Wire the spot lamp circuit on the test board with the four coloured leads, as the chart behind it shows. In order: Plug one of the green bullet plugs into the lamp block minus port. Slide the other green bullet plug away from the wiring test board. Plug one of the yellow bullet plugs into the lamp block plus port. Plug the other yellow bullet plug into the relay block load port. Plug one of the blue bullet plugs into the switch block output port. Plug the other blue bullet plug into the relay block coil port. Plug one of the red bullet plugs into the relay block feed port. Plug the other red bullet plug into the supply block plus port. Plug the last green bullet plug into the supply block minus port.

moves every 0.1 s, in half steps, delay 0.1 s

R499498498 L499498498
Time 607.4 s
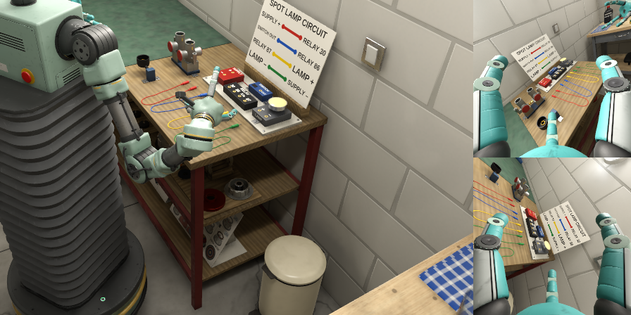C539 R491693560512507599591460491142t500418647i571541647m429541647e443737530 L385683679598507481482487403142t500582647i571459647m429459647e269712669

B500498496
B500493487
B499486474
B498479461
B497473449
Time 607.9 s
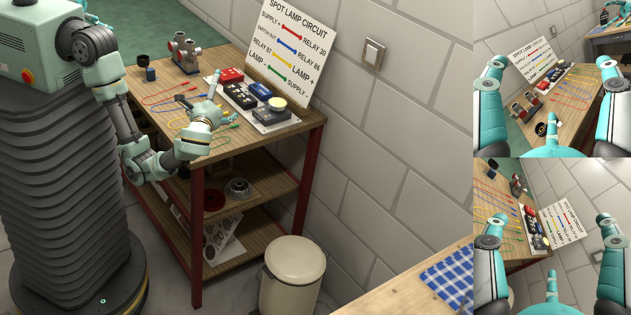C539 R493692552517507598590459487142t500418647i571541647m429541647e443737525 L392683676597507476477487404142t500582647i571459647m429459647e275712671

B497467439
R501500495 L501496495 B496463431
B495460425
B495458421
B495457420
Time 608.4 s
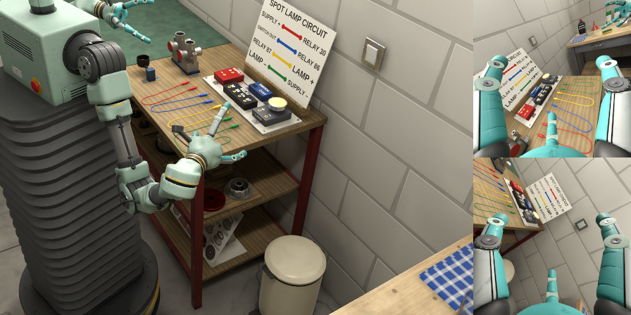C539 R499693509540507591585460466142t500418647i571541647m429541647e444737497 L430683653588507454455487412142t500582647i571459647m429459647e311711676

B495458421
B495460425
B495463430
B496467438
B497472447
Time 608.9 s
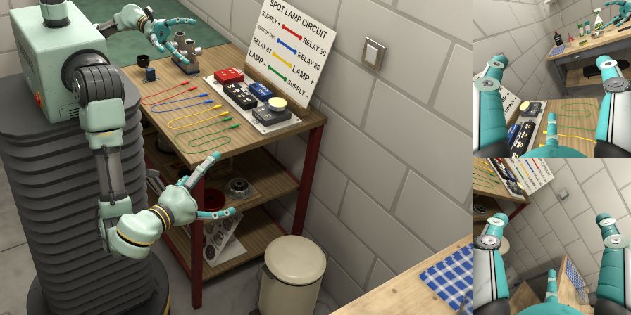C539 R492693459563507577573460444142t500418647i571541647m429541647e435737463 L465683617573507432433487427142t500582647i571459647m429459647e357711672

B498478459
B499485472
B500492486
hold
hold
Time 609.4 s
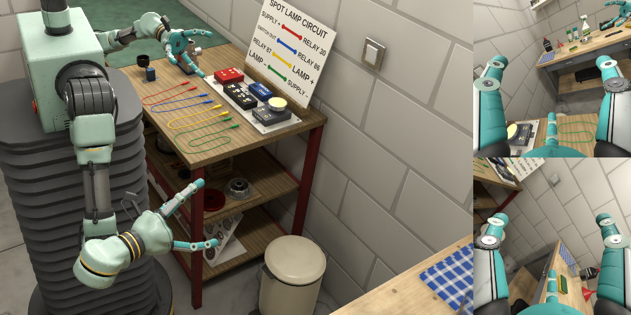C539 R485693440571507570566460437142t500418647i571541647m429541647e428737448 L476683600565507424425487435142t500582647i571459647m429459647e378712665

hold
hold
hold
Lt500494500i495503500m505503500
Lt500487503i486508504m514508504
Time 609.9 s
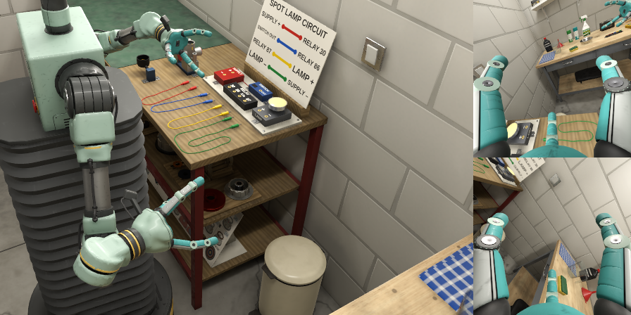C539 R485693441571507570566460437142t500418647i571541647m429541647e428737448 L475683601565507424425487435142t500582647i571459647m429459647e378712665

Lt500462507i473516506m527516506
Lt500460505i473516504m527516504
L497498502t500457499i473516501m527516501
Lt500455488i473515497m527515497
Lt500457481i475514496m525514496
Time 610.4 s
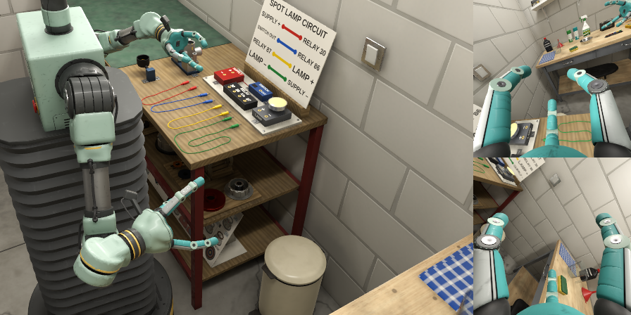C539 R485693441571507570566460437142t500418647i571541647m429541647e429737448 L475683601565507424425487435062t500531651i537479652m463479652e378712665

Lt500461472i480511496m520511496
Lt500468467i488507497m512507497
Lt500475471
hold
Lt500494489
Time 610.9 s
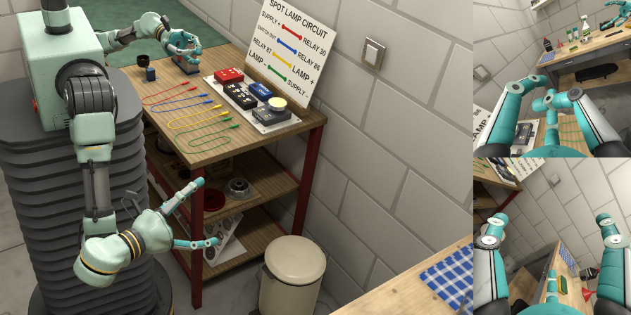C539 R485693441571507570566460437142t500418647i571541647m429541647e429737448 L475683601565507424425487435023t500474610i514492647m486492647e378712665

hold
Lt500500496
Lt500501497
L496496500
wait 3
Lt500500501
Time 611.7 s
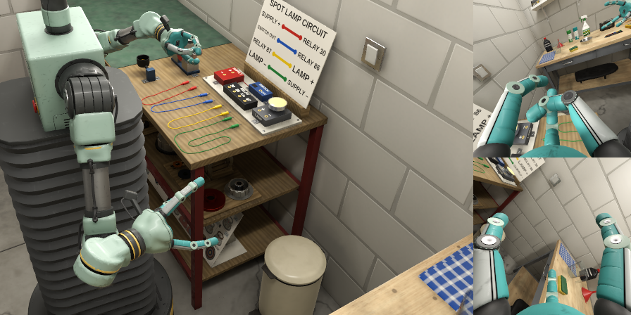C539 R485693441571507570566460437142t500418647i571541647m429541647e429737448 L475683601565507424425487435024t500472601i514492647m486492647e378711665

L497496499
L498490497496500500500t500499502
L500484493492500498500e506502499
L504476491485500498500e508502498
L504468488480502498500e512502497
L506460487475502497500e516504495
L508452486470502497500e519506496
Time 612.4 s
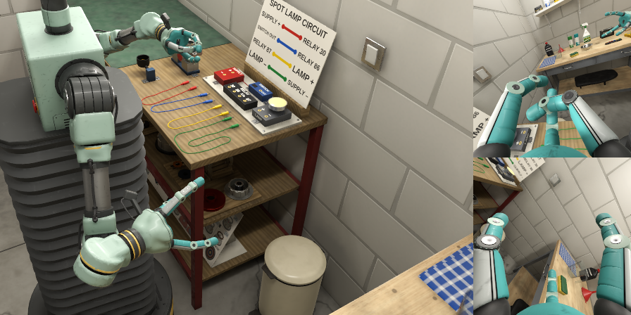C539 R485693441571507570566460437142t500418647i571541647m429541647e428737448 L476679599565501424425483436025t500471603i514492647m486492647e379712665

L511446487463500497500e520506495
L512438488458502500500e525506494
L514434492453502500500e528508492
L517432497450502502500e532508490
L523432503444500504500e533508489
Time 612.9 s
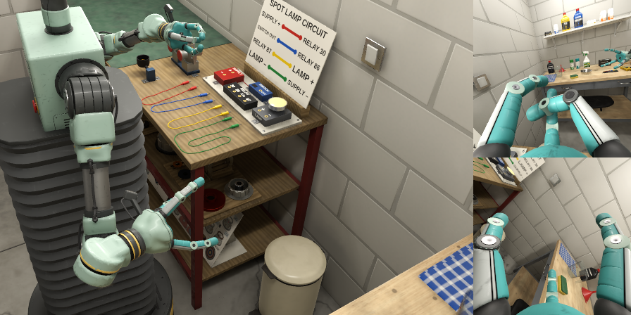C539 R485693441571507570566460437142t500418647i571541647m429541647e428737448 L479667597564479426424466444024t500471603i514492647m486492647e384712664

L526432508440500508500e535506488
L532438514436500511500e538506489
L536444520434500514500e541506487
L543454525433498520500e543506486
L550464528433498524500e546504484
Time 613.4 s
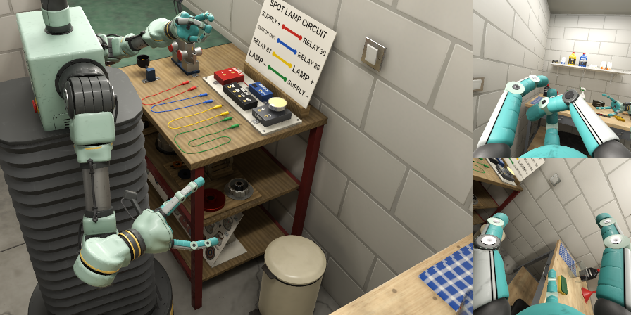C539 R485693441571507570566460437142t500418647i571541647m429541647e428737448 L485652599566452442427441467024t500471603i514492647m486492647e392713662

L556478527432498530500e547502485
L560494526432498534500
L566514523435498539500
L568530520438496545500
L568548512443494549500
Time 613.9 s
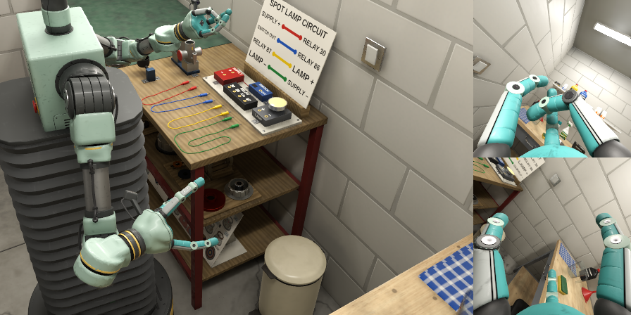C539 R485693441571507570566460437142t500418647i571541647m429541647e428737448 L499648605579446470445417504024t500471603i514492647m486492647e402714659

L566564505448492553500e551492483
L560582499452490555500e548490483
L552594494458488558500e546488484
L541606491465488561500e542488484
L529614490472486562500e540488485
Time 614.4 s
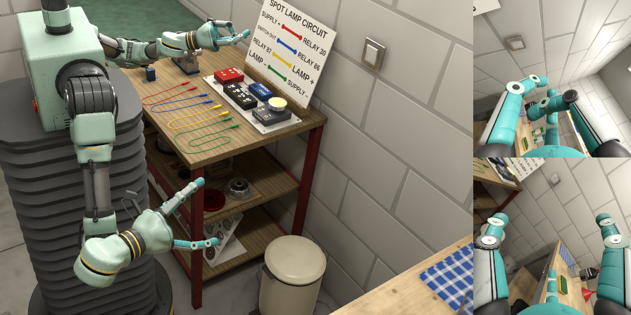C539 R485693441571507570566460437142t500418647i571541647m429541647e428737448 L515664607596474492479410537024t500471603i514492647m486492647e413712654

L515618491479484562500e537488487
L503620493485482560500e534490486
L492616498493482558500e530490489
L482612501498482558500e526492489
L473604505503482555500e524492490
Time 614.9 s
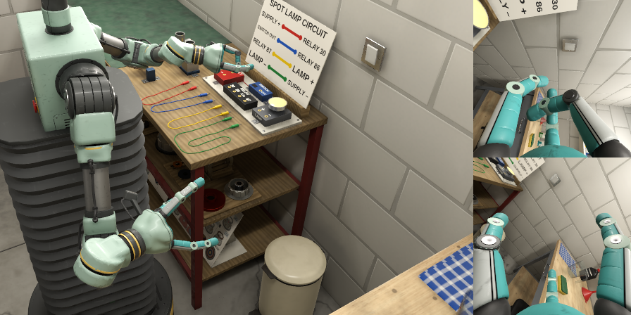C539 R485693441571507570566460437142t500418647i571541647m429541647e428737448 L519692605598519505514415551024t500471603i514492647m486492647e420710651

R497496502 L467594508507484550500e523492488
L462584511511484545500e520494490
L460572515513486541500e518494491
L460562515515488540500e518494491
L460552515516490535500e515494491
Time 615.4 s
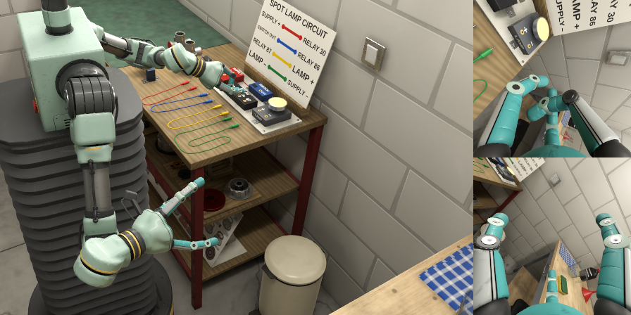C539 R485693441571507570566460437142t500418647i571541647m429541647e429737448 L512715607583553518538423550024t500471603i514492647m486492647e424709649

L463544513517492532500e515494491
L466534514517494527500e512494493
L471526513516494523500e512496493
L475520513514496519500e510498494
L478516511512498516500e509498495
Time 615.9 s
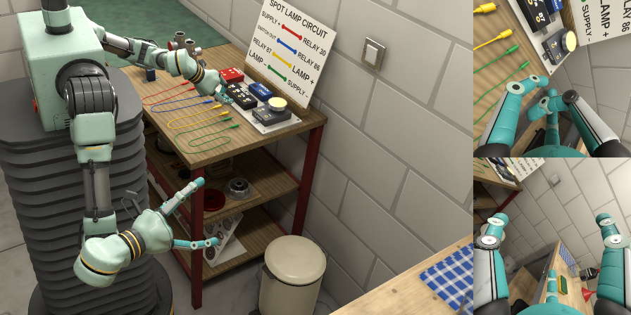C539 R485693441571507570566460437142t500418647i571541647m429541647e428737448 L504725611567567531553427544024t500471603i514492647m486492647e427708648

L482512509510498513500e507498496
L485506507508500509500
L489504505507500508500
hold
L494500501
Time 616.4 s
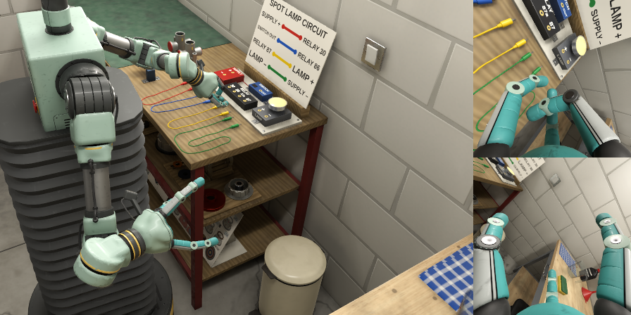C539 R485693441571507570566460437142t500418647i571541647m429541647e428737448 L500728612560571537559429539024t500471603i514492647m486492647e428708647

hold
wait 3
L497498502
hold
hold
L497496502
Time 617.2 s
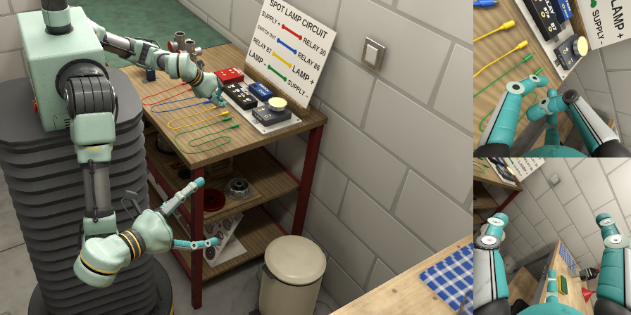C539 R485693441571507570566460437142t500418647i571541647m429541647e428737448 L500729613560571537560430538024t500471603i514492647m486492647e428708647

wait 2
L502516503
L507538508
L511566510
L514578512
L513584511
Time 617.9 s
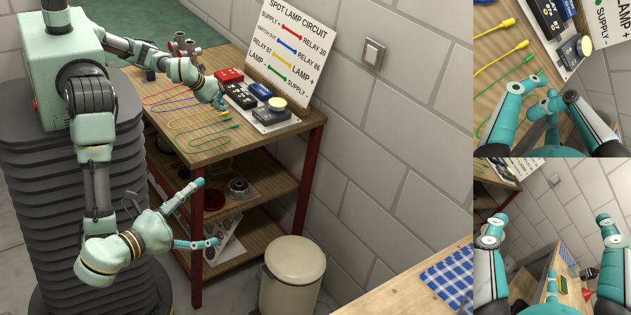C539 R485693441571507570566460437142t500418647i571541647m429541647e428737448 L501734614559571538560430538024t500471603i514492647m486492647e427709647

L512578509
L506566506
L503552505
L499532503
L498516501
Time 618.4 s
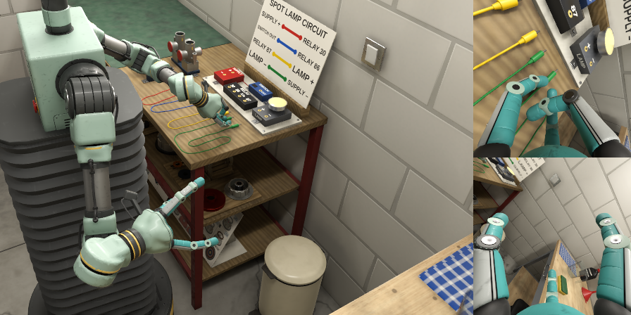C539 R485693441571507570566460437142t500418647i571541647m429541647e428737448 L504751615559571538560430538024t500471603i514492647m486492647e423712647

hold
L498498501500498500500
hold
hold
hold
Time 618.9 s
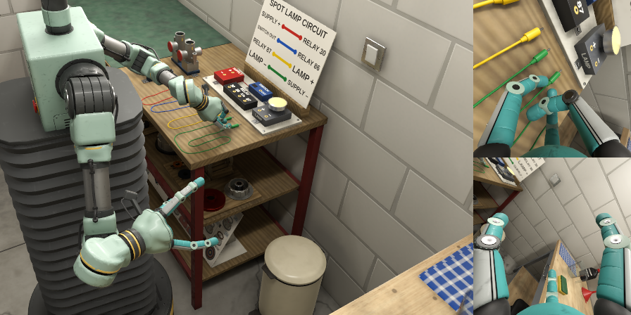C539 R485693441571507570566460437142t500418647i571541647m429541647e428737448 L504753616559571538560430538024t500471603i514492647m486492647e423713646

L507498503
L519500507
L527506509
L524512509
L518514506t500500499
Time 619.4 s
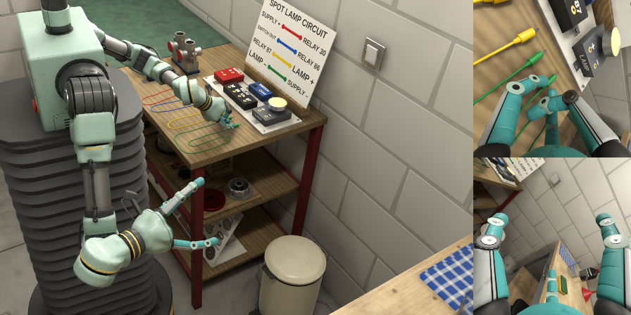C539 R485693441571507570566460437142t500418647i571541647m429541647e428737448 L508754617559571538560430538024t500471603i514492647m486492647e425712646

L508512505
L502510503
L498508501
Lt500500501
hold
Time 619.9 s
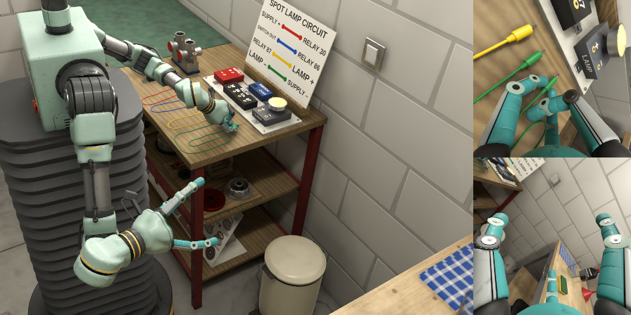C539 R485693441571507570566460437142t500418647i571541647m429541647e428737448 L510757617559571538560430538024t500471602i514492647m486492647e426712645

hold
Lt500500499
Lt500501500
Li497501500m503502500
Li496501500
Li496502500
Li496502500m504502499
Lt500499499i495502499m506502498
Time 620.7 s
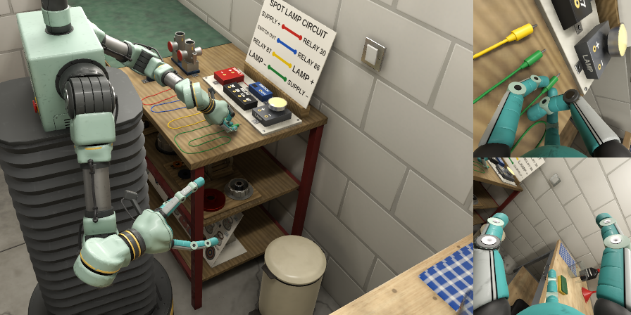C539 R485693441571507570566460437142t500418647i571541647m429541647e428737448 L510758617559571538560430538021t500472603i512493647m487494647e426712645

Li493502498m508501498
Li492502496m508501497
Li493500497m509500496
Li494499497m509499496
hold
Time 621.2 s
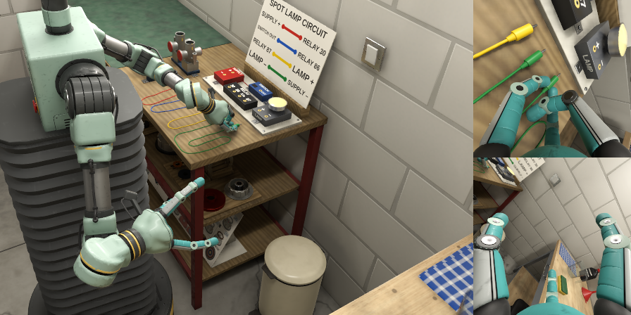C539 R485693441571507570566460437142t500418647i571541647m429541647e428737448 L510758617559571538560430538020t500471602i511494648m489495647e426712645

hold
L497494502
L497492502
L498484501
L497476499
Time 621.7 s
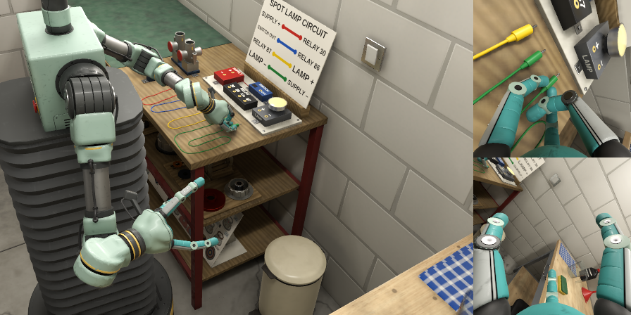C539 R485693441571507570566460437142t500418647i571541647m429541647e428737448 L510757617559571538560430538021t500471602i513493648m490493647e426712645

L497468499
L497466499
L498470501
L498476501
hold
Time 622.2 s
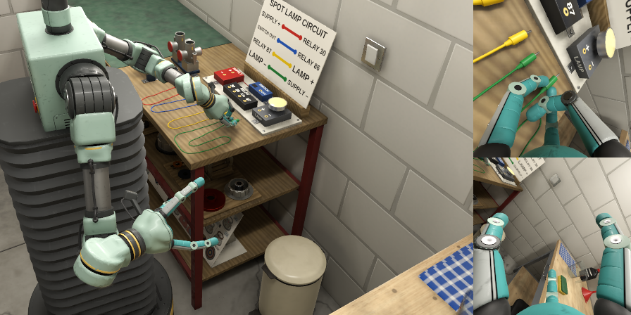C539 R485693441571507570566460437142t500418647i571541647m429541647e428737448 L510752617559571538560430538021t500471602i513493648m490493647e426711646

hold
hold
L502482503494496494500
L506470506487490489500
L510464508475480482500
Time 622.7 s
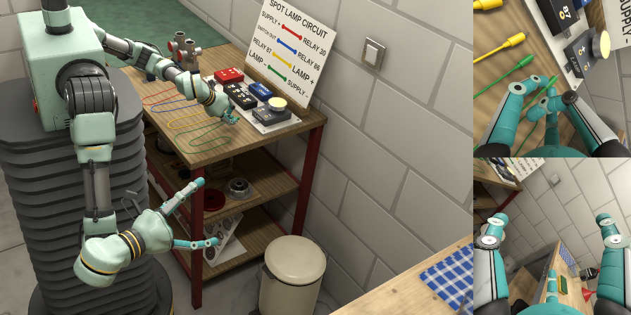C539 R485693441571507570566460437142t500418647i571541647m429541647e428737448 L510749617560571538558429540021t500471602i513493648m490493647e427710646

L511468507465472477500
L512474509456466473500
L512480509452464471500
L512482509450462472500
L512484509451462473500
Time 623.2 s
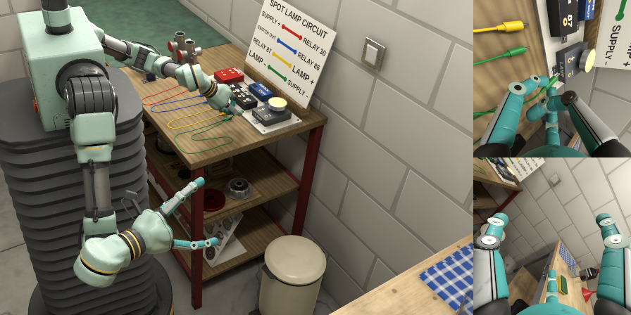C539 R485693441571507570566460437142t500418647i571541647m429541647e428737448 L513743619565570531533438571021t500471602i513493648m490493647e424712647

L513484511449464474500
L513486511448464476500
L515486510448464476500
L515486510447464478500
L517486509446466481500
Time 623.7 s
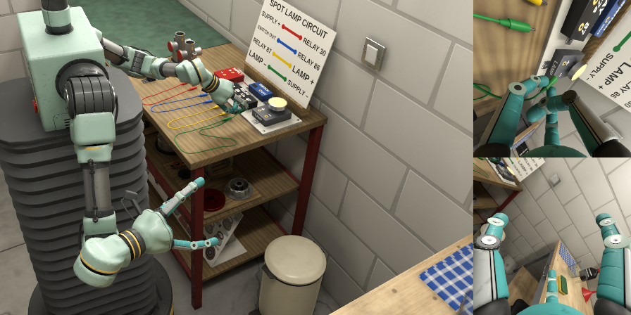C539 R485693441571507570566460437142t500418647i571541647m429541647e428737448 L517740621570568523500468595021t500471602i513493648m491493647e420716646

L517486509445466482500e495512491
L517488509445466482500
L517490509444464485500
L517490509442466486500
L518490506443466488500
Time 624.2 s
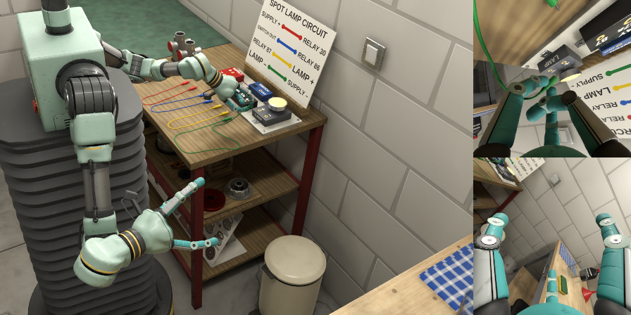C539 R485693441571507570566460437142t500418647i571541647m429541647e428737448 L522738622574566514472512595021t500471602i513493648m491493647e418720643

L518490506442466489500
L518490506443466490500
L517492509442468493500
L518492506442468493500
L518492506441468496500
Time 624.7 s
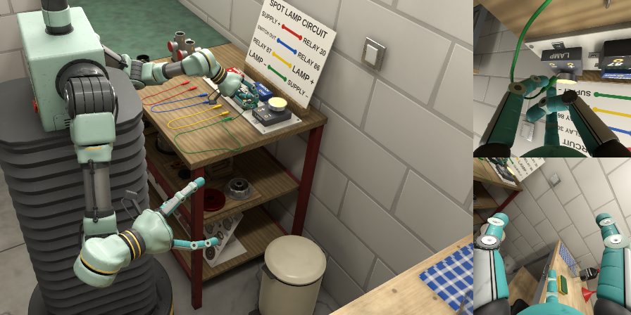C539 R485693441571507570566460437142t500418647i571541647m429541647e428737448 L526737623576565504452553570021t500471602i513493648m491493647e418724638

L516494504441468496500
L516494504442470498500
L516496504446470500500
L518496506453474500500
L518502506462480502500
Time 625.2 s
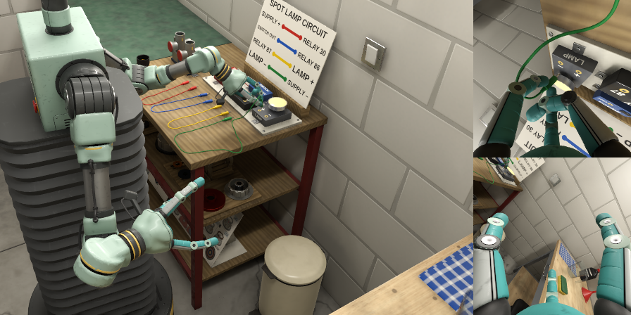C539 R485693441571507570566460437142t500418647i571541647m429541647e428737448 L531736624577563494441576528021t500471602i513493648m491493647e420726633

L518512506474486499500
L518522506484492500500
L509522504
hold
L498502501
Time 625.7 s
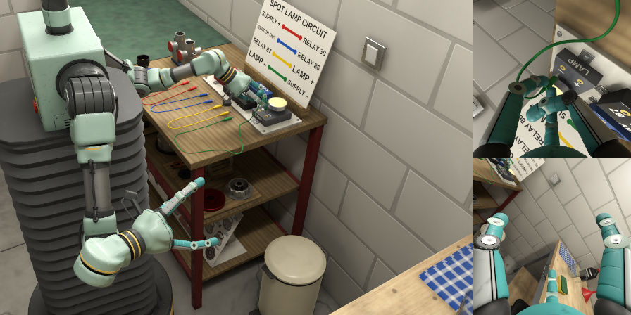C539 R485693441571507570566460437142t500418647i571541647m429541647e428737448 L535740624578562490439578510021t500471602i513493648m491493647e422726630

hold
hold
hold
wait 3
L500500500494500509500
L503504498490500515500
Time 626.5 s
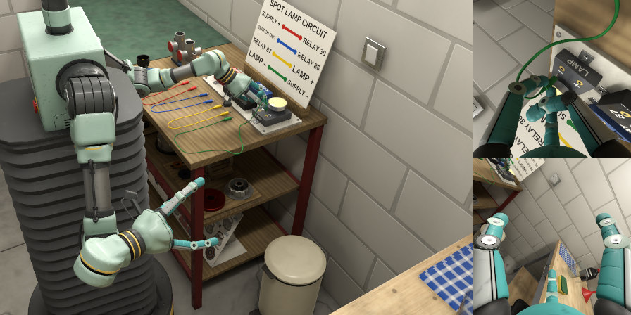C539 R485693441571507570566460437142t500418647i571541647m429541647e428737448 L535740624578562490439578511021t500471602i513493648m491493647e422726630

L503506498490500515500
L502508499
L497508499
L497506499
L496504500
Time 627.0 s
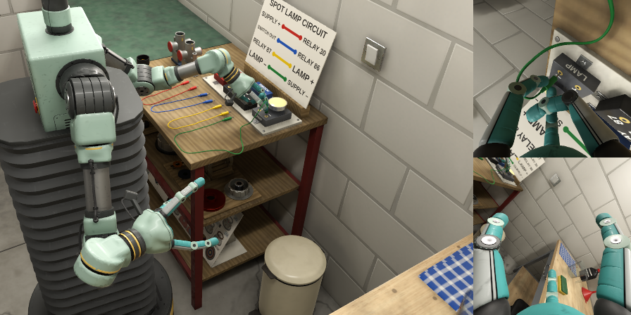C539 R485693441571507570566460437142t500418647i571541647m429541647e428737448 L536742624573568487433574507021t500471602i513493648m491493647e426724630

L497502502
L497502502
hold
hold
L497498499
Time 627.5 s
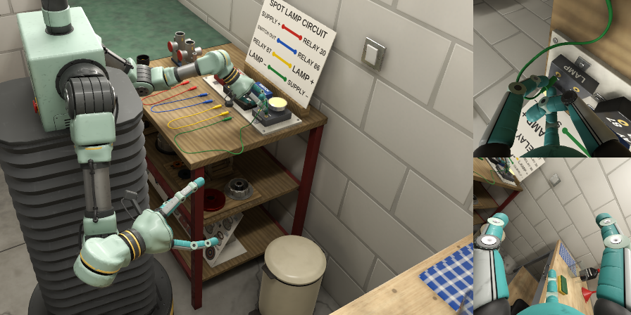C539 R485693441571507570566460437142t500418647i571541647m429541647e428737448 L536743624573568487433574507021t500471602i513493648m491493647e425724630

hold
hold
hold
hold
L501496502500502500500
L500498504500516500500
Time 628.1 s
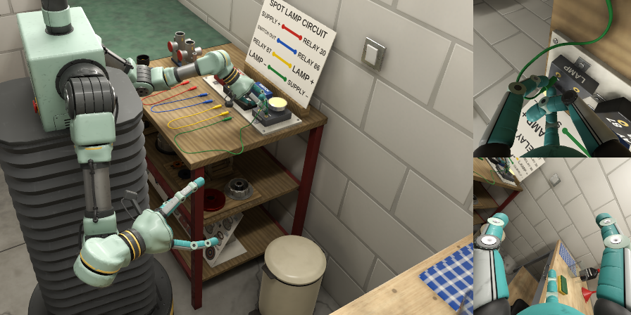C539 R485693441571507570566460437142t500418647i571541647m429541647e428737448 L536743624573568487433574507021t500471602i513492648m491493647e425724630

L500498507500532500500
L500500512500544500500
L500498512500542500500
L498498504500514500500
L493498497500484500500e493516485
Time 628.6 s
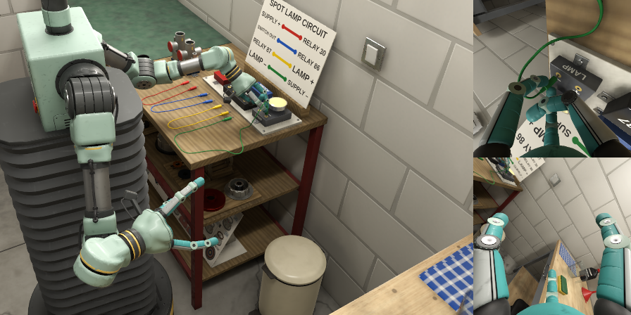C539 R485693441571507570566460437142t500418647i571541647m429541647e428737448 L536744625568568472436574522021t500471602i513492648m491493647e428719635

L492500491500462500500
L494500490500454500500
L495500491499452498500
L497500490499452498500
L498500492500452500500
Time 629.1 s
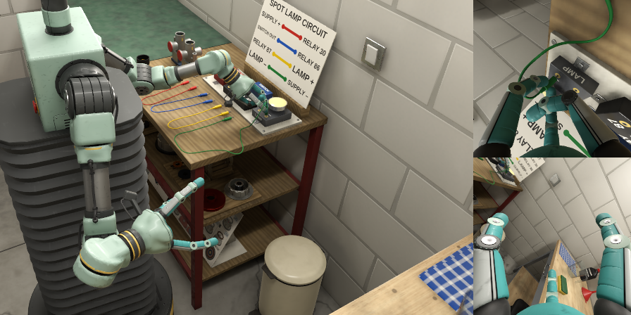C539 R485693441571507570566460437142t500418647i571541647m429541647e428737448 L536744624572568488433573507021t500471602i513492648m491492647e425724630

L498500492500456500500
L498500497500482500500
L498500504500512500500
L499500510500534500500
L498500513500542500500
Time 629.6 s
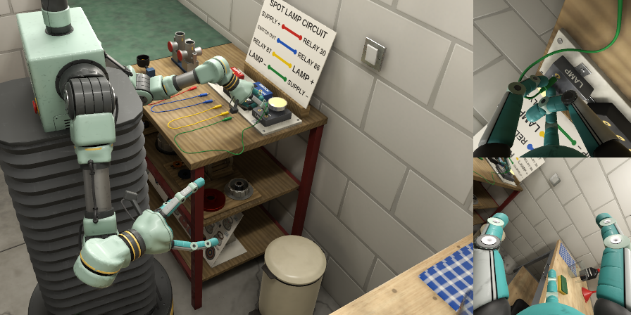C539 R485693441571507570566460437142t500418647i571541647m429541647e429737448 L536744623574568503433574492022t500471602i513492648m491492647e426728622

L499500510500544500500
L499500510500544500500
L501498509500544500500
L499498510500542500500
L500498507498530501500
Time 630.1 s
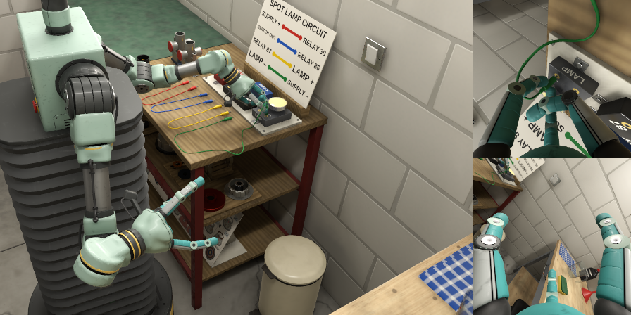C539 R485693441571507570566460437142t500418647i571541647m429541647e429737448 L536745624571568480434574514022t500471602i513491648m491492647e426722633

hold
hold
hold
Lt500501500i504499500m496498500
Lt500501499
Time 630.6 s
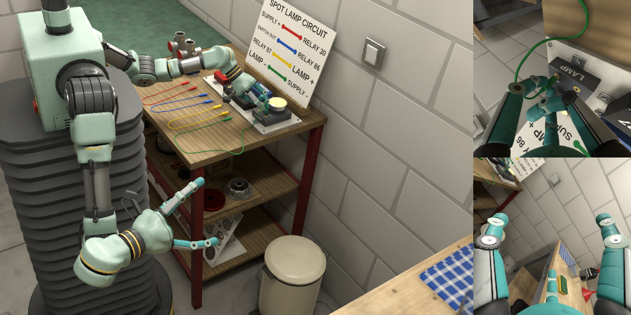C539 R485693441571507570566460437142t500418647i571541647m429541647e428737448 L536745625567568470436573522022t500471602i513492648m491492647e427718636

Li505500500
Li504499500m496498500
Lt500500501i501499499m496499500
Lt500500502i499499499m497500500
hold
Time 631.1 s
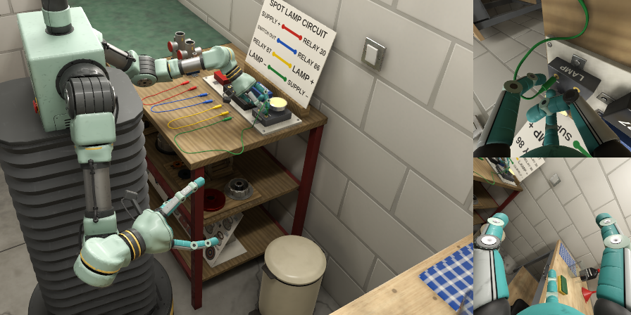C539 R485693441571507570566460437142t500418647i571541647m429541647e428737448 L536745625567568470436573522028t500472601i518491648m486490646e427718636

hold
hold
L502486496503502498500m499500500
L506480494505506497500
L506480494505506497500
hold
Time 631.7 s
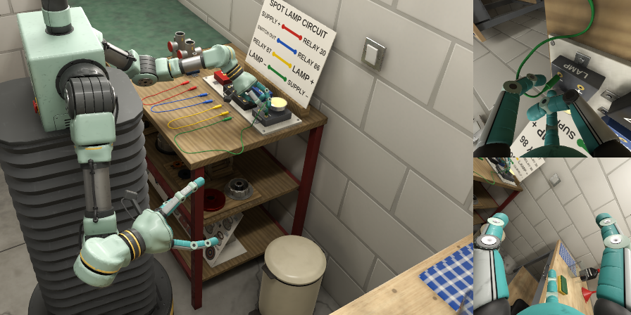C539 R485693441571507570566460437142t500418647i571541647m429541647e428737448 L537743624567568471437574525029t500472603i517490647m484490647e428718636

hold
L497496499
hold
hold
hold
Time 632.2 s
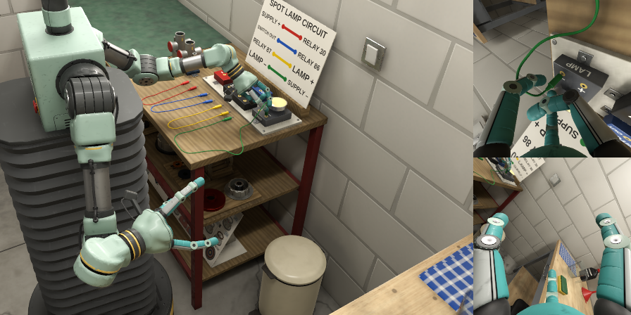C539 R485693441571507570566460437142t500418647i571541647m429541647e428737448 L537742624567568470437574526029t500472603i517490647m483490647e429717636

hold
Li493504500m506504500
Li488507498m511507499
hold
Li493504498
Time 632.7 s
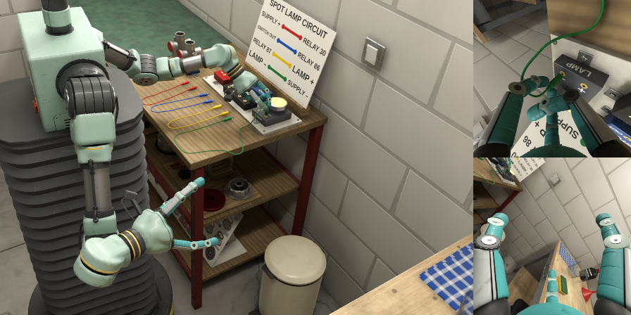C539 R485693441571507570566460437142t500418647i571541647m429541647e428737448 L537742624567568470437574526020t500472603i511494647m489494647e429717636

Li490505496m511506496
L497500502i486506494m514507494
Li482508491
Li479508489
L497502502501500502500i477507486
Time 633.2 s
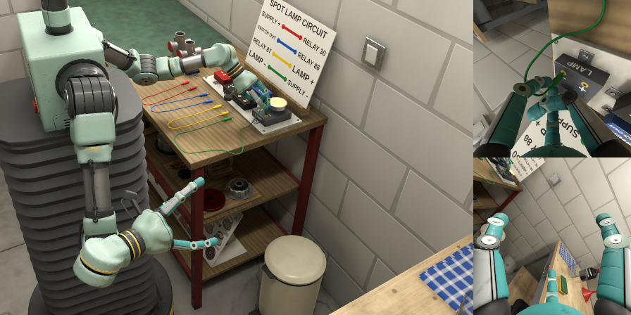C539 R485693441571507570566460437142t500418647i571541647m429541647e428737448 L537741624568567470438574526015t500472603i508498647m490497648e429717636

Lt500500499i477505485
hold
hold
hold
hold
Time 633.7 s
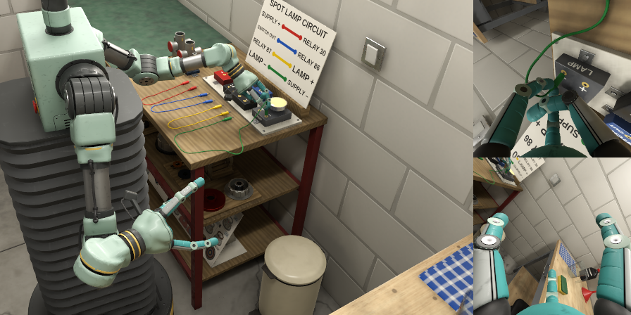C539 R485693441571507570566460437142t500418647i571541647m429541647e429737448 L537741624567568471437574526014t500472602i505498646m488497649e429717636

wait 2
L495508503
L496512505500502500500
L495516508500516500500
L495520510501532502500
L497522514502542503500i502500500
L496526512502542503500i503501500
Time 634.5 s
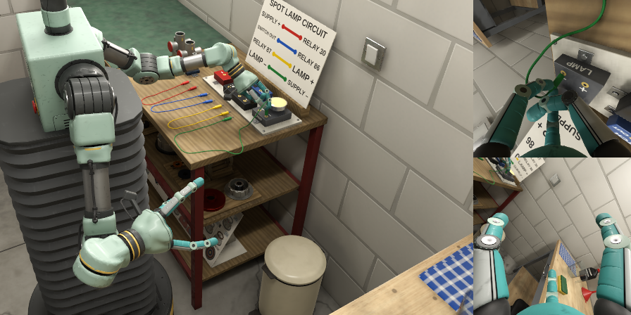C539 R485693441571507570566460437142t500418647i571541647m429541647e429737448 L537742624566567465441574531016t500472602i504496645m487495649e430715637

L495528508500516504500t500500501i503504499
L491526501499488503500i497508496
L488522496499464503500i492511493
L485520495501456502500m510509494
L486520492502456503500
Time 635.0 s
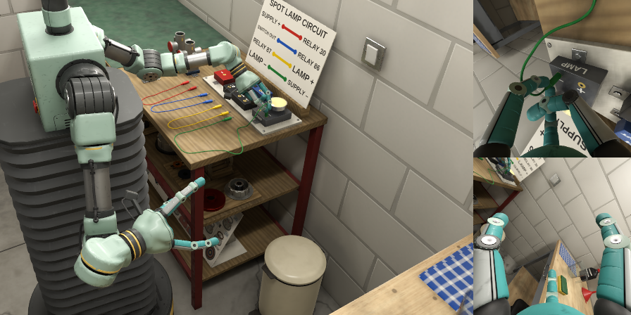C539 R485693441571507570566460437142t500418647i571541647m429541647e429737448 L538744625563567461443574535019t500472603i511493647m493492648e431714638

L487520494502456503500e474544469
L489520493500456504500
L491518494499456503500
L494512494500470504500
L498502497
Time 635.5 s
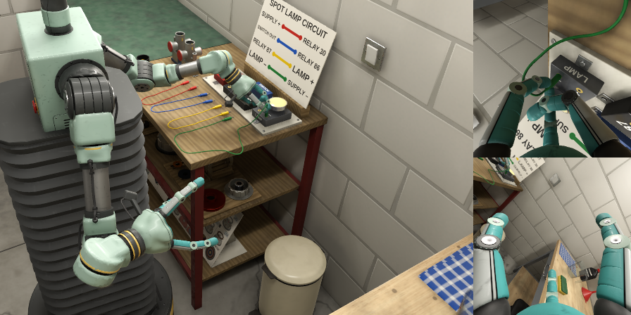C539 R485693441571507570566460437142t500418647i571541647m429541647e429737448 L537744624573567484435574514019t500472603i511496645m492490649e426722632

L499492498
L500486500i493504496
Li493503495m511511493
L497490499i493503495m511508494
hold
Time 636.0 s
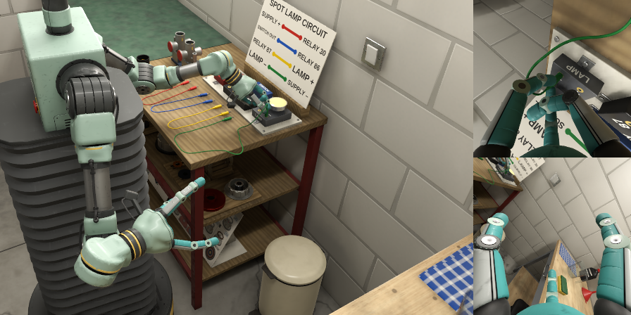C539 R486693441571507570566460437142t500418647i571541647m429541647e429737448 L538743624572568489433573510017t500472603i511505643m492493648e427722631

Lm511505494
hold
Lt500500499i510495502m498499500
Li516491503m496498500
Lm495498500
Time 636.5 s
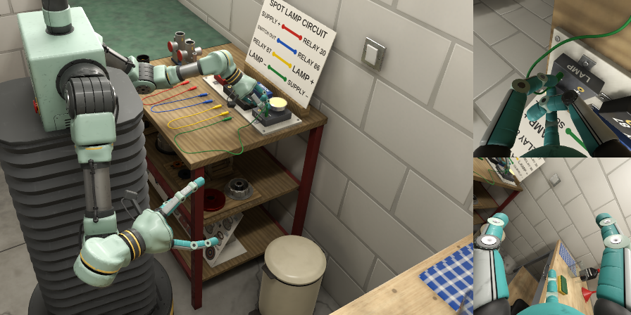C539 R485693441571507570566460437142t500418647i571541647m429541647e428737448 L538743623572568489432573510019t500472602i512505642m491493649e427722631

Li509495502m496498500
Lt500500501i498497502m499500500
Li493497502m500500499
L498498501i491496501
Li493496500m499501498
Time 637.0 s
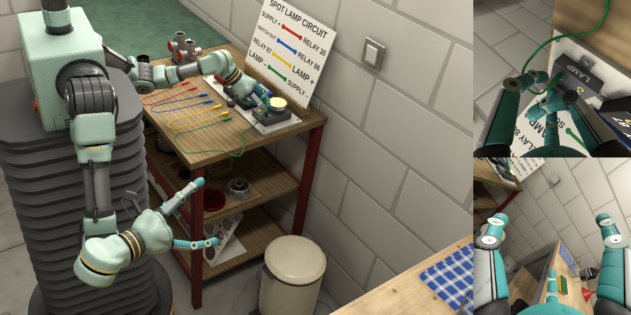C539 R485693441571507570566460437142t500418647i571541647m429541647e428737448 L537743623572568489432573510026t500472603i519496646m488492648e427722631

Li496497500m499500499
hold
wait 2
L481482504
L463468508
L440458517506502499500
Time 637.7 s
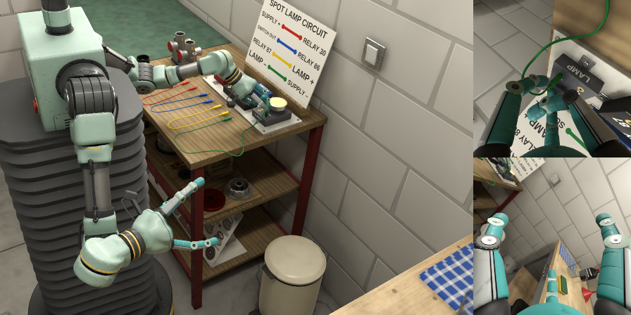C539 R485693441571507570566460437142t500418647i571541647m429541647e428737448 L537743623572568488432573510023t500472603i514493646m487492647e427722631

L427462523512508497500
L428474525526516496500
L438486521537524496500
L452494517549530496500
L458498516553534498500
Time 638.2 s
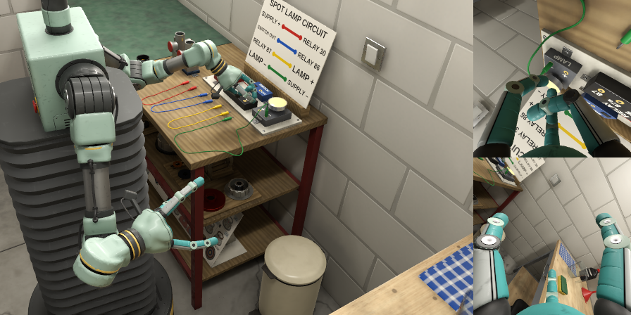C539 R485693441571507570566460437142t500418647i571541647m429541647e428737448 L523736628573568492435572525023t500472603i514493646m487492647e416724639

L463498516556536499500
L465498516554536500500
L465500516555536502500
L465500516555534502500
L467502515554534505500
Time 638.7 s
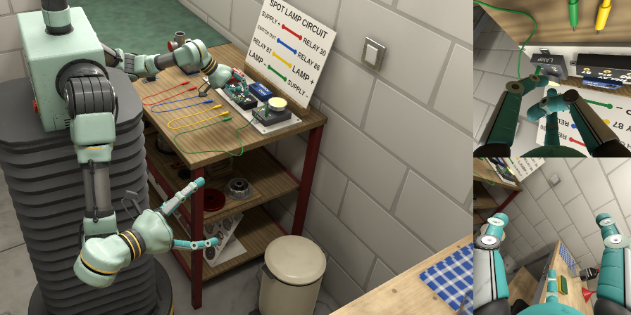C539 R485693441571507570566460437142t500418647i571541647m429541647e429737448 L515736631573569501449553567023t500472603i514493646m487492647e409721647

L466502514554536505500
L468504512554536507500
L466504514554536507500
L467504515553536510500
L467506515554536512500
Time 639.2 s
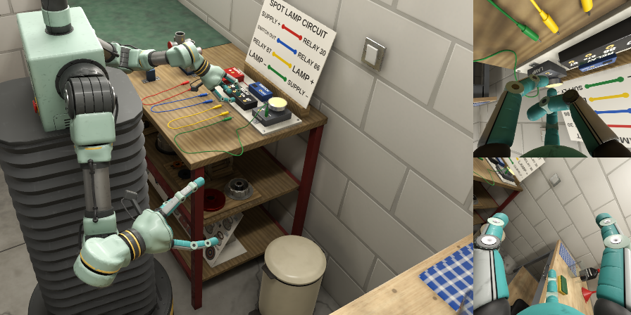C539 R485693441571507570566460437142t500418647i571541647m429541647e429737448 L508737635571569511470516594023t500472603i514493646m487492647e404717654

L469506514552536513500
L470508511550534514500
L470506511552534516500
L470508511552536516500
L471508510551536518500
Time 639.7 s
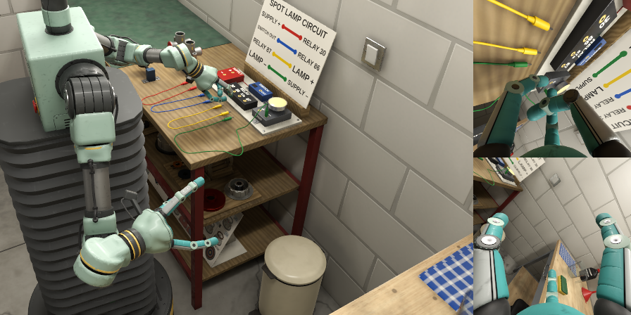C539 R485693441571507570566460437142t500418647i571541647m429541647e429737448 L502739638569570520497475597023t500472603i514493646m487492647e401712660

L471510510549536519500
L476508510550536521500
L476510510548536522500
L475512508547536523500
L475514508547536523500
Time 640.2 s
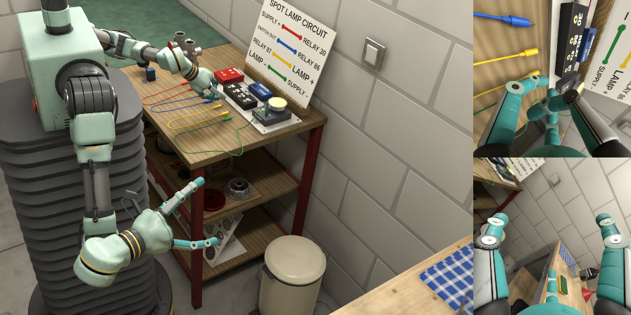C539 R485693441571507570566460437142t500418647i571541647m429541647e429737448 L496742640565570529529442577023t500472603i514493646m487492647e401708664

L474516511542534523500
L474518511539530521500
L474524511530524519500
L477530512524520513500
L481538514515512510500
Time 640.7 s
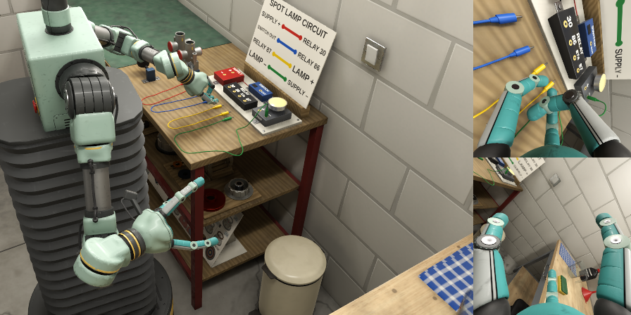C539 R485693441571507570566460437142t500418647i571541647m429541647e429737448 L491746643561571535555430545023t500472603i514493646m487492647e400704666

L485542514
L492532510
L496518505
L498504501
hold
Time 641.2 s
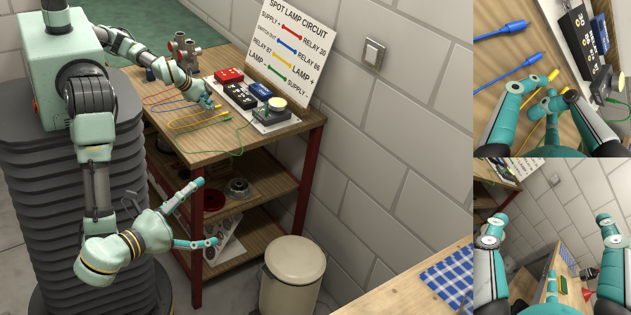C539 R485693441571507570566460437142t500418647i571541647m429541647e429737448 L488754645560571537560430538023t500472603i514493646m487492647e398706666

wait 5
L500498500
hold
hold
hold
L503482489
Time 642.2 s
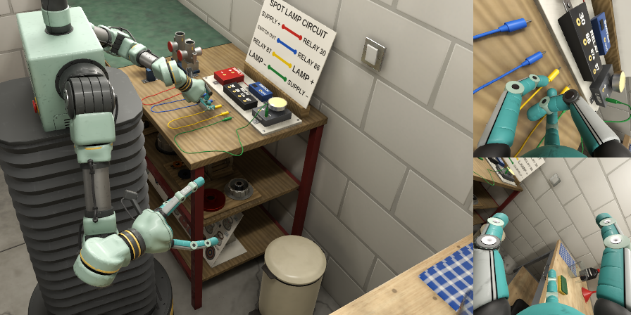C539 R485693441571507570566460437142t500418647i571541647m429541647e429737448 L489754645560571537560430538023t500472603i514493646m487492647e398706666

L508468474
L522464447
L531474427
L536490417
L533502424
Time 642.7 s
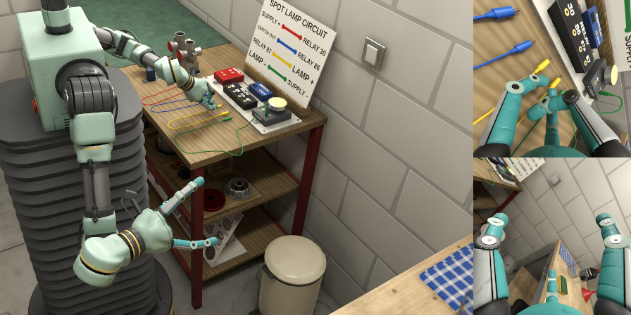C539 R485693441571507570566460437142t500418647i571541647m429541647e429737448 L492749638560571537560430538023t500472603i514493646m487492647e404707663

L525516441
L516526460
L506522482
L500514493
hold
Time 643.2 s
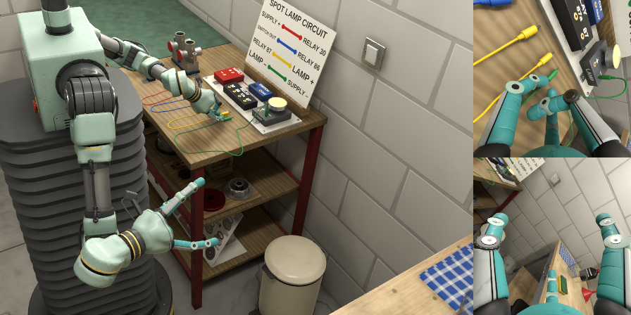C539 R485693441571507570566460437142t500418647i571541647m429541647e429737448 L498753625560571537560430538023t500472603i514493646m487492647e413713653

hold
hold
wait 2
L507498508
L515500514
L523506519
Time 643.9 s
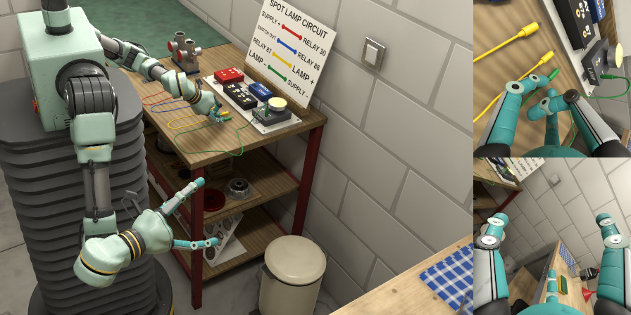C539 R485693441571507570566460437142t500418647i571541647m429541647e428737448 L498754625560571537560430538023t500472603i514493646m487492647e413714653

L522512517t500500499
L516514511t500500498i499500500
L509512506t500500499
L502510503
L498506501t500500501
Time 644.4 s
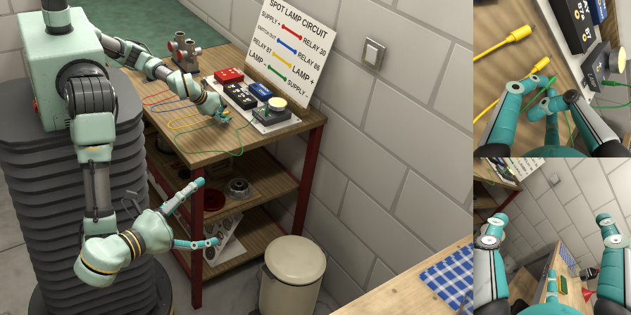C539 R485693441571507570566460437142t500418647i571541647m429541647e429737448 L503756628560571537560430538023t500472601i514493646m487492647e415713653

L498504501
hold
Lt500500499i500499501
Lt500500498m499500500
Li500498501m498499500
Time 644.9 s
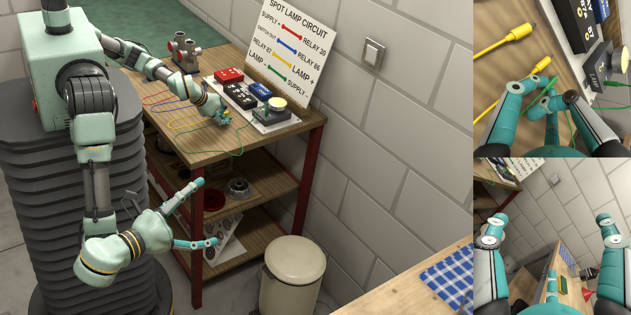C539 R485693441571507570566460437142t500418647i571541647m429541647e428737448 L503758628560571537560430538023t500472602i514493647m487493647e415713653

Lt500500501
Li499497500
Lm500500501
Li498499500m503501500
Lt500500498i496500500
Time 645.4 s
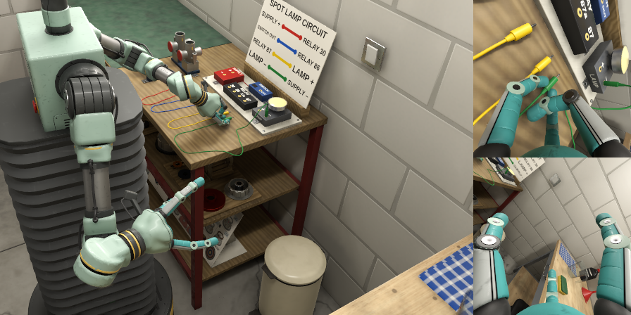C539 R485693441571507570566460437142t500418647i571541647m429541647e429737448 L503758628560571537560430538023t500472602i513492647m486492646e415713653

Lm503501500
Li496500500m504501500
Li496500500
Lt500500501
Li494501499m506501499
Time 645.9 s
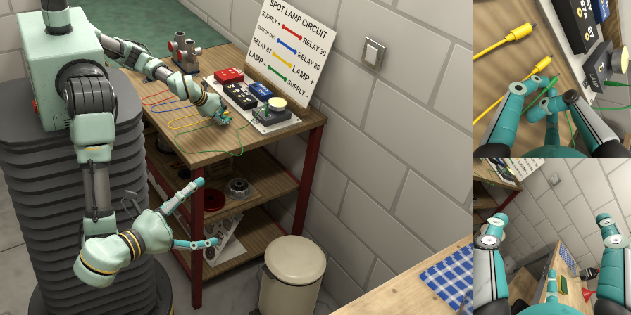C539 R485693441571507570566460437142t500418647i571541647m429541647e429737448 L503758628560571537560430538021t500472600i512493648m488493648e415713653

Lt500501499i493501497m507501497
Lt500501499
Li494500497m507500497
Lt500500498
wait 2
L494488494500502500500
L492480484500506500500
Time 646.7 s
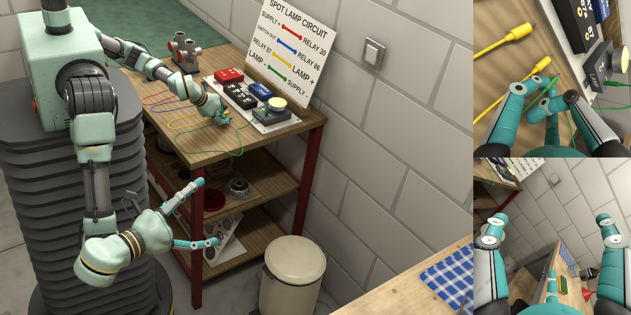C539 R485693441571507570566460437142t500418647i571541647m429541647e429737448 L503758628560571537560430538020t500473598i512494647m489494647e415713653

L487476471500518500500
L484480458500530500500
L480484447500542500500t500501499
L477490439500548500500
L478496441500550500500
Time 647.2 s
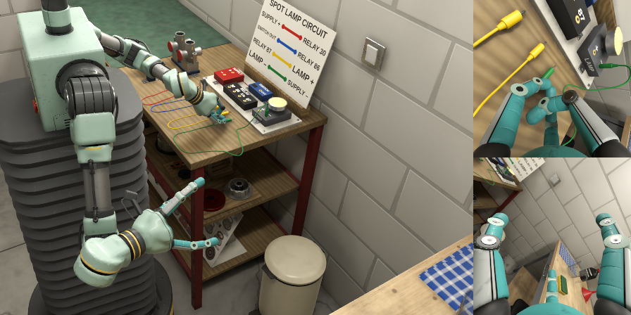C539 R485693441571507570566460437142t500418647i571541647m429541647e429737448 L501754621565571527566430528015t500473598i507494646m493494646e414711655

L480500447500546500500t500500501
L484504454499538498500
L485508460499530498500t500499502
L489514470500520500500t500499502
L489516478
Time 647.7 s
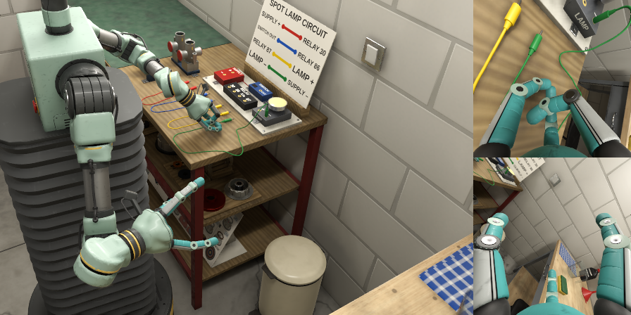C539 R485693441571507570566460437142t500418647i571541647m429541647e429737448 L497755608570571505571430505015t500473598i507494646m493494646e411708659

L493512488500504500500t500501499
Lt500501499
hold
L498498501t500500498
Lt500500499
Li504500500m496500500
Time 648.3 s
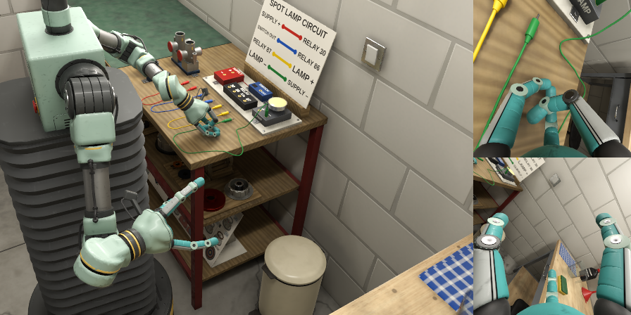C539 R485693441571507570566460437142t500418647i571541647m429541647e429737448 L496757605570571502571430502015t500473597i507494646m493494646e411709659

Lt500500501
Lt500499502i505499501m496500501
Li504498501m495498501
hold
Lt500501499
Lt500501499m499500500
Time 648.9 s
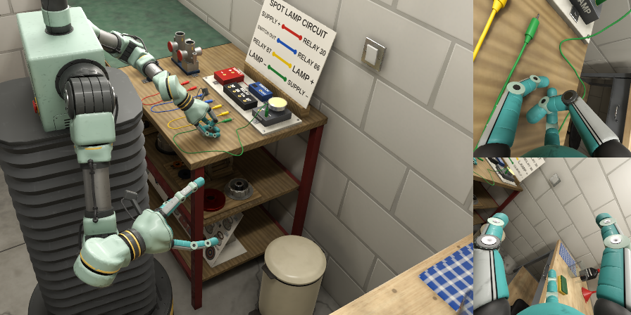C539 R485693441571507570566460437142t500418647i571541647m429541647e429737448 L496757605570571502571430502022t500472599i513492647m488493647e411709659

hold
Lt500500499
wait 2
L498484508500494500500t500500501
L499470517500486500500
L501464532500472500500t500499502
L503470543500460500500t500499502
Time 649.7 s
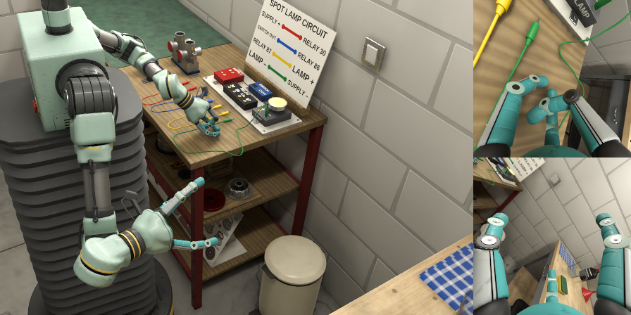C539 R485693441571507570566460437142t500418647i571541647m429541647e429737448 L496755606570571504571430504023t500473598i513492647m486492647e411708659

L502478550500454500500t500499503
L503484552500454500500t500499503
L504490549500458500500
L504496545500464500500
L501508537500474500500t500500499
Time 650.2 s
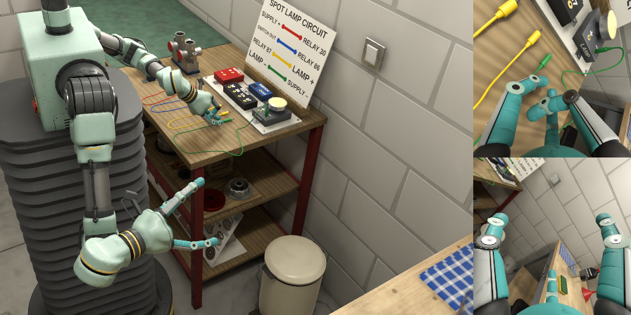C539 R485693441571507570566460437142t500418647i571541647m429541647e429737448 L497751617565571526566430526024t500472602i513492647m486492647e413711656

L500516531500484500500
L498516520
L497508511
L498502504t500500501
hold
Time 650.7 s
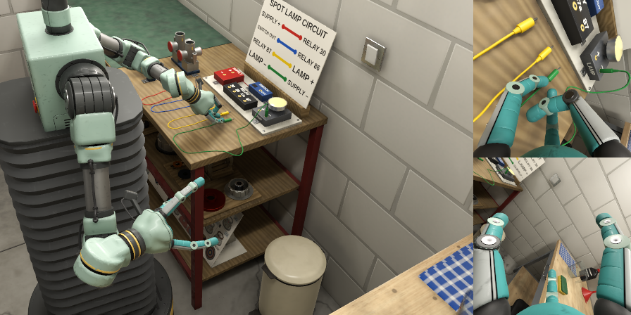C539 R485693441571507570566460437142t500418647i571541647m429541647e429737448 L498753623561572533563430534024t500471601i513492647m486492647e413713654

hold
hold
Lt500500499
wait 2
Lt500500501
hold
L498498501
L509500506
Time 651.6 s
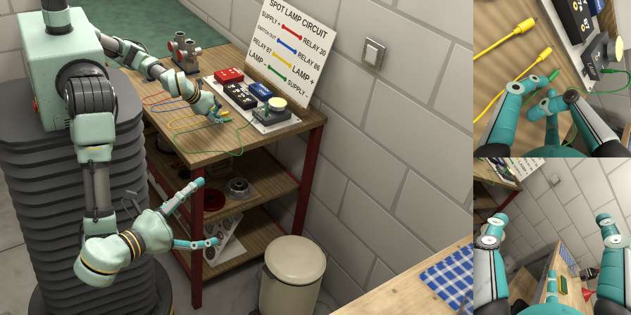C539 R485693441571507570566460437142t500418647i571541647m429541647e429737448 L498754624561572533563430534024t500471602i513492647m486492647e413713654

L516502511
L523506514
L523510514t500500499
L516512511
L509512506t500501500
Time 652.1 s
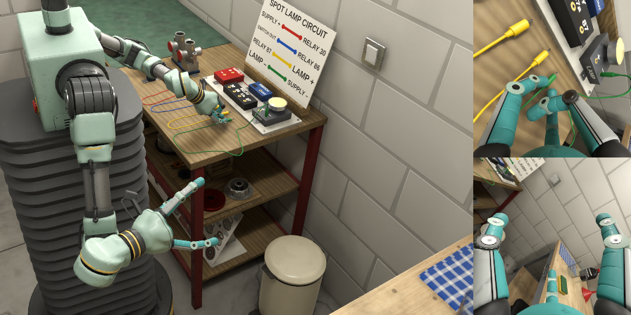C539 R485693441571507570566460437142t500418647i571541647m429541647e429737448 L502755626561572534563430534024t500471602i513492647m486492647e414712654

L502510503t500500501
L498508501
hold
hold
hold
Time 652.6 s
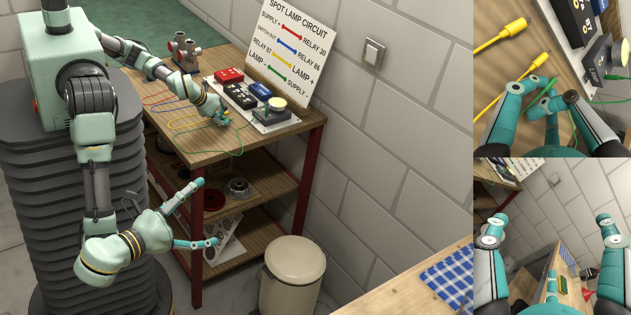C539 R485693441571507570566460437142t500418647i571541647m429541647e428737448 L503758626561572534563430534024t500471603i513492647m486492647e415712654

Lt500500499
hold
Li497502500m503502500
Li496502500
Lt500500501
Li496502500m505502499
Lt500501500i495502500m506501499
L498498501t500500499i494502499m507501499
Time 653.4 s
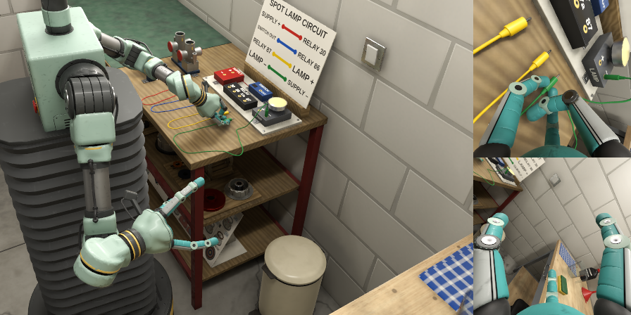C539 R485693441571507570566460437142t500418647i571541647m429541647e428737448 L503758626561572533563430534021t500471603i512494648m488494647e415712654

Li492501497m508500497
Li494499497m509500496
Lt500501499i495497498m508498497
hold
hold
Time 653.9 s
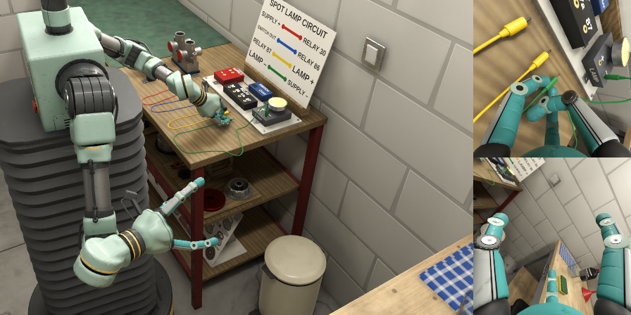C539 R485693441571507570566460437142t500418647i571541647m429541647e429737448 L503758626561571533563430534020t500472601i512494648m490494647e415712654

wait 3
L496498500
L496494500
L496486500
L498476501
L498468501
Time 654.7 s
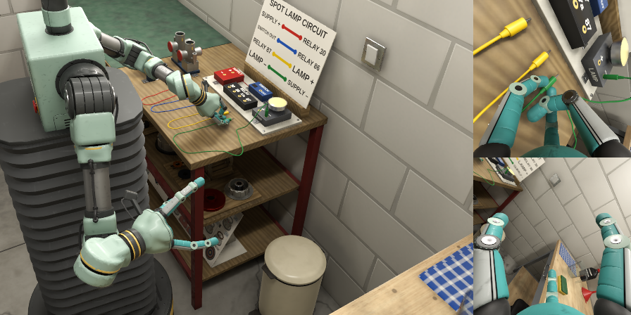C539 R485693441571507570566460437142t500418647i571541647m429541647e429737448 L503757626561572533563430534021t500473601i513492649m490492648e415712654

L498466501
L498470501
L498474501
hold
hold
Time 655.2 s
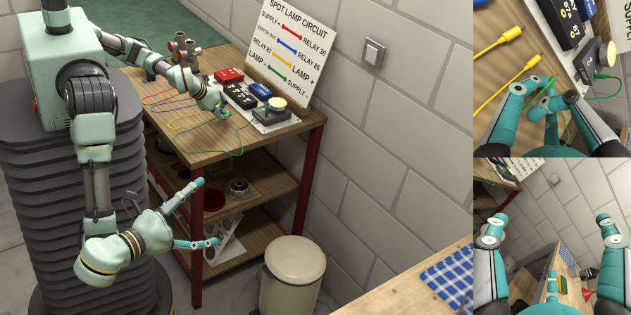C539 R485693441571507570566460437142t500418647i571541647m429541647e428737448 L503751626561571533563430534021t500473601i513491649m490492648e416710655

hold
L498512501
L498526501
L497536499
L497532499
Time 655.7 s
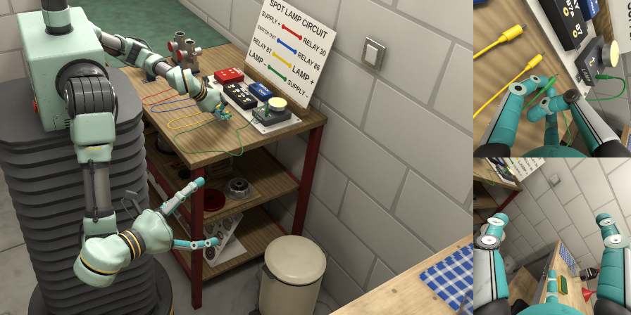C539 R485693441571507570566460437142t500418647i571541647m429541647e428737448 L503753626561572534563430534021t500473601i513491649m490492648e416710655

L497522499
hold
hold
hold
hold
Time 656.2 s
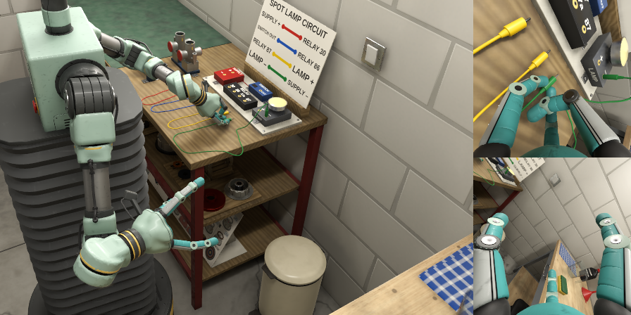C539 R485693441571507570566460437142t500418647i571541647m429541647e429737448 L503757626561571534563430534021t500473601i513492649m490492647e415712654

hold
Lt500499501i504499500m497498500
Lm496498500
Lt500500498i505499500m496498500
L497498502t500501498i504498499
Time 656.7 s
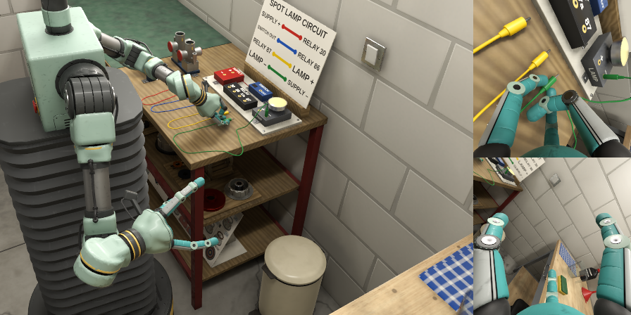C539 R485693441571507570566460437142t500418647i571541647m429541647e429737448 L503757626561572533563430534024t500472602i515492648m488491647e415712654

Li503498499m499499500
Li499499499m501499501
Li497501499m504500500
Lt500499501i496501500m505500500
Lt500499502m505500500
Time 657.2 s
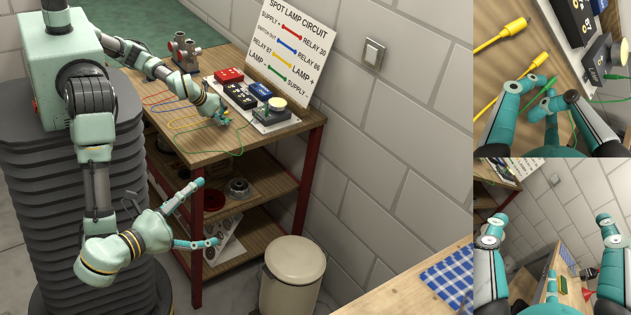C539 R485693441571507570566460437142t500418647i571541647m429541647e429737448 L503757626561572533563430534024t500473600i516491647m488491648e415712654

Lt500499502m504500500
Lt500499502i497501499m503499500
Li496502499m501499500
Li494502498m499498499
Lt500500499i493502497m497497500
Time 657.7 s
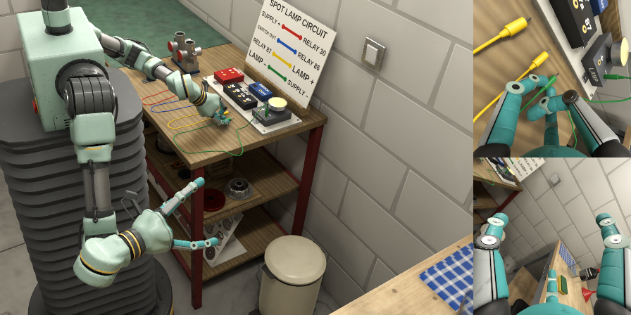C539 R485693441571507570566460437142t500418647i571541647m429541647e429737448 L503757626561572533563430534023t500471603i514492647m490492648e415712654

L488492496m496497500
L479484489m497497500
L470480485i497499498
L471478487t500500501i502498501m501501499
L478484490i504499502m501503499
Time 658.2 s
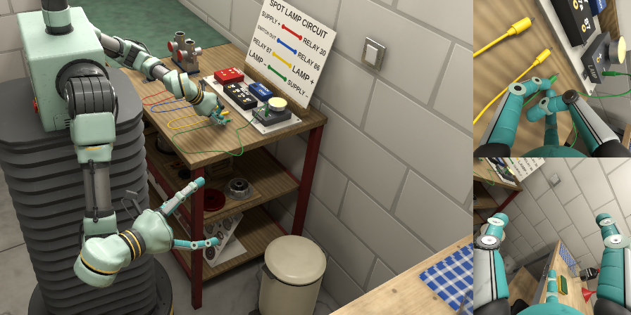C539 R485693441571507570566460437142t500418647i571541647m429541647e429737448 L500755624561572533563430534022t500471602i508493644m486489648e414712654

Lt500501498i505499502
L495496499t500501499
Lt500501499m500501500
Lt500500499
Lt500500499
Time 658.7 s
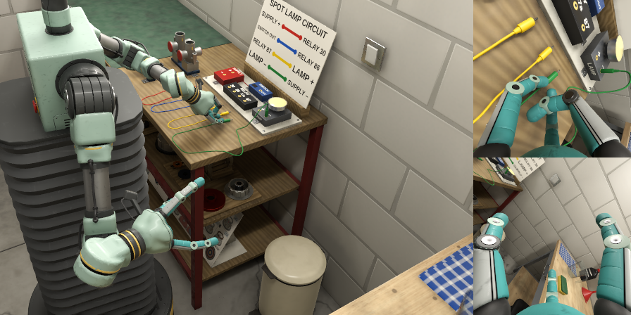C539 R485693441571507570566460437142t500418647i571541647m429541647e429737448 L498754623561572533563430534023t500472601i513492646m487492647e413713654

Lt500499500
Lt500500501
Lt500500502
Lt500500502
hold
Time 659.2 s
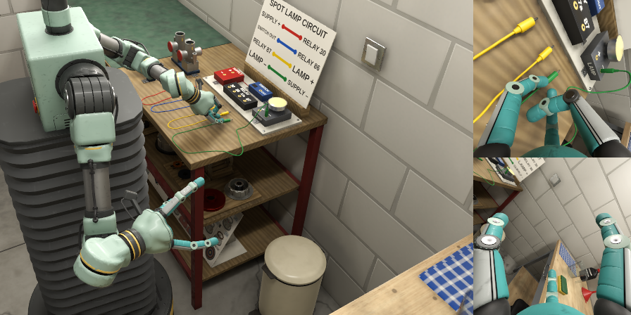C539 R485693441571507570566460437142t500418647i571541647m429541647e429737448 L498754623561572533563430534024t500472601i513492646m487492647e413713654

hold
L494496501500506500500t500500499
L492496502500514500500
L490496503501518497500
L490496503501518497500t500500501
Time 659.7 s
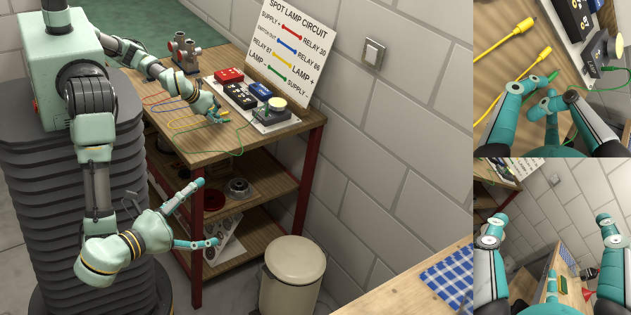C539 R485693441571507570566460437142t500418647i571541647m429541647e429737448 L497754623563572531565430531024t500472602i513492646m487492647e412712655

L492498502
L494498501500506500500
hold
hold
L498498501
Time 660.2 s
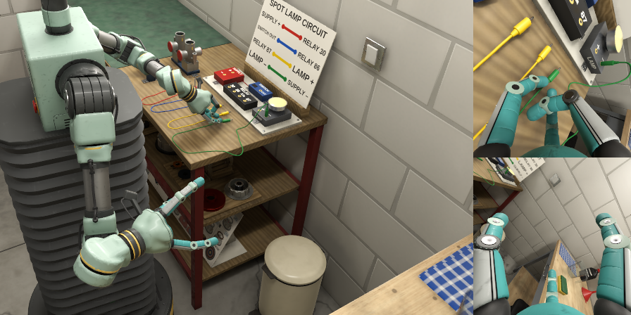C539 R485693441571507570566460437142t500418647i571541647m429541647e428737448 L496754624565571526566430526024t500472603i513492646m487492647e409710659

Lt500500499
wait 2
L508500505500498500500t500500501
L520502509t500500501
L528506511500496500500
L525508511t500500499
L516512507499496498500
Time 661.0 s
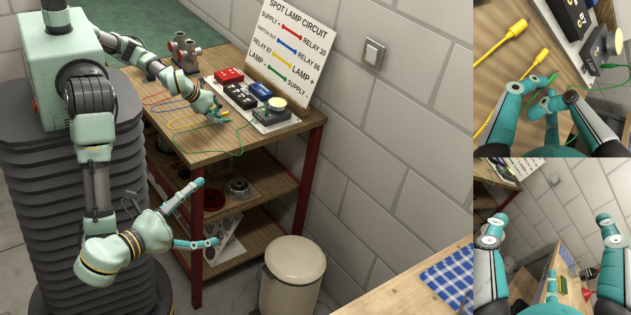C539 R485693441571507570566460437142t500418647i571541647m429541647e429737448 L499754625565571527566430527024t500472603i513492646m487492647e411710658

L509512504
L501512502t500500501
L499508503500500500500t500500501
hold
hold
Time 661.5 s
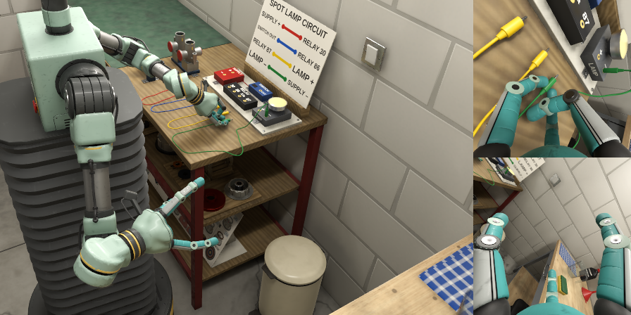C539 R485693441571507570566460437142t500418647i571541647m429541647e429737448 L502757626565571528565429529024t500472603i513492646m487492647e412710657

Lt500500499
hold
Lm500500499
hold
Lt500500501
Li500500501
L497500502m500500501
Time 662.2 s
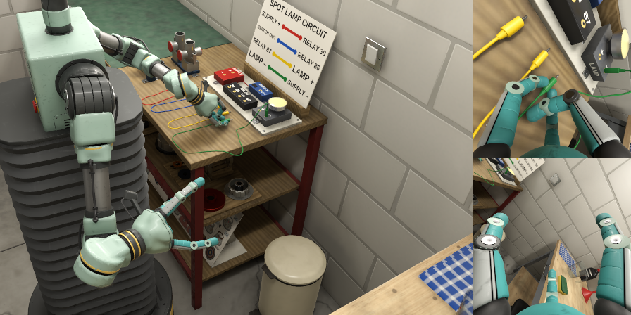C539 R485693441571507570566460437142t500418647i571541647m429541647e429737448 L502758626565571528565430529023t500472602i513492646m487492646e412710657

Lt500500499i500501501
Li500500501
Li501499501
L498498501m500499500
Lt500500501i502497501m500498500
Li497500500m505500500
Li495501500
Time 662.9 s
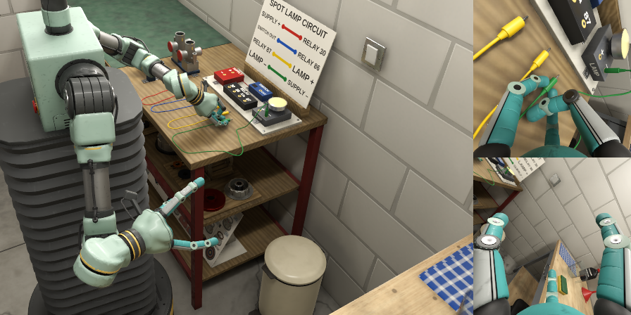C539 R485693441571507570566460437142t500418647i571541647m429541647e429737448 L502758626565571528565430529023t500472602i513493647m486493647e412710657

Lt500500498i495500500m505500500
Li494501499m506500500
Li493501498m507500499
Li492501496m508501498
hold
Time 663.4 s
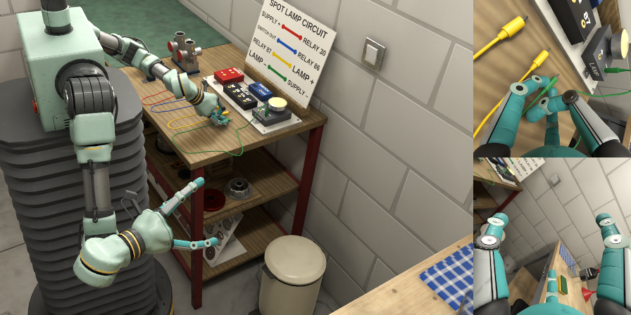C539 R485693441571507570566460437142t500418647i571541647m429541647e429737448 L502757626565571528565430529021t500472600i512494648m489494648e412710657

hold
hold
hold
L499498503
L499494503
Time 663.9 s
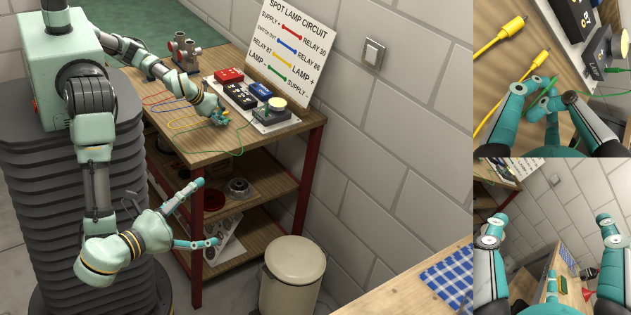C539 R485693441571507570566460437142t500418647i571541647m429541647e429737448 L502758626565571528565430529020t500472600i511494647m489494648e412710657

L498486501
L498476501
L497468499
L497466499
L498468501
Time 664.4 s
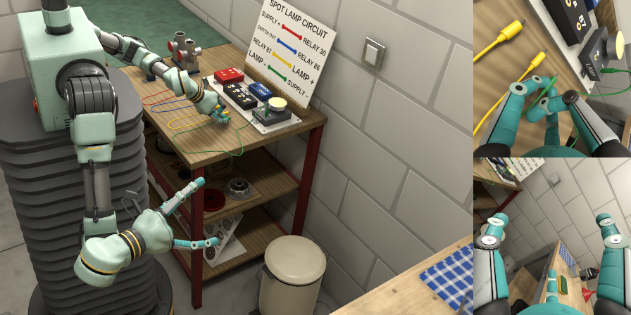C539 R485693441571507570566460437142t500418647i571541647m429541647e429737448 L502755626564571528565430529020t500472600i511494647m489494649e412709657

L498476501
L498484501
hold
hold
hold
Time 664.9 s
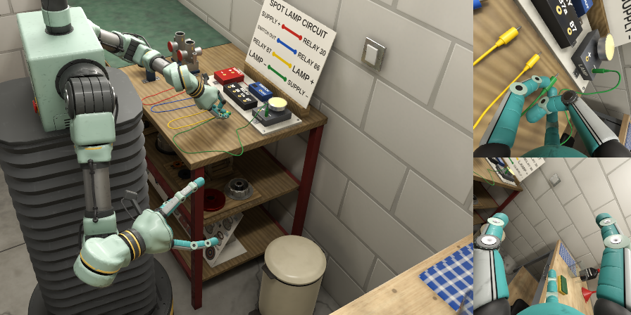C539 R485693441571507570566460437142t500418647i571541647m429541647e429737448 L502750626565571528565430529020t500472600i511494647m489494649e413708658

L492498484500502500500
L488496468500504500500
L481500446500516500500
L481502437500528500500
L478508434500538500500
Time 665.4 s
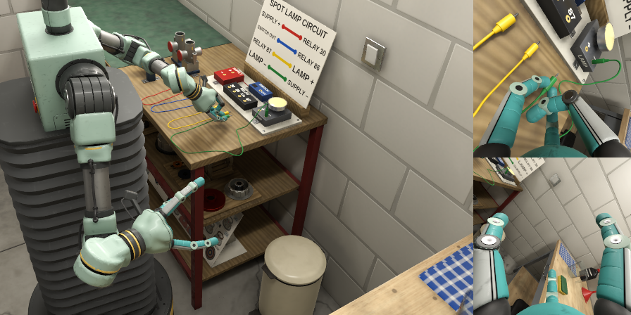C539 R485693441571507570566460437142t500418647i571541647m429541647e429737448 L500750620566571525567430525020t500472600i511494647m489494649e414709657

L480512440500542500500
L483518449500538500500
L486522462500530500500
L491524473500518500500
L492524484
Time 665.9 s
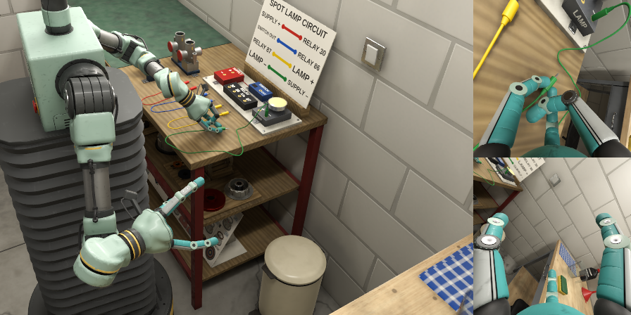C539 R485693441571507570566460437142t500418647i571541647m429541647e429737448 L497754607570571506571430506020t500472600i511494647m489493649e412709658

L495518491
hold
hold
hold
Li502499500m501500500
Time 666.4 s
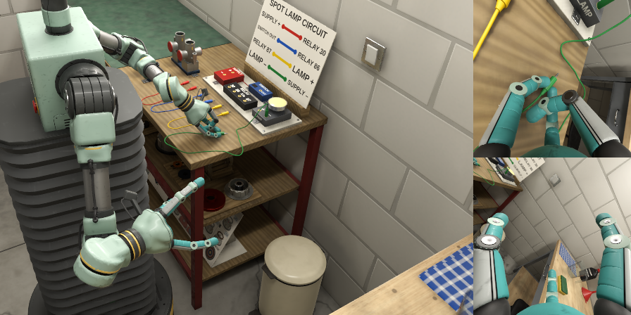C539 R485693441571507570566460437142t500418647i571541647m429541647e429737448 L497757605570571505571430504020t500472600i511494647m489494648e411710657

Lt500501499i504498500m501500500
hold
Li502497499
Lt500501499i500499500m500499500
Li498500500
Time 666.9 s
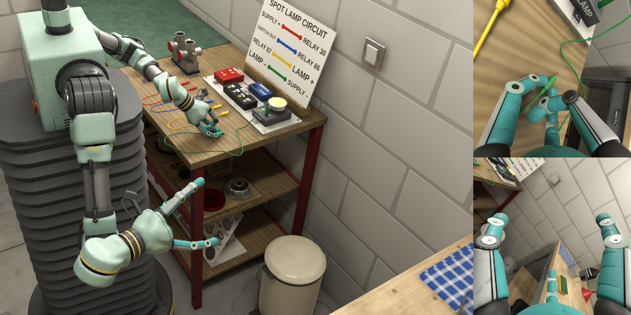C539 R485693441571507570566460437142t500418647i571541647m429541647e429737448 L497757605570571505571430504022t500473599i515492647m489494649e411710657

Li497502501m499499500
Lt500499500i496502500
Lt500499501i496502500m499499500
Lt500499502i496502500m500499500
Lt500499502i496502499m501499500
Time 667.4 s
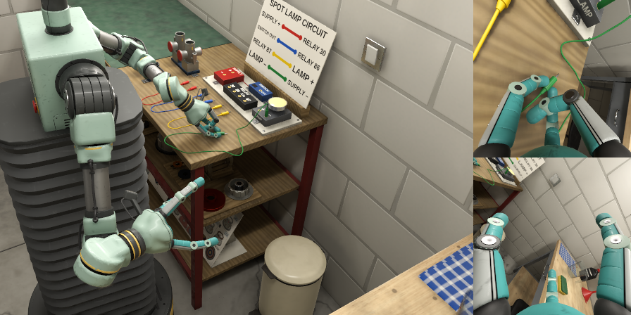C539 R485693441571507570566460437142t500418647i571541647m429541647e429737448 L497757606570571505571430504021t500472599i513493648m488494648e411710657

Lt500499503i497501498m502499500
Li500499499m503499500
L497494499t500501499i502497500m504499500
L498478504
L499458510t500501499i499499499m501500499
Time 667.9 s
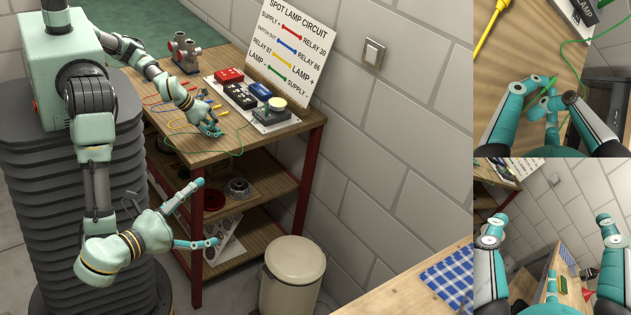C539 R485693441571507570566460437142t500418647i571541647m429541647e429737448 L496757605570571505571430504022t500472601i514493648m489493649e411710657

L497442530499494498500t500500499i498501498m500502499
L496442547500484500500i496503497m498502499
L494458567500470500500i495503498m499502499
L496478575500458500500t500500501i495503498
L495498580500452500500t500500502i497502500m501501499
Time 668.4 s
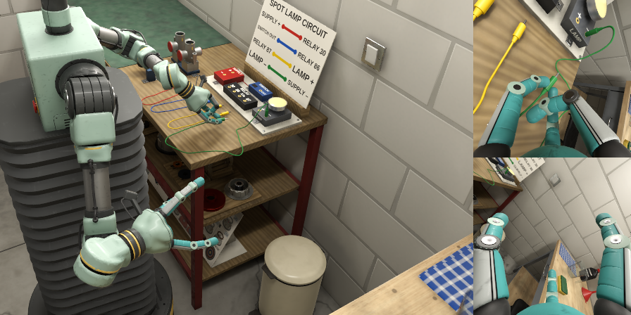C539 R485693441571507570566460437142t500418647i571541647m429541647e429737448 L496747614569571513570430513021t500472600i512494646m487495648e411705661

L494510576499450498500
L497514568499456498500
L496520559500464500500
L496524547500476500500
L496528535
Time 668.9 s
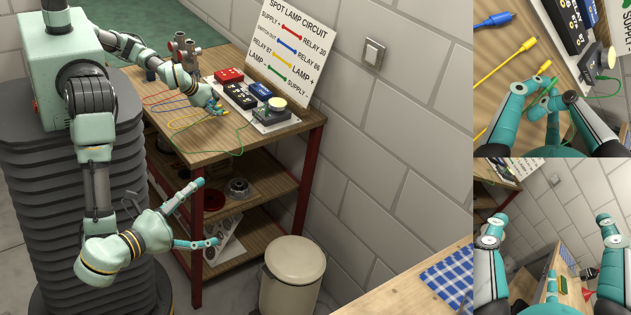C539 R485693441571507570566460437142t500418647i571541647m429541647e429737448 L496750630561571534562430535020t500472602i511495647m487495648e410708660

L497522523
L497512511
hold
hold
hold
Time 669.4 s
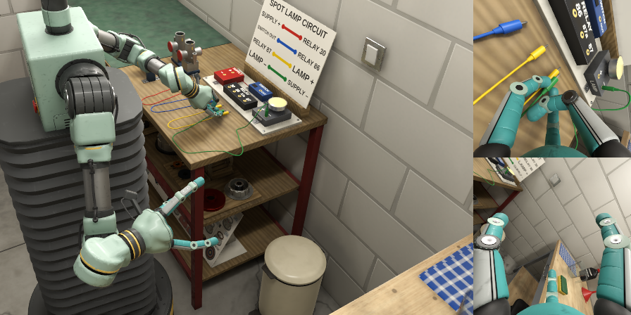C539 R485693441571507570566460437142t500418647i571541647m429541647e429737448 L495754634560571536561430537020t500472602i511495647m487495648e408709660

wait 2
L506498506500498500500t500501499i504496501m504497501
L514500512i504495501m507496500
L519506516t500500498i503494501m507496500
L519510516500498500500m506498499
L513514511i498499499m503501499
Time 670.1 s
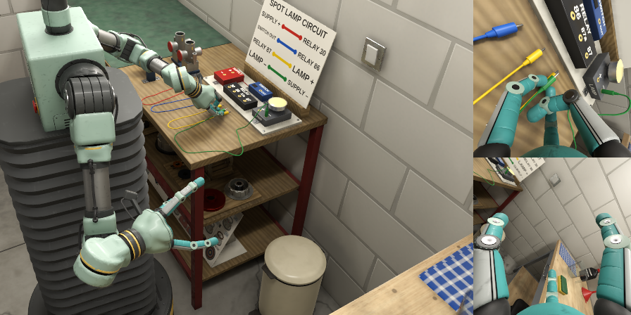C539 R485693441571507570566460437142t500418647i571541647m429541647e429737448 L498755636560571537560430538023t500473600i516490648m491491649e409708660

L507514508t500500501i495502498m500503499
L503514505t500500502i493504498m497505499
L499510503i495504498m494505499
Lt500499502i496504499m494502500
Lm495499500
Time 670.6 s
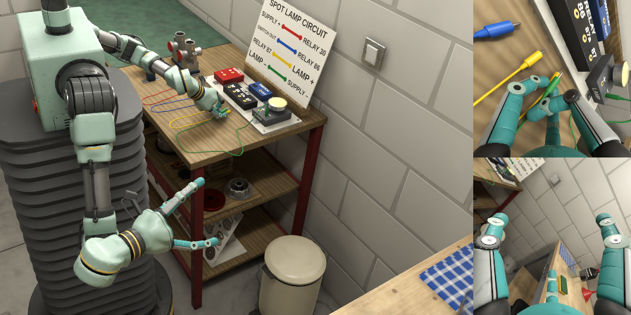C539 R485693441571507570566460437142t500418647i571541647m429541647e429737448 L500758637559571537560430538020t500472601i512493647m487497648e410709659

Li501500500m500496500
Lt500501498i502498500
Lt500501499m502497499
Lt500501499m502497499
Lt500500499
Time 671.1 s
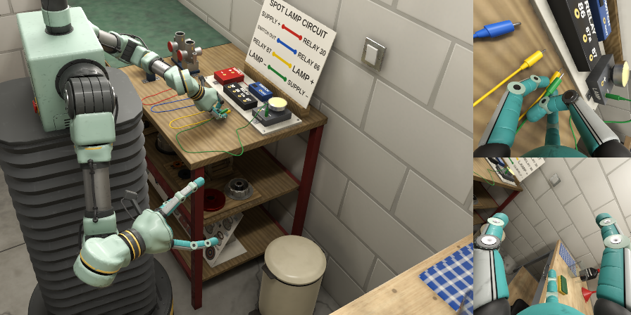C539 R485693441571507570566460437142t500418647i571541647m429541647e429737448 L500758637560571537560430538022t500472601i512493646m486494647e410709659

Li498501500m504501499
Lm505501500
Lt500500501m504501500
Lt500500502m502501500
Lt500500501i498501500
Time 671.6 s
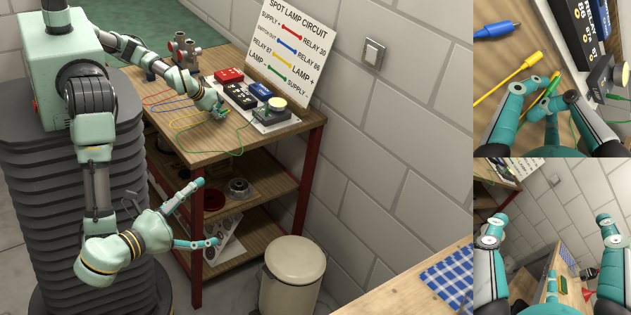C539 R485693441571507570566460437142t500418647i571541647m429541647e429737448 L500758637560571537560430538019t500472601i512494647m490494647e410709659

L498498501t500500498i497501500m500502499
Lt500501499i496502500m499502499
Lt500501499i495502500
Lt500500499i496501499m499500499
Lm500498500
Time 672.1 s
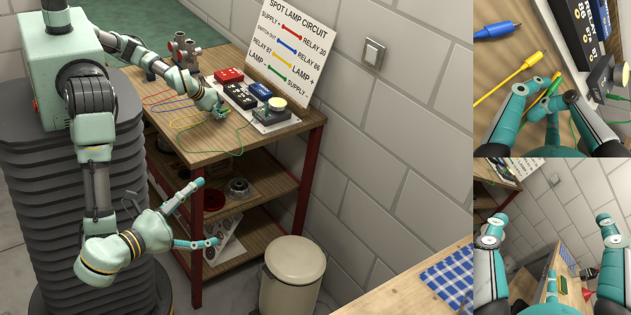C539 R485693441571507570566460437142t500418647i571541647m429541647e429737448 L500758637560571537560430538017t500473600i508495647m489496646e410709659

Li502497500m502497500
Lt500500501i503497500m503496501
Lt500500501i503498500m504497501
Lt500501499i504498500m504498501
Lt500501499i502500500m503499500
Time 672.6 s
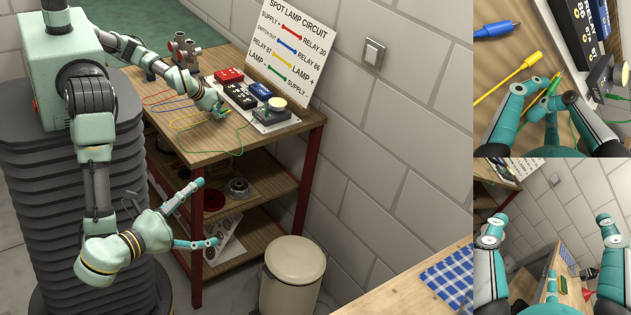C539 R485693441571507570566460437142t500418647i571541647m429541647e429737448 L500758637560571537560430538019t500472600i510493647m491493647e410709659

Lt500501499i500501500m502500500
L497500502t500500499m500501499
Li498501500m496501500
L497496502i497502500m494502500
L498492501i496502499
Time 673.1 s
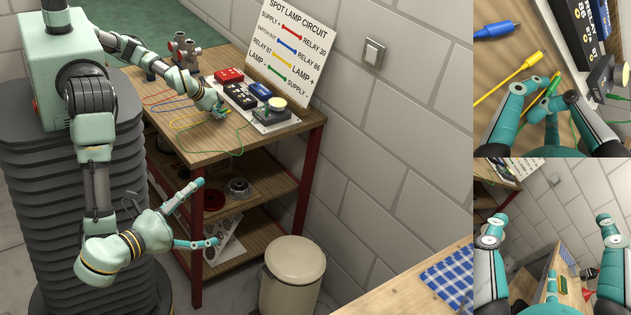C539 R485693441571507570566460437142t500418647i571541647m429541647e429737448 L500758637560571537560430538018t500473598i511494647m490494647e410709659

L498484501t500500501m499500499
L498476501t500499502i500500499m502499500
L497470499i501499500m503499500
L497466499t500500498i502499500
L498470501t500501499
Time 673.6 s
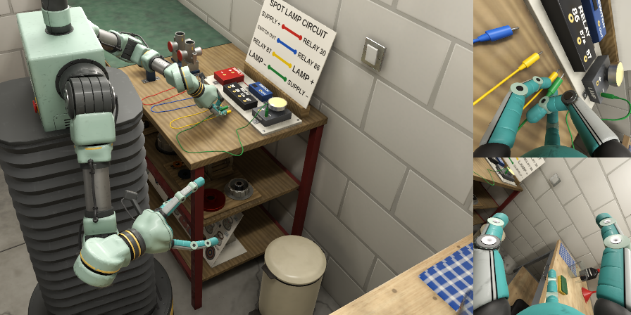C539 R485693441571507570566460437142t500418647i571541647m429541647e429737448 L500754637560571537560430538018t500472600i509495646m488494647e410708660

L498474501t500501499
Lt500501499
Lt500500499
Lt500499500
hold
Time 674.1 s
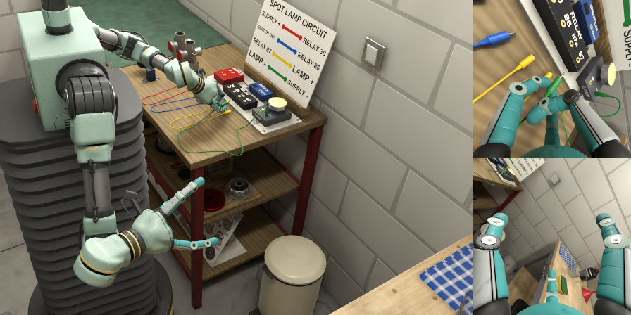C539 R485693441571507570566460437142t500418647i571541647m429541647e429737448 L500750637560571537560430538018t500473597i510494646m489494647e411706660

Lt500500502
Lt500500502
L498510501
L498524501t500500498
L497534499t500501499
L497534499t500501499
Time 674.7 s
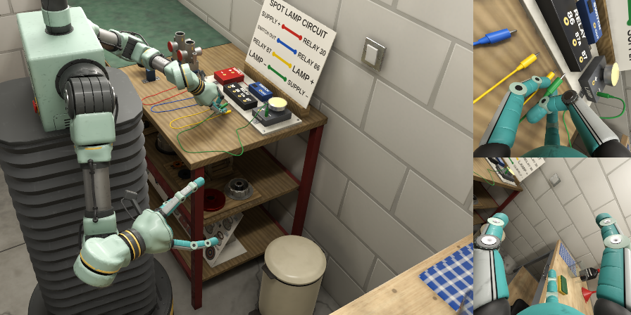C539 R485693441571507570566460437142t500418647i571541647m429541647e429737448 L500753637559571537560430538018t500473599i510494646m489494647e410707660

L497522499t500501499
L498510501t500500499
hold
Lt500499501
Lt500499502
Lt500499502i503498500m497498499
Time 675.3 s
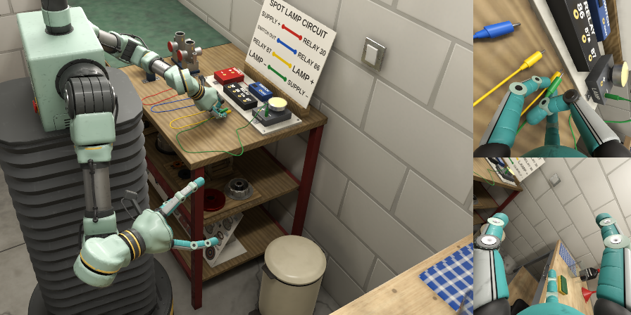C539 R485693441571507570566460437142t500418647i571541647m429541647e429737448 L500757637560571537560430538018t500473598i510494646m489494647e410709659

hold
Lt500501499m498498500
Lt500501499
Lt500501499
Lt500500499
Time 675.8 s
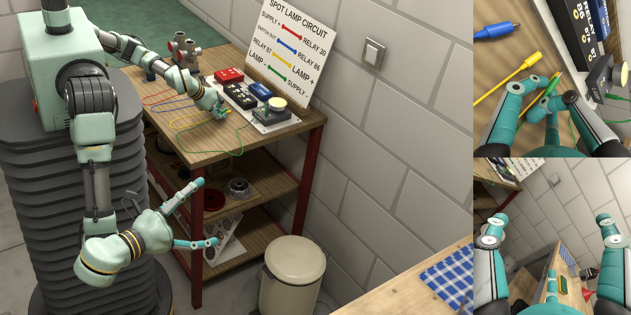C539 R485693441571507570566460437142t500418647i571541647m429541647e429737448 L500757637560571537560430538022t500473599i513492646m487492647e410709659

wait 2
Lt500500501
hold
Lt500499502
Lt500499502
Lt500499503
hold
L496498500t500500502
L488492496
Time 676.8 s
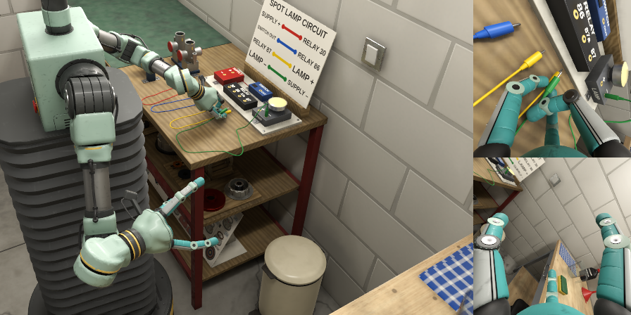C539 R485693441571507570566460437142t500418647i571541647m429541647e429737448 L500757637560571537560430538023t500472602i513492646m487492647e410709659

L479486489t500500499
L472480484t500500498
L472480484
L479484489
L489490493t500500501
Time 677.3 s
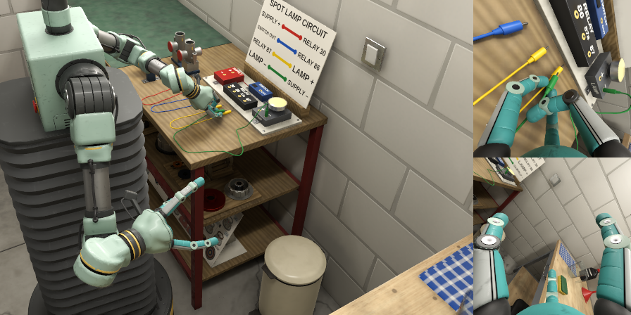C539 R485693441571507570566460437142t500418647i571541647m429541647e429737448 L495754635560571537560430538023t500472600i513492646m487492647e408709659

L495494499t500500502
hold
hold
Lt500500499
hold
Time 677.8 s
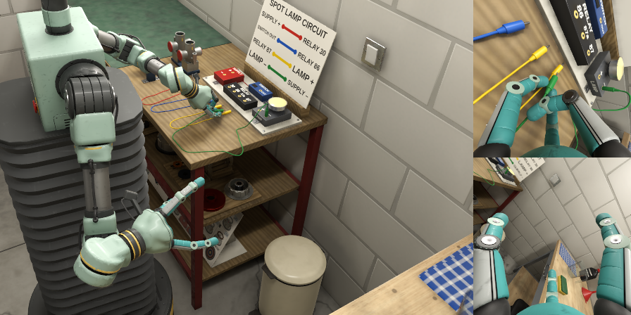C539 R485693441571507570566460437142t500418647i571541647m429541647e429737448 L495754634560571537560430538023t500472602i513492646m487492647e408709660

hold
hold
L509496506502494499500t500500501
L519496512502490499500
L521498511
hold
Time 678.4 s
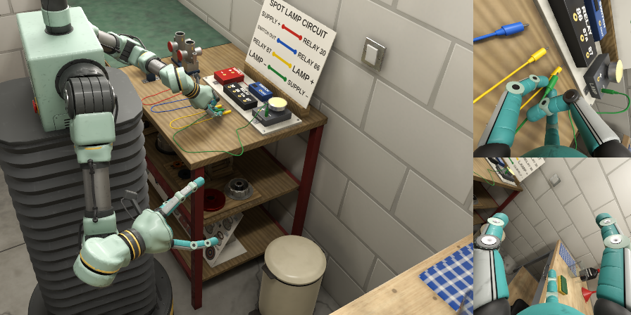C539 R485693441571507570566460437142t500418647i571541647m429541647e429737448 L496754635559571539559429539024t500472602i513492646m487492647e409710659

Lt500500499
hold
hold
Lt500500501
hold
hold
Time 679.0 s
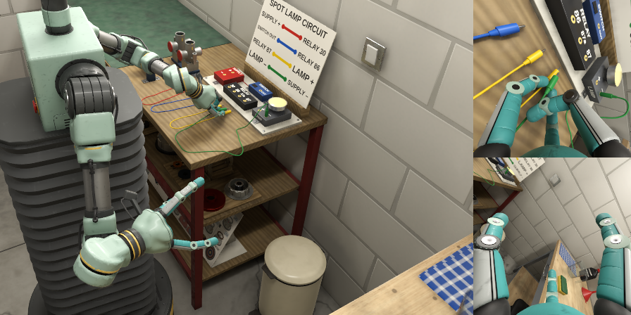C539 R485693441571507570566460437142t500418647i571541647m429541647e428737448 L498754636558571540558429540024t500472602i513492646m487492647e410710658

Li497502500m503502500
hold
L497498502t500500499
Li496502500m505502499
Li495501500m506503498
Lt500500501m508503497
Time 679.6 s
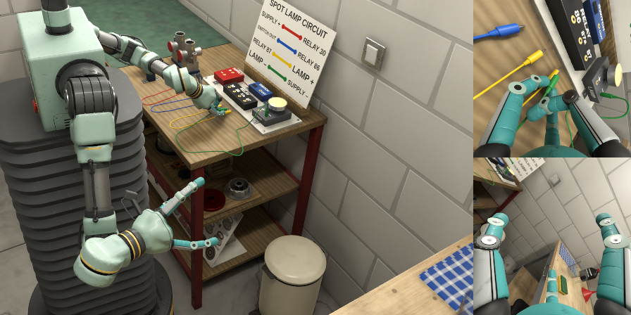C539 R485693441571507570566460437142t500418647i571541647m429541647e429737448 L498754636558571540558429540021t500472602i512494647m488494648e410710658

Li492501497m508503496
Lt500501499i492500497m507501497
Li492499497m506499497
hold
hold
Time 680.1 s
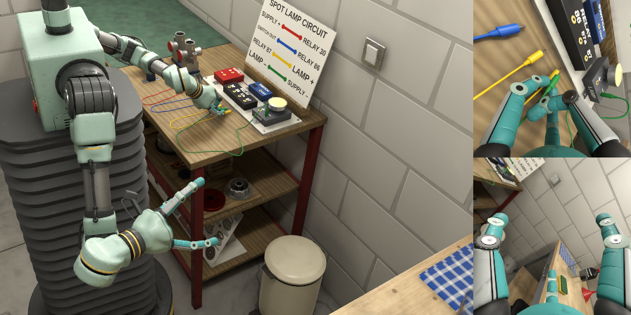C539 R485693441571507570566460437142t500418647i571541647m429541647e429737448 L498754636558571540558429540019t500472601i512493648m489495647e410710658

hold
hold
L498494485
L497490469500504500500
L497488445500518500500
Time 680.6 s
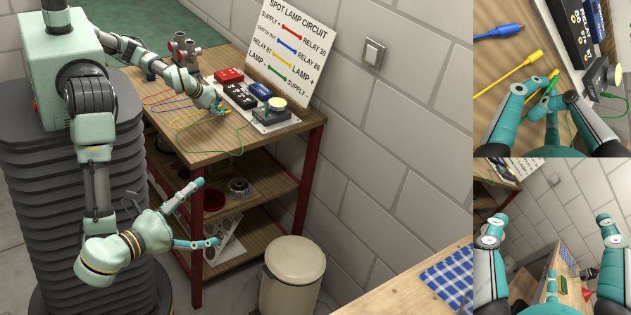C539 R485693441571507570566460437142t500418647i571541647m429541647e429737448 L498754635558571540558429540020t500473601i511492648m489494647e410710658

L496488435500532500500
L495492426500544500500
L496496423500550500500
L496502428500552500500
L496504435500550500500
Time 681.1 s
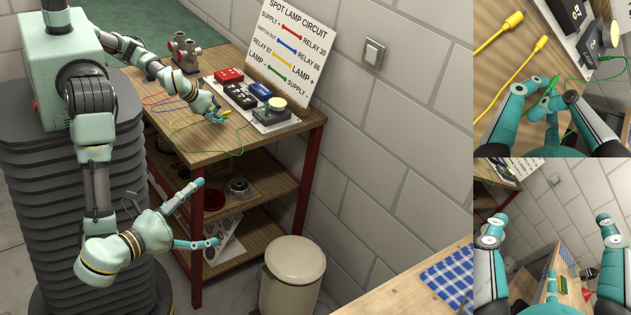C539 R485693441571507570566460437142t500418647i571541647m429541647e429737448 L498752619567571523567429522020t500473601i511492648m489494647e412709658

L496510444499540498500
L496514451497530499500
L496520463497518499500
L496522474
L497516488
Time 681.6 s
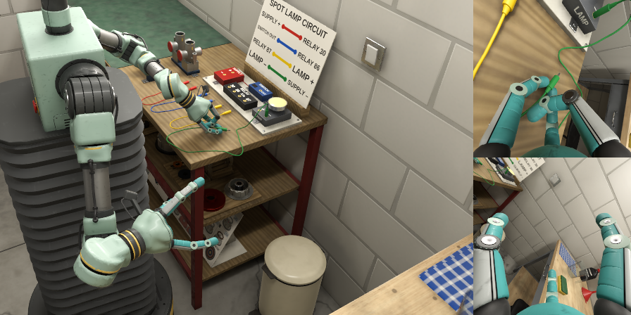C539 R485693441571507570566460437142t500418647i571541647m429541647e429737448 L497756607570571505571429505020t500473601i511492648m489494647e412708659

L497506495500500500500
hold
Lt500500498i499502499m502501500
Li500502498m503501499
L498498501t500500499i504498500m497498500
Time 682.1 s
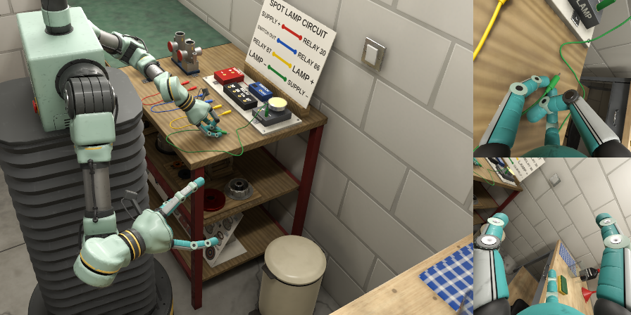C539 R485693441571507570566460437142t500418647i571541647m429541647e429737448 L497757606570571505571429505020t500473600i512494648m488494647e412709658

Lm497497500
Li502495500m497497500
Lt500499502i502494500m497498500
L498498501t500499501i502493500m496498499
Lt500500498i504492502m496498500
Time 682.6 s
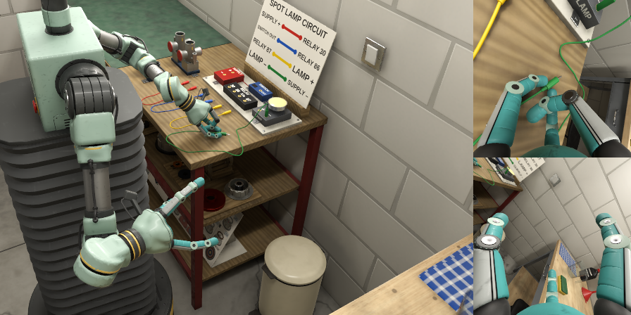C539 R485693441571507570566460437142t500418647i571541647m429541647e429737448 L498757606570571505571429505025t500472600i515491647m486491647e412709657

Lt500501499
Lt500501499i503494502
Lt500501499i502496502
Lt500500499i501497502
Li501499501
Lt500499501i501499501
Lt500499502i502499502
Li502500502
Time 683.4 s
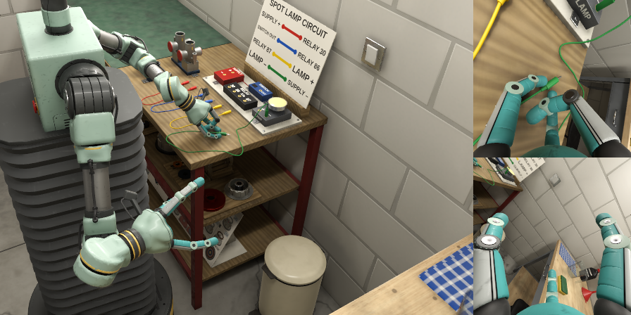C539 R485693441571507570566460437142t500418647i571541647m429541647e429737448 L498757606570571505571429505027t500472599i515491647m482490647e412709658

L498496501t500500503
L499478505i505498502m500499501
L498456513t500500502i506496502m501499501
L498442532500492500500i503498500m500500501
L498442550500482500500m500500499
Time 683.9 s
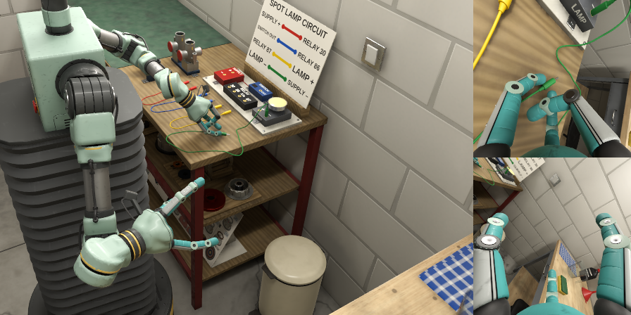C539 R485693441571507570566460437142t500418647i571541647m429541647e429737448 L498753607570571505571429505031t500472602i519489650m482489648e412708659

L498460569500466500500i501500499
L501478579500452500500i500500499
L500498582500446500500i500500499
L501508579502446499500i499500498
L499516568502454499500
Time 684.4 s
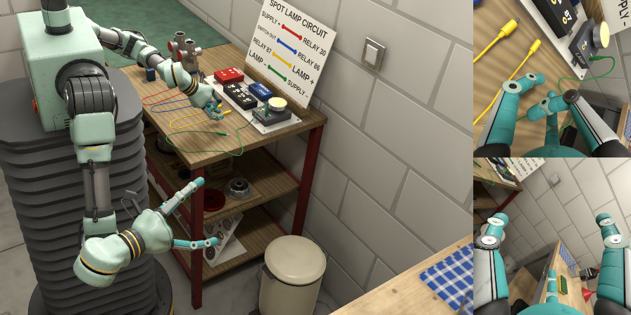C539 R485693441571507570566460437142t500418647i571541647m429541647e429737448 L498747623566571525566430526031t500472602i519489648m482490647e412705661

L499520559500462500500
L500524549500474500500
L498530539500486500500
L497524523
hold
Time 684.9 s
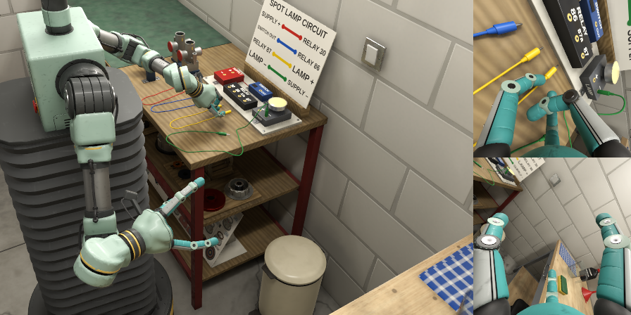C539 R485693441571507570566460437142t500418647i571541647m429541647e429737448 L498753635558571540559430540031t500472602i518489647m482489647e412708658

L498502504
hold
hold
hold
hold
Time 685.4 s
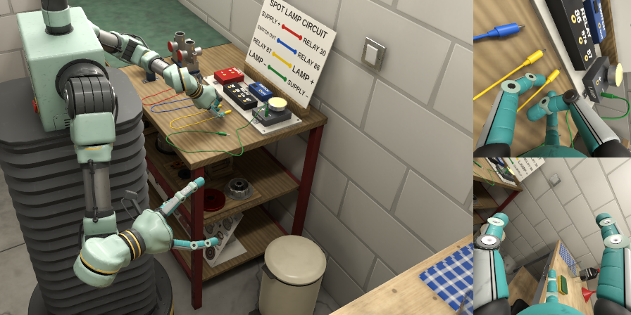C539 R485693441571507570566460437142t500418647i571541647m429541647e429737448 L498754636558571540559430540031t500472602i518489647m482489647e411709659

Li496502500m504502500
hold
Li496502500m504503500
Li497502500
Lm501501500
hold
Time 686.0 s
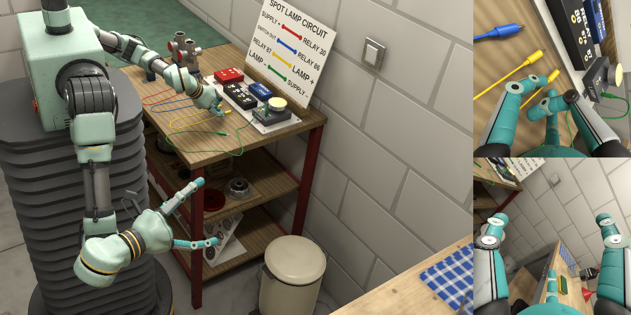C539 R485693441571507570566460437142t500418647i571541647m429541647e429737448 L498754636558571540559430540024t500472602i514492647m486492647e411709659

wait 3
L507498508
L515500514500498500500
L522502517
L519506516
L514510512
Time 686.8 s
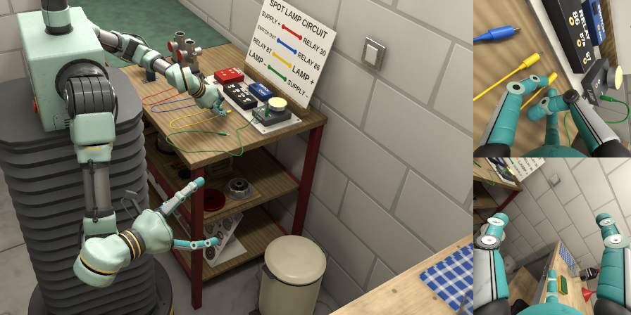C539 R485693441571507570566460437142t500418647i571541647m429541647e429737448 L500754638558571540558430540023t500472602i513492647m486492647e412708658

L507512508t500500499
L501510502
L498508501t500500501
Lt500500501
hold
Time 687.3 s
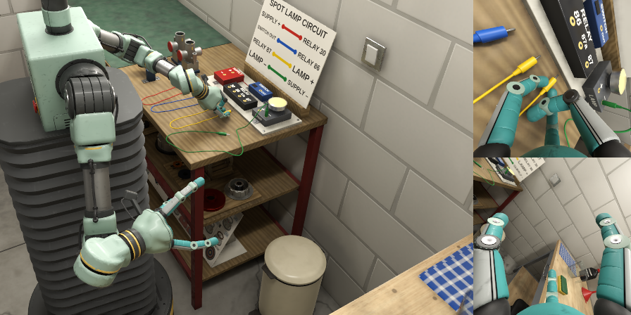C539 R485693441571507570566460437142t500418647i571541647m429541647e428737448 L503757639558571540558430540023t500472602i513492647m486492647e413708658

hold
Lt500500499
hold
Li497502500m503502500
hold
Lt500500501
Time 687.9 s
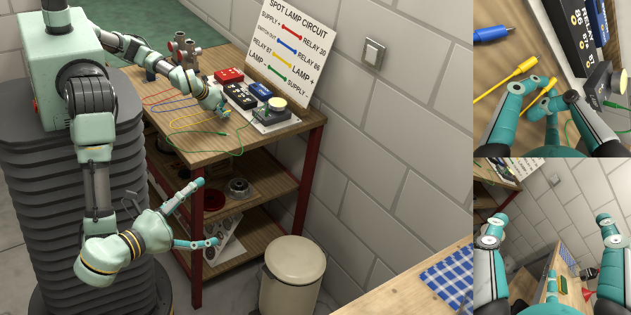C539 R485693441571507570566460437142t500418647i571541647m429541647e428737448 L503757639558571540558430540022t500472602i512493647m487493647e413708658

Li496502499m505502499
Li494502498m506502499
Lt500500499i493502498m506501499
Lt500500498i492501497m507501498
Li491501496m509501496
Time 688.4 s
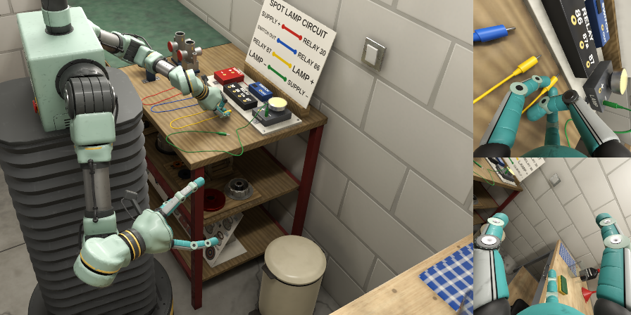C539 R485693441571507570566460437142t500418647i571541647m429541647e429737448 L503757639558571540558430540020t500472602i511495647m488494648e413708658

Li491499496m508500496
hold
hold
L496496500
L496492500
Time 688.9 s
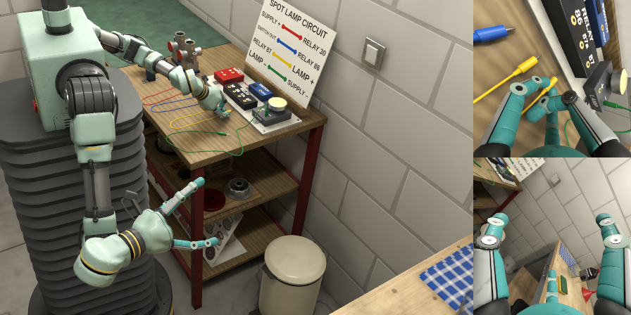C539 R485693441571507570566460437142t500418647i571541647m429541647e429737448 L503757639558571540558430540020t500472601i510494647m488494647e413708658

L497484499
L498476501
L498470501
L497468502
L498470501
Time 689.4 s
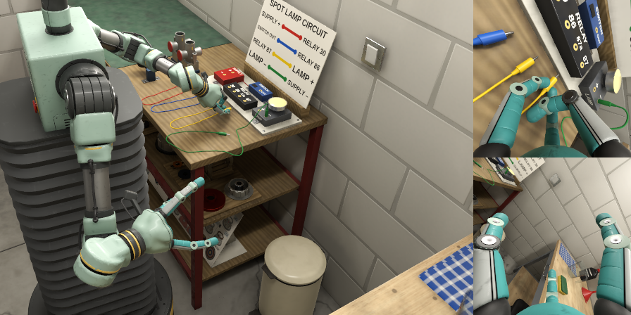C539 R485693441571507570566460437142t500418647i571541647m429541647e428737448 L503754639558571540558430540020t500472601i510493647m488493647e413707659

L498474501
hold
hold
hold
hold
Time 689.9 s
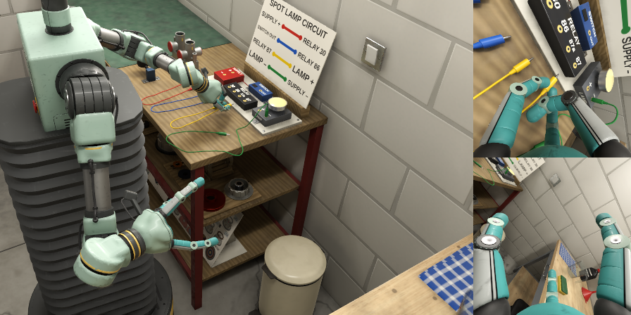C539 R485693441571507570566460437142t500418647i571541647m429541647e428737448 L503750639558571540558430540020t500472601i510493647m488493647e414706659

hold
hold
hold
hold
hold
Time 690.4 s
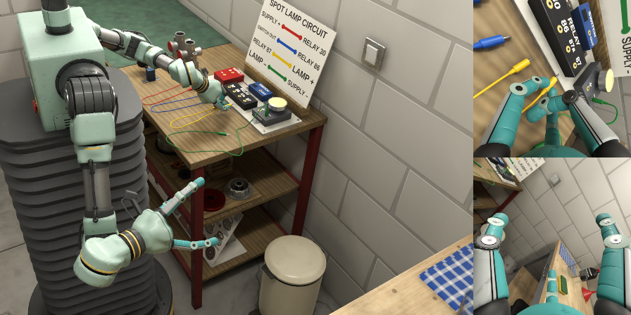C539 R485693441571507570566460437142t500418647i571541647m429541647e428737448 L503750639558571540558430540020t500472601i510493647m488493647e413706659

L501478502495496496500
L505458501489492493500
L512446500476484484500
L513452499466476479500
L514460501458470474500
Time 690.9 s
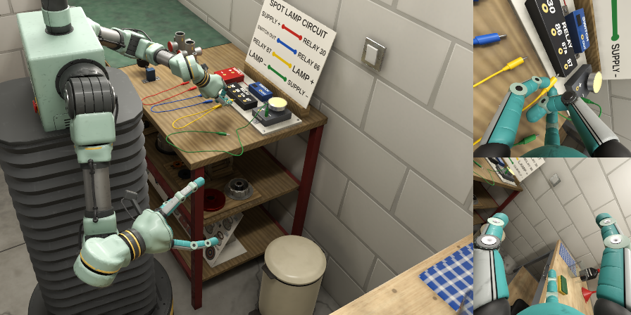C539 R485693441571507570566460437142t500418647i571541647m429541647e428737448 L504744639560571538551430550020t500472601i510493647m488493647e414704660

L514464501453468472500
L515470502450466472500
L517472501448466473500
L517474501448466476500
L518476499444466478500
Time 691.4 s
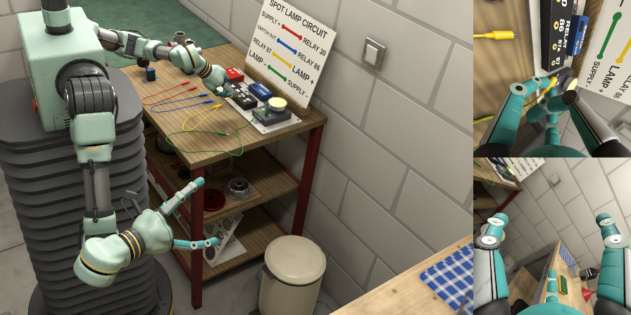C539 R485693441571507570566460437142t500418647i571541647m429541647e428737448 L509737639566570527521448583020t500472601i510493647m488493647e411706660

L518476499444466480500
L520478498444466480500
L521480499444466485500
L521482499444468485500
L522482498443468488500
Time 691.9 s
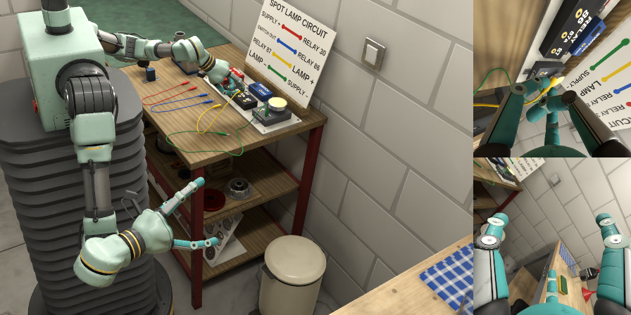C539 R485693441571507570566460437142t500418647i571541647m429541647e428737448 L513733638570570515492487599020t500472601i510493647m488493647e410709659

L521486496443468490500
L521486496442468493500
L521488496440466494500
L521488496441466496500
L520492495441468499500
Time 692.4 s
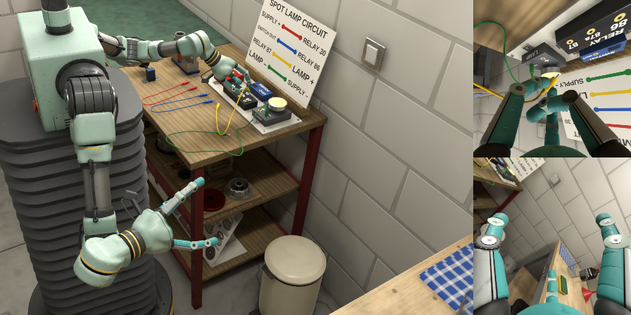C539 R485693441571507570566460437142t500418647i571541647m429541647e428737448 L519730637572569502468532589020t500472601i510493647m488493647e412711656

L521494496442468500500
L520496495441468503500
L520498495442468505500
L520500495443470506500
L520506495449472508500
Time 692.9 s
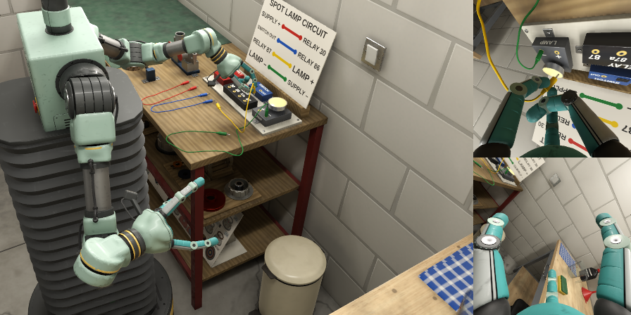C539 R485693441571507570566460437142t500418647i571541647m429541647e428737448 L524730635572568489448564556020t500472601i510493647m488493647e416713652

L521510496456476508500
L521522496465480507500
L521534496474486507500
L516546495485492502500e514520468
L510548497494496501500
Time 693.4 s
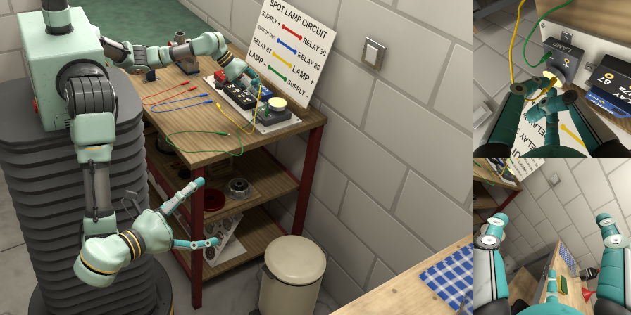C539 R485693441571507570566460437142t500418647i571541647m429541647e428737448 L530735634571568480437573526020t500472601i510493647m488493647e420714648

L502536499
hold
L498502501
hold
hold
hold
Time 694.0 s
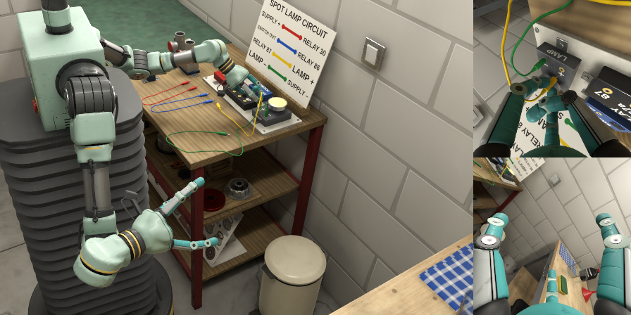C539 R485693441571507570566460437142t500418647i571541647m429541647e428737448 L531741634571568480436573524020t500472601i510493647m488493647e420717645

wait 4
L496496500
hold
hold
hold
L496502500498500504500
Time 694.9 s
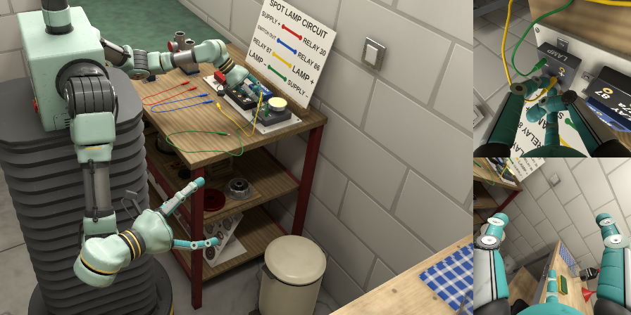C539 R485693441571507570566460437142t500418647i571541647m429541647e428737448 L531740634571568480436573524020t500472601i510493647m488493647e420717645

L496506500497500507500
L497508499497500507500
L497508499
L497506499498500501500
L497506502
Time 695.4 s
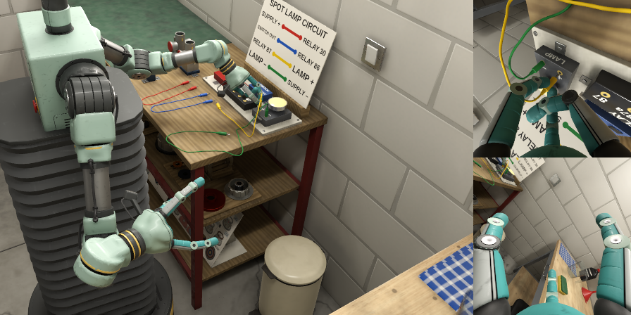C539 R485693441571507570566460437142t500418647i571541647m429541647e428737448 L530742633568570479434571523020t500472601i510493647m488493647e421716645

L497504502
L497504502
hold
hold
hold
L499500503500516500500
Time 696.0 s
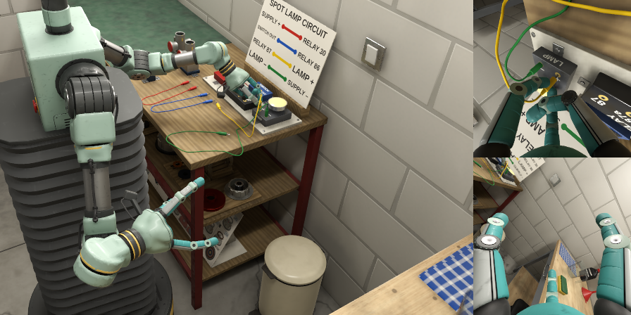C539 R485693441571507570566460437142t500418647i571541647m429541647e428737448 L530744634568570478434572523020t500472601i510493647m488493647e421717644

L500500504500532500500
L501500509500544500500
L501500509500542500500
L498500504500516500500
L496498498500484500500
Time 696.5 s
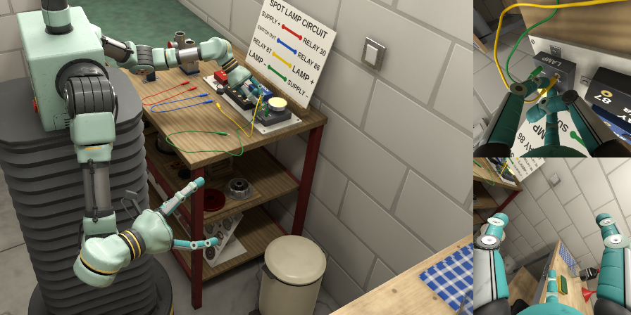C539 R485693441571507570566460437142t500418647i571541647m429541647e428737448 L530744634562570464440571537021t500472601i510493647m488493647e425712646

L491500494500462500500
L490500492500454500500
L493500492499452498500
L497500490499452498500
L497500490500452500500
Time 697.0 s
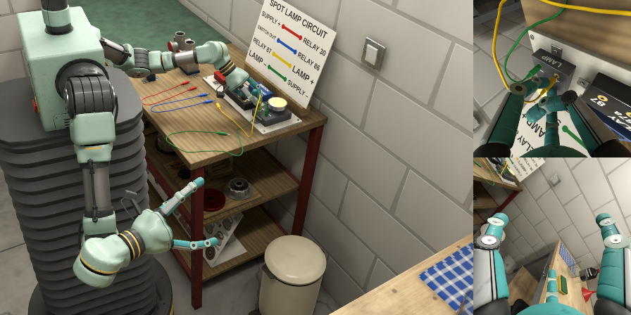C539 R485693441571507570566460437142t500418647i571541647m429541647e428737448 L530744633568570479434571523021t500472601i510493647m488492648e421716645

L498500492500456500500e503534458
L498500497500482500500
L498502504500512500500
L499500510500534500500
L498500513500542500500
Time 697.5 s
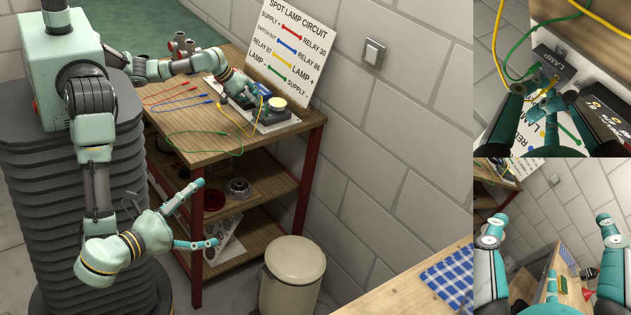C539 R485693441571507570566460437142t500418647i571541647m429541647e429737448 L530745632571570493431572508021t500472601i510492647m488492648e420721640

L499500510500542500500
L499498510500542500500
L501498506500542500500
L502498508500540500500
L501498506500528500500
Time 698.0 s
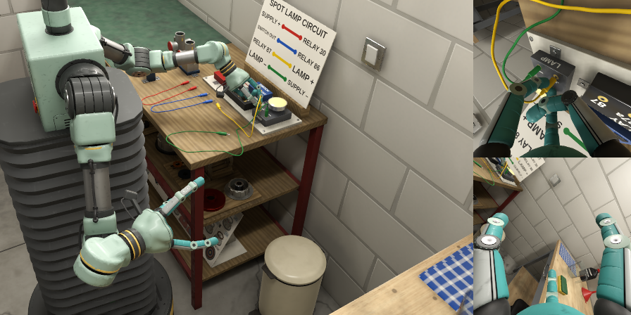C539 R485693441571507570566460437142t500418647i571541647m429541647e429737448 L530745634566570471437571530021t500472601i510492647m488492648e422714647

hold
hold
hold
hold
hold
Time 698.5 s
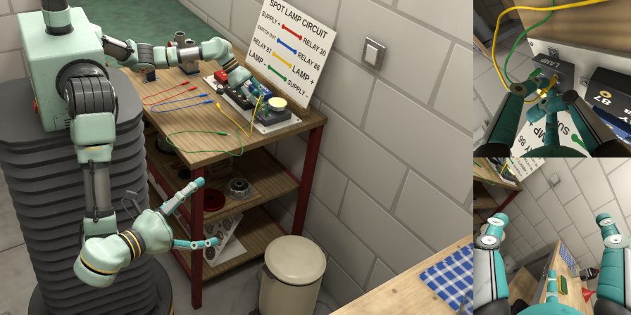C539 R485693441571507570566460437142t500418647i571541647m429541647e429737448 L530745634561570464441571537021t500472601i510492647m488492648e425711647

hold
hold
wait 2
Lt500501499i504498500m496498500
hold
hold
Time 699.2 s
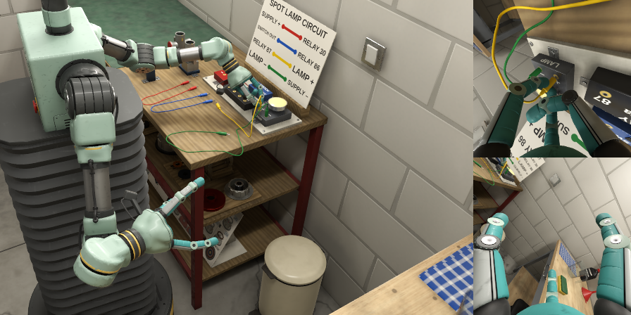C539 R485693441571507570566460437142t500418647i571541647m429541647e429737448 L530745634561570464441571537023t500472600i511492647m487492647e425711647

L497498499i504497500m497498500
Lt500500501i503499500m498499500
hold
Lt500499502i501501500m500501499
Lt500499502
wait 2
L502486499
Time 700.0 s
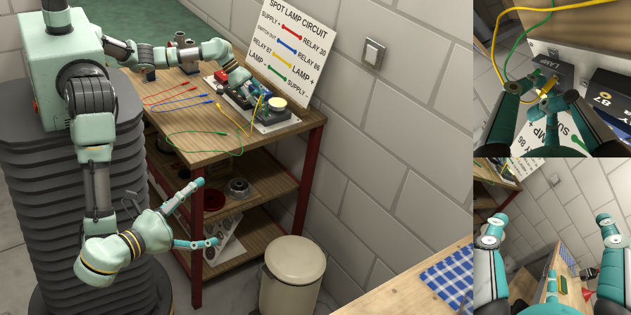C539 R485693441571507570566460437142t500418647i571541647m429541647e428737448 L530745634561570464441571537028t500472602i516490647m484491647e425712647

L505476497497500499500
L505476497
hold
L500494500500498500500
hold
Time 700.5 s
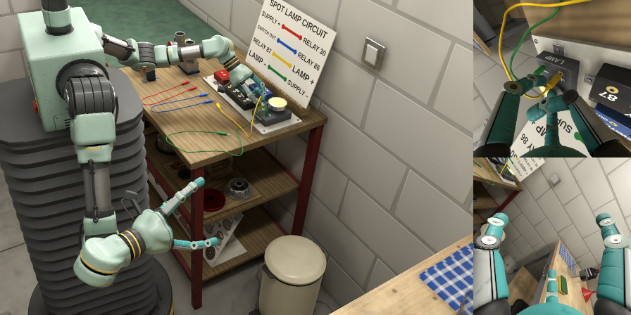C539 R485693441571507570566460437142t500418647i571541647m429541647e428737448 L531743634561570463441572537028t500471602i516490647m484491646e426710647

hold
hold
Li492505500m509505500
Li489507498m511506499
Li490506498
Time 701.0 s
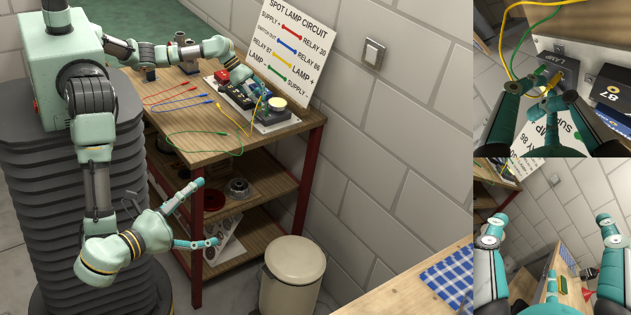C539 R485693441571507570566460437142t500418647i571541647m429541647e428737448 L532742634562570464440572536026t500472602i515491647m485491647e426710647

Li491505497m508505497
Li487507495m512506495
Li486507494m513506494
Li487506494m513505495
Li487504494
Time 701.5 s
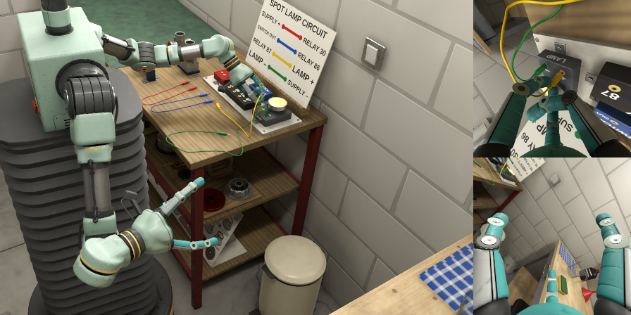C539 R485693441571507570566460437142t500418647i571541647m429541647e429737448 L532742633562569463441572536017t500472602i510496648m490497648e426710647

hold
hold
L494508501
L495512503501504502500
L494516506501516502500
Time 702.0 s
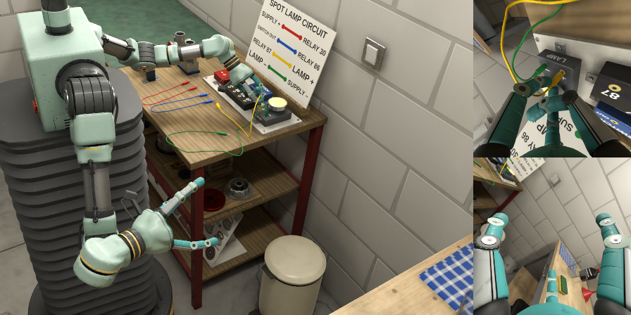C539 R485693441571507570566460437142t500418647i571541647m429541647e429737448 L532742634562569463441572536017t500471602i510496648m490497648e426710647

L496518509501532502500
L497520511501544502500
L496522509501542502500
L494524506501516502500
L491524501499486503500i487507493
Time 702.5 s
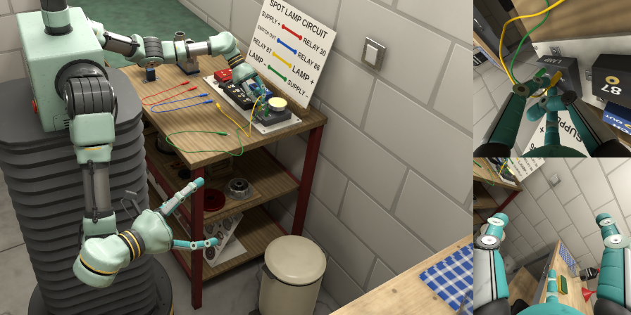C539 R485693441571507570566460437142t500418647i571541647m429541647e429737448 L532743634552569450452572549018t500471602i510494649m491495649e433704646

L487522498500464504500
L486522497502458503500
L485520495502456503500i487509493m512509493
L488520496502456503500
L490520495500454504500
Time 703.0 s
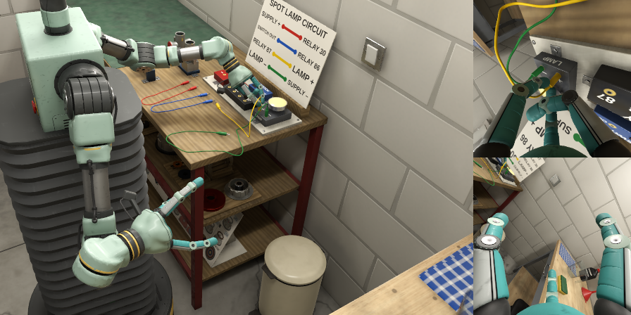C539 R485693441571507570566460437142t500418647i571541647m429541647e429737448 L531744634563569464441573535020t500471602i509493649m490492649e426710647

L492520495499456503500
L495512496499470503500
L496504498
L500496500
L499492503
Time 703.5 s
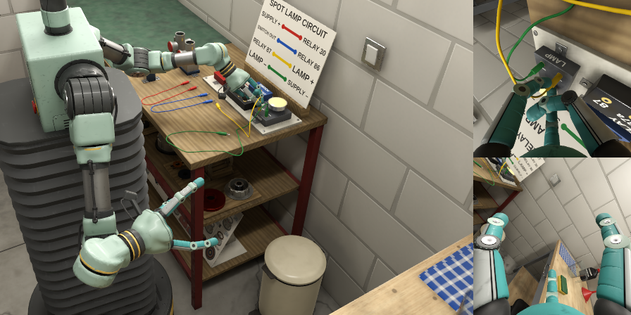C539 R485693441571507570566460437142t500418647i571541647m429541647e429737448 L531744633570569479434573520018t500472602i508496648m489493649e421715646

L498494501
L497496502501498502500
Lm513505493
hold
Li489502495
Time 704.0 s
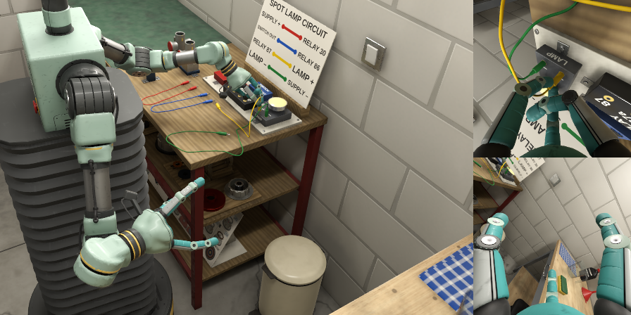C539 R485693441571507570566460437142t500418647i571541647m429541647e429737448 L532743633569570480433572520016t500471602i508499647m490496649e422715646

Li506497500m498499500
Li510494500m496498500
Li511493499m495497500
Li508495500
L497496499i500498501m499499500
Li496500501m501499499
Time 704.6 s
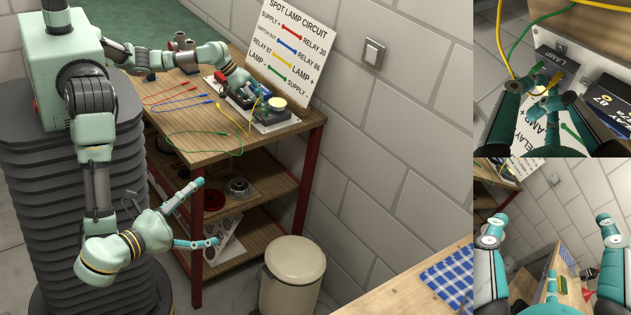C539 R485693441571507570566460437142t500418647i571541647m429541647e429737448 L531743633569570480433571520026t500471602i518493646m486494649e422715646

hold
Li497500499m501499498
Li498500499
hold
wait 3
L480480505
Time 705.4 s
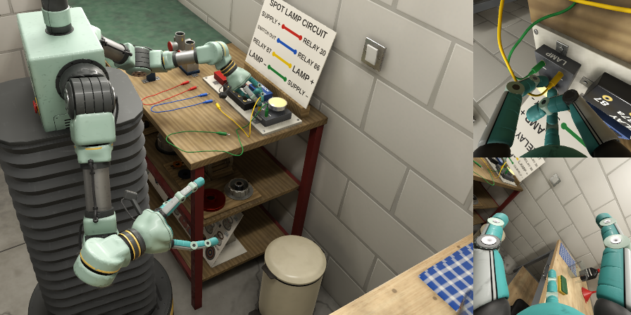C539 R485693441571507570566460437142t500418647i571541647m429541647e429737448 L532743633569570480433571520024t500471602i513492647m487493647e422715646

L464464510502500499500
L446456514510500497500
L438464514520500495500
L442478512536502494500
L451488508551502495500
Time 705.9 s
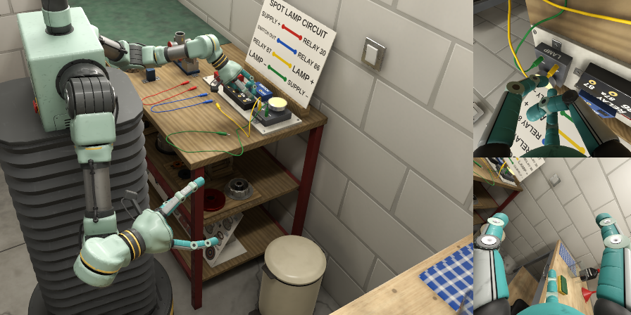C539 R485693441571507570566460437142t500418647i571541647m429541647e429737448 L523737635570570486434571525024t500471602i513492647m487493647e415714651

L463496504561502500500
L468498501566500505500
L472500500566500512500e516508481
L472500500564500517500e525508476
L473502502561502524500
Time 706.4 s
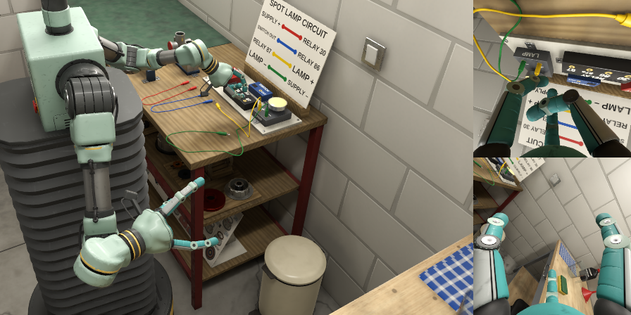C539 R485693441571507570566460437142t500418647i571541647m429541647e429737448 L515736637568571518433550556024t500471602i513492647m487493647e412716652

L475504501560502529500
L475504501557502536500
L475506501554500542500
L478506502548502548500
L479508504543502551500
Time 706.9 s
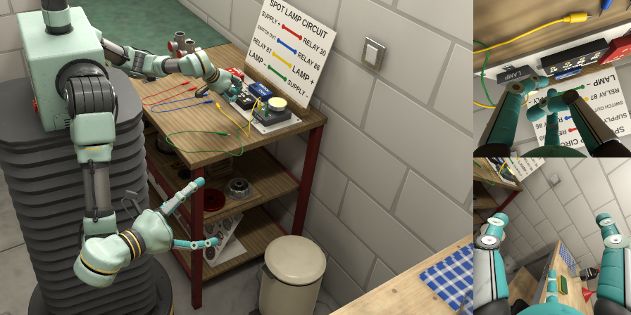C539 R485693441571507570566460437142t500418647i571541647m429541647e428737448 L509738638551571549428504569024t500471602i513492647m487493647e420717645

L480510502537502557500
L480510502534502559500
L481510504526502562500
L483510506519502563500
L485512507512502565500e544514399
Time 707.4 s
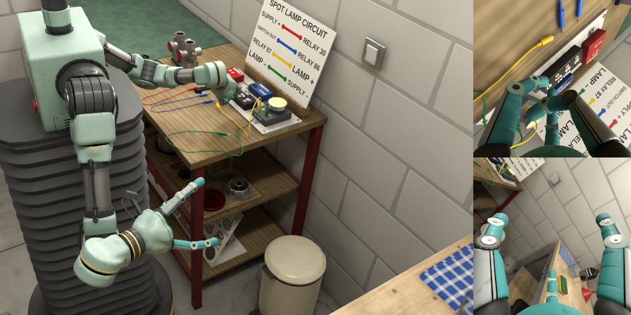C539 R485693441571507570566460437142t500418647i571541647m429541647e428737448 L505740639520572567439456566024t500472602i513492647m487493647e431718631

L485516507507502566500e544512387
L484520508501502563500e541502398
L481522507496502556500e535490427
L480526510492502545500e528484457
L479532512493502535500e518488480
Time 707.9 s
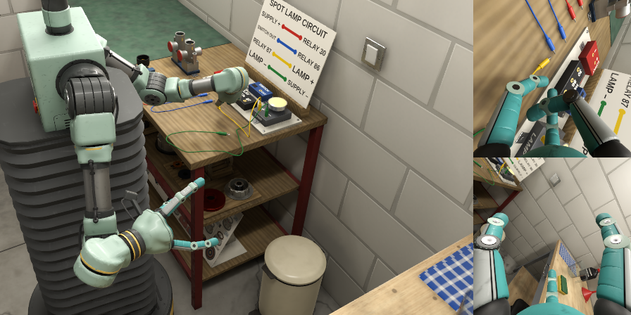C539 R485693441571507570566460437142t500418647i571541647m429541647e428737448 L501745641486572568468432566024t500471602i513492647m487493647e440720610

L479540515494500520500e503496498
L482544513e494504506
L487534510
hold
hold
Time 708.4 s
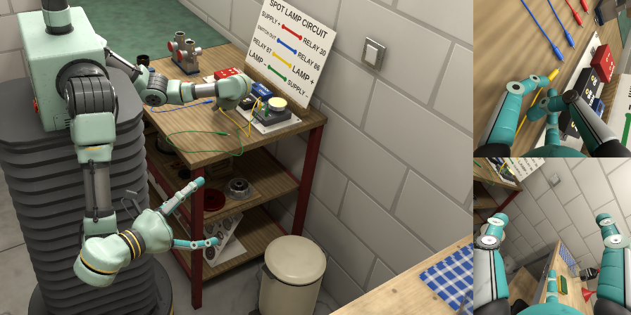C539 R485693441571507570566460437142t500418647i571541647m429541647e428737448 L497754643477572566477431568024t500471602i513492647m487493647e441720608

L497498502
hold
hold
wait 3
L493498511t500500499
L489500521t500501500
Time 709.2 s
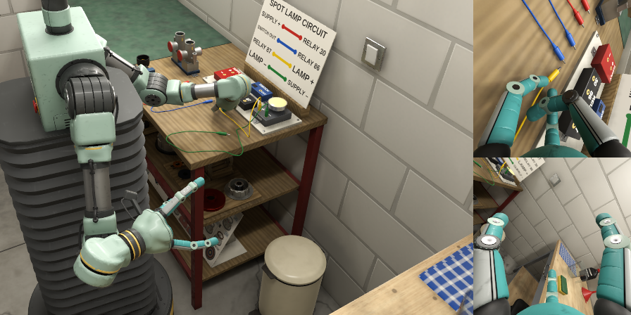C539 R485693441571507570566460437142t500418647i571541647m429541647e428737448 L497754643478572566477431568024t500471602i513492647m487493647e441720609

L486504527t500500501
L487508524t500500501
L490512518
L493512511
L496510505t500500499
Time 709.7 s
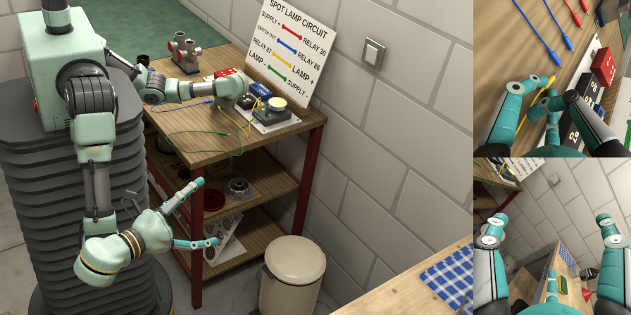C539 R485693441571507570566460437142t500418647i571541647m429541647e428737448 L496756648478572566476431568023t500472603i513492647m487493647e439721612

L497508502
hold
L497500502500500500500
Lt500500501
hold
L497498499
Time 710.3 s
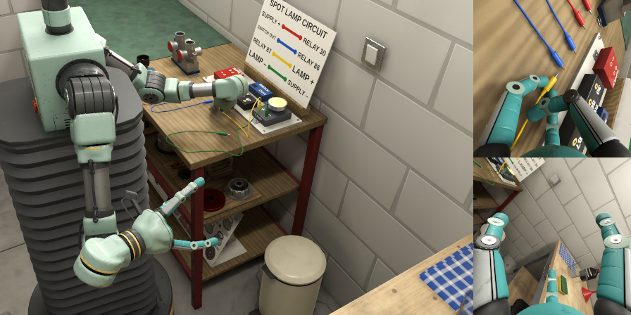C539 R485693441571507570566460437142t500418647i571541647m429541647e428737448 L495758649478572566477430568024t500471602i513492647m487493647e438721614

Li496502500m503502500
Lt500500499
Lt500500498i496502500m504502500
Lt500500499i495501500m506502499
Li494501499
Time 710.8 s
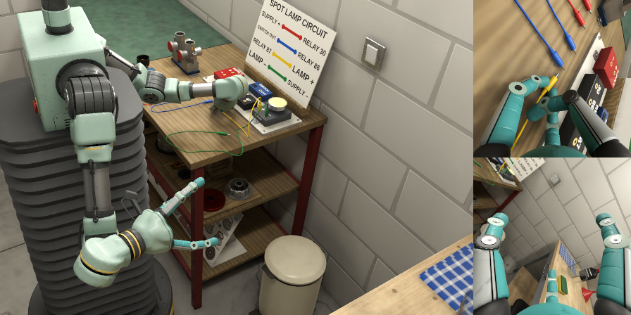C539 R485693441571507570566460437142t500418647i571541647m429541647e428737448 L495758649478572566477430568021t500471602i512494647m487494647e438721613

Lt500500501i493501498m508501497
Li492501497m509500497
Lt500501499i494500497m510499496
Lt500501499i495498497m509498496
hold
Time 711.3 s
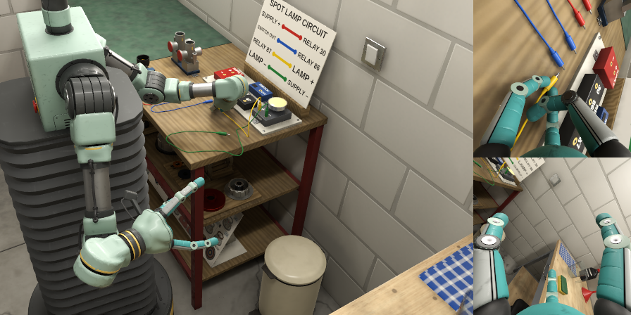C539 R485693441571507570566460437142t500418647i571541647m429541647e428737448 L495758648478572566477430568020t500472602i511494648m489494648e438721613

hold
hold
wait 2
L497496499
L497492499
L498484501
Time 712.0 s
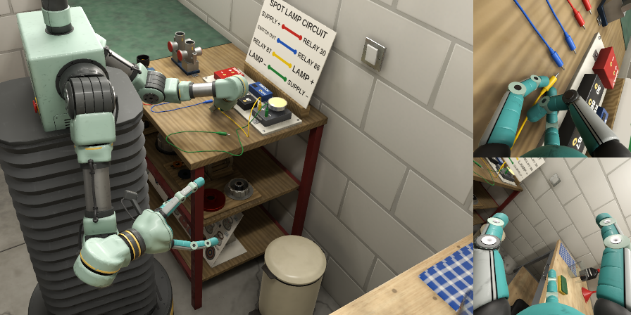C539 R485693441571507570566460437142t500418647i571541647m429541647e428737448 L495758649478572566477430568020t500473601i513493647m490493647e438721613

L497476502
L497468502
L497466499
L497470499
L497476502
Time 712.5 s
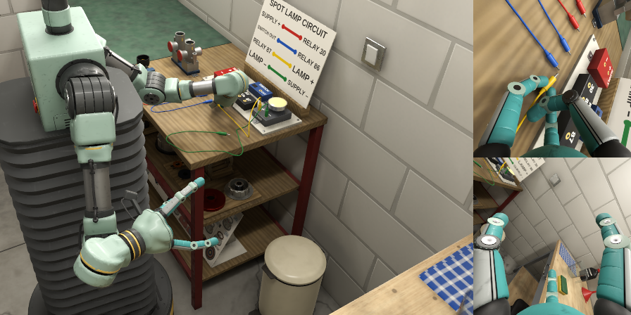C539 R485693441571507570566460437142t500418647i571541647m429541647e428737448 L495753649478572566477431568021t500472601i513492648m490492647e439721612

L497486502e505500490
hold
hold
hold
hold
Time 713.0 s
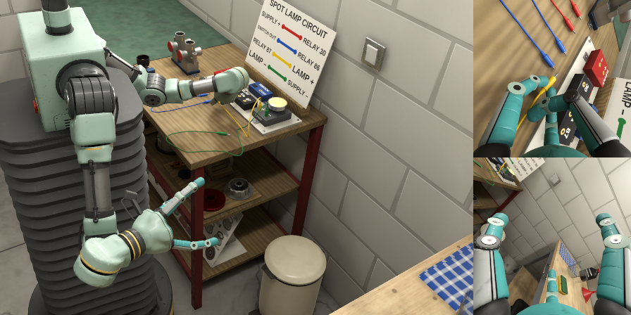C539 R485693441571507570566460437142t500418647i571541647m429541647e429737448 L495750649478572566477431568021t500472601i513492648m490492647e439721610

L500478500503500493500
L503460501505500485500e499504487
L506450499507500470500e486516485
L506454499508500455500e472526496
L506464499507498442500
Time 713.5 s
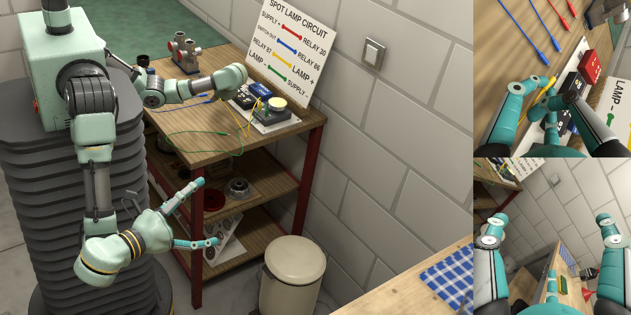C539 R485693441571507570566460437142t500418647i571541647m429541647e428737448 L496745649483572567471431566021t500472601i513492648m490492647e438722608

L507470503503498435500
L507474503496498435500
L508476505488498435500
L509478504482498436500
L512482504476498437500
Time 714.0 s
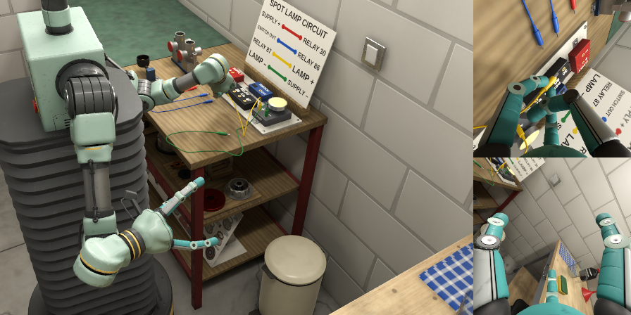C539 R485693441571507570566460437142t500418647i571541647m429541647e428737448 L500739649517572567442452566021t500472601i513492648m490492647e428729613

L512484504469500441500
L515484505463500443500e455512541
L516484507457500449500e460508538
L517484509452498452500
L517488509447500459500e472500531
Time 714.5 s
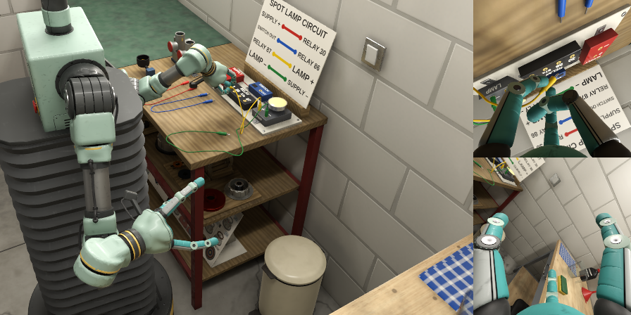C539 R485693441571507570566460437142t500418647i571541647m429541647e428737448 L504735649549571550429499571021t500472601i513492648m491492647e417733622

L518490506443500464500e476498531
L518490506440500471500e487494529
L518492506436500476500
L519494507436500483500
L519496507434500488500
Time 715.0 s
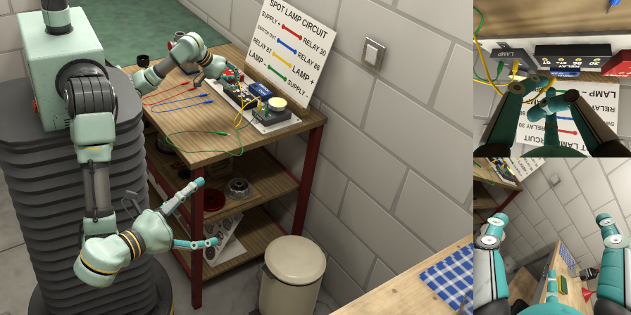C539 R485693441571507570566460437142t500418647i571541647m429541647e428737448 L509734649567571519434546559021t500472601i513492648m491492647e413733628

L519498507437500496500
L518502506442500500500
L518504506452500506500
L517512501462500507500
L515526502475500506500
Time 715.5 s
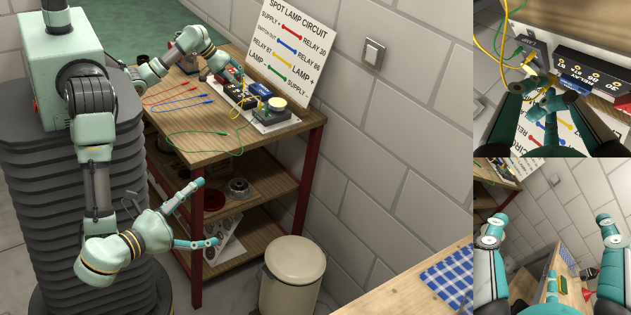C539 R485693441571507570566460437142t500418647i571541647m429541647e429737448 L514734650570570486436570531021t500472601i513492648m491492647e417728632

L512538500e513498487
L505532501496500500500
L500518500
L498504501
hold
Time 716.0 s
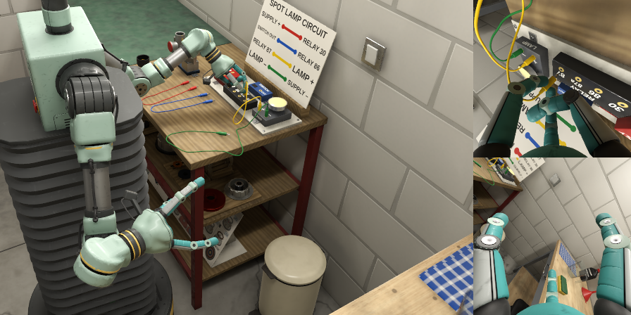C539 R485693441571507570566460437142t500418647i571541647m429541647e428737448 L517740650568570478434571523021t500472601i513492648m491492647e420727631

hold
hold
hold
hold
hold
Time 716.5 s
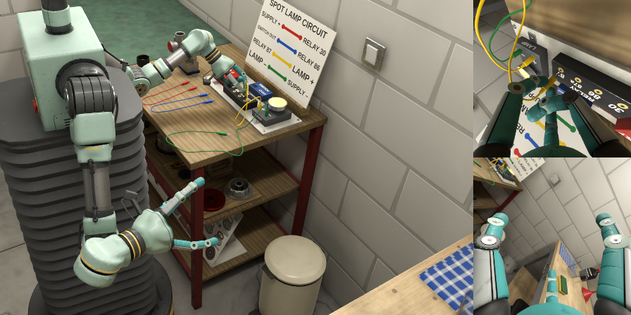C539 R485693441571507570566460437142t500418647i571541647m429541647e428737448 L517741649568570478434571523021t500472601i513492648m491492647e420727631

hold
hold
hold
hold
L496504500497500495500
L496510500495500491500
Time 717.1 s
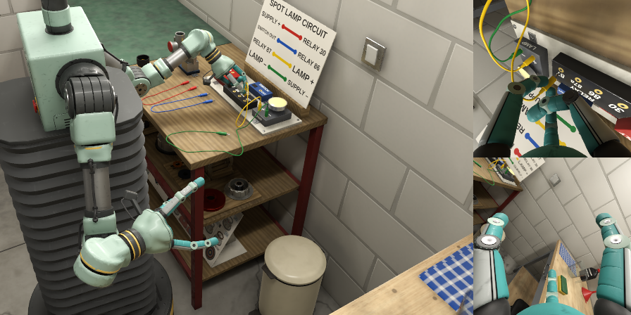C539 R485693441571507570566460437142t500418647i571541647m429541647e428737448 L517740649568570478434571523021t500473601i513492648m491492647e420727631

L496512500495500491500
L497508502
L497508502
L497508502
L498506501
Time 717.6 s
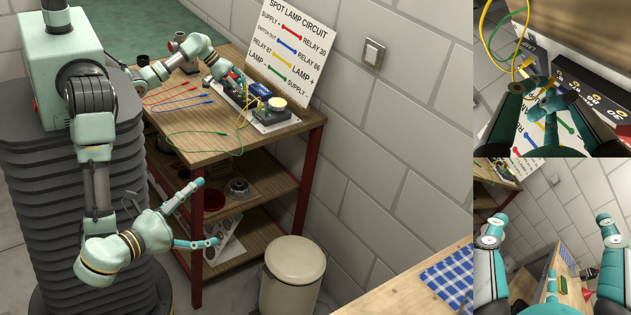C539 R485693441571507570566460437142t500418647i571541647m429541647e428737448 L517743649571566477437575521021t500472601i513492648m491492647e418729630

hold
L497500499
L497500499
hold
hold
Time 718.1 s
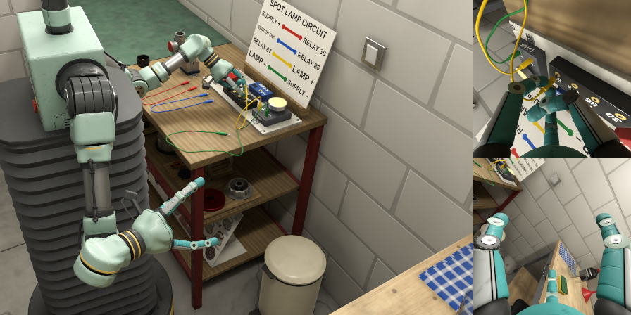C539 R485693441571507570566460437142t500418647i571541647m429541647e428737448 L517744649571566477437575522021t500473601i513492648m491491647e418729630

L499500505500516500500
L500500507500532500500
L502500511502544499500
L502500511500542500500
L499500505500516500500
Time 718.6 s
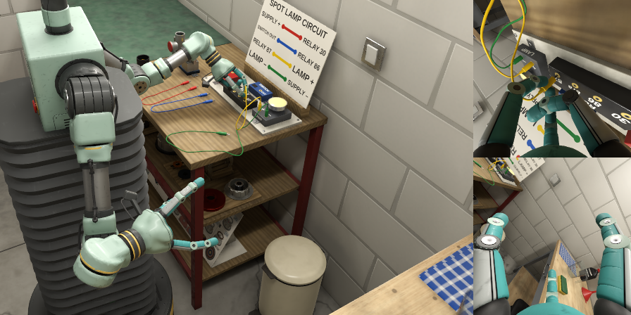C539 R485693441571507570566460437142t500418647i571541647m429541647e428737448 L517744650567566467441575531022t500472601i513491648m491491647e420725635

L495500499500484500500
L492500491500462500500e474546457
L491500489500452500500
L492500491500450500500
L495500491500450500500
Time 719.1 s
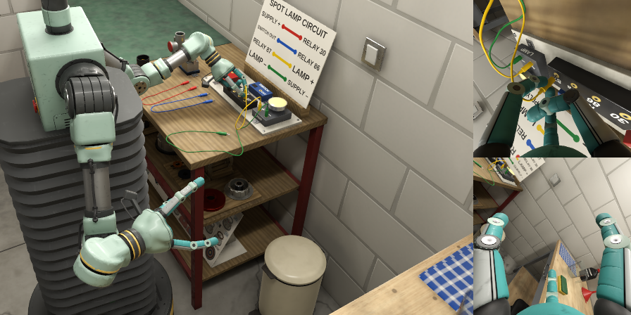C539 R485693441571507570566460437142t500418647i571541647m429541647e428737448 L517745650569566472439575526022t500472601i513491648m491491647e418727632

L495500491500452500500
L497502490499456498500
L498502497500482500500
L498502504500510500500
L497500511500532500500e506478541
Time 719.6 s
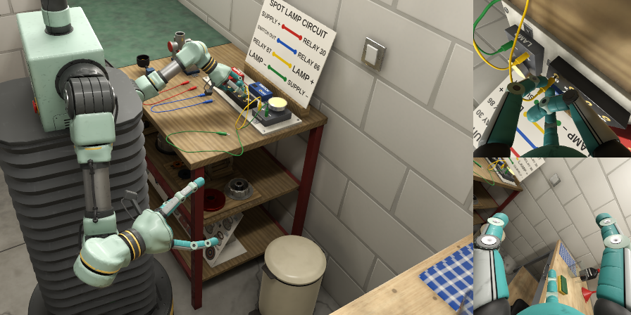C539 R485693441571507570566460437142t500418647i571541647m429541647e429737448 L516745648575566495434575506022t500472601i513491648m491490647e415734622

L498502513500540500500e510472548
L500500512500542500500e517466548
L502496511500544500500t500499501i501502501m495502502
L502494508499542498500t500500499
L502494508499540498500t500500498
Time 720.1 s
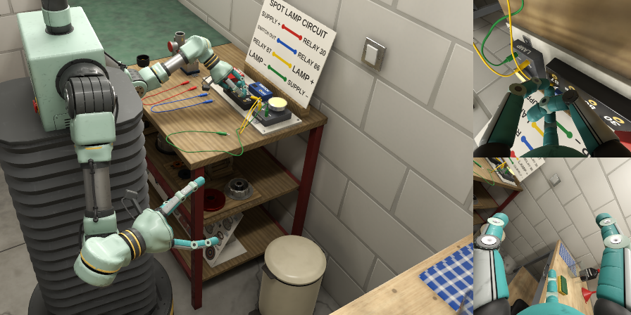C539 R485693441571507570566460437142t500418647i571541647m429541647e429737448 L517746650570567474438574525017t500472601i509492646m495492645e418728631

L500496504500528500500
L498496504500514500500
Lt500500501
hold
Lt500501498
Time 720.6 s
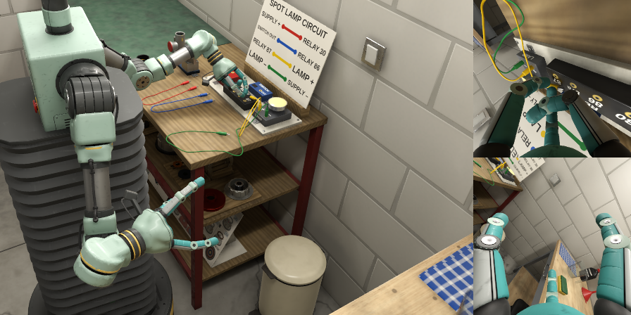C539 R485693441571507570566460437142t500418647i571541647m429541647e428737448 L517745650564566461444575536018t500472600i510493647m490494647e421722637

Lt500501499
Lt500501498
Lt500500499
hold
hold
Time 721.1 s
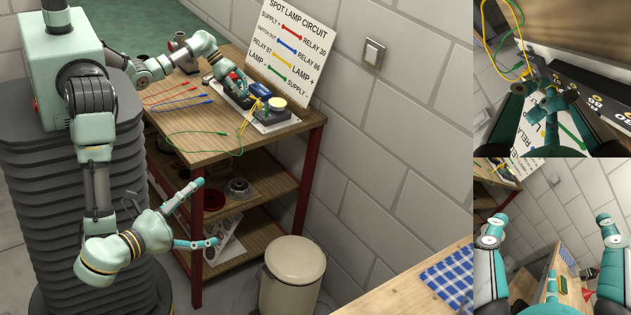C539 R485693441571507570566460437142t500418647i571541647m429541647e428737448 L517745650564566461444575536017t500473598i510493647m490494647e421722637

Lt500500501
Lt500499502
hold
hold
Lt500501498
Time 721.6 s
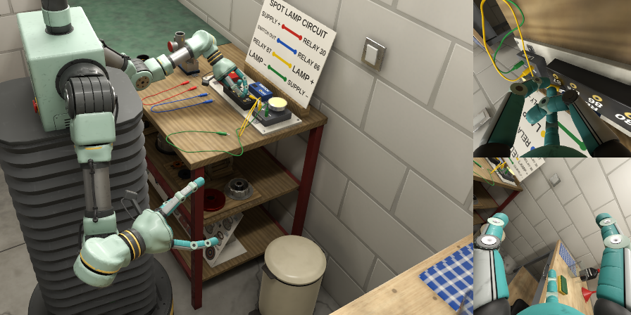C539 R485693441571507570566460437142t500418647i571541647m429541647e428737448 L517745650564566461444575536018t500472600i510493647m490494647e421722637

Lt500501499
Lt500501499
Lt500500499
hold
Lt500500501
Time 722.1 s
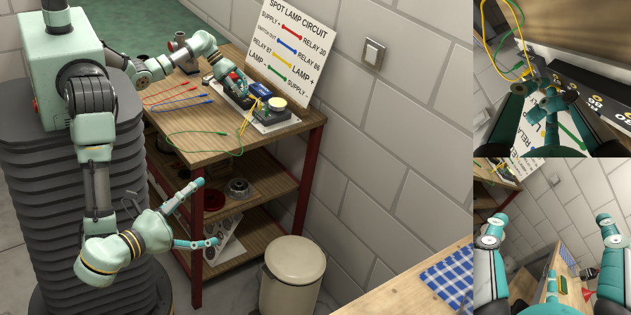C539 R485693441571507570566460437142t500418647i571541647m429541647e428737448 L517745650564566461444575536018t500473598i510493647m490494647e421722637

hold
Lt500500502
Lt500499502
Lt500499501
Lt500500498
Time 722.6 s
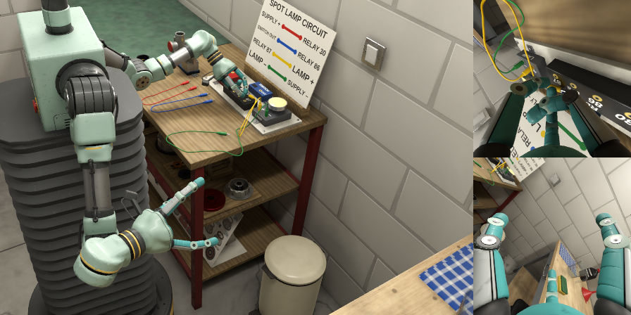C539 R485693441571507570566460437142t500418647i571541647m429541647e428737448 L517745650564566461444575536018t500473600i510493647m490494647e421722637

Lt500501499
Lt500501499
L491488505t500501499
L479472512t500500499
L470454523503500498500
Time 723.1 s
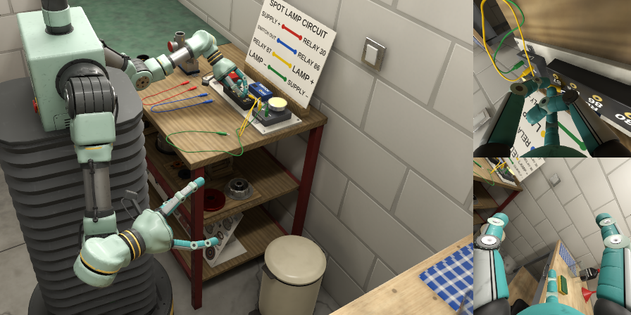C539 R485693441571507570566460437142t500418647i571541647m429541647e428737448 L517745650564566461444575536018t500473598i510493647m490494647e421722637

L463444532510498497500t500499501
L465446535521496492500
L473460528536494490500t500499502e475514501
L482474520549494489500t500500501e479524485
L488482514558494491500t500501499e484526477
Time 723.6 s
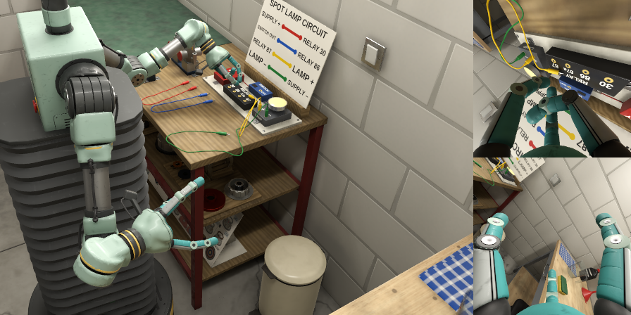C539 R485693441571507570566460437142t500418647i571541647m429541647e428737448 L510735657567568470446572543018t500472599i510494647m490494647e415723642

L493486511562494498500t500501499e489522478
L494488509563492504500t500501499
L495488508563494511500t500500499
L496488509561494517500
L497488511559496525500t500499500
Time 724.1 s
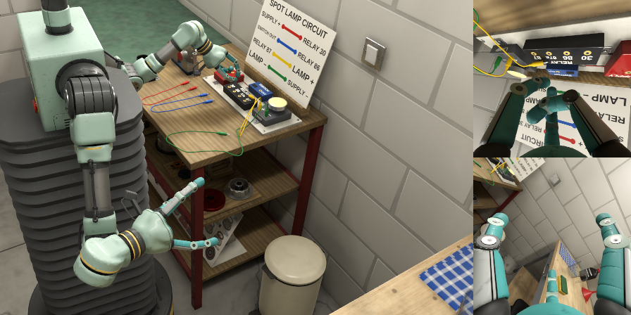C539 R485693441571507570566460437142t500418647i571541647m429541647e428737448 L509733660568573507444546569018t500473598i510494647m490494647e413727637

L499490510556496531500t500500501
L501492509551498537500t500500502
L503492510545498543500t500500502
L505494511539498549500
L503494512533500555500t500500498
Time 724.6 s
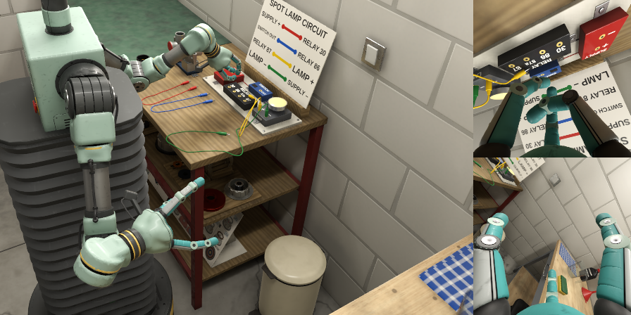C539 R485693441571507570566460437142t500418647i571541647m429541647e428737448 L509731663549577540437500578018t500473600i510494647m490494647e421724636

L505494511526500559500t500501498
L506496513518502561500
L506496513511502561500t500500499
L507498515502504562500
L506500513495506557500t500499500
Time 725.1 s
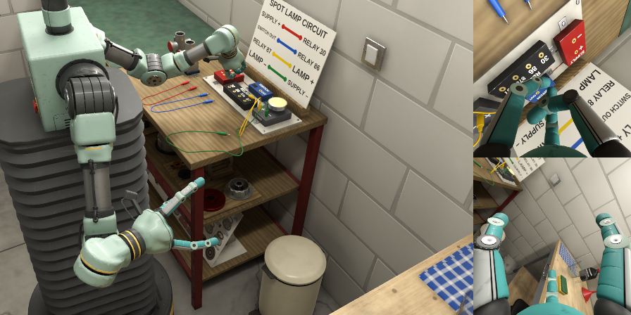C539 R485693441571507570566460437142t500418647i571541647m429541647e428737448 L510731667514582555448459575017t500473598i510494647m490494647e438712630

L506502513489506551500t500500501
L503508512486506539500t500500502
L500514512489504528500t500500502
L496514509491502517500
Lt500500498
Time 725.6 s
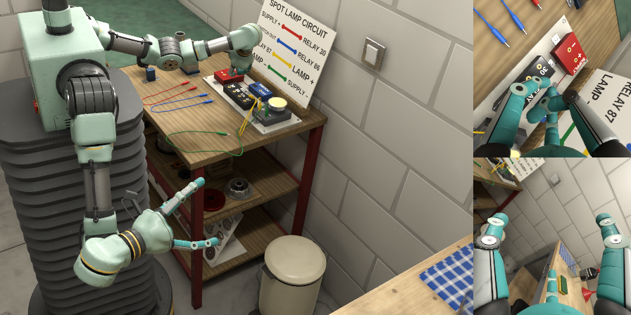C539 R485693441571507570566460437142t500418647i571541647m429541647e428737448 L511733669485585550468448579018t500473599i510494647m490494647e451695628

L495500503t500501498
L496500500
hold
hold
Lt500499500 B501496498
Lt500499501 B502485493
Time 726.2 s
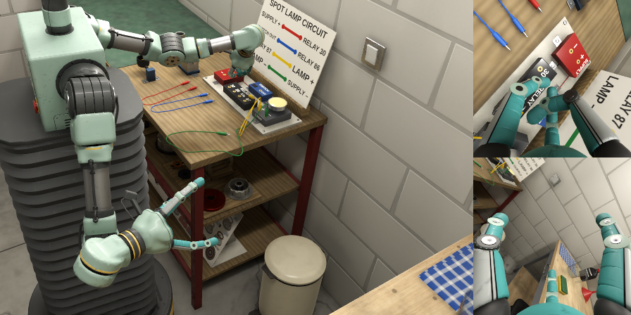C539 R485693441571507570566460437142t500418647i571541647m429541647e428737448 L511734670482586548470448580017t500474598i510494647m490494647e452692628

B504471486
Lt500499502 B505462481
B505462481
Lt500501499 B504471485
Lt500501499 B502486493
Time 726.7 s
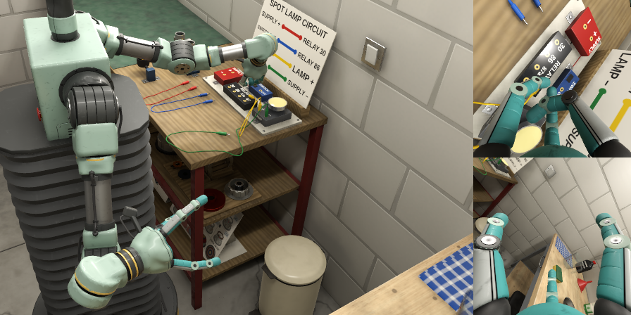C539 R488693424574507566563460434142t500418647i571541647m429541647e431737434 L525734652484586549474448582018t500472600i510494647m490494647e464692613

Lt500501499
Lt500500499
hold
hold
Lt500500501
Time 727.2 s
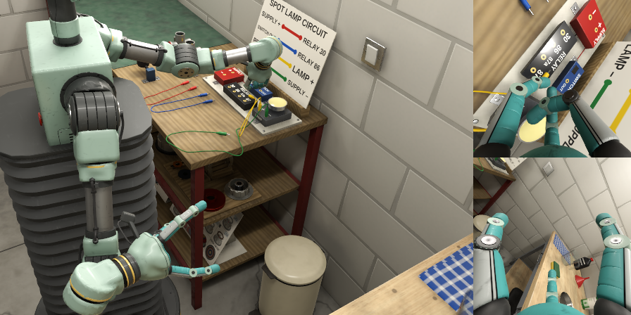C539 R487691423575507566562459433142t500418647i571541647m429541647e432737431 L526735650485586549475449582018t500473598i510494647m490494647e466692610

hold
Lt500499502
hold
Lt500500499
Lt500501499
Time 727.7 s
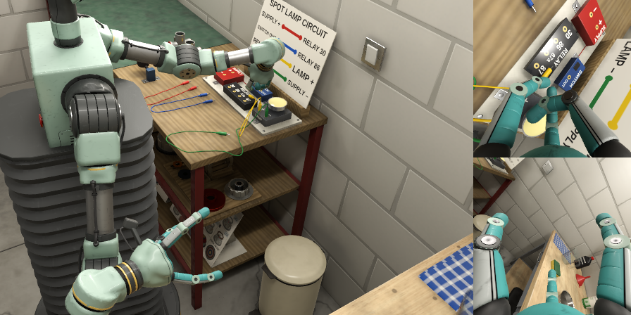C539 R489693420575507566562460433142t500418647i571541647m429541647e432737431 L528734647485586550475448582018t500472600i510494647m490494647e467692609

Lt500501499
Lt500501499i504498500m496498500
hold
Lt500499500i504498500m496498500
Lt500499501i504498500m495498500
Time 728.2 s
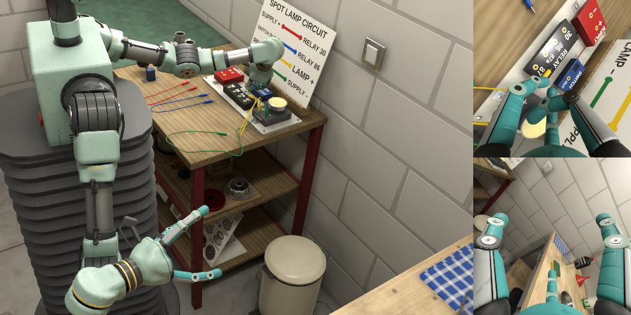C539 R488693421575507566562460433142t500418647i571541647m429541647e432737431 L527734648485586549475448582021t500473598i512492647m488493647e467692609

Lt500499502
hold
Lt500500502
Lt500499503
hold
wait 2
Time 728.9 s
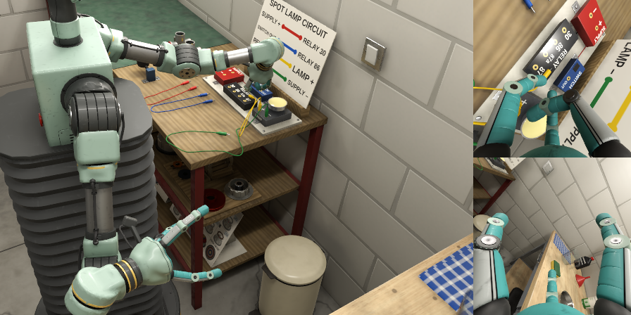C539 R488693421575507566562460433142t500418647i571541647m429541647e432737431 L527734648485586549475448582028t500472602i516490647m483491647e467692609

hold
L494496501
hold
hold
hold
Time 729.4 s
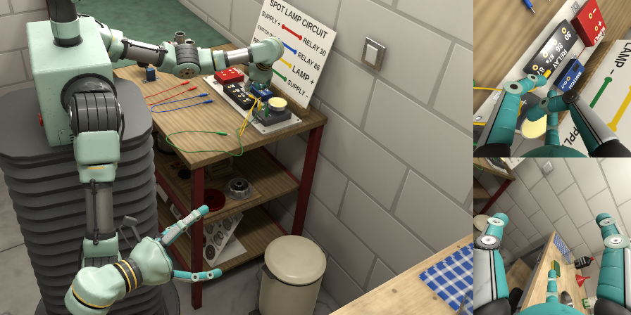C539 R488693421575507566562460433142t500418647i571541647m429541647e432737431 L527734648485586549475448582029t500471602i516490647m483491647e466692609

L490508511497498499500
L487520522493494497500
L486534527488490496500
L490540522485488495500
L493540511488490496500
L495534503
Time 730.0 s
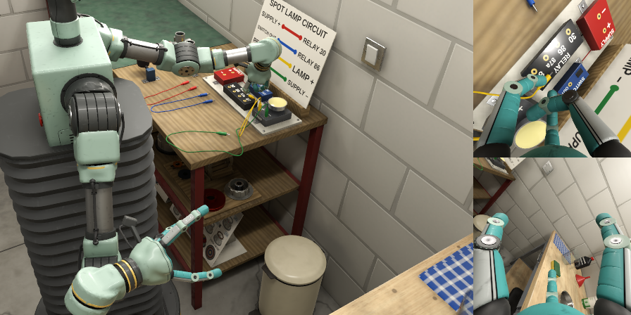C539 R488693421575507566562460433142t500418647i571541647m429541647e432737431 L526740651484589543470454583029t500471602i516490647m483491647e466691612

L498526497
L497520495
hold
hold
L496498500
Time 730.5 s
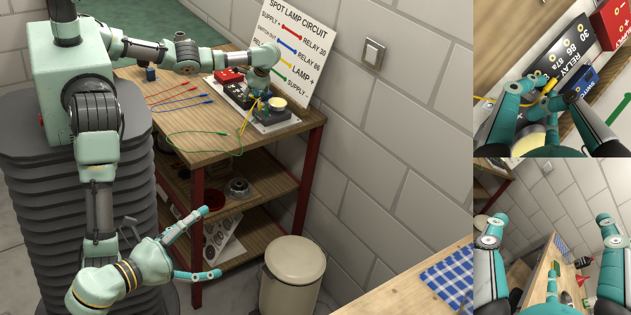C539 R488693421575507566562460433142t500418647i571541647m429541647e432737431 L526746651484590541468456584029t500471602i516490647m483491647e466691612

hold
hold
Li494504500m505503501
hold
Lm506503500
Lm504502499
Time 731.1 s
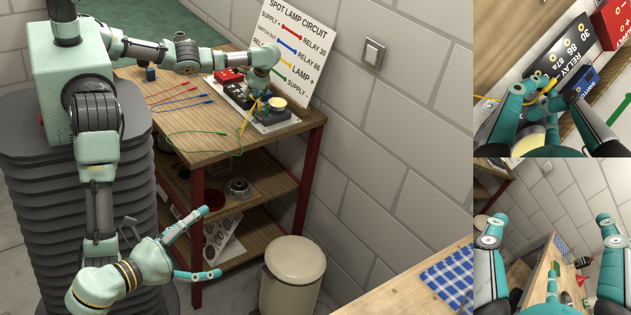C539 R488693421575507566562460433142t500418647i571541647m429541647e432737431 L526746651484590541468456584023t500471602i512493647m486492648e466690612

Li497501499m505502498
Li496501498m507503497
Li494501497m509504496
Lm510504495
Lt500501498i492500496m510503495
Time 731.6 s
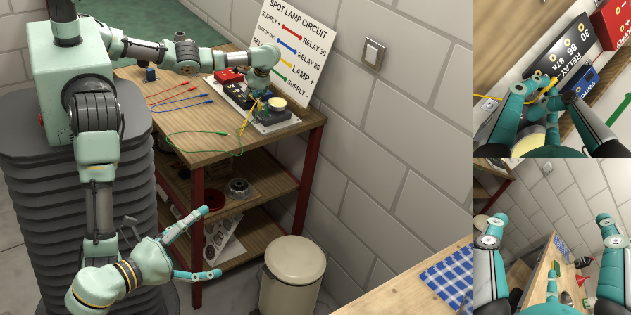C539 R488693421575507566562460433142t500418647i571541647m429541647e432737431 L526746651484590541468456584020t500471603i512494647m489495647e466690612

Li491500496m510501495
hold
hold
hold
L495494499
L495490499
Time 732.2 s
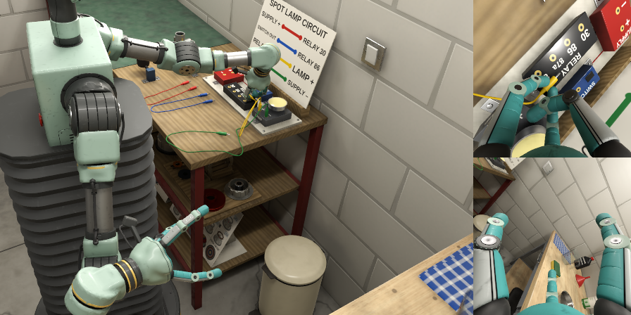C539 R488693421575507566562460433142t500418647i571541647m429541647e432737431 L526746651484590541468456584019t500472601i512494647m490496646e466690612

L495484499
L496478500
L496472500
L496472500
L496476500
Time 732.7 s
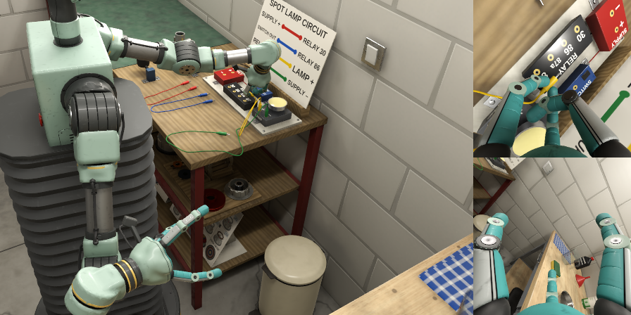C539 R488693421575507566562460433142t500418647i571541647m429541647e432737431 L526742651484590541468456584019t500472600i512494647m490496646e466690612

L496484500
hold
hold
L495496499
hold
hold
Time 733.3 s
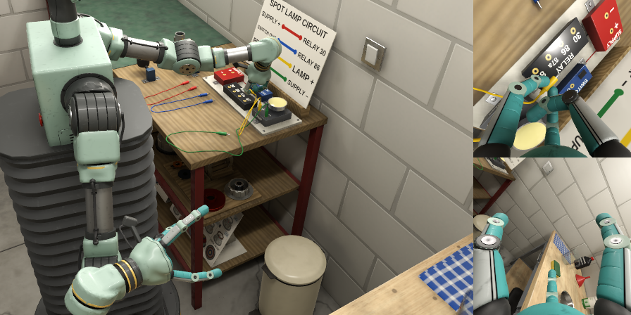C539 R488693421575507566562460433142t500418647i571541647m429541647e432737431 L526740651484590541468456584019t500472601i512494647m491496646e466690612

L493484500505498492500
L492470498510494485500
L486468497517488471500
L482474494519484458500
L478482495517482447500
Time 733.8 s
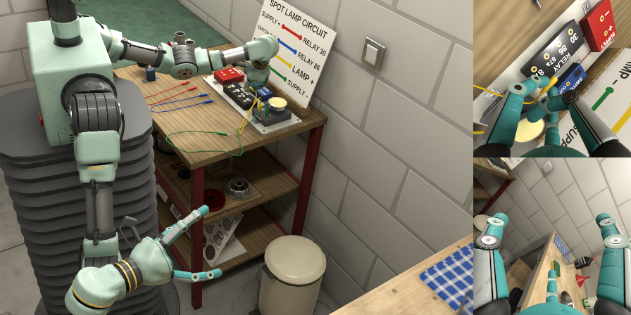C539 R488693421575507566562460433142t500418647i571541647m429541647e432737431 L526736651490589545462455581019t500472600i512494647m491496646e463697613

L479486496511482442500
L480490498505484439500
L481492500497486437500e419564533
L482494501488488437500
L482496501479490438500
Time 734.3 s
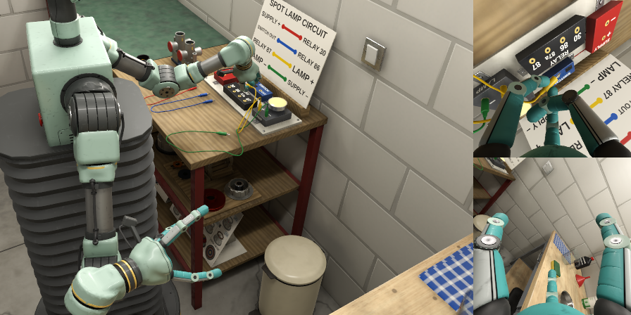C539 R488693421575507566562460433142t500418647i571541647m429541647e432737431 L523734650522583552435473571019t500472601i512494647m491496646e447716616

L482498501472492442500
L483498503465494446500
L484500505458496450500
L486500504453498454500
L486502504449500458500
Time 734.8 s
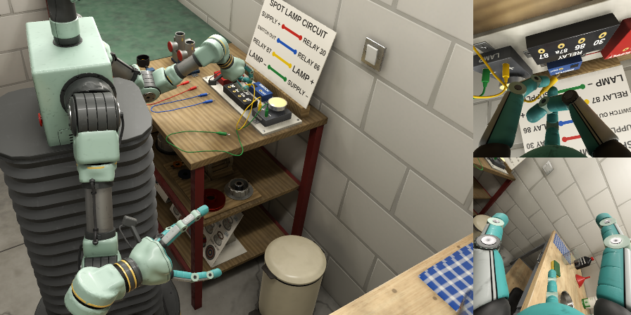C539 R488693421575507566562460433142t500418647i571541647m429541647e432737431 L520734650554576537428519567019t500472600i512494647m491496646e429726622

L489502505446500465500
L490504506441500472500
L491504505440502478500
L491504505439504483500
L490506503442504489500
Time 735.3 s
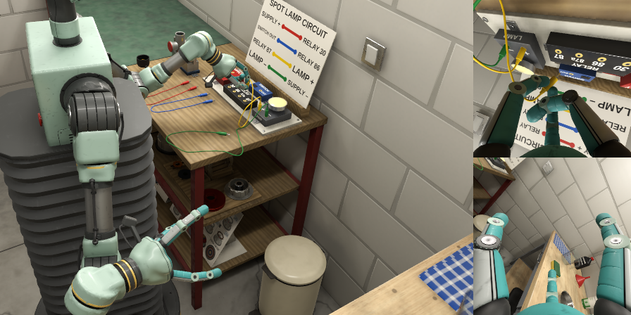C539 R488693421575507566562460433142t500418647i571541647m429541647e432737431 L519735650573568506438561549019t500472601i512494647m491496646e419729626

L490508503450504495500e501490513
L492512502460504499500
L494522501472504500500
L495532499484502500500
L495526499
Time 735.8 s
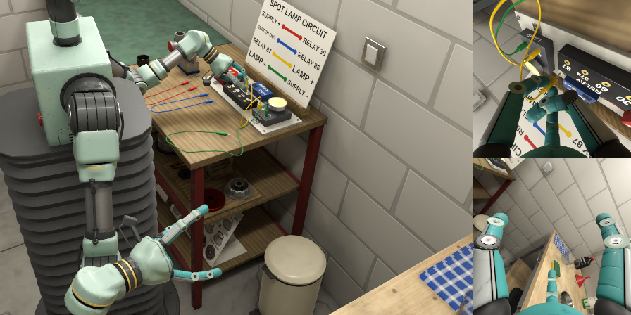C539 R488693421575507566562460433142t500418647i571541647m429541647e432737431 L518737650575563480442578525019t500472600i512494647m491496646e417727628

L496516498
L497504499500500500500
hold
L498498501
hold
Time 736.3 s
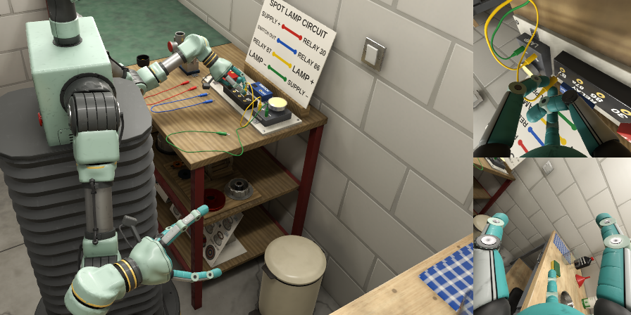C539 R488693421575507566562460433142t500418647i571541647m429541647e432737431 L517741649575562478442578522019t500472601i512494647m491496646e417728627

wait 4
L500496500
hold
hold
L497498499
hold
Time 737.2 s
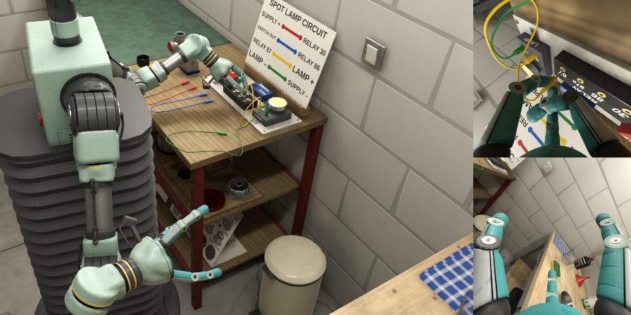C539 R488693421575507566562460433142t500418647i571541647m429541647e432737431 L518741650575562478442578522019t500472601i512494647m491496646e417728628

L497500499
L499504498499500494500
L499508498500500488500
L497510499500500488500
L497508499
L497506499
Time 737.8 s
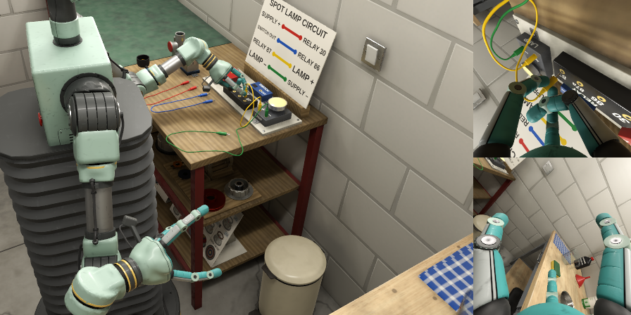C539 R488693421575507566562460433142t500418647i571541647m429541647e432737431 L518743649578558478446581522019t500472600i512494647m491496646e416730626

L497506499
L497504499
L497504499
hold
hold
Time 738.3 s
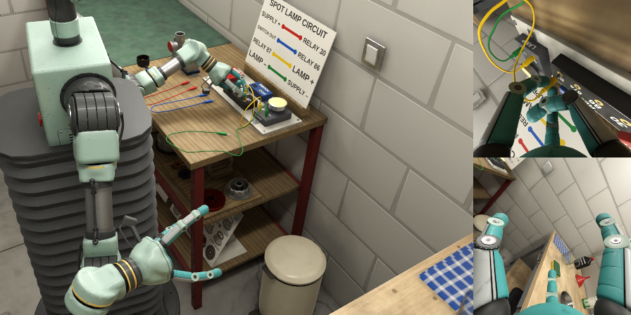C539 R488693421575507566562460433142t500418647i571541647m429541647e432737431 L518744649579558478447582522019t500472601i512494647m491495646e415731625

L498500501
hold
hold
hold
L499500503500516500500
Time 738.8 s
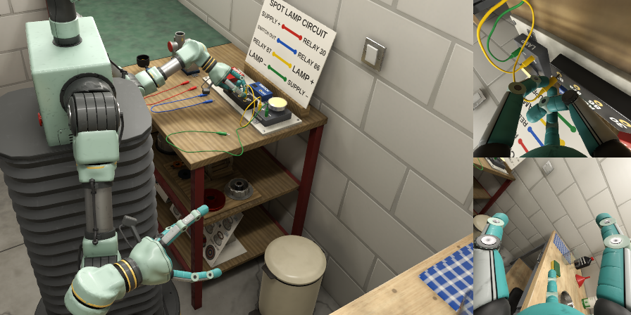C539 R488693421575507566562460433142t500418647i571541647m429541647e432737431 L518744649579558478447582522019t500472600i512493647m491495646e415731625

L501500506500532500500
L502500511500544500500e540452543
L501500509500542500500
L499500503500516500500
L493502497500484500500
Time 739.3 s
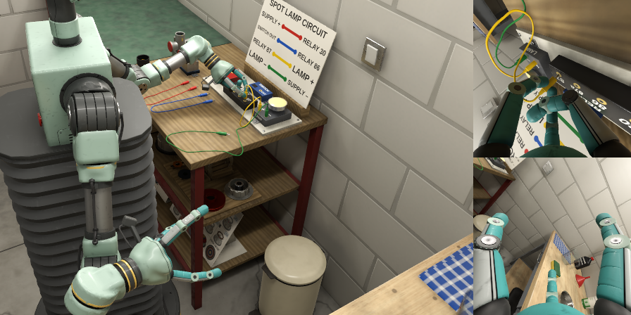C539 R488693421575507566562460433142t500418647i571541647m429541647e432737431 L518745650572557461453582533019t500472601i512492647m491494646e421724631

L490502492500462500500
L490500492500454500500
L495498491500452500500
L497500490500450500500e483544438
L497500490500450500500e491542431
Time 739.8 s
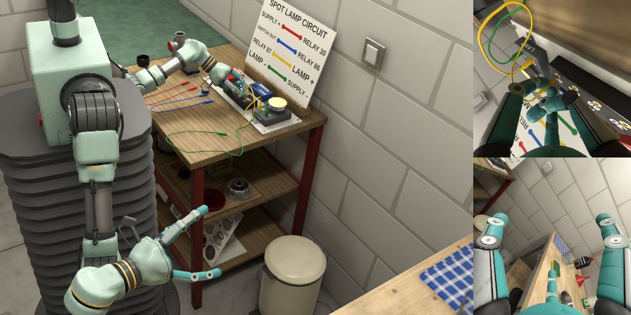C539 R488693421575507566562460433142t500418647i571541647m429541647e432737431 L517745649578558478446581522019t500472600i511492647m491494646e415731625

L495500491500456500500e497536434
L496498498500482500500
L498500504500512500500
L499500510500534500500
L500500512500540500500
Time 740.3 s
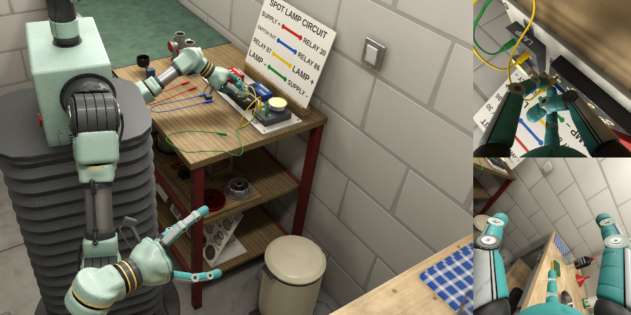C539 R488693420575507566562460433142t500418647i571541647m429541647e432737431 L517745648581558495443581511019t500472601i511492647m491494646e414736617

L499500510500542500500
L501498509500542500500
L501498506500542500500
L501498506499540498500
L500498504499528498500
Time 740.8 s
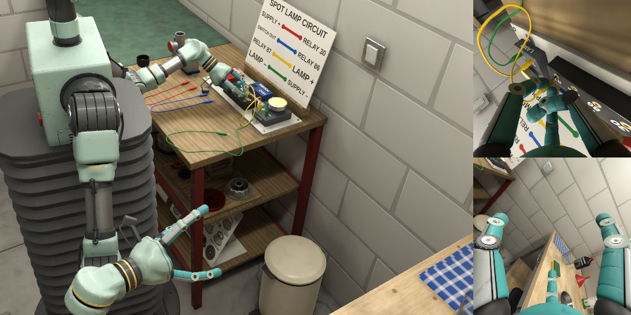C539 R488693421575507566562460433142t500418647i571541647m429541647e432737431 L518746650576558470449581528018t500472600i510492647m491495646e417727629

hold
hold
hold
Li505497500m495497500
Lt500500498
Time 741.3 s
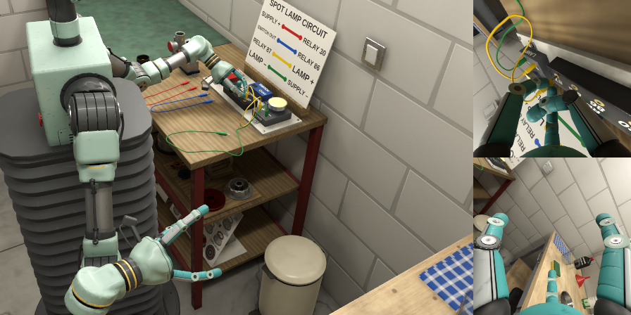C539 R488693421575507566562460433142t500418647i571541647m429541647e432737431 L518746650572557460453582534018t500472601i510492647m491495646e420723632

Lt500501498i505497500
Li505498500m495497500
Li503500500m495498500
Li501501500m497498501
Lt500499500m498499501
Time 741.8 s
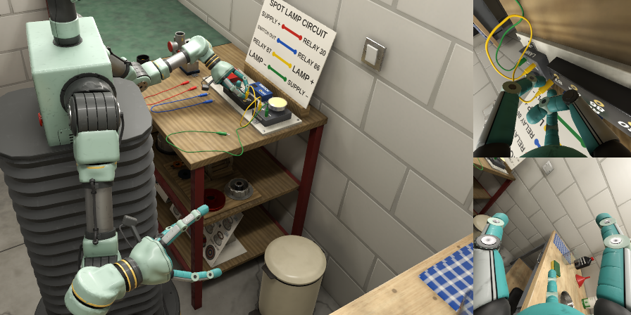C539 R488693421575507566562460433142t500418647i571541647m429541647e432737431 L518746650572558461453582534027t500473599i516489646m485491646e420723632

Lt500499501m500500501
hold
Lt500499502
Lt500499502
Lt500500503
hold
L499496498501500502500t500500501
L502492496500498507500
L508488493501496513500
L510484494501494518500
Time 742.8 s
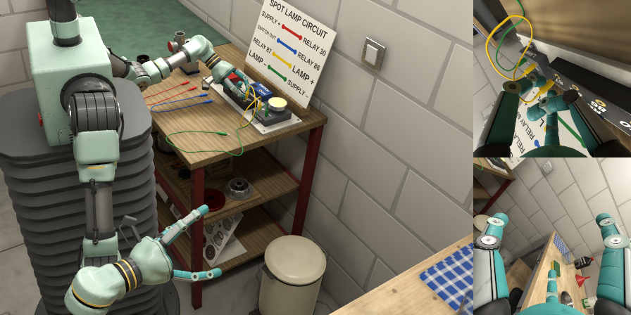C539 R488693421575507566562460433142t500418647i571541647m429541647e432737431 L518746650570559461451580533028t500472603i516490646m484490647e420723632

L510486494501494518500
L504490495500496512500
L501494497
hold
hold
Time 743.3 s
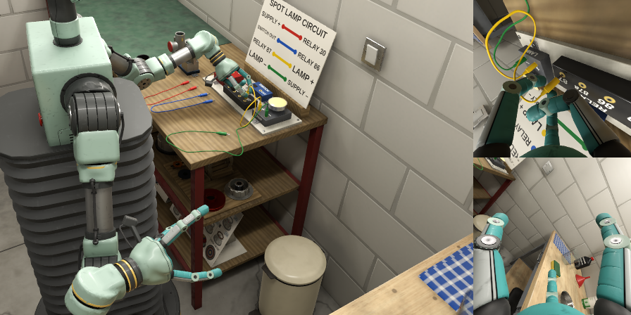C539 R488693421575507566562460433142t500418647i571541647m429541647e432737431 L520744649566566463443575532029t500472603i516490646m484490647e423720634

Li495504501m506503500
hold
Li495504500m506503500
Li496502499
Li494503498m505503499
Li492504497m507505498
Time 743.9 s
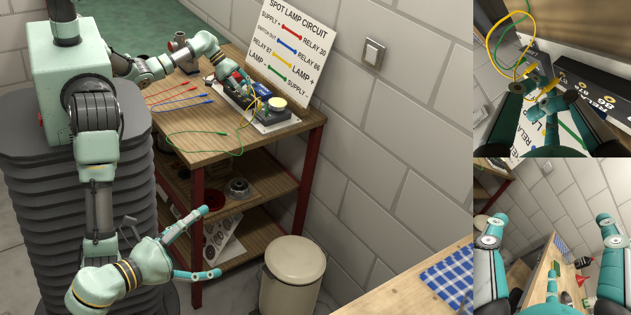C539 R488693421575507566562460433142t500418647i571541647m429541647e432737431 L520744649566566463443575532022t500471602i513493648m488493648e423720634

Li490505496m508505496
Li489504496m510505495
Lt500500499i489503494m510503495
Li489502494m510501495
hold
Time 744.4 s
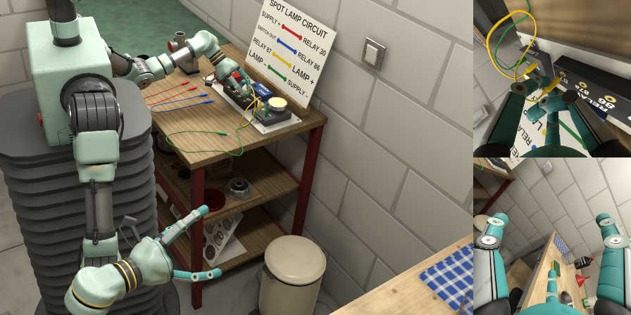C539 R488693421575507566562460433142t500418647i571541647m429541647e432737431 L520744648566566463443575532020t500472602i511495647m488495648e423720634

hold
hold
L494498501
L492498502501502502500
L493498504501516502500
L496500505500532500500
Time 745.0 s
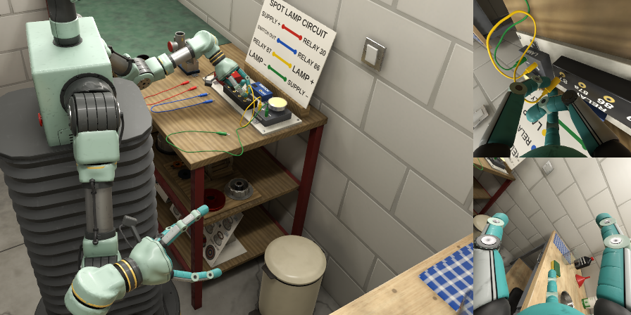C539 R488693421575507566562460433142t500418647i571541647m429541647e432737431 L520744649566566463443575533020t500471601i511495646m488494647e422720634

L500500504500542500500
L501502506500542500500
L499500503500516500500
L496500498500486500500e487520489
L491500494500464500500
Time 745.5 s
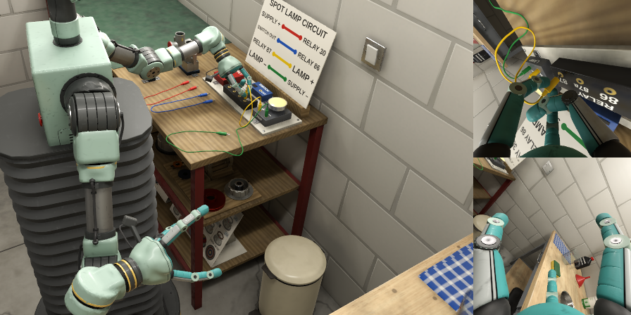C539 R488693421575507566562460433142t500418647i571541647m429541647e432737431 L520744649555566448452575546020t500472602i511494647m488494647e431711638

L491500494500456500500
L492500495500454500500
L495500496500456500500
L496500498500470500500
hold
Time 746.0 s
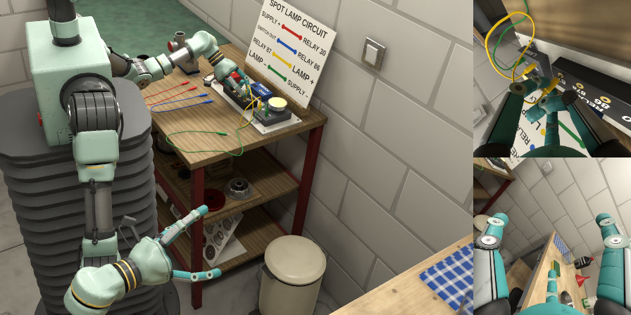C539 R488693421575507566562460433142t500418647i571541647m429541647e432737431 L519744649567566467441575530021t500471601i511494646m488493647e421722634

hold
hold
L496500500500498500500
hold
hold
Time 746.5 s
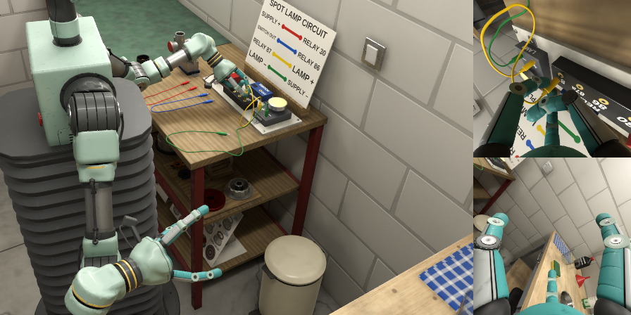C539 R488693421575507566562460433142t500418647i571541647m429541647e432737431 L519744649569566471439575526021t500472602i511494646m488493647e419723632

L498500501500514500500
L500500504500528500500
L500500507500540500500
L501502506498544501500
L501502506500544500500
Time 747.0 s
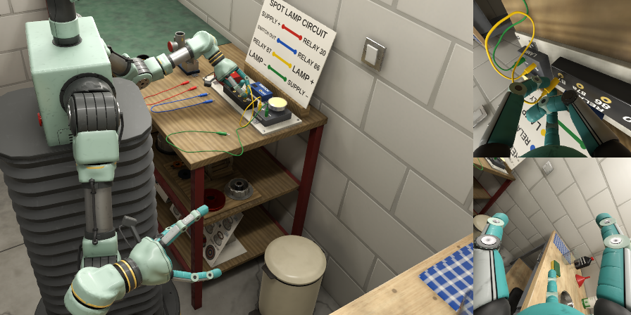C539 R488693421575507566562460433142t500418647i571541647m429541647e432737431 L519744649565566462443575534021t500471601i511494646m488493647e422719635

L500500504500538500500
L497500502500512500500
L495500499501484502500
L492502495501462502500e453556480
L491502494500454500500e447562471
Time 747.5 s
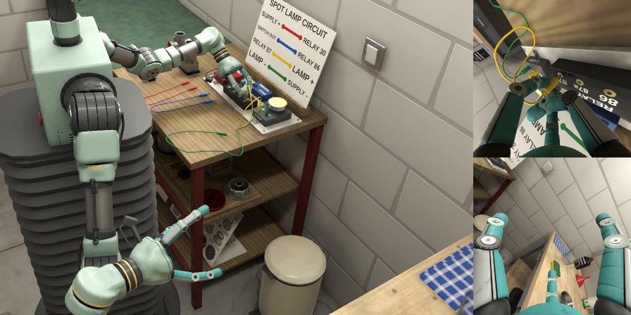C539 R489693421575507566562460433142t500418647i571541647m429541647e432737431 L519744649557566451450575543021t500472602i510493646m488493647e429712638

L491502494500450500500
L494502494500450500500
L496504493500450500500
L496504493499456498500
L496504498500482500500
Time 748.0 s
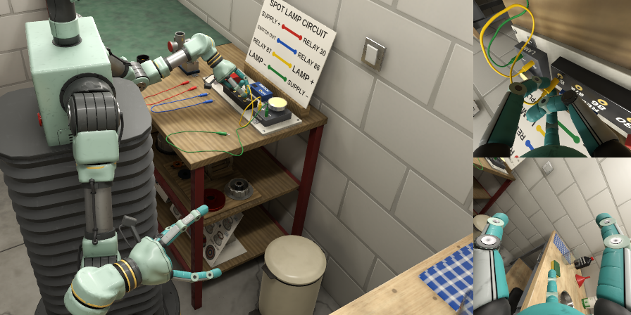C539 R488693421575507566562460433142t500418647i571541647m429541647e432737431 L519745649570566474438575524021t500471601i510494646m488492648e418724632

L497504502500508500500
L499504505500518500500
hold
hold
hold
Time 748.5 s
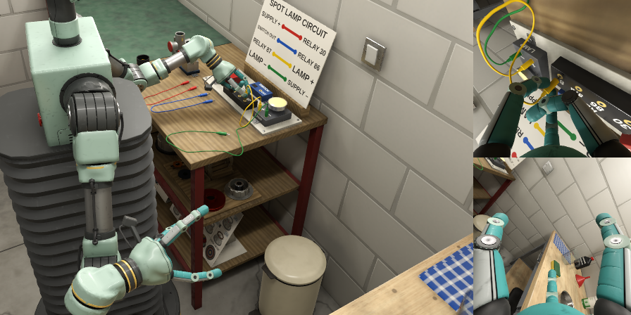C539 R488693421575507566562460433142t500418647i571541647m429541647e432737431 L519745649571566475438575523021t500472602i510493646m488492648e417725632

hold
L497502502500512500500
L498504504498524501500
L499504505499534503500
L500504504501536502500
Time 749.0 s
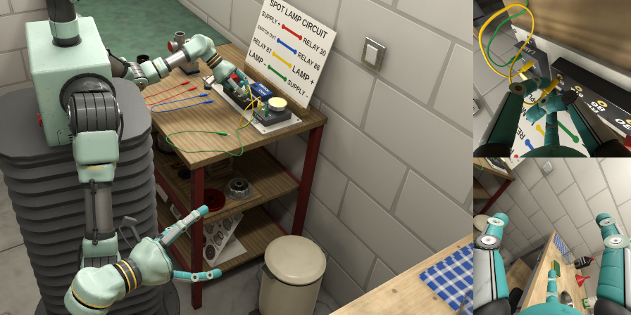C539 R488693421575507566562460433142t500418647i571541647m429541647e432737431 L519745649569566470440575526021t500471601i510493646m488492648e419723633

L500500504500536500500
L500502504500538500500
L500502504500538500500
L500502504500532500500
L498502501501510502500
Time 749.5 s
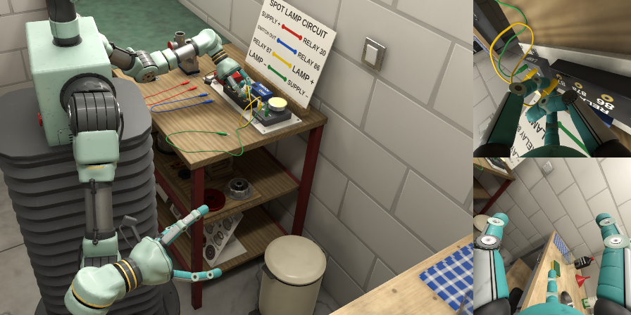C539 R488693421575507566562460433142t500418647i571541647m429541647e432737431 L519745649558566452449575542021t500472602i510493646m488492648e428713638

L496502498501484502500
L492502495501464502500e454554481
L491502494500456500500
L491502494500456500500
L494502494500456500500
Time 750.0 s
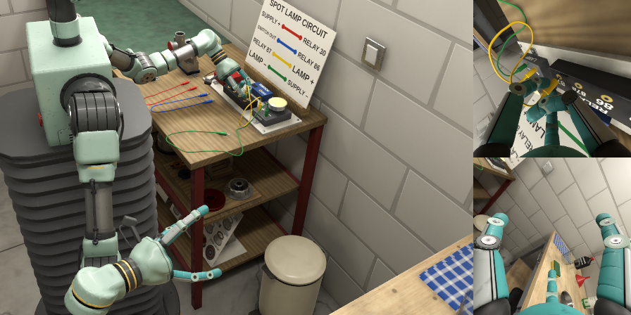C539 R488693421575507566562460433142t500418647i571541647m429541647e432737431 L519745649562566458445575538021t500471601i510493646m488492647e424717636

L495502496500456500500
L497500495500458500500
L495500496499470498500
hold
hold
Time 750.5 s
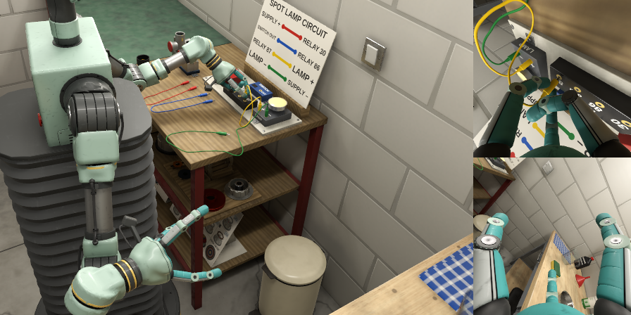C539 R488693421575507566562460433142t500418647i571541647m429541647e432737431 L519745648571566478437575520021t500472602i510494646m488492647e416726632

L498502501500498500500
hold
hold
L497500499
L497500499500502500500
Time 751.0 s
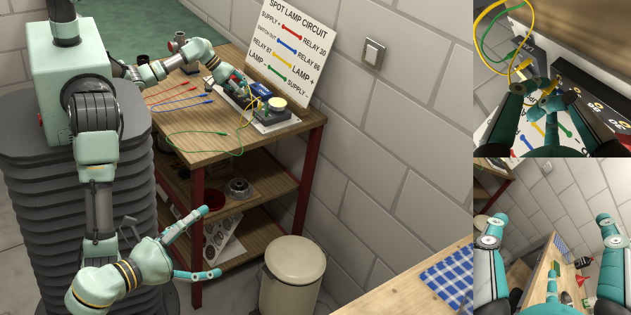C539 R488693421575507566562460433142t500418647i571541647m429541647e432737431 L519745648572566480437575518021t500471601i510494646m488492647e416726631

L498502501500514500500
L499502505500528500500
L500502507500538500500
L500502507498542501500
L500502504500542500500
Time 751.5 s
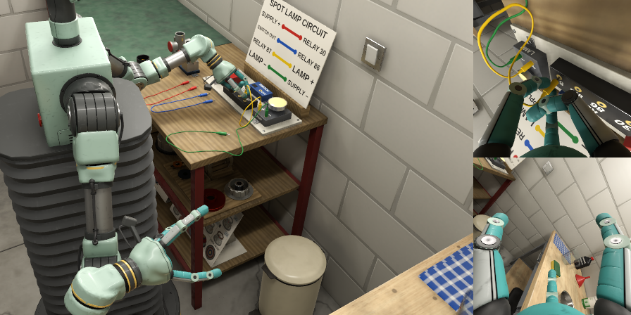C539 R488693421575507566562460433142t500418647i571541647m429541647e432737431 L519745649569566470440575527021t500472602i510494646m488492647e418723634

L500502504501542502500
L500502504501542502500
L500502504501538502500
L498502501500516500500
L496502498500490500500
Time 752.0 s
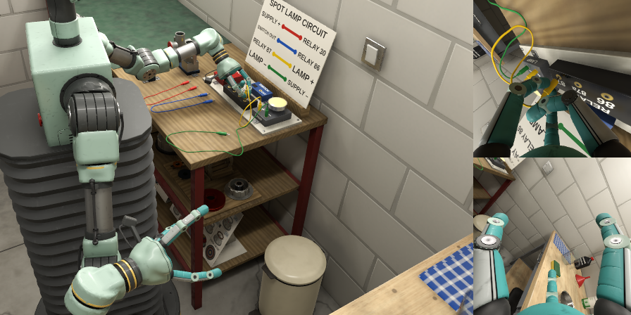C539 R488693421575507566562460433142t500418647i571541647m429541647e432737431 L519745649556566450451575544021t500471601i510493646m488492647e429712639

L494502494500470500500
L492502495500462500500e454550481
L494502494500462500500e459546478
L495502496500462500500e462542476
L497502495500462500500
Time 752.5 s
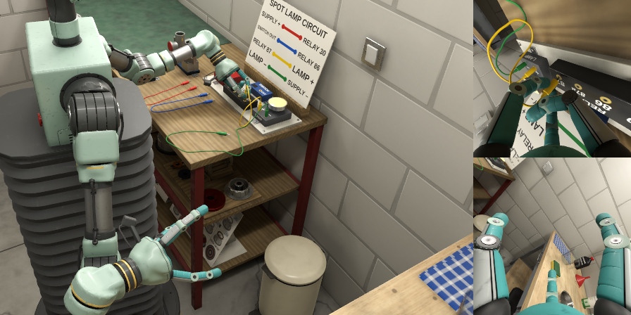C539 R488693421575507566562460433142t500418647i571541647m429541647e432737431 L519745649563566460445575536021t500472602i510494646m488492647e422718637

L495502496500464500500
L495500496500474500500
hold
hold
hold
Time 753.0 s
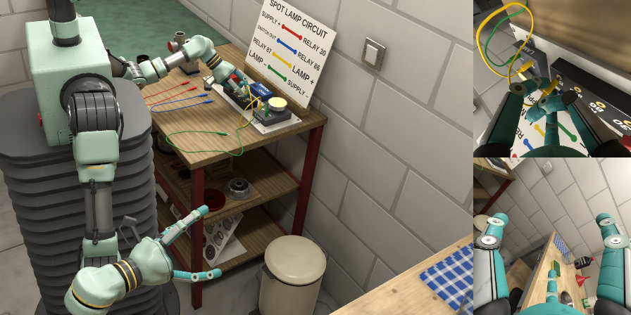C539 R488693421575507566562460433142t500418647i571541647m429541647e432737431 L519745648570566474438575523021t500471601i510494646m488492647e416724633

L498502501498510501500
L499502503498524501500
L499502505500534500500
L499502505500536500500
L500502504500536500500
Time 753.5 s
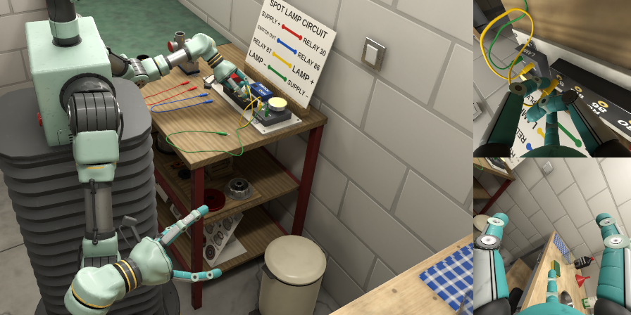C539 R488693421575507566562460433142t500418647i571541647m429541647e432737431 L519745649567566466441575530021t500472602i510494646m488492647e419721636

L500502504500538500500
L502502503500538500500
L501502502500532500500
L499502498501510502500
L496502498501484502500
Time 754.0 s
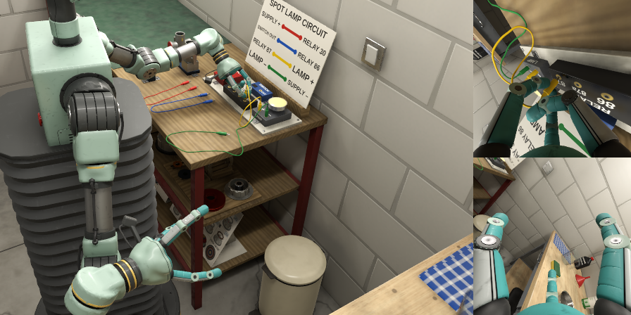C539 R488693421575507566562460433142t500418647i571541647m429541647e432737431 L519745649556566449452575544021t500471601i510493646m487492647e429711639

L492502495501464502500
L492502495500458500500
L491502494500456500500
L494502494500456500500e457548475
L494502494500456500500e464546471
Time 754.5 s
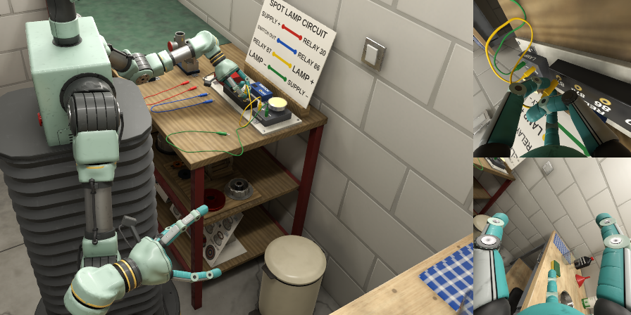C539 R488693421575507566562460433142t500418647i571541647m429541647e432737431 L519746649564566462443575534020t500472602i510493646m488492647e421718637

L497500495500458500500
L497500495500470500500
hold
hold
L498500501499498498500
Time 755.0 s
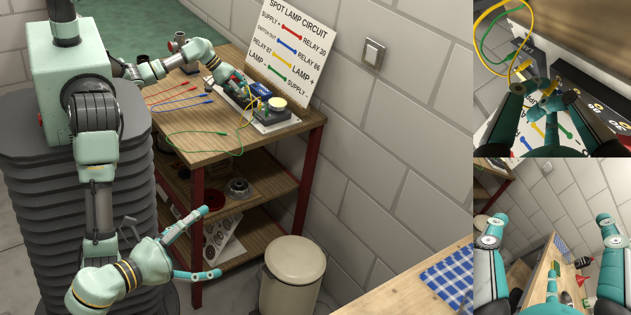C539 R488693421575507566562460433142t500418647i571541647m429541647e432737431 L519746648572567479436575519020t500471601i509494646m488492647e415725633

hold
hold
hold
Li505497499m496497500
Lt500501498m495497500
Li505497499m495497499
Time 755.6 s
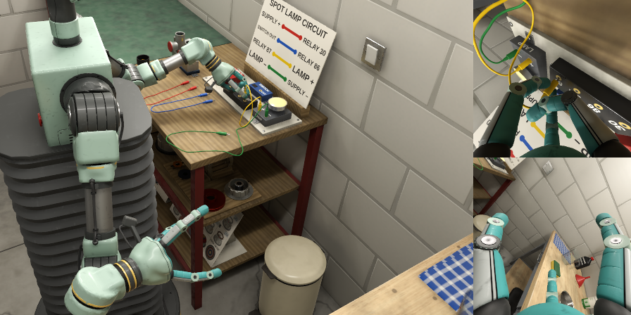C539 R488693421575507566562460433142t500418647i571541647m429541647e432737431 L519746648572566480436575518021t500472602i510493646m487492647e415725632

L497496499t500501498i507496501m496498500
Li504498502m499500500
Li502500501
Li500501501m501501500
Lt500500501
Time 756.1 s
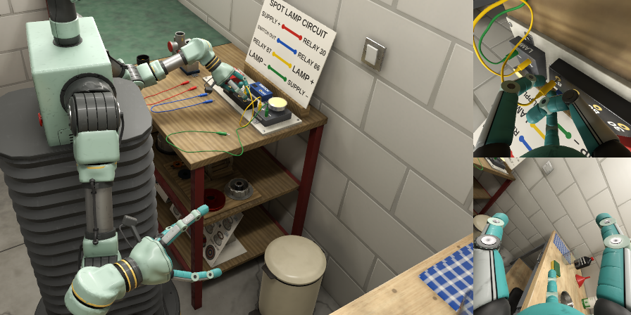C539 R488693421575507566562460433142t500418647i571541647m429541647e432737431 L519746648572566480436575518029t500473599i518489646m483489647e414726632

hold
Lt500499502
Lt500499502
Lt500499502
hold
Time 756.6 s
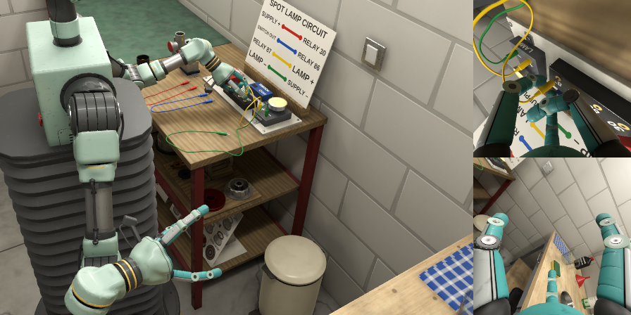C539 R488693421575507566562460433142t500418647i571541647m429541647e432737431 L519746648572566480436575518029t500472601i517490646m484490647e414726632

L497496499
L499488498501500502500
L498478497502500503500
L500472496502500503500
L498472497500500504500
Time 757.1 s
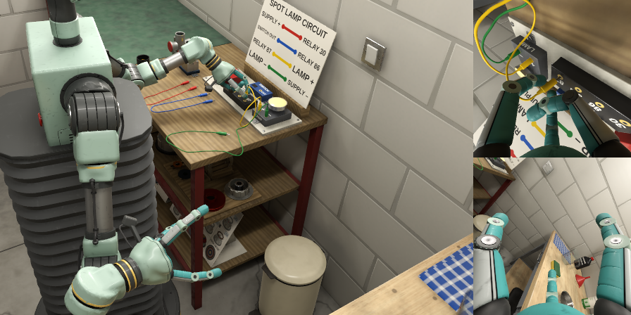C539 R488693421575507566562460433142t500418647i571541647m429541647e432737431 L519744648571567480435574518029t500471602i517490646m484490647e415725633

L498480497
hold
hold
hold
Li492505500m508505500
Li488507499m511507498
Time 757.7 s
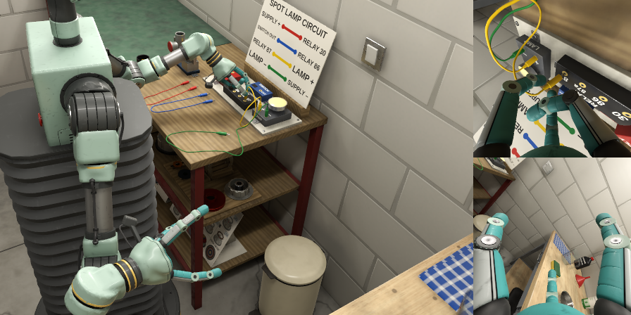C539 R488693421575507566562460433142t500418647i571541647m429541647e432737431 L519741647570568480434573518029t500471602i517490646m484490647e415723634

Lm510506498
Li491505498m508505498
Li487506495m512506495
Li486506494m517508493
Lm519508491
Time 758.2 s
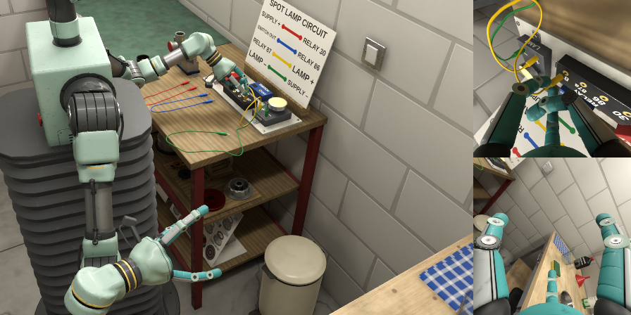C539 R488693421575507566562460433142t500418647i571541647m429541647e432737431 L519741647570568480434573518018t500471602i510496648m490496648e415723635

Lm518506492
Li485504493m516505492
Li483503492
hold
hold
L496502505
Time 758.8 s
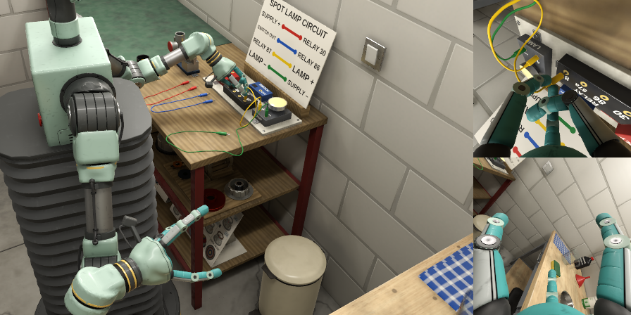C539 R488693421575507566562460433142t500418647i571541647m429541647e432737431 L519741647571568480435573518017t500471602i512497649m493498648e415723635

L496502509
L496504512
L496504512
hold
L496506505
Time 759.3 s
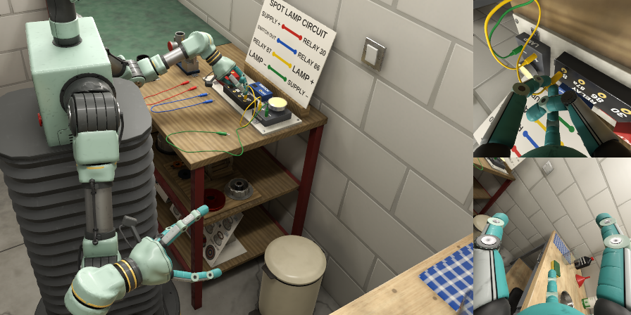C539 R488693421575507566562460433142t500418647i571541647m429541647e432737431 L518741649571568480435573518016t500471602i511496649m493498648e415723635

L497506502
hold
hold
L496506500
L493508500501502502500
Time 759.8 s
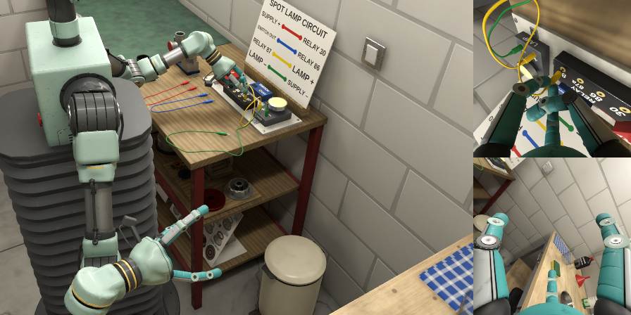C539 R488693421575507566562460433142t500418647i571541647m429541647e432737431 L518741649571568480435573518016t500471602i510495649m493498648e415723635

L492510502501512502500
L495512503501524502500
L497512507501534502500
L499514505501532502500
L499510503498512501500
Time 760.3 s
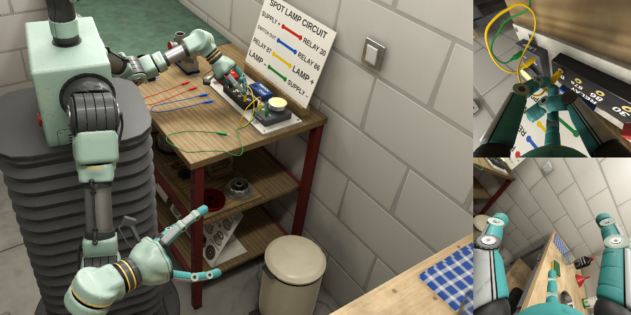C539 R488693421575507566562460433142t500418647i571541647m429541647e432737431 L518742650567568471438573528015t500471602i510495648m493498647e416720637

L496510498499488503500
L494510494499472503500
L493510492501466502500e477534474
L495510491501464502500
L495512491501464502500
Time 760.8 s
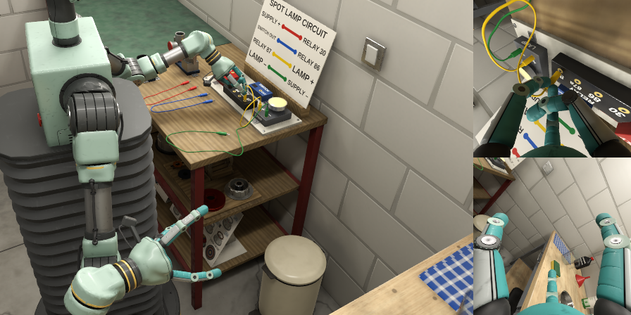C539 R488693421575507566562460433142t500418647i571541647m429541647e432737431 L517742650570568479435574520015t500471602i510495648m493498648e415722637

L496512493499464503500
L496512493498468501500
hold
L497512499501496502500
hold
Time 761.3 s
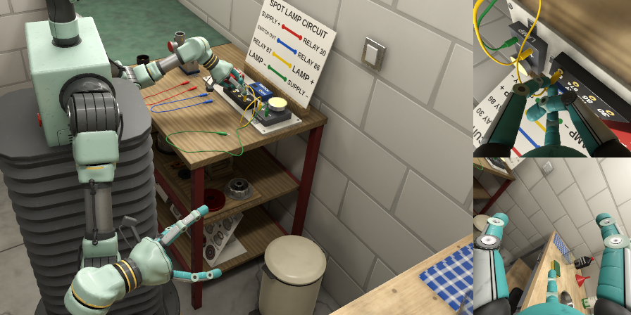C539 R488693421575507566562460433142t500418647i571541647m429541647e432737431 L517742649574567494433574505016t500471602i510494648m493497648e412727631

hold
L497510499
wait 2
L497512499499514503500
L498512501499530503500
L498514504499540503500
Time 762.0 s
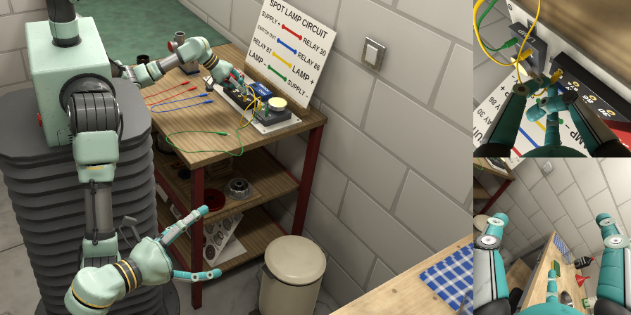C539 R488693421575507566562460433142t500418647i571541647m429541647e432737431 L517742649573567492433574508016t500471602i510494648m493497648e412727632

L499516505499542503500
L500518507499542503500
L501518506499538503500
L498518501499516503500
L495518496500490504500e496516486
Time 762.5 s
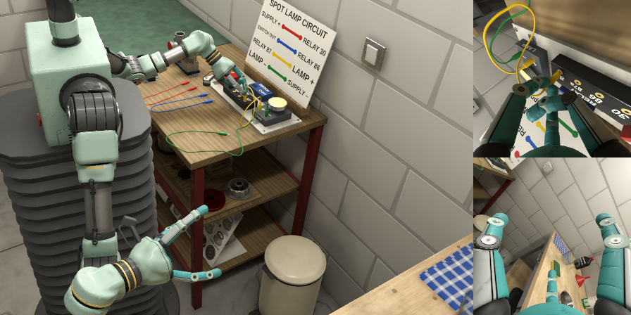C539 R488693421575507566562460433142t500418647i571541647m429541647e432737431 L518742650568567471438574527016t500471602i510493649m493496648e416720638

L492520491500472504500i485508492e480532475
L494520490500466504500
L494520490499464503500
L497520490499464503500
L497520495500474504500
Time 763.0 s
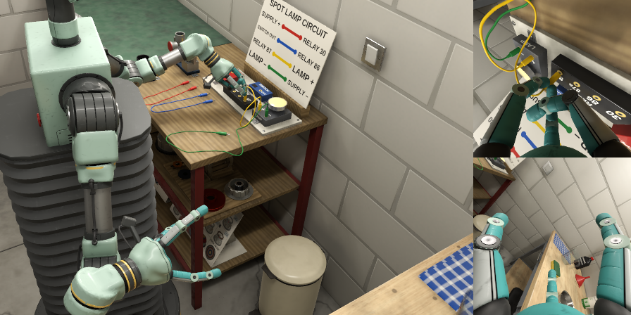C539 R488693421575507566562460433142t500418647i571541647m429541647e432737431 L517743649572567482435574517017t500471602i510493649m493495648e413724635

L498520497
hold
hold
L497518502500514504500
L494516506500526504500
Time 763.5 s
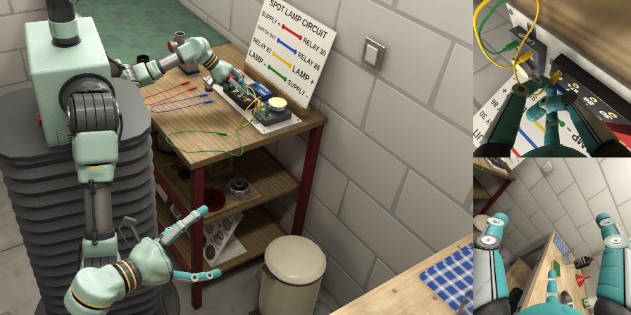C539 R488693421575507566562460433142t500418647i571541647m429541647e432737431 L517743649573567490433574509017t500471602i510493649m493495648e412726633

L496516509500536504500
L496518509499538503500
L500518507499538503500
L499518505500534504500
L498518501502510503500
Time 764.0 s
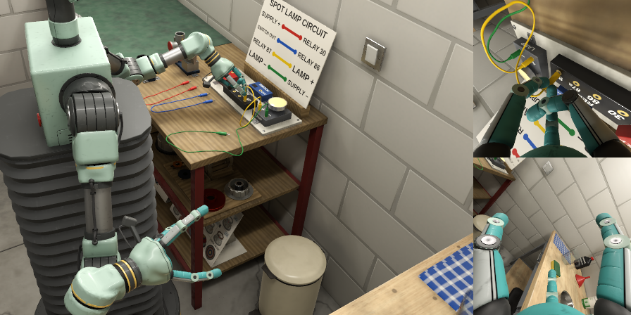C539 R488693421575507566562460433142t500418647i571541647m429541647e432737431 L517743650569567474437574524017t500471602i510492649m493495648e414721638

L495518496502484503500
L492518491500466504500
L492518491500462504500e475536471
L493518492499472503500
hold
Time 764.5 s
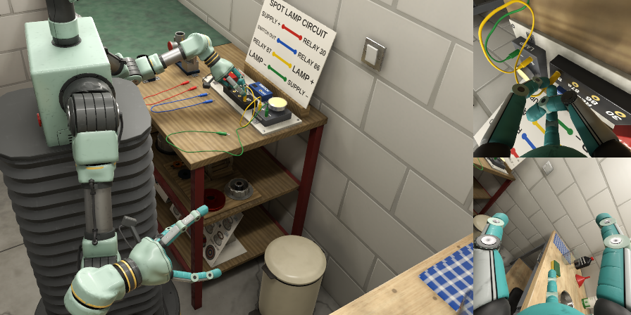C539 R488693421575507566562460433142t500418647i571541647m429541647e432737431 L517743649571568480435574519017t500471602i510493649m493495648e412722637

hold
hold
L498514501500514504500
L498516504500526504500
L499516505500536504500
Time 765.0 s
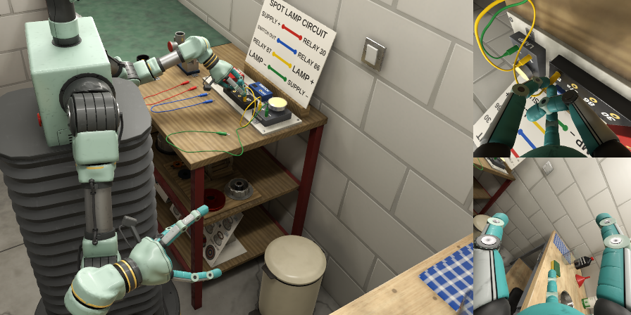C539 R488693421575507566562460433142t500418647i571541647m429541647e432737431 L517744649572567483435574516017t500471602i510493649m493495648e411724635

L499516505501534502500
L497516502501514502500
L495516496500490504500
L493516492500472504500
L493516492500468504500
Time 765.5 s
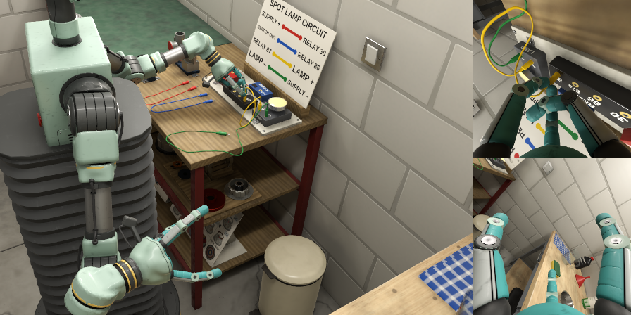C539 R488693421575507566562460433142t500418647i571541647m429541647e432737431 L517744650569567473438574525017t500471602i510492649m493495648e414720638

L494516494499476503500
hold
hold
hold
L501508497
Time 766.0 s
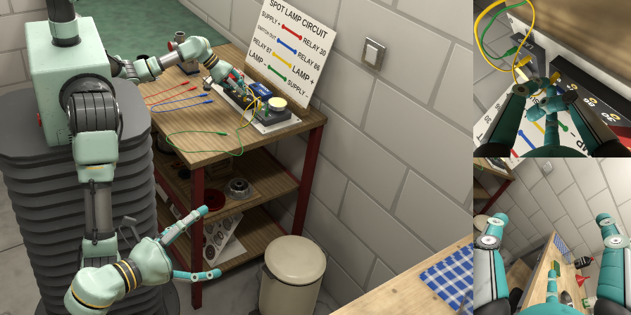C539 R488693421575507566562460433142t500418647i571541647m429541647e432737431 L517744649572567484435574515017t500471602i509493649m493495648e411724636

L505502497
L507498496
L507496496
L505496497501500502500
Li486503493m514503493
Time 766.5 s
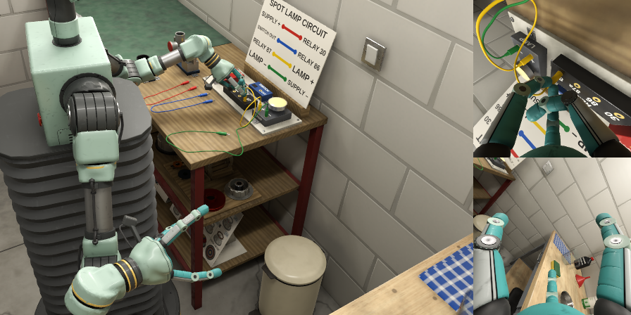C539 R488693421575507566562460433142t500418647i571541647m429541647e432737431 L518743649572568484434573515014t500471602i509497648m493499647e412723636

hold
hold
Li506497500m490494500
Li509495500m489493499
L501500497i511494500m489493499
Li507496501m491495500
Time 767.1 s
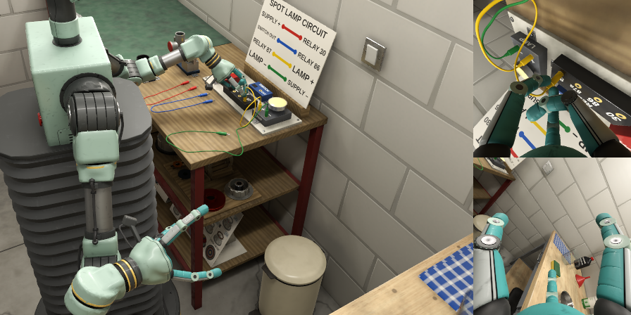C539 R488693421575507566562460433142t500418647i571541647m429541647e432737431 L518743649571568484433573515022t500471602i514495647m487496646e413723636

Li499498500m499498501
Li495500500m503499501
Li495500499m505500501
hold
hold
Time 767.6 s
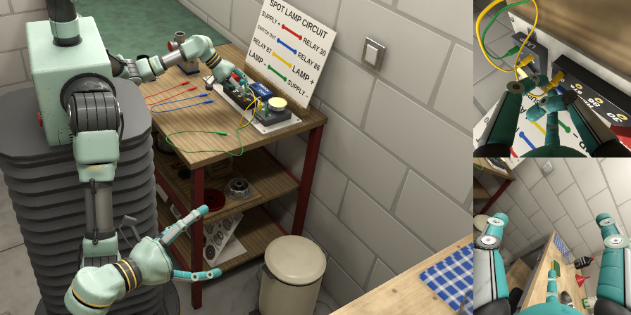C539 R488693421575507566562460433142t500418647i571541647m429541647e432737431 L518743648571568484433573515025t500471602i514493647m485492647e413723636

L481482504
L465468507e476496515
L443458511506504499500e457494521
L436464511515510498500
L438474510527518495500
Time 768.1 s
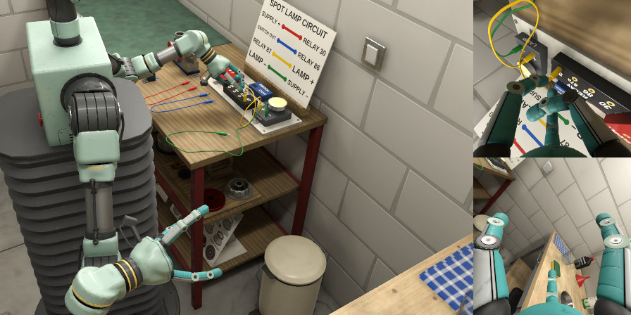C539 R488693421575507566562460433142t500418647i571541647m429541647e432737431 L512738650571568484434573518024t500471602i514493647m486493647e409722638

L449486508538526493500
L459494506547532493500
L466496506552536494500
L470500504553536496500
L473500505553536496500e471502501
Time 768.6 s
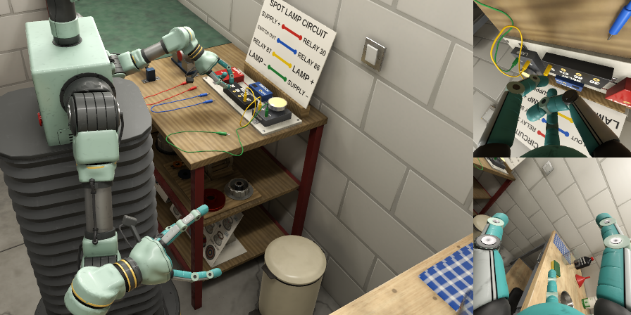C539 R488693421575507566562460433142t500418647i571541647m429541647e432737431 L502736652572569491445564553024t500471602i514493647m487493647e397721642

L473500502553536496500e472504500
L473500505555536497500e472500500
L473502502554536500500e471496506
L473504502555536502500e471494506
L475504501553536503500e472494508
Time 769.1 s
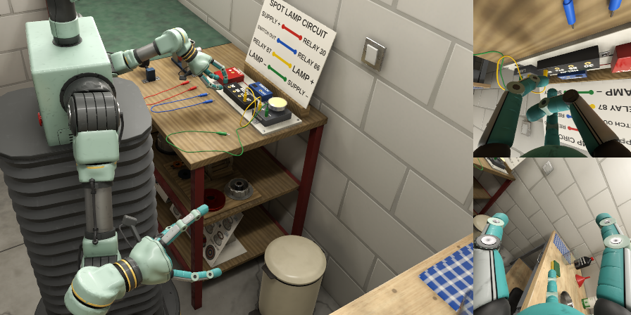C539 R488693421575507566562460433142t500418647i571541647m429541647e432737431 L497737653572570500466535587024t500471602i514493647m487493647e390721643

L473504502554536505500e472492508
L475504501553536506500
L475506501553536506500
L475506501554536507500
L475506501552536508500
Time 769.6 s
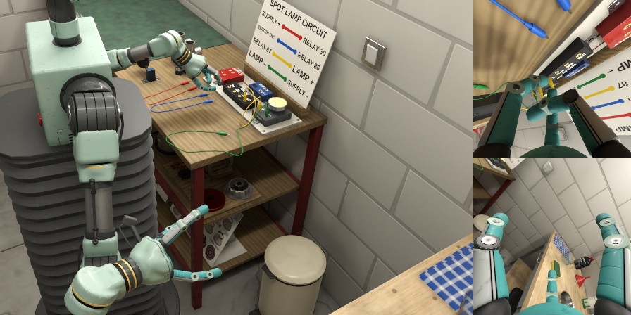C539 R488693421575507566562460433142t500418647i571541647m429541647e432737431 L491738653571570509492495600024t500471602i514493647m487493647e384719645

L477506500553536510500
L478508499551536511500e482486509
L478508499550536514500e485486509
L478508499550538514500e486486508
L479508501552538516500
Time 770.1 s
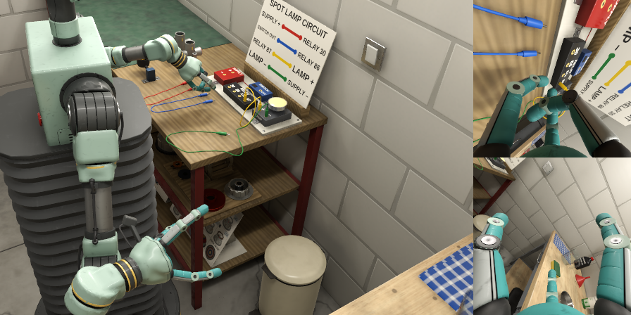C539 R488693421575507566562460433142t500418647i571541647m429541647e432737431 L486740654568571518522457588024t500471602i514493647m487493647e378715647

L480512498550538517500
L480512498549536519500
L480514498546536519500
L483516499544534518500
L483518499540530516500
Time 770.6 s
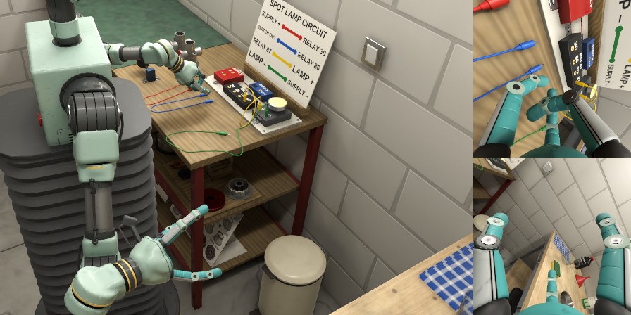C539 R488693421575507566562460433142t500418647i571541647m429541647e432737431 L482743654565571526550434556024t500471602i514493647m487493647e376711650

L481524500533526515500
L480530502526520512500
L486538504515512510500e490510492
L490542503
L497532502
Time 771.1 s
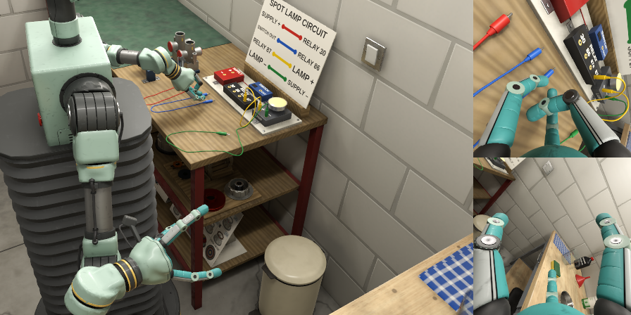C539 R488693421575507566562460433142t500418647i571541647m429541647e432737431 L479750654562572530564431532024t500471602i514493647m487493647e373709651

L497518502
L498504501
hold
hold
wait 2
L509498504502502499500
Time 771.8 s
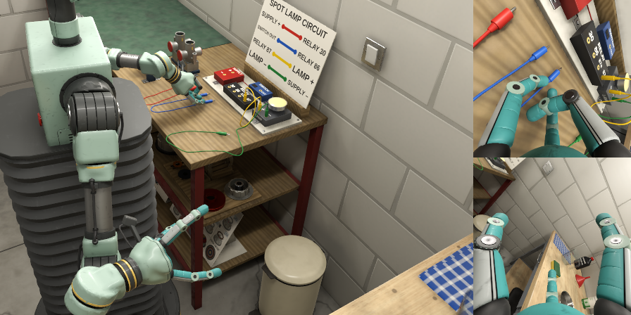C539 R488693421575507566562460433142t500418647i571541647m429541647e432737431 L479754655562572530565431532024t500471602i514493647m487493647e373711650

L520500509
L525504511
L523508512500502500500
L516512507
L509512504
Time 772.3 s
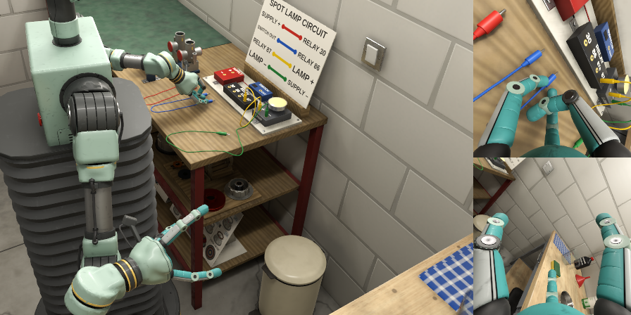C539 R488693421575507566562460433142t500418647i571541647m429541647e432737431 L483755656563572530565430531024t500471602i514493647m487493647e376712649

L503510501
L500506500
L498504501
hold
hold
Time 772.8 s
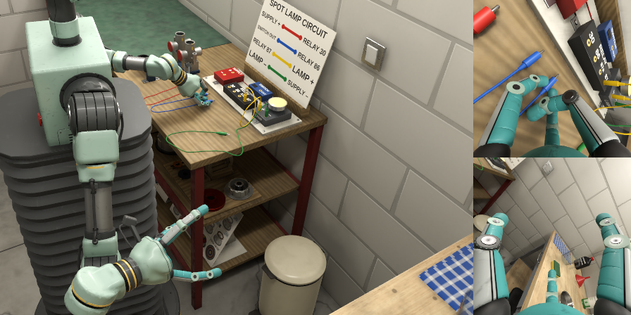C539 R488693421575507566562460433142t500418647i571541647m429541647e432737431 L484757657563572530565430530024t500471602i514493647m487493647e378713649

hold
Li496501500m505502499
Lm505501500
Li496502500
Li494502498m506501499
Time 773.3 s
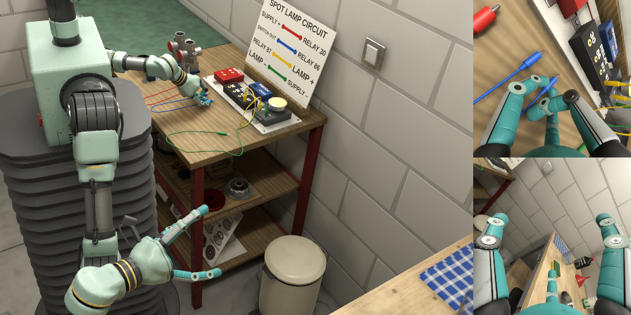C539 R488693421575507566562460433142t500418647i571541647m429541647e432737431 L484758657563572530565430530021t500471602i512493647m488494647e377713649

Li493502497m507501498
Lt500500499i491502497m508501497
Li490502496
Li490501496m507500497
Lt500501499i490500496m506499497
hold
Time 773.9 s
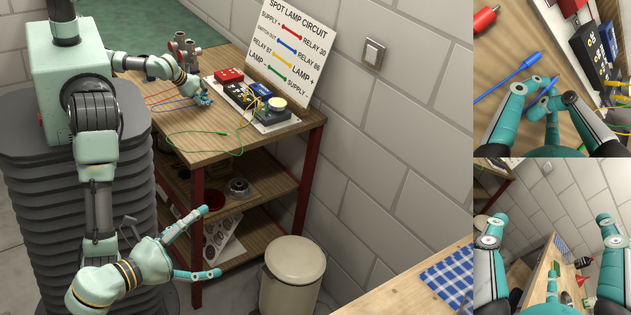C539 R488693421575507566562460433142t500418647i571541647m429541647e432737431 L484758657563572530565430530020t500472601i511494647m489494648e377713649

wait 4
L499498498
L500498496
hold
hold
hold
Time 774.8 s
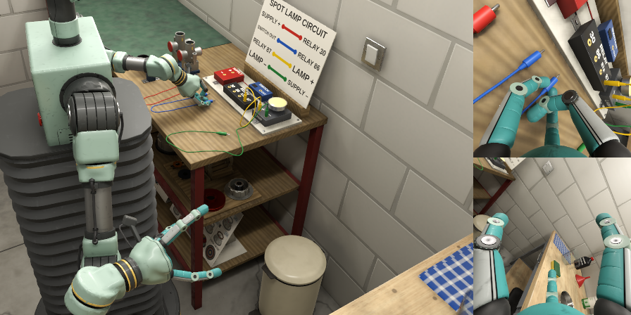C539 R488693421575507566562460433142t500418647i571541647m429541647e432737431 L484758657563572530565430530020t500473601i511494647m488494647e378714649

L497496499
L497494499
L498486501
L498476501
L498468501
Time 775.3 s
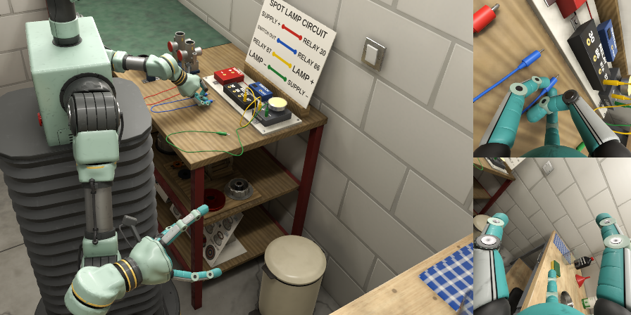C539 R488693421575507566562460433142t500418647i571541647m429541647e432737431 L484757657563572530565430530020t500472601i510493647m488493648e378713649

L497466499
L497470499
L500476500
L500484500
hold
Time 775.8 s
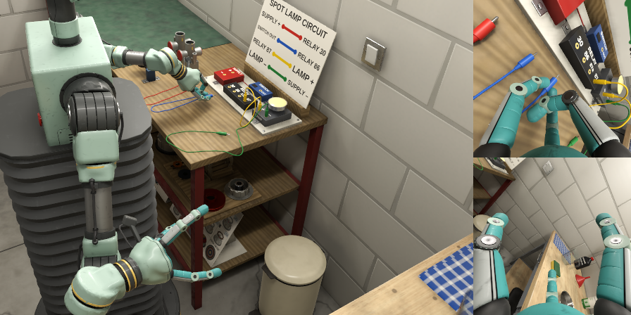C539 R488693421575507566562460433142t500418647i571541647m429541647e432737431 L484751657563572530565430530020t500473601i510493647m488493648e378710651

L497496499
hold
hold
L504478502495498496500e505500501
L512460504490492495500
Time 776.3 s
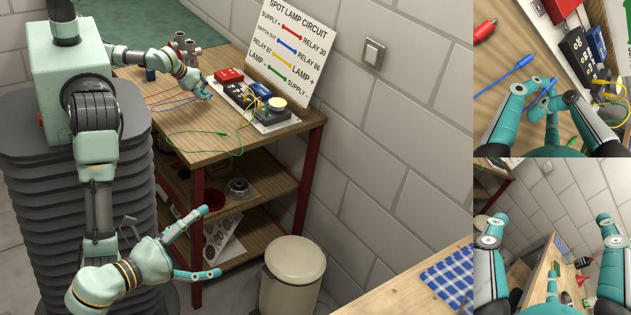C539 R488693421575507566562460433142t500418647i571541647m429541647e432737431 L484750657563572530565430530020t500472601i510493647m488493648e378710651

L521450508477484488500
L527452509466476486500
L528460511456468482500
L529464513452464482500
L528470511449464482500e528512492
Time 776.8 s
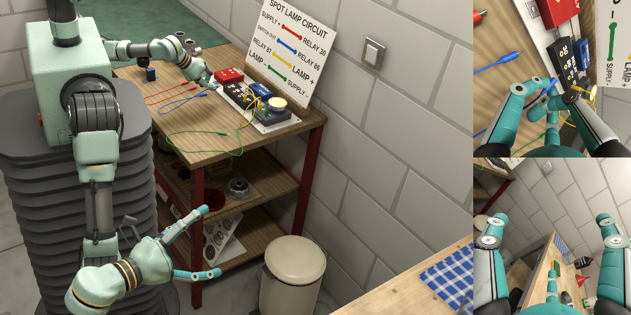C539 R488693421575507566562460433142t500418647i571541647m429541647e432737431 L490741659565572524551434555020t500473601i510493647m488493648e382709652

L531474512447464483500e530514491
L530476510447464485500e532512490
L531476512448462487500e535510493
L533476513446462488500
L535478512447464490500
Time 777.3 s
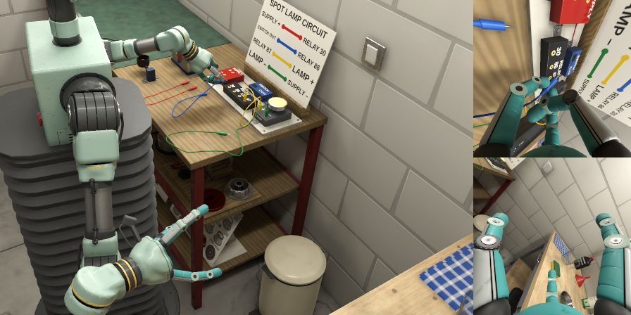C539 R488693421575507566562460433142t500418647i571541647m429541647e432737431 L497736661568572514524460588020t500472601i510493647m488493648e388711651

L535480512445464491500
L535480512446464493500
L537482510446462495500
L537482510447464497500e551502492
L537484510447464497500
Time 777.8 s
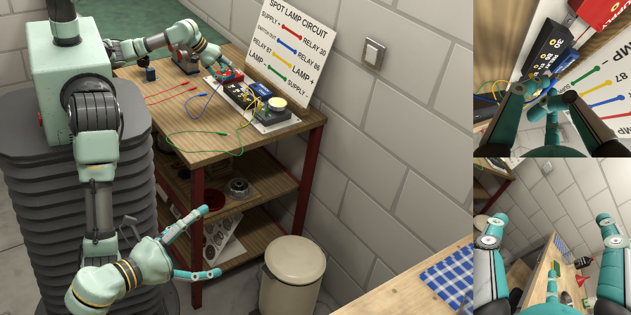C539 R488693421575507566562460433142t500418647i571541647m429541647e432737431 L505732663570572504495499600020t500473601i510493647m488493648e397712650

L537486510445464498500
L538488509446462500500
L537488508445462503500
L537492508447464504500
L536492509446464507500
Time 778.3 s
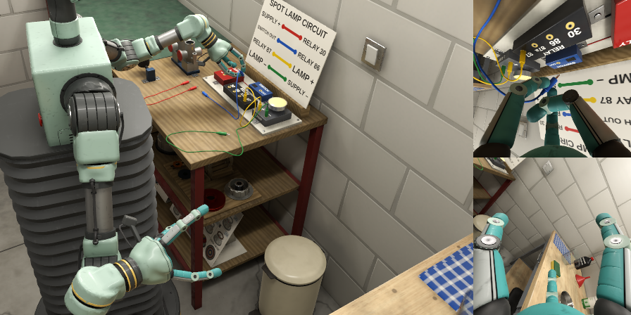C539 R488693421575507566562460433142t500418647i571541647m429541647e432737431 L514730665570571493468540586020t500472601i510493647m488493648e409711649

L535494507447464509500
L533496508447464509500
L534500505448464511500
L535502507451464511500
L536504506455468511500
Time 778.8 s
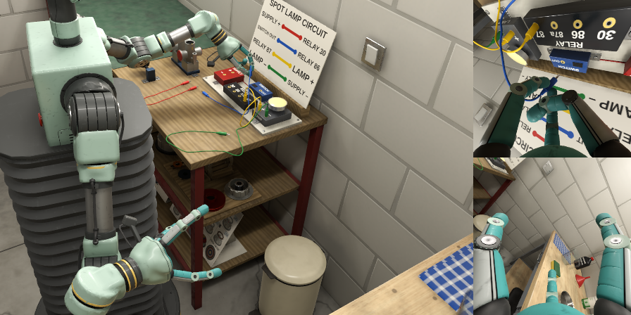C539 R488693421575507566562460433142t500418647i571541647m429541647e432737431 L522730667568571483444565551020t500473601i510493647m488493648e420706648

L535510507460472510500
L536522509470480509500
L535534507479486508500
L528544504489492505500
L515546502
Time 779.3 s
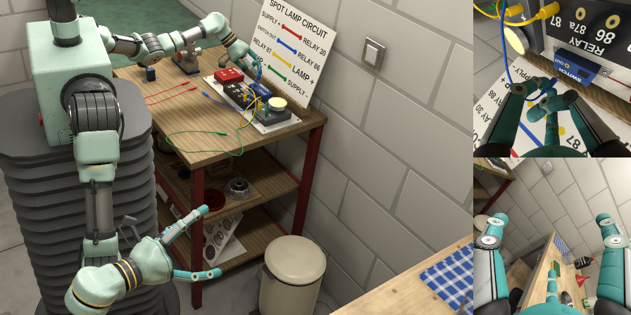C539 R488693421575507566562460433142t500418647i571541647m429541647e432737431 L531735668566571476433570523020t500472601i510493647m488493648e432701645

L505532501
L500516500
hold
hold
hold
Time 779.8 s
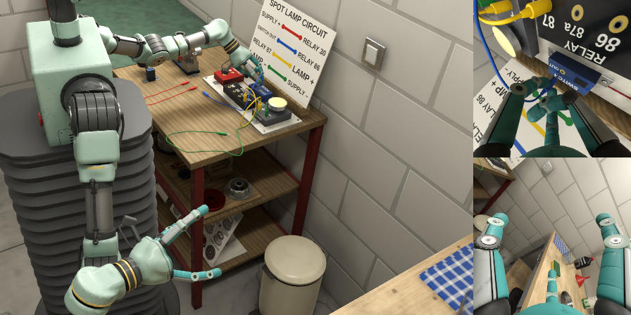C539 R488693421575507566562460433142t500418647i571541647m429541647e432737431 L533740669566571476432570521020t500472601i510493647m488493648e436701643

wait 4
L496496500
hold
hold
hold
L497496499
hold
hold
L498502501501500497500
L498508501501500495500
L497512499
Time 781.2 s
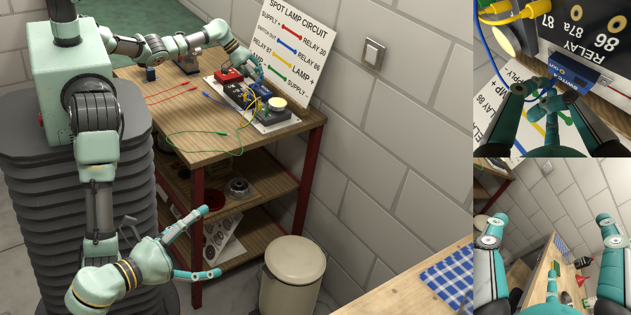C539 R488693421575507566562460433142t500418647i571541647m429541647e432737431 L533740669567571477432571521020t500472601i510493647m488493648e435701643

L497508499
L497506499
L497506499
L497504499
L497502499
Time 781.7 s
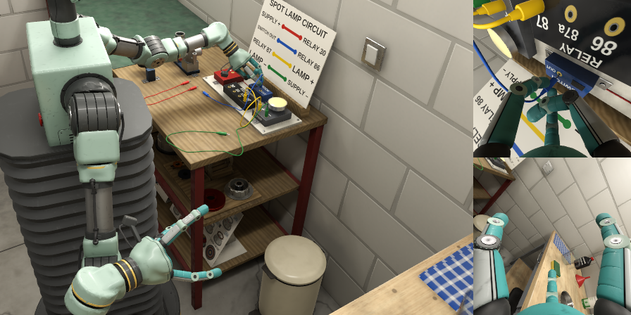C539 R488693421575507566562460433142t500418647i571541647m429541647e432737431 L533743669568570477434572522020t500473601i510493647m488493648e435702642

L497500499
L497500499
hold
hold
hold
L498498497500484500500
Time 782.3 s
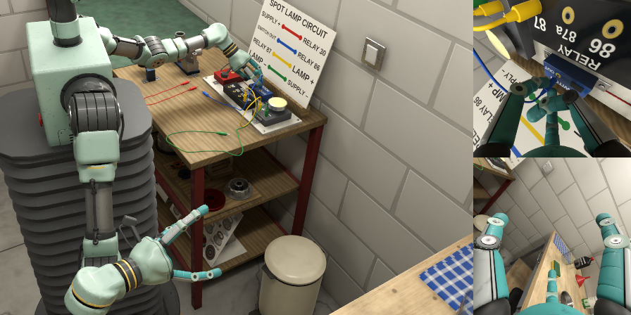C539 R488693421575507566562460433142t500418647i571541647m429541647e432737431 L533744669568570477434572522020t500472601i510493647m488493648e435702642

L498500492500468500500
L495500489500456500500
L494498490499458498500
L497498495499482498500
L499500503500512500500
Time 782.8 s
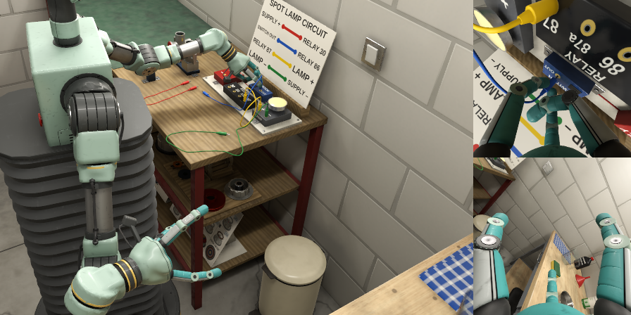C539 R488693421575507566562460433142t500418647i571541647m429541647e432737431 L532744668571570494431572505020t500473601i510493647m488492648e428710641

L501500509500536500500
L500500507500540500500
L498498504499530498500
hold
hold
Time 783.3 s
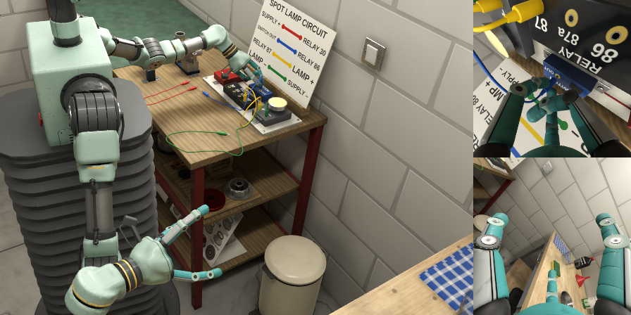C539 R488693421575507566562460433142t500418647i571541647m429541647e432737431 L533744669569569479434572519021t500472601i510492647m488492648e433704642

hold
hold
Li504498500m498499500
Lt500500498m496498500
Lm496497500
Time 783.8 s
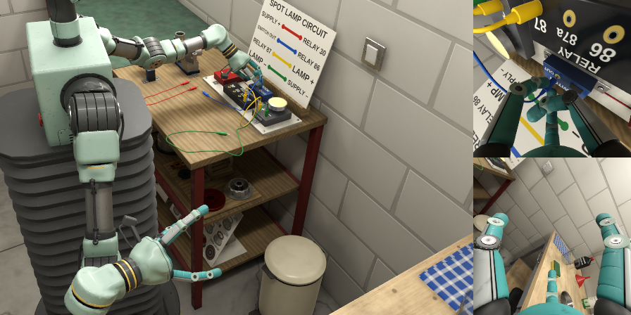C539 R488693421575507566562460433142t500418647i571541647m429541647e432737431 L532744669569569478434572520022t500473601i511492647m487492648e434704642

Li504497500m497498500
Li503499500m499500500
Lm500501499
Lt500500501
hold
Lt500500502
Lt500499502
Lt500499503
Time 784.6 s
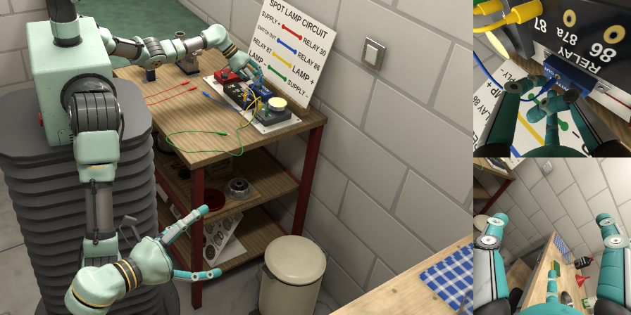C539 R488693421575507566562460433142t500418647i571541647m429541647e432737431 L533744669569569478434572520028t500471603i516490647m484491647e434704642

hold
Lt500500501
L497496499
L502488499502502499500
L505478497
L505478497
hold
L499496498
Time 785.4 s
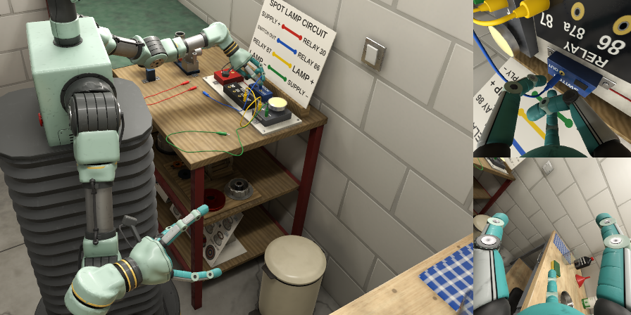C539 R488693421575507566562460433142t500418647i571541647m429541647e432737431 L534742668569569478434572521028t500472603i516490647m484491647e434703642

hold
hold
Li493505500m509505500
Li489507498m511506499
hold
Li491506497m508505497
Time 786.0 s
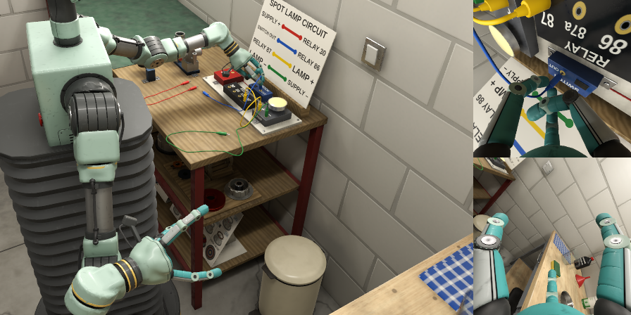C539 R488693421575507566562460433142t500418647i571541647m429541647e432737431 L534742668569569478434572521020t500472603i512494648m489494648e435702642

Li487507495m511506495
hold
Li488505494m512504495
L496502500501500502500i488504494m512502495
hold
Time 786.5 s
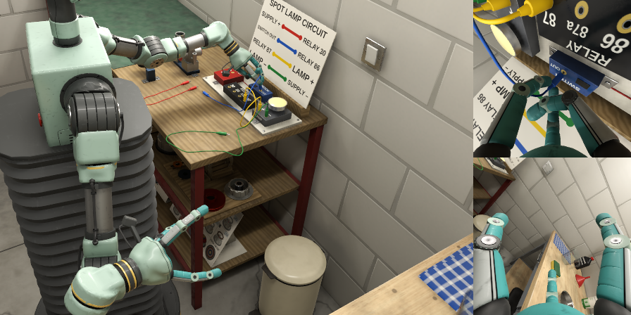C539 R488693421575507566562460433142t500418647i571541647m429541647e432737431 L534741668569569478434573521017t500472603i510497648m489497648e435702642

hold
hold
L498502501
L501502502
L503504501
L503504501
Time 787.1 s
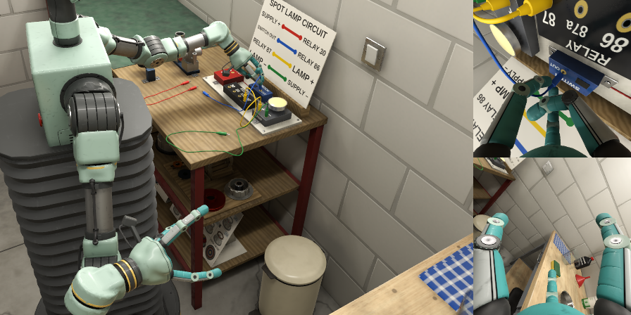C539 R488693421575507566562460433142t500418647i571541647m429541647e432737431 L534741668569569478434572521017t500472603i510497648m490497648e435702642

L500506500
L498506501500498500500
L496508500500488500500m509503496
L495510499500476500500i492503496m508504496
L493510497501468502500i493504496m507505496
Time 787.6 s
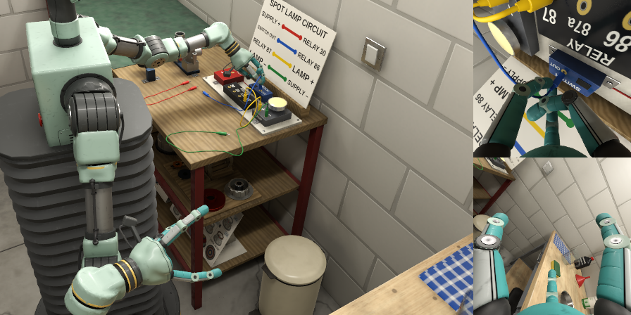C539 R488693421575507566562460433142t500418647i571541647m429541647e432737431 L535742668569569480434572520014t500472603i507497647m492495647e435702642

L492510495501468502500
L493512500501490502500i494504497m507506496
L493512504501514502500
L495514508499532503500
L495514508499538503500
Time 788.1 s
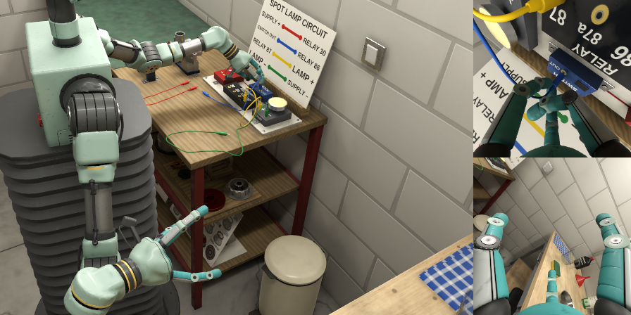C539 R488693421575507566562460433142t500418647i571541647m429541647e432737431 L535742668572569489432573512015t500472603i507496647m492494648e431707642

L495514508499538503500
L495514508501536502500
L494514501501528502500
hold
hold
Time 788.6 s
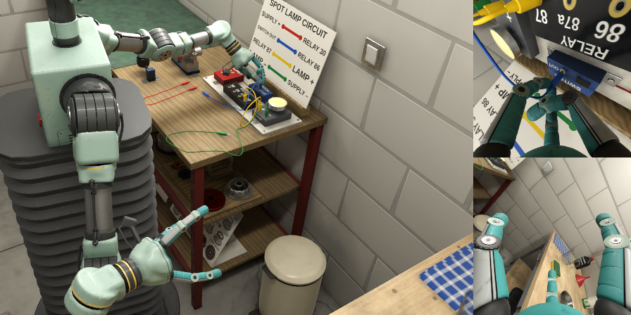C539 R488693421575507566562460433142t500418647i571541647m429541647e432737431 L535742669567568471438573529016t500472603i508494648m493494647e443693641

hold
L493514500
L495516499500490504500
L494516494499478503500
L492518491499466503500
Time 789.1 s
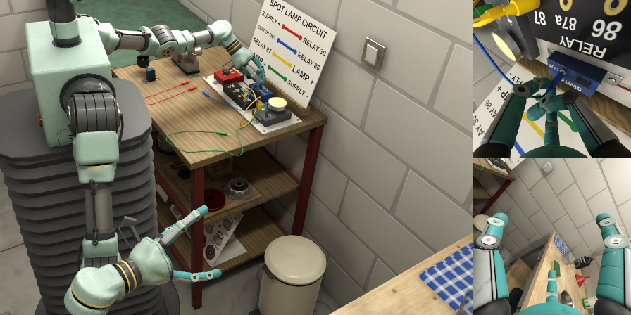C539 R488693421575507566562460433142t500418647i571541647m429541647e432737431 L535742669566569470438573530016t500472603i508494648m493494647e444692641

L490518492499462503500
L491518494499460503500
L491520494499462503500
L493518497501480502500
L495518499501506502500
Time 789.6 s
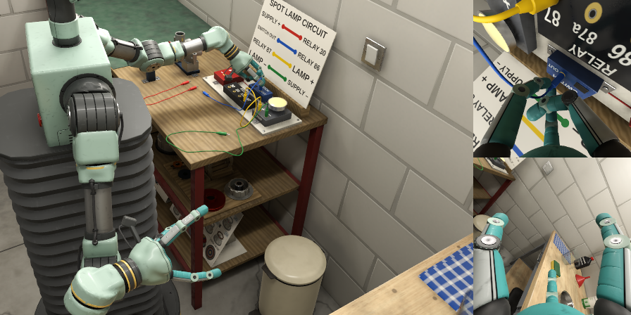C539 R488693421575507566562460433142t500418647i571541647m429541647e432737431 L535743668572569489432573511016t500472603i508494647m493494648e431707641

L495518503499526503500
L493520504499536503500
L493518504499530503500
hold
L493518500
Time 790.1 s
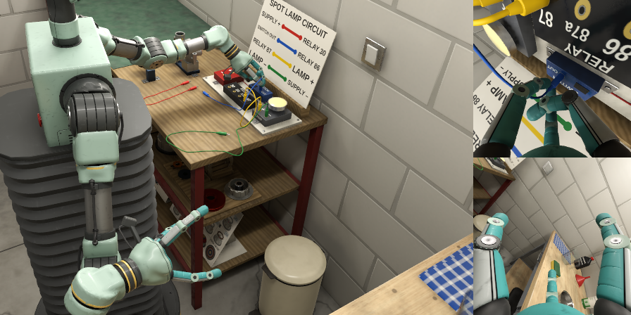C539 R488693421575507566562460433142t500418647i571541647m429541647e432737431 L535744668570568479435573520016t500472603i508493648m493493648e436702641

hold
hold
L493518497500488504500
L493520497500474504500
L492520495500464504500
L492518495499468503500
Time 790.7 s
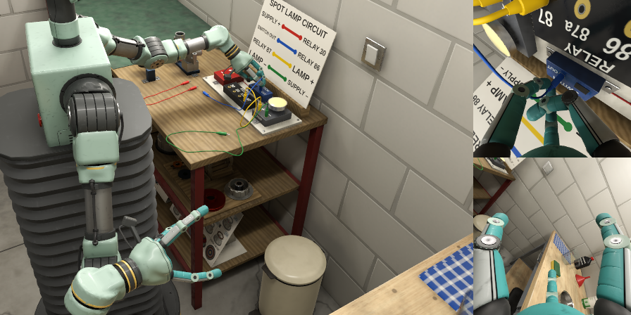C539 R488693421575507566562460433142t500418647i571541647m429541647e432737431 L535744668571568482434573518016t500472603i508493648m493493648e434704641

L495518499499490503500
L494518501499514503500
L496518505500532504500
L494518506500538504500
L494518506500536504500t500500499
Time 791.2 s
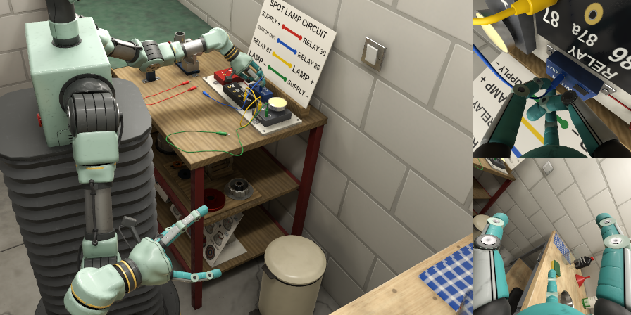C539 R488693421575507566562460433142t500418647i571541647m429541647e432737431 L535744668572568485433573515017t500472603i508493648m493493648e433705641

L492514507501530502500
L493502504500526500500
L489500502500518500500
L487498498501510502500
L488500500
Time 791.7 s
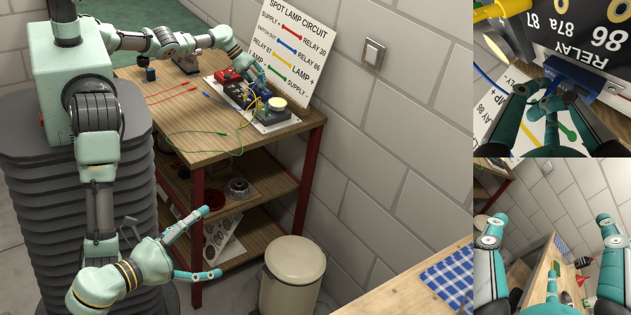C539 R488693421575507566562460433142t500418647i571541647m429541647e432737431 L536746668566569469438573529015t500472602i508495648m493495647e446690640

hold
hold
hold
L488492503
L486484504
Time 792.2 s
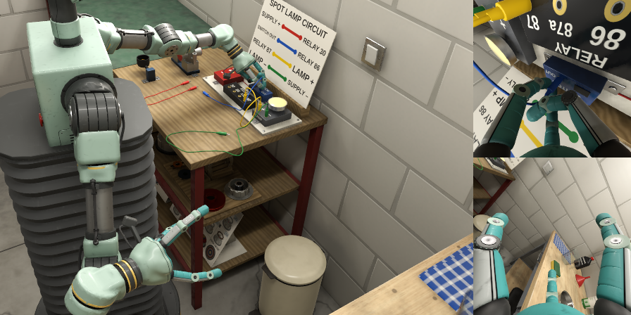C539 R488693421575507566562460433142t500418647i571541647m429541647e432737431 L536746668565569469438572531015t500472602i507495648m492496648e447689640

L484478505
L483476506
hold
hold
hold
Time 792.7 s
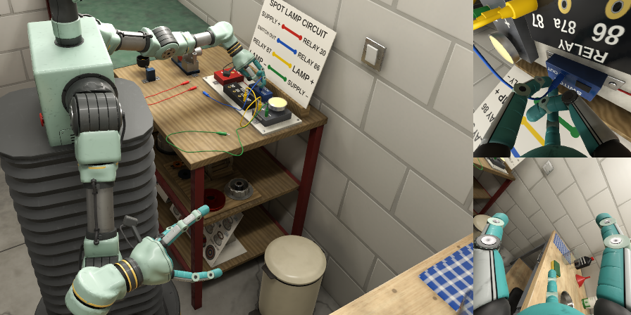C539 R489693421575507566562460433142t500418647i571541647m429541647e432737431 L535744668565569469438572531017t500472602i509496648m490496648e443693641

hold
L492498502
Lt500500501i504498500m496498500
Li507496500m493496500
Li509495500m490495500
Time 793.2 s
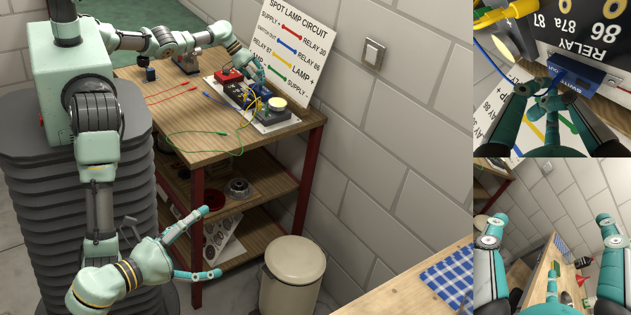C539 R488693421575507566562460433142t500418647i571541647m429541647e432737431 L535743669565569469438572531016t500472602i509496648m491496648e443692641

Li506496501m494497501
Li501499500m499499500
Li498501499m503501499
Li497501499
Li498501499m502500499
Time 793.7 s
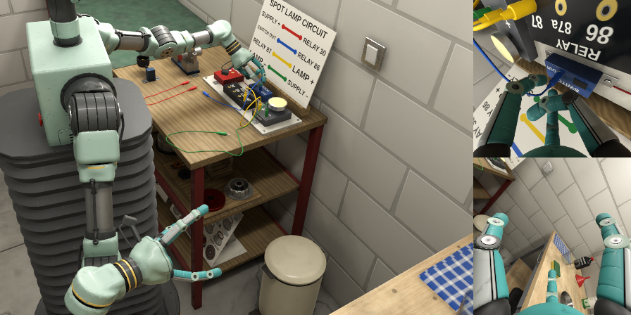C539 R488693421575507566562460433142t500418647i571541647m429541647e432737431 L534743669565569469438572531026t500472603i515492648m484492648e443692642

hold
hold
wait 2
L481480504
L466466509
L446460512506500499500
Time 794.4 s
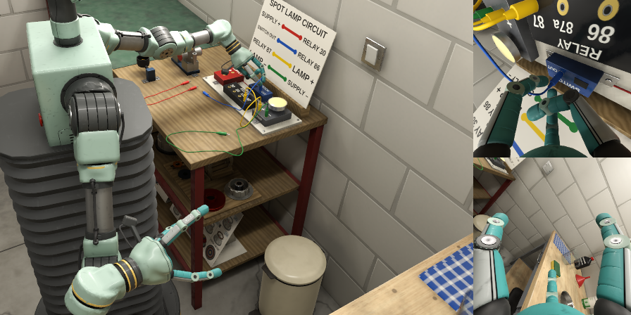C539 R488693421575507566562460433142t500418647i571541647m429541647e432737431 L533742669565570469438572531024t500472603i514492647m486492647e442693642

L438464505511498495500
L436474502524496493500
L441482496537492492500
L449490489550490493500
L456494485559490497500
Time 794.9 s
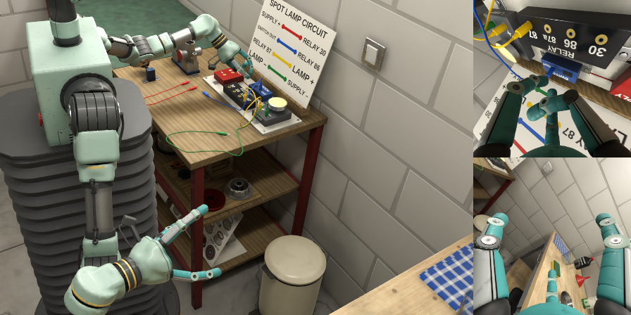C539 R488693421575507566562460433142t500418647i571541647m429541647e432737431 L521736671568571484439568540024t500472603i514492647m486492647e422705648

L460496484560492503500
L465498484562492509500
L466500486560490518500e484520489
L466502486557490524500e502518485
L465502488553490533500
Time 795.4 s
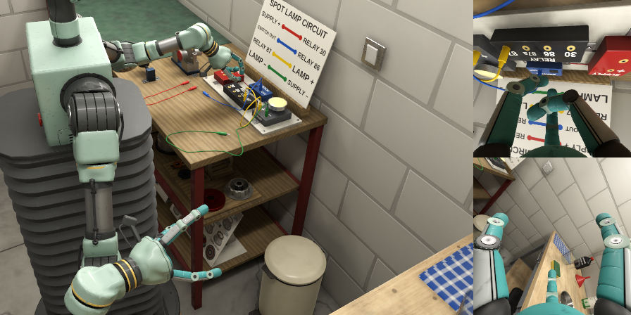C539 R488693421575507566562460433142t500418647i571541647m429541647e432737431 L512736669563574523432540561024t500472603i514492647m486492647e408712648

L465504488550490540500
L467504487544492546500
L467506487539492549500
L468508489530492554500
L468510489525492560500
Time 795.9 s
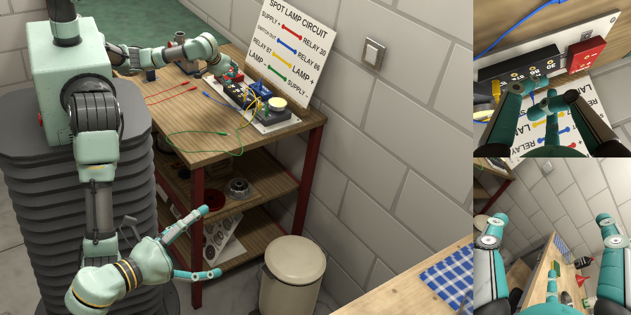C539 R488693421575507566562460433142t500418647i571541647m429541647e432737431 L504738667536577553423493563024t500472603i514492647m486492647e415714644

L469512491515492563500
L470512493509494565500
L471512494499494564500
L472514496491496562500
L476514498487496555500e576512417
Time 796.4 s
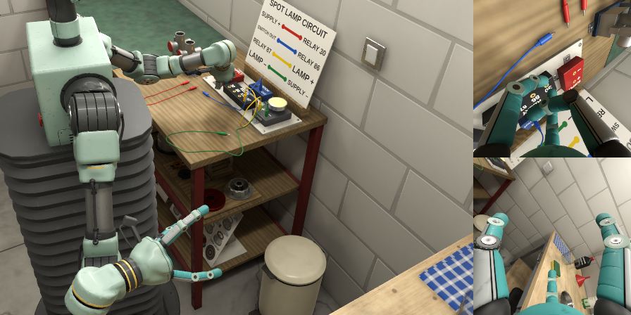C539 R488693421575507566562460433142t500418647i571541647m429541647e432737431 L497741666496580560433453558024t500472603i514492647m486492647e430715634

L474518499481498546500e571516408
L470524497481498537500e557514416
L464532498481498530500e533508447
L463538501486498523500e512506474
L468542505e493510497
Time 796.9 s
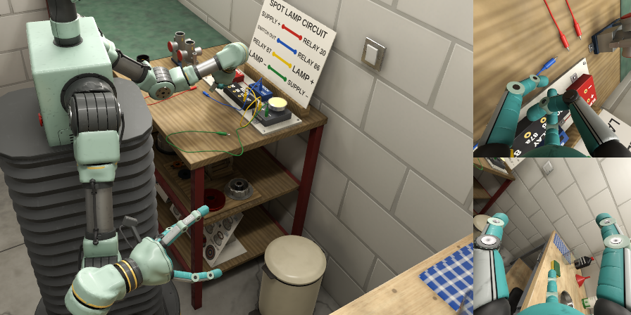C539 R488693421575507566562460433142t500418647i571541647m429541647e432737431 L490747665469582548449443565024t500472603i514492647m486492647e444718617

L475540506
R497496502 L484526505
L492512502
hold
hold
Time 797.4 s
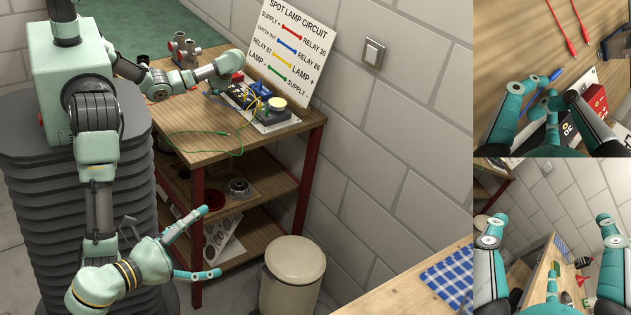C539 R488693421575507566562460433142t500418647i571541647m429541647e432737431 L486754666466582546451443565024t500472603i514492647m486492647e441721617

hold
hold
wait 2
L490498511
L484502519
L478506525500498500500
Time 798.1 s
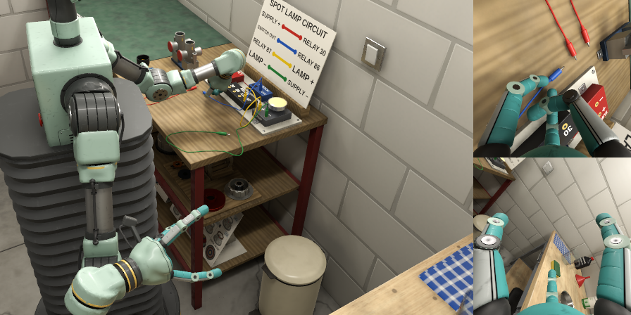C539 R488693421575507566562460433142t500418647i571541647m429541647e432737431 L486754667466582546451443565024t500472603i514492647m486492647e441720617

L478510525t500500499
L483512518
L488512512
L493510504
L497506502t500500501
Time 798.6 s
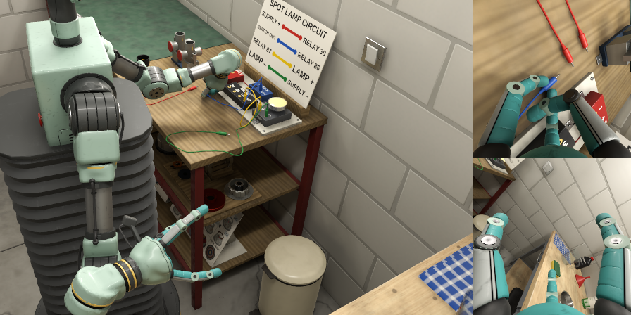C539 R488693421575507566562460433142t500418647i571541647m429541647e432737431 L483757671465582546450443565024t500472602i514492647m486492647e438721621

L497504499
hold
Lt500500499
Li499499499m501500499
hold
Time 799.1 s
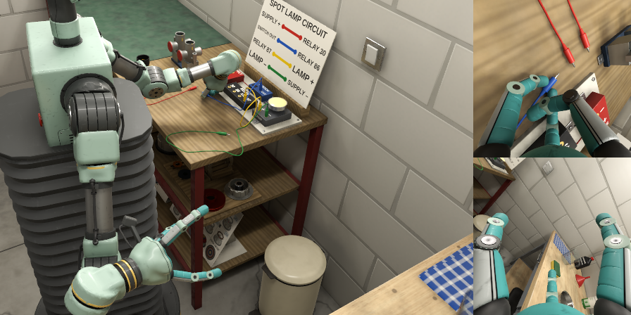C539 R488693421575507566562460433142t500418647i571541647m429541647e432737431 L483757671465582546450442565024t500472602i514493647m486493647e437721622

Lt500500501m501499499
Lt500500501i500499500m500499500
Li496502500m504502500
Lt500500499
hold
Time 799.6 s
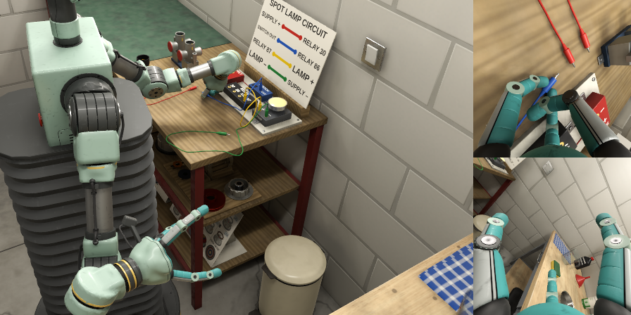C539 R488693421575507566562460433142t500418647i571541647m429541647e432737431 L482758671465582546450442565022t500472603i512493646m488493647e437721622

Li496502500m504502500
Lt500500501
Li495501499m505502499
Lt500501498i493501498m506501498
Lt500501499i492500497m508501497
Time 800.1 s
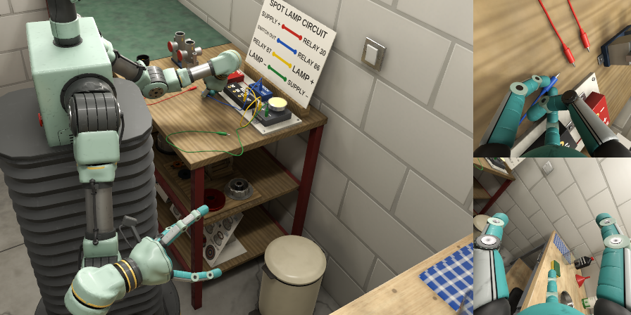C539 R488693421575507566562460433142t500418647i571541647m429541647e432737431 L483757671465582546450443565020t500472603i512494648m488495648e437721622

hold
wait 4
L497500502
hold
hold
L497498502t500500498i498499499m501499499
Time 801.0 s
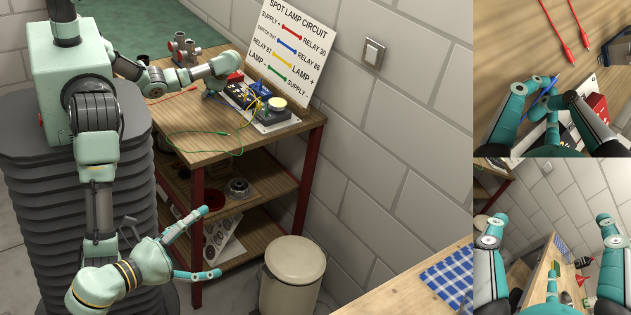C539 R488693421575507566562460433142t500418647i571541647m429541647e432737431 L483758671465582546450443565019t500473601i511494648m489495648e437721622

L497494502i499498499m501498499
L497486502t500500498i499497499m500496499
L498478501i498498498m502497498
L500470500i496500498m504499498
L497466499t500500501i495502497m506503497
L497468499
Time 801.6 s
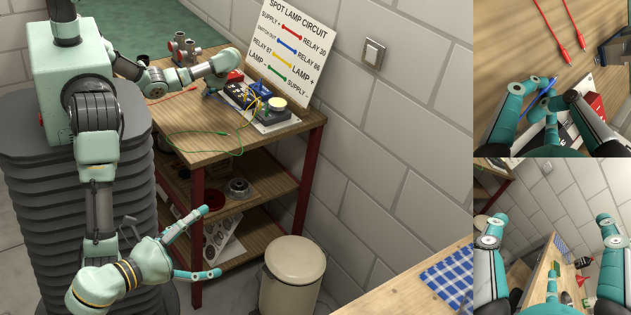C539 R488693421575507566562460433142t500418647i571541647m429541647e432737431 L483755671465582546450443565022t500473599i512492647m488491647e438721621

L497476499
L498486501e513496490
Lt500499501i497502500m502503500
Lt500500498i496503500m503504500
hold
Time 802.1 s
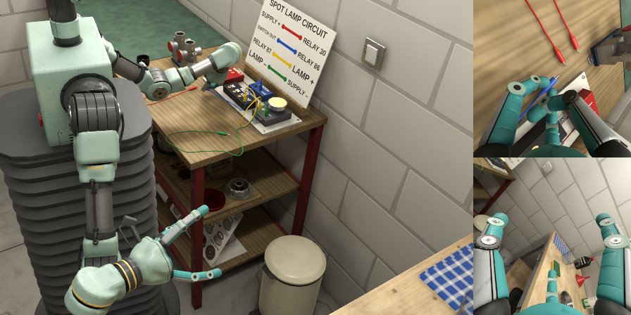C539 R488693421575507566562460433142t500418647i571541647m429541647e432737431 L483750671465582546450443565020t500472600i512493646m488493647e440720618

Li495502499m505502499
L497496499i494500499m506501498
L501480497504500495500t500500501i493499498m508499497
L506466494510500489500e506508482
L509458492519500477500e494520475
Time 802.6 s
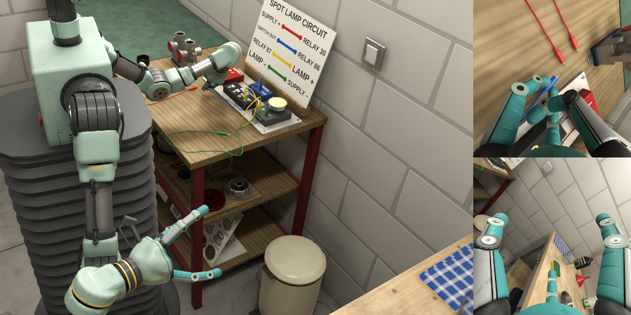C539 R488693421575507566562460433142t500418647i571541647m429541647e432737431 L483750671466582546450442565019t500473598i511495648m489495648e440721618

L511460491526500466500t500500502i500499499m501500499e475530482
L512466493530500454500i501498499m501499498
L512470493528502446500t500500498i502497499
L510476494520502441500t500501498i500498499
L511476495512504439500i498500498m501500499
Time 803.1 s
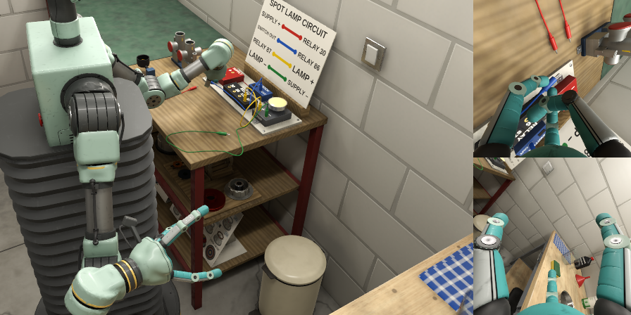C539 R488693421575507566562460433142t500418647i571541647m429541647e432737431 L487742669488578561435447554020t500473600i513493647m489493646e434727615

L513480494504504437500t500500499i498502499m500501500
L514480496498506438500i498502500m500501501
L514482496489508439500
L515482498483508440500t500500501
L515484498476508442500t500500502
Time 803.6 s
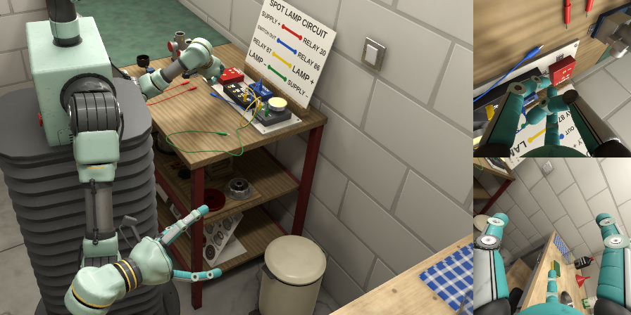C539 R488693421575507566562460433142t500418647i571541647m429541647e432737431 L491737668526573563419481556019t500473598i511493647m490494646e417732621

L516486500471510445500e431496537
L517488501464510449500e437492538
L515488502459512452500t500500498
L517490501454512458500
L517492501449512463500
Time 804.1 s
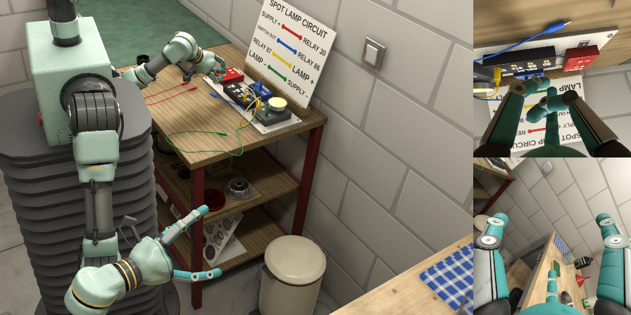C539 R488693421575507566562460433142t500418647i571541647m429541647e432737431 L496734667559568543425528559018t500473599i510494647m490494647e403732628

L517492501447512467500
L517496501444514473500
L515496502443514479500t500500501e505482523
L517498501442514486500e516478526
L518500499447514490500t500500502e523476523
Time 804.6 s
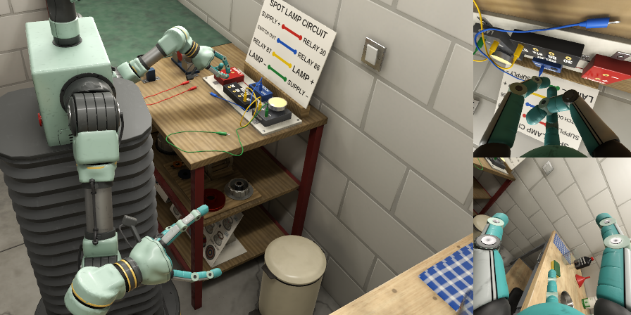C539 R488693421575507566562460433142t500418647i571541647m429541647e432737431 L501734667577562510441566546018t500473598i510494647m490494647e399729633

L518504499452514494500e526474524
L518510499461512498500e531478516
L520522498469508500500t500500498
L516534495482506501500
L511540495
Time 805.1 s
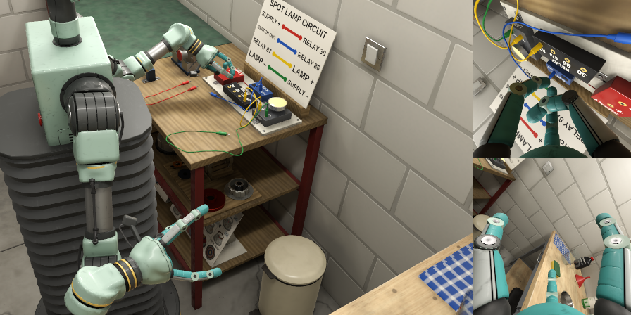C539 R488693421575507566562460433142t500418647i571541647m429541647e432737431 L505736666580557481447581525018t500473599i510494647m490494647e405724637

L503530498
L500516500
Lt500500501
hold
Lt500500502
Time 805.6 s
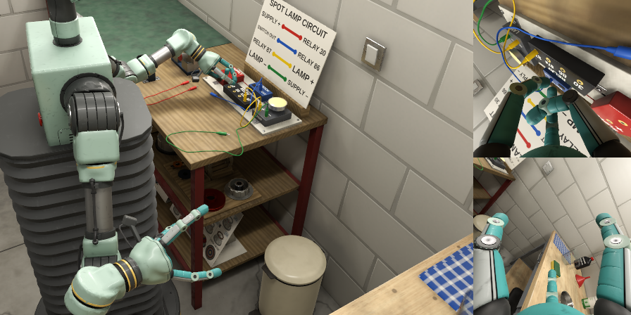C539 R488693421575507566562460433142t500418647i571541647m429541647e432737431 L507742665579557478447582523018t500473598i510494647m490494647e407725636

Lt500500502
hold
Lt500500498
Lt500501498
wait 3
Lt500499500
L499496498t500499501
hold
Lt500499502
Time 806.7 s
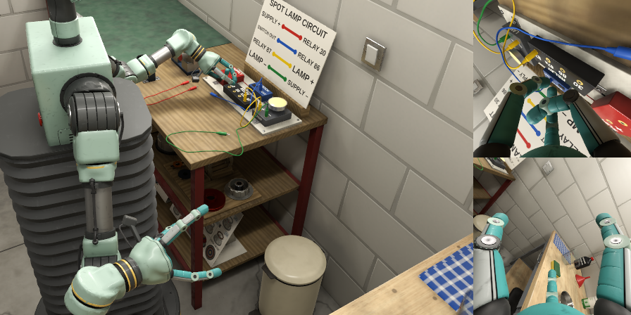C539 R488693421575507566562460433142t500418647i571541647m429541647e432737431 L507742665579557478447582523018t500473598i510494647m490494647e407725636

hold
Lt500501498
Lt500501499
Lt500501499
L497500499499500503500t500500499
L496506500497500507500t500500499
L496506500496500509500t500499500
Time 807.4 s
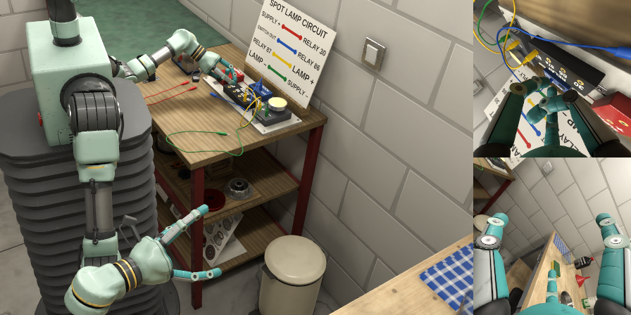C539 R488693421575507566562460433142t500418647i571541647m429541647e432737431 L507742665579557478447582523018t500473598i510494647m490494647e407725636

L497504502t500500501
Lt500500502
Lt500500502
hold
Lt500500498
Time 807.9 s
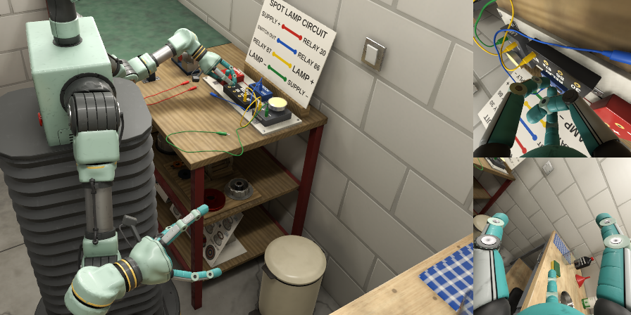C539 R488693421575507566562460433142t500418647i571541647m429541647e432737431 L507743665577560477444580521018t500473600i510494647m490494647e408724637

Lt500501498
hold
Lt500500499
hold
Lt500499500
Lt500500501
Lt500500502i504498500m496498500
Lt500500502
Li504498500
Lt500500498i504498500m496497500
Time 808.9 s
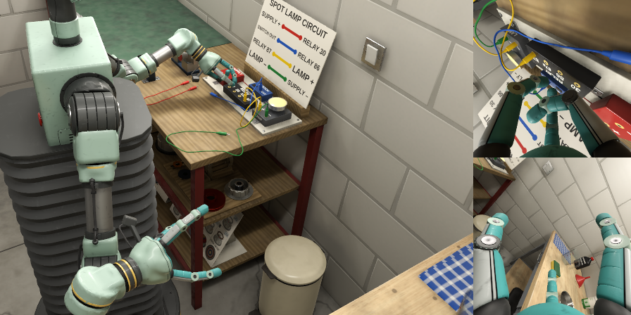C539 R488693421575507566562460433142t500418647i571541647m429541647e432737431 L507743665576560477444580521022t500473600i513492647m487493647e408724637

Lt500501498
hold
Lt500500499
Lm499500500
Lt500499500
Lt500500501
Lt500500502
Lt500500502
Lt500499502
Lt500499503
L489490502
L473476505503500501500
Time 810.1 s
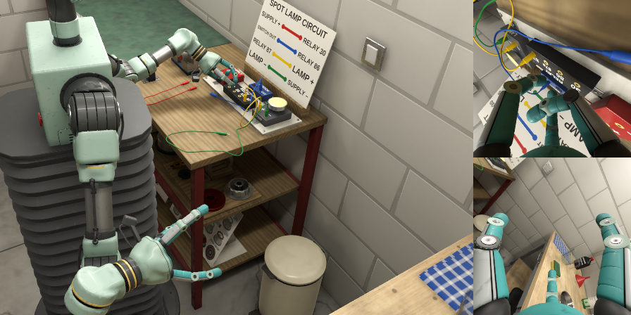C539 R488693421575507566562460433142t500418647i571541647m429541647e432737431 L507743665577560477444580521028t500472601i516490647m484490647e408724637

L460468508512498500500
L460472508528498500500
L467482504544498504500e466516490
L475490501556498508500e475518485
L481492500562500514500e485514486
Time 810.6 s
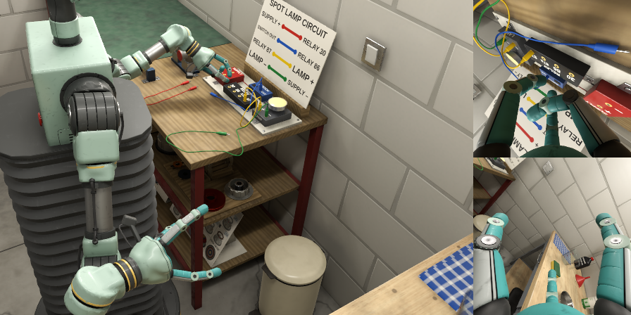C539 R488692421575507566562460433142t500418647i571541647m429541647e432737431 L500739667576563487443576532028t500472602i516490647m484490647e400725638

L483496499564502520500e490508492
L485496498562504525500e499502498
L486498499558506530500e509496504
L486498499554508535500e520490509
L487500501551510542500e529484513
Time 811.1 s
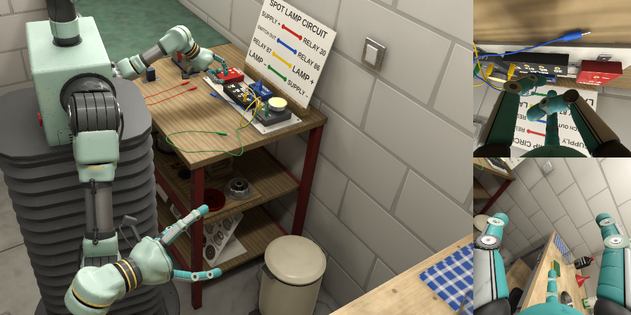C539 R488693421575507566562460433142t500418647i571541647m429541647e432737431 L496739668566573518435543562028t500472602i516491647m484490647e398726636

L487502501545514547500e539478514
L487504501538516552500
L488504503530520554500
L488508503524522558500
L490508506515526559500
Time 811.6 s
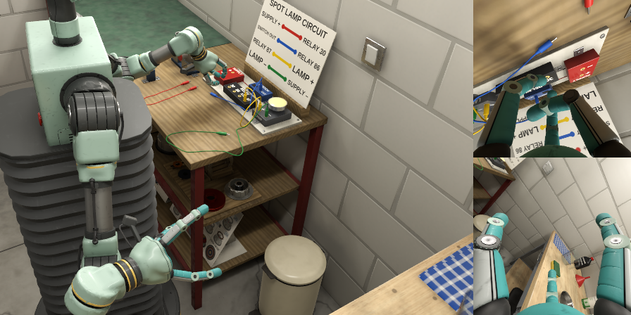C539 R488693421575507566562460433142t500418647i571541647m429541647e432737431 L493740669541583539436496577028t500472602i516491647m484490647e406722639

L490510506505530558500
L490514506495534554500
L490516506487534548500
L491520508483532538500
L491522508482528528500
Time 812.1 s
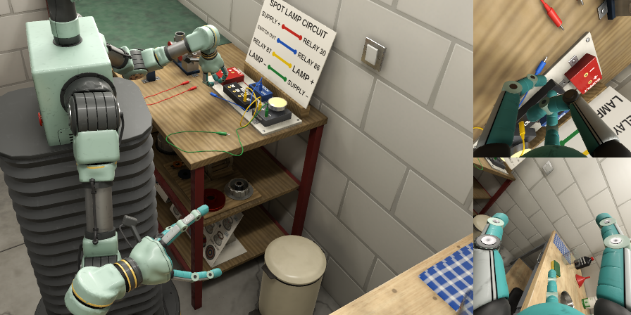C539 R488693421575507566562460433142t500418647i571541647m429541647e432737431 L490744670512593536464470588028t500472602i516491647m484490647e418715642

L491532508484522519500
L491540508490514511500
L494540506
L496526505
L498510501
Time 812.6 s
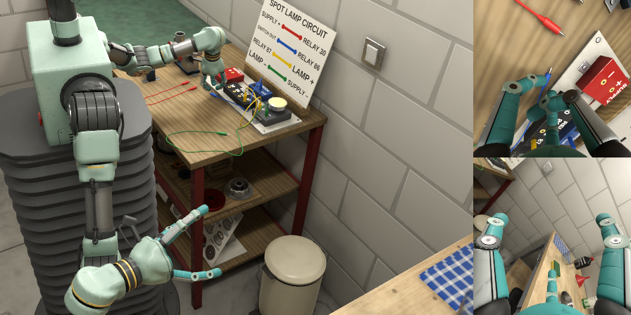C539 R488693421575507566562460433142t500418647i571541647m429541647e432737431 L489751671502597525482476595028t500472602i516491647m484490647e421713642

Le504506495
hold
hold
hold
hold
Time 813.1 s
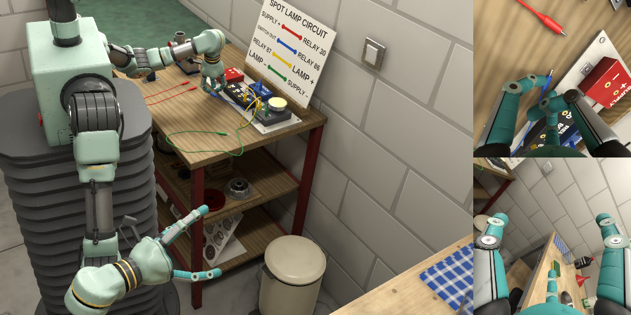C539 R488693421575507566562460433142t500418647i571541647m429541647e432737431 L489753672502597525482475595028t500472602i516491647m484490647e421714642

hold
L498506501
L499514503
L499518503
L498514501
L496510498
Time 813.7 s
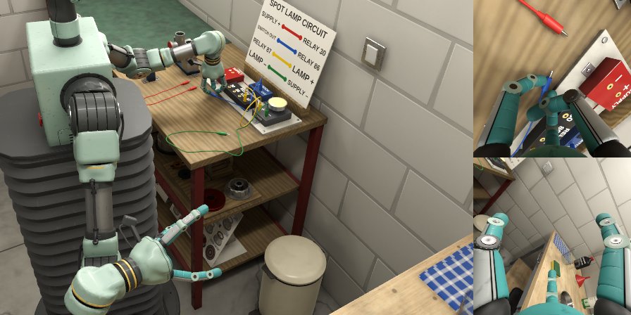C539 R488693421575507566562460433142t500418647i571541647m429541647e432737431 L489755672502597525482475595028t500472602i516491647m484490647e421714641

L492506495
L487504494
L479502489
L472500484
L463500478m501499500
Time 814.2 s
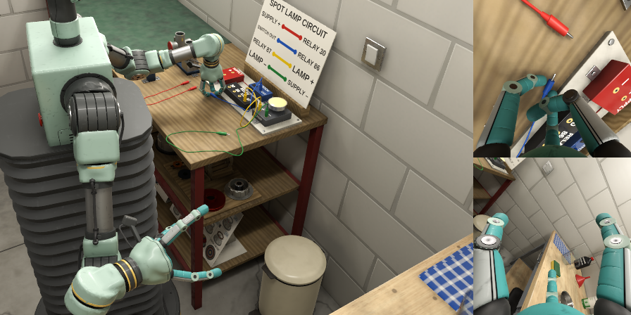C539 R488693421575507566562460433142t500418647i571541647m429541647e432737431 L488757671503597525482475595028t500472602i516491647m483491646e419715641

L460502477m502497500
L460502477498500501500m504495500
L471500483m504495501
L478500487m505494501
hold
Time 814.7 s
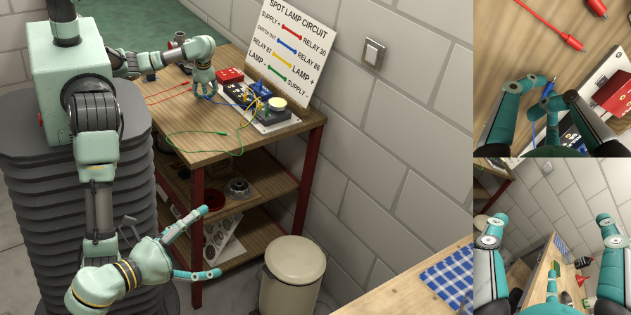C539 R488693421575507566562460433142t500418647i571541647m429541647e432737431 L480757667503597525482476595028t500472602i516491647m483490647e411718642

Lm503498500
L495502499m501499500
Lm500500499
Lm499500499
Lm498500499
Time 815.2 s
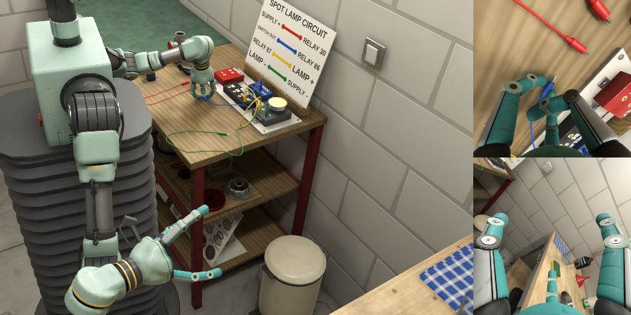C539 R488693421575507566562460433142t500418647i571541647m429541647e432737431 L479757666503597525482476595028t500472602i516491647m484490647e410718642

hold
Lm500499500
Lm502498501
L500496500m504498501
L502478496503498501500m506498500e512498497
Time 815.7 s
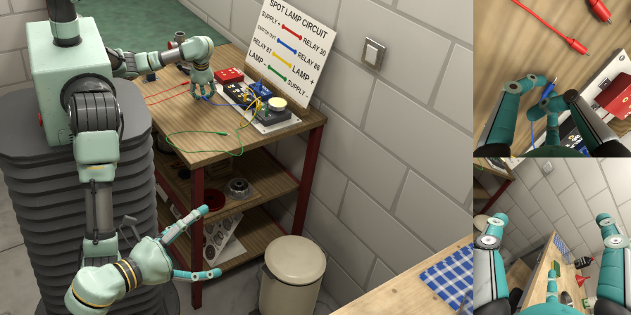C539 R488693421575507566562460433142t500418647i571541647m429541647e432737431 L479757666502597525482476595029t500472602i516491647m482491646e410718642

L506464491505494501500m506498500e522490501
L511462484512482504500m505499500e531476509
L514474480521470511500m499501500e544460515
L518488475528460516500m497502500e561450517
L519498477531454521500m496501500e579440511
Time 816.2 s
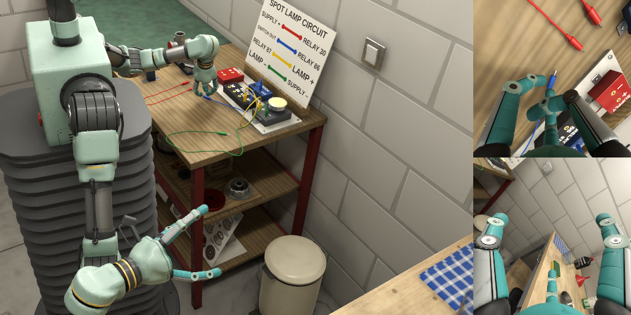C539 R488692421575507566562460433142t500418647i571541647m429541647e432737431 L481752663495594533472467590027t500472602i516491647m487489647e415715643

L519504477529454520500e586436506
L517504482526458519500m498500500e586434499
L514506485521466515500e574448490
L511510487514474512500e561462484
L505508490e537478487
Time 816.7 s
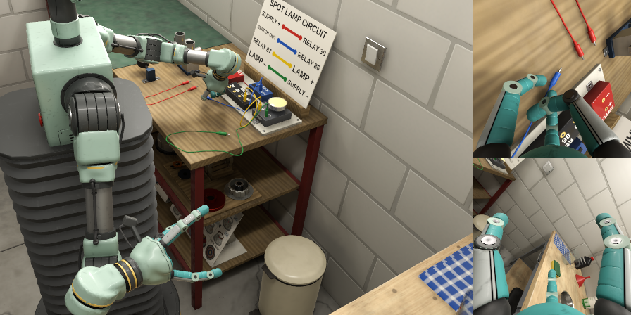C539 R488693421575507566562460433142t500418647i571541647m429541647e432737431 L485753659469583546453445569028t500472602i516491647m484490647e432701644

L501506495e517488494
L497502499500498500500
hold
L497498499
hold
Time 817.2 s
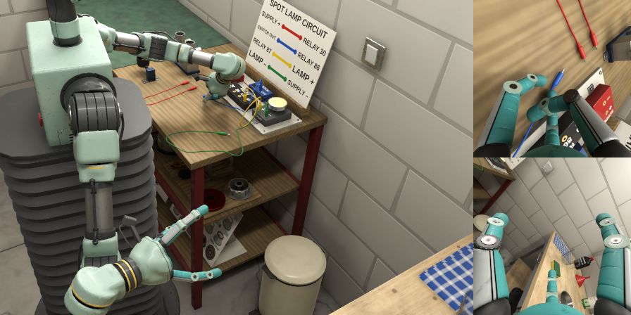C539 R488693421575507566562460433142t500418647i571541647m429541647e432737431 L485754658465582546451442565028t500472602i516491647m483490647e437698643

hold
hold
Li497502500m503502500
hold
hold
hold
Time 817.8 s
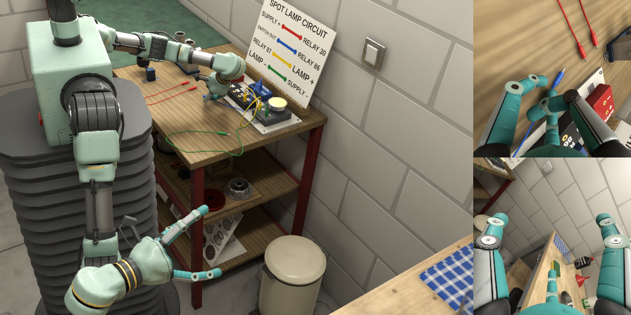C539 R488693421575507566562460433142t500418647i571541647m429541647e432737431 L485754658465582546451442566025t500472602i514492647m486492647e437698643

hold
hold
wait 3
L494498513500484500500e513482502
L492498526500468500500e524466502
L491500536502456499500e529462499
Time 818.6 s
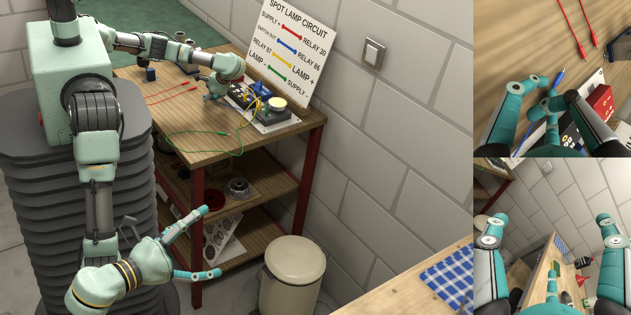C539 R488693421575507566562460433142t500418647i571541647m429541647e432737431 L485755658464582545450442565024t500472602i513492647m486492647e437697643

L492506533501458497500e530478491
L493510523499470498500
L494512513499484498500t500500499
L496508505500494500500
L497506502t500500501
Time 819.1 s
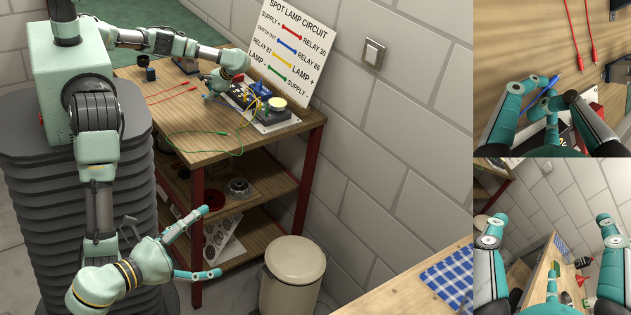C539 R488693421575507566562460433142t500418647i571541647m429541647e432737431 L484756664454582534434443549024t500472602i513492647m486492647e442693642

Lt500500501
hold
hold
L497498499t500500499
hold
Li497502500m504502500
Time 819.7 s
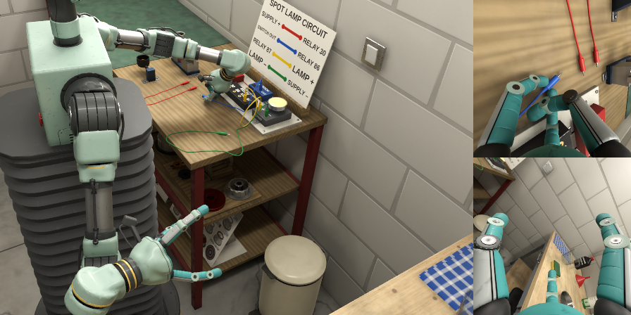C539 R488693421575507566562460433142t500418647i571541647m429541647e432737431 L484757665454582534434442548024t500472602i513492647m486492647e442693642

Lt500500501
Lm503502500
Li496502499m504502499
Li494502498m505502498
Lt500500499i493501498m507502498
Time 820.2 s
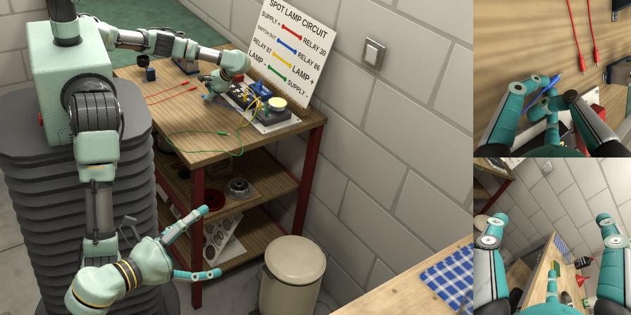C539 R488693421575507566562460433142t500418647i571541647m429541647e432737431 L484757664454582534434442548021t500472603i512494647m488494647e442693642

Lt500500498i492501498
Li492500497m508501497
Li491499496
hold
hold
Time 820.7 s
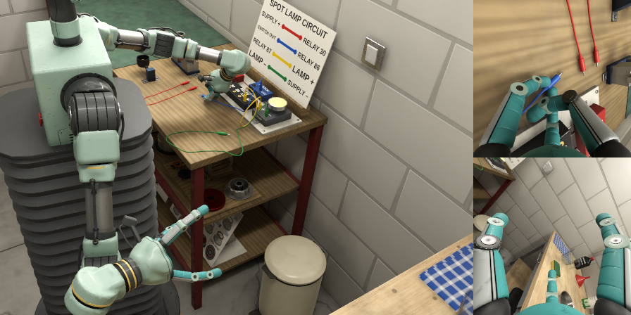C539 R488693421575507566562460433142t500418647i571541647m429541647e432737431 L484757664454582534434442548019t500472601i511494647m489494648e442693642

hold
L497496499
L497492499
L498484501
L498476501
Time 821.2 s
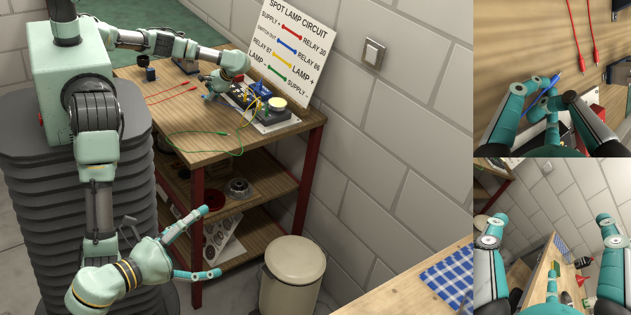C539 R488693421575507566562460433142t500418647i571541647m429541647e432737431 L484757664454582534434442548020t500472601i511493647m489494648e442693642

L497470499
L496466500
L496470500
L497476499
L497486499
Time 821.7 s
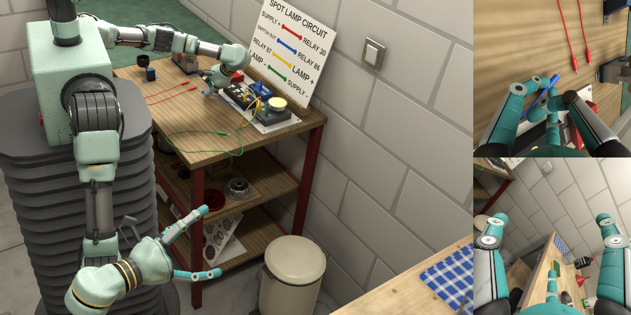C539 R488693421575507566562460433142t500418647i571541647m429541647e432737431 L484752665454582534434442548020t500472601i510493647m489494648e442690644

L497492499
hold
hold
L502480499507500496500
L506464499514502492500e499468514
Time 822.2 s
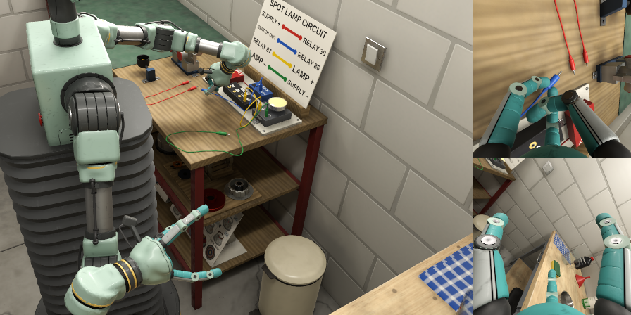C539 R488693421575507566562460433142t500418647i571541647m429541647e432737431 L484750664454582534434442548020t500472601i510493647m489494648e442689645

L511454495525504483500
L510458494533508473500
L511464491537510461500
L510468494538510454500
L510472497532510448500
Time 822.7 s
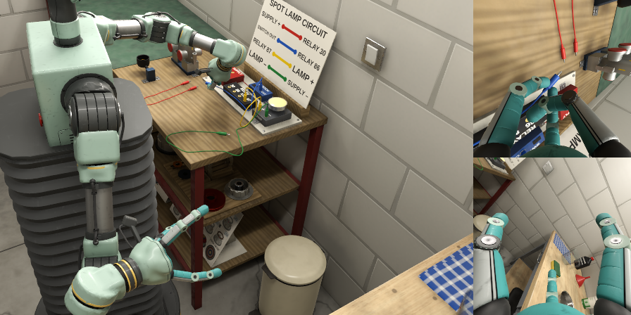C539 R488693421575507566562460433142t500418647i571541647m429541647e432737431 L487742664471579554426446540020t500472601i510493647m489494648e438683650

L511476498525512445500
L512476500516514441500
L512478500508514439500e425528527
L513478502500514439500
L511482503493514439500
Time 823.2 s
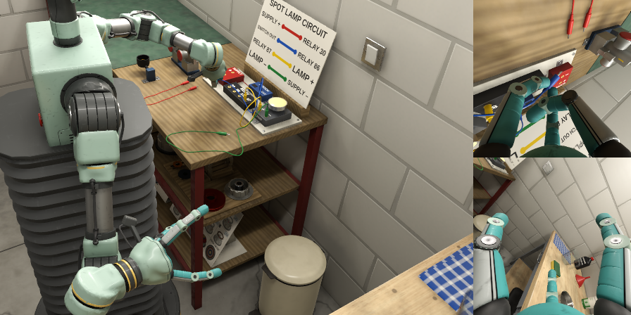C539 R488693421575507566562460433142t500418647i571541647m429541647e432737431 L491737664511574566412477541020t500472601i510493647m489494648e425685657

L512482504487516440500
L513484506481518441500
L515484505474518446500
L515486505467520450500
L516488504460520454500
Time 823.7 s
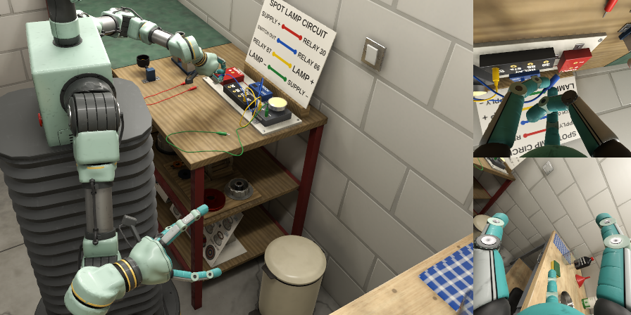C539 R488693421575507566562460433142t500418647i571541647m429541647e432737431 L496733664550569553416521551020t500472601i510493647m489494648e405686663

L518490506455520457500
L516492507450520465500
L516494507446522469500
L516494507446522477500
L515496505446520481500
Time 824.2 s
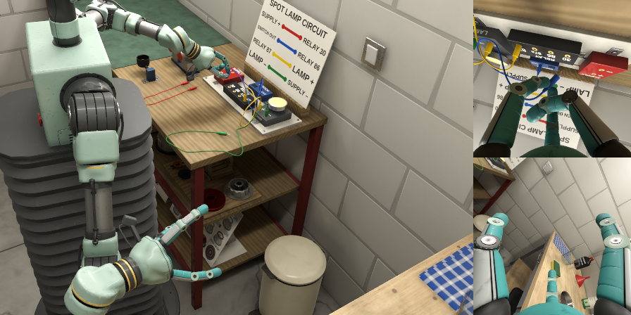C539 R488693421575507566562460433142t500418647i571541647m429541647e432737431 L500732665574564519436561547020t500472601i510493647m489494648e390681666

L515496505452516487500
L515498505462514491500
L514498503469512495500
L515506502473512498500
L517514501474510499500
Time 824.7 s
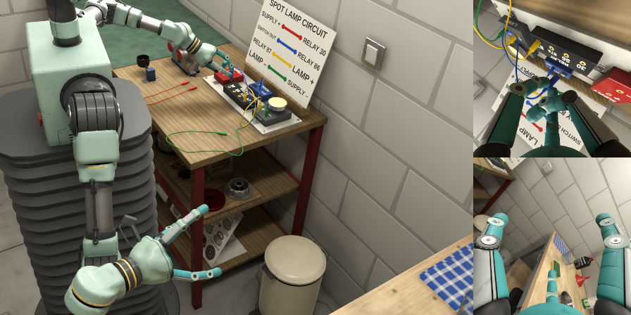C539 R488692421575507566562460433142t500418647i571541647m429541647e432737431 L504732666580560491445578531020t500472601i510493647m489494648e389676667

L515528498481508500500
L511538495
L505534497497502499500
L501520497
hold
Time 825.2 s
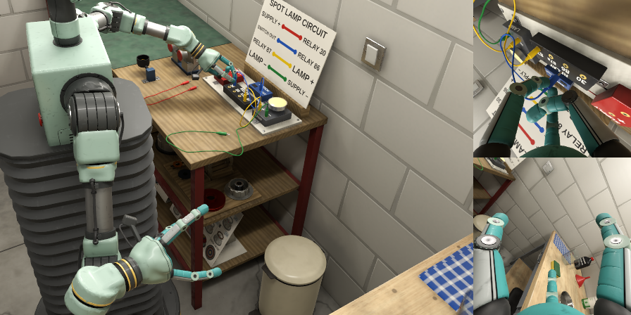C539 R488693421575507566562460433142t500418647i571541647m429541647e432737431 L507739665579558481447581525020t500472601i510493647m489494648e394683665

hold
hold
hold
hold
hold
L498502497499500498500
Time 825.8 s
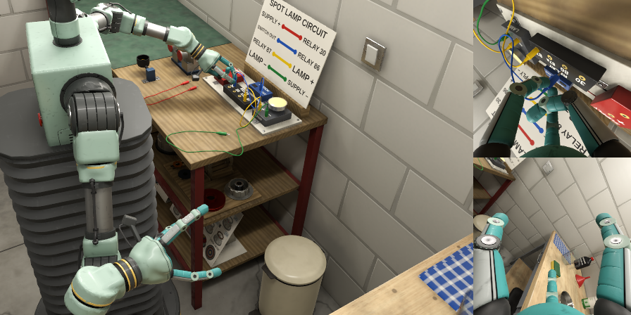C539 R488693421575507566562460433142t500418647i571541647m429541647e432737431 L507740665579558481447581525020t500472601i510493647m489494648e394683665

L498508497498500497500
L498510497
L499508498
L499506498
L499506498
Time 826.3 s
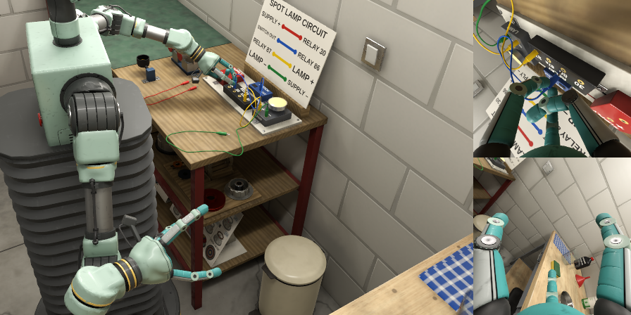C539 R488693421575507566562460433142t500418647i571541647m429541647e432737431 L507742665580557480448582525020t500472601i510493647m489494648e394685664

L497504499
L497504499
hold
hold
hold
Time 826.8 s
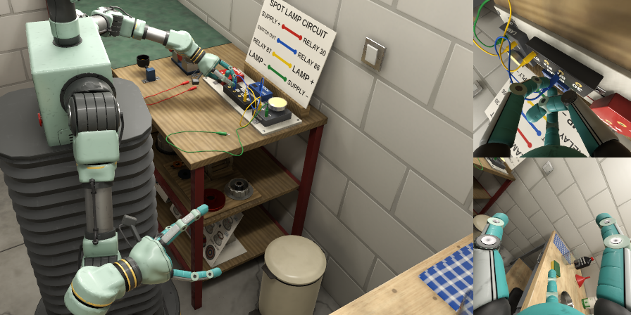C539 R488693421575507566562460433142t500418647i571541647m429541647e432737431 L507743665580557481448582524020t500472601i510493647m488494648e394686664

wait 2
L500500504500516500500
L502500508500532500500
L503500510500544500500
L501500506500542500500
L498498501500518500500
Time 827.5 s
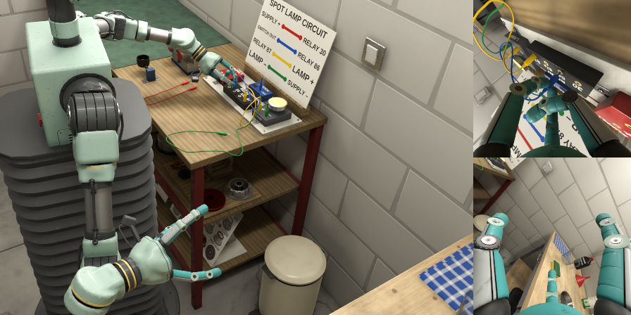C539 R488693421575507566562460433142t500418647i571541647m429541647e432737431 L507743666576557469452582532020t500472601i510492647m488494648e399690662

L495500496500488500500e484490505
L493500492500464500500
L492498491500460500500
L495496491499472498500t500501499i502503500m500500499
L497496495500486500500i503506500
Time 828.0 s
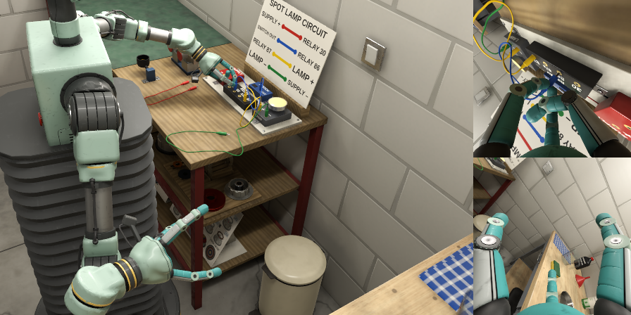C539 R488692421575507566562460433142t500418647i571541647m429541647e432737431 L507744666578557474450582529019t500472601i509492647m490494647e397688663

Lt500501499i503506500m500499499
L500496500t500500499i502503500
Li499499500
Lt500500501i498497500
Lm500500501e500512496
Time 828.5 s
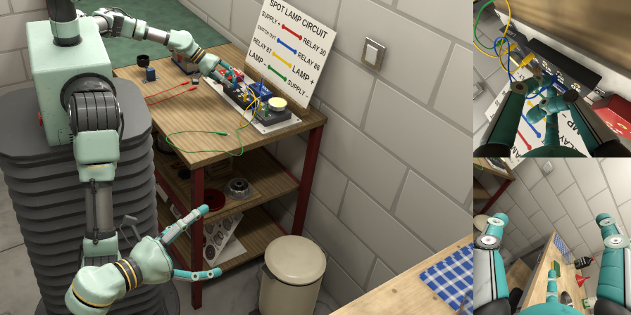C539 R488693421575507566562460433142t500418647i571541647m429541647e432737431 L507744665579557479448582526018t500472599i512497647m490494646e395687664

Lt500500501e498522492
Lt500500498e495532489
Lt500501499e494534487
Lt500501499e496536486
Lt500500499e498536485
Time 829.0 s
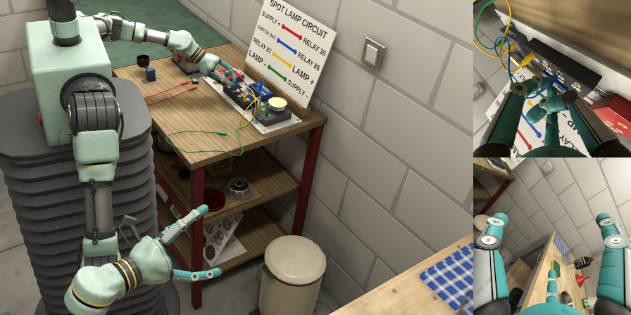C539 R488693421575507566562460433142t500418647i571541647m429541647e432737431 L507744665579557478448582526018t500473599i510495647m490494647e394691662

Le499538482
Le499538482
L496500498500490500500t500500501e491532485
L495502499500478500500e481516493
L494500494500470500500t500499502
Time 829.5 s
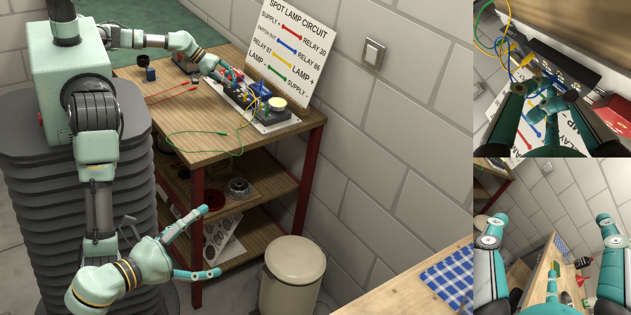C539 R488693421575507566562460433142t500418647i571541647m429541647e432737431 L507744665579557479448582525018t500473598i510495647m490494647e393699659

L496498493502466499500t500499501
L498498489502466499500t500500498
L498498489499468498500t500501499
L500498496499488498500t500501499
L498500501500512500500t500501499
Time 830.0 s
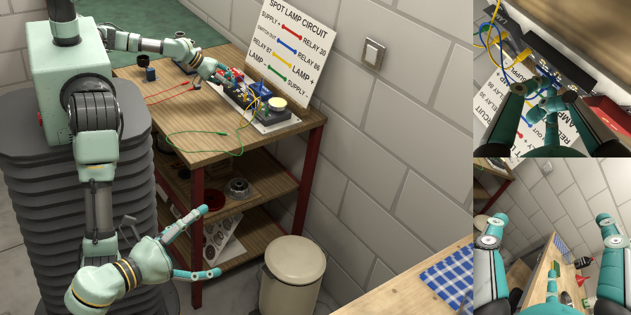C539 R488693421575507566562460433142t500418647i571541647m429541647e432737431 L506744664582557499443582512018t500473598i510495647m490494647e389700658

L499498510500530500500t500500499
L498496513500538500500t500499500e523486507
L500496512500540500500e529508494
L502496508501544497500t500500502e539520488
L502494503501536497500t500500502i500499500e538516489
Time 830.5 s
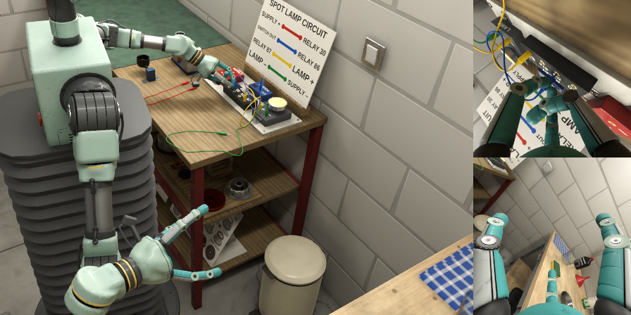C539 R488692421575507566562460433142t500418647i571541647m429541647e432737431 L506745666580557484446581522018t500472598i510495647m490494647e392698659

hold
L499494498500508500500t500500498
Lt500501499
Lt500501499
Lt500501499i502499500m498499500
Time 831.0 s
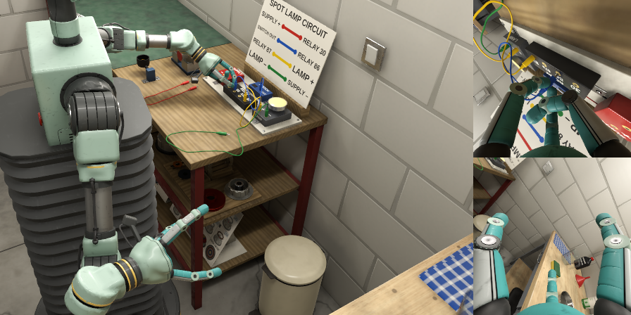C539 R488693421575507566562460433142t500418647i571541647m429541647e432737431 L507744666577557472451582530018t500473598i510494647m490494647e396700658

Lt500500499i504498500m496498500
hold
Lt500499501i504498500m496498500
Lt500499502i504498500m496498500
hold
Lt500499502
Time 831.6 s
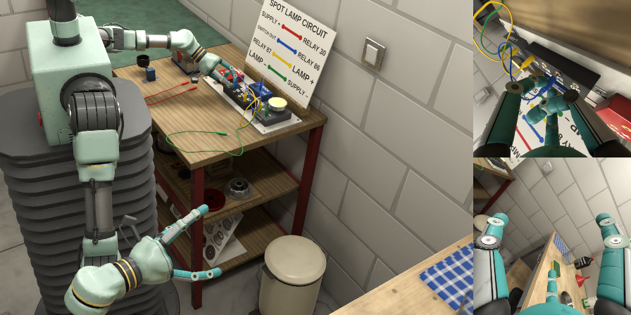C539 R488693421575507566562460433142t500418647i571541647m429541647e432737431 L507744666577557472451582530025t500473599i515491646m485491647e396700658

Lt500499502
Lt500500503
Lt500500502
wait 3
L500490496498496508500
L501482495495492519500
L501476495495488526500
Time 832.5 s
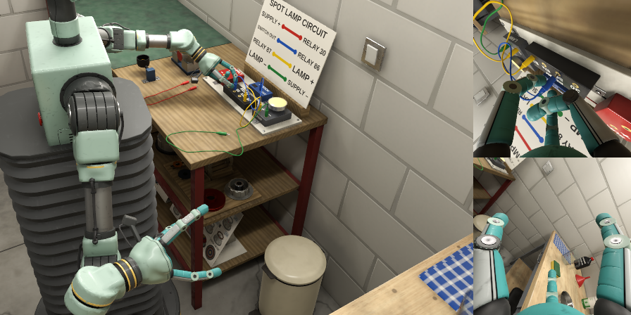C539 R488693421575507566562460433142t500418647i571541647m429541647e432737431 L507744666577558472450581530029t500472603i517490647m483490647e396699658

L500478496497488525500
L498486497498492515500
hold
L499498498499500503500
hold
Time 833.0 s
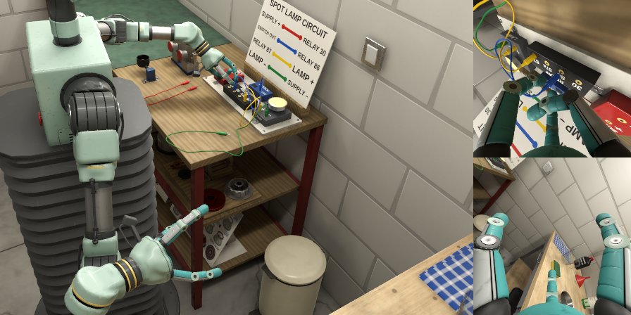C539 R488693421575507566562460433142t500418647i571541647m429541647e432737431 L507741665569568475436574524029t500472603i517490647m483490647e399693661

L499496498
hold
Li492505500m508505500
Li489507499m511507499
hold
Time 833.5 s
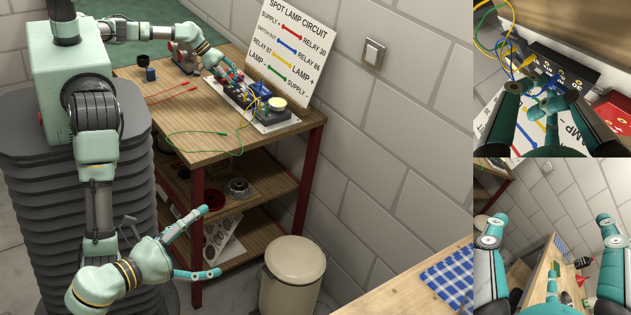C539 R488693421575507566562460433142t500418647i571541647m429541647e432737431 L507741665569568475436573524024t500472603i514492647m486492647e399693661

hold
Li494503498m506502498
Li491504496m509503495
Li488505494m512504493
Li485505492m515505491
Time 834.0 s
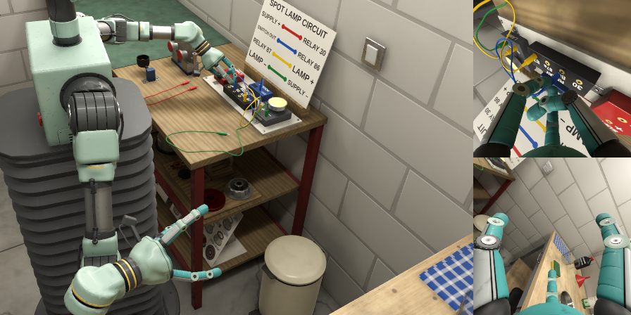C539 R488693421575507566562460433142t500418647i571541647m429541647e432737431 L507741665569568475436573524016t500472603i509496647m491496647e399693661

Li483506490m518504489
Li490503494m510502495
Li496500498m503499499
Li498499500m501498501
Li499498500m501498501
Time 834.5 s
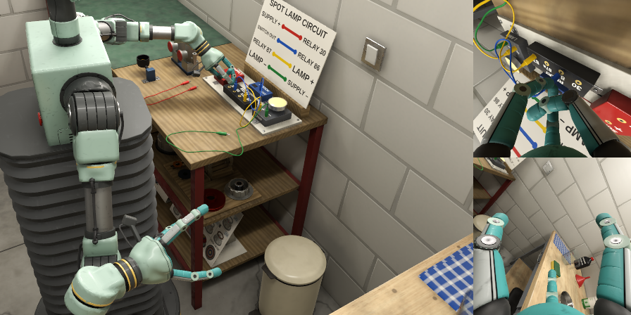C539 R488693421575507566562460433142t500418647i571541647m429541647e432737431 L507741665569568475436573524011t500472603i506498646m494499645e399693661

Lm501498501
hold
Lm501499500
L501496497t500500499i498500499
L502496496
Lt500499500
Lt500500501
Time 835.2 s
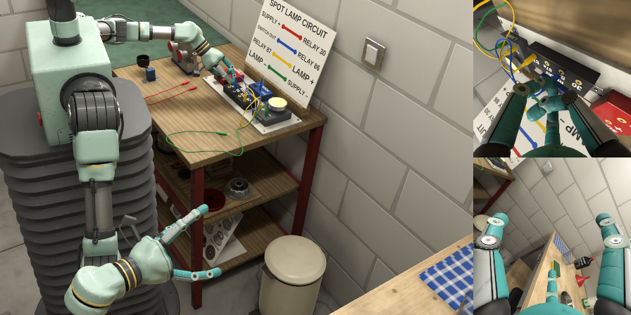C539 R488692421575507566562460433142t500418647i571541647m429541647e432737431 L507741665569568475436573524012t500472602i507497646m494499645e399693661

hold
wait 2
Li509493500m489492501
hold
L499498498m488490501
Lt500500499m490492501
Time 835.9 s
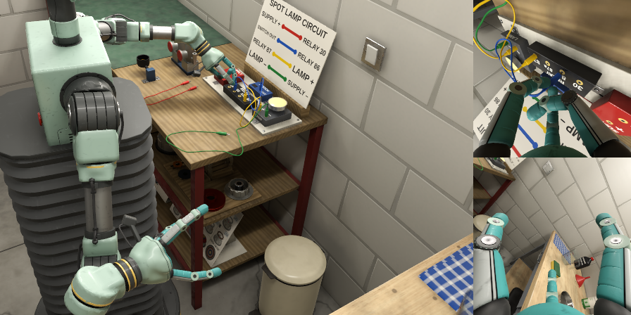C539 R488692421575507566562460433142t500418647i571541647m429541647e432737431 L507741665569568475436573524021t500472603i512493646m488494646e399693661

Lm497497501
Lm500500501
Lm503502500
hold
hold
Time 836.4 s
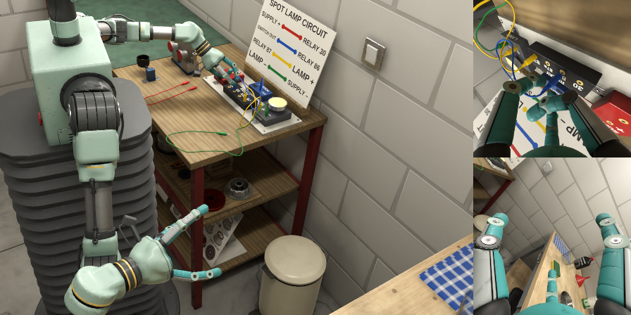C539 R488693421575507566562460433142t500418647i571541647m429541647e432737431 L507741665569568475436573524030t500472602i516490646m482489647e399693661

hold
hold
L496498500
hold
hold
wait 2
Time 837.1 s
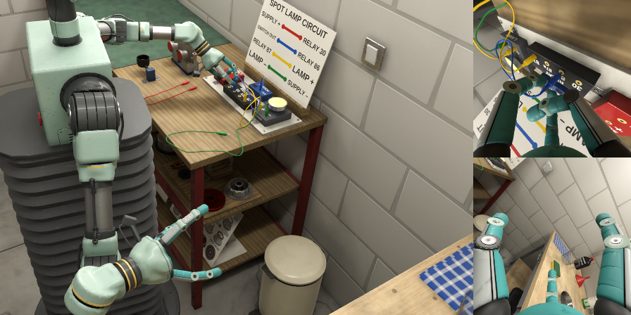C539 R488693421575507566562460433142t500418647i571541647m429541647e432737431 L507742665569568475436573524029t500472602i516490646m483490647e399693661

L503500498
L508502498
L507502496497500499500
hold
hold
hold
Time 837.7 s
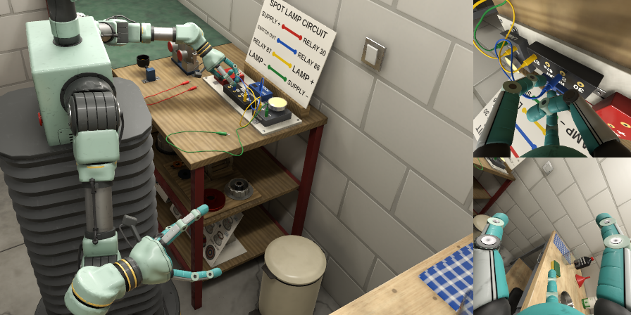C539 R488693421575507566562460433142t500418647i571541647m429541647e432737431 L508742665569568474436573523029t500472602i516490646m483490647e400694660

hold
Li489507499m511507499
hold
hold
Li491505498m510505498
Li486507495m514507494
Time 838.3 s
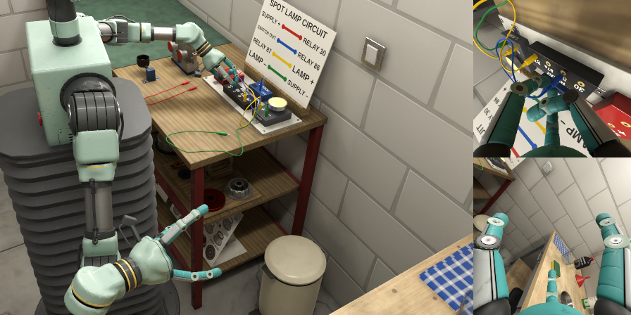C539 R488693421575507566562460433142t500418647i571541647m429541647e432737431 L508742664569568474436574523019t500472602i511495647m489495648e400694660

Li484507494m515507494
hold
L497504499501500502500i486504493
Lm514505493
hold
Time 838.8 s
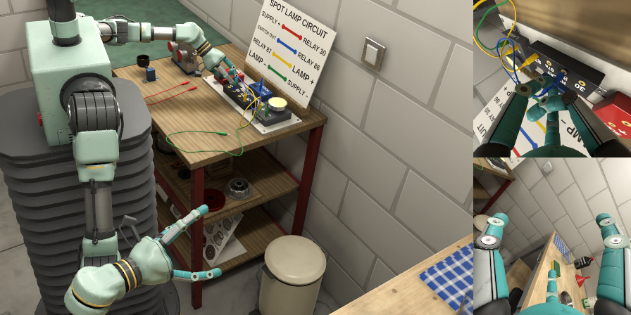C539 R488693421575507566562460433142t500418647i571541647m429541647e432737431 L508741665569568475436574523015t500472602i508497648m491497648e400694660

hold
L496508500
L497512502501502502500
L496518505501516502500
L495520508501532502500
L496522509501544502500
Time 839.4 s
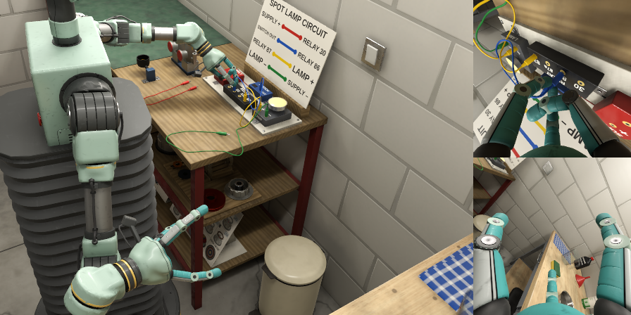C539 R488693421575507566562460433142t500418647i571541647m429541647e432737431 L508742665568568472438574526016t500472602i509496648m491496649e401694660

L495524508501542502500
L495526503501518502500
L490524499501488502500
L488524496502466503500
L487524494500456504500
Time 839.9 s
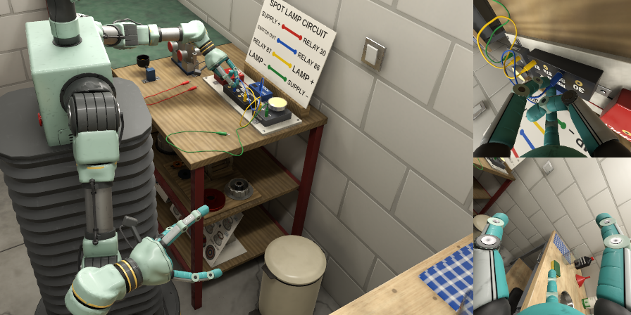C539 R488693421575507566562460433142t500418647i571541647m429541647e432737431 L508744666564567463442574534018t500472602i509493649m491493649e409696658

L489522493500454504500i486509492m513510492
L490522492500454504500m514511492
L493522492500456504500m514511492
L493520492499458503500
L497514495499472503500e489492505
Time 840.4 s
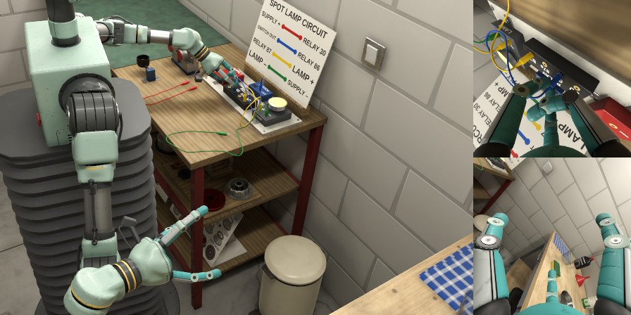C539 R488693420575507566562460433142t500418647i571541647m429541647e432737431 L508744664573567486434574513019t500472602i508493648m490491650e397694660

L496506498
L500498500
L500494500
L498494501
hold
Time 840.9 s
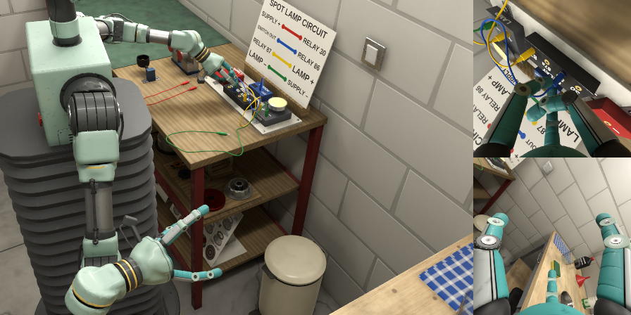C539 R488693421575507566562460433142t500418647i571541647m429541647e432737431 L509743664573568492433574506016t500472602i508498647m490495649e396692661

Li487503494m515506492
Li487502494
hold
Li506497500m498499500
Li510494500m496498500
Li511494499m495497500
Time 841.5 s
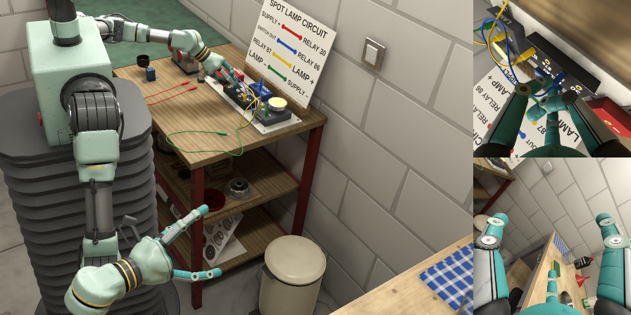C539 R488693421575507566562460433142t500418647i571541647m429541647e432737431 L509743664573568492432573506016t500472602i508498647m490496649e396692662

Li509495500
Li500499500m499499499
Li496500501
Li495500500m501500498
hold
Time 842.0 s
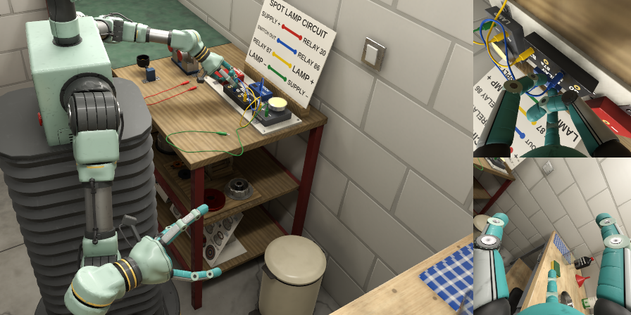C539 R488692421575507566562460433142t500418647i571541647m429541647e432737431 L508743664573568493432573506025t500472602i517493647m486493648e396692662

Lm500499499
hold
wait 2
L484482500
L464468503502500499500
L441458507506502499500
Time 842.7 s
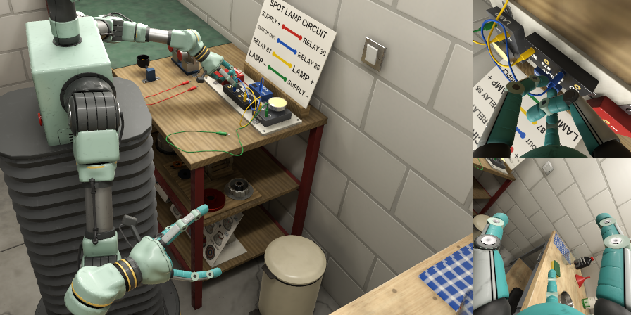C539 R488693421575507566562460433142t500418647i571541647m429541647e432737431 L507742664573568493432573506024t500472602i514492647m487492647e396692662

L429462510513508499500
L432474511528516500500
L443484511539524499500
L456494508547528500500
L463496508552532501500
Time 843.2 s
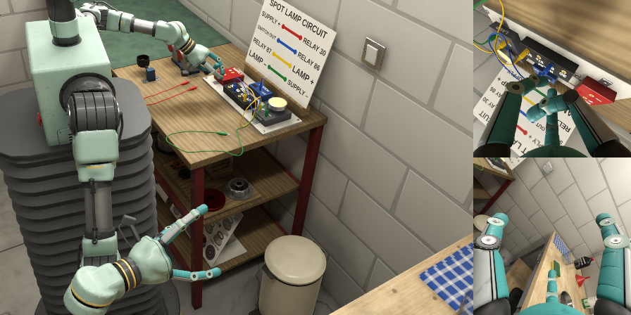C539 R488692421575507566562460433142t500418647i571541647m429541647e432737431 L494736667573568498434571526024t500472602i514492647m487492647e383683665

L466498506555532502500
L468498505556534504500
L468500505554532505500
L469500507554532507500
L469502507553532510500
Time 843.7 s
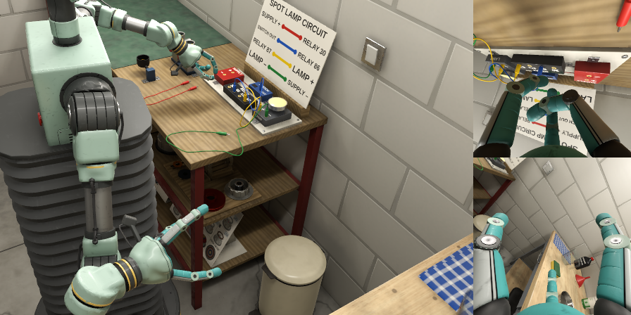C539 R488692421575507566562460433142t500418647i571541647m429541647e432737431 L487736669572569508445549567024t500472602i514492647m487492647e376679665

L469504507553534510500
L471504506554534512500
L471504506552534513500
L472504503552534516500
L470504504552534516500
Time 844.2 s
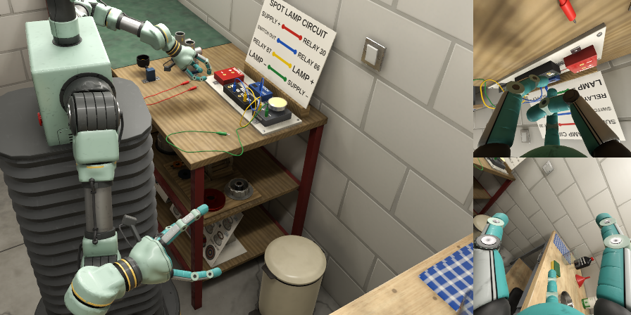C539 R488692421575507566562460433142t500418647i571541647m429541647e432737431 L480738671569570518464512592024t500472602i514492647m487492647e373676665

L470504504551534518500
L473506505551532518500
L474508504550532521500
L474508504550534521500
L474508504549534524500
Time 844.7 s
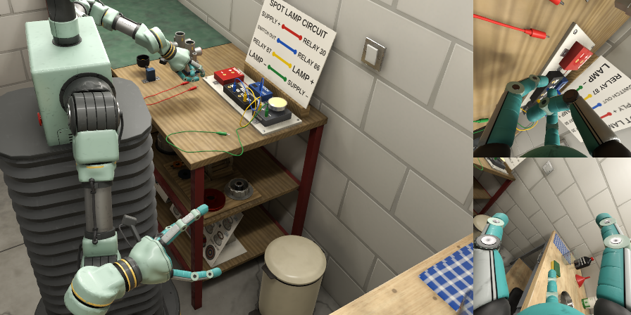C539 R488692421575507566562460433142t500418647i571541647m429541647e432737431 L474740672565570528490471595024t500472602i514492647m487492647e371674665

L476508503548534525500
L478510502547534528500
L478510502545534529500
L478512502544534530500
L479512504543534528500
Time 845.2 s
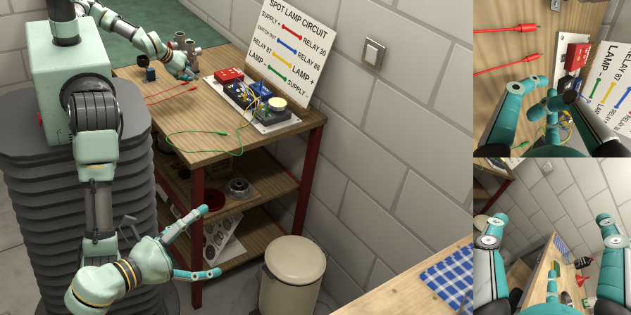C539 R488693421575507566562460433142t500418647i571541647m429541647e432737431 L469742674560571537523440577024t500472602i514492647m487492647e370674665

L479516504538530528500
L479518504534528526500
L477524505528522523500
L478530506522518517500
L482538509513510511500
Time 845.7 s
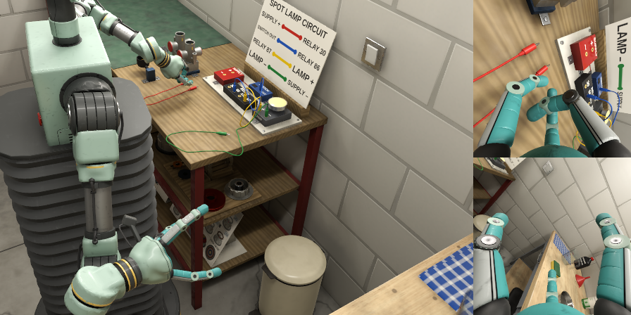C539 R488693421575507566562460433142t500418647i571541647m429541647e432737431 L464747675555571544550430551024t500472602i514492647m487492647e371675665

L488542507
L494532506
L497516502500500500500
hold
L499498498
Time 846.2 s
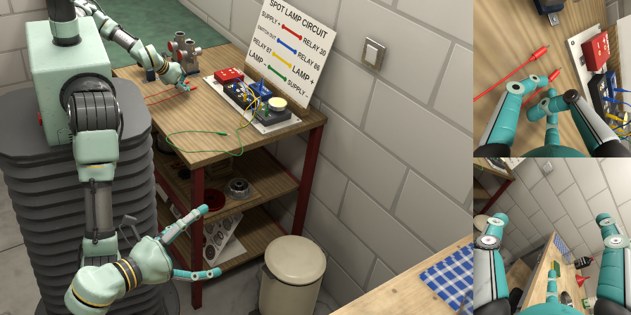C539 R488692421575507566562460433142t500418647i571541647m429541647e432737431 L463754677554571545554430546024t500472602i514492647m487492647e371678665

hold
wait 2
L509498506
L517500513
L525504518500502500500
L522510517
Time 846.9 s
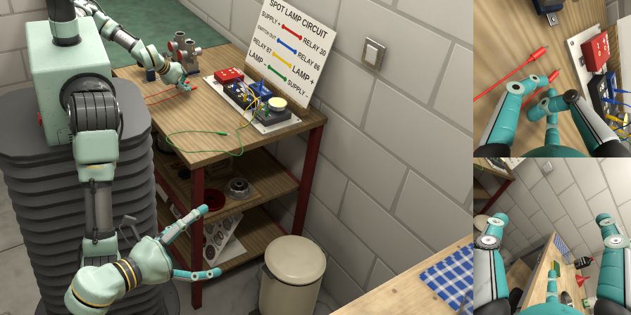C539 R488692421575507566562460433142t500418647i571541647m429541647e432737431 L464754677554571545554430546024t500472602i514492647m487492647e372679665

L516512511
L509512506
L504510502
L498506501
L497504499
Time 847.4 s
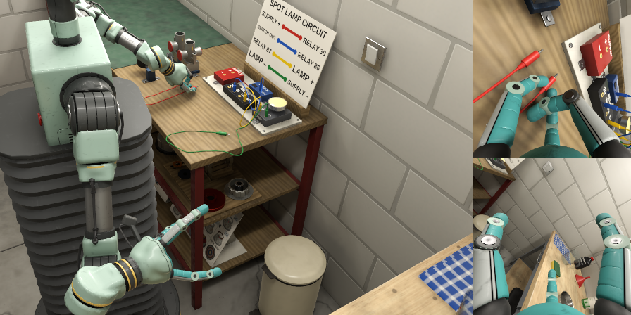C539 R488693421575507566562460433142t500418647i571541647m429541647e432737431 L468757680554571545555430546024t500472602i514492647m487492647e375682664

hold
hold
Li499499500
Lm500498499
Li495501500m504500499
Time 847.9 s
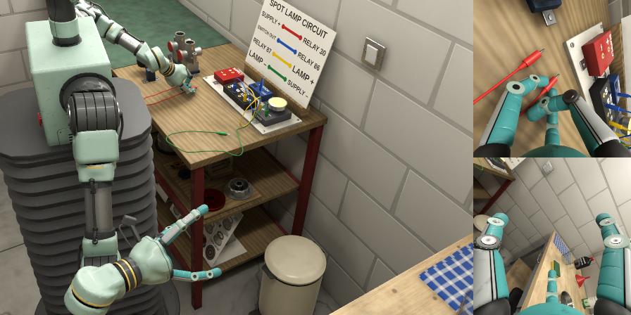C539 R488693421575507566562460433142t500418647i571541647m429541647e432737431 L468758680554571545555430546023t500472602i514493647m487493647e375682664

Li495500500m506501499
Li495500500m505500500
Li494500500m505500500
Li493500499m505500500
Lt500500499i492500498m506501500
Lt500500498i491499496m507501498
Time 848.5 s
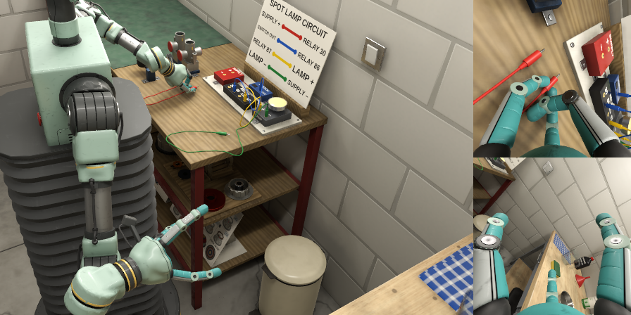C539 R488693421575507566562460433142t500418647i571541647m429541647e432737431 L467758680554571545555430546021t500472602i512494648m488493648e375682664

Li493498497m508501497
Li494497498m507501497
hold
hold
hold
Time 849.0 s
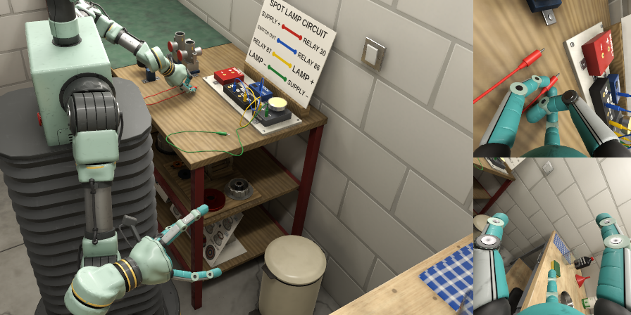C539 R488693421575507566562460433142t500418647i571541647m429541647e432737431 L468758680554571545555430546020t500472600i512494648m489494648e375682664

hold
L498496501
L498492501
L499484503
L500476500t500501499
L500470500t500501500i495501498
L499466498t500500501i496502498
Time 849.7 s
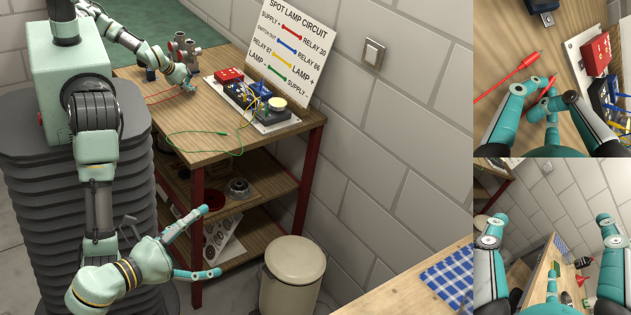C539 R488693421575507566562460433142t500418647i571541647m429541647e432737431 L468756680554571545555430546021t500472600i511491648m489494648e375681665

L499470498i496503498m507500497
L497476499t500499502i496502498
L499484498m505500498
hold
hold
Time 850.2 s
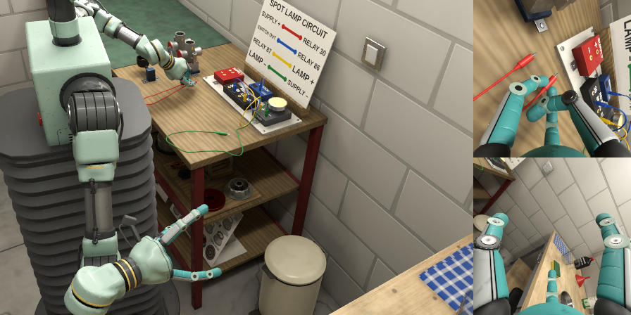C539 R488693421575507566562460433142t500418647i571541647m429541647e432737431 L468750680554571545555430546021t500472602i513492649m490494647e373678665

hold
L503480498495496496500
L509464499488492491500
L516452500477486481500
L518456499466480474500
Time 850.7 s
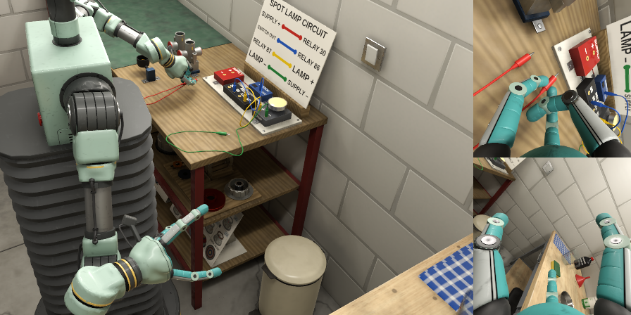C539 R488692421575507566562460433142t500418647i571541647m429541647e432737431 L469748680554571544552430549021t500471602i513492649m490494647e373677665

L520460498456476470500
L519466500452472471500
L521468499448472473500
L521470499447472474500
L523470500446472477500
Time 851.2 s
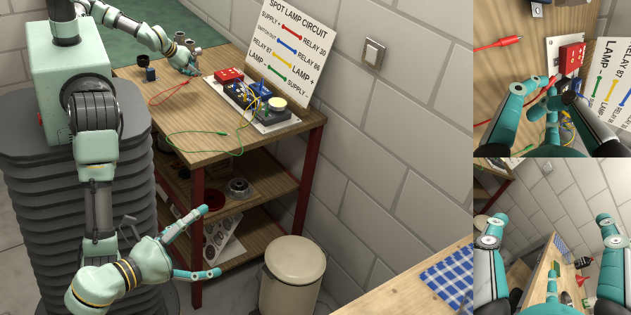C539 R488692421575507566562460433142t500418647i571541647m429541647e432737431 L473740680562572532527442577021t500472602i513492649m490494647e371673666

L525472499445472479500
L527474498445472482500
L527474495444472485500
L527476495443472488500
L528476497443472490500
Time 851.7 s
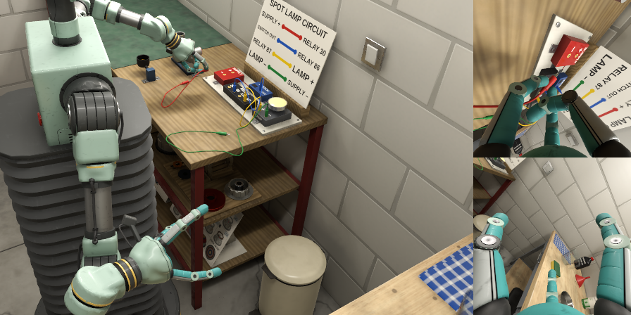C539 R488692421575507566562460433142t500418647i571541647m429541647e432737431 L479734679568572516501478597021t500471602i513492649m490494647e372671666

L528478497442472493500
L530480496441472496500
L529482494441472499500
L529484494441472503500
L529486494442472505500
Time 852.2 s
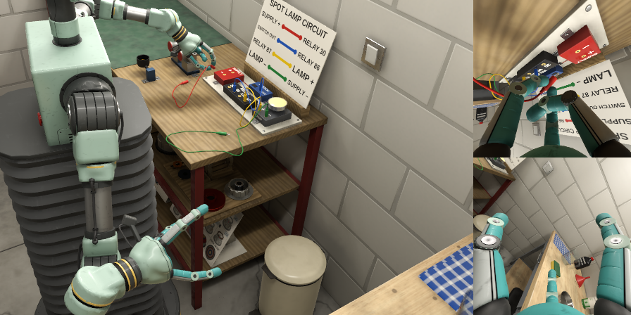C539 R488692421575507566562460433142t500418647i571541647m429541647e432737431 L486730678570571499479522595021t500472602i513492649m490494647e377674667

L528488492442472509500
L528490492443472511500
L526492493443472514500e552506501
L528496492446472514500e553510498
L527500495448472518500e557506498
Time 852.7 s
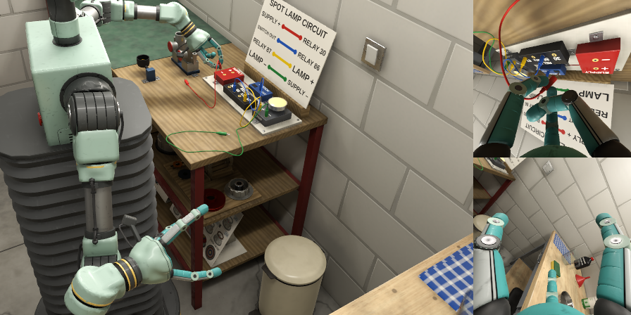C539 R488692421575507566562460433142t500418647i571541647m429541647e432737431 L493728676567572481458558570021t500471602i513492649m490494647e387677667

L528506492455476518500e557514494
L526510493461480517500
L526526493472484512500
L526542493482488509500
L520552495491494505500
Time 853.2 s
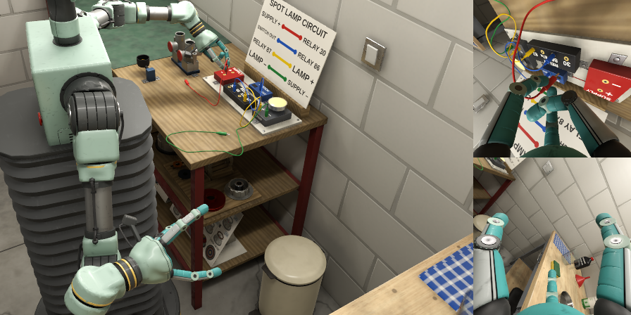C539 R488692421575507566562460433142t500418647i571541647m429541647e432737431 L499730675563571468440570538021t500472602i513492648m490494647e398679665

L511550495
L503534498
L499516498
hold
hold
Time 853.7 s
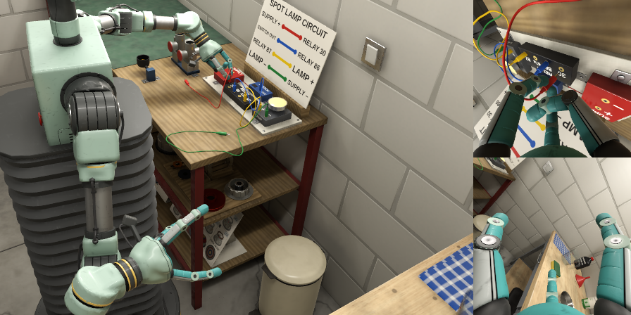C539 R488693421575507566562460433142t500418647i571541647m429541647e432737431 L502740674562571467437570534021t500471602i513492648m490494647e404685663

hold
hold
hold
hold
hold
L499502498498500497500
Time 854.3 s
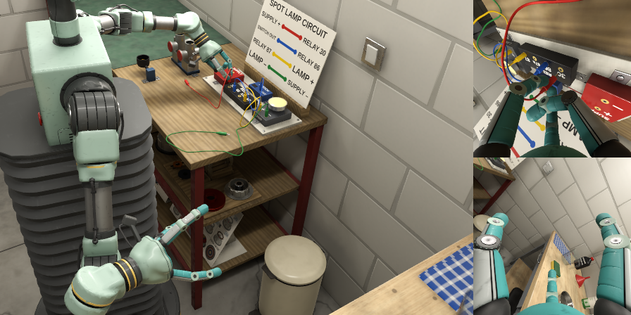C539 R488693421575507566562460433142t500418647i571541647m429541647e432737431 L502740674562572467437570534021t500471602i513492648m490494647e403685663

L499508498496500493500
L498512497496500493500
L497510499
L497506499
L499506498
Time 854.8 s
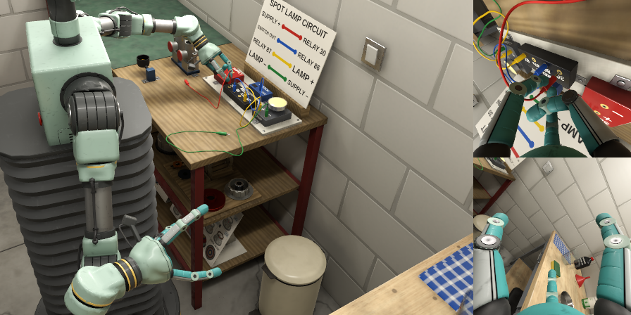C539 R488692421575507566562460433142t500418647i571541647m429541647e432737431 L502742674564569466440573533021t500471602i513492648m490494647e403687662

L499504498
L499504498
hold
hold
hold
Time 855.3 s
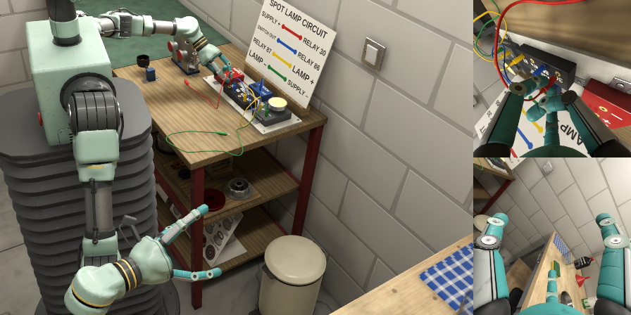C539 R488693421575507566562460433142t500418647i571541647m429541647e432737431 L502744674564569466440573533021t500471602i513492648m490494647e404688662

L501500502500516500500
L503500505500532500500
L506500506500540500500
L506500506502538499500
L501502502500526500500
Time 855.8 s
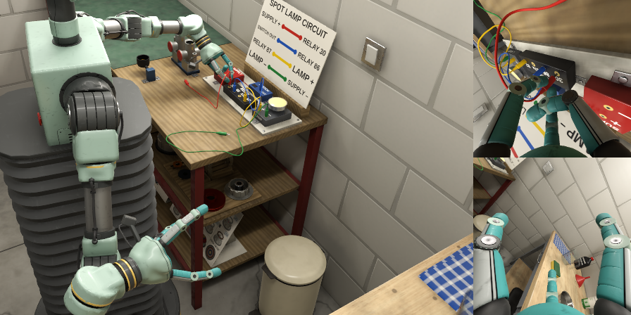C539 R488693421575507566562460433142t500418647i571541647m429541647e432737431 L503744675558568455446573543021t500471602i513492649m490493647e413688660

L496500498500504500500
L492498495501482502500
L490496495503466501500t500501499
L489496493500460500500
L491496494499470498500t500501499
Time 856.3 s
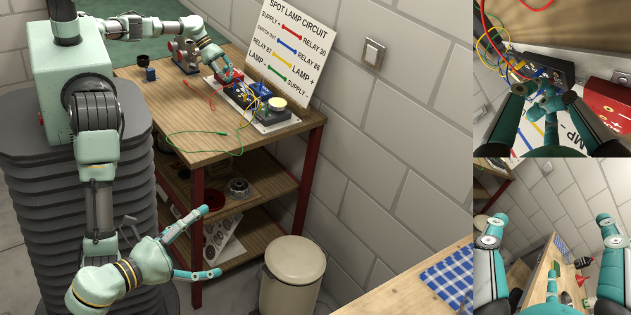C539 R488692421575507566562460433142t500418647i571541647m429541647e432737431 L503745675559569459444572541016t500472601i509493647m494494646e413689659

L497496495t500500498
hold
hold
Lt500500501
Lt500500502
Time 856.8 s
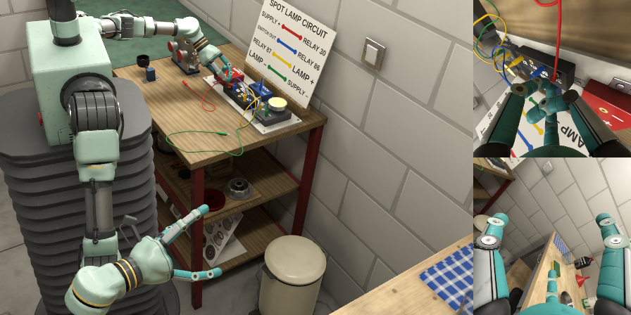C539 R488693421575507566562460433142t500418647i571541647m429541647e432737431 L502744674563569464441573534016t500472599i509493647m494494646e405689661

Lt500500501
Lt500501499
Li505499500m495500500
hold
Lt500500498m495499500
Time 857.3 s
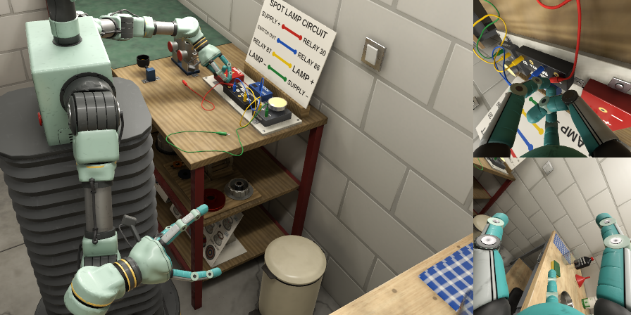C539 R488692421575507566562460433142t500418647i571541647m429541647e432737431 L502744675563569464441573534017t500473599i510493647m492494646e405689661

Lt500500499i504498500m496498500
Li504498500m495497501
Lt500500501m495497501
hold
Lt500499502
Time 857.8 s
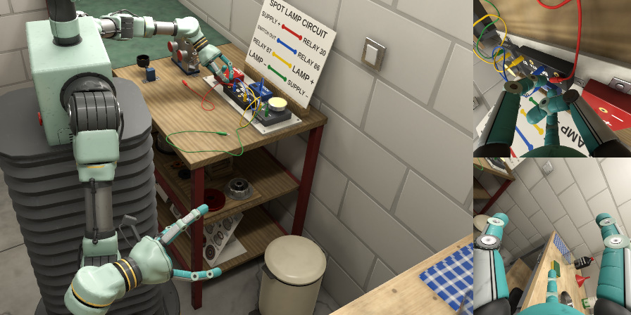C539 R488692421575507566562460433142t500418647i571541647m429541647e432737431 L502744674563569464441573534026t500473599i516491647m485491647e405689661

Lt500499502
Lt500499503
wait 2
L502498499504494507500
L506500499506490513500
L510502497509484518500
L509502495511484522500
L505502497511484522500
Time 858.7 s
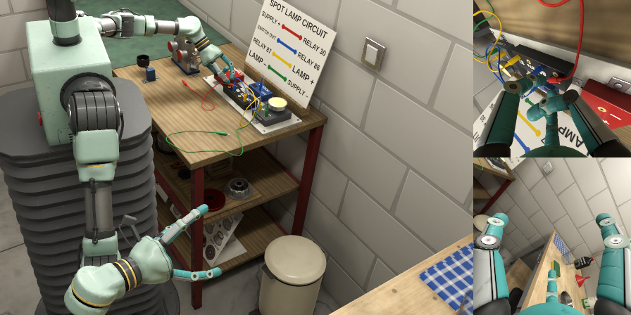C539 R488692421575507566562460433142t500418647i571541647m429541647e432737431 L503745675561573469435568533028t500472602i517490647m484491647e406687662

L503502498510484520500
L502506499508488516500
L501510497505492511500
L499512498502496508500
L499512498
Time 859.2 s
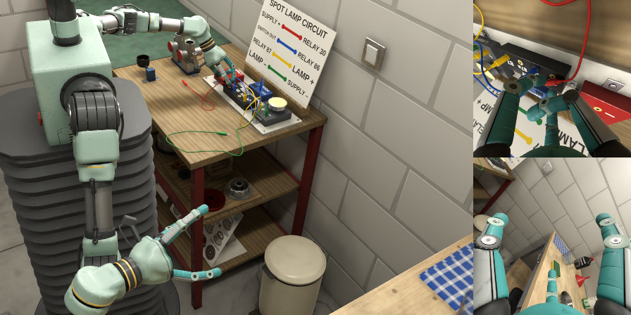C539 R488693421575507566562460433142t500418647i571541647m429541647e432737431 L504747674552583481422556530028t500472602i517490647m484491647e408684662

hold
hold
hold
hold
hold
Li497502500m503502500
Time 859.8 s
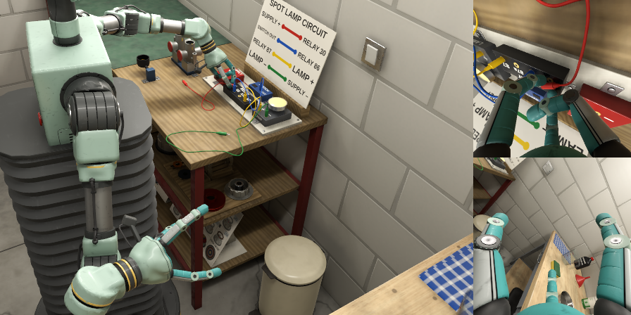C539 R488693421575507566562460433142t500418647i571541647m429541647e432737431 L504749674551584481421554529028t500472602i517490647m484491647e409684662

hold
Li497502500m503502500
Li496502500m503502500
Li496502500m503502500
L497498499i496502500m503502500
Li496503500m503502500
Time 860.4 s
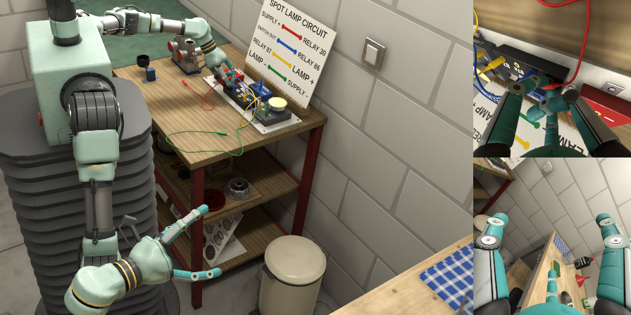C539 R488693421575507566562460433142t500418647i571541647m429541647e432737431 L504749674551584481421554529023t500472602i513493647m487492647e409684662

Li495503499m504503499
Li494504498m506504498
Lt500500499i494504496m507504496
Li496504498
L497502499500500500500t500500501i497503498
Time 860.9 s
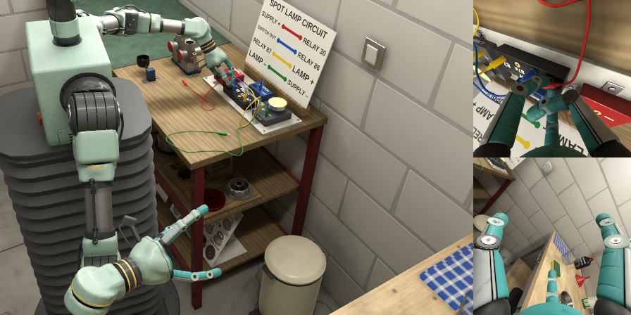C539 R488693421575507566562460433142t500418647i571541647m429541647e432737431 L504748674551584481421554529020t500472602i511494648m488494648e409684662

Lt500500501i497502498m507502497
Lt500501499m508500497
L495500499t500501499m508499497
L490490499t500501499m508499497
L482480497
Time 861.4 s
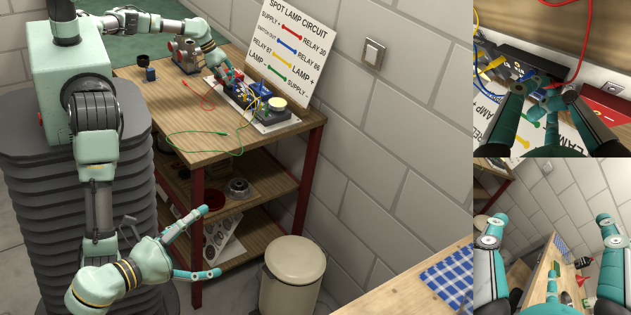C539 R488693421575507566562460433142t500418647i571541647m429541647e432737431 L504749674551584481422555529019t500472601i512494647m489494647e409684662

L467472496500494500500
L455470495500484500500t500500498m497502500
L448478492500474500500t500499499
L450486491500466500500m495501501
L456494489500460500500t500501499
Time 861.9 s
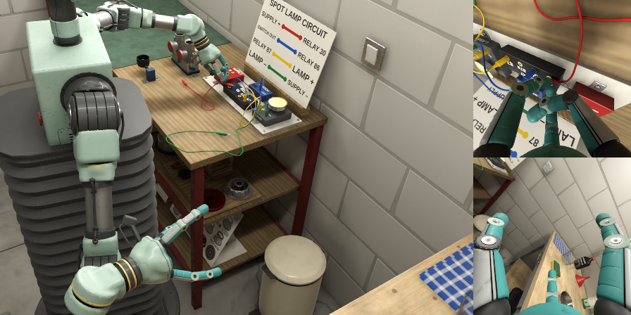C539 R488692421575507566562460433142t500418647i571541647m429541647e432737431 L497744674552584486419554523015t500473600i509496646m491495646e400680665

L462498491500458500500m500499501
L466502490499456498500
L466506490499456498500t500500498
L468508489499456498500
L469510491500458500500t500500499
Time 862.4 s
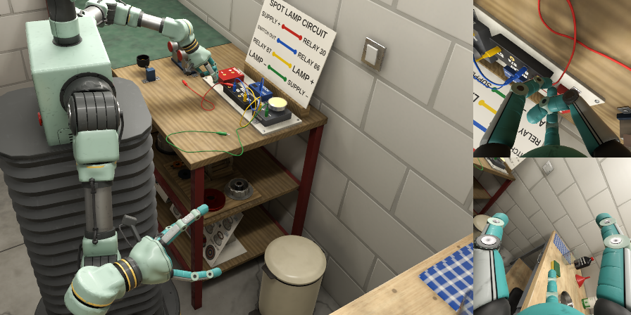C539 R488693421575507566562460433142t500418647i571541647m429541647e432737431 L489744672554584503416555497016t500473599i508496646m490494647e389677667

L473512491500458500500t500500501
L476516491500456500500t500499502
L481520493500456500500t500499502
L484522493499456498500
L487522494499460498500t500501499
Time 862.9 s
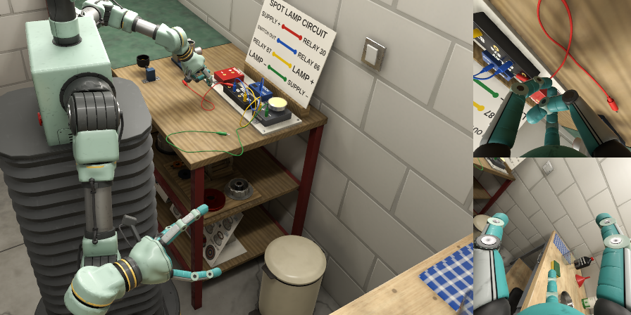C539 R488693421575507566562460433142t500418647i571541647m429541647e432737431 L483748671551584520422555470016t500473599i508496646m490494647e386678666

L487524494499462498500
L490530495500470500500
L491536496500476500500t500500499
L493536497
L495530499
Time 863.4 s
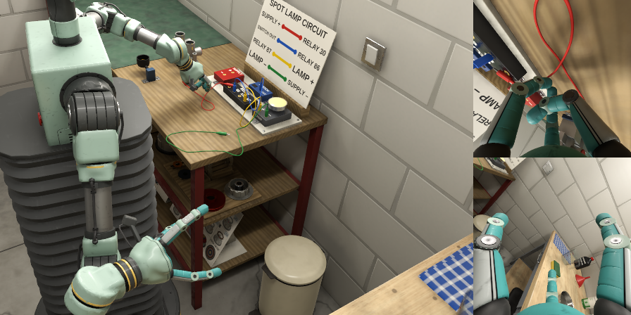C539 R488693421575507566562460433142t500418647i571541647m429541647e432737431 L481755670544584532433555450016t500473598i508496646m490494647e389684665

L496518498t500500501
hold
L499500498t500499502
hold
Lt500500499
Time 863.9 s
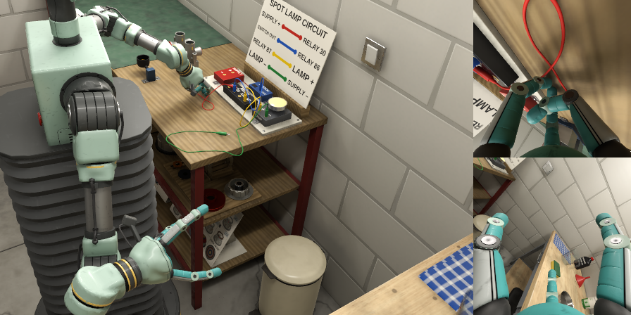C539 R488693421575507566562460433142t500418647i571541647m429541647e432737431 L480759670543584534434555449016t500473599i508496646m490494647e390686664

Lt500501499m500500499
hold
Lt500501499i503498500m497498500
Lt500500499m496498500
Lm496498501
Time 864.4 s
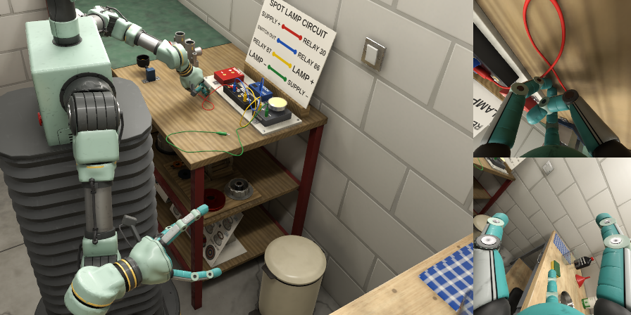C539 R488693421575507566562460433142t500418647i571541647m429541647e432737431 L480759670543584534434555449016t500473598i508496645m489494646e390686664

Lt500499501i503498500m496498500
Li503498499m496498500
Lt500499502i504497500m496498500
Lt500500501i505497501
Lt500501499i505496502
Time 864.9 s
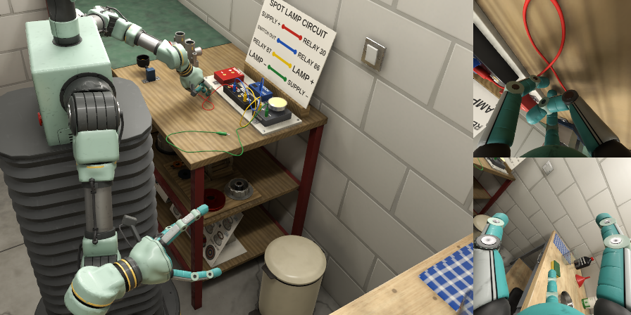C539 R488693421575507566562460433142t500418647i571541647m429541647e432737431 L480759670543584534434555449025t500473599i513493645m484491647e390686664

Lt500501499
Lt500501499
Lt500500499
Li501500500
hold
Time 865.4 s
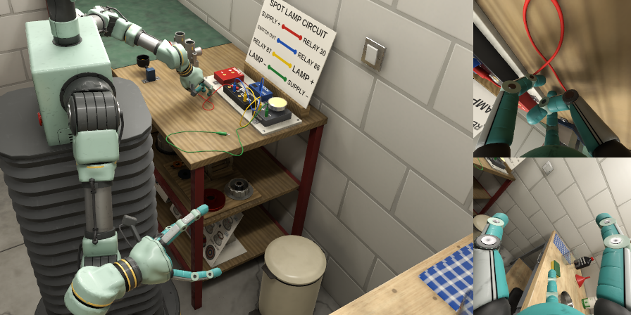C539 R488693421575507566562460433142t500418647i571541647m429541647e432737431 L480759670543584534434555449029t500473598i517490647m482490647e390686664

Lt500500501
hold
L498494501t500499504
L500476500t500499504
L507456500
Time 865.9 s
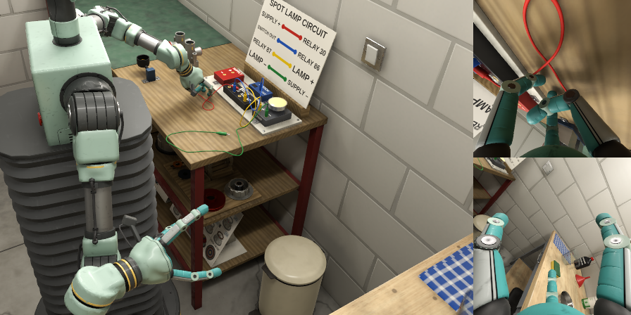C539 R488693421575507566562460433142t500418647i571541647m429541647e432737431 L480759670543584534434555449030t500473599i518490646m482490647e390686664

L526438501504502495500
L546434503508506490500
L563456504511508487500
L567482506511508487500
L551514504508506490500
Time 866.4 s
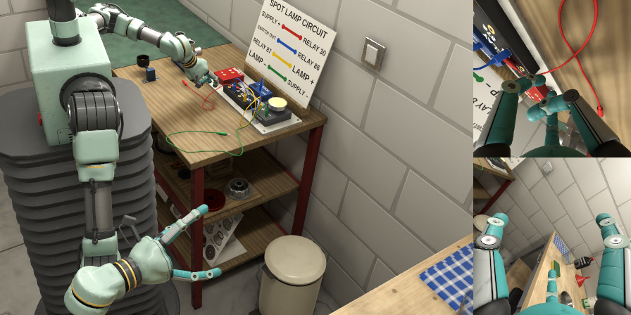C539 R488693421575507566562460433142t500418647i571541647m429541647e432737431 L487748671548580535435560453030t500472602i518490646m482490647e392684665

L532530502
L512528500
hold
L497502499
Li501499501
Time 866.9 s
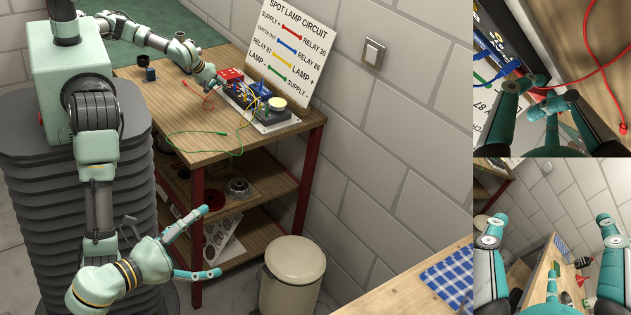C539 R488693421575507566562460433142t500418647i571541647m429541647e432737431 L495753672552577537436564456030t500472602i518490646m482490647e397689663

hold
hold
Li500499500
hold
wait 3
Li495502500m506503501
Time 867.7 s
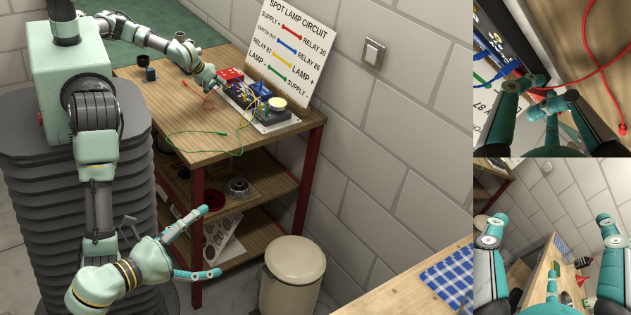C539 R488693421575507566562460433142t500418647i571541647m429541647e432737431 L495753672552577537437564456030t500472602i518490647m482490647e397689663

Li493503501
Lm507504500
Li493504500m509505497
Li492505498
hold
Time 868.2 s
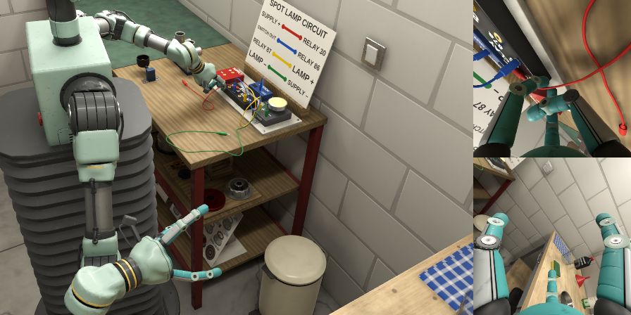C539 R488693421575507566562460433142t500418647i571541647m429541647e432737431 L495753672552577537437564456018t500472602i511493648m491495646e397689663

hold
hold
Lt500500499
Lt500500498
Lt500500498
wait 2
L497480499t500500501
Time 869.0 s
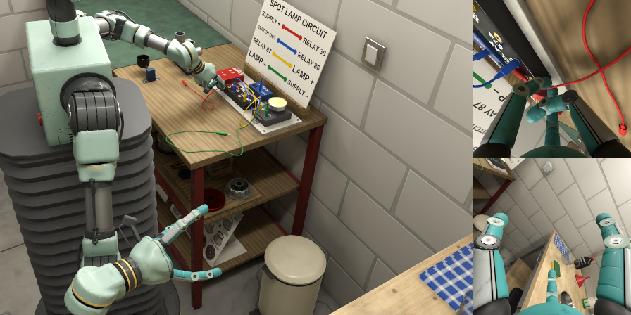C539 R488693421575507566562460433142t500418647i571541647m429541647e432737431 L495753672552577537437564456014t500472600i508495647m492497646e397689663

L496462498
L496444498t500500502
L495438496
L493434497
L493432497t500500498
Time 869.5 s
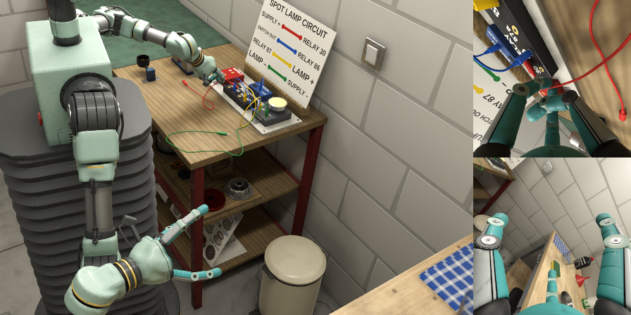C539 R488693421575507566562460433142t500418647i571541647m429541647e432737431 L494744671552577537437564456014t500472602i508496647m492497646e396685664

L493434497t500500497m502500500
L493438497
L495446496e498472508
L495454496
L496468498t500500501
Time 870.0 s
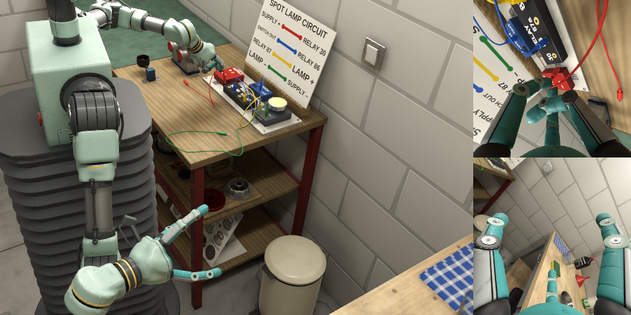C539 R488693421575507566562460433142t500418647i571541647m429541647e432737431 L494731671552577537437564457014t500472599i508496647m493497646e395679666

L497480499
Lt500500502
Lt500500502
hold
Lt500500498
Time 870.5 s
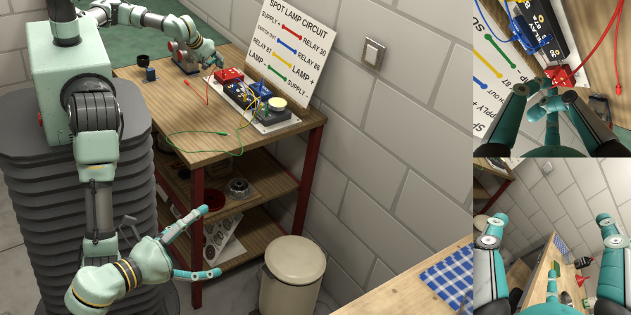C539 R488693421575507566562460433142t500418647i571541647m429541647e432737431 L493728671552577537437564456014t500472602i508496647m493497646e394677666

hold
hold
hold
hold
Lt500500501
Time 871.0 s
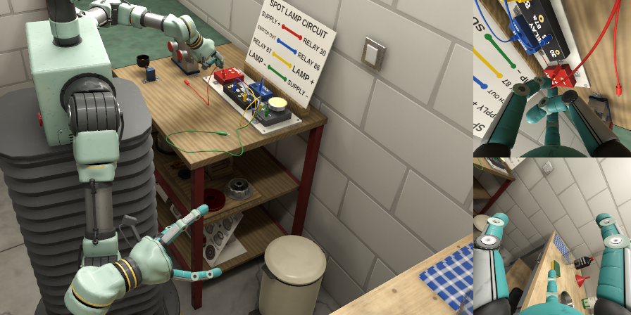C539 R488693421575507566562460433142t500418647i571541647m429541647e432737431 L493728671552577537437564456014t500472599i508496647m493497646e395677666

hold
Lt500500502
L493498497t500500502
L482502490500498500500
L472508484500494500500t500500498
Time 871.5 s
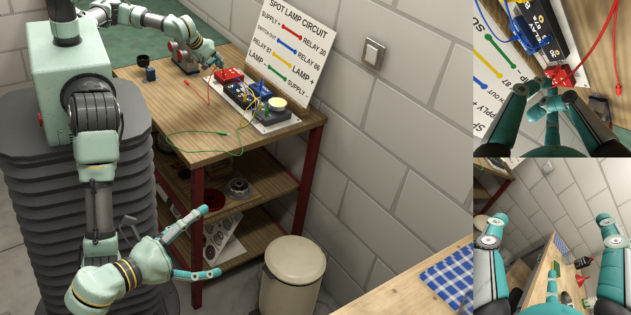C539 R488693421575507566562460433142t500418647i571541647m429541647e432737431 L493728670552577537437564456014t500472602i508496647m493497646e394677666

L461518479500488500500t500501497
L459528478500482500500
L464540480500476500500
L472550482500474500500
L479554480500474500500t500500501
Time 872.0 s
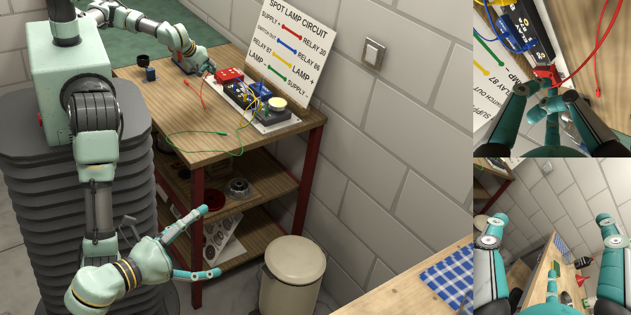C539 R488693421575507566562460433142t500418647i571541647m429541647e432737431 L485734666547577543442564449013t500473599i508496647m493497646e392679666

L479552477500476500500t500499502
L476548472500480500500
L475542466500486500500t500499502
L470540462
L470540462t500500498
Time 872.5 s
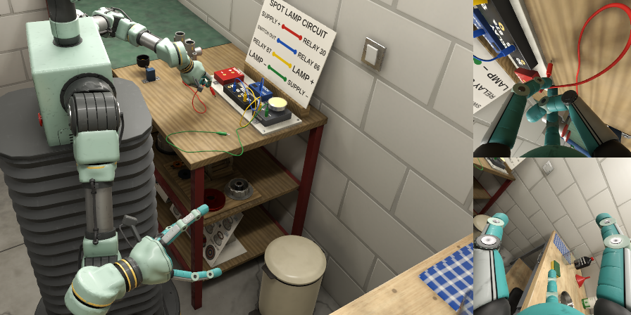C539 R488693421575507566562460433142t500418647i571541647m429541647e432737431 L480745661540577549451564441014t500472601i508496647m493497646e395687664

L471542464t500501498
L474542469t500501498
L476540472
L481534476
L483530480t500500501
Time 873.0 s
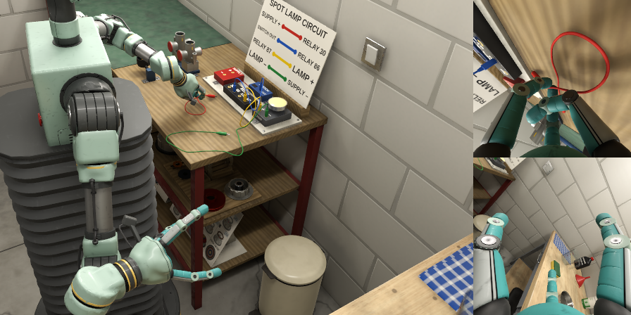C539 R488693421575507566562460433142t500418647i571541647m429541647e432737431 L475755654540577550451564440013t500473599i508496647m493497646e394692662

L489520486
L490512492t500499502
Lt500499502
hold
Lt500501498
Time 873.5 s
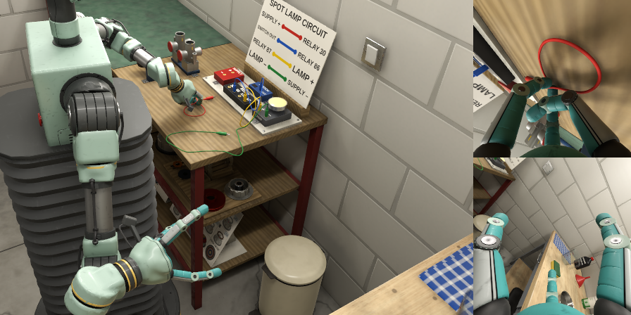C539 R488693421575507566562460433142t500418647i571541647m429541647e432737431 L473759651540577550451564441014t500472602i508496647m493497646e393695660

hold
Li506496500m494495500
hold
Li506496499m493495500
Lt500499501i506497500m494496501
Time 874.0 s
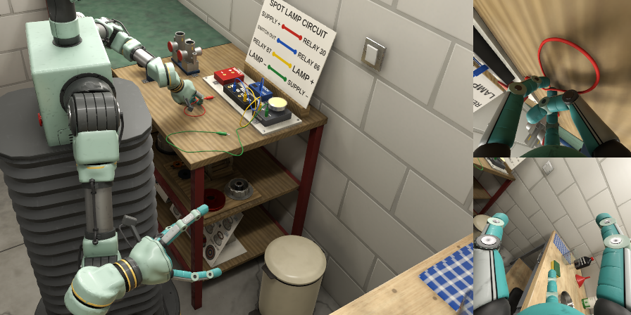C539 R488693421575507566562460433142t500418647i571541647m429541647e432737431 L473759651540577550451564440020t500473599i512493647m489493646e393695660

Li504498500
Lt500499502
Lt500500502
Lt500500502
hold
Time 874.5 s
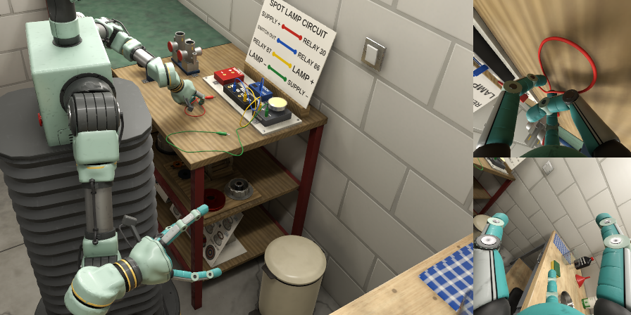C539 R488693421575507566562460433142t500418647i571541647m429541647e432737431 L473759651540577550451564440028t500472602i516491647m484491647e393695660

hold
L491490505
L486480511
L485462514e485468514
L488448512e490464515
L496438509
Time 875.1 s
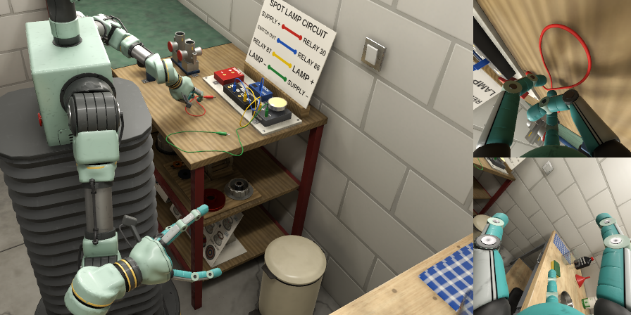C539 R488693421575507566562460433142t500418647i571541647m429541647e432737431 L471755653540577550451564440028t500472603i517491647m484490647e391693662

L500442507
L503456505
hold
hold
hold
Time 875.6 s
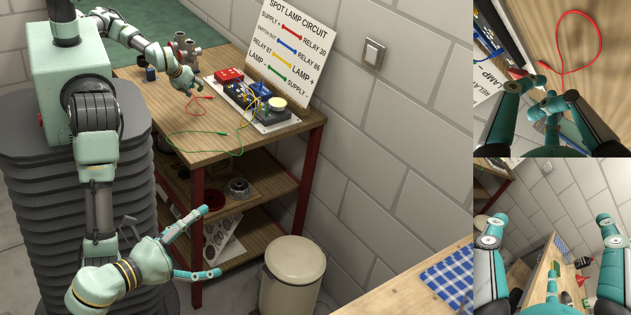C539 R488693421575507566562460433142t500418647i571541647m429541647e432737431 L471746654540577549451564440028t500472603i517491647m484490647e391687664

hold
L498494501505510504500
L498490504510522508500
L497488507517536516500
L498490508520546521500
L498494508523552523500
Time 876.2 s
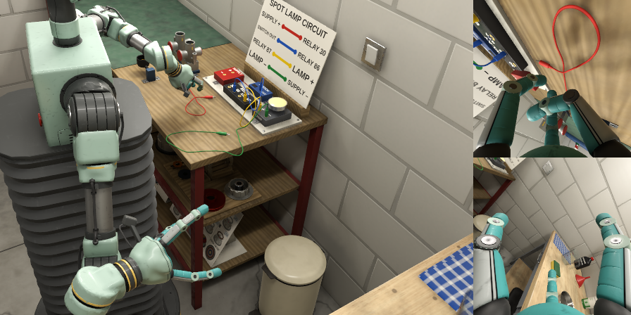C539 R488693421575507566562460433142t500418647i571541647m429541647e432737431 L471745655542577549442564449028t500472602i517491647m484490647e389685664

L498498508524556525500
L498500508526556524500
L500498507526556524500
L498498508528556523500
L500498507528556523500
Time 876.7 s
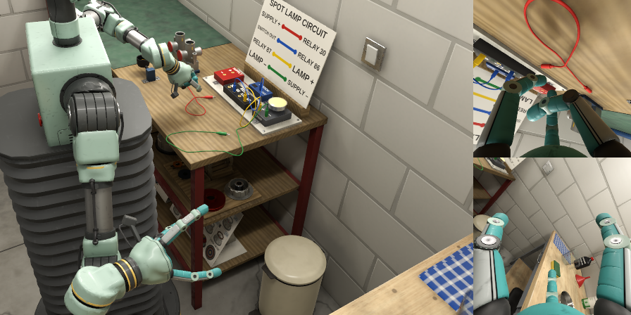C539 R488693421575507566562460433142t500418647i571541647m429541647e432737431 L472744657547576545418556491028t500472602i517491647m484490647e386681666

L500500507530556522500
L500500507530556522500
L500498507530556522500
L500498507530556522500
L501500509531554521500e493480504
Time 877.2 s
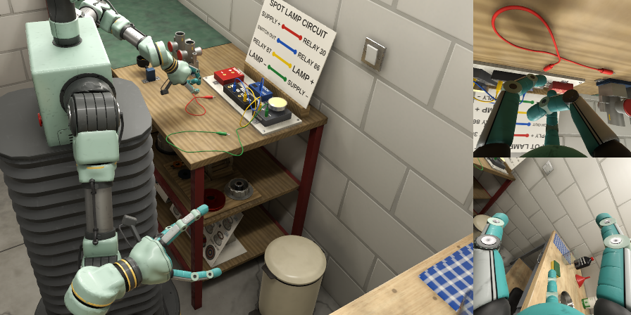C539 R488693421575507566562460433142t500418647i571541647m429541647e432737431 L472745658552575540416538538028t500472603i517491647m484490647e382678666

L502500508533554520500
L502500508532554518500
L502500508532556518500
L502502508532556518500
L502502508534556517500
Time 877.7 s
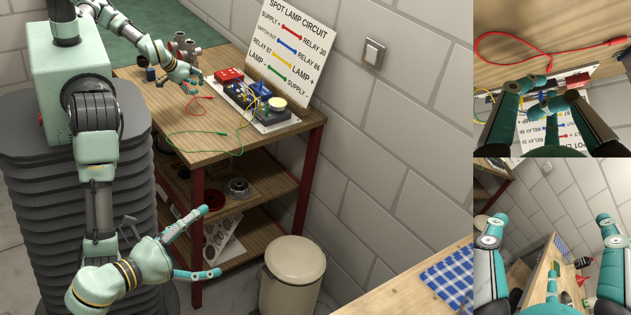C539 R488693421575507566562460433142t500418647i571541647m429541647e432737431 L473745660557574535437513576028t500472602i517491647m484490647e380674667

L504500507534554517500
L504500507535554516500
L503502505535554516500
L503502505534556514500
L503502505534556514500
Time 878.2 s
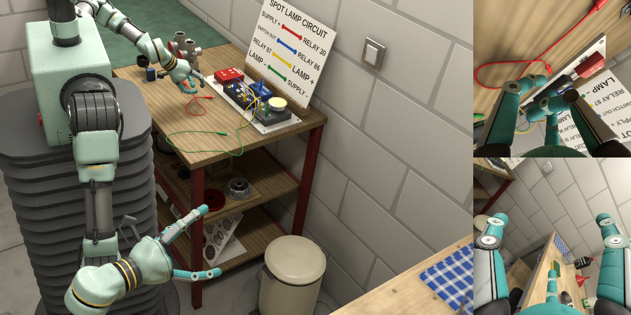C539 R488693421575507566562460433142t500418647i571541647m429541647e432737431 L474746662561574529474484595028t500472602i517491647m484490647e379672667

L503502505536554513500
L505502504535554512500
L505502504537554510500
L505502504537554510500
L502502503538554509500
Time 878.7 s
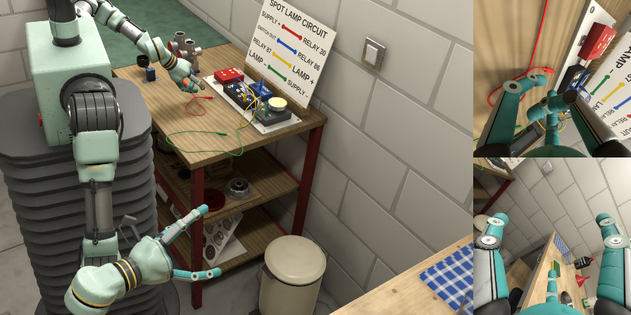C539 R488693421575507566562460433142t500418647i571541647m429541647e432737431 L476747663565573523516458589028t500472602i517491647m484490647e378671667

L502502503538554509500
L501504502538554509500
L504504502537554508500
L504504502537554508500
L504504502536554506500
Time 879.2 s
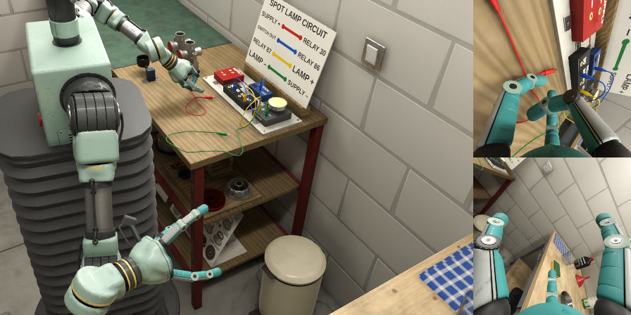C539 R488693421575507566562460433142t500418647i571541647m429541647e432737431 L477748664567572516552438559028t500472603i517491647m484490647e378670667

L502506503536550506500
L502508503533544504500e513494502
L502510503530538503500e513496502
L504514502520528502500e517500501
L502522503513518502500e514506501
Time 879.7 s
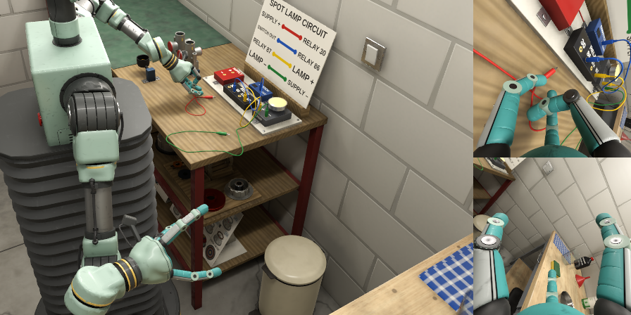C539 R488692421575507566562460433142t500418647i571541647m429541647e432737431 L478750664569571510569430519028t500472602i517491647m484490647e379668668

L501520502
hold
L498502501502500499500
hold
hold
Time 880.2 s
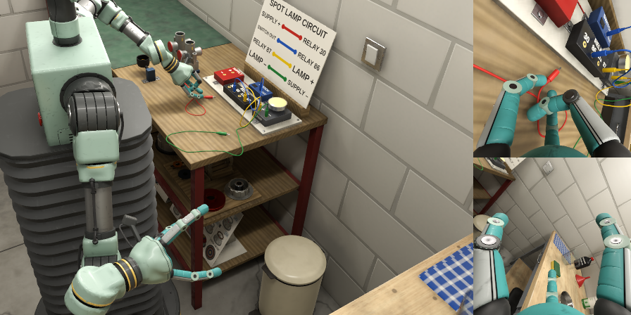C539 R488693421575507566562460433142t500418647i571541647m429541647e432737431 L478754665570571508571430509028t500472602i517491647m484490647e381670668

L499496498500500500500
hold
hold
hold
Li497502500m503502500
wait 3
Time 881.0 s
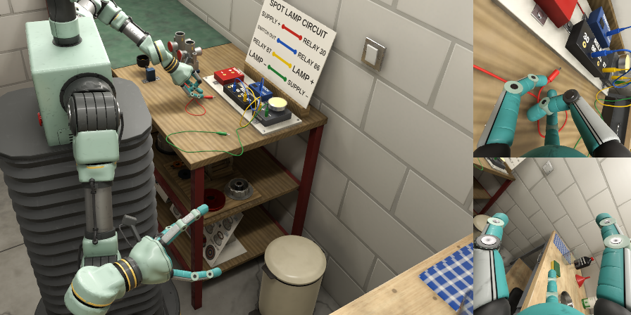C539 R488693421575507566562460433142t500418647i571541647m429541647e432737431 L478754665570571508571430509026t500472602i515492647m485491647e381670668

Li499500500
hold
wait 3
L509498499
L520500502
L529506501
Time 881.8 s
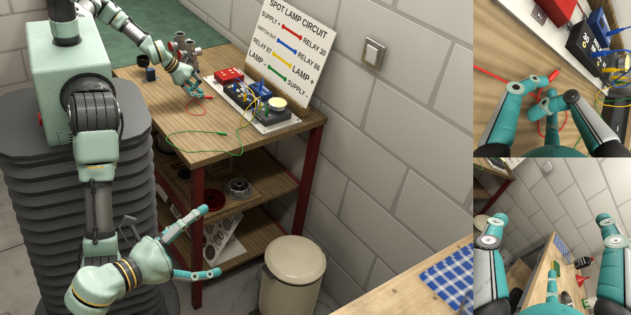C539 R488692421575507566562460433142t500418647i571541647m429541647e432737431 L479754665570571508571430509023t500472602i513492647m487492647e382670668

L529510501
L519512500
L510512501t500500499
L503510501
L499506498t500500501
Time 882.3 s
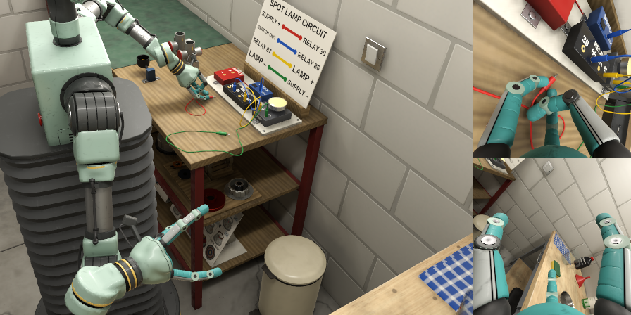C539 R488693421575507566562460433142t500418647i571541647m429541647e432737431 L484756666570571508571430509023t500472602i513492647m487492647e387672668

L498504497t500500501
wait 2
Lt500500499
Li500498501m500499501
Li495501500m504501500
Li495500500m505501500
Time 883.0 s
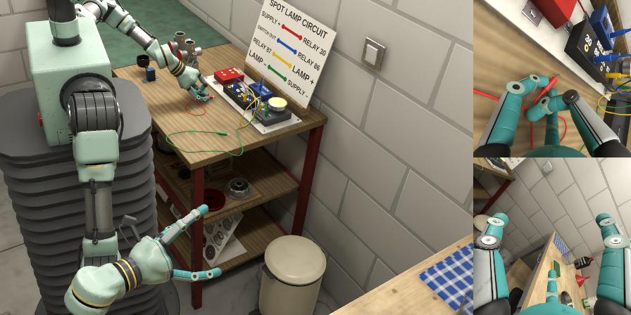C539 R488693421575507566562460433142t500418647i571541647m429541647e432737431 L484758666570571509571430509023t500472602i513493647m487493646e388673667

L500498500t500500501i495500500m505501500
Li494500500m505501500
Li493500499m506501499
Lt500500498i492500498m507501498
hold
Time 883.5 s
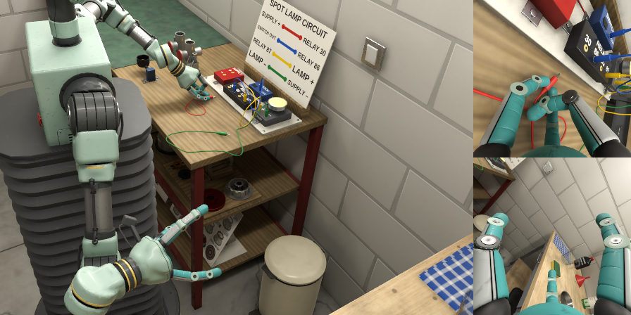C539 R488693421575507566562460433142t500418647i571541647m429541647e432737431 L484758666570571508571430509020t500472603i512494648m488494648e388673667

hold
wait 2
L500496500
L499494498
L499486498
L497478499
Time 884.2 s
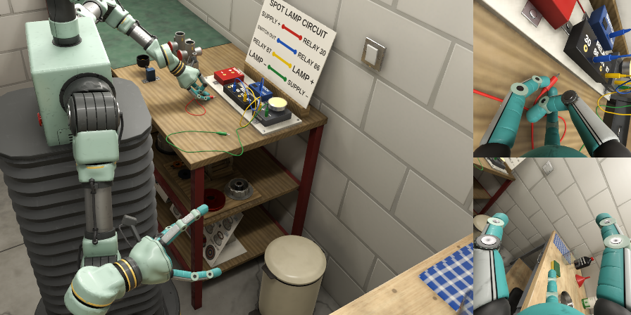C539 R488693421575507566562460433142t500418647i571541647m429541647e432737431 L484757666570571508571430509020t500472601i511494648m488494648e388672667

L497468499
L497464499
L499468498
L499476498
L500486500
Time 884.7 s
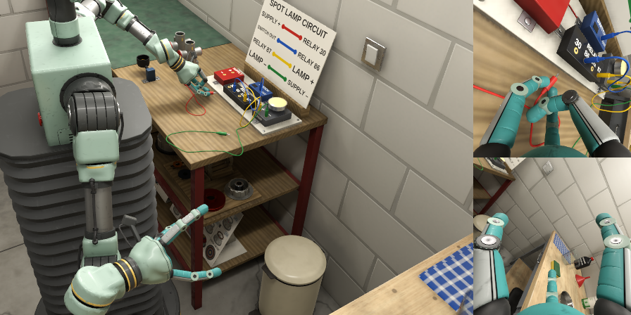C539 R488692421575507566562460433142t500418647i571541647m429541647e432737431 L484752666570571509571430509020t500472601i511493648m488494649e386669668

hold
hold
hold
hold
L500482500495494499500
L504468502485486498500
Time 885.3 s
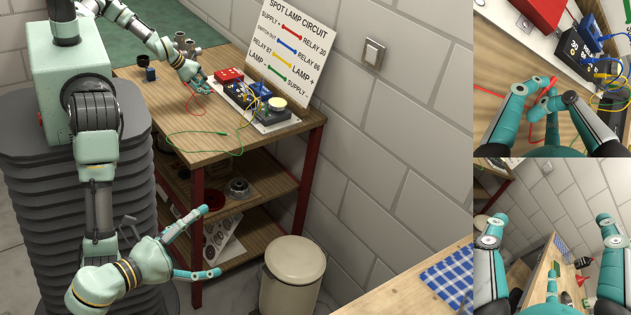C539 R488692421575507566562460433142t500418647i571541647m429541647e432737431 L484750666570571508571430509020t500472601i511493648m488494649e386668668

L508462505472476496500
L510466505462468495500
L510472508455462495500
L510476508452460494500
L510480508450458495500
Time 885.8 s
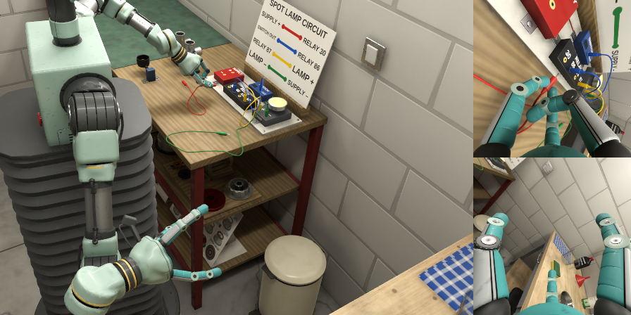C539 R488693421575507566562460433142t500418647i571541647m429541647e432737431 L486744667570571506563434541020t500472601i511493648m488494649e385665668

L510482508450458495500
L511482507450458495500
L510482508449460496500
L510482505449460496500
L510484505449460496500
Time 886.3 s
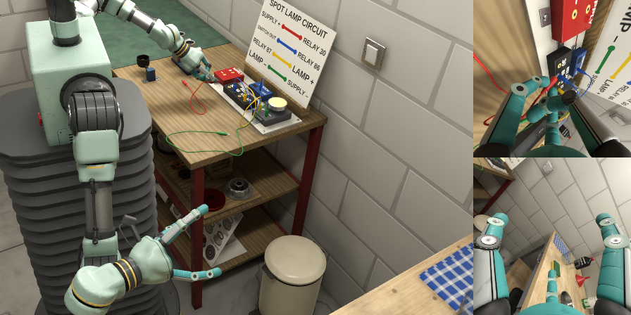C539 R488693421575507566562460433142t500418647i571541647m429541647e432737431 L489740669572570501542456580020t500472601i511493648m488494649e385664668

L510486505448458499500
L511486507449458501500
L511486507449460501500
L512486504449460501500
L512486504447460502500
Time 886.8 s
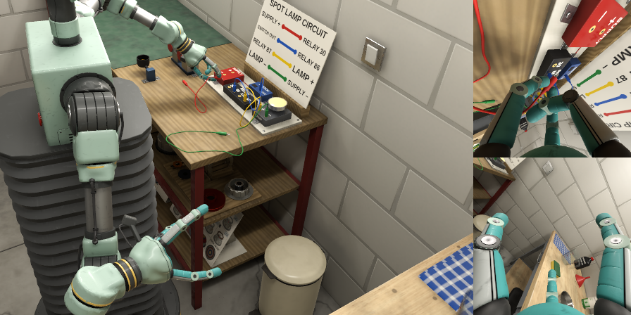C539 R488693421575507566562460433142t500418647i571541647m429541647e432737431 L492738670573569496512493599020t500472601i511493648m488494649e387663669

L512486504447460502500
L512488504448460503500
L511490503448460503500e512498500
L511490503447460504500e519498500
L511490503447462504500
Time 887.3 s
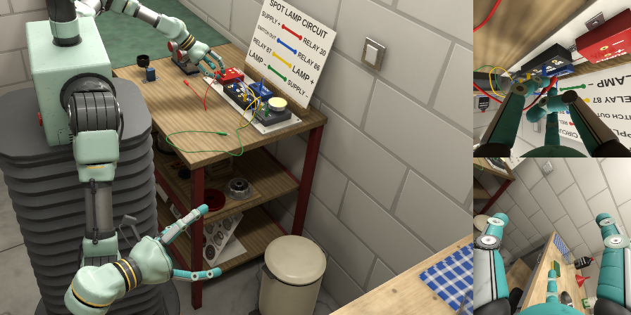C539 R488693421575507566562460433142t500418647i571541647m429541647e432737431 L495736672573568491481533593020t500472601i511493648m488494649e389663669

L511492503448462506500
L510494501449462508500
L511494503449460508500
L511494503449462508500
L511496503451464508500
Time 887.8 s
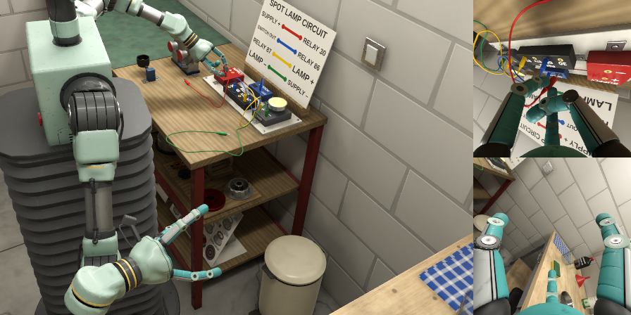C539 R488693421575507566562460433142t500418647i571541647m429541647e432737431 L498734672573567486454563563020t500472601i511493648m488494649e392664668

L512498500456468508500
L512502500462472507500
L511508503468476505500
L511522503479484504500
L509532504
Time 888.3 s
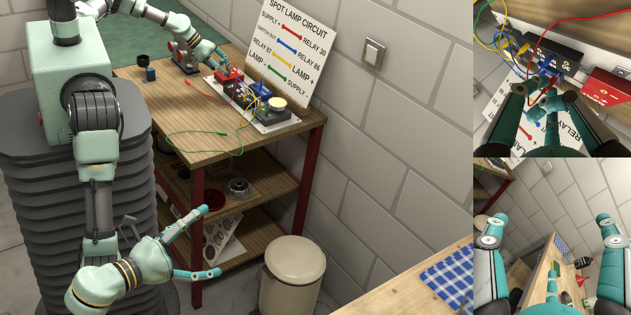C539 R488693421575507566562460433142t500418647i571541647m429541647e432737431 L501736673573566482440575529020t500472601i511493648m488494649e396665668

L505530501e513532494
L502516499e505526497
hold
hold
hold
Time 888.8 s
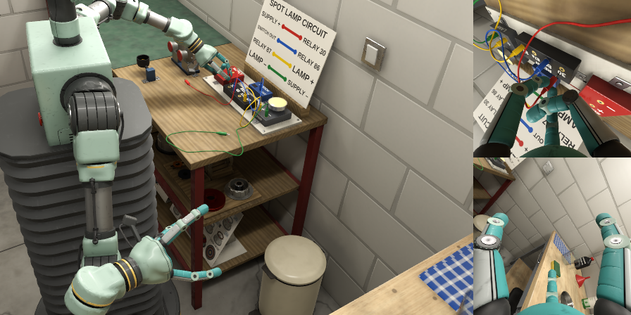C539 R488693421575507566562460433142t500418647i571541647m429541647e432737431 L502741673573566481439575526020t500472601i511493648m488494649e398670667

hold
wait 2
L500500500498500508500
L500502500495500515500
L502504499495500515500
L499506498
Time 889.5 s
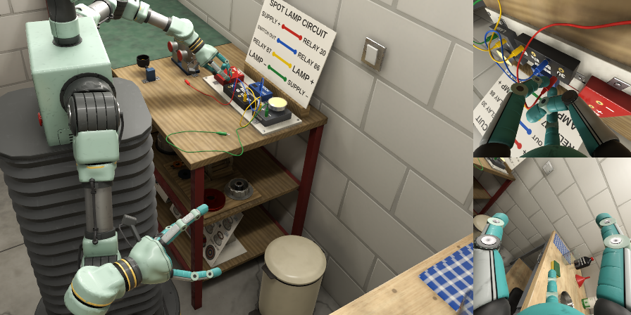C539 R488692421575507566562460433142t500418647i571541647m429541647e432737431 L502741673571568481436573525020t500472601i511493648m488494649e399670667

L499506498
L497506499
L497504499
L497502499
hold
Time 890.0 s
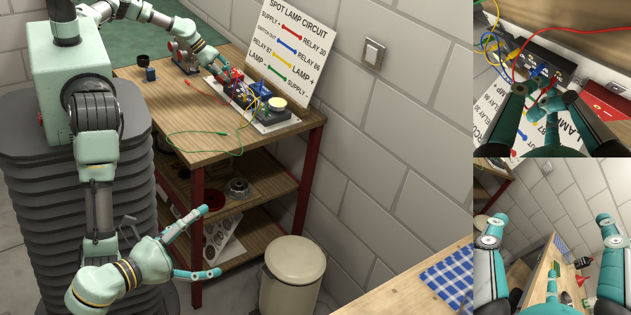C539 R488692421575507566562460433142t500418647i571541647m429541647e432737431 L502743673568571480434571524020t500472601i511493648m488494649e401670667

L499500498
hold
hold
hold
Lt500501499i504497500m496497500
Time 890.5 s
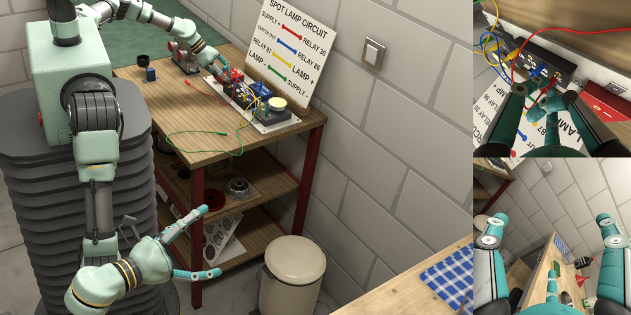C539 R488693421575507566562460433142t500418647i571541647m429541647e432737431 L502743673568570480434571524021t500472601i511493648m488494649e401670667

Li504498500m496498500
Lt500500501i504498500m496498500
Li503498500m497499500
Lt500499502i502499499m499499499
Lm499499499
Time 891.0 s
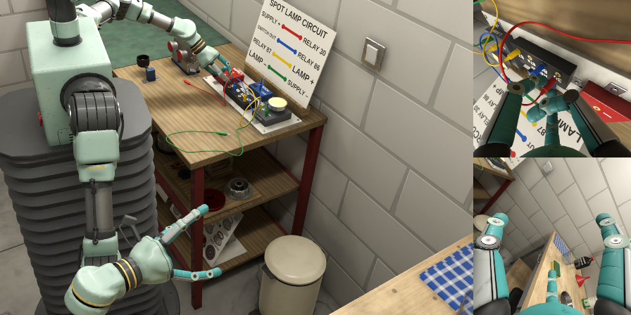C539 R488693421575507566562460433142t500418647i571541647m429541647e432737431 L502744673568571480434571524026t500472601i515491648m484491649e401670667

Lt500500501
Li501500499m500500499
Lm500500499
hold
hold
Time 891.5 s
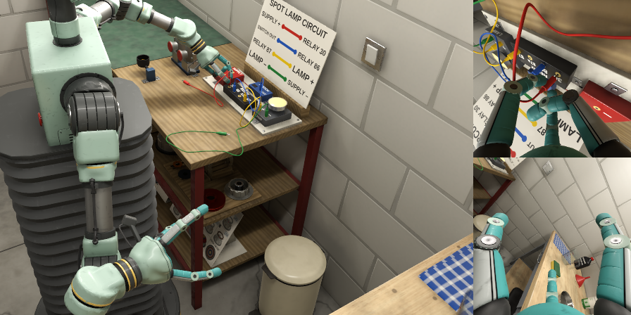C539 R488693421575507566562460433142t500418647i571541647m429541647e432737431 L502744673568570480434571524028t500472602i516490647m484491647e401670667

hold
L501488495498496501500
L505480492495494503500
L506480491
hold
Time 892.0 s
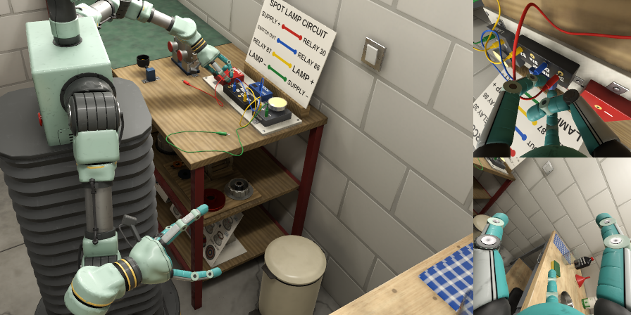C539 R488692421575507566562460433142t500418647i571541647m429541647e432737431 L503742673568571480432571521028t500472602i517490647m484491647e402669667

hold
hold
hold
hold
Li489507499m511506499
hold
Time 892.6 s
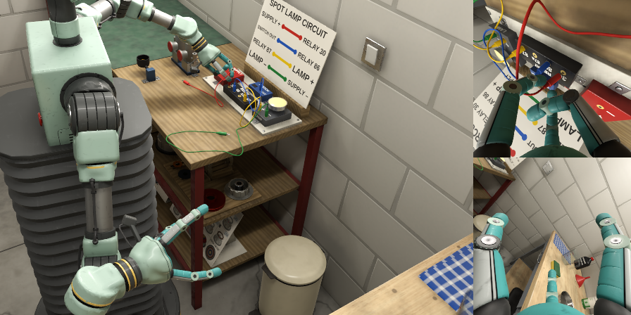C539 R488692421575507566562460433142t500418647i571541647m429541647e432737431 L503741672567571480432570520028t500472602i517490647m484491647e402668667

hold
Li489506497m508504498
Li484507494m512506495
Lm516507492
Lm521507488
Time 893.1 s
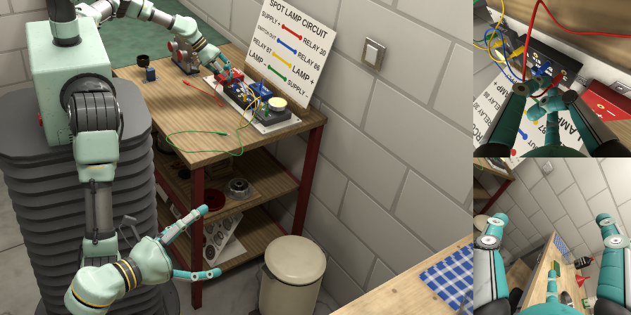C539 R488693421575507566562460433142t500418647i571541647m429541647e432737431 L503741672568571480432571520017t500472603i510496648m489496648e402668667

L497502499500500500500m524507485
Lm524506485
hold
hold
hold
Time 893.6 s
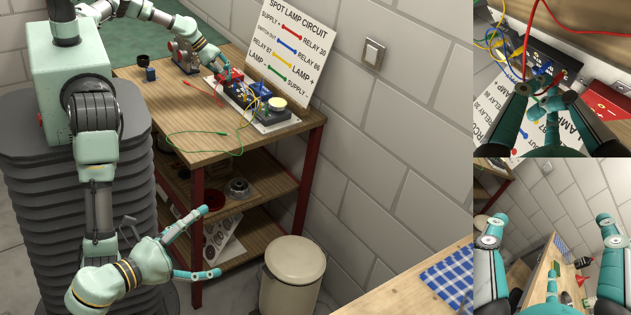C539 R488693421575507566562460433142t500418647i571541647m429541647e432737431 L503740672568571480432571520014t500472602i511498649m495498645e402668667

Lm494498502
Lm494497503
L497496499
hold
hold
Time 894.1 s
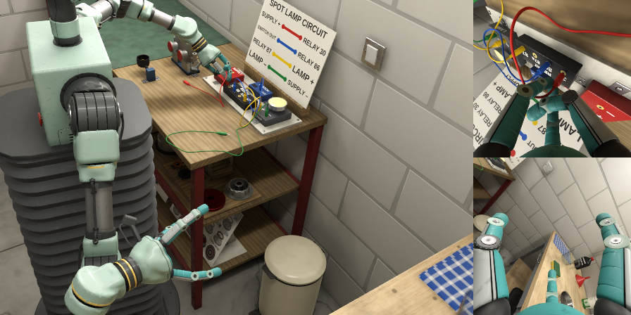C539 R488692421575507566562460433142t500418647i571541647m429541647e432737431 L503741672568571480432571520011t500472603i504499646m492497646e402668667

hold
hold
hold
hold
hold
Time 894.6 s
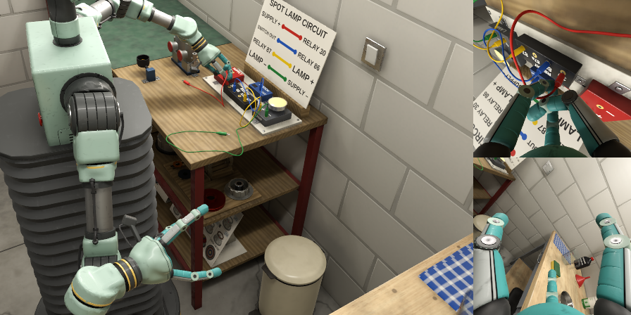C539 R488693421575507566562460433142t500418647i571541647m429541647e432737431 L503741672568571480432571520011t500472602i501501645m490496647e402668667

hold
hold
hold
hold
hold
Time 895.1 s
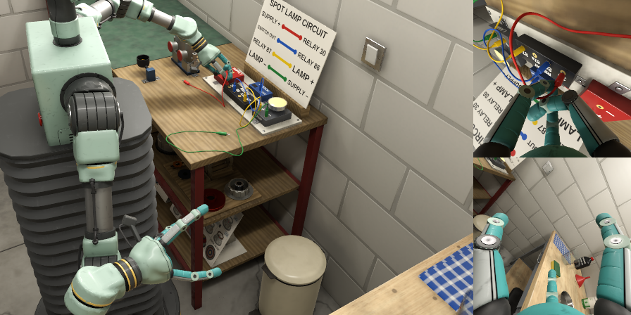C539 R488692421575507566562460433142t500418647i571541647m429541647e432737431 L503741672568571480432571520011t500472602i500501644m490495648e402668667

hold
hold
hold
L502496499
L504496500
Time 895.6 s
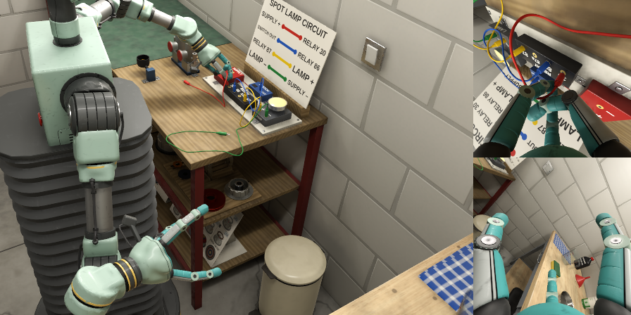C539 R488693421575507566562460433142t500418647i571541647m429541647e432737431 L503741672568571480432571520012t500472602i500502644m490495648e402668667

L507496500
L510496501
L510496501
L513496502
L513496502
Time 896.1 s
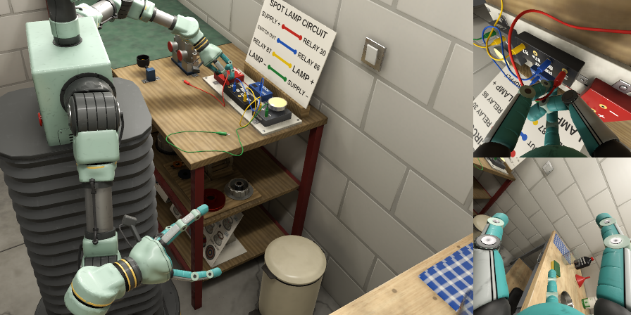C539 R488693421575507566562460433142t500418647i571541647m429541647e432737431 L505741673568571480432571520012t500472602i499503643m490495648e404669667

L513496502
L510496501
L507498500
hold
hold
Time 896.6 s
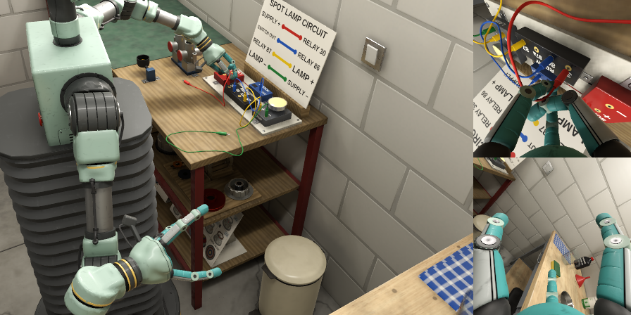C539 R488693421575507566562460433142t500418647i571541647m429541647e432737431 L508741673568571480432571520013t500472602i498503643m490494648e407670666

L499496498
hold
hold
hold
hold
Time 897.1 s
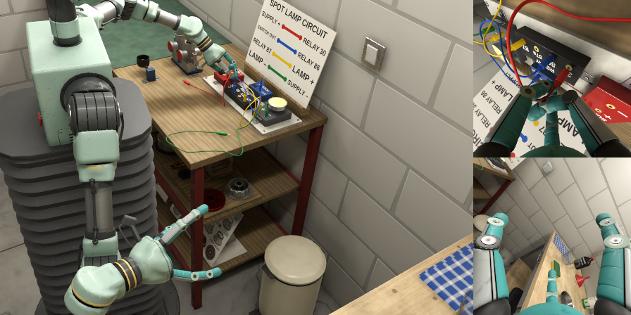C539 R488693421575507566562460433142t500418647i571541647m429541647e432737431 L508741673568571480432571520013t500472602i498503643m490494648e407670666

hold
Li511492501m491495499
hold
Li512491502
Li514491504m496498500
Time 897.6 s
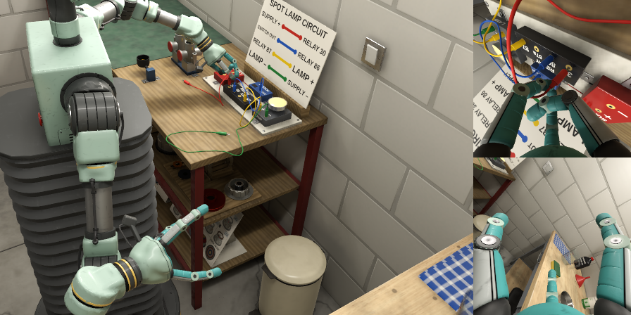C539 R488693421575507566562460433142t500418647i571541647m429541647e432737431 L508741673568571480432571520020t500472602i506497643m484491647e407670666

hold
hold
hold
hold
hold
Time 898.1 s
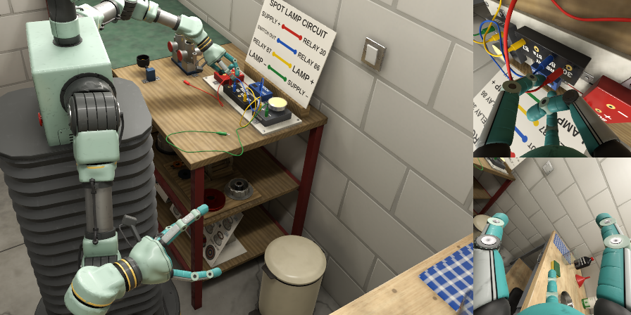C539 R488693421575507566562460433142t500418647i571541647m429541647e432737431 L508741673568571480432571520030t500472602i517490647m482489647e407670666

hold
hold
L498496501
L497494502
L496494505
L496494505
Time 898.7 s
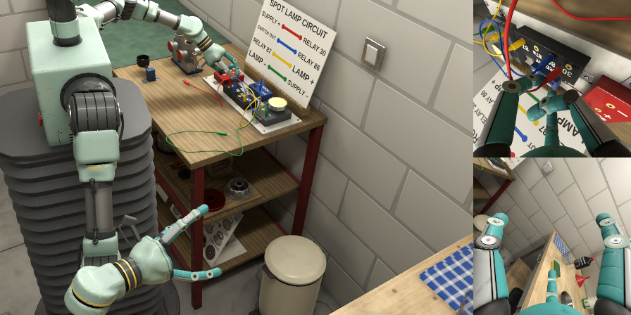C539 R488693421575507566562460433142t500418647i571541647m429541647e432737431 L508741674568571480432571520030t500472602i518490647m482489647e407670666

L496494505
L496496505
hold
hold
hold
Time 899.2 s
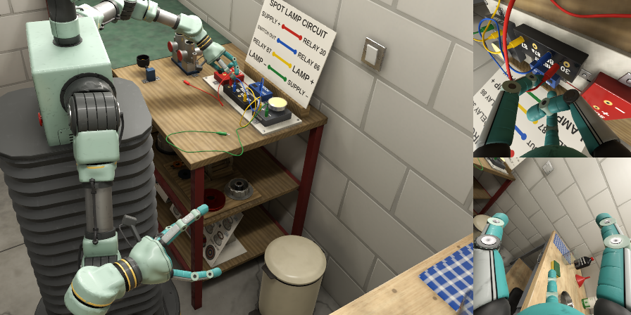C539 R488693421575507566562460433142t500418647i571541647m429541647e432737431 L508740675568571480432571520030t500472602i518490647m482489647e406670666

hold
hold
L499494498
L497492499
L496492500
L495494503
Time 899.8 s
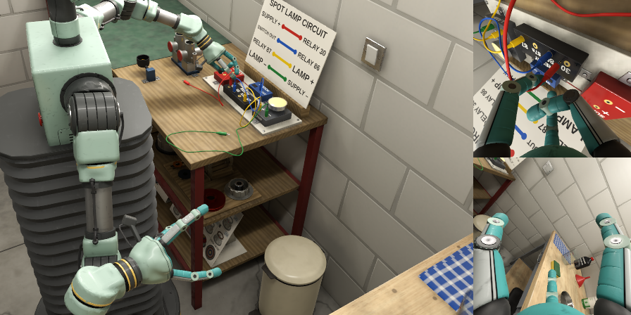C539 R488693421575507566562460433142t500418647i571541647m429541647e432737431 L508740675568571480432571520031t500472602i518490647m482489647e406670666

L494494506
L495494508
L494496509
L494496506
L495498503
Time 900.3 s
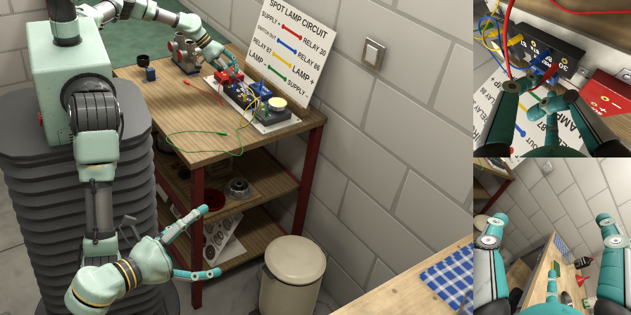C539 R488693421575507566562460433142t500418647i571541647m429541647e432737431 L507739677568571480432571520031t500472602i518490647m482489647e406670666

L497496502
hold
hold
hold
L497498499
L496498500
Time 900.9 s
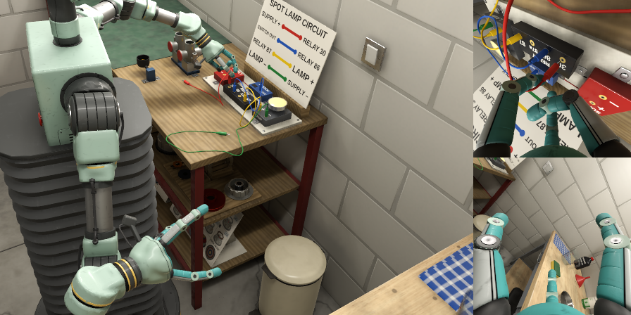C539 R488693421575507566562460433142t500418647i571541647m429541647e432737431 L506739677568571480432571520030t500472602i518490647m482489647e406670666

L494498501
L494498501
hold
L497500499
L499502498
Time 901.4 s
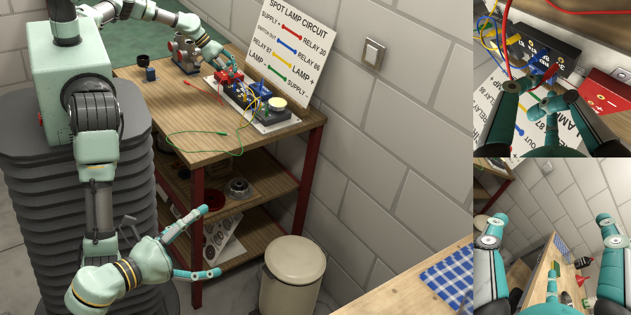C539 R488692421575507566562460433142t500418647i571541647m429541647e432737431 L506740678568571480432571520030t500472602i518490647m482489647e405670666

L499502498
L499502498
L497502499
hold
L497500499
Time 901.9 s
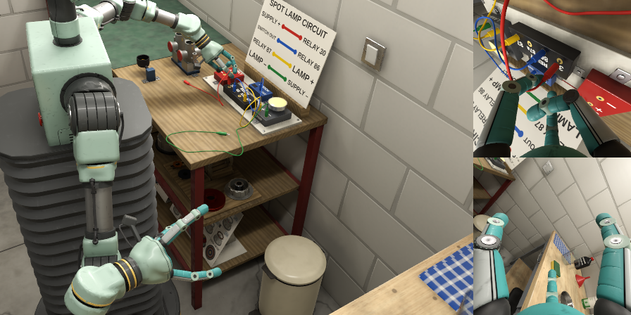C539 R488693421575507566562460433142t500418647i571541647m429541647e432737431 L506741678568571480432571520031t500472602i518490647m482489647e405671666

hold
L499498498
hold
hold
hold
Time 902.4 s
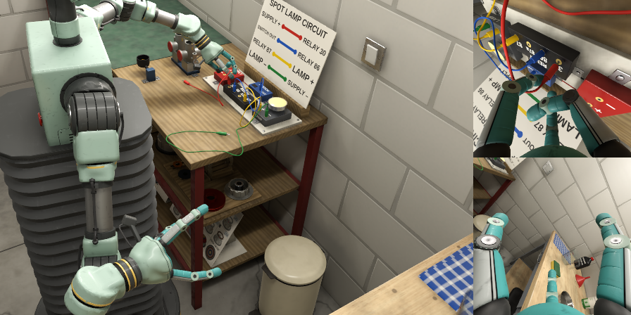C539 R488693421575507566562460433142t500418647i571541647m429541647e432737431 L506741678568571480432571520031t500472602i518490647m482489647e405671666

L501502497
L504506495
L506510491
L509508488
L507508484
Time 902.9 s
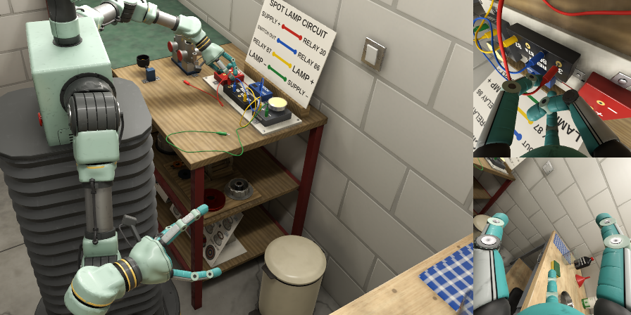C539 R488693421575507566562460433142t500418647i571541647m429541647e432737431 L507743677568571480432571520031t500472602i518490647m482489647e406672666

L505506481
L499504479
L495502480
L487500482
L483498484
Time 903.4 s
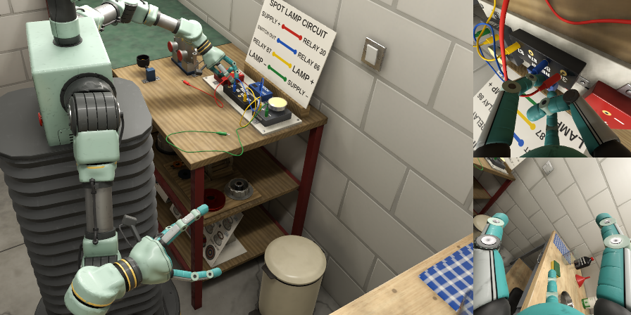C539 R488693421575507566562460433142t500418647i571541647m429541647e432737431 L507744673568571480432571520031t500472602i518490647m482489647e407672666

L481498488
L483496491
L485498498
L487496498
hold
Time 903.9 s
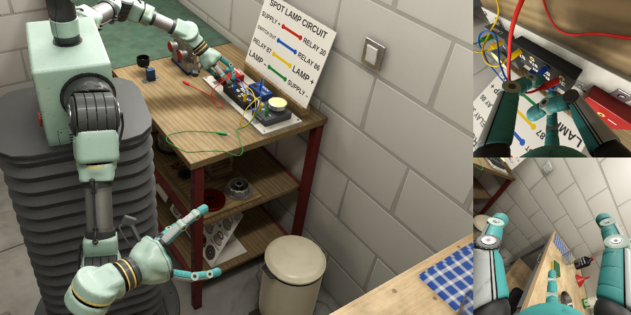C539 R488693421575507566562460433142t500418647i571541647m429541647e432737431 L504745671568571480432571520031t500472602i518490647m482489647e403671666

hold
hold
hold
hold
hold
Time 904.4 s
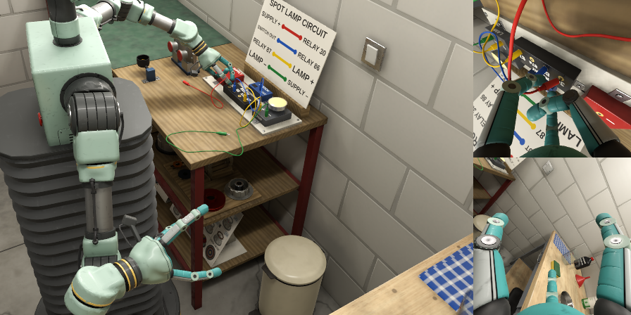C539 R488693421575507566562460433142t500418647i571541647m429541647e432737431 L503745671568571480432571520031t500472602i518490647m482489647e403671667

hold
hold
L498494501
L499488503
L500484504t500500499
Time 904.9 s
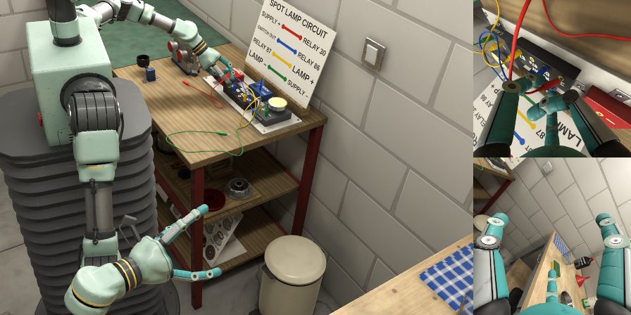C539 R488693421575507566562460433142t500418647i571541647m429541647e432737431 L503744671568571480432571520031t500472602i518490647m482489647e403671667

L500482504
hold
Lt500500501
hold
hold
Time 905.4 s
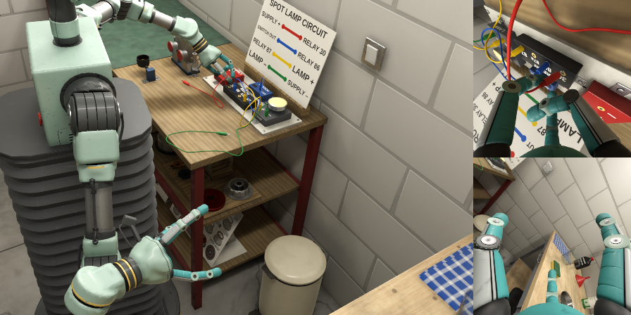C539 R488693421575507566562460433142t500418647i571541647m429541647e432737431 L504742672568571480432571520031t500472602i518490647m482489647e402670667

hold
Lt500500499
Li498502501m502502501
hold
Lt500500501
Lt500500501i497501500m503501500
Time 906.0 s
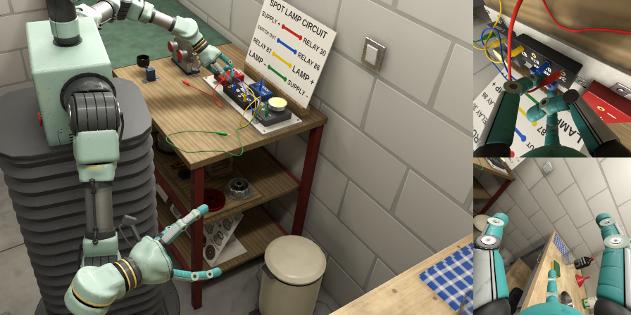C539 R488693421575507566562460433142t500418647i571541647m429541647e432737431 L504742672568571480432571520029t500472602i517491648m483490647e402670667

Li496501500m503501500
Li496502500m503502500
Lt500500499i496502499m503502499
Li497502499m504502499
hold
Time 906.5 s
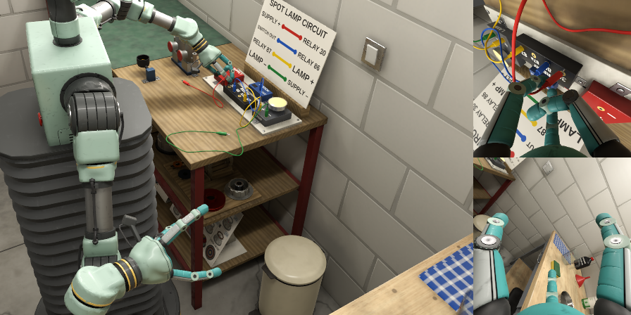C539 R488693421575507566562460433142t500418647i571541647m429541647e432737431 L504742672568571480432571520023t500472602i512493648m487492648e402670667

hold
Lt500500501
hold
L497492499t500501500
L497488502t500501500
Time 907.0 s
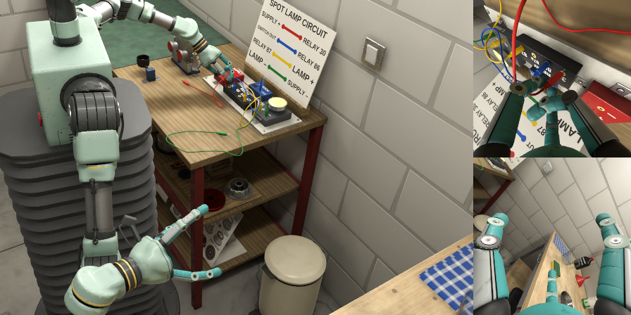C539 R488693421575507566562460433142t500418647i571541647m429541647e432737431 L504742672568571480432571520019t500472603i511494647m490494647e402670667

L497482502
L498480504t500500499
L498478504
L498480504t500500498
L498484501
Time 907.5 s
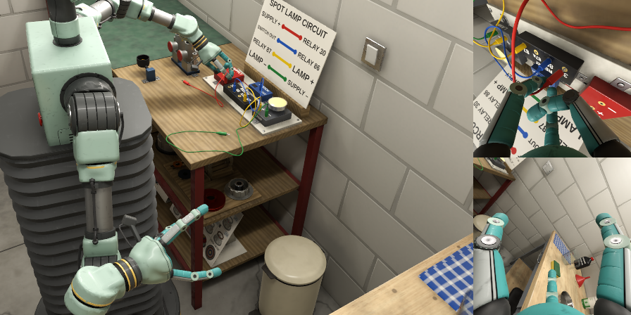C539 R488692421575507566562460433142t500418647i571541647m429541647e432737431 L504739673568571480432571520019t500472601i511494647m490494647e402669667

L499486498
Lt500501499
hold
hold
Lt500500499
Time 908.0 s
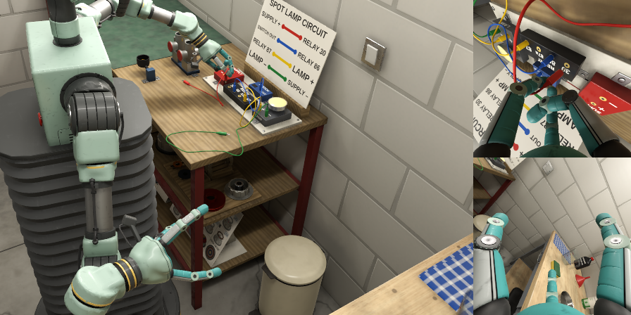C539 R488693421575507566562460433142t500418647i571541647m429541647e432737431 L504737673568571480432571520018t500473600i511494647m490494647e401668667

Lt500500498
hold
Lt500499500
hold
Lt500499502
Lt500500501i497502500m502502500
Lt500501500
Lt500501500m503502500
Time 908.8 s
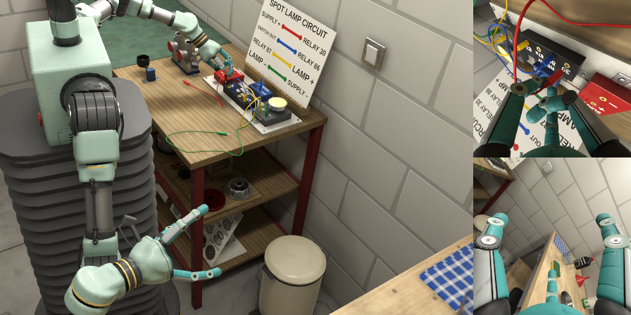C539 R488693421575507566562460433142t500418647i571541647m429541647e432737431 L504737673568571480432571520017t500472599i510495647m490494647e401668667

Lt500501500i498501500
Lt500500499
hold
hold
Li499500499
Lt500500501
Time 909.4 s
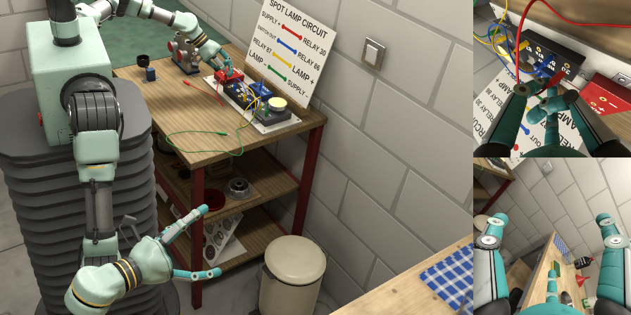C539 R488693421575507566562460433142t500418647i571541647m429541647e432737431 L504737673568571480432571520014t500473598i508496647m492496647e401668667

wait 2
Lt500500499
Lt500501499
hold
L496498498t500500499
L488500496
L476502491500502500500
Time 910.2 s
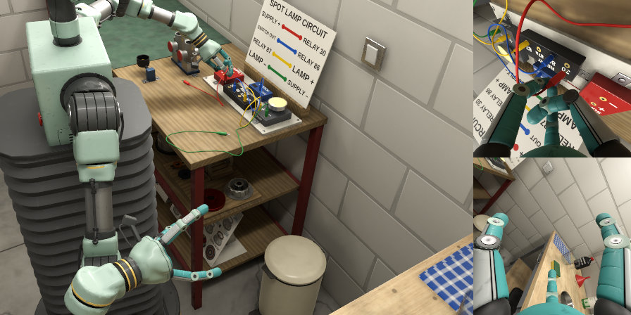C539 R488693421575507566562460433142t500418647i571541647m429541647e432737431 L504737673568571480432571520013t500474598i507496647m492496647e401668667

L465504488500510500500t500500501
L459506487500520500500t500500501
L462508488501530502500t500499502
L469510491501538502500t500499501
L476510491503542501500t500500499
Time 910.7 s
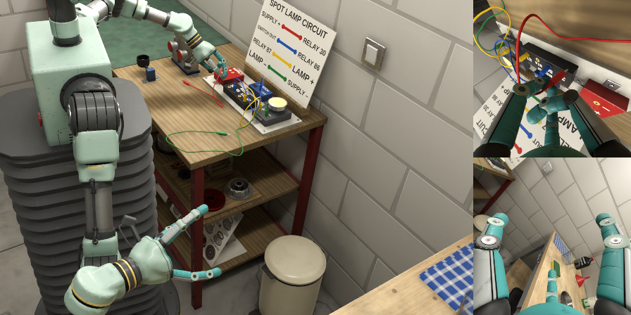C539 R488692421575507566562460433142t500418647i571541647m429541647e432737431 L497739671565571473434570527013t500473599i507496647m492496647e397669668

L480508491502542499500t500501500
L482508490502542499500t500501500e530530491
L480508491501542502500t500501499e532536488
L479512489501542502500e538536486
L480512491501542502500t500500499e543534483
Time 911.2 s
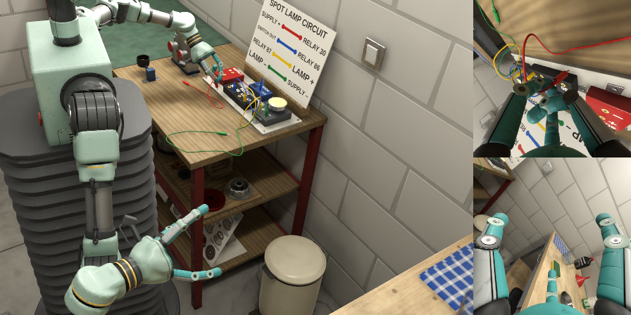C539 R488692421575507566562460433142t500418647i571541647m429541647e432737431 L492741669553572455446570548013t500474598i507496647m492496647e401675666

L480512491501542502500e547530481
L479512492501542502500t500499501e553530480
L477510493501542502500t500499502e554526477
L475510494503542501500t500499502e558524476
L475512494504542502500e563522473
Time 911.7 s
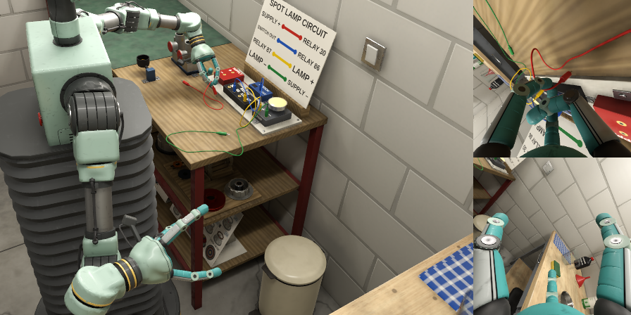C539 R488693421575507566562460433142t500418647i571541647m429541647e432737431 L487745667536572441464569563013t500473598i507496647m492496647e411682662

L475514494504542502500t500501499e570518469
L476516491502540503500t500501500e574516464
L478516487501538502500t500501500e572514464
L482524478501530502500t500500499e551518472
L487530471501522502500e523524479
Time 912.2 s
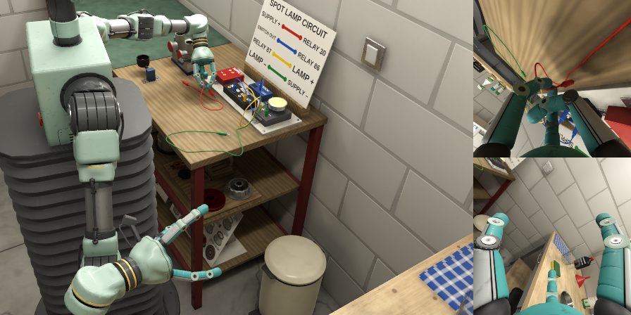C539 R488692421575507566562460433142t500418647i571541647m429541647e432737431 L482748666515574434484567572013t500473599i507496647m492496647e425686656

L488530461501512502500e481532495
L491522454500506500500e456536505
L489518455t500500501e450532509
L492518460t500499502
L494516466t500499501
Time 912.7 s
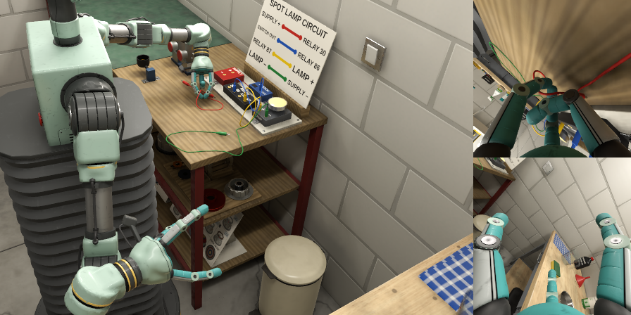C539 R488693421575507566562460433142t500418647i571541647m429541647e432737431 L480755658508574433491567574013t500473598i507496647m492496647e421692655

L496514474t500500499
L498508485t500501500
Lt500501500
Lt500501499
hold
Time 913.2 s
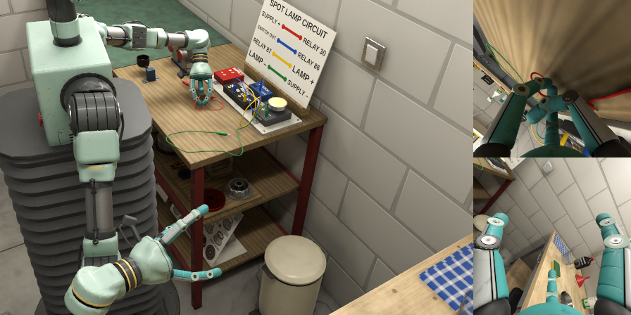C539 R488693421575507566562460433142t500418647i571541647m429541647e432737431 L479758653508574433491567574013t500473599i507496647m492496647e417695655

Lt500500499
hold
Lt500499501
Lt500499502
hold
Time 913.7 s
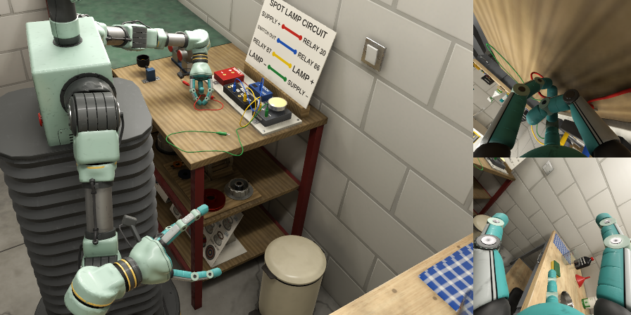C539 R488693421575507566562460433142t500418647i571541647m429541647e432737431 L479758653508574433491567573013t500473598i507496647m492496647e417695655

Lt500501499
Lt500501500
Lt500501500
Lt500500499
hold
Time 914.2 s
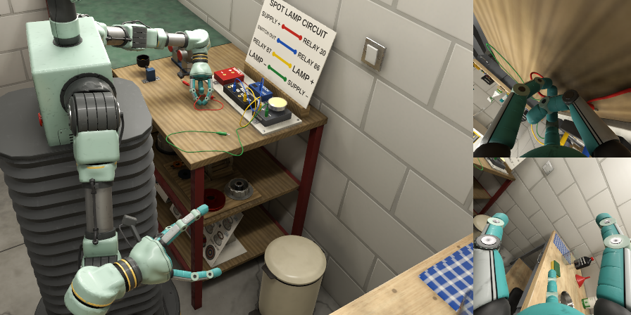C539 R488693421575507566562460433142t500418647i571541647m429541647e432737431 L479758653508574433491567573013t500473599i507496647m492496647e417695655

Lt500500499
Lt500500501
hold
Lt500499502
hold
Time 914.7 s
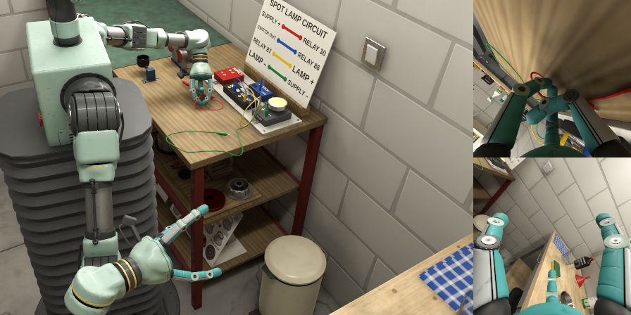C539 R488693421575507566562460433142t500418647i571541647m429541647e432737431 L479758653508574433491567573013t500473598i507496647m492496647e417695655

Lt500500499
Lt500501500
Lt500501500
Lt500501499
hold
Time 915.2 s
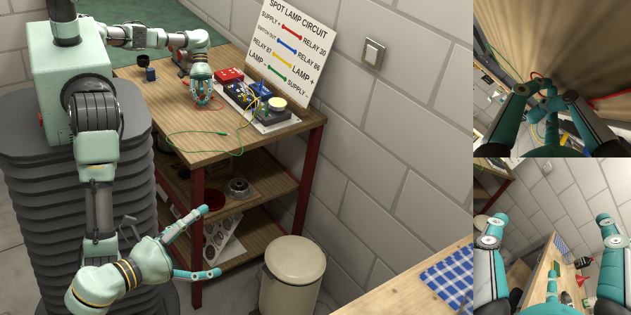C539 R488693421575507566562460433142t500418647i571541647m429541647e432737431 L479758653508574433491567573013t500473599i507496647m492496647e417695655

Lt500500499
hold
Lt500499501
Lt500499502
Lt500499502
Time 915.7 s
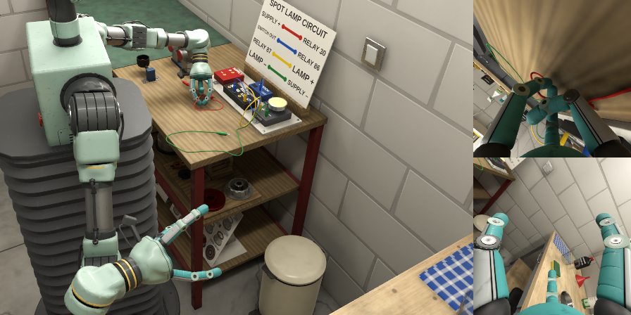C539 R488693421575507566562460433142t500418647i571541647m429541647e432737431 L479758653508574433491567573013t500473598i507496647m492496647e417695655

hold
Lt500501499
Lt500501500
Lt500501500
Lt500500499
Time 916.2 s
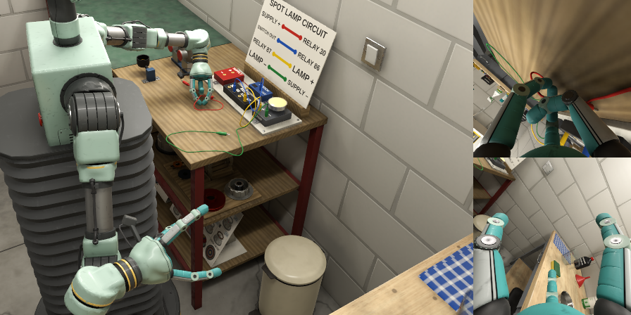C539 R488693421575507566562460433142t500418647i571541647m429541647e432737431 L479758653508574433491567573013t500473599i507496647m492496647e417695655

hold
hold
hold
Lt500500501i503498500m498498500
Lt500499502
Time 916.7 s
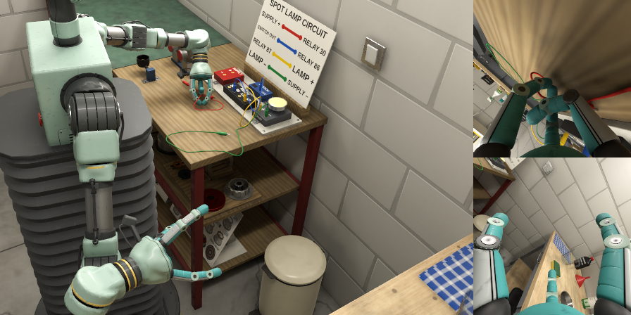C539 R488693421575507566562460433142t500418647i571541647m429541647e432737431 L479758653508574433491567573013t500473598i507496647m492496647e417695655

Lt500500501m498498500
Lt500501499i503498500m497499500
Lt500501500m497499500
Lt500501499i503498500m497499500
Lt500500499m497498500
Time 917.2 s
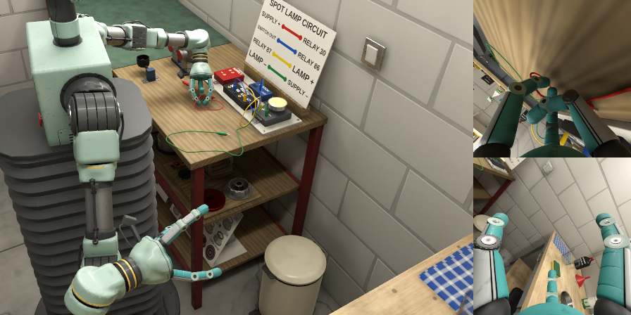C539 R488693421575507566562460433142t500418647i571541647m429541647e432737431 L479758653508574433491567573019t500474598i511494646m489494647e417695655

Li503499500
Li503499500m498498500
Lt500500501i503498500m497498500
Lt500499501i503498500
Lt500499502i503498501m497499500
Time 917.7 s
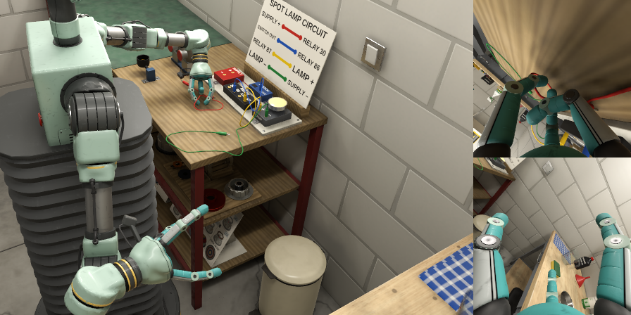C539 R488693421575507566562460433142t500418647i571541647m429541647e432737431 L479758653508574433491567573025t500473598i515492646m485491647e417695655

Lt500499502i503498500m497499500
L495498499t500499502
L487496498500494504500t500499503
L478496499498486513500m499499500
L473494502498476520500
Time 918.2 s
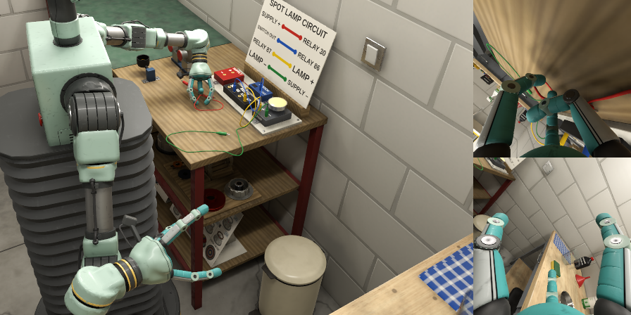C539 R488693421575507566562460433142t500418647i571541647m429541647e432737431 L478758653508574433489567573031t500472601i518490646m482490647e416695656

L473492502497470525500
L475490501496470528500
L479488501495472526500t500500499
L479482501497476523500
L479474504498482515500t500500501
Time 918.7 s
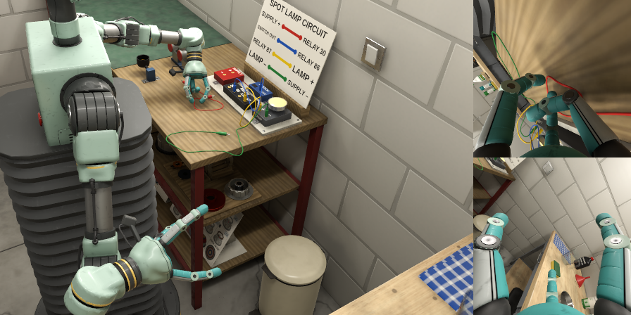C539 R488693421575507566562460433142t500418647i571541647m429541647e432737431 L473756653508574433461564566031t500471602i518489646m482489647e410693658

L476462503499490510500t500500501
L477452505
L483448503
L489450502
L494466501t500500499
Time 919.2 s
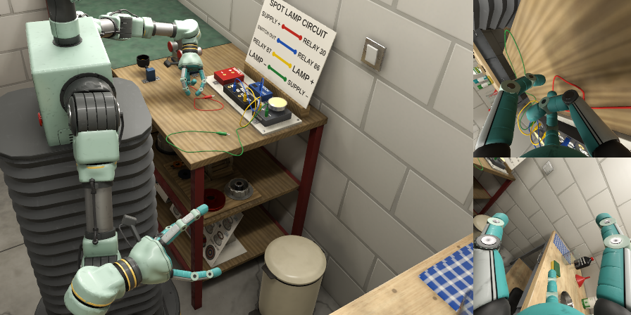C539 R488692421575507566562460433142t500418647i571541647m429541647e432737431 L469748654508574433453562563031t500471602i518489646m482489647e404689662

hold
Lt500501500
Lt500500501
hold
L499496498501500497500
L500492500502504487500t500500499
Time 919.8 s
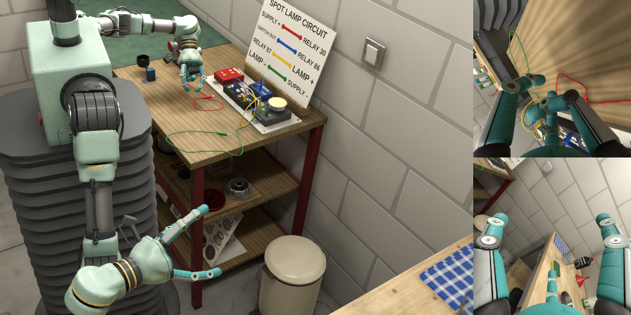C539 R488693421575507566562460433142t500418647i571541647m429541647e432737431 L469745655508574433453562563031t500472603i518489646m482489647e402687663

L502488503506510475500
L503488505512516462500
L504492507516522453500t500500501
L504494507519524446500t500500501
L504496507522526444500
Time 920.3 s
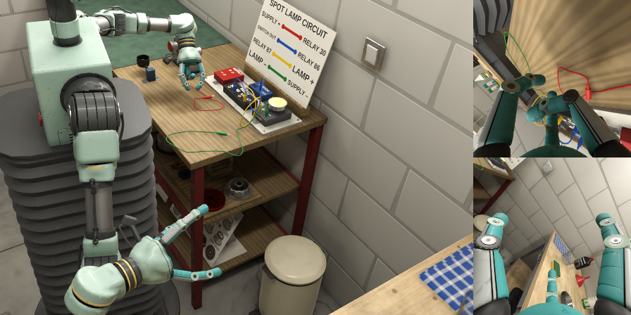C539 R488693421575507566562460433142t500418647i571541647m429541647e432737431 L470744656517575437472565570031t500471602i518489646m482489647e397687663

L504496507528528446500
L506496506532528448500t500500499
L506496506535528450500
L508496505538528454500e458494500
L506496506541528456500t500500501
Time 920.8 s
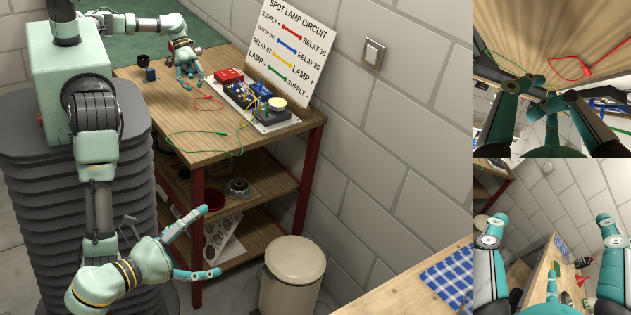C539 R488692421575507566562460433142t500418647i571541647m429541647e432737431 L472743658536577447513552584031t500471602i518489646m482489647e386688663

L509496506543530460500t500500501
L508498505545530463500
L508498505548530467500
L508500505551530469500t500500499
L508500505552532471500
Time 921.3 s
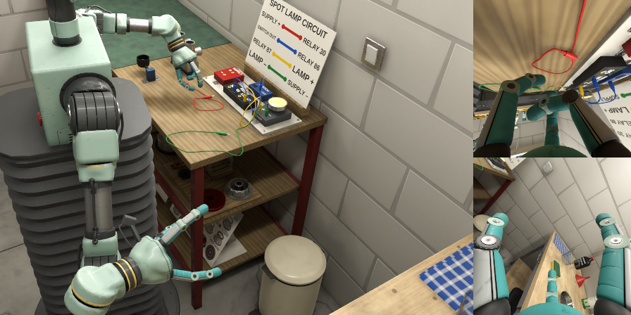C539 R488692421575507566562460433142t500418647i571541647m429541647e432737431 L474744660549579463544514589031t500471603i518489646m482489647e378687663

L508500505554532477500
L509500504554532481500
L509500504554532486500t500500501
L508502502556532487500
L508504502556534492500
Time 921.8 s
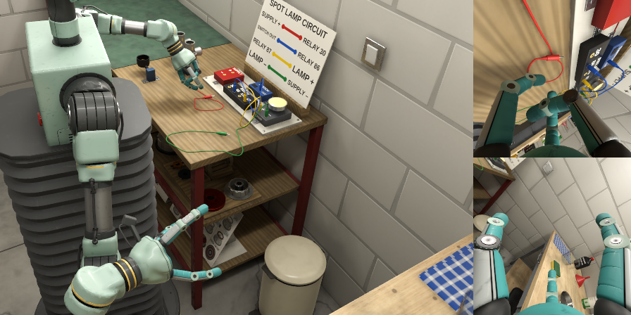C539 R488693421575507566562460433142t500418647i571541647m429541647e432737431 L477744661557581483563470572031t500471602i518489646m482489647e374687663

L508504502556534496500t500500499
L508506502554532500500
L510508501550530502500
L509510504543526505500t500500501
L509514504535522507500
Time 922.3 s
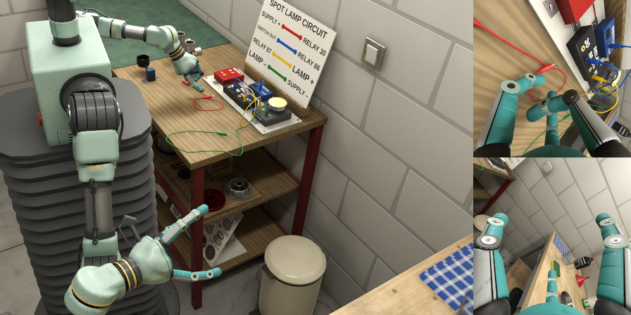C539 R488693421575507566562460433142t500418647i571541647m429541647e432737431 L479746663557582503576446535031t500471602i518489646m482489647e375689662

L508526505525514506500
L506532506514508503500
L503528505505504501500t500500499
L499514503
hold
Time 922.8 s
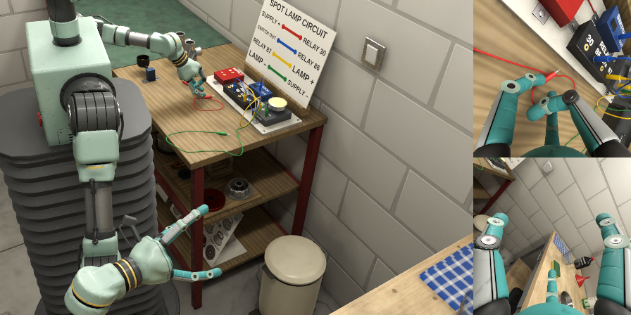C539 R488693421575507566562460433142t500418647i571541647m429541647e432737431 L481752664555583511581444516031t500471603i518489646m482489647e379694660

L499498498
Lt500500501
hold
hold
Lt500500499
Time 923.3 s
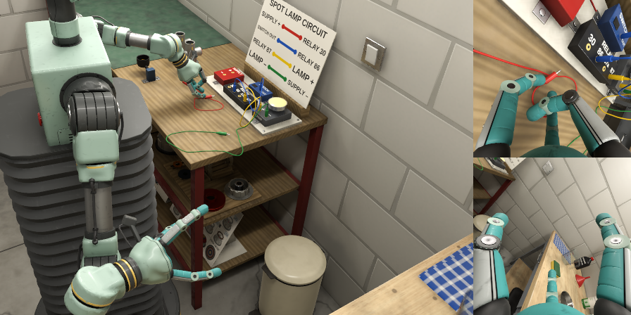C539 R488693421575507566562460433142t500418647i571541647m429541647e432737431 L481752664555583511581444516032t500471602i518489646m482489647e379695660

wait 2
Lt500500501
L500498500
L510500501
L521502504500502500500
L527506507
L527510507
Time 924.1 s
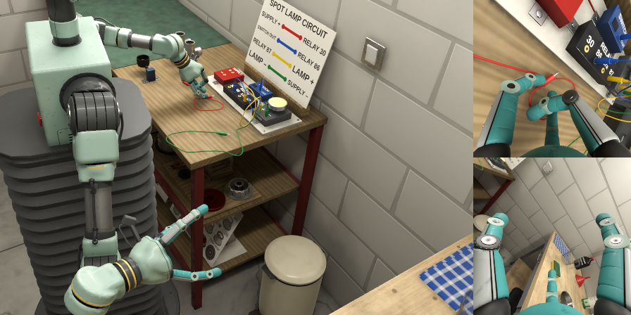C539 R488693421575507566562460433142t500418647i571541647m429541647e432737431 L483753665555583510581444516032t500471603i518489646m482489647e380696660

L519514505
L510516501
L503514501
L500510500
hold
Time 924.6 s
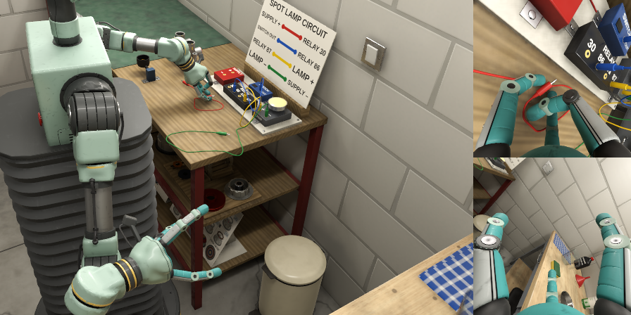C539 R488693421575507566562460433142t500418647i571541647m429541647e432737431 L487757666555583510581444515032t500471603i518489646m482489647e385699659

L497502499
hold
hold
hold
Li495503501m505503501
hold
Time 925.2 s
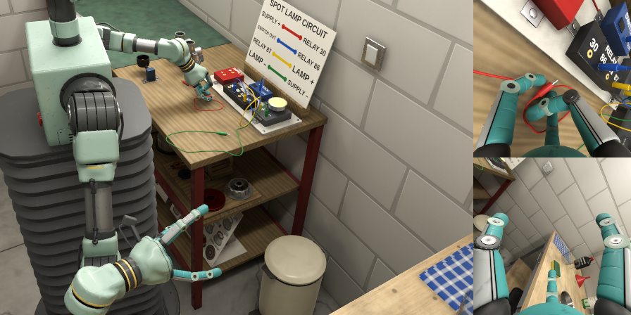C539 R488693421575507566562460433142t500418647i571541647m429541647e432737431 L487757666555583510581444515031t500471603i518490646m482490646e385700658

Li494502501
Li494502501m503501500
Li494503499
L499496498i492504498m502500500
Li491504496
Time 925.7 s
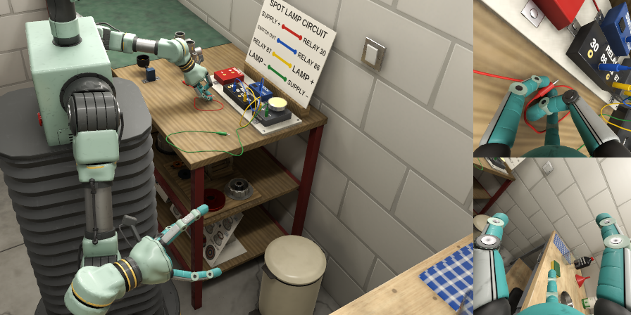C539 R488693421575507566562460433142t500418647i571541647m429541647e432737431 L487757666555583510581444515023t500471603i511494648m486493648e385700658

Li491504495
Li493502496
Li496499497
Li498496498
Li500494499
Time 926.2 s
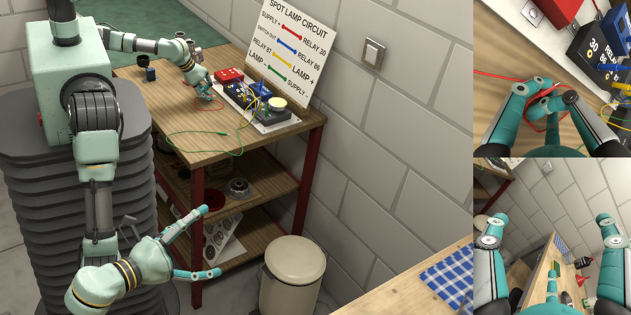C539 R488693421575507566562460433142t500418647i571541647m429541647e432737431 L487757666555583510581444515021t500471603i508496645m484493649e385700658

hold
hold
Lt500501498i500503501
Li498507500
Lt500501498i498509500
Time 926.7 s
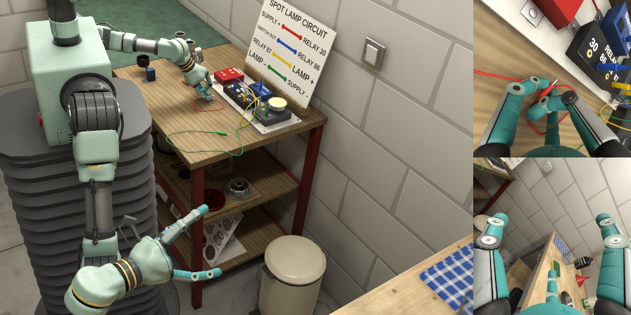C539 R488693421575507566562460433142t500418647i571541647m429541647e432737431 L487757666555583510581444515023t500472602i511493646m485493648e385700658

L498496501t500500498i497508500
L497492499t500500499i497504500
L497484499i496498499
L497474499
L499468498
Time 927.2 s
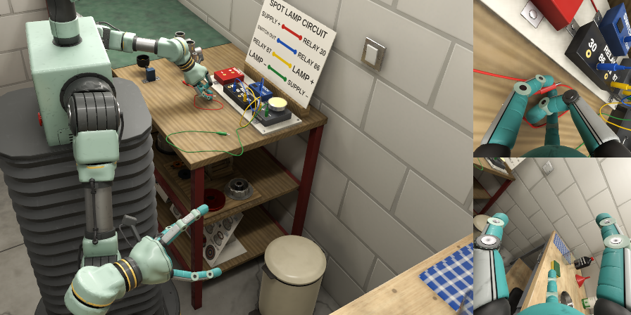C539 R488693421575507566562460433142t500418647i571541647m429541647e432737431 L487756666555583510581444515020t500472600i510499647m486492648e384699658

L499466498
L499470498
L497476499
hold
L498492501
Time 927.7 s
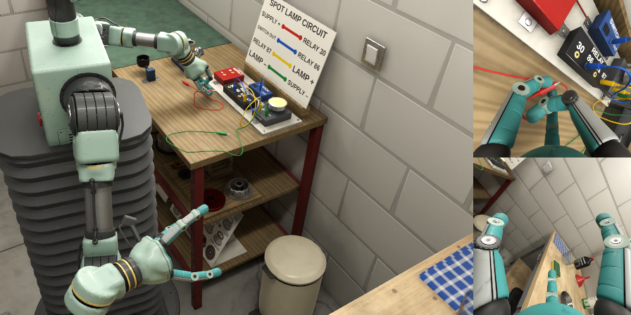C539 R488693421575507566562460433142t500418647i571541647m429541647e432737431 L487750666555583510581444516020t500472600i510498647m485492649e384696660

hold
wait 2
L500484500496494498500
L503470501490484495500
L507464503479472489500e497500499
L508470505470462485500
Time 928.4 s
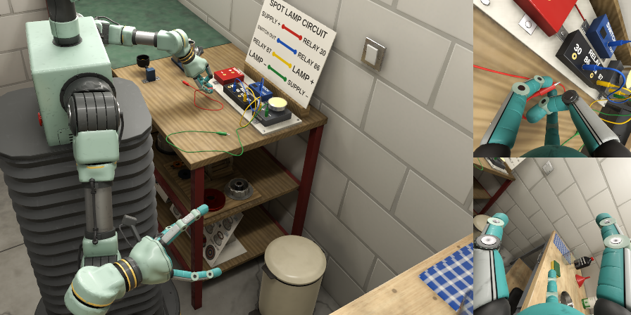C539 R488693421575507566562460433142t500418647i571541647m429541647e432737431 L487748666556582510580443520020t500472600i510498647m485492649e384695661

L508478505465456484500
L507482508460454484500
L504484507457454484500
L504484507456454482500
L504486507456454482500
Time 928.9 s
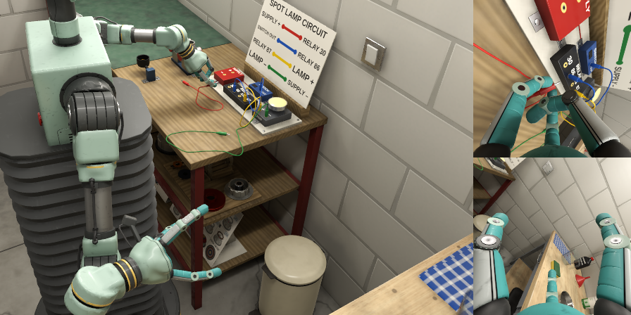C539 R488693421575507566562460433142t500418647i571541647m429541647e432737431 L489743667562578508561446558020t500472600i510498647m485492649e383696660

L506488506456454485500
L506488506454456486500
L507490503452456487500
L506490506452458487500
L508490505451458485500e498522489
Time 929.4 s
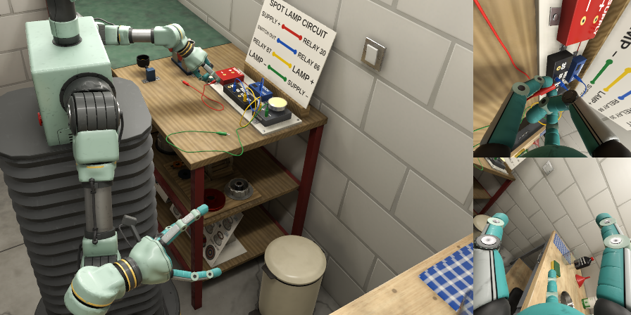C539 R488693421575507566562460433142t500418647i571541647m429541647e432737431 L491740669569573504529467590020t500472600i510498647m485492649e381697659

L506490506452460487500
L508490502450460486500
L508492505449462489500
L508492505447462490500
L508492505447462490500
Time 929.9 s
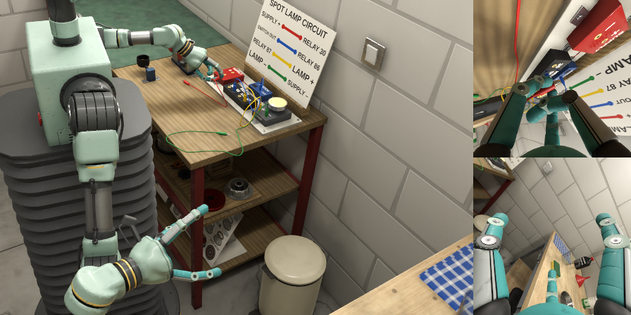C539 R488693421575507566562460433142t500418647i571541647m429541647e432737431 L493739670575566500497503600020t500472600i510498647m485492649e380701657

L508494502445464491500
L508494502445466491500
L508494502445466491500
L509494504445466494500
L510496501443468495500
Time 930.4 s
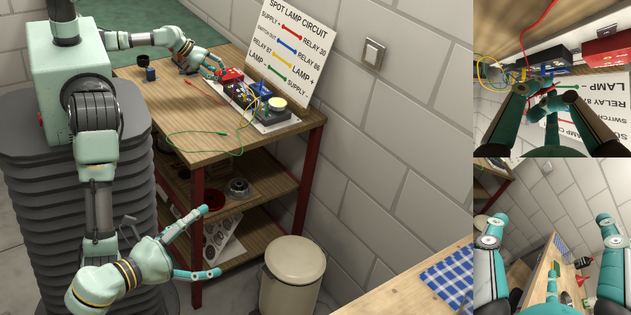C539 R488692421575507566562460433142t500418647i571541647m429541647e432737431 L496738671580560495472544585020t500472600i510498647m485492649e380703656

L510496501443470495500
L509496499443470495500
L508498502443470495500
L507498500441472496500
L508500502440472497500e513518490
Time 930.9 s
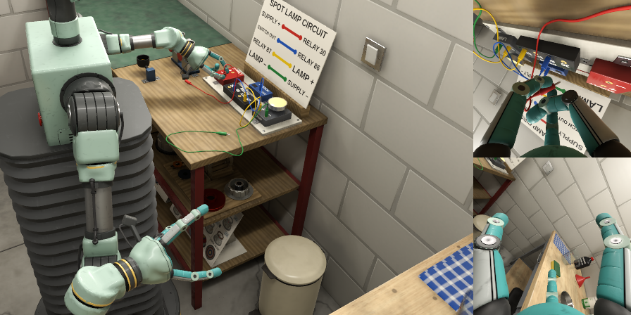C539 R488693421575507566562460433142t500418647i571541647m429541647e432737431 L498737671584553490458576550020t500472600i510498647m485492649e382706655

L510498501441474499500
L510500501443476499500
L510502501449480501500
L510506501458484500500
L510512501465486500500
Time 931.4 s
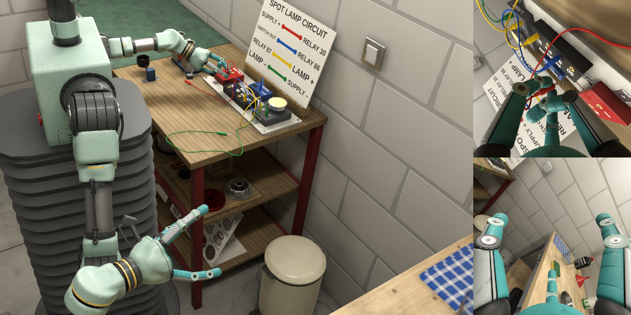C539 R488693421575507566562460433142t500418647i571541647m429541647e432737431 L501738671587547484453588503020t500472600i510498647m485492649e385709653

L510526501477490500500
L509534499
L505530501
hold
L498502501
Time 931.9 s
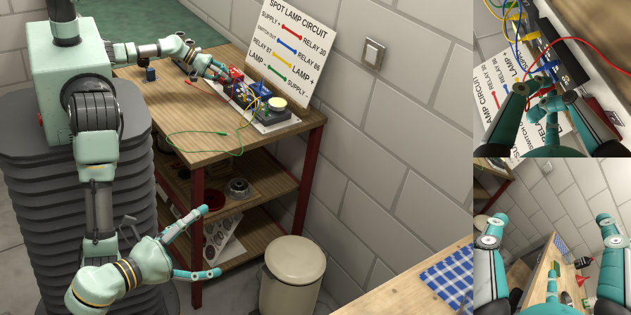C539 R488693421575507566562460433142t500418647i571541647m429541647e432737431 L503743672588544482453587485020t500472600i510498647m485492649e389712650

hold
hold
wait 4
L497502499499500503500
L497506499500500507500
L497508499500500507500
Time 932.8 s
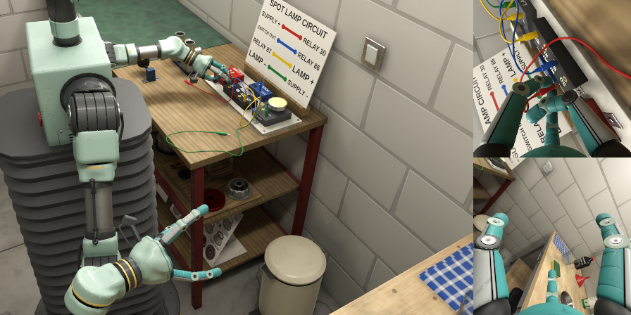C539 R488693421575507566562460433142t500418647i571541647m429541647e432737431 L503744672588544482453587485020t500472600i510498647m485492649e389713650

L499506498
L497506499
L499506498
L497506499
hold
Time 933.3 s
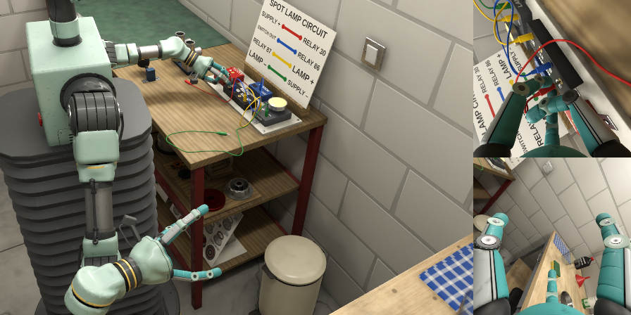C539 R488693421575507566562460433142t500418647i571541647m429541647e432737431 L503746672586547482450585485020t500472600i510498647m485492649e390712650

L497502499
hold
hold
hold
L498500501501516502500
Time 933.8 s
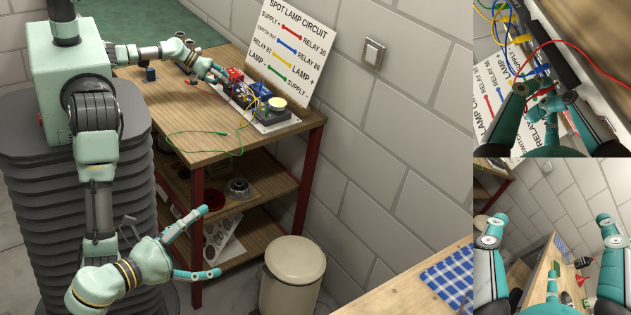C539 R488693421575507566562460433142t500418647i571541647m429541647e432737431 L503747672586547482450585485021t500472600i510497647m486491649e390713650

L498502504501532502500
L500500507500546500500
L501500506499544498500
L500498500499518498500
L497498495500488500500
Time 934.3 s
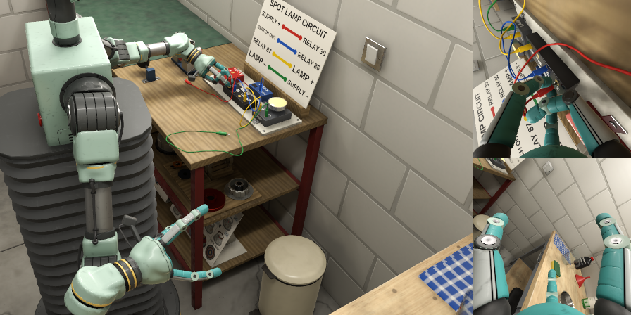C539 R488693421575507566562460433142t500418647i571541647m429541647e432737431 L503748673580547462448586497021t500472600i510497647m485491649e401710651

L495500491501466502500
L493498492501460502500
L497498490500458500500
L498498492500458500500
L500498493500458500500
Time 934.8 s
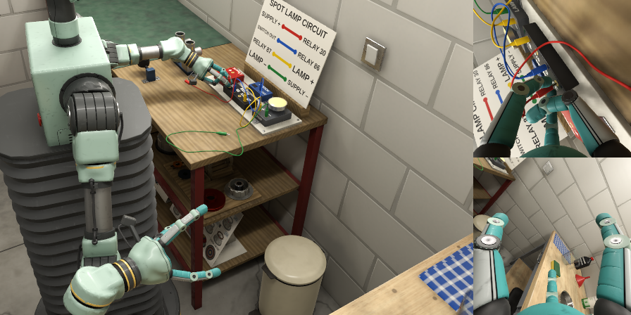C539 R488692421575507566562460433142t500418647i571541647m429541647e432737431 L503748672586548482449585485021t500472600i510497647m485491649e391712650

L500498493500462500500
L500496493501474497500
hold
hold
hold
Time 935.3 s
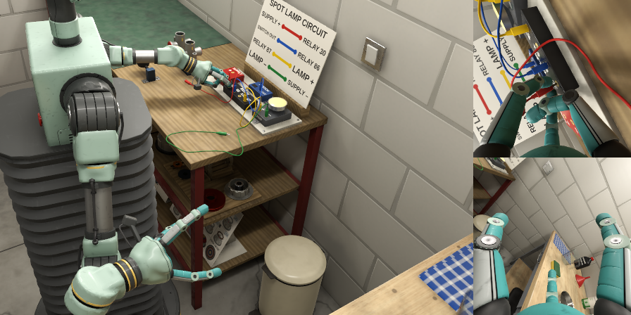C539 R488693421575507566562460433142t500418647i571541647m429541647e432737431 L503748671588547501454585475021t500472600i509497647m485491649e384712650

hold
Lt500500501i501495500
Li502492500
Li502490499
Lt500500501i501491499
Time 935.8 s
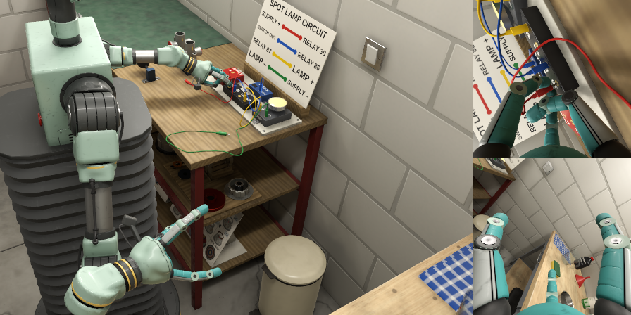C539 R488693421575507566562460433142t500418647i571541647m429541647e432737431 L503748671588547501454585475023t500472601i511493647m485491649e384712650

Lt500499502i499495499
Li497502500
hold
Li494510500m507505498
Li495513500m512508496
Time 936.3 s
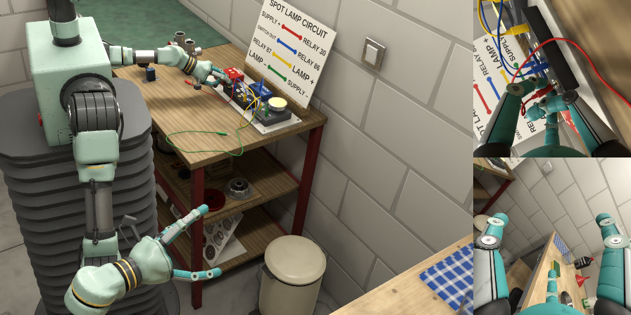C539 R488693421575507566562460433142t500418647i571541647m429541647e432737431 L503748671588547501454585475025t500471603i512490647m485491649e384712650

Li495514500
Li493511498
Li486507495
Li481499492
Li483489494
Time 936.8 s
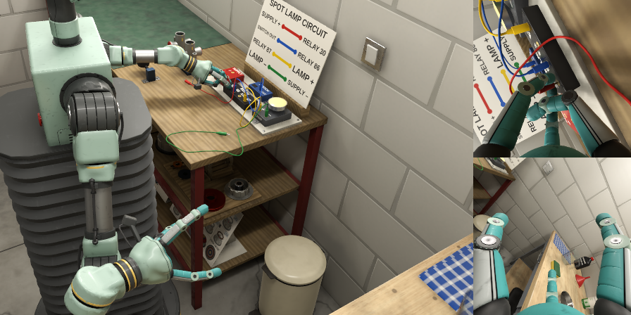C539 R488693421575507566562460433142t500418647i571541647m429541647e432737431 L503748671588547501455586475019t500471603i511504649m490494648e384712650

hold
Li499489498
Li502488499
Li502486499
Li498490498
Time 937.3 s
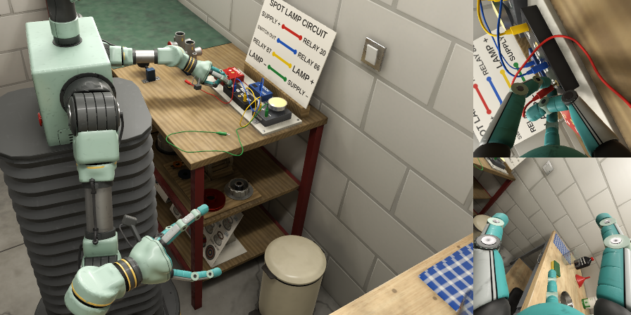C539 R488692421575507566562460433142t500418647i571541647m429541647e432737431 L503748672588547501454585475022t500471603i511492647m487492650e384712650

Li493498497
Lt500501499i496507499
Li499509501
Li500508501
hold
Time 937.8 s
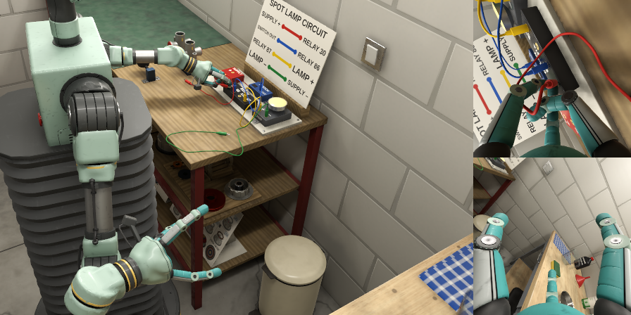C539 R488693421575507566562460433142t500418647i571541647m429541647e432737431 L503748671588547501454585475013t500472602i507491647m496500645e384712650

hold
Lt500500501
hold
hold
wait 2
Lt500500499
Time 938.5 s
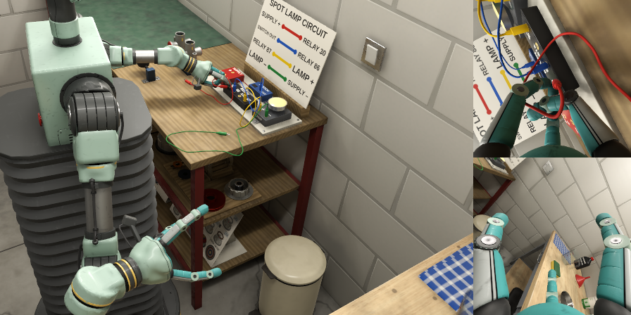C539 R488693421575507566562460433142t500418647i571541647m429541647e432737431 L503748671588547501454585475012t500472603i508494647m496500645e384712650

L497496499t500501499
L493488497t500501499
L486478497t500501498i499502499
L475468494t500500497
L467464492
L457468486
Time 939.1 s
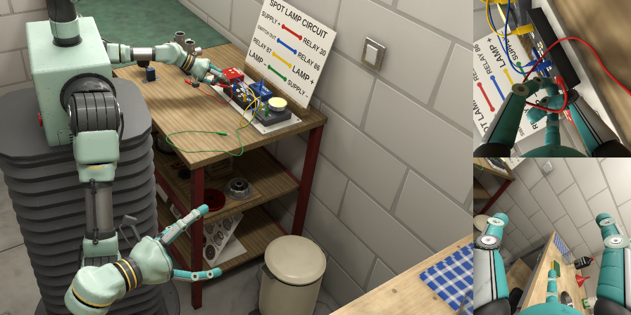C539 R488693421575507566562460433142t500418647i571541647m429541647e432737431 L500745671588547501454585475012t500473599i508494647m496500645e382711651

L452474482498500501500t500499501
L447486478498500504500
L447494478496500509500
L446504477496500516500t500501499
L449510477496500524500t500501499
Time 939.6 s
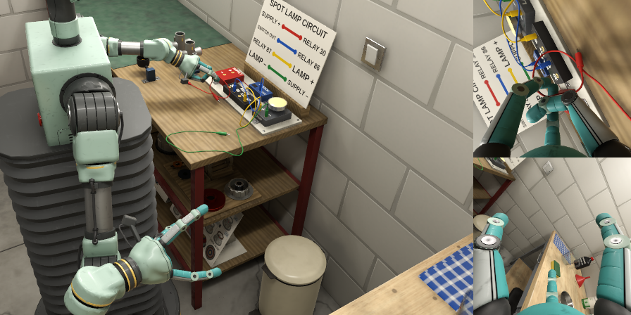C539 R488693421575507566562460433142t500418647i571541647m429541647e432737431 L490741667586550501451583474012t500472600i509495647m496500645e371705654

L451516476496502528500t500501499
L454518474496502528500t500500499
L456522473494500529500
L458524474495500531500
L458526474495500531500t500500501
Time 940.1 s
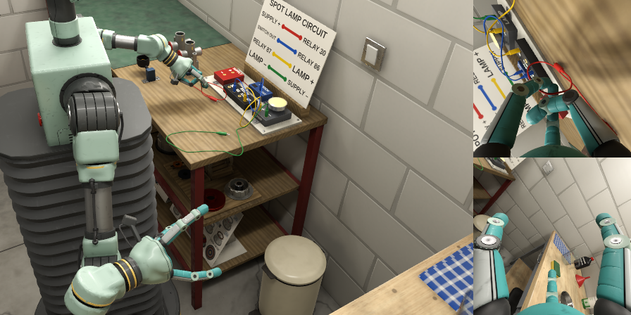C539 R488693421575507566562460433142t500418647i571541647m429541647e432737431 L479746661574567498435570471012t500473598i509495647m496500645e366697657

L459526475497500530500
L463528473497500523500t500500502
L465526477499500517500
L470520481499500510500t500500498
L475516485500500507500t500501498
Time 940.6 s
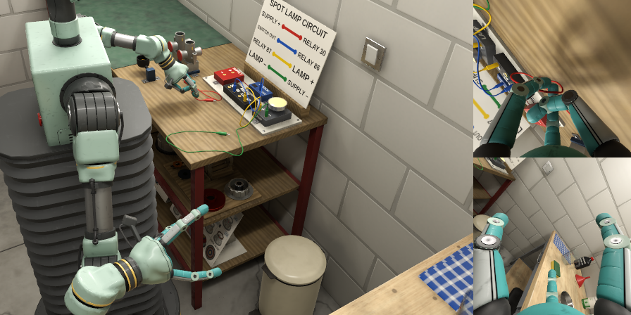C539 R488693421575507566562460433142t500418647i571541647m429541647e432737431 L471753656560580497423557470012t500473600i509495647m496500645e366694658

L484510489
L491504494t500500499
hold
Lt500499500
Lt500500501
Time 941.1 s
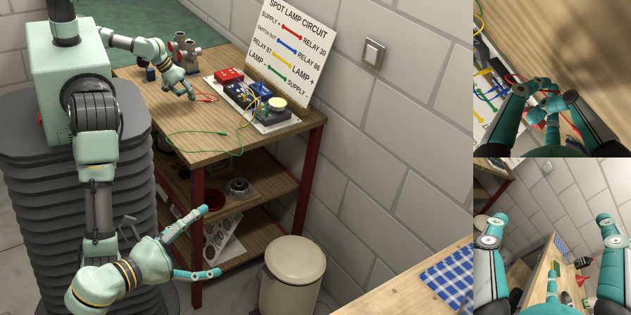C539 R488693421575507566562460433142t500418647i571541647m429541647e432737431 L468755654558581497422555470011t500473597i509495647m496500645e365693658

Lt500500502
Lt500500502
hold
Lt500500498
Li504498500m497496500
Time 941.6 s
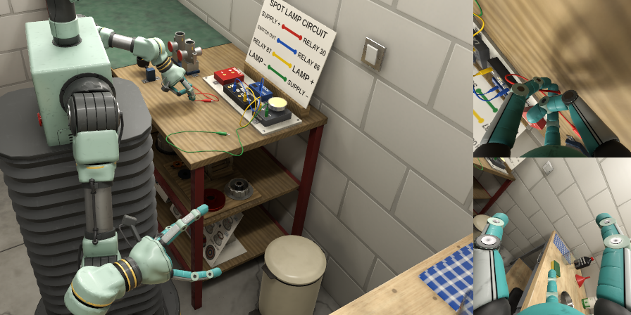C539 R488693421575507566562460433142t500418647i571541647m429541647e432737431 L468755655558581497422555470012t500473600i509495647m496500645e365693658

hold
Li504498500
Li504498500m496497500
Lt500500501i504498500m496498500
Li504498500m496498500
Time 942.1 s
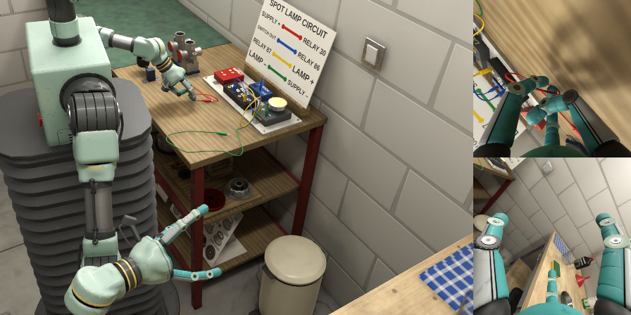C539 R488693421575507566562460433142t500418647i571541647m429541647e432737431 L468755655558581497422555470018t500473597i513492647m493496645e365693658

Lt500500502i504498500m495497501
Lt500499502m494497501
Lm494497501
Lt500500498m494497501
Lt500501499
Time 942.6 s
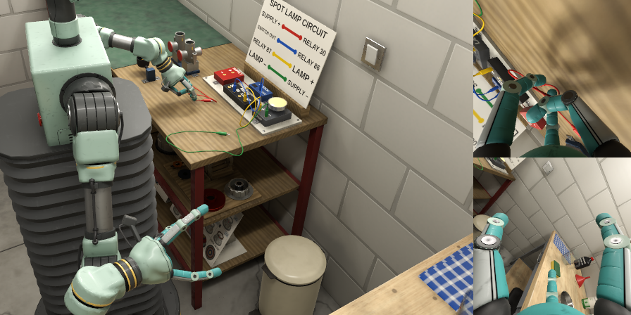C539 R488693421575507566562460433142t500418647i571541647m429541647e432737431 L468755655558581497422555470027t500472600i518490647m485492646e365693658

Lt500501499
Lt500501500
hold
hold
L495498489497496499500t500499501
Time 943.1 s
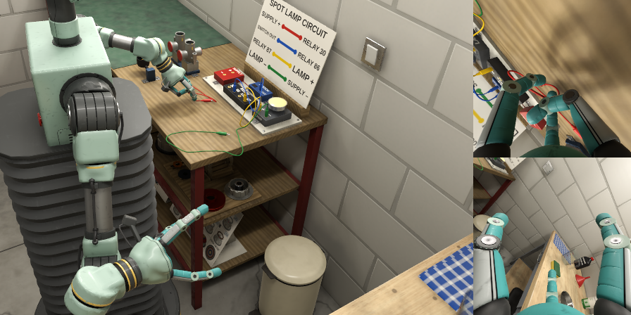C539 R488693421575507566562460433142t500418647i571541647m429541647e432737431 L468755655558581497422555470029t500473598i518490647m482490646e365693658

L490496476493490500500
L486492466488484500500t500499502
L485484464486480499500t500499502
L486470469488484500500t500499502
L485458472t500500502
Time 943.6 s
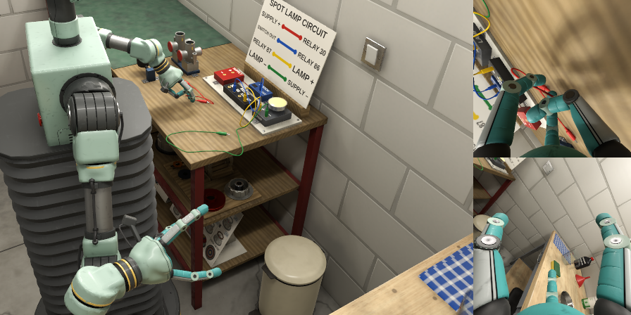C539 R488693421575507566562460433142t500418647i571541647m429541647e432737431 L466754649559581497426553458030t500472601i518490647m482490646e363693658

L487450482t500500501
L490452487
L494464494
hold
hold
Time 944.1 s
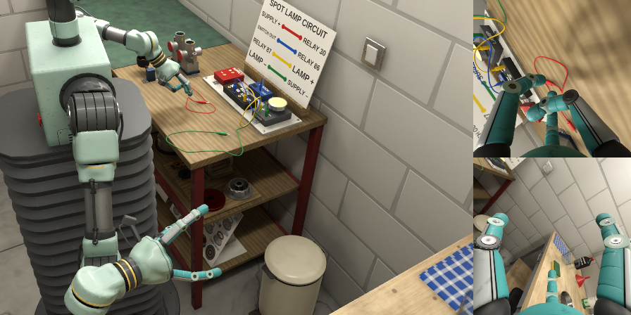C539 R488693421575507566562460433142t500418647i571541647m429541647e432737431 L464745646559581497427552456030t500472602i518490647m482490646e361686660

hold
L498492501507510500500
L499488503514520501500
L500486504523534500500
L501490506529542499500
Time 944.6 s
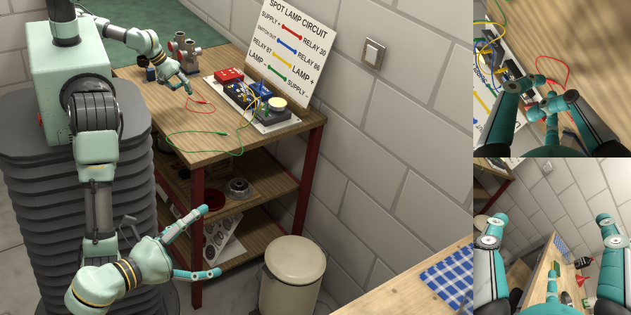C539 R488693421575507566562460433142t500418647i571541647m429541647e432737431 L464744646558581497423553464030t500472602i518490647m482490646e362684661

L501494509537550499500
L501498509537552499500
L501498509538554501500e504498502
L502500508537554499500
L501498506538554498500
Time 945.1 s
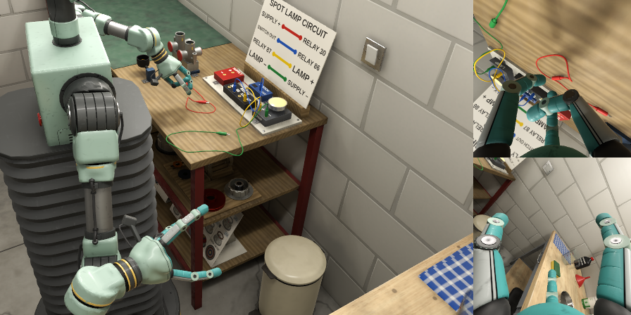C539 R488692421575507566562460433142t500418647i571541647m429541647e432737431 L465743648557582496419557510030t500472602i518490647m482490646e363681662

L502500508538554498500
L502500508538554501500
L504500507538554501500
L504498507537554499500
L504500507537554499500
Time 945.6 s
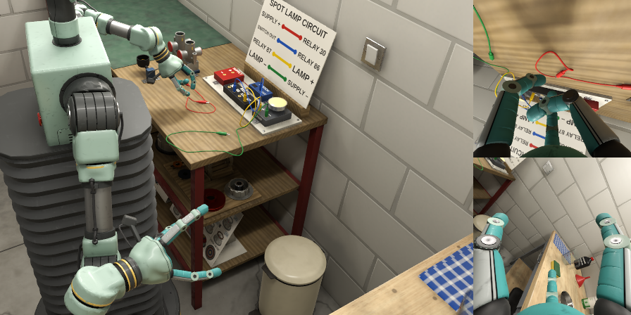C539 R488693421575507566562460433142t500418647i571541647m429541647e432737431 L466744650556583496434548557030t500472602i518490647m482490646e364681662

L502500508537554499500
L504500507537554499500
L504500507537554499500
L506500506537554499500
L506502506537554499500
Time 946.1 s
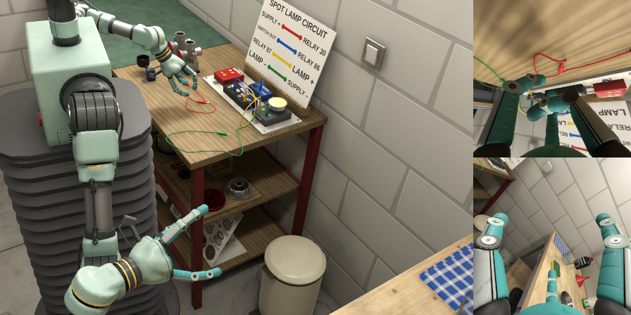C539 R488693421575507566562460433142t500418647i571541647m429541647e432737431 L467744652555583496465527590030t500472602i518490647m482490646e366681663

L506502506537554499500
L505502504537554499500
L505500504535556500500
L505502504535556500500
L506502506534556498500
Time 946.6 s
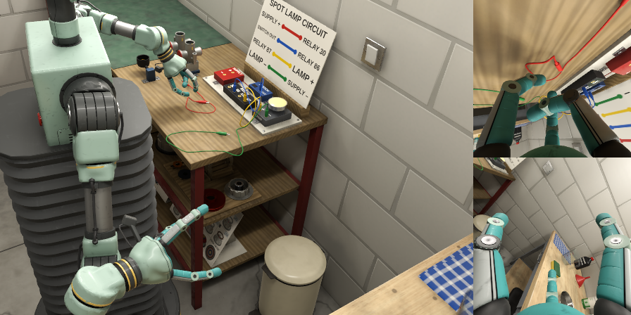C539 R488693421575507566562460433142t500418647i571541647m429541647e432737431 L469745653554584496506501600030t500472602i518490647m482490646e368682663

L505504504536554497500
L505502504536554497500
L505502504537556499500
L505502504535556500500
L504502502535556500500
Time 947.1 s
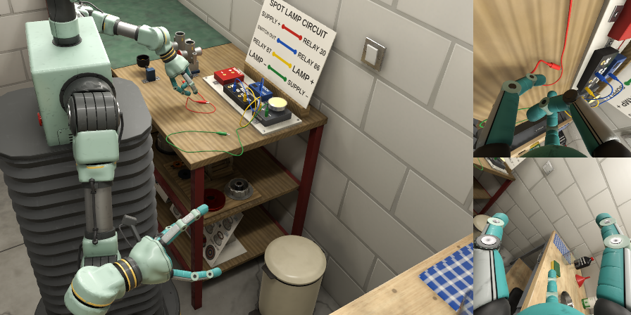C539 R488693421575507566562460433142t500418647i571541647m429541647e432737431 L470746654553584496547475585030t500472602i518490647m482490646e370683663

L505502501534556498500
L504504500534556498500e505514497
L504504502534556498500
L504504502534554498500
L504504502534554498500
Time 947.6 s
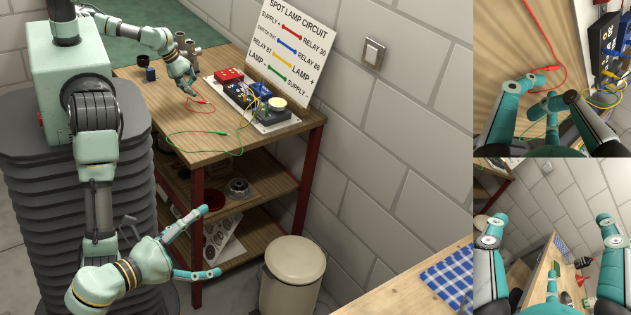C539 R488692421575507566562460433142t500418647i571541647m429541647e432737431 L471748655552585495576456549030t500472602i518490647m482490646e371685663

L503506501534554498500
L503508501532552499500
L502510503528546500500
L505510504522538498500
L503518505515526498500
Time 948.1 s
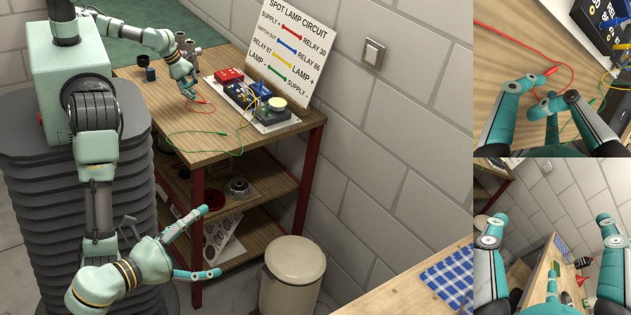C539 R488693421575507566562460433142t500418647i571541647m429541647e432737431 L472750656551586495586449505030t500472602i518490647m482490646e373686663

L503522505511516498500
L500520504
L499510503503504501500
hold
hold
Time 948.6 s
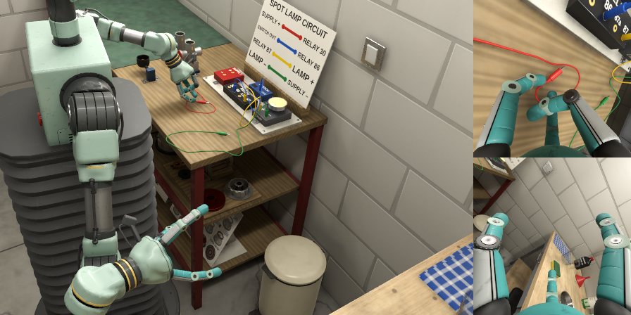C539 R488693421575507566562460433142t500418647i571541647m429541647e432737431 L473754657551586495586449493030t500472602i518490647m482490646e374689662

L499498498
hold
hold
Li496502500m504502501
hold
Lm504502500
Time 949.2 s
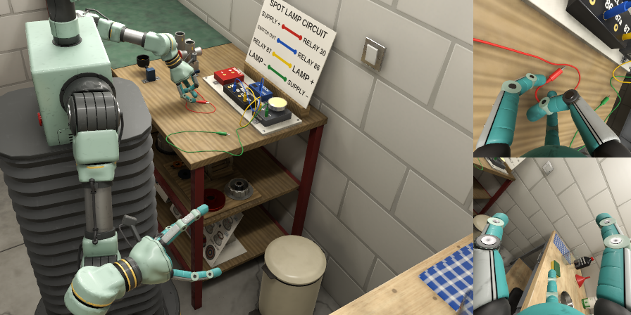C539 R488693421575507566562460433142t500418647i571541647m429541647e432737431 L473754657551586495586449493030t500472602i517490647m482490647e374689662

hold
hold
hold
hold
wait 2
L500498500501496490500
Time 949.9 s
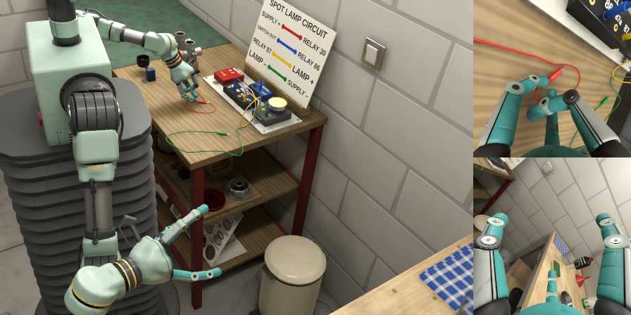C539 R488693421575507566562460433142t500418647i571541647m429541647e432737431 L473754657551586495586449493024t500472602i514492647m486492647e374689662

L504502500500492481500
L503506498499490475500
L505510497498490478500
L503512498499492482500
L502514499
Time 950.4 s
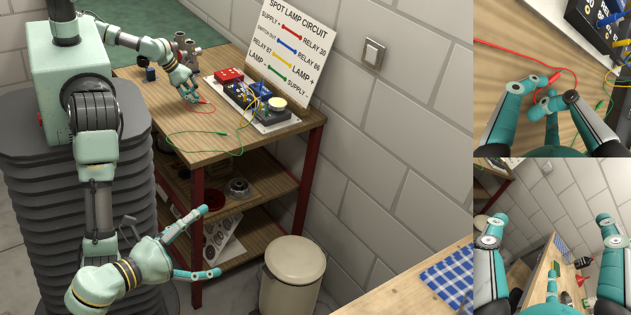C539 R488692421575507566562460433142t500418647i571541647m429541647e432737431 L475755657562578498578438498024t500472602i514492647m486492647e371690661

L500510500
L500506500
hold
hold
Li499500500
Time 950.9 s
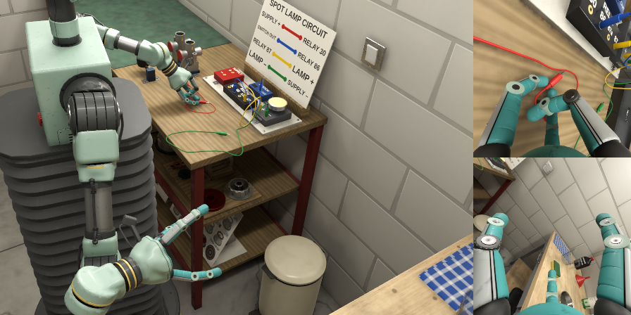C539 R488693421575507566562460433142t500418647i571541647m429541647e432737431 L475757657564576499576436499024t500472602i514492647m486492647e370692660

Li499501500
hold
Li496502500m504502500
Li497502500
Lm504502500
hold
Lm501500500
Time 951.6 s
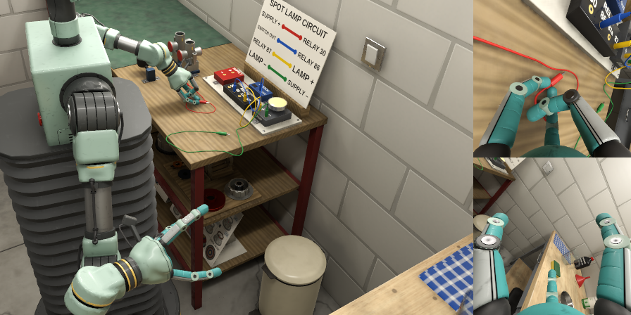C539 R488693421575507566562460433142t500418647i571541647m429541647e432737431 L475758657564577499577436499019t500472602i510494647m490494647e370692660

Lt500500499
Lt500500498
Lt500500499
hold
hold
Lt500501499
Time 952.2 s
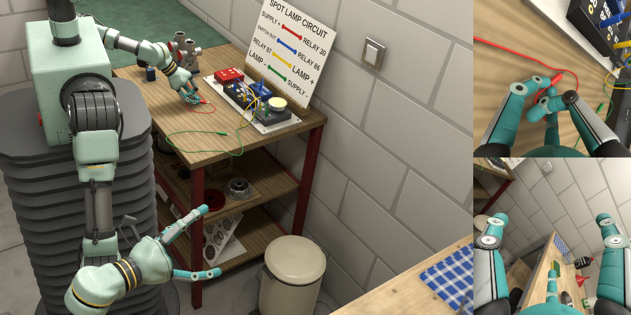C539 R488693421575507566562460433142t500418647i571541647m429541647e432737431 L475758657564577499577436499018t500472601i510494647m490494647e370692660

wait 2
Lt500501498
Lt500500498
L499496498t500500499
L499492498
L499484498t500500502
L499476498t500499502
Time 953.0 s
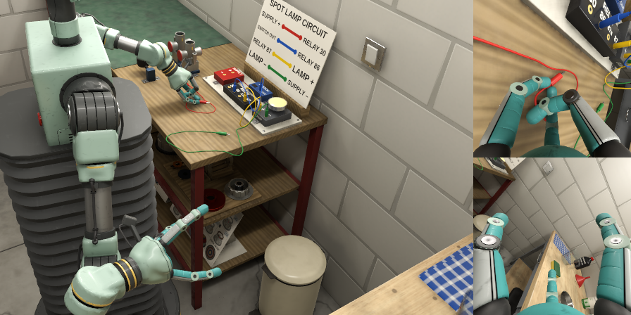C539 R488693421575507566562460433142t500418647i571541647m429541647e432737431 L475757657564577499577436499018t500473598i510495647m490494647e370692660

L499468498
L497466499t500500498
L497470499t500501499
L497476499t500501499
Lt500501499
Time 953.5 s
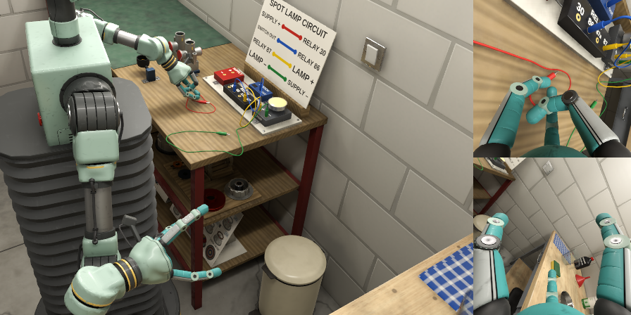C539 R488693421575507566562460433142t500418647i571541647m429541647e432737431 L475751657564577499577436499018t500473599i510495647m490494647e369688661

Lt500500499
hold
Lt500500501
Lt500500502
Lt500499502i503498500m496498500
hold
Lt500500498
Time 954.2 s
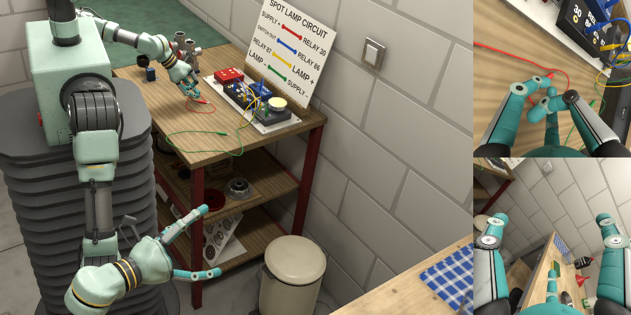C539 R488693421575507566562460433142t500418647i571541647m429541647e432737431 L475750657564577499577436499018t500473600i511494647m490494647e369687662

Lt500501499
Lt500501499
Lt500501499
Lt500500499
hold
Lt500499501
Lt500499502
hold
Lt500500502
Lt500500503
hold
L500498500
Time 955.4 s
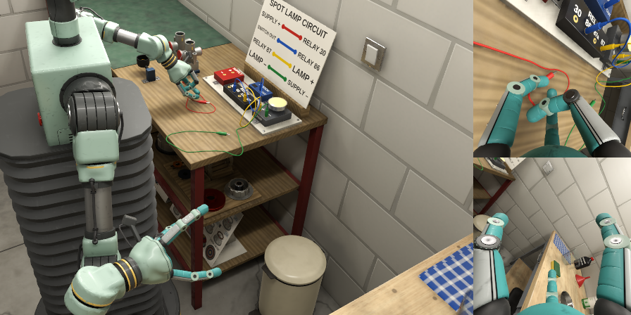C539 R488693421575507566562460433142t500418647i571541647m429541647e432737431 L475750657564577499577436499023t500472601i513493647m486492647e369687662

L506500499500502500500
L513504499t500500499
L518520499500504500500
L516534500502504499500
L511536498
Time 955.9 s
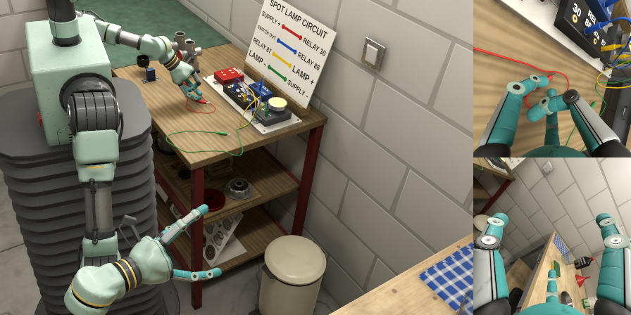C539 R488693421575507566562460433142t500418647i571541647m429541647e432737431 L478752657564577498577436498023t500472601i513493647m486492647e371690661

L506524499t500500501
L502512499
L500506500
hold
Lt500500499
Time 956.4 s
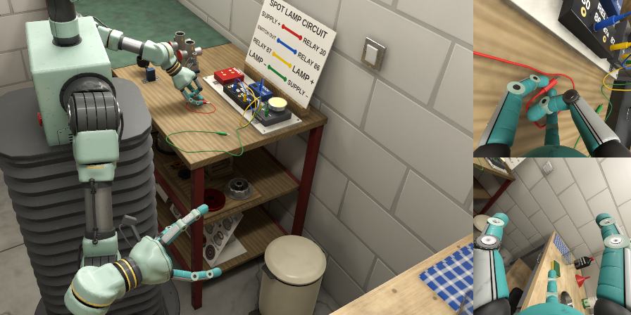C539 R488692421575507566562460433142t500418647i571541647m429541647e432737431 L479757657565576498576435497023t500472602i513493647m486492647e373694660

hold
Lm501500500
Lt500500501
L497498499i497501500m504502500
hold
Lm504502500
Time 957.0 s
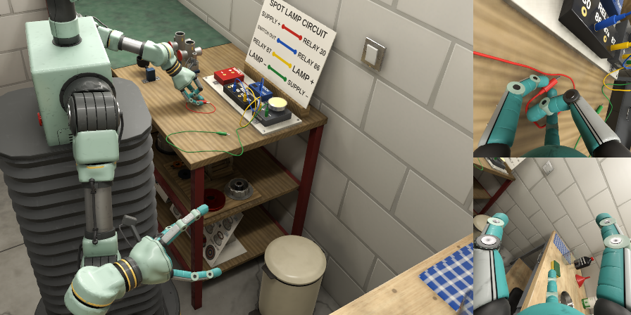C539 R488693421575507566562460433142t500418647i571541647m429541647e432737431 L479758657565576498576435497023t500472602i513493647m487493647e373694660

Lt500500499i495502499m504502500
Li493503498m506502499
Li492502497m506502498
Li491502496m507501497
Li491500496m506499497
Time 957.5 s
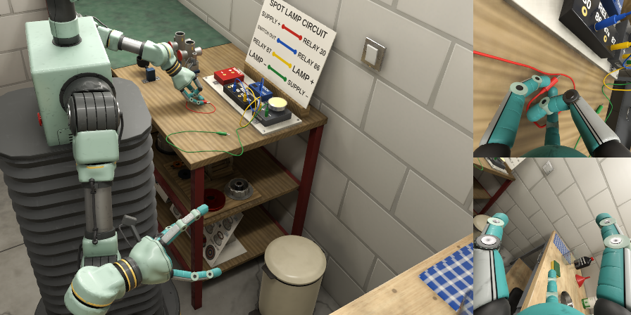C539 R488693421575507566562460433142t500418647i571541647m429541647e432737431 L479758657565576498576435497020t500472602i511495648m489495648e373694660

Lt500500498m505497498
L499498498
hold
hold
hold
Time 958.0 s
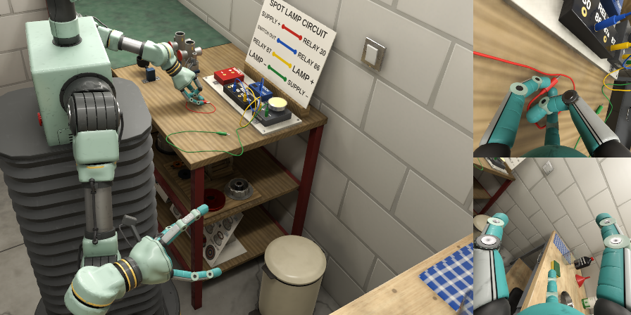C539 R488693421575507566562460433142t500418647i571541647m429541647e432737431 L479757657565576498576435497020t500472600i510494647m488494648e373694660

hold
L499496498e498506497
L499490498
L499484498
L499476498
L498468501501500497500
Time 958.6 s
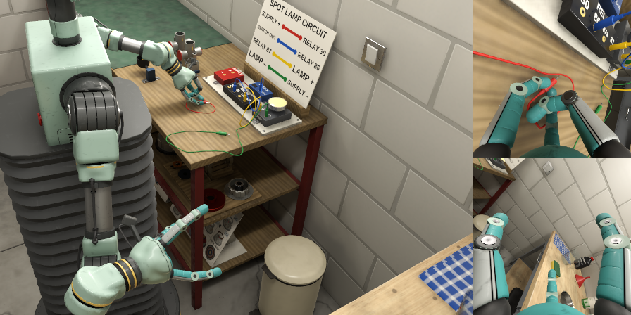C539 R488692421575507566562460433142t500418647i571541647m429541647e432737431 L479757657564576498576436497020t500472600i509494647m488492648e373694659

L498466501t500501499i503500501m501503499
L498468501
L499476498500500500500
L499484498
Lt500499501
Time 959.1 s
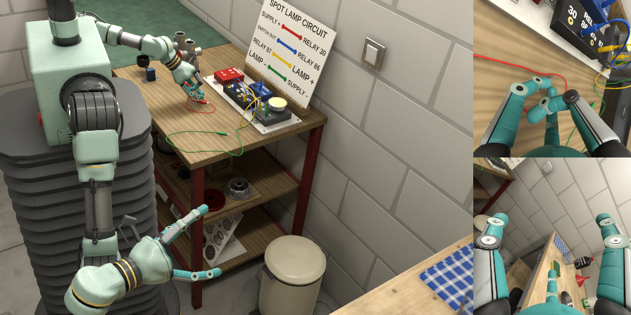C539 R488693421575507566562460433142t500418647i571541647m429541647e432737431 L479751657565576498576435497017t500473599i509494646m490494647e372691661

hold
hold
Lt500501498
Lt500501499i504498500m496498500
Lt500501499
Lt500500499i504498500
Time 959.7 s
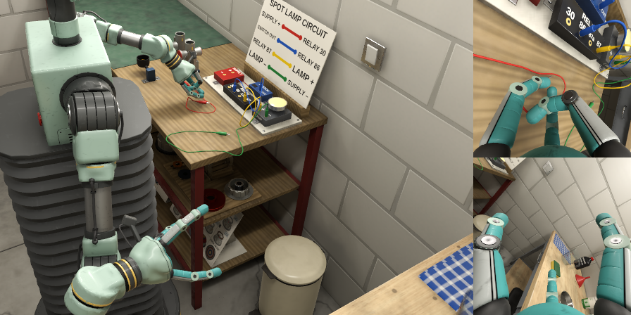C539 R488693421575507566562460433142t500418647i571541647m429541647e432737431 L479750657565576498576435497018t500473598i511494647m490494647e372690661

Lm497498500
Lt500499500
Lt500500501
Lt500500502
Lt500500502
Lt500499502
Lt500499503
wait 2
L488506500500500504500
L478512499501502509500
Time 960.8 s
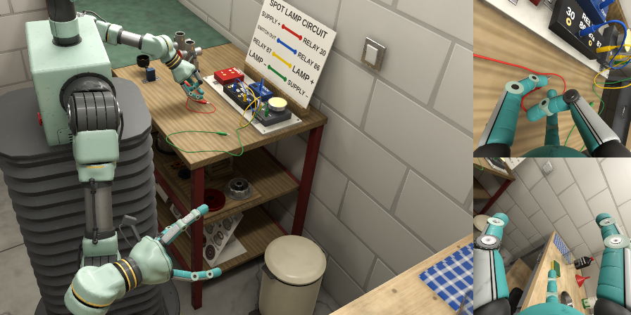C539 R488693421575507566562460433142t500418647i571541647m429541647e432737431 L479750657565576498576435497026t500472602i515492647m485491647e372690661

L471518501500502512500
L472518500500502512500
L479512501
L488506500500502504500
hold
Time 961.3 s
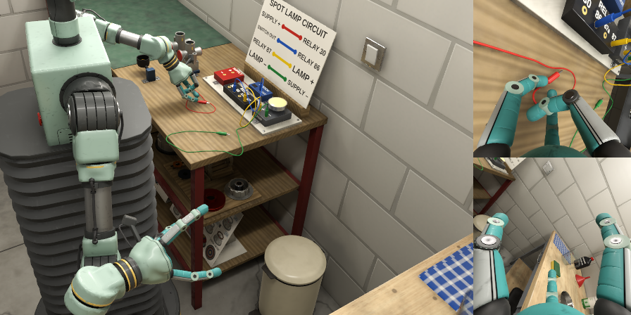C539 R488692421575507566562460433142t500418647i571541647m429541647e432737431 L474754657559580497580441496026t500471602i515492647m485491647e371689661

hold
L499496498
hold
hold
L510498497
L521500496
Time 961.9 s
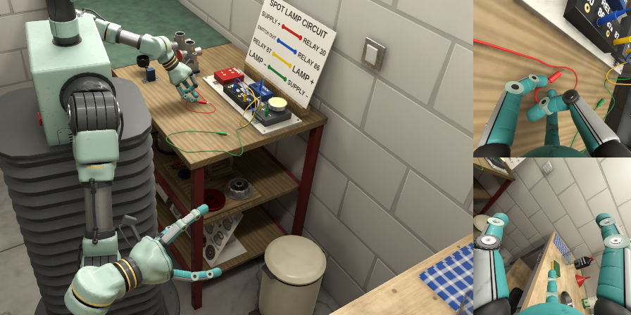C539 R488693421575507566562460433142t500418647i571541647m429541647e432737431 L474754657559581497581441495026t500471602i515492647m485491647e371688661

L529504494498502501500
L527508495
L519510496
L511512498
L502510499
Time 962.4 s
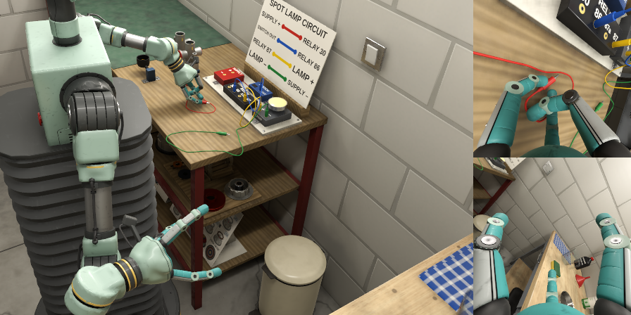C539 R488693421575507566562460433142t500418647i571541647m429541647e432737431 L479756656558581496581441495026t500472602i515492647m485491647e376693660

L499508498
hold
hold
Li501499500
hold
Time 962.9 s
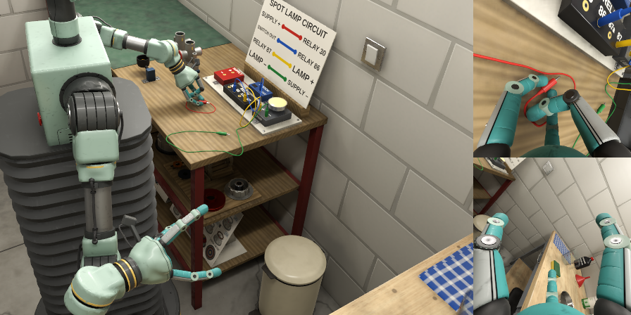C539 R488693421575507566562460433142t500418647i571541647m429541647e432737431 L480757656558581496581441495026t500471602i515492647m485492647e376695660

hold
Li496501500m504502500
hold
Li495501500m504502500
Li495501500m504502500
Lm504502500
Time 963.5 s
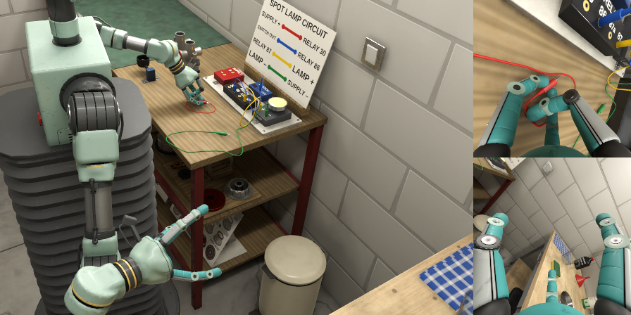C539 R488693421575507566562460433142t500418647i571541647m429541647e432737431 L479758656558581496581442495022t500471602i512493647m487493647e376695660

Li495501500m505501500
Lt500500499i494502499m507502498
Li493502498m508502497
Li493502497m508501497
Li495500497m507499497
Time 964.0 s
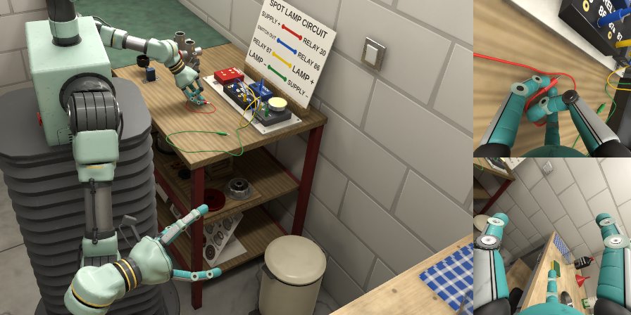C539 R488693421575507566562460433142t500418647i571541647m429541647e432737431 L479757656558581496581442495020t500471602i511494648m488494648e376694660

hold
hold
hold
L499494498
L499490498
L499482498
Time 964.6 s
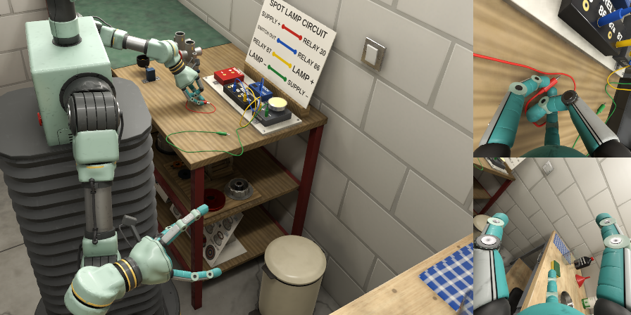C539 R488693421575507566562460433142t500418647i571541647m429541647e432737431 L480757656558581496581442495020t500471601i512494648m489494648e376695660

L497476499
L497470499
L497466499
L499470498
L499474498
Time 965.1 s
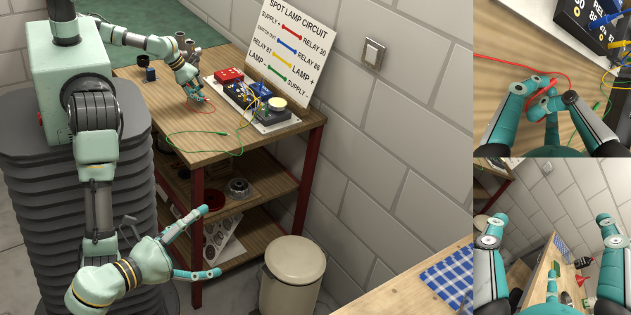C539 R488693421575507566562460433142t500418647i571541647m429541647e432737431 L479753656558581496581441495021t500472602i512494648m489493648e376692661

hold
hold
hold
L501474502500498500500
L503448505500494500500
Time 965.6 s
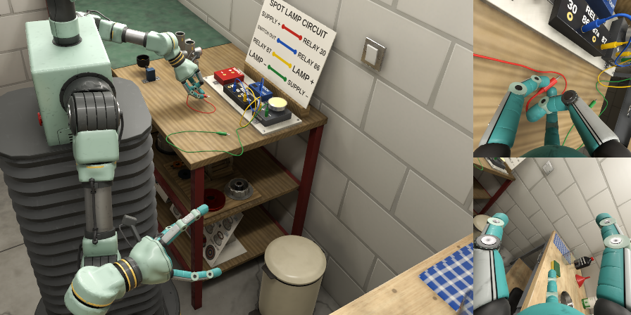C539 R488693421575507566562460433142t500418647i571541647m429541647e432737431 L479750656558581496581441495021t500471601i512494648m489493648e376690662

L509426515500480500500
L517424525500464500500
L526436536501448502500e536510502
L533452543499440503500
L536476548499436503500
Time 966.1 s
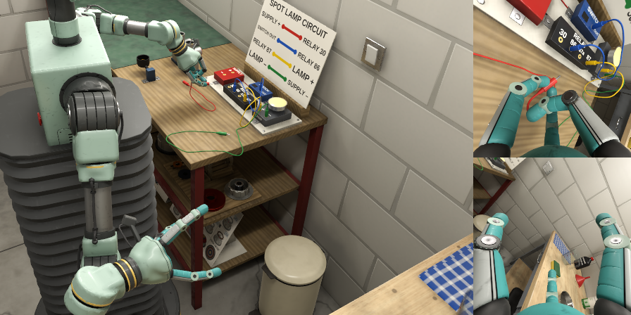C539 R488692421575507566562460433142t500418647i571541647m429541647e432737431 L482737660558581507581442510021t500472602i512494648m489493648e378687663

L537498550500438500500
L534522545500446500500
L532540541500456500500
L529558536500470500500
L527570533
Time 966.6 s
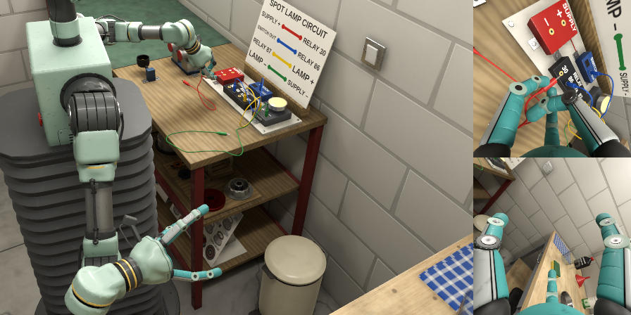C539 R488693421575507566562460433142t500418647i571541647m429541647e432737431 L490738671549582530570443544021t500471601i512494648m489493648e392695660

L521572523502494499500
L514560515
L507538508
L502516503
hold
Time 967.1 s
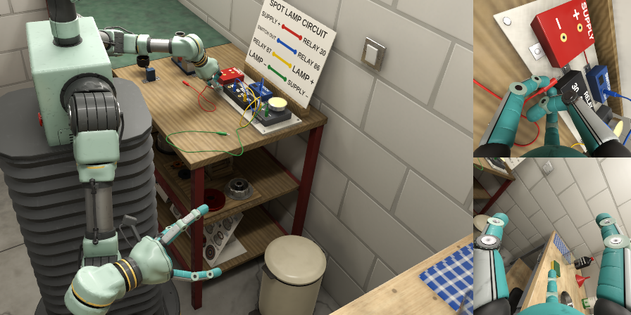C539 R488693421575507566562460433142t500418647i571541647m429541647e432737431 L495752677546582533566443548021t500472602i512494648m489493648e397703656

hold
hold
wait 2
L499500498
L499504498
L497506499
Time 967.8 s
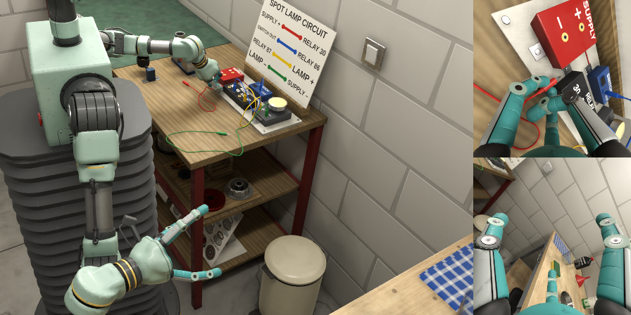C539 R488693421575507566562460433142t500418647i571541647m429541647e432737431 L495753677547582534566442548021t500471601i512494648m489493648e397703656

L497506499
hold
hold
hold
Lt500501499i504497500m496497500
Li504498500m496498500
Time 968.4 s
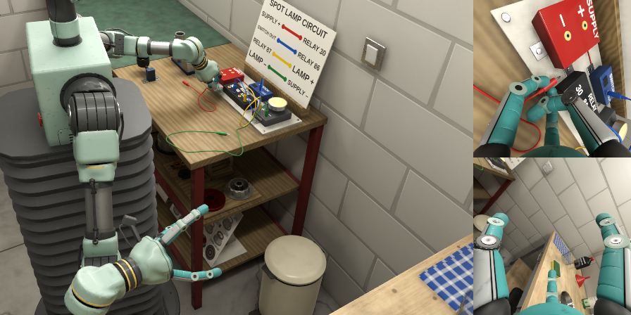C539 R488693421575507566562460433142t500418647i571541647m429541647e432737431 L495754677547582534566443548021t500471601i512494648m489493648e397704656

Lt500501499m496498500
Lt500500499i503498500m495498500
Li501499500
Lt500499500m497498501
Lt500500501i499500500m499498501
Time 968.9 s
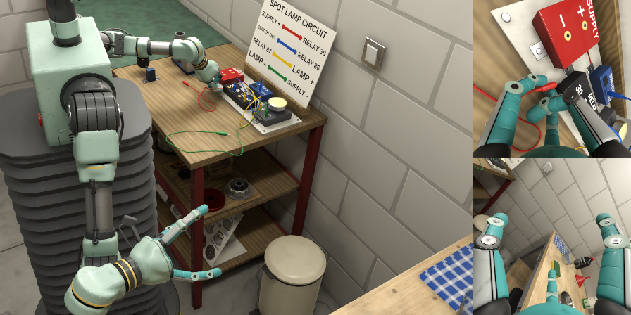C539 R488693421575507566562460433142t500418647i571541647m429541647e432737431 L495754677547582534566443548027t500472600i516491647m484491647e397704656

Lt500500502m504500500
Lt500500502m505500500
Lm505500500
Lm505501500
Lm503501500
L498498501i499501501m501501501
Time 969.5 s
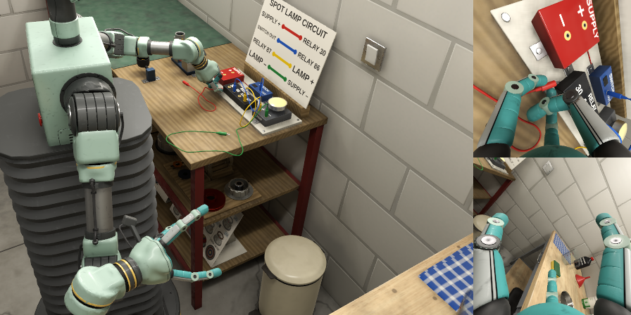C539 R488693421575507566562460433142t500418647i571541647m429541647e432737431 L495754677547582534566443548025t500472602i516491647m488491648e397704656

Lm498500501
L493498500502508496500i498501501m496499501
L489498497505518490500m496499499
L482498497510526485500i498500499m496498499
L480498494509528483500i500498499m497497500
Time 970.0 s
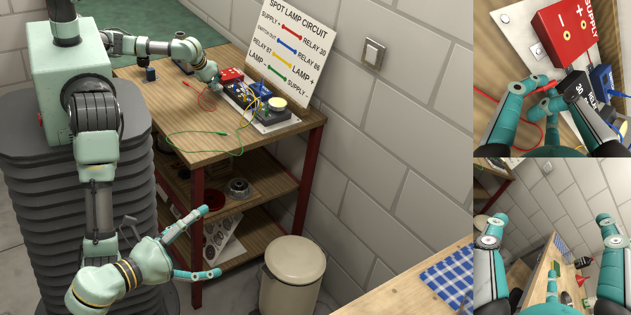C539 R488693421575507566562460433142t500418647i571541647m429541647e432737431 L495754677550580533567441545024t500472602i514493648m486493648e395703656

L479498496510526485500i503496499m499498500
L481500495506522487500i502499499m502499500e459496502
L486502497i501500500m503500500e473500498
L491504496502506496500i501501500m501501500e485502498
Li501500500m499500499
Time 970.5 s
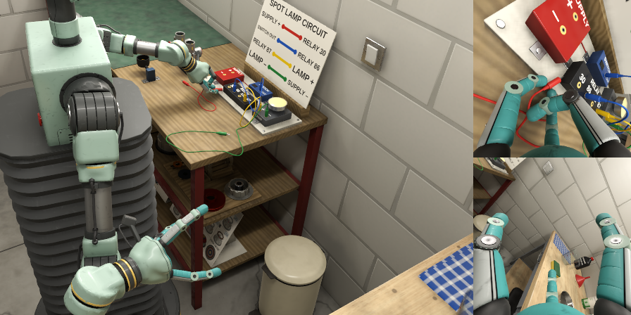C539 R488692421575507566562460433142t500418647i571541647m429541647e432737431 L491755676563573527567432529026t500472602i515491647m485490648e385701657

L496502498m498500499
hold
Li501499500
hold
hold
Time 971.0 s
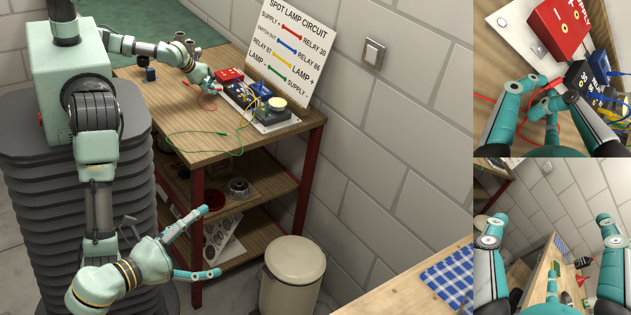C539 R488693421575507566562460433142t500418647i571541647m429541647e432737431 L491755676564572527567431528028t500472602i516491647m484491647e384701657

L497498499501508497500
L495498499501518495500
L491500501502524492500
L491502501502524492500i500499500
L493502500501516495500
L496498500501508497500
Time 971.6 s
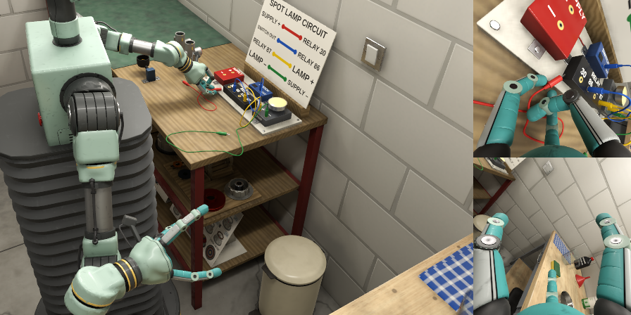C539 R488693421575507566562460433142t500418647i571541647m429541647e432737431 L490755675569570520567428519028t500472602i516491646m484490647e381698659

hold
Li501498501
L499498498i502499501
hold
Li502500501m504503501
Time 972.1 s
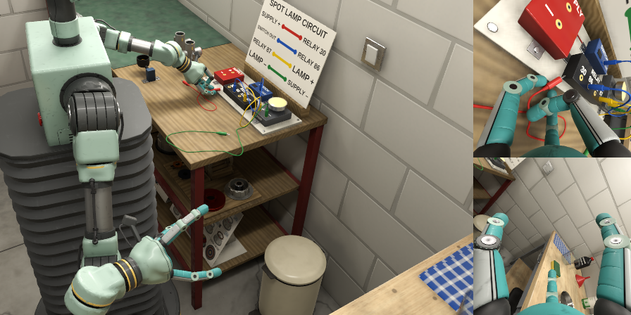C539 R488693421575507566562460433142t500418647i571541647m429541647e432737431 L490755675571569518567427517028t500472602i516490647m484490647e380697659

Li497503500
hold
Lm504502500
Li498501500m505503499
Li498501500
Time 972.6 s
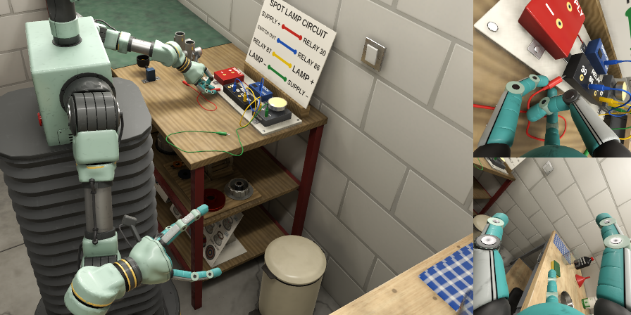C539 R488693421575507566562460433142t500418647i571541647m429541647e432737431 L490756675570569518567427517023t500472602i514493647m488493648e380697659

Lm505503499
Lm506502498
Lt500500499m507502498
Lm509501497
Lm510501496
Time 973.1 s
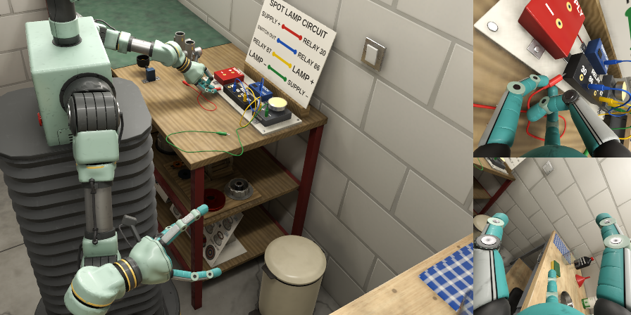C539 R488693421575507566562460433142t500418647i571541647m429541647e432737431 L490756675570569518567427517020t500472602i514493647m491496648e380697659

Lt500500501m510500496
Lt500501500m509499496
Lt500501499m508498497
Lm507497497
Lt500501498m506497497
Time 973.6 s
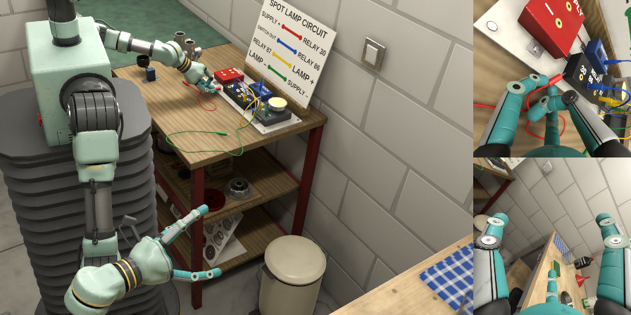C539 R488693421575507566562460433142t500418647i571541647m429541647e432737431 L490755675570569518567427517019t500472601i515493648m493496647e380697659

Lt500500498m505498498
Lm505500497
L497496499m505503497
L497492499m505505496
L495484496t500500501m505506496
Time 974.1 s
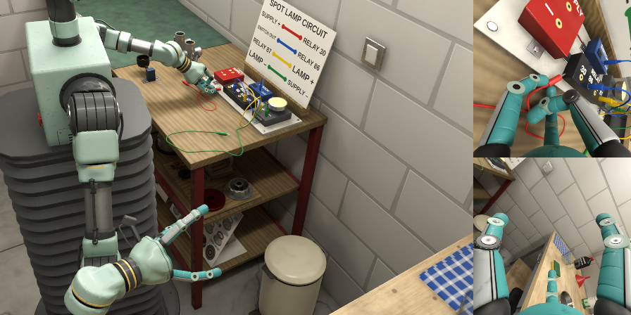C539 R488693421575507566562460433142t500418647i571541647m429541647e432737431 L490755675570569518567427517020t500473599i515493648m493494647e380697659

L494476494t500499502m505506497
L490468492m505504498
L490466495t500501498m502500501
L491470494t500501499m497497502
L493476497t500501499m496496502
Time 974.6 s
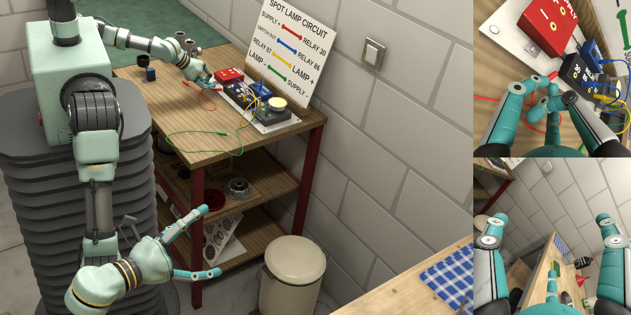C539 R488692421575507566562460433142t500418647i571541647m429541647e432737431 L488751674570569518567427517014t500472600i512494647m497500644e379694660

L496484498t500500499
Lt500500499m498498501
hold
Lt500500501
hold
Lt500499502i501499500m496498500
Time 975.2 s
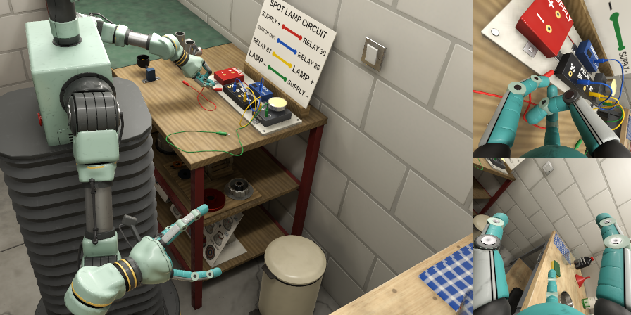C539 R488693421575507566562460433142t500418647i571541647m429541647e432737431 L488748674570569518567427517016t500473598i512494647m493496646e378692661

Li502498500
Lt500500498m496498500
Lt500501499i502498500m496497500
Lt500501499m496497500
Lt500501499m496497500
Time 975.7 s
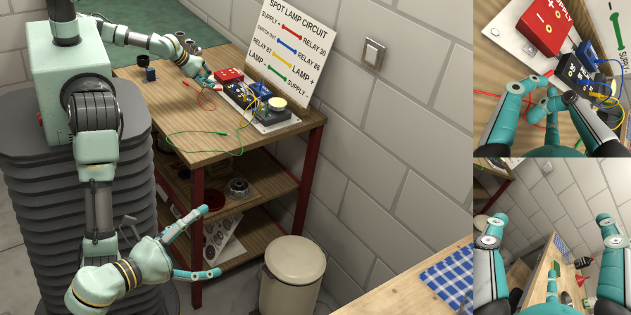C539 R488693421575507566562460433142t500418647i571541647m429541647e432737431 L488748674570569518567427517021t500472598i514492647m489494646e378692661

hold
Lt500499500
Lt500499501
Lt500499502
Lt500500502
Lt500500503
hold
Lt500499502
L499498498500498500500
L499504503499494503500
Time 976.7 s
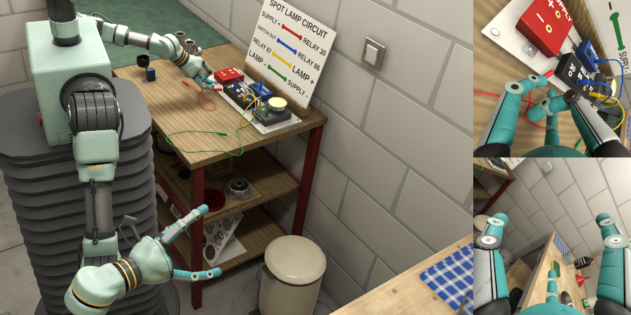C539 R488693421575507566562460433142t500418647i571541647m429541647e432737431 L488748674570569518567427517026t500472602i515491647m485491646e378692661

L502512508498488504500
L505520509499488505500
L507526508499490503500
L505524504499494503500
L503520501
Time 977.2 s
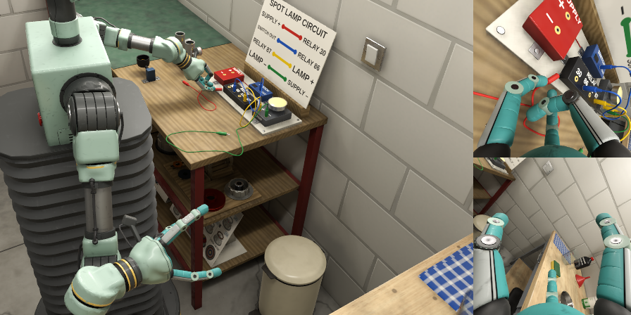C539 R488693421575507566562460433142t500418647i571541647m429541647e432737431 L489752676567571522567429522026t500471602i515491647m485491646e380695660

L502512499
L501508495
L501502495
L501500495
hold
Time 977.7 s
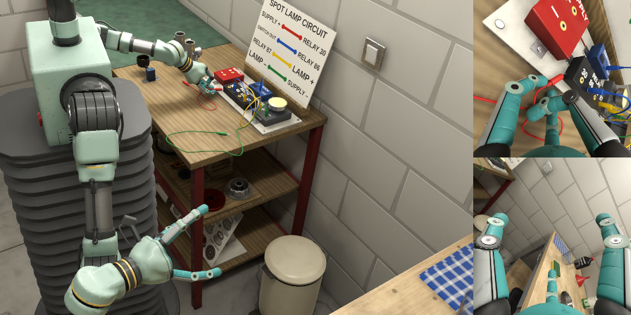C539 R488693421575507566562460433142t500418647i571541647m429541647e432737431 L490755675567571522567430523026t500471602i515491647m485491646e382698659

hold
hold
hold
hold
L500498500500506500500
L499498503502510499500
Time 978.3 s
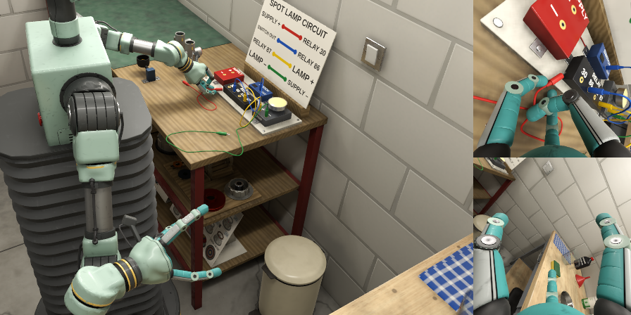C539 R488693421575507566562460433142t500418647i571541647m429541647e432737431 L490755675567571522567430523026t500471602i515491647m485491646e382698659

hold
hold
L497498499500502500500
hold
hold
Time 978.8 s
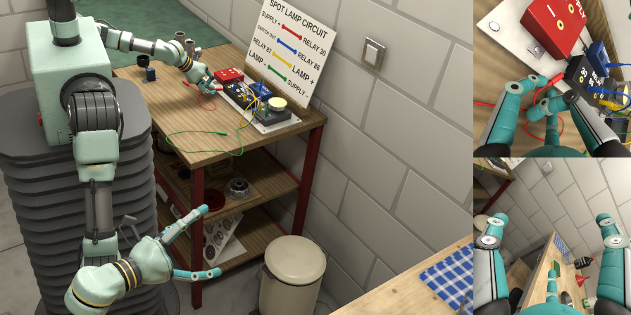C539 R488693421575507566562460433142t500418647i571541647m429541647e432737431 L490755676568571519568429520026t500471602i515491647m485491646e382697659

hold
Li496503500m504502500
hold
Lm504502500
Li496502500m504502500
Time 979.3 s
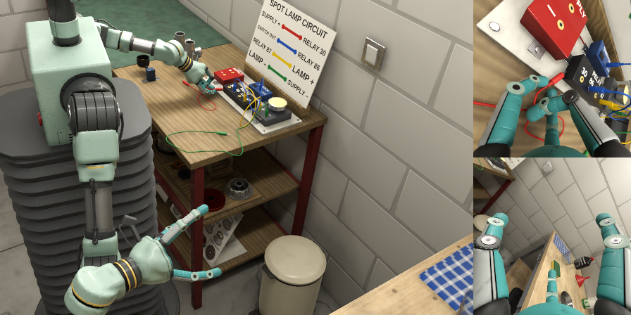C539 R488693421575507566562460433142t500418647i571541647m429541647e432737431 L490755676568571519568430519023t500471602i513493647m487492646e382697659

Li496502500m504503500
Li496502499
Lt500501498i496502499m503502500
Lt500501499i494503498m504502500
Lt500501499
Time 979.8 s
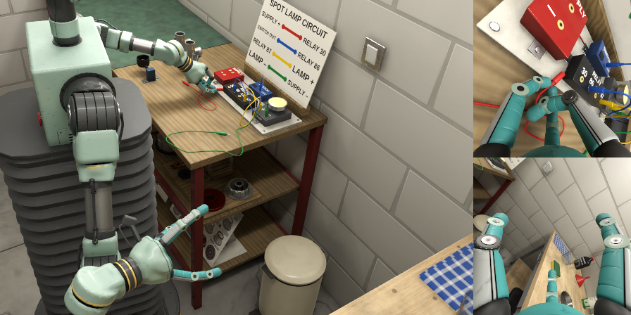C539 R488693421575507566562460433142t500418647i571541647m429541647e432737431 L490755676568571519568430519017t500471602i509495647m491495647e382697659

Li493502498m506501499
Li492502497m508501497
Li491501496m509501496
Lt500500498i491500496m508499497
hold
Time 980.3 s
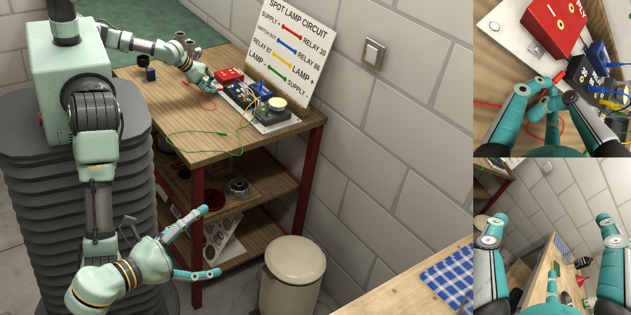C539 R488693421575507566562460433142t500418647i571541647m429541647e432737431 L490755676568571519568430519015t500473601i508496648m491496648e382697659

L497494499
L493490497
L486484497
L482476494
L480468494
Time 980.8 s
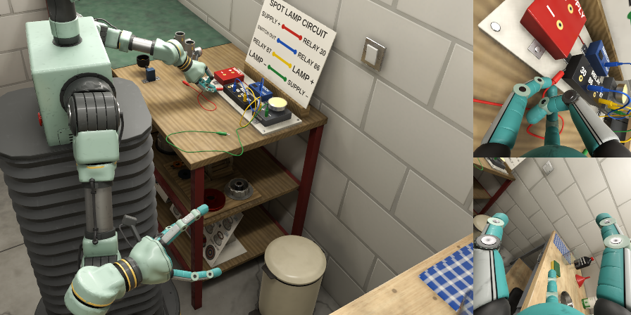C539 R488693421575507566562460433142t500418647i571541647m429541647e432737431 L489754675568571519568430519015t500472599i508495648m492495648e381696660

L479462492
L480462491
L483464491
L489472493
L495482496
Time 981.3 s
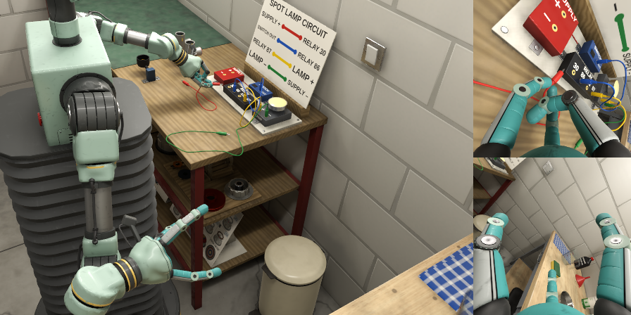C539 R488692421575507566562460433142t500418647i571541647m429541647e432737431 L485747674568571519568429519015t500473599i508495648m492495648e377690662

hold
hold
hold
Li497501498m502501498
hold
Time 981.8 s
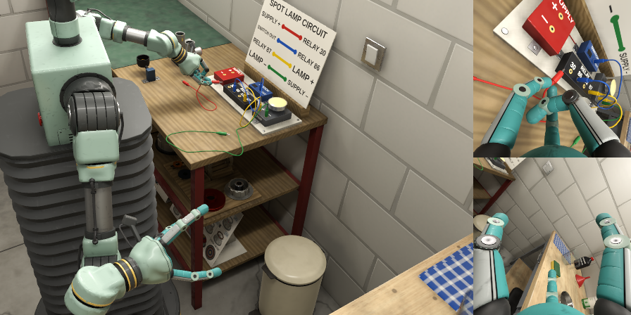C539 R488693421575507566562460433142t500418647i571541647m429541647e432737431 L485745673568571519568430519015t500472599i508495648m492495648e376689662

Lt500500501
Li495502497m505501497
Li494502497m507502497
Lt500501498i493502496m509502495
hold
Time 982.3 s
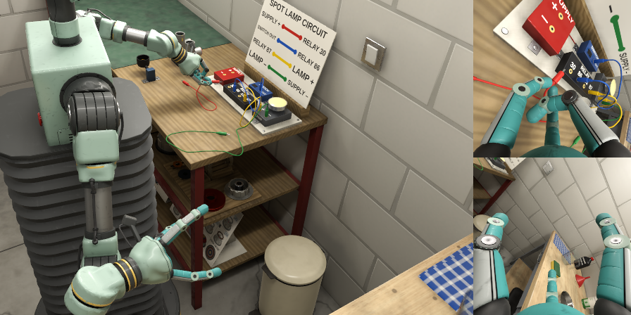C539 R488693421575507566562460433142t500418647i571541647m429541647e432737431 L485745673568571519568430519015t500472600i508496647m491496647e376689662

hold
hold
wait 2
L500482500493494500500e502502499
L504470500485486498500
L508464502471476494500
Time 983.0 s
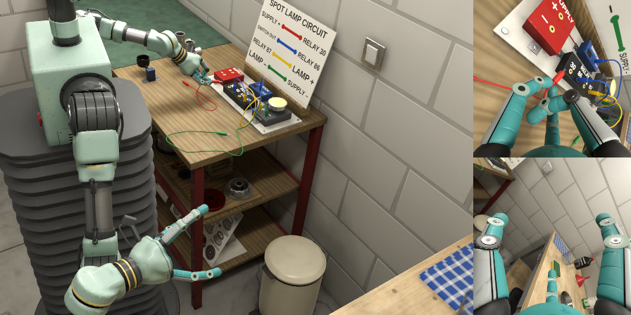C539 R488692421575507566562460433142t500418647i571541647m429541647e432737431 L485745673568571519568430521014t500473598i508497646m491496647e376689662

L510470501462468491500
L511476503454462490500
L511480503450460491500
L511482503448458492500
L508484502448458492500
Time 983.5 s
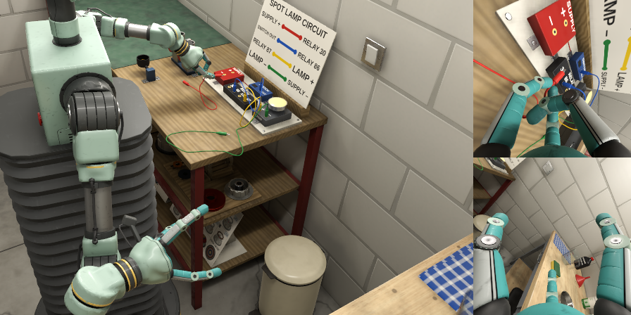C539 R488693421575507566562460433142t500418647i571541647m429541647e432737431 L487739674568572514555437555014t500473598i508497646m491496647e378689662

L510484501449456493500
L509484504450456495500
L510486501449456496500
L510488501449456496500
L512488500450456498500
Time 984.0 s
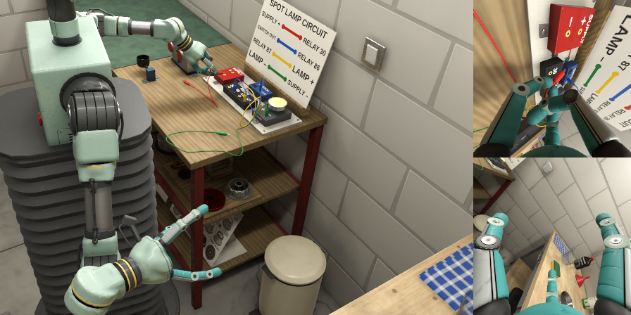C539 R488693421575507566562460433142t500418647i571541647m429541647e432737431 L490736675567573508528465589014t500473598i508497646m492496647e380689662

L512488500450456498500
L512488500451456500500
L512486500451456500500
L512488500450456502500
L513488499450456502500
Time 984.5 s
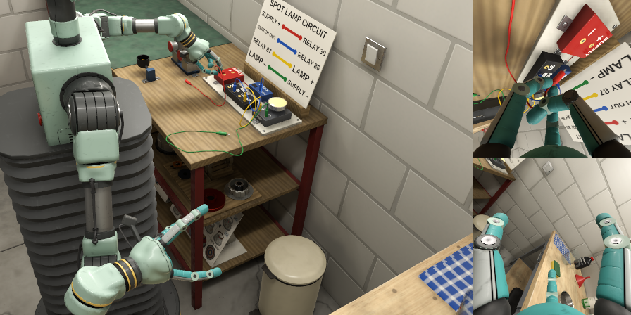C539 R488693421575507566562460433142t500418647i571541647m429541647e432737431 L493734675566575502494502600014t500473598i508497646m492496646e384690662

L512490497450456502500
L512490497451454504500
L511490495451454504500
L512490497452454506500
L512492497452454506500
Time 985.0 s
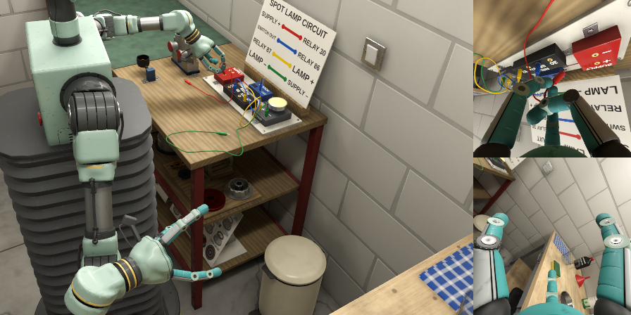C539 R488693421575507566562460433142t500418647i571541647m429541647e432737431 L496733674565576496461538584014t500473598i508497646m492496646e389691662

L512490497451454508500
L511492495451454508500
L511492495452454510500
L513496494454456509500
L512494497459458509500
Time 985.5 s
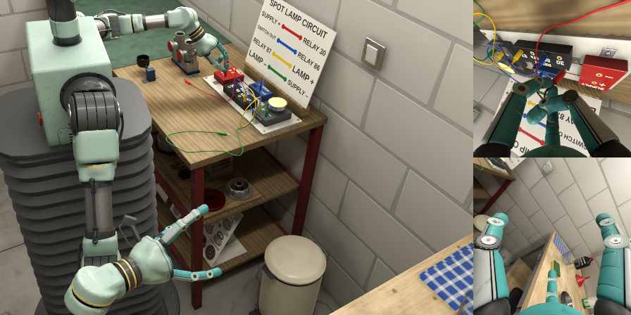C539 R488693421575507566562460433142t500418647i571541647m429541647e432737431 L499731673563577490434560546014t500473598i508497646m492497646e394690662

L512498497463462508500
L512500497470468509500
L514512496480478505500
L512522497488488503500
L508522498
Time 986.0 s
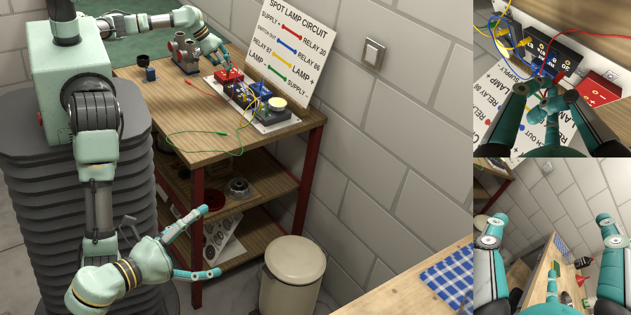C539 R488693421575507566562460433142t500418647i571541647m429541647e432737431 L502732673561578486422562510014t500473598i508497646m492496646e399690662

L502514499
L499502498
hold
hold
hold
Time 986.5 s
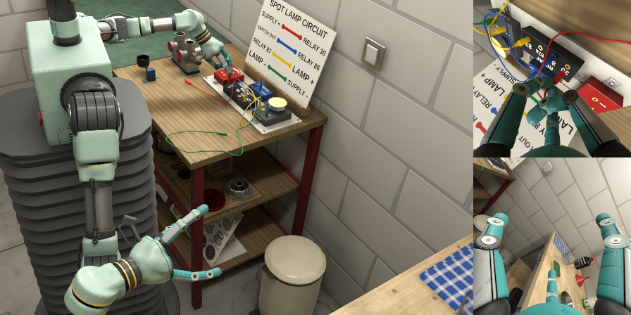C539 R488693421575507566562460433142t500418647i571541647m429541647e432737431 L503735673561578485422562506014t500473598i508497646m492496646e400692661

hold
L497504499499500491500
L497510499498500485500
L497512499498500485500
L497506499
L499504498
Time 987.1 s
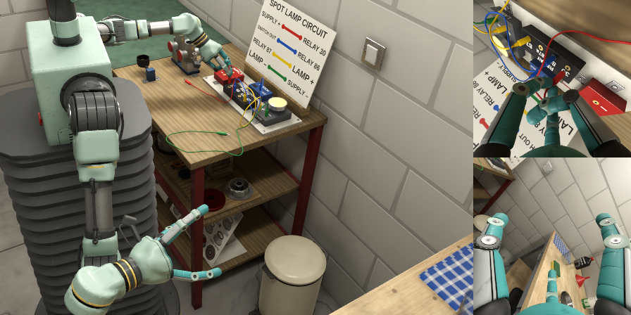C539 R488693421575507566562460433142t500418647i571541647m429541647e432737431 L503737673566573484427568506014t500474598i508497646m492496646e398694660

L499502498
L499502498
L497502499
L497502499
hold
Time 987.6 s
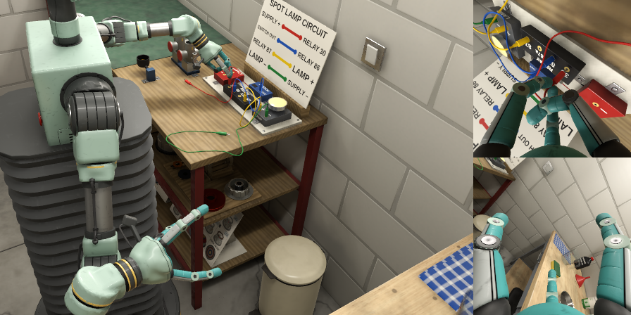C539 R488693421575507566562460433142t500418647i571541647m429541647e432737431 L504738673567573484427568506014t500473598i508497646m492496646e397695660

hold
hold
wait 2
L498500501500512500500
L498500501500524500500
L499502503500532500500
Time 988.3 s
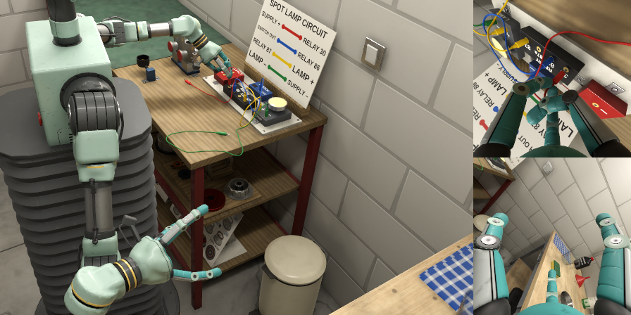C539 R488693421575507566562460433142t500418647i571541647m429541647e432737431 L503739673566573482427568508014t500474598i508497646m492496646e398695660

L499502503500532500500t500500499i495500498m505501498
L498502501500516500500i492500497m508501497
L496502498500498500500i490500496
L497500495500490500500t500500501i489500495m509501496
L496500498t500499502i489500495m510502495
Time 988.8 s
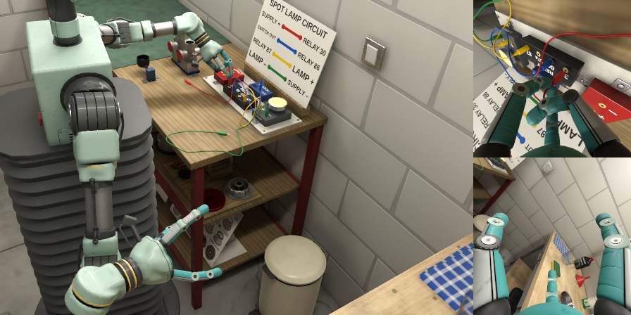C539 R488693421575507566562460433142t500418647i571541647m429541647e432737431 L503739673563573473429568518015t500473597i508495647m491495647e402695659

hold
hold
hold
L498500497500486500500t500499504i497503498m505503498
L497502495500472500500t500499503i494505497m507506496
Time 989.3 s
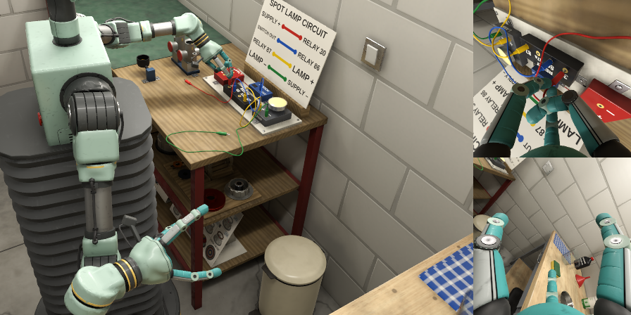C539 R488693421575507566562460433142t500418647i571541647m429541647e432737431 L503739673564573475429568516015t500472599i508495647m491495647e401696659

L494502494501462502500i492506495m510507494
L493504492501460502500i489507494m513508493
L495504491500460500500i486506492m515508491
L498504492500464500500t500500501i484504492m517507491
L500506496499482498500
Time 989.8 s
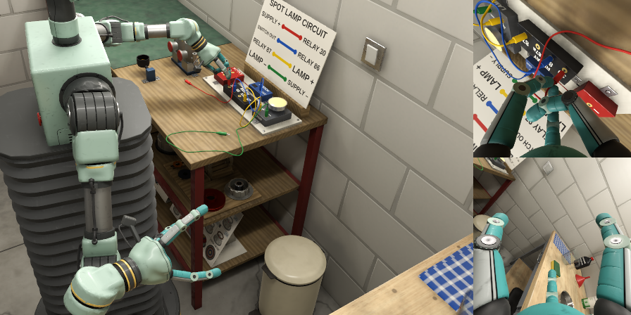C539 R488693421575507566562460433142t500418647i571541647m429541647e432737431 L503739672568573493427568496014t500471602i509500646m493499646e395695660

L497506499500500500500
L497506502500508500500
hold
hold
hold
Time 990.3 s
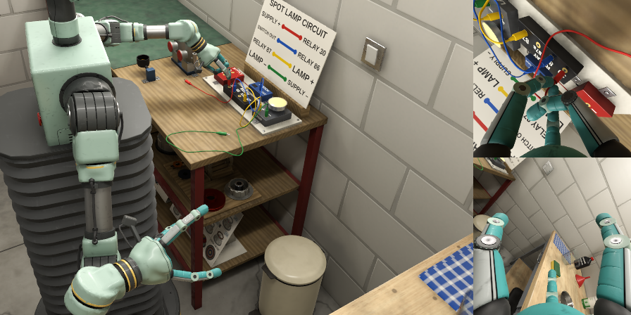C539 R488693421575507566562460433142t500418647i571541647m429541647e432737431 L503739672569572495428569495014t500472603i509499646m493499646e394695660

hold
L500506500499514503500
L499508503499528503500
L503508505499538503500
L503508505500540500500
L504506502500540500500
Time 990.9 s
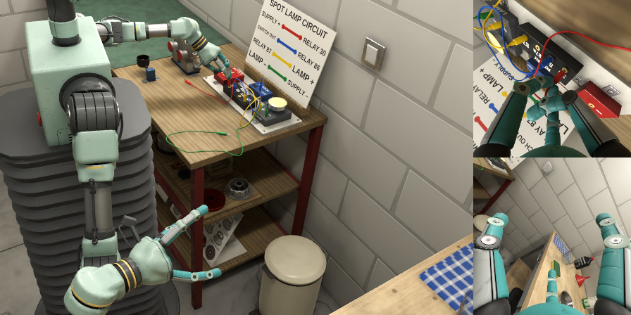C539 R488693421575507566562460433142t500418647i571541647m429541647e432737431 L503739673567573486427568504014t500471603i509500646m493499646e397695660

L499504503500536500500
L499504498500518500500
L498504497500500500500
L498504497500490500500
L496504498
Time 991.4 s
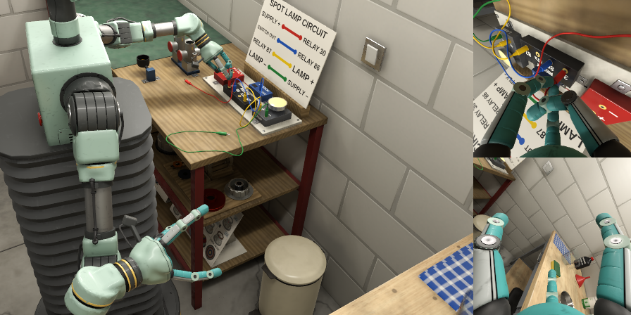C539 R488693421575507566562460433142t500418647i571541647m429541647e432737431 L504740673564572473430569518014t500472603i509500646m493499646e403695659

hold
L497504499501500502500
hold
hold
hold
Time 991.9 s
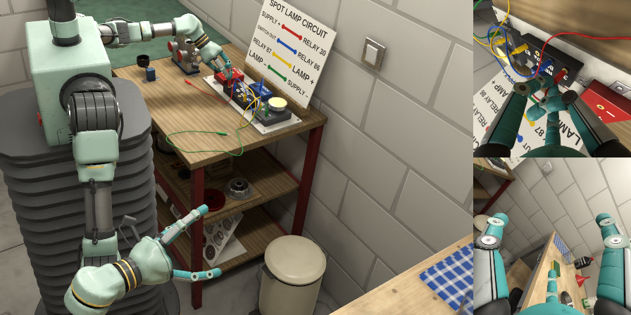C539 R488693421575507566562460433142t500418647i571541647m429541647e432737431 L504740673564572475429569516014t500471603i509500646m493499646e401695659

L498506497499486503500
L497508495499472503500
L496508493501462502500
L494510494500460500500
L496510493500462500500
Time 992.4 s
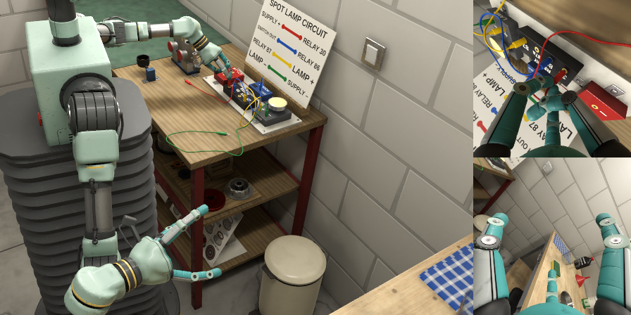C539 R488693421575507566562460433142t500418647i571541647m429541647e432737431 L504740673567573486427568504014t500472603i509499646m493499646e398695660

L497510495500466500500i494495498m503496498
L498512497500488500500i491493498m504495498
L498512501500512500500i488492496m506494496
L499508503498530501500i486497494m509499494
L500506504498538501500i484502493m512505493
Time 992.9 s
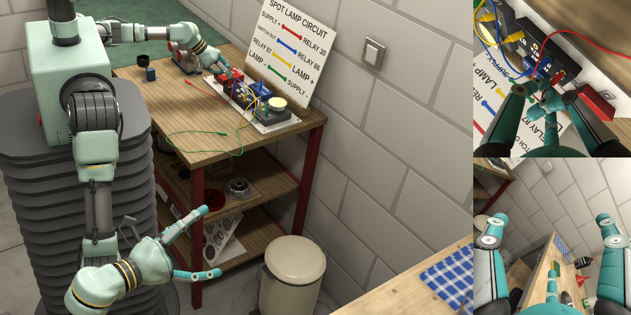C539 R488693421575507566562460433142t500418647i571541647m429541647e432737431 L503741672568573493427568497019t500471603i507492647m491491647e395695660

L503506505500540500500i483508491m516511491
L502506503500538500500
L501506502501528502500
Li498505498m506504499
Lt500500499i497508497m509505498
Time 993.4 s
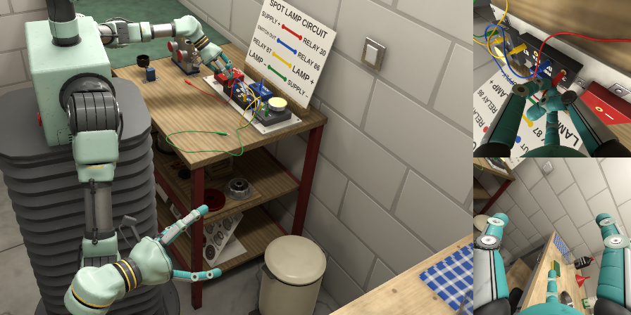C539 R488693421575507566562460433142t500418647i571541647m429541647e432737431 L504741673565572475429569515016t500472603i507494646m491495646e401696659

Li495510496m512506498
Li491509494m515506495
L496506498i486507492m516506493
Li480504490m515506491
hold
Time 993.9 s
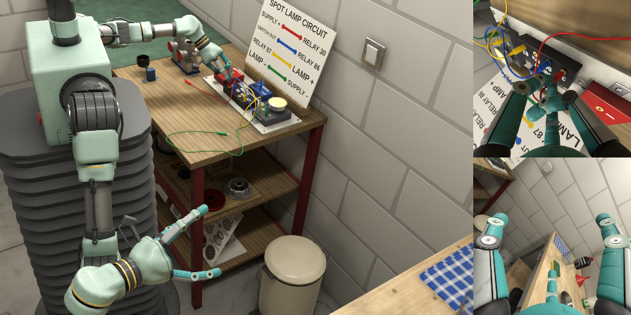C539 R488693421575507566562460433142t500418647i571541647m429541647e432737431 L504741673564572475429568516014t500471602i511501646m495497647e402695659

L498508497500498500500
L496508498501486502500i492494498m499499497
L495510496501472502500i488491497m497497498
L494510494501464502500i484489495m496496498
L496508493500460500500i483491493m502501495
L498504497500460500500i484494493m509506494
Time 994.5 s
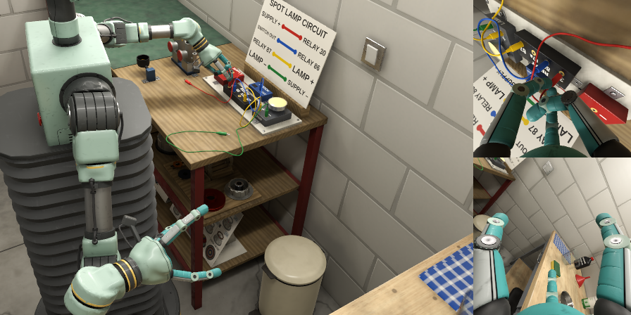C539 R488693421575507566562460433142t500418647i571541647m429541647e432737431 L503742673566573483427568507018t500472602i506494646m489492647e398695660

L499504498500464500500i485499494m514510493
L499504503500486500500
L500506507500512500500
L501508509498530501500i502506500
L501508509498536501500i503510499
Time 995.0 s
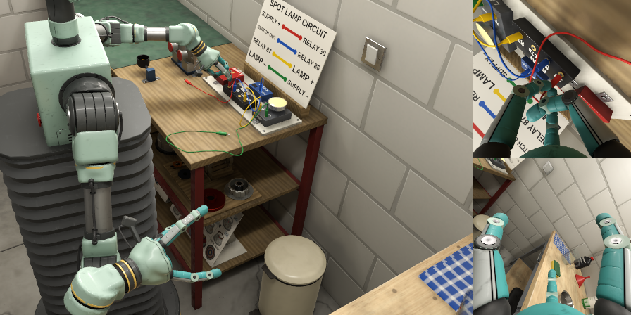C539 R488693421575507566562460433142t500418647i571541647m429541647e432737431 L503742672568573495427568495018t500471602i504493646m489494646e394695660

L501510506498538501500i502513497
L500512504501538502500i498512495
L499512503501528502500i492510494
Li485507493
hold
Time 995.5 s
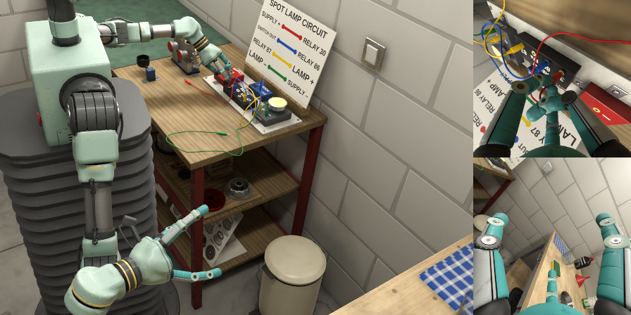C539 R488693421575507566562460433142t500418647i571541647m429541647e432737431 L504742673565572476429569514015t500472602i512500646m494498644e401695659

hold
hold
hold
L497508499
L499504498
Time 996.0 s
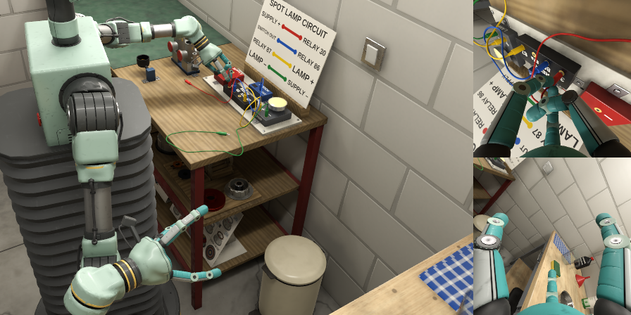C539 R488693421575507566562460433142t500418647i571541647m429541647e432737431 L503742673565572475429569516015t500471602i509500646m492498644e402695659

L499500498
L499498498
L499498498
hold
hold
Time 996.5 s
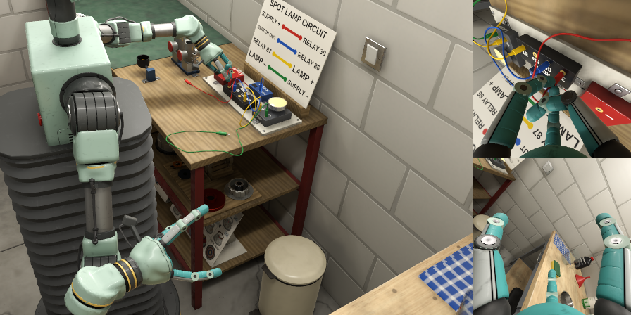C539 R488693421575507566562460433142t500418647i571541647m429541647e432737431 L504742673564573475429568516015t500472602i508502646m491500644e402695659

hold
Li511493500m489493499
hold
Li511494499m489494498
Li509493500m492494501
Lt500500501i502495502m499497503
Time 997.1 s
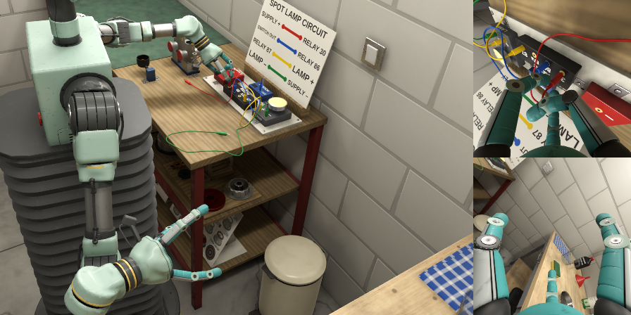C539 R488693421575507566562460433142t500418647i571541647m429541647e432737431 L504742673564573475428568516027t500471602i517497645m483494643e402695659

Li499496502m502498504
Li497498501
Lt500500499i497499500m503500501
Li498499500
Lt500501500
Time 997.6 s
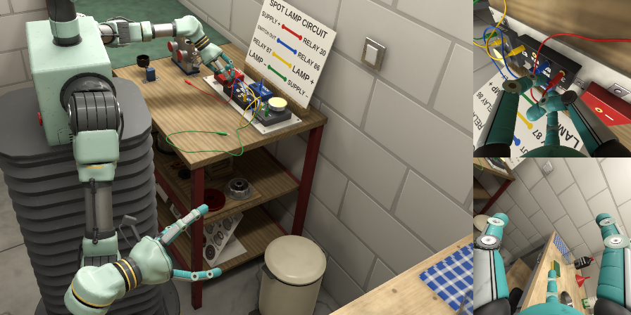C539 R488692421575507566562460433142t500418647i571541647m429541647e432737431 L504742673564573475428568516029t500471602i517491646m483491646e402695659

Lt500500501
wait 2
L496500498505506497500
L493504497511512495500
hold
L496502498505506497500
hold
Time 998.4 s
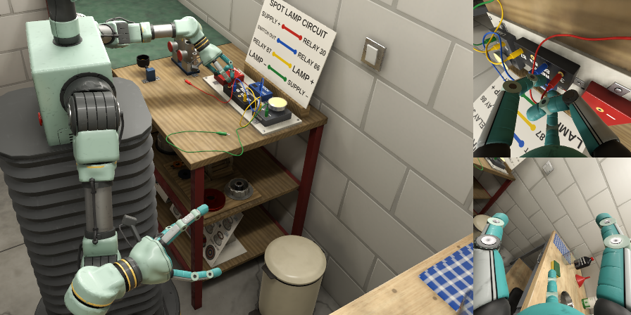C539 R488693421575507566562460433142t500418647i571541647m429541647e432737431 L503743673564573475430568522029t500471603i517491646m483491646e401696659

hold
hold
L497496499i491505500m509504500
Li489506499m511506499
hold
Li492504498m510505498
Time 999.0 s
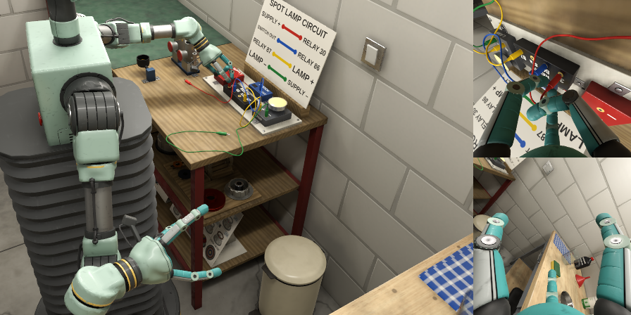C539 R488693421575507566562460433142t500418647i571541647m429541647e432737431 L503743673564573475431569523021t500471603i512494647m488493647e401696659

Li487506496m514507495
Li484507494m517508493
Li484506493
hold
hold
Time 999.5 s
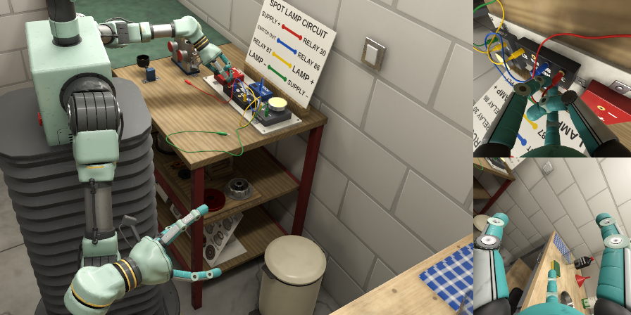C539 R488693421575507566562460433142t500418647i571541647m429541647e432737431 L503742673565572475432569523017t500471603i510497648m490496649e401695659

L496508500
L496512500501504502500
L495516503501516502500
L494520506502532503500
L495522508499544503500
L497524507500544504500
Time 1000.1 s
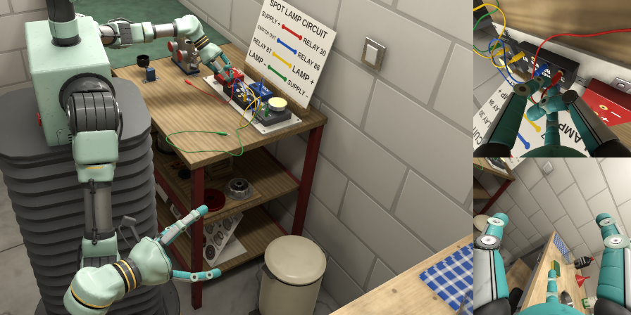C539 R488693421575507566562460433142t500418647i571541647m429541647e432737431 L503742674562572468435569531018t500471603i510495649m491495649e404696659

L497526502500518504500
L493528497502488503500t500500499i484509491
L489530493502464503500i484508492
L487530489500458504500
L491524489499456503500
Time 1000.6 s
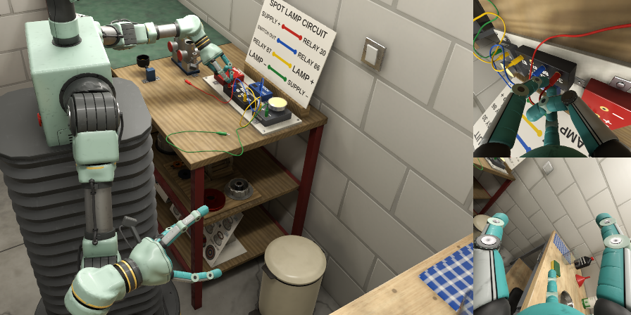C539 R488693421575507566562460433142t500418647i571541647m429541647e432737431 L503744674562572468435570531019t500471602i511492649m491494649e407696658

L491522489500456504500
L494522490500456504500
L495520489500458504500
L497514490499470503500
L499506494
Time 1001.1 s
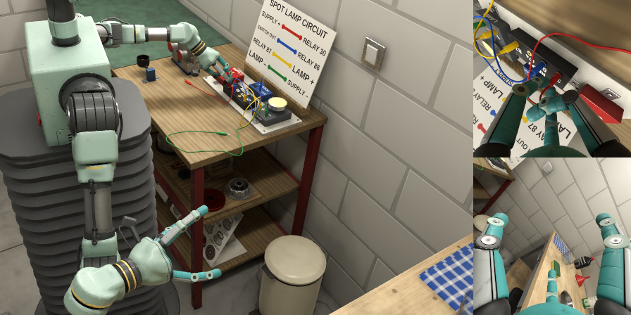C539 R488693421575507566562460433142t500418647i571541647m429541647e432737431 L503744673569572490429570508020t500471602i510493649m490492650e396696660

L501500497
L501494497
L501494497
hold
Li486503494m516506492
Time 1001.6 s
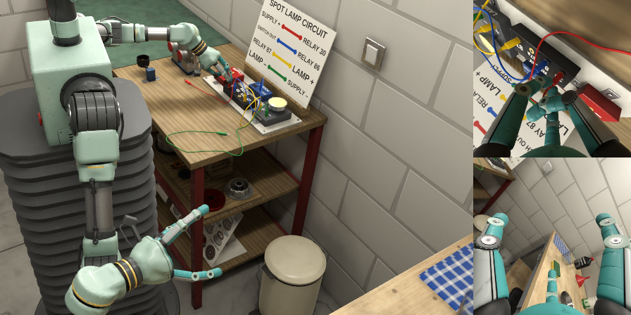C539 R488693421575507566562460433142t500418647i571541647m429541647e432737431 L503743672568573492428569505016t500471602i509498648m490496649e395695660

Li486502494m516505492
hold
Li504498500m498499500
Li507496500m496498500
Li510495500m496498500
Lm497499500
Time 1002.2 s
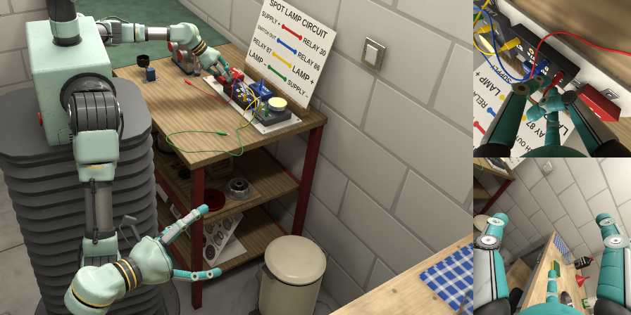C539 R488692421575507566562460433142t500418647i571541647m429541647e432737431 L503743672568573492427569505021t500472602i512496648m488495649e395695660

Li500500501m499500500
Li496501500m501500499
Li496500499m501499499
Lm501499498
hold
Li500499499m500499499
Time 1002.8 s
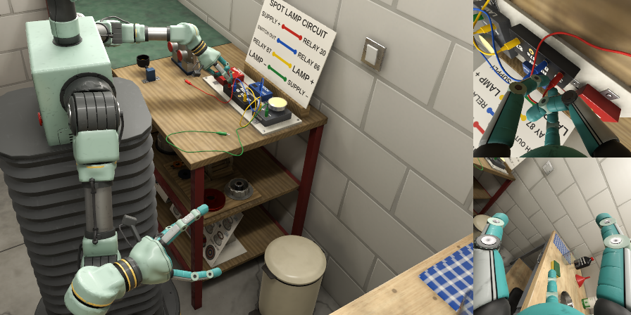C539 R488692421575507566562460433142t500418647i571541647m429541647e432737431 L503743672568573492427569505022t500471602i513494648m487494648e395695660

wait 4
L482480501
L464464506
L445454510509500499500
L437462512521500499500
L442476512538500501500
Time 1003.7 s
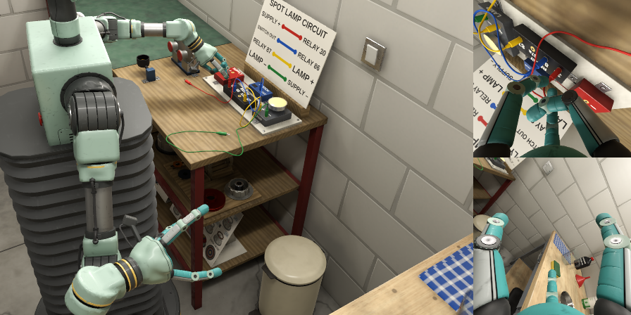C539 R488693421575507566562460433142t500418647i571541647m429541647e432737431 L498739673568573493427569506023t500471602i513493647m487493647e389691662

L451488508551498504500
L463496504560498510500
L470498504563498516500
L473500505563498523500
L475500506560498529500
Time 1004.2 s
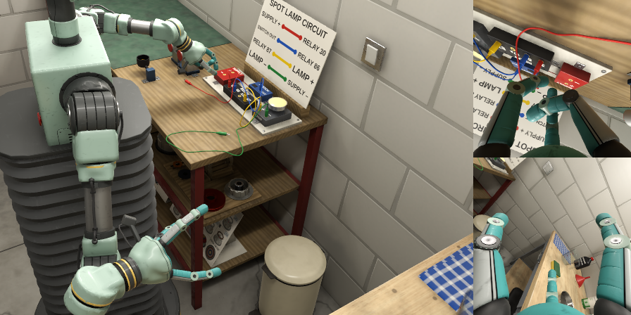C539 R488692421575507566562460433142t500418647i571541647m429541647e432737431 L488736676564573521424558530023t500471602i513493647m487493647e380686664

L475502506555498537500
L476502507551498542500
L475506506546498549500
L476506507541496552500
L478508506535496558500
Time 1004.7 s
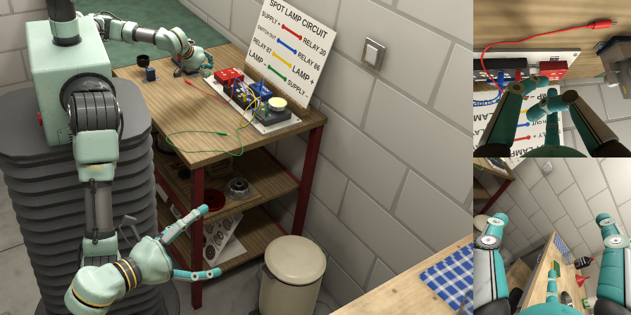C539 R488693421575507566562460433142t500418647i571541647m429541647e432737431 L482737679544573553413519546023t500471602i513493647m487493647e388692662

L479508508528496562500
L482508509521498565500
L482508509514498566500
L483510510505498567500
L483512510498496567500
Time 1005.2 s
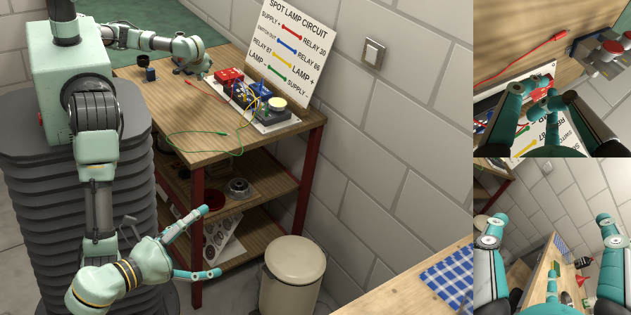C539 R488693421575507566562460433142t500418647i571541647m429541647e432737431 L477740681508573568416469544023t500472602i513493647m487493647e404697658

L485514514491496566500
L485516514484498563500e576484482
L483518515479498557500e568470489
L482518516476498549500e560464494
L479526515477498540500e545480489
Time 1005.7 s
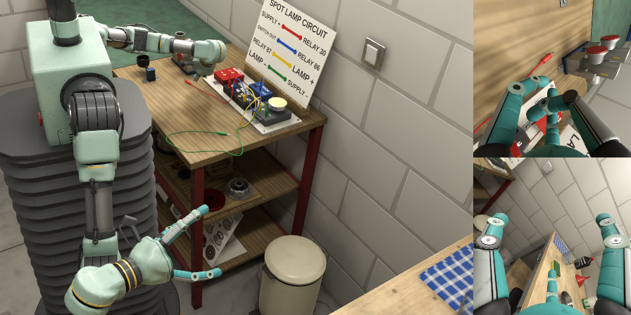C539 R488693421575507566562460433142t500418647i571541647m429541647e432737431 L473744684471572563440435547023t500471602i513493647m487493647e420696654

L477532516481498530500
L476540515
L479542512495500508500
L484534508498500501500
hold
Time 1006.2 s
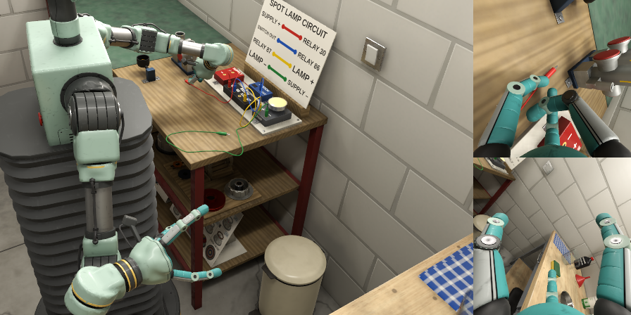C539 R488693421575507566562460433142t500418647i571541647m429541647e432737431 L468751687454571553454430554023t500471602i513493647m487493647e426695651

hold
hold
L499498498
hold
hold
hold
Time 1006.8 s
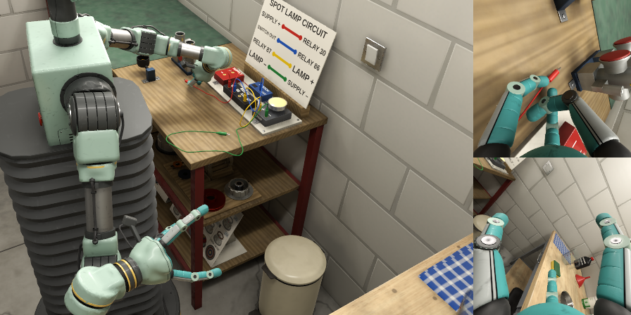C539 R488693421575507566562460433142t500418647i571541647m429541647e432737431 L467754687454571553454430554023t500471602i513493647m487493647e426697651

L491498508t500501499
L484500517m499499499
L478506522500498500500t500501500
L479510520t500500501
L485512514
L491512508t500499501
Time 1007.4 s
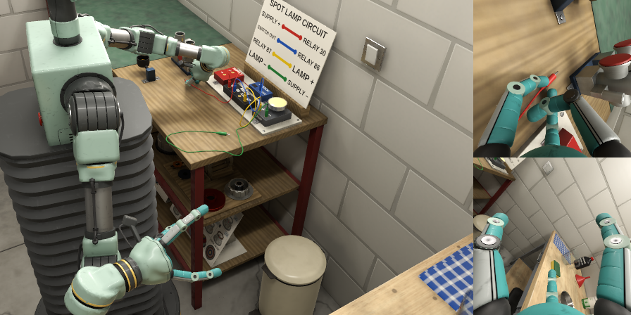C539 R488693421575507566562460433142t500418647i571541647m429541647e432737431 L465755690454571553453430554023t500472602i513493647m487492646e424697652

L495510503t500500499
L497508499t500500498
L497502499
hold
Lt500500501i501499500m501500501
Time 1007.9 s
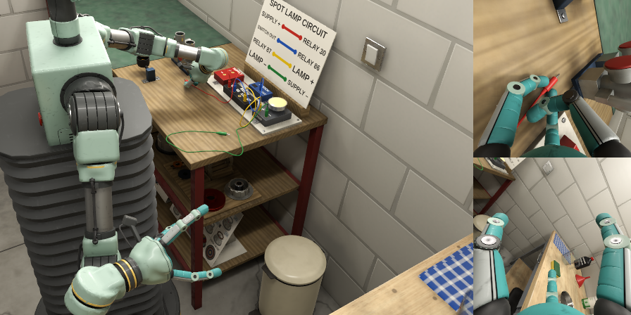C539 R488693421575507566562460433142t500418647i571541647m429541647e432737431 L464758691454571553453430554023t500472600i513493647m486492646e423698651

Lt500500502
Li500499500m502500501
Lm501499501
hold
Lt500500499m500497500
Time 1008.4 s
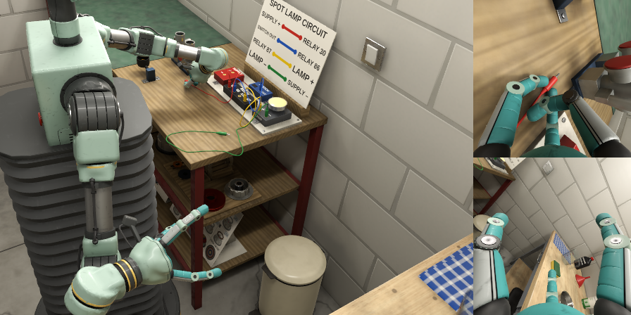C539 R488693421575507566562460433142t500418647i571541647m429541647e432737431 L464758691454571553453430554023t500472602i514492647m487493647e423698651

Lt500500498i496502500m503500499
Lm505501499
Lt500500499i496502500m506501499
Lt500500501i495501500m506501499
Lt500500502i494501499m507502498
Li492501497m508502497
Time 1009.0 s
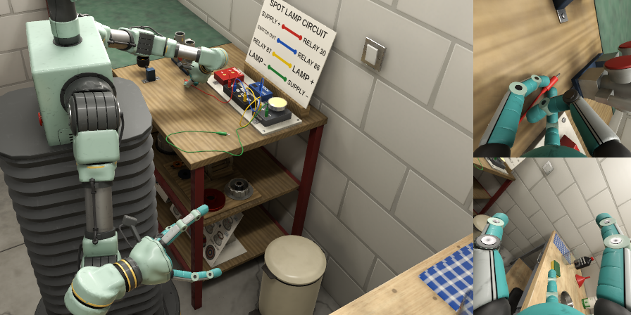C539 R488693421575507566562460433142t500418647i571541647m429541647e432737431 L464758691454571553453430554021t500472600i512494648m489494648e423698651

Lt500501498i491501496m509502496
Lt500501499i492499497m508501497
Lt500501498m507500497
hold
hold
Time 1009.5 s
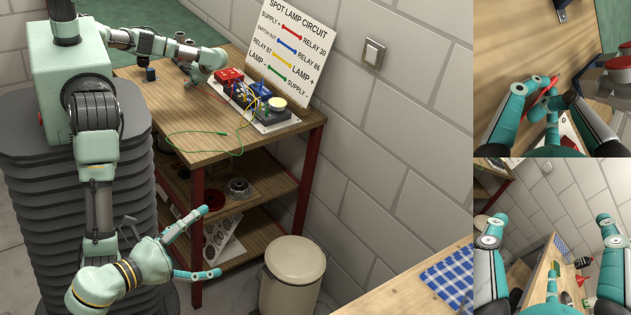C539 R488693421575507566562460433142t500418647i571541647m429541647e432737431 L464758691454571553453430554019t500473600i511494648m489494648e423698651

hold
L497496499
L497492499
L498484501
L498476501
L500470500
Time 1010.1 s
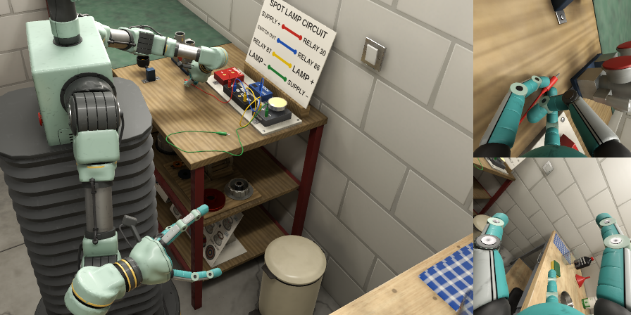C539 R488693421575507566562460433142t500418647i571541647m429541647e432737431 L464756691454571553453430554019t500473600i511493648m488494648e423697652

L499466498
L499470498
L497476499
L497486499
L497492499
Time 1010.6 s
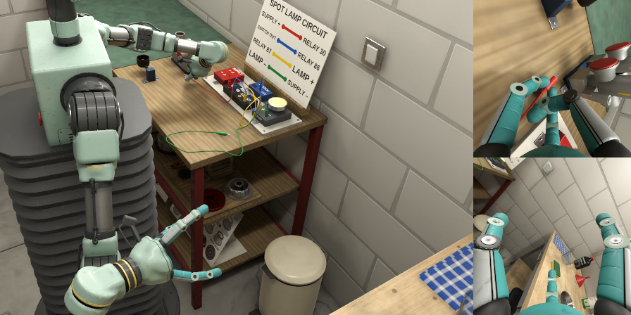C539 R488693421575507566562460433142t500418647i571541647m429541647e432737431 L464751691454571553453430554020t500473599i511493648m488494648e422695653

hold
hold
hold
L504482500505498492500
L512468500511498484500
L520462502522498470500
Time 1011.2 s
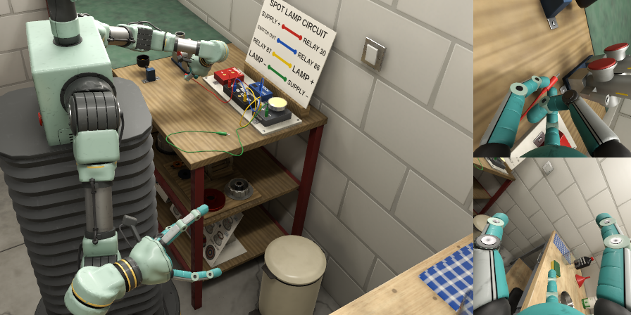C539 R488693421575507566562460433142t500418647i571541647m429541647e432737431 L464750691454571553453430554019t500473600i511493648m488494648e422694654

L524466502526498458500
L523474503527498448500
L524478504525498441500
L524482504519498439500
L526482505514496435500
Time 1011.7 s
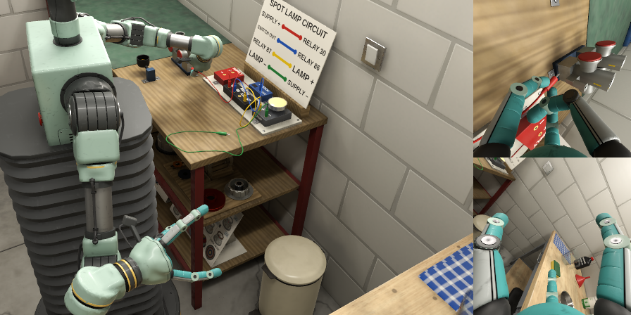C539 R488693421575507566562460433142t500418647i571541647m429541647e432737431 L470743692476572565431440541020t500473599i511493648m488494648e414692658

L527482507507496435500
L529484508500496434500
L531484509493498434500
L532486511487498436500
L535484512481498437500
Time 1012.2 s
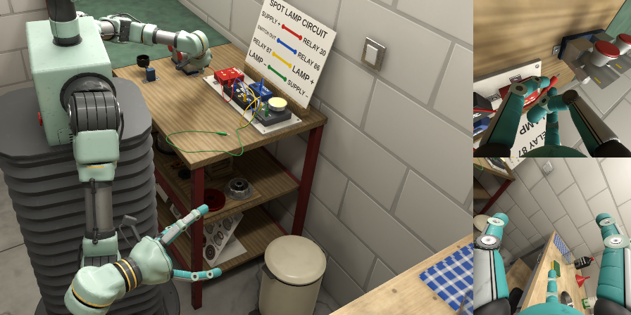C539 R488693421575507566562460433142t500418647i571541647m429541647e432737431 L478740694510572569409479535020t500473600i511493648m488493648e402691661

L535486512475498440500
L537486510469498441500
L536486513464498445500
L536488513457498449500
L536488513453498454500
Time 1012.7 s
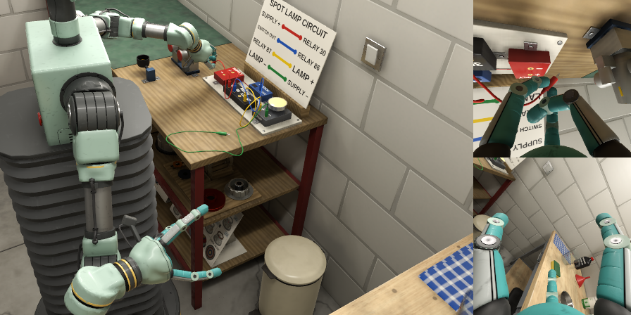C539 R488693421575507566562460433142t500418647i571541647m429541647e432737431 L487738697542572555410528532020t500473599i511493648m488493648e392688663

L536490513447498459500
L536490513445496463500
L538490512445496470500
L537494510446496477500
L537494510453498484500
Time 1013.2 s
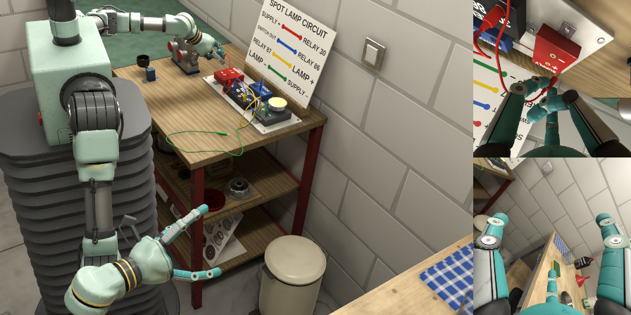C539 R488692421575507566562460433142t500418647i571541647m429541647e432737431 L496736699563573528423563510019t500473600i511493648m488493648e391687664

L536498509461500489500
L534510505474500492500
L528522504486500497500
L517522501495500499500
L507512500
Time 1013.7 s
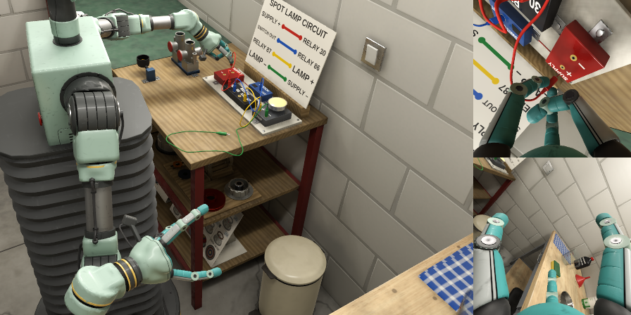C539 R488692421575507566562460433142t500418647i571541647m429541647e432737431 L504738701569572508429570492020t500473599i511493648m488493648e402689662

hold
hold
hold
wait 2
L499504498501500497500
L496508498503500493500
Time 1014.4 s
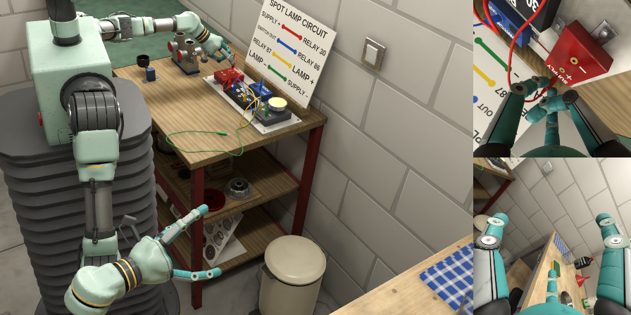C539 R488693421575507566562460433142t500418647i571541647m429541647e432737431 L505740701569572508429570491020t500473599i511493648m488493648e404690661

L496512498
L496508498
L499504498499500498500
L499506498
L499504498
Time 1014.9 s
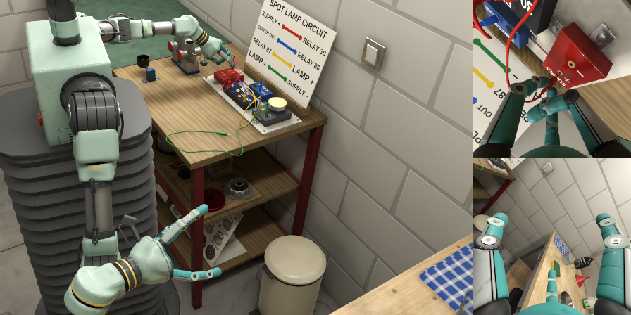C539 R488692421575507566562460433142t500418647i571541647m429541647e432737431 L505742701571570509431572492020t500473600i511493648m488493648e403692660

L497504499
hold
hold
hold
hold
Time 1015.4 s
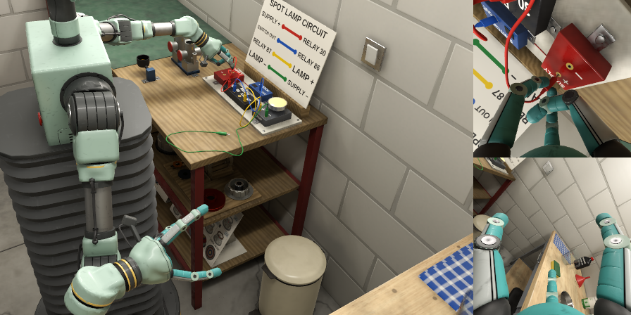C539 R488693421575507566562460433142t500418647i571541647m429541647e432737431 L505743701571570508431572491020t500473599i511493648m489493648e403693660

L497500502500516500500
L497500507500532500500
L498500508500542500500
L500500507500542500500
L498500501500518500500
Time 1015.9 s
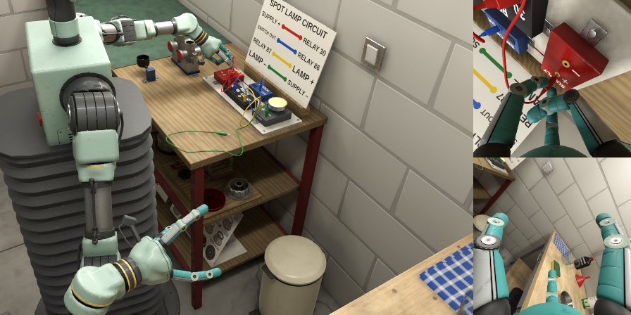C539 R488693421575507566562460433142t500418647i571541647m429541647e432737431 L505744702572570498430572502020t500473600i511492648m489493648e409693659

L499500494500490500500
L497500490501466502500
L495500489502460499500
L497500490502468499500
hold
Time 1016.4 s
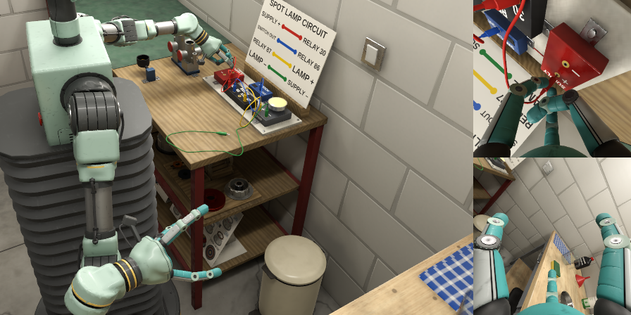C539 R488693421575507566562460433142t500418647i571541647m429541647e432737431 L505744702571570502430571498020t500473599i511491648m489493648e406693659

hold
hold
hold
hold
Lt500499501i502499500m498499500
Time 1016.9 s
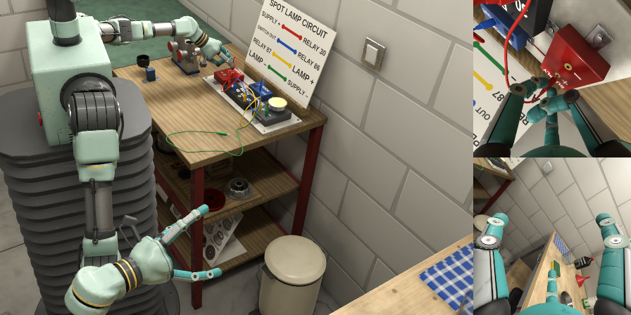C539 R488693421575507566562460433142t500418647i571541647m429541647e432737431 L505744701571570507431572493020t500473600i511491648m489493648e404693660

Lt500500499i504498500m496498500
Lt500500498i504498500
L499496498
Li501501499
Lt500500501m500500499
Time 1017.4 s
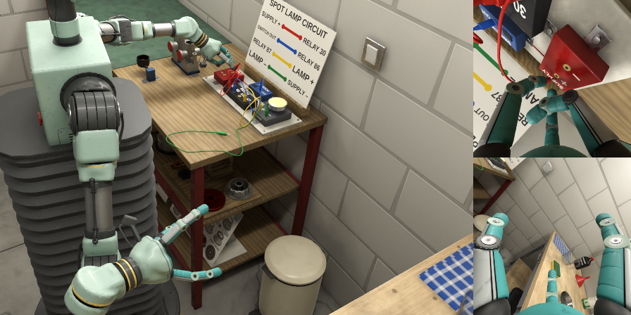C539 R488693421575507566562460433142t500418647i571541647m429541647e432737431 L505744701571570507431572493026t500473598i514489648m485491648e404693660

hold
Lt500499502
Lt500499502
Lt500499502i501501500
Lt500499503
Lt500500502
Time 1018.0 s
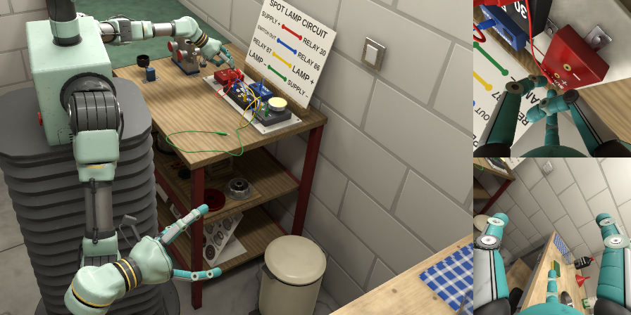C539 R488692421575507566562460433142t500418647i571541647m429541647e432737431 L505744701571570507431572493026t500472603i515492647m485491647e403693660

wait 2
R497504499e503506501 Le502498503
R499512498e503514501 L497494499e499502505
R499522498e503524501 Le497508507
R499528498e503532498 Le495516508
R497536499e503540498 Le496522509
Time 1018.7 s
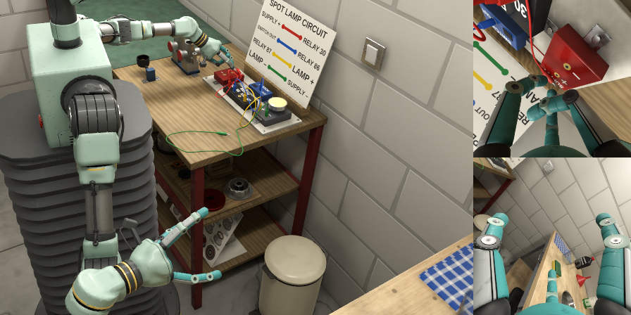C539 R488695421575507566562460433142t500418647i571541647m429541647e432739431 L505744701571570507431572493026t500472603i515492647m485491647e403693661

R497542499e503546498 Le496524509
R497544499e503548498 Le496526509
R499542498e503546498 L499496498e498526508
R499540498e503542498 Le500524507
R499534498e502538499 Le499522505
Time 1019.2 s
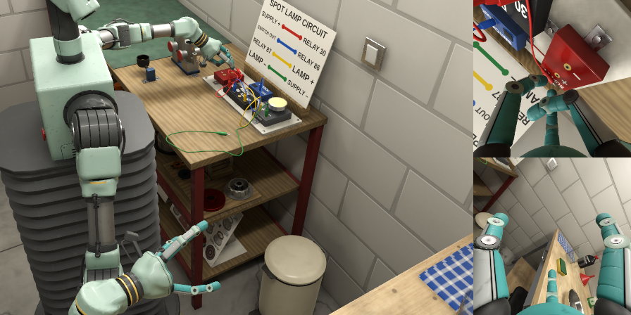C539 R488705421575507566562460433142t500418647i571541647m429541647e432748431 L505744701571570507431572493026t500472603i515492647m485491647e401699663

R499528498e502530499 Le500518504
R497518499e502520499
hold
hold
hold
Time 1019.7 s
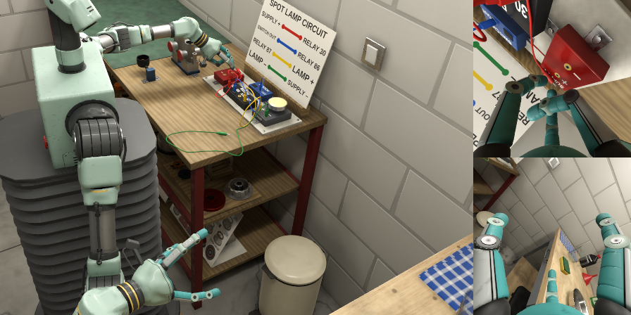C539 R488710421575507566562460433142t500418647i571541647m429541647e432755431 L505744701571570507431572493026t500472603i515492647m485491647e400702664

R498500497
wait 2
L491478496
L485458495
L485444495510504501500
L490448492523506503500
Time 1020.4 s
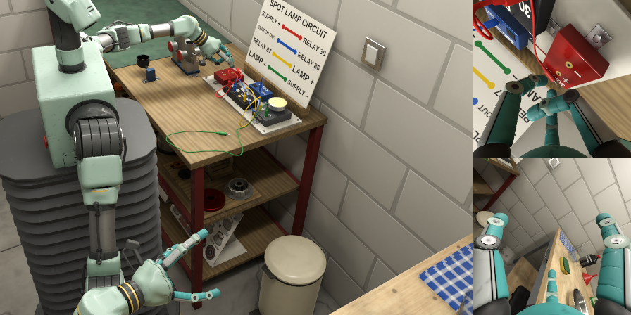C539 R488710421575507566562460433142t500418647i571541647m429541647e432755431 L504741701571570507431572493026t500472603i515492647m485491647e399701664

L498462492537510508500
L502474492548514510500
L508482493554516516500
L508486493556516520500
L508486493557516524500
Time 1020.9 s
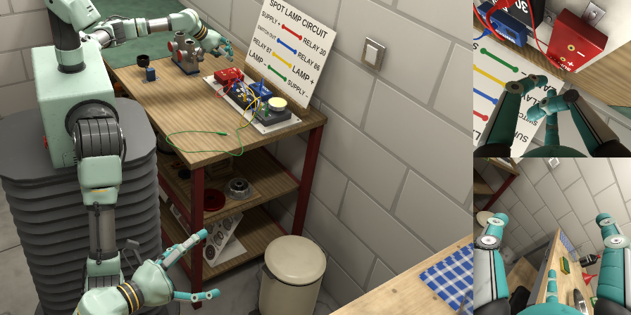C539 R488710421575507566562460433142t500418647i571541647m429541647e432755431 L503733700568570521427566518026t500472603i515492647m485491647e396697666

L508488493556516527500
L510488494555516532500
L512492493551516537500
L512490493547516539500
L512494493544518541500
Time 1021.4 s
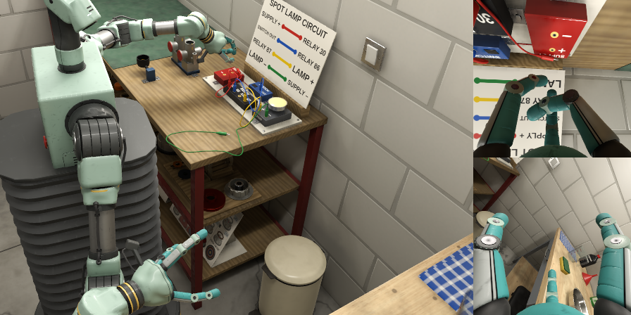C539 R488710421575507566562460433142t500418647i571541647m429541647e432755431 L505731700557570543420534550026t500472603i515492647m485491647e402697665

L512494493541518545500
L513494494539516549500
L515496493536516551500
L515496493532516553500
L515498493528518553500
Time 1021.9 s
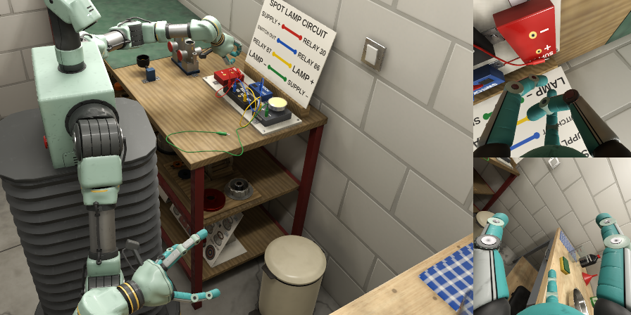C539 R488710421575507566562460433142t500418647i571541647m429541647e432755431 L508731699539571559425487565026t500472603i515492647m485491647e415696662

L515498493524518555500
L514500496521518558500
L514502496516516558500
L514504496512516558500
L514506496509516558500
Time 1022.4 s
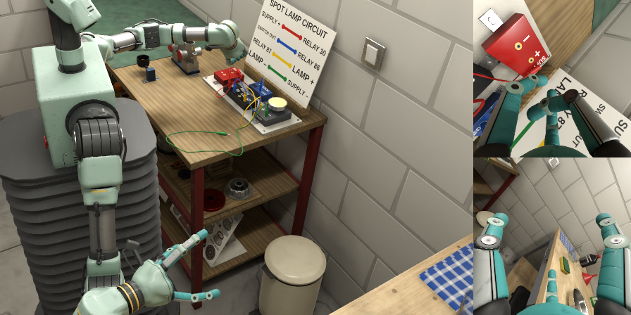C539 R488710421575507566562460433142t500418647i571541647m429541647e432755431 L511731698517571568449447568026t500472603i515492647m485491647e431694656

L514508496505516555500
L513512499502514550500
L513516499499512540500
L510524501496510533500
L507534503498506520500
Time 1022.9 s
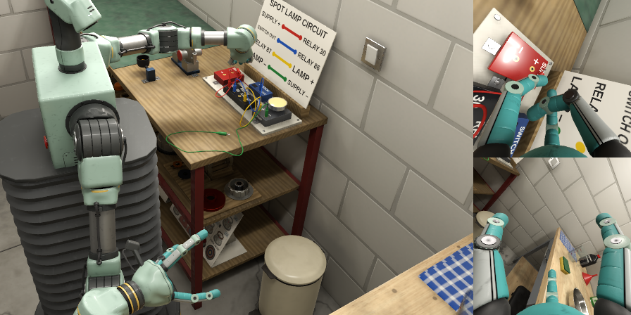C539 R488710421575507566562460433142t500418647i571541647m429541647e432755431 L514734698495571570482430569026t500472603i515492647m485491647e447691645

L502540503
L499532503
L497516502
L497504499
hold
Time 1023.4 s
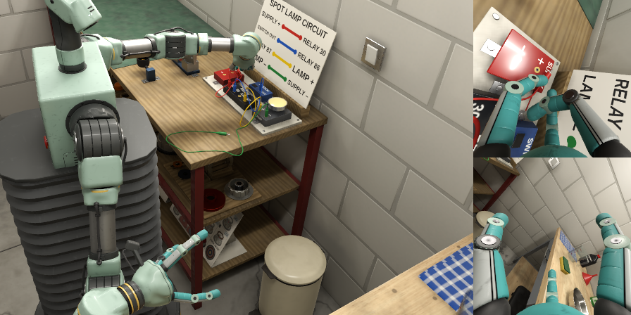C539 R488710421575507566562460433142t500418647i571541647m429541647e432755431 L516741699491571570491430570026t500472603i515492647m485491647e453693640

R498498501
hold
hold
hold
hold
hold
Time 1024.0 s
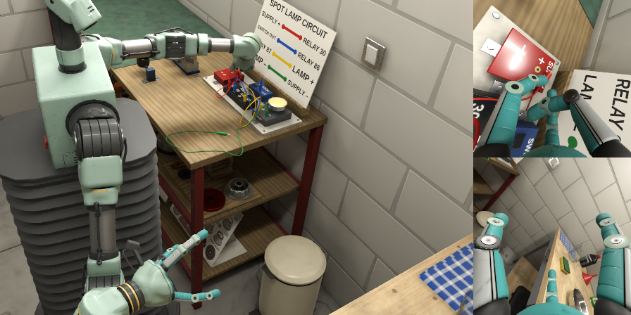C539 R488710421575507566562460433142t500418647i571541647m429541647e432755431 L516741698491571570490430570026t500472603i515492647m485491647e453693640

hold
L496498500
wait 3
L492498507
L489502513
L488512519500498500500
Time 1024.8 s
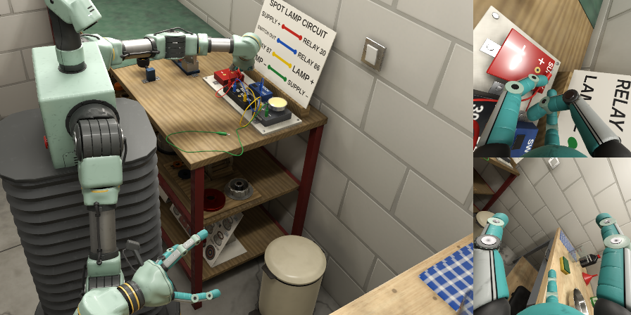C539 R488710421575507566562460433142t500418647i571541647m429541647e432755431 L515741699491571570490430570026t500472603i515492647m485491647e453693640

L490522518
L493524511
L494518506
L497512502
L497506502
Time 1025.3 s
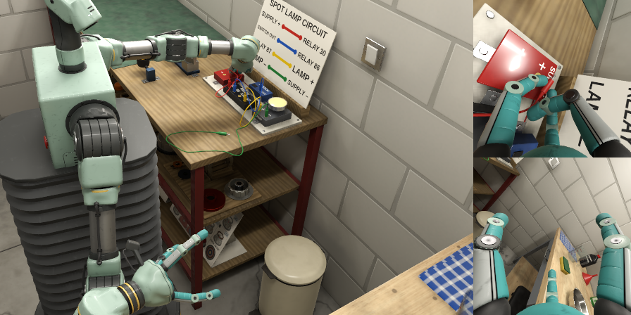C539 R488710421575507566562460433142t500418647i571541647m429541647e432755431 L514746702490571570490430570026t500472603i515492647m485491647e453695638

L497502499
hold
Lm499500500
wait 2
Li499499500m504502501
Li495501500m504502500
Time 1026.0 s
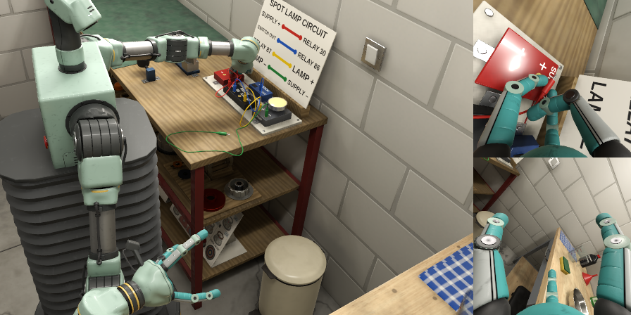C539 R488710421575507566562460433142t500418647i571541647m429541647e432755431 L514747702490571570490430570026t500472603i515492647m485492647e454695638

Li495500500m504502500
Li495500500m505502499
Li495500500m506502499
Li495501500
Li494501499m507502498
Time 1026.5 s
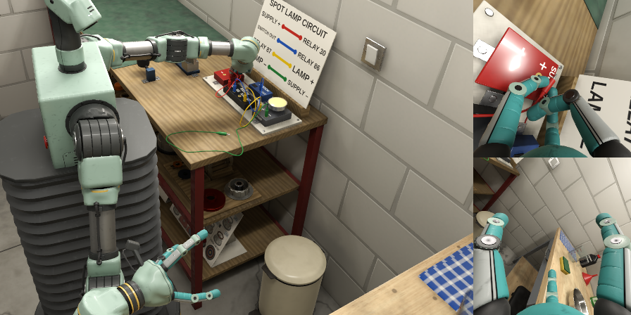C539 R488710421575507566562460433142t500418647i571541647m429541647e432755431 L514747702490571570490430570021t500472603i512493648m488494648e454695638

Li492502497m508502496
Lt500500498m508501496
Li494501497m508500497
hold
hold
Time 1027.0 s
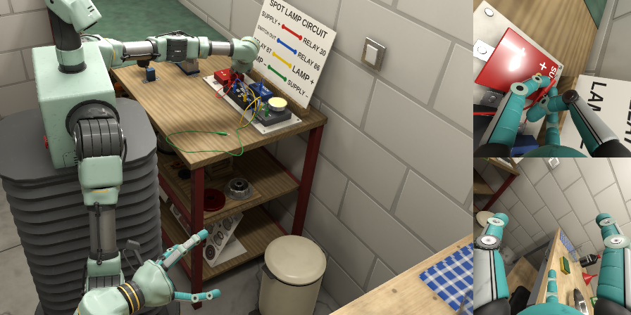C539 R488710421575507566562460433142t500418647i571541647m429541647e432755431 L514747702490571570490430570020t500472601i512494648m489494647e454695638

hold
L495494499
L495492499
L492486498
L491480496
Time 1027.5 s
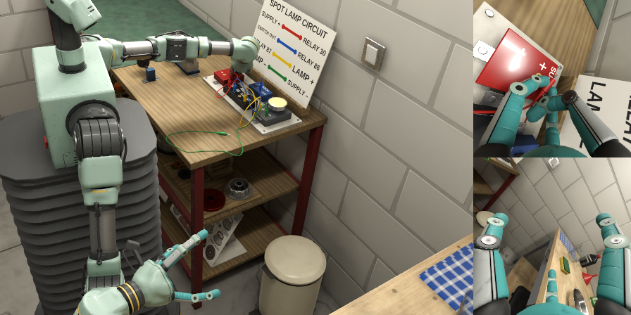C539 R488710421575507566562460433142t500418647i571541647m429541647e432755431 L514747702490571570490430570020t500472601i512494648m489494648e454695638

L487476494
L484478493
L487484494
L489490497
L495494496
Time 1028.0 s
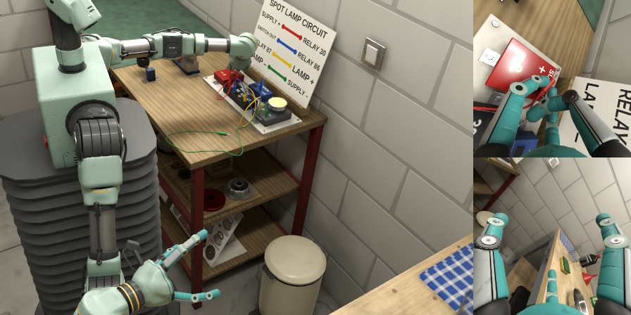C539 R488710421575507566562460433142t500418647i571541647m429541647e432755431 L512743701490571570490430570020t500472601i512494648m489494648e450694642

hold
hold
hold
hold
L489492497500512500500e475496524
L482488494500526500500
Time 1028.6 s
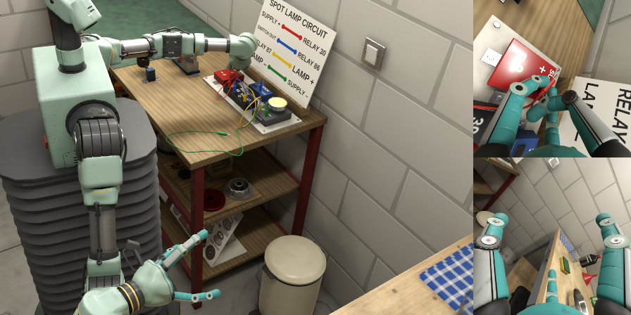C539 R488710421575507566562460433142t500418647i571541647m429541647e432755431 L512742701490571570490430570020t500472601i512494648m489494648e449694643

L473486491500542500500
L469490488500554500500
L466492486502560499500
L466492486502564499500
L466494483502564499500
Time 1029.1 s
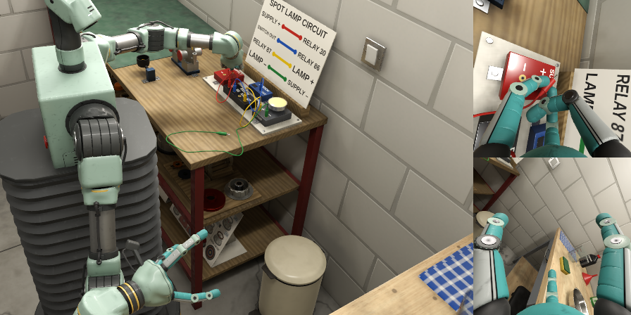C539 R488710421575507566562460433142t500418647i571541647m429541647e432755431 L508741699512570570512429569020t500472601i512494648m489494648e430694656

L466496483500564500500
L466498483500560500500
L468500486502556499500
L471502487502548499500
L475506489502540499500
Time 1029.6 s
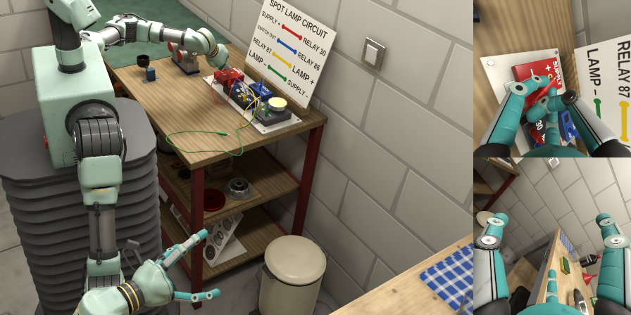C539 R488710421575507566562460433142t500418647i571541647m429541647e432755431 L502740695543570557542428556020t500472601i512494648m489494648e406692665

L477516488500528500500
L478526487500516500500
L485522490
L492512495
hold
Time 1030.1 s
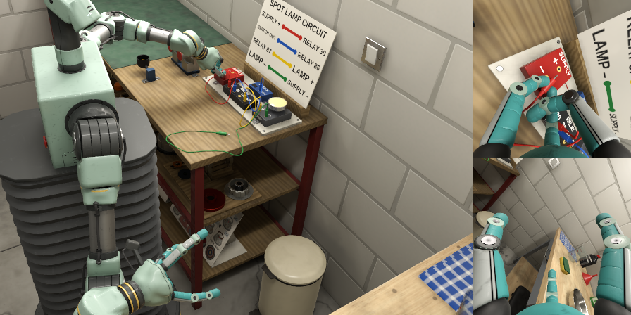C539 R488710421575507566562460433142t500418647i571541647m429541647e432755431 L497745693554569548552428546020t500472601i512494648m489494648e396692667

hold
hold
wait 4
L501496497
hold
hold
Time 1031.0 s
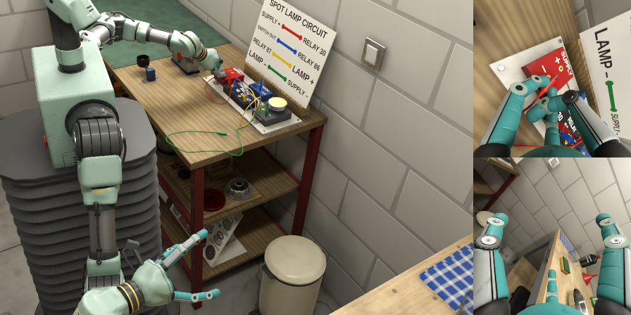C539 R488710421575507566562460433142t500418647i571541647m429541647e432755431 L497745693554569548552428546020t500472601i512494648m489494648e396692667

hold
L497502499
L497506499
L498508501
L500506500
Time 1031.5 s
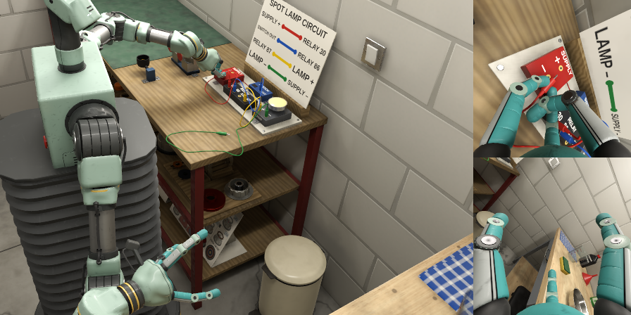C539 R488710421575507566562460433142t500418647i571541647m429541647e432755431 L497746693554569548552428546020t500472601i512494648m489494648e396692667

hold
L499500498
hold
hold
Li503498500m496498500
Li504498500
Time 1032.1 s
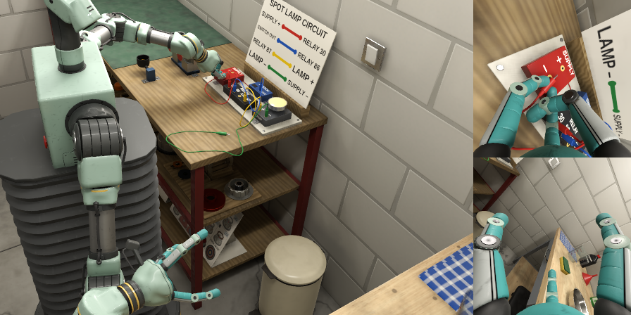C539 R488710421575507566562460433142t500418647i571541647m429541647e432755431 L498747693554569548552428546020t500472601i512494648m489494648e397693667

Li504498500m496498500
Lt500501499i502499500m497498500
Li500500499m499499500
Lt500501499i499500500
Lt500500498m501500500
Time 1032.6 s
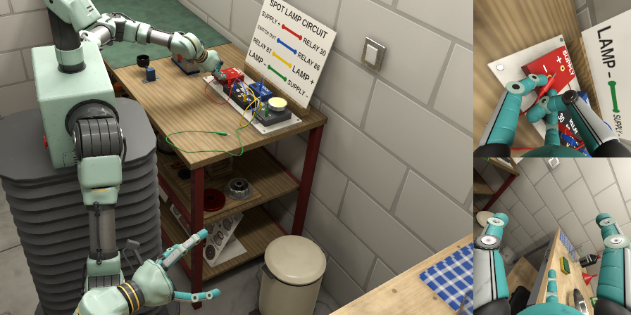C539 R488710421575507566562460433142t500418647i571541647m429541647e432755431 L498747693554569548552428546025t500473600i516492648m485491647e397693667

Li499500500
Lt500500499
Lt500500501
hold
Lt500499502
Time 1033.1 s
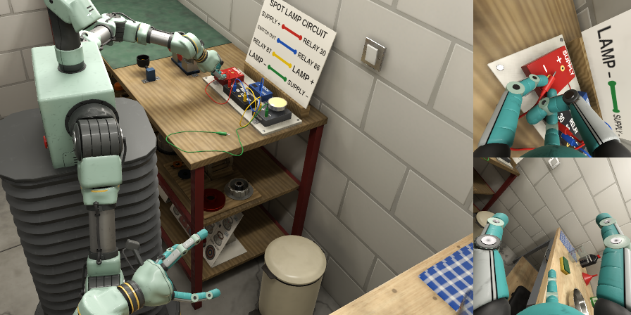C539 R488710421575507566562460433142t500418647i571541647m429541647e432755431 L498747693554569548552428546024t500473598i515492648m486491647e397693667

Lt500499502
Lt500499503
L495498496498500501500
L492496495
L489496493498498501500m499500500
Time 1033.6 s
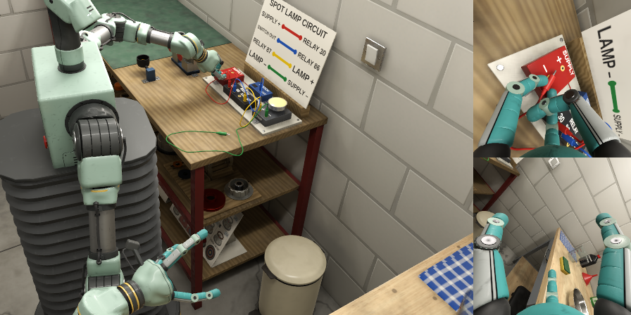C539 R488710421575507566562460433142t500418647i571541647m429541647e432755431 L498747693554569548552428546025t500471602i515492648m486492647e397693667

L487496489
L486498488498496501500
L486498488i500500499
L487500487m500500499
L488502488
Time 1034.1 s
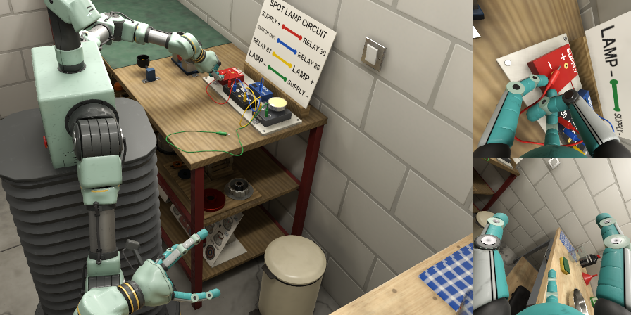C539 R488710421575507566562460433142t500418647i571541647m429541647e432755431 L495747691552571548552429548025t500471602i514492647m485492647e395692667

L490504492i501499500
L495504496
hold
hold
hold
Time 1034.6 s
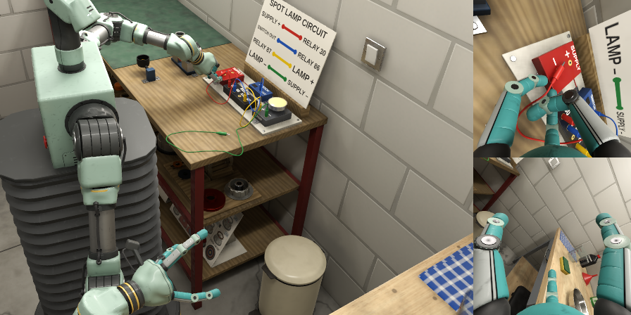C539 R488710421575507566562460433142t500418647i571541647m429541647e432755431 L494748689552571548552429548026t500472603i515491647m486492646e394693667

hold
hold
hold
hold
hold
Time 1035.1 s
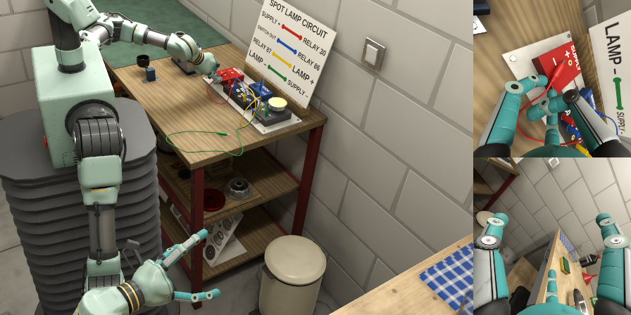C539 R488710421575507566562460433142t500418647i571541647m429541647e432755431 L494748689552571548552429548026t500471602i515491647m486492646e394693667

hold
hold
hold
hold
hold
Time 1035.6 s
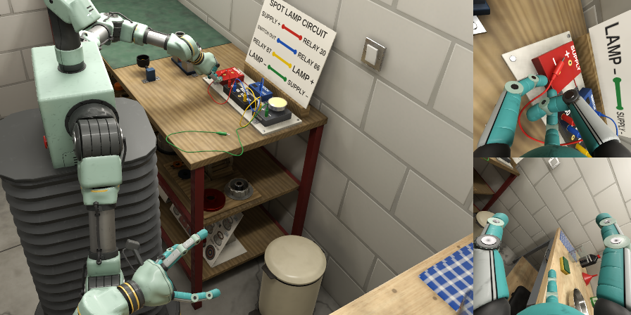C539 R488710421575507566562460433142t500418647i571541647m429541647e432755431 L494748689552571548552429548026t500471602i515491647m486492646e394693667

hold
hold
hold
hold
hold
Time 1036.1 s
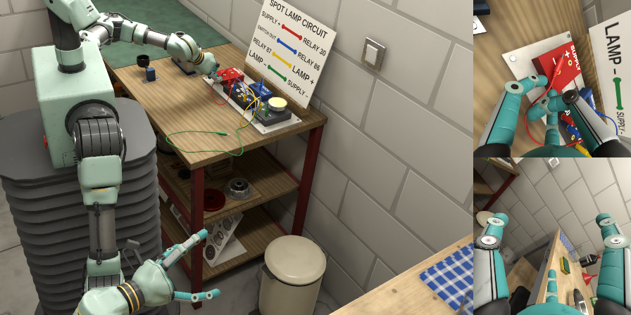C539 R488710421575507566562460433142t500418647i571541647m429541647e432755431 L494748689552571548552429548026t500471602i515491647m486492646e394693667

L498486501500496500500
L499476503500490500500
L503470505498482501500
L505478509498474501500
L508486509498470501500
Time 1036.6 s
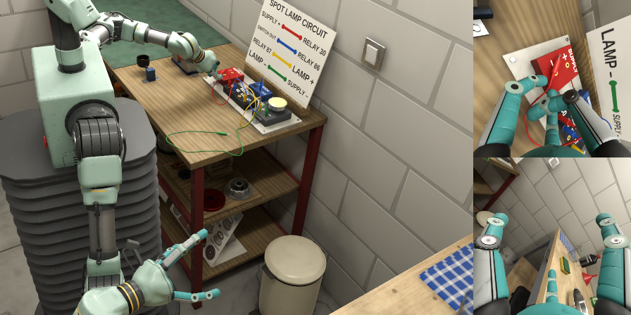C539 R488710421575507566562460433142t500418647i571541647m429541647e432755431 L494745690550571550550429551026t500471603i515491647m486492646e395692667

L509490511498468501500
L508494509498472501500
L506496510500476500500
L503498505500484500500
hold
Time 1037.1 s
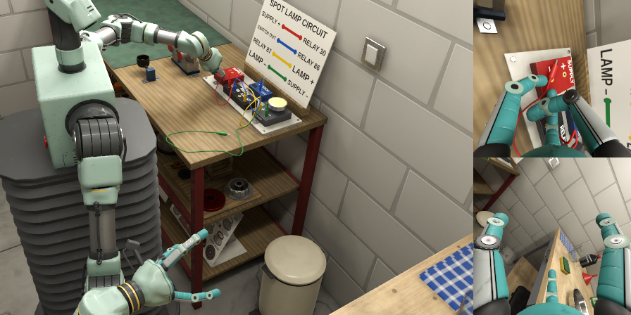C539 R488710421575507566562460433142t500418647i571541647m429541647e432755431 L495744692537572559538431561026t500471602i515491647m486492646e404693665

L498498501
hold
L498498501
hold
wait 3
L503496501500486500500
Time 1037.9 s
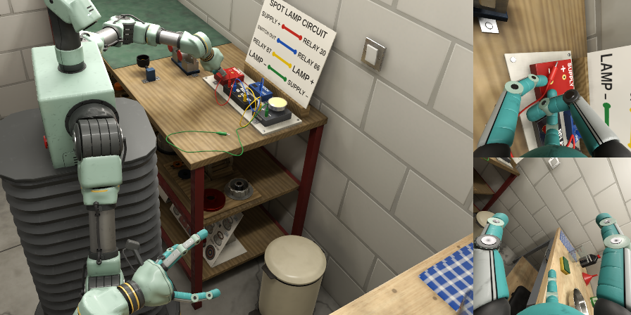C539 R488710421575507566562460433142t500418647i571541647m429541647e432755431 L496744693535572560536431563026t500471602i515491647m486492646e406694665

L505496501500472500500
L511496503500460500500e562504483
L511498503500458500500
L509496504500460500500
L507496503501466502500
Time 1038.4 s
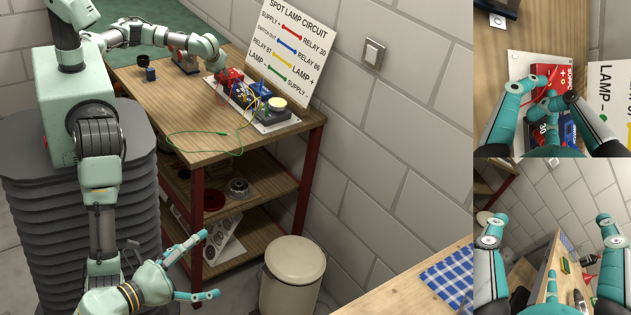C539 R488710421575507566562460433142t500418647i571541647m429541647e432755431 L497744694522572566523431569026t500471602i515491647m486492646e414695663

L504496502501478502500
L501498502500488500500
L498498501
hold
hold
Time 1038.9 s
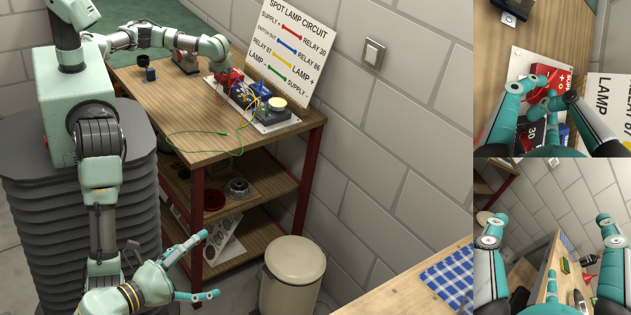C539 R488710421575507566562460433142t500418647i571541647m429541647e432755431 L498744695511572568511431571026t500471602i515491647m486492646e421695660

hold
hold
hold
L499498510
L500498519502498499500
L501502525
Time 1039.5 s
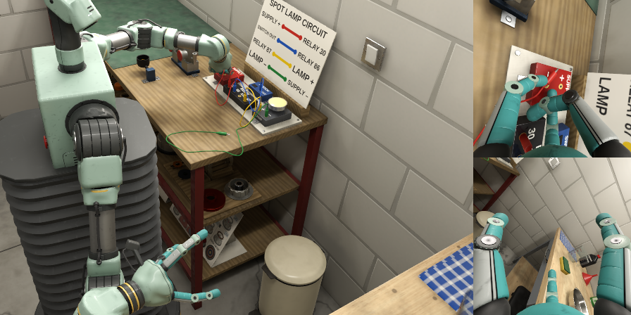C539 R488710421575507566562460433142t500418647i571541647m429541647e432755431 L498744696511572568511431571026t500471603i515491647m486492646e422695660

L503506524502496499500
L500510516
L499512510
L498510504
L498508501
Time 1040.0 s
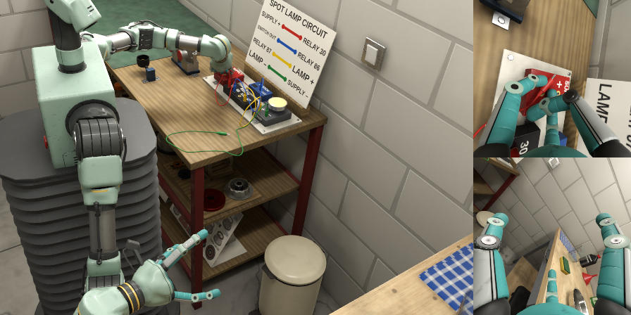C539 R488710421575507566562460433142t500418647i571541647m429541647e432755431 L499746700510572569509430571026t500471603i515491647m486492646e423696659

hold
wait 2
Li499499500
hold
Li495501500m504502500
hold
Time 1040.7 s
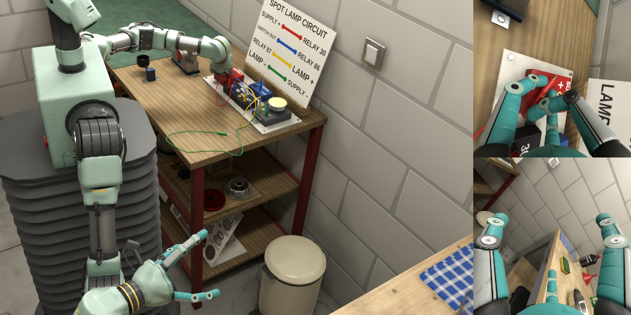C539 R488710421575507566562460433142t500418647i571541647m429541647e432755431 L499747700510572569510430571025t500471603i515492647m486492646e423697659

Li495501500m504502500
Li496501500m504502500
Li495502500m504502500
Li495502499m505502499
Li493502498m507502498
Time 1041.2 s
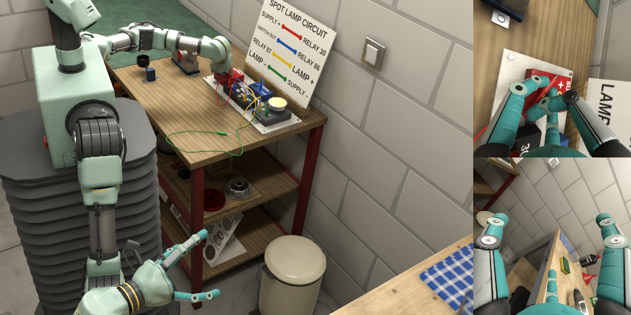C539 R488710421575507566562460433142t500418647i571541647m429541647e432755431 L499747700510572569510430571021t500471603i512494648m488494648e423697659

Lt500501499i493502497m508501497
Li494501497m508500496
hold
hold
hold
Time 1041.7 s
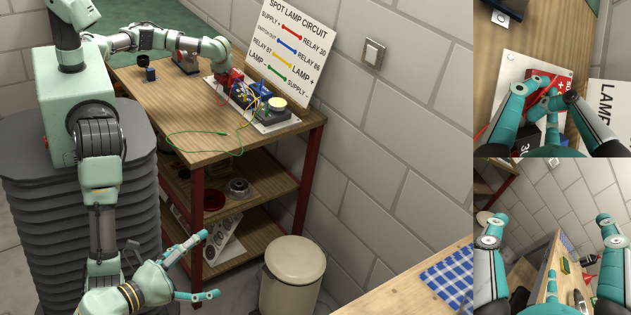C539 R488710421575507566562460433142t500418647i571541647m429541647e432755431 L499747700510572569510430571019t500472602i512494648m489495647e423697659

hold
L497494499
L497492499
L498486497
L498480492
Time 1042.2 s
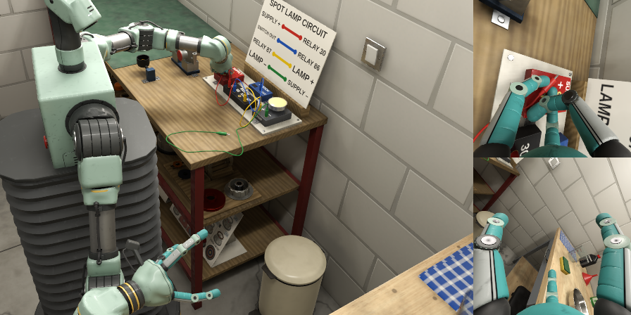C539 R488710421575507566562460433142t500418647i571541647m429541647e432755431 L499747700510572569510430571019t500472602i512494648m490494647e423696659

L497478488
L496478486
L498484489
L498490492
hold
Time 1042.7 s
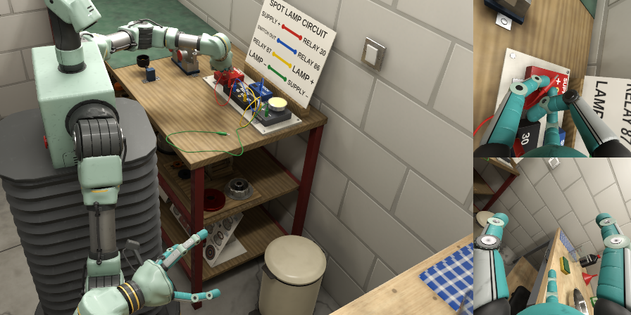C539 R488710421575507566562460433142t500418647i571541647m429541647e432755431 L499743698510572569510430571019t500472602i512494648m490494647e422695660

hold
hold
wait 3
L488484491500506500500
L476474484500516500500
L469474476502530499500
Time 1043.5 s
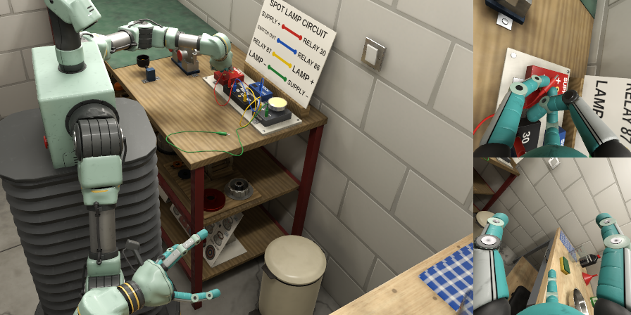C539 R488710421575507566562460433142t500418647i571541647m429541647e432755431 L498743697510572569510430571019t500472602i512494648m490494647e422695660

L467484473500544500500
L467496473500556500500
L470502474500562500500
L472512473500564500500
L473516472500564500500
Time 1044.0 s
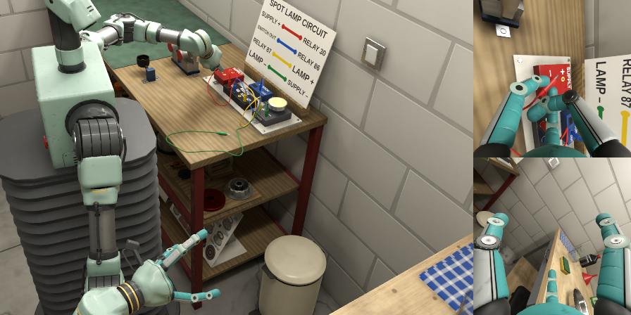C539 R488710421575507566562460433142t500418647i571541647m429541647e432755431 L492740691532571562533430563019t500473602i512494648m490494647e404692666

L476520475500558500500
L479520477500552500500
L485526479500542500500
L489534481500534500500
L498542485498520501500
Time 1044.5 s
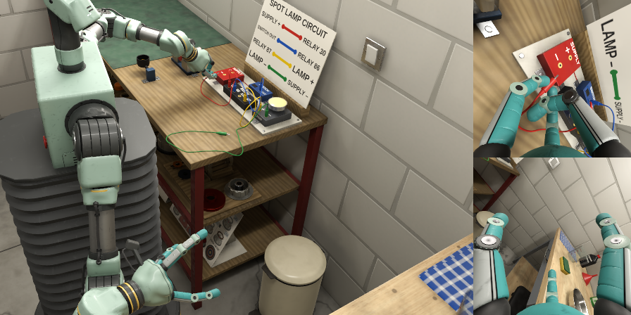C539 R488710421575507566562460433142t500418647i571541647m429541647e432755431 L488745686555571544556430544019t500472602i512494648m490494647e387690668

L506542494
L509530499500502500500
hold
L500502500
hold
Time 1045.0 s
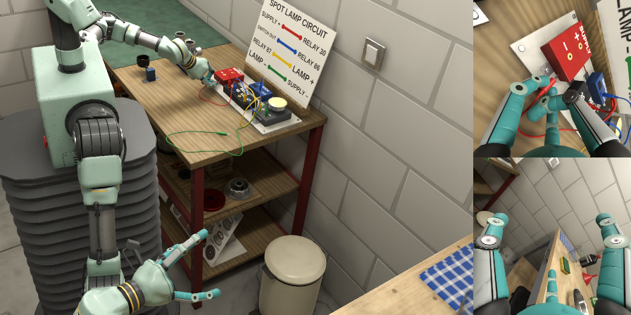C539 R488710421575507566562460433142t500418647i571541647m429541647e432755431 L489753684558572538560430539019t500473602i512494648m490494647e387692667

hold
hold
hold
L502500499
L503504498
L504506500
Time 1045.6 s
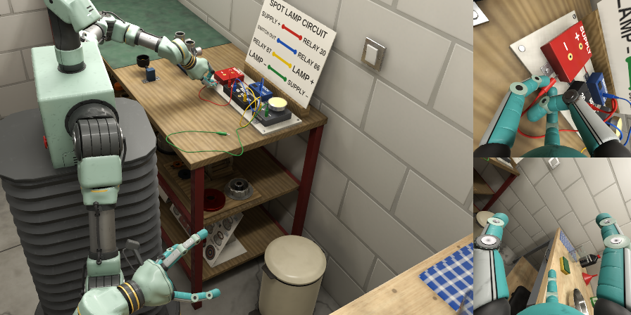C539 R488710421575507566562460433142t500418647i571541647m429541647e432755431 L489753684559571538560430539019t500472602i512494648m490494647e387692667

L502504499
L500502500
hold
hold
hold
Lt500500498i502499500m496498500
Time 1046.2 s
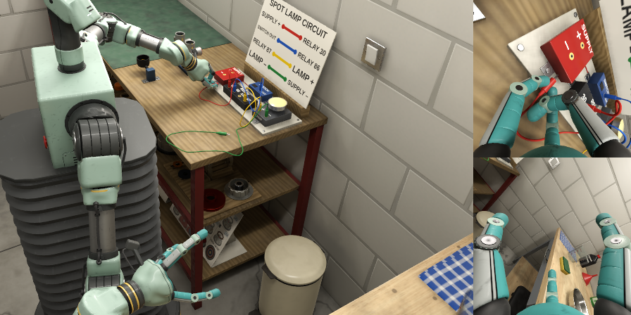C539 R488710421575507566562460433142t500418647i571541647m429541647e432755431 L490754684559571538560430539019t500472602i512494648m490494647e388693667

Li504498500
Lt500500498i504498500m496498500
Lm497498500
Li500499500m499499500
Lt500500501i499500500
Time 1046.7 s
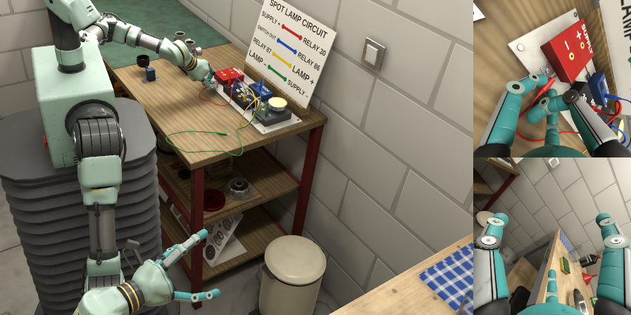C539 R488710421575507566562460433142t500418647i571541647m429541647e432755431 L490754684559571538560430539025t500472599i516492648m485492647e388693667

hold
Lt500500502i498500499
Lt500499502
Lt500499502i499500500
hold
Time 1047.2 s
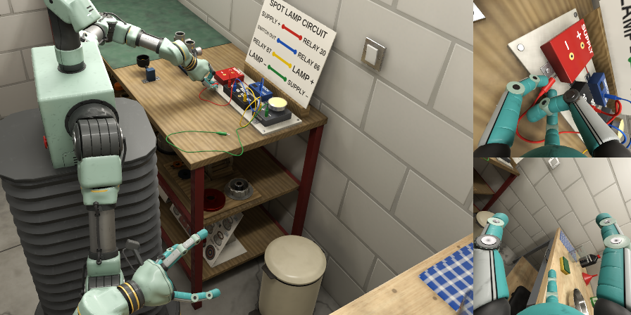C539 R488710421575507566562460433142t500418647i571541647m429541647e432755431 L490754684559571538560430539025t500472602i514492647m485492647e388693667

Li501499500
hold
hold
L494496494
L489496493500498500500
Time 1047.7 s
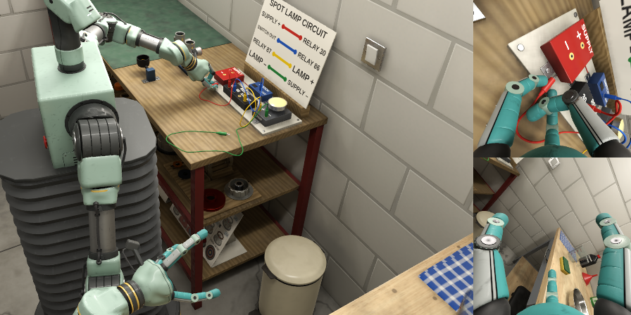C539 R488710421575507566562460433142t500418647i571541647m429541647e432755431 L490754684559571538560430539026t500471602i515492647m485492647e388693667

L484496489i500500499
L484498489499496498500
L485500490501496497500
L488502491
L489504493
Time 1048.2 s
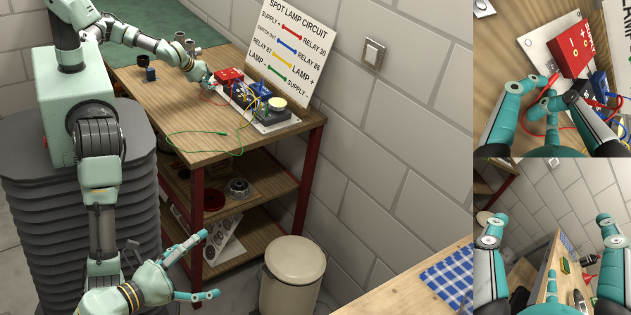C539 R488710421575507566562460433142t500418647i571541647m429541647e432755431 L487754682558571540559430540026t500471602i515492646m485492647e386693667

L491504494500498500500
L492502495
hold
hold
hold
hold
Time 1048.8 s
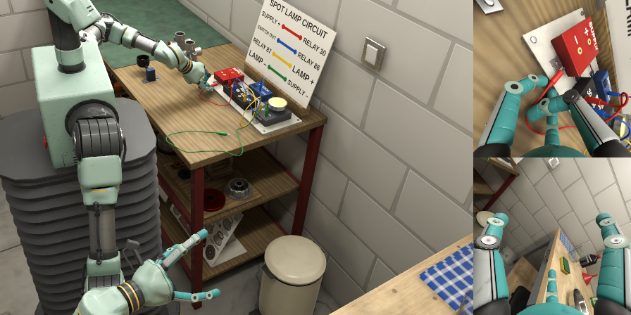C539 R488710421575507566562460433142t500418647i571541647m429541647e432755431 L486755681558571540558430540026t500471602i515492646m485492647e385693667

L497498502
hold
hold
hold
L499496498i496502500m504502500
hold
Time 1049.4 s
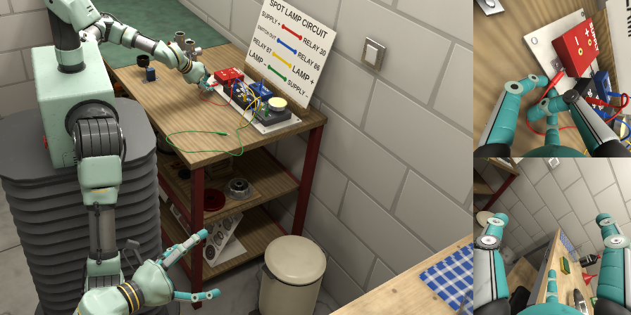C539 R488710421575507566562460433142t500418647i571541647m429541647e432755431 L486756682558571540558430540026t500471602i515492646m485492647e385693667

Lm504502500
Li496502500m504502500
Li496502500m504502500
Li496502500m504502500
Li496502500m504502500
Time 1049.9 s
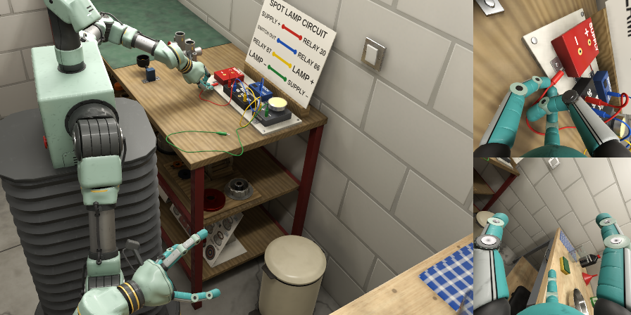C539 R488710421575507566562460433142t500418647i571541647m429541647e432755431 L486755682558571540558430540018t500471602i510494647m490494647e385693667

Lt500501499i496502500m505503499
Li496502500m506503498
Li494503498m508504496
Lt500501499i492503497
Lt500500498i492503496m508502496
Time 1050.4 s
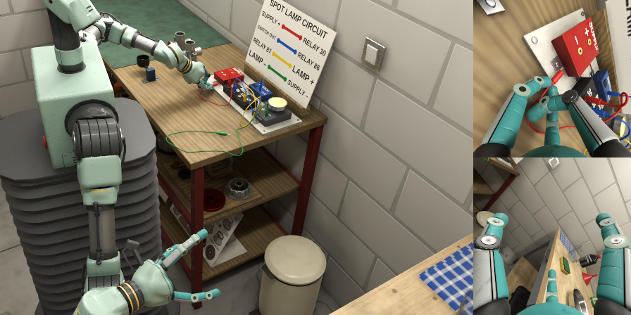C539 R488710421575507566562460433142t500418647i571541647m429541647e432755431 L485755681558571540558430541016t500472601i509496648m492496648e385693667

hold
Li498500498m503500498
Lt500500501m504500498
Li497499498m505499498
Li494500497m506500497
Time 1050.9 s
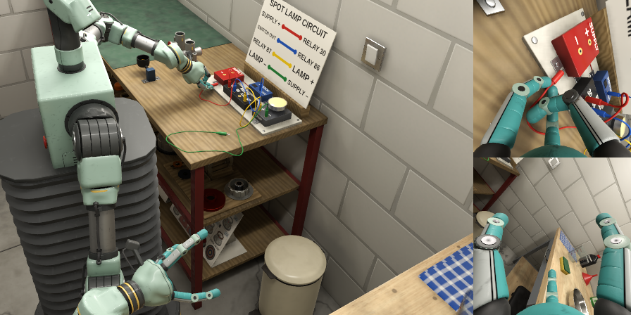C539 R488710421575507566562460433142t500418647i571541647m429541647e432755431 L485755682558571540558430541016t500472600i510495648m491496647e385693667

Lt500501498i491501495m507501496
Lt500501499i490502496m508502496
hold
hold
hold
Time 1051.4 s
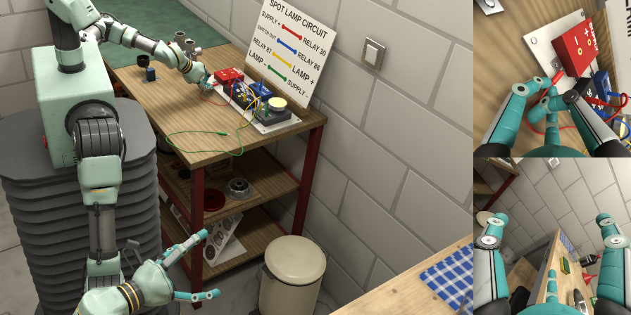C539 R488710421575507566562460433142t500418647i571541647m429541647e432755431 L486755682558571540558430540015t500473600i509495647m492495647e385693667

hold
L497494499
L496492498
L493486497
L492480495
L492472495
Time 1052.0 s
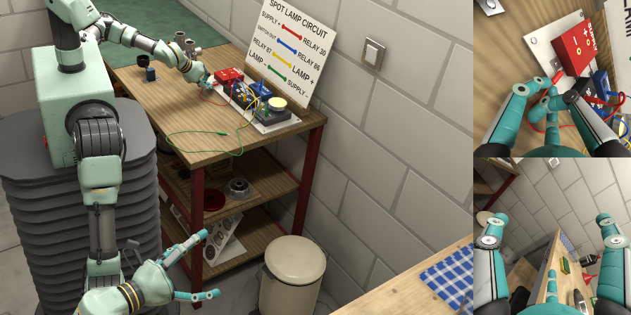C539 R488710421575507566562460433142t500418647i571541647m429541647e432755431 L485754681558571540558430541015t500473600i508495647m491495647e384692667

L492468495
L495466496
L496466498
L496474498
hold
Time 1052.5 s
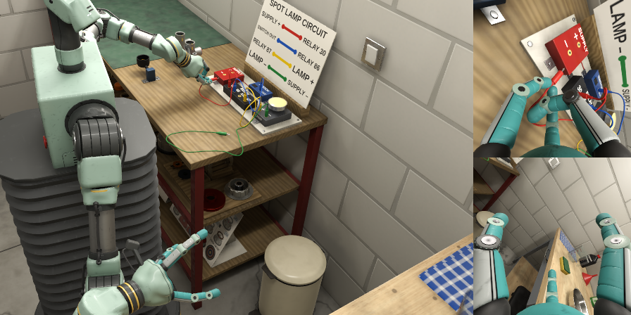C539 R488710421575507566562460433142t500418647i571541647m429541647e432755431 L484748681558571540558430541015t500473600i508495647m491495647e383690667

hold
hold
hold
L504484502495494496500
L507470508488488491500
L510464513476478484500
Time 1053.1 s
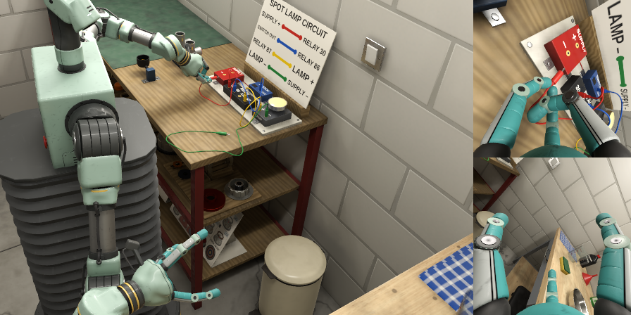C539 R488710421575507566562460433142t500418647i571541647m429541647e432755431 L484747681558571540558430541015t500473600i508495647m491495647e382689667

L509468515469470479500
L511476514462464476500
L512478516460460473500
L511482514457460472500
L511484514456460473500
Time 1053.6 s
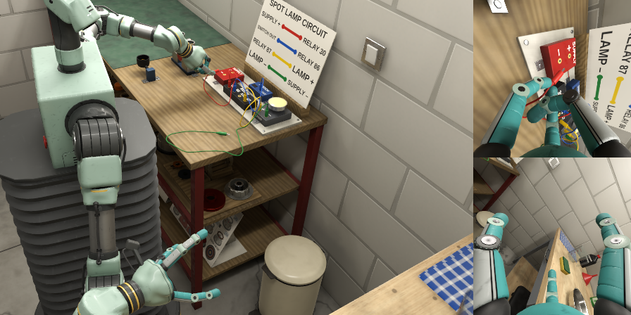C539 R488710421575507566562460433142t500418647i571541647m429541647e432755431 L487740684560571537535435568015t500473600i508495647m491495647e382688668

L509486515457460475500
L511486514455460476500
L512486516455460476500
L512486516455460476500
L512486516456460478500e510496501
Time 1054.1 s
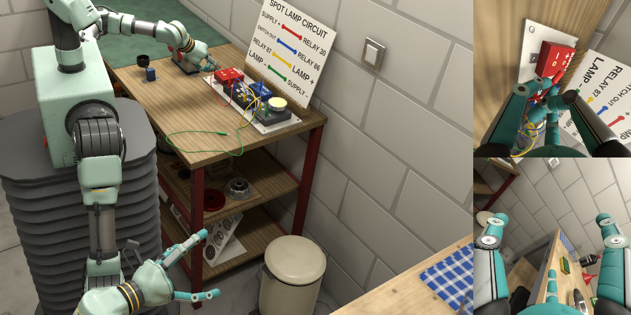C539 R488710421575507566562460433142t500418647i571541647m429541647e432755431 L490738687563571532499460592015t500473600i508495647m491495647e383688668

L514486515454460479500
L515486517454460479500
L517486516453460480500
L514488515453460480500
L515488514454460481500
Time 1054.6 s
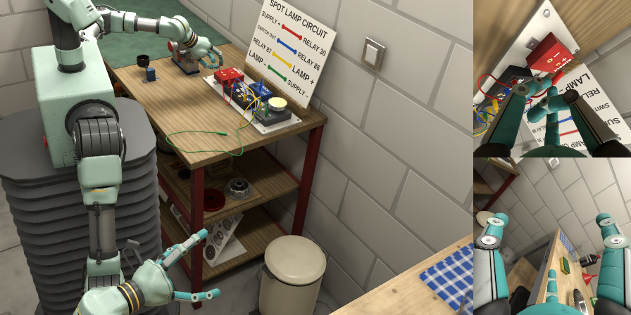C539 R488710421575507566562460433142t500418647i571541647m429541647e432755431 L493735691566570527465497594015t500473600i508495647m491495647e385688668

L514488515454460481500
L515488514452460482500
L515490514450460483500
L515492514451460485500
L514492512451460485500
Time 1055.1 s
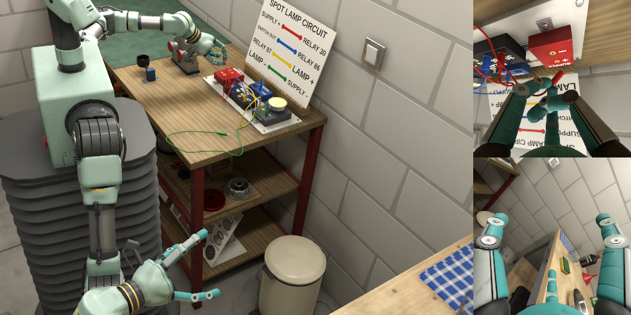C539 R488710421575507566562460433142t500418647i571541647m429541647e432755431 L497734694568570521441536572015t500473600i508495647m491495647e388689668

L514492512451460485500
L515492510451460485500
L516492511452460487500
L514494512453462489500
L514494512457466491500
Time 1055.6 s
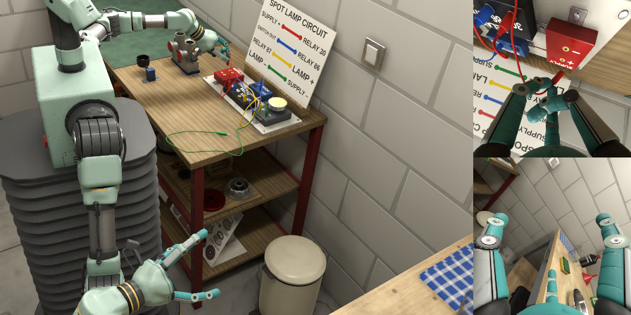C539 R488710421575507566562460433142t500418647i571541647m429541647e432755431 L501733697570570516430563533015t500473600i508495647m491495647e392690667

L516498511463470492500
L516500511468476494500
L516512511478484495500
L514522512487490498500
L508522509
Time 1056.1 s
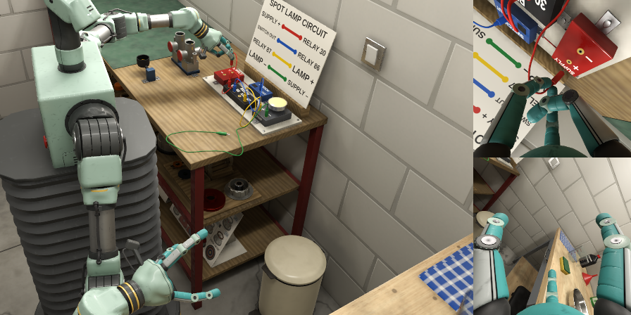C539 R488710421575507566562460433142t500418647i571541647m429541647e432755431 L505733700571569512430572498015t500473600i508495647m491495647e398692667

hold
hold
hold
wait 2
L499498498
hold
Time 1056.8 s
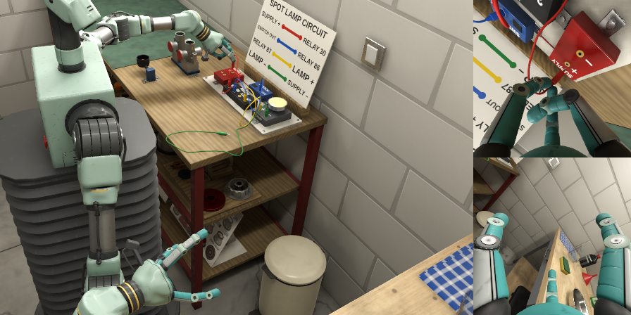C539 R488710421575507566562460433142t500418647i571541647m429541647e432755431 L506736701571570512430571495015t500473600i508495647m491495647e400693666

hold
hold
L499496498499500498500
hold
hold
L499500498494500501500
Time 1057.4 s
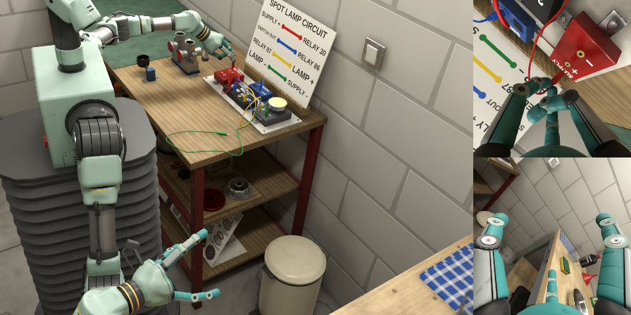C539 R488710421575507566562460433142t500418647i571541647m429541647e432755431 L506736701571569511431572495015t500473600i508495647m491495647e400693666

L499504498489500502500
L501504497
L499504498496500500500
L498502497
L496502498
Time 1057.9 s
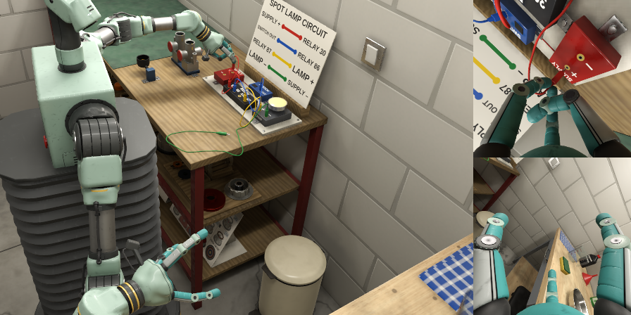C539 R488710421575507566562460433142t500418647i571541647m429541647e432755431 L507738701570571508430571491015t500473600i508495647m491495647e402694666

L499502498
L497502499
hold
L497500499
hold
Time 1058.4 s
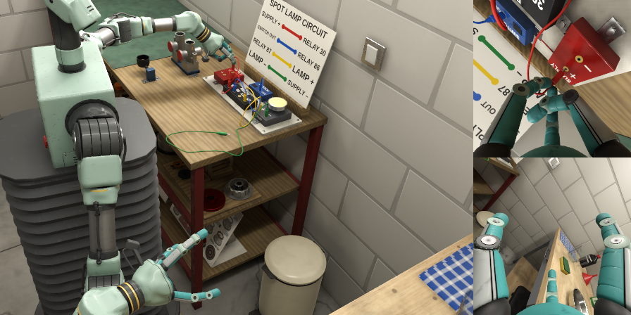C539 R488710421575507566562460433142t500418647i571541647m429541647e432755431 L506739701570571508430571491015t500473600i508495647m491495647e402694666

hold
hold
L497498499500512500500
L498500501500524500500
L498500504500534500500
L499500503500532500500
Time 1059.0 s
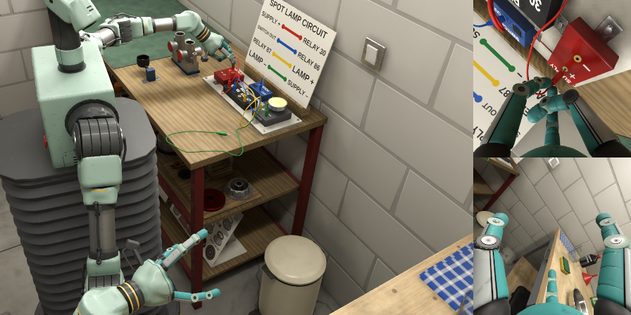C539 R488710421575507566562460433142t500418647i571541647m429541647e432755431 L506739701571571504430571495015t500473600i508495647m491495647e403695665

L497500499500516500500
L498500497500498500500
L497500495500490500500
L496500498
hold
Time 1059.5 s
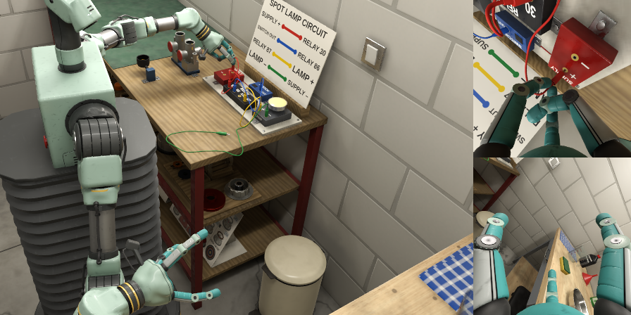C539 R488710421575507566562460433142t500418647i571541647m429541647e432755431 L506739701571570496430571502015t500473600i508495647m491495647e406696665

hold
hold
L499500498500486500500t500498502i495503496m506503496e489490505
L500502496501472502500t500498503i492505495m509505495
L498502492501462502500t500499501i490506492m512506492
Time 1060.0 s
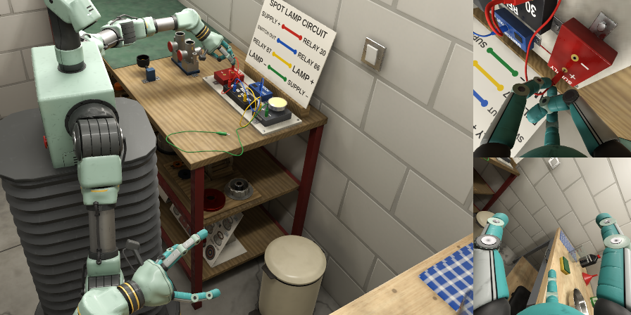C539 R488710421575507566562460433142t500418647i571541647m429541647e432755431 L506739701571570498430571500015t500473600i508495647m491495647e405695665

L497502490500460500500i487507491m514506491
L498502492500460500500i485506490m517506490
L500504493499464498500t500500501i482504491m518505491
L500502496500482500500
L499504498500500500500
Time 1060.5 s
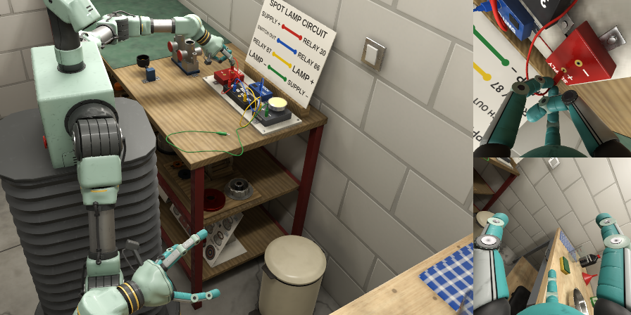C539 R488710421575507566562460433142t500418647i571541647m429541647e432755431 L506740701568571519432571480014t500472601i508499645m493498645e400692666

L497504502500510500500
hold
L498504501
hold
hold
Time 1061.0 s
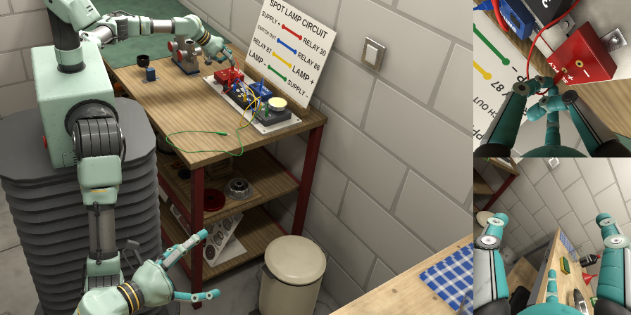C539 R488710421575507566562460433142t500418647i571541647m429541647e432755431 L506739701569570518433571481014t500472603i509499646m493498646e399692666

hold
L499506503499512503500
L501506506499526503500
L501506509501536502500
L502506508500540500500
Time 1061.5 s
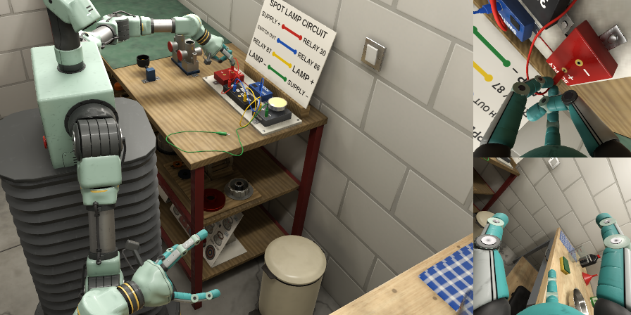C539 R488710421575507566562460433142t500418647i571541647m429541647e432755431 L506740701570571514431571485014t500472602i509499646m493498646e401693666

L501508506500540500500
L500508504500538500500
L500506500500526500500
Li494497499m504497499
L499502498i492495499m506496498
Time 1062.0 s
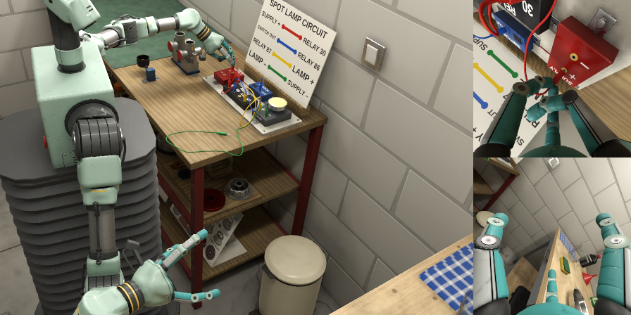C539 R488710421575507566562460433142t500418647i571541647m429541647e432755431 L507740702571570494430571505014t500472603i508499646m493498646e408695664

Li489494498m508495497
Li486497496m511498495
Li484501493m514502493
Li483505490m517506490
hold
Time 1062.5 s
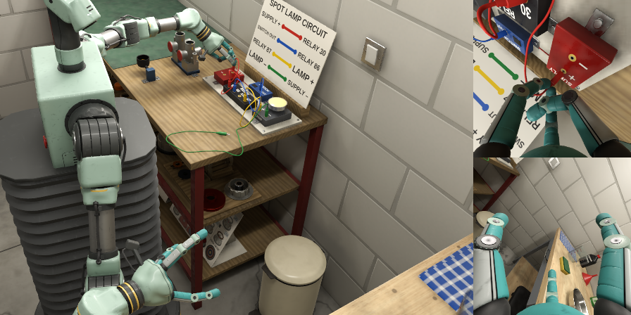C539 R488710421575507566562460433142t500418647i571541647m429541647e432755431 L507741702571570493430571506017t500472602i507493648m491493647e409696664

L499496498
L496496498i498503498m505504498
Li497505497m509505497
L496496498i495506495m512506495
Li492505494m515506493
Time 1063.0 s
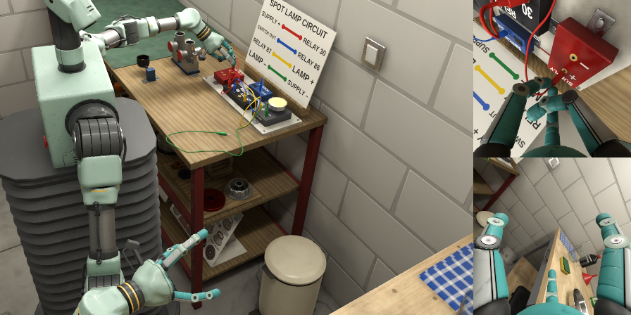C539 R488710421575507566562460433142t500418647i571541647m429541647e432754431 L507740702571570493430571506015t500472603i509497647m491496647e408695664

Li487504493m516505492
Li483501492m516503491
Li497497496m501498496
Li509490499m490491500
Lm490492499
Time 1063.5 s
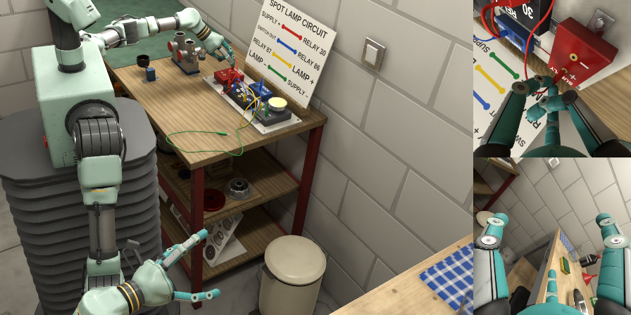C539 R488710421575507566562460433142t500418647i571541647m429541647e432754431 L507740702571570493430571506014t500472602i510499646m493498646e408695664

Li511493498m489493498
Li506498501m492496501
Li500500502m497499502
Li497501503m501500503
hold
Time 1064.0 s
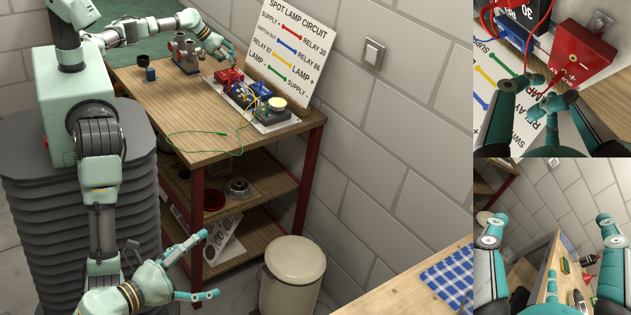C539 R488710421575507566562460433142t500418647i571541647m429541647e432754431 L507740702571570493430571506033t500472602i521490645m481489645e408695664

hold
Lm501501500
Li499500500
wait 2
L498506497500502500500
L496512498
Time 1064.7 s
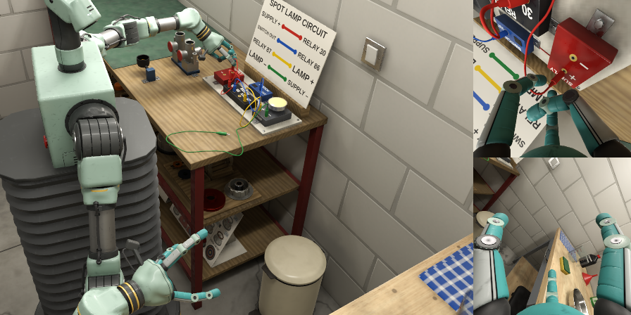C539 R488710421575507566562460433142t500418647i571541647m429541647e432754431 L507740702571570493430571506028t500472602i517491646m483491647e408695664

L496512498503502501500
L497504499
hold
L499496498500500500500
L499496498
hold
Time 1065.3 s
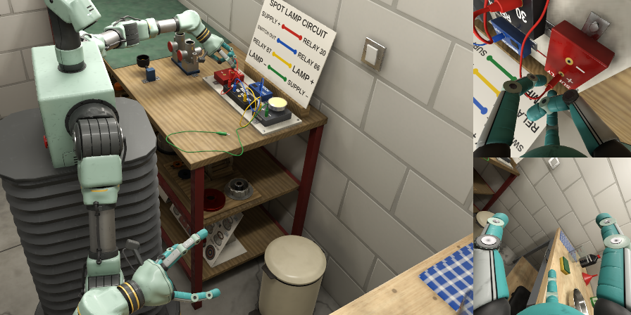C539 R488710421575507566562460433142t500418647i571541647m429541647e432754431 L506743702570571493430571507028t500472603i517491646m483491647e408696664

Li491505500m508505500
Li489506499m511506499
hold
Li491505497m509505497
Li487506495m514507494
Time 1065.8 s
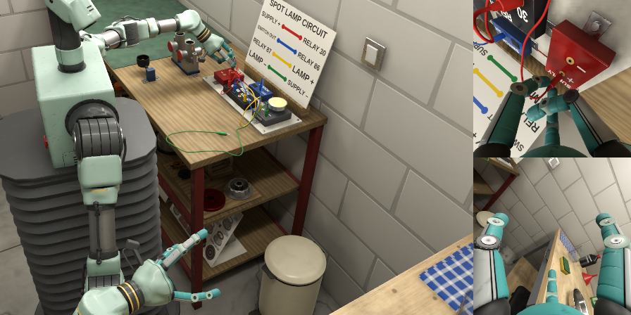C539 R488710421575507566562460433142t500418647i571541647m429541647e432754431 L507742701570571493430571507020t500472603i511495648m489494648e409696664

Li486506494m514506494
Li486505494m514505494
Li486504494
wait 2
L496508500
L493512500500498500500
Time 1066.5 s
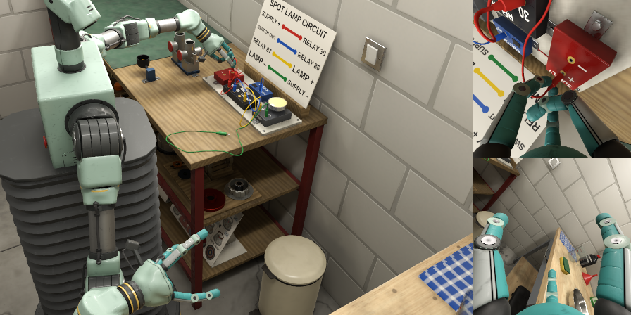C539 R488710421575507566562460433142t500418647i571541647m429541647e432755431 L507742701571570493430571507017t500472602i510497648m489496648e409696664

L492514498500484500500
L491518496499468503500
L492520491499456503500
L492524491499458503500
L494526494499484503500e488494503
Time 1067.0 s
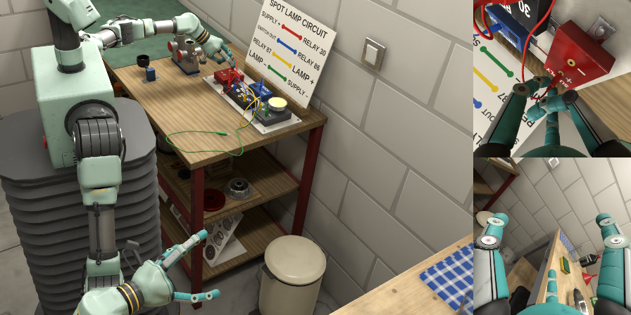C539 R488710421575507566562460433142t500418647i571541647m429541647e432754431 L506742701571570504430571496019t500472602i510495649m489494649e403696665

L494528501499512503500i487507493m515508492
L495528508500534504500i487508493
L495526508500540504500i487509493m515510492
L498510508500542500500i486505494m515506493
L496508505500542500500m513504494
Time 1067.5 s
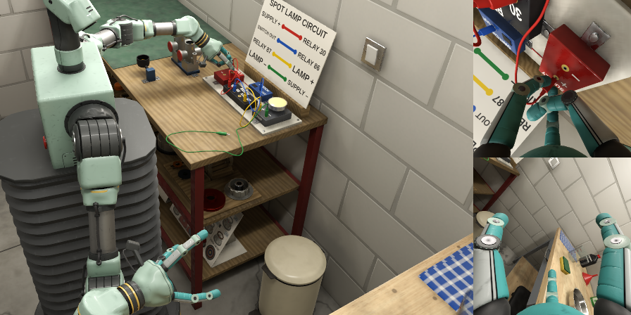C539 R488710421575507566562460433142t500418647i571541647m429541647e432755431 L506746702571570500430571500018t500472602i511496649m489496648e405696665

L499502503500536500500
L500502504501530502500
L500502504501524502500
L500502500500520500500
L501502497500508500500
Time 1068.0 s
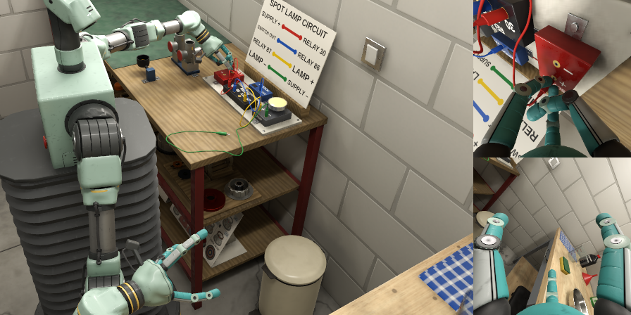C539 R488710421575507566562460433142t500418647i571541647m429541647e432755431 L505746703569570482432571518015t500472602i509497648m492498647e420696660

L502500492500498500500
L502492492
L503484493
L506478494
L506476494500500500500
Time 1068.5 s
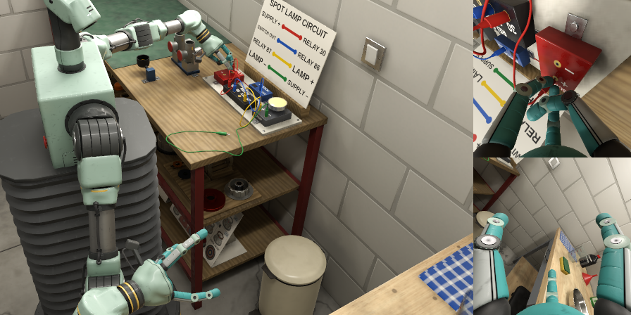C539 R488710421575507566562460433142t500418647i571541647m429541647e432755431 L506746702568570480432571519015t500472602i508499648m490500647e421696660

L504478495
hold
hold
hold
hold
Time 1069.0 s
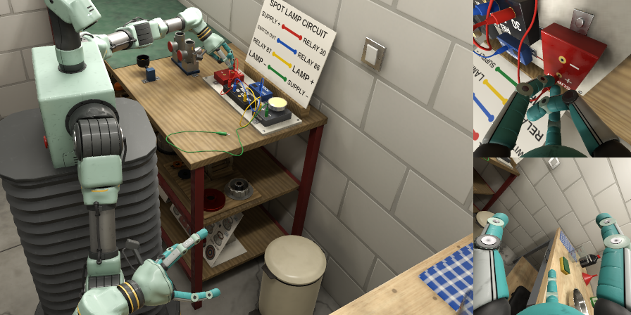C539 R488710421575507566562460433142t500418647i571541647m429541647e432755431 L506744702568571480432570520015t500472602i509501648m491501647e421695660

hold
hold
hold
Li508495500m494496500
Li511493500m490494500
Li511493499m489494499
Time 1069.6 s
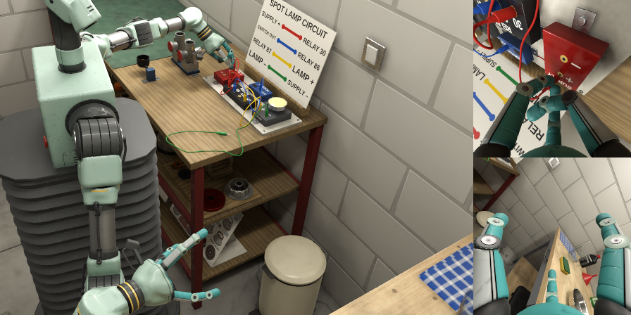C539 R488710421575507566562460433142t500418647i571541647m429541647e432755431 L507743702568571480432571519015t500472602i509501647m490501647e421695660

Li510494500m489494500
Li501497500m499497500
Li496498501m504498501
Li494499500m507499500
Lm505499500
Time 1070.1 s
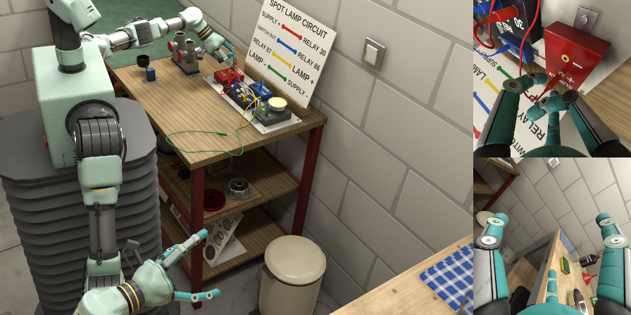C539 R488710421575507566562460433142t500418647i571541647m429541647e432755431 L507743702568570480432571519029t500472602i518493647m481493647e421695660

hold
Li498500500
Lm501500500
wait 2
L498492497
L498490497
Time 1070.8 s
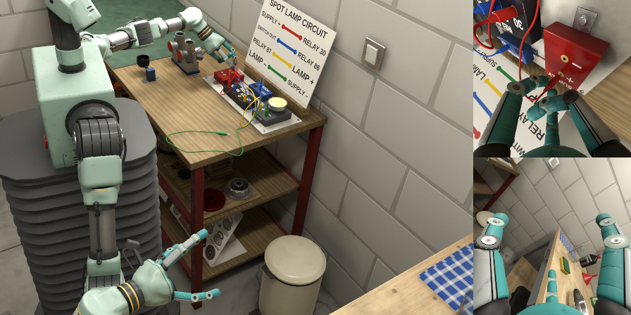C539 R488710421575507566562460433142t500418647i571541647m429541647e432755431 L507743702568570480432571519024t500472603i514493647m486492647e421695660

L498490497
hold
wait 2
Li492504499m508504499
hold
Li492504498m508505498
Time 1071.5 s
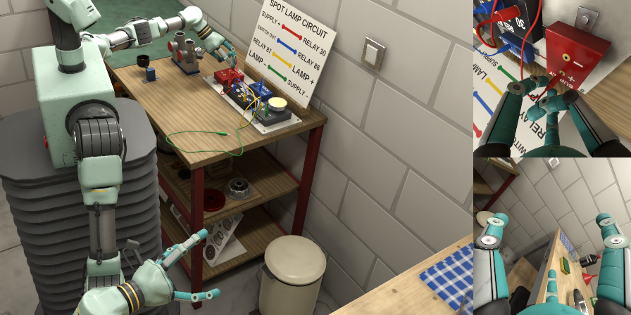C539 R488710421575507566562460433142t500418647i571541647m429541647e432755431 L507742702568571480432571519022t500472603i512493647m488493647e420694661

Li488506495m513507496
Li487506494m516508493
hold
Li488503495m513505494
hold
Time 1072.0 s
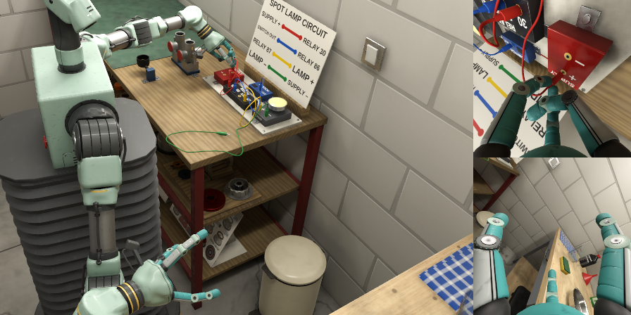C539 R488710421575507566562460433142t500418647i571541647m429541647e432755431 L507741702568570480433571519016t500472603i510497648m492497648e420694661

hold
L496504498501486502500
L497506495499472503500
L496508493499460503500
L495510491500456500500
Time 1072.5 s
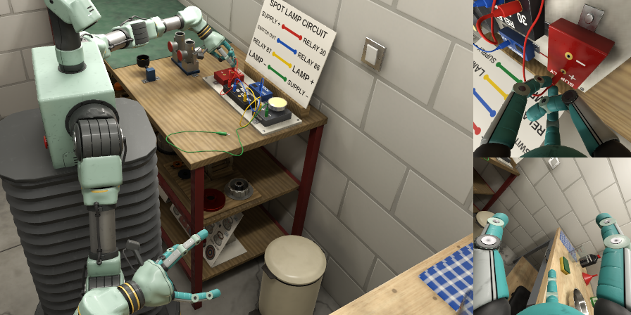C539 R488710421575507566562460433142t500418647i571541647m429541647e432755431 L507741702569570485431571515016t500472602i510497648m491497648e415695662

L496510493500466500500
hold
L498508497
hold
hold
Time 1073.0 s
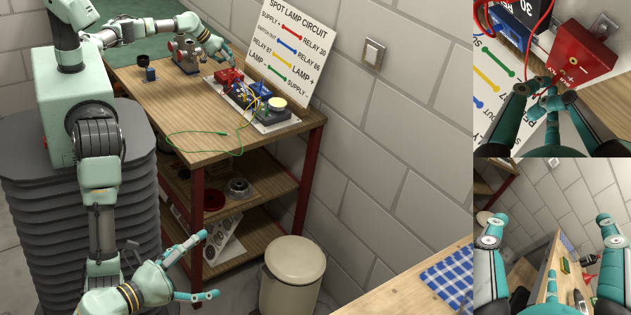C539 R488710421575507566562460433142t500418647i571541647m429541647e432755431 L507742702571570500430571500016t500472603i510496648m491497648e405695665

hold
L498504497
L498500497
hold
hold
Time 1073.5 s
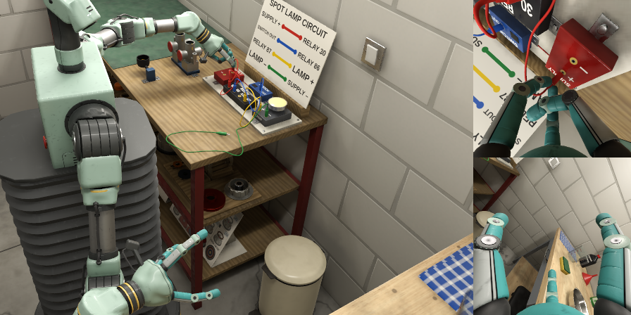C539 R488710421575507566562460433142t500418647i571541647m429541647e432755431 L507741701571570500430571500016t500472602i510497648m491497648e405695665

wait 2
Li504497500m496498500
Li507496500m493496500
Li510494500m491494500
Lm492495500
Li500499500m498498500
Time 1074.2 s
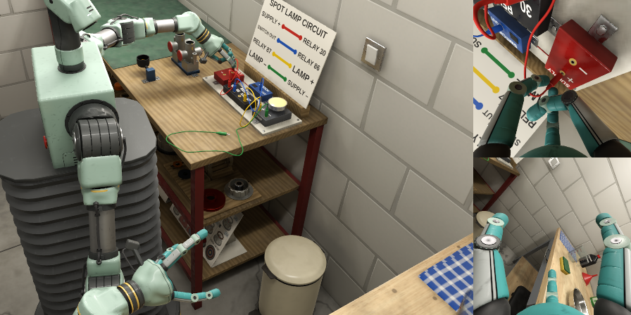C539 R488710421575507566562460433142t500418647i571541647m429541647e432755431 L507742701571571500429571500024t500472602i515494648m486494648e405695665

L497496499i496501499m503500499
Li495501499m504501499
hold
hold
L500498500
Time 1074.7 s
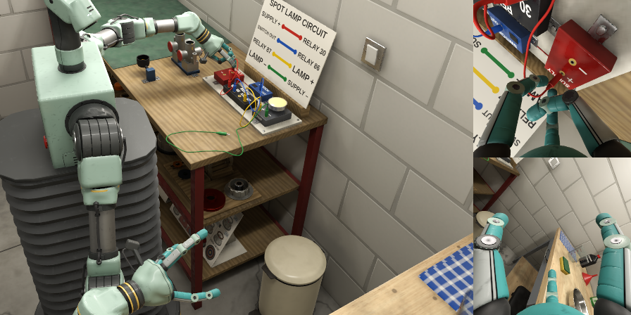C539 R488710421575507566562460433142t500418647i571541647m429541647e432755431 L507742701571571500429571500024t500472602i514492647m486492647e405695665

L500500500
hold
hold
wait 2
Li492504498m509504498
hold
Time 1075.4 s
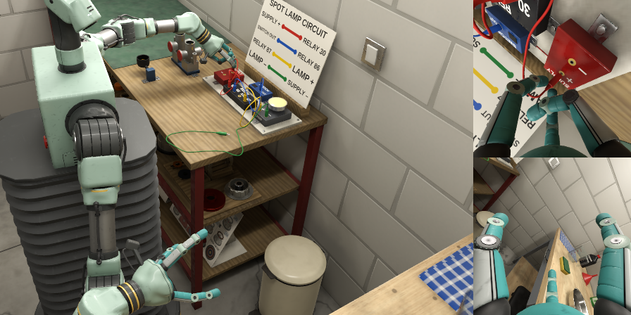C539 R488710421575507566562460433142t500418647i571541647m429541647e432755431 L507743702571571500429571500024t500472603i514493647m486493647e405695665

hold
Li489506497m511506497
Li484508495m515508494
Li483508494m519509491
Li479508489m522509487
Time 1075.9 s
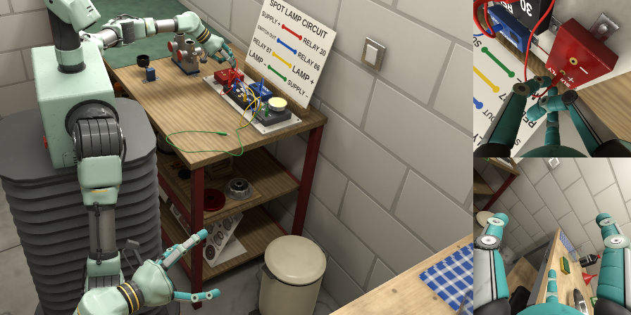C539 R488710421575507566562460433142t500418647i571541647m429541647e432755431 L507742701571570500430571500016t500472603i510497648m490497648e405695665

Li477507485m523508485
Li477503487m523505486
hold
hold
L497508502501512502500
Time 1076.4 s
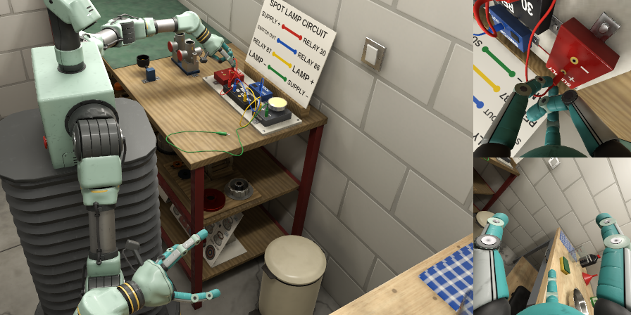C539 R488710421575507566562460433142t500418647i571541647m429541647e432755431 L507741702571570500430571500015t500472602i509498648m492498647e405695665

L498508504501524502500
L499510505501532502500
L498510504500530500500
L497512499499508503500
L497512495499486503500i494501495m505498496e478496506
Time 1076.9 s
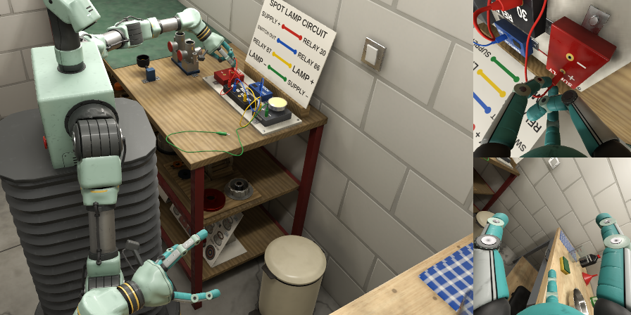C539 R488710421575507566562460433142t500418647i571541647m429541647e432755431 L507742702571570488431572511015t500472603i509496648m492498647e412696663

L497512495501480502500i493501494m507498494
Lm508498494
Li488505491m512502492
Li484508490m515505492
L497504499i481511488m518508491
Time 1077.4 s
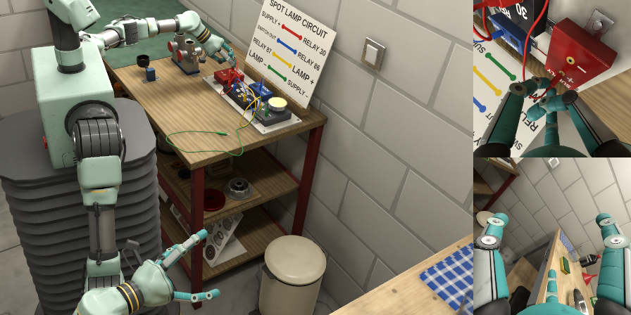C539 R488710421575507566562460433142t500418647i571541647m429541647e432755431 L507743702571570495430571505018t500472602i510494646m491494645e408695664

hold
hold
L496508500499500503500i493501500m505502500
L496508500499498503500i490501500m508502499
L496510498499488503500i486502499m510503498
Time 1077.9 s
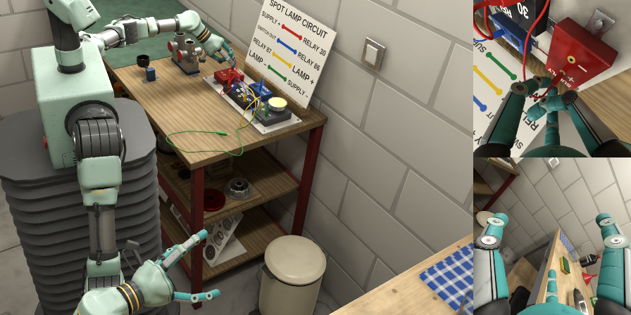C539 R488710421575507566562460433142t500418647i571541647m429541647e432755431 L507742702571570495430571505017t500472603i510495647m491495647e408695664

L497510495501476502500i483505494m515506494
L497512495501468502500i480509489m517509490
L497514495501468502500m519510487
L497514499499488503500
L497516502499512503500
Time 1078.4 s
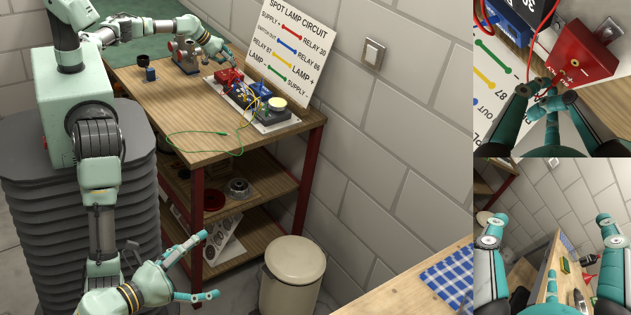C539 R488710421575507566562460433142t500418647i571541647m429541647e432755431 L507742701571570508431572492016t500472602i508495649m491496648e403694666

L496518505499530503500
L496518505499534503500m518506489
L497518502499524503500
Lm518506490
L496518498502504503500
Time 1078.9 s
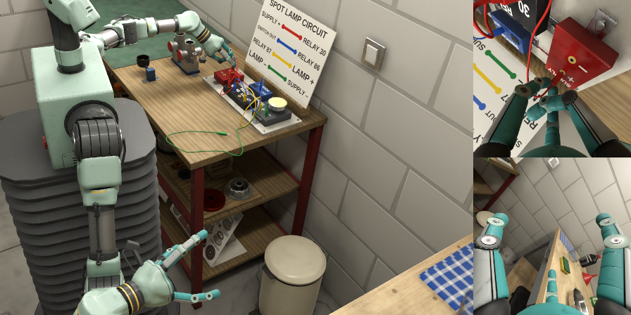C539 R488710421575507566562460433142t500418647i571541647m429541647e432755431 L507742702572569495431572504016t500472603i508494649m491497647e408695664

hold
hold
L496516500
hold
hold
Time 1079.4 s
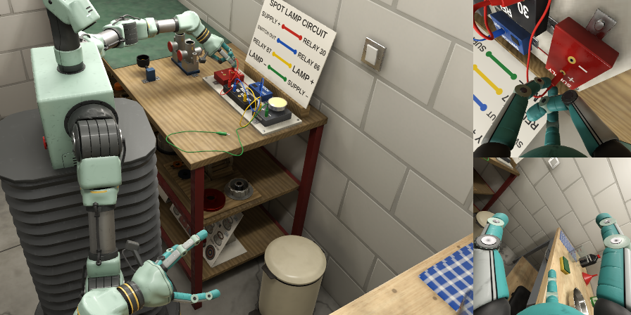C539 R488710421575507566562460433142t500418647i571541647m429541647e432755431 L507742702572569495431572505016t500472602i508494649m491497647e408695664

L495518499500490504500
L493518497500478504500
L491520494499468503500
L491520494499470503500
L493520497499492503500
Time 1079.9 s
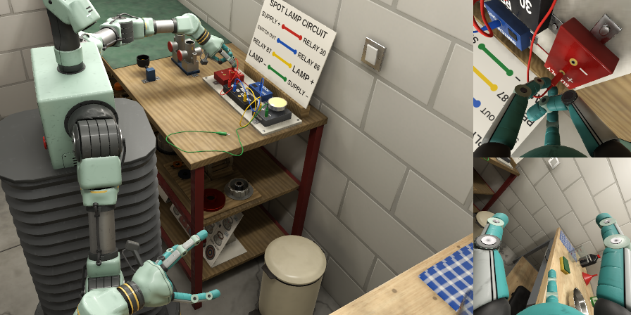C539 R488710421575507566562460433142t500418647i571541647m429541647e432755431 L507742702572569505431572495016t500472603i508494649m491496647e404695665

L495520503500520504500
L495522508500540504500
L497522507500544504500
L497522502499532503500
hold
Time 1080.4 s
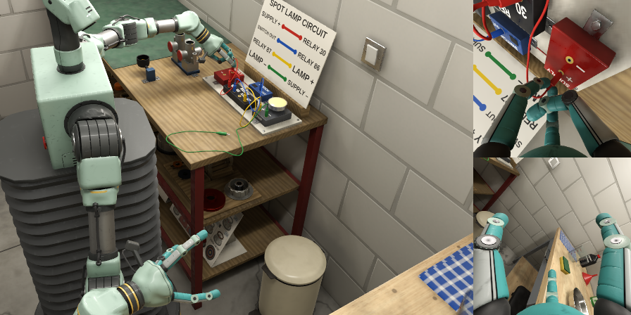C539 R488710421575507566562460433142t500418647i571541647m429541647e432755431 L507743702572569493431572507017t500472602i508493649m491496647e408696664

hold
L495520499
hold
hold
hold
L495520496501486506500
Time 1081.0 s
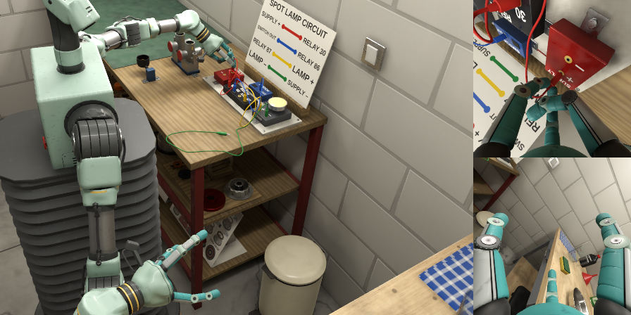C539 R488710421575507566562460433142t500418647i571541647m429541647e432755431 L507743702572569490432572509017t500472603i508493649m491495647e410696663

L493522492500470507500
L492522491499458505500e447484513
L493522488499460503500
L494518494499486503500
L495518499499516503500
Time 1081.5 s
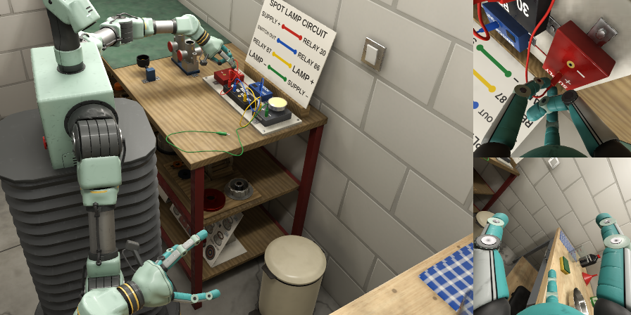C539 R488710421575507566562460433142t500418647i571541647m429541647e432755431 L506743701571570505430572495017t500472602i508493649m491495647e403694666

L494518506500538504500
L494518506499544503500
L495518503499534503500
hold
hold
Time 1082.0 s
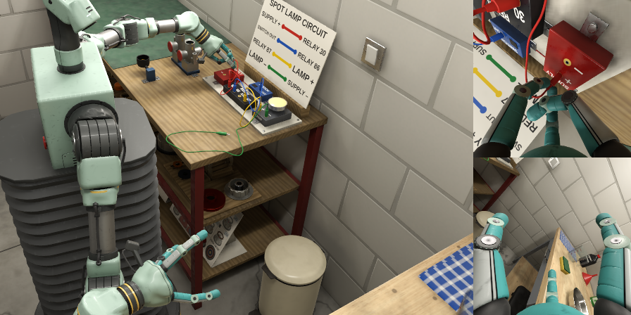C539 R488710421575507566562460433142t500418647i571541647m429541647e432755431 L506744702571569491431572508017t500472603i508492650m491495647e409696664

hold
L496512498
L499506498
L500500500
L500496500
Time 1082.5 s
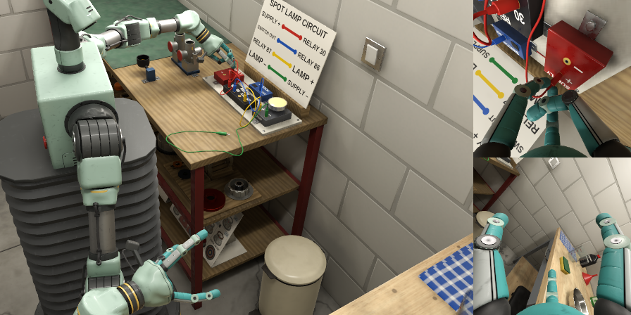C539 R488710421575507566562460433142t500418647i571541647m429541647e432755431 L506743702571570490431572509016t500472602i509494650m492497647e410696664

L499494498
L497492499501500502500
L496492498
hold
hold
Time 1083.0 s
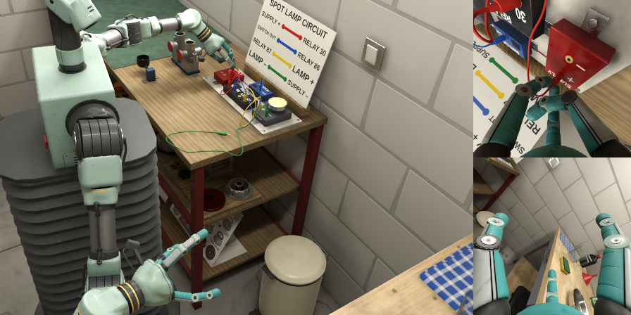C539 R488710421575507566562460433142t500418647i571541647m429541647e432755431 L507743702570571490430571510014t500472603i509496649m492500646e411695664

hold
Li506497501m490494500
Li509495500m489493499
Li511493500m489493499
Li506496500m493495500
Li500499499m501498501
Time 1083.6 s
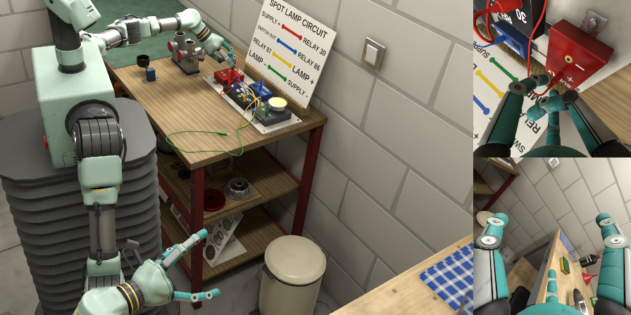C539 R488710421575507566562460433142t500418647i571541647m429541647e432755431 L506742702570571490430571510028t500472602i516492649m482494645e411694664

Li496501498m504499501
Lm505500501
hold
hold
L484480493
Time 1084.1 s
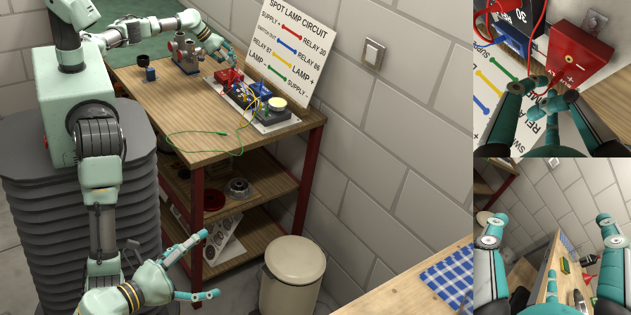C539 R488710421575507566562460433142t500418647i571541647m429541647e432755431 L507742702570571490430571510024t500472602i514492647m486492647e411694664

L471464483m501500500
L458456458506506499500
L458464434512512497500
L464476421524524497500
L472486423533534496500
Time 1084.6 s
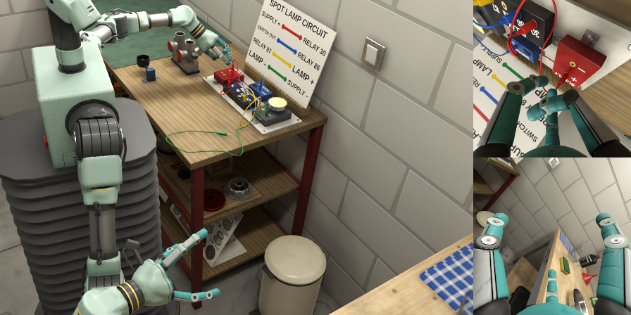C539 R488710421575507566562460433142t500418647i571541647m429541647e432755431 L500736694570571490431571516024t500472602i514492647m487493646e399691667

L482494431539544495500
L488498437544548495500
L489498443545548494500
L490498445545548494500
L491498447545548494500
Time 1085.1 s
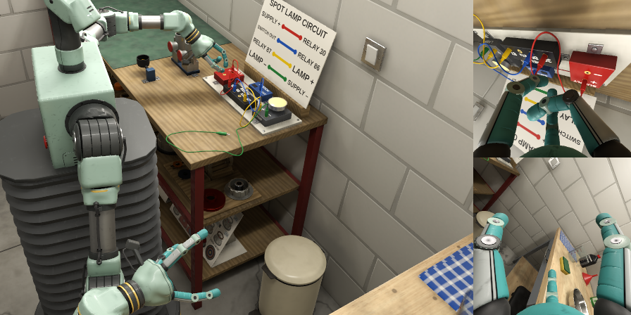C539 R488710421575507566562460433142t500418647i571541647m429541647e432755431 L497735680570571490446561558024t500472603i514492647m487493646e388690668

L493500446545548494500e488496500
L494500443547548493500e488496500
L492502444547548493500e491494501
L494502443545548494500
L493502441545548494500
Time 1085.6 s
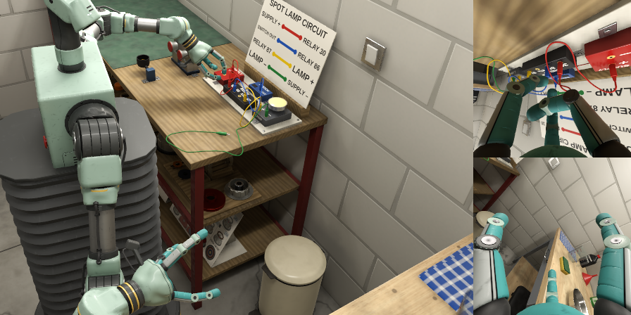C539 R488710421575507566562460433142t500418647i571541647m429541647e432755431 L495736668569571490477535591024t500472602i514492647m487493646e385689668

L494502440545548494500
L493504439545548494500
L494504440545548494500
L495504438545548494500
L495506438547548493500
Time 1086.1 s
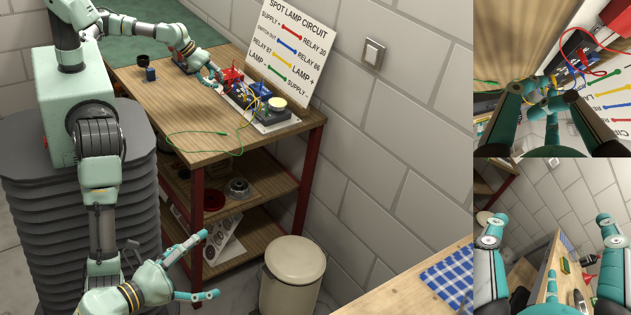C539 R488710421575507566562460433142t500418647i571541647m429541647e432755431 L494737655569572489514502599024t500472602i514492647m487493646e384689668

L495506438547548493500
L496506439545548494500
L496506439545548494500
L496508439545548494500
L494508440545548494500
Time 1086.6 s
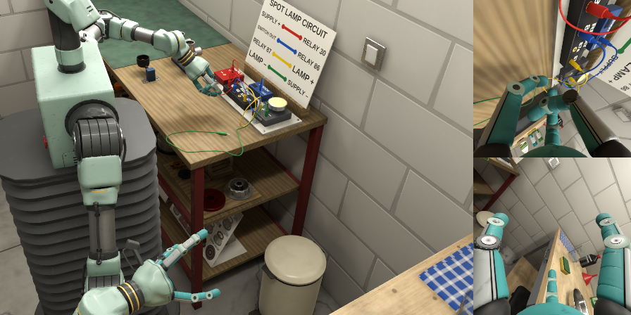C539 R488710421575507566562460433142t500418647i571541647m429541647e432755431 L494739642569572489548467581024t500472603i514492647m487493646e385691667

L494508440545548494500
L495508442545548494500
L496510444544548492500
L496510444544548492500
L495512442544548492500
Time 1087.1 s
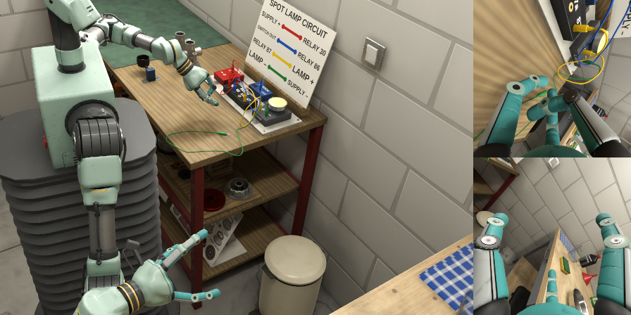C539 R488710421575507566562460433142t500418647i571541647m429541647e432755431 L493742629568572489569441543024t500472603i514492647m487493646e389694667

L494514440544546495500
L494516440541542494500
L497518441536538494500
L497524441527530495500
L499530440520522498500
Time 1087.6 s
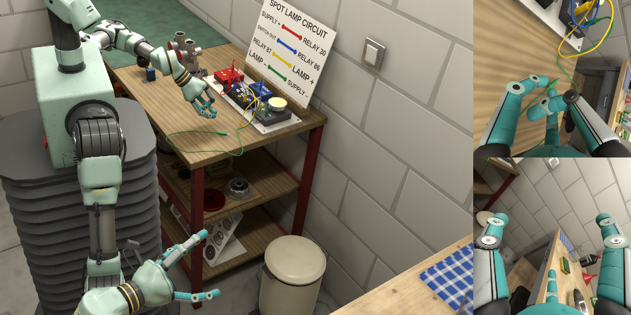C539 R488710421575507566562460433142t500418647i571541647m429541647e432755431 L492746616568572489573431498024t500472602i514492647m487493646e396699665

L500536451511512498500
L502538461
L501528478
L501516490500500500500
hold
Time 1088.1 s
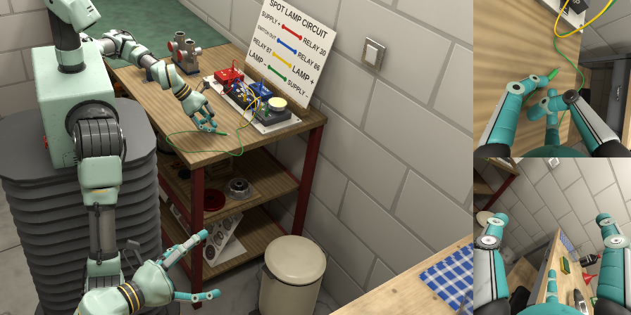C539 R488710421575507566562460433142t500418647i571541647m429541647e432755431 L493753607568572489571431488024t500472602i514492647m487493646e402707662

hold
hold
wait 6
L497498502
hold
hold
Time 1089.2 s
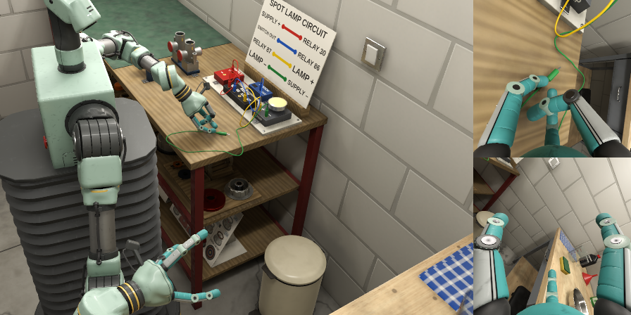C539 R488710421575507566562460433142t500418647i571541647m429541647e432755431 L493754607568572489571431488024t500472602i514492647m487493646e402707662

hold
L508500498t500500499
L520502495
L527506495t500500501
L527510495t500500501
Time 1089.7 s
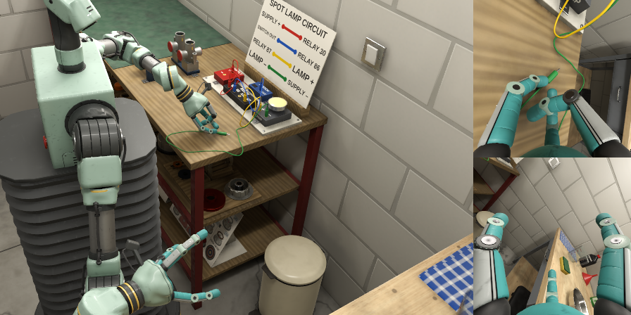C539 R488710421575507566562460433142t500418647i571541647m429541647e432755431 L495754606568572489571431488024t500472602i514492647m487493646e403707661

L518512499
L511512498502500499500
L502510499t500500499
L500508500
L498504501
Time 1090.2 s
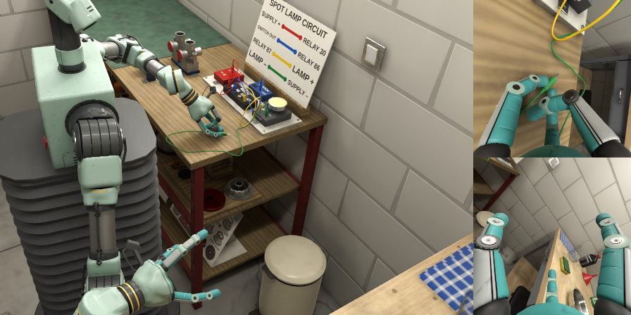C539 R488710421575507566562460433142t500418647i571541647m429541647e432755431 L499757606568572489571431488024t500472602i514492647m487493646e407710660

hold
Li500500499
hold
Li500499499
Li497501500m503501500
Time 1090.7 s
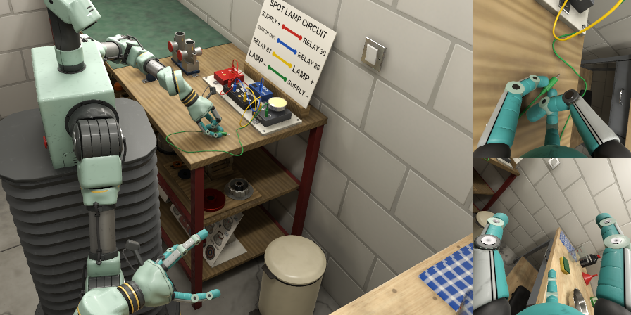C539 R488710421575507566562460433142t500418647i571541647m429541647e432755431 L499758606568572489571431488023t500472602i513493646m487493646e407710660

Lt500500499m504502500
Lt500500499i496502500m504501500
Lt500500501i496502500m505501500
hold
Li495501500m506501499
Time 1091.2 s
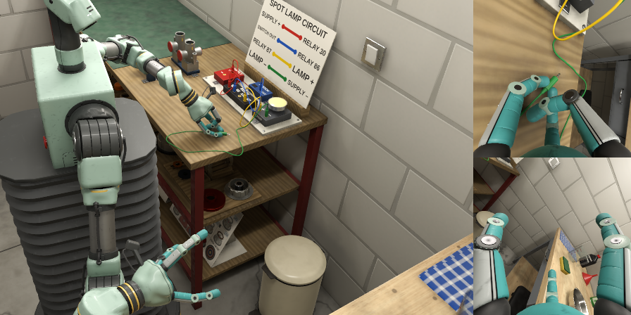C539 R488710421575507566562460433142t500418647i571541647m429541647e432755431 L499758606568572489571431488021t500472602i512494647m488494648e407710660

Lt500501498i493501499m507500498
Lt500501499i492501498m507500497
Lt500501498i492500496m506498497
hold
hold
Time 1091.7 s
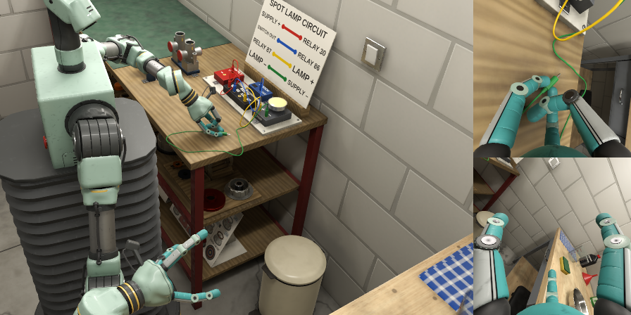C539 R488710421575507566562460433142t500418647i571541647m429541647e432755431 L499758606568572489571431488019t500473601i511494648m489494648e407710660

hold
hold
L497496499
L497492499
L497484499
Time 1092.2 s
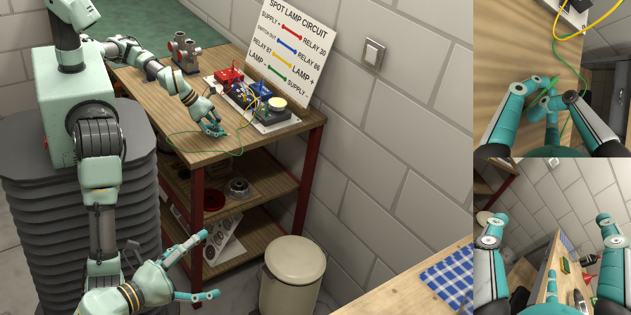C539 R488710421575507566562460433142t500418647i571541647m429541647e432755431 L499758606568572489571431488020t500473600i511494647m488493647e407710660

L498476501
L498470501
L498468501
L497470499
L497476499
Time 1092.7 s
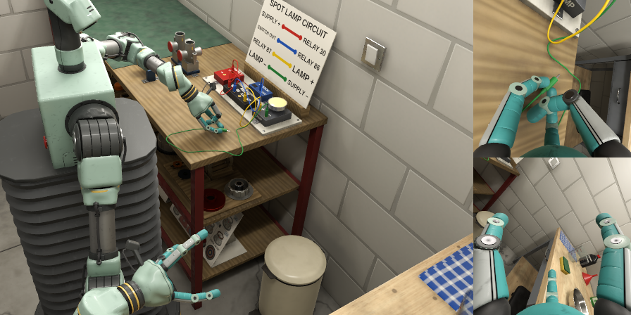C539 R488710421575507566562460433142t500418647i571541647m429541647e432755431 L499753606568572489571431488020t500473600i511493647m488492648e407708661

L498484501
hold
hold
L499498498
hold
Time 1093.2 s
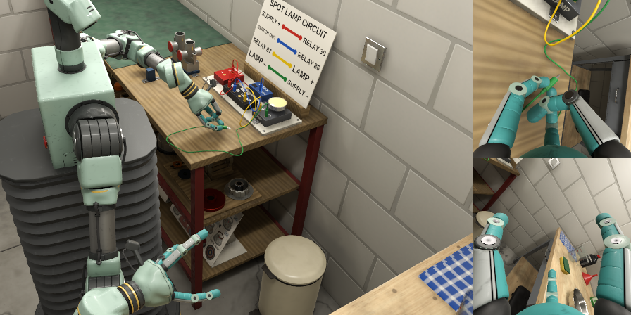C539 R488710421575507566562460433142t500418647i571541647m429541647e432755431 L499750606568572489571431488020t500473600i511493647m488492648e408706661

L497498502
L487496522
L476494545500496500500
L462490572498490501500
L450488591499480503500
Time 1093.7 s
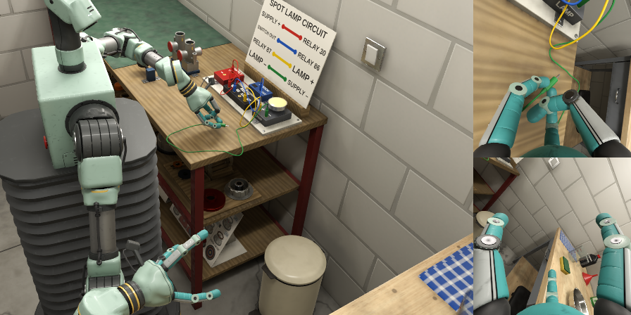C539 R488710421575507566562460433142t500418647i571541647m429541647e432755431 L496750611568572490572431489020t500473600i511493647m488492648e405705662

L443488607498470504500
L442490612499462505500
L447490617499458505500
L450492619499458505500
L459492621499456505500
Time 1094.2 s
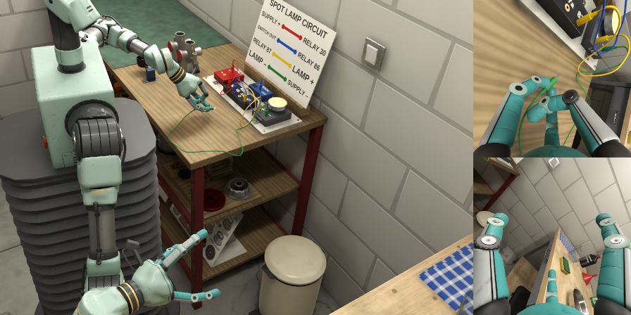C539 R488710421575507566562460433142t500418647i571541647m429541647e432755431 L485748635566575506574434508020t500473600i511493647m488492648e387695666

L466494621500456507500
L477496617500456507500
L487500610499458505500
L499502606499464505500
L509504604500470504500
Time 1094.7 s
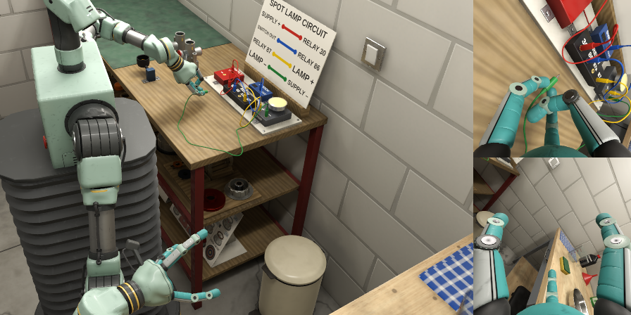C539 R488710421575507566562460433142t500418647i571541647m429541647e432755431 L479748662557578525571437533020t500473600i511493647m488492648e379689667

L524508598
L533514585
L539516565500498500500
L537514545
L526510524
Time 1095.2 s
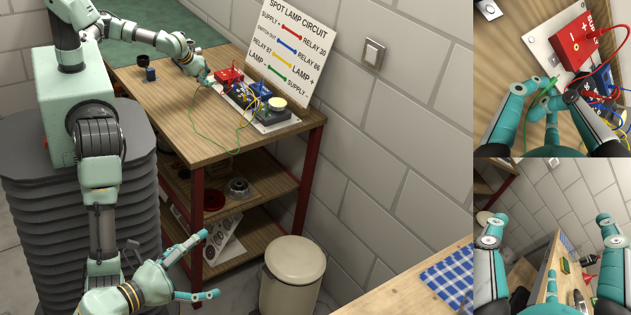C539 R488710421575507566562460433142t500418647i571541647m429541647e432755431 L485751681553579531568439540020t500473600i511493647m488492648e384691667

L513504511
hold
hold
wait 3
L499500503
L500502504
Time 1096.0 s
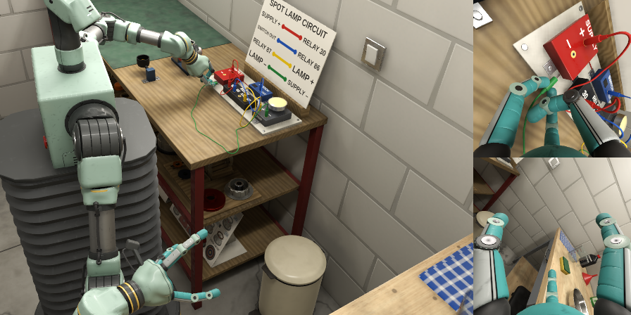C539 R488710421575507566562460433142t500418647i571541647m429541647e432755431 L488752684553579531568439540020t500473600i511493647m488492648e388693667

L500504504
hold
L499502498
hold
L499498498
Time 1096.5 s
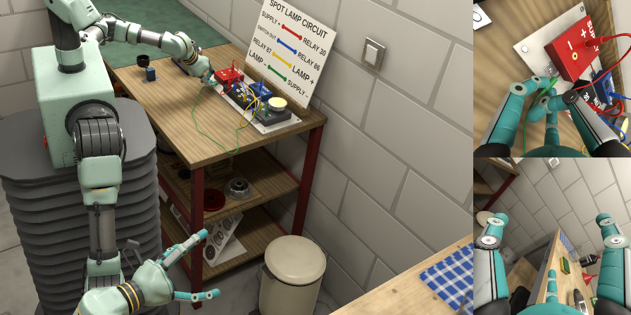C539 R488710421575507566562460433142t500418647i571541647m429541647e432755431 L488753685553579531568439540020t500473600i511493647m488492648e388694667

hold
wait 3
L499496498
hold
hold
hold
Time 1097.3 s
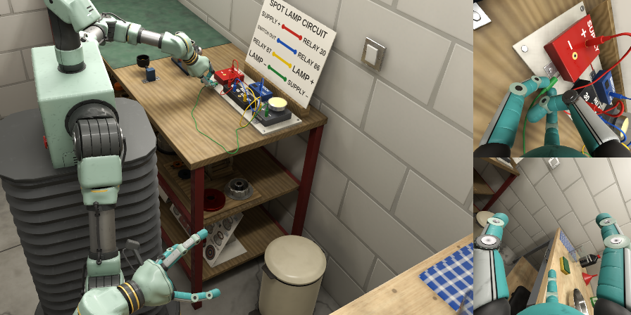C539 R488710421575507566562460433142t500418647i571541647m429541647e432755431 L488753684553579531568439540020t500473600i511493647m488492648e388694667

Lt500500498i504498500m497498500
Lm496498500
Lt500500499
Li503498500
Lt500500501i501500499m500500499
Lt500499502
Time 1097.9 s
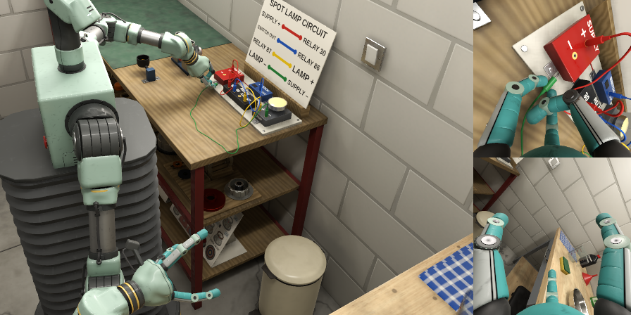C539 R488710421575507566562460433142t500418647i571541647m429541647e432755431 L488753684553579531568439540026t500473598i515491647m485491648e388694667

Lt500499502
Lt500499503
hold
hold
L494498494502498496500
L490498492505494492500
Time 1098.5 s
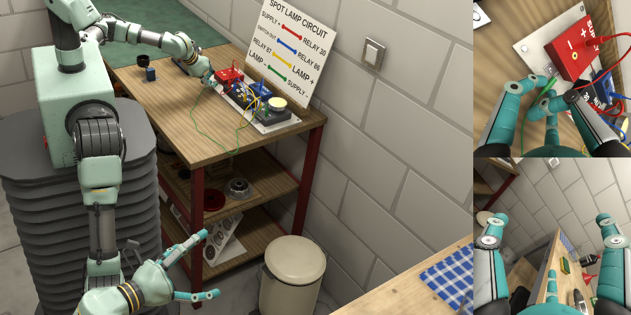C539 R488710421575507566562460433142t500418647i571541647m429541647e432755431 L488753684553579531568439540026t500472602i515491646m485491647e388694667

L486498488507492489500
L484498489507492489500
L487502489506494491500
L489506490505494492500
L492508491505496492500
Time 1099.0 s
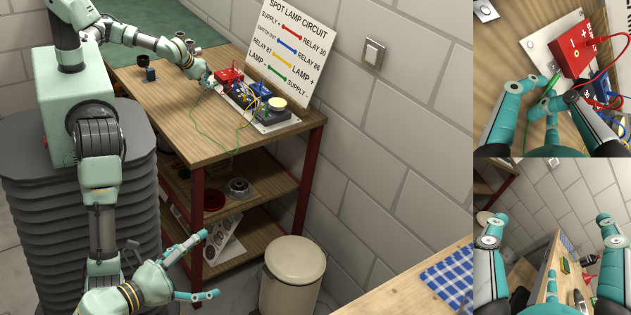C539 R488710421575507566562460433142t500418647i571541647m429541647e432755431 L486754683556574537562433541026t500471602i515491646m485491647e385694667

L491508494503496493500
L494504494502498496500
hold
hold
L497498499
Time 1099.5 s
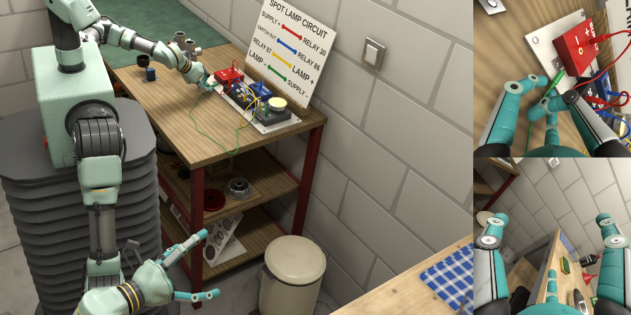C539 R488710421575507566562460433142t500418647i571541647m429541647e432755431 L485755681558571540558429540026t500472602i515491646m485491647e383696666

hold
hold
hold
L502498496500492500500
L509498495500486500500
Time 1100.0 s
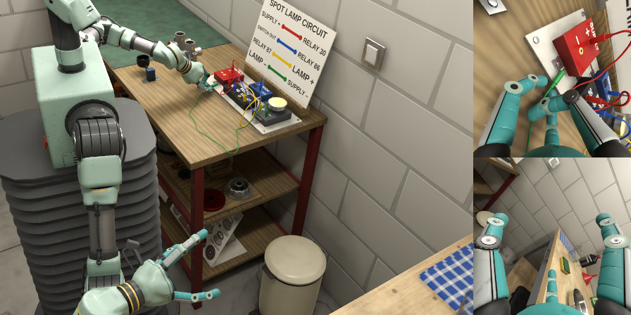C539 R488710421575507566562460433142t500418647i571541647m429541647e432755431 L485755681558571540558429540026t500472602i515491646m485491647e383695666

L509496492500486500500
hold
L499496498
hold
hold
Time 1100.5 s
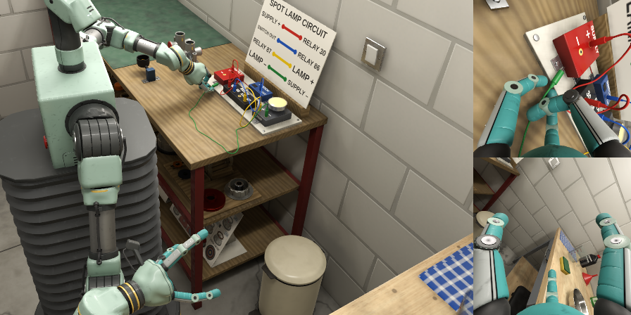C539 R488710421575507566562460433142t500418647i571541647m429541647e432755431 L486755681555571544555429545026t500471602i515491646m485491647e386697666

hold
hold
L500498500
L501498502
hold
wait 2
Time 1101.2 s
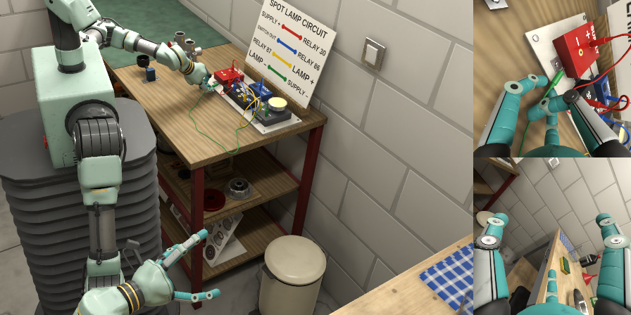C539 R488710421575507566562460433142t500418647i571541647m429541647e432755431 L486756681555571544555429544026t500471602i515491646m485491647e386697666

Li496502500m504503500
hold
hold
Li496502500m504502500
Li496502500m504502500
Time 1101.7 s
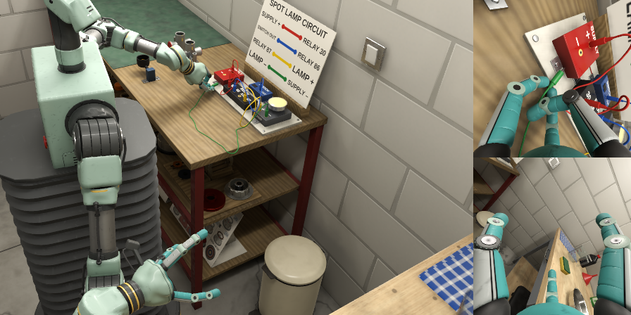C539 R488710421575507566562460433142t500418647i571541647m429541647e432755431 L486755681555571544555429545021t500471602i512493646m488493647e386697666

Li496502500m504502500
Lt500500498i496502500m504503499
Li496503500m505503499
hold
Li495503499m506503498
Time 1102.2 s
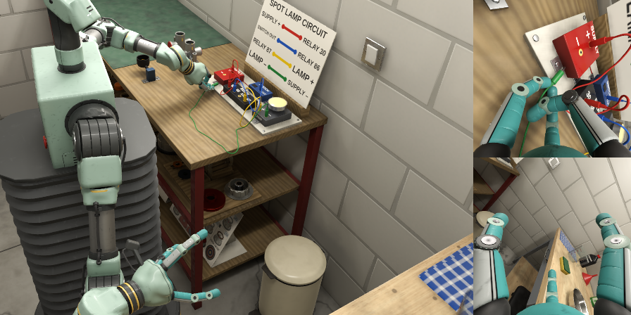C539 R488710421575507566562460433142t500418647i571541647m429541647e432755431 L486755681555571544555430545017t500472601i509495648m491495648e386697666

Li493503497m508503497
Lt500501499i492503496m509503496
Li493502497m508502496
Li497500498m503500498
Lt500501498
Lt500500499i497499498m504500498
Li495500498m506500497
Lt500500501i493501496m508501496
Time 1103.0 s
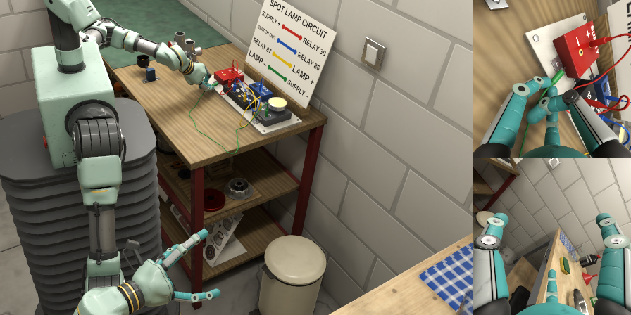C539 R488710421575507566562460433142t500418647i571541647m429541647e432755431 L486756681555571544555430545016t500473598i509495648m491495648e386697666

Lt500500501i491502495m509503495
hold
hold
hold
hold
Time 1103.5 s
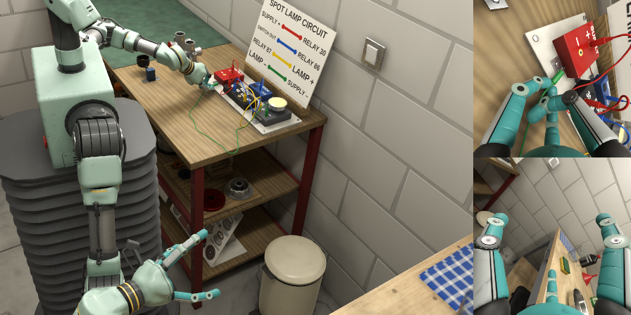C539 R488710421575507566562460433142t500418647i571541647m429541647e432755431 L486755681555571544555429545015t500473599i509495647m492496647e386697666

L497494499
L496490498
L493484497
L492480495
L492474495
L492468495
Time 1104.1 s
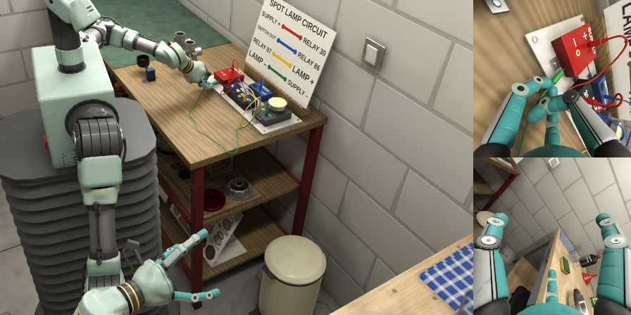C539 R488710421575507566562460433142t500418647i571541647m429541647e432755431 L486753681555571544555429544015t500473599i509496647m492496647e386696666

L493464497
L496464498
L498476497
hold
hold
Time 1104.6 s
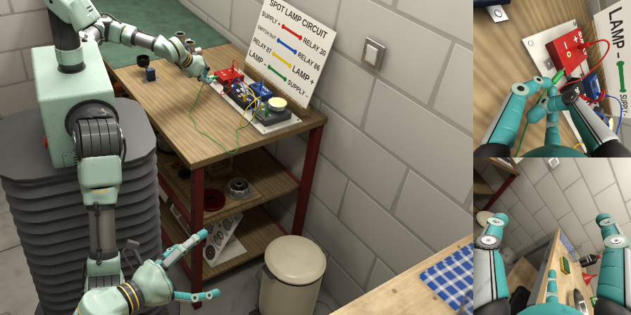C539 R488710421575507566562460433142t500418647i571541647m429541647e432755431 L485747680555571544555430545015t500473599i509496647m492496647e384694667

hold
L499478503497496495500
L501462506492490491500
L503452510482480483500
L503458510472472477500
L505466511465464472500
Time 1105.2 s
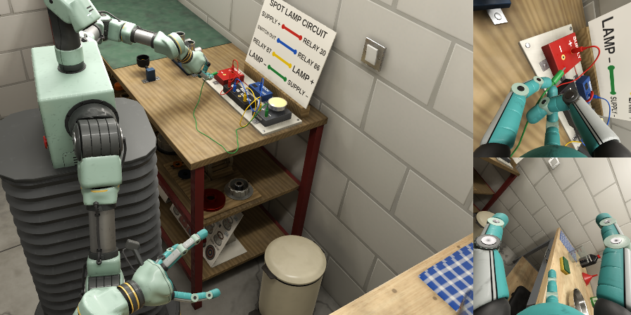C539 R488710421575507566562460433142t500418647i571541647m429541647e432755431 L485742681556570544549429551015t500473599i509496647m492496647e384692667

L506472513461460470500
L506476513460460468500
L506480513460460468500
L505480511458460469500
L505482511458460469500
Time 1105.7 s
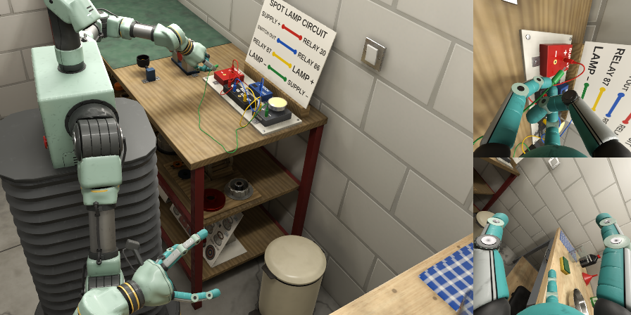C539 R488710421575507566562460433142t500418647i571541647m429541647e432755431 L487736684559569540515441579015t500473599i509496647m492496647e382691667

L506482513456460470500
L506484513456460470500
L506484513457460472500
L506484513456460473500
L507486512456460473500
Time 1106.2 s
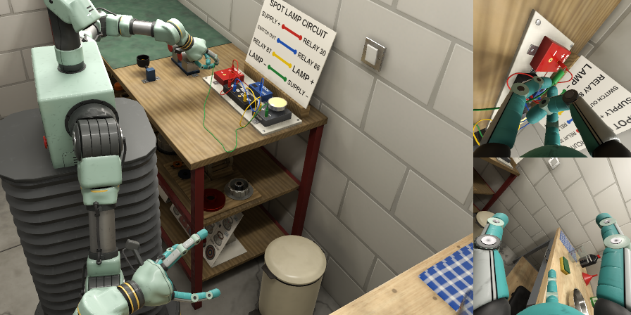C539 R488710421575507566562460433142t500418647i571541647m429541647e432755431 L489733687563568536477472593015t500473599i509496647m492496647e381690667

L509486511454460474500
L508488509454460474500e503496501
L509486511454460474500
L507488512454460474500
L507490512452462475500
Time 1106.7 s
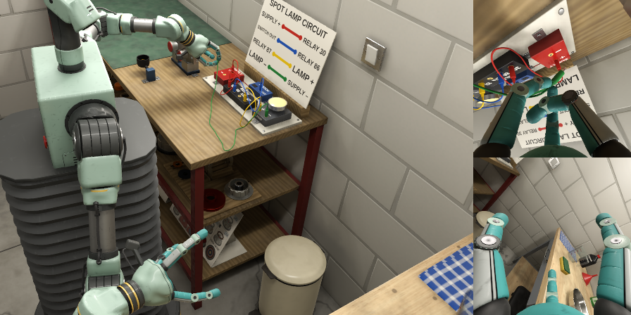C539 R488710421575507566562460433142t500418647i571541647m429541647e432755431 L491731689566568532447512584015t500473599i509496647m492496647e382690667

L508492509452462475500
L508492509453462477500
L508496509452462478500
L510496508450462479500
L510496508450462479500
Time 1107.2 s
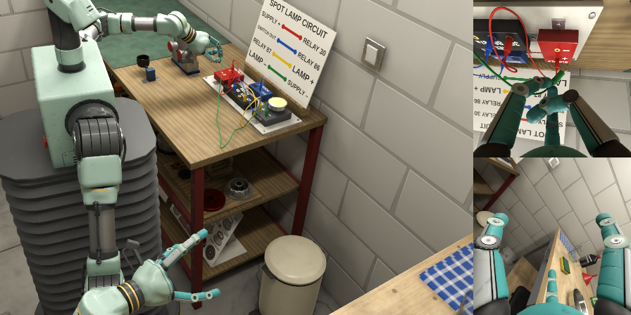C539 R488710421575507566562460433142t500418647i571541647m429541647e432755431 L493730692569566528431549554015t500473599i509496647m492496647e382691667

L510496508451462481500
L508498509454464481500
L510502508457468484500
L510506508464474487500
L510512508470478490500
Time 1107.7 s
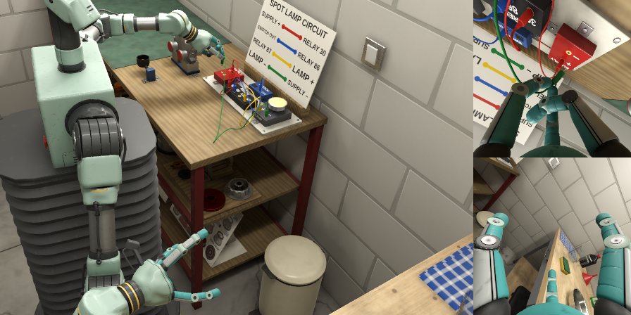C539 R488710421575507566562460433142t500418647i571541647m429541647e432755431 L496730694572566523431572511015t500473599i509496647m492496647e384693667

L510524508481486493500
L507534508
L503530505
L501516502
L499504498500500500500
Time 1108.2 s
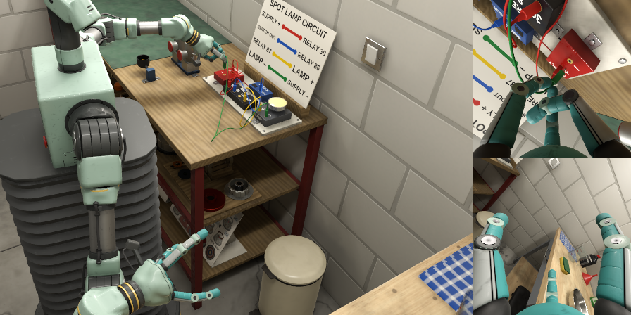C539 R488710421575507566562460433142t500418647i571541647m429541647e432755431 L498736696573565521435575494015t500473599i509496647m492496647e387696666

hold
L497496499
hold
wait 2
L499500498492500502500
L499504498486500504500
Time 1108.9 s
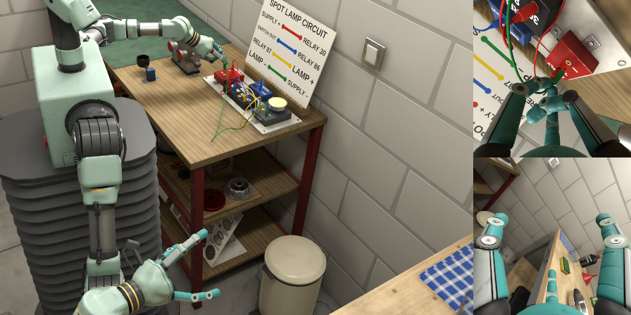C539 R488710421575507566562460433142t500418647i571541647m429541647e432755431 L498736696573565521435575494015t500473599i509496647m492496647e387696666

L500506500486500504500
L500506500
L499504498
L498502497
L498502497
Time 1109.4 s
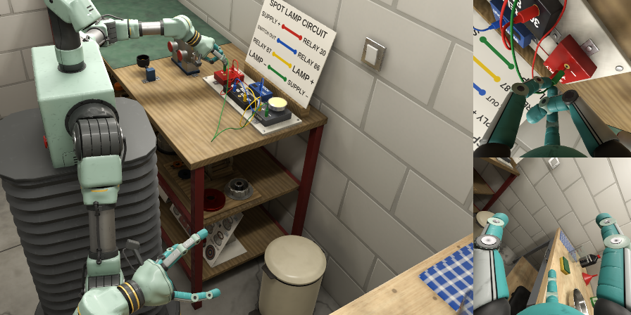C539 R488710421575507566562460433142t500418647i571541647m429541647e432755431 L498738696571568517433573488015t500473599i509496647m492496647e388697666

L499500498
L499502498
hold
hold
hold
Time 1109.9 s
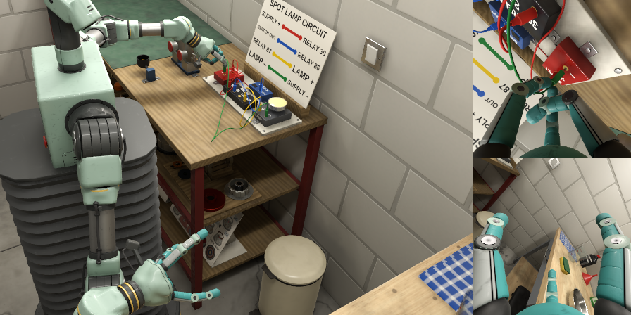C539 R488710421575507566562460433142t500418647i571541647m429541647e432755431 L498739696571568517433573488015t500473599i509496647m492496647e388697666

hold
L498498501500512500500
L498500504500524500500
L497500507500532500500
L498500504499532498500
L498500501499516498500
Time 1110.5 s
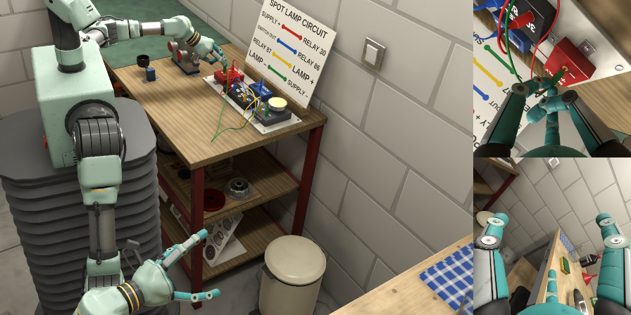C539 R488710421575507566562460433142t500418647i571541647m429541647e432755431 L498739696573568509432573496015t500473599i509496647m492496647e390698666

L498500497502498499500
L500500496502490499500
L498500497
hold
hold
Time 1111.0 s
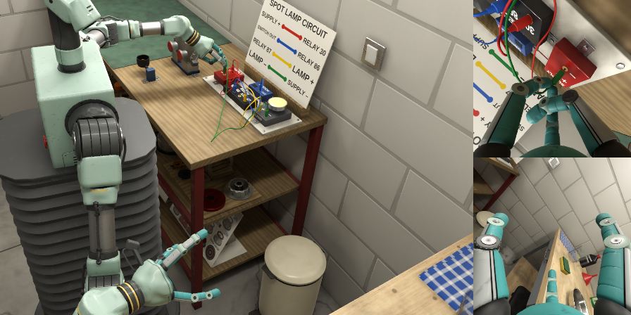C539 R488710421575507566562460433142t500418647i571541647m429541647e432755431 L498740696574567506433574498015t500473599i509496647m492496647e390698666

L498500497499486503500t500499503i495502498m504502498
L500502496499472503500i492503497m507503497
L500502493500462500500i489505495m510503495
L502502492500460500500i486506494m513504494
L502502492500460500500i484507492m515505492
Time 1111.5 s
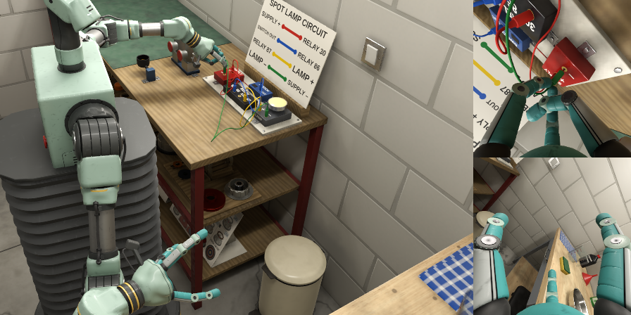C539 R488710421575507566562460433142t500418647i571541647m429541647e432755431 L498740696572568515433573489016t500472602i508496647m491496647e389697666

L503502493500464500500i482507490m518506490
L502500499502482499500
L499500503500500500500
L498500504500508500500
hold
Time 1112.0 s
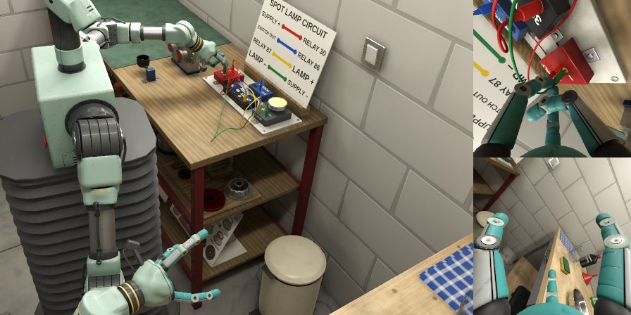C539 R488710421575507566562460433142t500418647i571541647m429541647e432755431 L499740696568568529436574477014t500471602i508498647m491498647e389698666

hold
hold
Li507496500m494497500
Li511494499m490494500
Li511493499m489493499
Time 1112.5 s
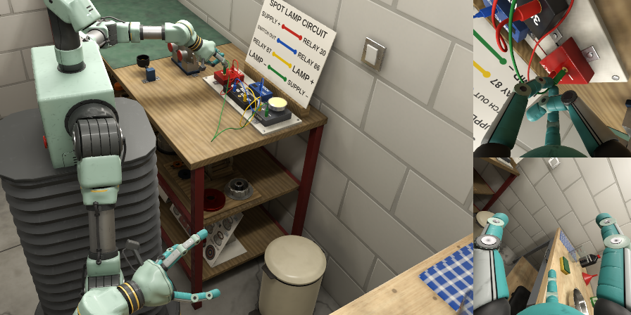C539 R488710421575507566562460433142t500418647i571541647m429541647e432755431 L499740696568568527436574478015t500472602i508498647m491498646e389698666

Li510494500m491494500
Li501498501m500498501
Li497500501m504500501
Li495501500
Li496501500m504501500
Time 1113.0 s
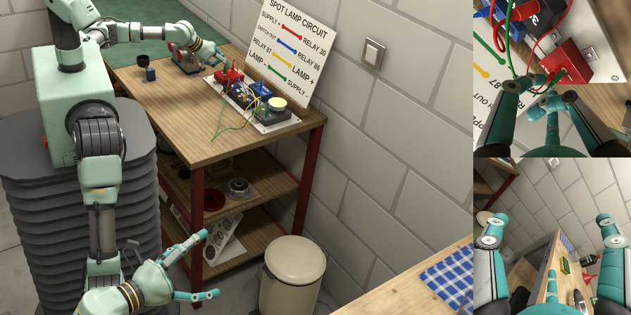C539 R488710421575507566562460433142t500418647i571541647m429541647e432755431 L498741696568568527436574478029t500471602i518491647m483491647e389698666

hold
hold
L498502497497498502500
L497508495493496504500
L497508495493496504500
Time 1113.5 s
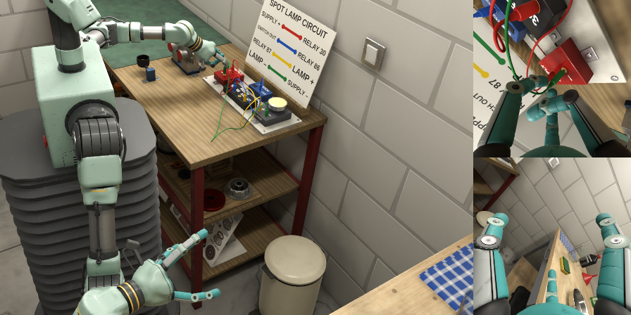C539 R488710421575507566562460433142t500418647i571541647m429541647e432755431 L498741696568568527435573477024t500471602i514492647m486492647e389698666

L498504497
L499500498
hold
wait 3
Li492505499m508505499
hold
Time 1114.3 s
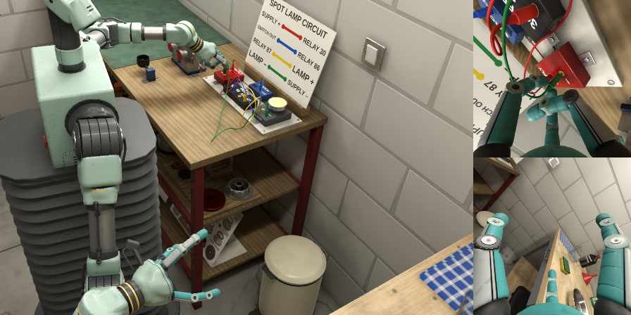C539 R488710421575507566562460433142t500418647i571541647m429541647e432755431 L498743695566570526435571474024t500471602i514492647m487492647e390699666

Lm508504498
Li489505497m512506496
Li485506494m514506494
hold
hold
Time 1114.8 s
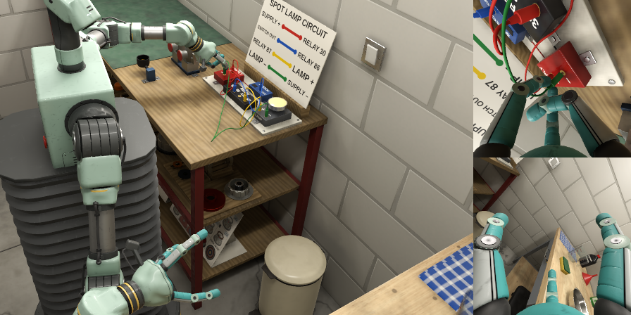C539 R488710421575507566562460433142t500418647i571541647m429541647e432755431 L498742695567570526435572475017t500472602i510496648m490496648e390698666

Li486504494
hold
hold
L497506502498514501500
L495508503499526503500
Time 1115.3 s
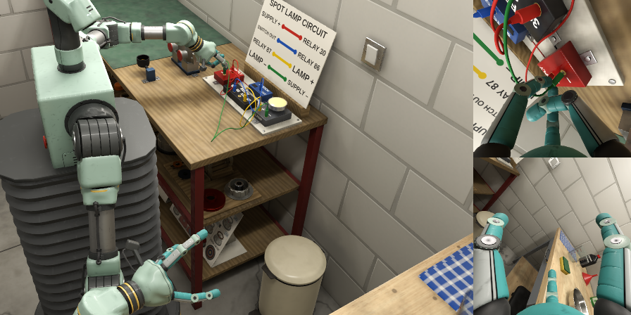C539 R488710421575507566562460433142t500418647i571541647m429541647e432755431 L498742695567570526435572475016t500471602i509497648m490496648e390698666

L494510506499536503500
L494512506501538502500
L494512506500540500500
L496512505500536500500
L497514502498514501500
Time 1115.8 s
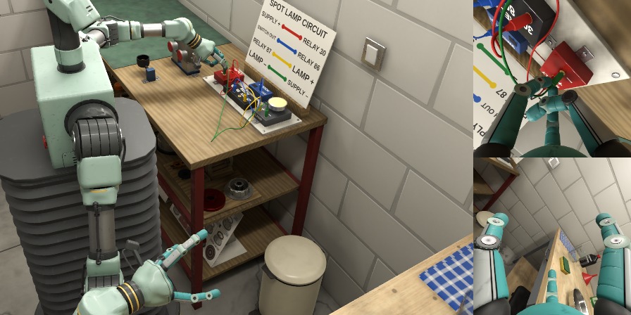C539 R488710421575507566562460433142t500418647i571541647m429541647e432755431 L498742696571570510431572491017t500472602i509496649m490496648e391698666

L496516498499490503500
L494516494499472503500
L493516492499468503500
L496516493499476503500e497494502
hold
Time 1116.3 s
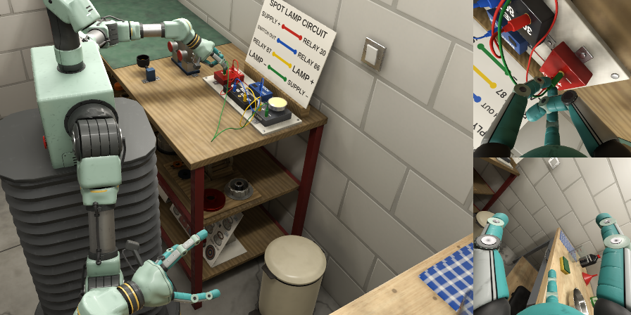C539 R488710421575507566562460433142t500418647i571541647m429541647e432755431 L498742696571569513432572487017t500471602i509495649m490495648e390698666

hold
L496510500
hold
hold
hold
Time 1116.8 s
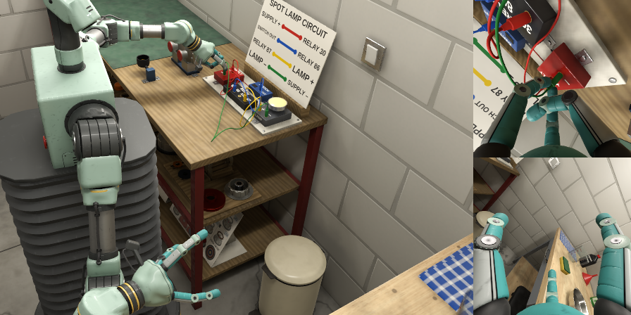C539 R488710421575507566562460433142t500418647i571541647m429541647e432755431 L498743696570570517432572483017t500472602i509495649m490495648e390697666

L497504499
L497498499
L500494500
L500492500
L497492499
hold
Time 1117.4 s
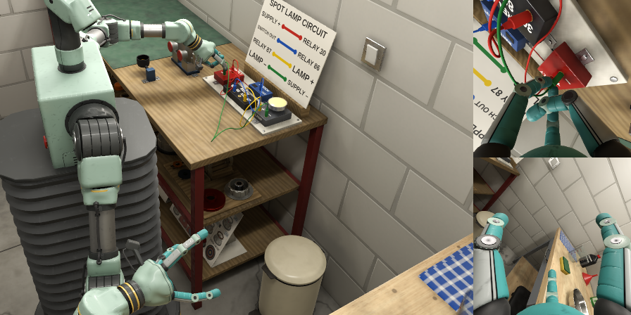C539 R488710421575507566562460433142t500418647i571541647m429541647e432755431 L498743696569570517432571483016t500471602i509497648m490497648e390696666

hold
hold
Li504498500m496498500
Li507496500m493496500
Li509494500m491495500
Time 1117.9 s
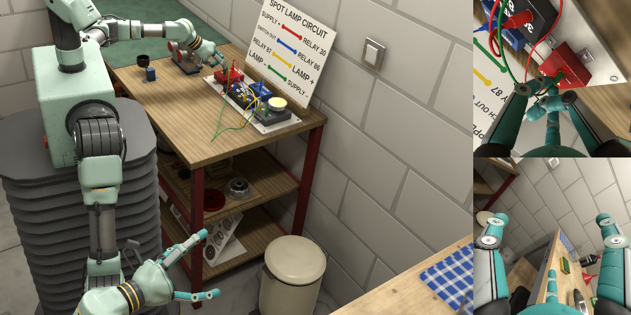C539 R488710421575507566562460433142t500418647i571541647m429541647e432755431 L498743696569570517432571483018t500472602i510497648m489497648e390696666

Li506496500m494497500
Li501498500m500498500
Li498500499m503499499
Li497500499
Lm502500499
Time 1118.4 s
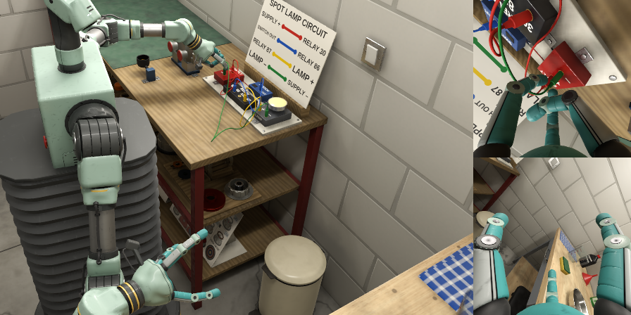C539 R488710421575507566562460433142t500418647i571541647m429541647e432755431 L498742696569570517432571483026t500471602i515492648m485493647e390696666

hold
Li499500499
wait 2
L485480495
L471458492
L453428489
L442410486
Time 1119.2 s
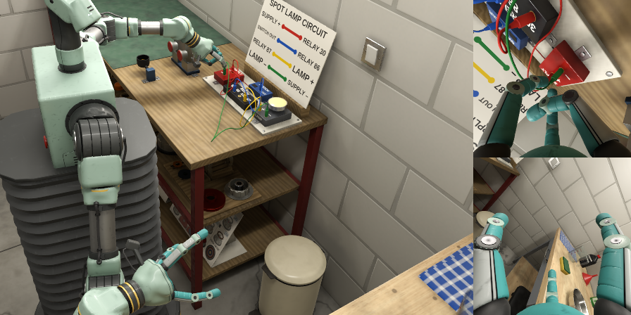C539 R488710421575507566562460433142t500418647i571541647m429541647e432755431 L495739695569570517432571483024t500472602i513492647m486493647e388695667

L434396484
L433392482
L435390481
L439392483
L444402485
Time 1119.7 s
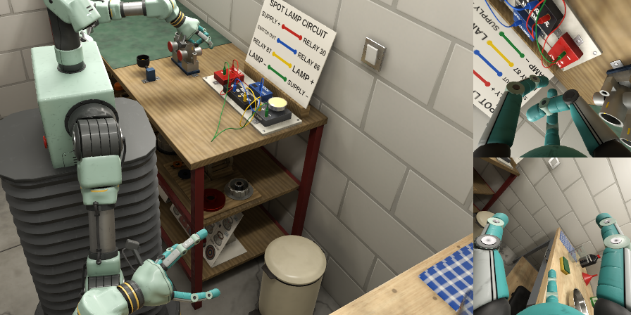C539 R488710421575507566562460433142t500418647i571541647m429541647e432755431 L481716692569570517432571483024t500471602i513492647m486493647e373682667

L452412487
L463428490
L473444493
L482466494
hold
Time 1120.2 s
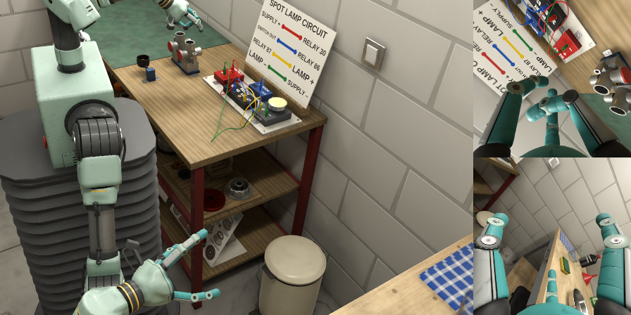C539 R488710421575507566562460433142t500418647i571541647m429541647e432755431 L472700690569570517432571483024t500471602i513492647m486493647e365675666

hold
hold
Lt500504511i510494500m489493500
L499496498t500517528i515492500m485491500
Lt500528535i526485505m474484505
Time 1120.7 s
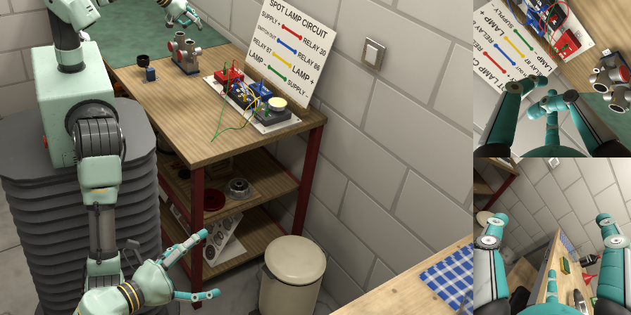C539 R488710421575507566562460433142t500418647i571541647m429541647e432755431 L472699690569570517432571483029t500473608i517490646m482490647e365674666

Lt500524522i526485504m474485504
Lt500527515i527485501m473484501
Lt500541517i526485497m474485497
Lt500543514i520488497m480488497
Lt500544507i514492498m485492497
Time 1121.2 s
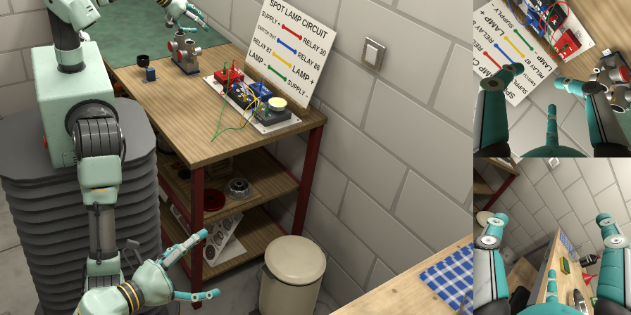C539 R488710421575507566562460433142t500418647i571541647m429541647e432755431 L472699690569570517432571483084t500522648i555469649m444468649e365675666

Lt500543498i510494499m490494498
Li508495499m492495499
Lt500520497i507496499m495497499
Lt500513497
Lt500510498
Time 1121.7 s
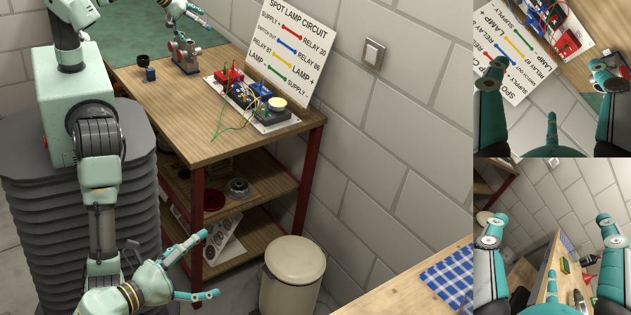C539 R488710421575507566562460433142t500418647i571541647m429541647e432755431 L472699690569570517432571483142t500573649i571459647m429459647e365675666

hold
hold
hold
hold
hold
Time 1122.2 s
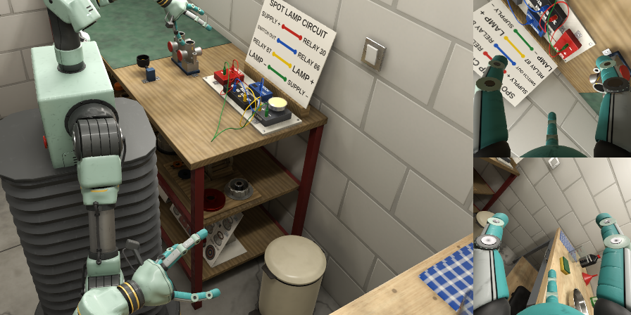C539 R488710421575507566562460433142t500418647i571541647m429541647e432755431 L472699690569570517432571483142t500582647i572459647m429459647e365675666

hold
hold
hold
hold
hold
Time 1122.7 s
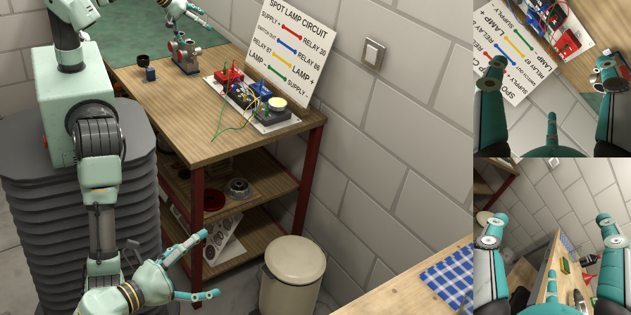C539 R488710421575507566562460433142t500418647i571541647m429541647e432755431 L472699690569570517432571483142t500582647i572459647m429459647e365675666

done
